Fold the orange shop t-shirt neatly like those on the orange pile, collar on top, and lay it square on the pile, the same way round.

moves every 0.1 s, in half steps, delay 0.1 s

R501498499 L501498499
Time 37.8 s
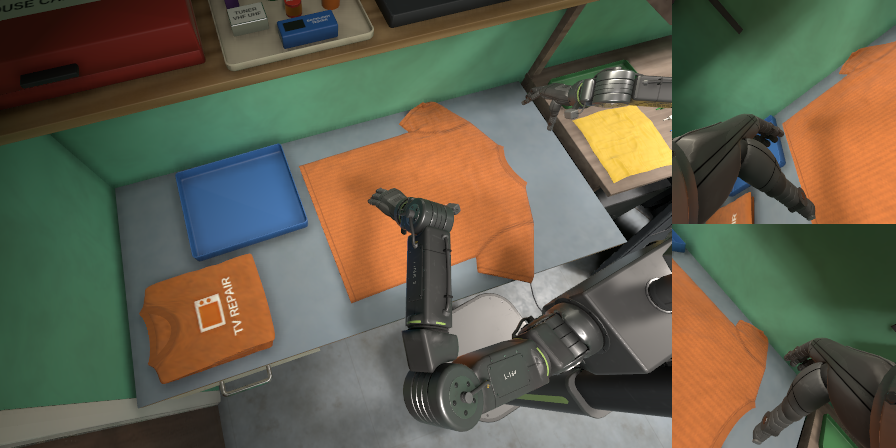C567 R635701414500600500453500588081t513490603i518589604m503590605r489590602l476588586e721659379 L532701340501600500547500412081t513510603i518411604m503410605r489410602l476412586e540661244

B501503500
B505512500
L500500497 B511523500
B516534500
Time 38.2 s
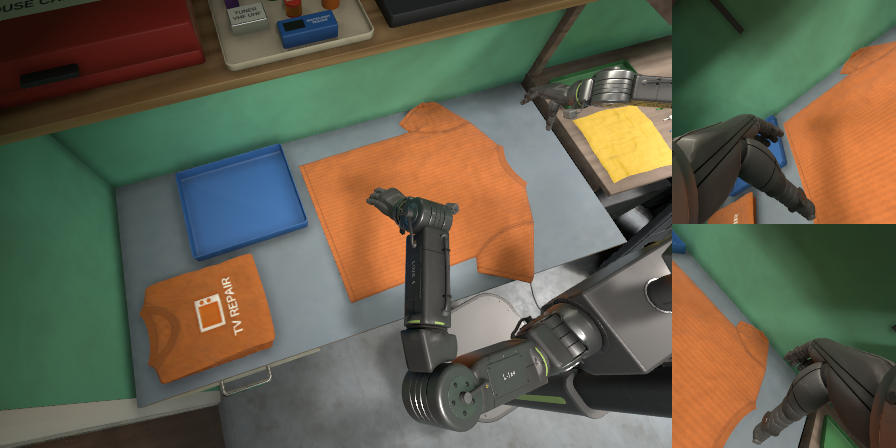C567 R631701414499600500453500588081t513490603i518589604m503590605r489590602l476588586e716659378 L529700340500600500547500412081t513510603i518411604m503410605r489410602l476412586e535661243

R489500497 B519544500
B522551500
B525556499
B526558499
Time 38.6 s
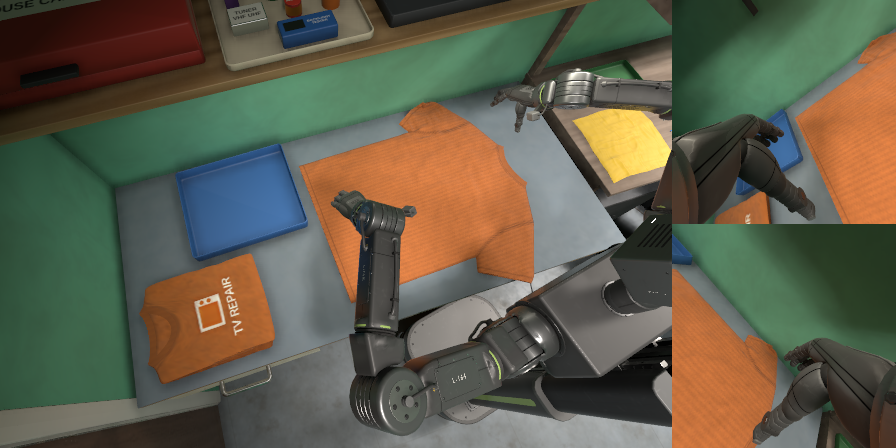C567 R607701412500600500453500588081t513490603i518589604m503590605r489590602l476588586e693659377 L504701338501600500547500412081t513510603i518411604m503410605r489410602l476412586e512661242

B525558500
B524555500
B522550500
B519543500
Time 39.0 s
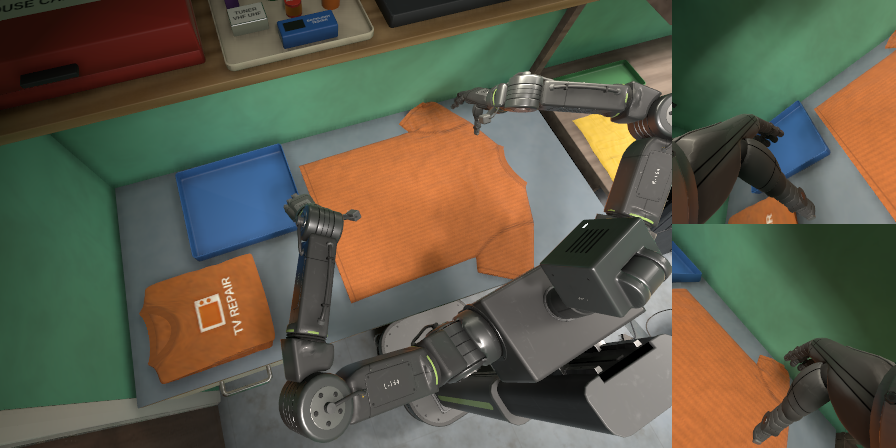C567 R580701410500600500453500588081t513490603i518589604m503590605r489590602l476588586e667659375 L477701336501600500547500412081t513510603i518411604m503410605r489410602l476412586e485661240

B515534500
B511523500
B506512500
hold
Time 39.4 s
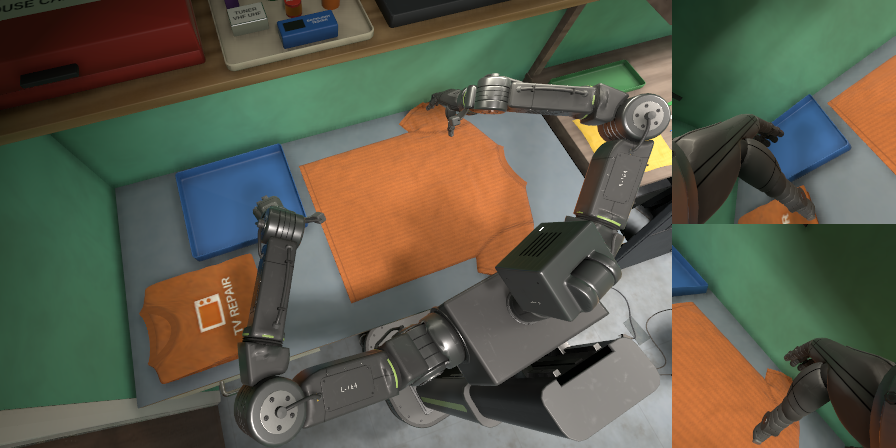C567 R568701410500600500453500588081t513490603i518589604m503590605r489590602l476588586e655659374 L465701336501600500547500412081t513510603i518411604m503410605r489410602l476412586e474660239

hold
hold
hold
hold
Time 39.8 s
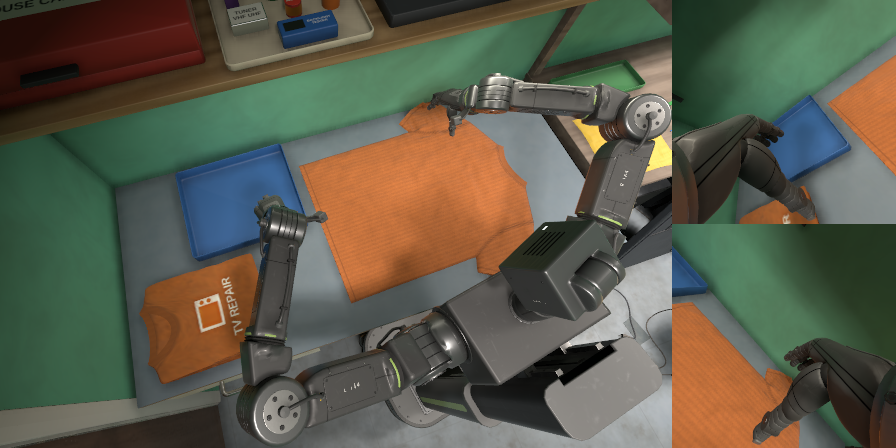C567 R569701410500600500453500589081t513490603i518589604m503590605r489590602l476588586e655659374 L466701336501600500547500412081t513510603i518411604m503410605r489410602l476412586e474661239

R499500499
hold
hold
hold
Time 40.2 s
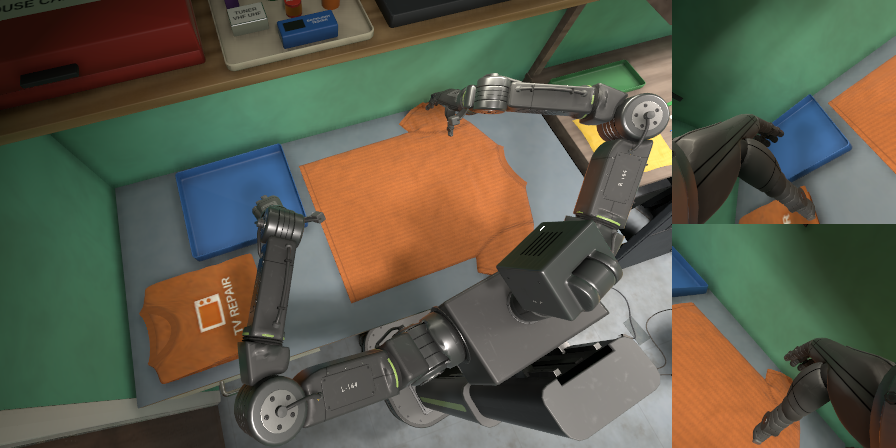C567 R569701410500600500453500588081t513490603i518589604m503590605r489590602l476588586e655659374 L466701336501600500547500412081t513510603i518411604m503410605r489410602l476412586e473661239

L494500494501498499500
L477500489503492497500
L456502479509486494500e494526477
L435508469513478490500e493542467
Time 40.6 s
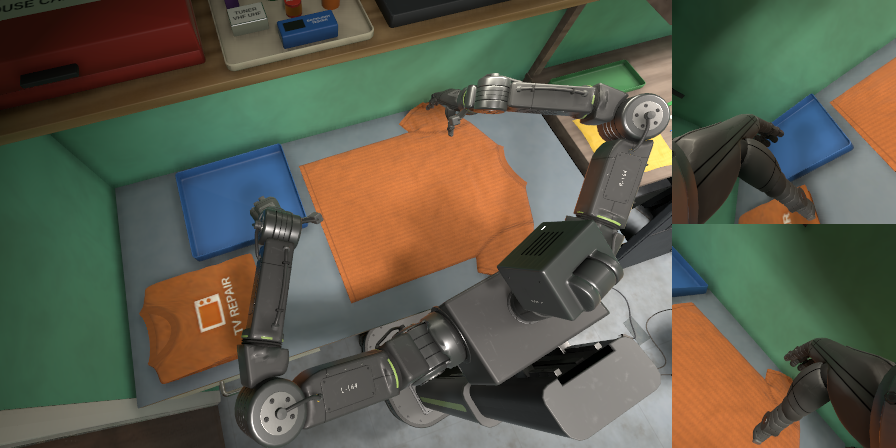C567 R569701410500600500453500588081t513490603i518589604m503590605r489590602l476588586e655659374 L462701334502600502550500414081t513510603i518411604m503410605r489410602l476412586e473663237

L418520457516474485500e490562459
L407538454518470479500e487582459
L405560459520468475500e483604466
L414586473519470470500e480622483
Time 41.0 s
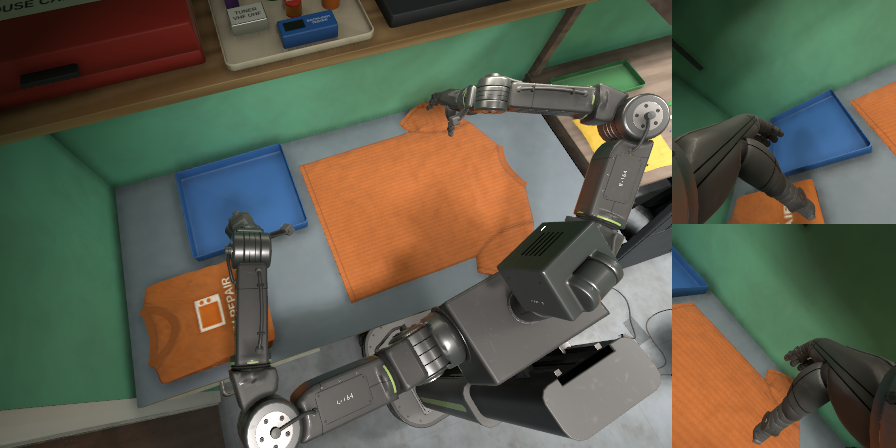C567 R569701410500600500453500588081t513490603i518589604m503590605r489590602l476588586e655659374 L445708327515598516566502425081t513510603i518411604m503410605r489410602l476412586e471677230

L434610498517476466500e477634508
L460628534513484465500e476644538
L494636574510494465500e477636571
L533630619506506472500e478622606
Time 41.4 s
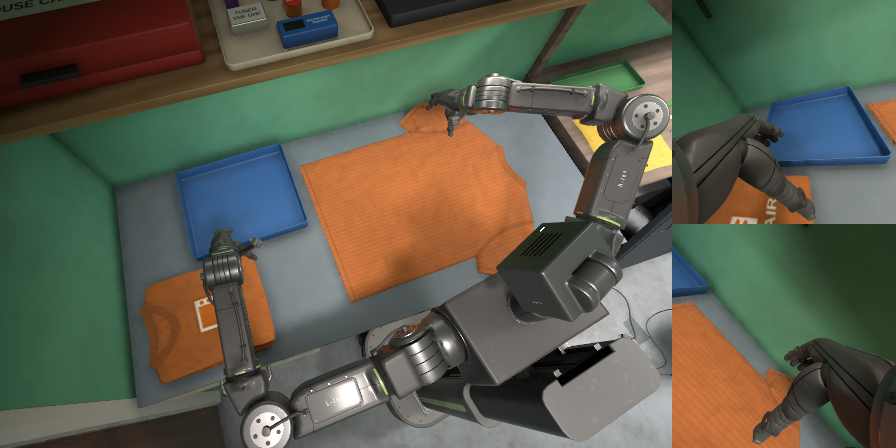C567 R568701410500600500453500588081t513490603i518589604m503590605r489590602l476588586e655659374 L439727331531592525572494431081t513510603i518411604m503410605r489410602l476412586e467700234

L571612657502518479500e481598643
L602586683496528490500e488570667
L624556693492534503500e498536682
L635526690491538517500e508500687
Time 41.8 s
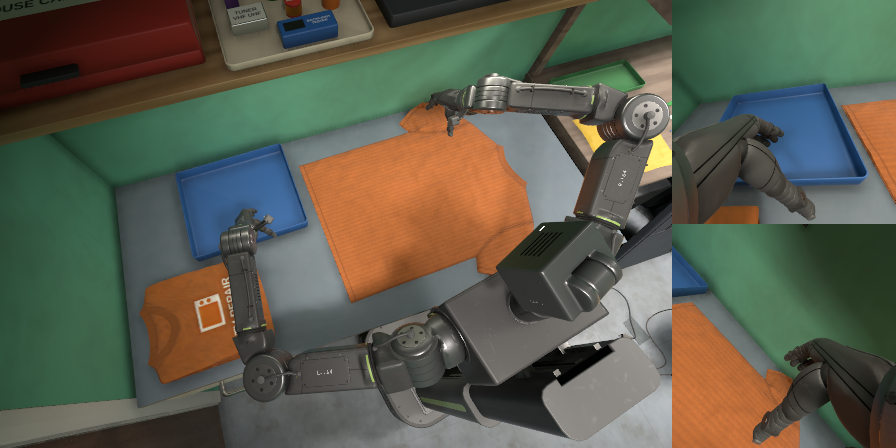C567 R568701410500600500453500589081t513490603i518589604m503590605r489590602l476588586e655659374 L453744360543589518561486422081t513510603i518411604m503410605r489410602l476412586e465714260

L634498675491540528500e519470678
L624478653491538537500e529446666
L608462629493532544500e536434644
L589454606494526548500e540424623
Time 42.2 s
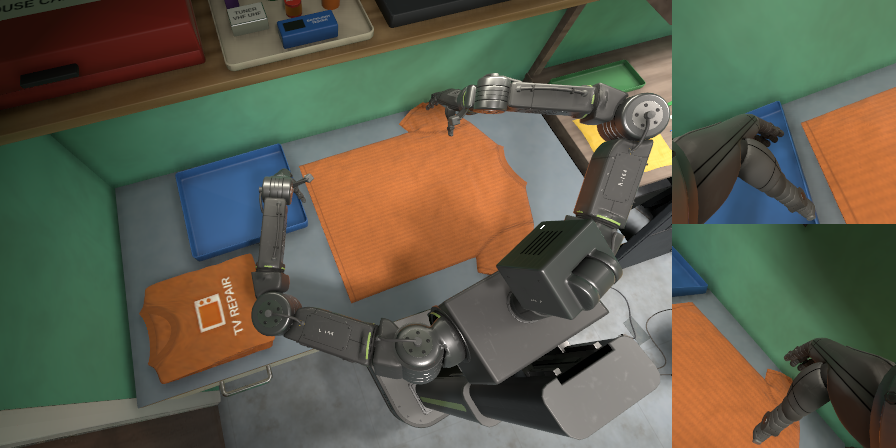C567 R569701410500600500453500588081t513490603i518589604m503590605r489590602l476588586e655658374 L474743387529596504544491411081t513510603i518411604m503410605r489410602l476412586e468707288

L567450585496522547500e542426599
L548454562497516540500e538436575
Re496500501 L532462544500512531500e531450554
L520474526500506520500e522466537
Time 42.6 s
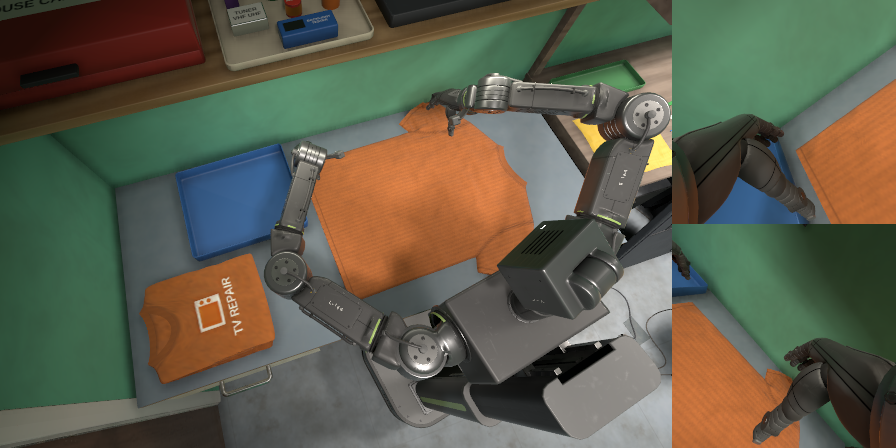C567 R569701410500600500453500588081t513490603i518589604m503590605r489590602l476588586e655658374 L482736399505600500536498407081t513510603i518411604m503410605r489410602l476412586e475696303

L508484511500504511500
L503492503
hold
hold
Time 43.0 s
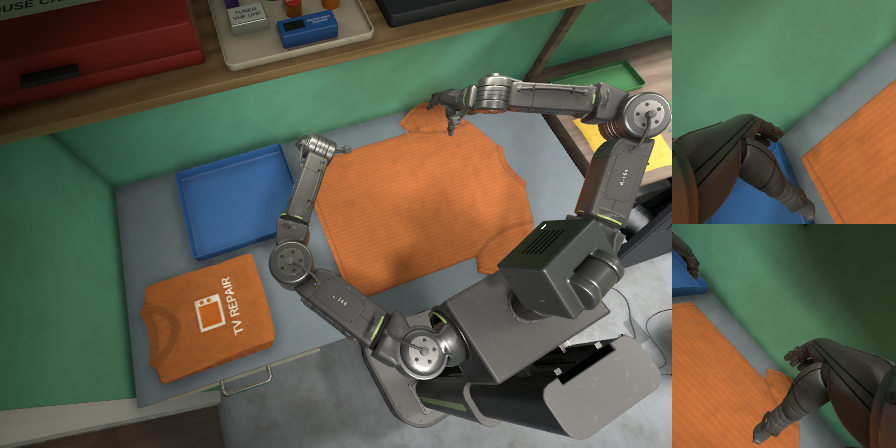C567 R569701410500600500453500588081t513490603i518589604m503590605r489590602l476588586e655658374 L483734401500600500534500406081t513510603i518411604m503410605r489410602l476412586e476693305

hold
hold
L501498496
L503496494
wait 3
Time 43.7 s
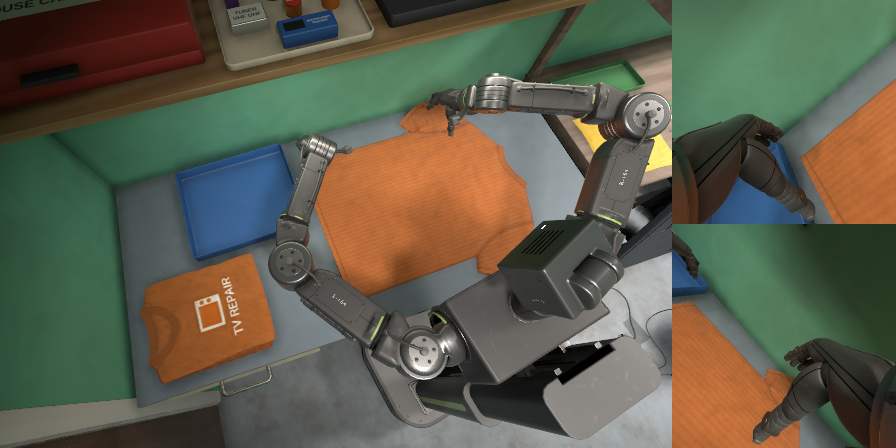C567 R569701410500600500453500588081t513490603i518589604m503590605r489590602l476588586e655658374 L483733401500600500534500406081t513510603i518411604m503410605r489410602l476412586e476693304

R510506516500502500500t500502501i500498501m500498500r500498500l500499501 L499506501t500498501i500502501m500502500r500502500l500501501
R520514534t500507501i500493501m500492500r500492500l500495503 L497512506t500493501i500507501m500508500r500508500l500505503
R528524551500504500500t500511501i500488501m500488500r500488500l500491504 L496518510t500489501i500512501m500512500r500512500l500509504
R532530561500506500500t500512500i500488500m500488500r500488500l501491504 L496520510t500488500i500512500m500512500r500512500l501509504
R534536565t500505501i500499500m500499500r500495500l500495502 L494522511t500488500i500511500m500512500r500512500l501508503
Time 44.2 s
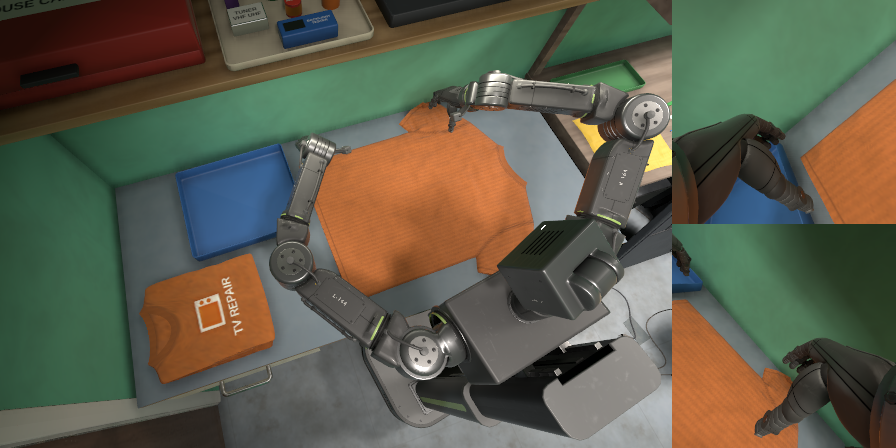C567 R572704416500600499455501589069t513498605i518579606m503580605r490580602l476581589e656661375 L483736402500600499534499406068t513502605i518421606m503420605r490420602l476419589e477694306

R536540568500506500500t501519500i500492501m500495500r500495500l500496502 L494524511t500496500i500501500m500501500r500506500l500506502
R536546571501506499500t500503500i500497500r500497500 L494526511t501481499i500510500m500506500r500506500l500507501
R536550574503508500500t500514499i500492500 L494530511t500496500i500504500r500503500
R538554575503508500500t499494499i500503499 L493530513
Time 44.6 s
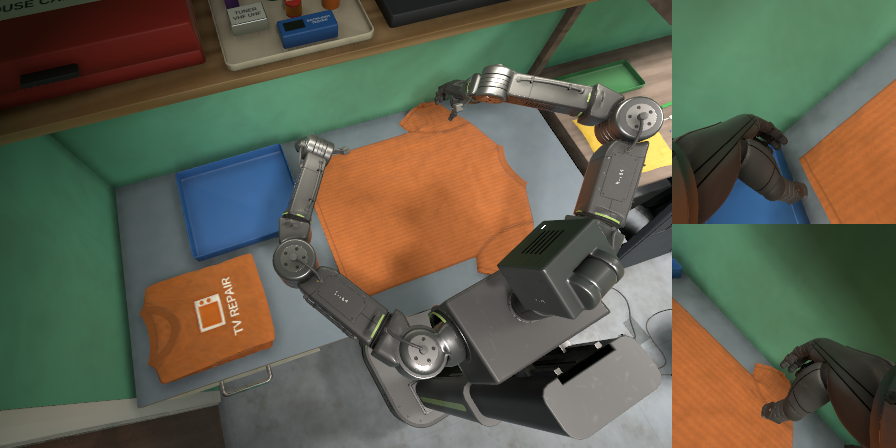C567 R578711428500600499458501591050t513510605i518572606m503574605r490574602l476576591e658667377 L482740405500600500534500406045t513487605i518431606m503428605r490429602l477428592e478697308

R538558575501508501500i500501500 L493532513r500501500
R536562574500508500500 L493532513
R534566571500508500500t500497500e482532515 L496534513
R531570568503508500500e474528517 L494534511
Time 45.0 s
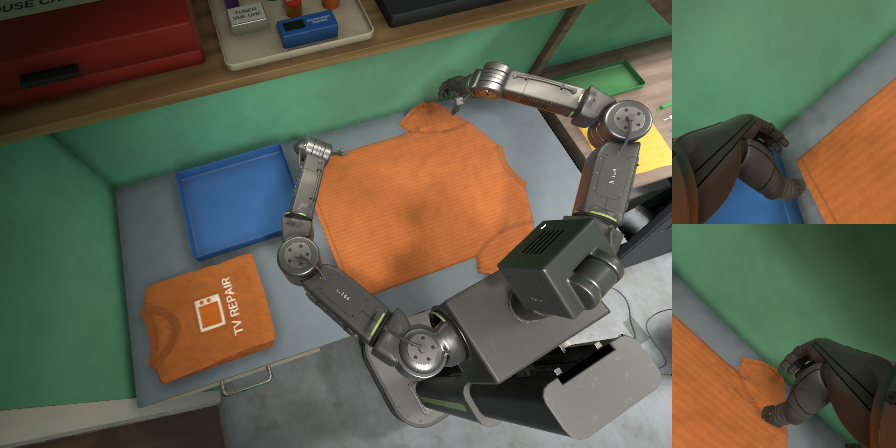C567 R584722441500600499462501593055t512506604i518573606m503573605r490574602l477576592e657673380 L481746407500600499534499406046t513490605i518431606m503431605r490431602l477429592e480700310

R528572565503508500500e474534517 L494534508
R525572562e469536520 L496534507
R522572560501506501500e469544520 L496534507
R520574557e463544520 L496534507
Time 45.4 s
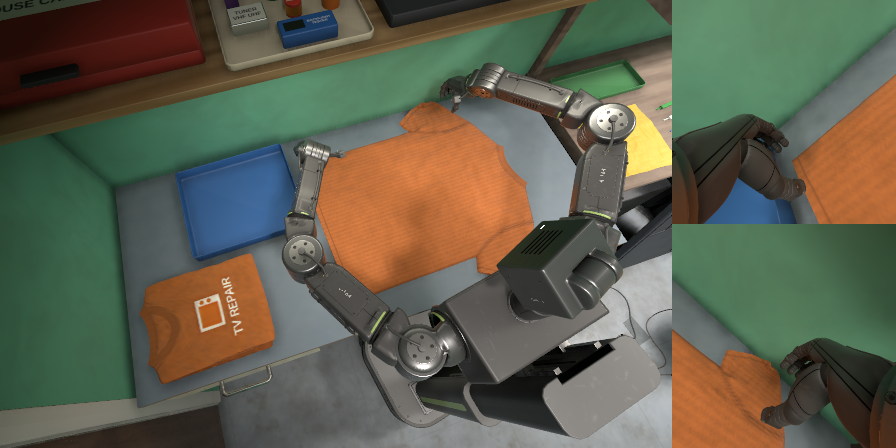C567 R589734453500600499466501594055t512506604i518573606m503573605r490574602l477576592e653678382 L480752409500600500534500406046t513490604i518431606m503431605r490431602l477429592e482703312

R518576552 L497534506
R515576547501500499500 L497532506
R513576541501498499500 L496530504
R510574535 L499528504
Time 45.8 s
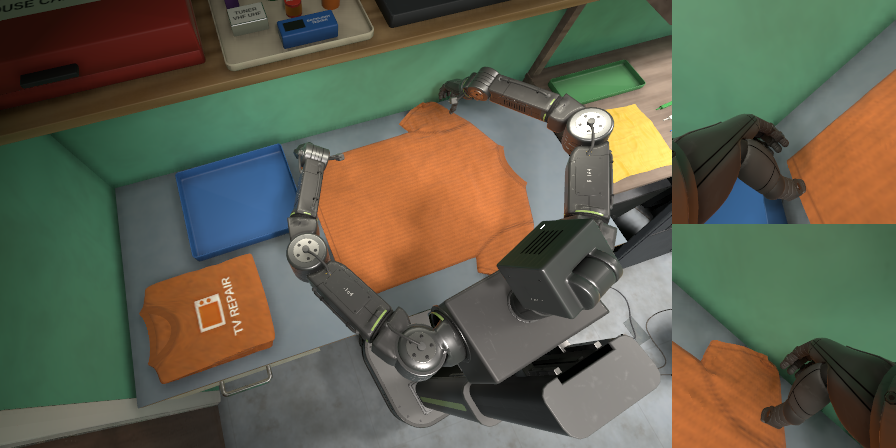C567 R592749464500600499467501594055t512506604i518573606m503573605r490574602l477576592e647687385 L479759411500600500534500406046t513490604i518431606m503431605r490431602l477429592e484706314

R508570531 L499526501
R507564527 L499522501
R504556521 L500520500
R504538513 L500514500
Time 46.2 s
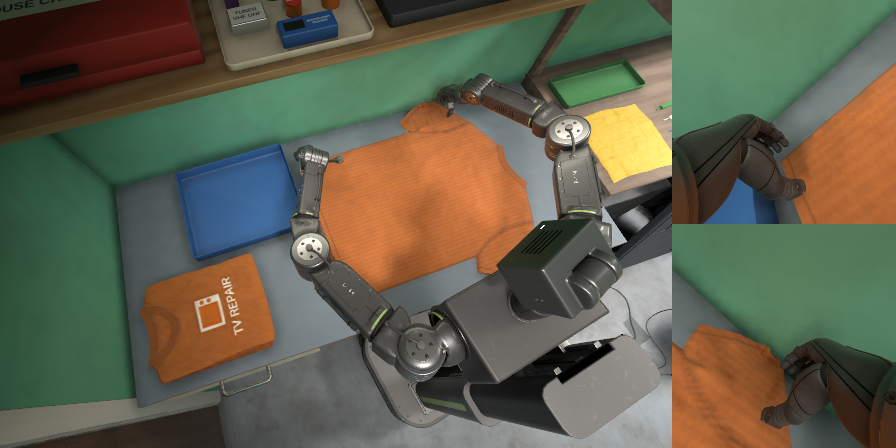C567 R594759469500600499466501594055t512506604i518573606m503573605r490574602l477576592e641696386 L479763412500600500534500406046t513490604i518431606m503431605r490431602l477429592e486708315

hold
hold
hold
hold
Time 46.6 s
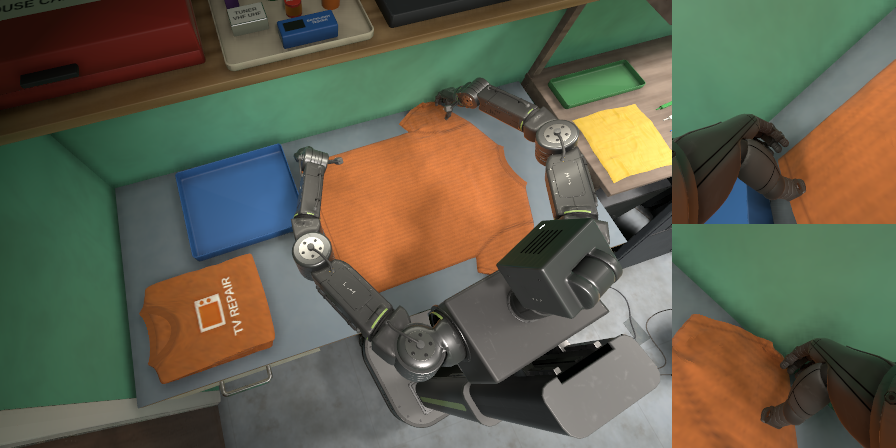C567 R594763470500600500466500594055t512506604i518573606m503573605r490574602l477576592e640698386 L478764412500600500534500406046t513490604i518431606m503431605r490431602l477429592e486709315

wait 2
R499496493
R499494493
hold
R500496494500498500500
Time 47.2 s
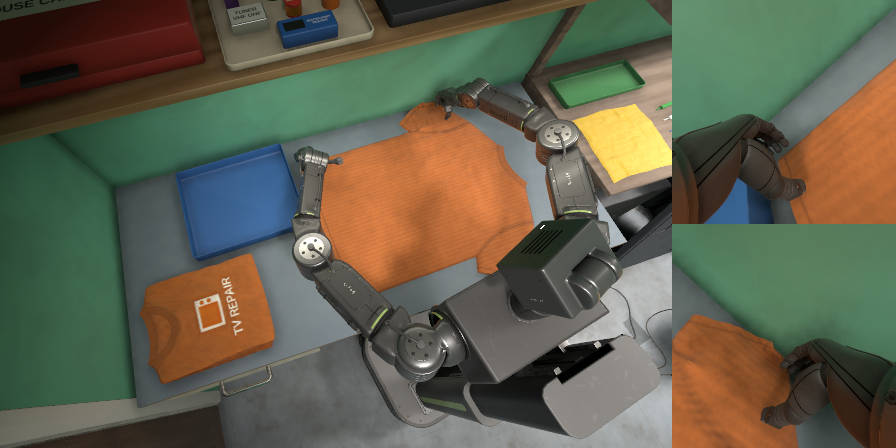C567 R594763470500600500466500594055t512506604i518573606m503573605r490574602l477576592e640697386 L479764412500600500534500406046t513490604i518431606m503431605r490431602l477429592e486709315

hold
hold
R500498497 L501498496
R500500497 L501500496
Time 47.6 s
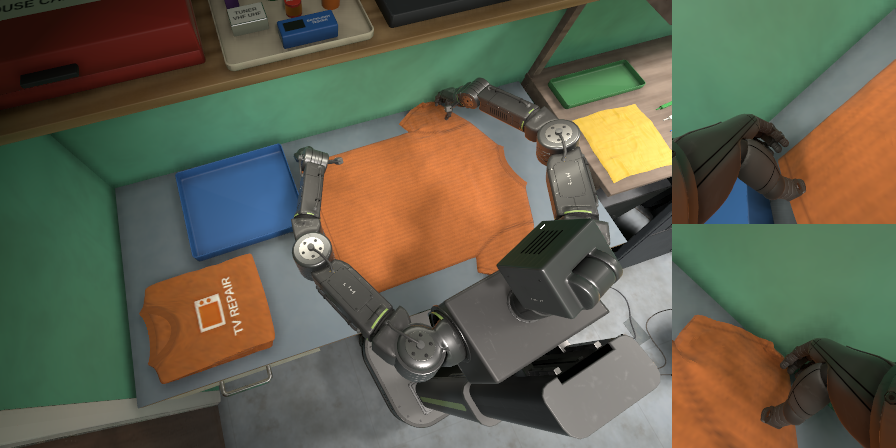C567 R594763470500600500466500594055t512506604i518573606m503573605r490574602l477576592e640697386 L478764412500600500534500406046t513490604i518431606m503431605r490431602l477429592e486709315

R500504497 L501504496
R499508496 L501508496
R497514497 L501512496
R497516497 L501514496
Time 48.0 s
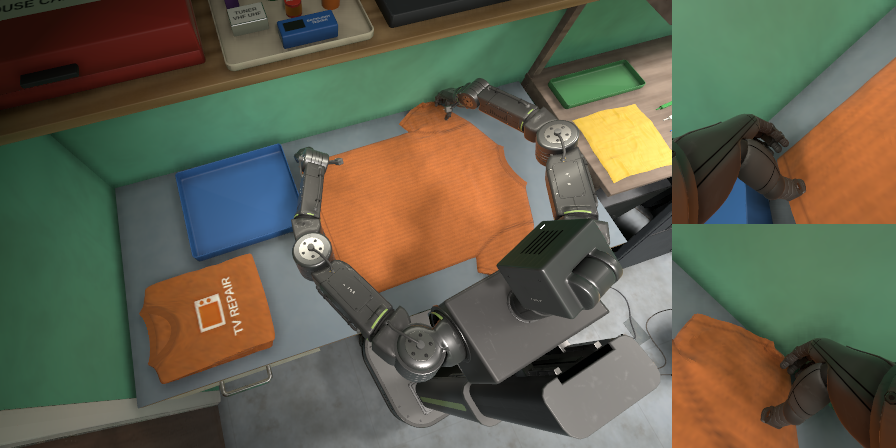C567 R594764470500600499466501594055t512506604i518573606m503573605r490574602l477576592e639698386 L479765412500600500534500406046t513490604i518431606m503431605r490431602l477429592e487709315

R499518499 L501516496e507502504
R497518497 L500516494
R497518497 L500516494
R499516499 L499514496
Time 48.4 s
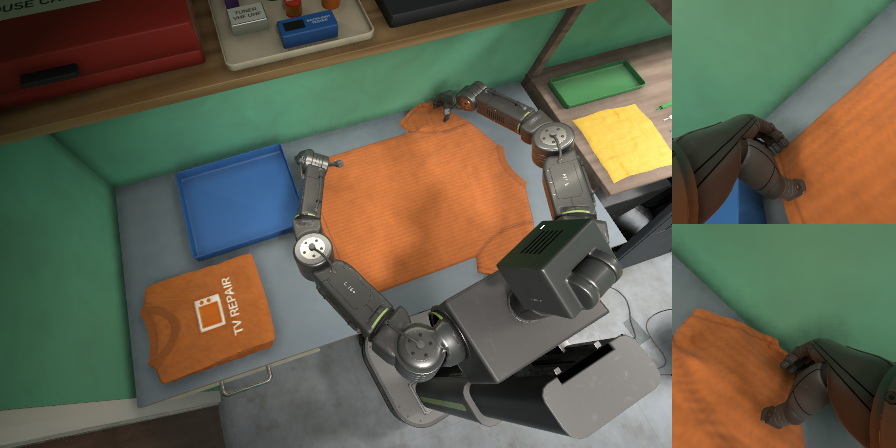C567 R593768470500600499466501594055t512506604i518573606m503573605r490574602l477576592e638701386 L479768412500600500534500406046t513490604i518431606m503431605r490431602l477429592e487710315

R500514497 L501514496
R500512497 L501510496
L501506496
R499500496
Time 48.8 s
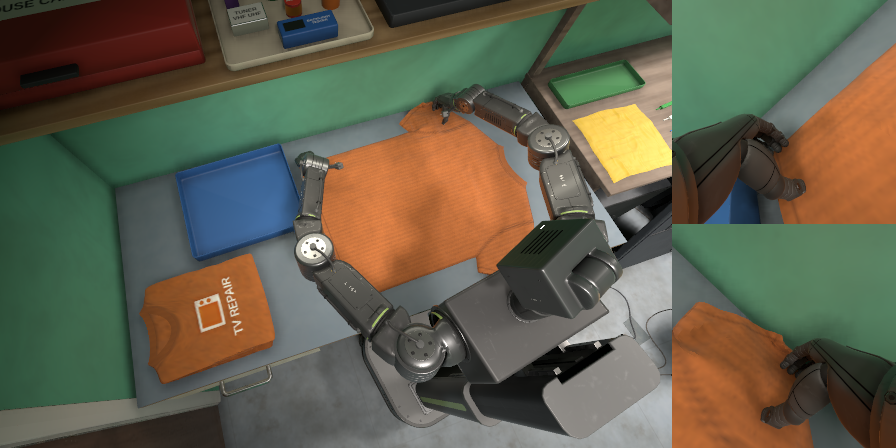C567 R593770470500600499466501594055t512506604i518573606m503573605r490574602l477576592e636703386 L479771412500600500534500406046t513490604i518431606m503431605r490431602l477429592e487711315

hold
Ri500501499
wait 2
L500500497
R500500494
R501502496 L500502497
R501504496 L500502497
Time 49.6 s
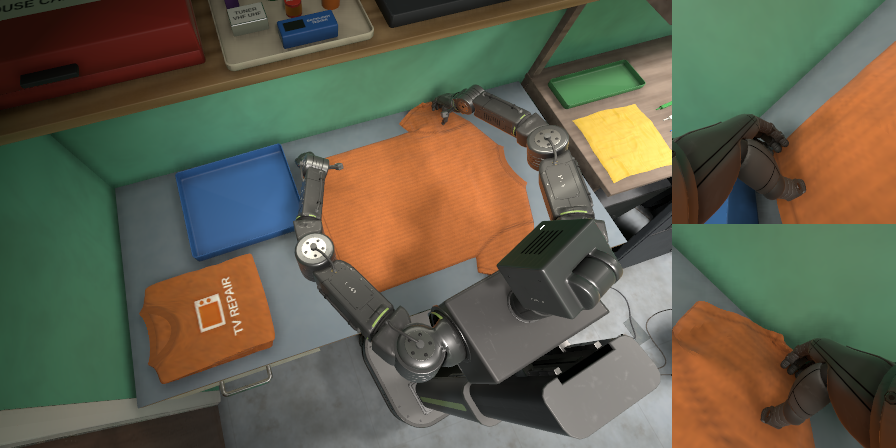C567 R593771470500600500466500594055t512506604i518573605m503573605r490574602l477576592e636703386 L479771412500600500534500406046t513490604i518431606m503431605r490431602l477429592e488711315

hold
L500502497
Lt499500500
Ri500500501 Lm500501500
Rt501500500
Ri500499501
hold
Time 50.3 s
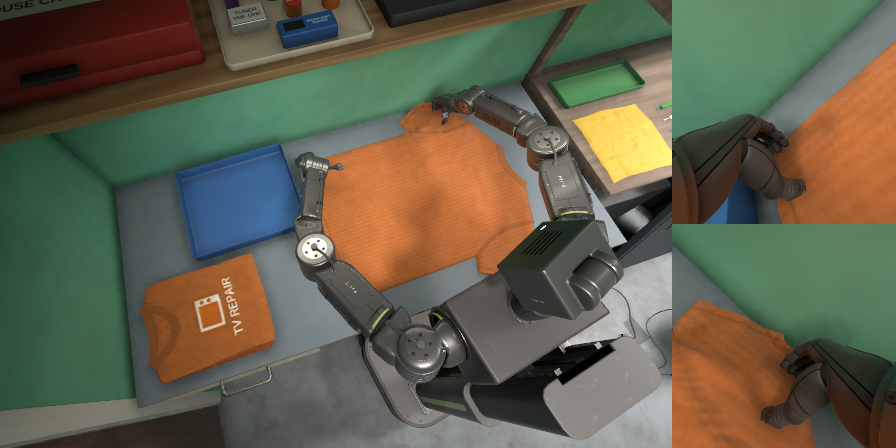C567 R593771470500600500466500594055t512506604i518573606m503573605r490574602l477576592e636703386 L479771412500600500534500406046t513490604i518431605m504431605r490431602l477429592e488711316

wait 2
Rm500500501 Li500500499
Ri500500499
Rt501501500i500502499m500499500r500499500l500499500 Lt499499500i500501500m500502500r500501500l500502500
R500504494t500505500i500497500m500495500r500495500l500495500 L501502496t499495500i500505500m500505500r500505500l500506500
R501504490i500495500 L501502493t500495500
R503502489t500505500r500495500l500496500 L503502489i500505500m500505500r500505500l500505500
R504504487t500505500i500495500m500495500r500495500l500495500 L503502489t500495500i500505500m500505500r500505500l500505500
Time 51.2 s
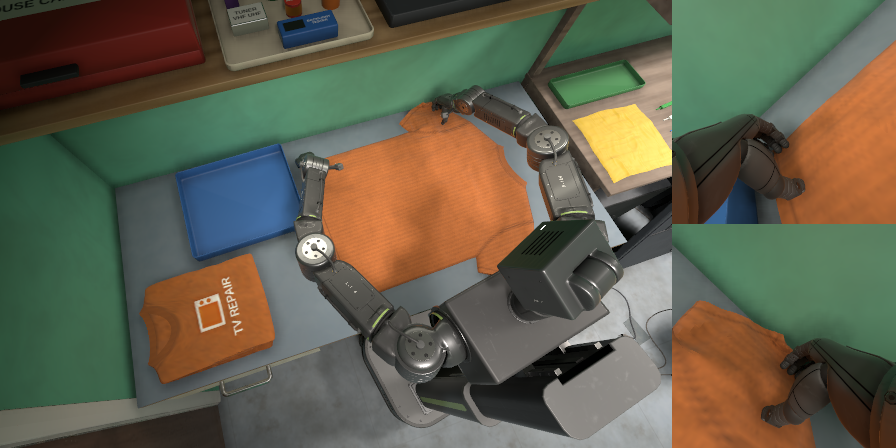C567 R593771470500600500465500594050t512508604i518571605m503571605r490569602l477571592e637703386 L479771411500600500534500406041t513488605i518435605m504433605r490435602l477435592e487711315

R504504487t500505500i500495500m500495500r500495500l500495500 L503502489t500495500m500505500r500505500l500505500
R504504487i500495500m500495500r500495500l500495500 L503502489t500496500i500504500m500505500r500505500l500505500
R504504487t501504500i500495500m500495500r500495500l500495500e503494500 L503502489t500496500i500504500m500505500r500505500l500505500
R504504487t501504500i500495500m500495500r500495500l500495500e503494500 L503502489t500496500i500504500m500505500r500505500l500505500
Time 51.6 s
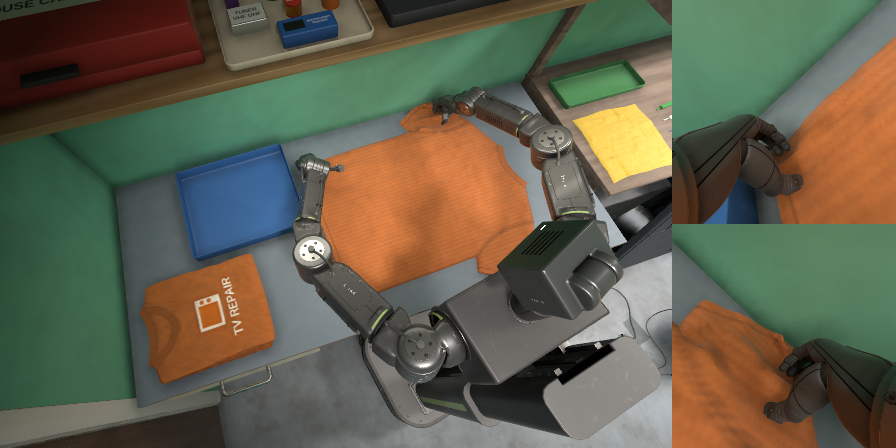C567 R593771469500600500465500594042t512513604i518566605m503568605r490563602l477565592e639702386 L479771410500600500534500406032t513483605i518440605m504437606r490441602l477441592e486711314

R504504487t500504500i500495500m500495500r500495500l500495500e503496500 L503502489t500496500i500504500m500506500r500505500l500505500
R504504487t500504500i500495500m500495500r500495500l500495500e503496500 L503502489t500496500i500504500m500506499r500505500l500505500
R504504487t500504500i500495500m500495500r500495500l500495500e504498499 L503504489t499496500i500504500m500506499r500505500l500505500
R504504487t501504500i500494500m500495500r500495500l500495500 L504504490t499496500i500504500m500506499r500505500l500505500
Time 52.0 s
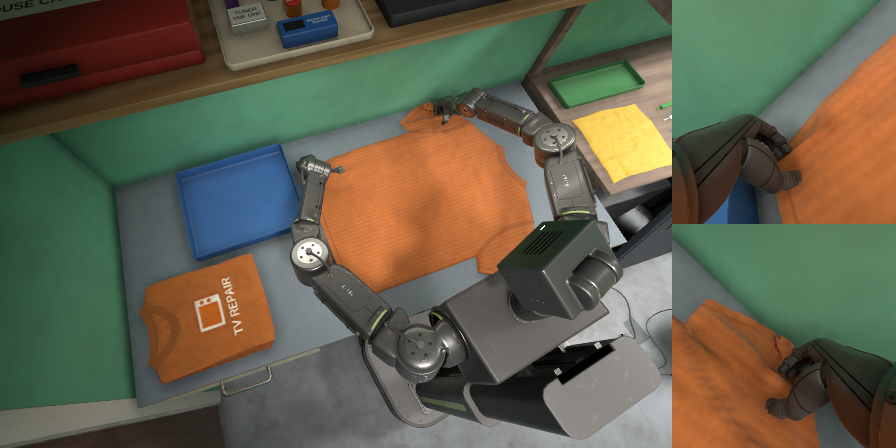C567 R594771467500600500465500594032t512518604i517562606m503563605r490557602l476557592e640700386 L480771408500600500534500406021t513477604i518445605m504443605r490448602l477448592e484711312

R506504486t501504500i500494500m500495500r500494500l500495500 L503502489t499496500i500505500m500505500r500505500l500505500
R504504487t501504500i500493500m500495500r500494500l501494500 L503502489t499496500i500505500m500505500r500505500l500505500
R504504487t500504500i500493499m500495500r500494500l501494500 L503502489t500496500i500506500m500505500r500505500l500505500
R504504487t500504500i500497499m500495500r500494500l500494500 Lt500496500i500507500m500505500r500506500l501505500
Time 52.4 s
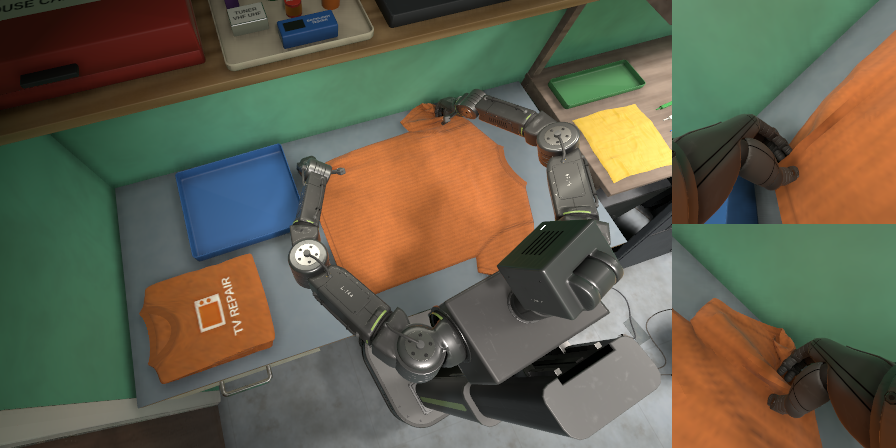C567 R594771466500600500465500594024t512523604i518560606m503558605r490550602l477552592e642699386 L480771407500600500534500406013t513473604i518448606m504447605r490453602l476453592e483711311

R506504486t500504500m500495500r500494500l500495500 L503504492t500496500i500507499m500506500r500506500l501505500
R506504486t500504500m500495500r500494500l500495500 Lt500496500i500503499m500506500r500506500l500505500
Rt500503500m500495500r500494499l500494500 Lt500495500m500507499l500503500
R504504490t500503500m500495500r500494499l500494500 L501504496t500494500i500501499m500501499
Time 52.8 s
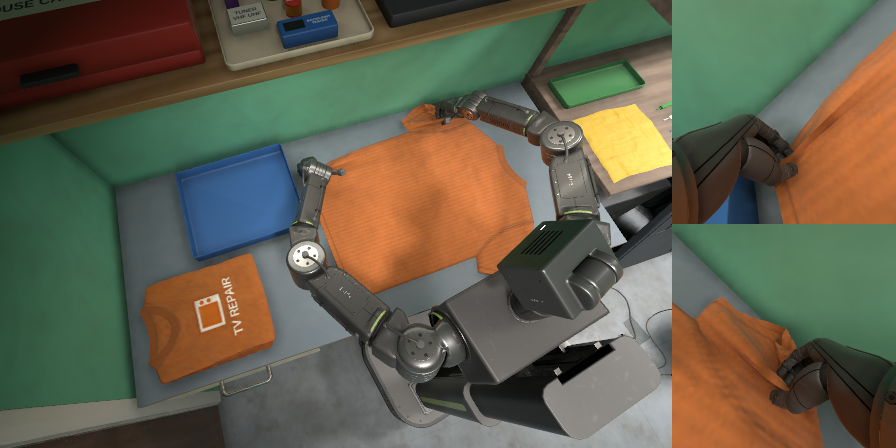C567 R595771465500600500466500594014t512529604i518558605m503553605r489543603l477544592e644698386 L480771407500600500534500406006t513469605i518450606m503452606r489460603l476460592e483711311

Rt500503500m500495500 Lt499494499
Rt500503500m500494499 Lt499492499
Rt500503500i500501500 Lt500493498i500504499m500502499r500497499l500496500
Rt500504500m500494499 Lt502478491i499512496m500507498
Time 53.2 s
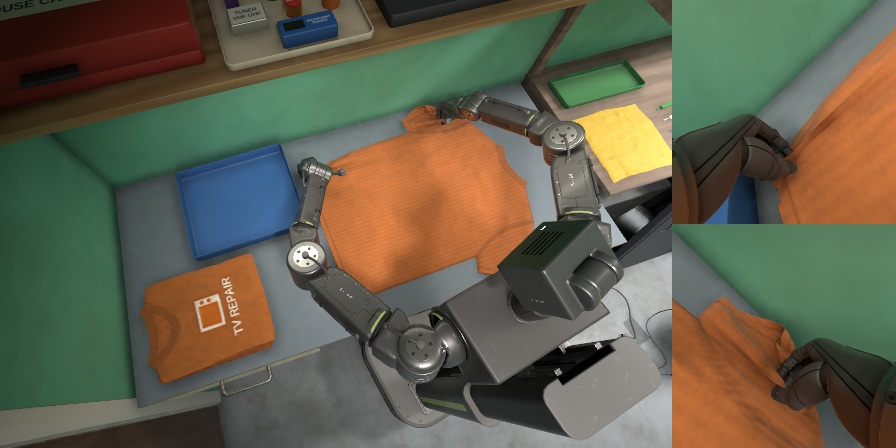C567 R595771464500600500465500594008t512532604i517557605m503548605r489539602l477540592e644698386 L481771406500600500534500406003t513467605i518450606m503451605r489460603l477460592e483711311

Rm500495500 Lt505465479i498520491m501511495l500497500
Rt500504500m500496500 Lt506461473i498524488m501513494
Rt500505500m500495500
Rt500506500m500494500
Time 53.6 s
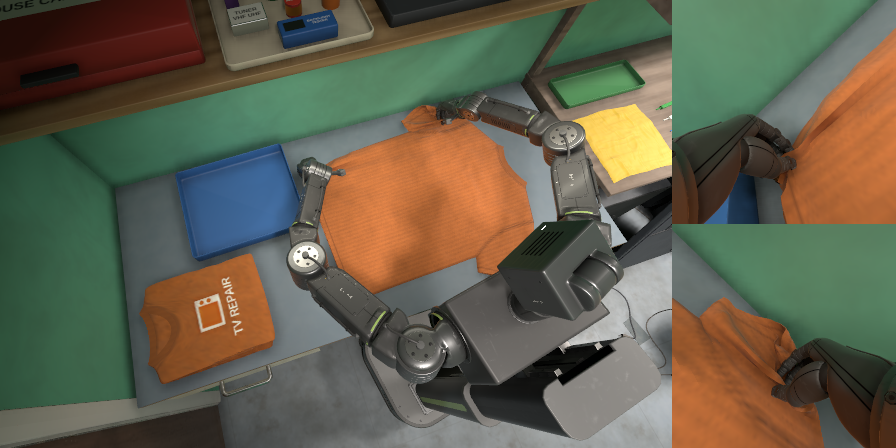C567 R595771464500600500465500594006t512533605i517558605m503545606r489539602l477540592e644698386 L480771407500600500534500406000t515463604i520451606m504453605r489458602l477457592e483711311

Rt500507499m500499499
Rt501514495i500495499m501495497r500506500l500505500 Lt505463474r500501500
Rt504529486i500487496m501491495l500506500
Rt506539474i499480493m501486493
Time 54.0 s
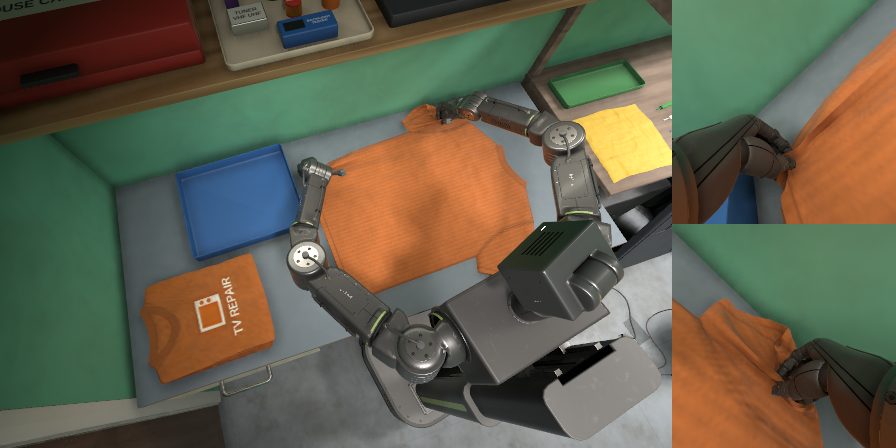C567 R595771464500600500465500594001t513536605i517555605m503545606r489541602l477542592e644698386 L481771407500600500534500406000t514463604i518451606m504453605r489458602l477457592e483711311

Rt505537473i499483493
Rt505535475m501486493
hold
hold
hold
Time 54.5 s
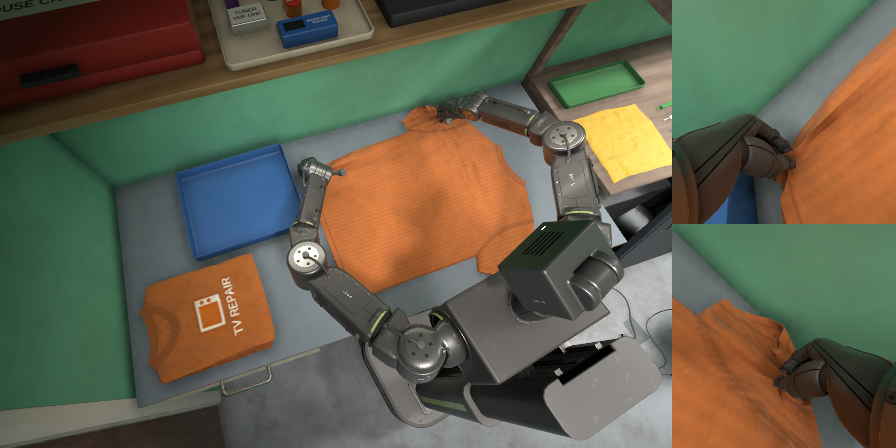C567 R595771464500600500465500594000t515543603i516554604m504543606r490544602l477546592e644698386 L481771407500600500534500406000t514463604i518451606m504453605r489459602l477457592e483711311

R501492493501500501500 L499498496501500501500
R503480489 L500492494503500500500
R506466483504502501500 L501484490504500501500
R507456479507502501500 L503478489507500501500
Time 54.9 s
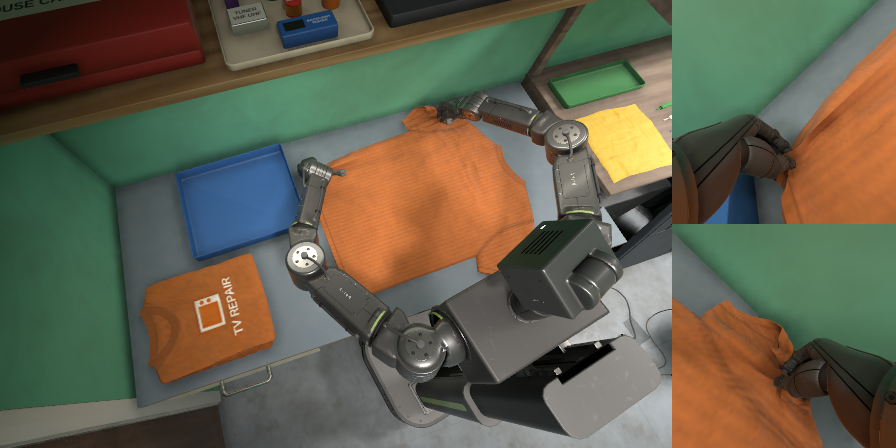C567 R595768463500600501466499594000t516543603i516555604m504543606r490545602l477546592e647696385 L481770406499600501534501406000t514463604i518451606m504453605r489459602l477457592e482711309

R509450472507500501500t503532476 L503474486507498501500
R510450470506500503500e548482486 L504474484507500501500
R513452468506500503500e550486485 L506476483508500503500
R513454465507500504500e547482485 L506478483508500503500
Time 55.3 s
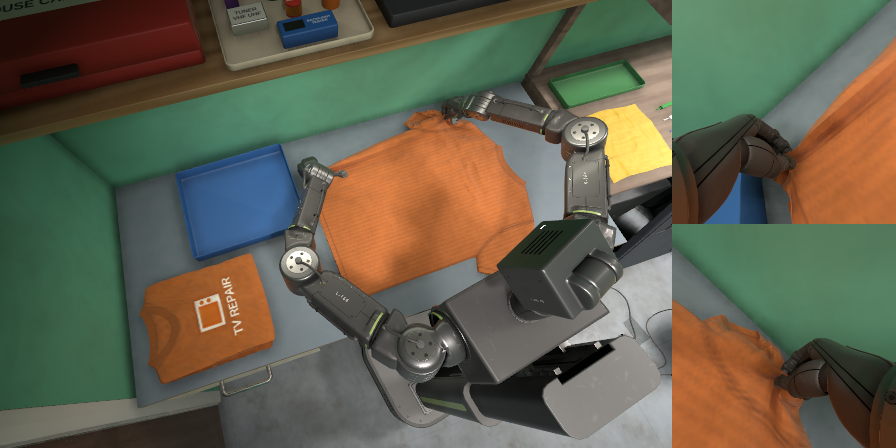C567 R597760459498600505466495594000t516544603i516555604m504542606r490545602l477546592e655691383 L481766404498600506534506406000t514463604i518451606m504453605r489459602l477457592e479709306

R513456462508500503500e548480480 L506480480508500503500
R514456458508500503500 L507480479508500503500
R514460455508500503500 L509480477508500503500
R516464453508500503500 L509482475508500503500
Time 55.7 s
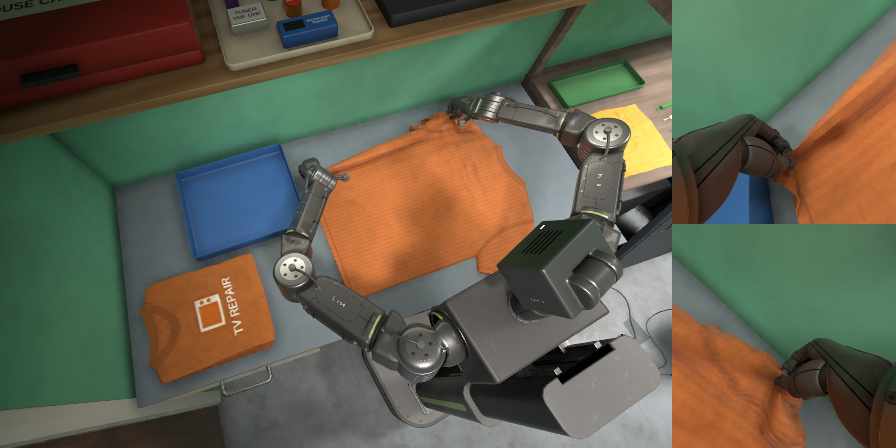C567 R599753453496599510466489593000t516544603i516555604m504543606r490545602l477546592e664688380 L482763401496599511534511407000t514463604i518451606m504453605r489459602l477457592e475708302

R517468455508500503500 L509486475508500503500
R517474455506500503500 L507488476507500501500
R514478458506500503500 L507490476506500503500
R513482462504500501500 L506492480504500501500
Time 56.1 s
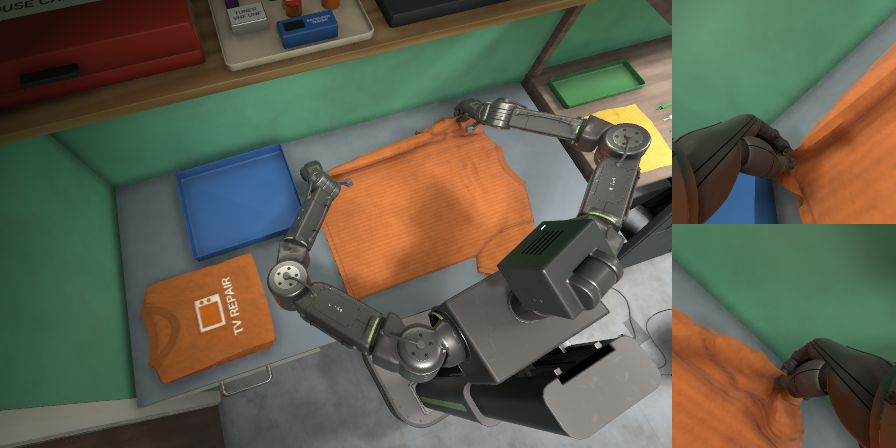C567 R602748445495599515467484593000t516544603i516555604m504543606r490545602l477546592e672688375 L484760398494599515534516407000t514463604i518451606m504453605r489459602l477457592e473709297

R509488475 L504496484
R504494487501500501500
hold
R500498497
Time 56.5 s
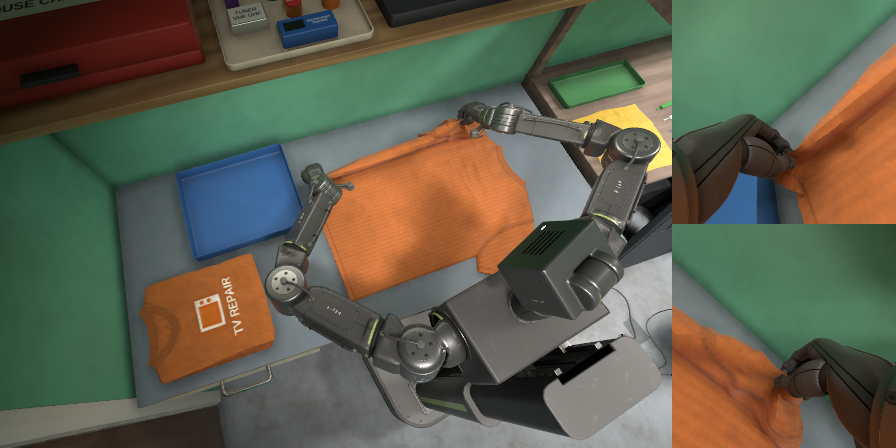C567 R603747443494598516467483593000t516544603i516555604m504543606r490545602l477546592e675688373 L484760396494599516534517407000t514463604i518451606m504453605r489459602l477457592e472709295

hold
hold
R500498497
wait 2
R504500487503500500500 L501498493503500500500
R509500475 L506500486504500501500e496498493
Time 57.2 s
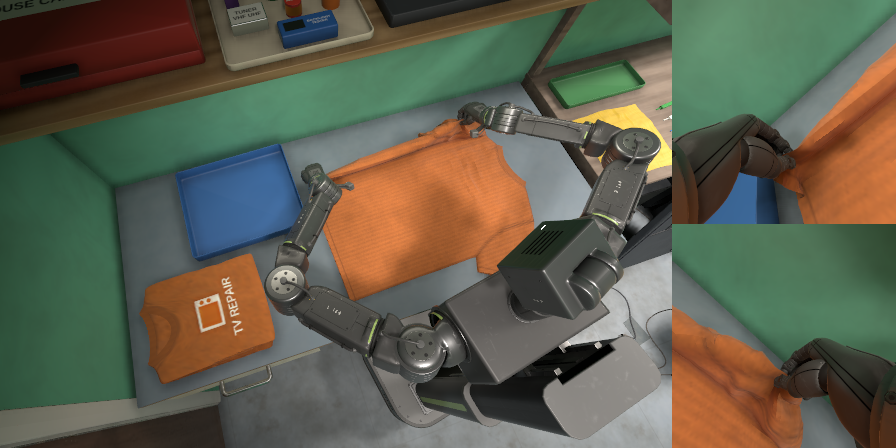C567 R603747442494598517467482593000t516544603i516555604m504543606r490545602l477546592e676689373 L484760396494598516534517407000t514463604i518451606m504453605r489459602l477457592e472709295

R513502462504500501500 L507500479506500503500
R514504455506500503500 L509502475507500504500
R516508453508500503500 L507504473508500503500
R516512451508500503500 L509504472508500503500
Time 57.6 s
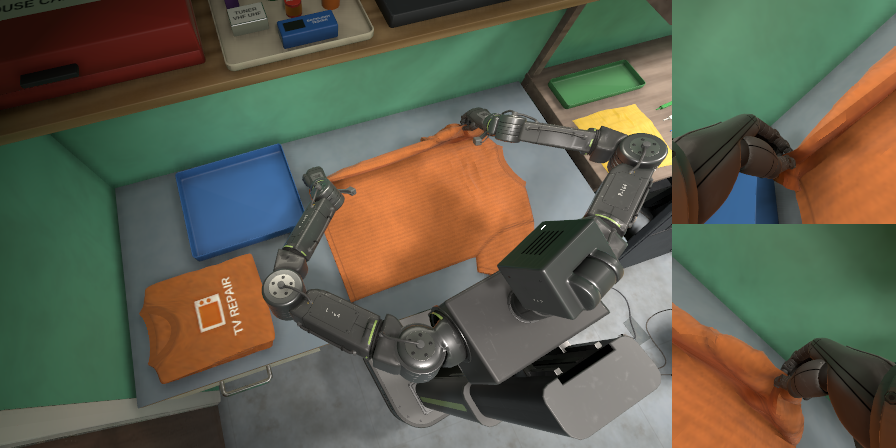C567 R606748436493598520467479592000t516544603i516555604m504542606r490545602l477546592e681691369 L486760393492598520533522408000t514463604i518451606m504453605r489459602l477457592e470709292

R516514451508500503500 L509506472508500503500
R517516449508500503500 L509508472508500503500
R517520449508500503500 L507508473511500503500
R517522452508500503500 L509510475511500503500
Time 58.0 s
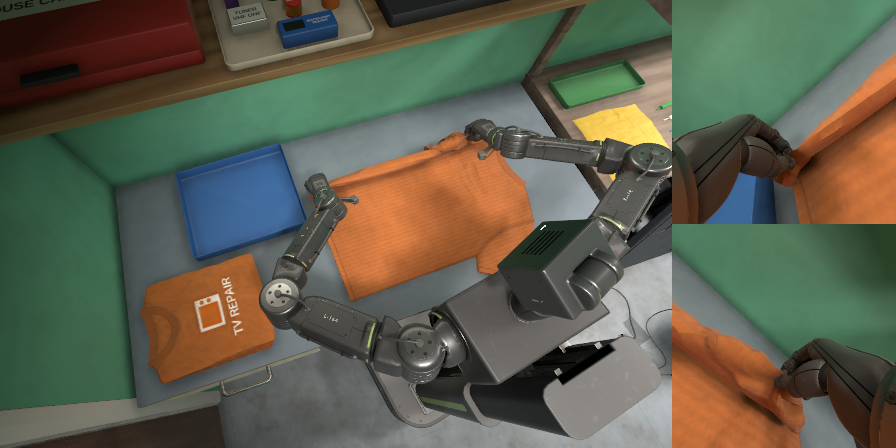C567 R609751428491596525467473591000t516544603i516555604m504542606r490545602l477546592e687694364 L487762388491596525533527409000t514463604i518451606m504453605r489459602l477457592e469712287

R516528453510500504500 L507510476511500503500
R516530456510500504500 L509512477510500504500
R513534459510498504500 L507514479510500504500
R513536462510498504500 L506514480510500504500
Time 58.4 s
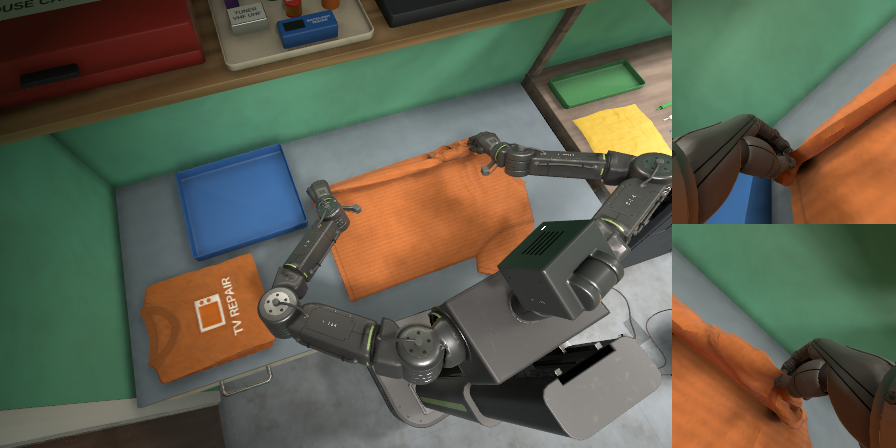C567 R611756421489595531468467589000t516544603i516555604m504542606r490545602l477546592e690697360 L488764385488594531532533411000t514463604i518451606m504453605r489459602l477457592e468715283

R511538466510500504500 L504514482510500501500
R510538468510500504500 L504514484508500503500
R509536475508500503500 L506514486508500503500
R507532479507500501500 L504512490
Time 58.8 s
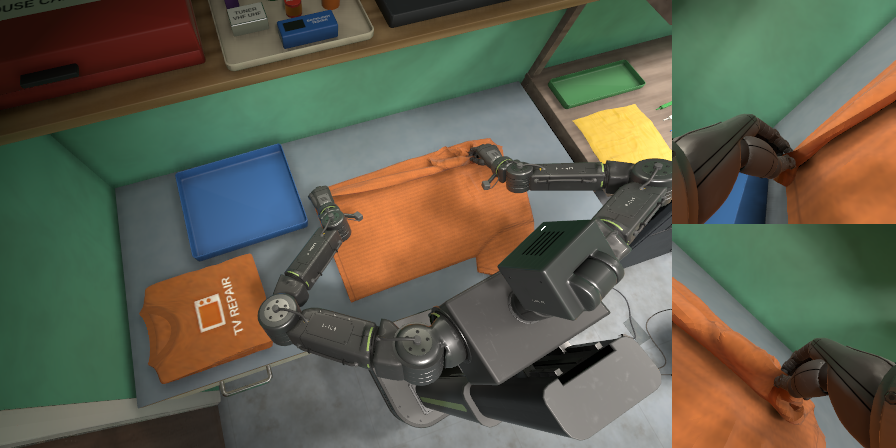C567 R613762416487592536469461587000t516544603i516555604m504542606r490545602l477546592e692699359 L489766383487592536531539413000t514463604i518451606m504453605r489459602l477457592e468718280

R504520484504500501500 L503508492504500501500
R503510492
hold
hold
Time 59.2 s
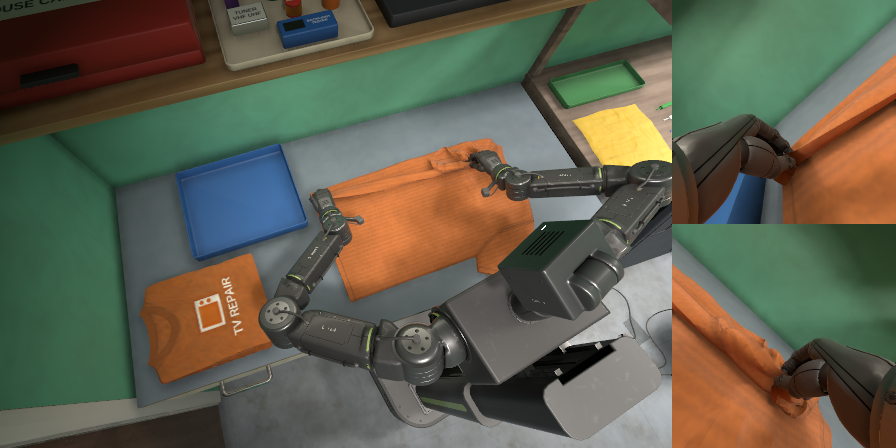C567 R614765414486592538469460586000t516544603i516555604m504542606r490545602l477546592e692700359 L490767382486591538531541414000t514462604i518451606m504453605r489459602l477457592e468719279

hold
hold
hold
L499498499
hold
L497500497
L499500499
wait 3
R501500496 L500500494
R503502492 L500500492
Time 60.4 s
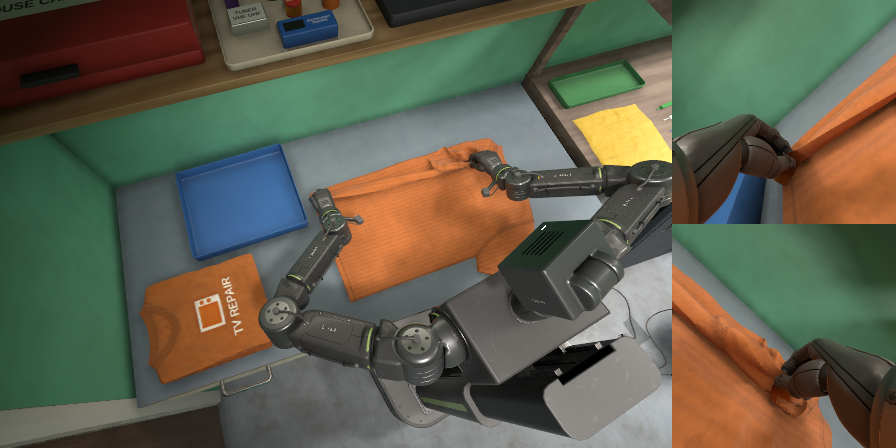C567 R614765414486592538469460586000t516544603i516555604m504542606r490545602l477546592e692700358 L489767382486591538531540414000t514462604i518451606m504453605r489459602l477457592e468719279

R504502487 L501500487
R506502486 L503502486e497494497
R506502486 L503502486
R506502486 L503502489
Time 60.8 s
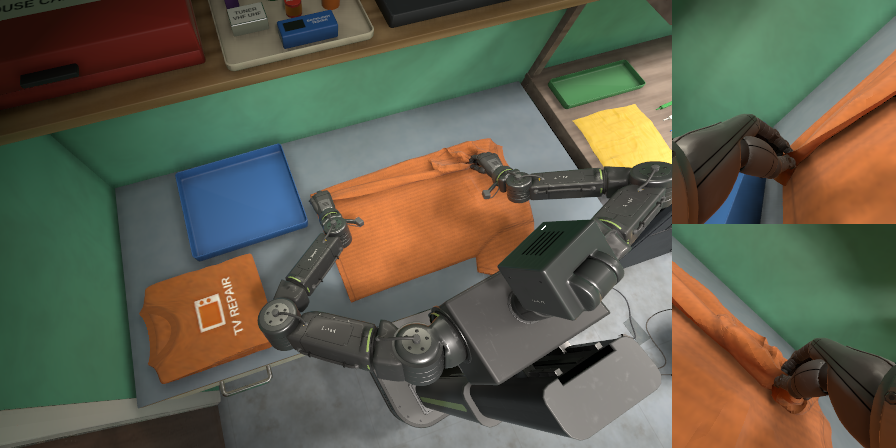C567 R614766412486592538469460586000t516544603i516555604m504542606r490545602l477546592e692700357 L490768380486591538531540414000t514462604i518451606m504453605r489459602l477457592e468718278

L500500492
hold
R500500497
hold
hold
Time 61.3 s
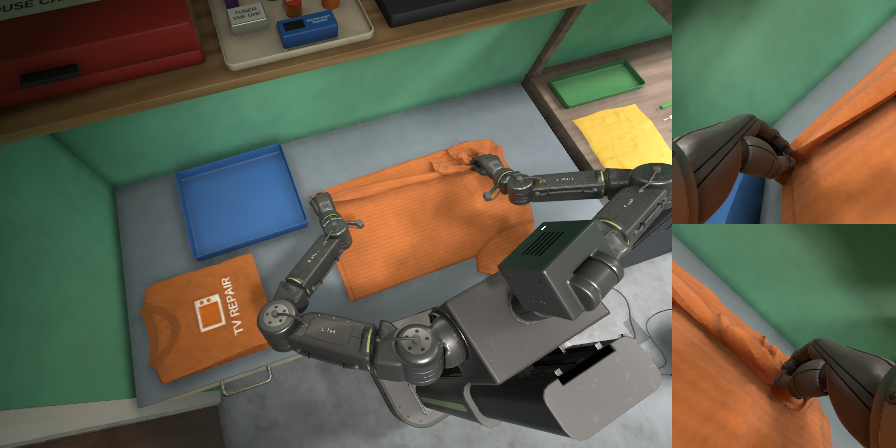C567 R615766411486592538469460586000t516544603i516555604m504542606r490545602l477546592e693700357 L490768379486591538531540414000t514462604i518451606m504453605r489459602l477457592e468718278

hold
R500496497 L500498497
R500496497499500499500t501523485i501486496m500494496r500504501l499504501 L501496496499500499500t503472483i498517493m499507496r500495501l499496501
R501496496496500499500t498496499i501499500m499510500r500512501l499512501 L501496496496500499500t500498497i499500498m499493499r499484502l498487502
R501496496t497472502i501511501m499521500r500521500l499520500 L501496496496500499500t499523501i500485500m500485500r499474501l499479501
R501496496496500499500t497468502i501513501m499526500r500517500l500516500 L500496497496500499500t500529501i502482500m500480501r501481500l501479499
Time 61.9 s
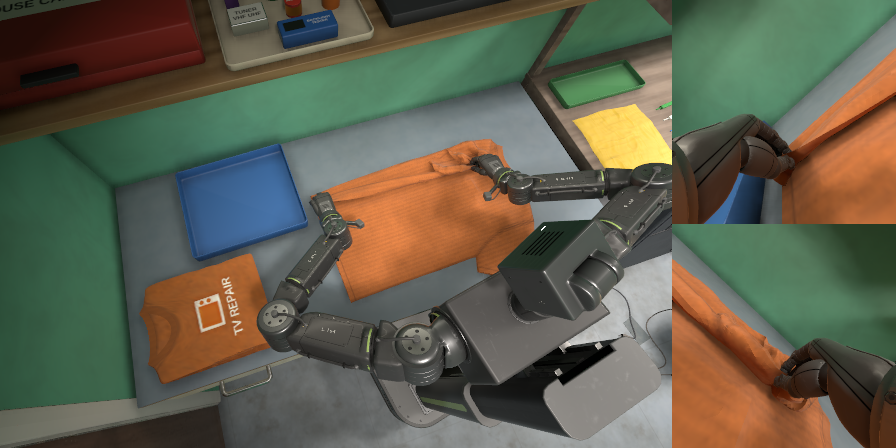C567 R615766411487592536469461587000t516542602i517555605m504546605r489552603l476553593e693700357 L490768379487592537531539413001t513463603i516449605m503450605r489449603l475448593e468718278

R501494496496500499500t497469501i501513500m500519499l500510499 L501496496496500499500t499528500i501482500m500484500r501490499
R501494496496500499500t499485500i500505500m500508500r500506500l501507499 L501496496496500499500t500512500i500492500m500492500r501495499l502493498
R501494496496500499500t500495500i500501500 L501496496496500499500i500498500l501497499
R501496496496500499500 L501494496496500499500t500499500i500501500
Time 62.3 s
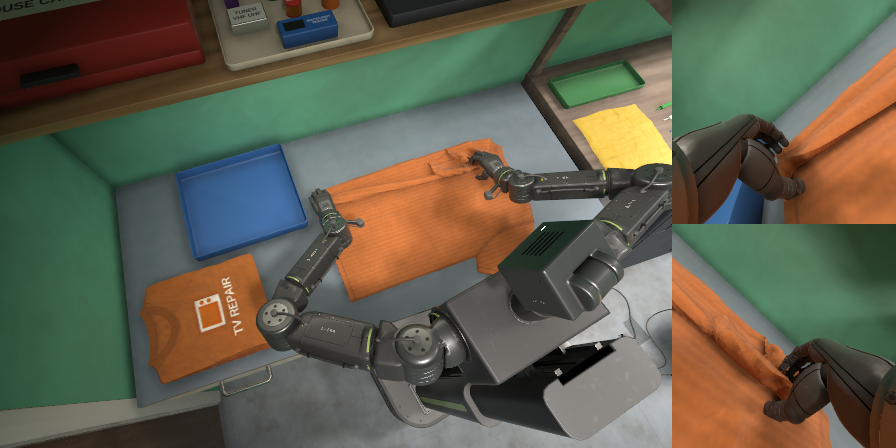C567 R615766411487593534468464588046t513510604i518568605m503569605r489567603l476569592e694699356 L490767379487593534532537412047t513491604i518431605m503432605r490433603l477431592e467717278

R501496496496500499500t500501500 L501494496494500497500
R501496493494500497500 L503496492494500497500
R501494490493500496500 L503496486492500497500
R503492486490500496500 L504496482490500496500
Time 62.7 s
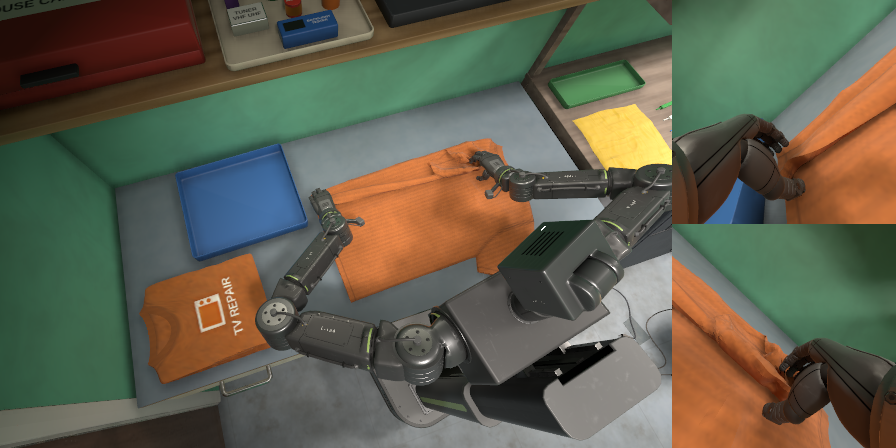C567 R615765410489594531468467589045t513510604i518568605m503569606r489569603l477570592e694699356 L490767378489594531532533411045t513490604i518432605m503431605r490432602l477430592e467715278

R504490484487500496500 L506494480489500497500
R504486484487500496500 L507490479487500496500
R504484487486500494500 L507488479486500494500
R504482487484500493500 L506484477486500494500
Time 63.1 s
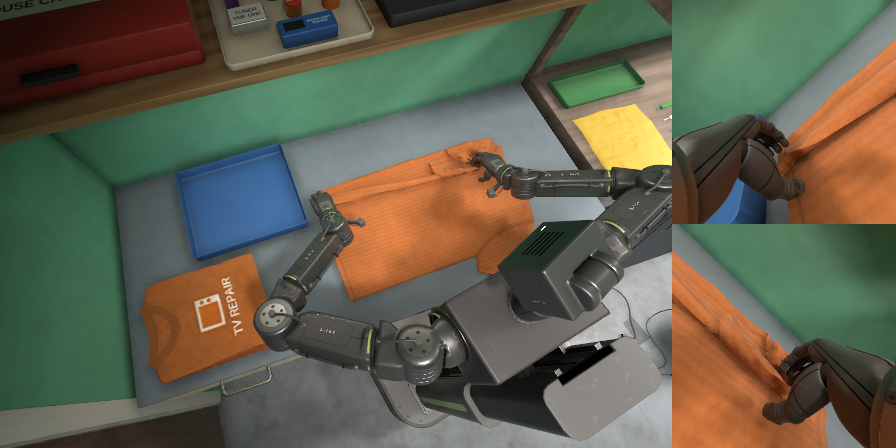C567 R616764407491597525467474591045t513510604i518568605m503569606r489569603l477570592e695698354 L491766375491596525533527409045t513490604i518432605m503431605r490432602l477430592e466713277

R503478489483500494500 L506482477486500494500
R501474490484500496500 L506478477486500494500
R501470493486500494500 L507478479484500496500
R500464494487500496500 L507472482484500496500
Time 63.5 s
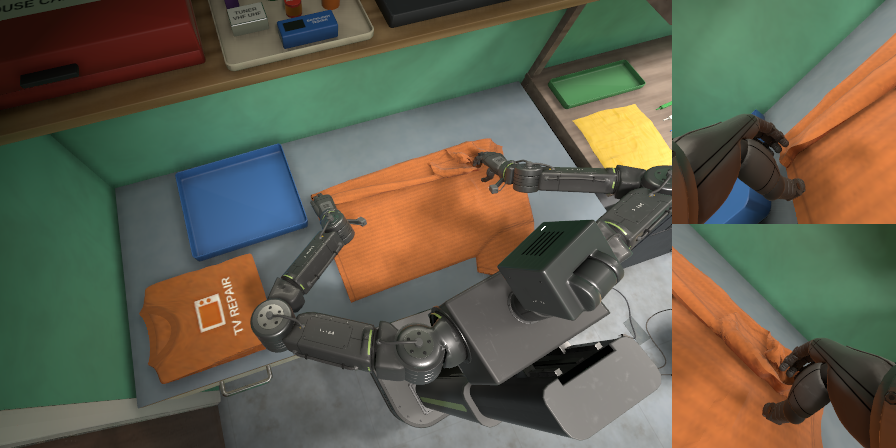C567 R617760406494599515466484593045t513510604i518568605m503569606r489569603l477570592e696697353 L492763371494598517534518408045t513490604i518432605m503431605r490432602l477430592e465710276

R500460494487500496500 L507468482486500494500
R501456496487500496500 L506462483486500494500
R500452497487500496500 L504460482487500496500
R500452497489500494500 L504458484487500496500
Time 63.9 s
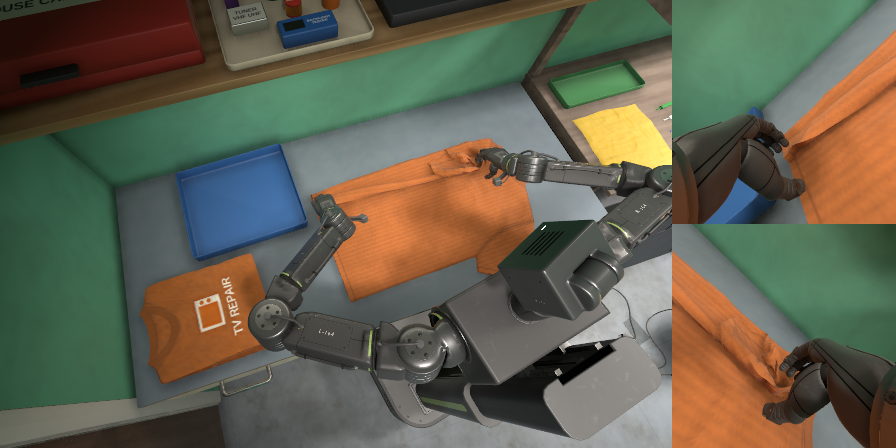C567 R617753405497600508466492594045t513510604i518568605m503569606r489569603l477570592e696696353 L494758368497600508534509406045t513490604i518432605m503431605r490432602l477430592e465706276

R500452497490500496500 L504458487490500496500e497474503
R500456497492500497500 L503462489490500496500e497472503
R500460500492500497500 L501466490492500497500
R500474500 L501476493
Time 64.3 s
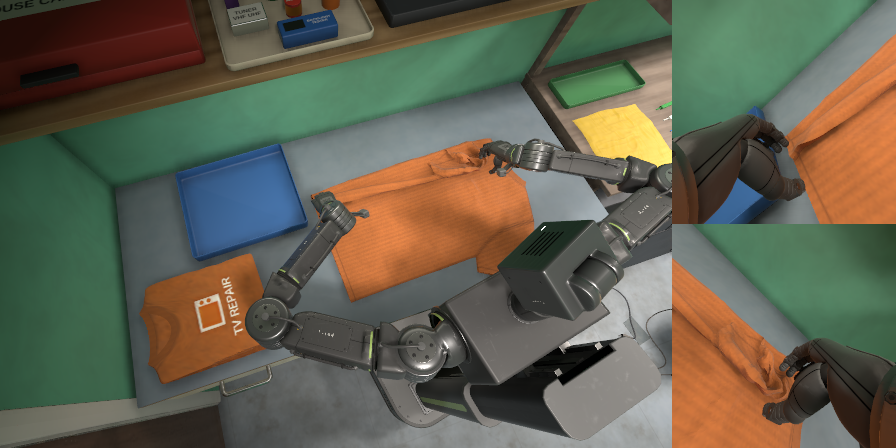C567 R617746405499600502466498594045t513510604i518568605m503569606r489569603l477570592e696695353 L494751365499600502534502406045t513490604i518432605m503431605r490432602l477430592e464702277

hold
R500494497
hold
hold
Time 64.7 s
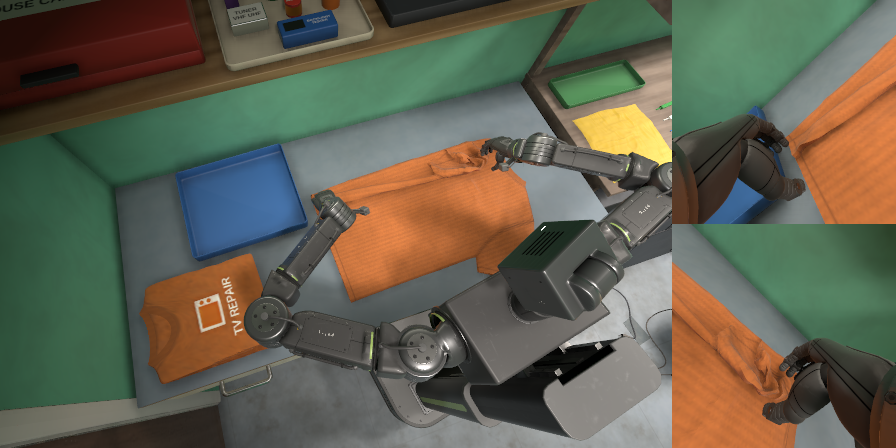C567 R617743405500600500466500594045t513510604i518568605m503569606r489569603l477570592e695695354 L495749365500600500534500406045t513490604i518432605m503431605r490432602l477430592e464701277

hold
R491500508500504500500 L499502504499500499500
R484500518500508500500 L496506510496500499500
R476502527500514500500 L493510516494500497500
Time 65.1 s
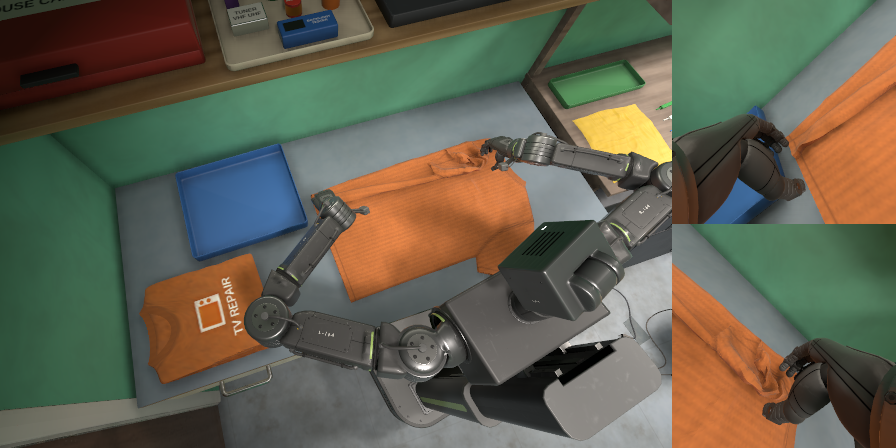C567 R616743406500600500468500595045t513510604i518568605m503569606r489569603l477570592e694694356 L494749366500600499534499406045t513490604i518432605m503431605r490432602l477430592e464701278

R472504531500516500500e463484542 L491512520492500497500
R469506534501518501500e456482546 L493514521492500497500
R470506535503520500500 L491516520492500497500
R469510537503522500500 L491518520492500497500
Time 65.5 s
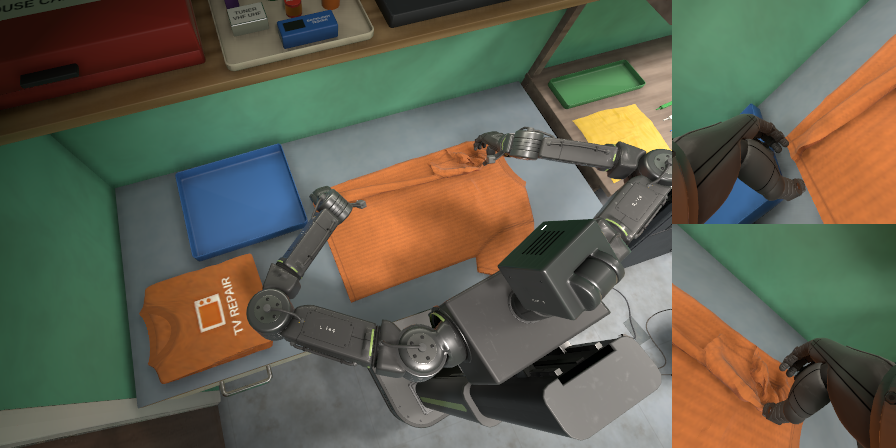C567 R610745413500600500479500598045t513510604i518568605m503569606r489569603l477570592e688692363 L493752370502600493534493406045t513490604i518432605m503431605r490432602l477430592e465702282

R469512537501522499500 L491518520490500496500
R469518534500522500500 L493520521490500496500
R470520532500522500500 L493522521490500496500
R472522531501524501500 L493524518490500496500
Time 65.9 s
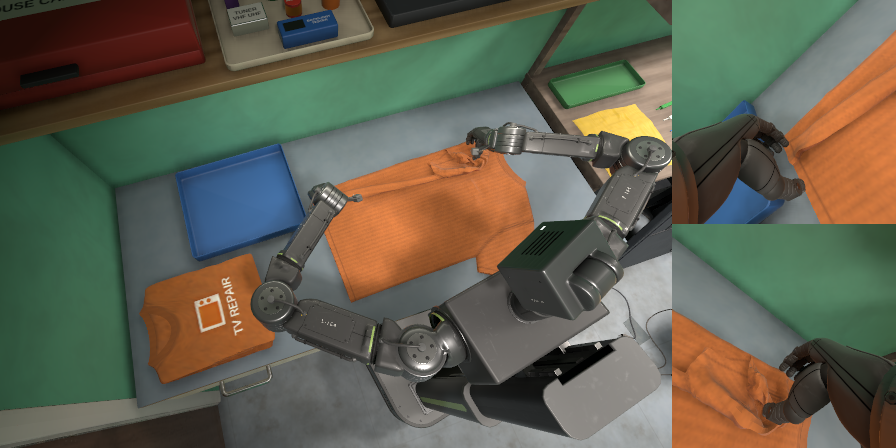C567 R606747418500600499491501600045t513510604i518568605m503569606r489569603l477570592e679691371 L492755373505599488534487407045t513490604i518432605m503431605r490432602l477430592e467703286

R476524530501524501500 L493524516489500497500
R477526525500524500500 L494524514490500499500
R480530523500524500500 L496526513492500497500
R483530520501524499500 L496526510
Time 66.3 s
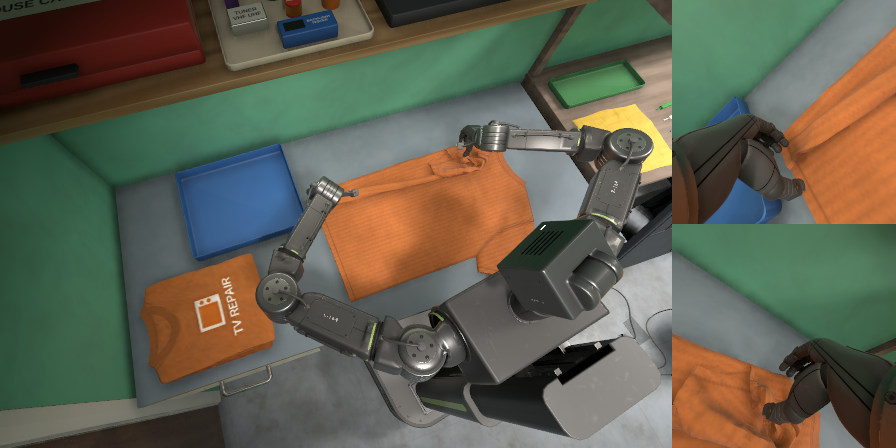C567 R601752423500600499505501600045t513510604i518568605m503569606r489569603l477570592e671691376 L491760376506598482533481408045t513490604i518432605m503431605r490432602l477430592e469704291

R486530517501522499500 L496526507
R489532514501518499500 L497526506
R490536510501512501500e467506515 L499526504500500500500
R493542507501508501500e472512514 L500524503
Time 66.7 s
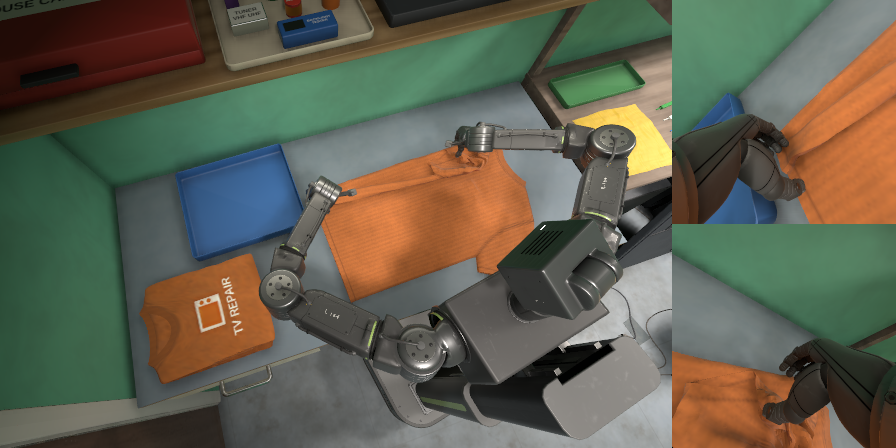C567 R599758426500600500517500599045t513510604i518568605m503569606r489569603l477570592e665693379 L490765377507598481533479408045t513490604i518432605m503431605r490432602l477430592e470706293

R494544506501506501500 L500522503
R496544504500506500500 L500520503
R497538503 L500520500
R499526501500504500500
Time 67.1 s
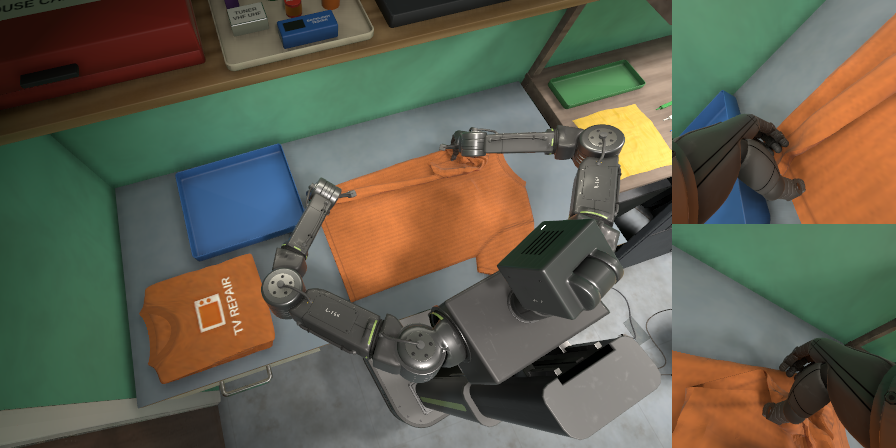C567 R598766428500600500520500598045t513510604i518568605m503569606r489569603l477570592e662696381 L490768378507598480533479408045t513490604i518432605m503432605r490432602l477430592e471708293

hold
hold
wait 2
Rt500505500i500495500m500495500r500495500l500495500 L501504496
R500500497 L503504494
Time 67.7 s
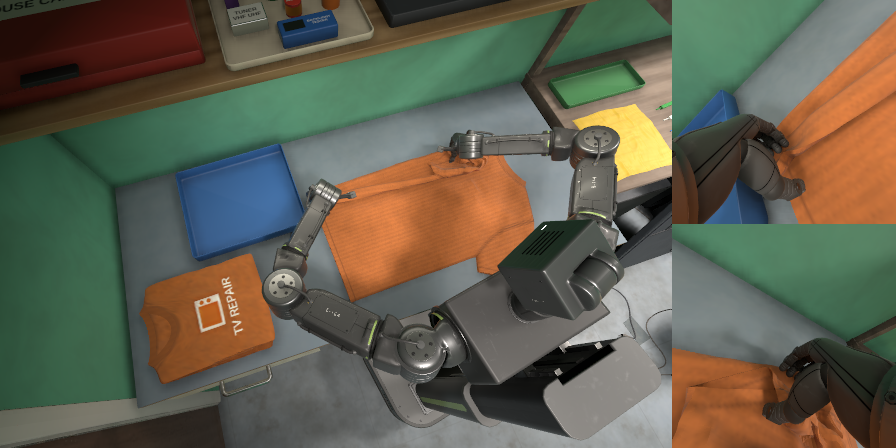C567 R598767428500600500521500598045t513510604i518568605m503568606r489568603l477570592e661696381 L490769378507598481533480408045t513490604i518432605m503432605r490432602l477430592e471708293

R501500496t500505500i500495500m500494500r500495500 L503504492
R501502496t500504500i500495500m500494500r500494500l500495500 L503502492
R501502496t500504500i500495500m500494500r500494500 L503502489
Rt500504500i500495500m500494500r500494500l500495500 L504504487
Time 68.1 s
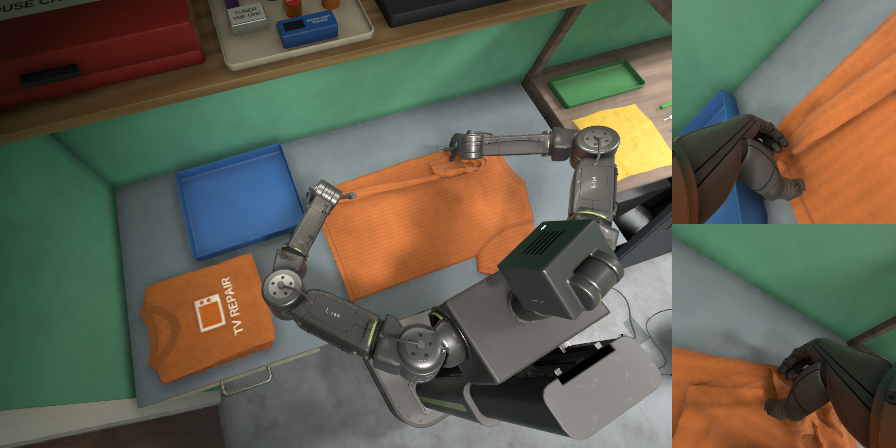C567 R598768427500600500521500598032t513516604i518561605m503561606r489561603l477564592e661697381 L490769378507598481533480408046t513490604i518431605m503431605r490432602l477430592e470708293

Rt500504500i500495500m500494500r500494500l500495500 L504504487
Rt500504500i500495500m500494500r500494500l500495500 L504504487
Rt500504500i500495500m500494500r500494500l500495500 L503502486m500501500
Rt500504500i500495500m500494500r500494500l500494500 L503502486i500502500
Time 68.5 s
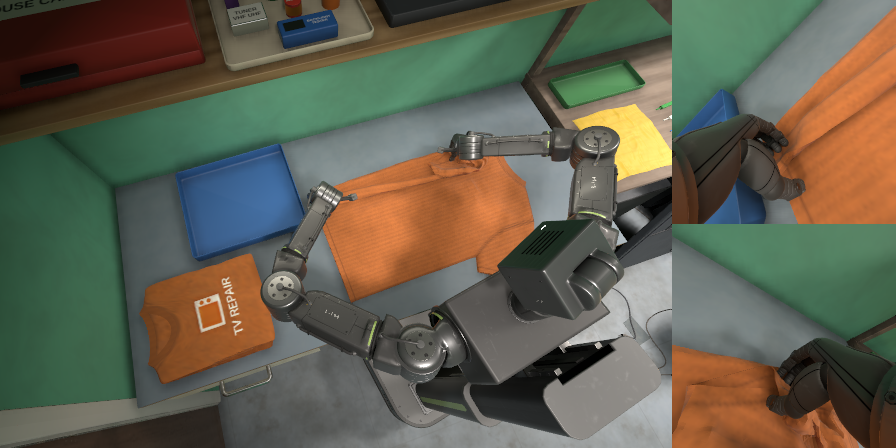C567 R598768427500600500521500598021t513521604i518555605m503553606r489554603l477558592e661697381 L491769376507598481533480408046t513490604i518431605m503431605r490432602l477430592e470708292

Rt500505500i500495500m500494500r500494499l500494500 L504502484
Rt500505500i500494500m500494500r500494499l500494500 L504502484
Rt500505500i500494500m500494500r500494500l500494500 L503502486i500503500
Rt500505500i500494500m500494499r500495500l500494500 L504502487
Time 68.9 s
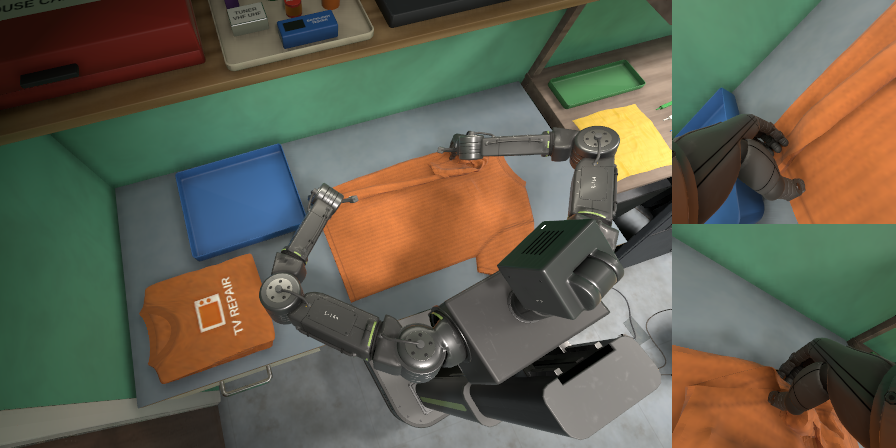C567 R598768427500600500521500598009t513526605i518549606m503546606r489546602l476550592e661697381 L491769374507598481533480408046t513489604i518431605m503431605r490432602l477430592e469708290

Rt499505500i500494500m500493499r500495500l500494500 L504502487m500502500
Rt499505500i500494499m500494499r500494500l501494500 L504502487
Rt500506500i500493498l501494500 L503502489i500503500
Rt500508499 L503502489m500501501e497492497
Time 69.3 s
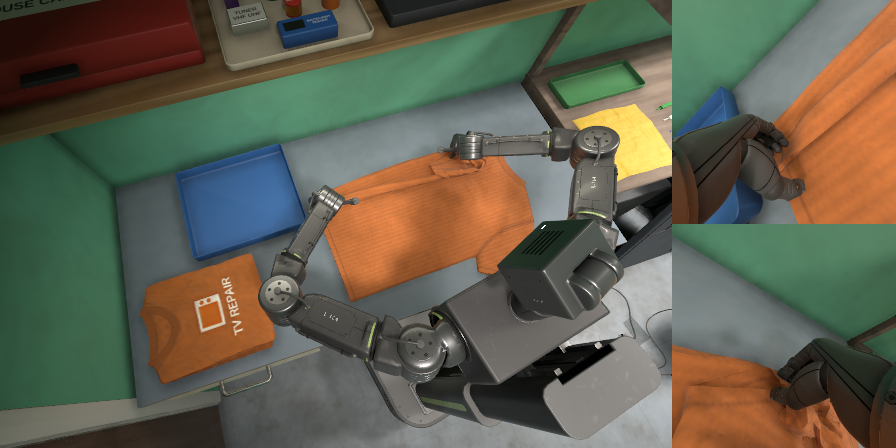C567 R598768427500600500521500598000t513529605i518543606m503541606r489540602l477543592e661697381 L492769373507598481533480408045t513489604i518432605m503432605r490432602l477430592e469708289

Rt500509499 L503502489e497492497
Rt501513496i499496499m501495498 L503502489e499496499
Rt503529487i498487494m502491495
Rt506541475i497478488m502486492
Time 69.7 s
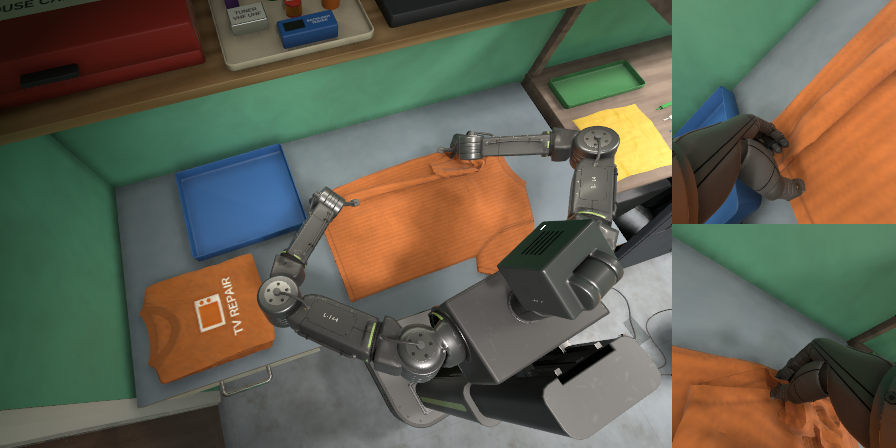C567 R598768427500600500521500598000t513532606i518541605m503541607r489538602l477540592e661697381 L492769372507598481533480408044t513489604i518433605m503432606r490432602l477430592e469707289

Rt506543471i497477487m503486491 Lm500501500
Rt506542472 Li500501500
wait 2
R501490496501498499500 L500502497i500500501
R503482494503496500500 L499502501
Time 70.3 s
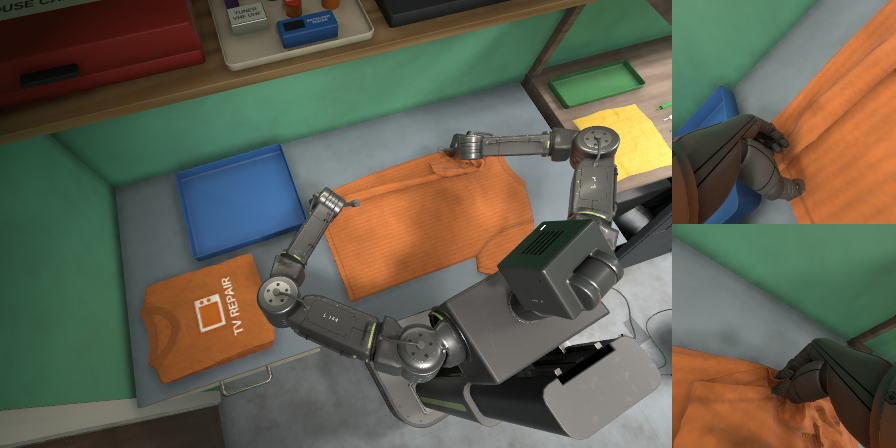C567 R598768427500600500521500598000t513534605i518541605m503539606r489538602l477540592e661697381 L492769372507598481533480408044t513489604i518433605m503432606r490432602l477430592e469707289

R503474492503494500500 L497502503m500501499
R504470490503494500500 L497504506
R504468487504494499500 L496504507i500498499
R507468484504492499500 L496502510m500499500
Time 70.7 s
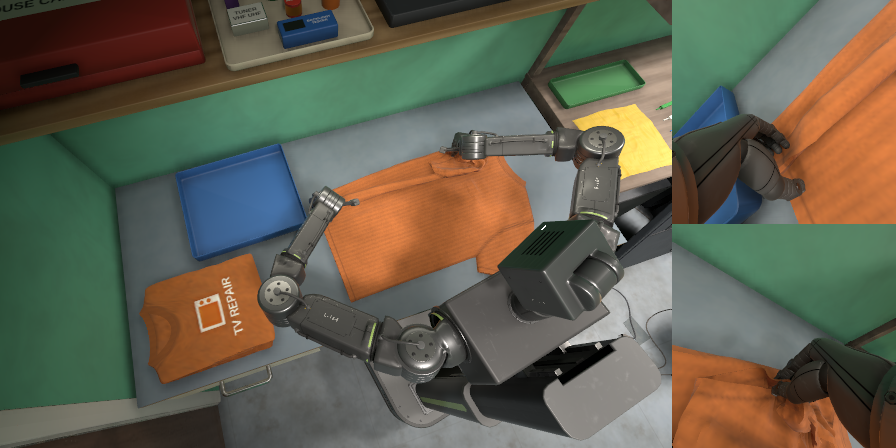C567 R599764426500600501518499598000t513534605i518541605m503539606r489538602l477540592e664695380 L492769373507598481533480408042t513489604i518436606m503434605r490432602l477430592e469707290

R507468482504492499500 L494502511i500495499m500498500
R510468482503492500500 L494500511i500494500m500497501
R510470479503492500500e520486489 L494500511
R510472476504490499500e524486487 L494500511i500495500r499499500
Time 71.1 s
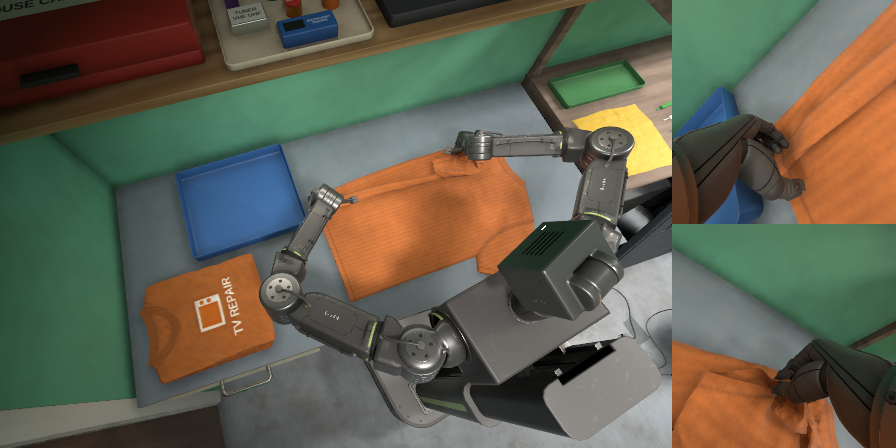C567 R600759423500600504513496599000t513534605i518541605m503539606r489538602l477540592e668693378 L491769375507598481533479408043t513489604i518433605m503433605r490432602l477430592e470708291

R510472473504488499500e530488485 L496502510m500497501
R513474470504486499500e530494482 L496502510r500499500
R514474466504486501500e537494478 L497502508i500496501
R516478462504486501500 L497500508
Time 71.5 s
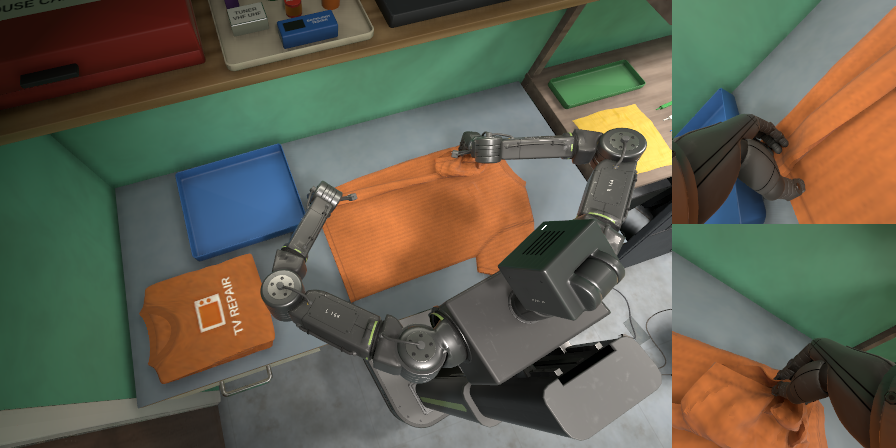C567 R602754419501600507506493600000t513534605i518541605m503539606r489538602l477540592e673692375 L490769377507598481533479408044t513489604i518432605m503433605r489432602l477430592e470708293

R517478460504486501500 L497492506m499496501
R517484458504486499500 L497484503
R517488458504486499500 L499476501
R519492459504486499500 L500468500m500498500
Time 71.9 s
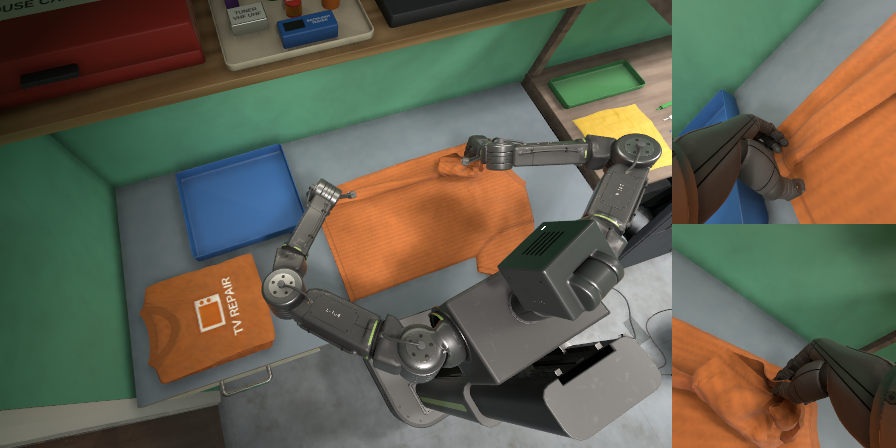C567 R605751413500600509498491600000t513535605i518541605m503539606r489538602l477540592e680692370 L490767378507598480533479408047t513489604i518429606m503430606r490431602l477430592e470707293

R519496462503486500500 L500462497501500501500i500502500m501501500
R519500462503486500500 L501462496504500501500i500503499m501502499
R517506463501486501500 L503462492508500503500
R516510465503486500500 L503464489510500504500i500502500
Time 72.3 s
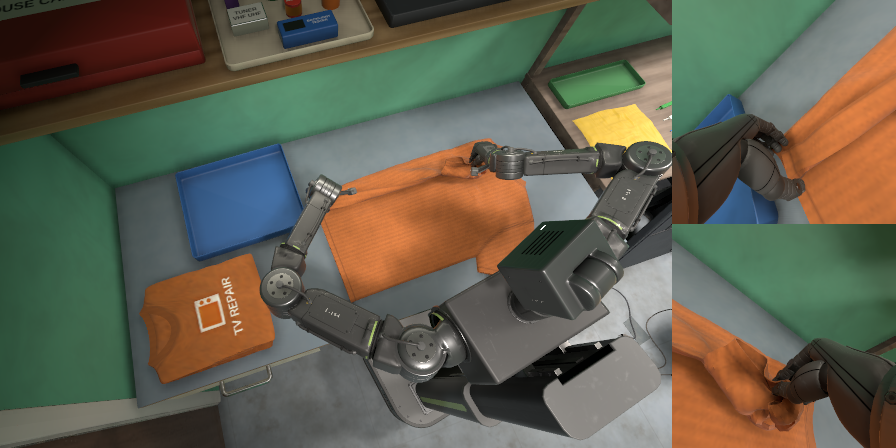C567 R608750406499599511489489599000t513535605i518541605m503539606r489538602l477540592e686694365 L490762378507598482533481408046t513489604i518431605m503431605r490431602l477430592e470705292

R516514468503488500500 L504464484513500504500
R514514469503488500500 L507464482514500506500
R514516472501490501500 L507468479514500506500
R511516472501490501500 L509472477513500504500
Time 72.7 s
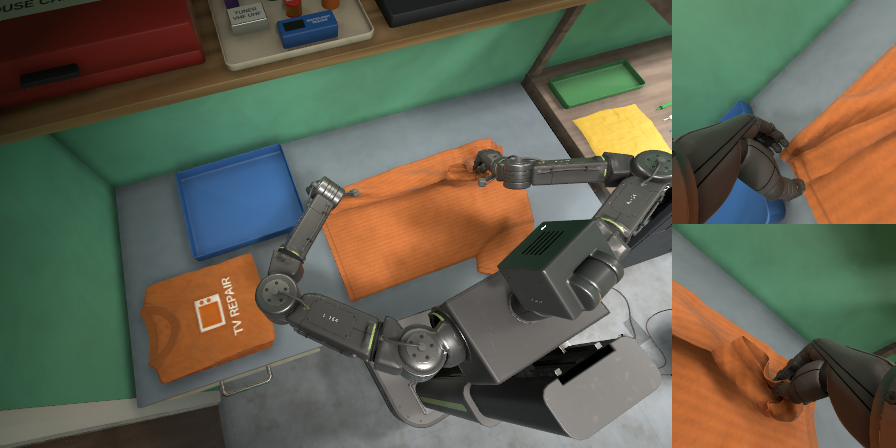C567 R611753401498599513482487598000t513535605i518541605m503539606r489538602l477540592e690696360 L491756376504599489534489407045t513489604i517432605m504432605r490431602l477430592e467703287

R511518475500490500500 L509476477511500503500
R510516476500492500500 L507480479510500501500
R507510484500494500500 L504486484
hold
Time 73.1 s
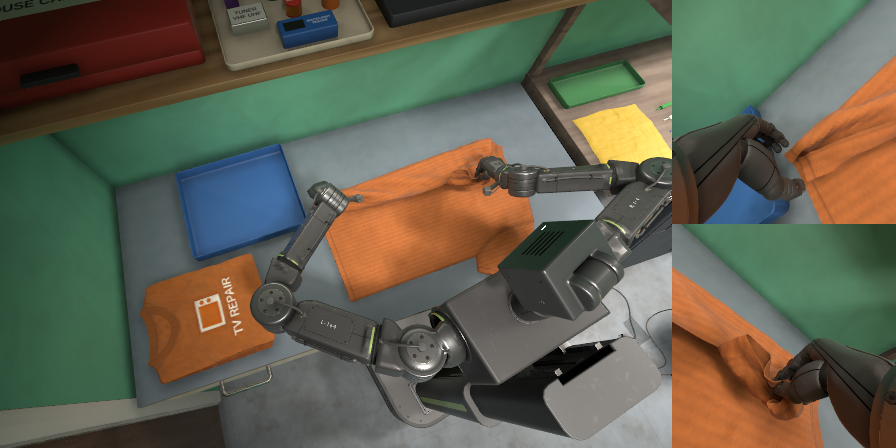C567 R613756397497599513477487596000t513535605i518541605m503539606r489538602l477540592e693697357 L492752373502600496534496406045t513489604i517432605m504432605r490431602l477430592e466702283

R501500496 L501498496501500501500
hold
hold
hold
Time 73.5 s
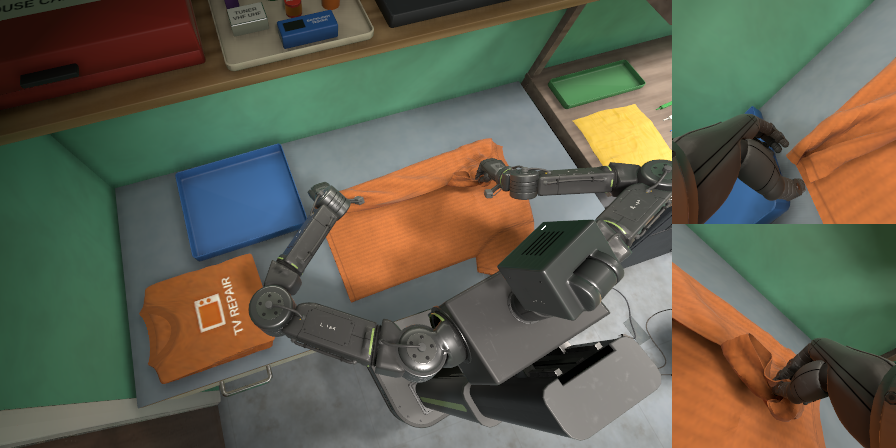C567 R613756397497599513476487596000t513535605i518541605m503539606r489538602l477540592e693697357 L492751372501600497534497406045t513489604i517432605m504432605r490431602l477430592e466702283

hold
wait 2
R499502496500496500500 L500502506
R496504493500494500500 L499508513
R493508490500490500500 L499512518e506502517
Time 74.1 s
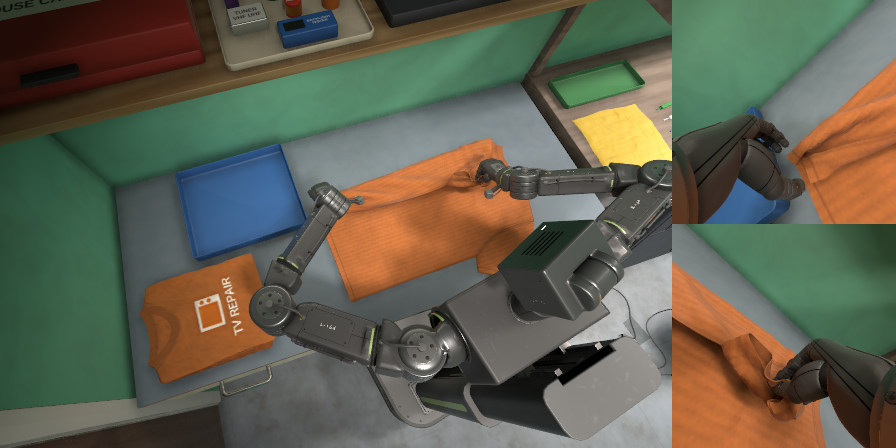C567 R613757396496599513475487596000t513535605i518541605m503539606r489538602l477540592e693697357 L492752373501600497534497406045t513489604i517432605m504432605r490431602l477430592e466703284

R492508489499488499500 L497516520503500500500e506502517
R490510487499486499500 L498518521
R490512484497484500500 L498520521504500501500
R490514484497482500500 L500524520
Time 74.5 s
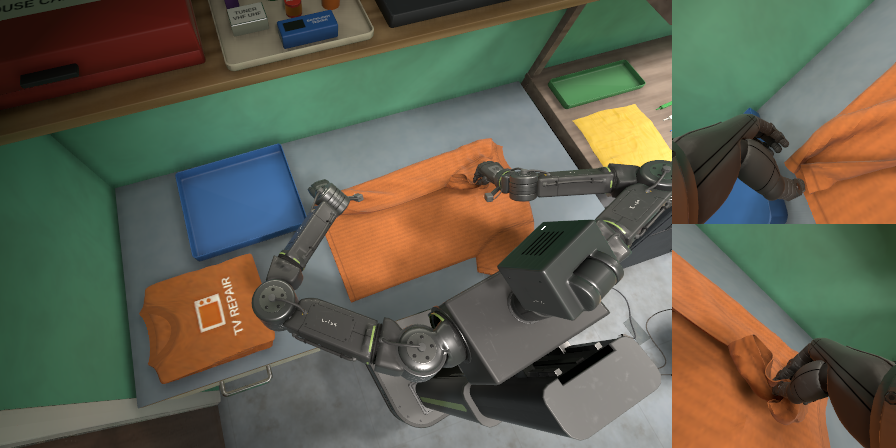C567 R611758394496599512467488594000t513535605i518541605m503539606r489538602l477540592e693697357 L491755377501600498534498406045t513489604i517432605m504432605r490431602l477430592e467703287

R490516484497482500500 L500526517
R492518486499482499500 L500528514503500500500
R492518489499482499500 L500528511504500501500
R492518489499482499500 L500530508
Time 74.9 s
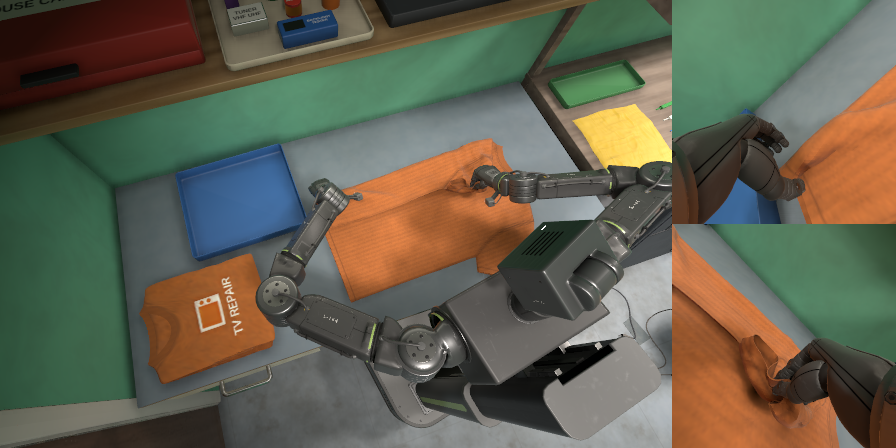C567 R609762392496599510457489590000t512535605i518541605m502539606r489538602l477540592e694698356 L491760380500600499534499406045t513489604i517432605m504432605r490431602l477430592e468706289

R494516489499484501500 L501530507
R494516489499484501500 L501528504
R496516490500486500500 L500528503500500500500
R496516490500486500500t507539473 L500524500
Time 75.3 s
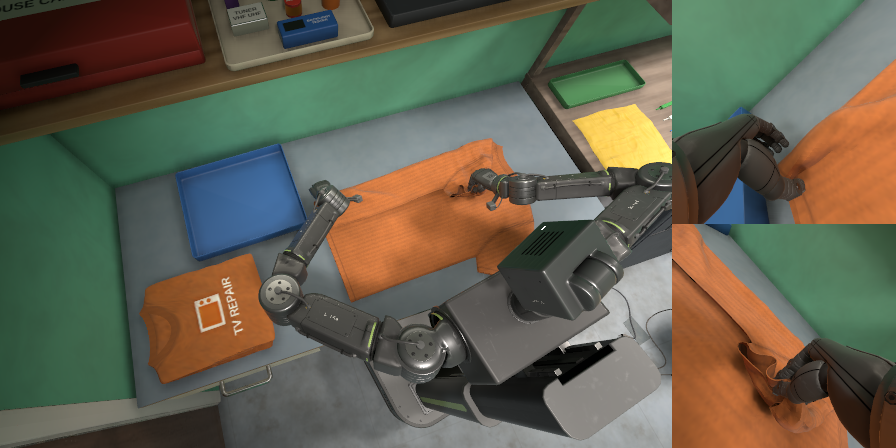C567 R608765391495599509449490585000t512535604i518541605m502540606r489538602l477540592e694698356 L492765381500600500534500406045t513489604i517432605m504432605r490431602l477430592e469709290

R496514493500488500500 L500522500
R499510496
R500504497
hold
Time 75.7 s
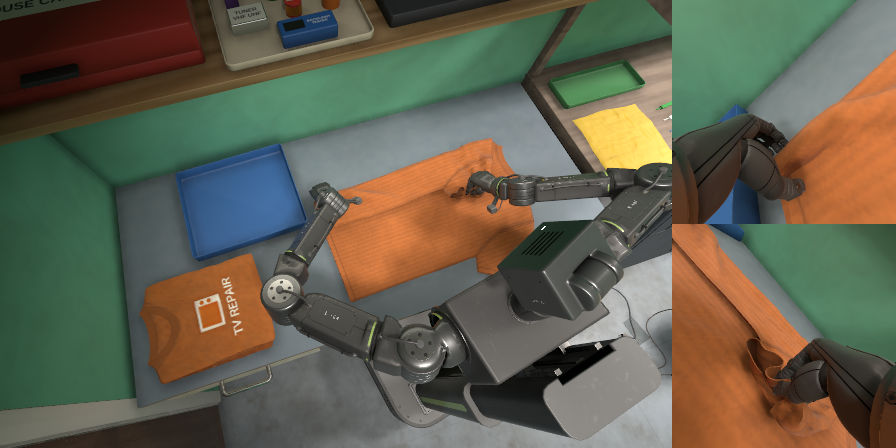C567 R608767390494599508444490582000t512536604i518540605m502540606r489538602l477540592e694699356 L492768382500600500534500406045t513489604i517432605m504432605r490431602l477430592e470710291

L500500497
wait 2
Rt507539474 Lt500498500i500502500m500502500r500502500l500503500
R500496497499500499500t505529483i498487493m502495495r499506501l499504501 Lt500495500i500505500m500505500r500505500l500506500
R501496496t502504497i500507501m500512501r499514501l497516502 L500500500i500505500
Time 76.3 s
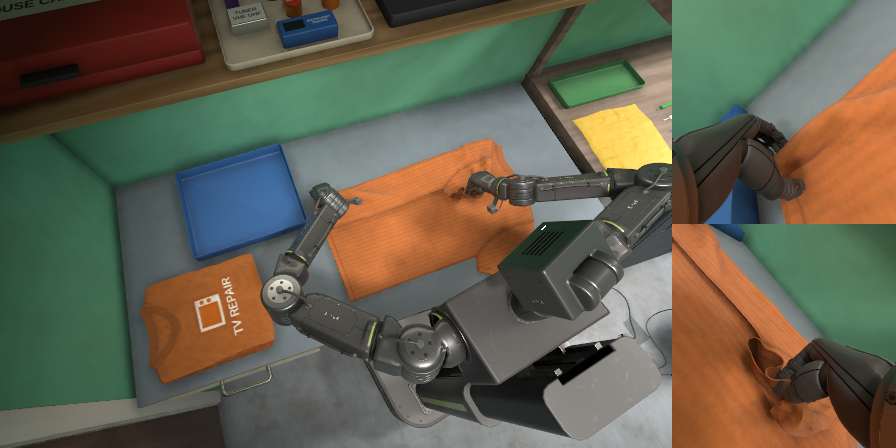C567 R608767390494600508444490583000t513537604i518542605m504542606r489541603l477542593e694699356 L492768382500600500534500406039t513487604i517435606m504435605r490434602l477434592e470710290

R501496496499500499500t500480501i501522501m500520500r498526501l499525500 Lt500496500i500505500m500504500r500505500l500506500
R503496497499500499500t499473501i500521500m500522499r499523500l500521499 Lt500496500i500506500m500504500r500505500l500506500
R503496497497500497500t500474500i499520498m500516498r501513499l502511498 L500500497i500506500m500504500r500505500l500505500
R501496496t500489499i499509499m500508499r502505498l501506499 Lt500496500i500506500m500504500r500505500l500505500
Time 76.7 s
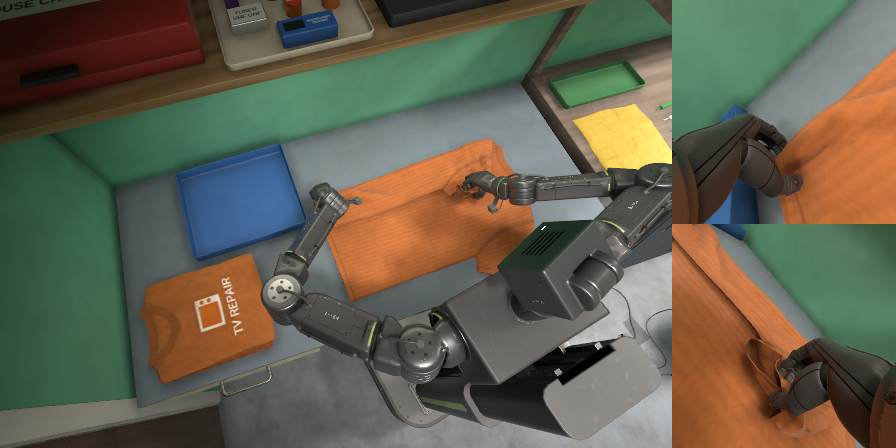C567 R608766390495600507444492583036t512515605i518563605m503563605r488564603l476564592e694698356 L491769382500600500534500406030t513483604i517441606m504439605r490440602l477440592e470710291

R501496496t500498500i499503500 L500500497t500496500i500506500m500504500r500505500l500505500
R503490494497500497500 Lt500496500i500506500m500504500r500505500l500505500
R506482494r500501500 Lt500496500i500506499m500504500r500505500l500505500
R506476494496500499500 Lt500496500i500506499m500504500r500505500l500505500
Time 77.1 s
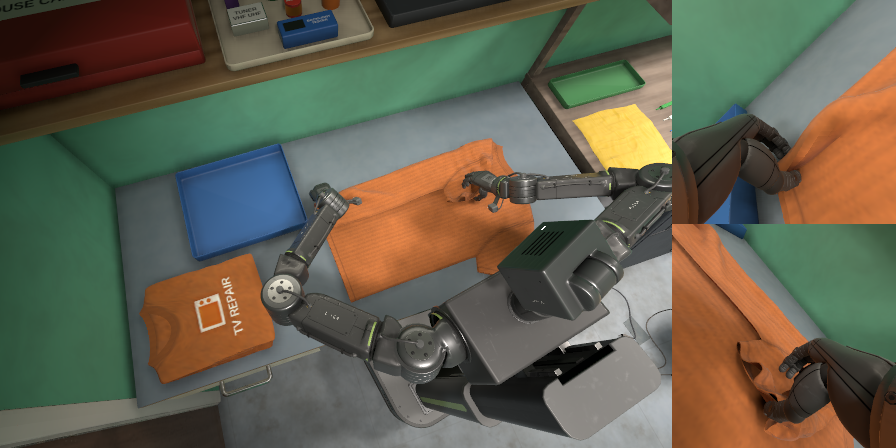C567 R609765389497600505444494583041t512512605i517566605m503566605r489566602l477567592e694698355 L491769382500600500534500406020t513479604i517448605m504444605r490446602l477446592e470711291

R506470494496500499500 Lt500496500i500505500m500504500r500506500l500505500
R503466497494502497500 Lt500496500i500504500m500504500r500506500l500505500
R499466499497504497500 Lt500496500i500504500m500504500r500506500l500505500
R496464501497506497500 Lt500496500i500505500m500504500r500506500l500505500
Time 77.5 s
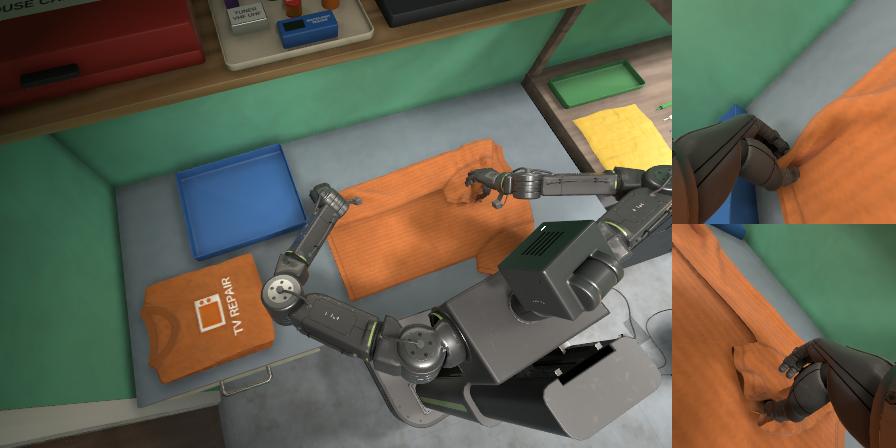C567 R609760389498600503445497583041t512513605i517566605m503566605r489566602l477567592e695697354 L492769382500600500534500406010t513474604i517454605m504449605r490453603l476452592e470711291

R494464503497508497500 Lt499495500i500505500m500504500r500506500l500505500
R489464506497508497500 Lt499495500i500505499m500504500r500506500l500505500
R486464508499508499500 Lt500494500i500506498m500505500r500506499l501505500
R484466510499508499500 Lt500493499m500505500
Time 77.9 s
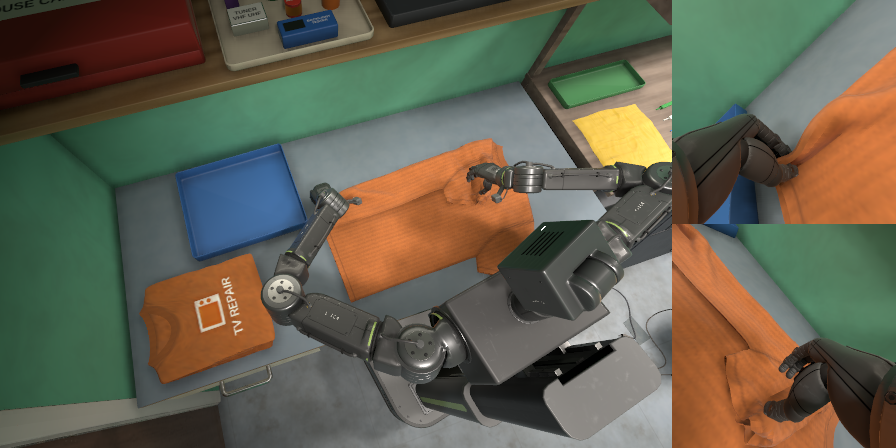C567 R608754390500600501449499586041t512513605i517566605m503566605r489566602l477567592e694696356 L492769382500600500534500406004t512472605i518457606m504453605r489459603l476459592e470711291

R483470511497508500500 Lt500495500m500505500
R483472511e479482527 Lt500497499i500501500m500506500r500501500e500500500
R483478511499504499500e480482525 Lm500507499
R487484507 Lt501487496i499505498m500504498
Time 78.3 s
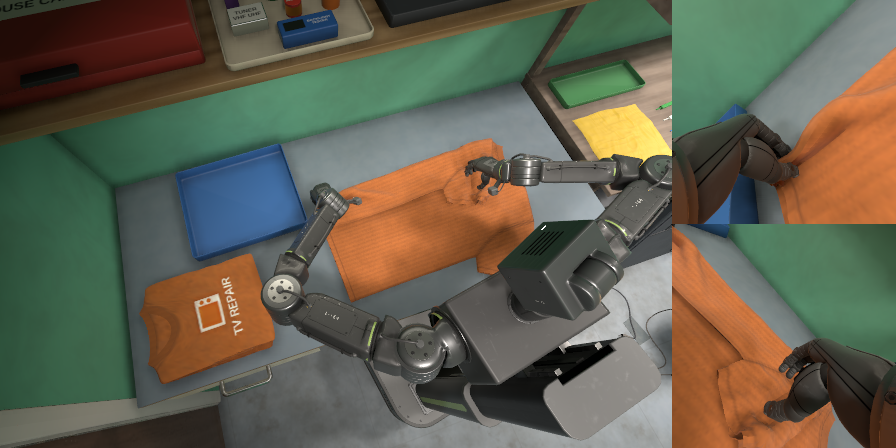C567 R605749392500600500452500588041t512513605i517566605m503566605r489566602l477567592e691694360 L491769382500600500534500406003t513473606i518457606m503458607r489461602l477461592e470710291

R493492501500502500500 Lt503470488i498514494m500506495
R499496499 Lt505458477i497521489m501510493
Lt507455472i498523487m501513492
hold
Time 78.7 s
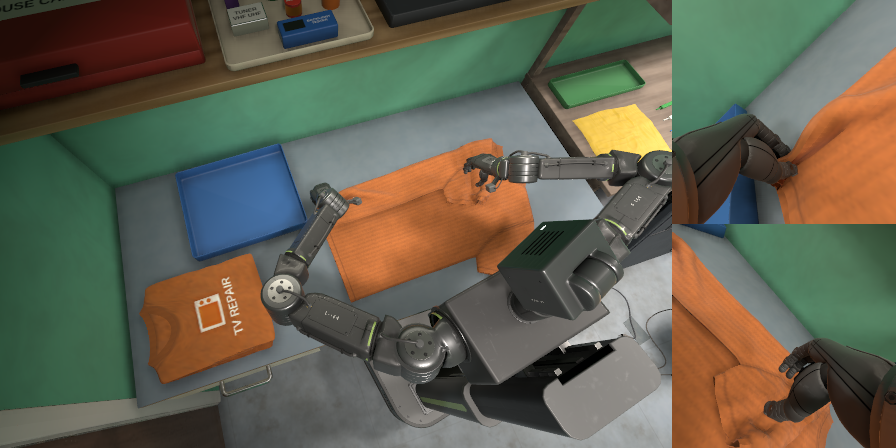C567 R604748393500600500453500588041t512513605i517566605m503566605r489566602l477567592e690693361 L492769382500600500534500406001t512470605i518457606m503456606r489461603l477461592e470710291

hold
L497498503497500500500
L497496508494500497500
L494496514492500497500
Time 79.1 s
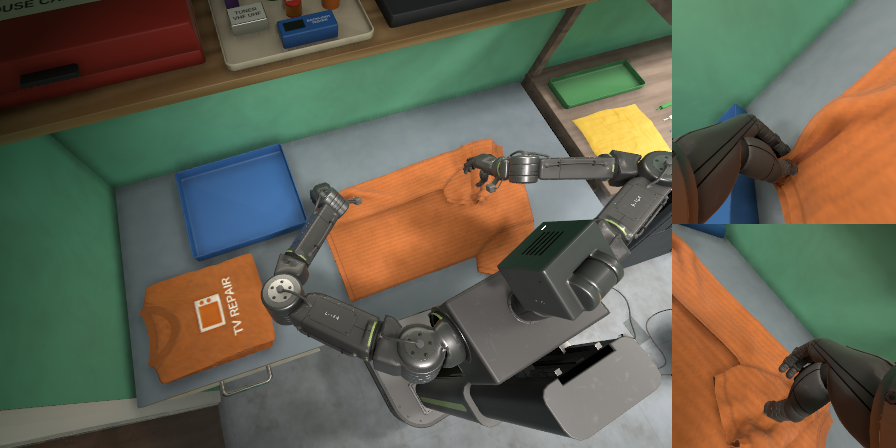C567 R604748393500600500453500588041t512513605i517566605m503566605r489566602l477567592e690693360 L491768382500600499534499406001t513469605i517456606m505456606r489461603l477461592e470710291

L493496516490500496500
L491498517489500497500
L491498517489500497500
L491498517487500496500
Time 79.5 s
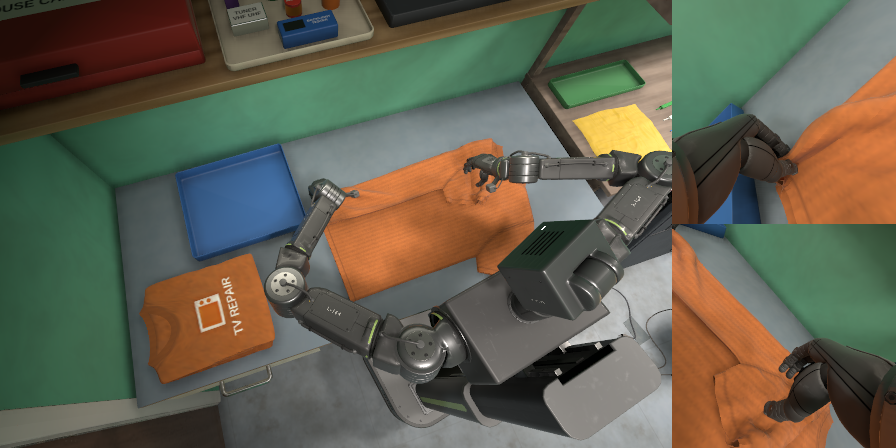C567 R604748393500600500453500588041t512513605i517566605m503566605r489566602l477567592e690693360 L490768385503600492534492406001t513469605i517456606m505455606r489461603l477461592e472709296

L493498518487500496500
L494500517487500496500
L494502517487500496500e518490533
L494504514487500496500
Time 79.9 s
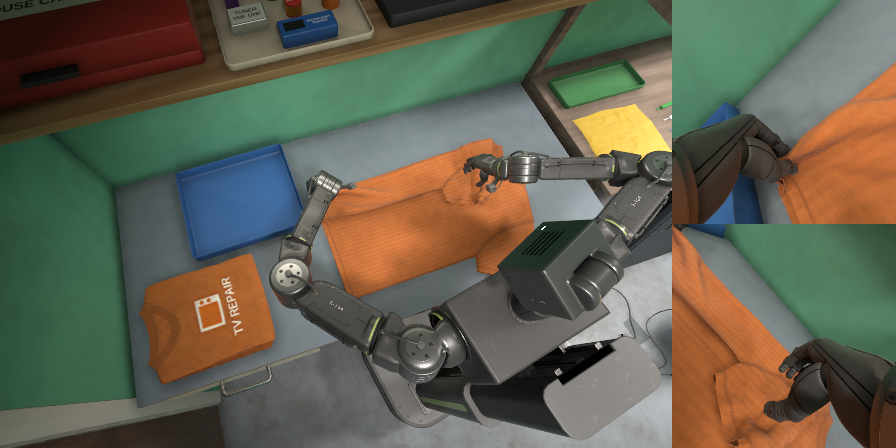C567 R604748393500600500453500588041t512513605i517566605m503566605r489566602l477567592e690693360 L489768388505599484533483407001t513469605i517456606m505455606r489461603l477461592e475708301

L493504513490500496500
L496504510492500497500
L496504507493500496500
L499502504
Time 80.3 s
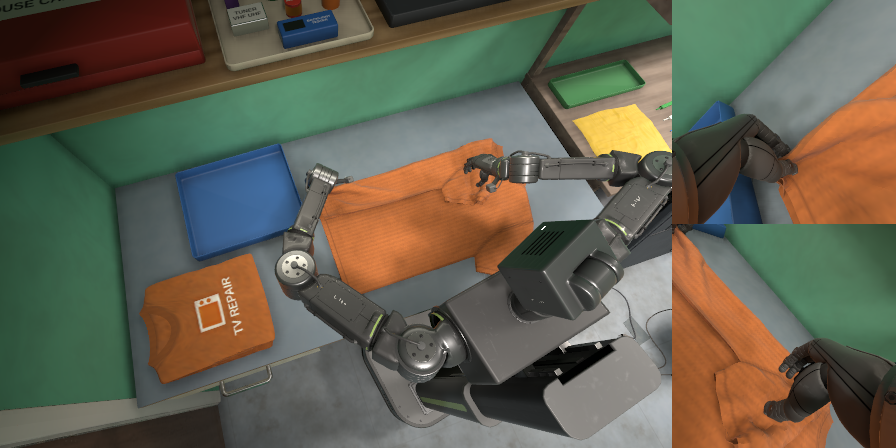C567 R604748393500600500453500588041t512513605i517566605m503566605r489566602l477567592e690693360 L488769390508597478533477408001t513469605i517456606m505455606r489461603l477461592e477708305

Li498524487
hold
hold
L499498499t505461477i498521489m499511493r500499500l499498500
L499496501501500501500t502480491i499505497m499500497r499490501l497491501
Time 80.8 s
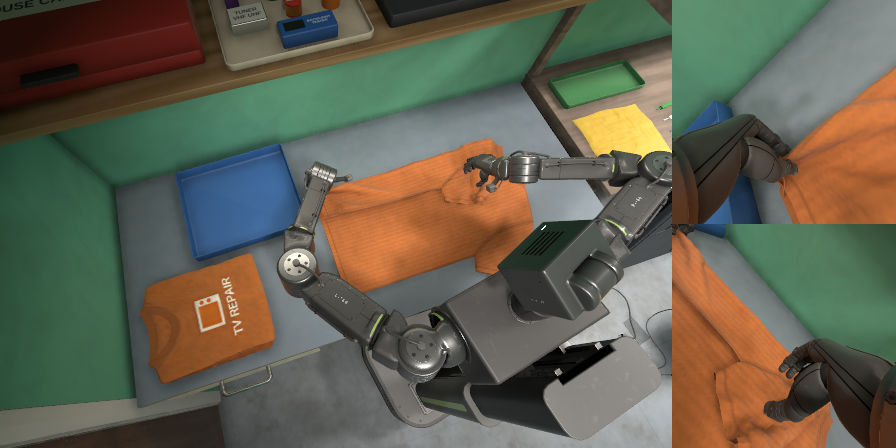C567 R604748393500600500453500588041t512513605i517566605m503566605r489566602l477567592e690693360 L488769391509597477533476409001t513469605i518456606m504455606r489461603l477460592e478708305

Lt500504498i500489499m499489498r499484500l498479501
L499494501503500503500t500515499i500484500m500485499r500479501l500479500
L499494501t500519500i500483499m500485500r501488499l502486499
L497494500504500501500t500514501i500489500m500492501r501492499l502494499
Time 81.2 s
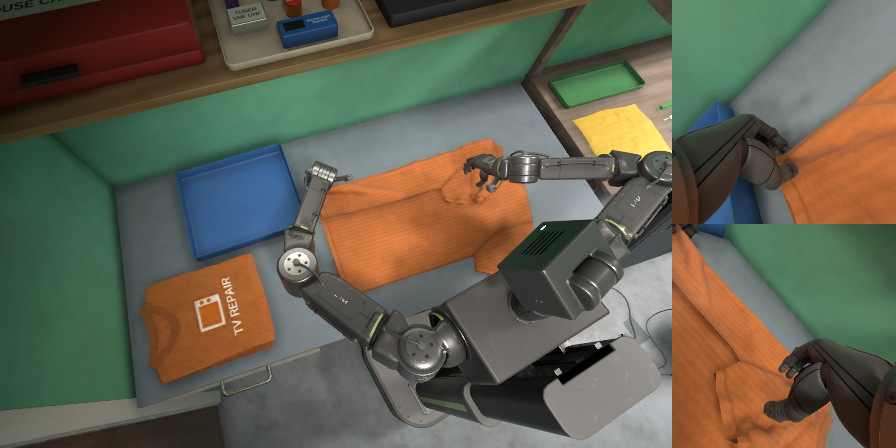C567 R604748393500600500453500588041t512513605i517566605m503566605r489566602l477567592e690693360 L488769391507597479533477408026t513479604i518441606m503440605r489441603l476439592e478708306

L499494501t500505500i500496499l501497499
L499494501504500501500t500499500i500501500
L499486504507500501500i500501500m500501500l500499500
L499478504508500503500t500499500
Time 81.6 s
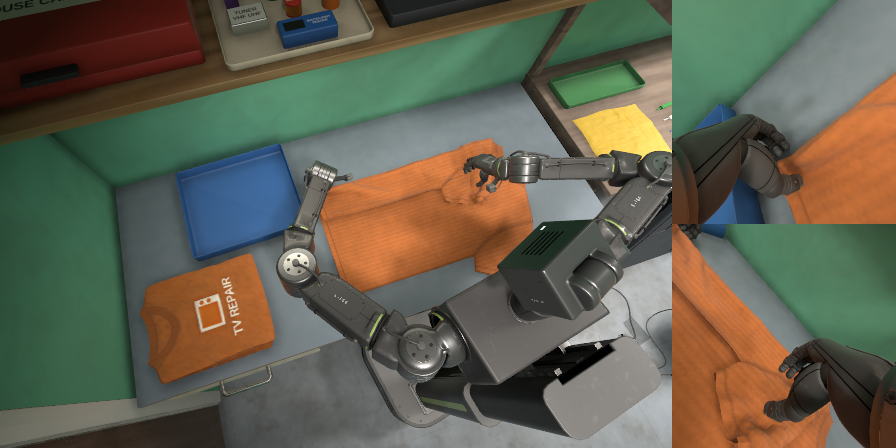C567 R604748393500600500453500588041t512513605i517566605m503566605r489566602l477567592e690693360 L488768392507598481533480408033t513483604i517438605m503438606r489438602l477436591e478707305

L497470506513500504500
L499464504514500506500
L499460501514500506500
L501456496513500504500
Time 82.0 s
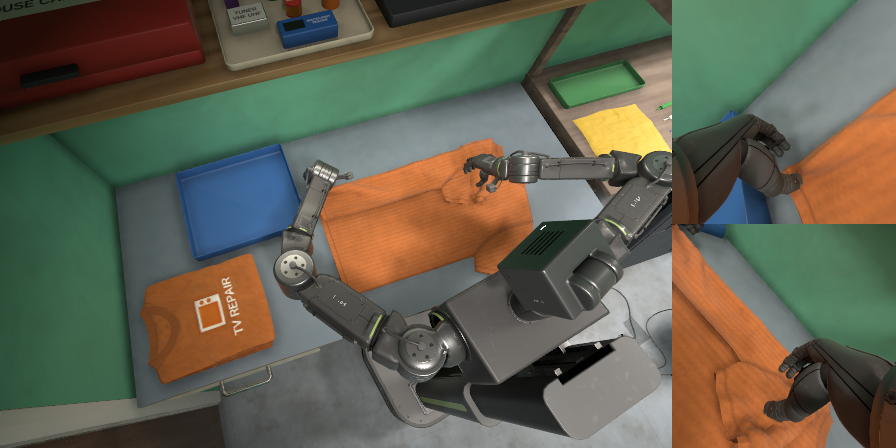C567 R604748393500600500453500588041t512513605i517566605m503566605r489566602l477567592e690693360 L487762394504599488534488407032t513483604i517438605m503438606r489438602l477436592e476706303

L503456489511500503500
L504456482508500503500
L507456473508500503500
L510456468508500503500
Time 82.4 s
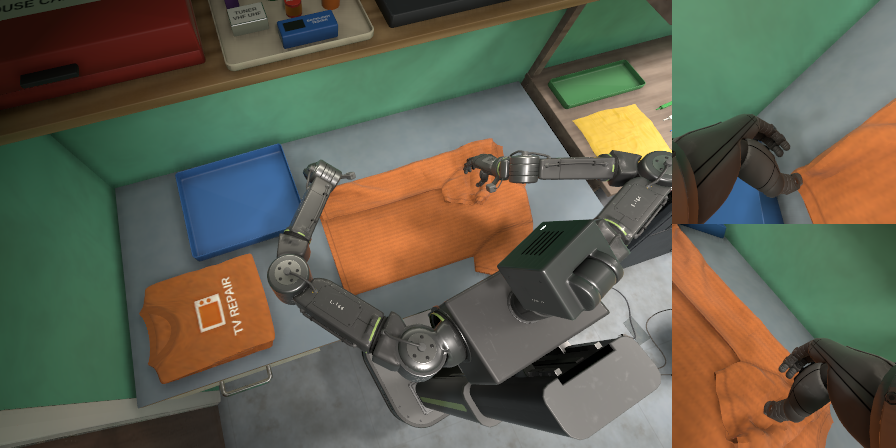C567 R604748393500600500453500588041t512513605i517566605m503566605r489566602l477567592e690693360 L488755391502600494534494406032t513483604i517438605m503438606r489438602l477436592e473703299

L511458463507500501500
L513462459507500501500e482482467
L513468459e482482465
L511474460504500501500
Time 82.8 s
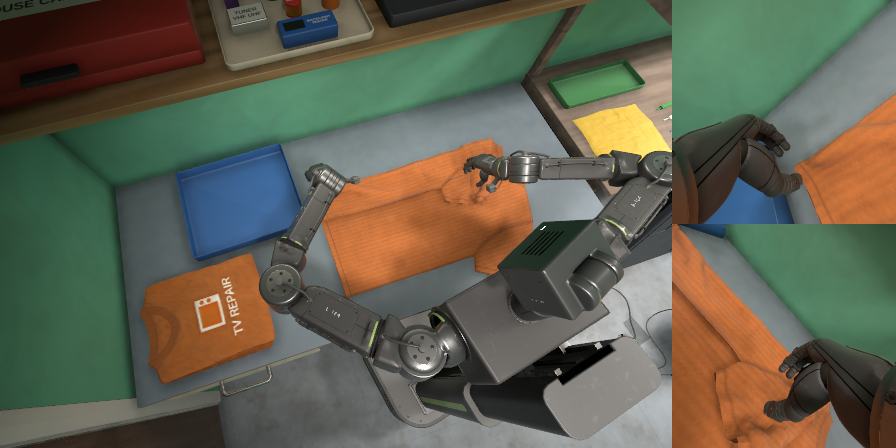C567 R604748393500600500453500588041t512513605i517566605m503566605r489566602l477567592e690693360 L490748385501600499534499406032t513483604i517438605m503438606r489438602l477436592e469700293

L507482473
hold
hold
hold
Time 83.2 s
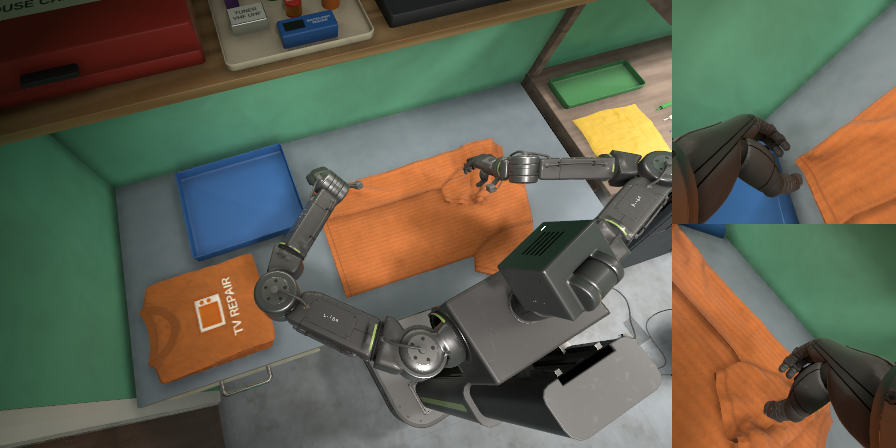C567 R604748393500600500453500588041t512513605i517566605m503566605r489566602l477567592e690693360 L491746382500600500534500406032t513483604i517438605m503438606r489438602l477436592e468699290

B499500500
B492501500
L501498496 B478504500
L503496492 B463507499
B452509499
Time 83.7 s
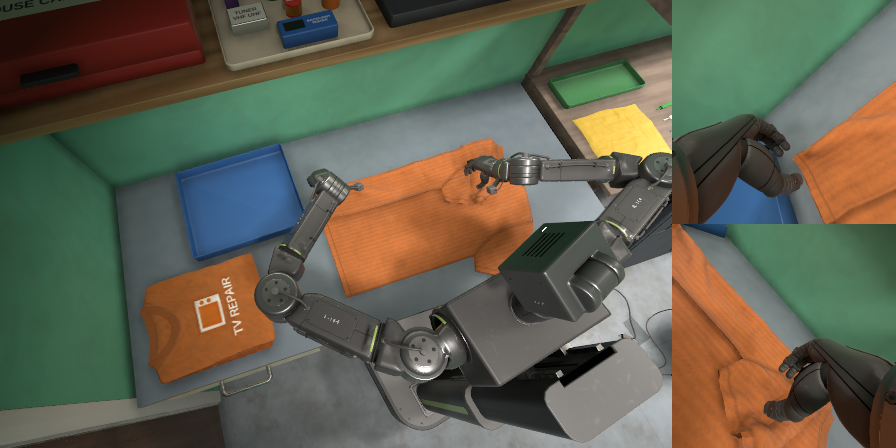C567 R606749388500600499453501588041t512513605i517566605m503566605r489566602l477567592e693693352 L492747378500600499534499406032t513483604i517438605m503438606r489438602l477436592e471699282

B446510499
B446510500
B453509500
B464507499
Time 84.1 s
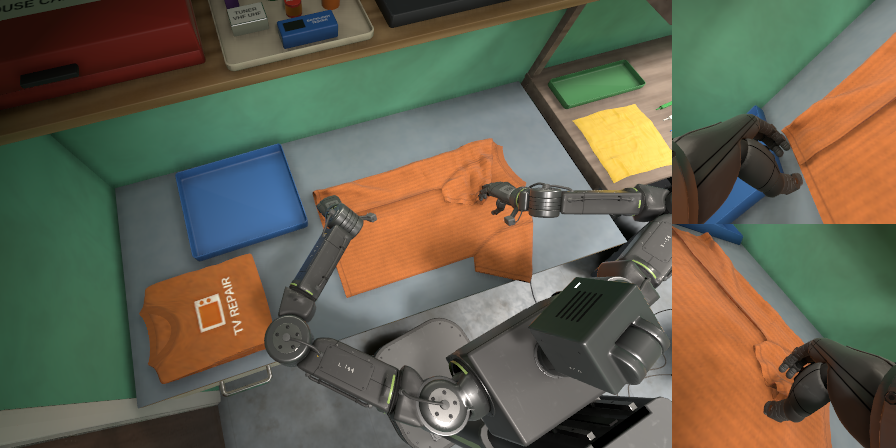C567 R614748364500600500453500588041t512513605i517566605m503566605r489566602l477567592e700693330 L500746353500600500534500406032t513483604i517438605m503438606r489438602l477436592e478699260

B479504499
hold
hold
hold
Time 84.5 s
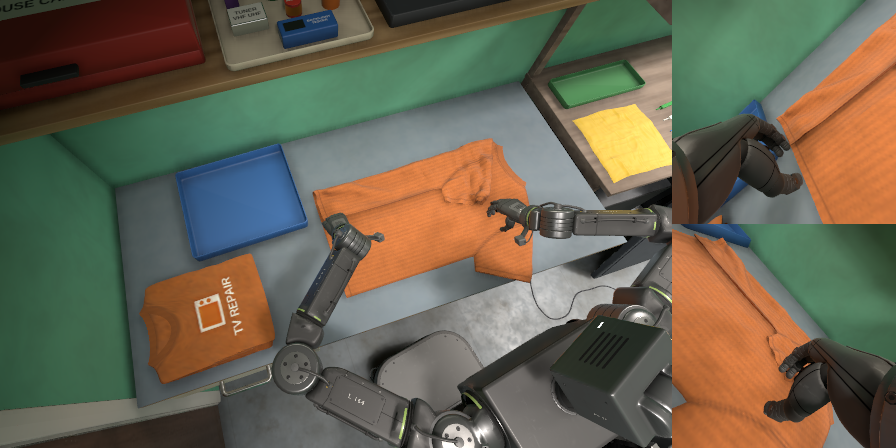C567 R616748356500600500453500588041t512513605i517566605m503566605r489566602l477567592e701693325 L502746346500600500534500406032t513483604i517438605m503438606r489438602l477436592e479700255

hold
hold
hold
hold
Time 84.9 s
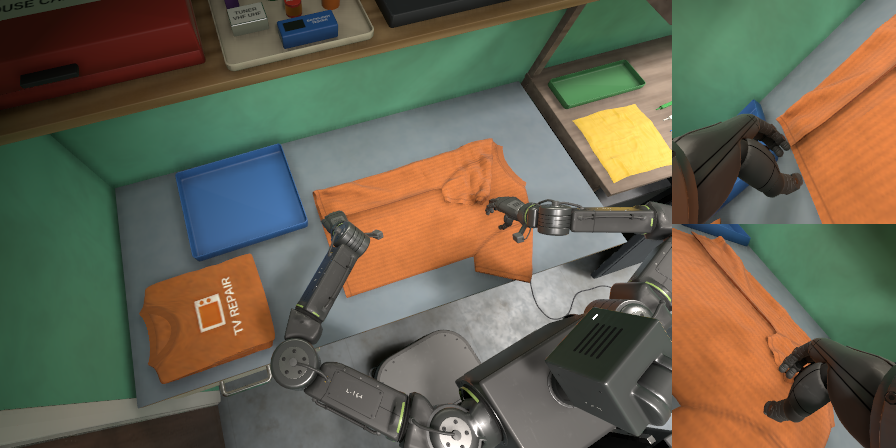C567 R616748357500600500453500588041t512513605i517566605m503566605r489566602l477567592e702693325 L502746347500600500534500406032t513483604i517438605m503438606r489438602l477436592e479699255

hold
hold
hold
hold
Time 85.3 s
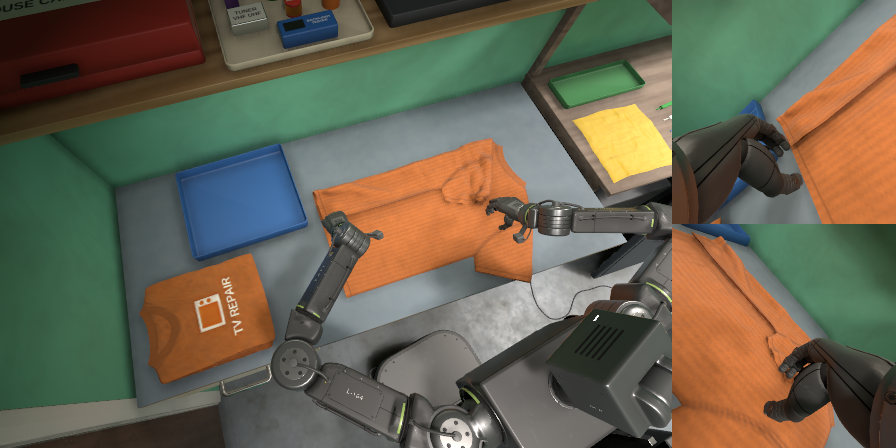C567 R616748357500600500453500588041t512513605i517566605m503566605r489566602l477567592e702693325 L502746347500600500534500406032t513483604i517438605m503438606r489438602l477436592e479699255

hold
hold
Re497492503 Le501496501
R500500497e496486504 L501500499e501492501
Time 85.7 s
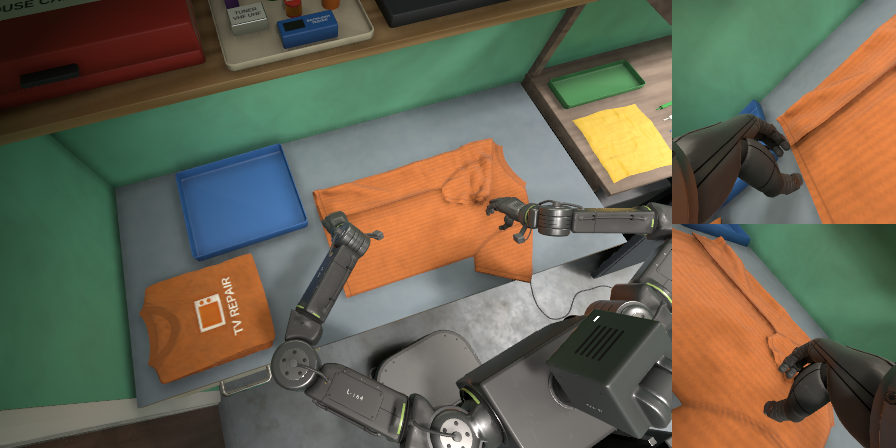C567 R616748357500600500453500588041t512513605i517566605m503566605r489566602l477567592e702693325 L502746347500600500534500406032t513483604i517438605m503438606r489438602l477436592e479699255

R500500497e494478506 Le503486503
Re493474507 L500502497e503484503
Re491470508 Le503482503
Re491468508 Le503480503
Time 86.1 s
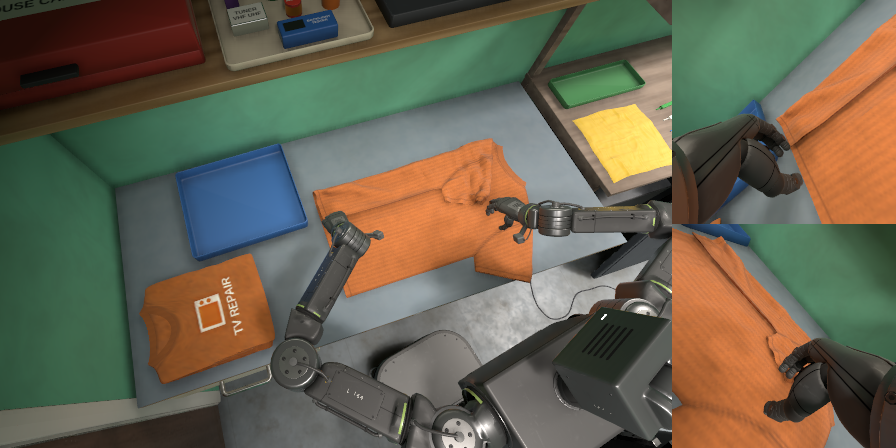C567 R616748357500600500453500588041t512513605i517566605m503566605r489566602l477567592e701689325 L502747347500600500534500406032t513483604i517438605m503438606r489438602l477436592e480697255

Re490466510 Le503478503
Re490466510 Le504476504
R500500497e489464511 Le504476504
Re489466511 Le506478503
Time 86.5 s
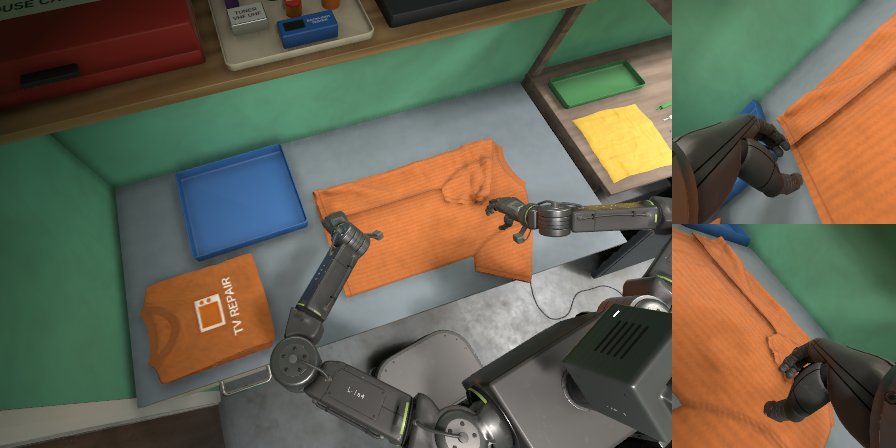C567 R616748357500600500453500588041t512513605i517566605m503566605r489566602l477567592e700683327 L502747347500600500534500406032t513483604i517438605m503438606r489438602l477436592e480692256

Re486462514 Le507476504
Re484458515 Le507472504
Re483458517 Le508470506
Re483458517 Le508470506
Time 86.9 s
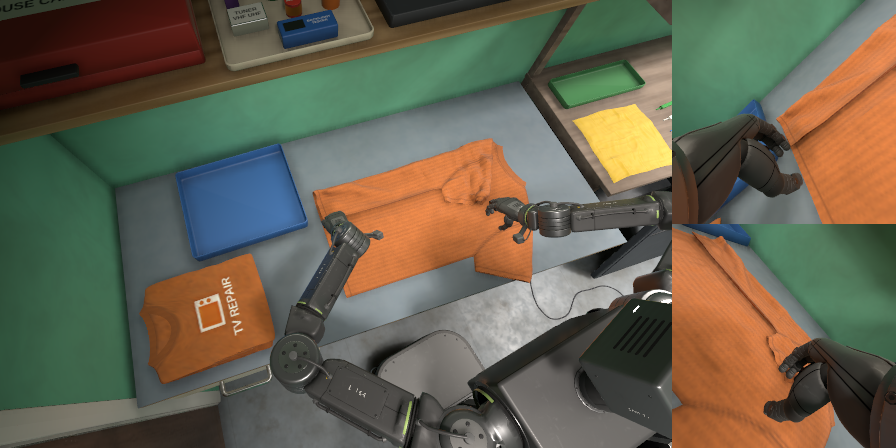C567 R616748357500600500453500588041t512513605i517566605m503566605r489566602l477567592e697676329 L502747347500600500534500406032t513483604i517438605m503438606r489438602l477436592e481688256

Re482460515 Le510470507
R501498499e480460517 Le510470507
Re480462517 Le510472507
Re483468514 L500498497e508476506
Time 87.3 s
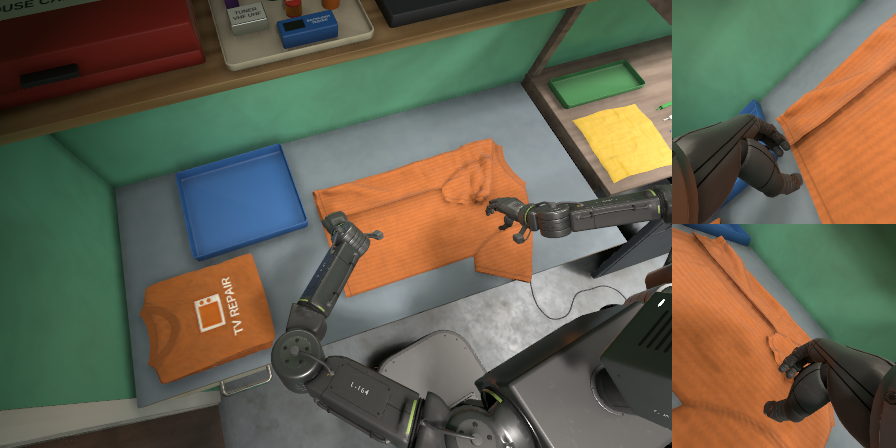C567 R616748357500600500453500588041t512513605i517566605m503566605r489566602l477567592e694669332 L502747347500600500534500406032t513483604i517438605m503438606r489438602l477436592e482683257

R500498497e486476511 Le508480506
Re489482508
L501496499
Re493490504 Le504492504
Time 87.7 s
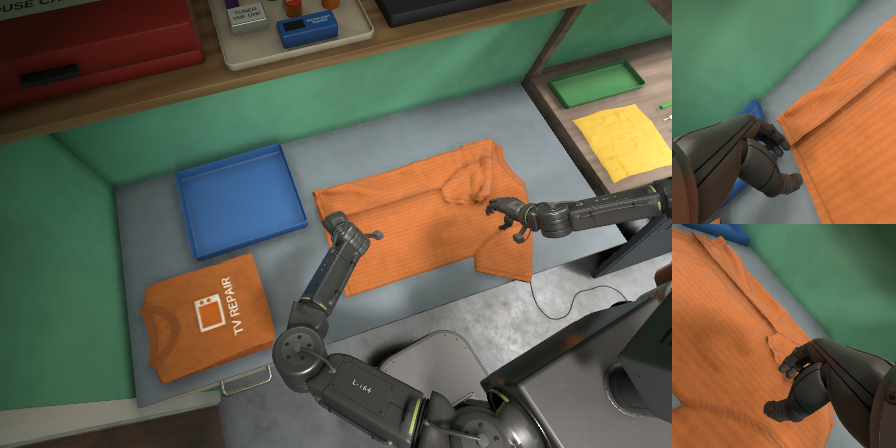C567 R616748357500600500453500588041t512513605i517566605m503566605r489566602l477567592e692666333 L502747347500600500534500406032t513483604i517438605m503438606r489438602l477436592e483680257

hold
hold
hold
hold
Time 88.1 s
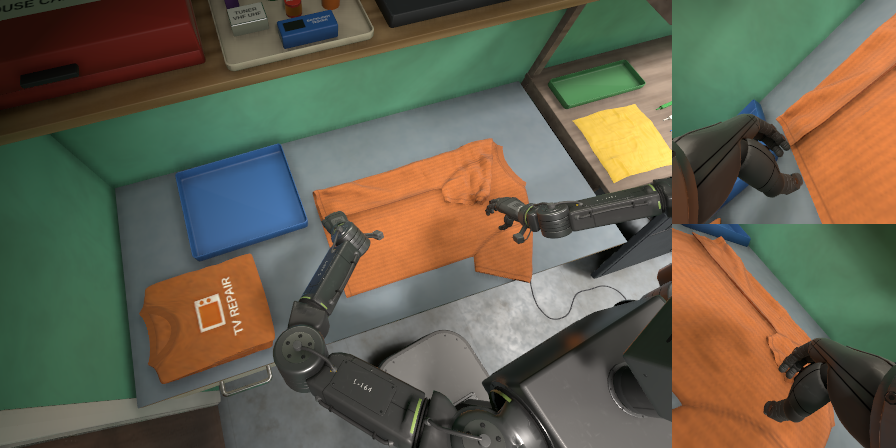C567 R616748357500600500453500588041t512513605i517566605m503566605r489566602l477567592e692665333 L502747347500600500534500406032t513483604i517438605m503438606r489438602l477436592e484679258

R511498486t500504500i500496500m500497501r500497500l500497500 L504498482i500501500l500501500
R521498473500502500500t501511498i500495499m500498500 L509498466
R531498461t500502500i500498500r500498500l500499500 L513500451
R536500453500504500500t501508499i500496500m500497500r500499500l500499500 L514500443
R541502451500504500500t500497500i500500501m500499500r500499500 L516504439
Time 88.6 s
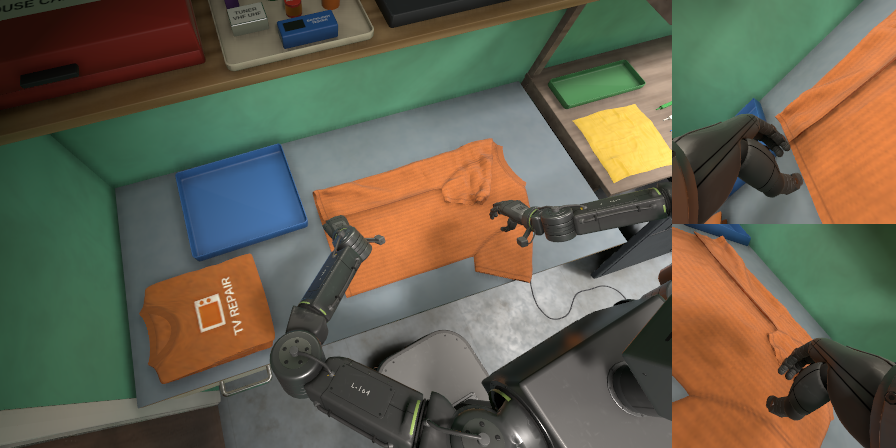C567 R619748353500600500454500589032t513519604i517562605m503563605r489564602l477565592e696665329 L504747342500600500534500406032t513483604i517439605m503438606r489438602l476437592e482679252

R543506449500504500500t500498500 L517508438500502500500
R543508449500504500500 L517510438
R541510448500504500500 L517512438
R540512446500504500500 L516514439
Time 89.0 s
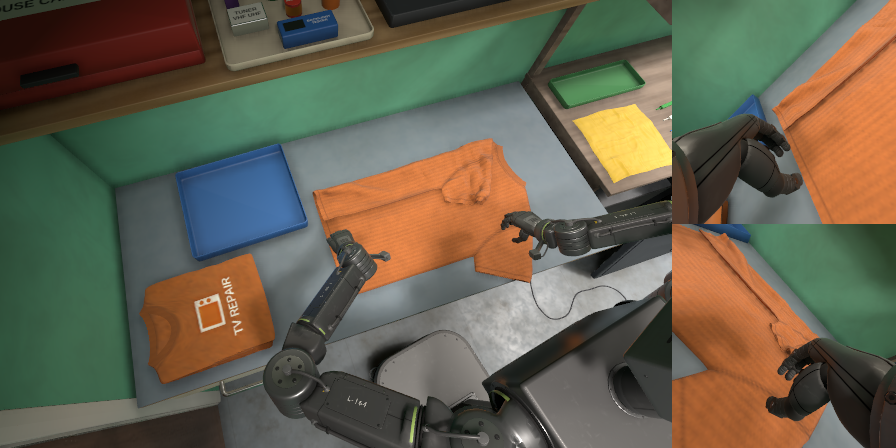C567 R627750344500600500456500590032t513517604i517562606m503562605r489563602l477564592e702666323 L507748330500600500533500406032t513483604i517439605m503438606r489438602l476437592e479680245

R538514448500506500500 L516518442e492502466
R537516452 L516520448
R533518456499506499500 L514524452500502500500
R530524459499506499500 L513530456
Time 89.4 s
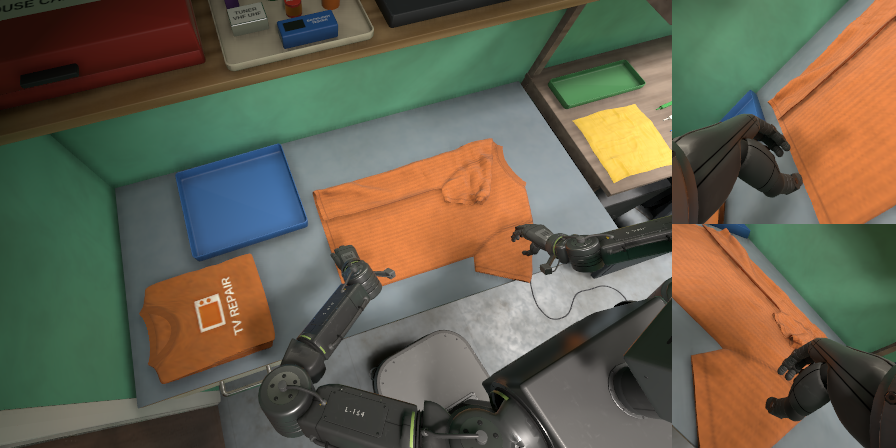C567 R633752336500600500459500591032t513517604i517562606m503562605r489563602l477564592e706666318 L509751322500600500533500406032t513483604i517439605m503438606r489438602l476437592e478681239

R526532463500506500500 L510536462
R523540466500506500500e494522500 L510544468499502499500
R519546470500506500500e490530504 L507546473
R516546473e489528508 L506546477500502500500
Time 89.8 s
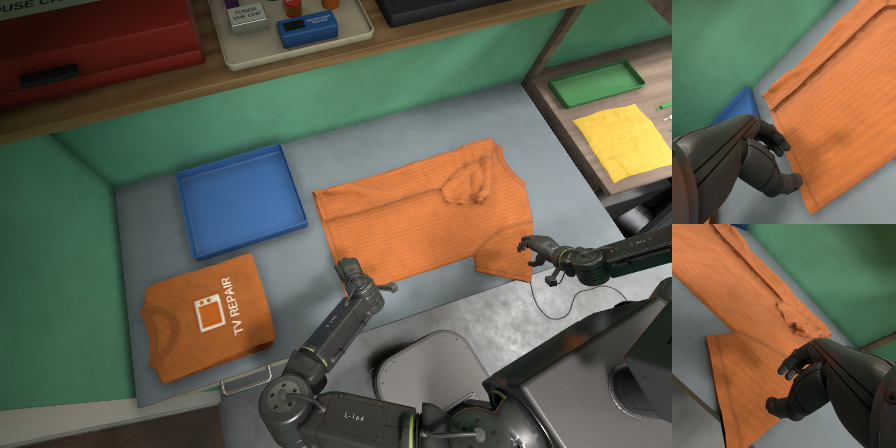C567 R637758330500600500462500593032t513517604i517562606m503562605r489563602l477564592e706668318 L511758316500600500532500405032t513483604i517439605m503438606r489438602l476437592e479684236

R513540479500504500500 L506542480
R509526486 L504528487
hold
hold
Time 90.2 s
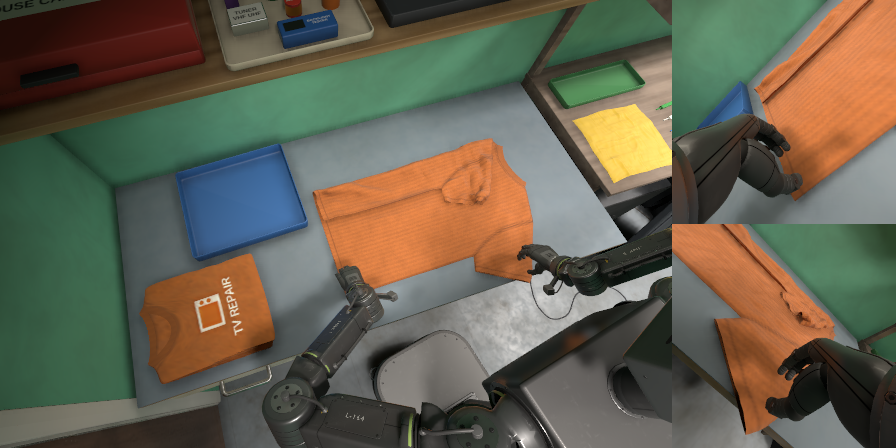C567 R639764327500600500464500593032t513517604i517562606m503562605r489563602l477564592e704672320 L512764313500600500531500405032t513483604i517439605m503438606r489438602l476437592e480687235

R500500497 L500500497
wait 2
R499502499 L500502497
R499508499 L500506497
R500512500 L501512496
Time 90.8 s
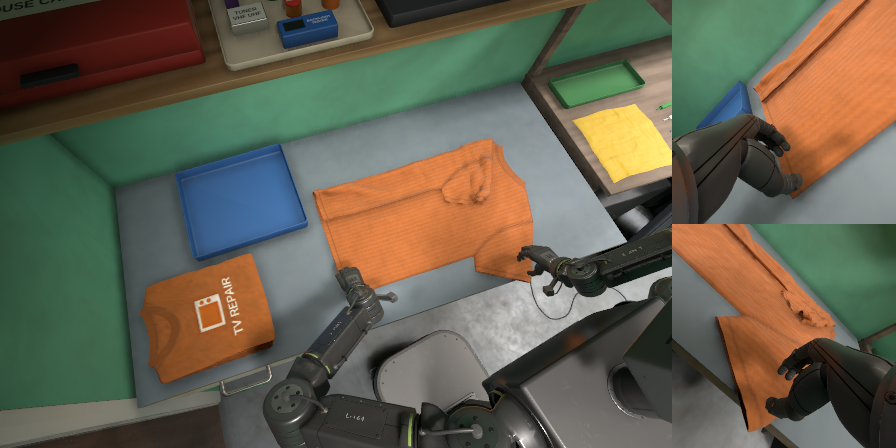C567 R639765327500600500464500593032t513517604i517562606m503562605r489563602l477564592e703672320 L512765313500600500531500405032t513483604i517439605m503438606r489438602l476437592e480687235

R501514499 L501514496
R501516499 L501516496
R499518499 L500518494
R499518499 L500518494
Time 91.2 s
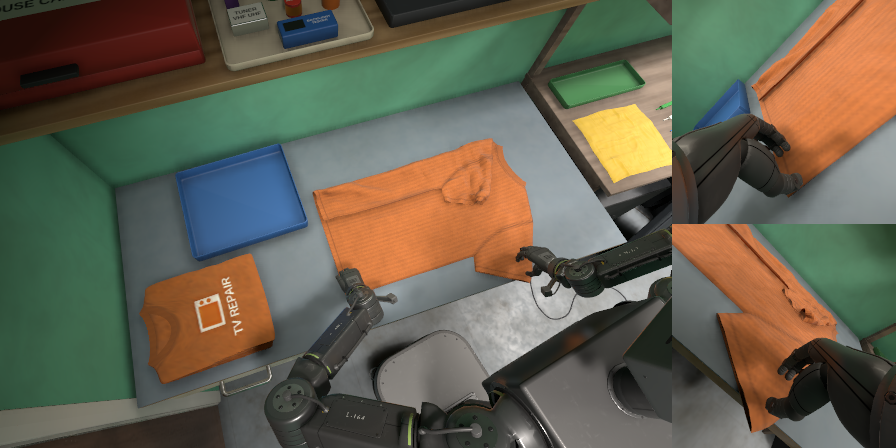C567 R639768327500600500464500593032t513517604i517562606m503562605r489563602l477564592e702674321 L512768313500600500531500405032t513483604i517439605m503438606r489438602l476437592e481689235

R499516499 L500516494
R499514499 L501514496
R500512500 L500512497
L500508497
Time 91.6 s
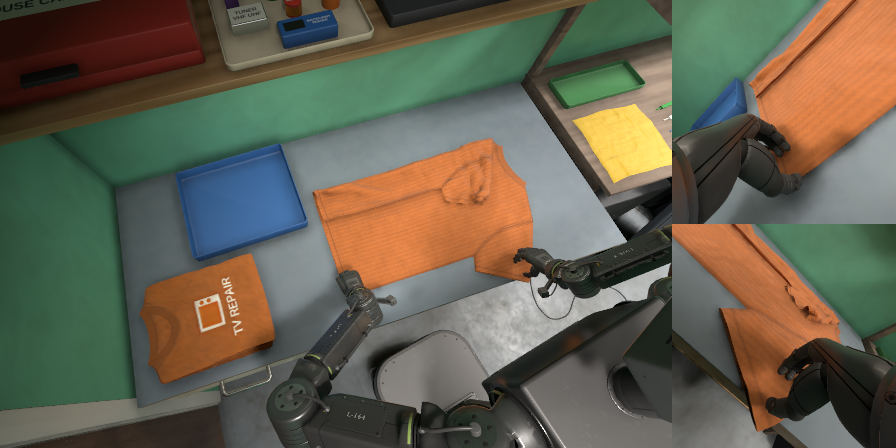C567 R639771327500600500464500593032t513517604i517562606m503562605r489563602l477564592e701676322 L512771312500600500531500405032t513483604i517439605m503438606r489438602l476437592e481690235

R501504499
hold
Ri500501499
Rm500500501
Ri501501500 Lm500501499
Rm500499501r500499500 Lt500499500i500501500m500502500r500502500l500502500
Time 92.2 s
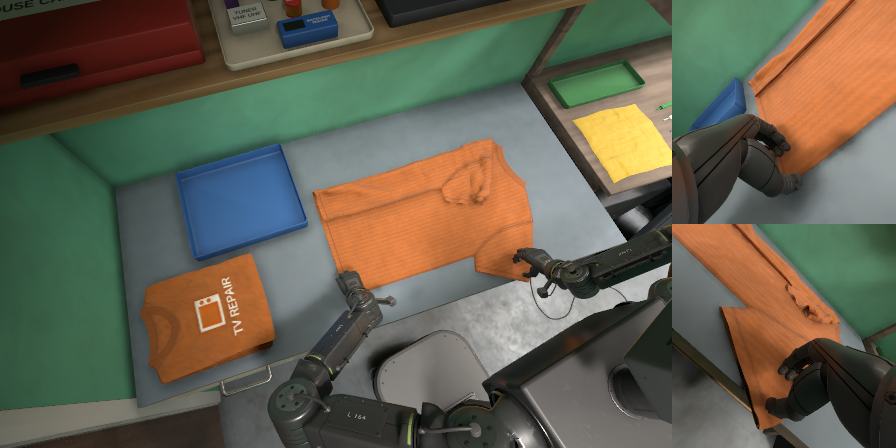C567 R639771327500600500464500593033t513517604i518562605m503562605r489563602l477564592e701676322 L512771312500600500531500405032t513483604i517439605m503438605r489438602l476437592e481691235

R500504500503500500500t500504500i500497500m500495500r500495500l500496500 L500502500503500500500t500496500i500504500m500505500r500505500l500505500
R499504501507500501500i500496500 L499500501507500501500r500505500l500505500
R499504501i500496500m500495500r500495500l500496500 L499500504t500496500i500504500m500505500r500505500l501505500
R499504504t500501500i500496500m500495500r500495500l500496500 L499502504t500497500i500504500m500505500r500505500l501505500
R497504508i500496500m500495500r500495500l500495500 L499500507t500497500i500504500m500505500r500505500l500505500
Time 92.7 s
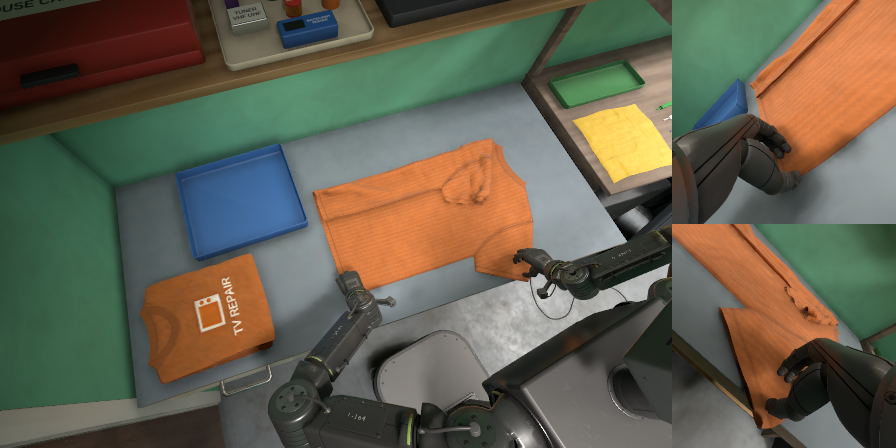C567 R639771328499600502464497593029t512516604i518558605m503557605r489557602l477560592e700676322 L512771313499600503531503405024t513479604i518443605m503443605r489444602l477443592e482691234

R499504510i500496500m500495500r500495500l500494500 L499500507t500496500i500505500m500505500r500506500l500505500
R499504510t501502500i500496500m500495500r500495500l500494500 L499500507i500505500m500505500r500506500l500505500
R499504510i500496500m500495500r500495500l500494500 L499502507t500496500i500505500m500505500r500506500l500505500
R497504508t500504500i500496500m500495500r500495500l500494500 L499502507t500496500i500505500m500505500r500506500l500505500e499494510
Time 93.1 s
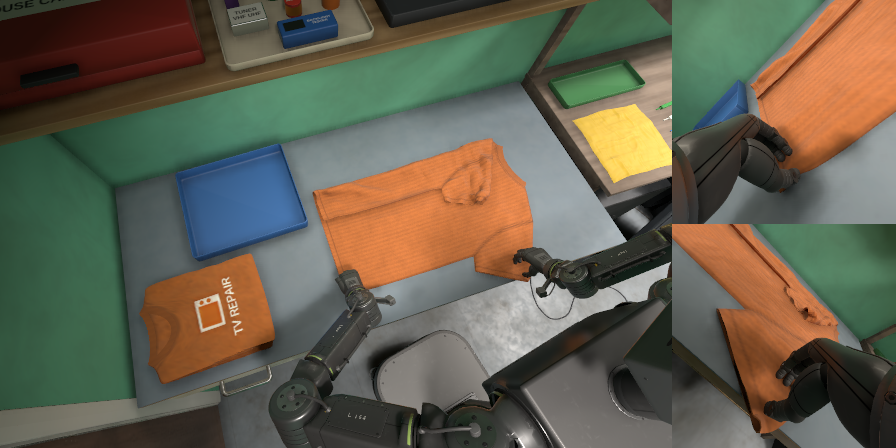C567 R638771329499600502464498593028t512512605i518553605m503552605r489551602l476553592e700676323 L511771314499600503531504405015t513476604i518448605m503448605r489451602l477449592e482691235

R497504508i500496500m500494500r500495500l500494500 Lt500495500i500505500m500505500r500506500l500505500
R499504507i500496501m500494500r500495500l500494500 L499502504t500494500i500505500m500505500r500506500l500505500
R500504506i500496501m500494500r500495500l501494500 Lt500496500i500506500m500506500r500506500l500505500
Ri500495500m500494500r500495500l501494499 Lt500497499i500506499m500506499l500505500
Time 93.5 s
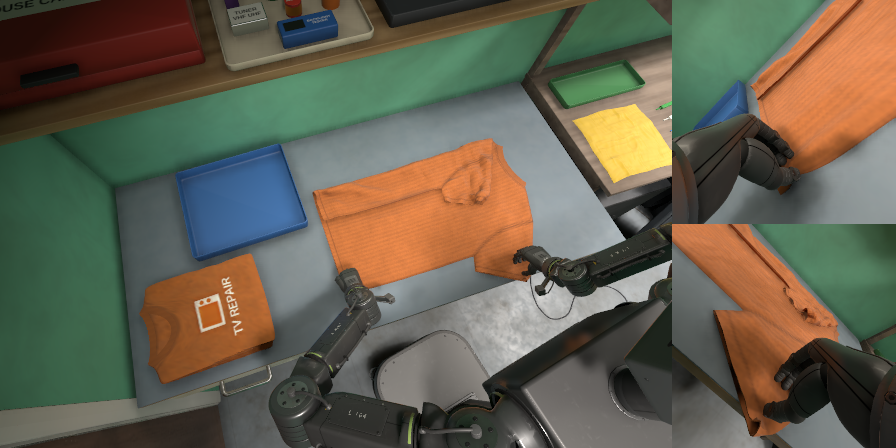C567 R638771330499600502464497593023t512511605i518548606m503546606r489545602l476546592e700676323 L511771315499600503531504405011t513477606i518453606m503453606r489458603l476455592e482691237

Ri500493499m500494499r500495500l500495499 Li500507498m500506499
Ri500494499m500494499r500496500 Li500507498m500506500
Ri500495498m500499499 Lt500490498i500503499m500501500l501501500
Rt502521497i499494498m501496498 Lt502474491i499511495m500504497
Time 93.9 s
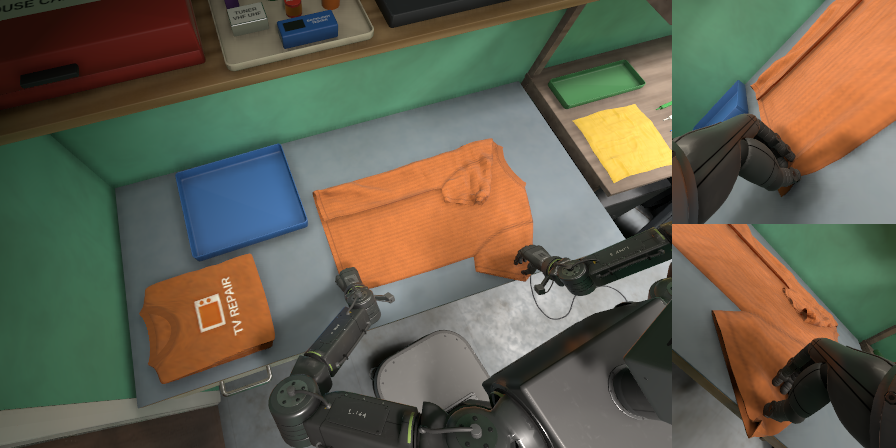C567 R638771331499600503464497593017t512511605i518541605m503540606r489539602l476540591e700676323 L511771315499600503531503405006t513477605i518458606m503459606r489461603l476460592e482690237

Rt503537490i498487494m501492496 Lt505461481i498519490m501508494
Rt506549479i498482489m502488493 Lt506458475i497521488m501510494
R499504501t505538480i497482489m501490495
Ri497482488 Li497523487m501510495
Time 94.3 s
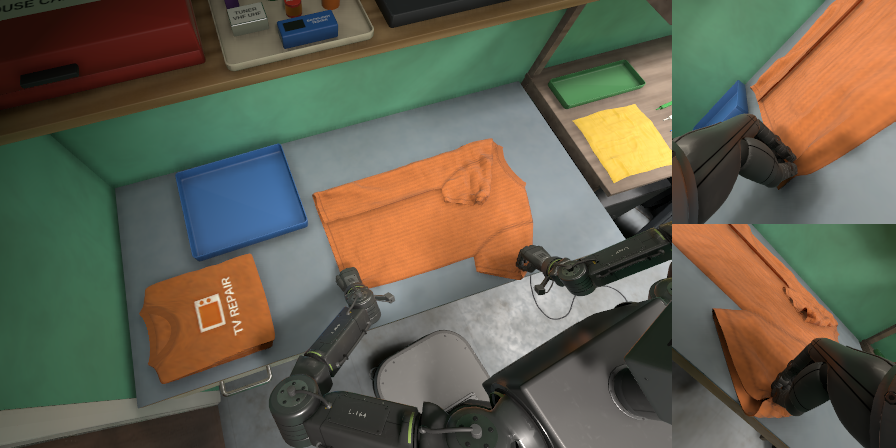C567 R638771331499600503464497593000t512532602i517536603m503536603r489539602l476540591e700677323 L511771315499600503531503405000t512469604i518459605m503461604r489461603l477460592e482691237

Lt506461475
Rt506532481 Li497524486m501511494
Lt506461475
Rm501490494
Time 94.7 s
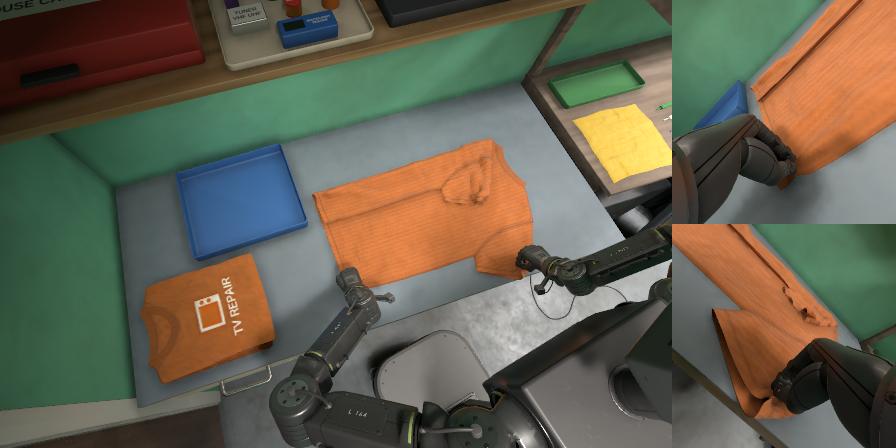C567 R638771331499600503464497593000t512534601i518537604m504536605r489538602l476540591e700676323 L511771315499600503531503405000t513468604i518458605m504461605r489461603l477460592e482691237

Rm501490493
hold
Li496526485
Lt506465477
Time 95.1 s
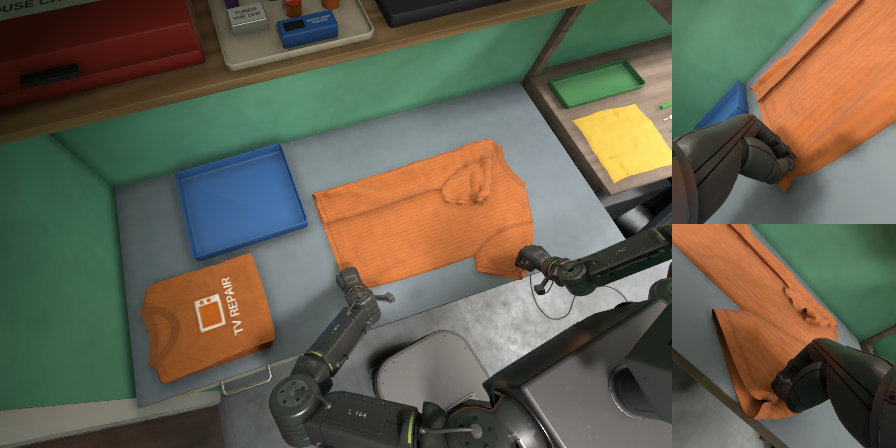C567 R638771330499600503464497593000t512535601i518537604m504537605r489539602l476540591e700676323 L511771315499600504531504405000t513464603i519457606m503462605r489461603l477460592e482691237

R500498500 L500502497
R500484500 L500496497
R500466503 L500490500497502500500m502511494
R499450504 L500484500
R497440508497500500500 L500482500496500499500
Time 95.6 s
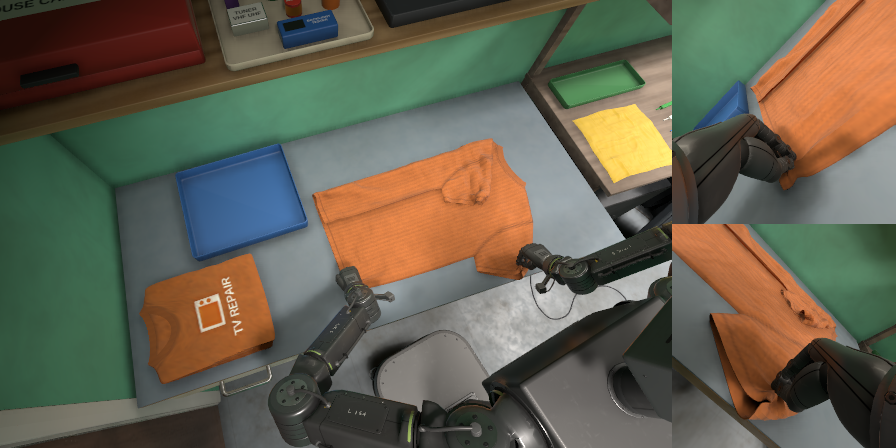C567 R638767331499600503464497593000t512536601i518537604m503537605r489539602l476540591e702674321 L511770316499600502531502405000t513462603i519456606m503462605r489461603l477460592e481690237

R493436513 L497478503m502511493
R493432518497500500500 L497478506496500499500
R490432527499502499500 L496478507496500499500
R487432532499502499500 L496478510496500499500
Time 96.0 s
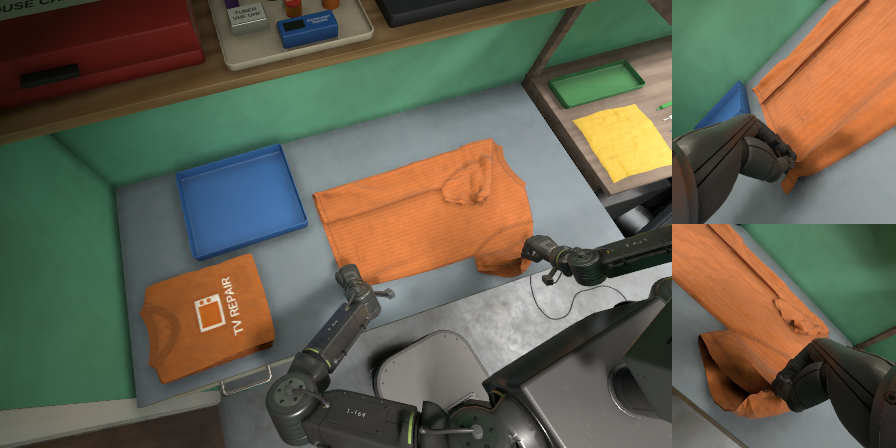C567 R637755334500600501465499593000t512536601i518537604m503537605r489539602l476540591e706667317 L511766317500600500531500405000t513462603i519456606m503462605r489461603l477460592e480688238

R486432540497500500500 L496478513496500499500
R484434547497500500500 L496478516496500499500
R481436552497500500500 L493478518496500499500
R479442558 L493480518496500499500
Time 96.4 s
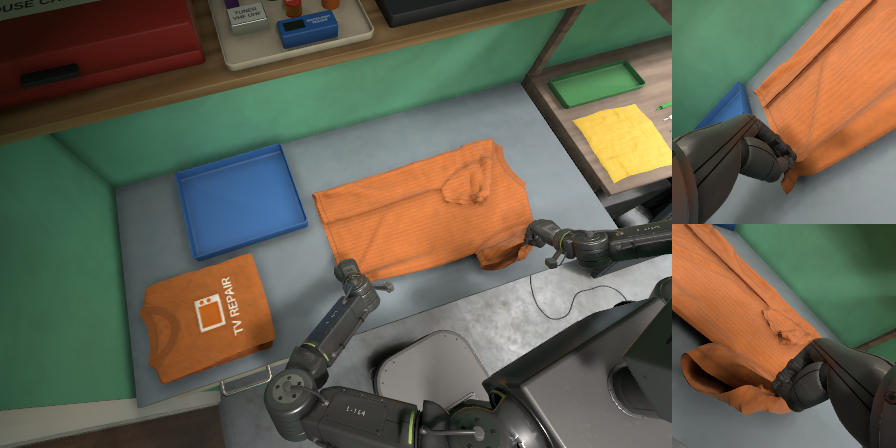C567 R634743343500600499465501594000t511539600i518536603m503537605r489539602l476540591e708663315 L510762320501600497531497405000t513462603i519456606m503462605r489461603l477460592e480685240

R477448565499500499500 L491484523496500499500
R477454568499502499500 L491486523496500499500
R476460569497502500500 L491488523496500499500
R476466572497500500500i498484491m501493494r500504500l500504500 L491488523496500499500
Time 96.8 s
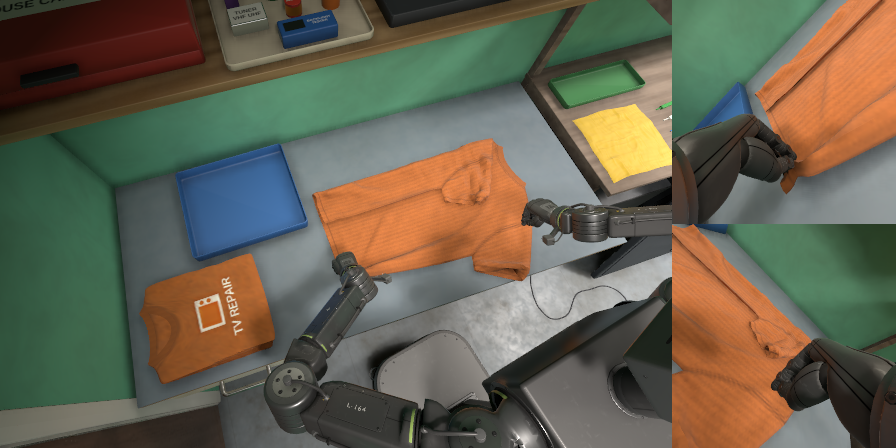C567 R630736354501600498466502594000t511539600i518536603m503537605r489539602l476540591e707662318 L508760323502600495531495405000t513462603i519456606m503462605r489461603l477460592e480684243

R476472572499500499500 L493492521496500499500
R476480569499500499500t506525484i498484490m501493494r500503500 L493492521496500499500
R477486565t505518490i498487493m501495496e470500538 L493496521496500499500
R477490562499500499500t503510494i500492496m500497497e466498539 L494498520496500499500
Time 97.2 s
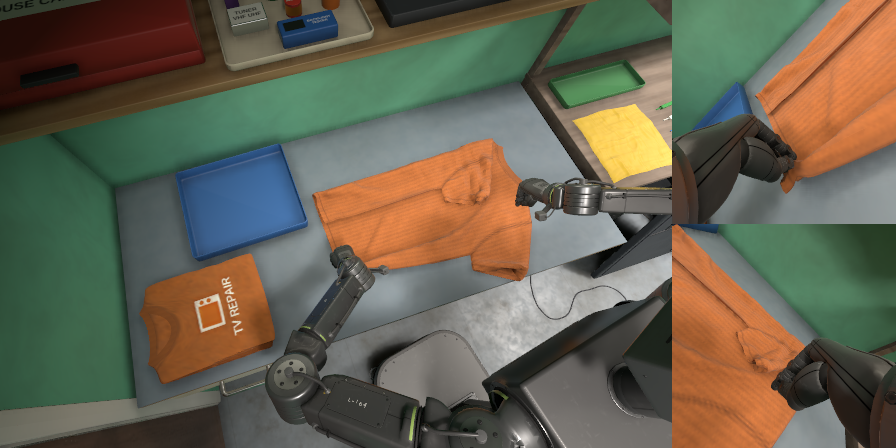C567 R625732367501600496465504594000t511539600i517537604m504539604r489542602l476544591e702663324 L507759328503600492531491405000t513462603i519456606m503462605r489461603l477460592e481683246

R480494556t501502498i501497499m500499499 L494498517
R483498548t501494501i503502501m499501501 L494498514497500500500
R490500530500502500500t502492501i504505502m500501501
Rm500502501
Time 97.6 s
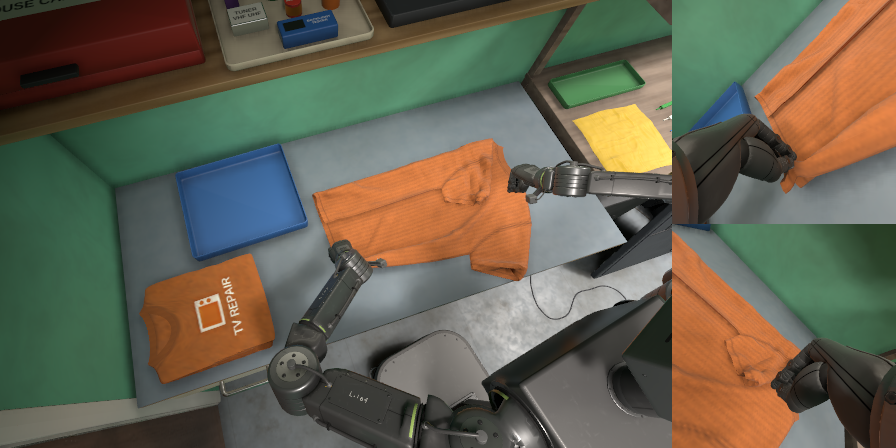C567 R623732375502600495466505594000t511536600i519539604m503540605r489542602l476544591e698663329 L506759330503599490531490405000t513462603i519456606m503462605r489461603l477460592e481683249

hold
Rt501505499i500497499m500498499
Rt503521491i498489495m501494497
Rt506532481i497482490m501490494
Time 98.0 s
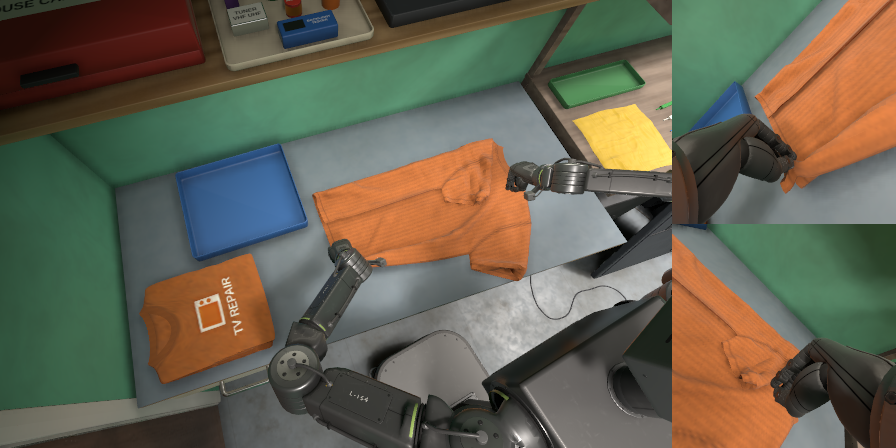C567 R623732375502600495466505594000t511535600i518538604m503540605r489542602l476544591e697663329 L506759330503599490531490405000t513462603i519456606m503462605r489461603l477460592e482683249

Rt505527484i499485492m501492495 L500500500
R503500483t505515491i502493496m500499498r500506501l499505502
R507502465t502490502i503515504m498514502r500514501l498515502
R513506448501498501500t501470504i504532505m498527501r499523501l501524501
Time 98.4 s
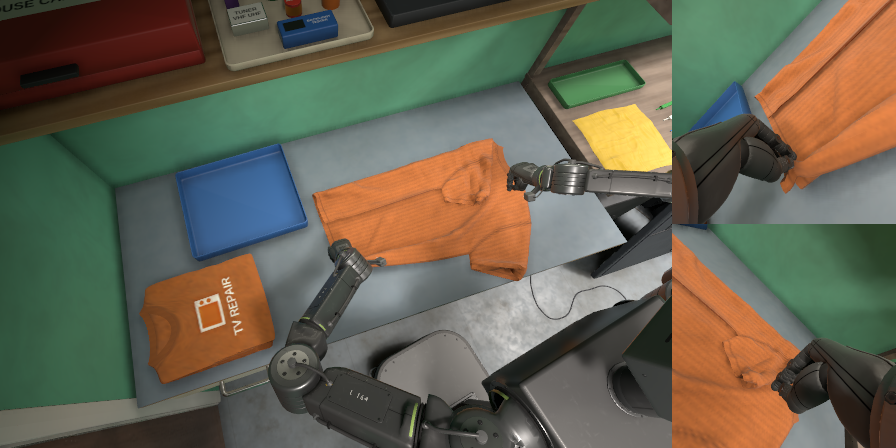C567 R623732373502600495466505594000t511539598i520538604m504545605r489548603l475550593e698663328 L506759331503599490531489405000t513462603i519456606m503462605r489461603l477460592e482683249

R516510439t500467505i501534504m499522501r500523499l501519500
R517516432503498500500i499522500m499514499l501512499
R517520429t501490500i498509498m500507499l501507498
R517524427501500501500t501497500
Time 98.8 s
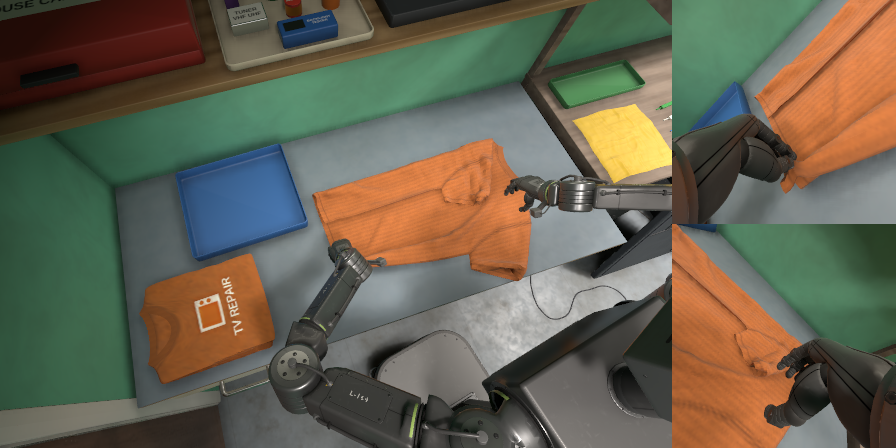C567 R626735363502600497465504594050t511507603i520570607m503568606r489570602l476570593e702663323 L506759331503599490531490405000t513462603i519456606m503462605r489461603l477460592e482683249

R519528425501500501500i498501499
R519534425503498503500t501501501
R519538425
R516540428503498500500i499499499
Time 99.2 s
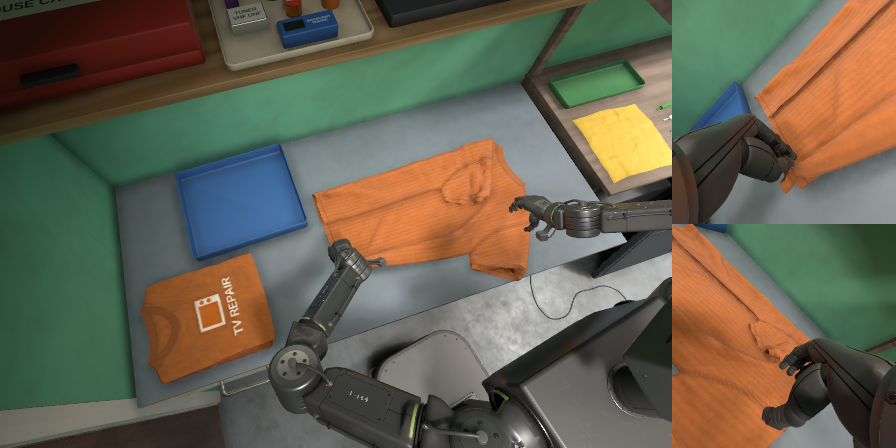C567 R629741351500600498465502594051t512507604i518571606m503571606r489571602l477573591e706664319 L506759331503599490531490405000t513462603i519456606m503462605r489461603l477460592e482683249

R516542431503500500500
R514542435
R516544439501500501500
R514548443
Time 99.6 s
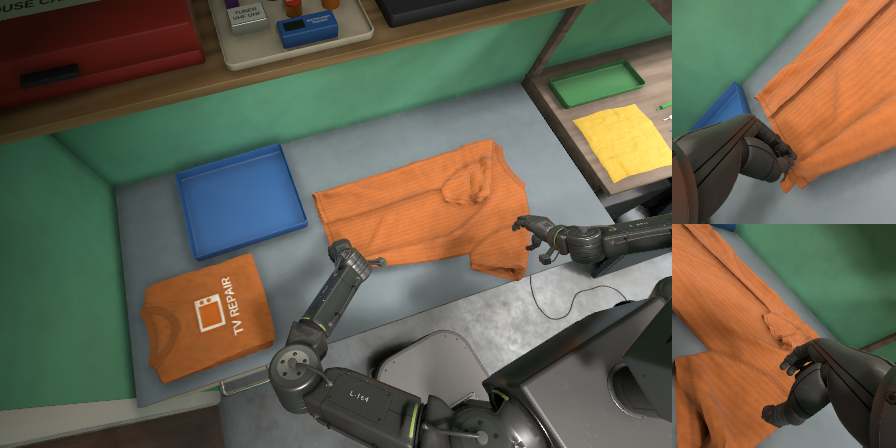C567 R632749338500600500465500594050t512508604i517570605m503571606r489571602l477573591e706666318 L506759331503599490531490405000t513462603i519456606m503462605r489461603l477460592e482683250

R512552449
R510554453
R509554460
R509550466e480528517
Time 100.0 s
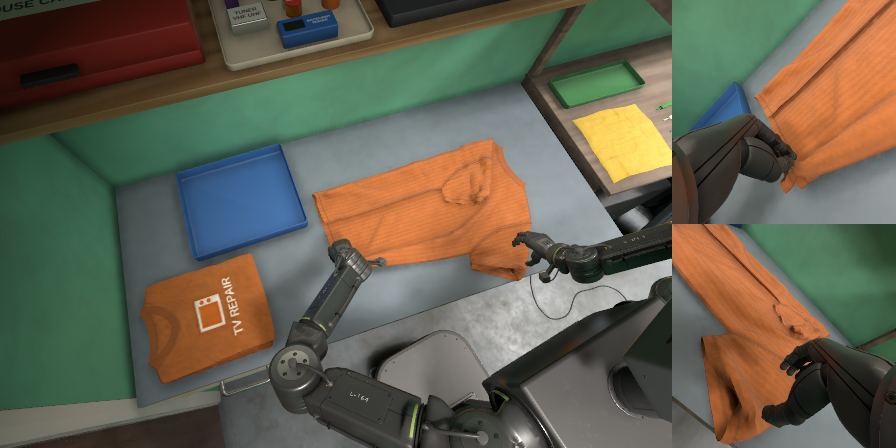C567 R634758331500600500465500594050t512508604i517570605m503571606r489571602l477573591e704670320 L506759331503599490531490405000t513462603i519456606m503462605r489461603l477460592e482683250

R507544470e480524517 Le499494504
R504530482
hold
hold
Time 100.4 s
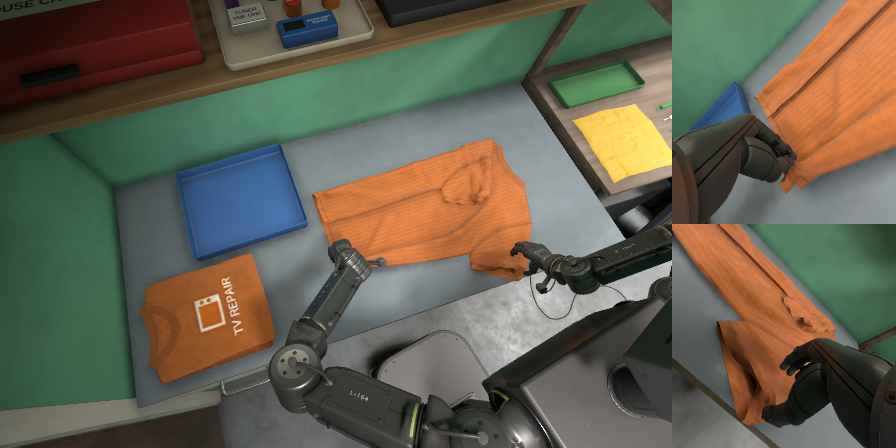C567 R635763328500600500465500593050t512508604i517570605m503571606r489571602l477573591e701674322 L506759331503599490531490405000t513462603i519456606m503462605r489461603l477460592e481682250

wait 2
R500504497
R497508497
R496514496
R494516497
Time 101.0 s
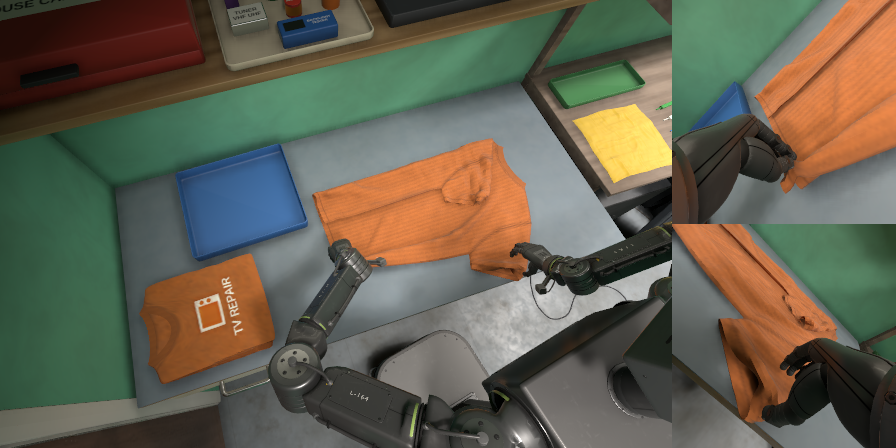C567 R635764328500600500465500594050t512508604i517570605m503571606r489571602l477573591e701675323 L506759331503599490531490405000t513462603i519456606m503462605r489461603l477460592e481682250

R494518497
R494518497
R496518496
R496518496
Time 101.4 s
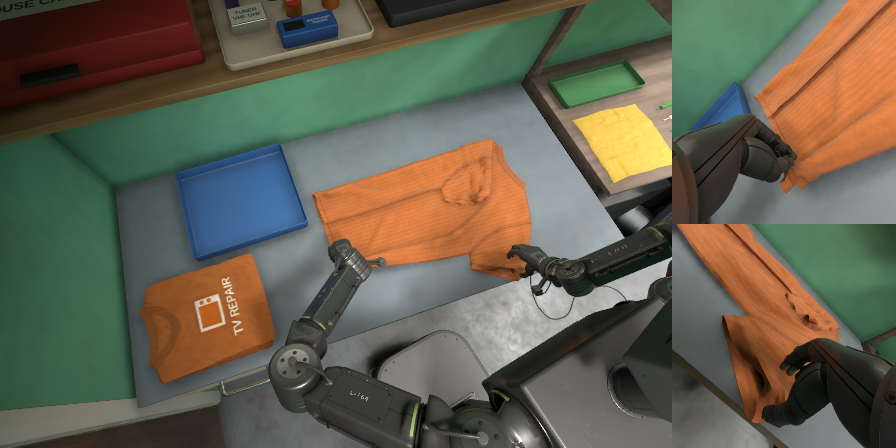C567 R633768328500600500464500593050t512508604i517570605m503571606r489571602l477573591e699677324 L506759331503599490531490405000t513462603i519456606m503462605r489461603l477460592e481682250

R497518497
R497514497
R499508499
hold
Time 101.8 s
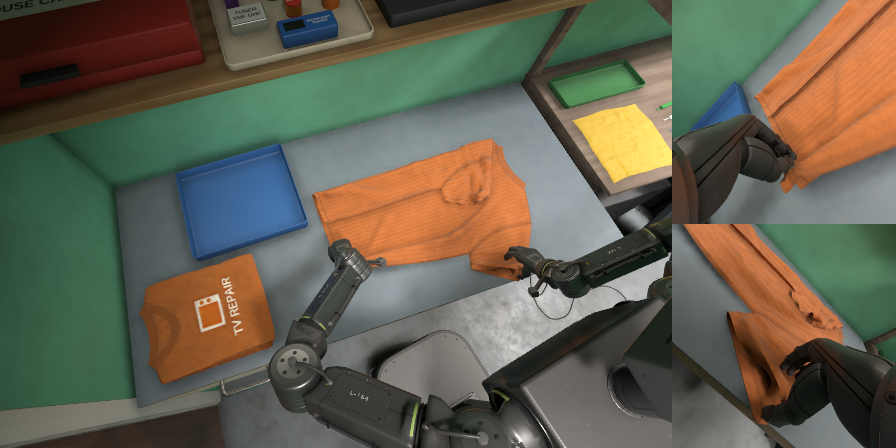C567 R633771328500600500465500593050t512508604i517570605m503571606r489571602l477573591e697679325 L506759331503599490531490405000t513462603i519456606m503462605r489461603l477460592e481682250

hold
R497500500t500504500i500497500m500497499r500497500l500496500
R497500503t500506500i500495500m500495499r500495500l500494500
R497500506i500495500m500495500r500495500l500494500
R497500506t500505500i500495500m500496500r500495500l500494500
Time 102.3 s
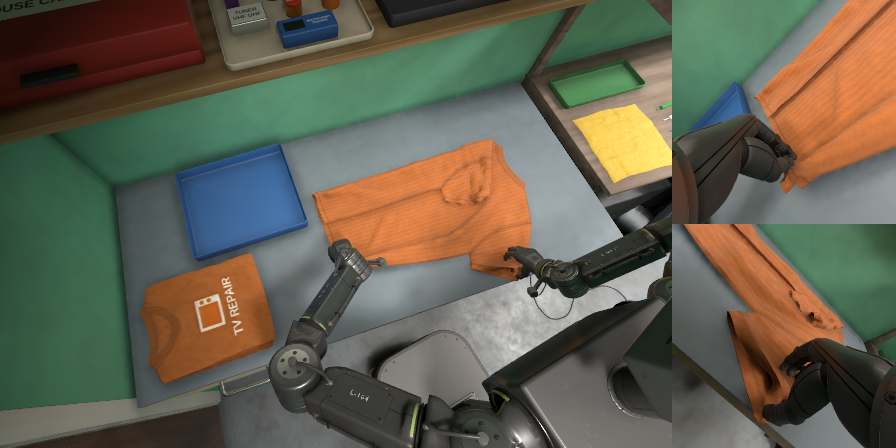C567 R633771328500600500465500594044t512511604i517567605m503568605r489567602l477568592e697679325 L506759331503599490531490405000t513462603i519456606m503462605r489461603l477460592e481682250

R497500506t500504500i500495500m500496500r500495500l500494500
R497500506t500504500i500495500m500495500r500495500l500494500
R497500506t500504500i500495500r500495500l500495500
R497500506t500504500i500495500m500496500r500495500l500495500
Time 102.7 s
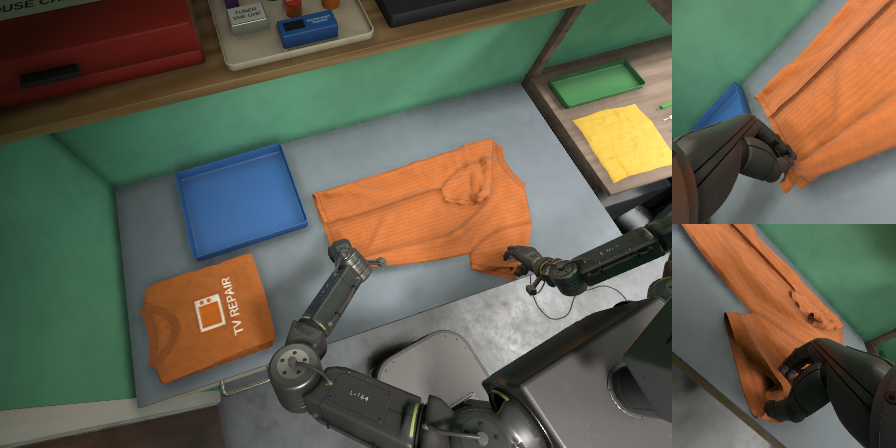C567 R632771329500600500465500594035t512515604i517562605m503563605r489561602l477561592e697679325 L506759331503599490531490405000t513462603i519456606m503462605r489461603l477460592e481682250

R497500506t500505500i500495500m500495500r500495500l500495500
R497500506i500495500r500495500l500495500
R497500506t501505500i500495500m500496500r500495500l500495500
R497500506t501505500i500495500m500496500r500495500l500495500
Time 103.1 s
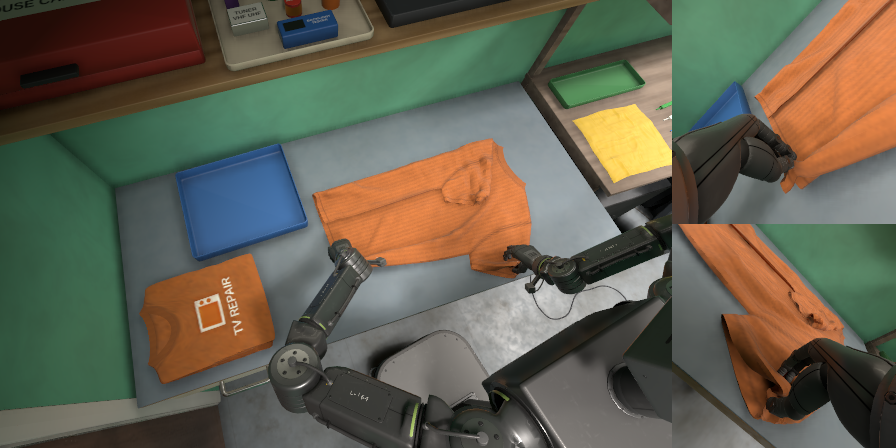C567 R632771331500600500465500593026t512518605i517557605m503558605r489555602l477555592e696679326 L506759331503599490531490405000t513462603i519456606m503462605r489461603l477460592e481682250

R497500506t500505500i500495500m500496500r500495500l500495500
R497500506t500505500i500495500m500496500r500495500l500495500
R499500504t500506500i500494500m500496500r500495500l500495500
Rt500506500i501494500m500496501r500495500l500495500
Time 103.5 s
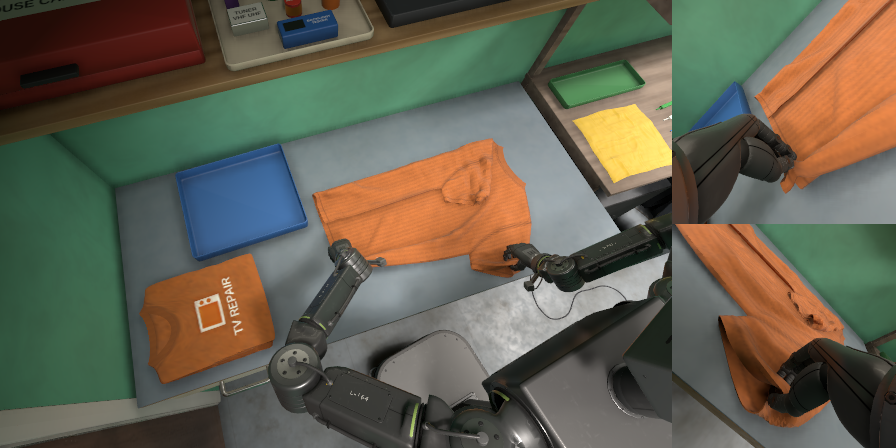C567 R631771332500600500465500593016t512523605i517551606m503553605r489549602l477548592e696679326 L506759331503599490531490405000t513462603i519456606m503462605r489461603l477460592e481682250

Rt500506500i501494500m500496501r500495500l500495500
Rt500506500i500493500m500495500r500495500l500495500
Rt500506500i500493499m500494500r500495500l500495500
Rt500507499i500493498m500494499r500494500
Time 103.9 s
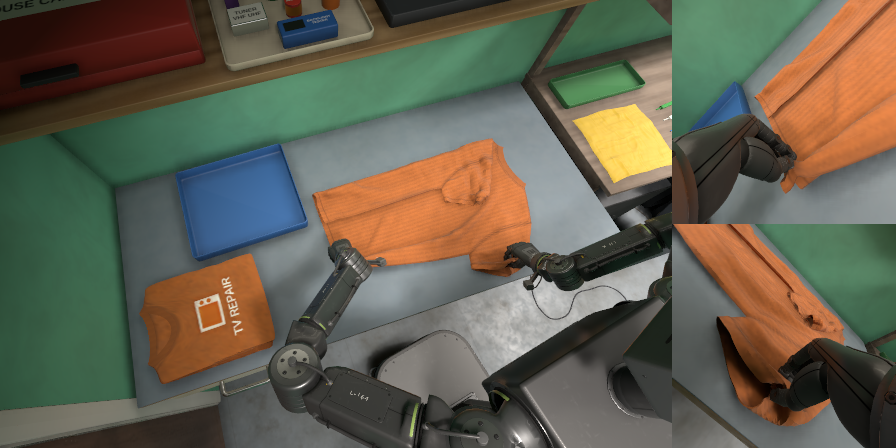C567 R631771332500600500465500593004t512529605i518545606m503547606r489542602l477542592e696679326 L506759331503599490531490405000t513462603i519456606m503462605r489461603l477460592e481682250

Rt500508499i500493498m500494499
Rm500494499
Rt500504499i499499500m500494500
Rt501513496i498493497m501497498
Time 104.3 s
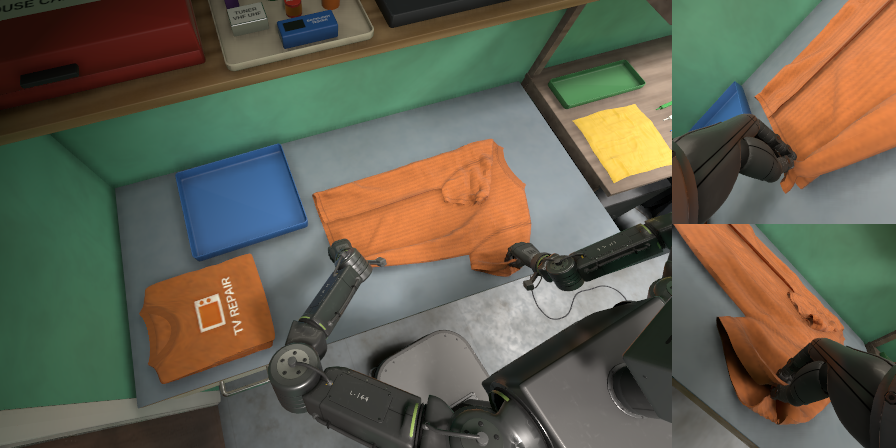C567 R631770332500600500465500593000t512530606i519543606m503542606r489538602l477540592e696679326 L506759330503599490531490405000t513462603i519456606m503462605r489461603l477460592e481682250

Rt503529487i497484493m501493495
Rt506542476i497477488m501490493
Rt507545471i497476486m501488493
hold
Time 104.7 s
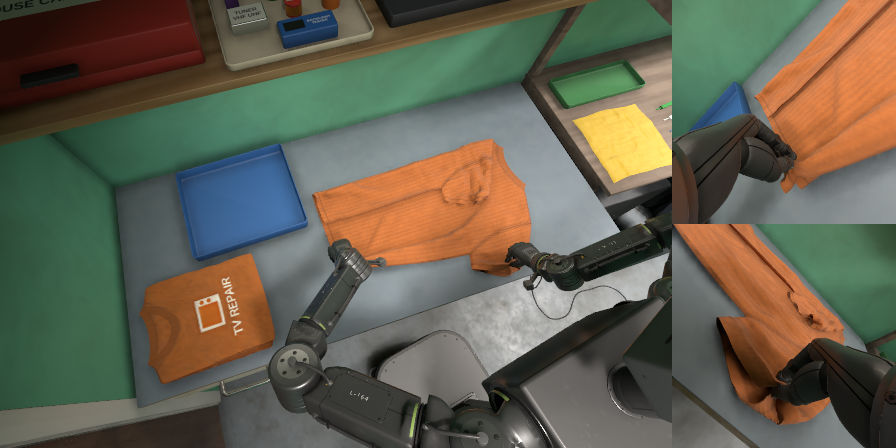C567 R631771332500600500465500593000t512532605i518542605m505542605r489538602l477540592e696679326 L506759331503599490531490405000t513462603i519456606m503462605r489461603l477460592e481682250

hold
hold
R501498499t507542472
R503486500
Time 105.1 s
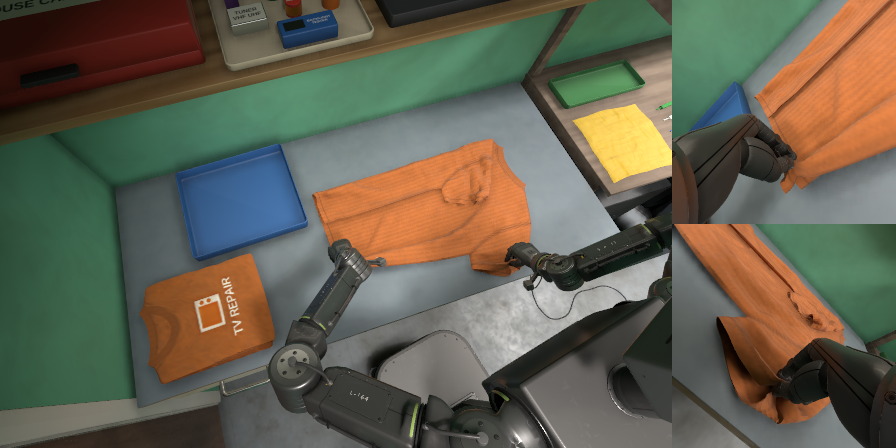C567 R631771332500600500464500593000t513534605i518543606m504542605r489538602l477540592e696679326 L506759331503599490531490405000t513462603i519456606m503462605r489461603l477460592e481682250

R504472501
R504458504
R504450507499500499500
R501444510
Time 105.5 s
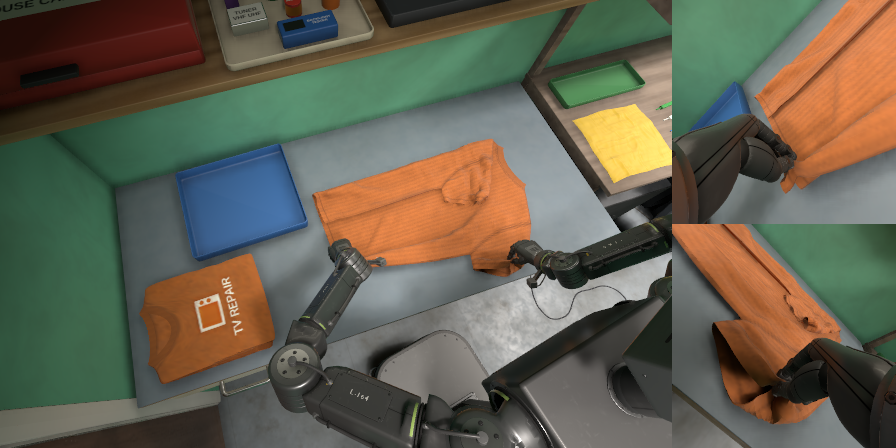C567 R632765333500600500465500593000t513534605i518543606m504542605r489538602l477540592e699675324 L506759331503599490531490405000t513462603i519456606m503462605r489461603l477460592e481682250

R499440516
R497438523
R497436528497500500500
R494436534
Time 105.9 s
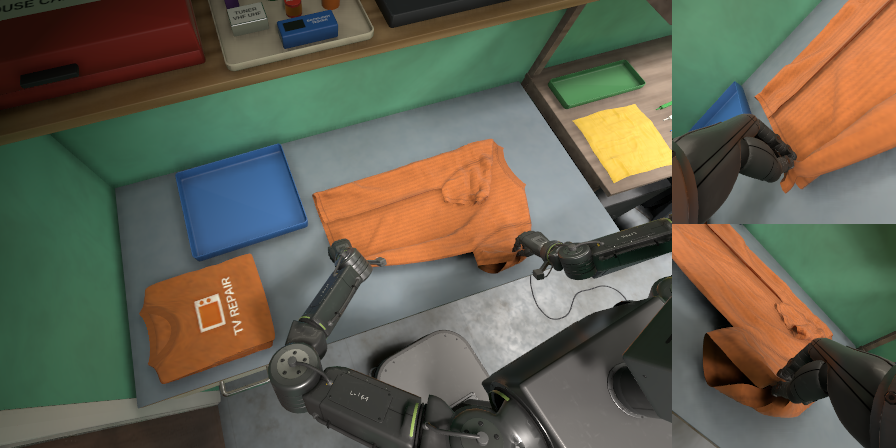C567 R631754337501600499465502593000t513534605i518543606m504542605r489538602l477540592e703669321 L506759331503599490531490405000t513462603i519456606m503462605r489461603l477460592e481682250

R491438540
R490442547
R490444552499502499500
R487448558
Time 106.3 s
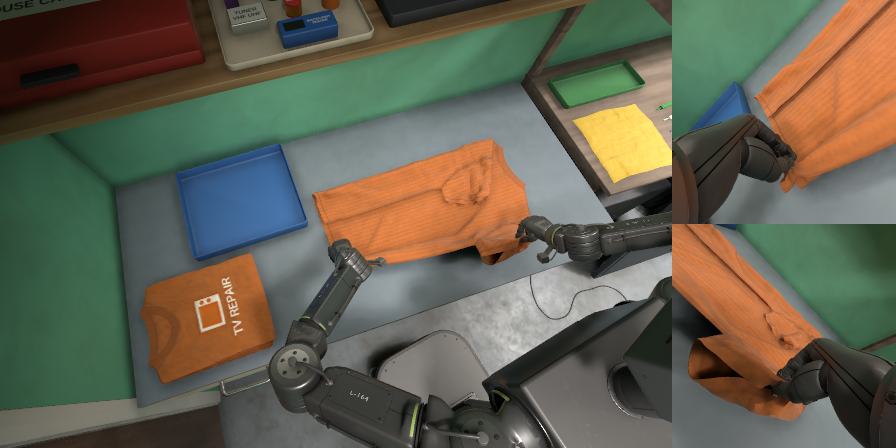C567 R630744345501600497465503594000t513534605i518543606m504542605r489538602l477540592e705665319 L506759331503599490531490405000t513462603i519456606m503462605r489461603l477460592e481682250

R484452561
R484460564
R484466564500500500500
R484472564
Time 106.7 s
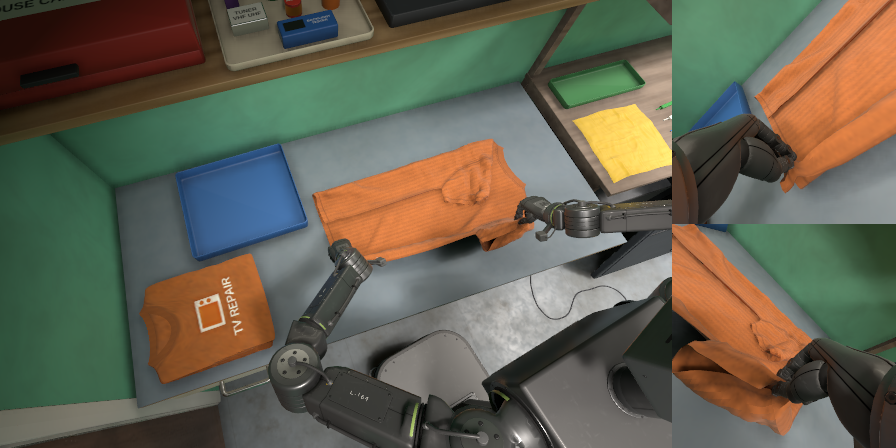C567 R627737356501600497465504594000t513534605i518543606m504542605r489538602l477540592e704664321 L506759331503599490531490405000t513462603i519456606m503462605r489461603l477460592e481682250

R484476564e477494528
R484480564500502500500
R486486559
R487492552
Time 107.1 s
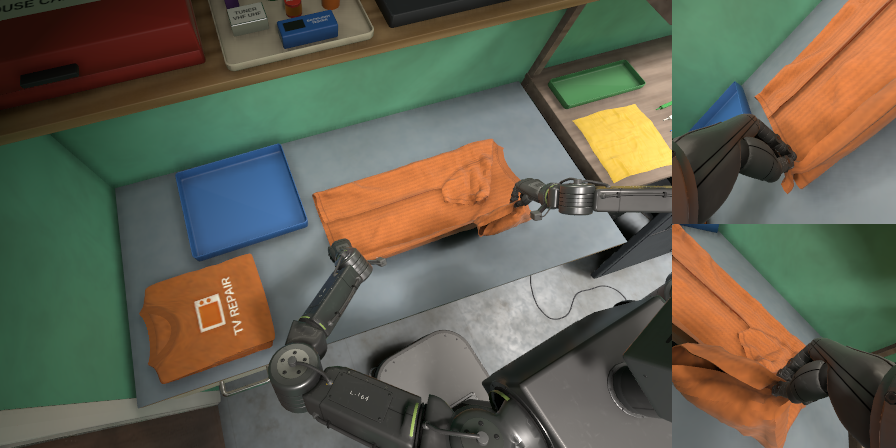C567 R625734367502600496466504594000t513534605i518543606m504542605r489538602l477540592e701663325 L506759331503599490531490405000t513462603i519456606m503462605r489461603l477460592e481682250

R488494545500500500500
R491496531
hold
hold
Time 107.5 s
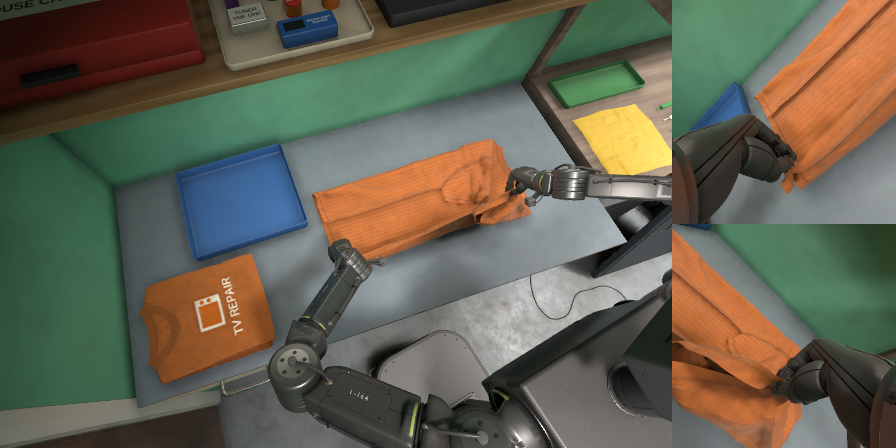C567 R623734373502600495466505594000t513534605i518543606m504542605r489538602l477540592e698663328 L506759331503599490531490405000t513462603i519456606m503462605r489461603l477460592e481682250

hold
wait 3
R501500496499500499500
hold
hold
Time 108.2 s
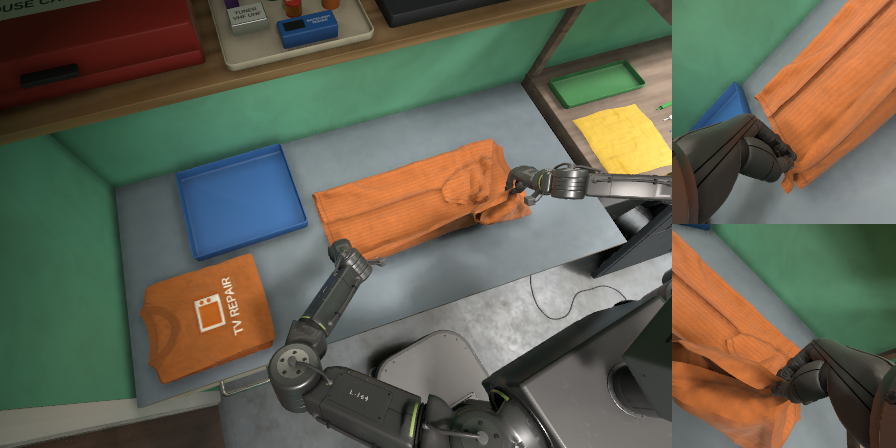C567 R623734373502600495466505594000t513534605i518543606m504542605r489538602l477540592e698663328 L506759331503599490531490405000t513462603i519456606m503462605r489461603l477460592e481682250

hold
hold
R496500510 L499500501499500499500
R491500523 L497500506
R487502535497500500500 L496500510496500499500
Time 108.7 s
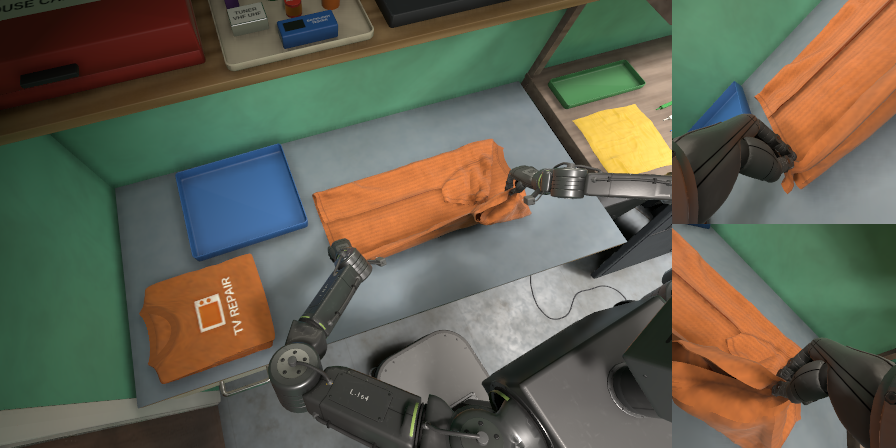C567 R623734375502600495466505594000t513534605i518543606m504542605r489538602l477540592e697663329 L506759331504599489531489405000t513462603i519456606m503462605r489461603l477460592e482682250

R486506540496500499500 L494502514496500499500
R484508544496500499500 L494502514494500497500
R484510547496500499500 L494502514494500497500
R483512548 L496502516493500499500
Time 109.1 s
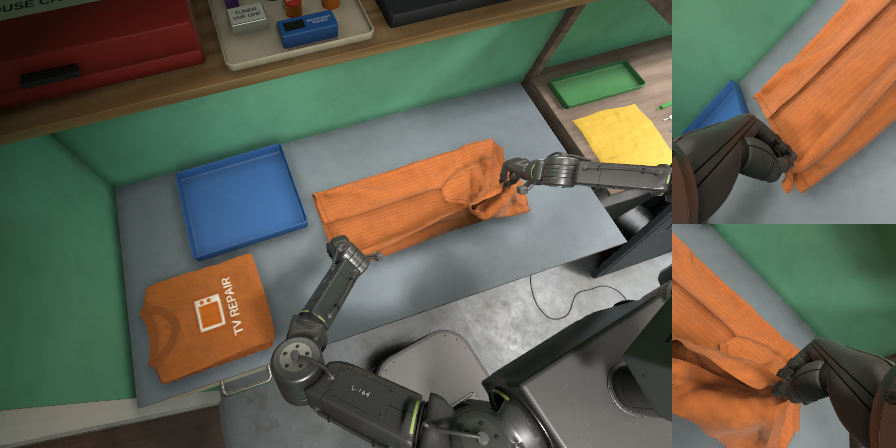C567 R620736382503600492466509594000t513534605i518543606m504542605r489538602l477540592e692664334 L505760334505599486530485406000t513462603i519456606m503462605r489461603l477460592e483682253

R483516551496500499500 L494504517493500499500
R481520552496502499500e452504534 L494506517493500499500
R481524552496502499500 L494506517493500499500
R483528551496502499500 L493508516493500499500
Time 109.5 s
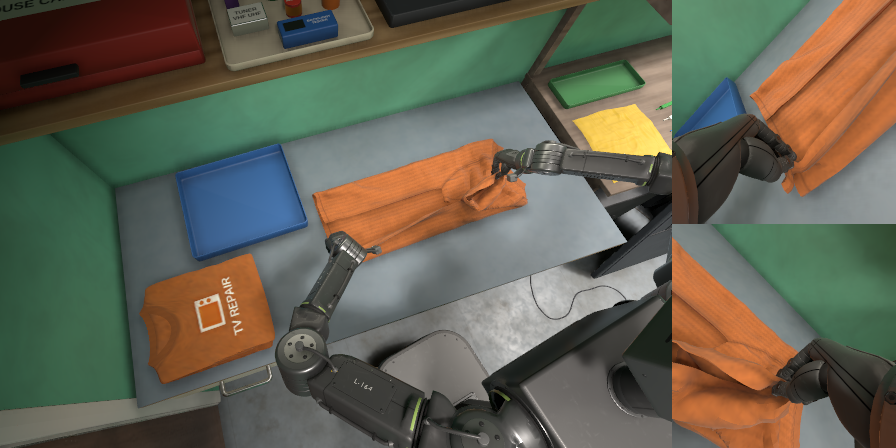C567 R617739391504599489466512593000t513534605i518543606m504542605r489538602l477540592e685665339 L504761337506598482530481407000t513462603i519456606m503462605r489461603l477460592e485682257

R483534551494502497500 L494508517494500497500
R484538547494502497500 L493508516494500497500
R484542544494502497500 L496508516494500497500
R486544540496502499500 L494510514493500499500
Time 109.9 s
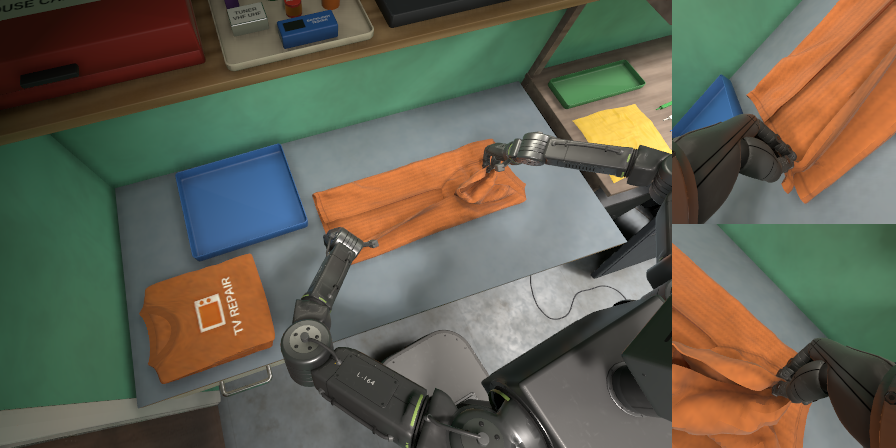C567 R614746400505599485467516593000t513535605i518543606m504542605r489538602l477540592e676668343 L503762340508597478530477407000t513462603i519456606m503462605r489461603l477460592e487682261

R486544537496502499500 L496512513493500499500
R487544532494502497500 L496512513493500499500
R489544528494502497500 L497512511
R490542524494502497500 L496512510496500499500
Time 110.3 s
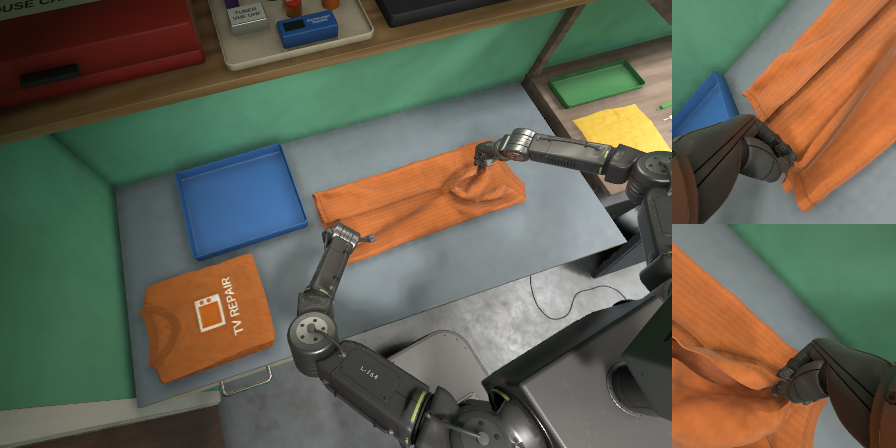C567 R612754406506598481469520593000t513535605i518544606m504542605r489538602l477540592e667673346 L502765342509596474530473408000t513462603i519456606m503462605r489461603l477460592e490684265

R491542520496502499500 L497512508496500499500
R494538517496502499500 L499510507496500499500
R496534513497502497500 L497508506496500499500
R496522507
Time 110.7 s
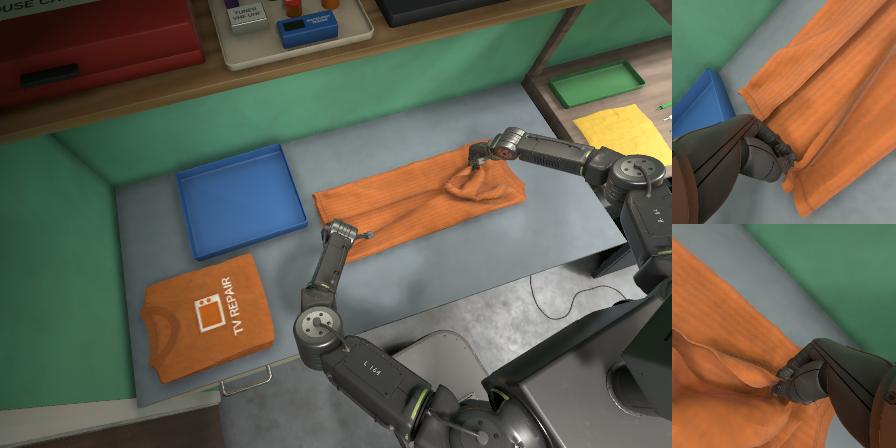C567 R611761409507597477470524592000t513535605i518544606m504542605r489538602l477540592e659678347 L502767344510595472529470409000t513462603i519456606m503462605r489461603l477460592e492685268

L500502500
R500500500500500500500
Li495527485
R501498496 Lt506467477
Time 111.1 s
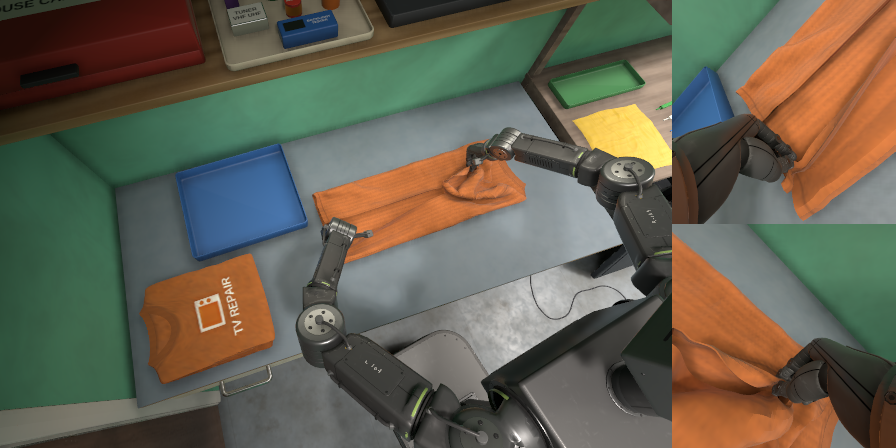C567 R610762410508597477470524592000t513535605i518544606m504542605r489538602l477540592e657679347 L502767344510595471529469409000t513462603i519456606m503462605r489461603l477460592e492685268

hold
Lt506474481i496521487
Lt507476483
L500498497
Li497517489
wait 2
Lm502511493
hold
Rt506539474i497475486m500489493r500501500l500501500 Lt506479485i497516490m502510494l499499500
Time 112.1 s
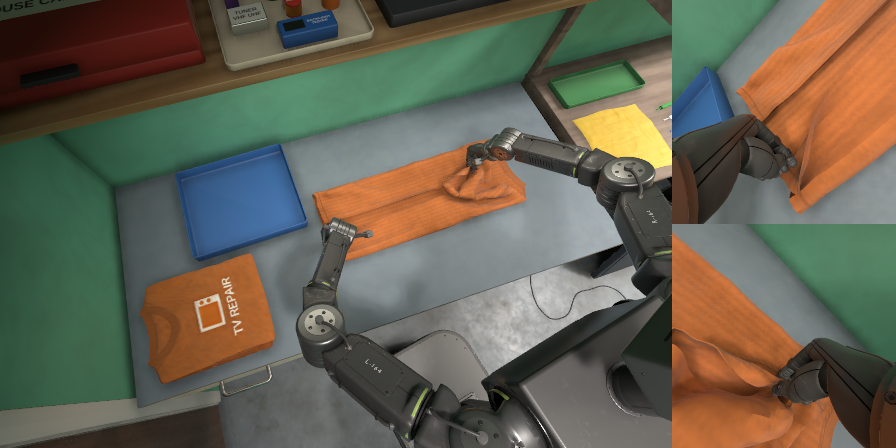C567 R610762410508597477470524592000t513535605i518544606m504542605r489538602l477540592e657679347 L502767344510595471529469409000t511453599i517465603m503462605r489461603l477460592e492685268

R500498500t503523487i498489494m500499497r500508501l498508501 L500496500501500501500t504493496i499503498m500498499r500492501l499495501
R500498503t500495498i500510500m499515500r499521502l498518502 L500496500504500501500t502519505i501482504m500483501r500479501l498480501
R499500504t500478500i500520499m499518500r500526500l499522501 L499494501t502533506i501473502m500475500r500477500l500475500
R497500503t501475500i501518499m499522500r500517499l502520499 L499494501506500503500i501473502m499477501r500481499
R497500503t500480501i500515499m500513500r501508498 L499492501506500503500t502532506i501477502m500487500r501490499
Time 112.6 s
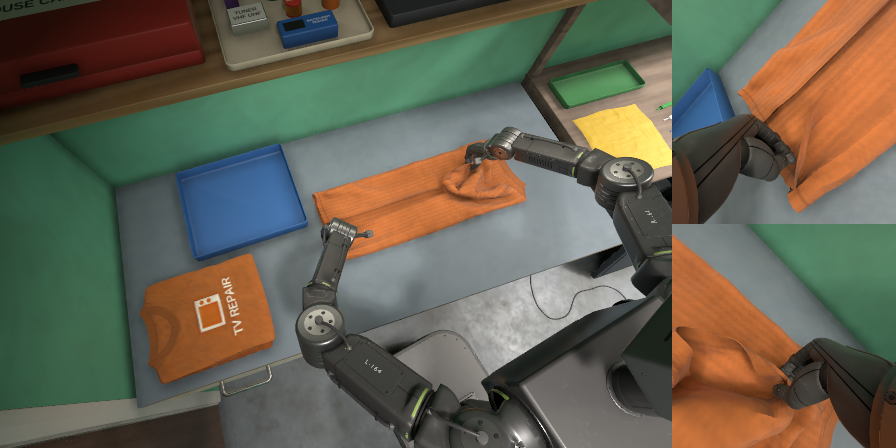C567 R610763411507597477470524592020t513525604i518557606m504557605r489560603l475559593e656680347 L502767345509596473529471409006t511466602i518450605m502445605r489441603l475439593e492685268

R497498503t500493500i500506500m500506500r501504499 L500492500507500501500i499491500m501494500l501496499
R499498504 L500492500507500501500
R497494503t500501500 L500492500507500501500
R497484503504500501500 L499490501507500501500i500499500
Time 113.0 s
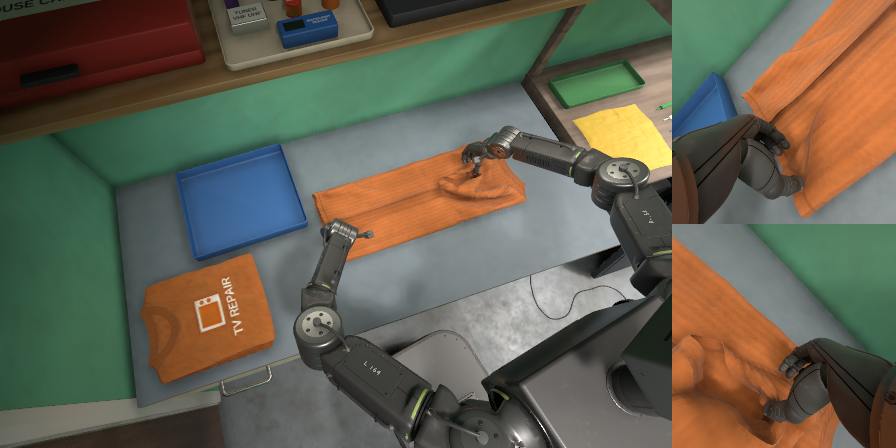C567 R610763412508597477470524592041t513512604i518566605m503566605r490566602l477567592e655680347 L501766345508597476530475408039t513487604i517435605m503435605r490434603l477433592e491685267

R497474503508500503500e508482503 L499486501508500503500m500499500e494492500
R499464501513500504500 L500482500508500503500
R500458500516500504500 L500478500511500503500
R499456496514500506500 L501476499513500504500
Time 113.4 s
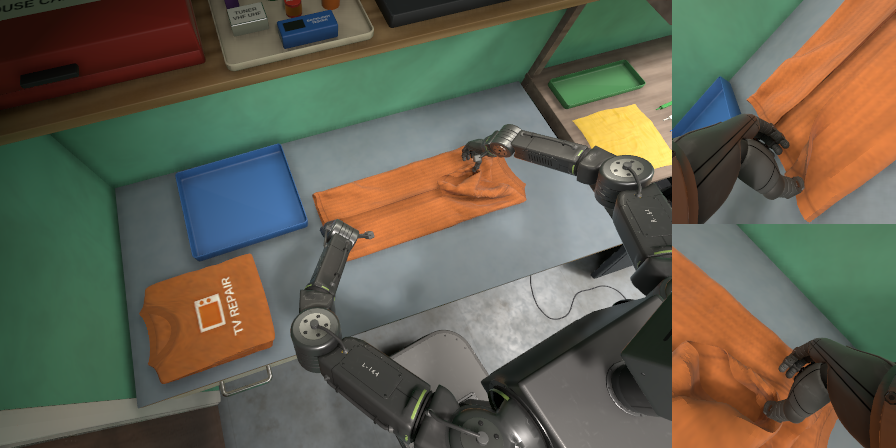C567 R609759413506598482470519593041t513513604i518566605m503566605r490566602l477567592e658676347 L501763346506598481530480407040t513487604i518434605m503434605r490434603l477433592e489683265

R500456492514500506500 L501474499513500504500
R501458484513500504500 L501472496513500504500
R502460476511500503500 L503472494513500504500
R502462467511500503500 L504470490513500504500
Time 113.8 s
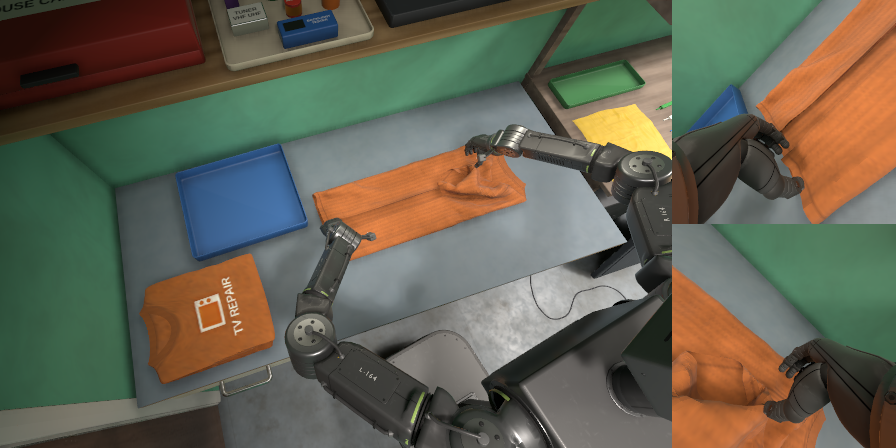C567 R609752412503599490469510595041t513513604i518566605m503566605r490566602l477567592e665672347 L501759347504599488530488406040t513487604i518434605m503434605r490434603l477433592e487682262

R502464459510500504500 L509470486513500504500
R503468455510500504500 L510470482513500504500
R504472451510500504500 L513470479511500503500
R506478452508500503500 L511474477510500501500
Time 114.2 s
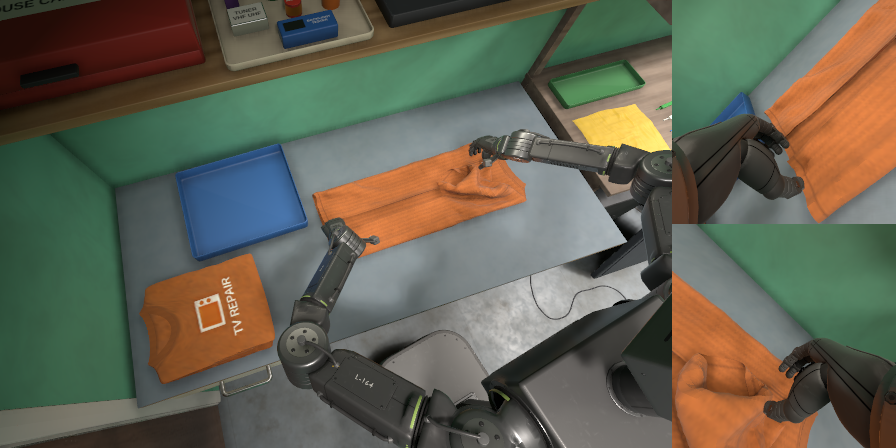C567 R610746406501600497469504595041t513513604i518566605m503566605r490566602l477567592e674670344 L502754345501600496531496405040t513487604i518434605m503434605r490434603l477433592e484681257

R504484459 L511478480507500501500
R504490473503500500500 L506486486
L504492493503500500500
R500498494
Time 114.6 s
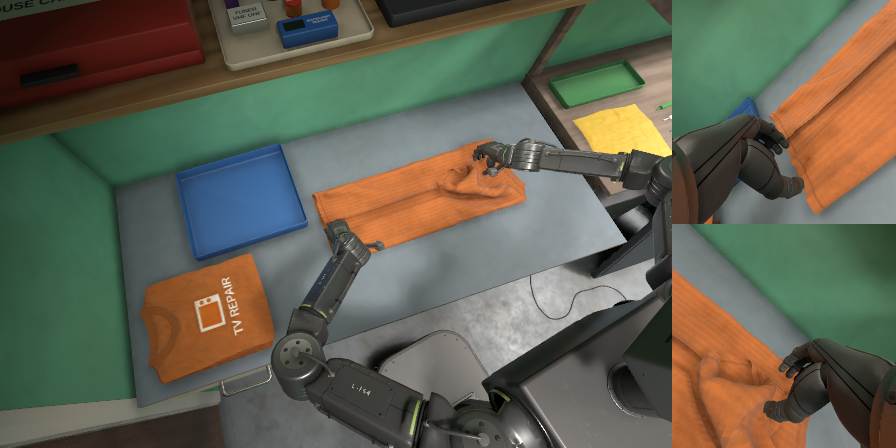C567 R610743400500600500469500595041t513513604i518566605m503566605r490566602l477567592e678669342 L504751342500600500531500405040t513487604i518434605m503434605r490434603l477433592e483680254

hold
hold
R499500499500494500500e493494504
R497500500500488500500
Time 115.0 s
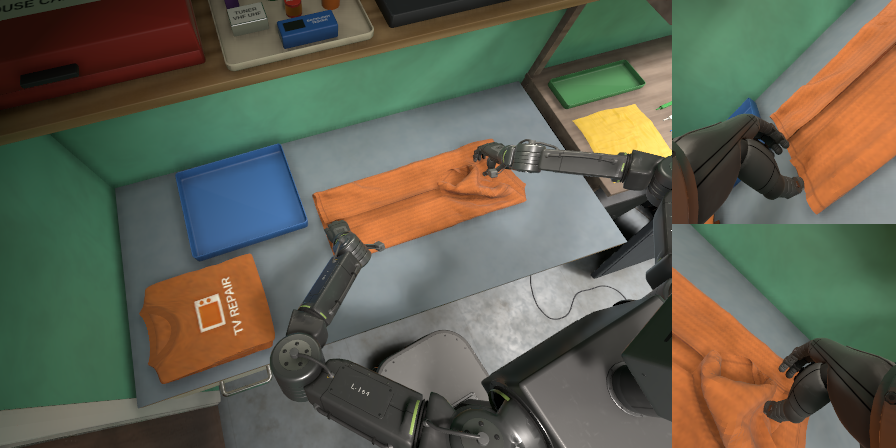C567 R610744400500600500469500595041t513513604i518566605m503566605r490566602l477567592e678669342 L504751342500600500531500405040t513487604i518434605m503434605r490434603l477433592e482680254

R494504500501482501500
R493508501501478501500
R493514501500476500500
R493520501500474500500
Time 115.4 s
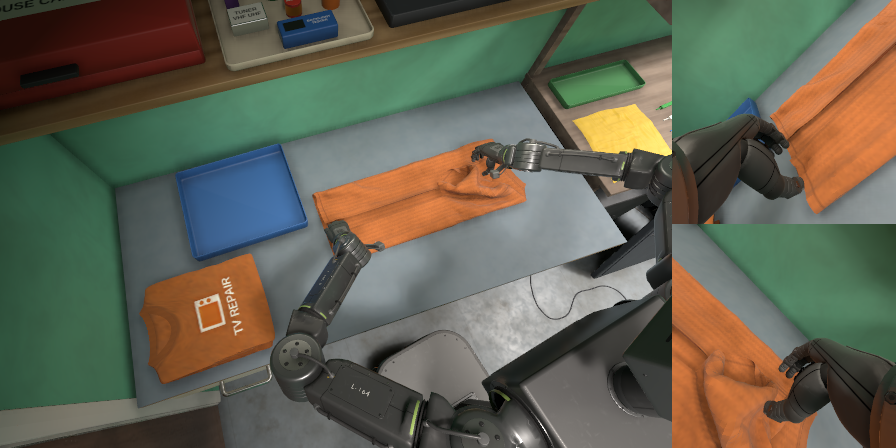C567 R609745401500600500458500591041t513513604i518566605m503566605r490566602l477567592e677669343 L504751342500600500531500405040t513487604i518434605m503434605r490434603l477433592e483680254

R493526501500474500500
R493530501500472500500
R492534500500470500500
R494538500500470500500
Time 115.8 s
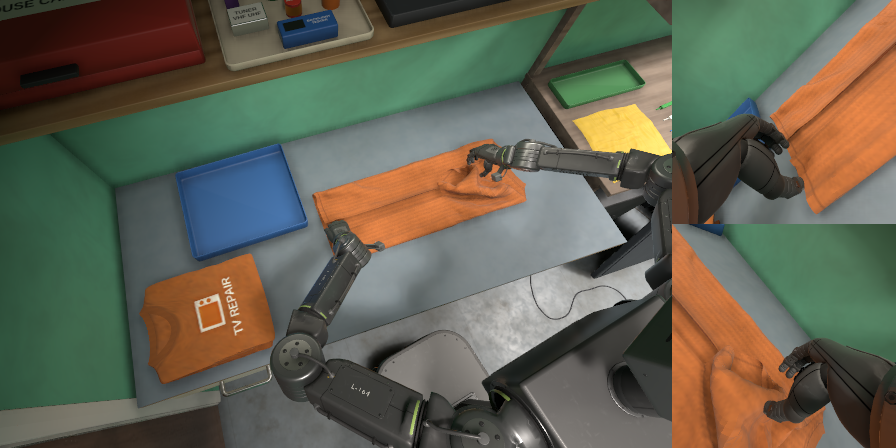C567 R608749401500600500445500584041t513513604i518566605m503566605r490566602l477567592e675670343 L504751342500600500531500405040t513487604i518434605m503434605r490434603l477433592e483680254

R494540500500472500500
R496542501500474500500
R496546501501480501500
R496548501501486501500e465518510
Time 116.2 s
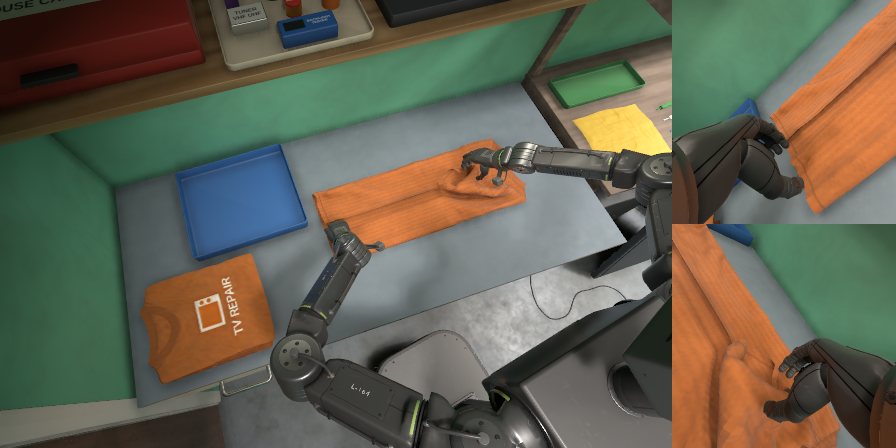C567 R607757401500600499432501573041t513513604i518566605m503566605r490566602l477567592e670672345 L504751342500600500531500405040t513487604i518434605m503434605r490434603l477433592e483680254

R497550500501490501500
R499546501500492500500
R499532499
hold
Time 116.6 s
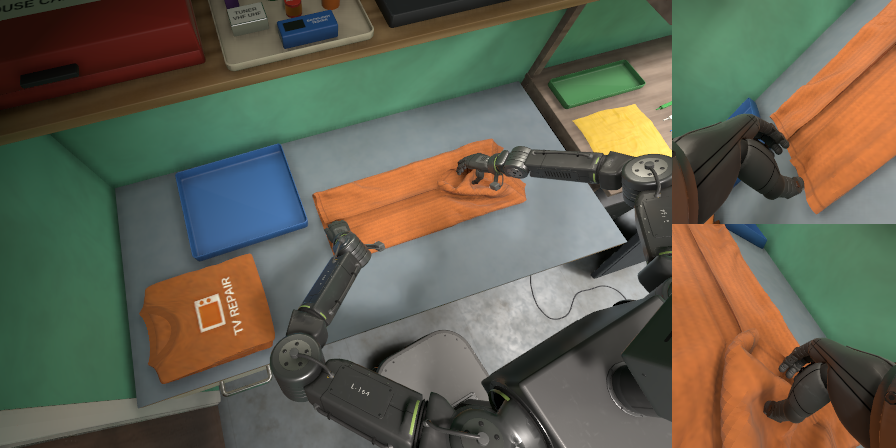C567 R606765402500600500427500569041t513513604i518566605m503566605r490566602l477567592e666676346 L504751342500600500531500405040t513487604i518434605m503434605r490434603l477433592e482680254

hold
hold
hold
hold
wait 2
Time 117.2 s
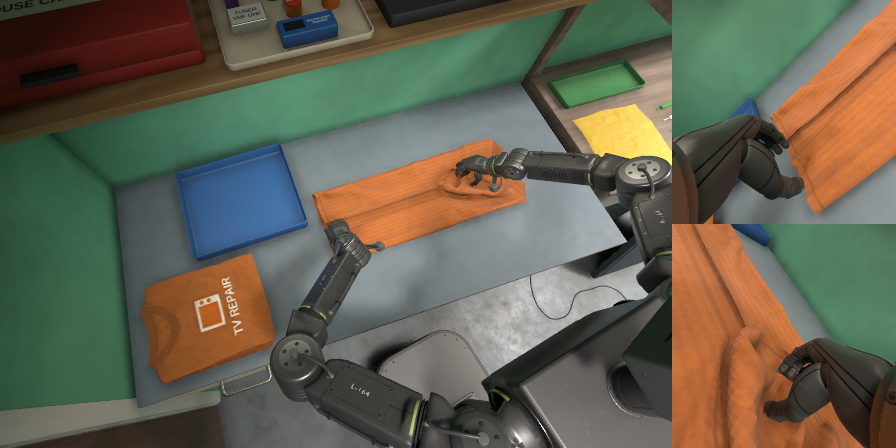C567 R606767402500600499427500568041t513513604i518566605m503566605r490566602l477567592e665676346 L504751342500600500531500405040t513487604i518434605m503434605r490434603l477433592e482680254

hold
Rt500505500i500495500m500495500r500495500l500496500
hold
Rt500505500i500495500m500495500r500495500l500496500
Rt500504500i500495500m500495500r500495500l500496500
Rt500504500i500495500m500495500r500495500l500496500
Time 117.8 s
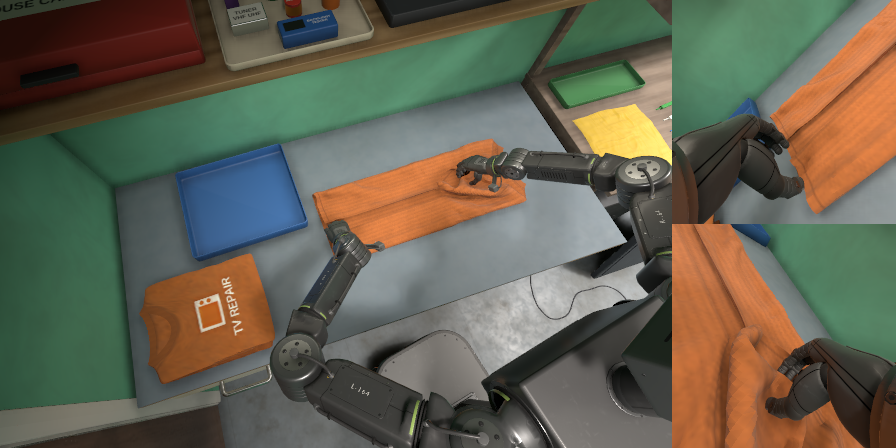C567 R606767402500600499427500568030t513518604i518560605m503560605r490560602l477563592e665676346 L504751342500600500531500405040t513487604i518434605m503434605r490434603l477433592e482680254

Rt500504500i500495500m500495500r500495500l500496500
Rt500504500i500495500m500495500r500495500l500495500
Rt500504500i500495500m500495500r500495500l500495500
Rt500504500i500495500m500495500r500495500l500495500
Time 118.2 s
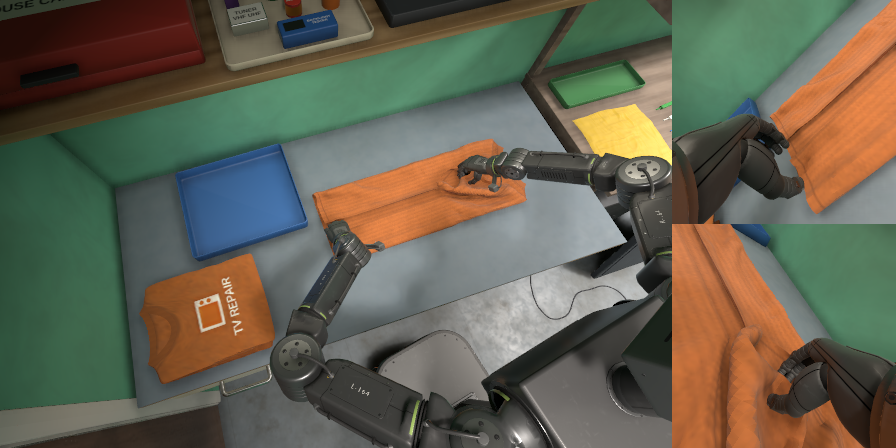C567 R606767402500600499427500568019t513522605i518554605m503554605r490553602l477557592e665676346 L504751342500600500531500405040t513487604i518434605m503434605r490434603l477433592e482680254

Rt500504500i500495500m500495500r500495500l500495500
Rt500505500i500494500m500495500r500495500l500494500
Rt500505500i500494500m500495500r500495500l500494500
Rt500505500i500494500m500495500r500495500l500494500
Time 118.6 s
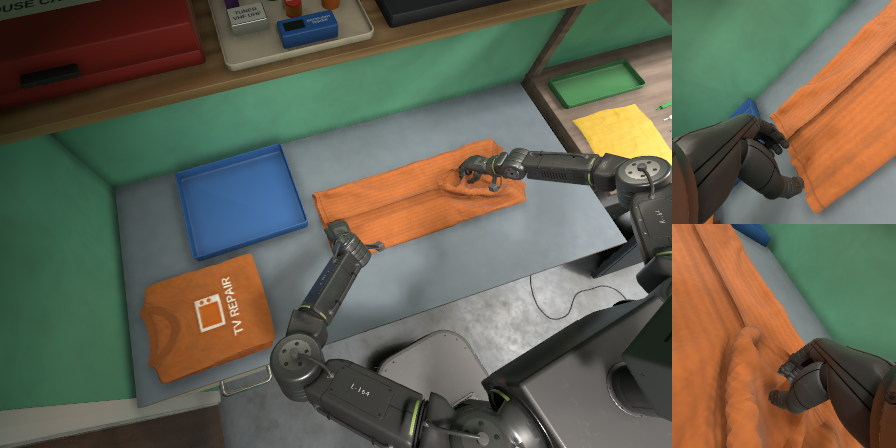C567 R606767402500600499427500568006t513528605i518546606m503547605r490547602l477549592e665676346 L504751342500600500531500405040t513487604i518434605m503434605r490434603l477433592e482680254

Rt500505500i500494500m500495500r500495500l500494500
Rt500505500i500494499m500495500r500495500l500494500
Rt500506500i500494498m500495500r500495500l500494500
Rt500507499m500494499r500495500l500495499
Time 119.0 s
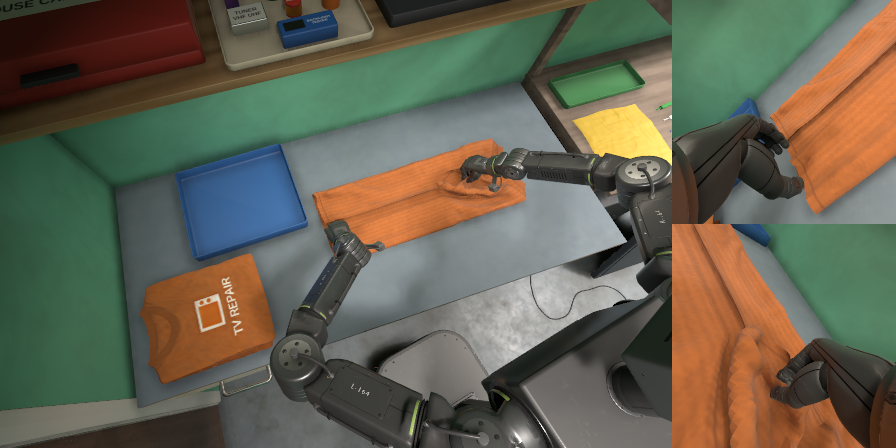C567 R606767402500600499427500568000t513530605i518542606m503542606r490541602l477543592e665676346 L504751342500600500531500405040t513487604i518434605m503434605r490434603l477433592e482680254

Rt500509499
Rt502519493i498490496m500495497
Rt504534482i497482491m501491494
Rt507543471i496475486m502487492
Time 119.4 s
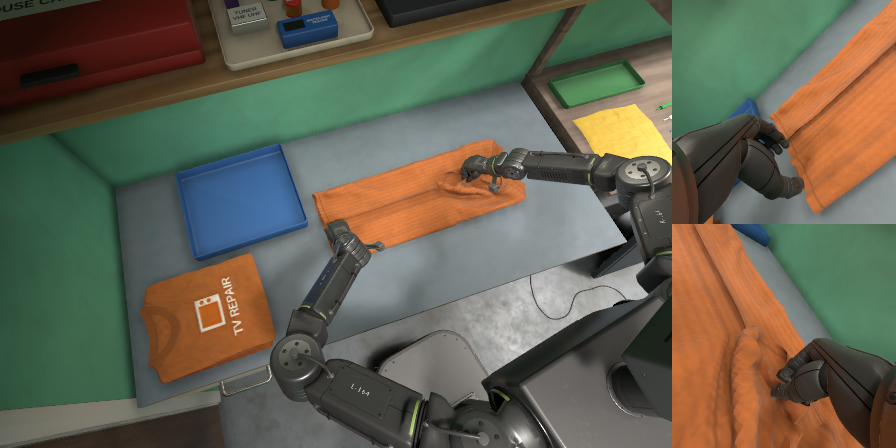C567 R606767402500600499427500568000t512533606i517542606m503541606r490538602l477540591e665676346 L504751342500600500531500405040t513487604i518434605m503434605r490434603l477433592e482680254

hold
R500500494
Rt507539473
R499502496
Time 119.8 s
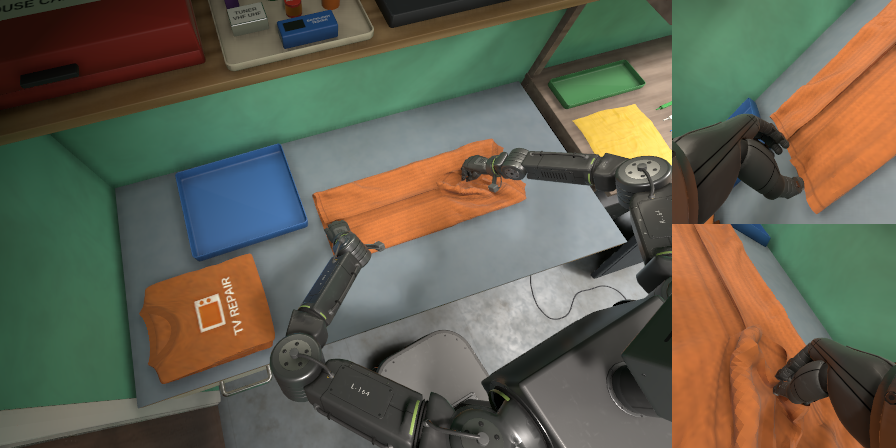C567 R606767402500600499427500568000t512536604i519543606m503541606r490538602l477540591e665676346 L504751342500600500531500405040t513487604i518434605m503434605r490434603l477433592e482680254

R500500497
R500500497
hold
hold
hold
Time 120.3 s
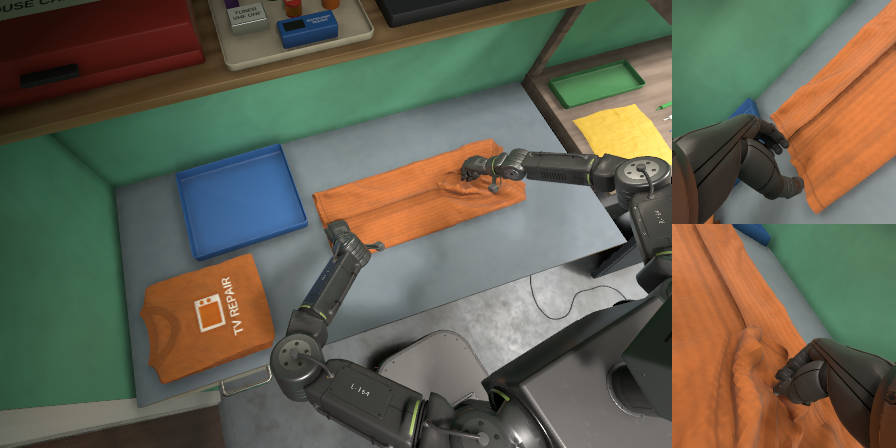C567 R606767402500600499427500568000t512536604i519542606m503541606r490538602l477540591e665677346 L504751342500600500531500405040t513487604i518434605m503434605r490434603l477433592e482680254

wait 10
R499490499
R496484501497502497500
R494476506496502496500
R493474507494502494500
R491476508496502493500
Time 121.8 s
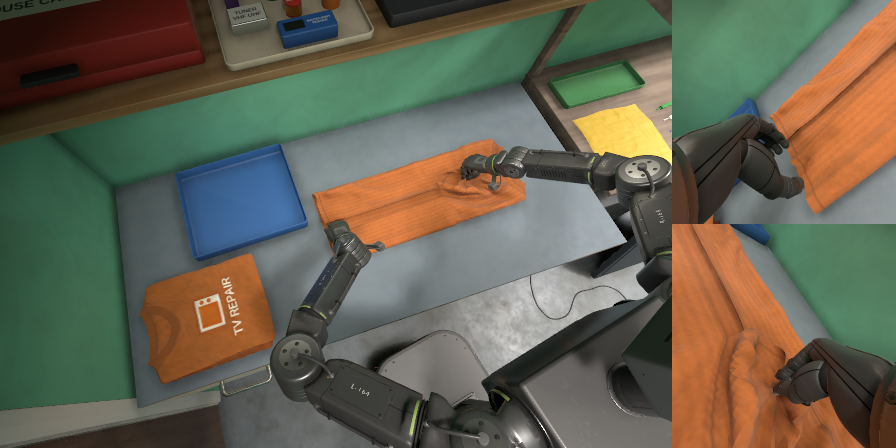C567 R606765403502600498428503569000t512536604i519542606m503541606r490538602l477540591e664675346 L504751342500600500531500405040t513487604i518434605m503434605r490434603l477433592e482680254

R490478513496504493500
R489484514494504494500
R489490517493504493500
R490496516493504493500
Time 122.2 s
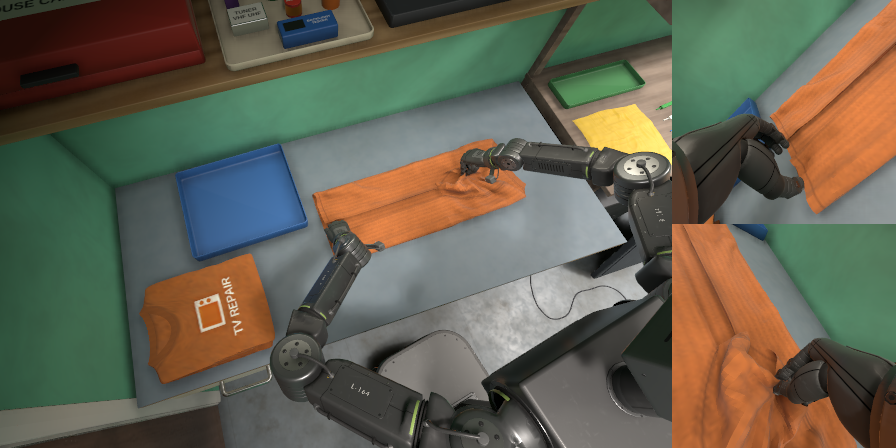C567 R604762405505600494429508570000t512536604i519542606m503541606r490538602l477540591e661675347 L504751342500600500531500405040t513487604i518434605m503434605r490434603l477433592e482680254

R489498517493504493500
R489502517493504493500
R489504517496504493500
R490506516496504493500
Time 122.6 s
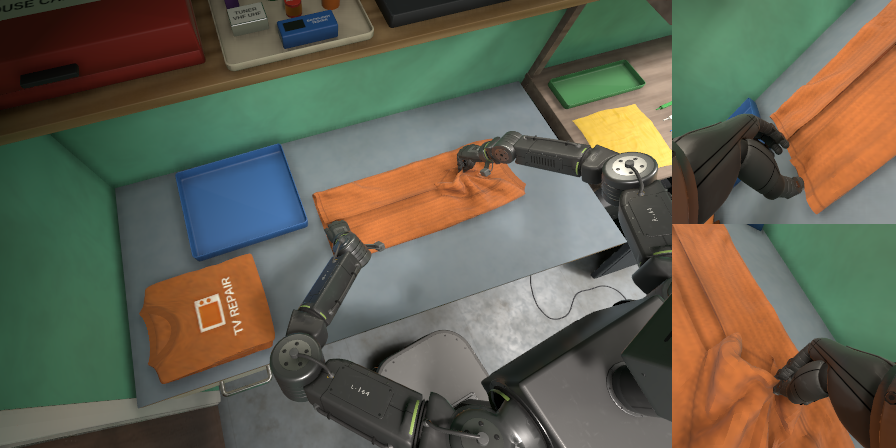C567 R603762409509599490431514571000t512536604i519542606m503541606r490538602l477540591e655677348 L504751342500600500531500405040t513487604i518434605m503434605r490434603l477433592e482680254

R493508513
R496506507497502497500
R497502503
hold
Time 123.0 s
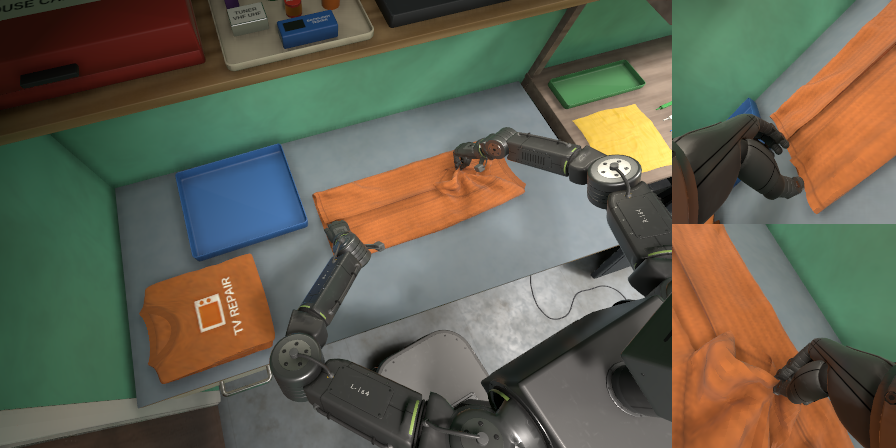C567 R601763411512599487433517572000t512536604i519543606m503541606r490538602l477540591e650679348 L504751342500600500531500405040t513487604i518434605m503434605r490434603l477433592e482680254

R500498497
hold
hold
R506496497500504500500
R513496499501510501500
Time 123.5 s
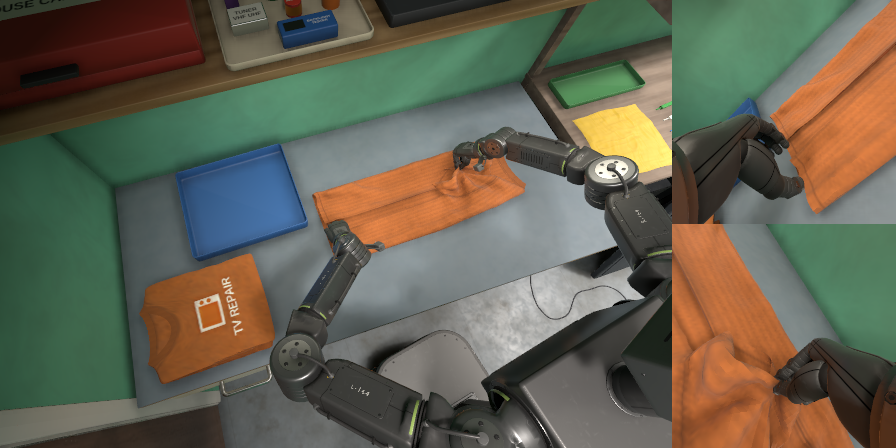C567 R601763411512598487433517573000t512536604i519543606m503541606r490538602l477540591e650679348 L504751342500600500531500405040t513487604i518434605m503434605r490434603l477433592e482680254

R520496500501516501500
R525496503501520501500
R524494504501522501500
R527496504501524501500
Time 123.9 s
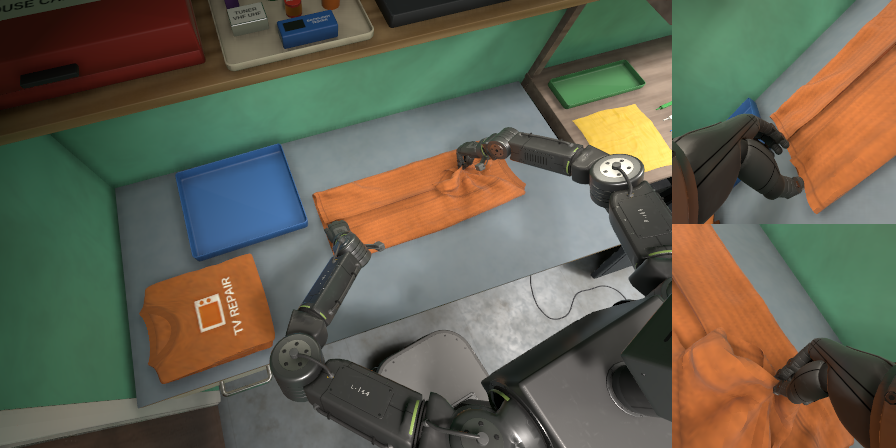C567 R605763412510599487441516579000t512536604i519543606m503541606r490538602l477540591e653677348 L504751342500600500531500405040t513487604i518434605m503434605r490434603l477433592e482680254

R528496506503524500500e504486504
R528498506503526500500
R525498509503526500500
R527500507500526500500
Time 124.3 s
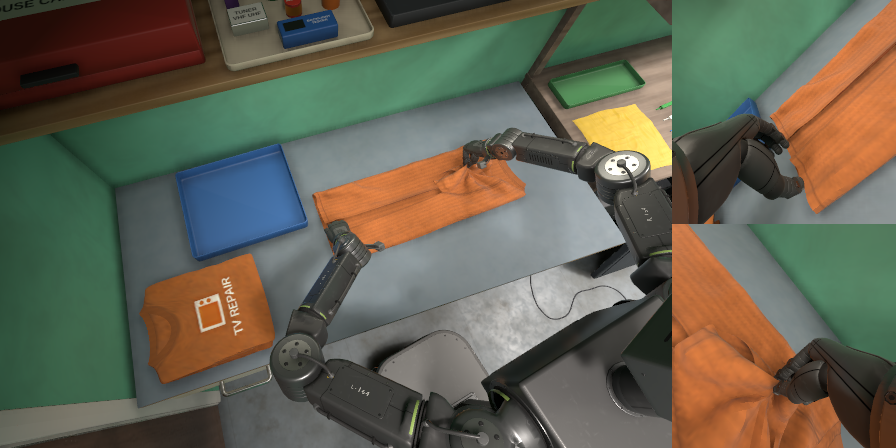C567 R609763414507599487454515587000t512536604i519543606m503541606r490538602l477540591e654675348 L504751342500600500531500405040t513487604i518434605m503434605r490434603l477433592e482680254

R525500509500526500500
R524500507501526501500
R524502507503524500500
R521502507503522500500
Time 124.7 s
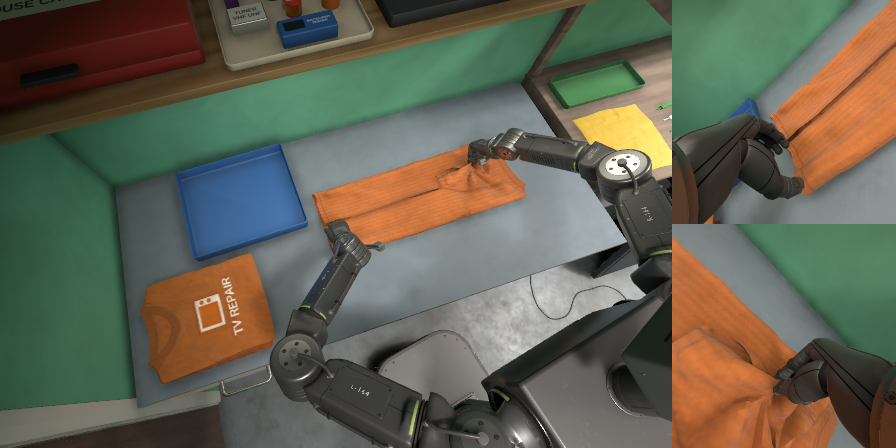C567 R613764416505599486467515593000t512537604i519543606m503541606r490538602l477540591e655674348 L504751342500600500531500405040t513487604i518434605m503434605r490434603l477433592e482680254

R518502504501520499500
R514502503501516499500
R510502501500512500500
hold
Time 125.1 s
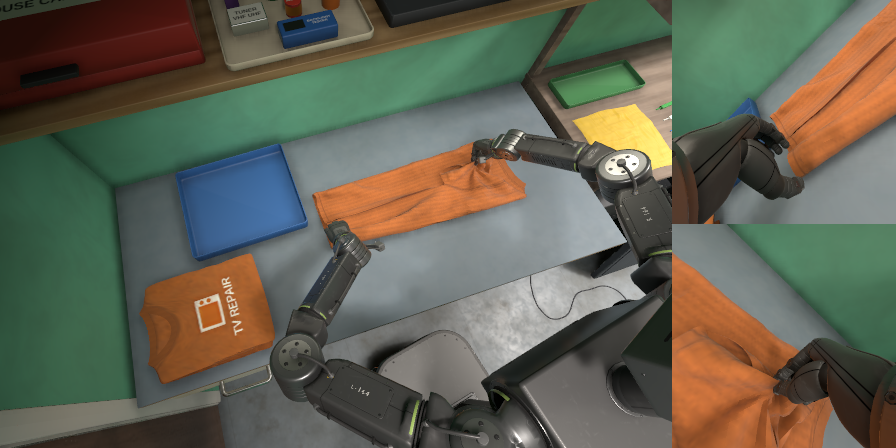C567 R616764417503599486478514596000t512537604i519543606m503541606r490538602l477540591e654675348 L504751342500600500531500405040t513487604i518434605m503434605r490434603l477433592e482680254

hold
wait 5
R497498492500498500500
R494498489500496500500
R492498483500494500500
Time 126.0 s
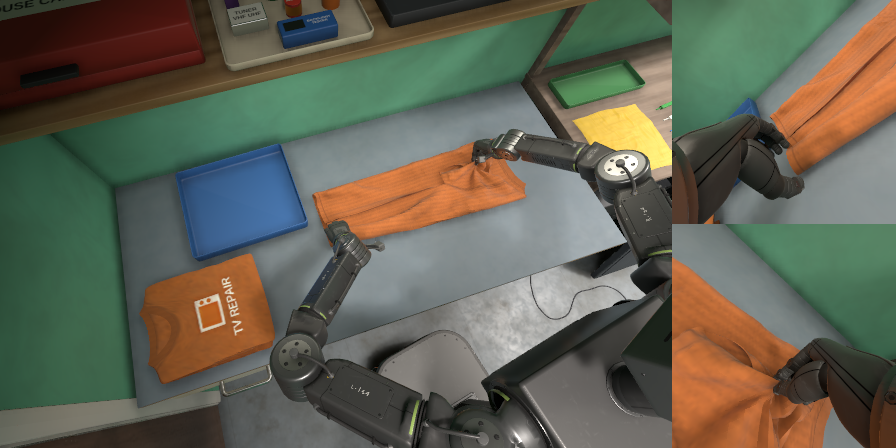C567 R616765417503599486478514596000t512537604i519543606m503541606r490538602l477540591e655675348 L504751342500600500531500405040t513487604i518434605m503434605r490434603l477433592e482680254

R490500482500492500500
R490500479500490500500
R489500480501492501500
R489500480501492501500
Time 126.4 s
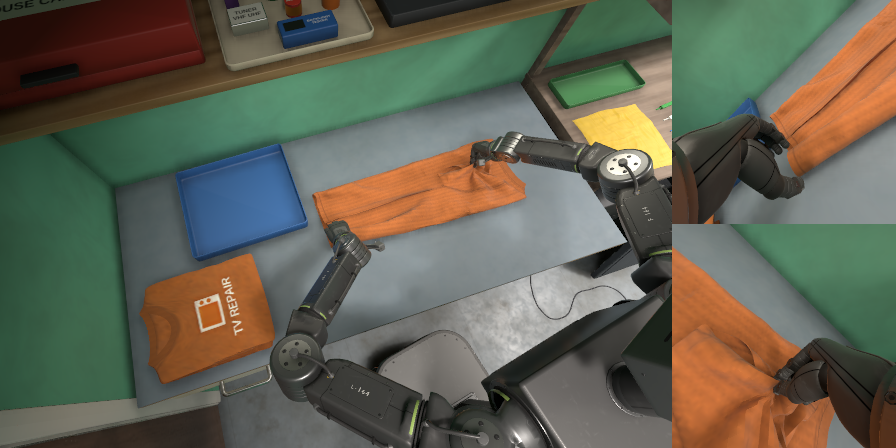C567 R614765414504599486472514595000t512537604i519542606m503541606r490538602l477540591e656674348 L504751342500600500531500405040t513487604i518434605m503434605r490434603l477433592e482680254

R490500482500494500500
hold
R497498492500498500500
R499498496
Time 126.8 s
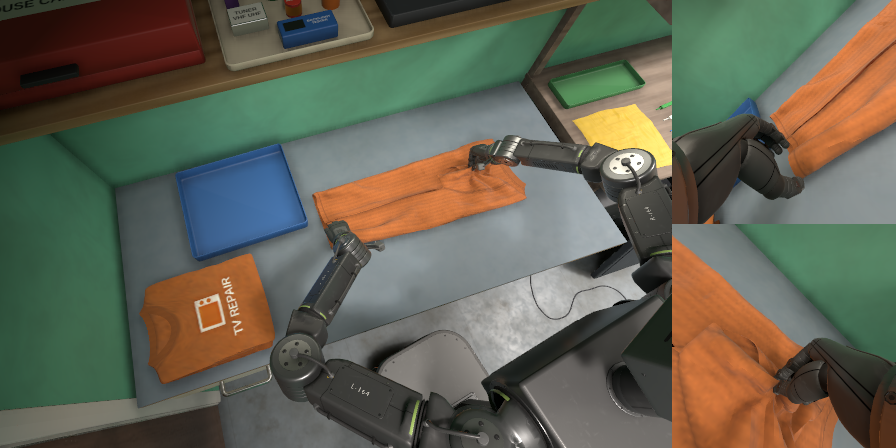C567 R613765412504599486470514594000t512537604i519542606m503541606r490538602l477540591e656673348 L504751342500600500531500405040t513487604i518434605m503434605r490434603l477433592e482680254

hold
hold
L499500501e503494511
R500496497t505531481i496481490m501492494r499504501l499504501 L499500504
R500494500t502507495i499500498m500507499r499515501l497514502 L497500506
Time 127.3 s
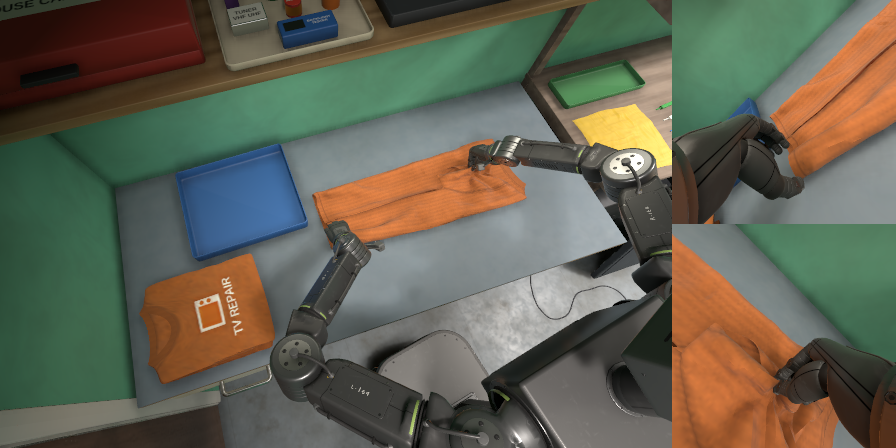C567 R613765412504599487470514594000t512537604i519542606m503541606r490538602l477540591e656673348 L504751342500600500531500405040t513487604i518434605m503434605r490434603l477433592e483680255

Rt501483500i500518500m500519500r499522501l499523501 L497500508
R500494500t501475501i499520500m501519500r499522500l501522500 L496500510
R499494499t502472502i498522499m502517500r501511499 L496500510
R499494499t500486500i499511499r501508499l501507499 L497502508
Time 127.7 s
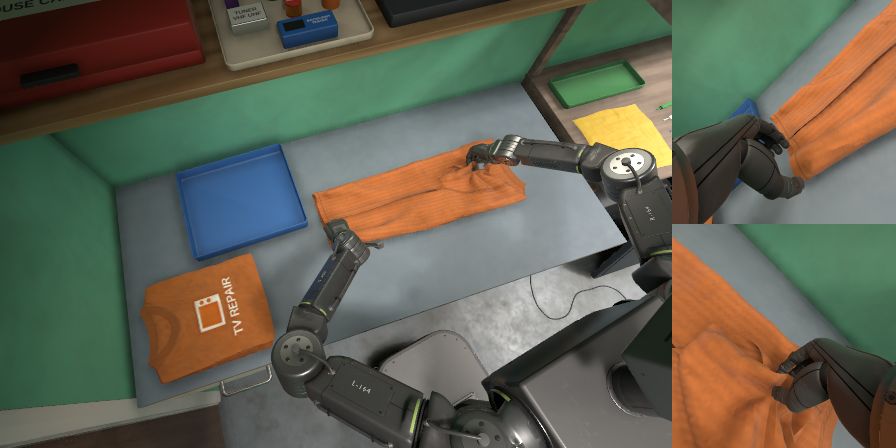C567 R613765412504599487470514594026t513520604i519559606m502559605r488561603l476563593e656673348 L503751344500600500531500405040t513487604i518434605m503434605r490434603l477433592e483680256

R499492499t500496500i499504500r501504499l501503499 L497502508
R496480496t500501500i500499500 L496504510
R493466493 L497504511
R492456489i500499500 L497504511
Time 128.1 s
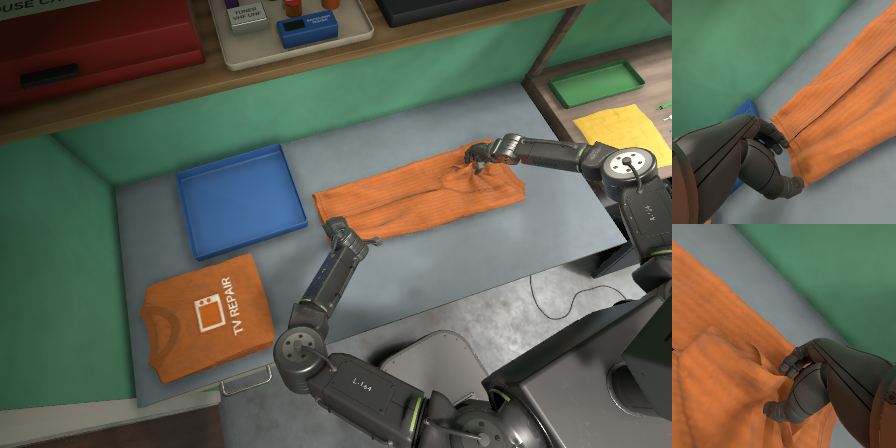C567 R612763412504599487470514594041t513512604i517566605m504566605r489566602l477567592e657672349 L502752346501600500531500405040t513487604i518434605m503434605r490434603l477433592e484680258

R489452486 L497504511
R486460483 L497504508
R482470479 L497506508
R479484470499500499500 L497506508
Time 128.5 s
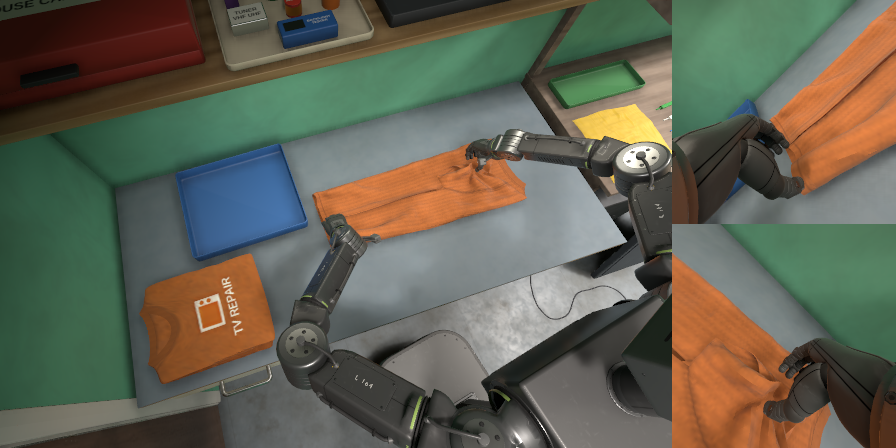C567 R610756410504599487470514594040t513513604i517566605m504566605r489566602l477568592e660667349 L502753348500600500531500405040t513487604i518434605m503434605r490434603l477433592e485681259

R476490462 L497508508
R475494449 L497508506
R473494439497500500500 L497508506
R473494431 L497506506
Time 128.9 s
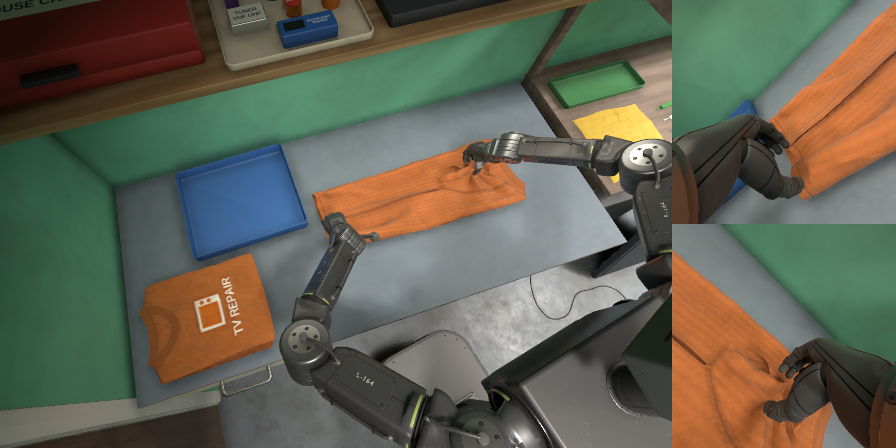C567 R606754404505599486470515594040t513513604i517566605m504566605r489566602l477568592e661665349 L501754350500600500531500405040t513487604i518434605m503434605r490434603l477433592e486682261

R473494425497500500500 L499508504
R475496421497500500500 L499508504
R476498422 L499510504
R479498425 L499510504
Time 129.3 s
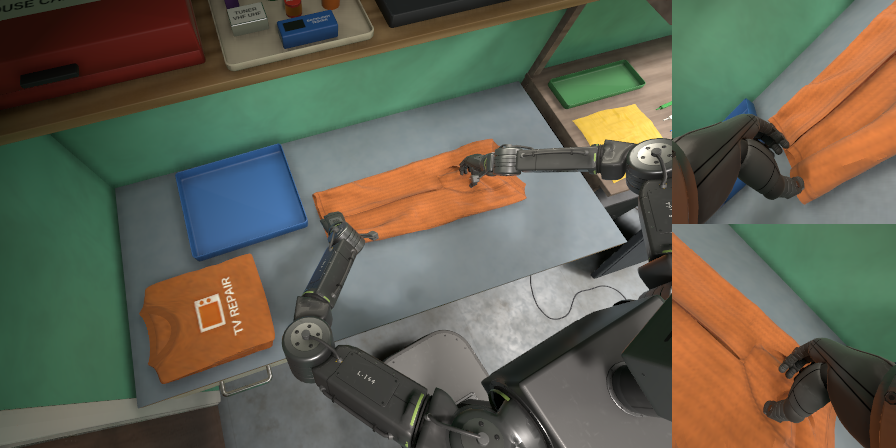C567 R601753392505599485470516594040t513513604i517566605m504566605r489566602l477568592e664665348 L501756351500600500531500405040t513487604i518434605m503434605r490434603l477433592e487682262

R483498432497500500500 L499510501
R485502439496500499500e496498501 L499510501
R488510448496500499500 L499510501
R489520455496500499500 L499510501
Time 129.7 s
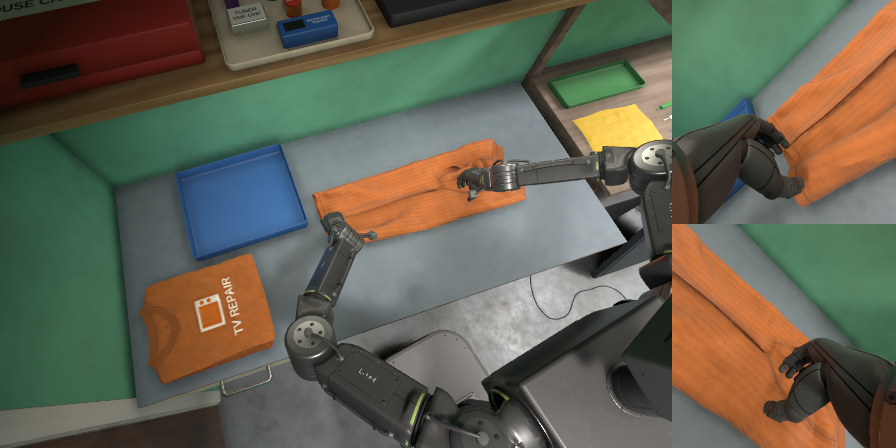C567 R598754380505599484470517594040t513513604i517566605m504566605r489566602l477568592e664665348 L501758352500600500531500405040t513487604i518434605m503434605r490434603l477433592e488684263

R492530460496500499500 L499510501
R494534466496500499500 L501508501
R497532472496500499500 L503508500
R499520482 L501504499
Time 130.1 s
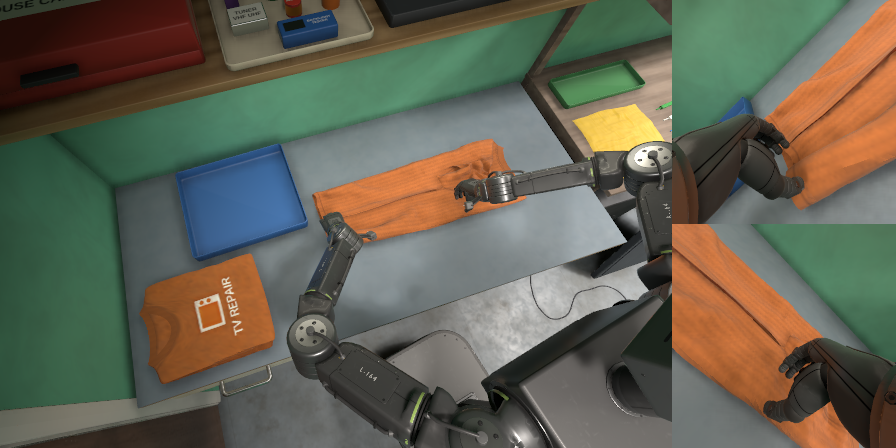C567 R597759374506598481470520593040t513513604i517566605m504566605r489566602l477568592e663668348 L500760353500600500531500405040t513487604i518434605m503434605r490434603l477433592e489685264

R500510489
hold
hold
hold
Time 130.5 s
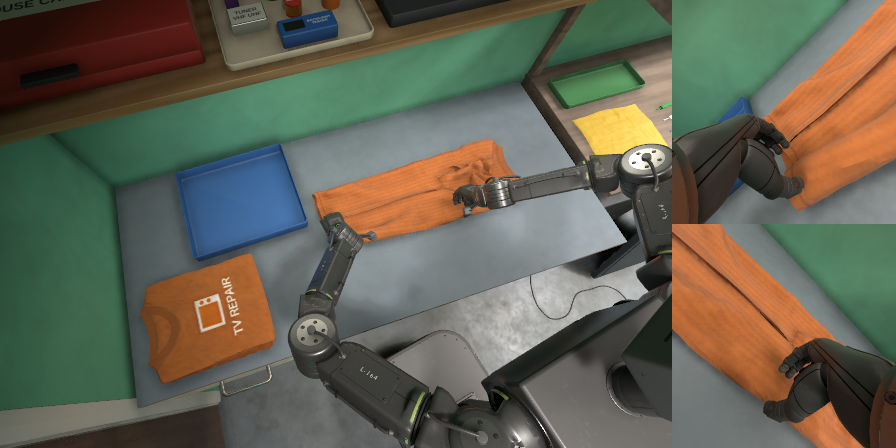C567 R597761372506598480470521593040t513513604i517566605m504566605r489566602l477568592e662669348 L500760353500600500531500405040t513487604i518434605m503434605r490434603l477433592e489685264

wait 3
R501500499
hold
hold
R501502499 L501502496
R501506499 L501506493
R500510497 L503510492
R501514496 L503510492
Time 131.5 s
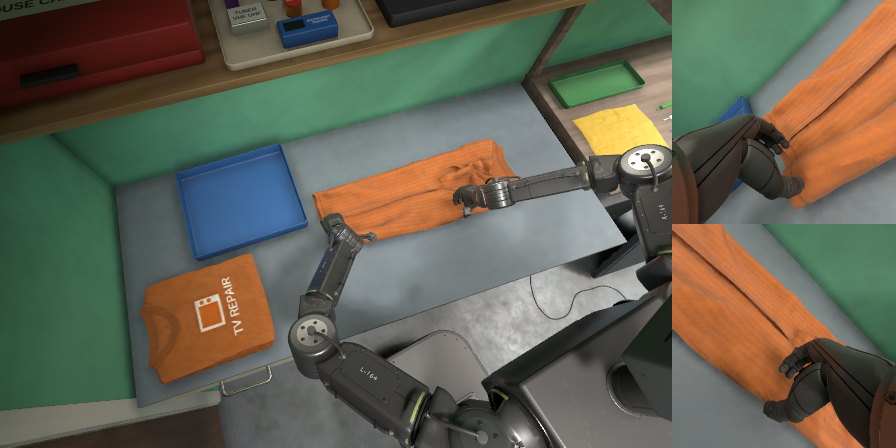C567 R597762373506598480470521593040t513513604i517566605m504566605r489566602l477568592e662670348 L501761352500600500531500405040t513487604i518434605m503434605r490434603l477433592e489685263

R501516496 L504512490
R501518496 L503512489
R500518494 L504514487
R500518494 L504514487
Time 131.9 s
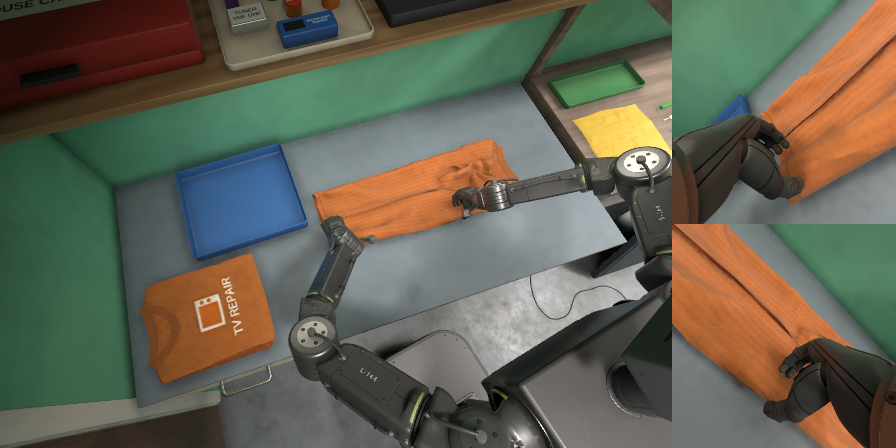C567 R597765372506598480470521593040t513513604i517566605m504566605r489566602l477568592e661672348 L501764351500600500531500405040t513487604i518434605m503434605r490434603l477433592e489687262

R500516494 L503514489
R501516496 L503512489
R501514496 L503510492
R501512496 L503508492
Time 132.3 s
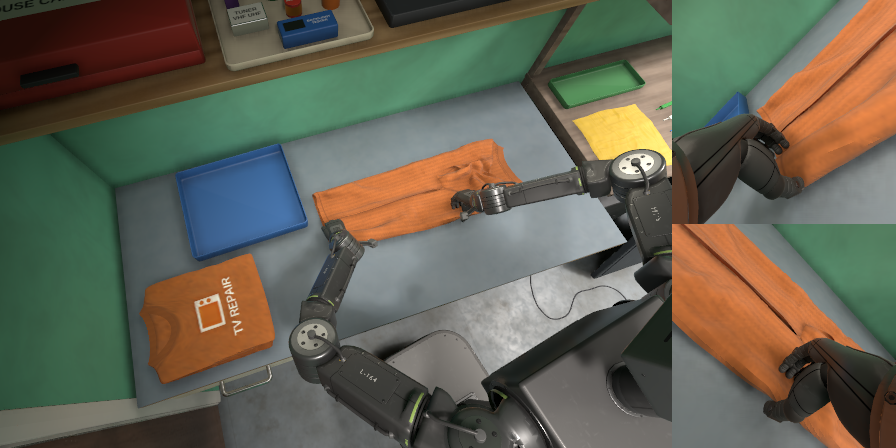C567 R597768372506598480470521593040t513513604i517566605m504566605r489566602l477568592e660674348 L501766349500600500531500405040t513487604i518434605m503434605r490434603l477433592e490688261

L503506494
hold
hold
hold
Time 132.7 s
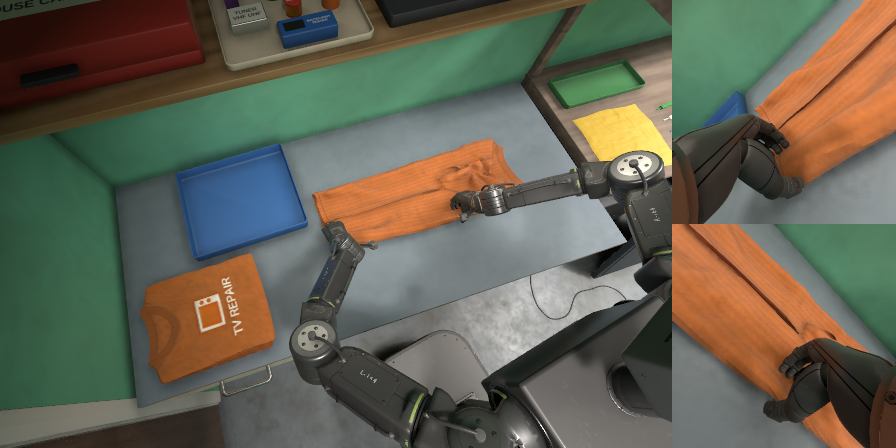C567 R597769372506598481470520593040t513513604i517565605m504566605r489566602l477568592e660674347 L502767349500600500531500405040t513487604i518434605m503434605r490434603l477433592e490689261

hold
Lt500496500i500504500m500504500r500504500l500504500
Lt500495500i500505500m500505500r500506500l500505500
Ri501500500 Li500505500m500505500l500505500
Lt500496500i500505500m500505500r500506500l500505500
Lt500496500i500505500m500505500r500506500l500505500
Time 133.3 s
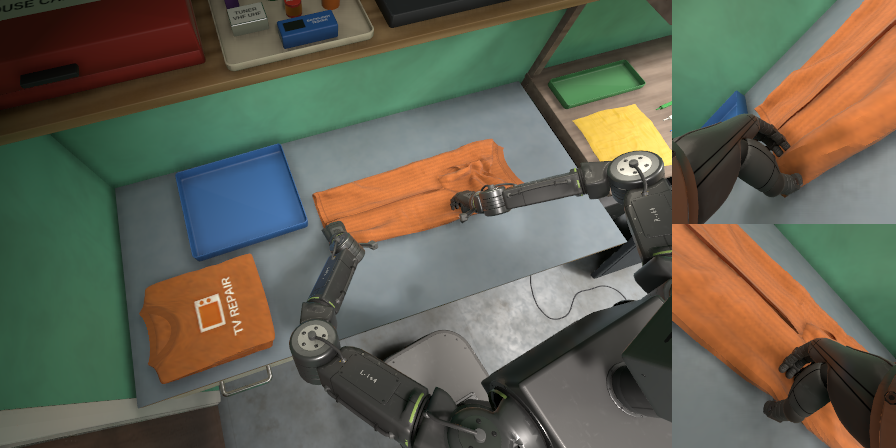C567 R597769372506598481470520593040t513513604i518565605m504566605r489566602l477568592e660674347 L502767349500600500531500405030t513483604i518440605m503440605r490441603l477438592e490689261

Li500505500m500505500r500506500l500505500
Lt500496500i500505500m500505500r500506500l500505500
Rm499501500 Lt500496500i500505500m500505500r500506500l500505500
Lt500496500i500505500m500505500r500506499l500505500
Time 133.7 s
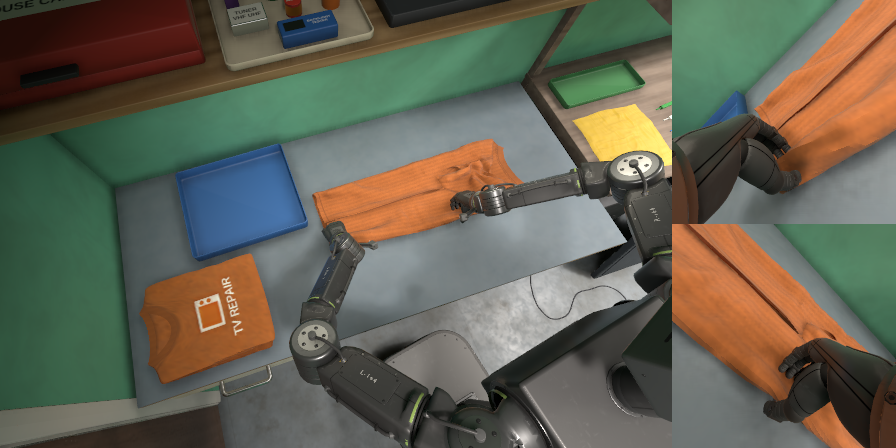C567 R597769372506598481470520593040t513513604i518565605m503566605r489566602l477568592e660674347 L502767349500600500531500405019t513478604i518446605m503446605r490448603l476445592e490689261

Lt500496500i500505500m500505500r500506499l501505500
Ri500501501 Lt500496500i500505500m500505500r500506500l501505500
Lt499496500i500505500m500505500l500505500
Rm500500501 Lt499495500i500506500m500505500r500505500l500505500
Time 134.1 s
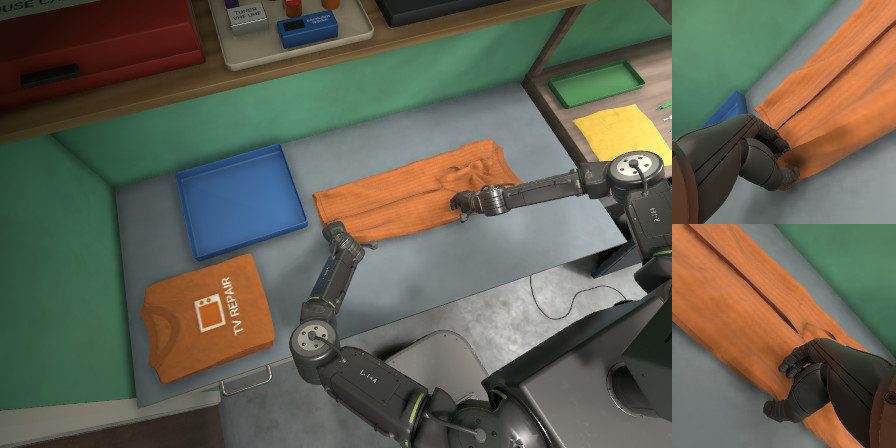C567 R597769371506598481470520593040t513513604i518565606m503566605r489566602l477568592e660674347 L502767349500600500531500405009t513474604i518452606m503452605r490455603l477451592e490689261

Ri500501500 Lt500495500i500506500m500506500r500506500l500505500
R501502499 Lt500495500i500506499m500506500r500506500l500505500
Rm501500500 Lt500493500i500507498m500506499l500506500
Lt500492499m500506499
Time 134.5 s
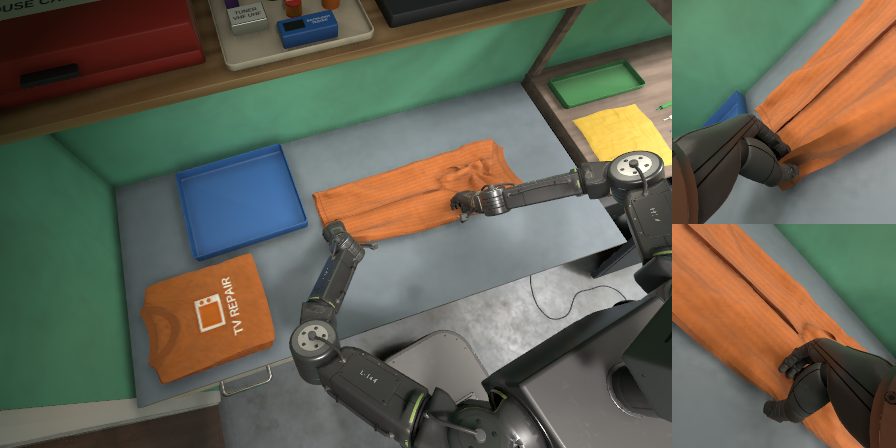C567 R597769372506598481470520593040t513513604i517565606m503565606r489566602l477568592e660674347 L502767349500600500531500405003t513472606i518457606m503457607r490461603l476457592e490689261

Lt501485495i499507497m501506497
Rm500501500 Lt503469486i498516493m501510495
Ri500501499 Lt506457474i497524487m502514492
Lt506457473i497526486m502514492
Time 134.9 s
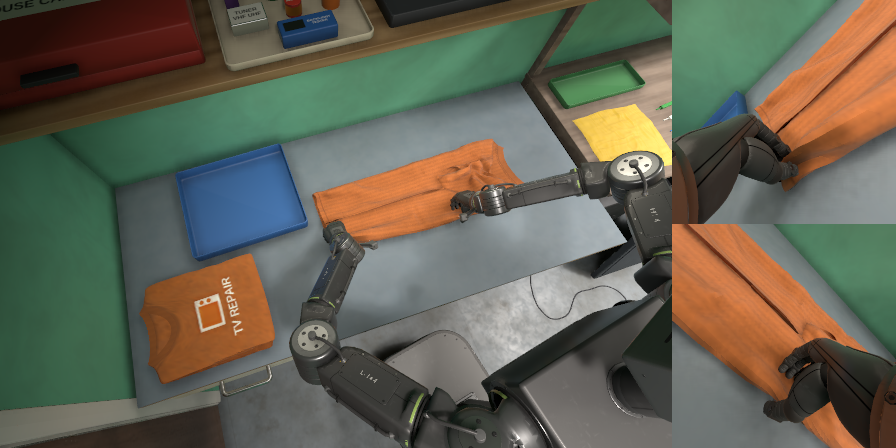C567 R597769372506598481470520593040t513513604i518565605m503566605r489566602l477568592e660674347 L502767349500600500531500405000t512471606i517457606m502459606r490462603l477460592e490689261

Lt507456472
Ri500501500
hold
Ri500501501
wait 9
Ri501502500
hold
hold
Lm502514491
Ri500502500
Rm500501501
hold
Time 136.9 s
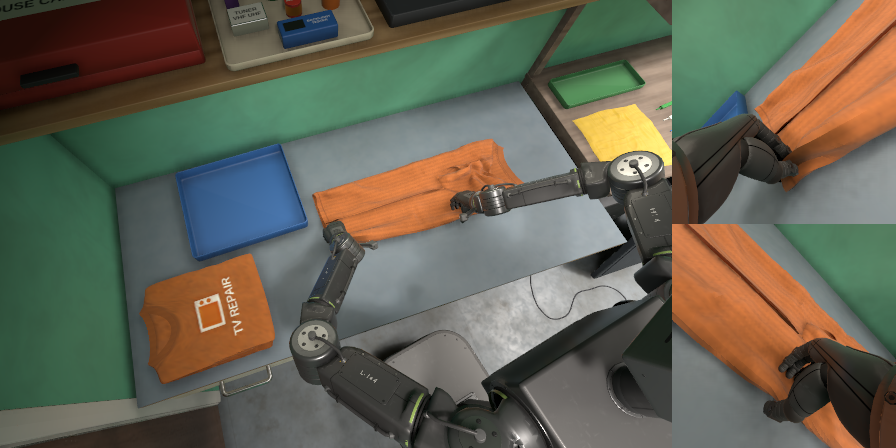C567 R597769372506598481470520593041t513513604i518566605m503566606r489566602l477568592e660674347 L502767349500600500531500405000t513471605i518457606m502459606r490462603l477460592e490689261

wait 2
R501502496 L501498493501500501500
R501502493m500501500e492496503 L503496489504500501500
R503502489i500501501e496496501 L506496483506500503500
R503502489 L506496480507500501500
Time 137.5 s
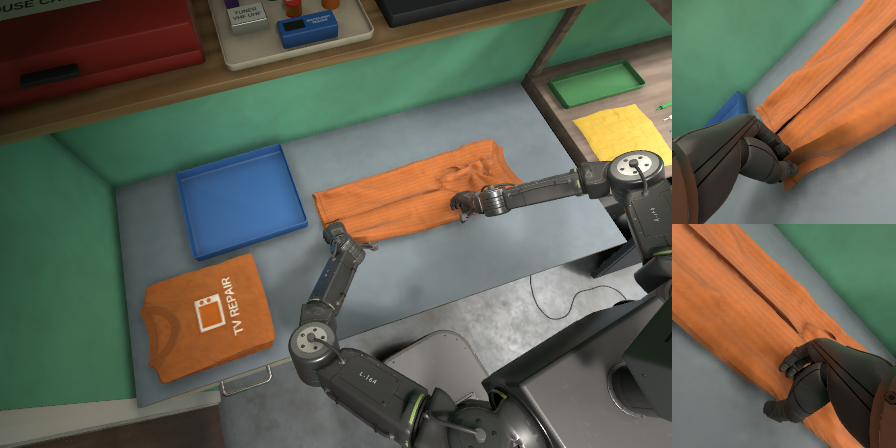C567 R597769371506598481470520593042t513513604i518567605m503567605r489566602l477568592e660674348 L502767348500600502531502405000t513471605i518457606m502459606r490462603l477460592e489689260

R503502486 L504498479508500503500
R504502484 L506498477508500503500e492504480
R506502483i500498500m500499500 L507498479508500503500
R506502483i500497500 L506498477508500503500
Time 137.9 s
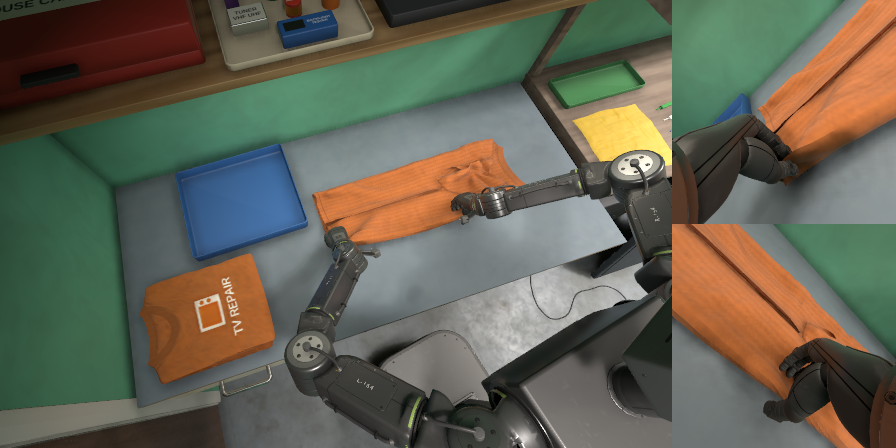C567 R597769369506598481470520593043t513513604i518569606m503567606r489566602l477568592e661674347 L503766344498600507531507405000t513471605i518457606m502459606r490462603l477460592e487690255

R506502483i500496499 L507500479508500503500
R504502482m500498500 L506500477510500504500
R504502482i500497499 L507500479511500503500
R503502483 L506500480511500503500
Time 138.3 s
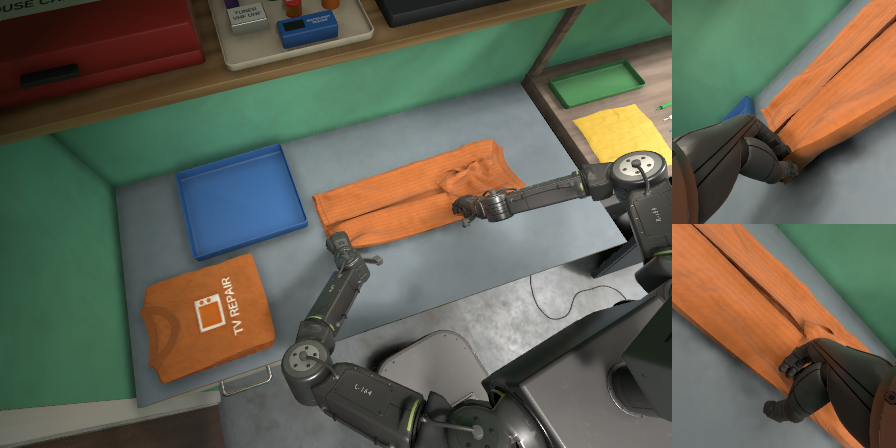C567 R598769367506598481470520593040t513513604i518565605m503566605r489566602l477568592e662674347 L504766341496599513530514406000t513471605i518457606m502459606r490462603l477460592e486692251

R504500484 L506502480511500503500
R504500484m500498500 L506502483511500503500
R504500484 L506504483508500503500
R504500484 L504504484508500503500
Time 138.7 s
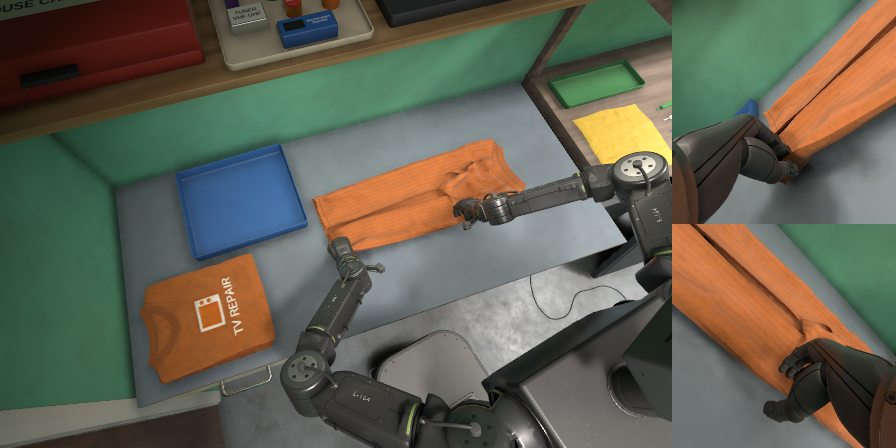C567 R598769365506598481470520593040t513513604i518565605m503566605r489566602l477568592e663674347 L505767339494598518530519407000t513471605i518457606m502459606r490462603l477460592e486694247

R503500486i500500501 L504506484508500503500
R504500487 L504504487508500503500
R504502487 L503506489507500501500
R503502489 L501504490507500501500
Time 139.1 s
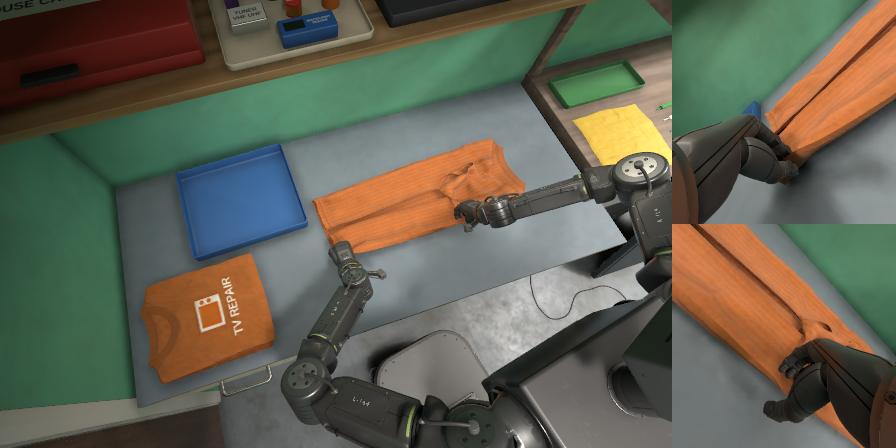C567 R599769363506598481470520593040t513513604i517566606m503565605r489566602l477568592e663674347 L505768337493597523530524408000t513471605i518457606m502459606r490462603l477460592e487696244

R503502492
hold
Rm500499499 L501500496
hold
Ri501498499
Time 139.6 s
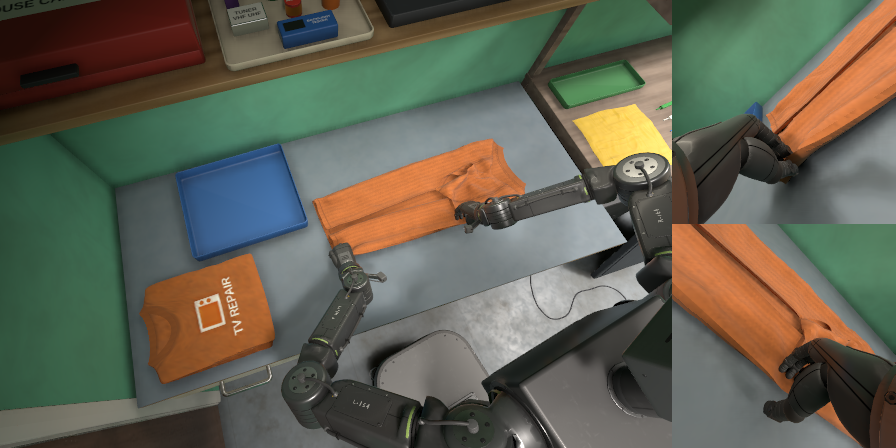C567 R599769363506598481470520593040t513513604i518566606m503565605r489566602l477568592e664675346 L505768336492597525530526408000t513471605i518457606m502459606r490462603l477460592e487697242

hold
Rm500500501
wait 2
R501494496m500501500 L501498496
R501488496i499501500 L501496496497500500500t505463479i497520490m502509494r499496500l499497501
R501480496 L501494493t502486493i499501498m501493499r499488501l498487502
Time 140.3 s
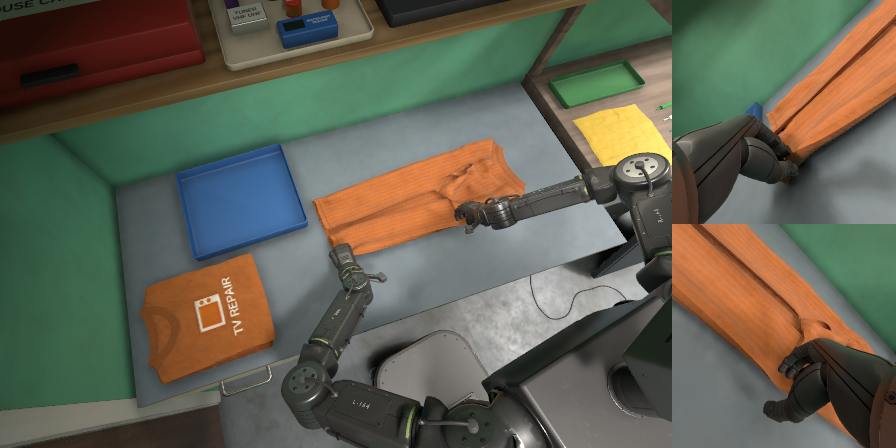C567 R599768362506598481470520593040t513513604i518565605m503566605r489566602l477568592e664674346 L505768336493597525530526408000t513470605i518457606m502459606r490461602l476460592e487697242

R500476497 L501494493497500500500t500510499i500482500m500482500r499479501l499477501
R500474497 L501494493497500500500t500518500i499479500m501479500r499477500l501477499
R501474496 L501494493t499522500i499479498m502482499r501484499l502487499
R503476497 L503492494496500499500t499512500i500490499m501490499r501491499l502494499
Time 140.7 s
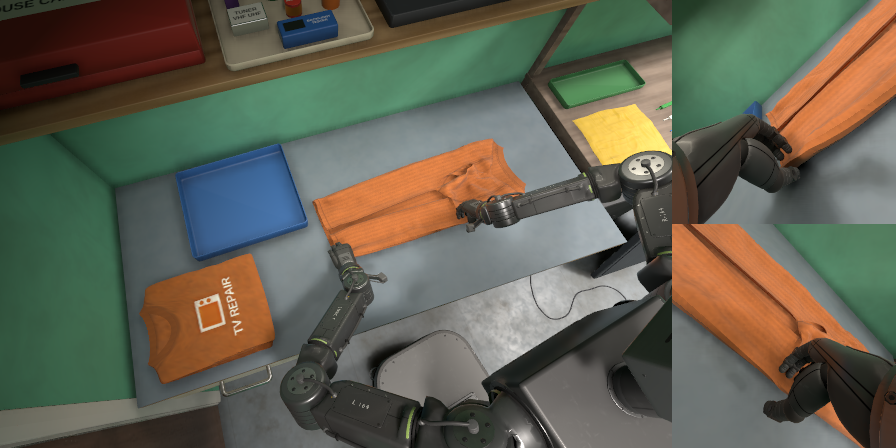C567 R599764362506598481470520593040t513513604i517565605m503566605r489566602l477568592e665672346 L506768335493597523530524408034t513484605i517437606m503438605r488438603l476436593e486696242

R501478499e499482504 L504492493t500504500i500497500l501497499
R499480501501496501500e496484504 L506492489494500497500m500499500
R494480503501494501500e500486503 L506492483492500497500t500499500i500501500
R491478506504492501500 L506488477490500496500
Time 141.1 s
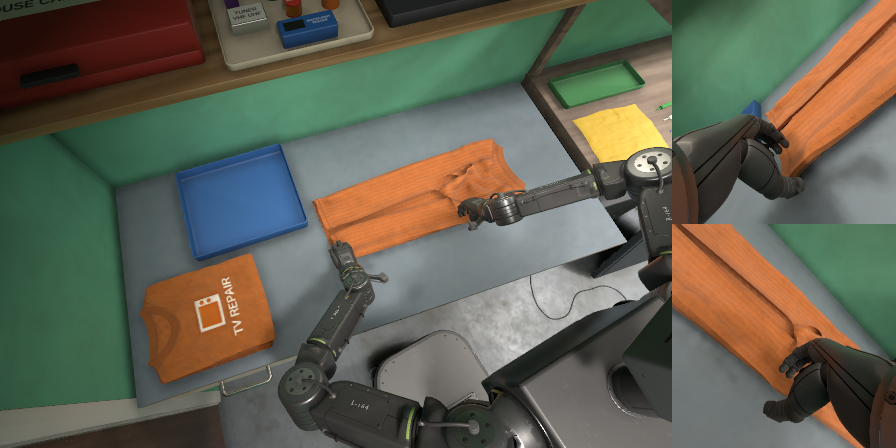C567 R599761362506598481469520593040t513513604i517565605m503566605r489566602l477568592e666669347 L506766333494598520530521407041t513488604i518434606m504434605r489434602l477433592e485695242

R491476508506492503500 L507486476489500497500
R490472510507492504500 L507482479487500496500e487474504
R490470513507490504500 L507480484487500496500
R489468514508490503500 L503474492487496496500
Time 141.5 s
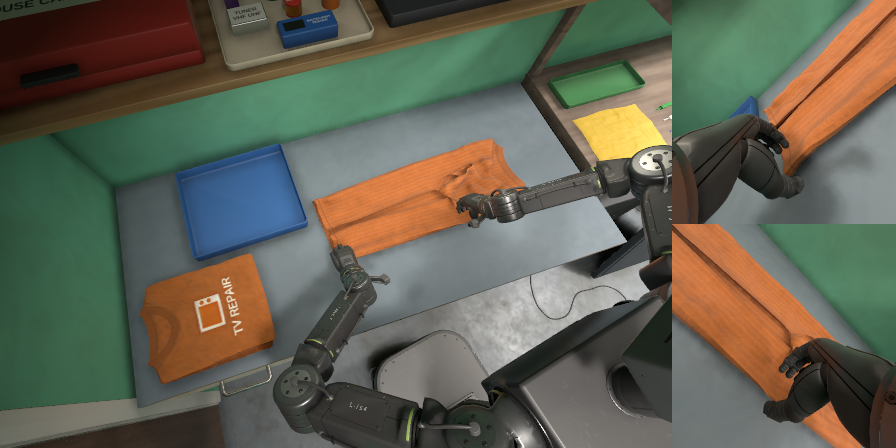C567 R597757364505599485464516592040t513513604i517565605m503566605r489566602l477568592e667668347 L507764330496599513531513406040t513487604i518434605m504434605r489434602l477433592e483691241

R487468515508488503500 L503472497490494496500
R486468514510488504500 L503468500492490497500
R486466514508488506500 L504464501493490499500
R487466513508488506500 L504460504493490499500
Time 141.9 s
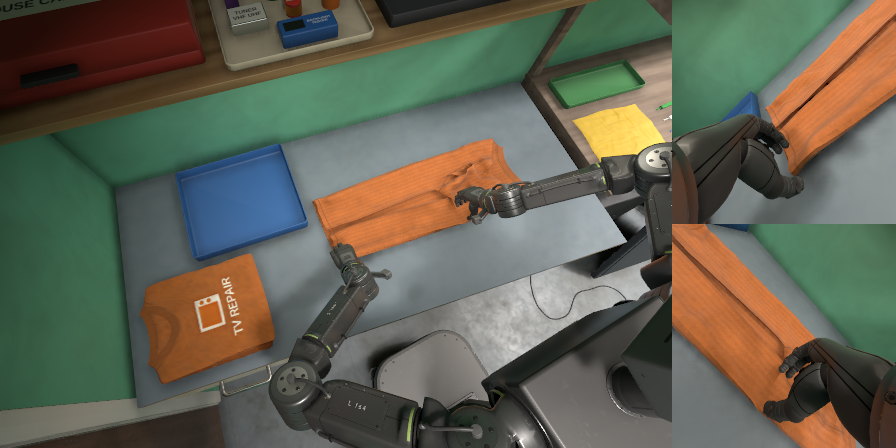C567 R595751367504599490457510590040t513513604i517565605m503566605r489566602l477568592e668665347 L508759329498600507535508407040t513487604i518434605m504434605r489434602l477433592e482688243

R487466513508490503500 L504458507494490497500
R489468514508490503500 L503456511494488497500
R487470513508490503500e497480503 L503456514494488497500
R489472511507490504500e499484501 L503456517494490497500
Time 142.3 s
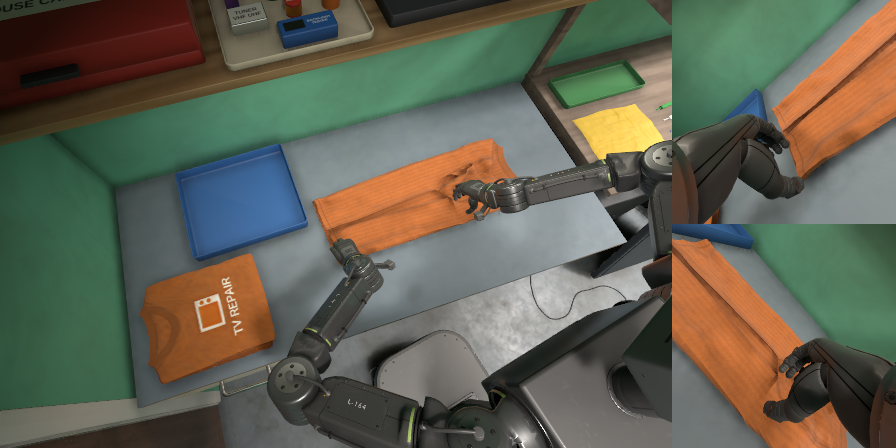C567 R592746370502600495451505587040t513513604i517565605m503566605r489566602l477568592e669663347 L508752331499600504542504409040t513487604i518434605m504434605r489434602l477433592e481685245

R490472510507490504500 L503456520494492497500
R491476508506492503500 L503458520496492499500
R493478507506492503500 L501464518496494499500
R496486504 L501476513
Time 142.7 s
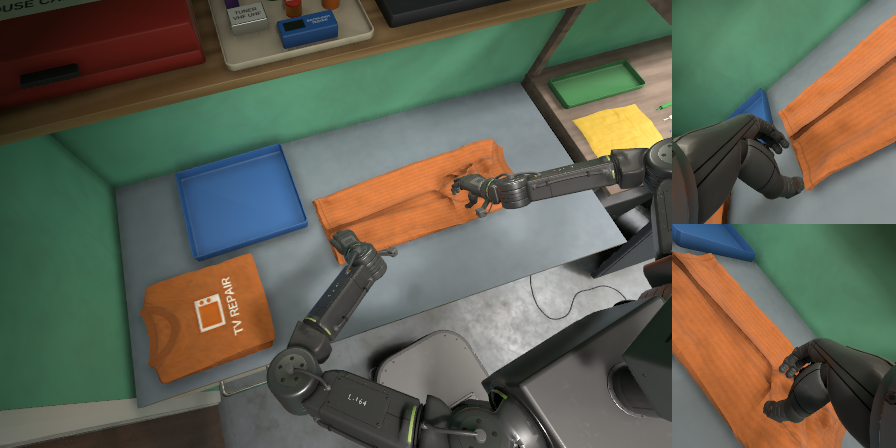C567 R591742372501600499447501585040t513513604i517565605m503566605r489566602l477568592e669661347 L509745335500600501546501411040t513487604i518434605m504434605r489434602l477433592e482683249

L500486506
hold
hold
hold
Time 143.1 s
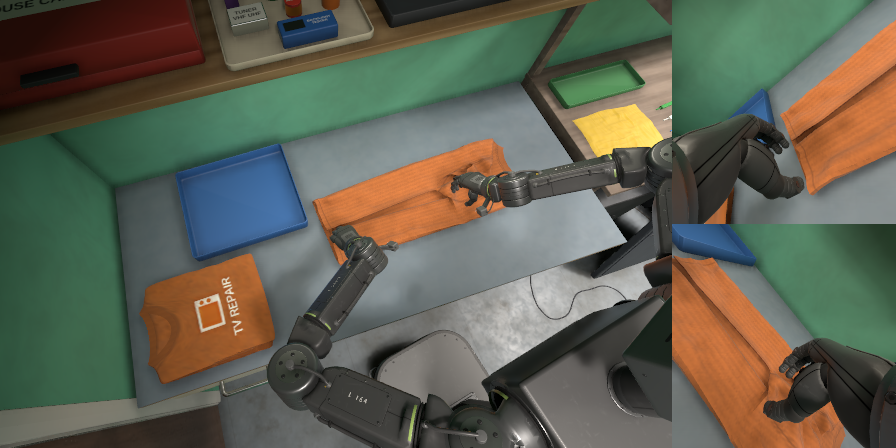C567 R590741373500600500446500584040t513513604i517565605m503566605r489566602l477568592e670661347 L509743336500600500546500411040t513487604i518434605m504434605r489434602l477433592e482682250

B501501501
B506507506
R499498499 B514517516
B523529527
L487506499 B530538535
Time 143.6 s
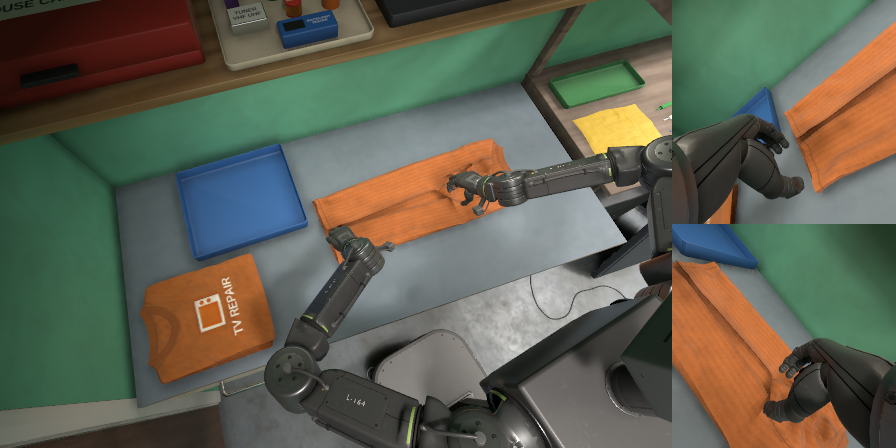C567 R581741373499600500443500582040t513513604i517565605m503566605r489566602l477568592e655661351 L501742334499600500549500413040t513487604i518434605m504434605r489434602l477433592e473682246

B534543539
B534542538
B529536533
B521527525
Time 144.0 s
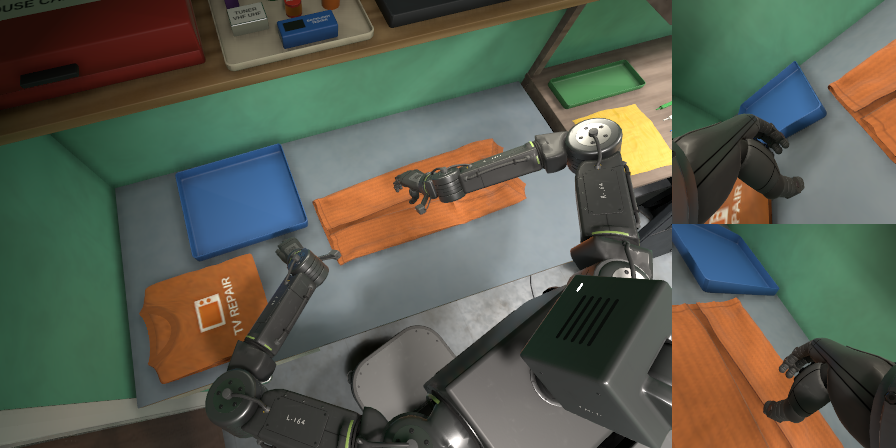C567 R536741373501600500433501574040t513513604i517565605m503566605r489566602l477568592e620661360 L461744324501600500560499420040t513487604i518434605m504434605r489434602l477433592e450682235

B511515514
hold
hold
hold
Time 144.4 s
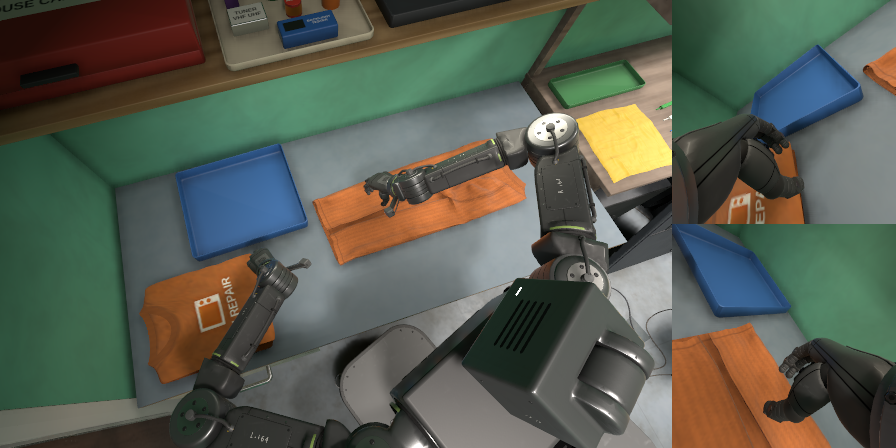C567 R529741372500600500431500573040t513513604i517565605m503566605r489566602l477568592e613660361 L456743321500600500562500421040t513487604i518434605m504434605r489434602l477433592e445682232

hold
hold
hold
hold
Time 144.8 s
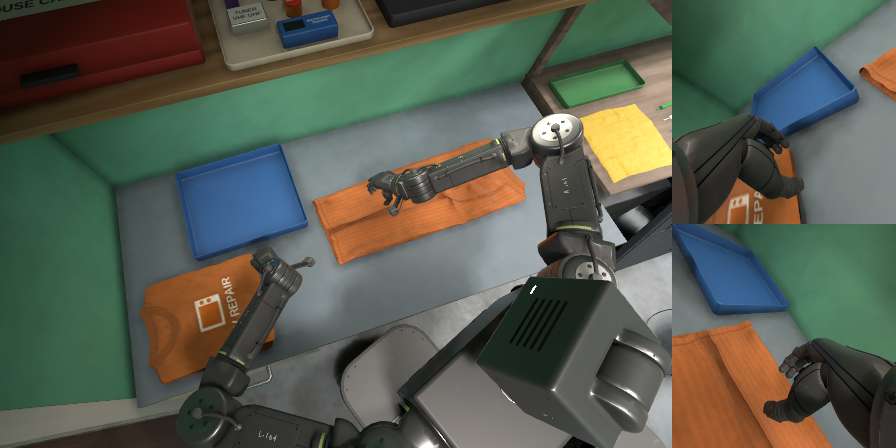C567 R530741372500600500431500573040t513513604i517565605m503566605r489566602l477568592e613661361 L456744321500600500562500421040t513487604i518434605m504434605r489434602l477433592e445682232

hold
hold
hold
hold
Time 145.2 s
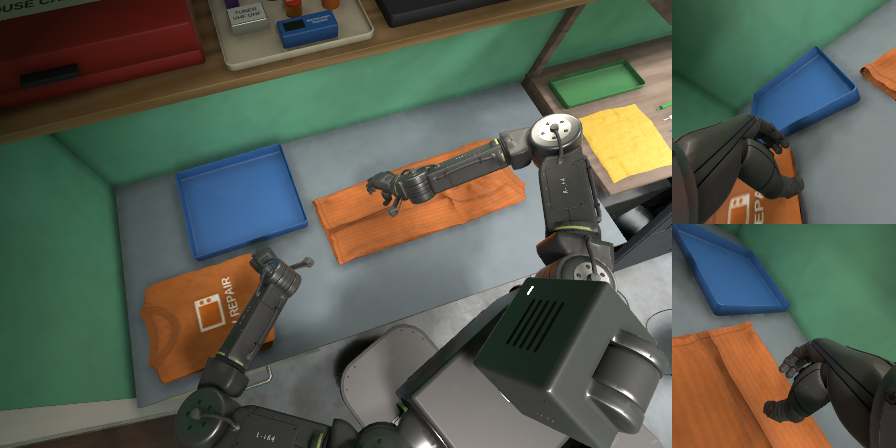C567 R530741372500600500431500573040t513513604i517565605m503566605r489566602l477568592e613661361 L456743321500600500562500421040t513487604i518434605m504434605r489434602l477433592e445682232

hold
R490500501t500497500i500503500m500503500r500503500l500503500 L517498500500506500500t500503500i500497500m500497500r500497500l500497500
R477500506 L533498502500510500500
R467502510m500502500 L549500504500516500500
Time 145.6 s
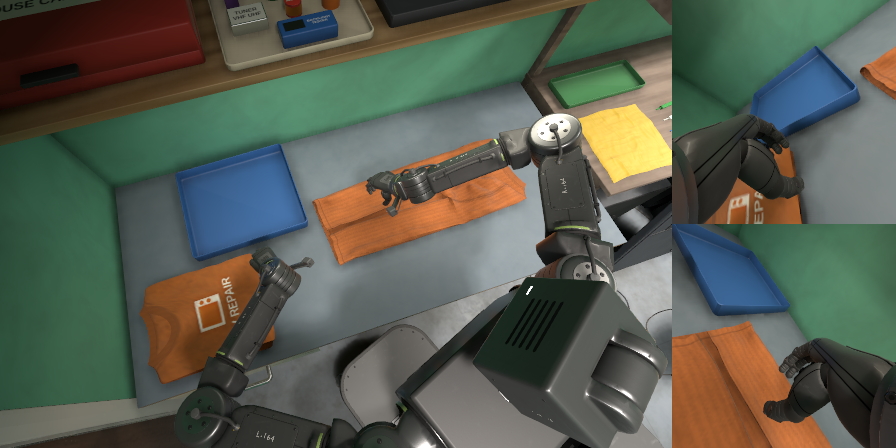C567 R529741372500600500431500573043t513512604i517567605m503567605r489567602l477569592e611661361 L457743321500600500560500420043t513488604i518433605m504433605r489433602l477431592e445682233

R462502513t500499500 L557502506500520500500l500499500
R458506514 L561504507500522500500
R453508515 L564504507500524500500
R452510514 L568506509500524500500
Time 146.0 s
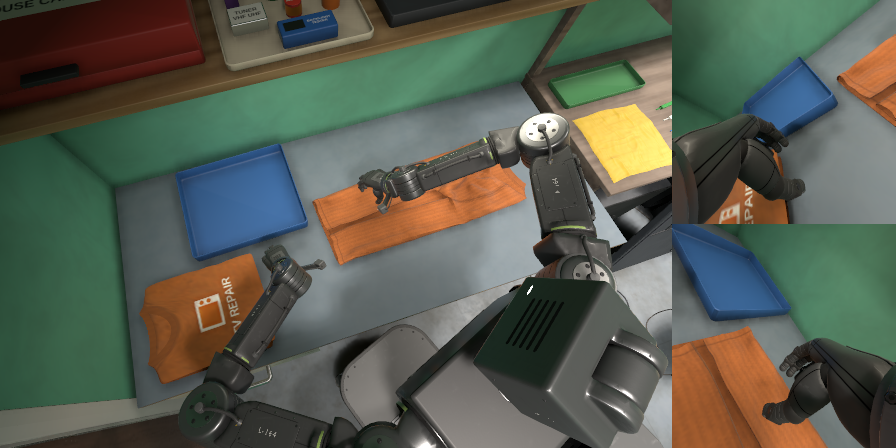C567 R522742375500600500431501573046t513510604i517568605m503569605r489569602l477570592e604662362 L467744323500600500551500414046t512490604i518431605m504431605r489431602l477429592e446684235

R449512514 L571508509500526500500
R449516514e441510497 L572510510500528500500e510508530
R448518515501502501500 L572510513500528500500e511506531
R449520514 L571512514500528500500e514508534
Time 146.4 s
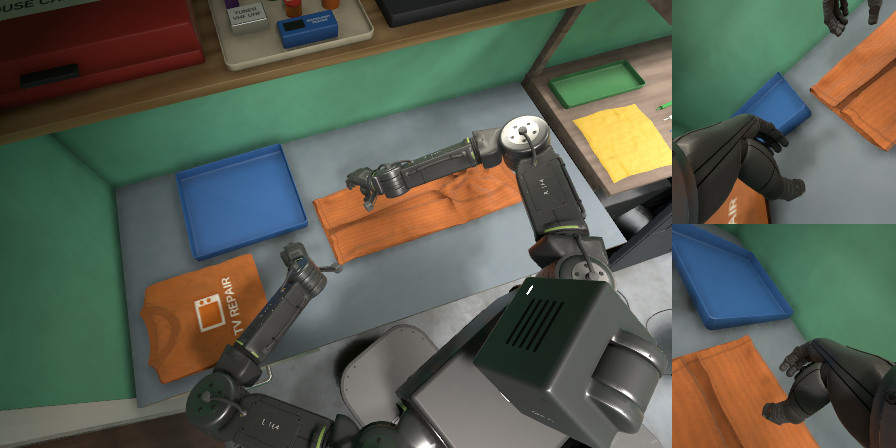C567 R513745378501600499431501573046t513510604i517568605m503569605r489569602l477570592e594663362 L479745325500600500537500407046t513490604i518431605m504431605r489431602l477429592e448686240

R449520514 L571514514500530500500e515510533
R452522514 L568516514501530499500e517512534
R453522513 L565516517501530499500
R456526513 L561518519500528500500
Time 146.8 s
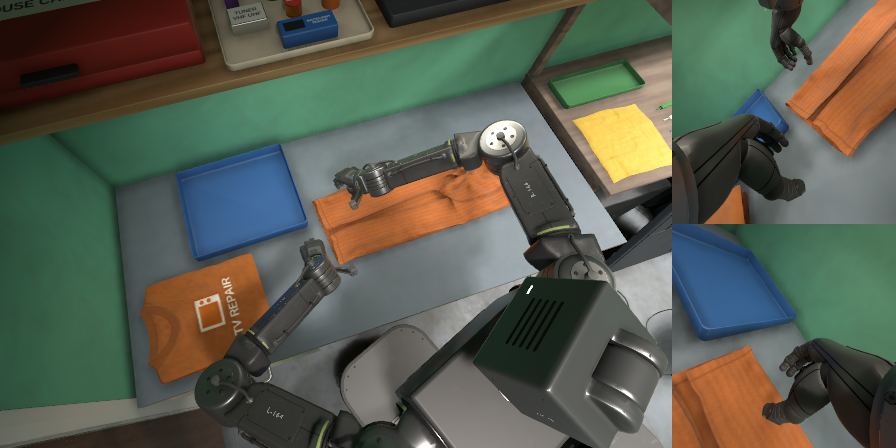C567 R505749381500600500432500573046t513510604i517568605m503569605r489569602l477570592e585667360 L490748328500600500520500402046t513490604i518431605m504431605r489431602l477429592e451688245

R456528510 L558522519500528500500
R460530508 L554528517500526500500
R463532508 L549534516501524499500
R467532507 L545536514500522500500
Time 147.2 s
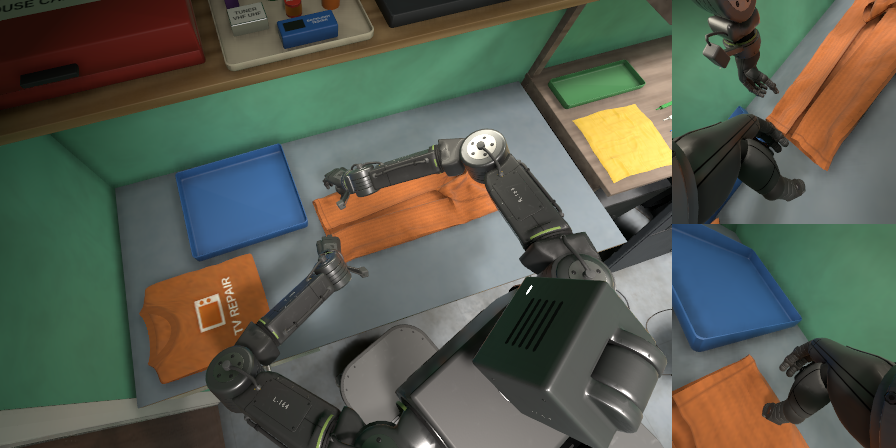C567 R497754383500600499432501573046t513510604i517568605m503569605r489569602l477570592e577671357 L500752331500600500504500400046t513490604i518431605m504431605r489431602l477429592e455690251

R472532506 L541538513500522500500
R476530504 L535538513500520500500
R480526503 L530534510501516499500
R484516501 L521522507501510499500e513502518
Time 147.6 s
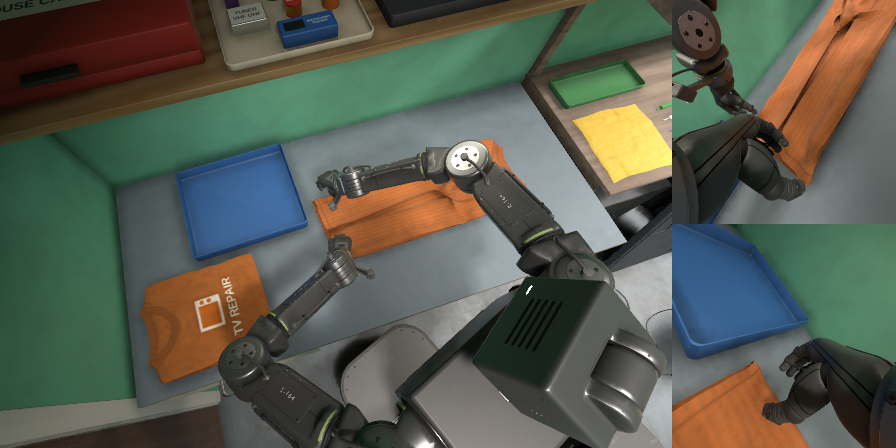C567 R492759384500600500432500573046t513510604i517568605m503569605r489569602l477570592e571676354 L507759334500600500491500400046t513490604i518431605m504431605r489431602l477429592e459693255

Le506498511
R499500499
hold
hold
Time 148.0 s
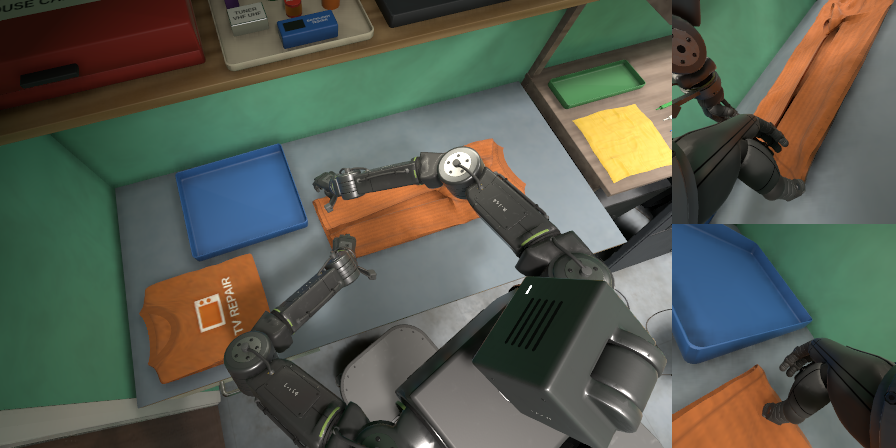C567 R490761384500600500432500573046t513510604i517568605m503569605r489569602l477570592e569677353 L508761335500600500488500401046t513490604i518431605m504431605r489431602l477429592e459693256

R501502499 L501504499
R501508499499500499500 L501508499501502501500
R500514497 L501514499503502500500
R499516499499500499500 L501516499
R499518499499500499500 L501518499503500500500
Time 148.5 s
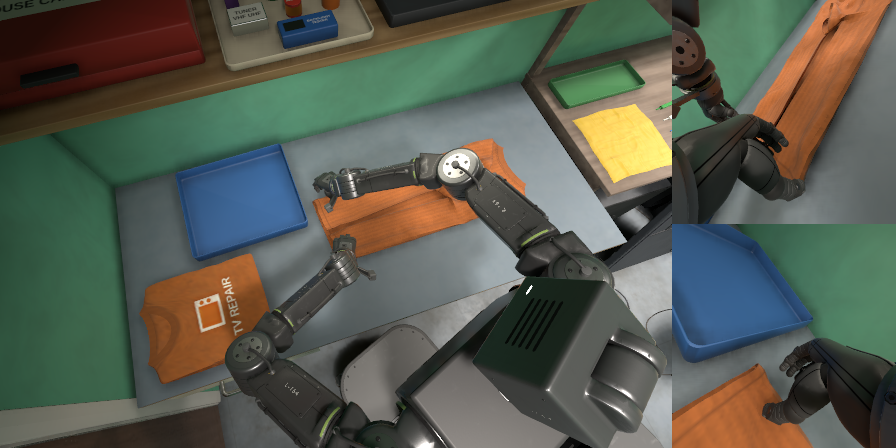C567 R490763385501600499432501573046t513510604i517568605m503569605r489569602l477570592e568679352 L509763335500600501487501401046t513490604i518431605m504431605r489431602l477429592e460694256

R499520499497500497500 L501520499503500500500
R500520497 L501522499504500499500
R499520496497500497500 L501522499
R500518497 L500520500504500501500
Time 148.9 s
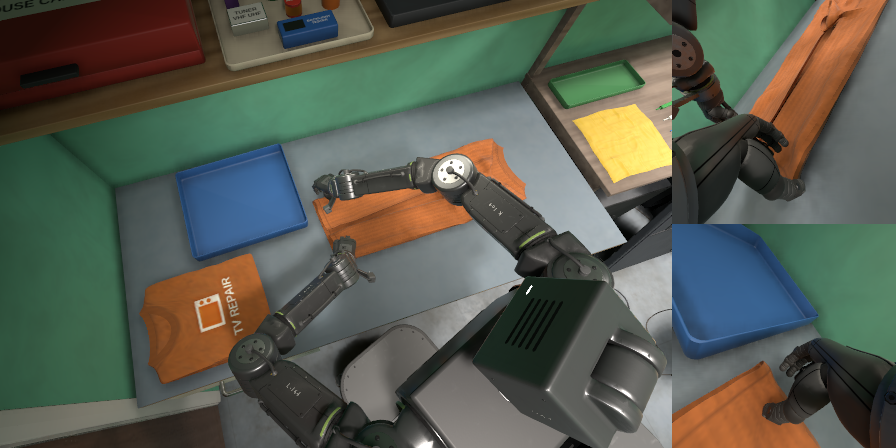C567 R490766385502600498432503573046t513510604i517568605m503569605r489569602l477570592e566682350 L509767335501600503487503401046t513490604i518431605m504431605r489431602l477429592e461697255

R499518499499500499500 L501518499504500501500
R499516499499500499500 L501516499
R500514497 L501514499503498500500
hold
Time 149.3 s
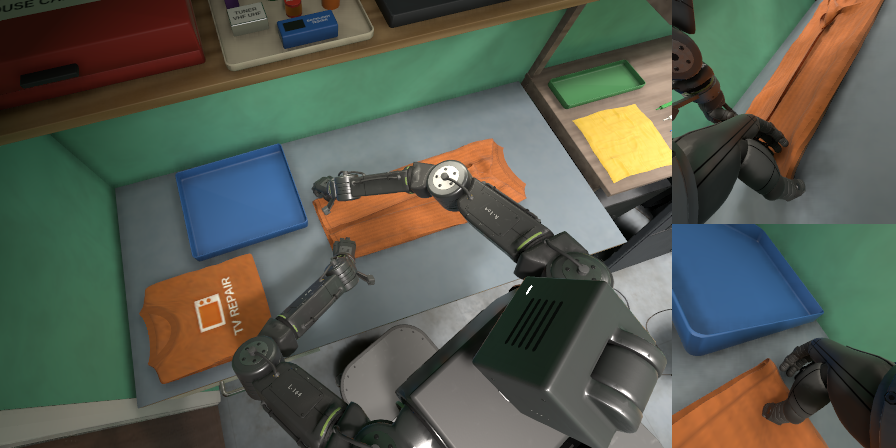C567 R489770385503600496432505573046t513510604i517568605m503569605r489569602l477570592e564684348 L509770335500600505487505401046t513490604i518431605m504431605r489431602l477429592e462699254

L501504499501500499500
hold
hold
Lm500500501
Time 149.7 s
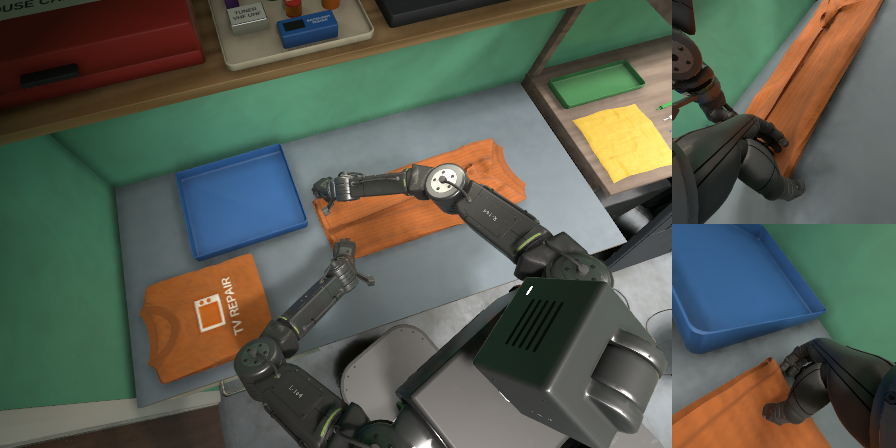C567 R489771385503600496432505573046t512510604i517568605m503569605r489569602l477570592e564685347 L509771335501600505487506401046t513490604i518431605m504431605r489431602l477429592e462700254

hold
Rt500505500i500495500m500495500r500495500l500495500 Lt500494500i500505500m500505500r500505500l500505500
Lt500495500m500505500
Rt500505500m500495500r500495500l500495500 Lt500495500i500505500m500505500r500505500
R501498499500500500500t501505500i500496500m500495500r500495500l500495500 L501500499t500496500i500505500m500505500r500506500l500505500
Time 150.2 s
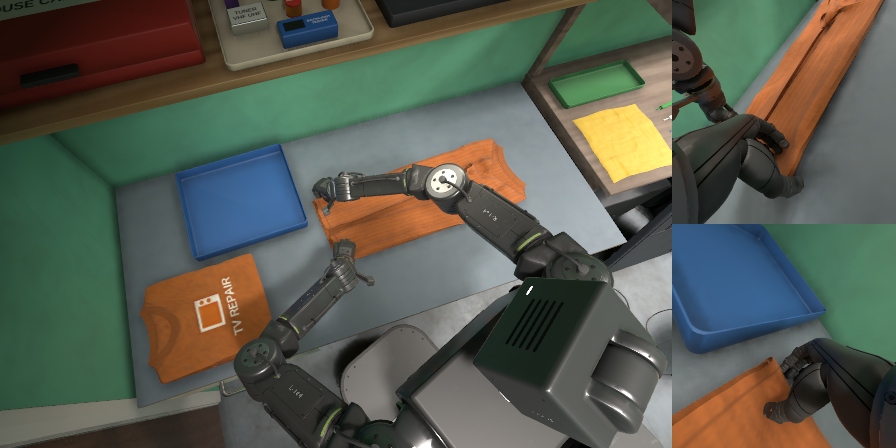C567 R489771385503600496432505573039t512512605i517564605m503564605r489564602l477566592e564685347 L509771335501600506487506401037t513485604i518435605m504435605r489436602l477434592e462700254

Ri500496500m500495500r500495500l500495500 Lt500496500i500505500m500505500r500506500l500505500
R501500499t500505500i500496501m500495500r500495500l500495500 Li500505500m500505500r500506500l500505500
Rt500505500i500497501m500495500r500495500l500495500 Lt500496500i500505500m500505500r500506500l500505500
Rt500505500i500496500m500495500r500495500l500495500 Lt500496500i500505500m500505500r500506500l500505500
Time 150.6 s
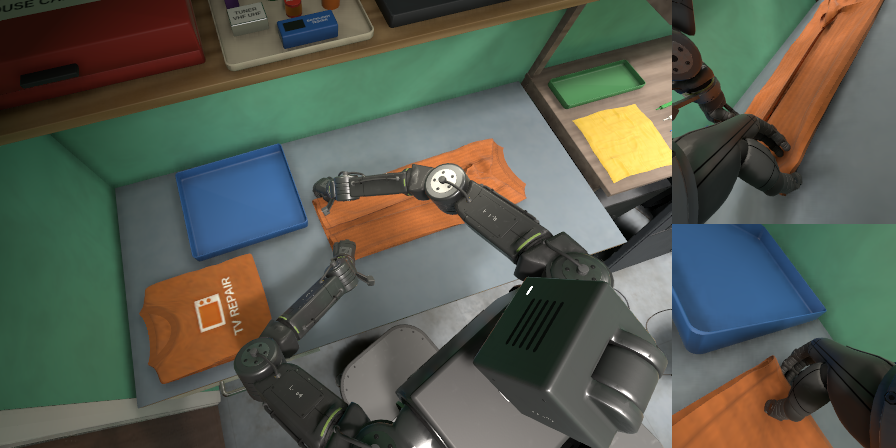C567 R489771385503600496432505573031t512515605i517559606m503558605r489558602l477559592e563685347 L509771335501600506487506401029t513481604i518440605m504440605r489443603l477440592e462700254

Rt500506500i500494500m500495500r500495500l500495500 Lt500496500i500505500m500505500r500506500l500505500
Rt500507500i500494500m500495500r500495500l500495500 Lt500496500i500505500m500505500r500506500l500505500
Rt501507500i500494500m500495500r500495500l500495500 Lt500496500i500506500m500506500r500506500l500505500
Rt501508500i500494500m500495500r500495500l500495500 Lt500496500i500506500m500506500r500506500l501506500
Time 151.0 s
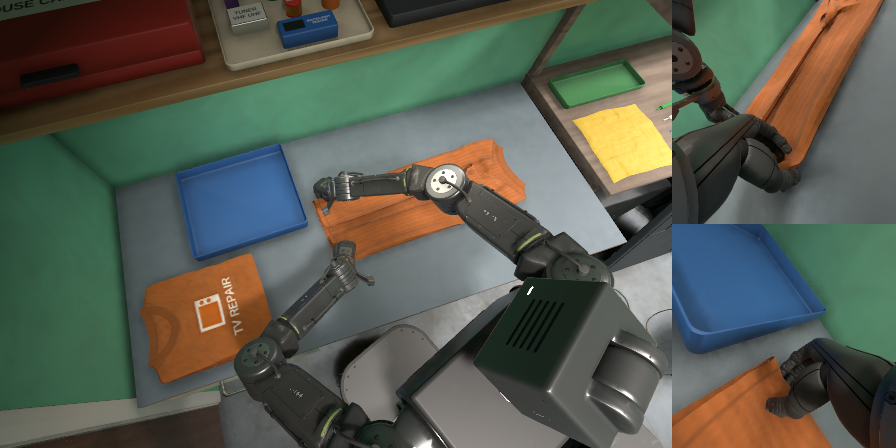C567 R489770385504600496432505573022t512518605i517553606m503552605r489552602l477553592e563685347 L509771335501600506487506401019t513477604i518445606m504445606r489451603l476446592e462700254

Rt501509499i500494500m500495500r500495500l500495500 Lt500496500i500507500m500506500r500506499l501506500
Rt501510499i500494500m500495500r500495500l500495500 Lt500495500i500507499m500506499r500506499l500506500
Rt500504499i500493500m500495500r500495500l500495500 Lt500495500i500508499m500507499r500506500l500505500
Ri500493499m500495500r500495500l500495500 Lt500495500i500508499m500507499r500505500l500505500
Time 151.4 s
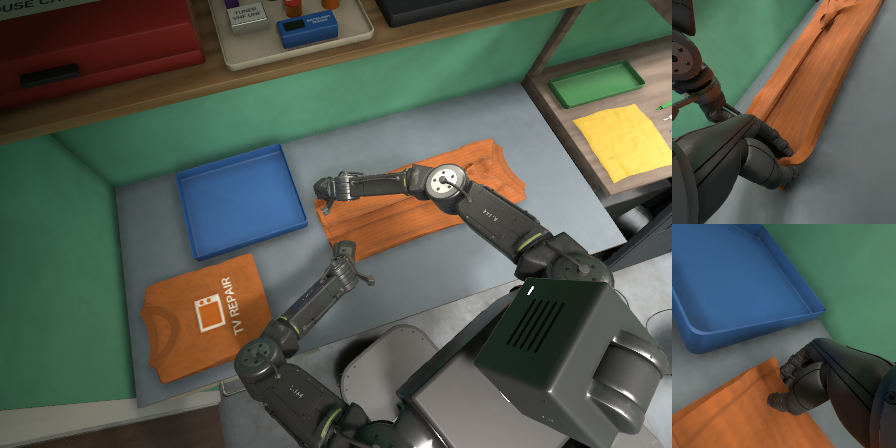C567 R489770385504600496432505573011t512523605i517546606m503546605r489546602l477547592e563685347 L509770335501600506487506401009t513472605i518451606m503451606r489458602l477454592e462700254

Ri500493498m500495500r500494500l500495500 Lt500495500r500504500l500506500
Ri500494498m500495499r500494500l500495500 Lt500494500i500508499m500506500l500505500
Rt501505500i500499500m500499500l500496500 Lt499493499i500508498m500506499
Rt502520494i499493497m500497498 Lt499492499m500502499
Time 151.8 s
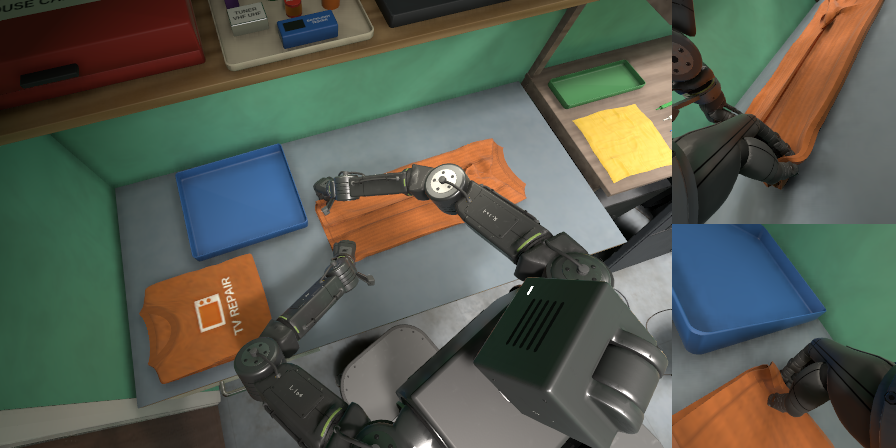C567 R489770385503600496432505573006t512522605i517540605m503541605r489539603l477541592e563685347 L509770335501600506487506401003t513470606i518455606m503454607r489461603l476460592e462700254

Rt504535485i498484492m501493495 Li499504499m500503499
Rt506542476i498478488m501489494 Lt501478492i498511496m500507497
Lt504464481i497520490m501513494
Rt506541476i497479487m500489494 Lt506456471i497526486m502516492
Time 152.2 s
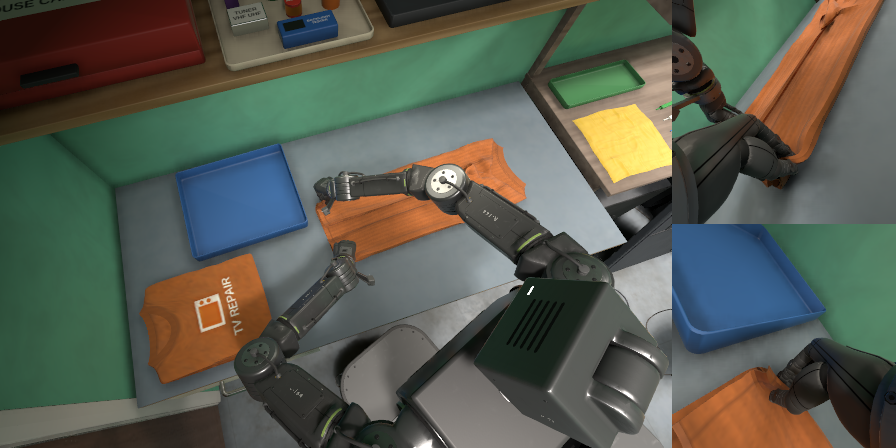C567 R489770385503600496432505573001t512526604i517539604m504540605r489539603l477540592e563685347 L509770335501600506487506401000t513468606i518455606m503455606r489461603l477460592e462700254

Ri497479487m501488493
Rt506542476i497478487m501487493
hold
Ri496477486
Rt506542475m502486492 Li497527485
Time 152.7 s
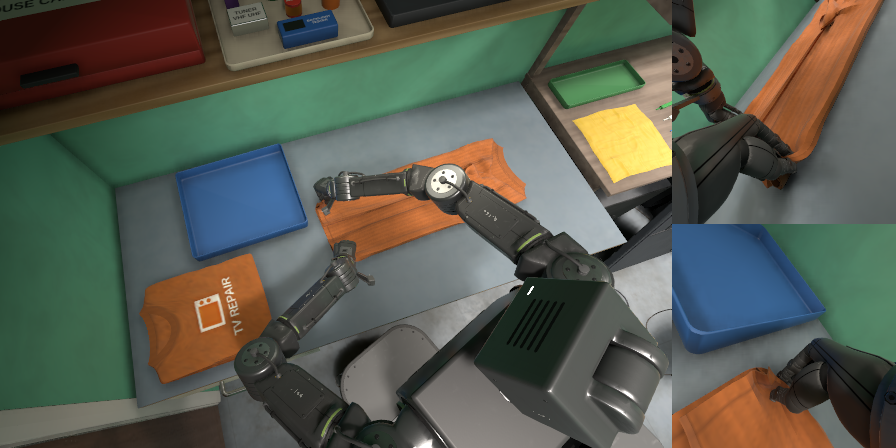C567 R489770385503600496432505573000t513527604i518540605m504541606r489539603l477540592e563685347 L509770335501600506487506401000t513467605i518455606m501456606r489461603l477460592e462700254

hold
hold
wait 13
R501492499501500499500e494490500 L499494496499500499500
R501482499504500499500 L499484496497500497500
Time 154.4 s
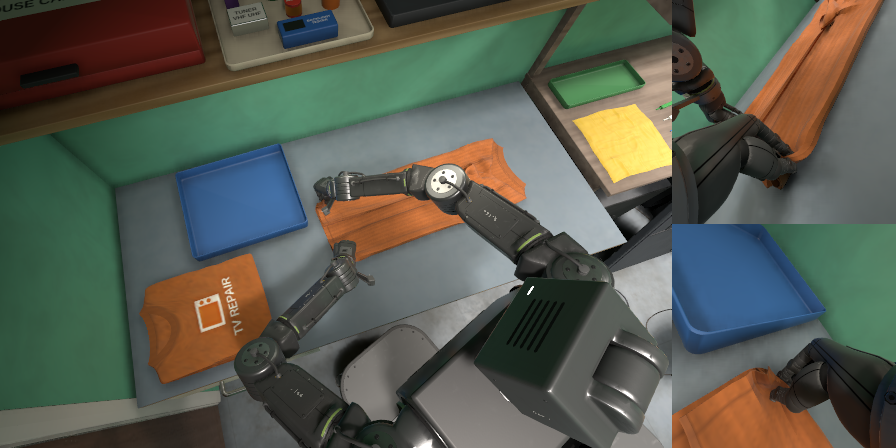C567 R489770385504600496432505573000t512528604i518540605m502541606r489539603l477540592e563684347 L509770335501600505487506401000t513467605i518455606m501456606r489461603l477460592e462700254

R500472500507500499500 L501474496496500496500
R501466499508500497500 L501468496494502494500
R503460500508500497500 L504462496496502493500
R504458499507500496500 L504458496496502493500
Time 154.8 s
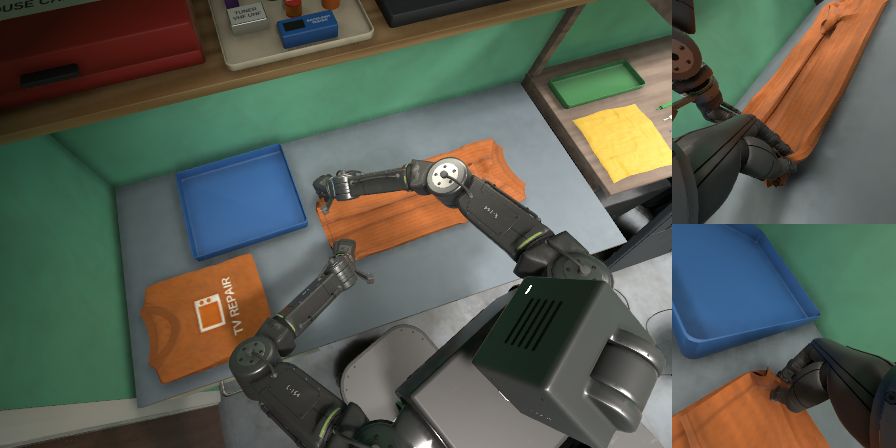C567 R489765385505600500432503573000t512528604i518540605m502541606r489539603l477540592e564680349 L509765335504600503487503401000t513467605i518455606m501456606r489461603l477460592e460696254

R506456500507500496500 L506458497496502493500
R507456499507498496500 L507456499496504493500e486464511
R508456500507498496500 L508458500496504493500
R510458501507498496500 L510458501496504493500
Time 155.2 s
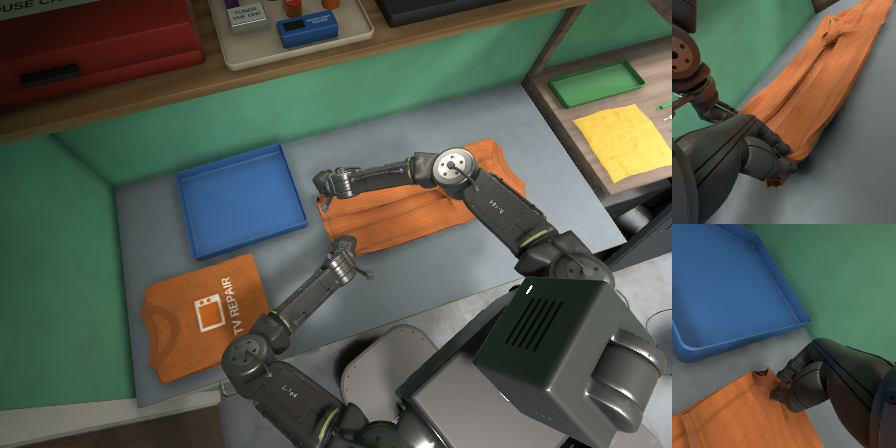C567 R490758386507600505432501573000t512528604i518540605m502541606r489539603l477540592e566674352 L510758335508600500485502401000t513467605i518455606m501456606r489461603l477460592e458691256

R513462501507498496500 L511462503496504493500
R514464503 L513464501496504493500
R514468503504498496500 L514468503
R511472503e506474506 L513472501499502496500
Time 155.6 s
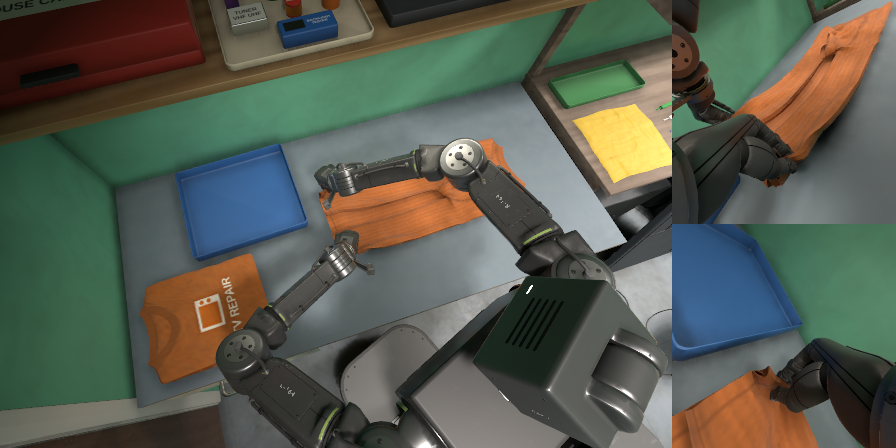C567 R492752387509599508431500572000t512528604i518540605m502541606r489539603l477540592e569670354 L512752335512599498483500401000t513467605i518455606m501456606r489461603l477460592e457687257

R507480501e500484503
R504490499501500499500 L504490499500502497500
hold
hold
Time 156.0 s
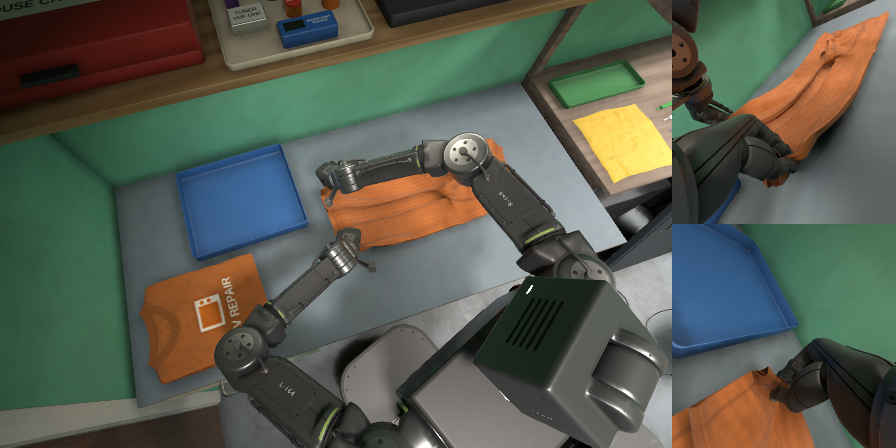C567 R493750387510599509431500572000t512528604i518540605m502541606r489539603l477540592e569668355 L513750336514599498482500402000t513467605i518455606m501456606r489461603l477460592e456686258

hold
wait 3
R506492500499500507500 L506492500499500504500
R510486501497500511500 L510486501497500511500
R514480503494500517500 L514480503497502517500
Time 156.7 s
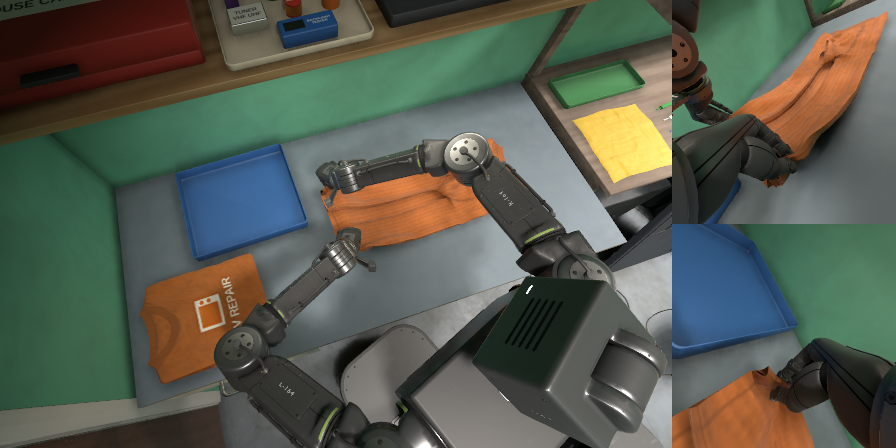C567 R493749387508599509431499572000t512528604i518540605m502541606r489539603l477540592e571667356 L513749336511599497482499402000t513467605i518455606m501456606r489461603l477460592e457686259

R517476503491500520500 L517476503497504520500
R518472504490498521500 L518472504496504521500
R520470506490498524500 L520470503496504524500
R520468506489498525500 L521470504494504525500
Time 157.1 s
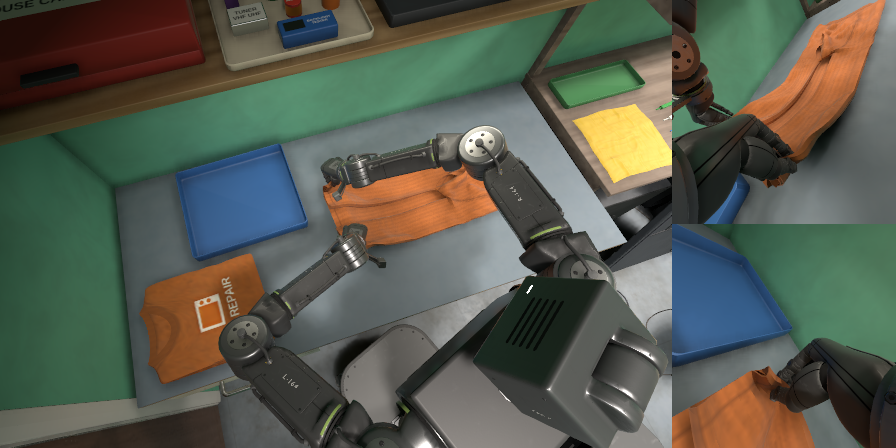C567 R496745388495600503431494572000t512528604i518540605m502541606r489539603l477540592e580666359 L516745337499600495481495402000t513467605i518455606m501456606r489461603l477460592e459682264

R521468504487500527500 L521470504493504527500e525466548
R523468506487500527500 L521468504493504527500e529464550
R523468506487500527500 L521468504494504528500e531464548
R521470504490500527500 L521468504496504527500
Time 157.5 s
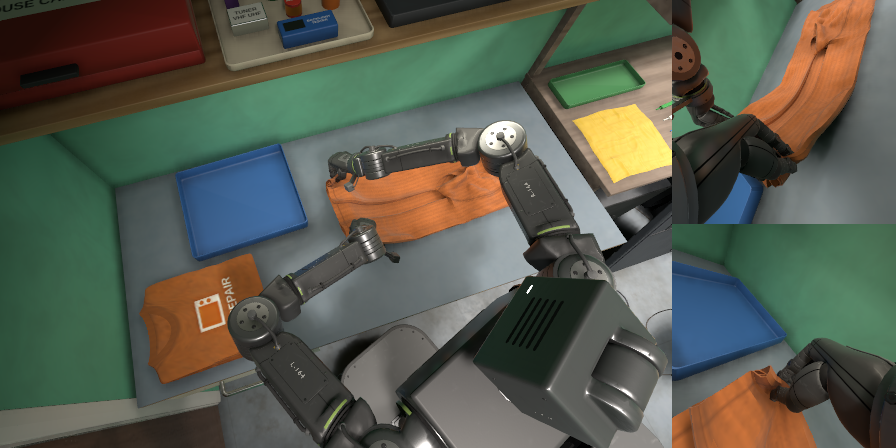C567 R499740389480598496432489572000t512528604i518540605m502541606r489539603l477540592e590666361 L519740338483598491480488403000t513467605i518455606m501456606r489461603l477460592e464677272

R520470506490500527500 L520470503494504525500
R518474504490498524500 L520470503496504524500e532464538
R516474504489498523500 L518474501494504523500e535460538
R514476503491500520500 L516476501494502520500e531456534
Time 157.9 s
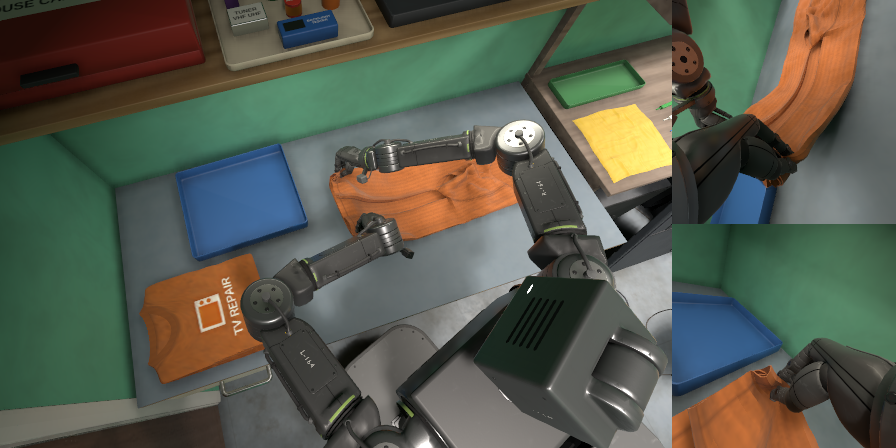C567 R502735390466593490434484573000t512528604i518540605m502541606r489539603l477540592e599666362 L522735339469594489479482404000t513467605i518455606m501456606r489461602l477460592e470671279

R513478501493500518500 L511480503497502517500e528462528
L507486499e517472517
Le508486509
hold
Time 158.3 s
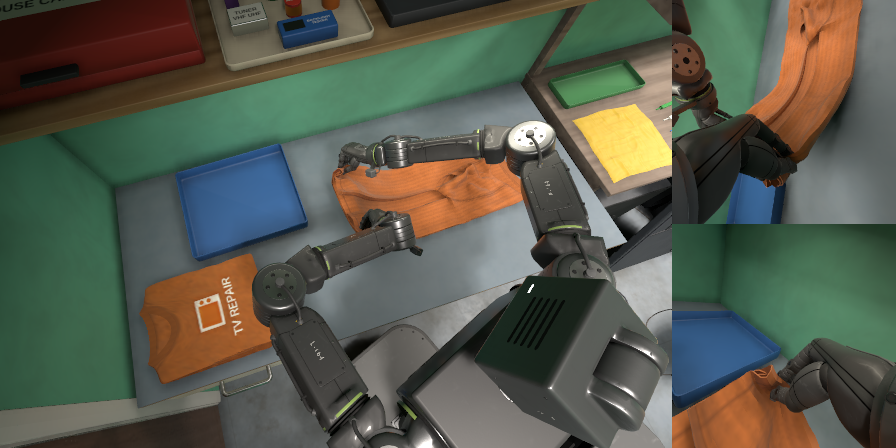C567 R503732391459590487435481574000t512528604i518540605m502541606r489539603l477540592e603667361 L523732340462592488480479404000t513467605i518455606m501457606r489461602l477460592e473666283

hold
R500498497
hold
L500498497499500501500
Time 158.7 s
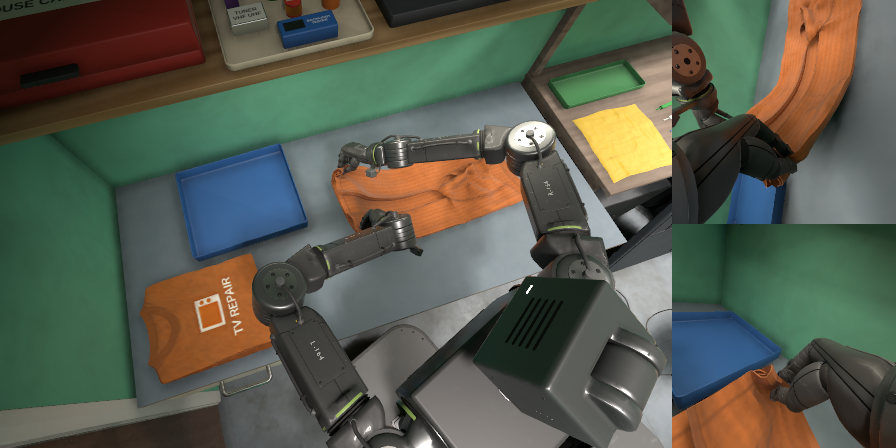C567 R503732391458590487435481573000t512528604i518540605m502541606r489539603l477540592e603667361 L523732340462592488480479404000t513467605i518455606m501457606r489461602l477460592e473666283

B499497500
B497490500
B495482500
B493475500
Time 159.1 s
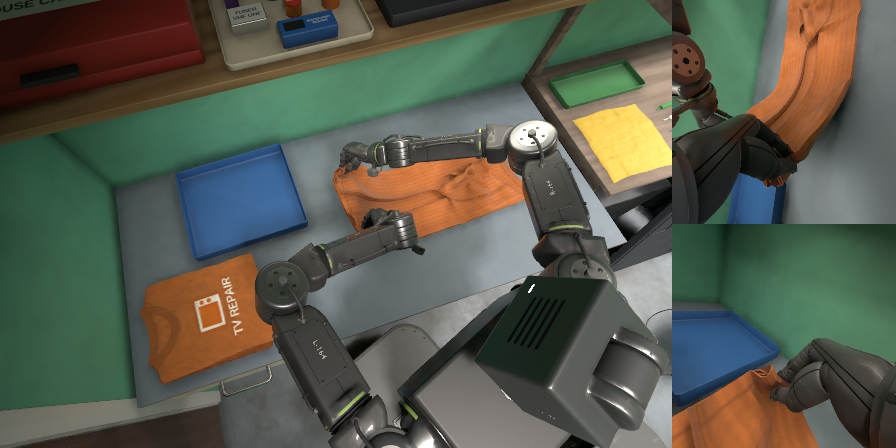C567 R506732392459590487435481573000t512528604i518540605m502541606r489539603l477540592e607667363 L526732341461591488480479404000t513467605i518455606m501457606r489461602l477460592e478665285

B490469500
L506500500 B488462500
B487456500
B485451500
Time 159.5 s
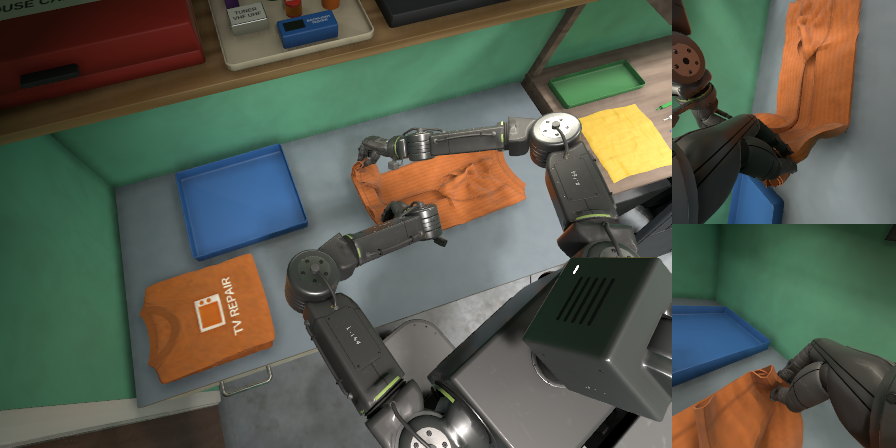C567 R522732398459590487435481573000t512528604i518540605m502541606r489539603l477540592e622667369 L542732347461591488480478404000t513467605i518455606m501457606r489461602l477460592e493665291

B484447500
B483443500
B482440500
B481439500
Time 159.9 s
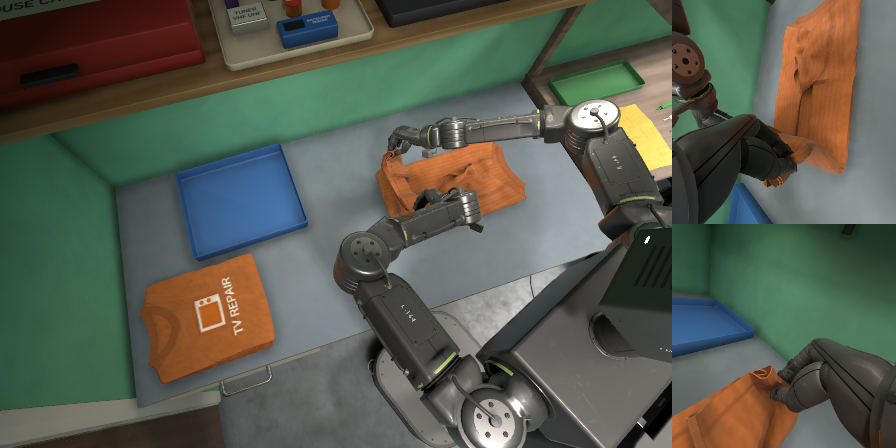C567 R546732408459590487435481573000t512528604i518540605m502541606r489539603l477540592e646667378 L566732356461591487480478404000t513467605i518455606m501457606r489461602l477460592e517666300

B481438500
B481437499
B481438500
R500498497 B481440500
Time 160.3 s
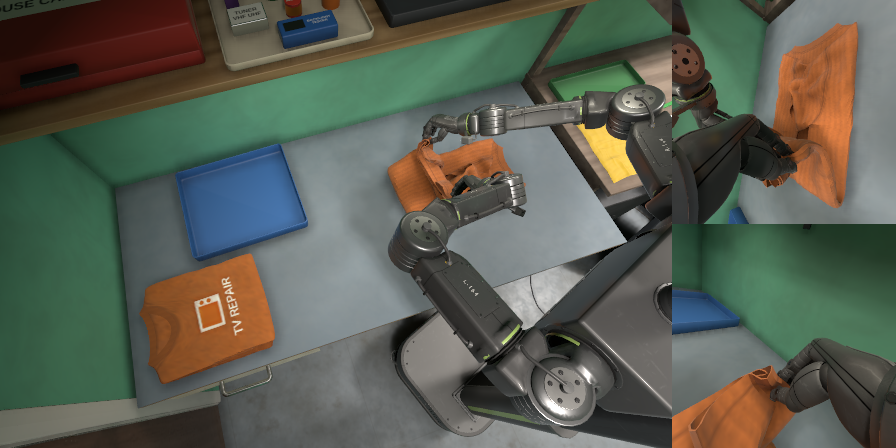C567 R573732418458590487435481574000t512528604i518540605m502541606r489539603l477540592e673667388 L593732367461591487480478404000t513467605i518455606m501457606r489461602l477460592e544666311

B482443500
B484446500
B485450500
B486455500
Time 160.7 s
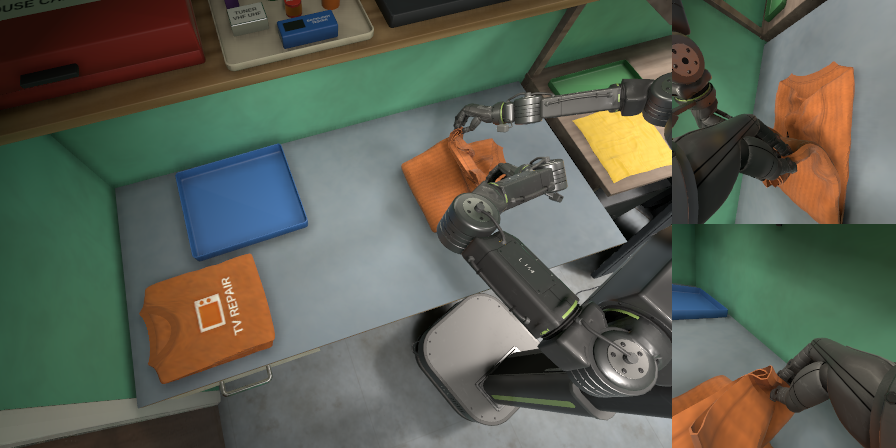C567 R599732428458590487435481574000t512528604i518540605m502541606r489539603l477540592e696667397 L619732377461591487480478404000t513467605i518455606m501457606r489461602l477460592e567666319

B488461500
B491468500
B493474500
B494481500
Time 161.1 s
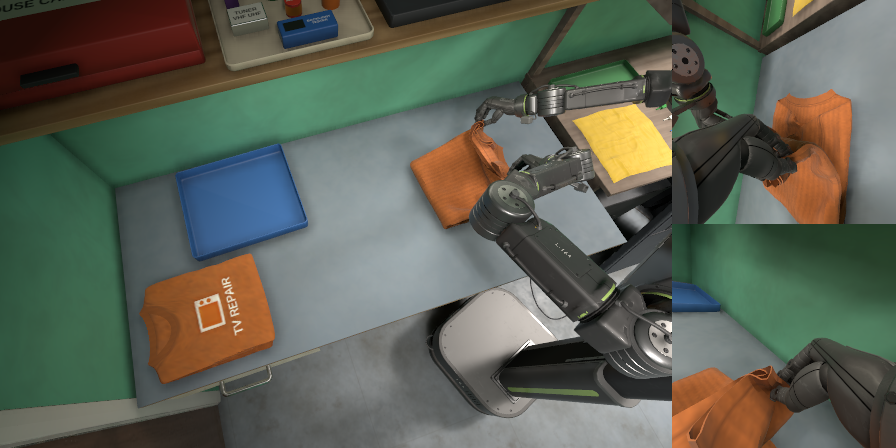C567 R611732433458590487435481574000t512528604i518540605m502541606r489539603l477540592e710667403 L631732381461591487480478404000t513467605i518455606m501457606r489461602l477460592e581666325

B496489500
hold
hold
hold
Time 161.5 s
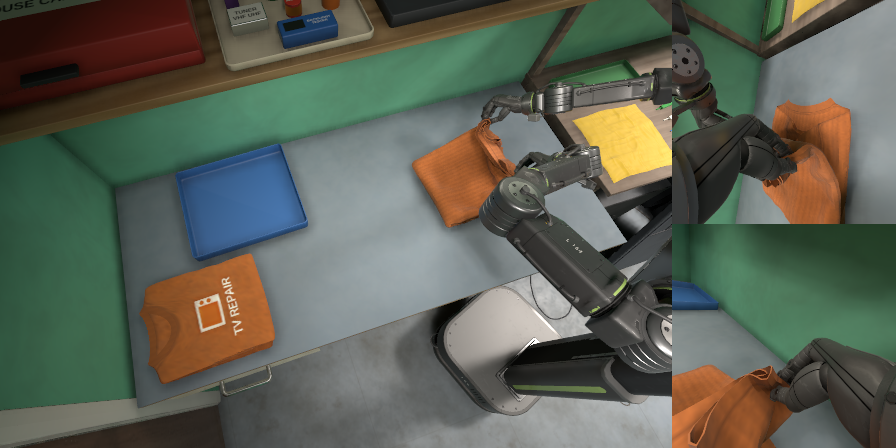C567 R613732434458590487435481574000t512528604i518540605m502541606r489539603l477540592e713667404 L634732382461591487480478404000t513467605i518455606m501457606r489461602l477460592e584666326

hold
hold
hold
hold
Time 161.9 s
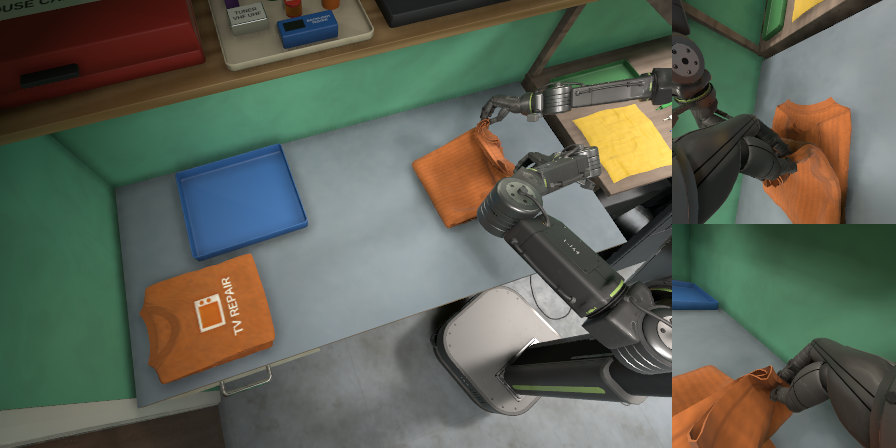C567 R614732434458590487435481574000t512528604i518540605m502541606r489539603l477540592e713667404 L634732382461591487480478404000t513467605i518455606m501457606r489461602l477460592e584666326

hold
R499498496
hold
hold
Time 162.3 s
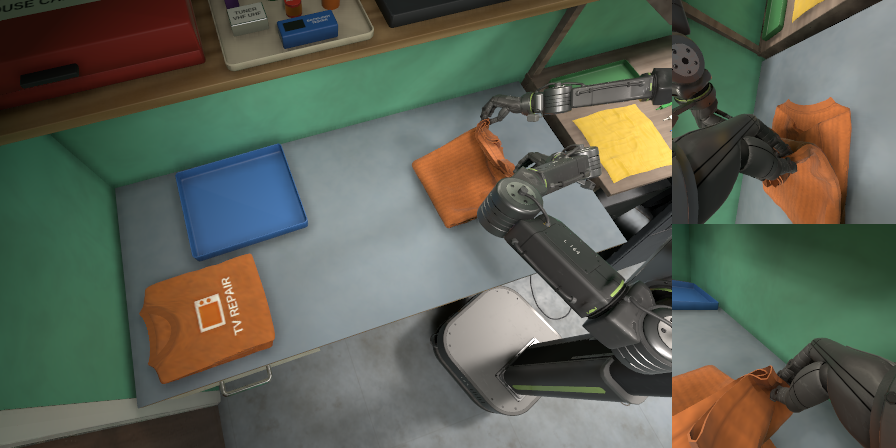C567 R613732434459590487435481574000t512528604i518540605m502541606r489539603l477540592e713667404 L633732382461591487480478404000t513467605i518455606m501457606r489461602l477460592e584666326

R507506499 L507506499500502500500
R511514500500500503500 L511514500499504499500e510496507
R518524501499500504500 L516524501499506496500
R520528503499500504500 L520528503499506496500
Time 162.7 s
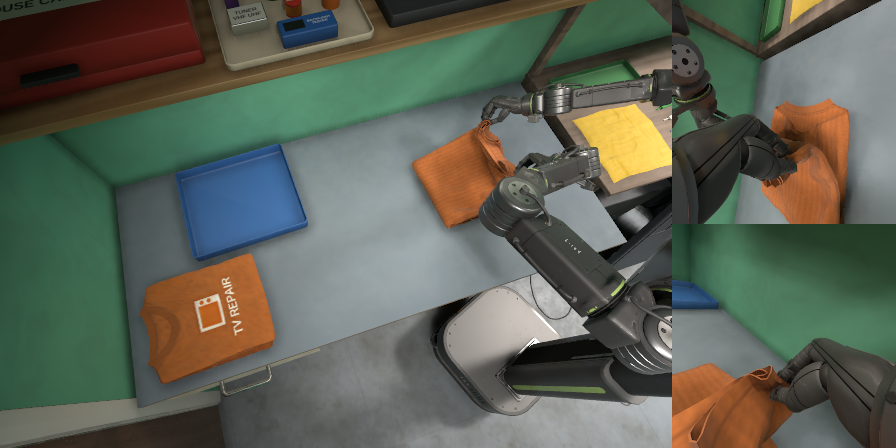C567 R615735434457589486435480574000t512528604i518540605m502541606r489539603l477540592e714669404 L635735383462592488478478405000t513467605i518455606m501457606r489461602l477460592e585666327

R524532504499500504500 L523532503499506496500
R524534504500500506500 L523534503499508496500e513536501
R524538504499500507500 L523538503499508496500e516554499
R524542502 L523540503499508496500e513562493
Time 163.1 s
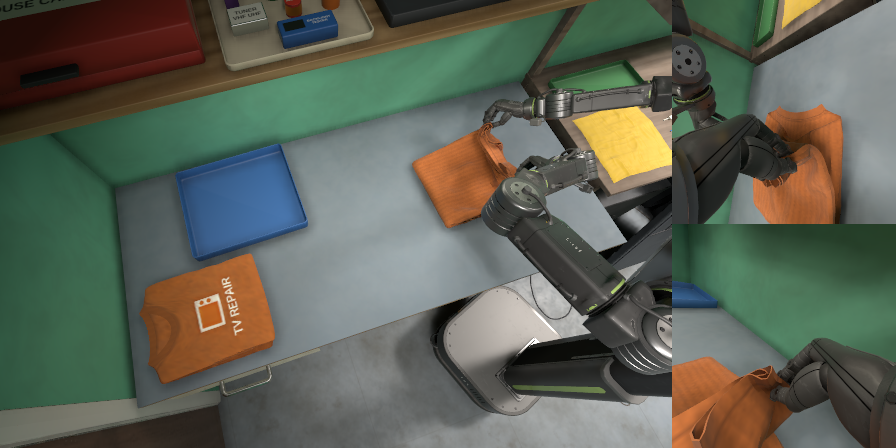C567 R619741435454588485436479574000t512528604i518540605m502541606r489539603l477540592e717674402 L639742384463592488473477406000t513467605i518455606m501457606r489461602l477460592e588671328

R523544503497500506500 L521542502499508496500e516568490
R523544503497500506500 L520544503499508496500e516566487
R520544503499500507500 L518544501499510496500e517566486
R520546503500500506500 L517544503499510496500e518564485
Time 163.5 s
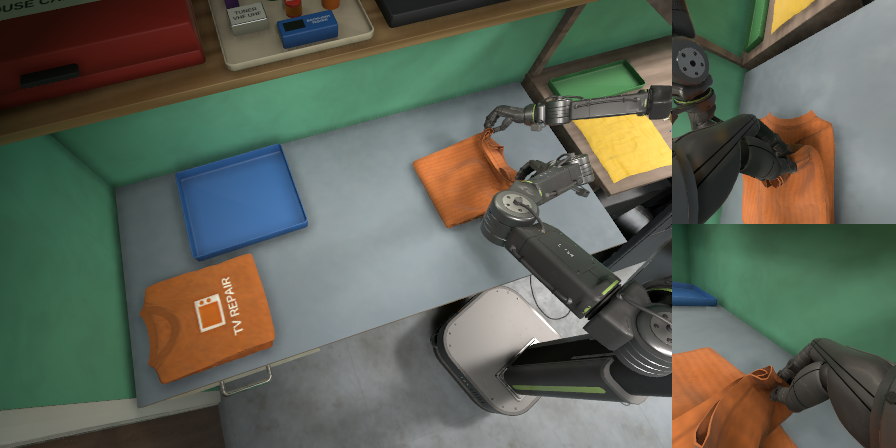C567 R623748436452586484436478574000t512528604i518540605m502541606r489539603l477540592e719680401 L643748385465593489469477408000t513467605i518454606m501457606r489461602l477460592e591682326

R518544501500502506500 L516544501499508496500e518562482
R518542501500502506500 L516542501499508496500e521558482
R514540500499500504500 L514540500499508496500e521556482
R513538501499500504500 L511538500e520552480
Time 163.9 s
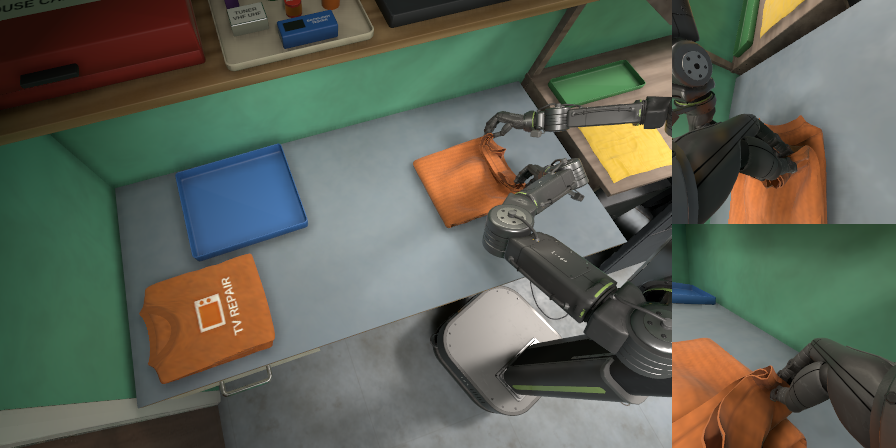C567 R625756437449584484437476574000t512528604i518540605m502541606r489539603l477540592e720686398 L645756386466594489463476410000t513467605i518454606m501457606r489461602l477460592e594692323

R510534499499500504500 L508534500500506497500e518544482
R508528500 L507528499500506497500e517534486
R506518497500500503500 L506518497
hold
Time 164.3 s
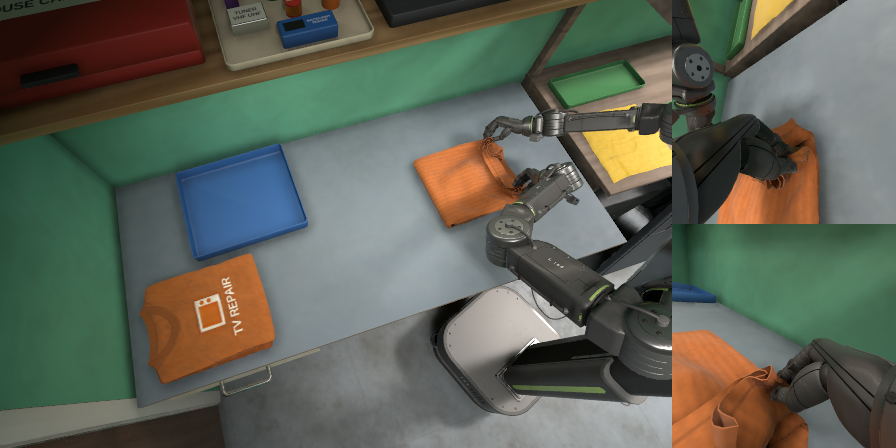C567 R627761437447583483438476574000t512528604i518540605m502541606r489539603l477540592e718690397 L647761386468594490460476411000t513467605i518454606m501457606r489461602l477460592e597699320

L500502497
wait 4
R499498496
hold
hold
hold
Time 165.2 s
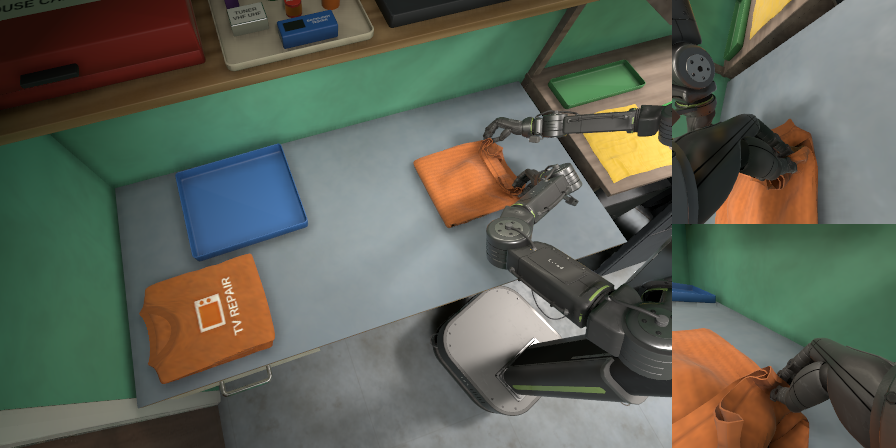C567 R627762437447583483438476574000t512528604i518540605m502541606r489539603l477540592e718690397 L647761386468594490460477411000t513467605i518454606m501457606r489461602l477460592e597699320

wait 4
R501496499t506539478i496479488m503487493r500501500l500501500 L501498496t506460475i497526487m503512494r500499500l500499500
Rt503524490i499495497m501500498r499510501l497509502 L503496497t502478489i499510495m502501497r499490501l497492501e507510496
R503494500t501497499i500516501m500519501r499523501l498521502 L504496499t500508499i500489500m501484500r499478501l498479502e510516493
R503494500t500483500i500527501m500524500r500525500l500526500 L504496499t499523500i499480500m499480500r499477500l500474500e510516493
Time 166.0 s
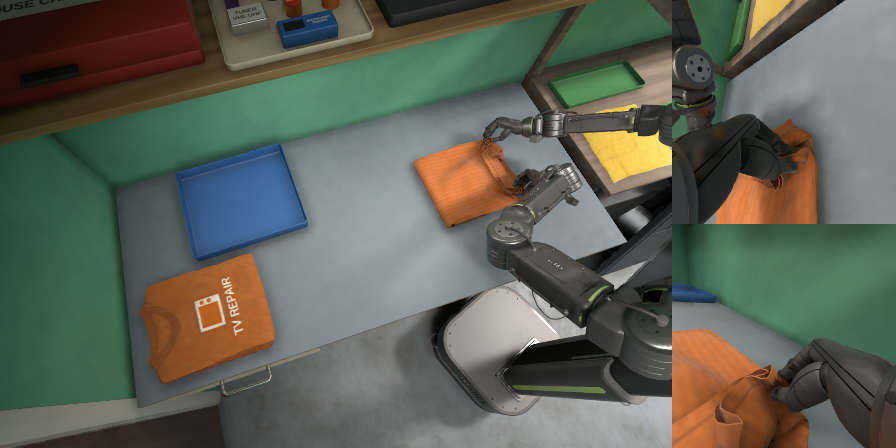C567 R627761437447583483438476574002t513531604i518544606m502547606r488549604l474549594e719690397 L647761386468594490460477411002t513466604i518452606m503452605r488452603l474452593e597700319

R503494500t500477500i499527499m501520498r500519499 L504496496t499526500i499481499m500482500r500481499l502482499e508510497
R503494500i499516499m501513498r502510498l502509498 L504494499t499519499i499485498m500487499r502489499l502489498e506504500
R504494499t500493500i499505499m501506499l501505499 L504494499t500506499i500494499m500494499l502494499
R506492500t500499500l501503499 L506494497
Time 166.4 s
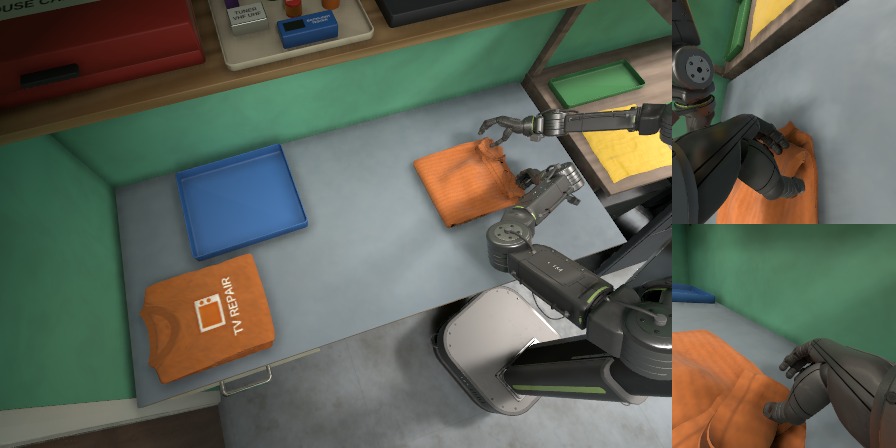C567 R628761438447583483438475574047t513509604i517569605m503568605r489568602l476568592e719689397 L648761386468594490460477411045t512490604i517432605m503432605r489432602l476431592e598701319

R511484503501498496500i500499500 L511484497503498497500
R518472507504498490500 L516474499504494493500
R523462509507496484500 L518464499506492489500e494488506
R523458509510496482500 L520458497507490487500e490486504
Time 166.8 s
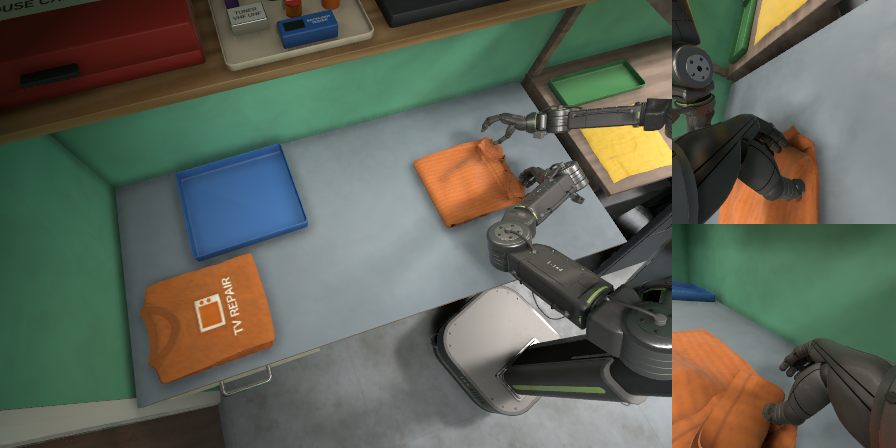C567 R630757439451586484436477573046t512510604i517568605m503569605r490568602l477570592e721684399 L651757386471595491461479410045t513490604i517432605m503432605r490432602l477429592e598701319

R517456506510494479500 L514456497509488486500
R508456500510490479500 L508456497507488484500
R501456499510488479500 L500458497507486484500
R497456497511488477500 L496460496507484484500
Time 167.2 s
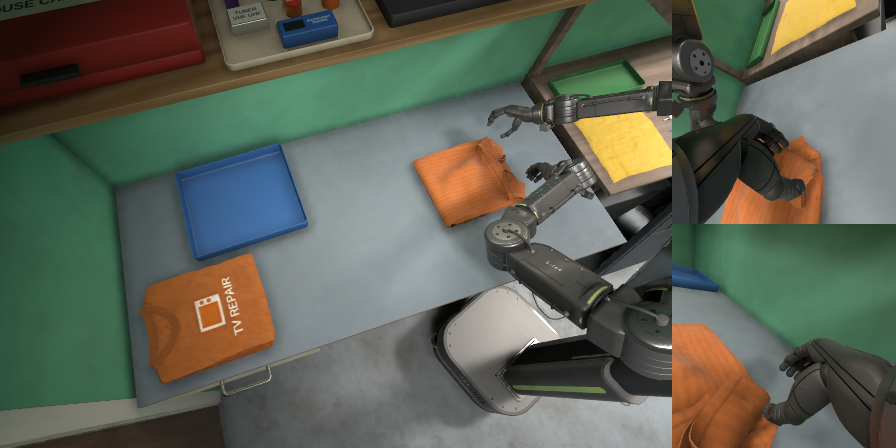C567 R633750441462592487430480569046t512510604i517568605m503569605r490568602l477570592e720671403 L653750386480598493467487407045t513490604i517432605m503432605r490432602l477429592e596700319

R494458494511486477500 L494460494507482484500
R493460493510486476500 L492462494507482484500e476492493
R492462491510486476500 L490464493509482486500e473484496
R490464493511488477500 L487468493509484486500e470482496
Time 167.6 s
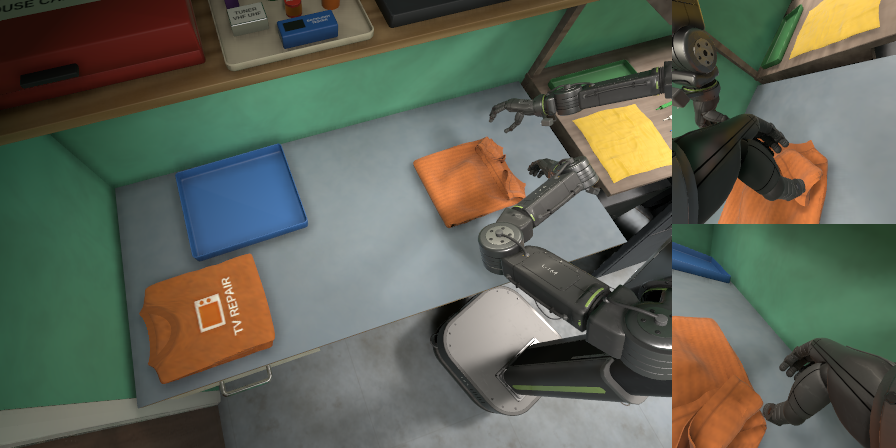C567 R632744440475596491423486562046t513510604i517568605m503569605r490568602l477570592e712657405 L652744386490599496476493403045t513490604i517432605m503432605r490432602l477429592e592699317

R489470494513490479500e452444497 L484472490507484487500e470484493
R489476491511490480500e465464496 L483476489504486487500e473486490
R486482486509488483500e467474496 L483480489504486487500e475492486
R486486483507490484500e470478496 L484484490504488490500
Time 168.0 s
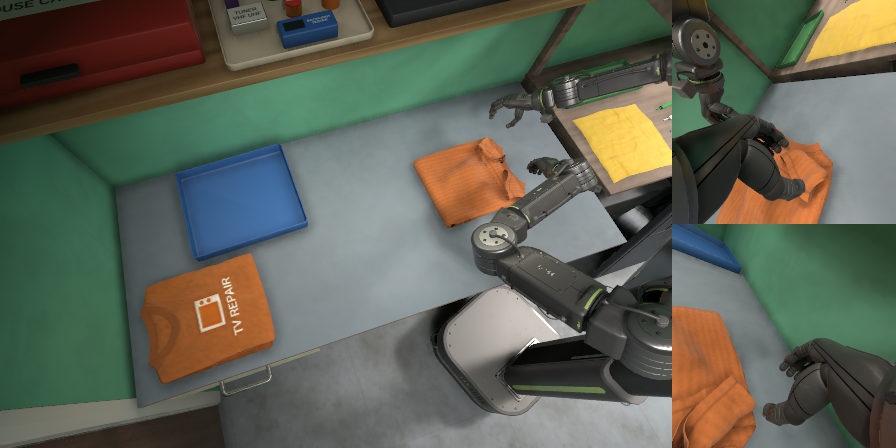C567 R630739440487599496418491556046t513510604i517568605m503569605r490568602l477570592e706649404 L649739385497600499484498401045t513490604i517432605m503432605r490432602l477429592e587697315

Re473482496 L487490493
R493494490503496494500
hold
hold
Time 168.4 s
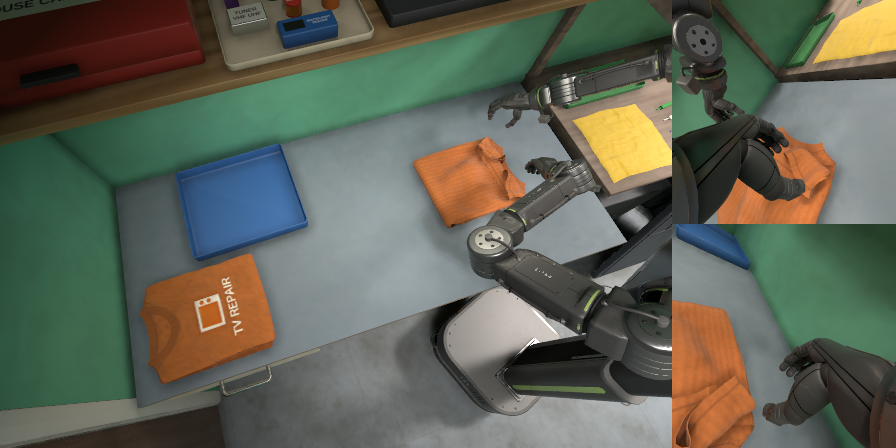C567 R629738439492600498415494553046t513510604i517568605m503569605r490568602l477570592e703647404 L648738384500600500488500401045t513490604i517432605m503432605r490432602l477429592e585697314

L500500497
hold
hold
B500499503
B501497513
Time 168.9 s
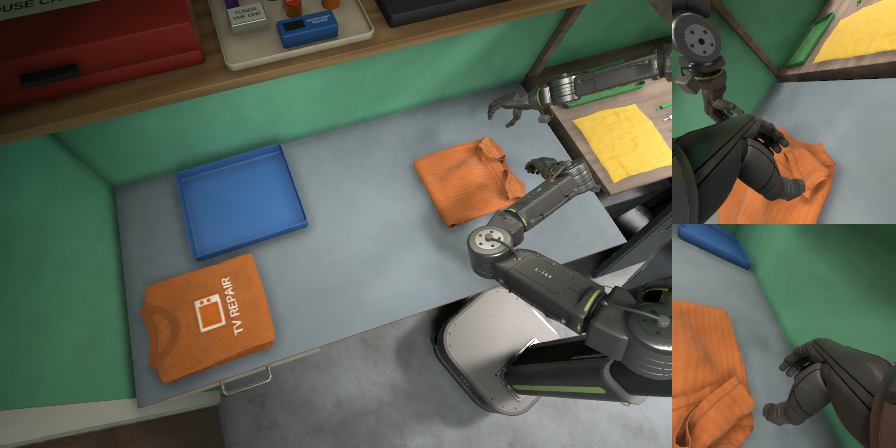C567 R629738439492600498415494553046t513510604i517568605m503569605r490568602l477570592e703647404 L648738384500600500488500401045t513490604i517432605m503432605r490432602l477429592e585697314

L500498497 B502494528
R500500497 B503491542
B504489554
B504487563
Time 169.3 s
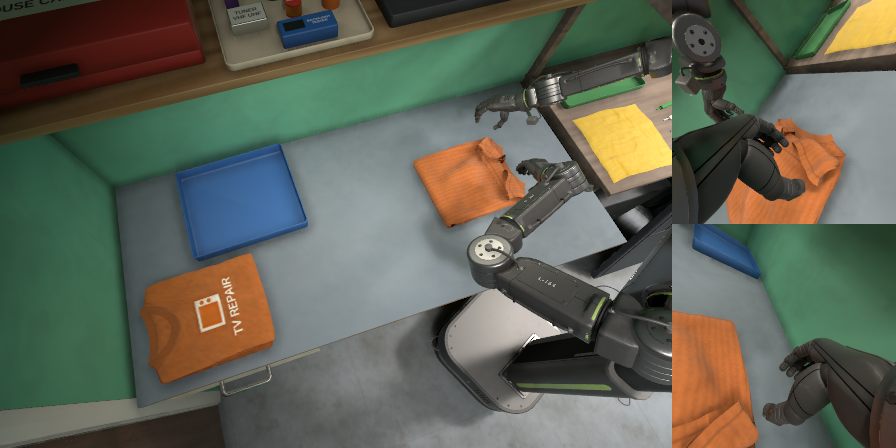C567 R612738435492600497410494542046t513510604i517568605m503569605r490568602l477570592e690647409 L638738383500600500499500400045t513490604i517432605m503432605r490432602l477429592e584697306

B505486569
B505485572
B505485572
B505486568
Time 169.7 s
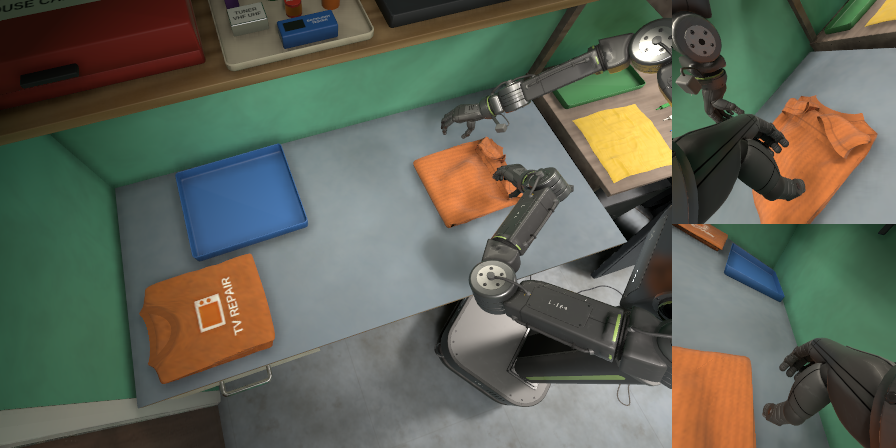C567 R585738423493600495403494522046t513510604i517568605m503569605r490568602l477570592e666647414 L621738378500600500521500402045t513490604i517432605m503432605r490432602l477429592e585697290

B505487561
B504489552
B503492541
B502495528
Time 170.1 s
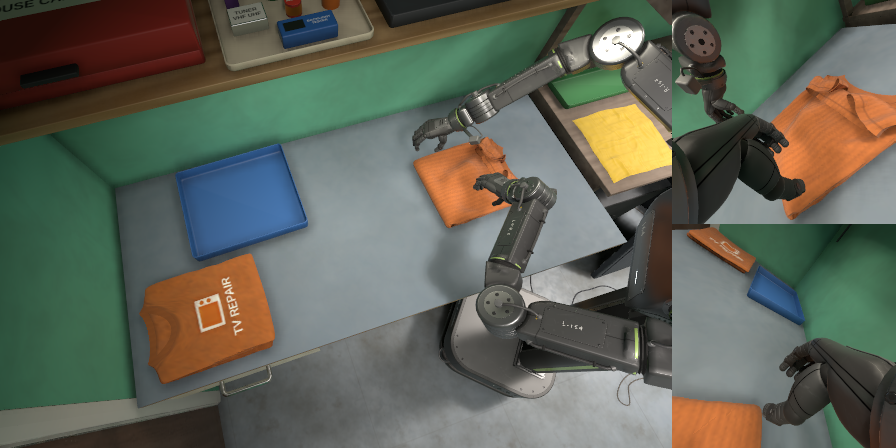C567 R566739410494600494400494506046t513510604i517568605m503569605r490568602l477570592e648647414 L608739371500600500536500407045t513490604i517432605m503432605r490432602l477429592e587697279

B501497513
hold
hold
hold
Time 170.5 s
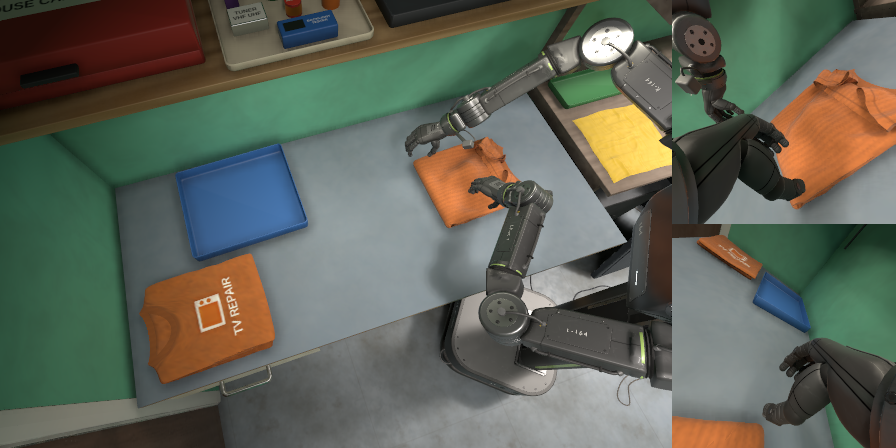C567 R563738408494600494400494504046t513510604i517568605m503569605r490568602l477570592e645647414 L607738370500600500538500408045t513490604i517432605m503432605r490432602l477429592e587697278

hold
hold
R506502497501498499500t500496500i500504500m500504500r500505500l500505500 L496502496500492500500t500504500i500496500m500496500r500495500l500496500
R507504499501494499500t500491500i500509500m500509500r500510500l500509499 L492504497500484500500t500509500i500491500m500491500r500490500l500492498
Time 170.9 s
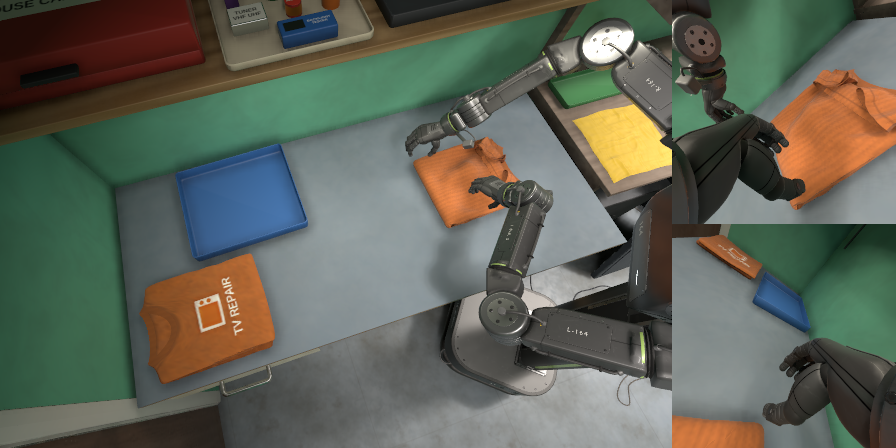C567 R563739408494600494400495503050t512508604i517570605m503571605r490571602l477574592e645647414 L606739370500600500541500409049t513492604i517430605m503430605r490429603l477426592e587697278

R510508501503492497500e503512503 L486506497500476500500i500491500e501498507
R510510501503490497500e504516504 L483508497500472500500e496486510
R511512500504488499500e510522510 L482510496500468500500l499497499e491478514
R513512501504488499500e515528513 L480512497501466501500e491476517
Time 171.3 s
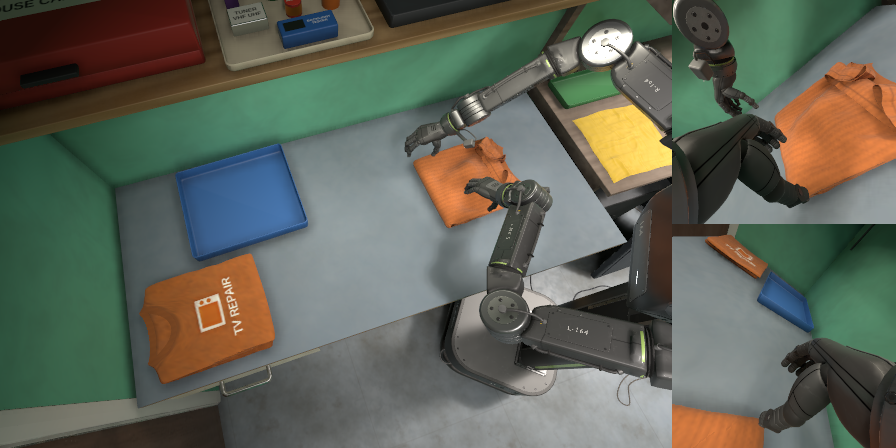C567 R565740409496600495400496498063t512501604i517577605m503577605r490578602l477579590e646649415 L604740370500600500553500415063t513498604i518422605m503423605r490422602l478424591e587696279

R514516503504488499500e520538517 L479514496501464501500e493476518
R514516503504486496500e523542517 L479516496501462501500e497478520
R516518501504486496500e521546516 L477518494500460500500e498480521
R514520503504486496500 L476520496500460500500e501480524
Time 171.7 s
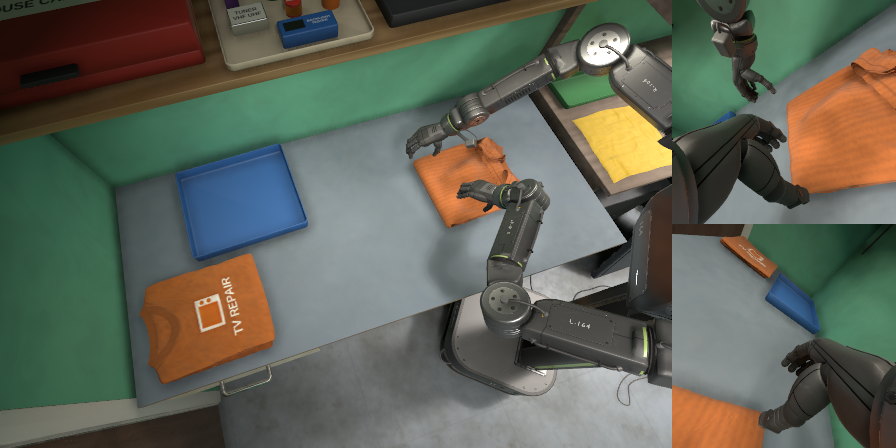C567 R567743410498600498401498490063t512501604i517577605m503577605r490578602l477579590e649655418 L600743370500600500571500429063t513499604i518422605m503423605r490422602l477421590e586692283

R516522504506486497500 L476522496500460500500e501480527
R516522504506484497500 L476522496500460500500e503476531
R514522506503486497500 L477524494499460499500e503470534
R514522506501486496500 L477522494500460497500e503466537
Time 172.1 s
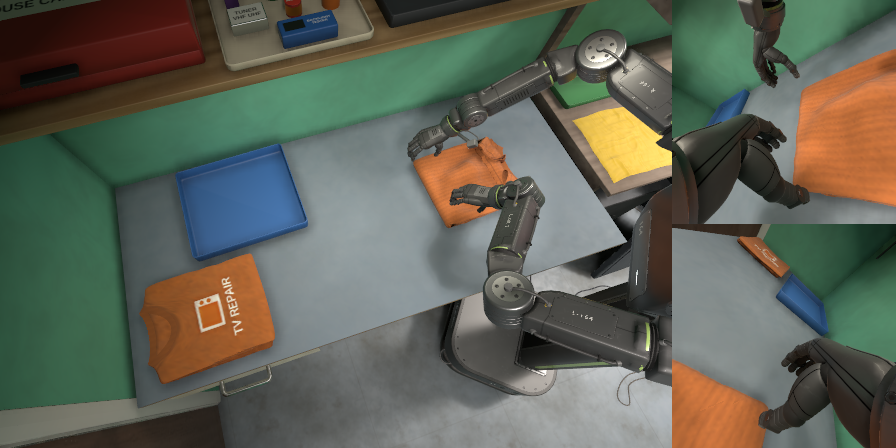C567 R569748412500600500402500481063t512501604i517577605m503577605r490578602l477579590e652661420 L596747369500600500585500448063t513499604i518422605m503423605r490422602l477421590e587688288

R514524506501486496500 L479524496499462496500e506468534
R514524506501486496500 L480524494499462496500e508476531
R514524503501488496500 L482524496499466496500e511484528
R513522501501488496500 L483524494499468496500e513490527
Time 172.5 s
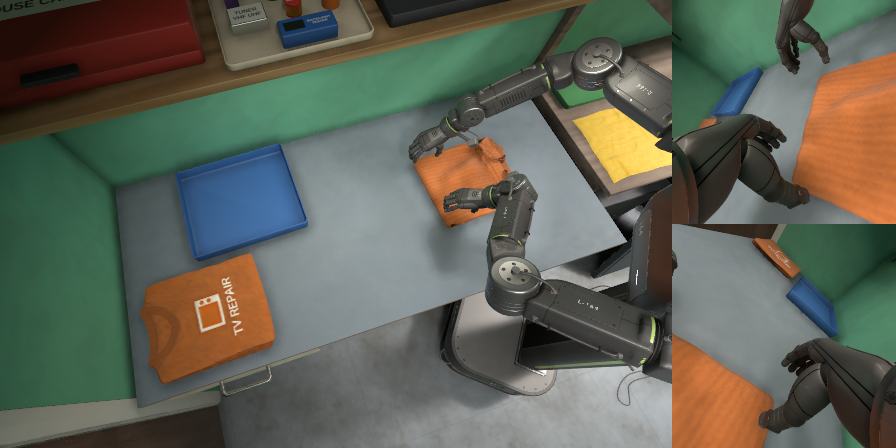C567 R571752413503600501404503473063t512501604i517577605m503577605r490578602l477579590e654667420 L592752369503600499595497468063t513499604i518422605m503423605r490422602l477421590e588684293

R510520501501490496500 L484520496499472496500e513494524
R508516503500492497500 L487518496499476499500e513498518
R506510500 L493512496500484500500e510500513
L496506496500492500500
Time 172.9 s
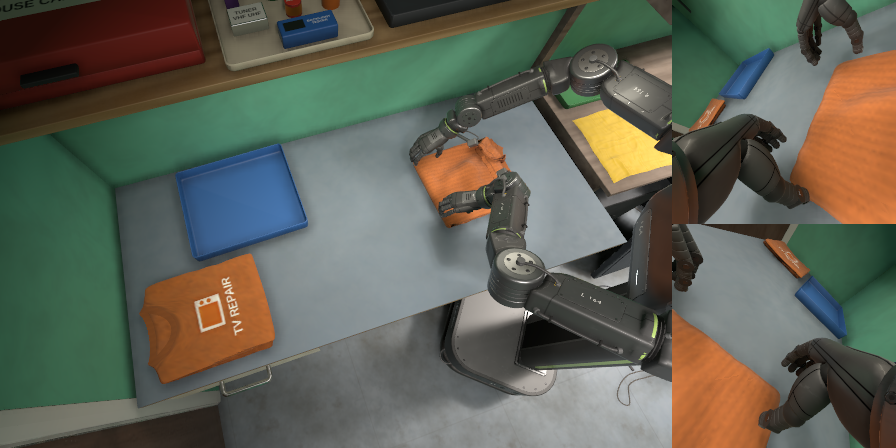C567 R572755414505600501405505469063t512501604i517577605m503577605r490578602l477579590e654670420 L590755369505600499598495483063t513499604i518422605m503423605r490422602l477421590e590683296

hold
hold
hold
R501504499501498499500 L501504499
R501510499 L501510499e506516500
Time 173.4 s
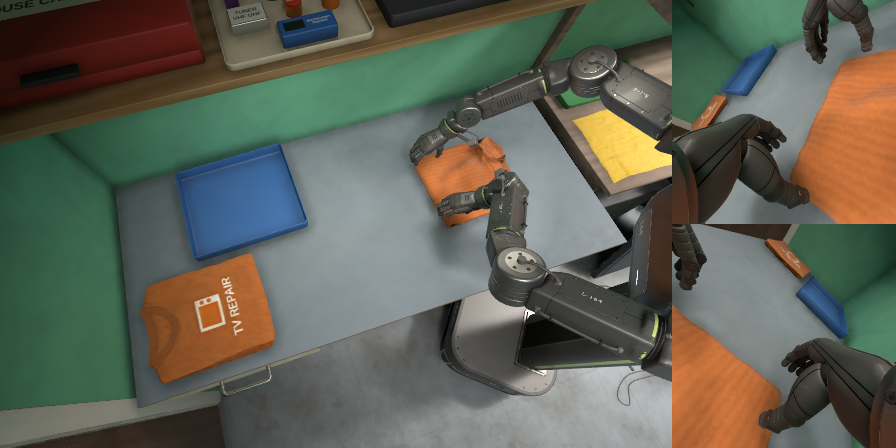C567 R573756414505600501405505468063t512501604i517577605m503577605r490578602l477579590e654671419 L589756368505600499599495484063t513499604i518422605m503423605r490422602l477421590e590683296

R501516499 L501516499499498499500e510524499
R501520499 L501520499e511528497
R500522500501500499500 L501524499500498497500e513528499
R501524501 L501526499e514528500
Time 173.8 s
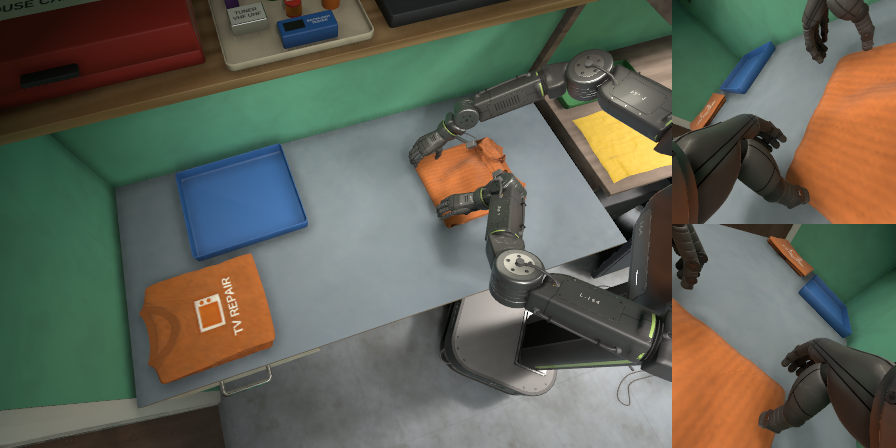C567 R572760415506600502406506468063t512501604i517577605m503577605r490578602l477579590e653673418 L589760369506600499599494485063t513499604i518422605m503423605r490422602l477421590e592687296

R501526501 L501528499501498499500e516530499
R501526501501502499500 L500528500e518530499
R501528499 L500528500501498499500e518530501
R500526500501500499500 L501526499500498497500e518528501
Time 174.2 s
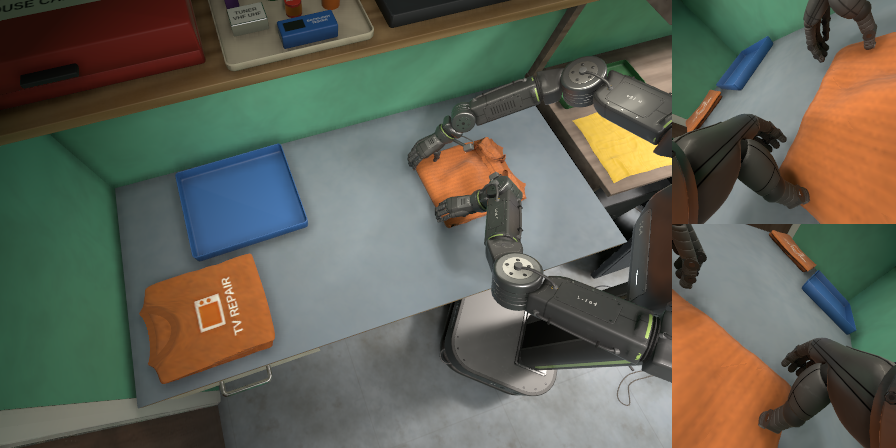C567 R572764415507600502405507468063t512501604i517577605m503577605r490578602l477579590e652677417 L589764369507600499599493486063t513499604i518422605m503423605r490422602l477421590e594692296

R501526499501500499500 L501524499e518528501
R500522500 L501524499e518526501
R503520500501500499500 L500522500500498500500e518524501
R501516499 L501518499e517522500
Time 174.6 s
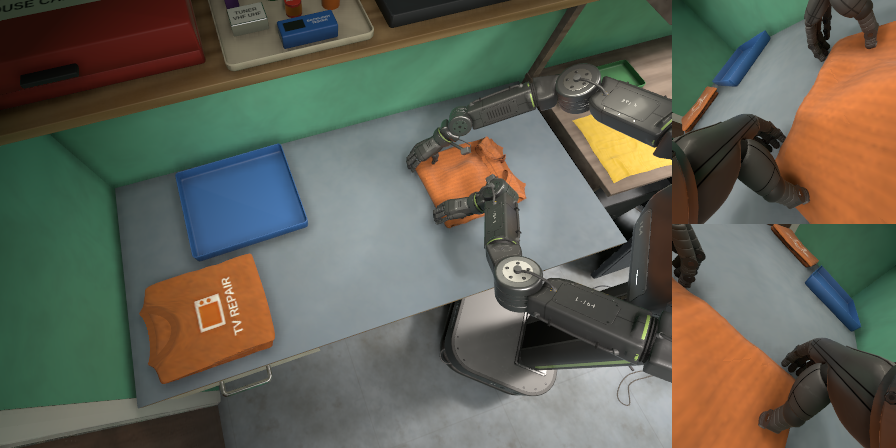C567 R572769416508600503406508468063t513501604i517577605m503577605r490578602l477579590e651681415 L589769369508600499599492487063t513499604i518422605m503423605r490422602l477421590e597696296

R501510499
L501504499
Rt500500501
hold
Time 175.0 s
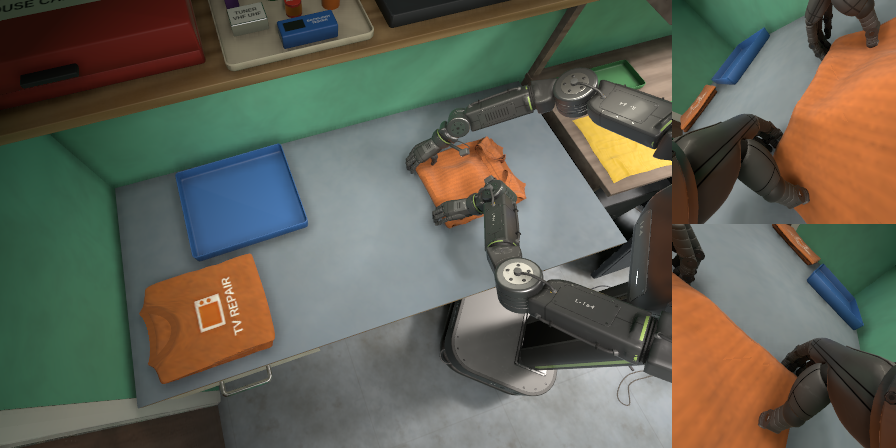C567 R572770416508600503406509468064t513501604i517577605m503577605r490578602l477579590e650682414 L589770369508600499599492487063t512499604i518422605m503423605r490422602l477421590e598698296

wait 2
Lt500501501
Rt500499500
hold
Lt501500500
hold
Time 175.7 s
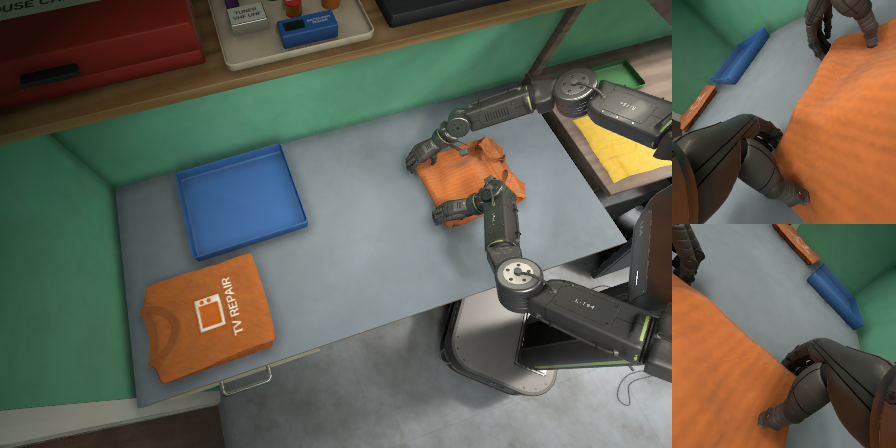C567 R572770416508600503406509468064t513501604i517577605m503577605r490578602l477579590e650682414 L589770370508600499599492487064t512499605i518422605m503423605r490422602l477421590e598698296

Rt499499499
hold
Lt501500499
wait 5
Rt499503500i500498500m500499500r500498500 Lt500496501i500501500m500501501l500501500
Rt500507500i500494500m500495500r500495500l500496501 Lt500492501i500504500m500505501r500504500l500505501
Ri500494500r500495500 Lm500505500l500505501e504508499
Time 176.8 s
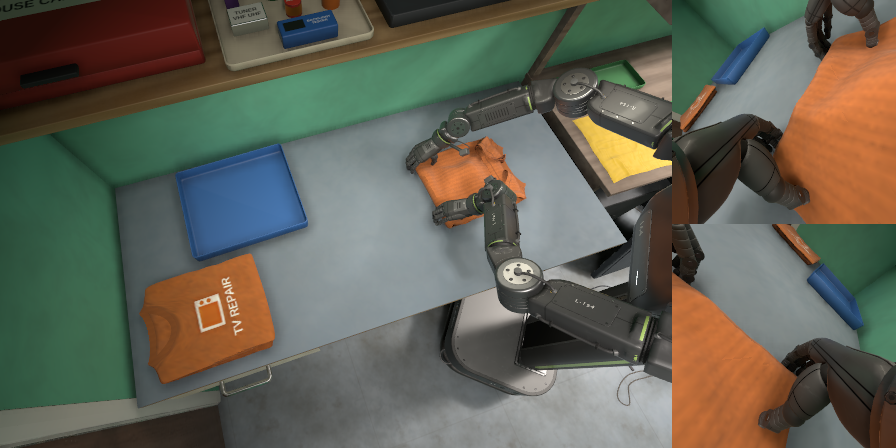C567 R572770416508600503406509468058t513503604i517573605m503575605r490575602l477577591e650682414 L590770370508600499599492487059t513497605i517425605m503426606r490424602l477427592e598698296

Rt500507500i500494500m500495500r500495500l500496501 Lt500495500i500504500m500505500r500504500l500504500
Rt500507500i500494500m500495500r500495500l500493501 Lt500496500i500504500m500505500r500504500l500501499
Ri500494500m500495500r500495500 Lt500496500i500504500m500505500r500504500l499500499
Rt500507500i500495500m500495500r500495500l500495500 Li500505500m500505500r500505500l499498498
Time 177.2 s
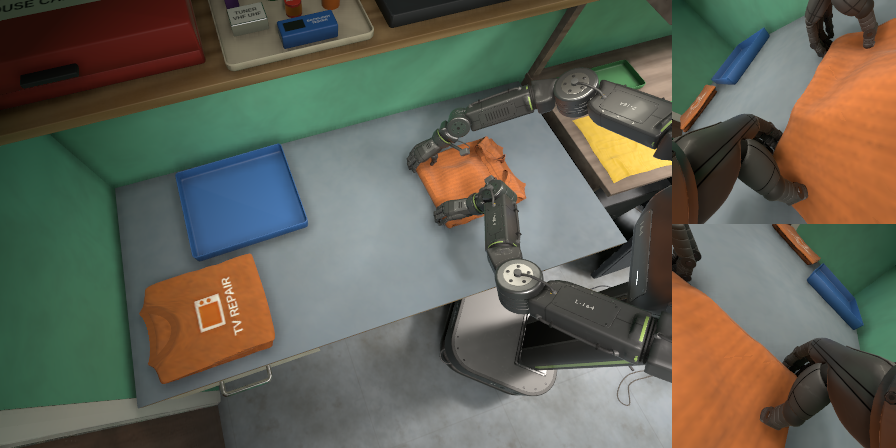C567 R572770416508600503406509468049t513506604i517566605m503569605r490569602l477569592e650682414 L590770370508600499599492487051t513495605i517429605m503432606r490429602l478432593e599699295

Ri500495500m500495500r500495500l500496500 L500500497500500500500t500495500i500505500m500505500r500505500
Rt500506500i500495500m500495500r500495500l500497500 Li500505500m500505500r500505500
Rt500506500i500496500m500495500r500495500l500496500 Lt500495500i500505500m500506500r500505500l500502499
Ri500496500m500495500r500495500l500496500 Lt500495500i500505500m500506500r500505500l500506500
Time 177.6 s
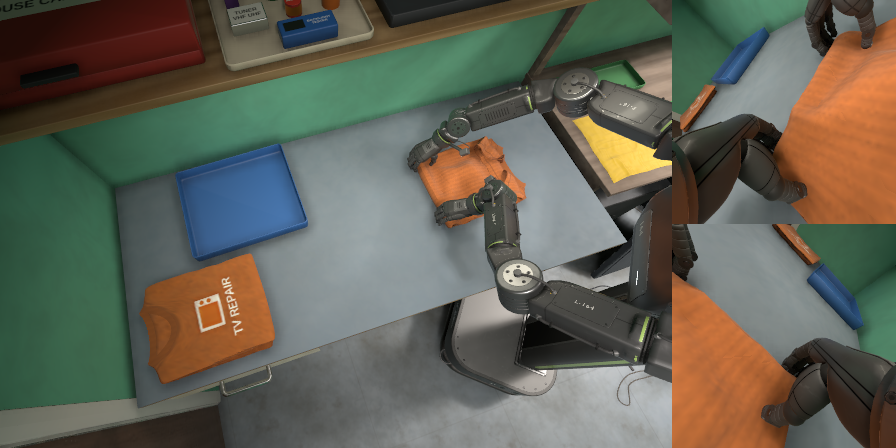C567 R572770416508600503406509468042t513508604i517562605m503563605r490564602l477565592e650682414 L590770370509600499599491487045t513493605i517434605m503437606r490434602l477430591e599699295

Rt500506500i500496500m500495500r500495500l500496500 Lt500495500i500505500m500506500r500505500l500506500
Rt500506500i500496500m500495500r500495500l500496500 Lt500495500i500505500m500506500r500506500l500506500
Rt500507500i500495500m500495500r500496500l500496500 Lt500495500i500506500m500506500r500506500l500506500
Ri500495500m500495500r500496500l500496500 Lt500494500i500506500m500506500r500506500l500506500
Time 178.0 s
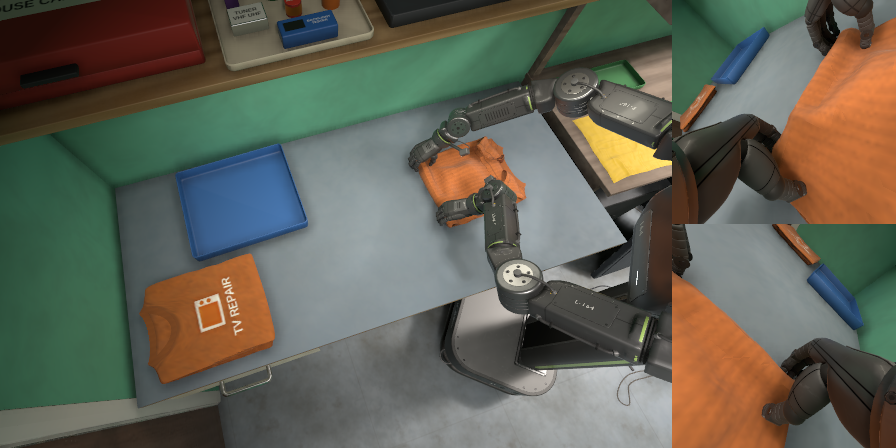C567 R572770416508600503406509468035t513510604i517557605m503558605r490558602l477560592e650682414 L590770370509600499599491487037t513492605i517440606m503445606r490441602l477438591e599699295

Ri500495500m500495500r500495500l500495500 Lt500494500i500506500m500506500r500506500l500505500
Rt500507500i500495500m500494500l500495500 Lt500493500i500506500m500506500r500506500l500505500
Ri500494500m500494500r500495500l500495500 L500500497t500493500i500506500m500506500r500506500l500505500
Rt500507500i500494500m500494500r500495500l500494500 Lt500493500i500507500m500506500r500506500l500505500
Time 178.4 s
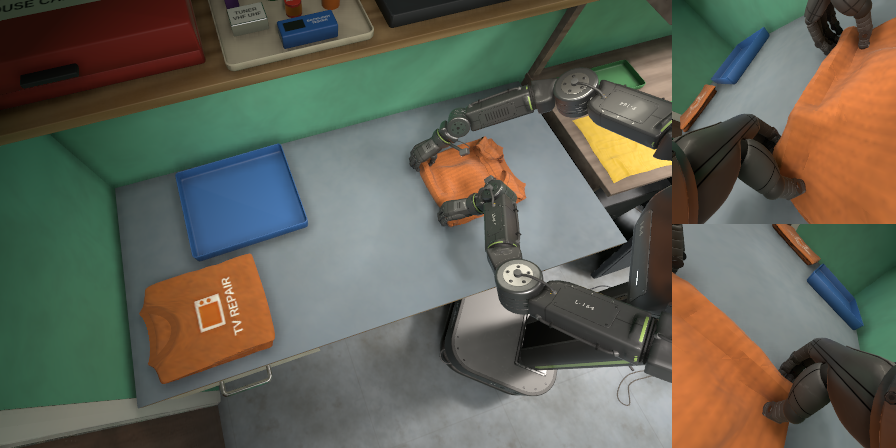C567 R572770416508600503406509468029t513512605i517553606m503553606r490553602l477554592e650682414 L590770370509600499599491487027t513489605i517447606m503452606r490449603l477445591e599699295

Rt500502500i500493499m500493499r500495500l500495500 Lt500492500i500507500m500507500r500506500l500505500
Ri500492499m500493499r500495500l500494500 Lt500491499i500507499m500507499r500506500l500505500
Ri500492499m500493499r500495500l500494500 Lt500490499i500508499m500507499r500506499l500505500
Ri500493499m500493499r500495500l500494500 Lt500495500i500507499r500506499l500505500
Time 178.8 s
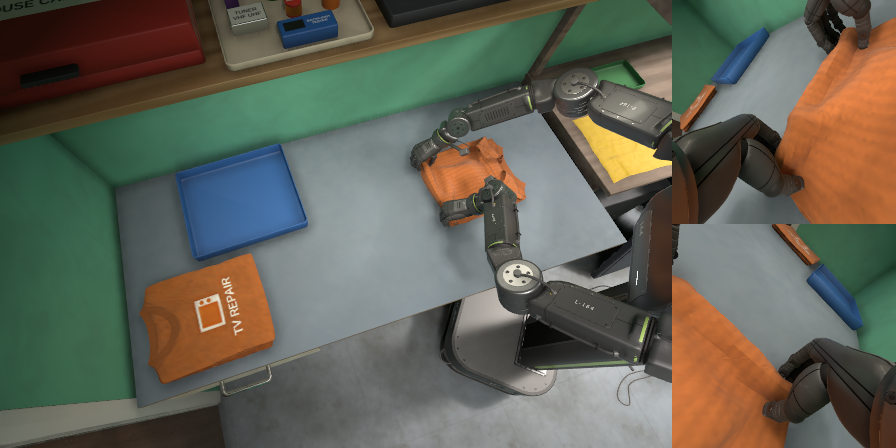C567 R572770416508600503406508468024t513511605i518548606m503547606r490547602l477547592e650682414 L589770369509600499599491487016t513485605i518454606m503459606r490456602l476451592e599699295

Ri500492499m500494500r500495500l500494500 Li500507499r500505500l500505500
Ri500492498m500494500r500495500l500494500 Lt500493499i500505498r500504500l501506500
Rm500495500r500495500 Lt501475494i499512495m501507497l501506500
Rt500517498i499494498m501496498 Lt503460485i498519491m502510494
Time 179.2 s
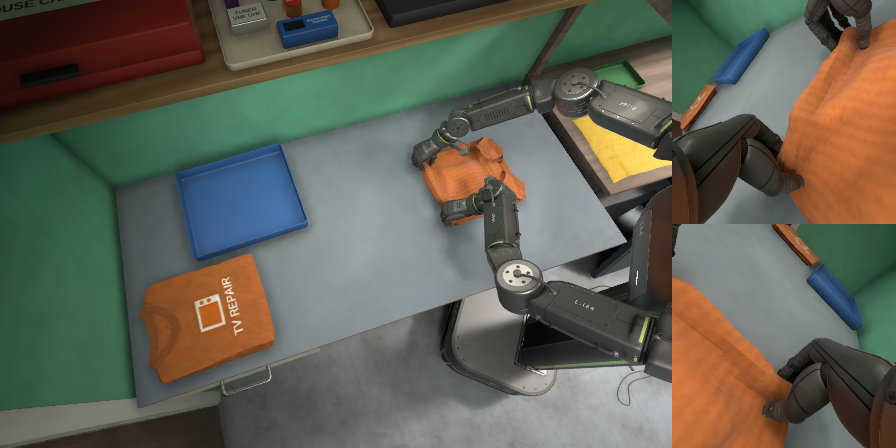C567 R572770416508600503406509468017t513511605i518541605m503540606r490541602l477540592e650682414 L589770369509600499599491487010t513482605i518459605m503462606r490461602l477458592e599699295

Rt502534491i498487494m501493495 Lt505455478i497522488m502512492
Rt504546481i497480489m502489493
Rt505544479i497479487m502488493 Lt505458478i497522487
Lt505458477i497523486e507510496
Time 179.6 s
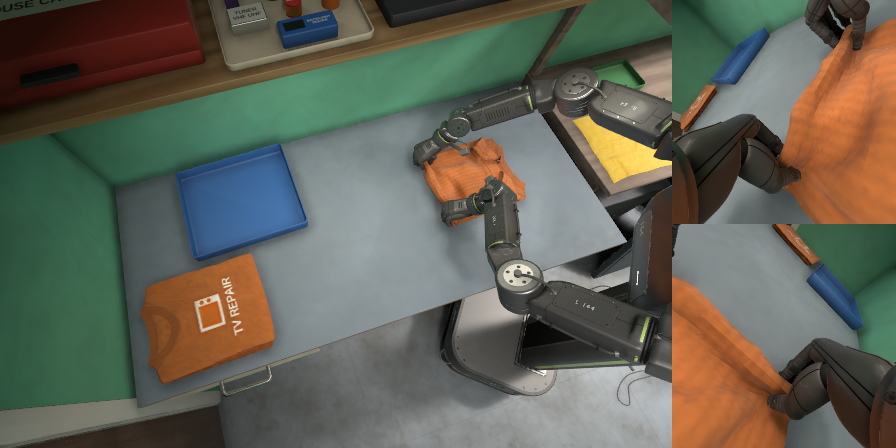C567 R572770416508600503406509468005t513521604i518538604m503539605r490539602l477540592e650682414 L590770369509600499599491487004t514477604i517460605m504461606r490461602l477460592e599699295

R500500497t505542478
Rt506542478 Lt505458477
Rt506542478
L499500496
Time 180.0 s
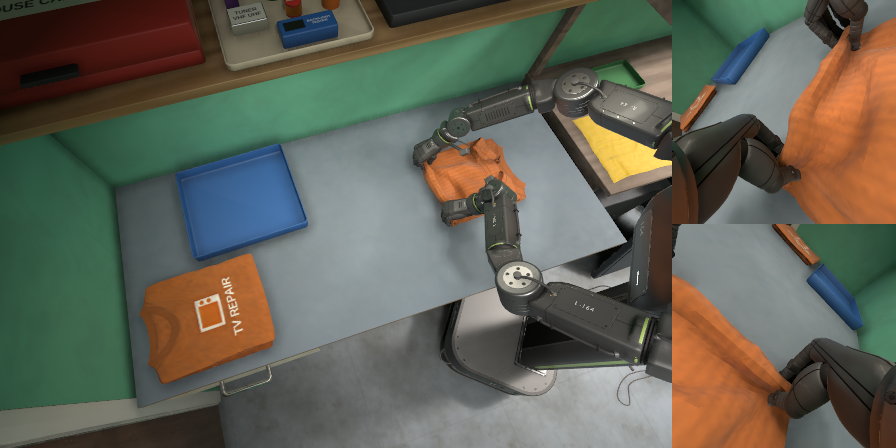C567 R572770416508600503406509468004t513522604i518539605m503539606r490539602l477540592e650682414 L590770369509600499599491487004t514477604i518460605m504461606r490461602l477460592e599700295

Ri496478486
Rt505542477
hold
R499500496
hold
L497500497
hold
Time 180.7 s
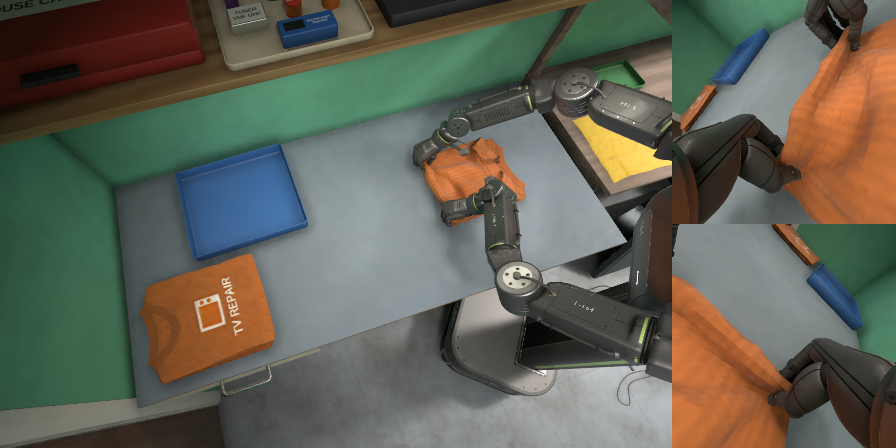C567 R572770416508600503406509468004t513522604i518539605m503539606r490539602l477540592e650682414 L589770369509600499599491487004t514477604i518460605m504461606r490461602l477460592e599700294

hold
R500500497
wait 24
R499492496 L499492496501502501500
R500484494499500504500 L499484493501502504500
R499476493499500507500 L499476493501504507500e482478499
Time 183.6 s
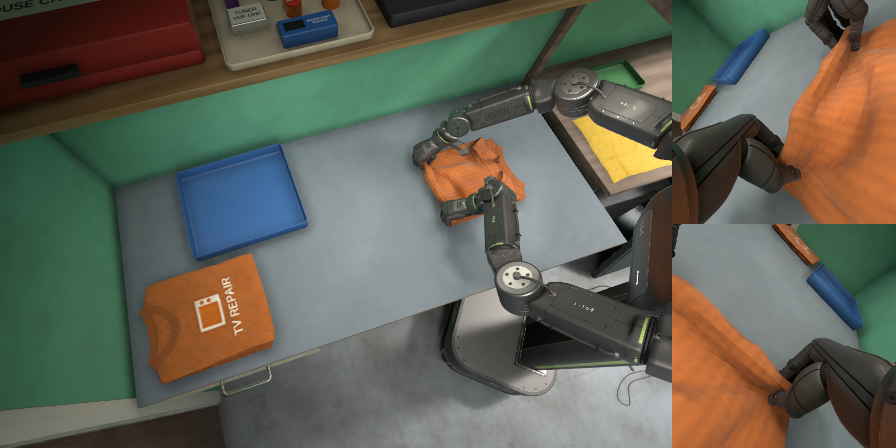C567 R572769416508600503406508468004t513523604i518539605m503539606r490539602l477540592e650681414 L589769369508600499599492487004t514477604i518460605m504461606r490461602l477460592e598700294

R497470492497500508500 L497470492501504507500e475462503
R496466490497500508500 L497466492501506510500e470452507
R496464490497500508500 L494466489501506510500e470450504
R494464489496500510500 L493466484501506510500e470450501
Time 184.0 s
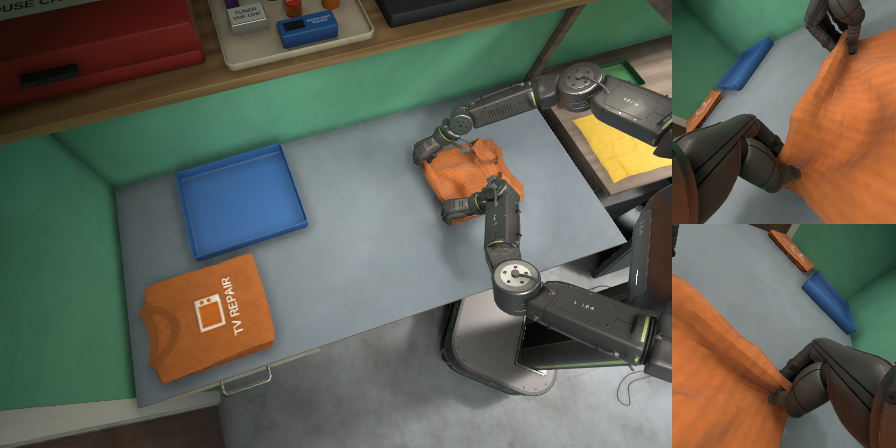C567 R571764415503600501405504468004t513523604i518540605m503539606r490539602l477540592e652678417 L588764368503600500599497484003t514477604i518460605m504461606r490461602l477460592e594693294

R493464487497500511500 L490466484501504510500e475450503
R489464486497500511500 L489466483503504511500e476450504
R487464484497500511500 L489466483503504511500e479450504
R486468483497500511500i496477486 L486466483503504511500e480454503
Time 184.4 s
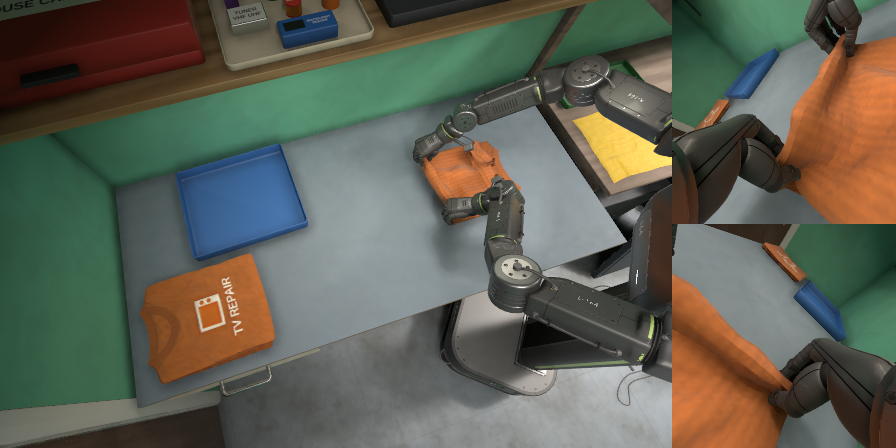C567 R569758412496600499405496468004t513523604i518540605m503539606r490539602l477540592e654676418 L586758366496600501598504481003t514476604i518460605m504461606r490461602l477460592e589684294

R485468484497500511500 L485468482501502510500e483458500
R483472483496500510500 L485472482501502510500e486462500
R483474483496500510500 L485476482501502510500e487466499
R486478483497500508500 L485478482500502508500e489472497
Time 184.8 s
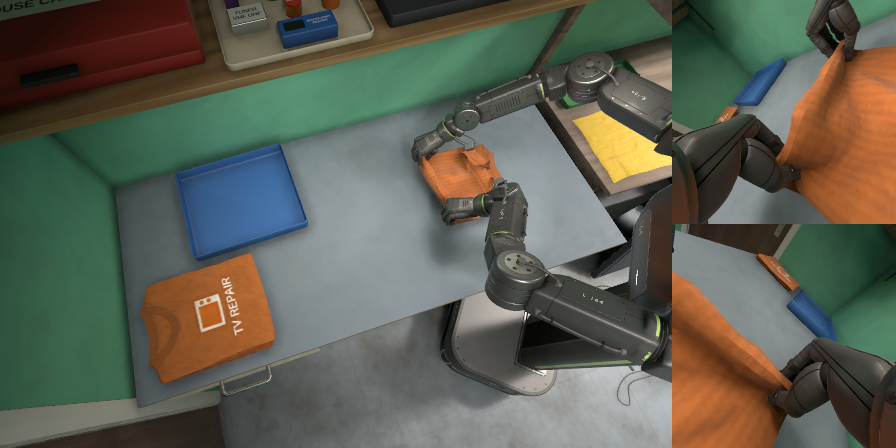C567 R566754410491600497406491468004t513524604i518540605m503540606r490539602l477540592e655675419 L583754364491600503597510480003t514476604i518460605m504461606r490461602l477460592e586677294

R487480484499500507500 L485482484501502507500e490478496
R492486489499500504500 L492488489
hold
hold
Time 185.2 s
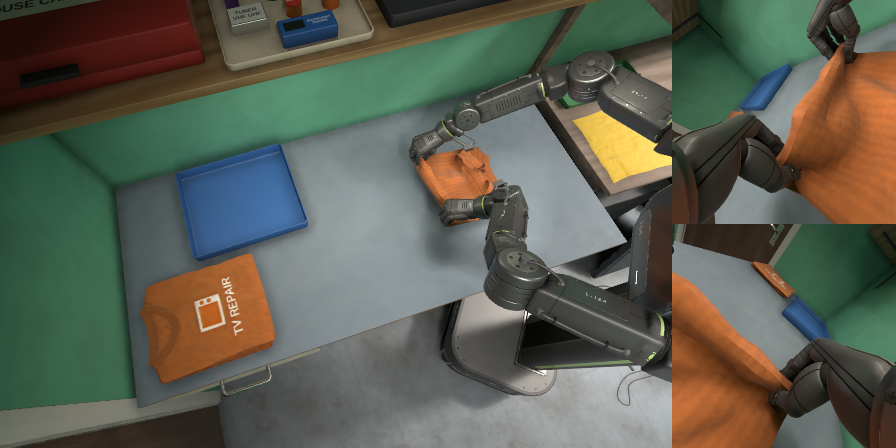C567 R563751409487599496406487468004t513524604i518540605m503540606r490539602l477540592e655674419 L581751362487599503597514479003t514476604i518459605m504461606r490461602l477460592e585674293

hold
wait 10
R494492491500500503500 L494492491500500503500
R489486486499502504500 L487486484501500504500e492484491
R482480479500502506500 L479480479501498507500e489476489
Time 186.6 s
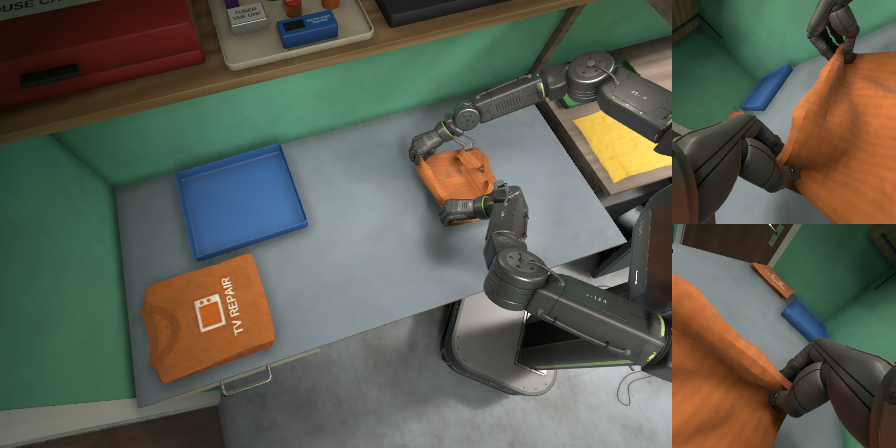C567 R563751408487599495406486468004t513524604i518540605m503540606r490539602l477540592e655674419 L580751361486599503597514479003t514476604i518459605m504461606r490461602l477460592e584673292

R479476476500502506500 L475476474501498507500e487472487
R476474476499502507500 L473474473501498507500e487472487
R475472474499502507500 L472472472501498507500e485468482
R475470474499502507500 L470472470501498507500e486468483
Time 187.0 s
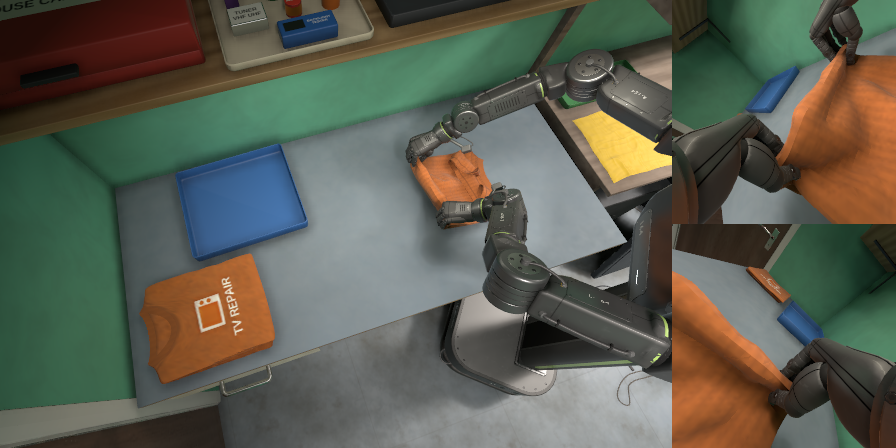C567 R559747405483598495406482470004t513524604i518540605m503540606r490539602l477540592e652672418 L576747358482598504596518480003t514476604i518459605m504461606r490461602l477460592e582668290

R472468472497502508500 L468468467501498507500e485464479
R470466470497502508500 L468466467501498507500e485462476
R472464469497502508500 L466466466501498510500e486468474
R470462467497504508500 L463464466501498510500e487468476
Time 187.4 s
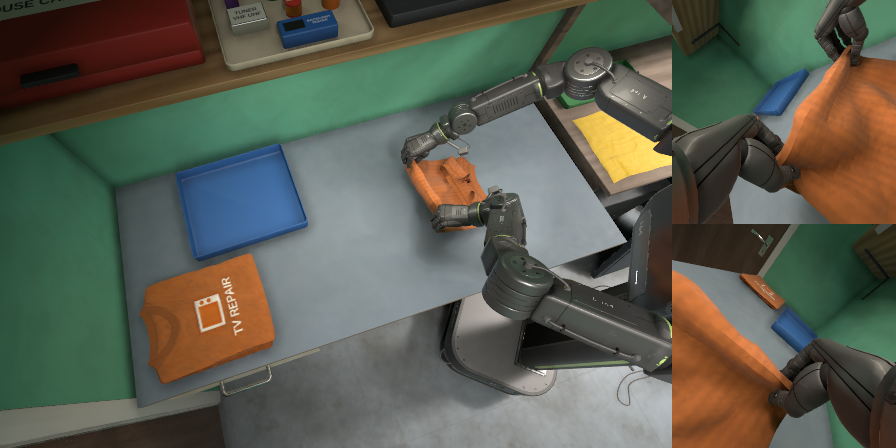C567 R553742400478597493407477471004t513524604i518540605m503540606r490539602l477540592e649669417 L569741352477597505596523481003t514476604i518459605m504461606r490461602l477460592e579662286

R469462469497504508500 L463462466501498510500e486464472
R469462469499504510500 L463462466501498510500e486466472
R469460469499502510500 L463460466501498510500e489466469
R470458467499502510500 L463460466503498511500e490466470
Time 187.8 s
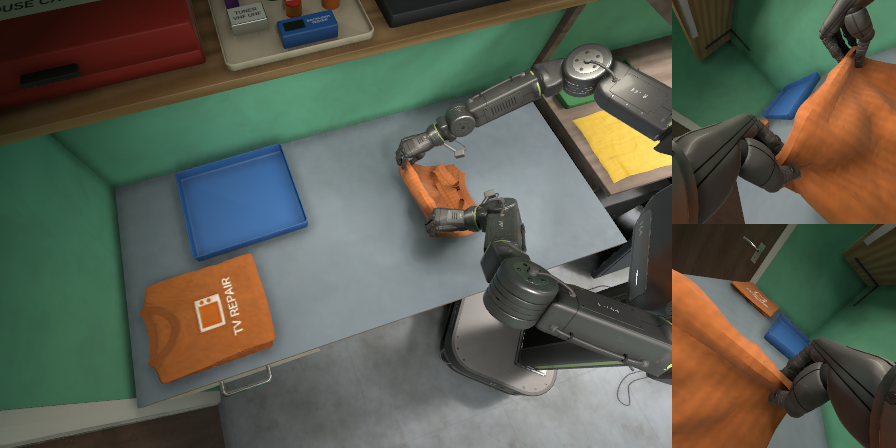C567 R548736396473596492408472474004t513524604i518540605m503540606r490539602l477540592e645663415 L563736347473596505594528482003t514476604i518459605m504461606r490461602l477460592e577656281

R472458469497502511500 L465460464503498511500e490470467
R472456469497504511500 L463458466503500511500e492468466
R472458469497504511500 L463458466501500510500e493470467
R470456470499504510500 L465458467501500510500
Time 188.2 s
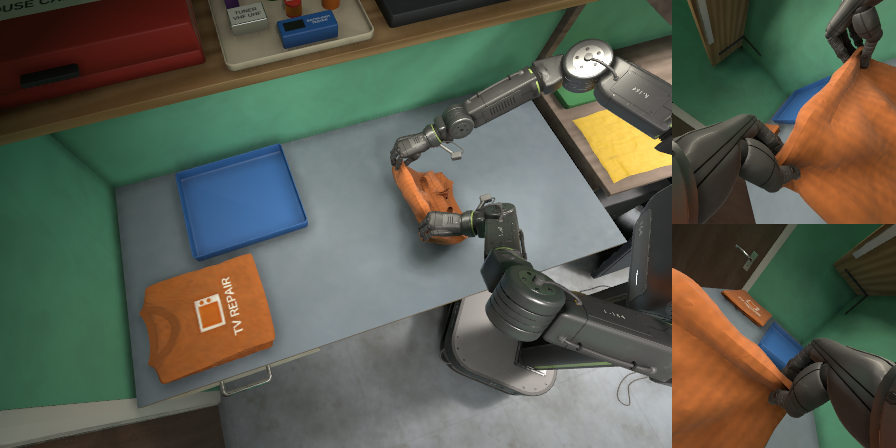C567 R542729391467594491409466475004t513524604i518541605m503540606r490539602l477540592e640657411 L557729342466594506593534483003t514476604i518459605m504461606r490461602l477460592e575651275

R472456472499504510500 L465458467501498510500
R472456472499504510500 L466458469503498511500
R475458472497504511500 L468458470503498511500
R476458473497504511500t506540478 L469460472501500510500
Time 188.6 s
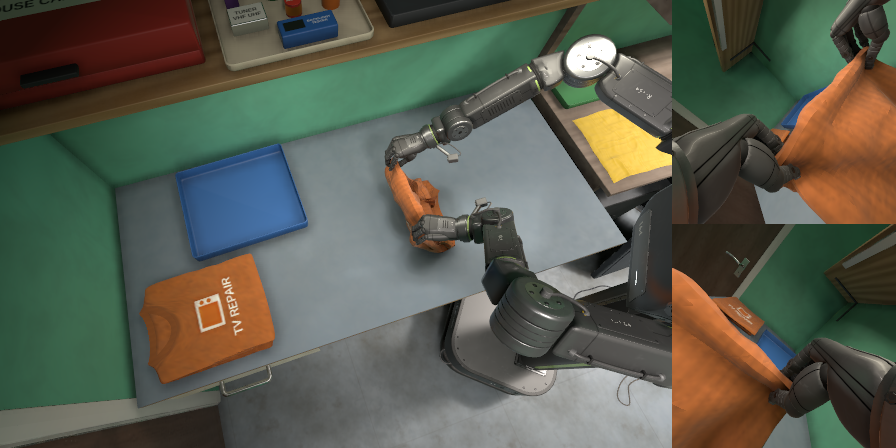C567 R537722386462592491411461478004t513524604i518541605m502540606r490539602l477540592e635650407 L550722337461592507590540484003t514476604i518459605m503460606r490461602l477460592e574646269

R477460474499504510500 L470460473501500510500e500474475
R479462476499502510500 L472462474501500510500
R480462477499502510500 L473464476501498510500
R483466480499502507500 L476466476503498508500
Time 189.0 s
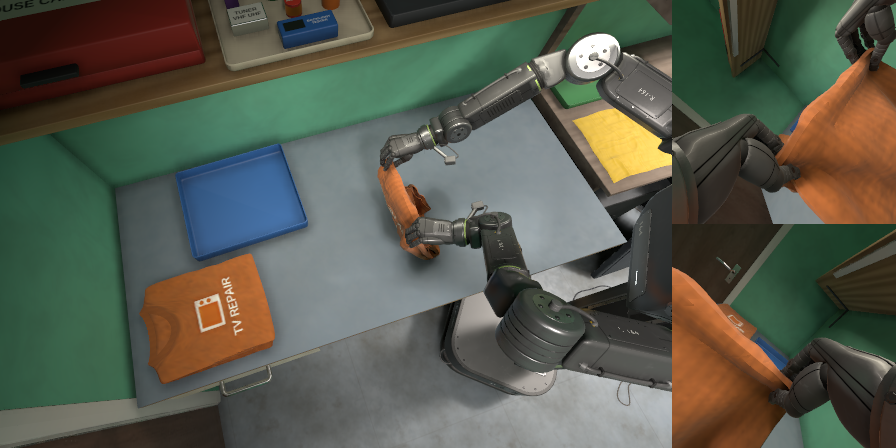C567 R532716382456589490413455480004t513524604i518541605m502540606r490539602l477540592e632646403 L544716333456589508588545485003t514476604i518459605m503460606r490461602l477460592e574642264

R483466480499504507500 L477466480503498508500
R486470483499504507500 L480470480501500507500
R489472483499502507500e493496490 L483474483501500507500
R493482490e496504496 L489482489
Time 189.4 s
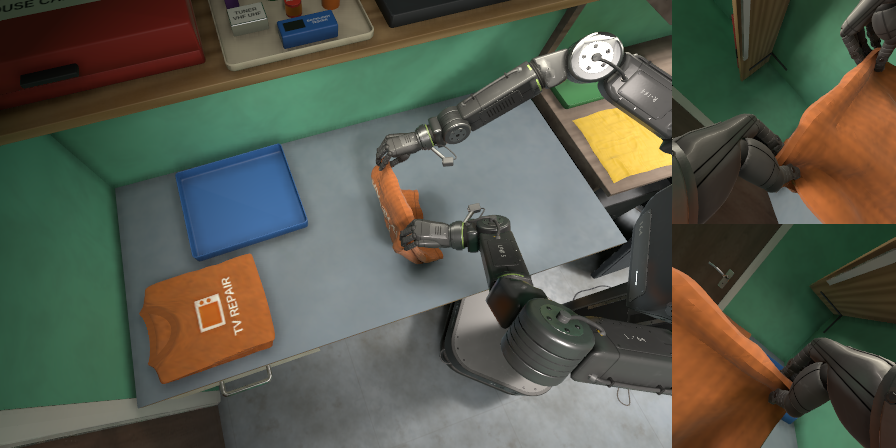C567 R529710379452587490414451482004t513524604i518541605m502540606r490539602l477540592e631642400 L540710329452587508586549486003t514475604i518459605m503460606r490461602l477460592e575639260

Re499510501
R501496499
hold
hold
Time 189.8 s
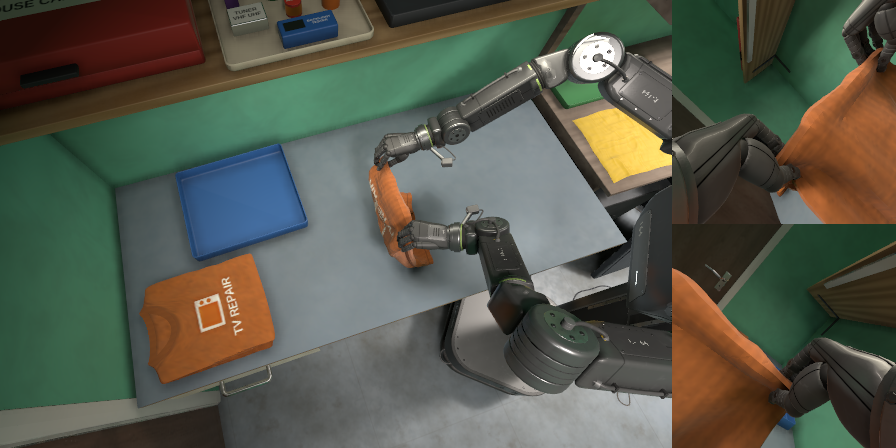C567 R528709378451587490415450482004t513524604i518541605m502540606r490539602l477540592e631642400 L539709328451587508585550486003t514475604i518459605m503460606r490461602l477460592e575639259

L503498497
hold
hold
R504498499 L504496499
hold
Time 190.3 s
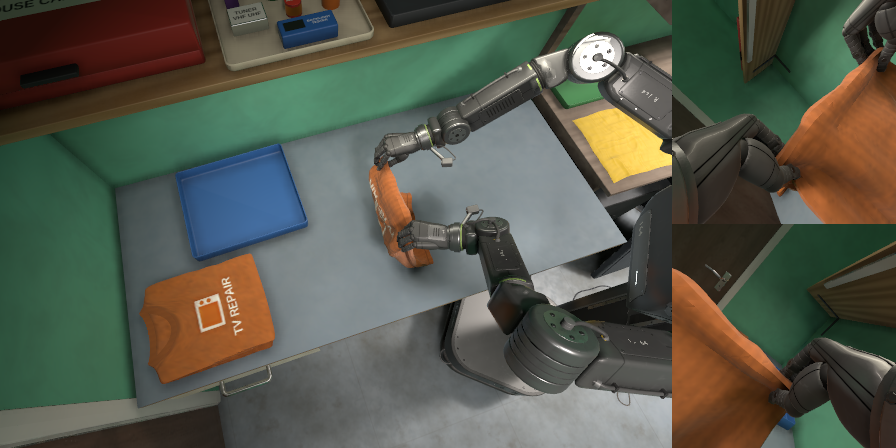C567 R528709378451587490415450482004t513524604i518541605m502540606r490539602l477540592e631642400 L539709328451587508585550486003t514475604i518459605m503460606r490461602l477460592e575639259

hold
L503498497
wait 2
Re503512506
Re508522514
Re511530520
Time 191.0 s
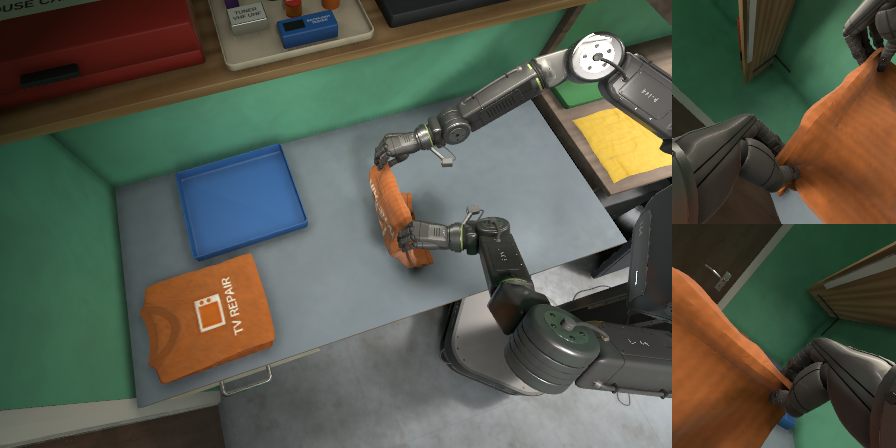C567 R528709378451587490415450482004t513524604i518541605m502540606r490539602l477540592e631643401 L539709328451587508585550486003t514475604i518459605m503460606r490461602l477460592e575639259

Re513534521
Re510534518
Re510532516
hold
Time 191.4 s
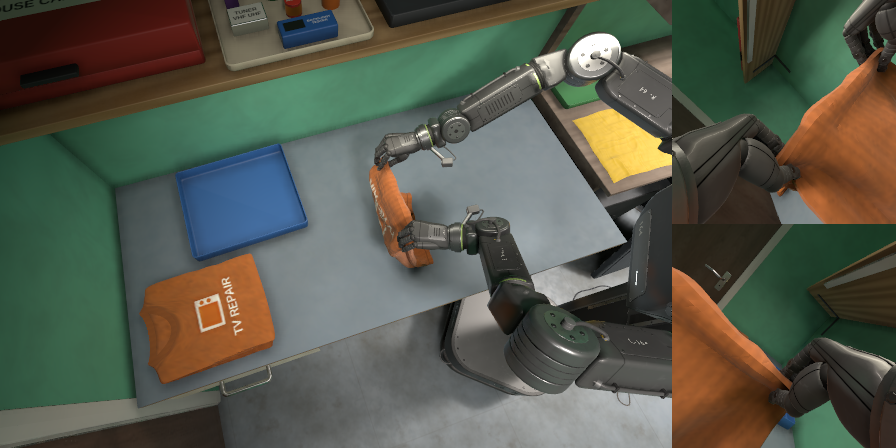C567 R528709378451587490415450482004t513524604i518541605m502540606r490539602l477540592e633648404 L539709328451587508585550486003t514475604i518459605m503460606r490461602l477460592e575639259

hold
hold
hold
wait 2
B501503502
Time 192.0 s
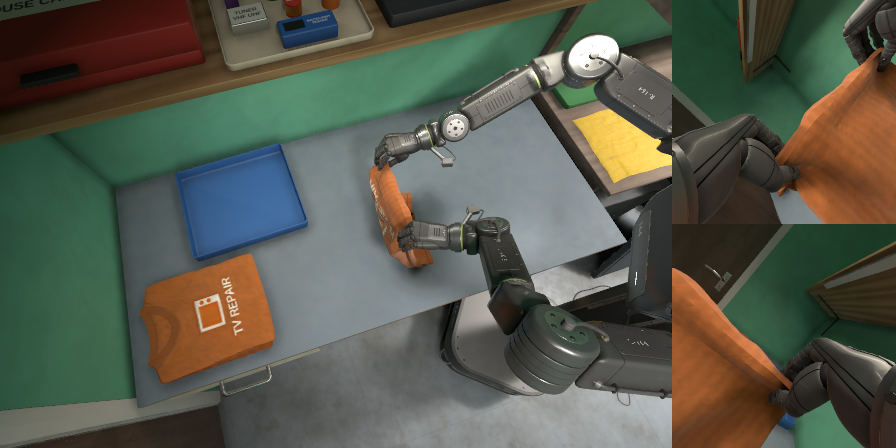C567 R528709378451587490415450482004t513524604i518541605m502540606r490539602l477540592e634649405 L539709328451587508585550486003t514475604i518459605m503460606r490461602l477460592e575639259

B506512510
B512526520
B517537528
B518540530
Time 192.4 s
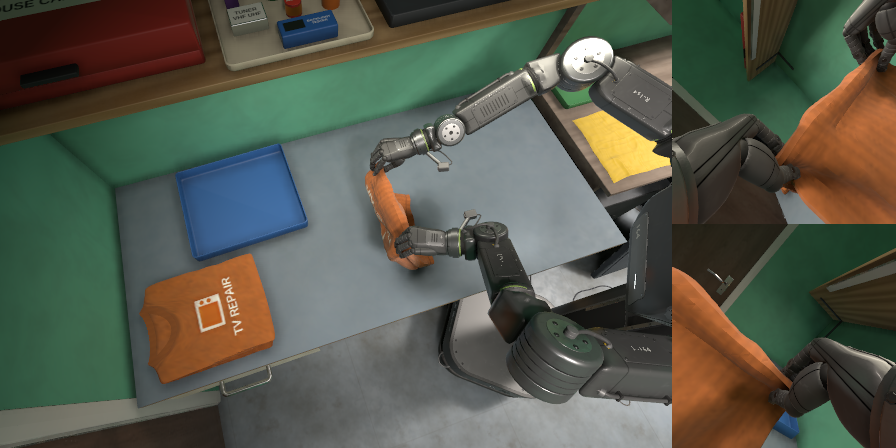C567 R520709368451586487416450479004t513525604i518541605m502540606r490539602l477540592e620649394 L533708318450586506586550489003t514475604i518459605m503460606r490461602l477460592e569639246

B515535526
R508494503 B509522517
hold
hold
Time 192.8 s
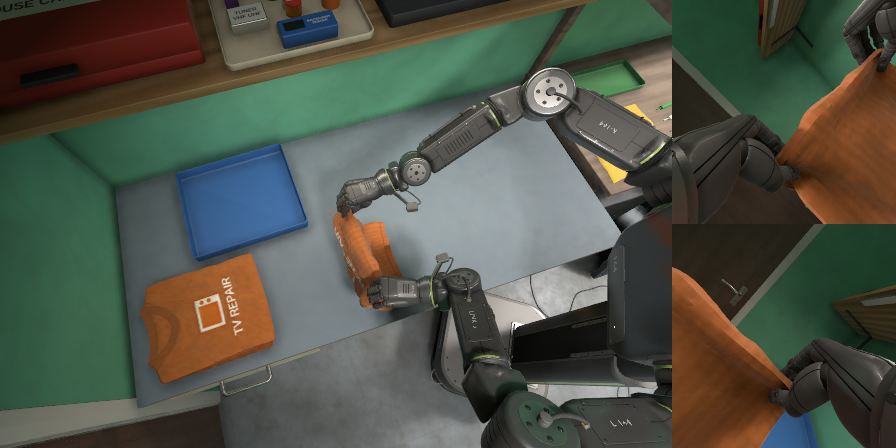C567 R503709343453587485417451473004t513525604i518541605m502540606r490539602l477540592e607648383 L519709294451587504587549496003t514475604i518459605m503460606r490461602l477460592e564639232

hold
hold
hold
hold
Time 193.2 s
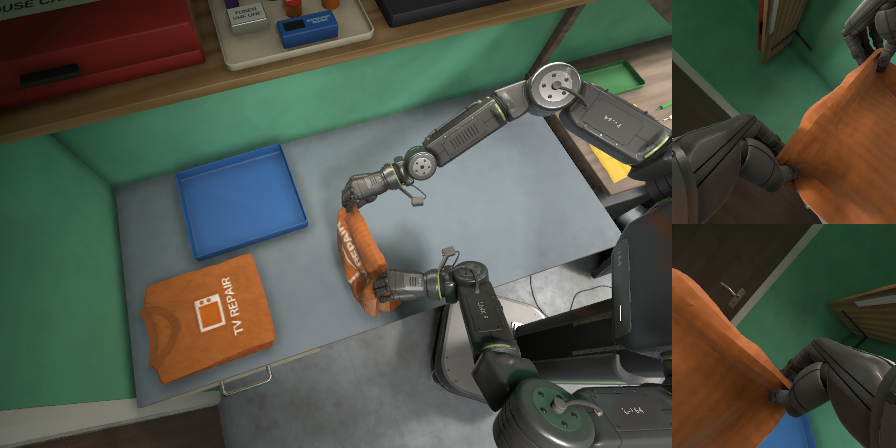C567 R506709347452587484417450474004t513525604i518541605m502540606r490539602l477540592e608649383 L522708299450586503586550495003t514475604i518459605m503460606r490461602l477460592e564639232

hold
hold
hold
hold
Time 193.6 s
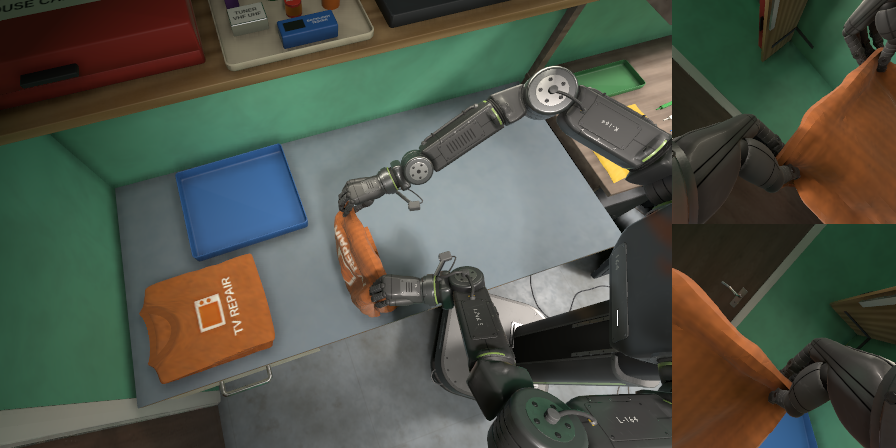C567 R505709346453587485417450474004t513525604i518541605m502540606r490539602l477540592e607649383 L522709297450587503586550495003t514475604i518459605m503460606r490461602l477460592e564639232

hold
hold
hold
R504496499 L504496499
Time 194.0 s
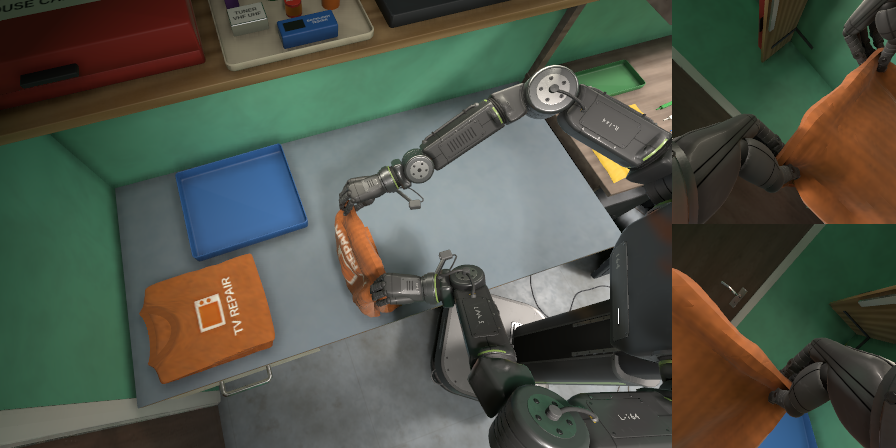C567 R505709346453587485417450474004t513525604i518541605m502540606r490539602l477540592e607649383 L521709297450587503586550495003t514475604i518459605m503460606r490461602l477460592e564639232

R503488500e497496497 L503488500e499492501
R503474500e497482497 L503474500e499478501
R503456500e497464497 L501458499e499460501
R504442499e499450499 L503442497e500448500
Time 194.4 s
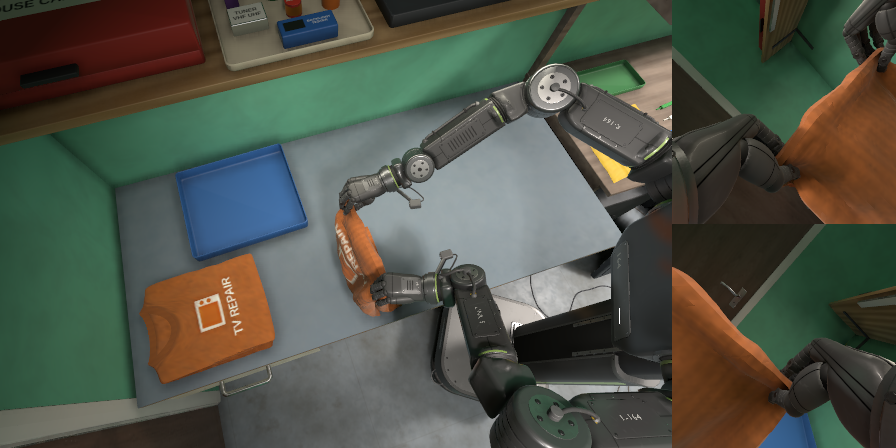C567 R505706346453587485417450474004t513525604i518541605m502540606r490539602l477540592e607645383 L521706297450587503586550495003t514475604i518459605m503460606r490461602l477460592e564635232

R504430499e500438497 L504430499e501440499
R504432499e497442497 L504432499e501442499
R503436497e497446497 L503436500e501444499
R501444499e497454497 L501446499e500450500
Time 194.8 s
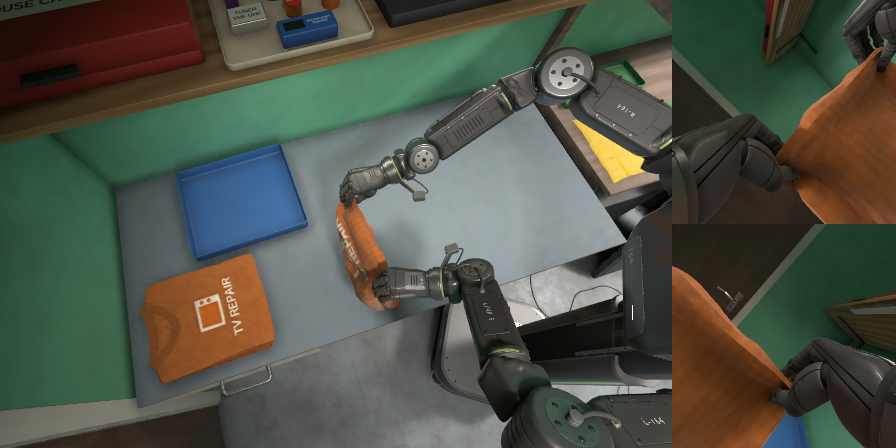C567 R506694346453587485417450474004t513525604i518541605m502540606r490539602l477540592e608634383 L522694297450587503586550495003t514475604i518459605m503460606r490461602l477460592e564625232

R501448499e497456497 L501450499e499454501
R503448500e497456497 L501448499e499452501
R503448500e497454497 L503446497e499450501
R503446500e497454497 L503444497e499448501
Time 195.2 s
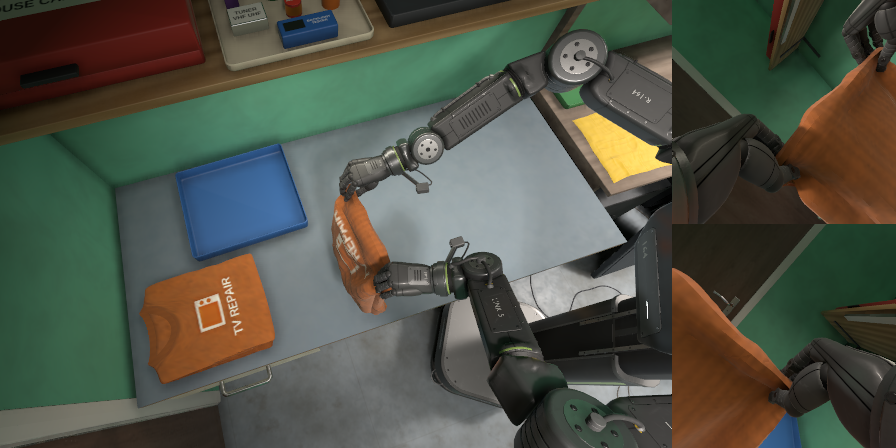C567 R505687346453587485417450474004t513525604i518541605m502540606r490539602l477540592e608625383 L521687297450587503586550495003t514475604i518459605m503460606r490461602l477460592e564616232

R504446499e497456497 L504448499e497450503
R504454499e496462499 L503456500e497454506
R504470499 L503470500e497470506
Le499486504
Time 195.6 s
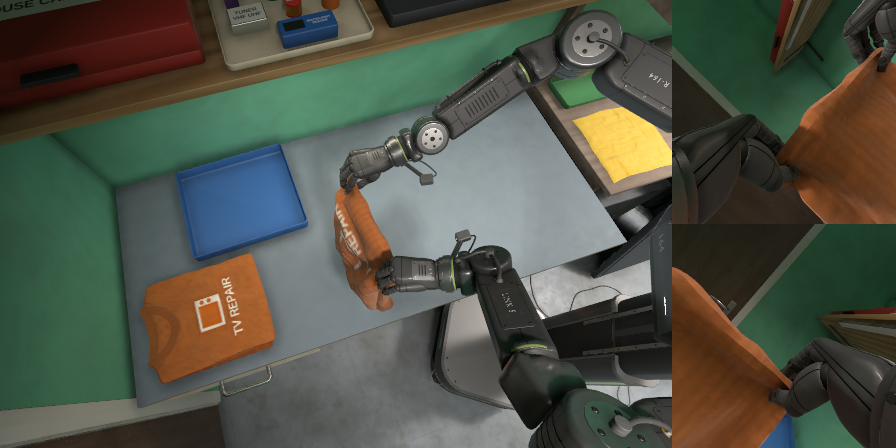C567 R505678346453587485417450474004t513525604i518541605m502540606r490539602l477540592e608618383 L521678297450587503586550495003t514475604i518459605m503460606r490461602l477460592e564608232

R501494499
R501496499
hold
hold
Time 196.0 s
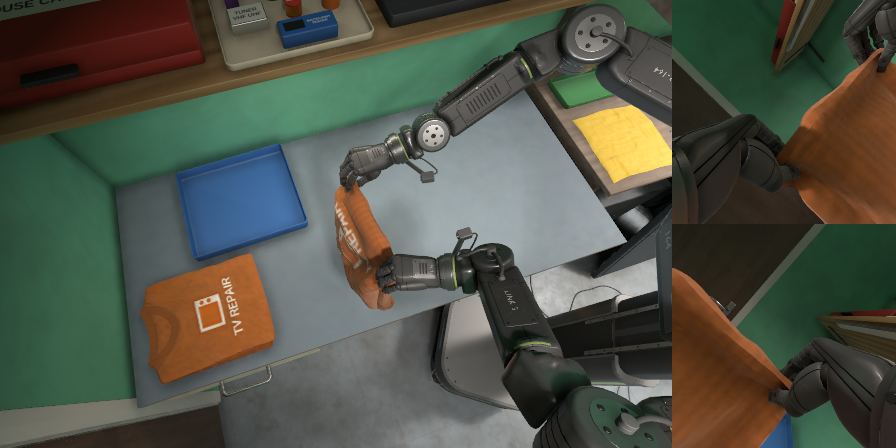C567 R505678346453587485417450474004t513525604i518541605m502540606r490539602l477540592e607617383 L521677298450587503586550495003t514475604i518459605m503460606r490461602l477460592e564608232

hold
hold
L503498497
hold
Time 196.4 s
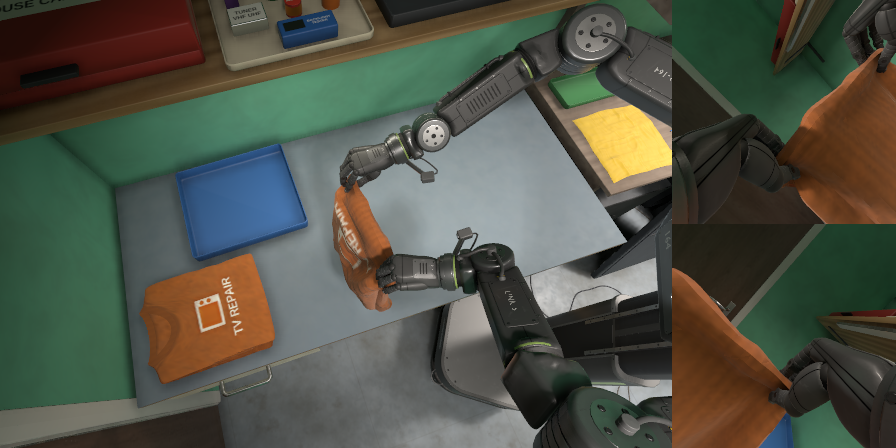C567 R505678346453587485417450474004t513525604i518541605m502540606r490539602l477540592e607617383 L521677297450587503586550495003t514475604i518459605m503460606r490461602l477460592e564608232

hold
hold
hold
hold
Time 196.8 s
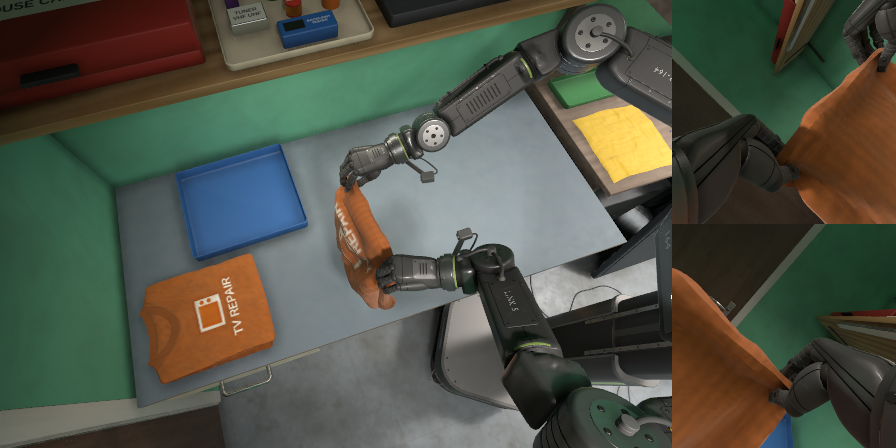C567 R505678346453587485417450474004t513525604i518541605m502540606r490539602l477540592e607617383 L521677297450587503586550495003t514475604i518459605m503460606r490461602l477460592e564608232

hold
hold
hold
B501500500
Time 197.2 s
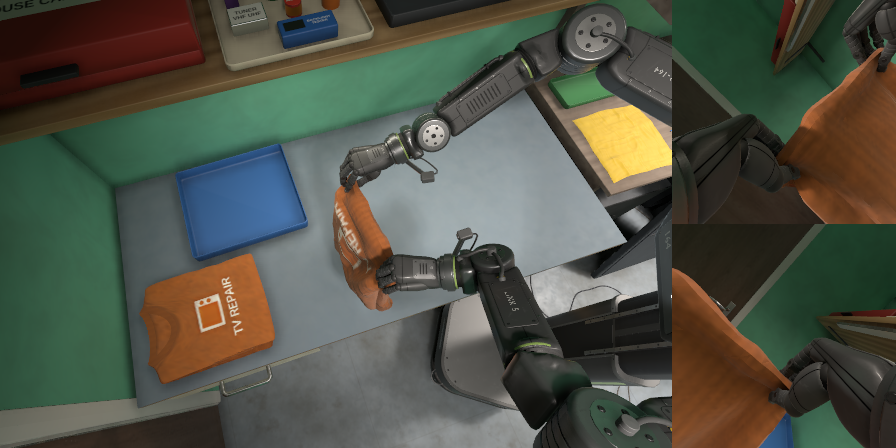C567 R505678346453587485417450474004t513525604i518541605m502540606r490539602l477540592e607617383 L521677297450587503586550495003t514475604i518459605m503460606r490461602l477460592e564608232

B505502502
B510505504
B516508506
B521510508
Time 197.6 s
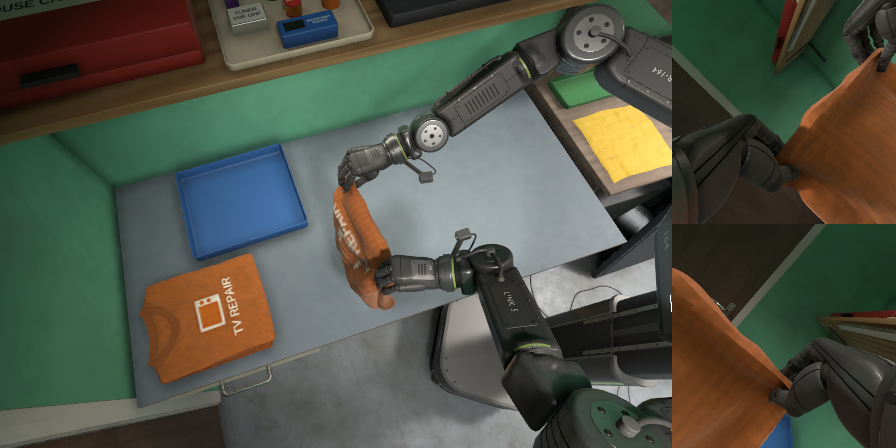C567 R503677345452587484418450473004t513525604i518541605m502540606r490539602l477540592e602618382 L519677296450586503586550496003t514475604i518459605m503460606r490461602l477460592e560608230

B527512511
B532515513
B536517514
B539518515
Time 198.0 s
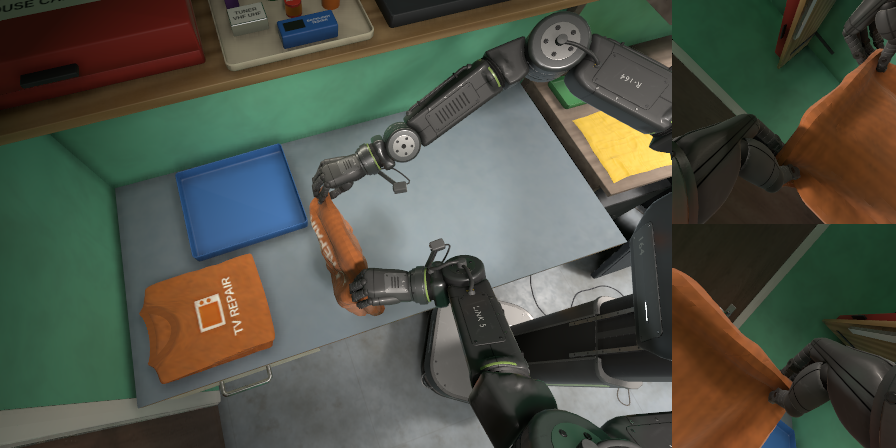C567 R486678336453587483419450470004t513525604i518541605m502540606r490539602l477540592e584618377 L504677289450587501587550499003t514475604i518459605m503460606r490461602l477460592e548608224

B543520517
B546522518
B548523519
B550524520
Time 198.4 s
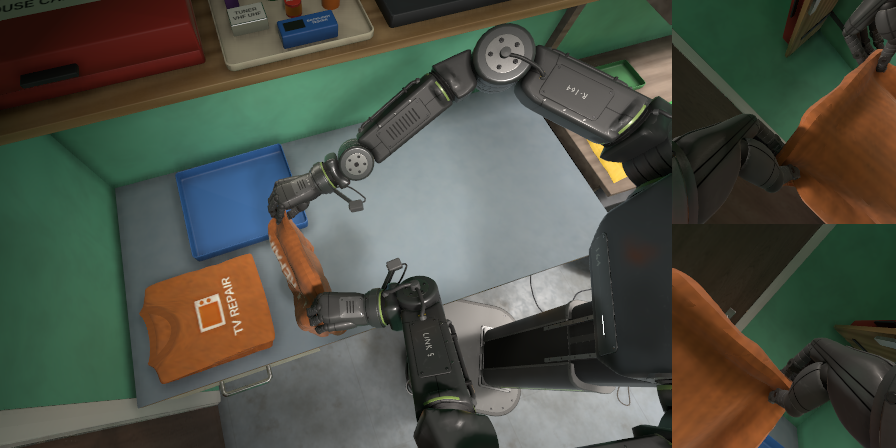C567 R460678321454587480421450465003t513525604i518541605m502540606r490539602l477540592e557617368 L480677274450587498586550504003t514475604i518459605m503460606r490461602l477460592e530608214

B552524521
B552524521
B551524520
B550524520
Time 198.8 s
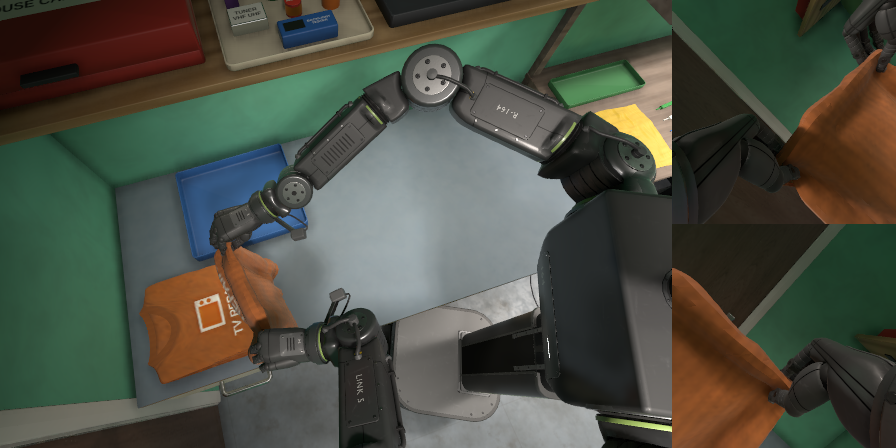C567 R436678306456587478422450461003t514525604i518541605m502540606r490539602l477540592e527617357 L459678260450587495586550509003t514475604i518459605m503460606r490461602l477460592e510608201

B549524519
B547523519
B545521518
B542519516
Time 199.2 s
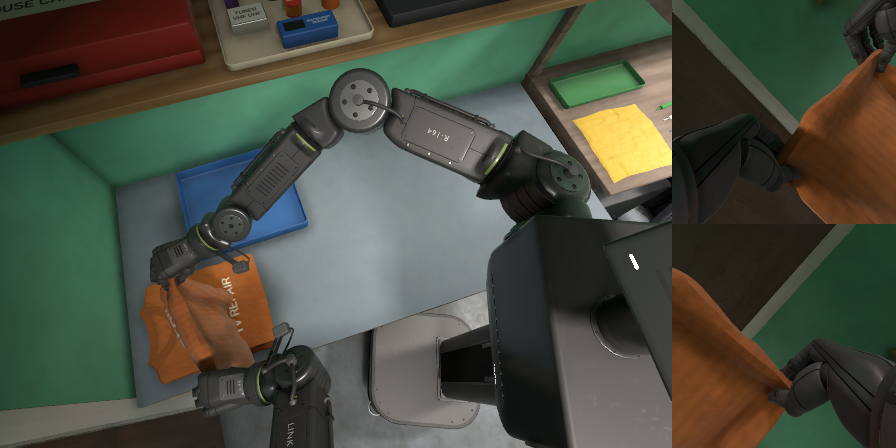C567 R412678288457587475425450456003t514525604i518541605m502540606r490539602l477540592e501617345 L438677244451587492586550514003t513475604i518459605m503460606r490461602l477460592e492608188

B538518514
B533516513
B529513512
B524511510
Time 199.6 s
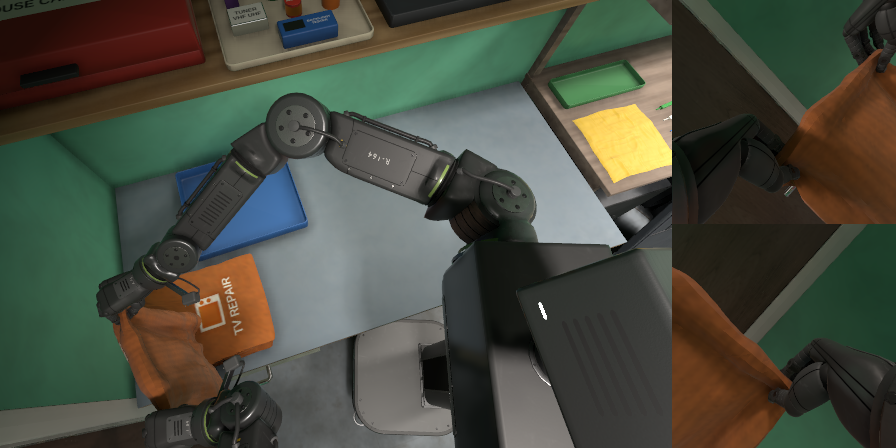C567 R394678273458587473427450453003t514525604i518541605m502540606r490539602l477540592e482617335 L422678231451587490585550517003t513475604i518459605m503460606r490461603l477460592e479607178

B518509507
B513506505
B508503503
hold
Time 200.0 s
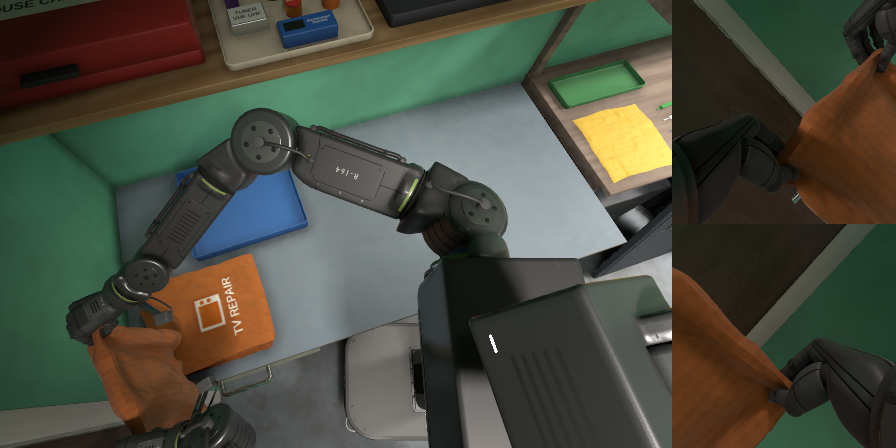C567 R386678266459587472428450452003t514525604i518541605m502540606r490539602l477540592e474617331 L415677224451587489584550519003t513475604i518459605m503460606r490461603l477460592e474607173

hold
hold
hold
hold
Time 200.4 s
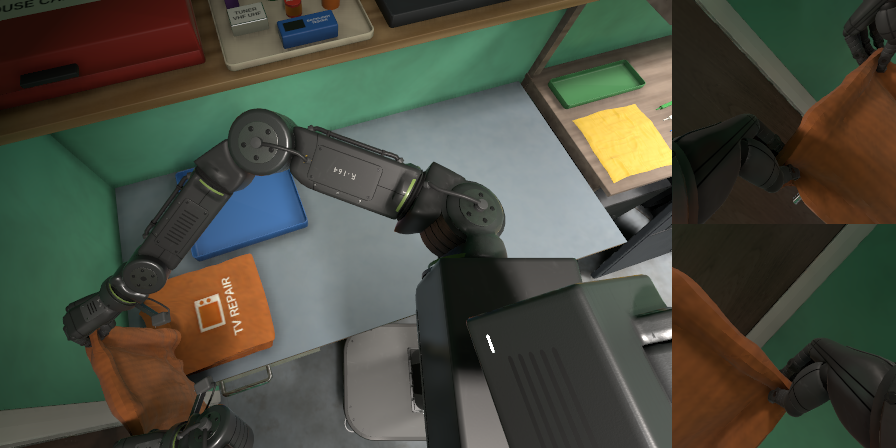C567 R387677267458587472428450452003t514525604i518542605m502540606r490539602l477540592e474617331 L416677225451586489584550519003t513475604i518459605m503460606r490461603l477460592e474608174

hold
hold
hold
hold
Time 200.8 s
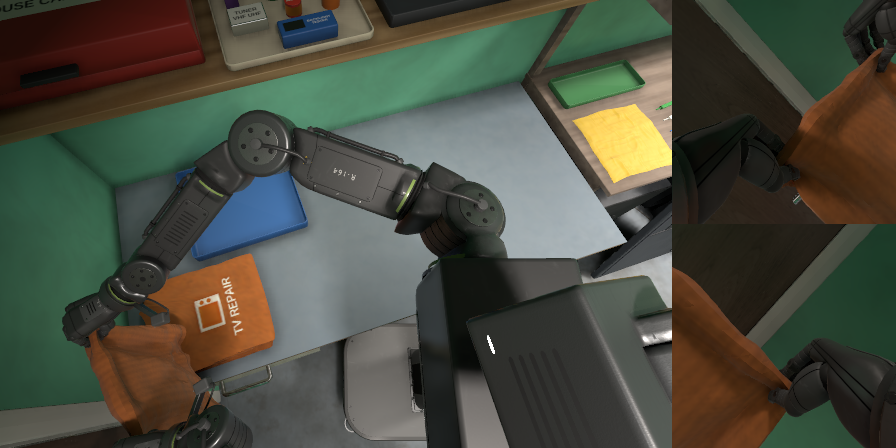C567 R386678266459587472428450452003t514525604i518542605m502540606r490539602l477540592e474617331 L415678224451587489585550519003t513475604i518459605m503460606r490461603l477460592e474608174

hold
hold
hold
hold
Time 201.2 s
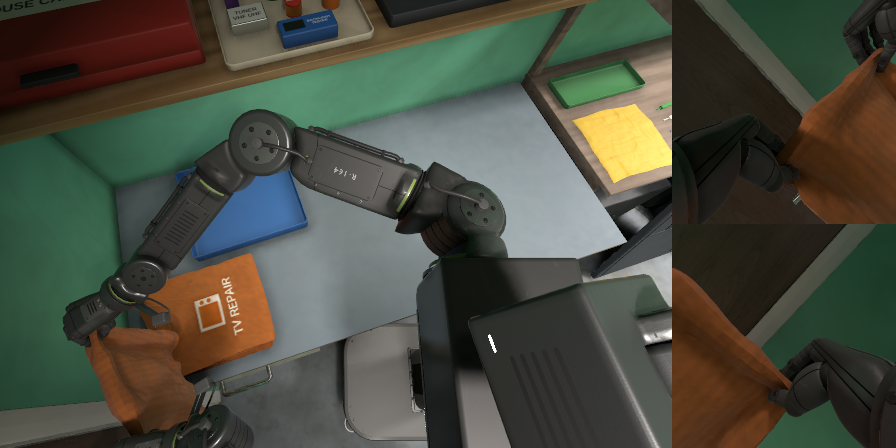C567 R386678267459587472428450452003t514525604i518542605m502540606r490539602l477540592e474617331 L415677224451587489584550519003t513475604i518459605m503460606r490461603l477460592e474608174

hold
hold
hold
hold
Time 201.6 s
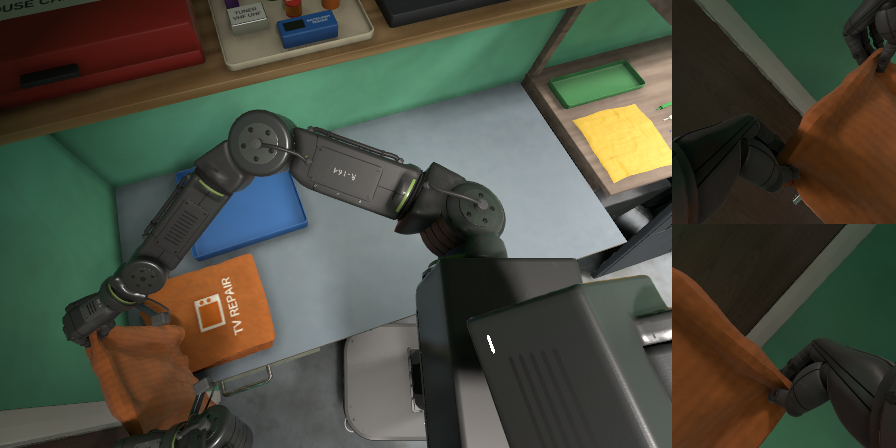C567 R386678267459587472428450452003t514525604i518542605m502540606r490539602l477540592e474617331 L415677224451587489584550519003t513475604i518459605m503460606r490461603l477460592e474608174

hold
hold
hold
hold
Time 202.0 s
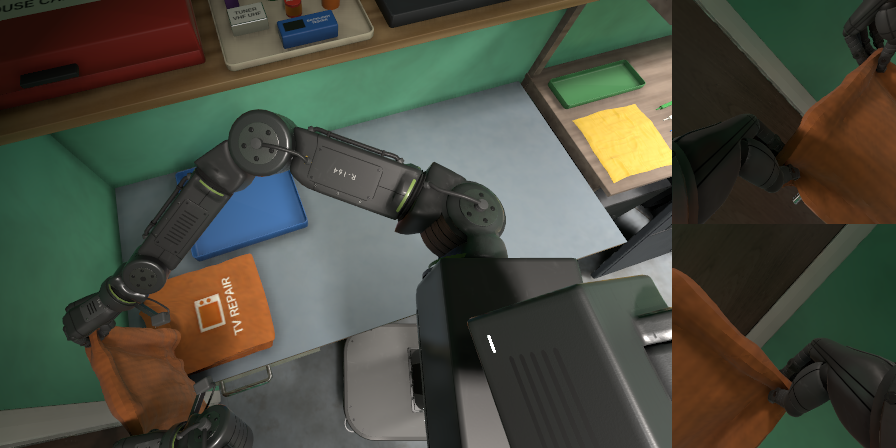C567 R386678267459587472428450452003t514525604i518542605m502540606r490539602l477540592e474617331 L415677224451587489584550519003t513475604i518459605m503460606r490461603l477460592e474608174

hold
hold
hold
hold
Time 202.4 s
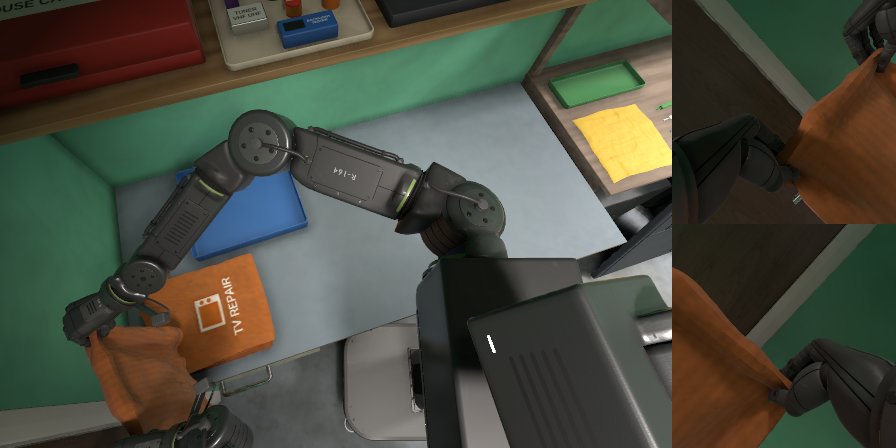C567 R386678267459587472428450452003t514525604i518542605m502540606r490539602l477540592e474617331 L415677224451587489584550519003t513475604i518459605m503460606r490461603l477460592e474608174

hold
hold
hold
hold
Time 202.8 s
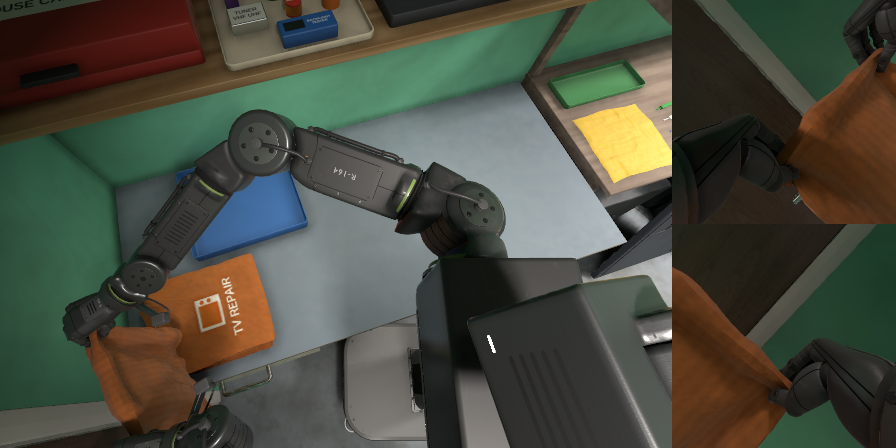C567 R386678267459587472428450452003t514525604i518542605m502540606r490539602l477540592e474617331 L415677224451587489584550519003t513475604i518459605m503460606r490461603l477460592e474608174

hold
R500498506500502500500 L497498506
R496498513499504501500 L491498511501502501500
R491498520 L486498517500504503500
R489498525500506503500 L482498518500506503500
R487498530500506503500e500504500 L479498521500506503500
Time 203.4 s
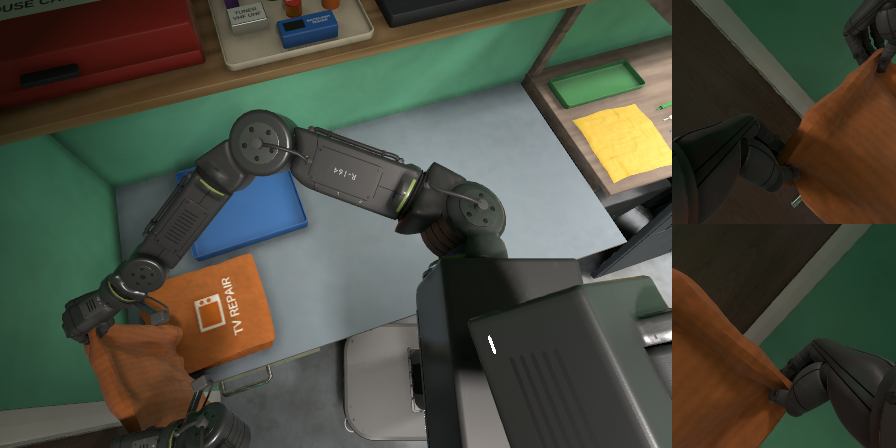C567 R385678269458586473427450454003t514525604i518542605m502540606r490539602l477540592e475618332 L413677227450586490584551518003t513475604i518459605m503460606r489461603l477460592e474608175

R486496531500508503500 L477498523500506503500
R484496532500508503500 L474498525500508503500
R484496535499508504500 L473498527500508503500
R483498537499508504500 L472498528500508503500
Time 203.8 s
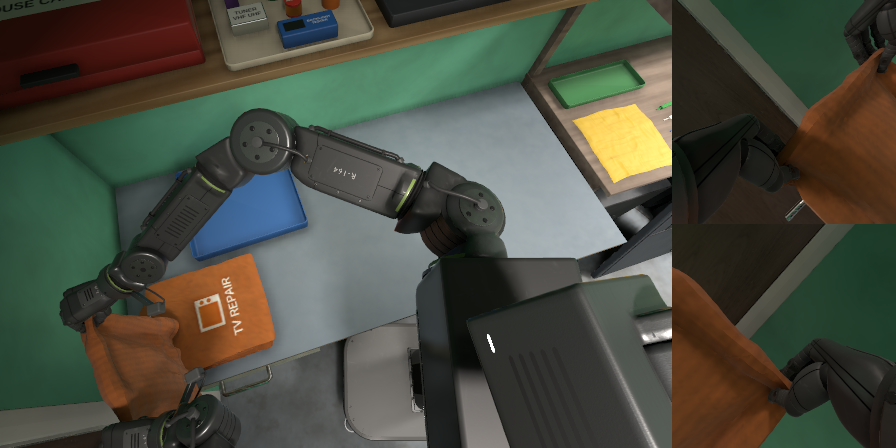C567 R382678274455586474426449457003t514525604i518542605m502540606r490539602l477540592e475618333 L409677231449586492584552514003t513475604i518459605m503460606r489461603l477460592e472610178

R483498540499510504500 L469498531499508504500e491508528
R481498541499510504500 L467496532500508506500e491508531
R480498542499510504500 L467496532500508506500e491510531
R480498542497510503500 L467498532501510504500
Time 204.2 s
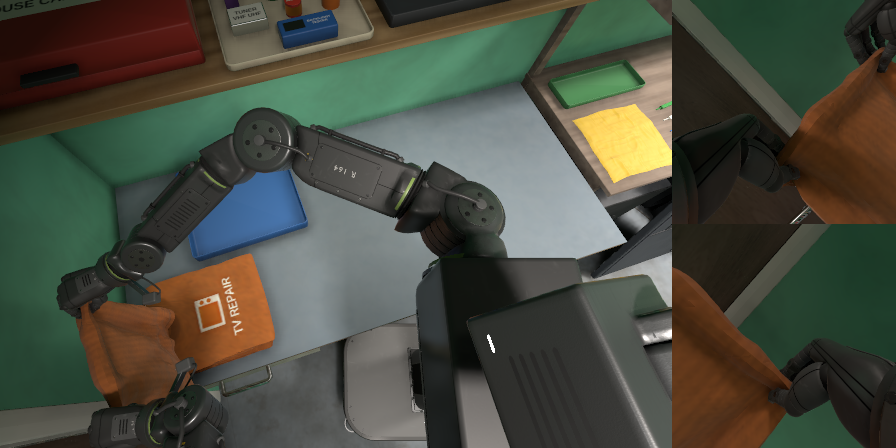C567 R378678282452584476425446462003t514525604i518542605m502540606r490539602l477540592e475621335 L402677237447584494584554510003t513475604i518459605m503460606r490461603l477460592e471611183

R479496541499510504500 L466498534500510503500e491526523
R480498540500510503500 L466498534501510504500e491536517
R480496540499510504500 L466496534500510506500e493544510
R481496541499510504500 L467498532500508506500e493546513
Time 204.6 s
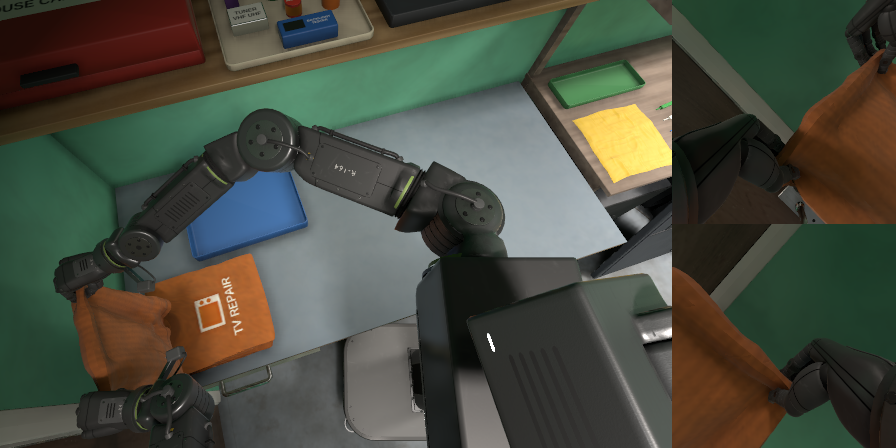C567 R373678289449583478424445466003t514525604i518542605m502540606r490539602l477540592e476624336 L395677243445583497583555505003t514475604i518459605m503460606r490461603l477460592e470616186

R483496540499510504500 L467498530501508504500e493550513
R483496537500510503500 L469498528500508503500e494546514
R483498534500510503500 L470498527500508503500e494542520
R484496532499510504500 L472498525500508506500e496526527
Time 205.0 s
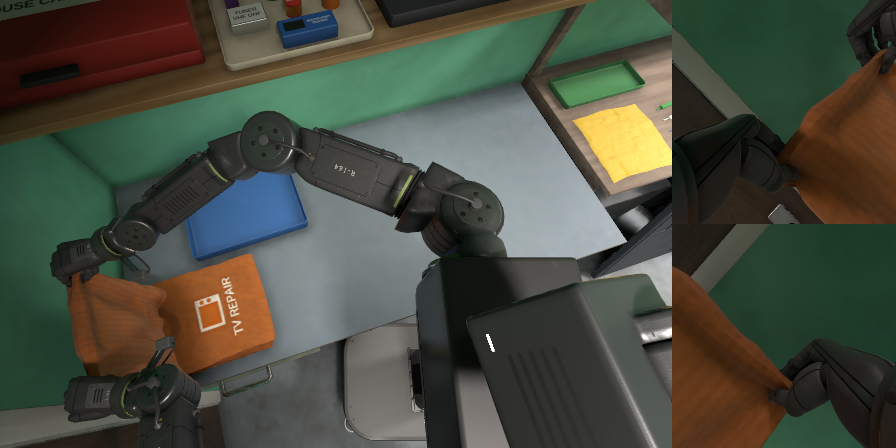C567 R370677296447582480423443471003t513525604i518542605m502540606r490539602l477540592e476627336 L390677248444583499583556502003t514475604i518459605m503460606r490461603l477460592e469623189

R486496531499508504500 L473498524500508506500e496522530
R489496528499508504500 L476496524e497516531
R489496525500508503500 L479498521500506503500e497514528
R493498521 L482496518500506503500
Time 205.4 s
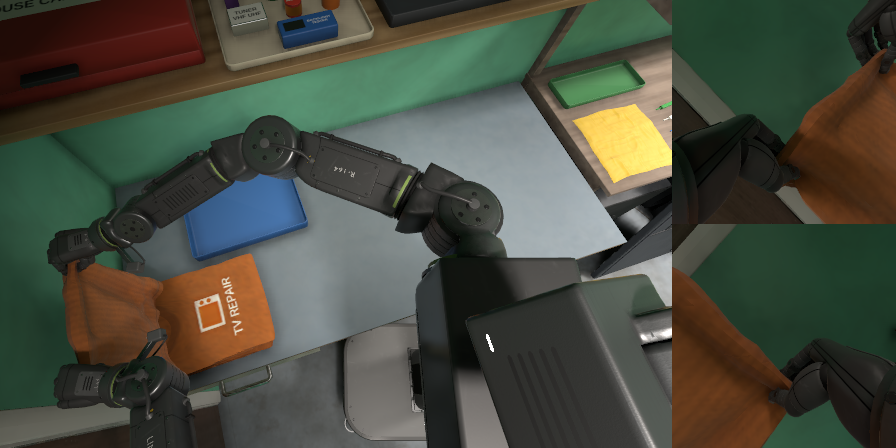C567 R366677302444581483423442475003t513525604i518542605m502540606r490539602l477540592e476630336 L384677253442581501581558498003t514475604i518459605m503460606r490461603l477460592e468625193

R494496517499506501500 L486496514
R499496510 L491498508501504501500
hold
R504496499501500501500
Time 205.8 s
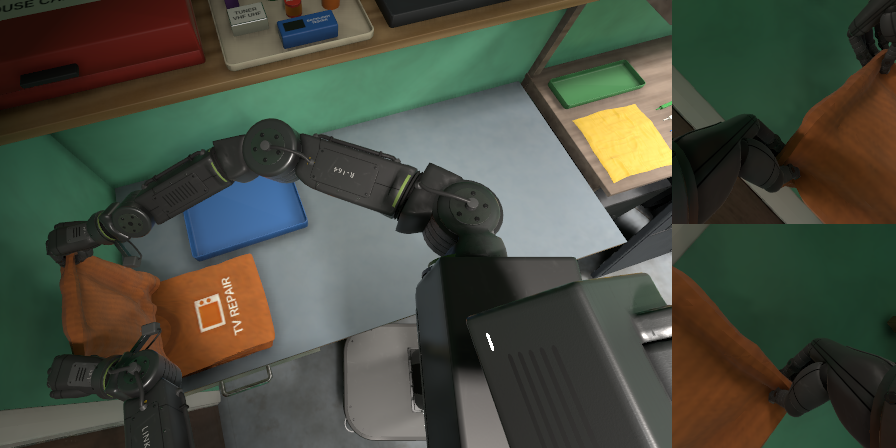C567 R365677305444581483422441478003t513525604i518542605m502540607r490539602l477540592e476631336 L382677256442581502581559496003t514475604i518459605m503460606r490461603l477460592e468626196

hold
hold
hold
hold
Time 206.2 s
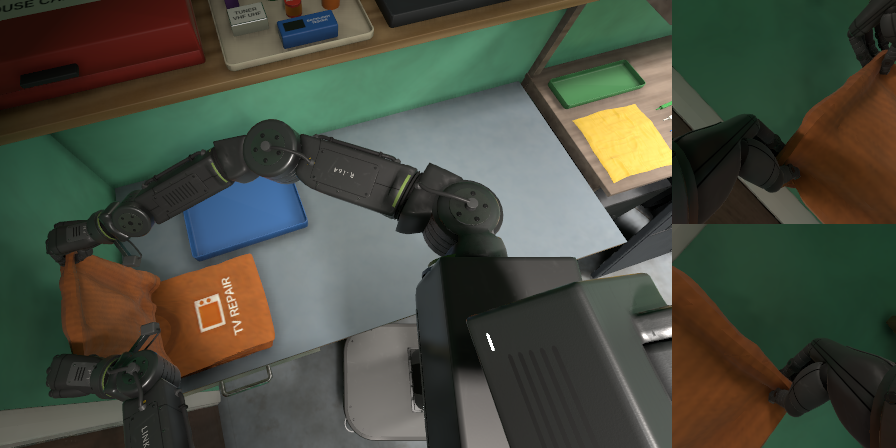C567 R365677305443581484423441477003t513525604i518542605m502540607r490539602l477540592e476632336 L382677256441581503581559496003t514475604i518459605m503460606r490461603l477460592e468626196

R504494496 L503496497
Re497506494 Le500506500
Re496506496 L504494496e499510499
R506494497e497508497 Le501514496
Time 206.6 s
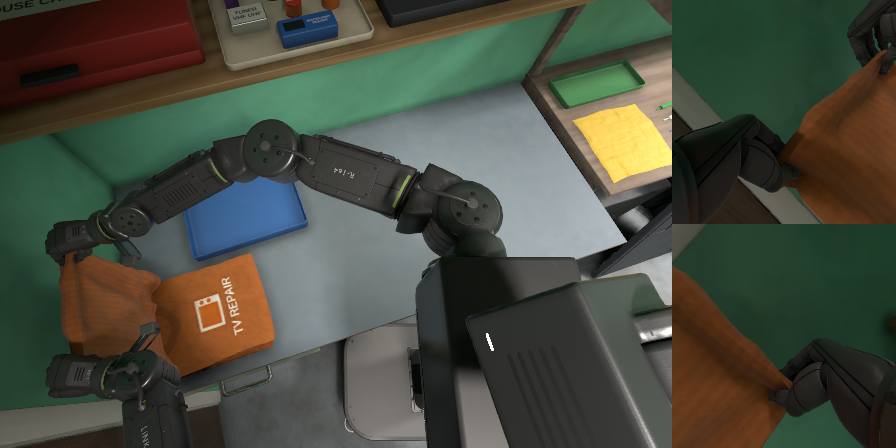C567 R365677304443581484423441477003t513525604i518542605m502540607r490539602l477540592e476632336 L382677256442581503581559496003t514475604i518459605m503460606r490461603l477460592e468627195

Re497508497 Le501518496
R504494499e499510496 L504496499e501520496
Re497512494 Le501522499
Re499512493 Le501520499
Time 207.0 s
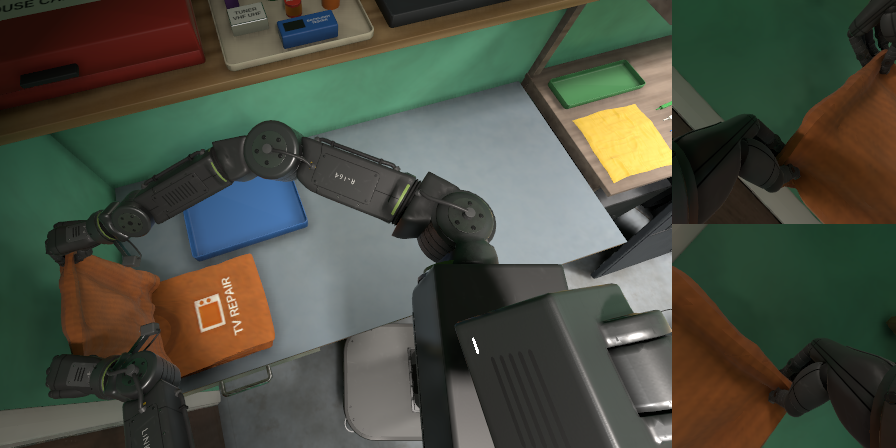C567 R365677304443581484423441477003t513525604i518542605m502540607r490539602l477540592e476632336 L382677255441581503581559496003t514475604i518459605m503460606r490461603l477460592e468630194

R506498497e499512493 L503498497e501520499
Le501518499
hold
hold
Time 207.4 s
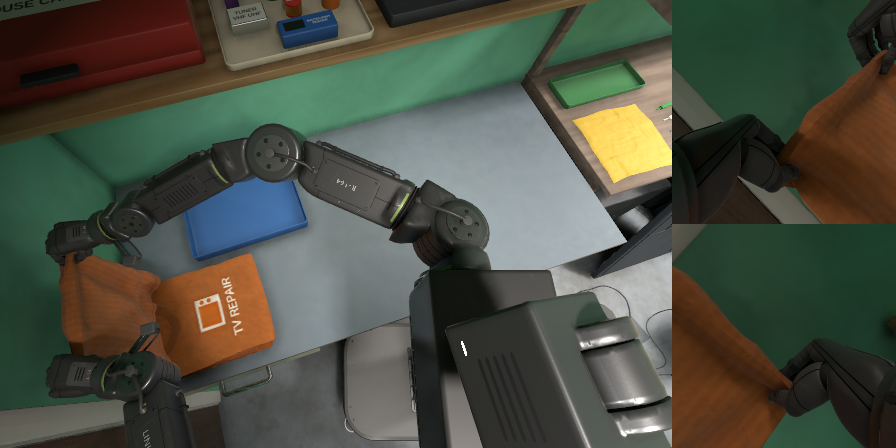C567 R365677304443581484423441477003t513525604i518542605m502540607r490539602l477540592e477633336 L382677256441581503581559496003t514475604i518459605m503460606r490461603l477460592e469632193

hold
R504498499
hold
hold
hold
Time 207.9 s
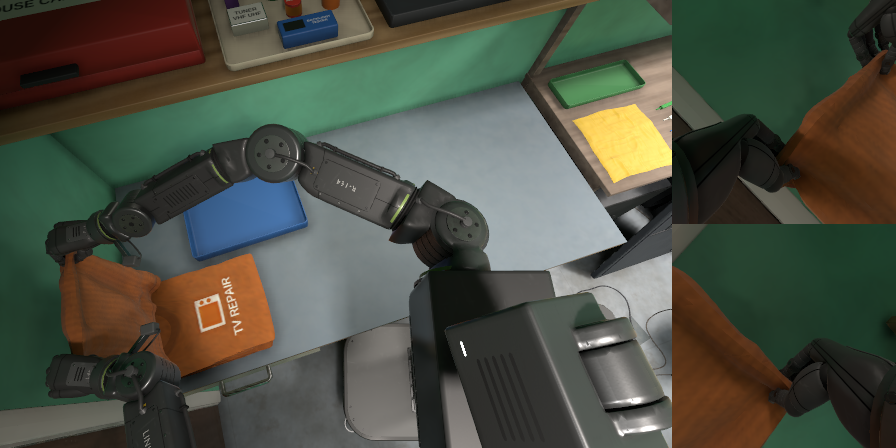C567 R365677305443581484423441477003t513525604i518542605m502540607r490539602l477540592e477633336 L382677256441581503581559496003t514475604i518459605m503460606r490461603l477460592e469632193

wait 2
R493498493 L493500493500500503500
R482498487500500503500 L483500489
R473502484499502504500 L475502486501500504500
R470504484499502504500 L470504484500500506500
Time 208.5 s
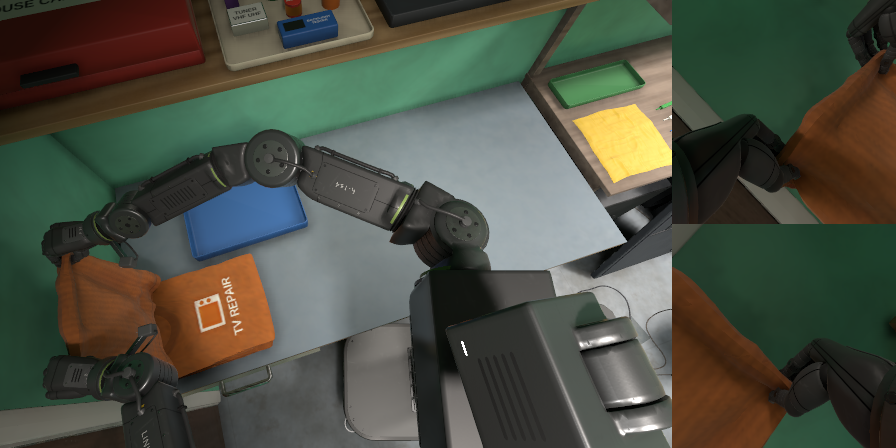C567 R362677303443580483423440477003t513525604i518542605m502540607r490539602l477540592e475636333 L379678254441580503580560496003t514475604i518458605m503460606r490461603l477460592e469633194

R472506483497502506500 L472508486500500506500
R475508486499502507500 L475510486500500506500
R482512490499502507500 L479512487501500507500
R489516491499502507500 L484514490501500507500
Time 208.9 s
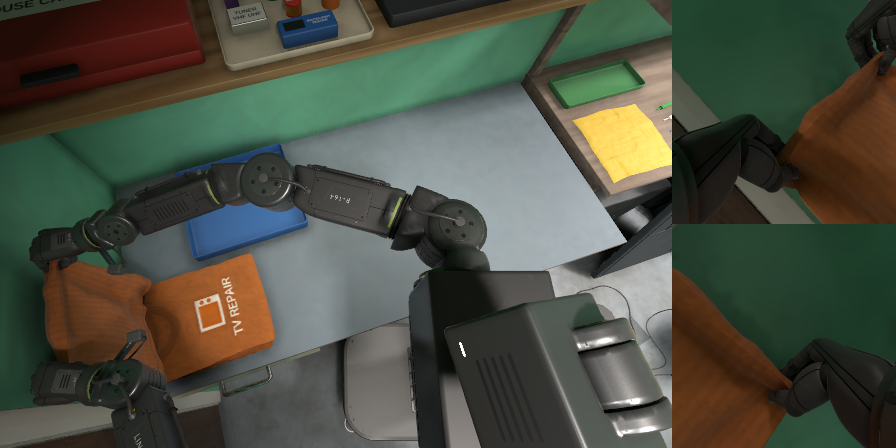C567 R356679301440578483425438478003t513525604i518542605m502540607r490539602l477540592e472646327 L373679252438579503578562496003t514475604i518458605m503460606r490461603l477460592e468637196

R497522494 L493518493501500507500
R504524499499502504500 L499522496
R514530500 L507532499
R520534503 L514536500e499524510
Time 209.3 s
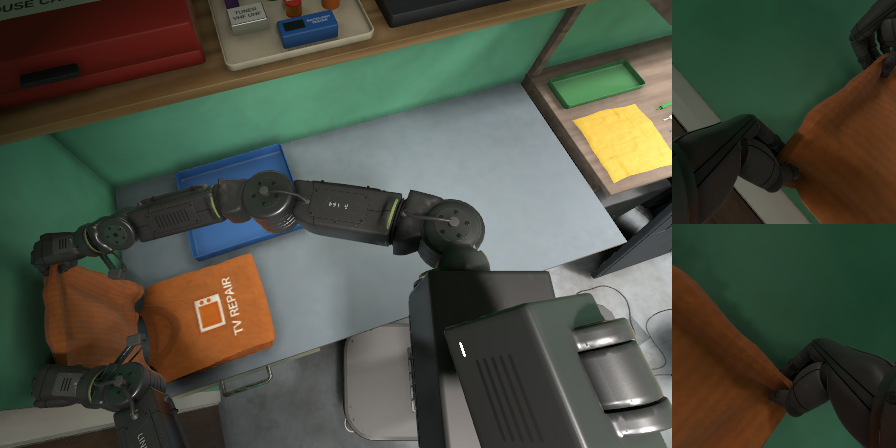C567 R355684301438577483426436480003t513525604i518542605m502540607r490539602l477540592e472653323 L372684252436577503577564497003t514475604i518458605m503460606r490461603l477460592e468641196

R525536503 L523538503e499522507
R528532503 L527534504e499520504
R534528506 L532530507e499518501
R541524507 L537526509e500510500
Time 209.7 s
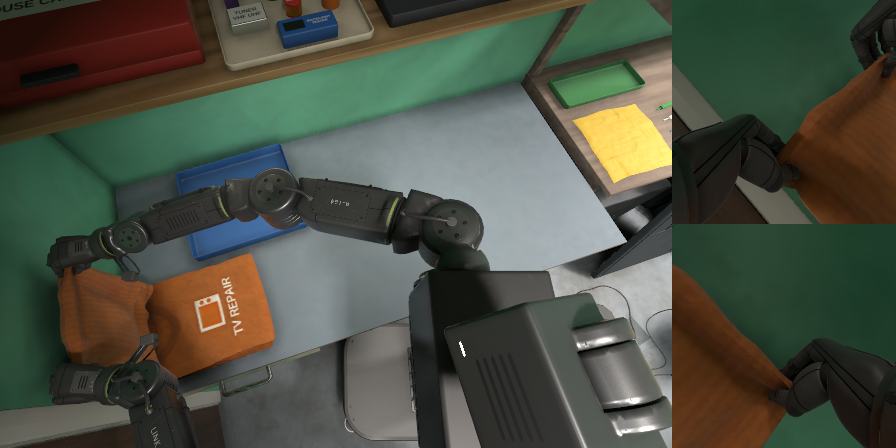C567 R358690302438577483426436480003t513525604i518542605m502540607r490539602l477540592e474656328 L376690253436577503576564497003t514475604i518458605m503460606r490461603l477460592e468644196

R547520510 L542526512
R551520512 L545524512
R552522513 L548524512e500520494
R552524513 L548524512e501532490
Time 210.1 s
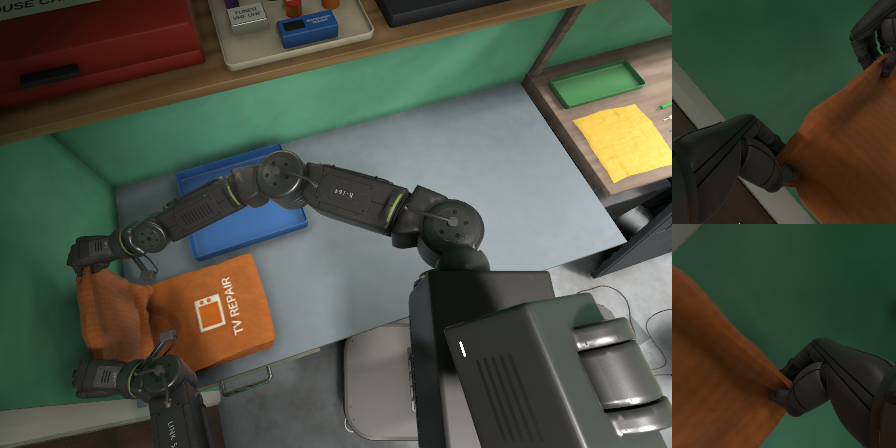C567 R365695304438576483426435480003t513525604i518542605m502541607r490539602l477540592e478654338 L383695255436577503577564497003t514475604i518458605m503460606r490461603l477460592e468645195

R549526513 L547526513
R548528512 L545530512
R547530513 L544532510
R545532512 L544534513500502500500
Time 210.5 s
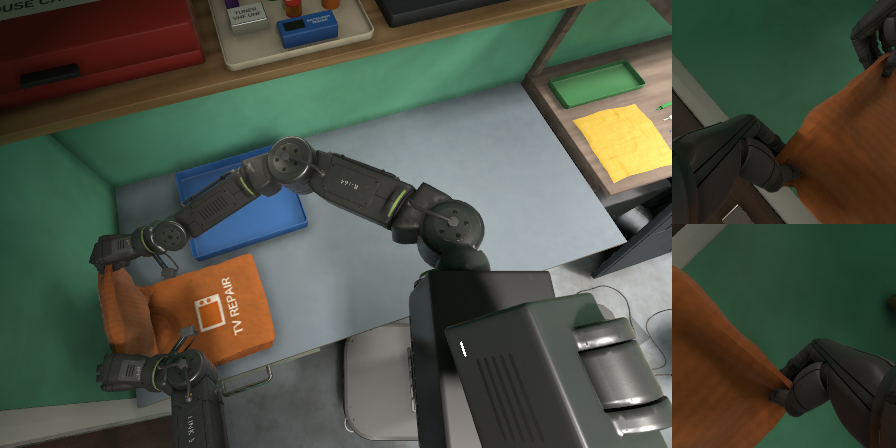C567 R373700307438576483426436480003t513525604i518542605m502541607r490539602l477540592e482654345 L390700258436577503577564497003t514475604i518458605m503460606r490461603l477460592e469650194

R544532513 L542534512
R542534512 L542536512
R542534512 L542536512500502500500
R544536510e518514518 L542536512
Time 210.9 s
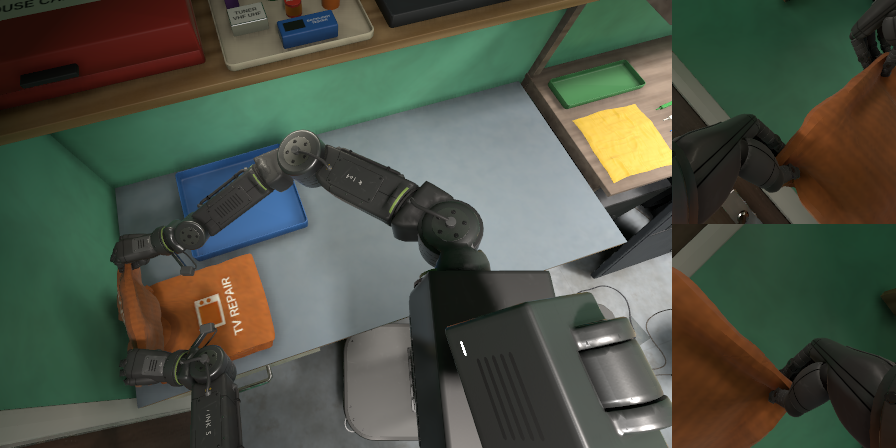C567 R380706309438576483426436480003t513525604i518542605m502541607r490539602l477540592e487657350 L397706260436577503577564496003t514475604i518458605m503460606r490461603l477460592e469654194

R544536510e521512518 L542538512500504500500
R542536512500500497500e520514517 L542538512e508538500
R542536512e523522517 L541538510501502499500
R541536510500500497500e524524516 L541538510501502499500
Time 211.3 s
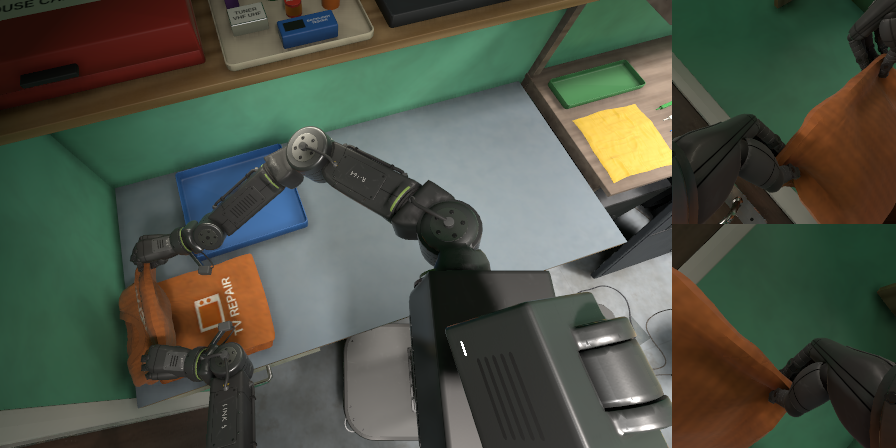C567 R387713312439577483426436480003t513525604i518542605m502541607r490539602l477540592e491660354 L403713263436577504577564494003t514475604i518458605m503460606r490461602l477460592e470660194

R541538510501500499500 L541538510500502497500e511540503
R540538511501500499500 L541538510e516548499
R540536511501500499500 L540538509500502497500e518556496
R540536509500500497500 L540538509e521558496
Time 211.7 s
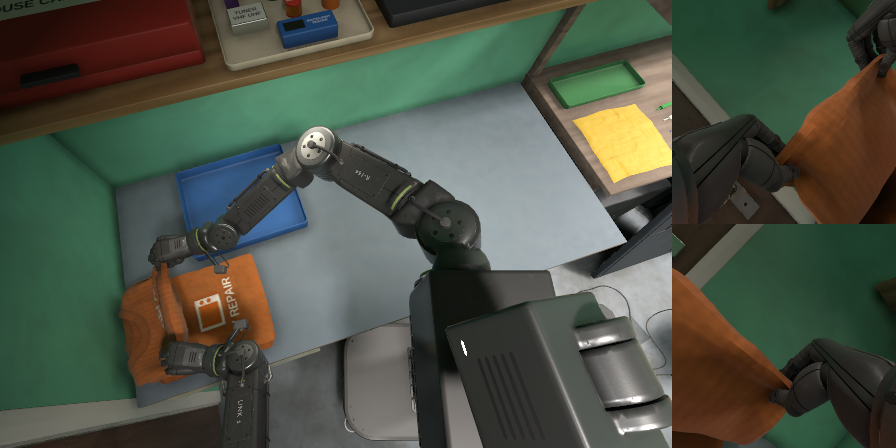C567 R393720314439578483425437480003t513525604i518542605m502541607r490539602l477540592e495663357 L410720265438578505578563494003t514475604i518458605m503460606r490461602l477460592e473667194

R540538511 L538536510501504499500e523556497
R538536510500500497500 L538536510e525556497
R538536510 L538536510e528556500
R538534510501500499500 L538536510e530556502
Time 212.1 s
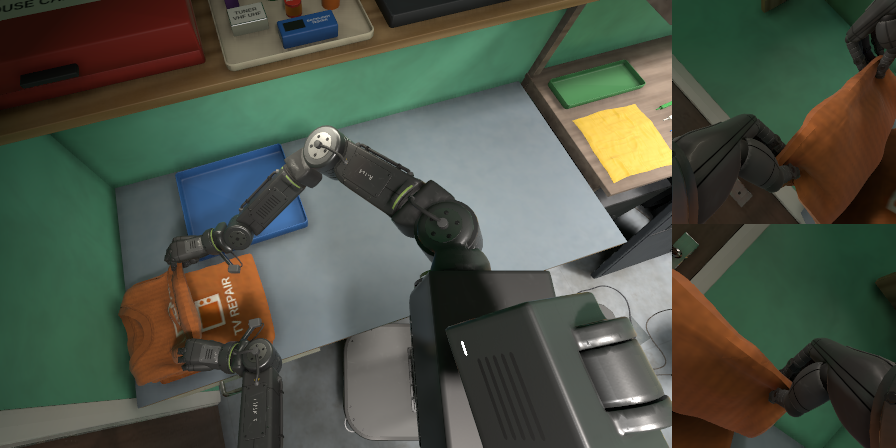C567 R400726316441579484424438480003t513525604i518542605m502540607r490539602l477540592e498666359 L416727267438579506578562492003t514475604i518458605m503460606r490461602l477460592e477677194

R538534510 L538536510500502500500e531554503
R538534510 L537536509e533552504
R537532509 L537534509e535550504
R535532510 L535532507e537550506
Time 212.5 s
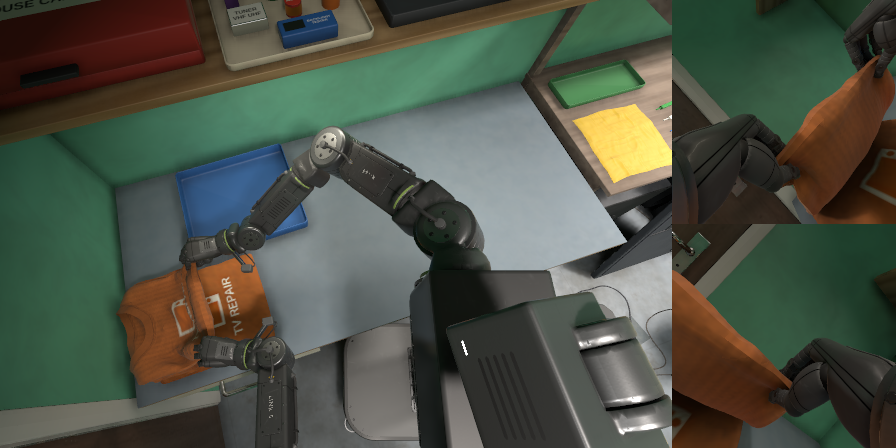C567 R406733318441579484424439479003t513525604i518542605m502540607r490539602l477540592e502668360 L423734269439579506578562492003t514475604i518458605m503460606r490461602l477460592e482686194

R534530509 L534532509501500499500e537548506
R534530509 L534532509e538546507
R534530509501500499500 L534530509e538544507
R531530509 L534528509500502500500e540542509
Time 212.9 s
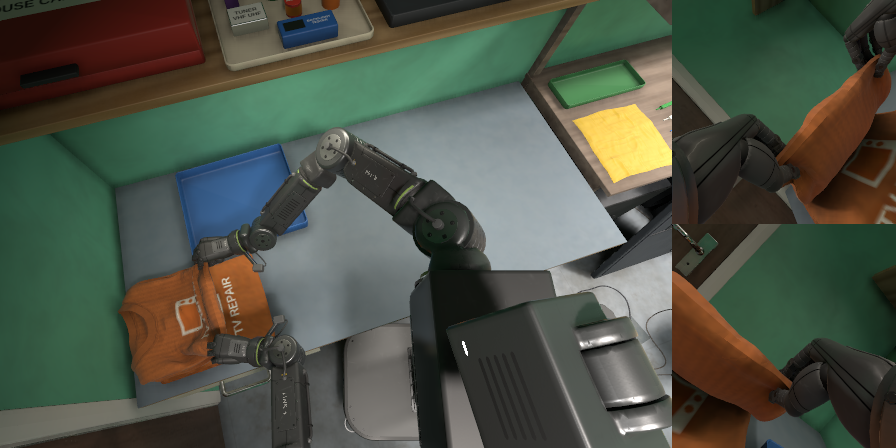C567 R411738320441579484424439479003t513525604i518542605m502540607r490539602l477540592e504670361 L428739271440579506579561492003t514475604i518458605m503460606r490461602l477460592e489694195

R531528509 L532526507e540540509
R530526507 L530526507e540536509
R530524507 L528526506e535532510
R527522507 L525524506e531526511
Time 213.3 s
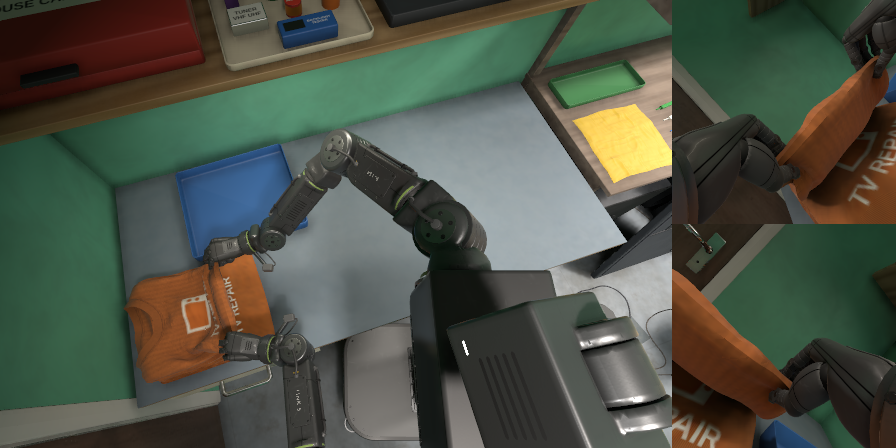C567 R416743321441579484423439479003t513525604i518542605m502540607r490539602l477540592e506672362 L433744273440580507579561491003t514475604i518458605m503460606r490461602l477460592e495700197

R527522507 L525522506e527522510
R525520506 L525520506e527520510
R523520506499500499500 L525520506
R521518504 L523518506
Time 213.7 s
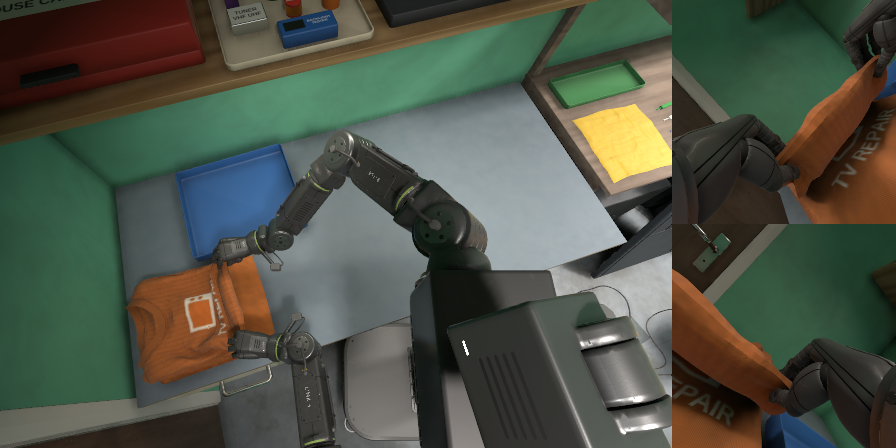C567 R420747323442580484423439479003t513525604i518542605m502540607r490539602l477540592e508673362 L437747274440579507579561491003t514475604i518458605m503460606r490461602l477460592e500704198

R518516504 L520516503
R517514503 L517514503
R513508501 L513510501
hold
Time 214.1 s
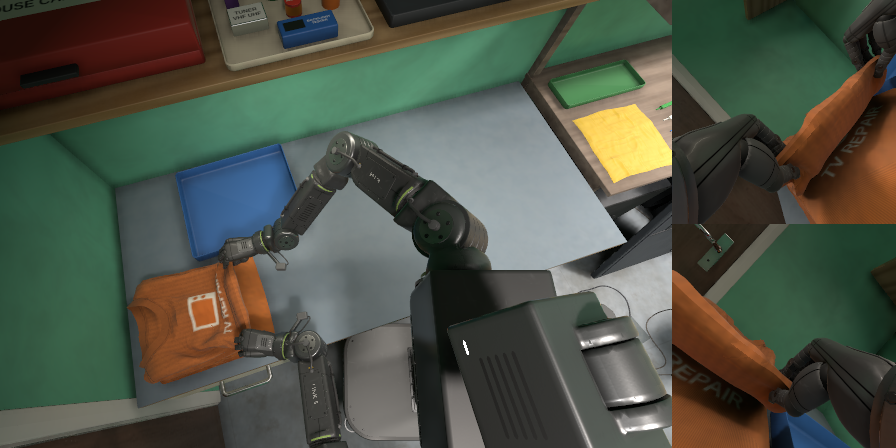C567 R423750324442580484423440479003t513525604i518542605m502540607r490539602l477540592e509674362 L439750275440579507579561491003t514475604i518458605m503460606r490461602l477460592e502705200

hold
hold
hold
hold
R501498499
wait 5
R504500499501500496500 L506500500500500497500
R507502499503500494500 L508502500499500493500
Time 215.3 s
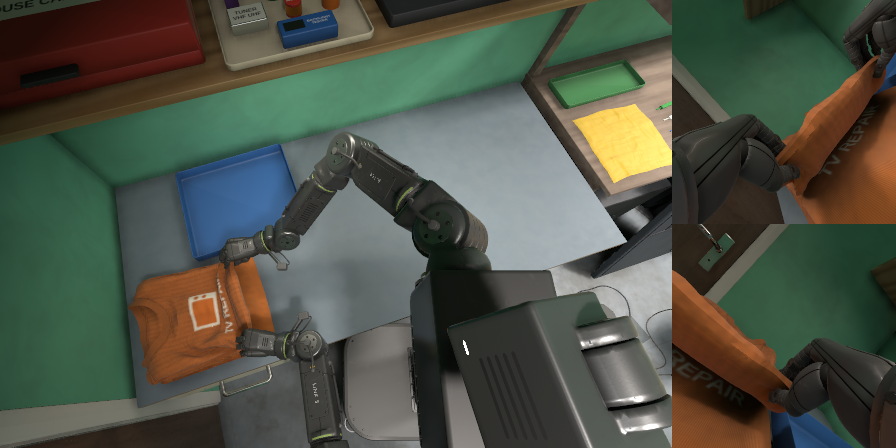C567 R423750324442580484423440479003t513525604i518542605m502540607r490539602l477540592e509674362 L440751275440580507579561491003t514475604i518458605m503460606r490461602l477460592e502705200

R508504500503500492500 L513504501499500490500
R513506501503498489500 L513506501500500489500
R514508503504500487500 L514508503500500486500
R516510504506500486500 L516510504499500484500
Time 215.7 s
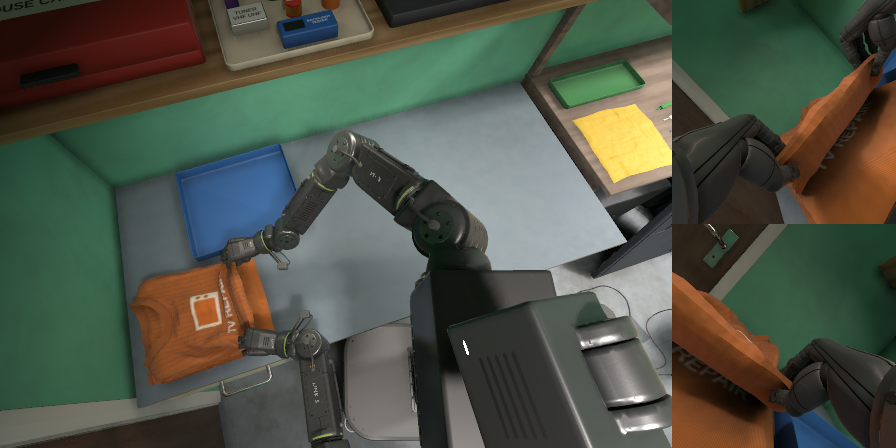C567 R425752324447584485419445478003t513525604i518541605m502540607r490539602l477540592e509673363 L441752276445583506583555491003t514475604i518458605m503460606r490461602l477460592e503705200

R516510504504500484500 L518510504499500484500
R517512503506498483500 L518512504499500484500
R517512503506498483500 L518512504499500482500
R517512503506500483500 L518512504499500482500
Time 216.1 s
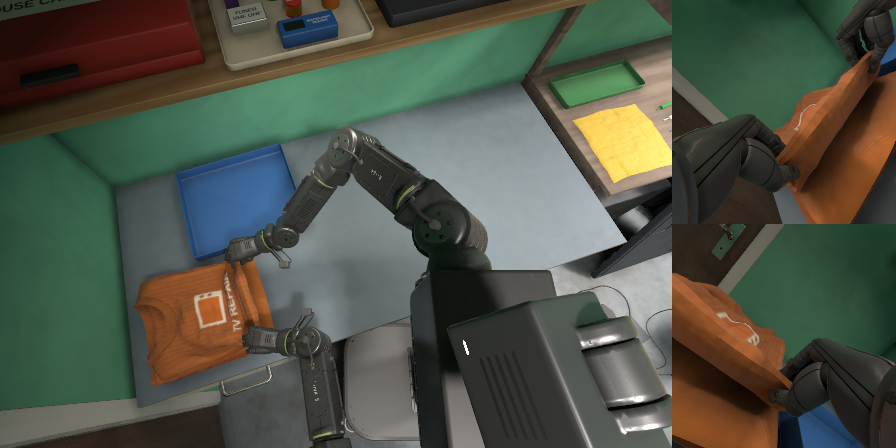C567 R428755325457589488414455475003t513525604i518541605m502540606r490539602l477540592e510672364 L445755277455589505589545490003t514475604i518459605m503460606r490461602l477460592e503706201

R518510504504500482500 L518512504499500482500
R518510504504500482500 L518512504499500482500
R518510504504498484500 L518512504497500483500
R516510504504498484500 L518510504499498484500
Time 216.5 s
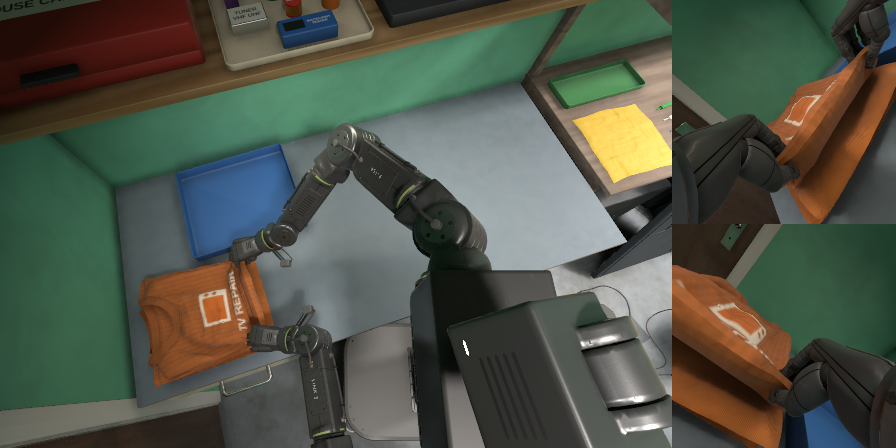C567 R430757326465593490411463474003t513525604i518541605m502540606r490539602l477540592e509670364 L447757278463593504592537490003t514475604i518459605m504460606r490461602l477460592e504706202

R516510504504500484500 L516510504499498484500
R513508504503500486500 L516510504500500486500
R511508503504500487500 L514508503499500487500
R510506501504500490500 L511506503499500490500e494496506
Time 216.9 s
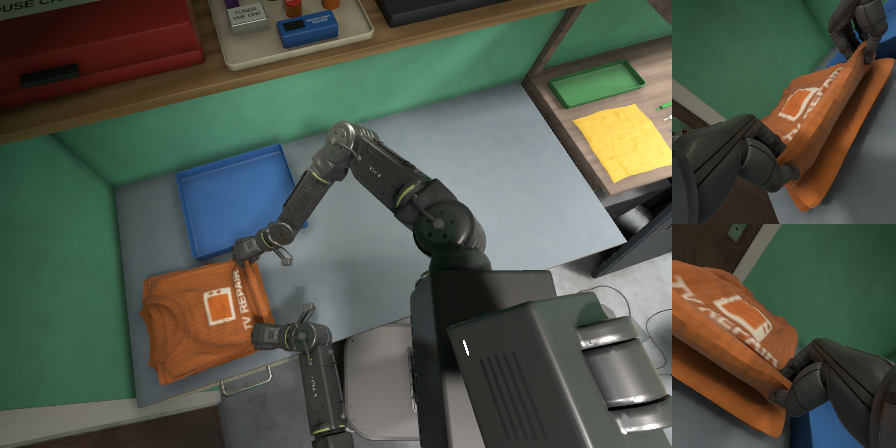C567 R433759327473596492408472473003t513525604i518541605m503540606r490539602l477540592e508668365 L450759279472596503595528491003t514476604i518459605m504461606r490461602l477460592e504706203

L508504500
R506502500 L504502499
hold
hold
hold
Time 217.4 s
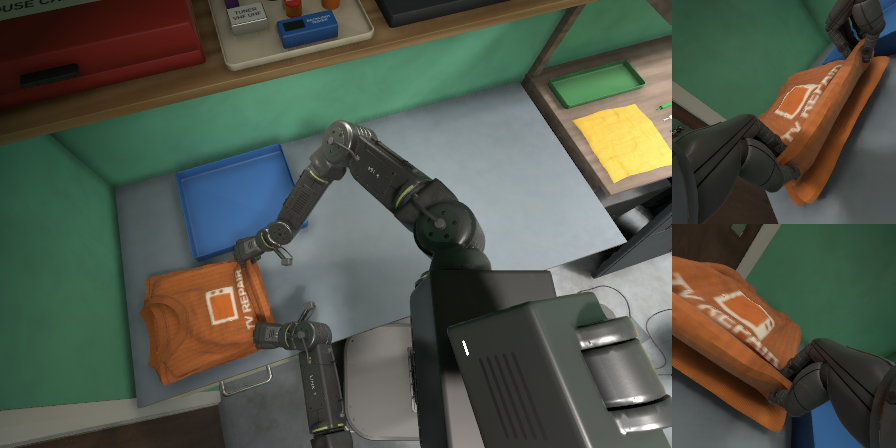C567 R433759327475597493407474473003t513525604i518541605m503540606r490539602l477540592e507667364 L451760279474596502596526491003t514476604i518459605m504461606r490461602l477460592e504706203

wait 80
R504498499 L506498497
R507496501t504534483i497482490m502492494r499504501l499504500 L508498497t503465483i497518490m501507495r499496501l498496501
R510496501t501514495i500504500m500510500r498516502l497514502 L511496497t500485495i500496500m500491499r499484502l497486502
R510496501t500491500i500522500m500520500r499524502l498524501 L511496497t499508500i500478501m499479500r499476502l498476501
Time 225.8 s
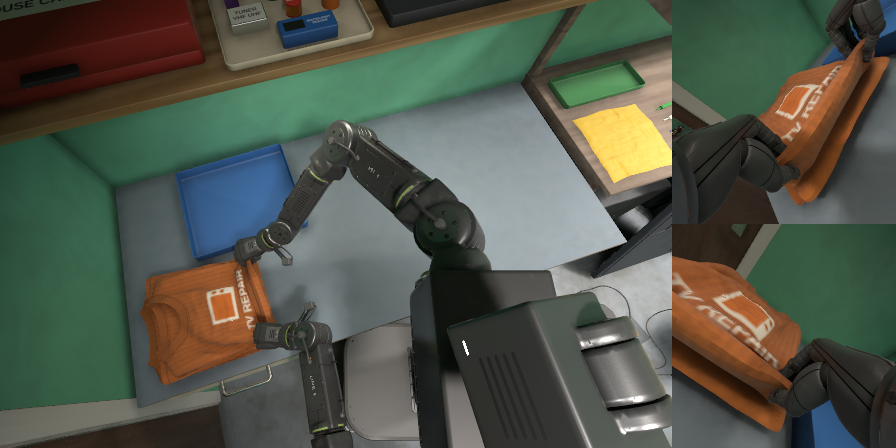C567 R434759328475597493407474473005t513525604i518543605m501543606r489544603l476544593e507667365 L452759279474596502596526491005t514474604i518457606m506457606r489456603l475455593e504706203

R511496500t500485501i500525500m501526501r499523499l500523500 L511496497t498515500i500476500m498478500r500479499l501477500
R511494500t499480501i499524498m502517498r501513498 L508496497t498520501i499477498m498483499r501488498
R510494499t499489500i499511499m502511498r501508498l501507499 L508496497t499512500i499489498m499488499r501492498l501492499
R508494500t500497500i499503500m501504499l501505499 L510496499t500504501i499497500m499494500l501496499
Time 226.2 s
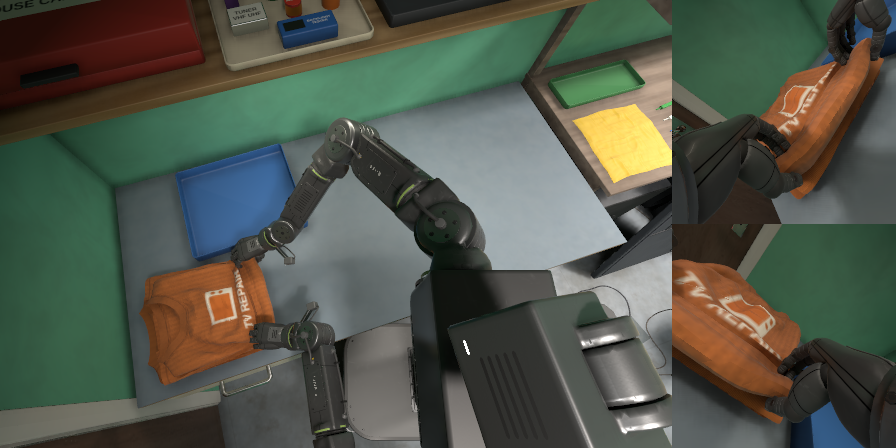C567 R436759328475597493407474473046t513510604i518570605m503567605r489566602l476567593e508666366 L453759279474596502596526490045t512490604i518431605m503434605r489435602l476433593e504707202

R508496500 L511496497t500499500r500496500
R510496501m500500501l501502499 L511496497
R511496500i500499500 L511496497t500499500
R510494501 L510494499
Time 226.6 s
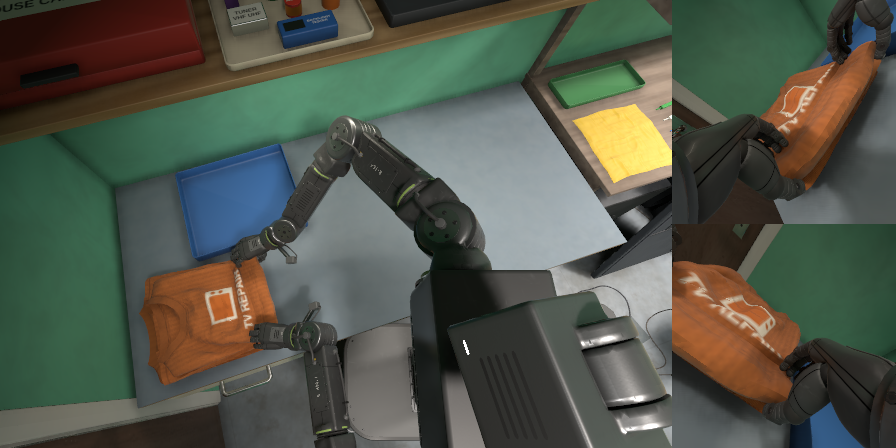C567 R437758329475597493407474473046t513510604i517569605m503569605r489568602l477570592e509665366 L454759279474596502596526490045t512489604i517431606m503431605r489431602l477430592e505707202

R510486501 L510486499
R508476500 L510478499
R510468499 L508470500
R508464500 L508464500
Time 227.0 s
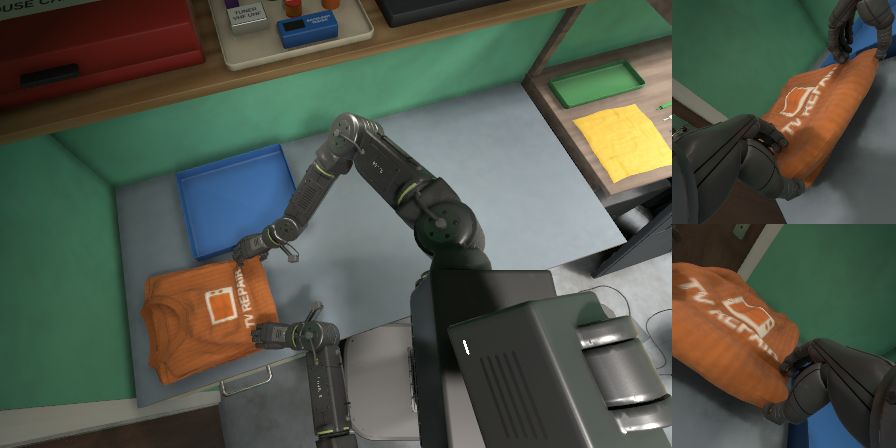C567 R438756329475597493407474473046t513510604i517568605m504568606r489568602l477570592e511663368 L456756279474596502596526491046t512490605i517431606m503431605r489431602l477430592e505707201

R507462499 L507460499e511506500
R504460499 L507460499e521512502
R504462499 L504460499500502500500e527514502
R501462499499500501500 L500458497500506500500e524514499
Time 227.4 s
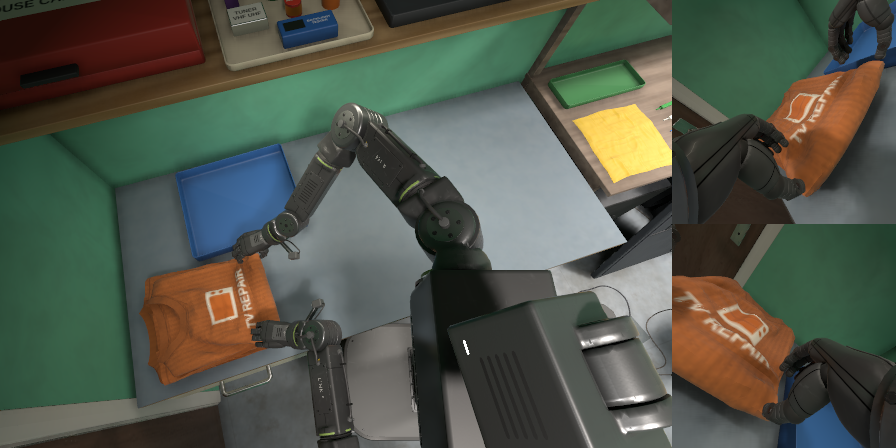C567 R439750329475597493407474473046t513510604i517568605m504568606r489568602l477570592e512658370 L457750279474597503596526490046t512490605i517431606m503431605r489431602l477430592e508709201

R497464497499500504500 L497458494499508499500e518510496
R493464496499500507500 L494458491499510499500e507504490
R489464494499500507500 L490456490500510497500
R484464493499500507500 L486456489501512499500
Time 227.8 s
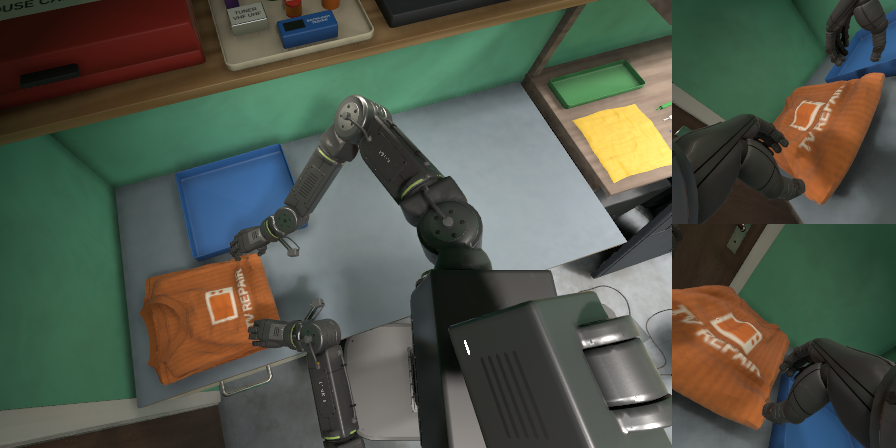C567 R438744329473596492408472473046t513510604i517568605m504568606r489568602l477570592e514656371 L456743279475597503596525485046t512490605i517431606m503431605r489431602l477430592e510710199

R480464491499500507500 L482456487501512499500
R475464491499500507500 L476458484500512500500
R468466490499500507500 L472458483499510499500
R465468487497502506500 L470460481499512499500
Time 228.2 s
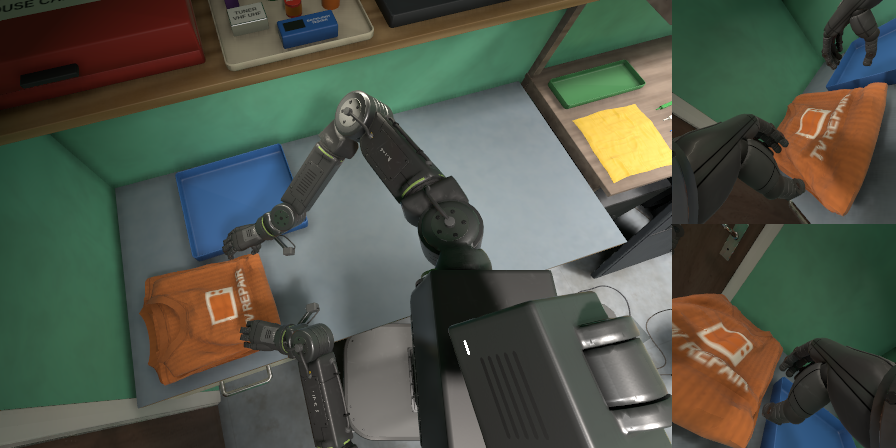C567 R434738328469595491409468474046t513510604i517568605m504568606r489568602l477570592e513654371 L452736277476597505595524479046t512490605i517431606m503431605r489431602l477430592e506708196

R460470486497502506500 L465462479499512499500
R456472484499502507500 L463464477500512497500e458470472
R453474484499500507500 L461464474501510499500e458468472
R451476484499500507500 L459466473500510497500e461468472
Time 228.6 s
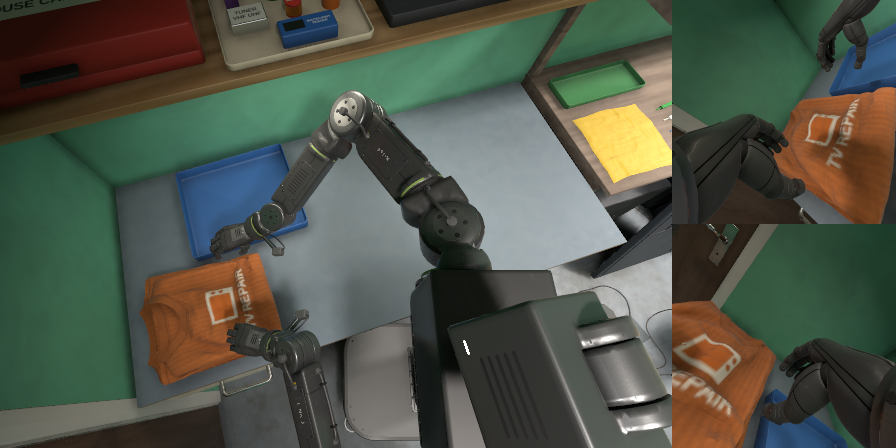C567 R427733326466593490410464475046t513510604i517568605m504568606r489568602l477570592e509653370 L446729274478597506593523472046t512490605i517431606m503431605r489431602l477430592e500703191

R451480484499500507500 L458470474500510500500
R451482484499500507500 L458472474500510500500
R451484484 L459476476500508500500
R453488484499502504500 L459478476499508499500
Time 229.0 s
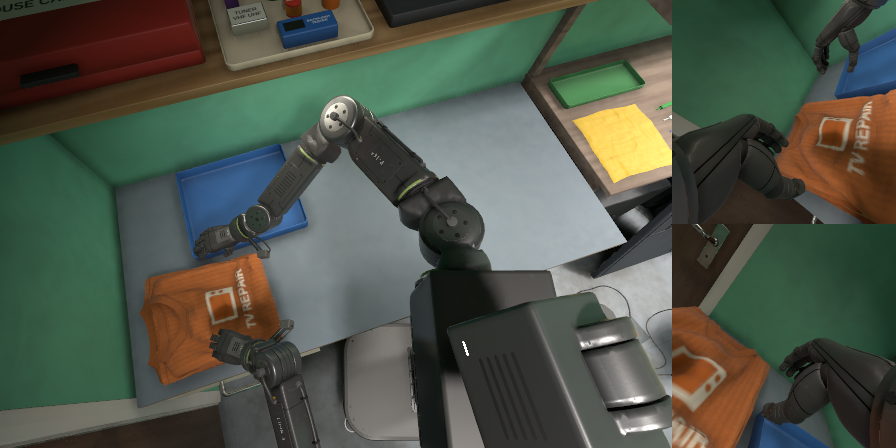C567 R418730324462592489411461475046t513510604i517568605m504568606r489568602l477570592e504654366 L439725269479598507592522467046t512490605i517431606m503431605r489431602l477430592e495699187

R456490484499502504500 L462482479499508499500
R460492486500502506500 L465482479
R473494490 L479488484501504499500
R489496494500500503500
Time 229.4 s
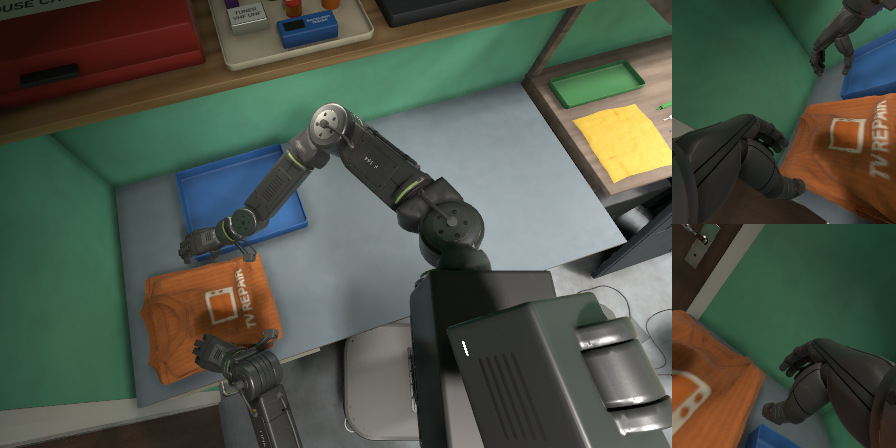C567 R409729321460591489412458476046t513510604i517568605m504568606r489568602l477570592e499655363 L432721266481598508590521463046t512490605i517431606m503431605r489431602l477430592e492696185

R499496499 L499496496
hold
hold
hold
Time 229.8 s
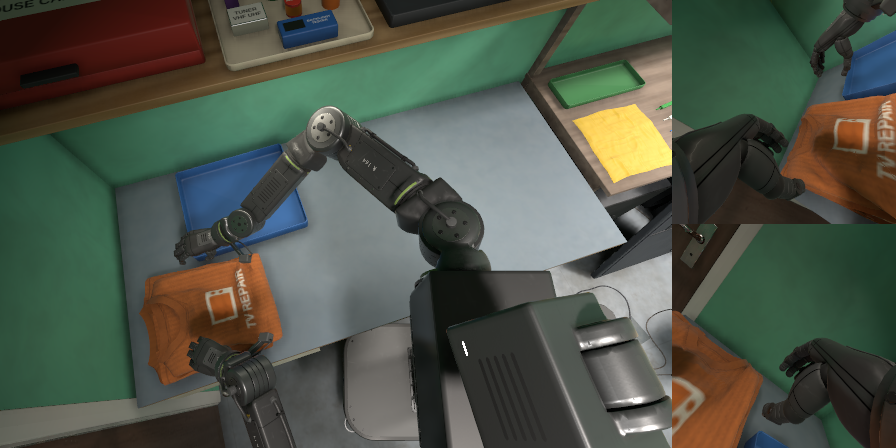C567 R409729321459591489412458476046t513510604i517568605m504568606r489568602l477570592e499655363 L431721266481598508590521462046t512490605i517431606m503431605r489431602l477430592e492696185

hold
hold
L503500497
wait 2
L501500499 B503502500
B512507500
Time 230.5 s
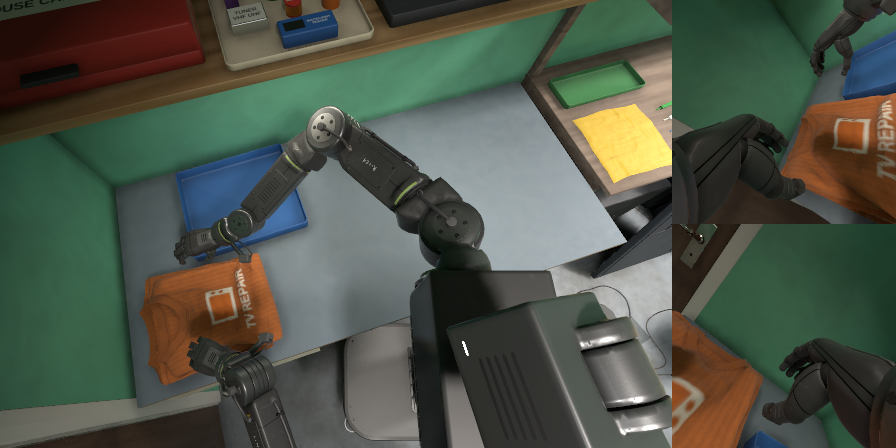C567 R408728321459591489413458476046t513510604i517568605m504568606r489568602l477570592e499655363 L431721265481598508590521462046t512490605i517431606m503431605r489431602l477430592e492696184

B524514500
B535521499
B542525499
B543526499
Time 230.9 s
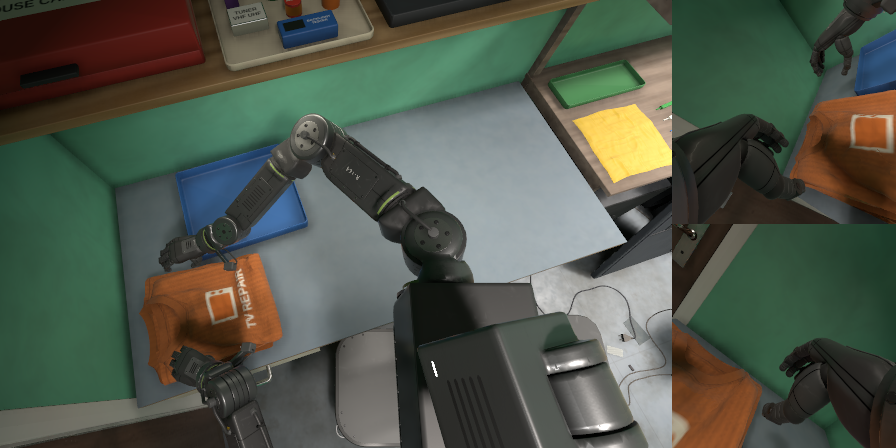C567 R395728313459591489412458476046t513510604i517568605m504568606r489568602l477570592e485655354 L417721257481598508590521462046t512490605i517431606m503431605r489431602l477430592e478696176

B540524500
B532519500
B520512500
hold
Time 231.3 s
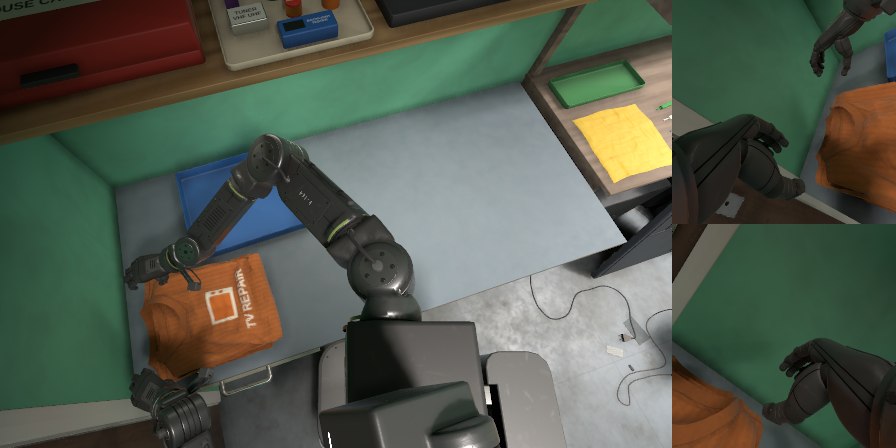C567 R380729304460591489412458476046t513510604i517568605m504568606r489568602l477570592e472655347 L402722248481598509590521462046t512490605i517431606m503431605r489431602l477430592e464696168

hold
hold
hold
R494502494
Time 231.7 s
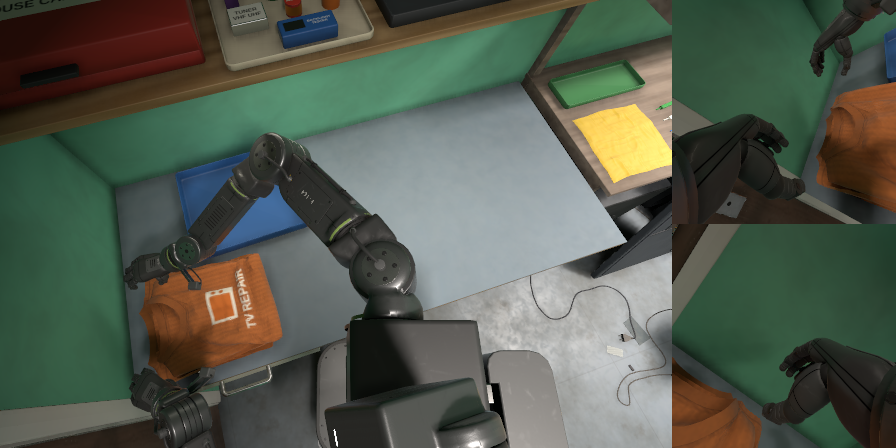C567 R382728305459591489413458477046t513510604i517568605m504568606r489568602l477570592e472655347 L404721250480598508590521462046t512490605i517431606m503431605r489431602l477430592e464696168

hold
hold
hold
hold
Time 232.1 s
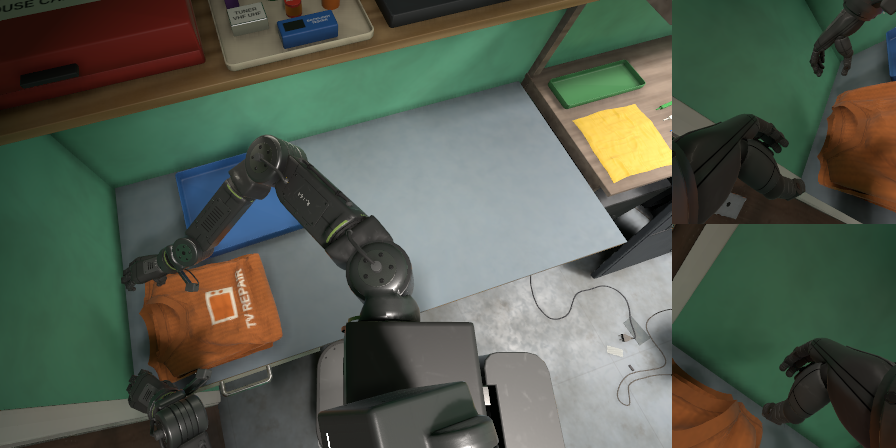C567 R380729304459591489412458476046t513510604i517568605m504568606r489568602l477570592e471655346 L403721249481598508590521462046t512490605i517431606m503431605r489431602l477430592e464696168

hold
hold
hold
Rr500501500l500501500 Lt500501500r500499500l500499500
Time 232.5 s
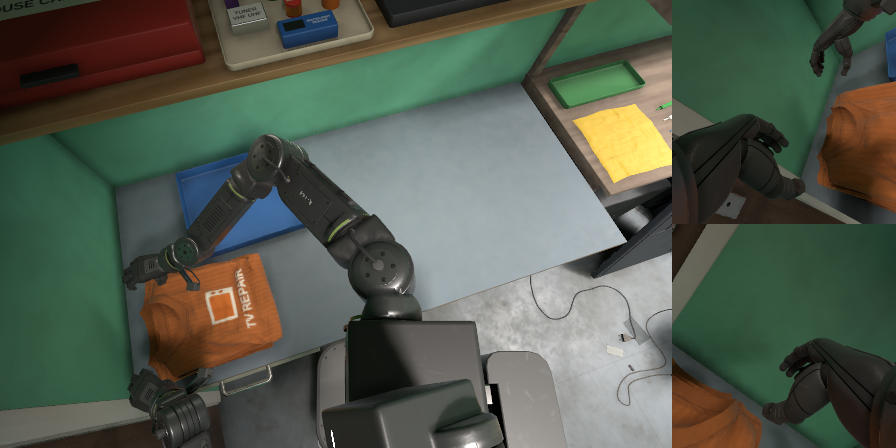C567 R381729305459591489412458476046t513510604i517568605m504568606r489568602l477570592e471655346 L403721249481598508590521462046t512490605i517431606m503431605r489431602l477430592e464696168

R500494492497496500500t500494500i500506500m500506500r500506500l500504500 L503498500499504501500t500506500i500494500m501494500r500494500l500494499
R499492487497494500500t500493500i500507500m500507500r500508500l500505500 L501500501499508501500t500507500i500493500m501493500r500493500l500493499
R496490482496490499500 L500502503497512503500t500506500m500494500
R493490479494488497500 L497502503497514503500
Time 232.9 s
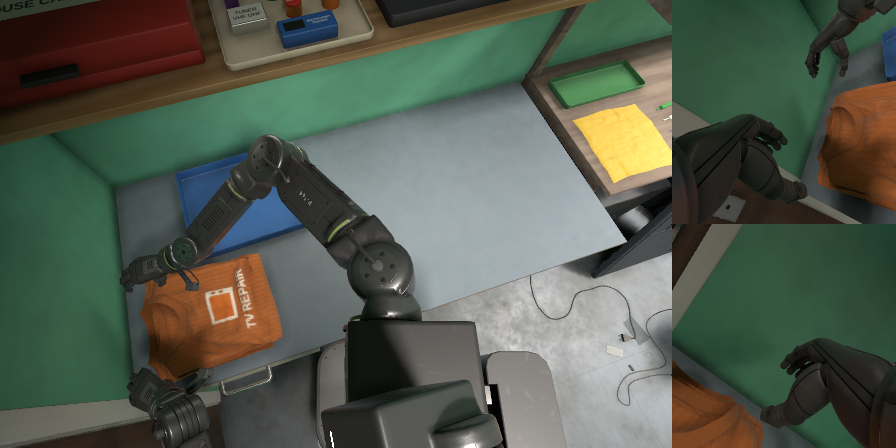C567 R380728303460591486413458474058t513504604i517574605m504574606r489575602l477575592e471656346 L403722250481598508589521459058t512496605i517425606m504425605r489425602l476423591e464695168

R492490475493486493500l500502499 L497502503496516501500
R493490473494486491500 L496502504496516501500
R494492477496486490500 L496502504494518503500
R496492479496486487500l500499500 L496502504496520504500
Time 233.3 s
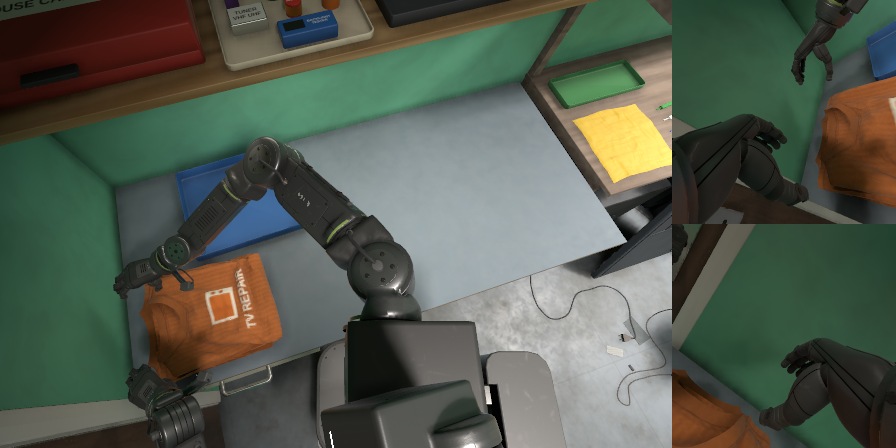C567 R379727299466592480414461469059t513503604i517575605m504575606r489576602l477577591e469655344 L402722251480598507584521450060t512497605i517425606m503424605r489424602l476423591e462694167

R497494483499486484500 L496502504496520504500
R497494486501488482500 L496502504494520503500
R497496494506490480500 L496502504494520503500
R496498499507494479500 L496502504494520503500
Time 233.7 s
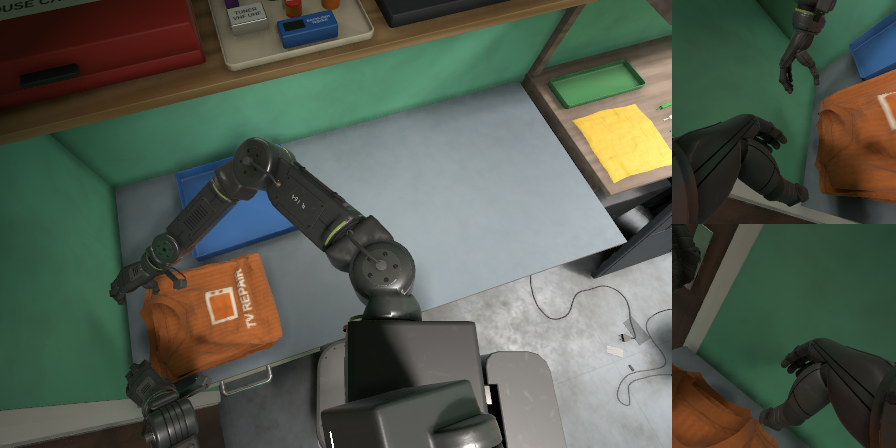C567 R378726297478595478412471462059t513503604i517575605m504575606r489576602l477575591e465651341 L400723252479598506576520438060t512497605i517425606m503424605r489424602l476423591e460692166

R497498506510496479500e469464472 L494502506496522504500
R497498511511500477500 L494502506494522503500
R497498517514502477500 L497502506494520503500
R494496523516506479500 L497502506494520503500
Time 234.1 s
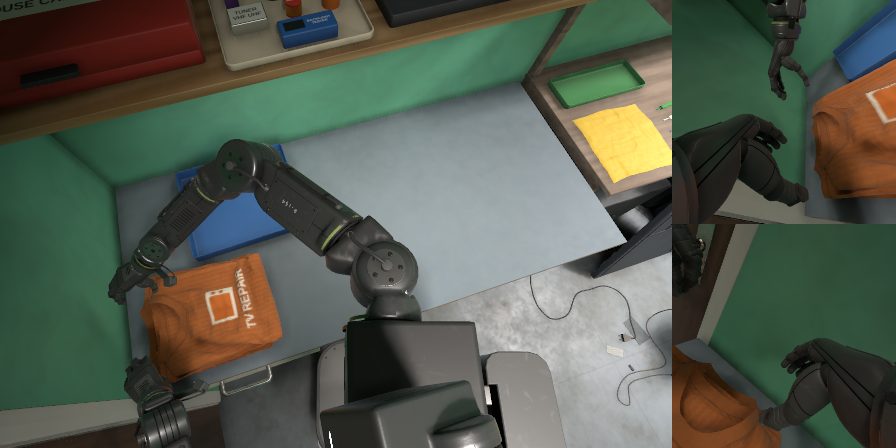C567 R378727299490598483410484460059t513503604i517575605m504575606r489576602l477575591e459644337 L399724253478597506568519430060t512497605i517425606m503424605r489424602l476423591e458689166

R494494525517508480500e473466467 L497502506496520504500
R494492528517510483500e473466465 L497502506497518503500
R494492528517512486500e476472467 L497502503497518503500
R493490530517512489500e478472466 L499502504496516501500
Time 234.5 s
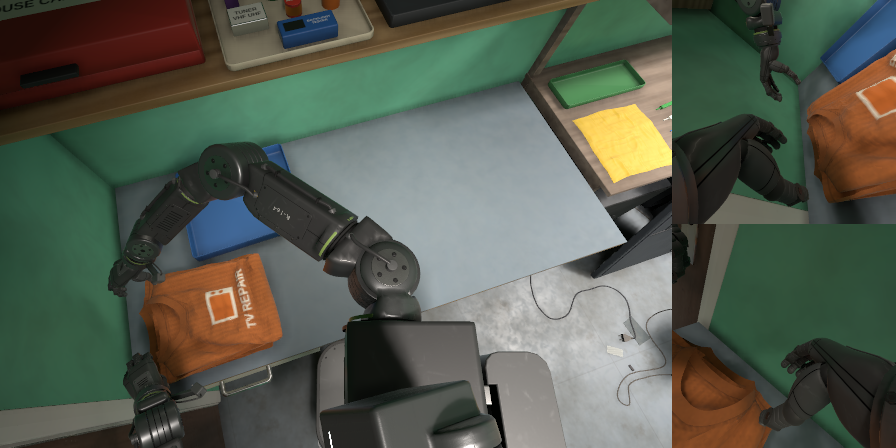C567 R377726304500600493407497464060t513503604i517575605m504575606r489576602l477575591e455638331 L398724254477597506560519422060t512497605i517425606m503424605r489424602l476423591e457687166

R493490527516512490500e483484474 L497502503496514501500
R496490524514510492500e490492484 L497500503496512501500
R499492516511508494500e493498490
Re497500494
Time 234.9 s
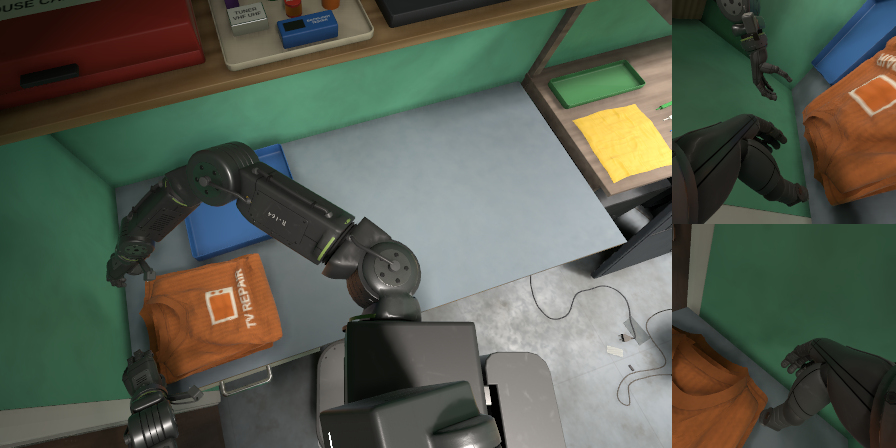C567 R375725309505600501405505470060t513503604i517575605m504575606r489576602l477575591e453635329 L398725255476597505553517417060t512497605i517425606m503424605r489424602l476423591e455685167

hold
hold
hold
hold
hold
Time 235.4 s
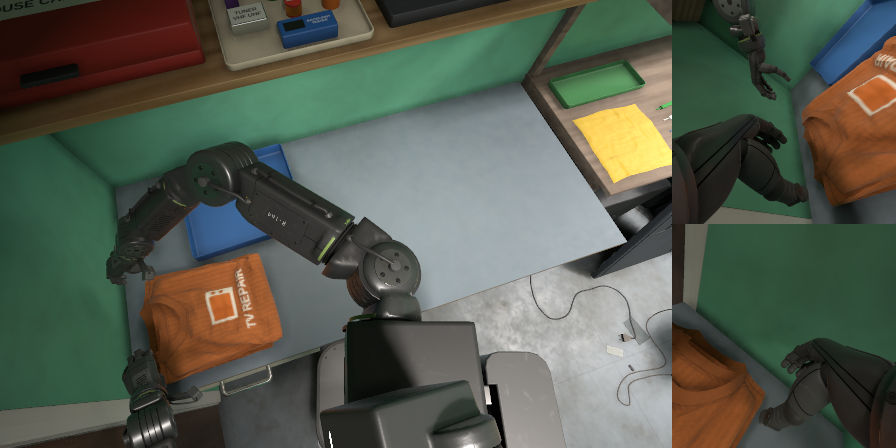C567 R375725309505600502405505470060t513503604i517575605m504575606r489576602l477575591e453634328 L397725255476597505553517417060t512497605i517425606m503424605r489424602l476423591e455685167

hold
R504498496
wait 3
L504500499
R503506497e499516499 L504510499e497506500
R503524497e499532499 L503526497e497522500
R503544497e499550499 L501544499e499540501
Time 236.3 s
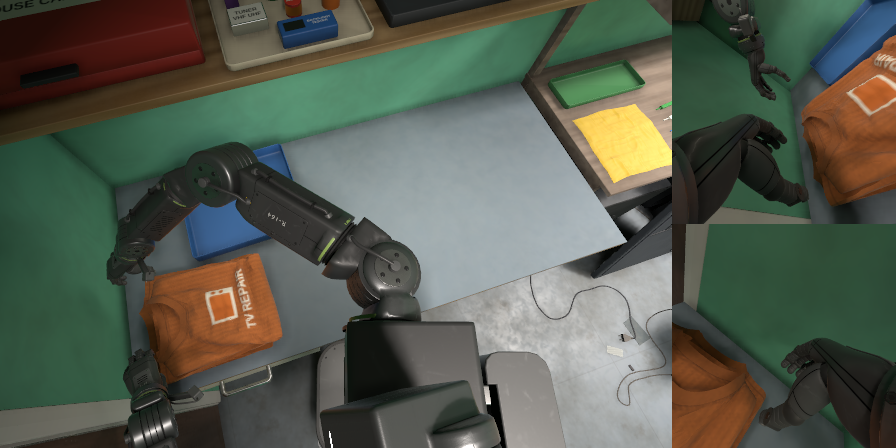C567 R375727309505600502405505470060t513503604i517575605m504575606r489576602l477575591e453636328 L398727255476597505553517417060t512497605i517425606m503424605r489424602l476423591e455686167

R503556497e497562497 L501556499e500552503
R501560499e497566497 L501560499e500556503
R501556499e499562499 L503556497e500556500
R504542499e500552500 L503542497e497550500
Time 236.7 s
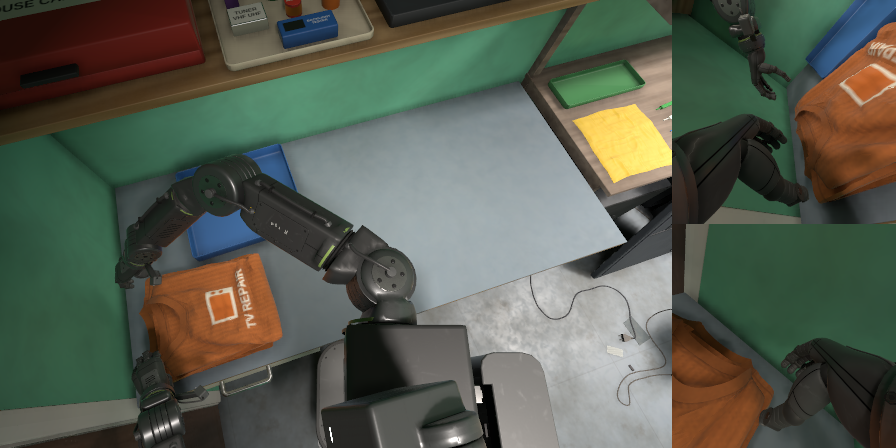C567 R375737309505600502405505471060t513503604i517575605m504575606r489576602l477575591e453646328 L397737255477597505553517417060t512497605i517425606m503424605r489424602l476423591e455695167

Re501532501 L504524499
hold
hold
R503498497
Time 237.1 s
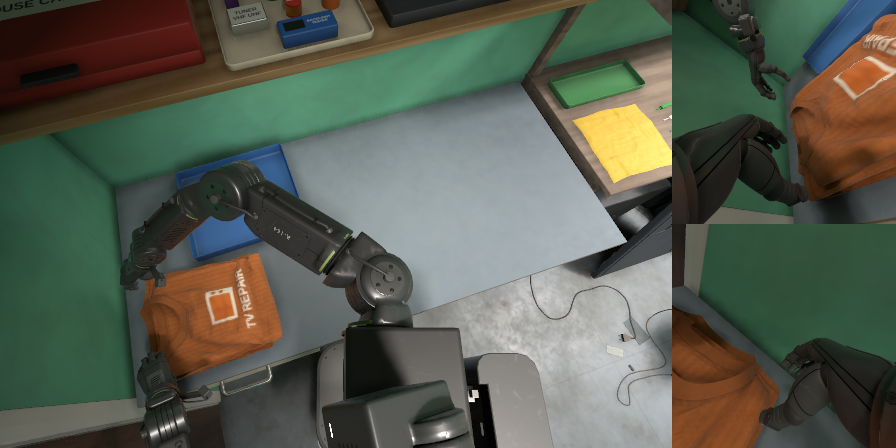C567 R375740309505600502405505470060t513503604i517575605m504575606r489576602l477575591e453649328 L398740255476597505553517417060t512497605i517425606m503424605r489424602l476423591e455700166

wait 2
R503498497499504501500t500502500i500499500m500499500r500495500l500497501 L503500497500502500500t500496500i500503500m500505500r500505500l501507501
R503498500497510500500t500512500i500494500m500497499 L503502497
R504498501497514500500t500503500i500497500m500498500r500498500 L503502497500504500500t500496500i500503500m500505500r500505500
R504498504497518500500t500508500i500495500m500497500r500498500 L506504497500504497500t500496500i500503500m500504500r500504500
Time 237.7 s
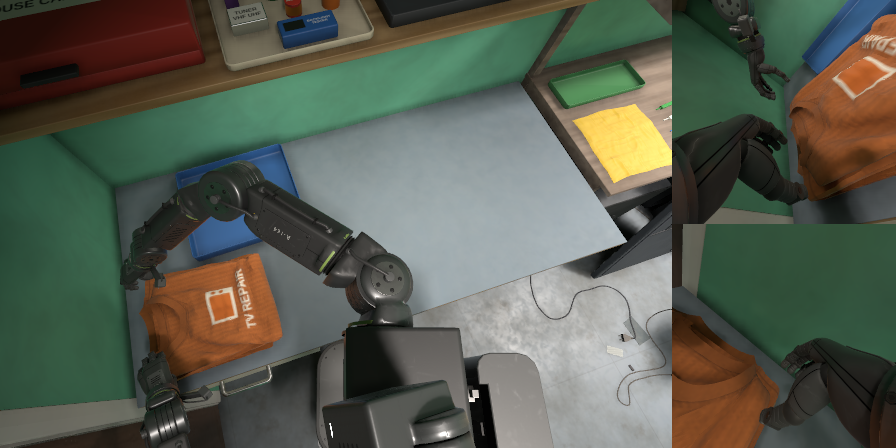C567 R375740309505600501404505474051t513509605i517572605m504573605r489572602l477573592e453649328 L398740255476597505552517417053t512494605i517427606m503429605r489429602l477430592e455699166

R504500504499518501500t500498500i500499500 L506504497500504497500t500496500i500503500m500503500
R504500504499520501500m500498500 L506506497500506497500i500504500
R504498504497522500500 L506506497500506497500t500496500i500501500m500502500
R504498504496524501500 L506506497499506496500t501485498i500507499m500505499
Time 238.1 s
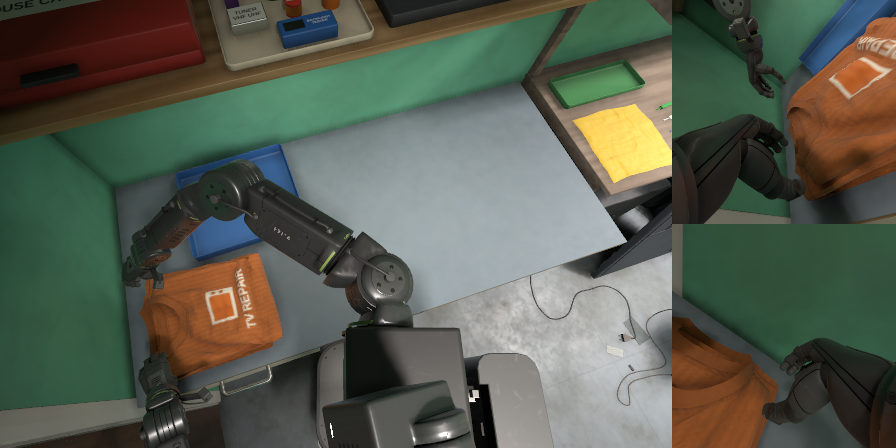C567 R375740310505600499401504484049t513509605i517570605m504571605r489571602l477572592e454648328 L398741255478597506550516415046t513490605i517431606m503432605r489432602l477430592e454699166

R504498504496524501500 L506508497t500498500i500502500m500501500
R504500504496526501500e506510509 L504508496497506497500t500503500m500499500
R504500504496526501500e506516511 L504510496500506497500i500498500
R507502504496528501500e506516511 L503510497500506497500
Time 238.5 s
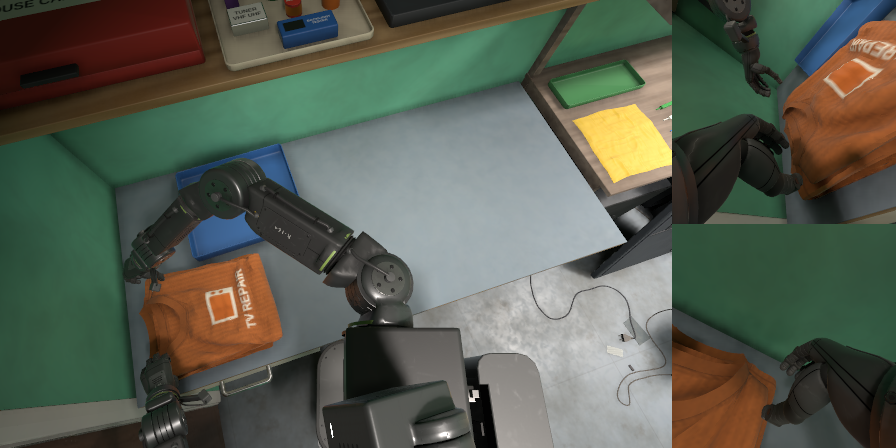C567 R376740311504600495400504499050t513508605i517570605m504571605r489571602l477572592e455649330 L399743254480598505548514413040t513486604i517433606m503433605r489432602l477430592e454698166

R506502503496528501500e507520513 L504510499499506496500
R504502504496528501500e508524514 L504510499499506496500
R504502504496530501500e511530517 L506512497499508496500
R504502504496530501500 L506512497499508496500
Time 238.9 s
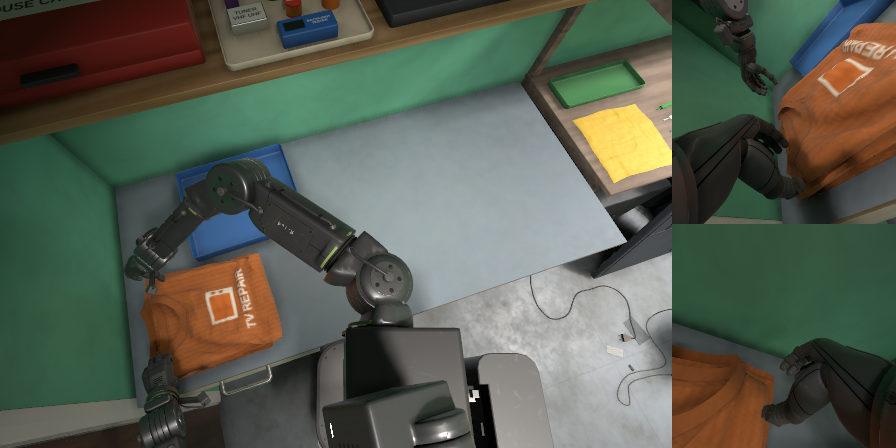C567 R376741312502600492401503515050t513508605i517570605m504571605r489571602l477572592e456652333 L399745254483598505545513412043t513489604i517433605m503433605r489432602l477430592e454698167

R504504504496530501500e507530513 L503514497499506496500
R503504503496530501500e507532510 L503512497499506496500e497498508
R504504504496530501500 L503514497499506496500e497498508
R506506503496530501500e506532506 L504514499500508497500e496498507
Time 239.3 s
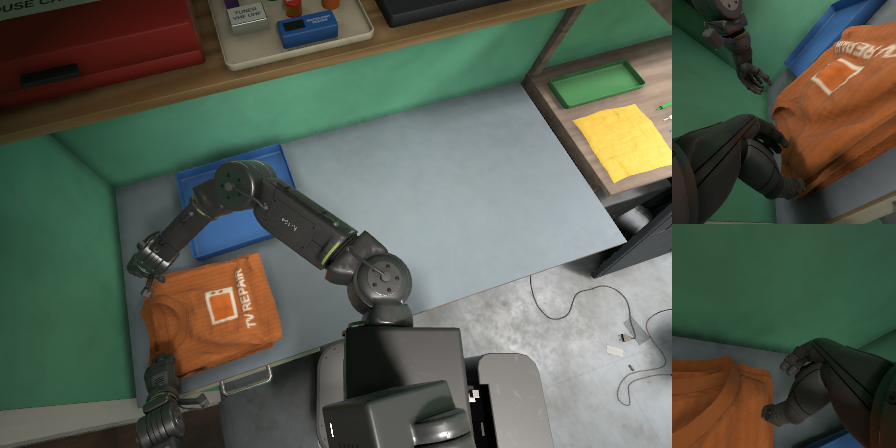C567 R376742313500599489406504533050t513508605i517570605m504571605r489571602l477572592e458657335 L400747254486599505541511410043t513489604i517433605m503433605r489432602l477430592e453698167

R504506501496530501500 L503514497500506497500
R504506501494530500500e503528500 L503514497500506497500
R504506501494528500500 L503516497
R504508501496528501500 L501516499499502499500
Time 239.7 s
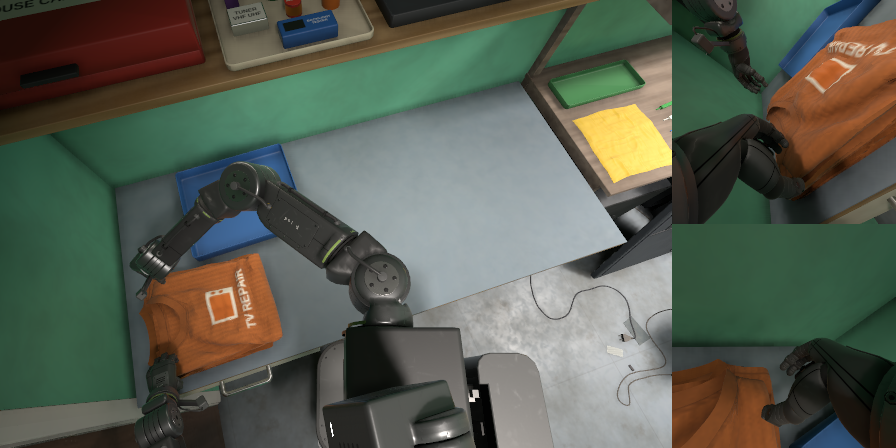C567 R376743314498599487413505549050t513508605i517570605m504571605r489571602l477572592e459661336 L400750254488599505538510408043t513489604i517433605m503433605r489432602l477430592e453697168

R503508500496528501500 L503516500
R503508500496528501500 L501516499
R503508500496528501500 L503516497
R503508500497526500500 L503516497
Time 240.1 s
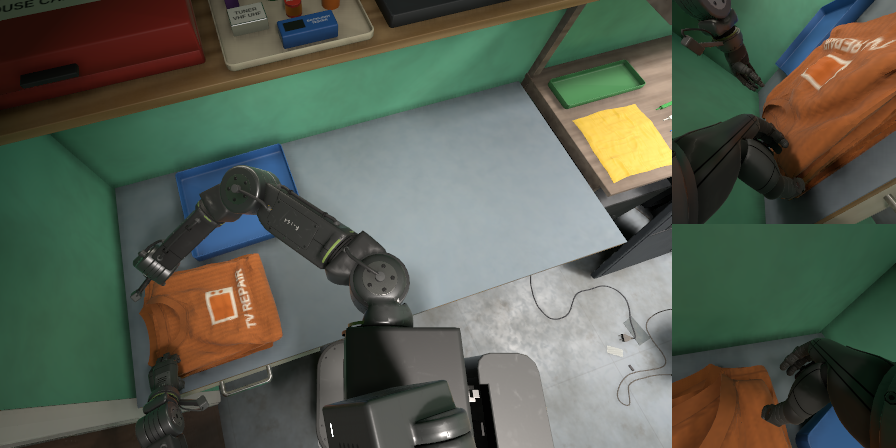C567 R376745314495599484422506562050t513508605i517570605m504571605r489571602l477572592e458663334 L400753254488599505538509408043t513489604i517433605m503433605r489432602l477430592e453698169

R504510499497526500500 L503516497
R503510497497524500500 L501516499
R503518497499520501500 L501516499
R503528497499516501500 L501516499
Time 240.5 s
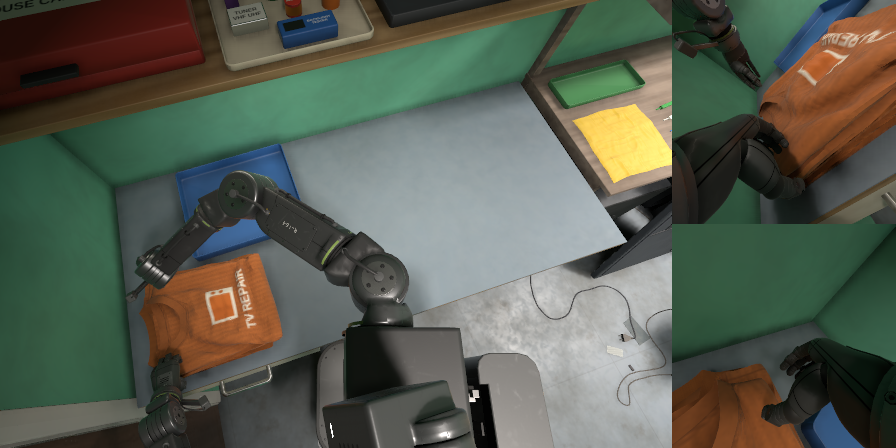C567 R376747314492598483432507573050t513508605i517570605m504571605r489571602l477572592e457665332 L400756254488599505538509408043t513489604i517433605m503433605r489432602l477430592e454700170

R504540499500514500500 L504514499
R503548500500514500500e485528470 L504514499
R504550499500512500500 L504512499
R503546497501510501500 L501510499
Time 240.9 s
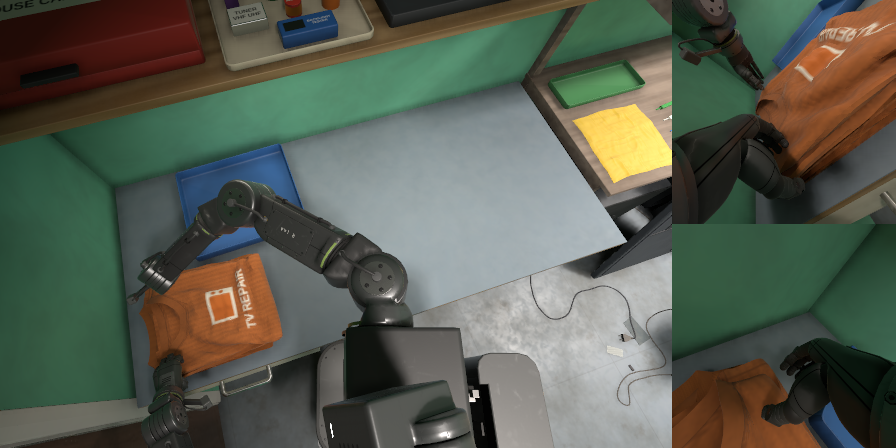C567 R376754314491598483439508579050t513508605i517570605m504571605r489571602l477572592e455670328 L400759254488599505538509408043t513489604i517433605m503433605r489432602l477430592e455701171

R503532497 L501506499
hold
hold
hold
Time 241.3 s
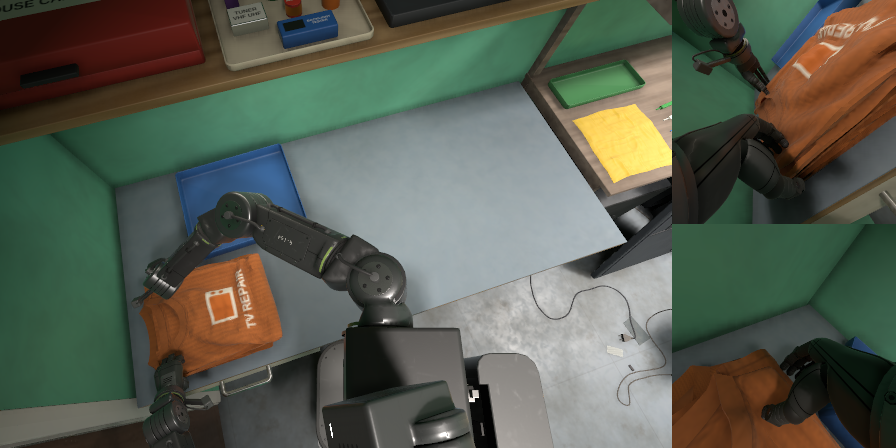C567 R376759314490598484442507581050t513508605i517570605m504571605r489571602l477572592e454673326 L400760254488599505538509408043t513489604i517433605m503433605r489432602l477430592e455701172

Li501499500
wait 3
R503498497t500505500i500495500m500495500r500495500l500496500 L503500500t500495500i500505500m500505500r500505500l500504500
L501502501
R504500496i500495500m500495500r500495500l500496500 L501504501t500495500i500505500m500505500r500505500
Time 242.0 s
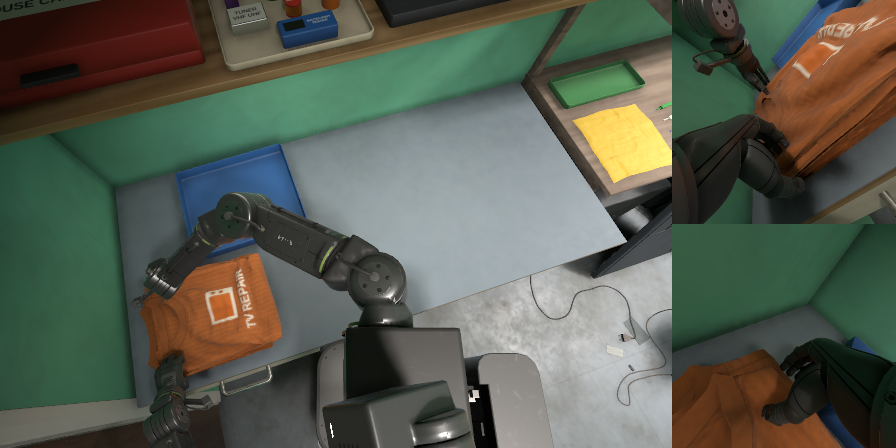C567 R376759314490598484442507581044t513511605i517567605m504567605r489567602l477569592e454673326 L400761255488599505538509408037t513486605i518435605m503436605r489435602l477433592e455701172

R504502496t500504500i500495500m500495500r500495500l500496500 L501504501t500496500i500505500m500505500r500505500l500503500
R504500496t500504500i500495500m500495500r500495500l500496500 L501504501t500496500i500505500m500505500r500505500l500503500
R504500496t500504500i500495500m500495500r500495500l500496500 L501502501t500496500i500505500m500505500r500506500l500503500
R504498496t500504500i500495500m500495500r500495500l500496500 L501500501t500496500i500505500m500505500r500506500l500503500
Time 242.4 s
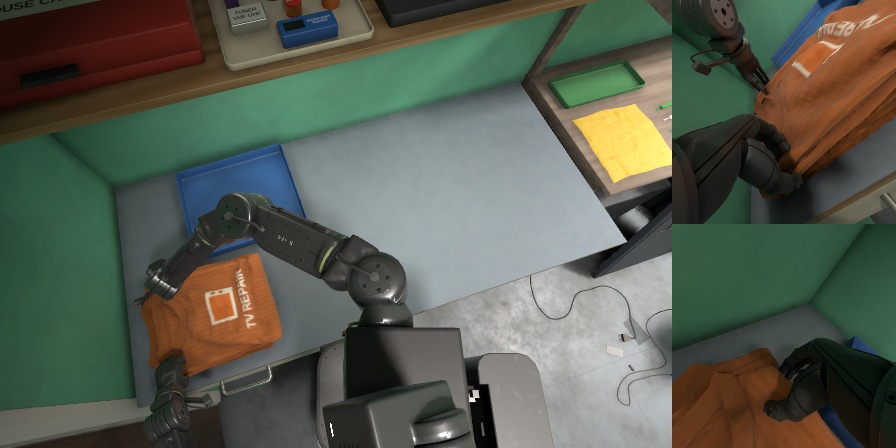C567 R377760314490598484442507581034t513514605i517561605m504561605r489562602l477564592e454673326 L399761255488599505538509408028t513481605i518440605m503441605r489441602l477436592e455701173

R504498496t500505500i500495500m500495500r500495500l500496500 L501498501t500496500i500505500m500505500r500506500l500504500
R504498496t500505500i500495500m500495500r500495500l500496500 L500498503t500495500i500506500m500505500r500506500
R503498494t500505500i500495500m500495500r500495500l500496500 L500498503t500495500i500506500m500506500r500506500l500504500
R503498494t500506500i500495500m500495500r500495500l500495500 L500498503t500495500i500506500m500506500r500506500l500504500
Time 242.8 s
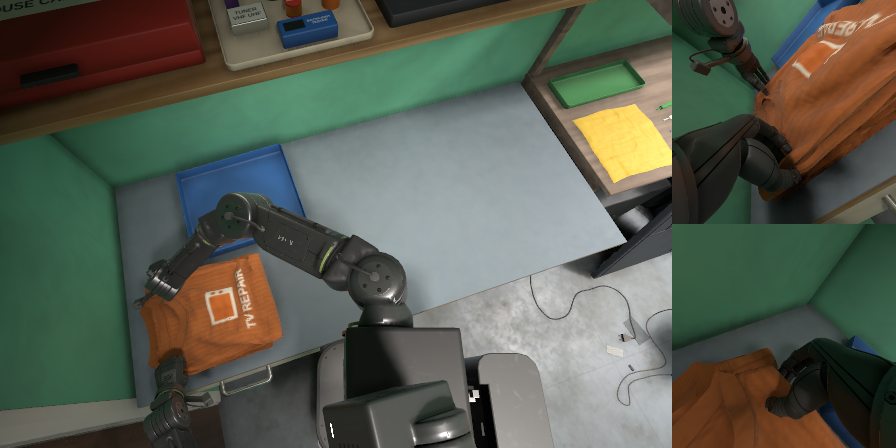C567 R377760313490598484442507581024t513519605i517555605m504556605r489556602l477559592e454673326 L399761256488599505538509408017t513476605i518445606m503447606r489449602l477441592e455701174

Rt500506500i500495500m500495500r500495500l500495500 Lt500495500i500507500m500506500r500506500l500505500
R504498496t500506500i500494500m500494500r500494500l500494500 L501498501t500495500i500507500m500506500r500506500l500505500
R506498494t500506500i500494500m500494500r500494500l500494500 L501500501t500494499i500508499m500506499r500506500l500505500
Rt499507500i500494500m500494500r500494500l500494500 L500500503t500494499i499508499m500507499r500506499l500506500
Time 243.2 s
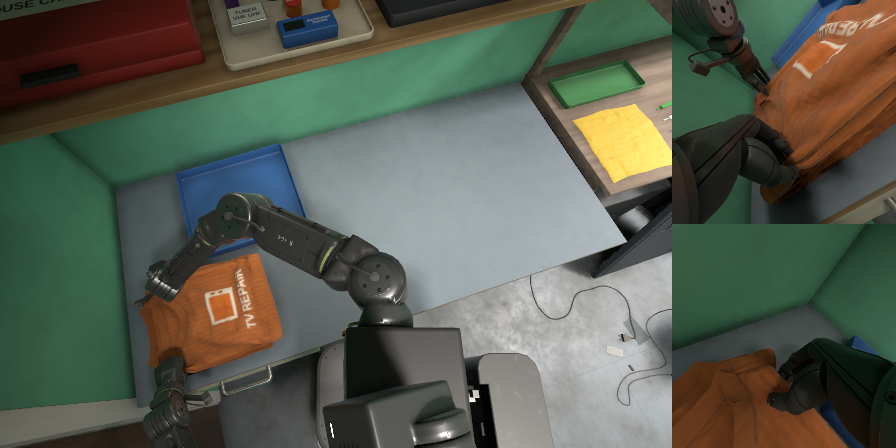C567 R377760313490598484442507581013t513524605i517549606m504549606r489549602l477553592e454673326 L399761256488599505538509408007t513473605i518452606m503453606r489456603l477447592e455701174

R504498496t499507499i500493499m500494499r500494500l500494500 Lt500493499i499508498m500507499r500506499l500506500
R504498496t500508499i500493499m500494499r500494500l500494500 L501498501t500495499i500508498m500507499l500506500
Rt500508499i500493499m500494499r500494499l500494500 Lt501490497i500507498m501504498l500507500
Rt500504499i500494498m500494499r500494499l500494500 Lt503474489i498514494m501509495l500508500
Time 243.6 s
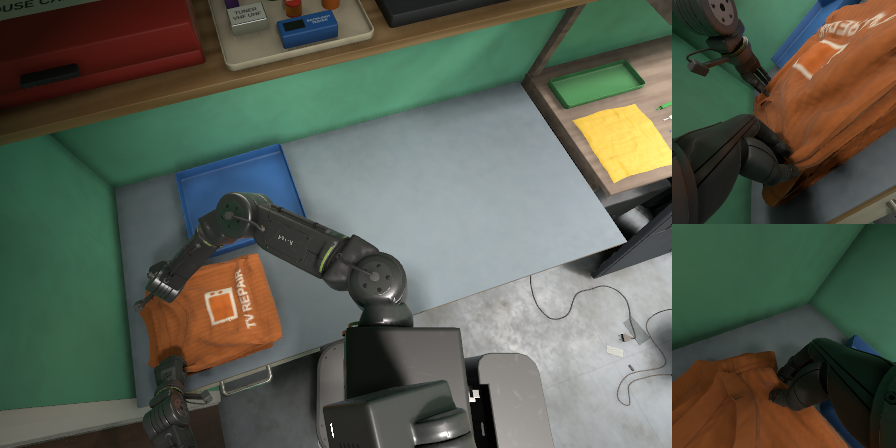C567 R378760312490598484442507581005t513527606i517544606m503544606r489542603l477545592e454673326 L399761257488599505538509408003t512473605i518457606m503457607r489461602l476454592e454701175

Ri500494498m500493499l500495499 Lt505461478i497522489m502512492
Rt501522493i499490496m500494497 Lt506457474i495524487m502514492
Rt504538482i498484492m501492494 Li493522487
Rt507548472i498478488m501489492 Lt507457473i496525486m503514492
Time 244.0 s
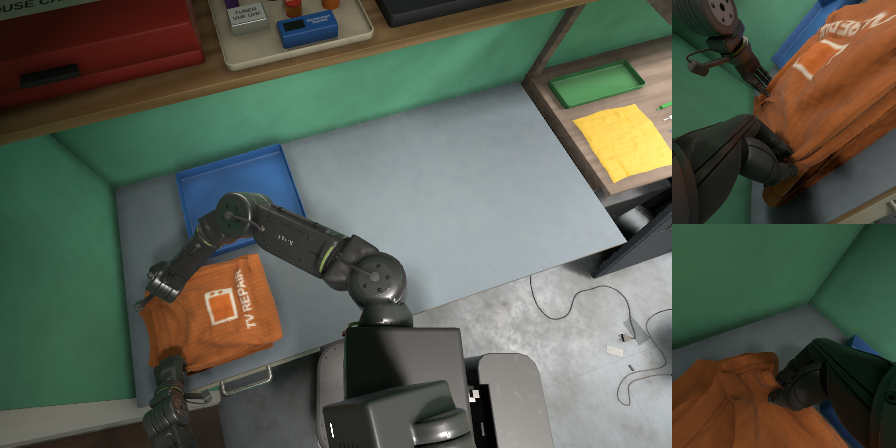C567 R378760312490598484442507581002t513526606i517541605m503542606r489539602l477540591e454673326 L399761257488599505538509408001t512470605i518457606m502457606r489461602l476460592e454701175

Ri497477487
R503494497 L503494497
R503490497m500487493 L503490497m502515491
R501486499 L501486499
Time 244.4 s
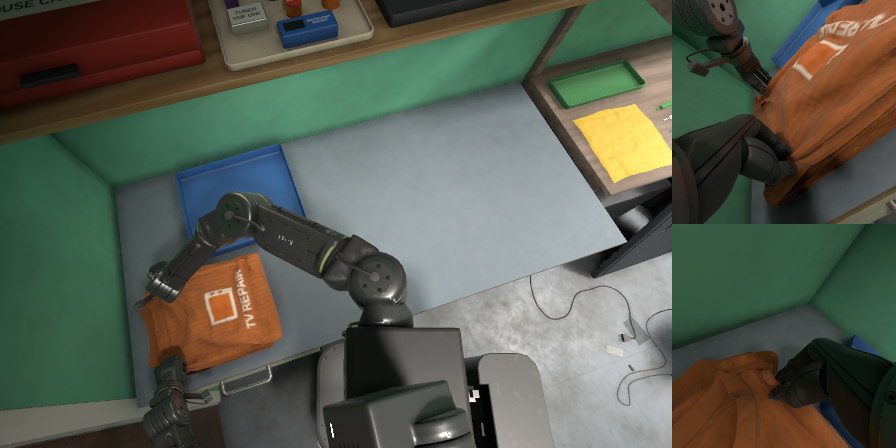C567 R378759312490598484442507581002t513528606i518543606m504543606r489540603l477540591e454672327 L399761257488599505538509408001t512469605i518456606m503457606r489461602l476460592e454701175

R501486499t506545472m500486492 L501484499
R503486500i496475486 L501484499
R504486499 L503484497
R504486499 L503484497
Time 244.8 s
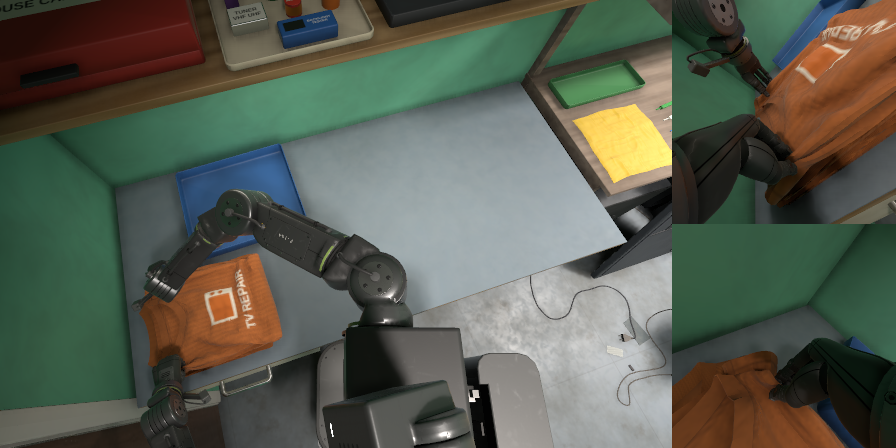C567 R378757312490598484442507581002t513528606i518543606m504542606r489540603l477540591e454671328 L398758257488599505538509408001t512469605i518456606m503457606r489461602l476460592e454700174

R503486497 L504484499
L504488499
hold
R501496499
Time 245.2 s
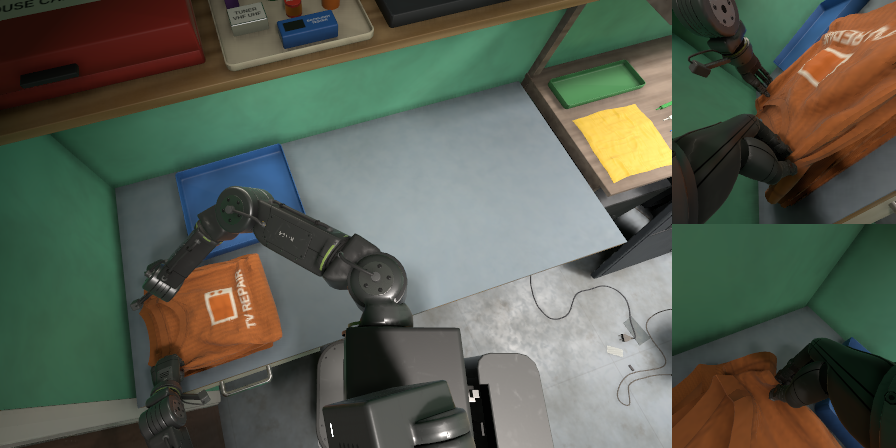C567 R378756312490598484442507581002t513528606i518543606m504542606r489540603l477540591e455670328 L399756257488599505538509408001t512469605i518456606m503457606r489461602l476460592e454700173

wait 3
R500496497 L499496496
R496494496 L494494494
R493494493 L490492493
R489494491 L490494493
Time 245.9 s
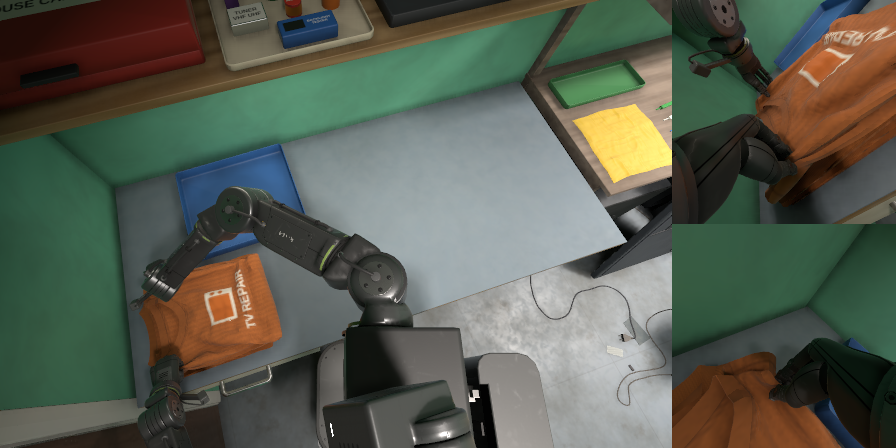C567 R377755312490598484442507581002t513528606i518543606m504542606r489540603l477540591e454670328 L398756257488599505538509408001t512469605i518456606m503457606r489461602l476460592e453699173

R489494491 L487494493
R487494493 L487494493
R489496491 L487496493
R489496491 L489498491
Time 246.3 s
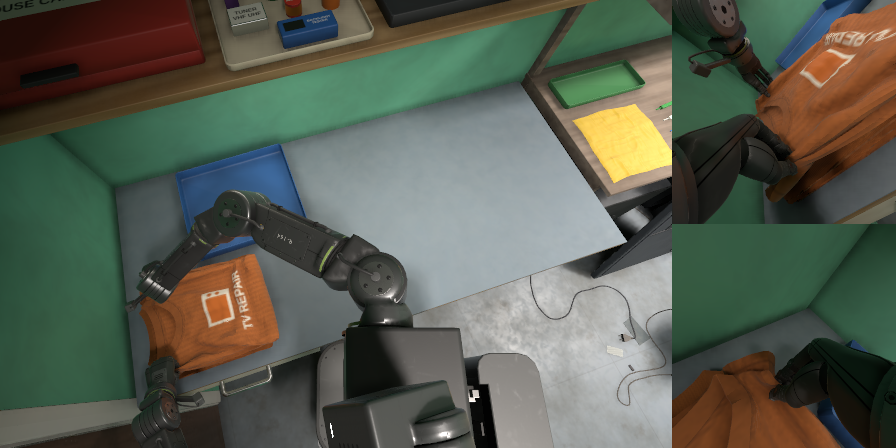C567 R375755311490598484442507581002t513528606i518543606m504542606r489540603l477540591e453671326 L396755256488599505538509408001t512469605i518456606m503457606r489461602l476460592e453698174

R489498491 L489500491
R489500494 L489502491
R490504493 L489504491
R492506494 L490508493
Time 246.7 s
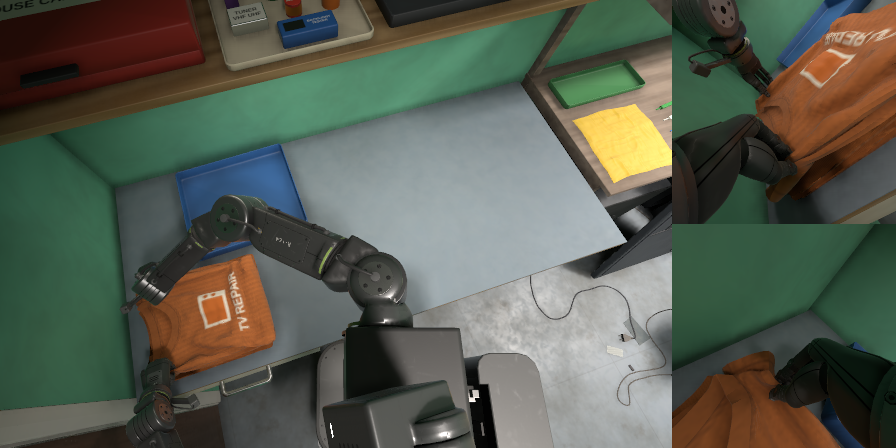C567 R372755310490598484442507581002t513528606i518543606m504542606r489540603l477540591e452672323 L393756255488599505538509408001t512469605i518456606m503457606r489461602l476460592e452698175

R494510494 L490510493
R493510496 L492510494
R494510494 L493510496
R496508496 L496508496
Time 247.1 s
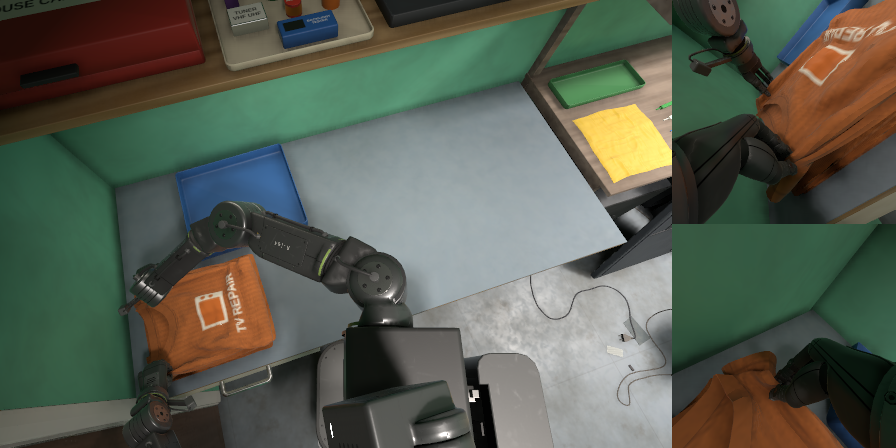C567 R371757309490598484442507581002t513528606i518543606m504542606r489540603l477540591e451674321 L391758254488599505538509408001t512469605i518456606m503457606r489461602l476460592e452698177

R500506497 L499506496
L500502497
hold
hold
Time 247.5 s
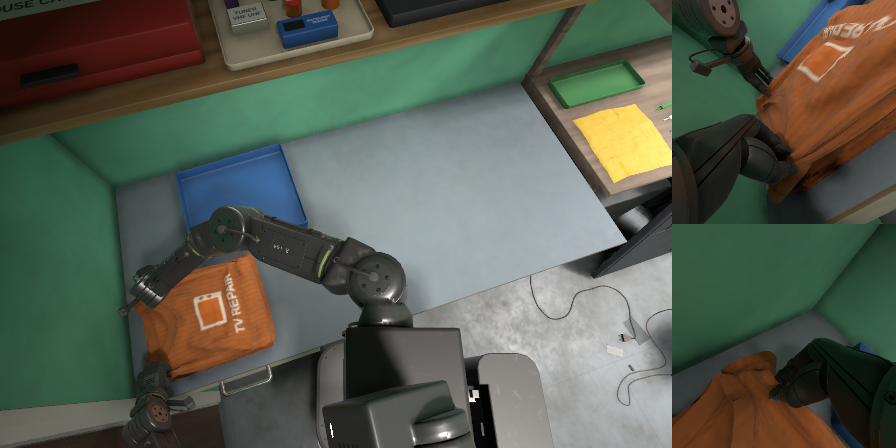C567 R370758309490598484442507581002t513528606i518543606m504542606r489540603l477540591e451675320 L390759254488599505538509408001t512469605i518456606m503457606r489461602l476460592e452698177

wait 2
R501498499t505541476i497478488m500489493r500501500l499502501 L503498494t506462478i497523488m501512493r500499501l499498500
R500498500t502520492i499498499m499505499r499514502l496511503 Lt502483493i499504498m500496499r499485503l497487502
R499496501t499488500i500523502m499523501r500530501l498529502 L504496493t500514500i500479501m500478500r499471502l498474502
R500496503t499473500i500533500m499531500r501532500l501528500 L504496493t500529500i499472500m499470499r500467499l501467499
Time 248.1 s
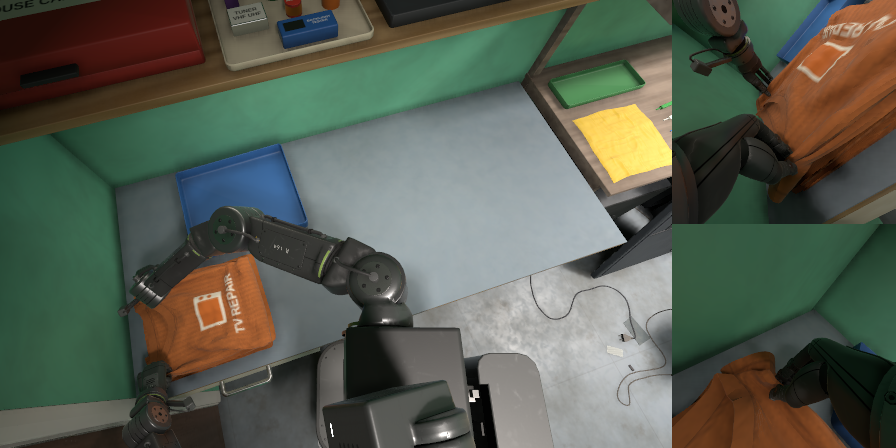C567 R370758309490598484442507581003t513531605i518546607m504547606r488547604l474547594e451675319 L390759253488599505538509408002t512468604i518454606m504453606r488453604l474453594e453699177

R499496504t499467499i499529497m500526498r501518498l504522497 L504496493t500533499i499473498m500474498r501480498l502478498
Rt500480499i499515497m500514498r502509498l503511497 L506496494t500520499i500483497m500486498r502491498l501488497
R500496503t500494499r501505499l501509497 L506496494t500506499i500493499r501496499l502495498
R500494503i501500500m500501500l500506498 L507496493m500499500l502496499
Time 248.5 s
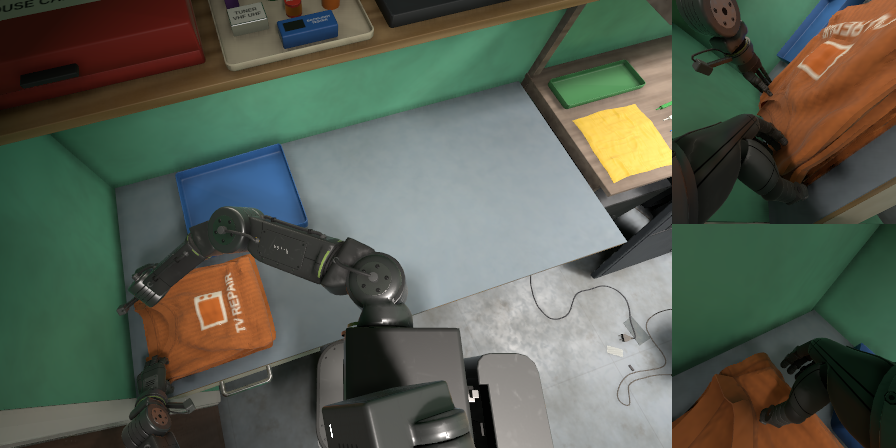C567 R369758310490598484442507581062t513502605i517576605m503576605r489573603l477572592e451675319 L391758252488599505538509408061t513498604i517425605m503424605r489427603l475426592e453699176

R500494503i500499500 L506496492r500498499
R500494503 Li500501500
R500496503 L504496493
R500496503 L504496493
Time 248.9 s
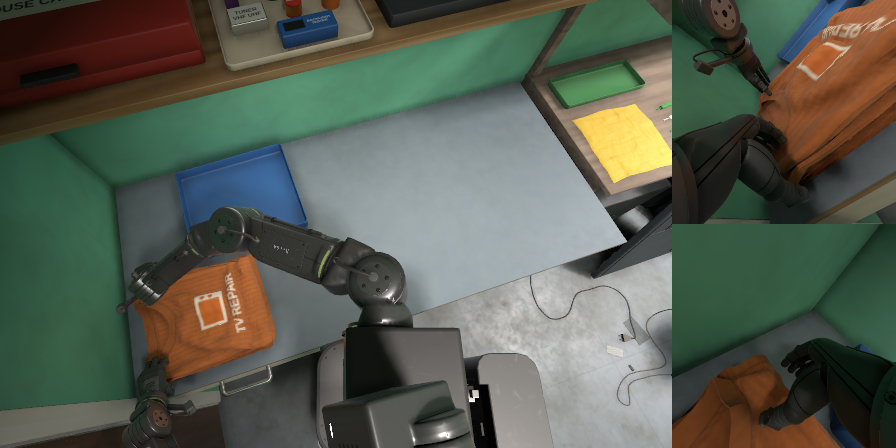C567 R369757311490598484442507581061t512503605i517576605m503576605r490576603l478575592e451675320 L391758251488599505538509408061t513498604i517424605m503424605r489424602l477423591e453699174

R500496503 L504496493
R500494503 L504496493
R500488503e494496494 L506488494
R500482503e493490496 L506478494
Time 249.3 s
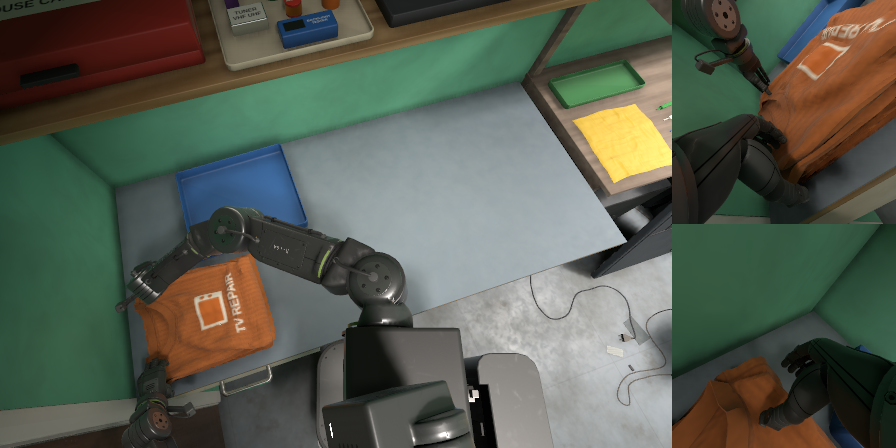C567 R368757312490598484442507581061t512503605i517576605m503576605r490576603l478575592e450675319 L391758251488599505538509408061t513498604i517425605m503424605r489424602l477422591e453699173

R500476503 L506470494
R501472504 L507466493
R503468503 L507462493
R503468503 L509462494e492482483
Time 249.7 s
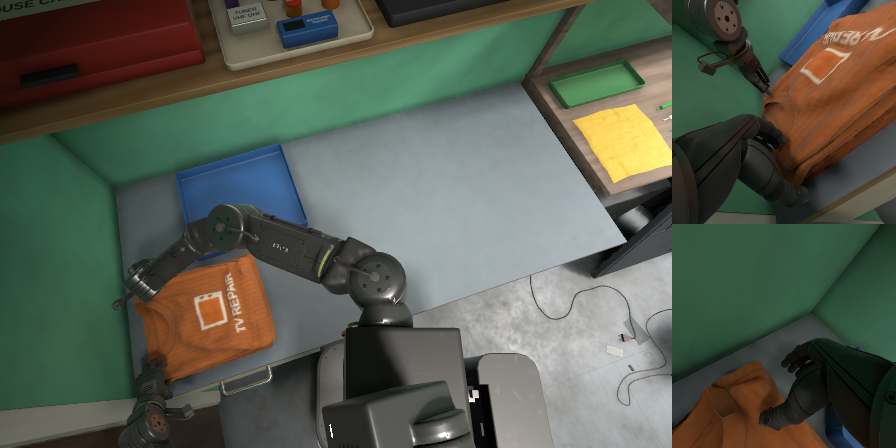C567 R368753312490598484442507581061t512503605i517576605m503576605r490576603l478575592e450671321 L392753250488599505538509408061t513498604i517425605m503424605r489424602l477422591e452697170

R503468503 L507460493
R503468500 L509460494501498499500
R504468501500498500500 L511460494
R506468500501496501500 L513458496504496499500
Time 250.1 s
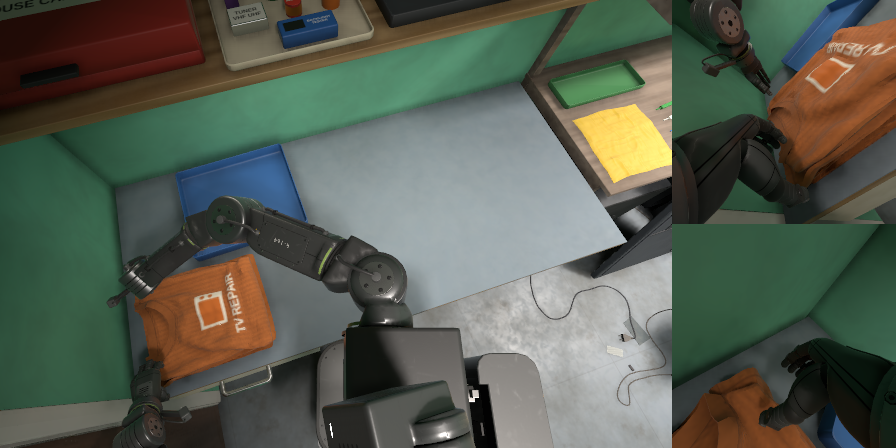C567 R368748313490598484442507581061t512503605i517576605m503576605r490576603l478575592e451669323 L393747249489599505538509408061t513498604i517425605m503424605r489424602l477422591e451694166

R510466501501496504500 L517456497504494499500
R514468500503494506500 L520456500504494499500
R516468501503494506500 L525458500503494497500
R518468501504492504500 L528458503503494497500
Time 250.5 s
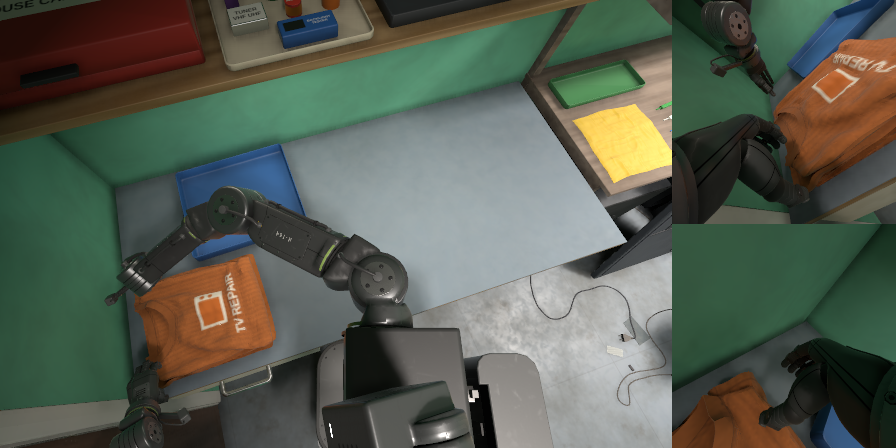C567 R369742313487598485439504579061t512503605i517576605m503576605r490576603l478575592e453665328 L396738249489599507542511410061t513498604i517425605m503424605r489424602l477422591e451692163

R524470502503492503500e511476523 L531460503503494497500
R527470502504494504500 L533460504504494499500
R530472502503494506500 L535460507504494499500
R534472503504494504500 L537460509503494497500
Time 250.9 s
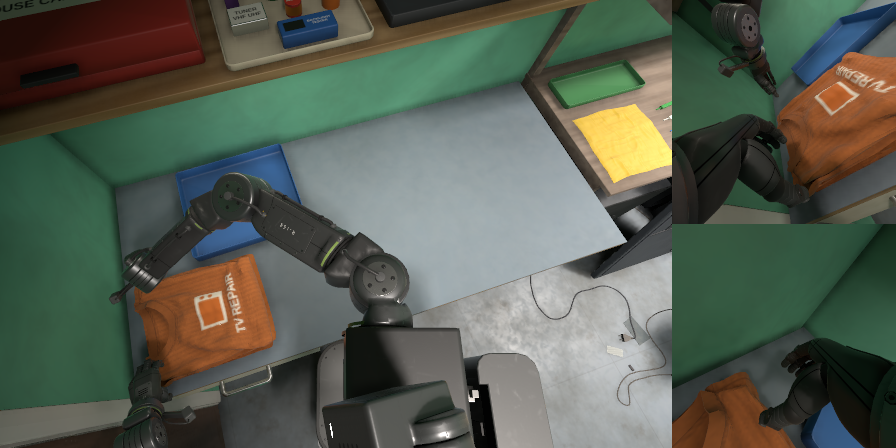C567 R373738314486598487436501577061t512503605i517576605m503576605r490576603l478575592e456661333 L400733250490599508545512411061t513498604i517425605m503424605r489424602l477422591e452692160

R535472502503494503500 L541464510503494497500
R538476502503494503500 L542466512
R537478503501494504500 L542468512504496499500
R540478503501494504500 L544470513503496497500
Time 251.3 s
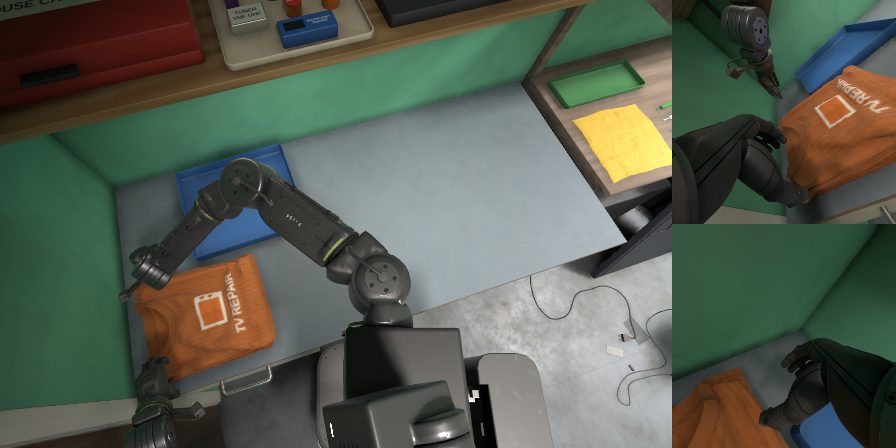C567 R378734315484598488433498575061t512503605i517576605m503576605r490576603l478575592e461658338 L407727252491599509548513413061t513498604i517425605m503424605r489424602l477422591e452692159

R540480500503494503500 L544472513503494497500e500496500
R540482500503494503500 L544474513e499496501
R538484502503494503500 L541476513503496500500e500498500
R537486500503494503500 L540478511503496500500
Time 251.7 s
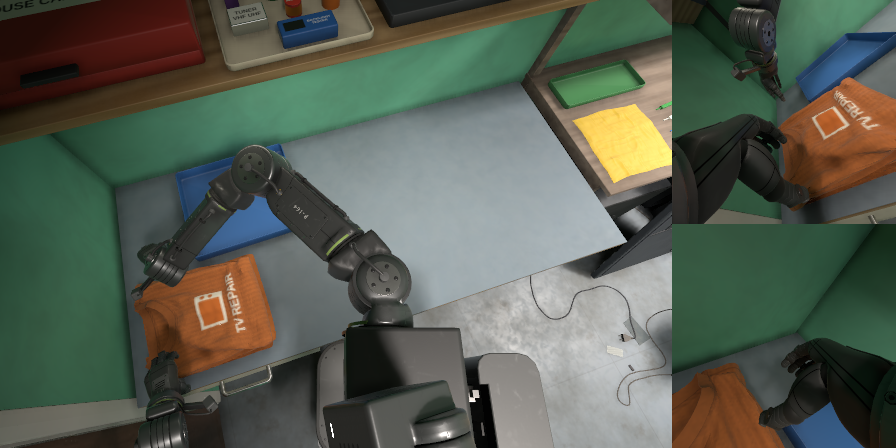C567 R384731315482598489431495572061t512503605i517576605m503576605r490576603l478575592e466656343 L414722254492599511550513415061t513498604i517425605m503424605r489424602l477422591e452691159

R534488500503496503500 L537480511501496499500
R530490499501496501500 L534484509501496499500
R521492499 L523490506
L513494501
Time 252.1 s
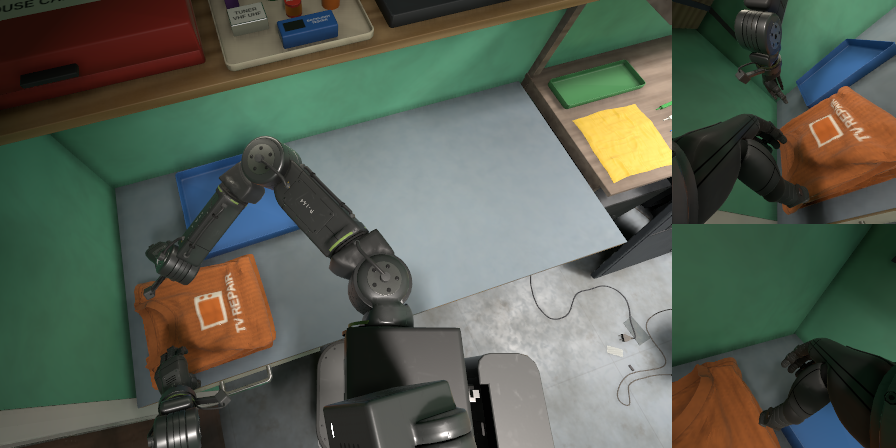C567 R390729316481598490429494570061t512503605i517576605m503576605r490576603l478575592e470656347 L420719257492599512553514416061t513498604i517425605m503424605r489424602l477422591e452692159

hold
hold
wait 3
R503500500
hold
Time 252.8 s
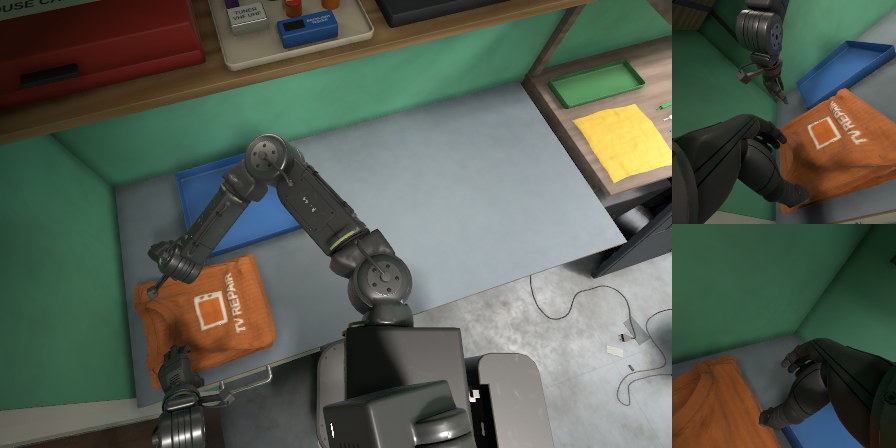C567 R390729316481598489429494570061t512503605i517576605m503576605r490576603l478575592e470656347 L420719257492599512553514416061t513498604i517425605m503424605r489424602l477422591e452692159

R503498500501500501500
R501498499
hold
hold
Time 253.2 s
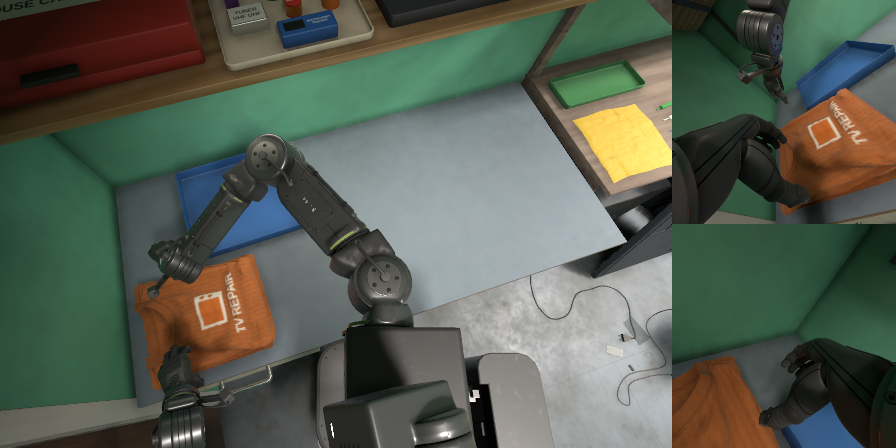C567 R390729316481598490429493570061t512503605i517576605m503576605r490576603l478575592e470656347 L420719257492599512553514416061t513498604i517425605m503424605r489424602l477422591e452692159

hold
R504490496t500494499i500506500m500506500r500506500l499506498 L507492496t500505500i500494500m500495500r500494500l500496498
R507482493500498503500t500489499i500511500m500512500r500510500l499511495 L513486493t500510500i500492501m500489501r500489500l500492496
R510474487500498506500t500488499i500511500m500512500r500513499 L518480487503500500500t500512499i500488499m500487500r500487500l499490495
R511470486501496507500i500507499m500508500r500508499e507486504 L521476485l500494497
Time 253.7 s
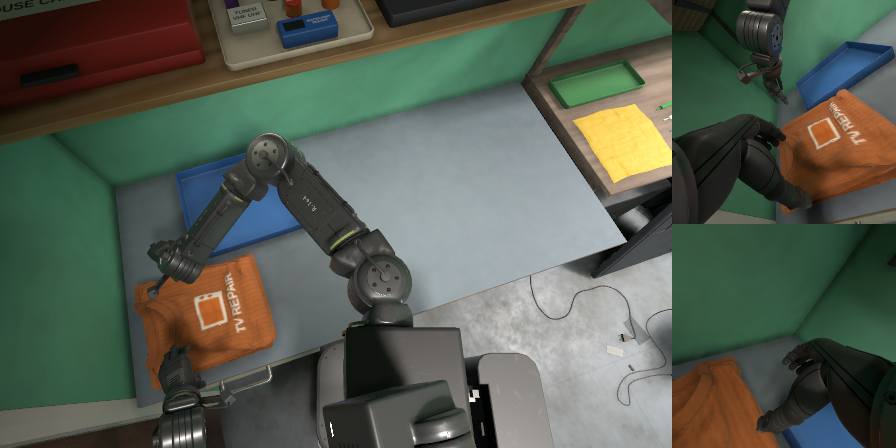C567 R391727315479597490428492569081t512493604i517586605m503586605r490586603l477583589e471655348 L422717256492599512553514416080t512507604i518415606m503414606r489414602l477415587e452691158

R513466485501496507500i500503499l499505497 L523474483
R513464485501496507500r500501500 L524472482501500501500l500499500
R513462485500496506500 L524470482
R511462483501496507500 L526468483501500501500
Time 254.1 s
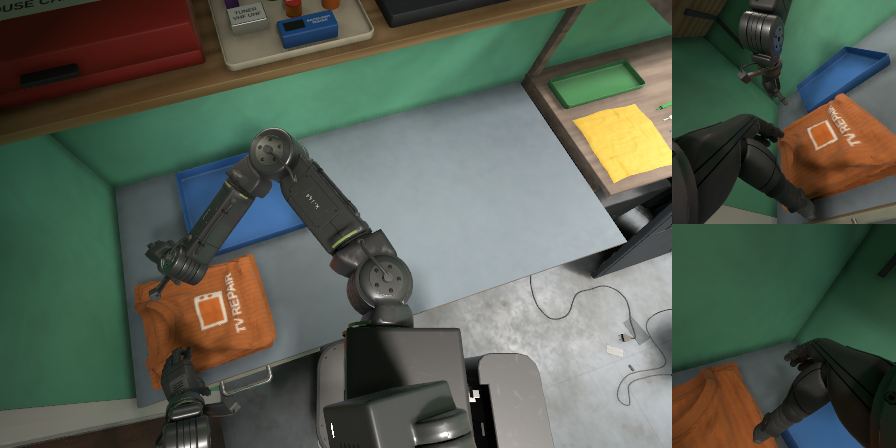C567 R393721313476596490427489568081t512490603i517589604m503590605r489590602l477585587e473653349 L425712253492599513553516417081t513510603i517412605m503410605r489410602l476412586e452690155

R513462482501494507500 L524470482501500501500
R513462482501494507500 L524470482
R513462485501496507500 L524472482501500501500
R511466486500496506500 L523474483
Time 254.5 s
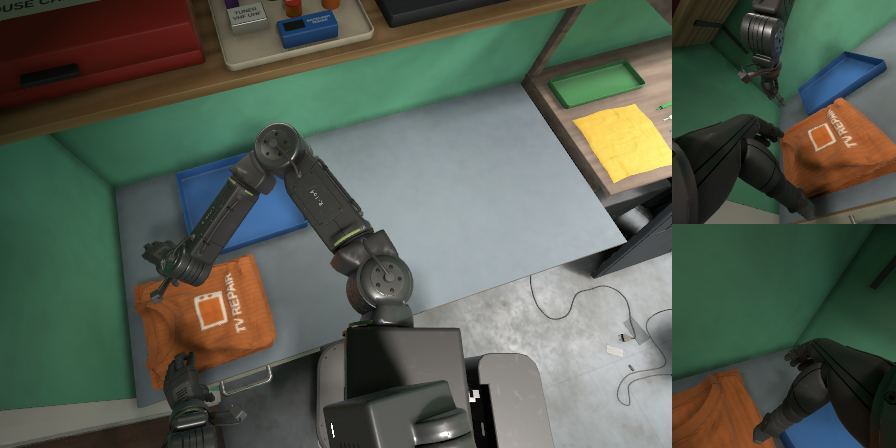C567 R394715310472595490426485565081t512490603i517589604m503590605r489590602l477585587e475652350 L429707251491599514553517417081t512511603i517412605m503410605r489410602l477413586e453689153

R511470486501496504500 L523476486
R509474489501498504500 L518480487503500500500
R506482492 L511486492
hold
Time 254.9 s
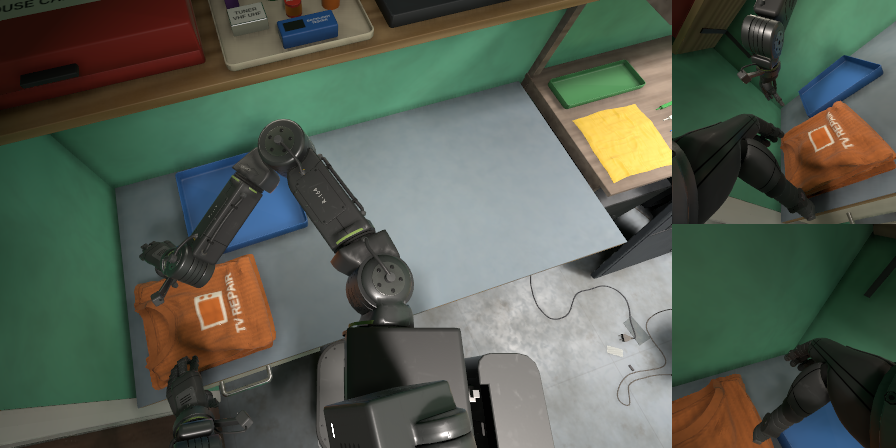C567 R395710308470595490425483564081t512490603i517589604m503590605r489590602l477585587e476651351 L432704249490598515553518417081t513511603i517412605m503410605r489410602l477413586e453688151

R503496497
hold
hold
L504498499
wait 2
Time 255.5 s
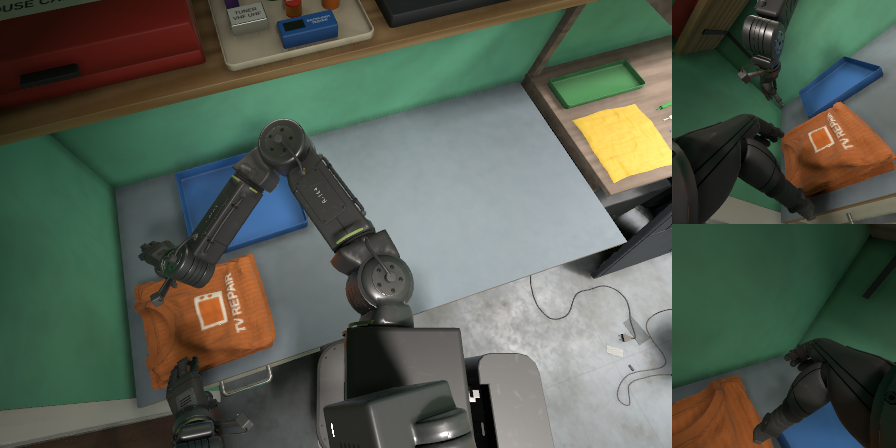C567 R396710308470595490425483564081t512490603i517589604m503590605r489590602l477585587e477651351 L432704249490598515553518417081t513511603i517412605m503410605r489410602l477413586e453688151

hold
hold
hold
hold
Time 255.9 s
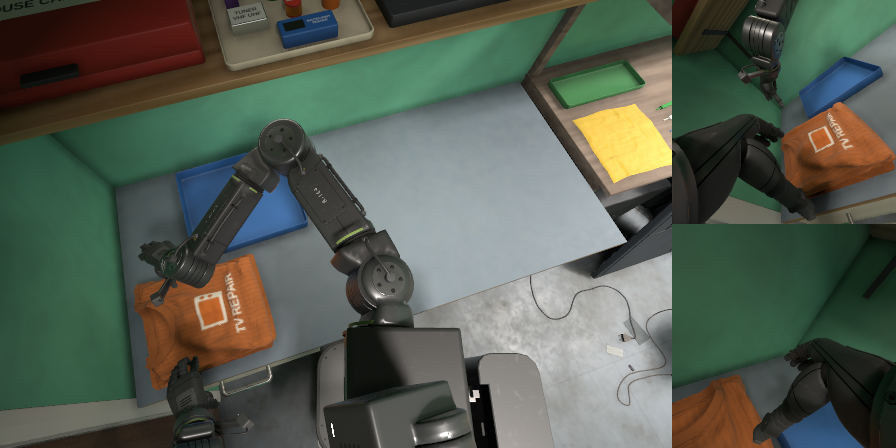C567 R396710308470595490425483564081t512490603i517589604m503590605r489590602l477585587e477651351 L432704249490598515553518417081t513511603i517412605m503410605r489410602l477413586e453688151

hold
hold
hold
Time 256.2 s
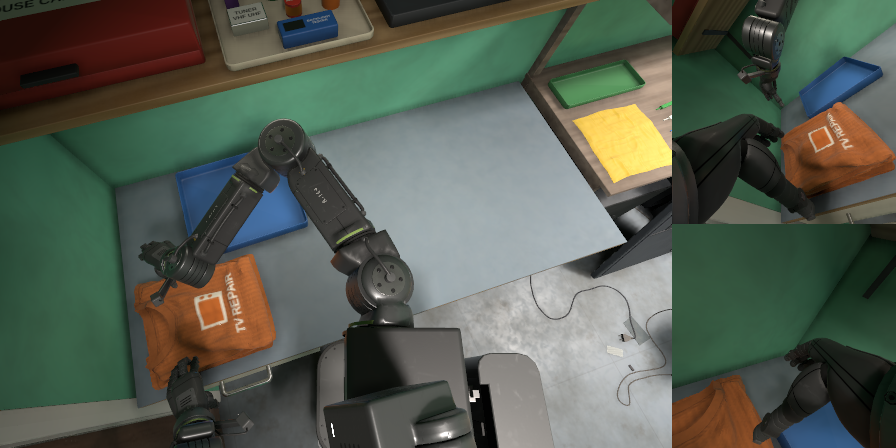C567 R396710308470595490425483564081t512490603i517589604m503590605r489590602l477585587e477651351 L432704249490598515553518417081t513511603i517412605m503410605r489410602l477413586e453688151

hold
hold
hold
hold
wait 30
done
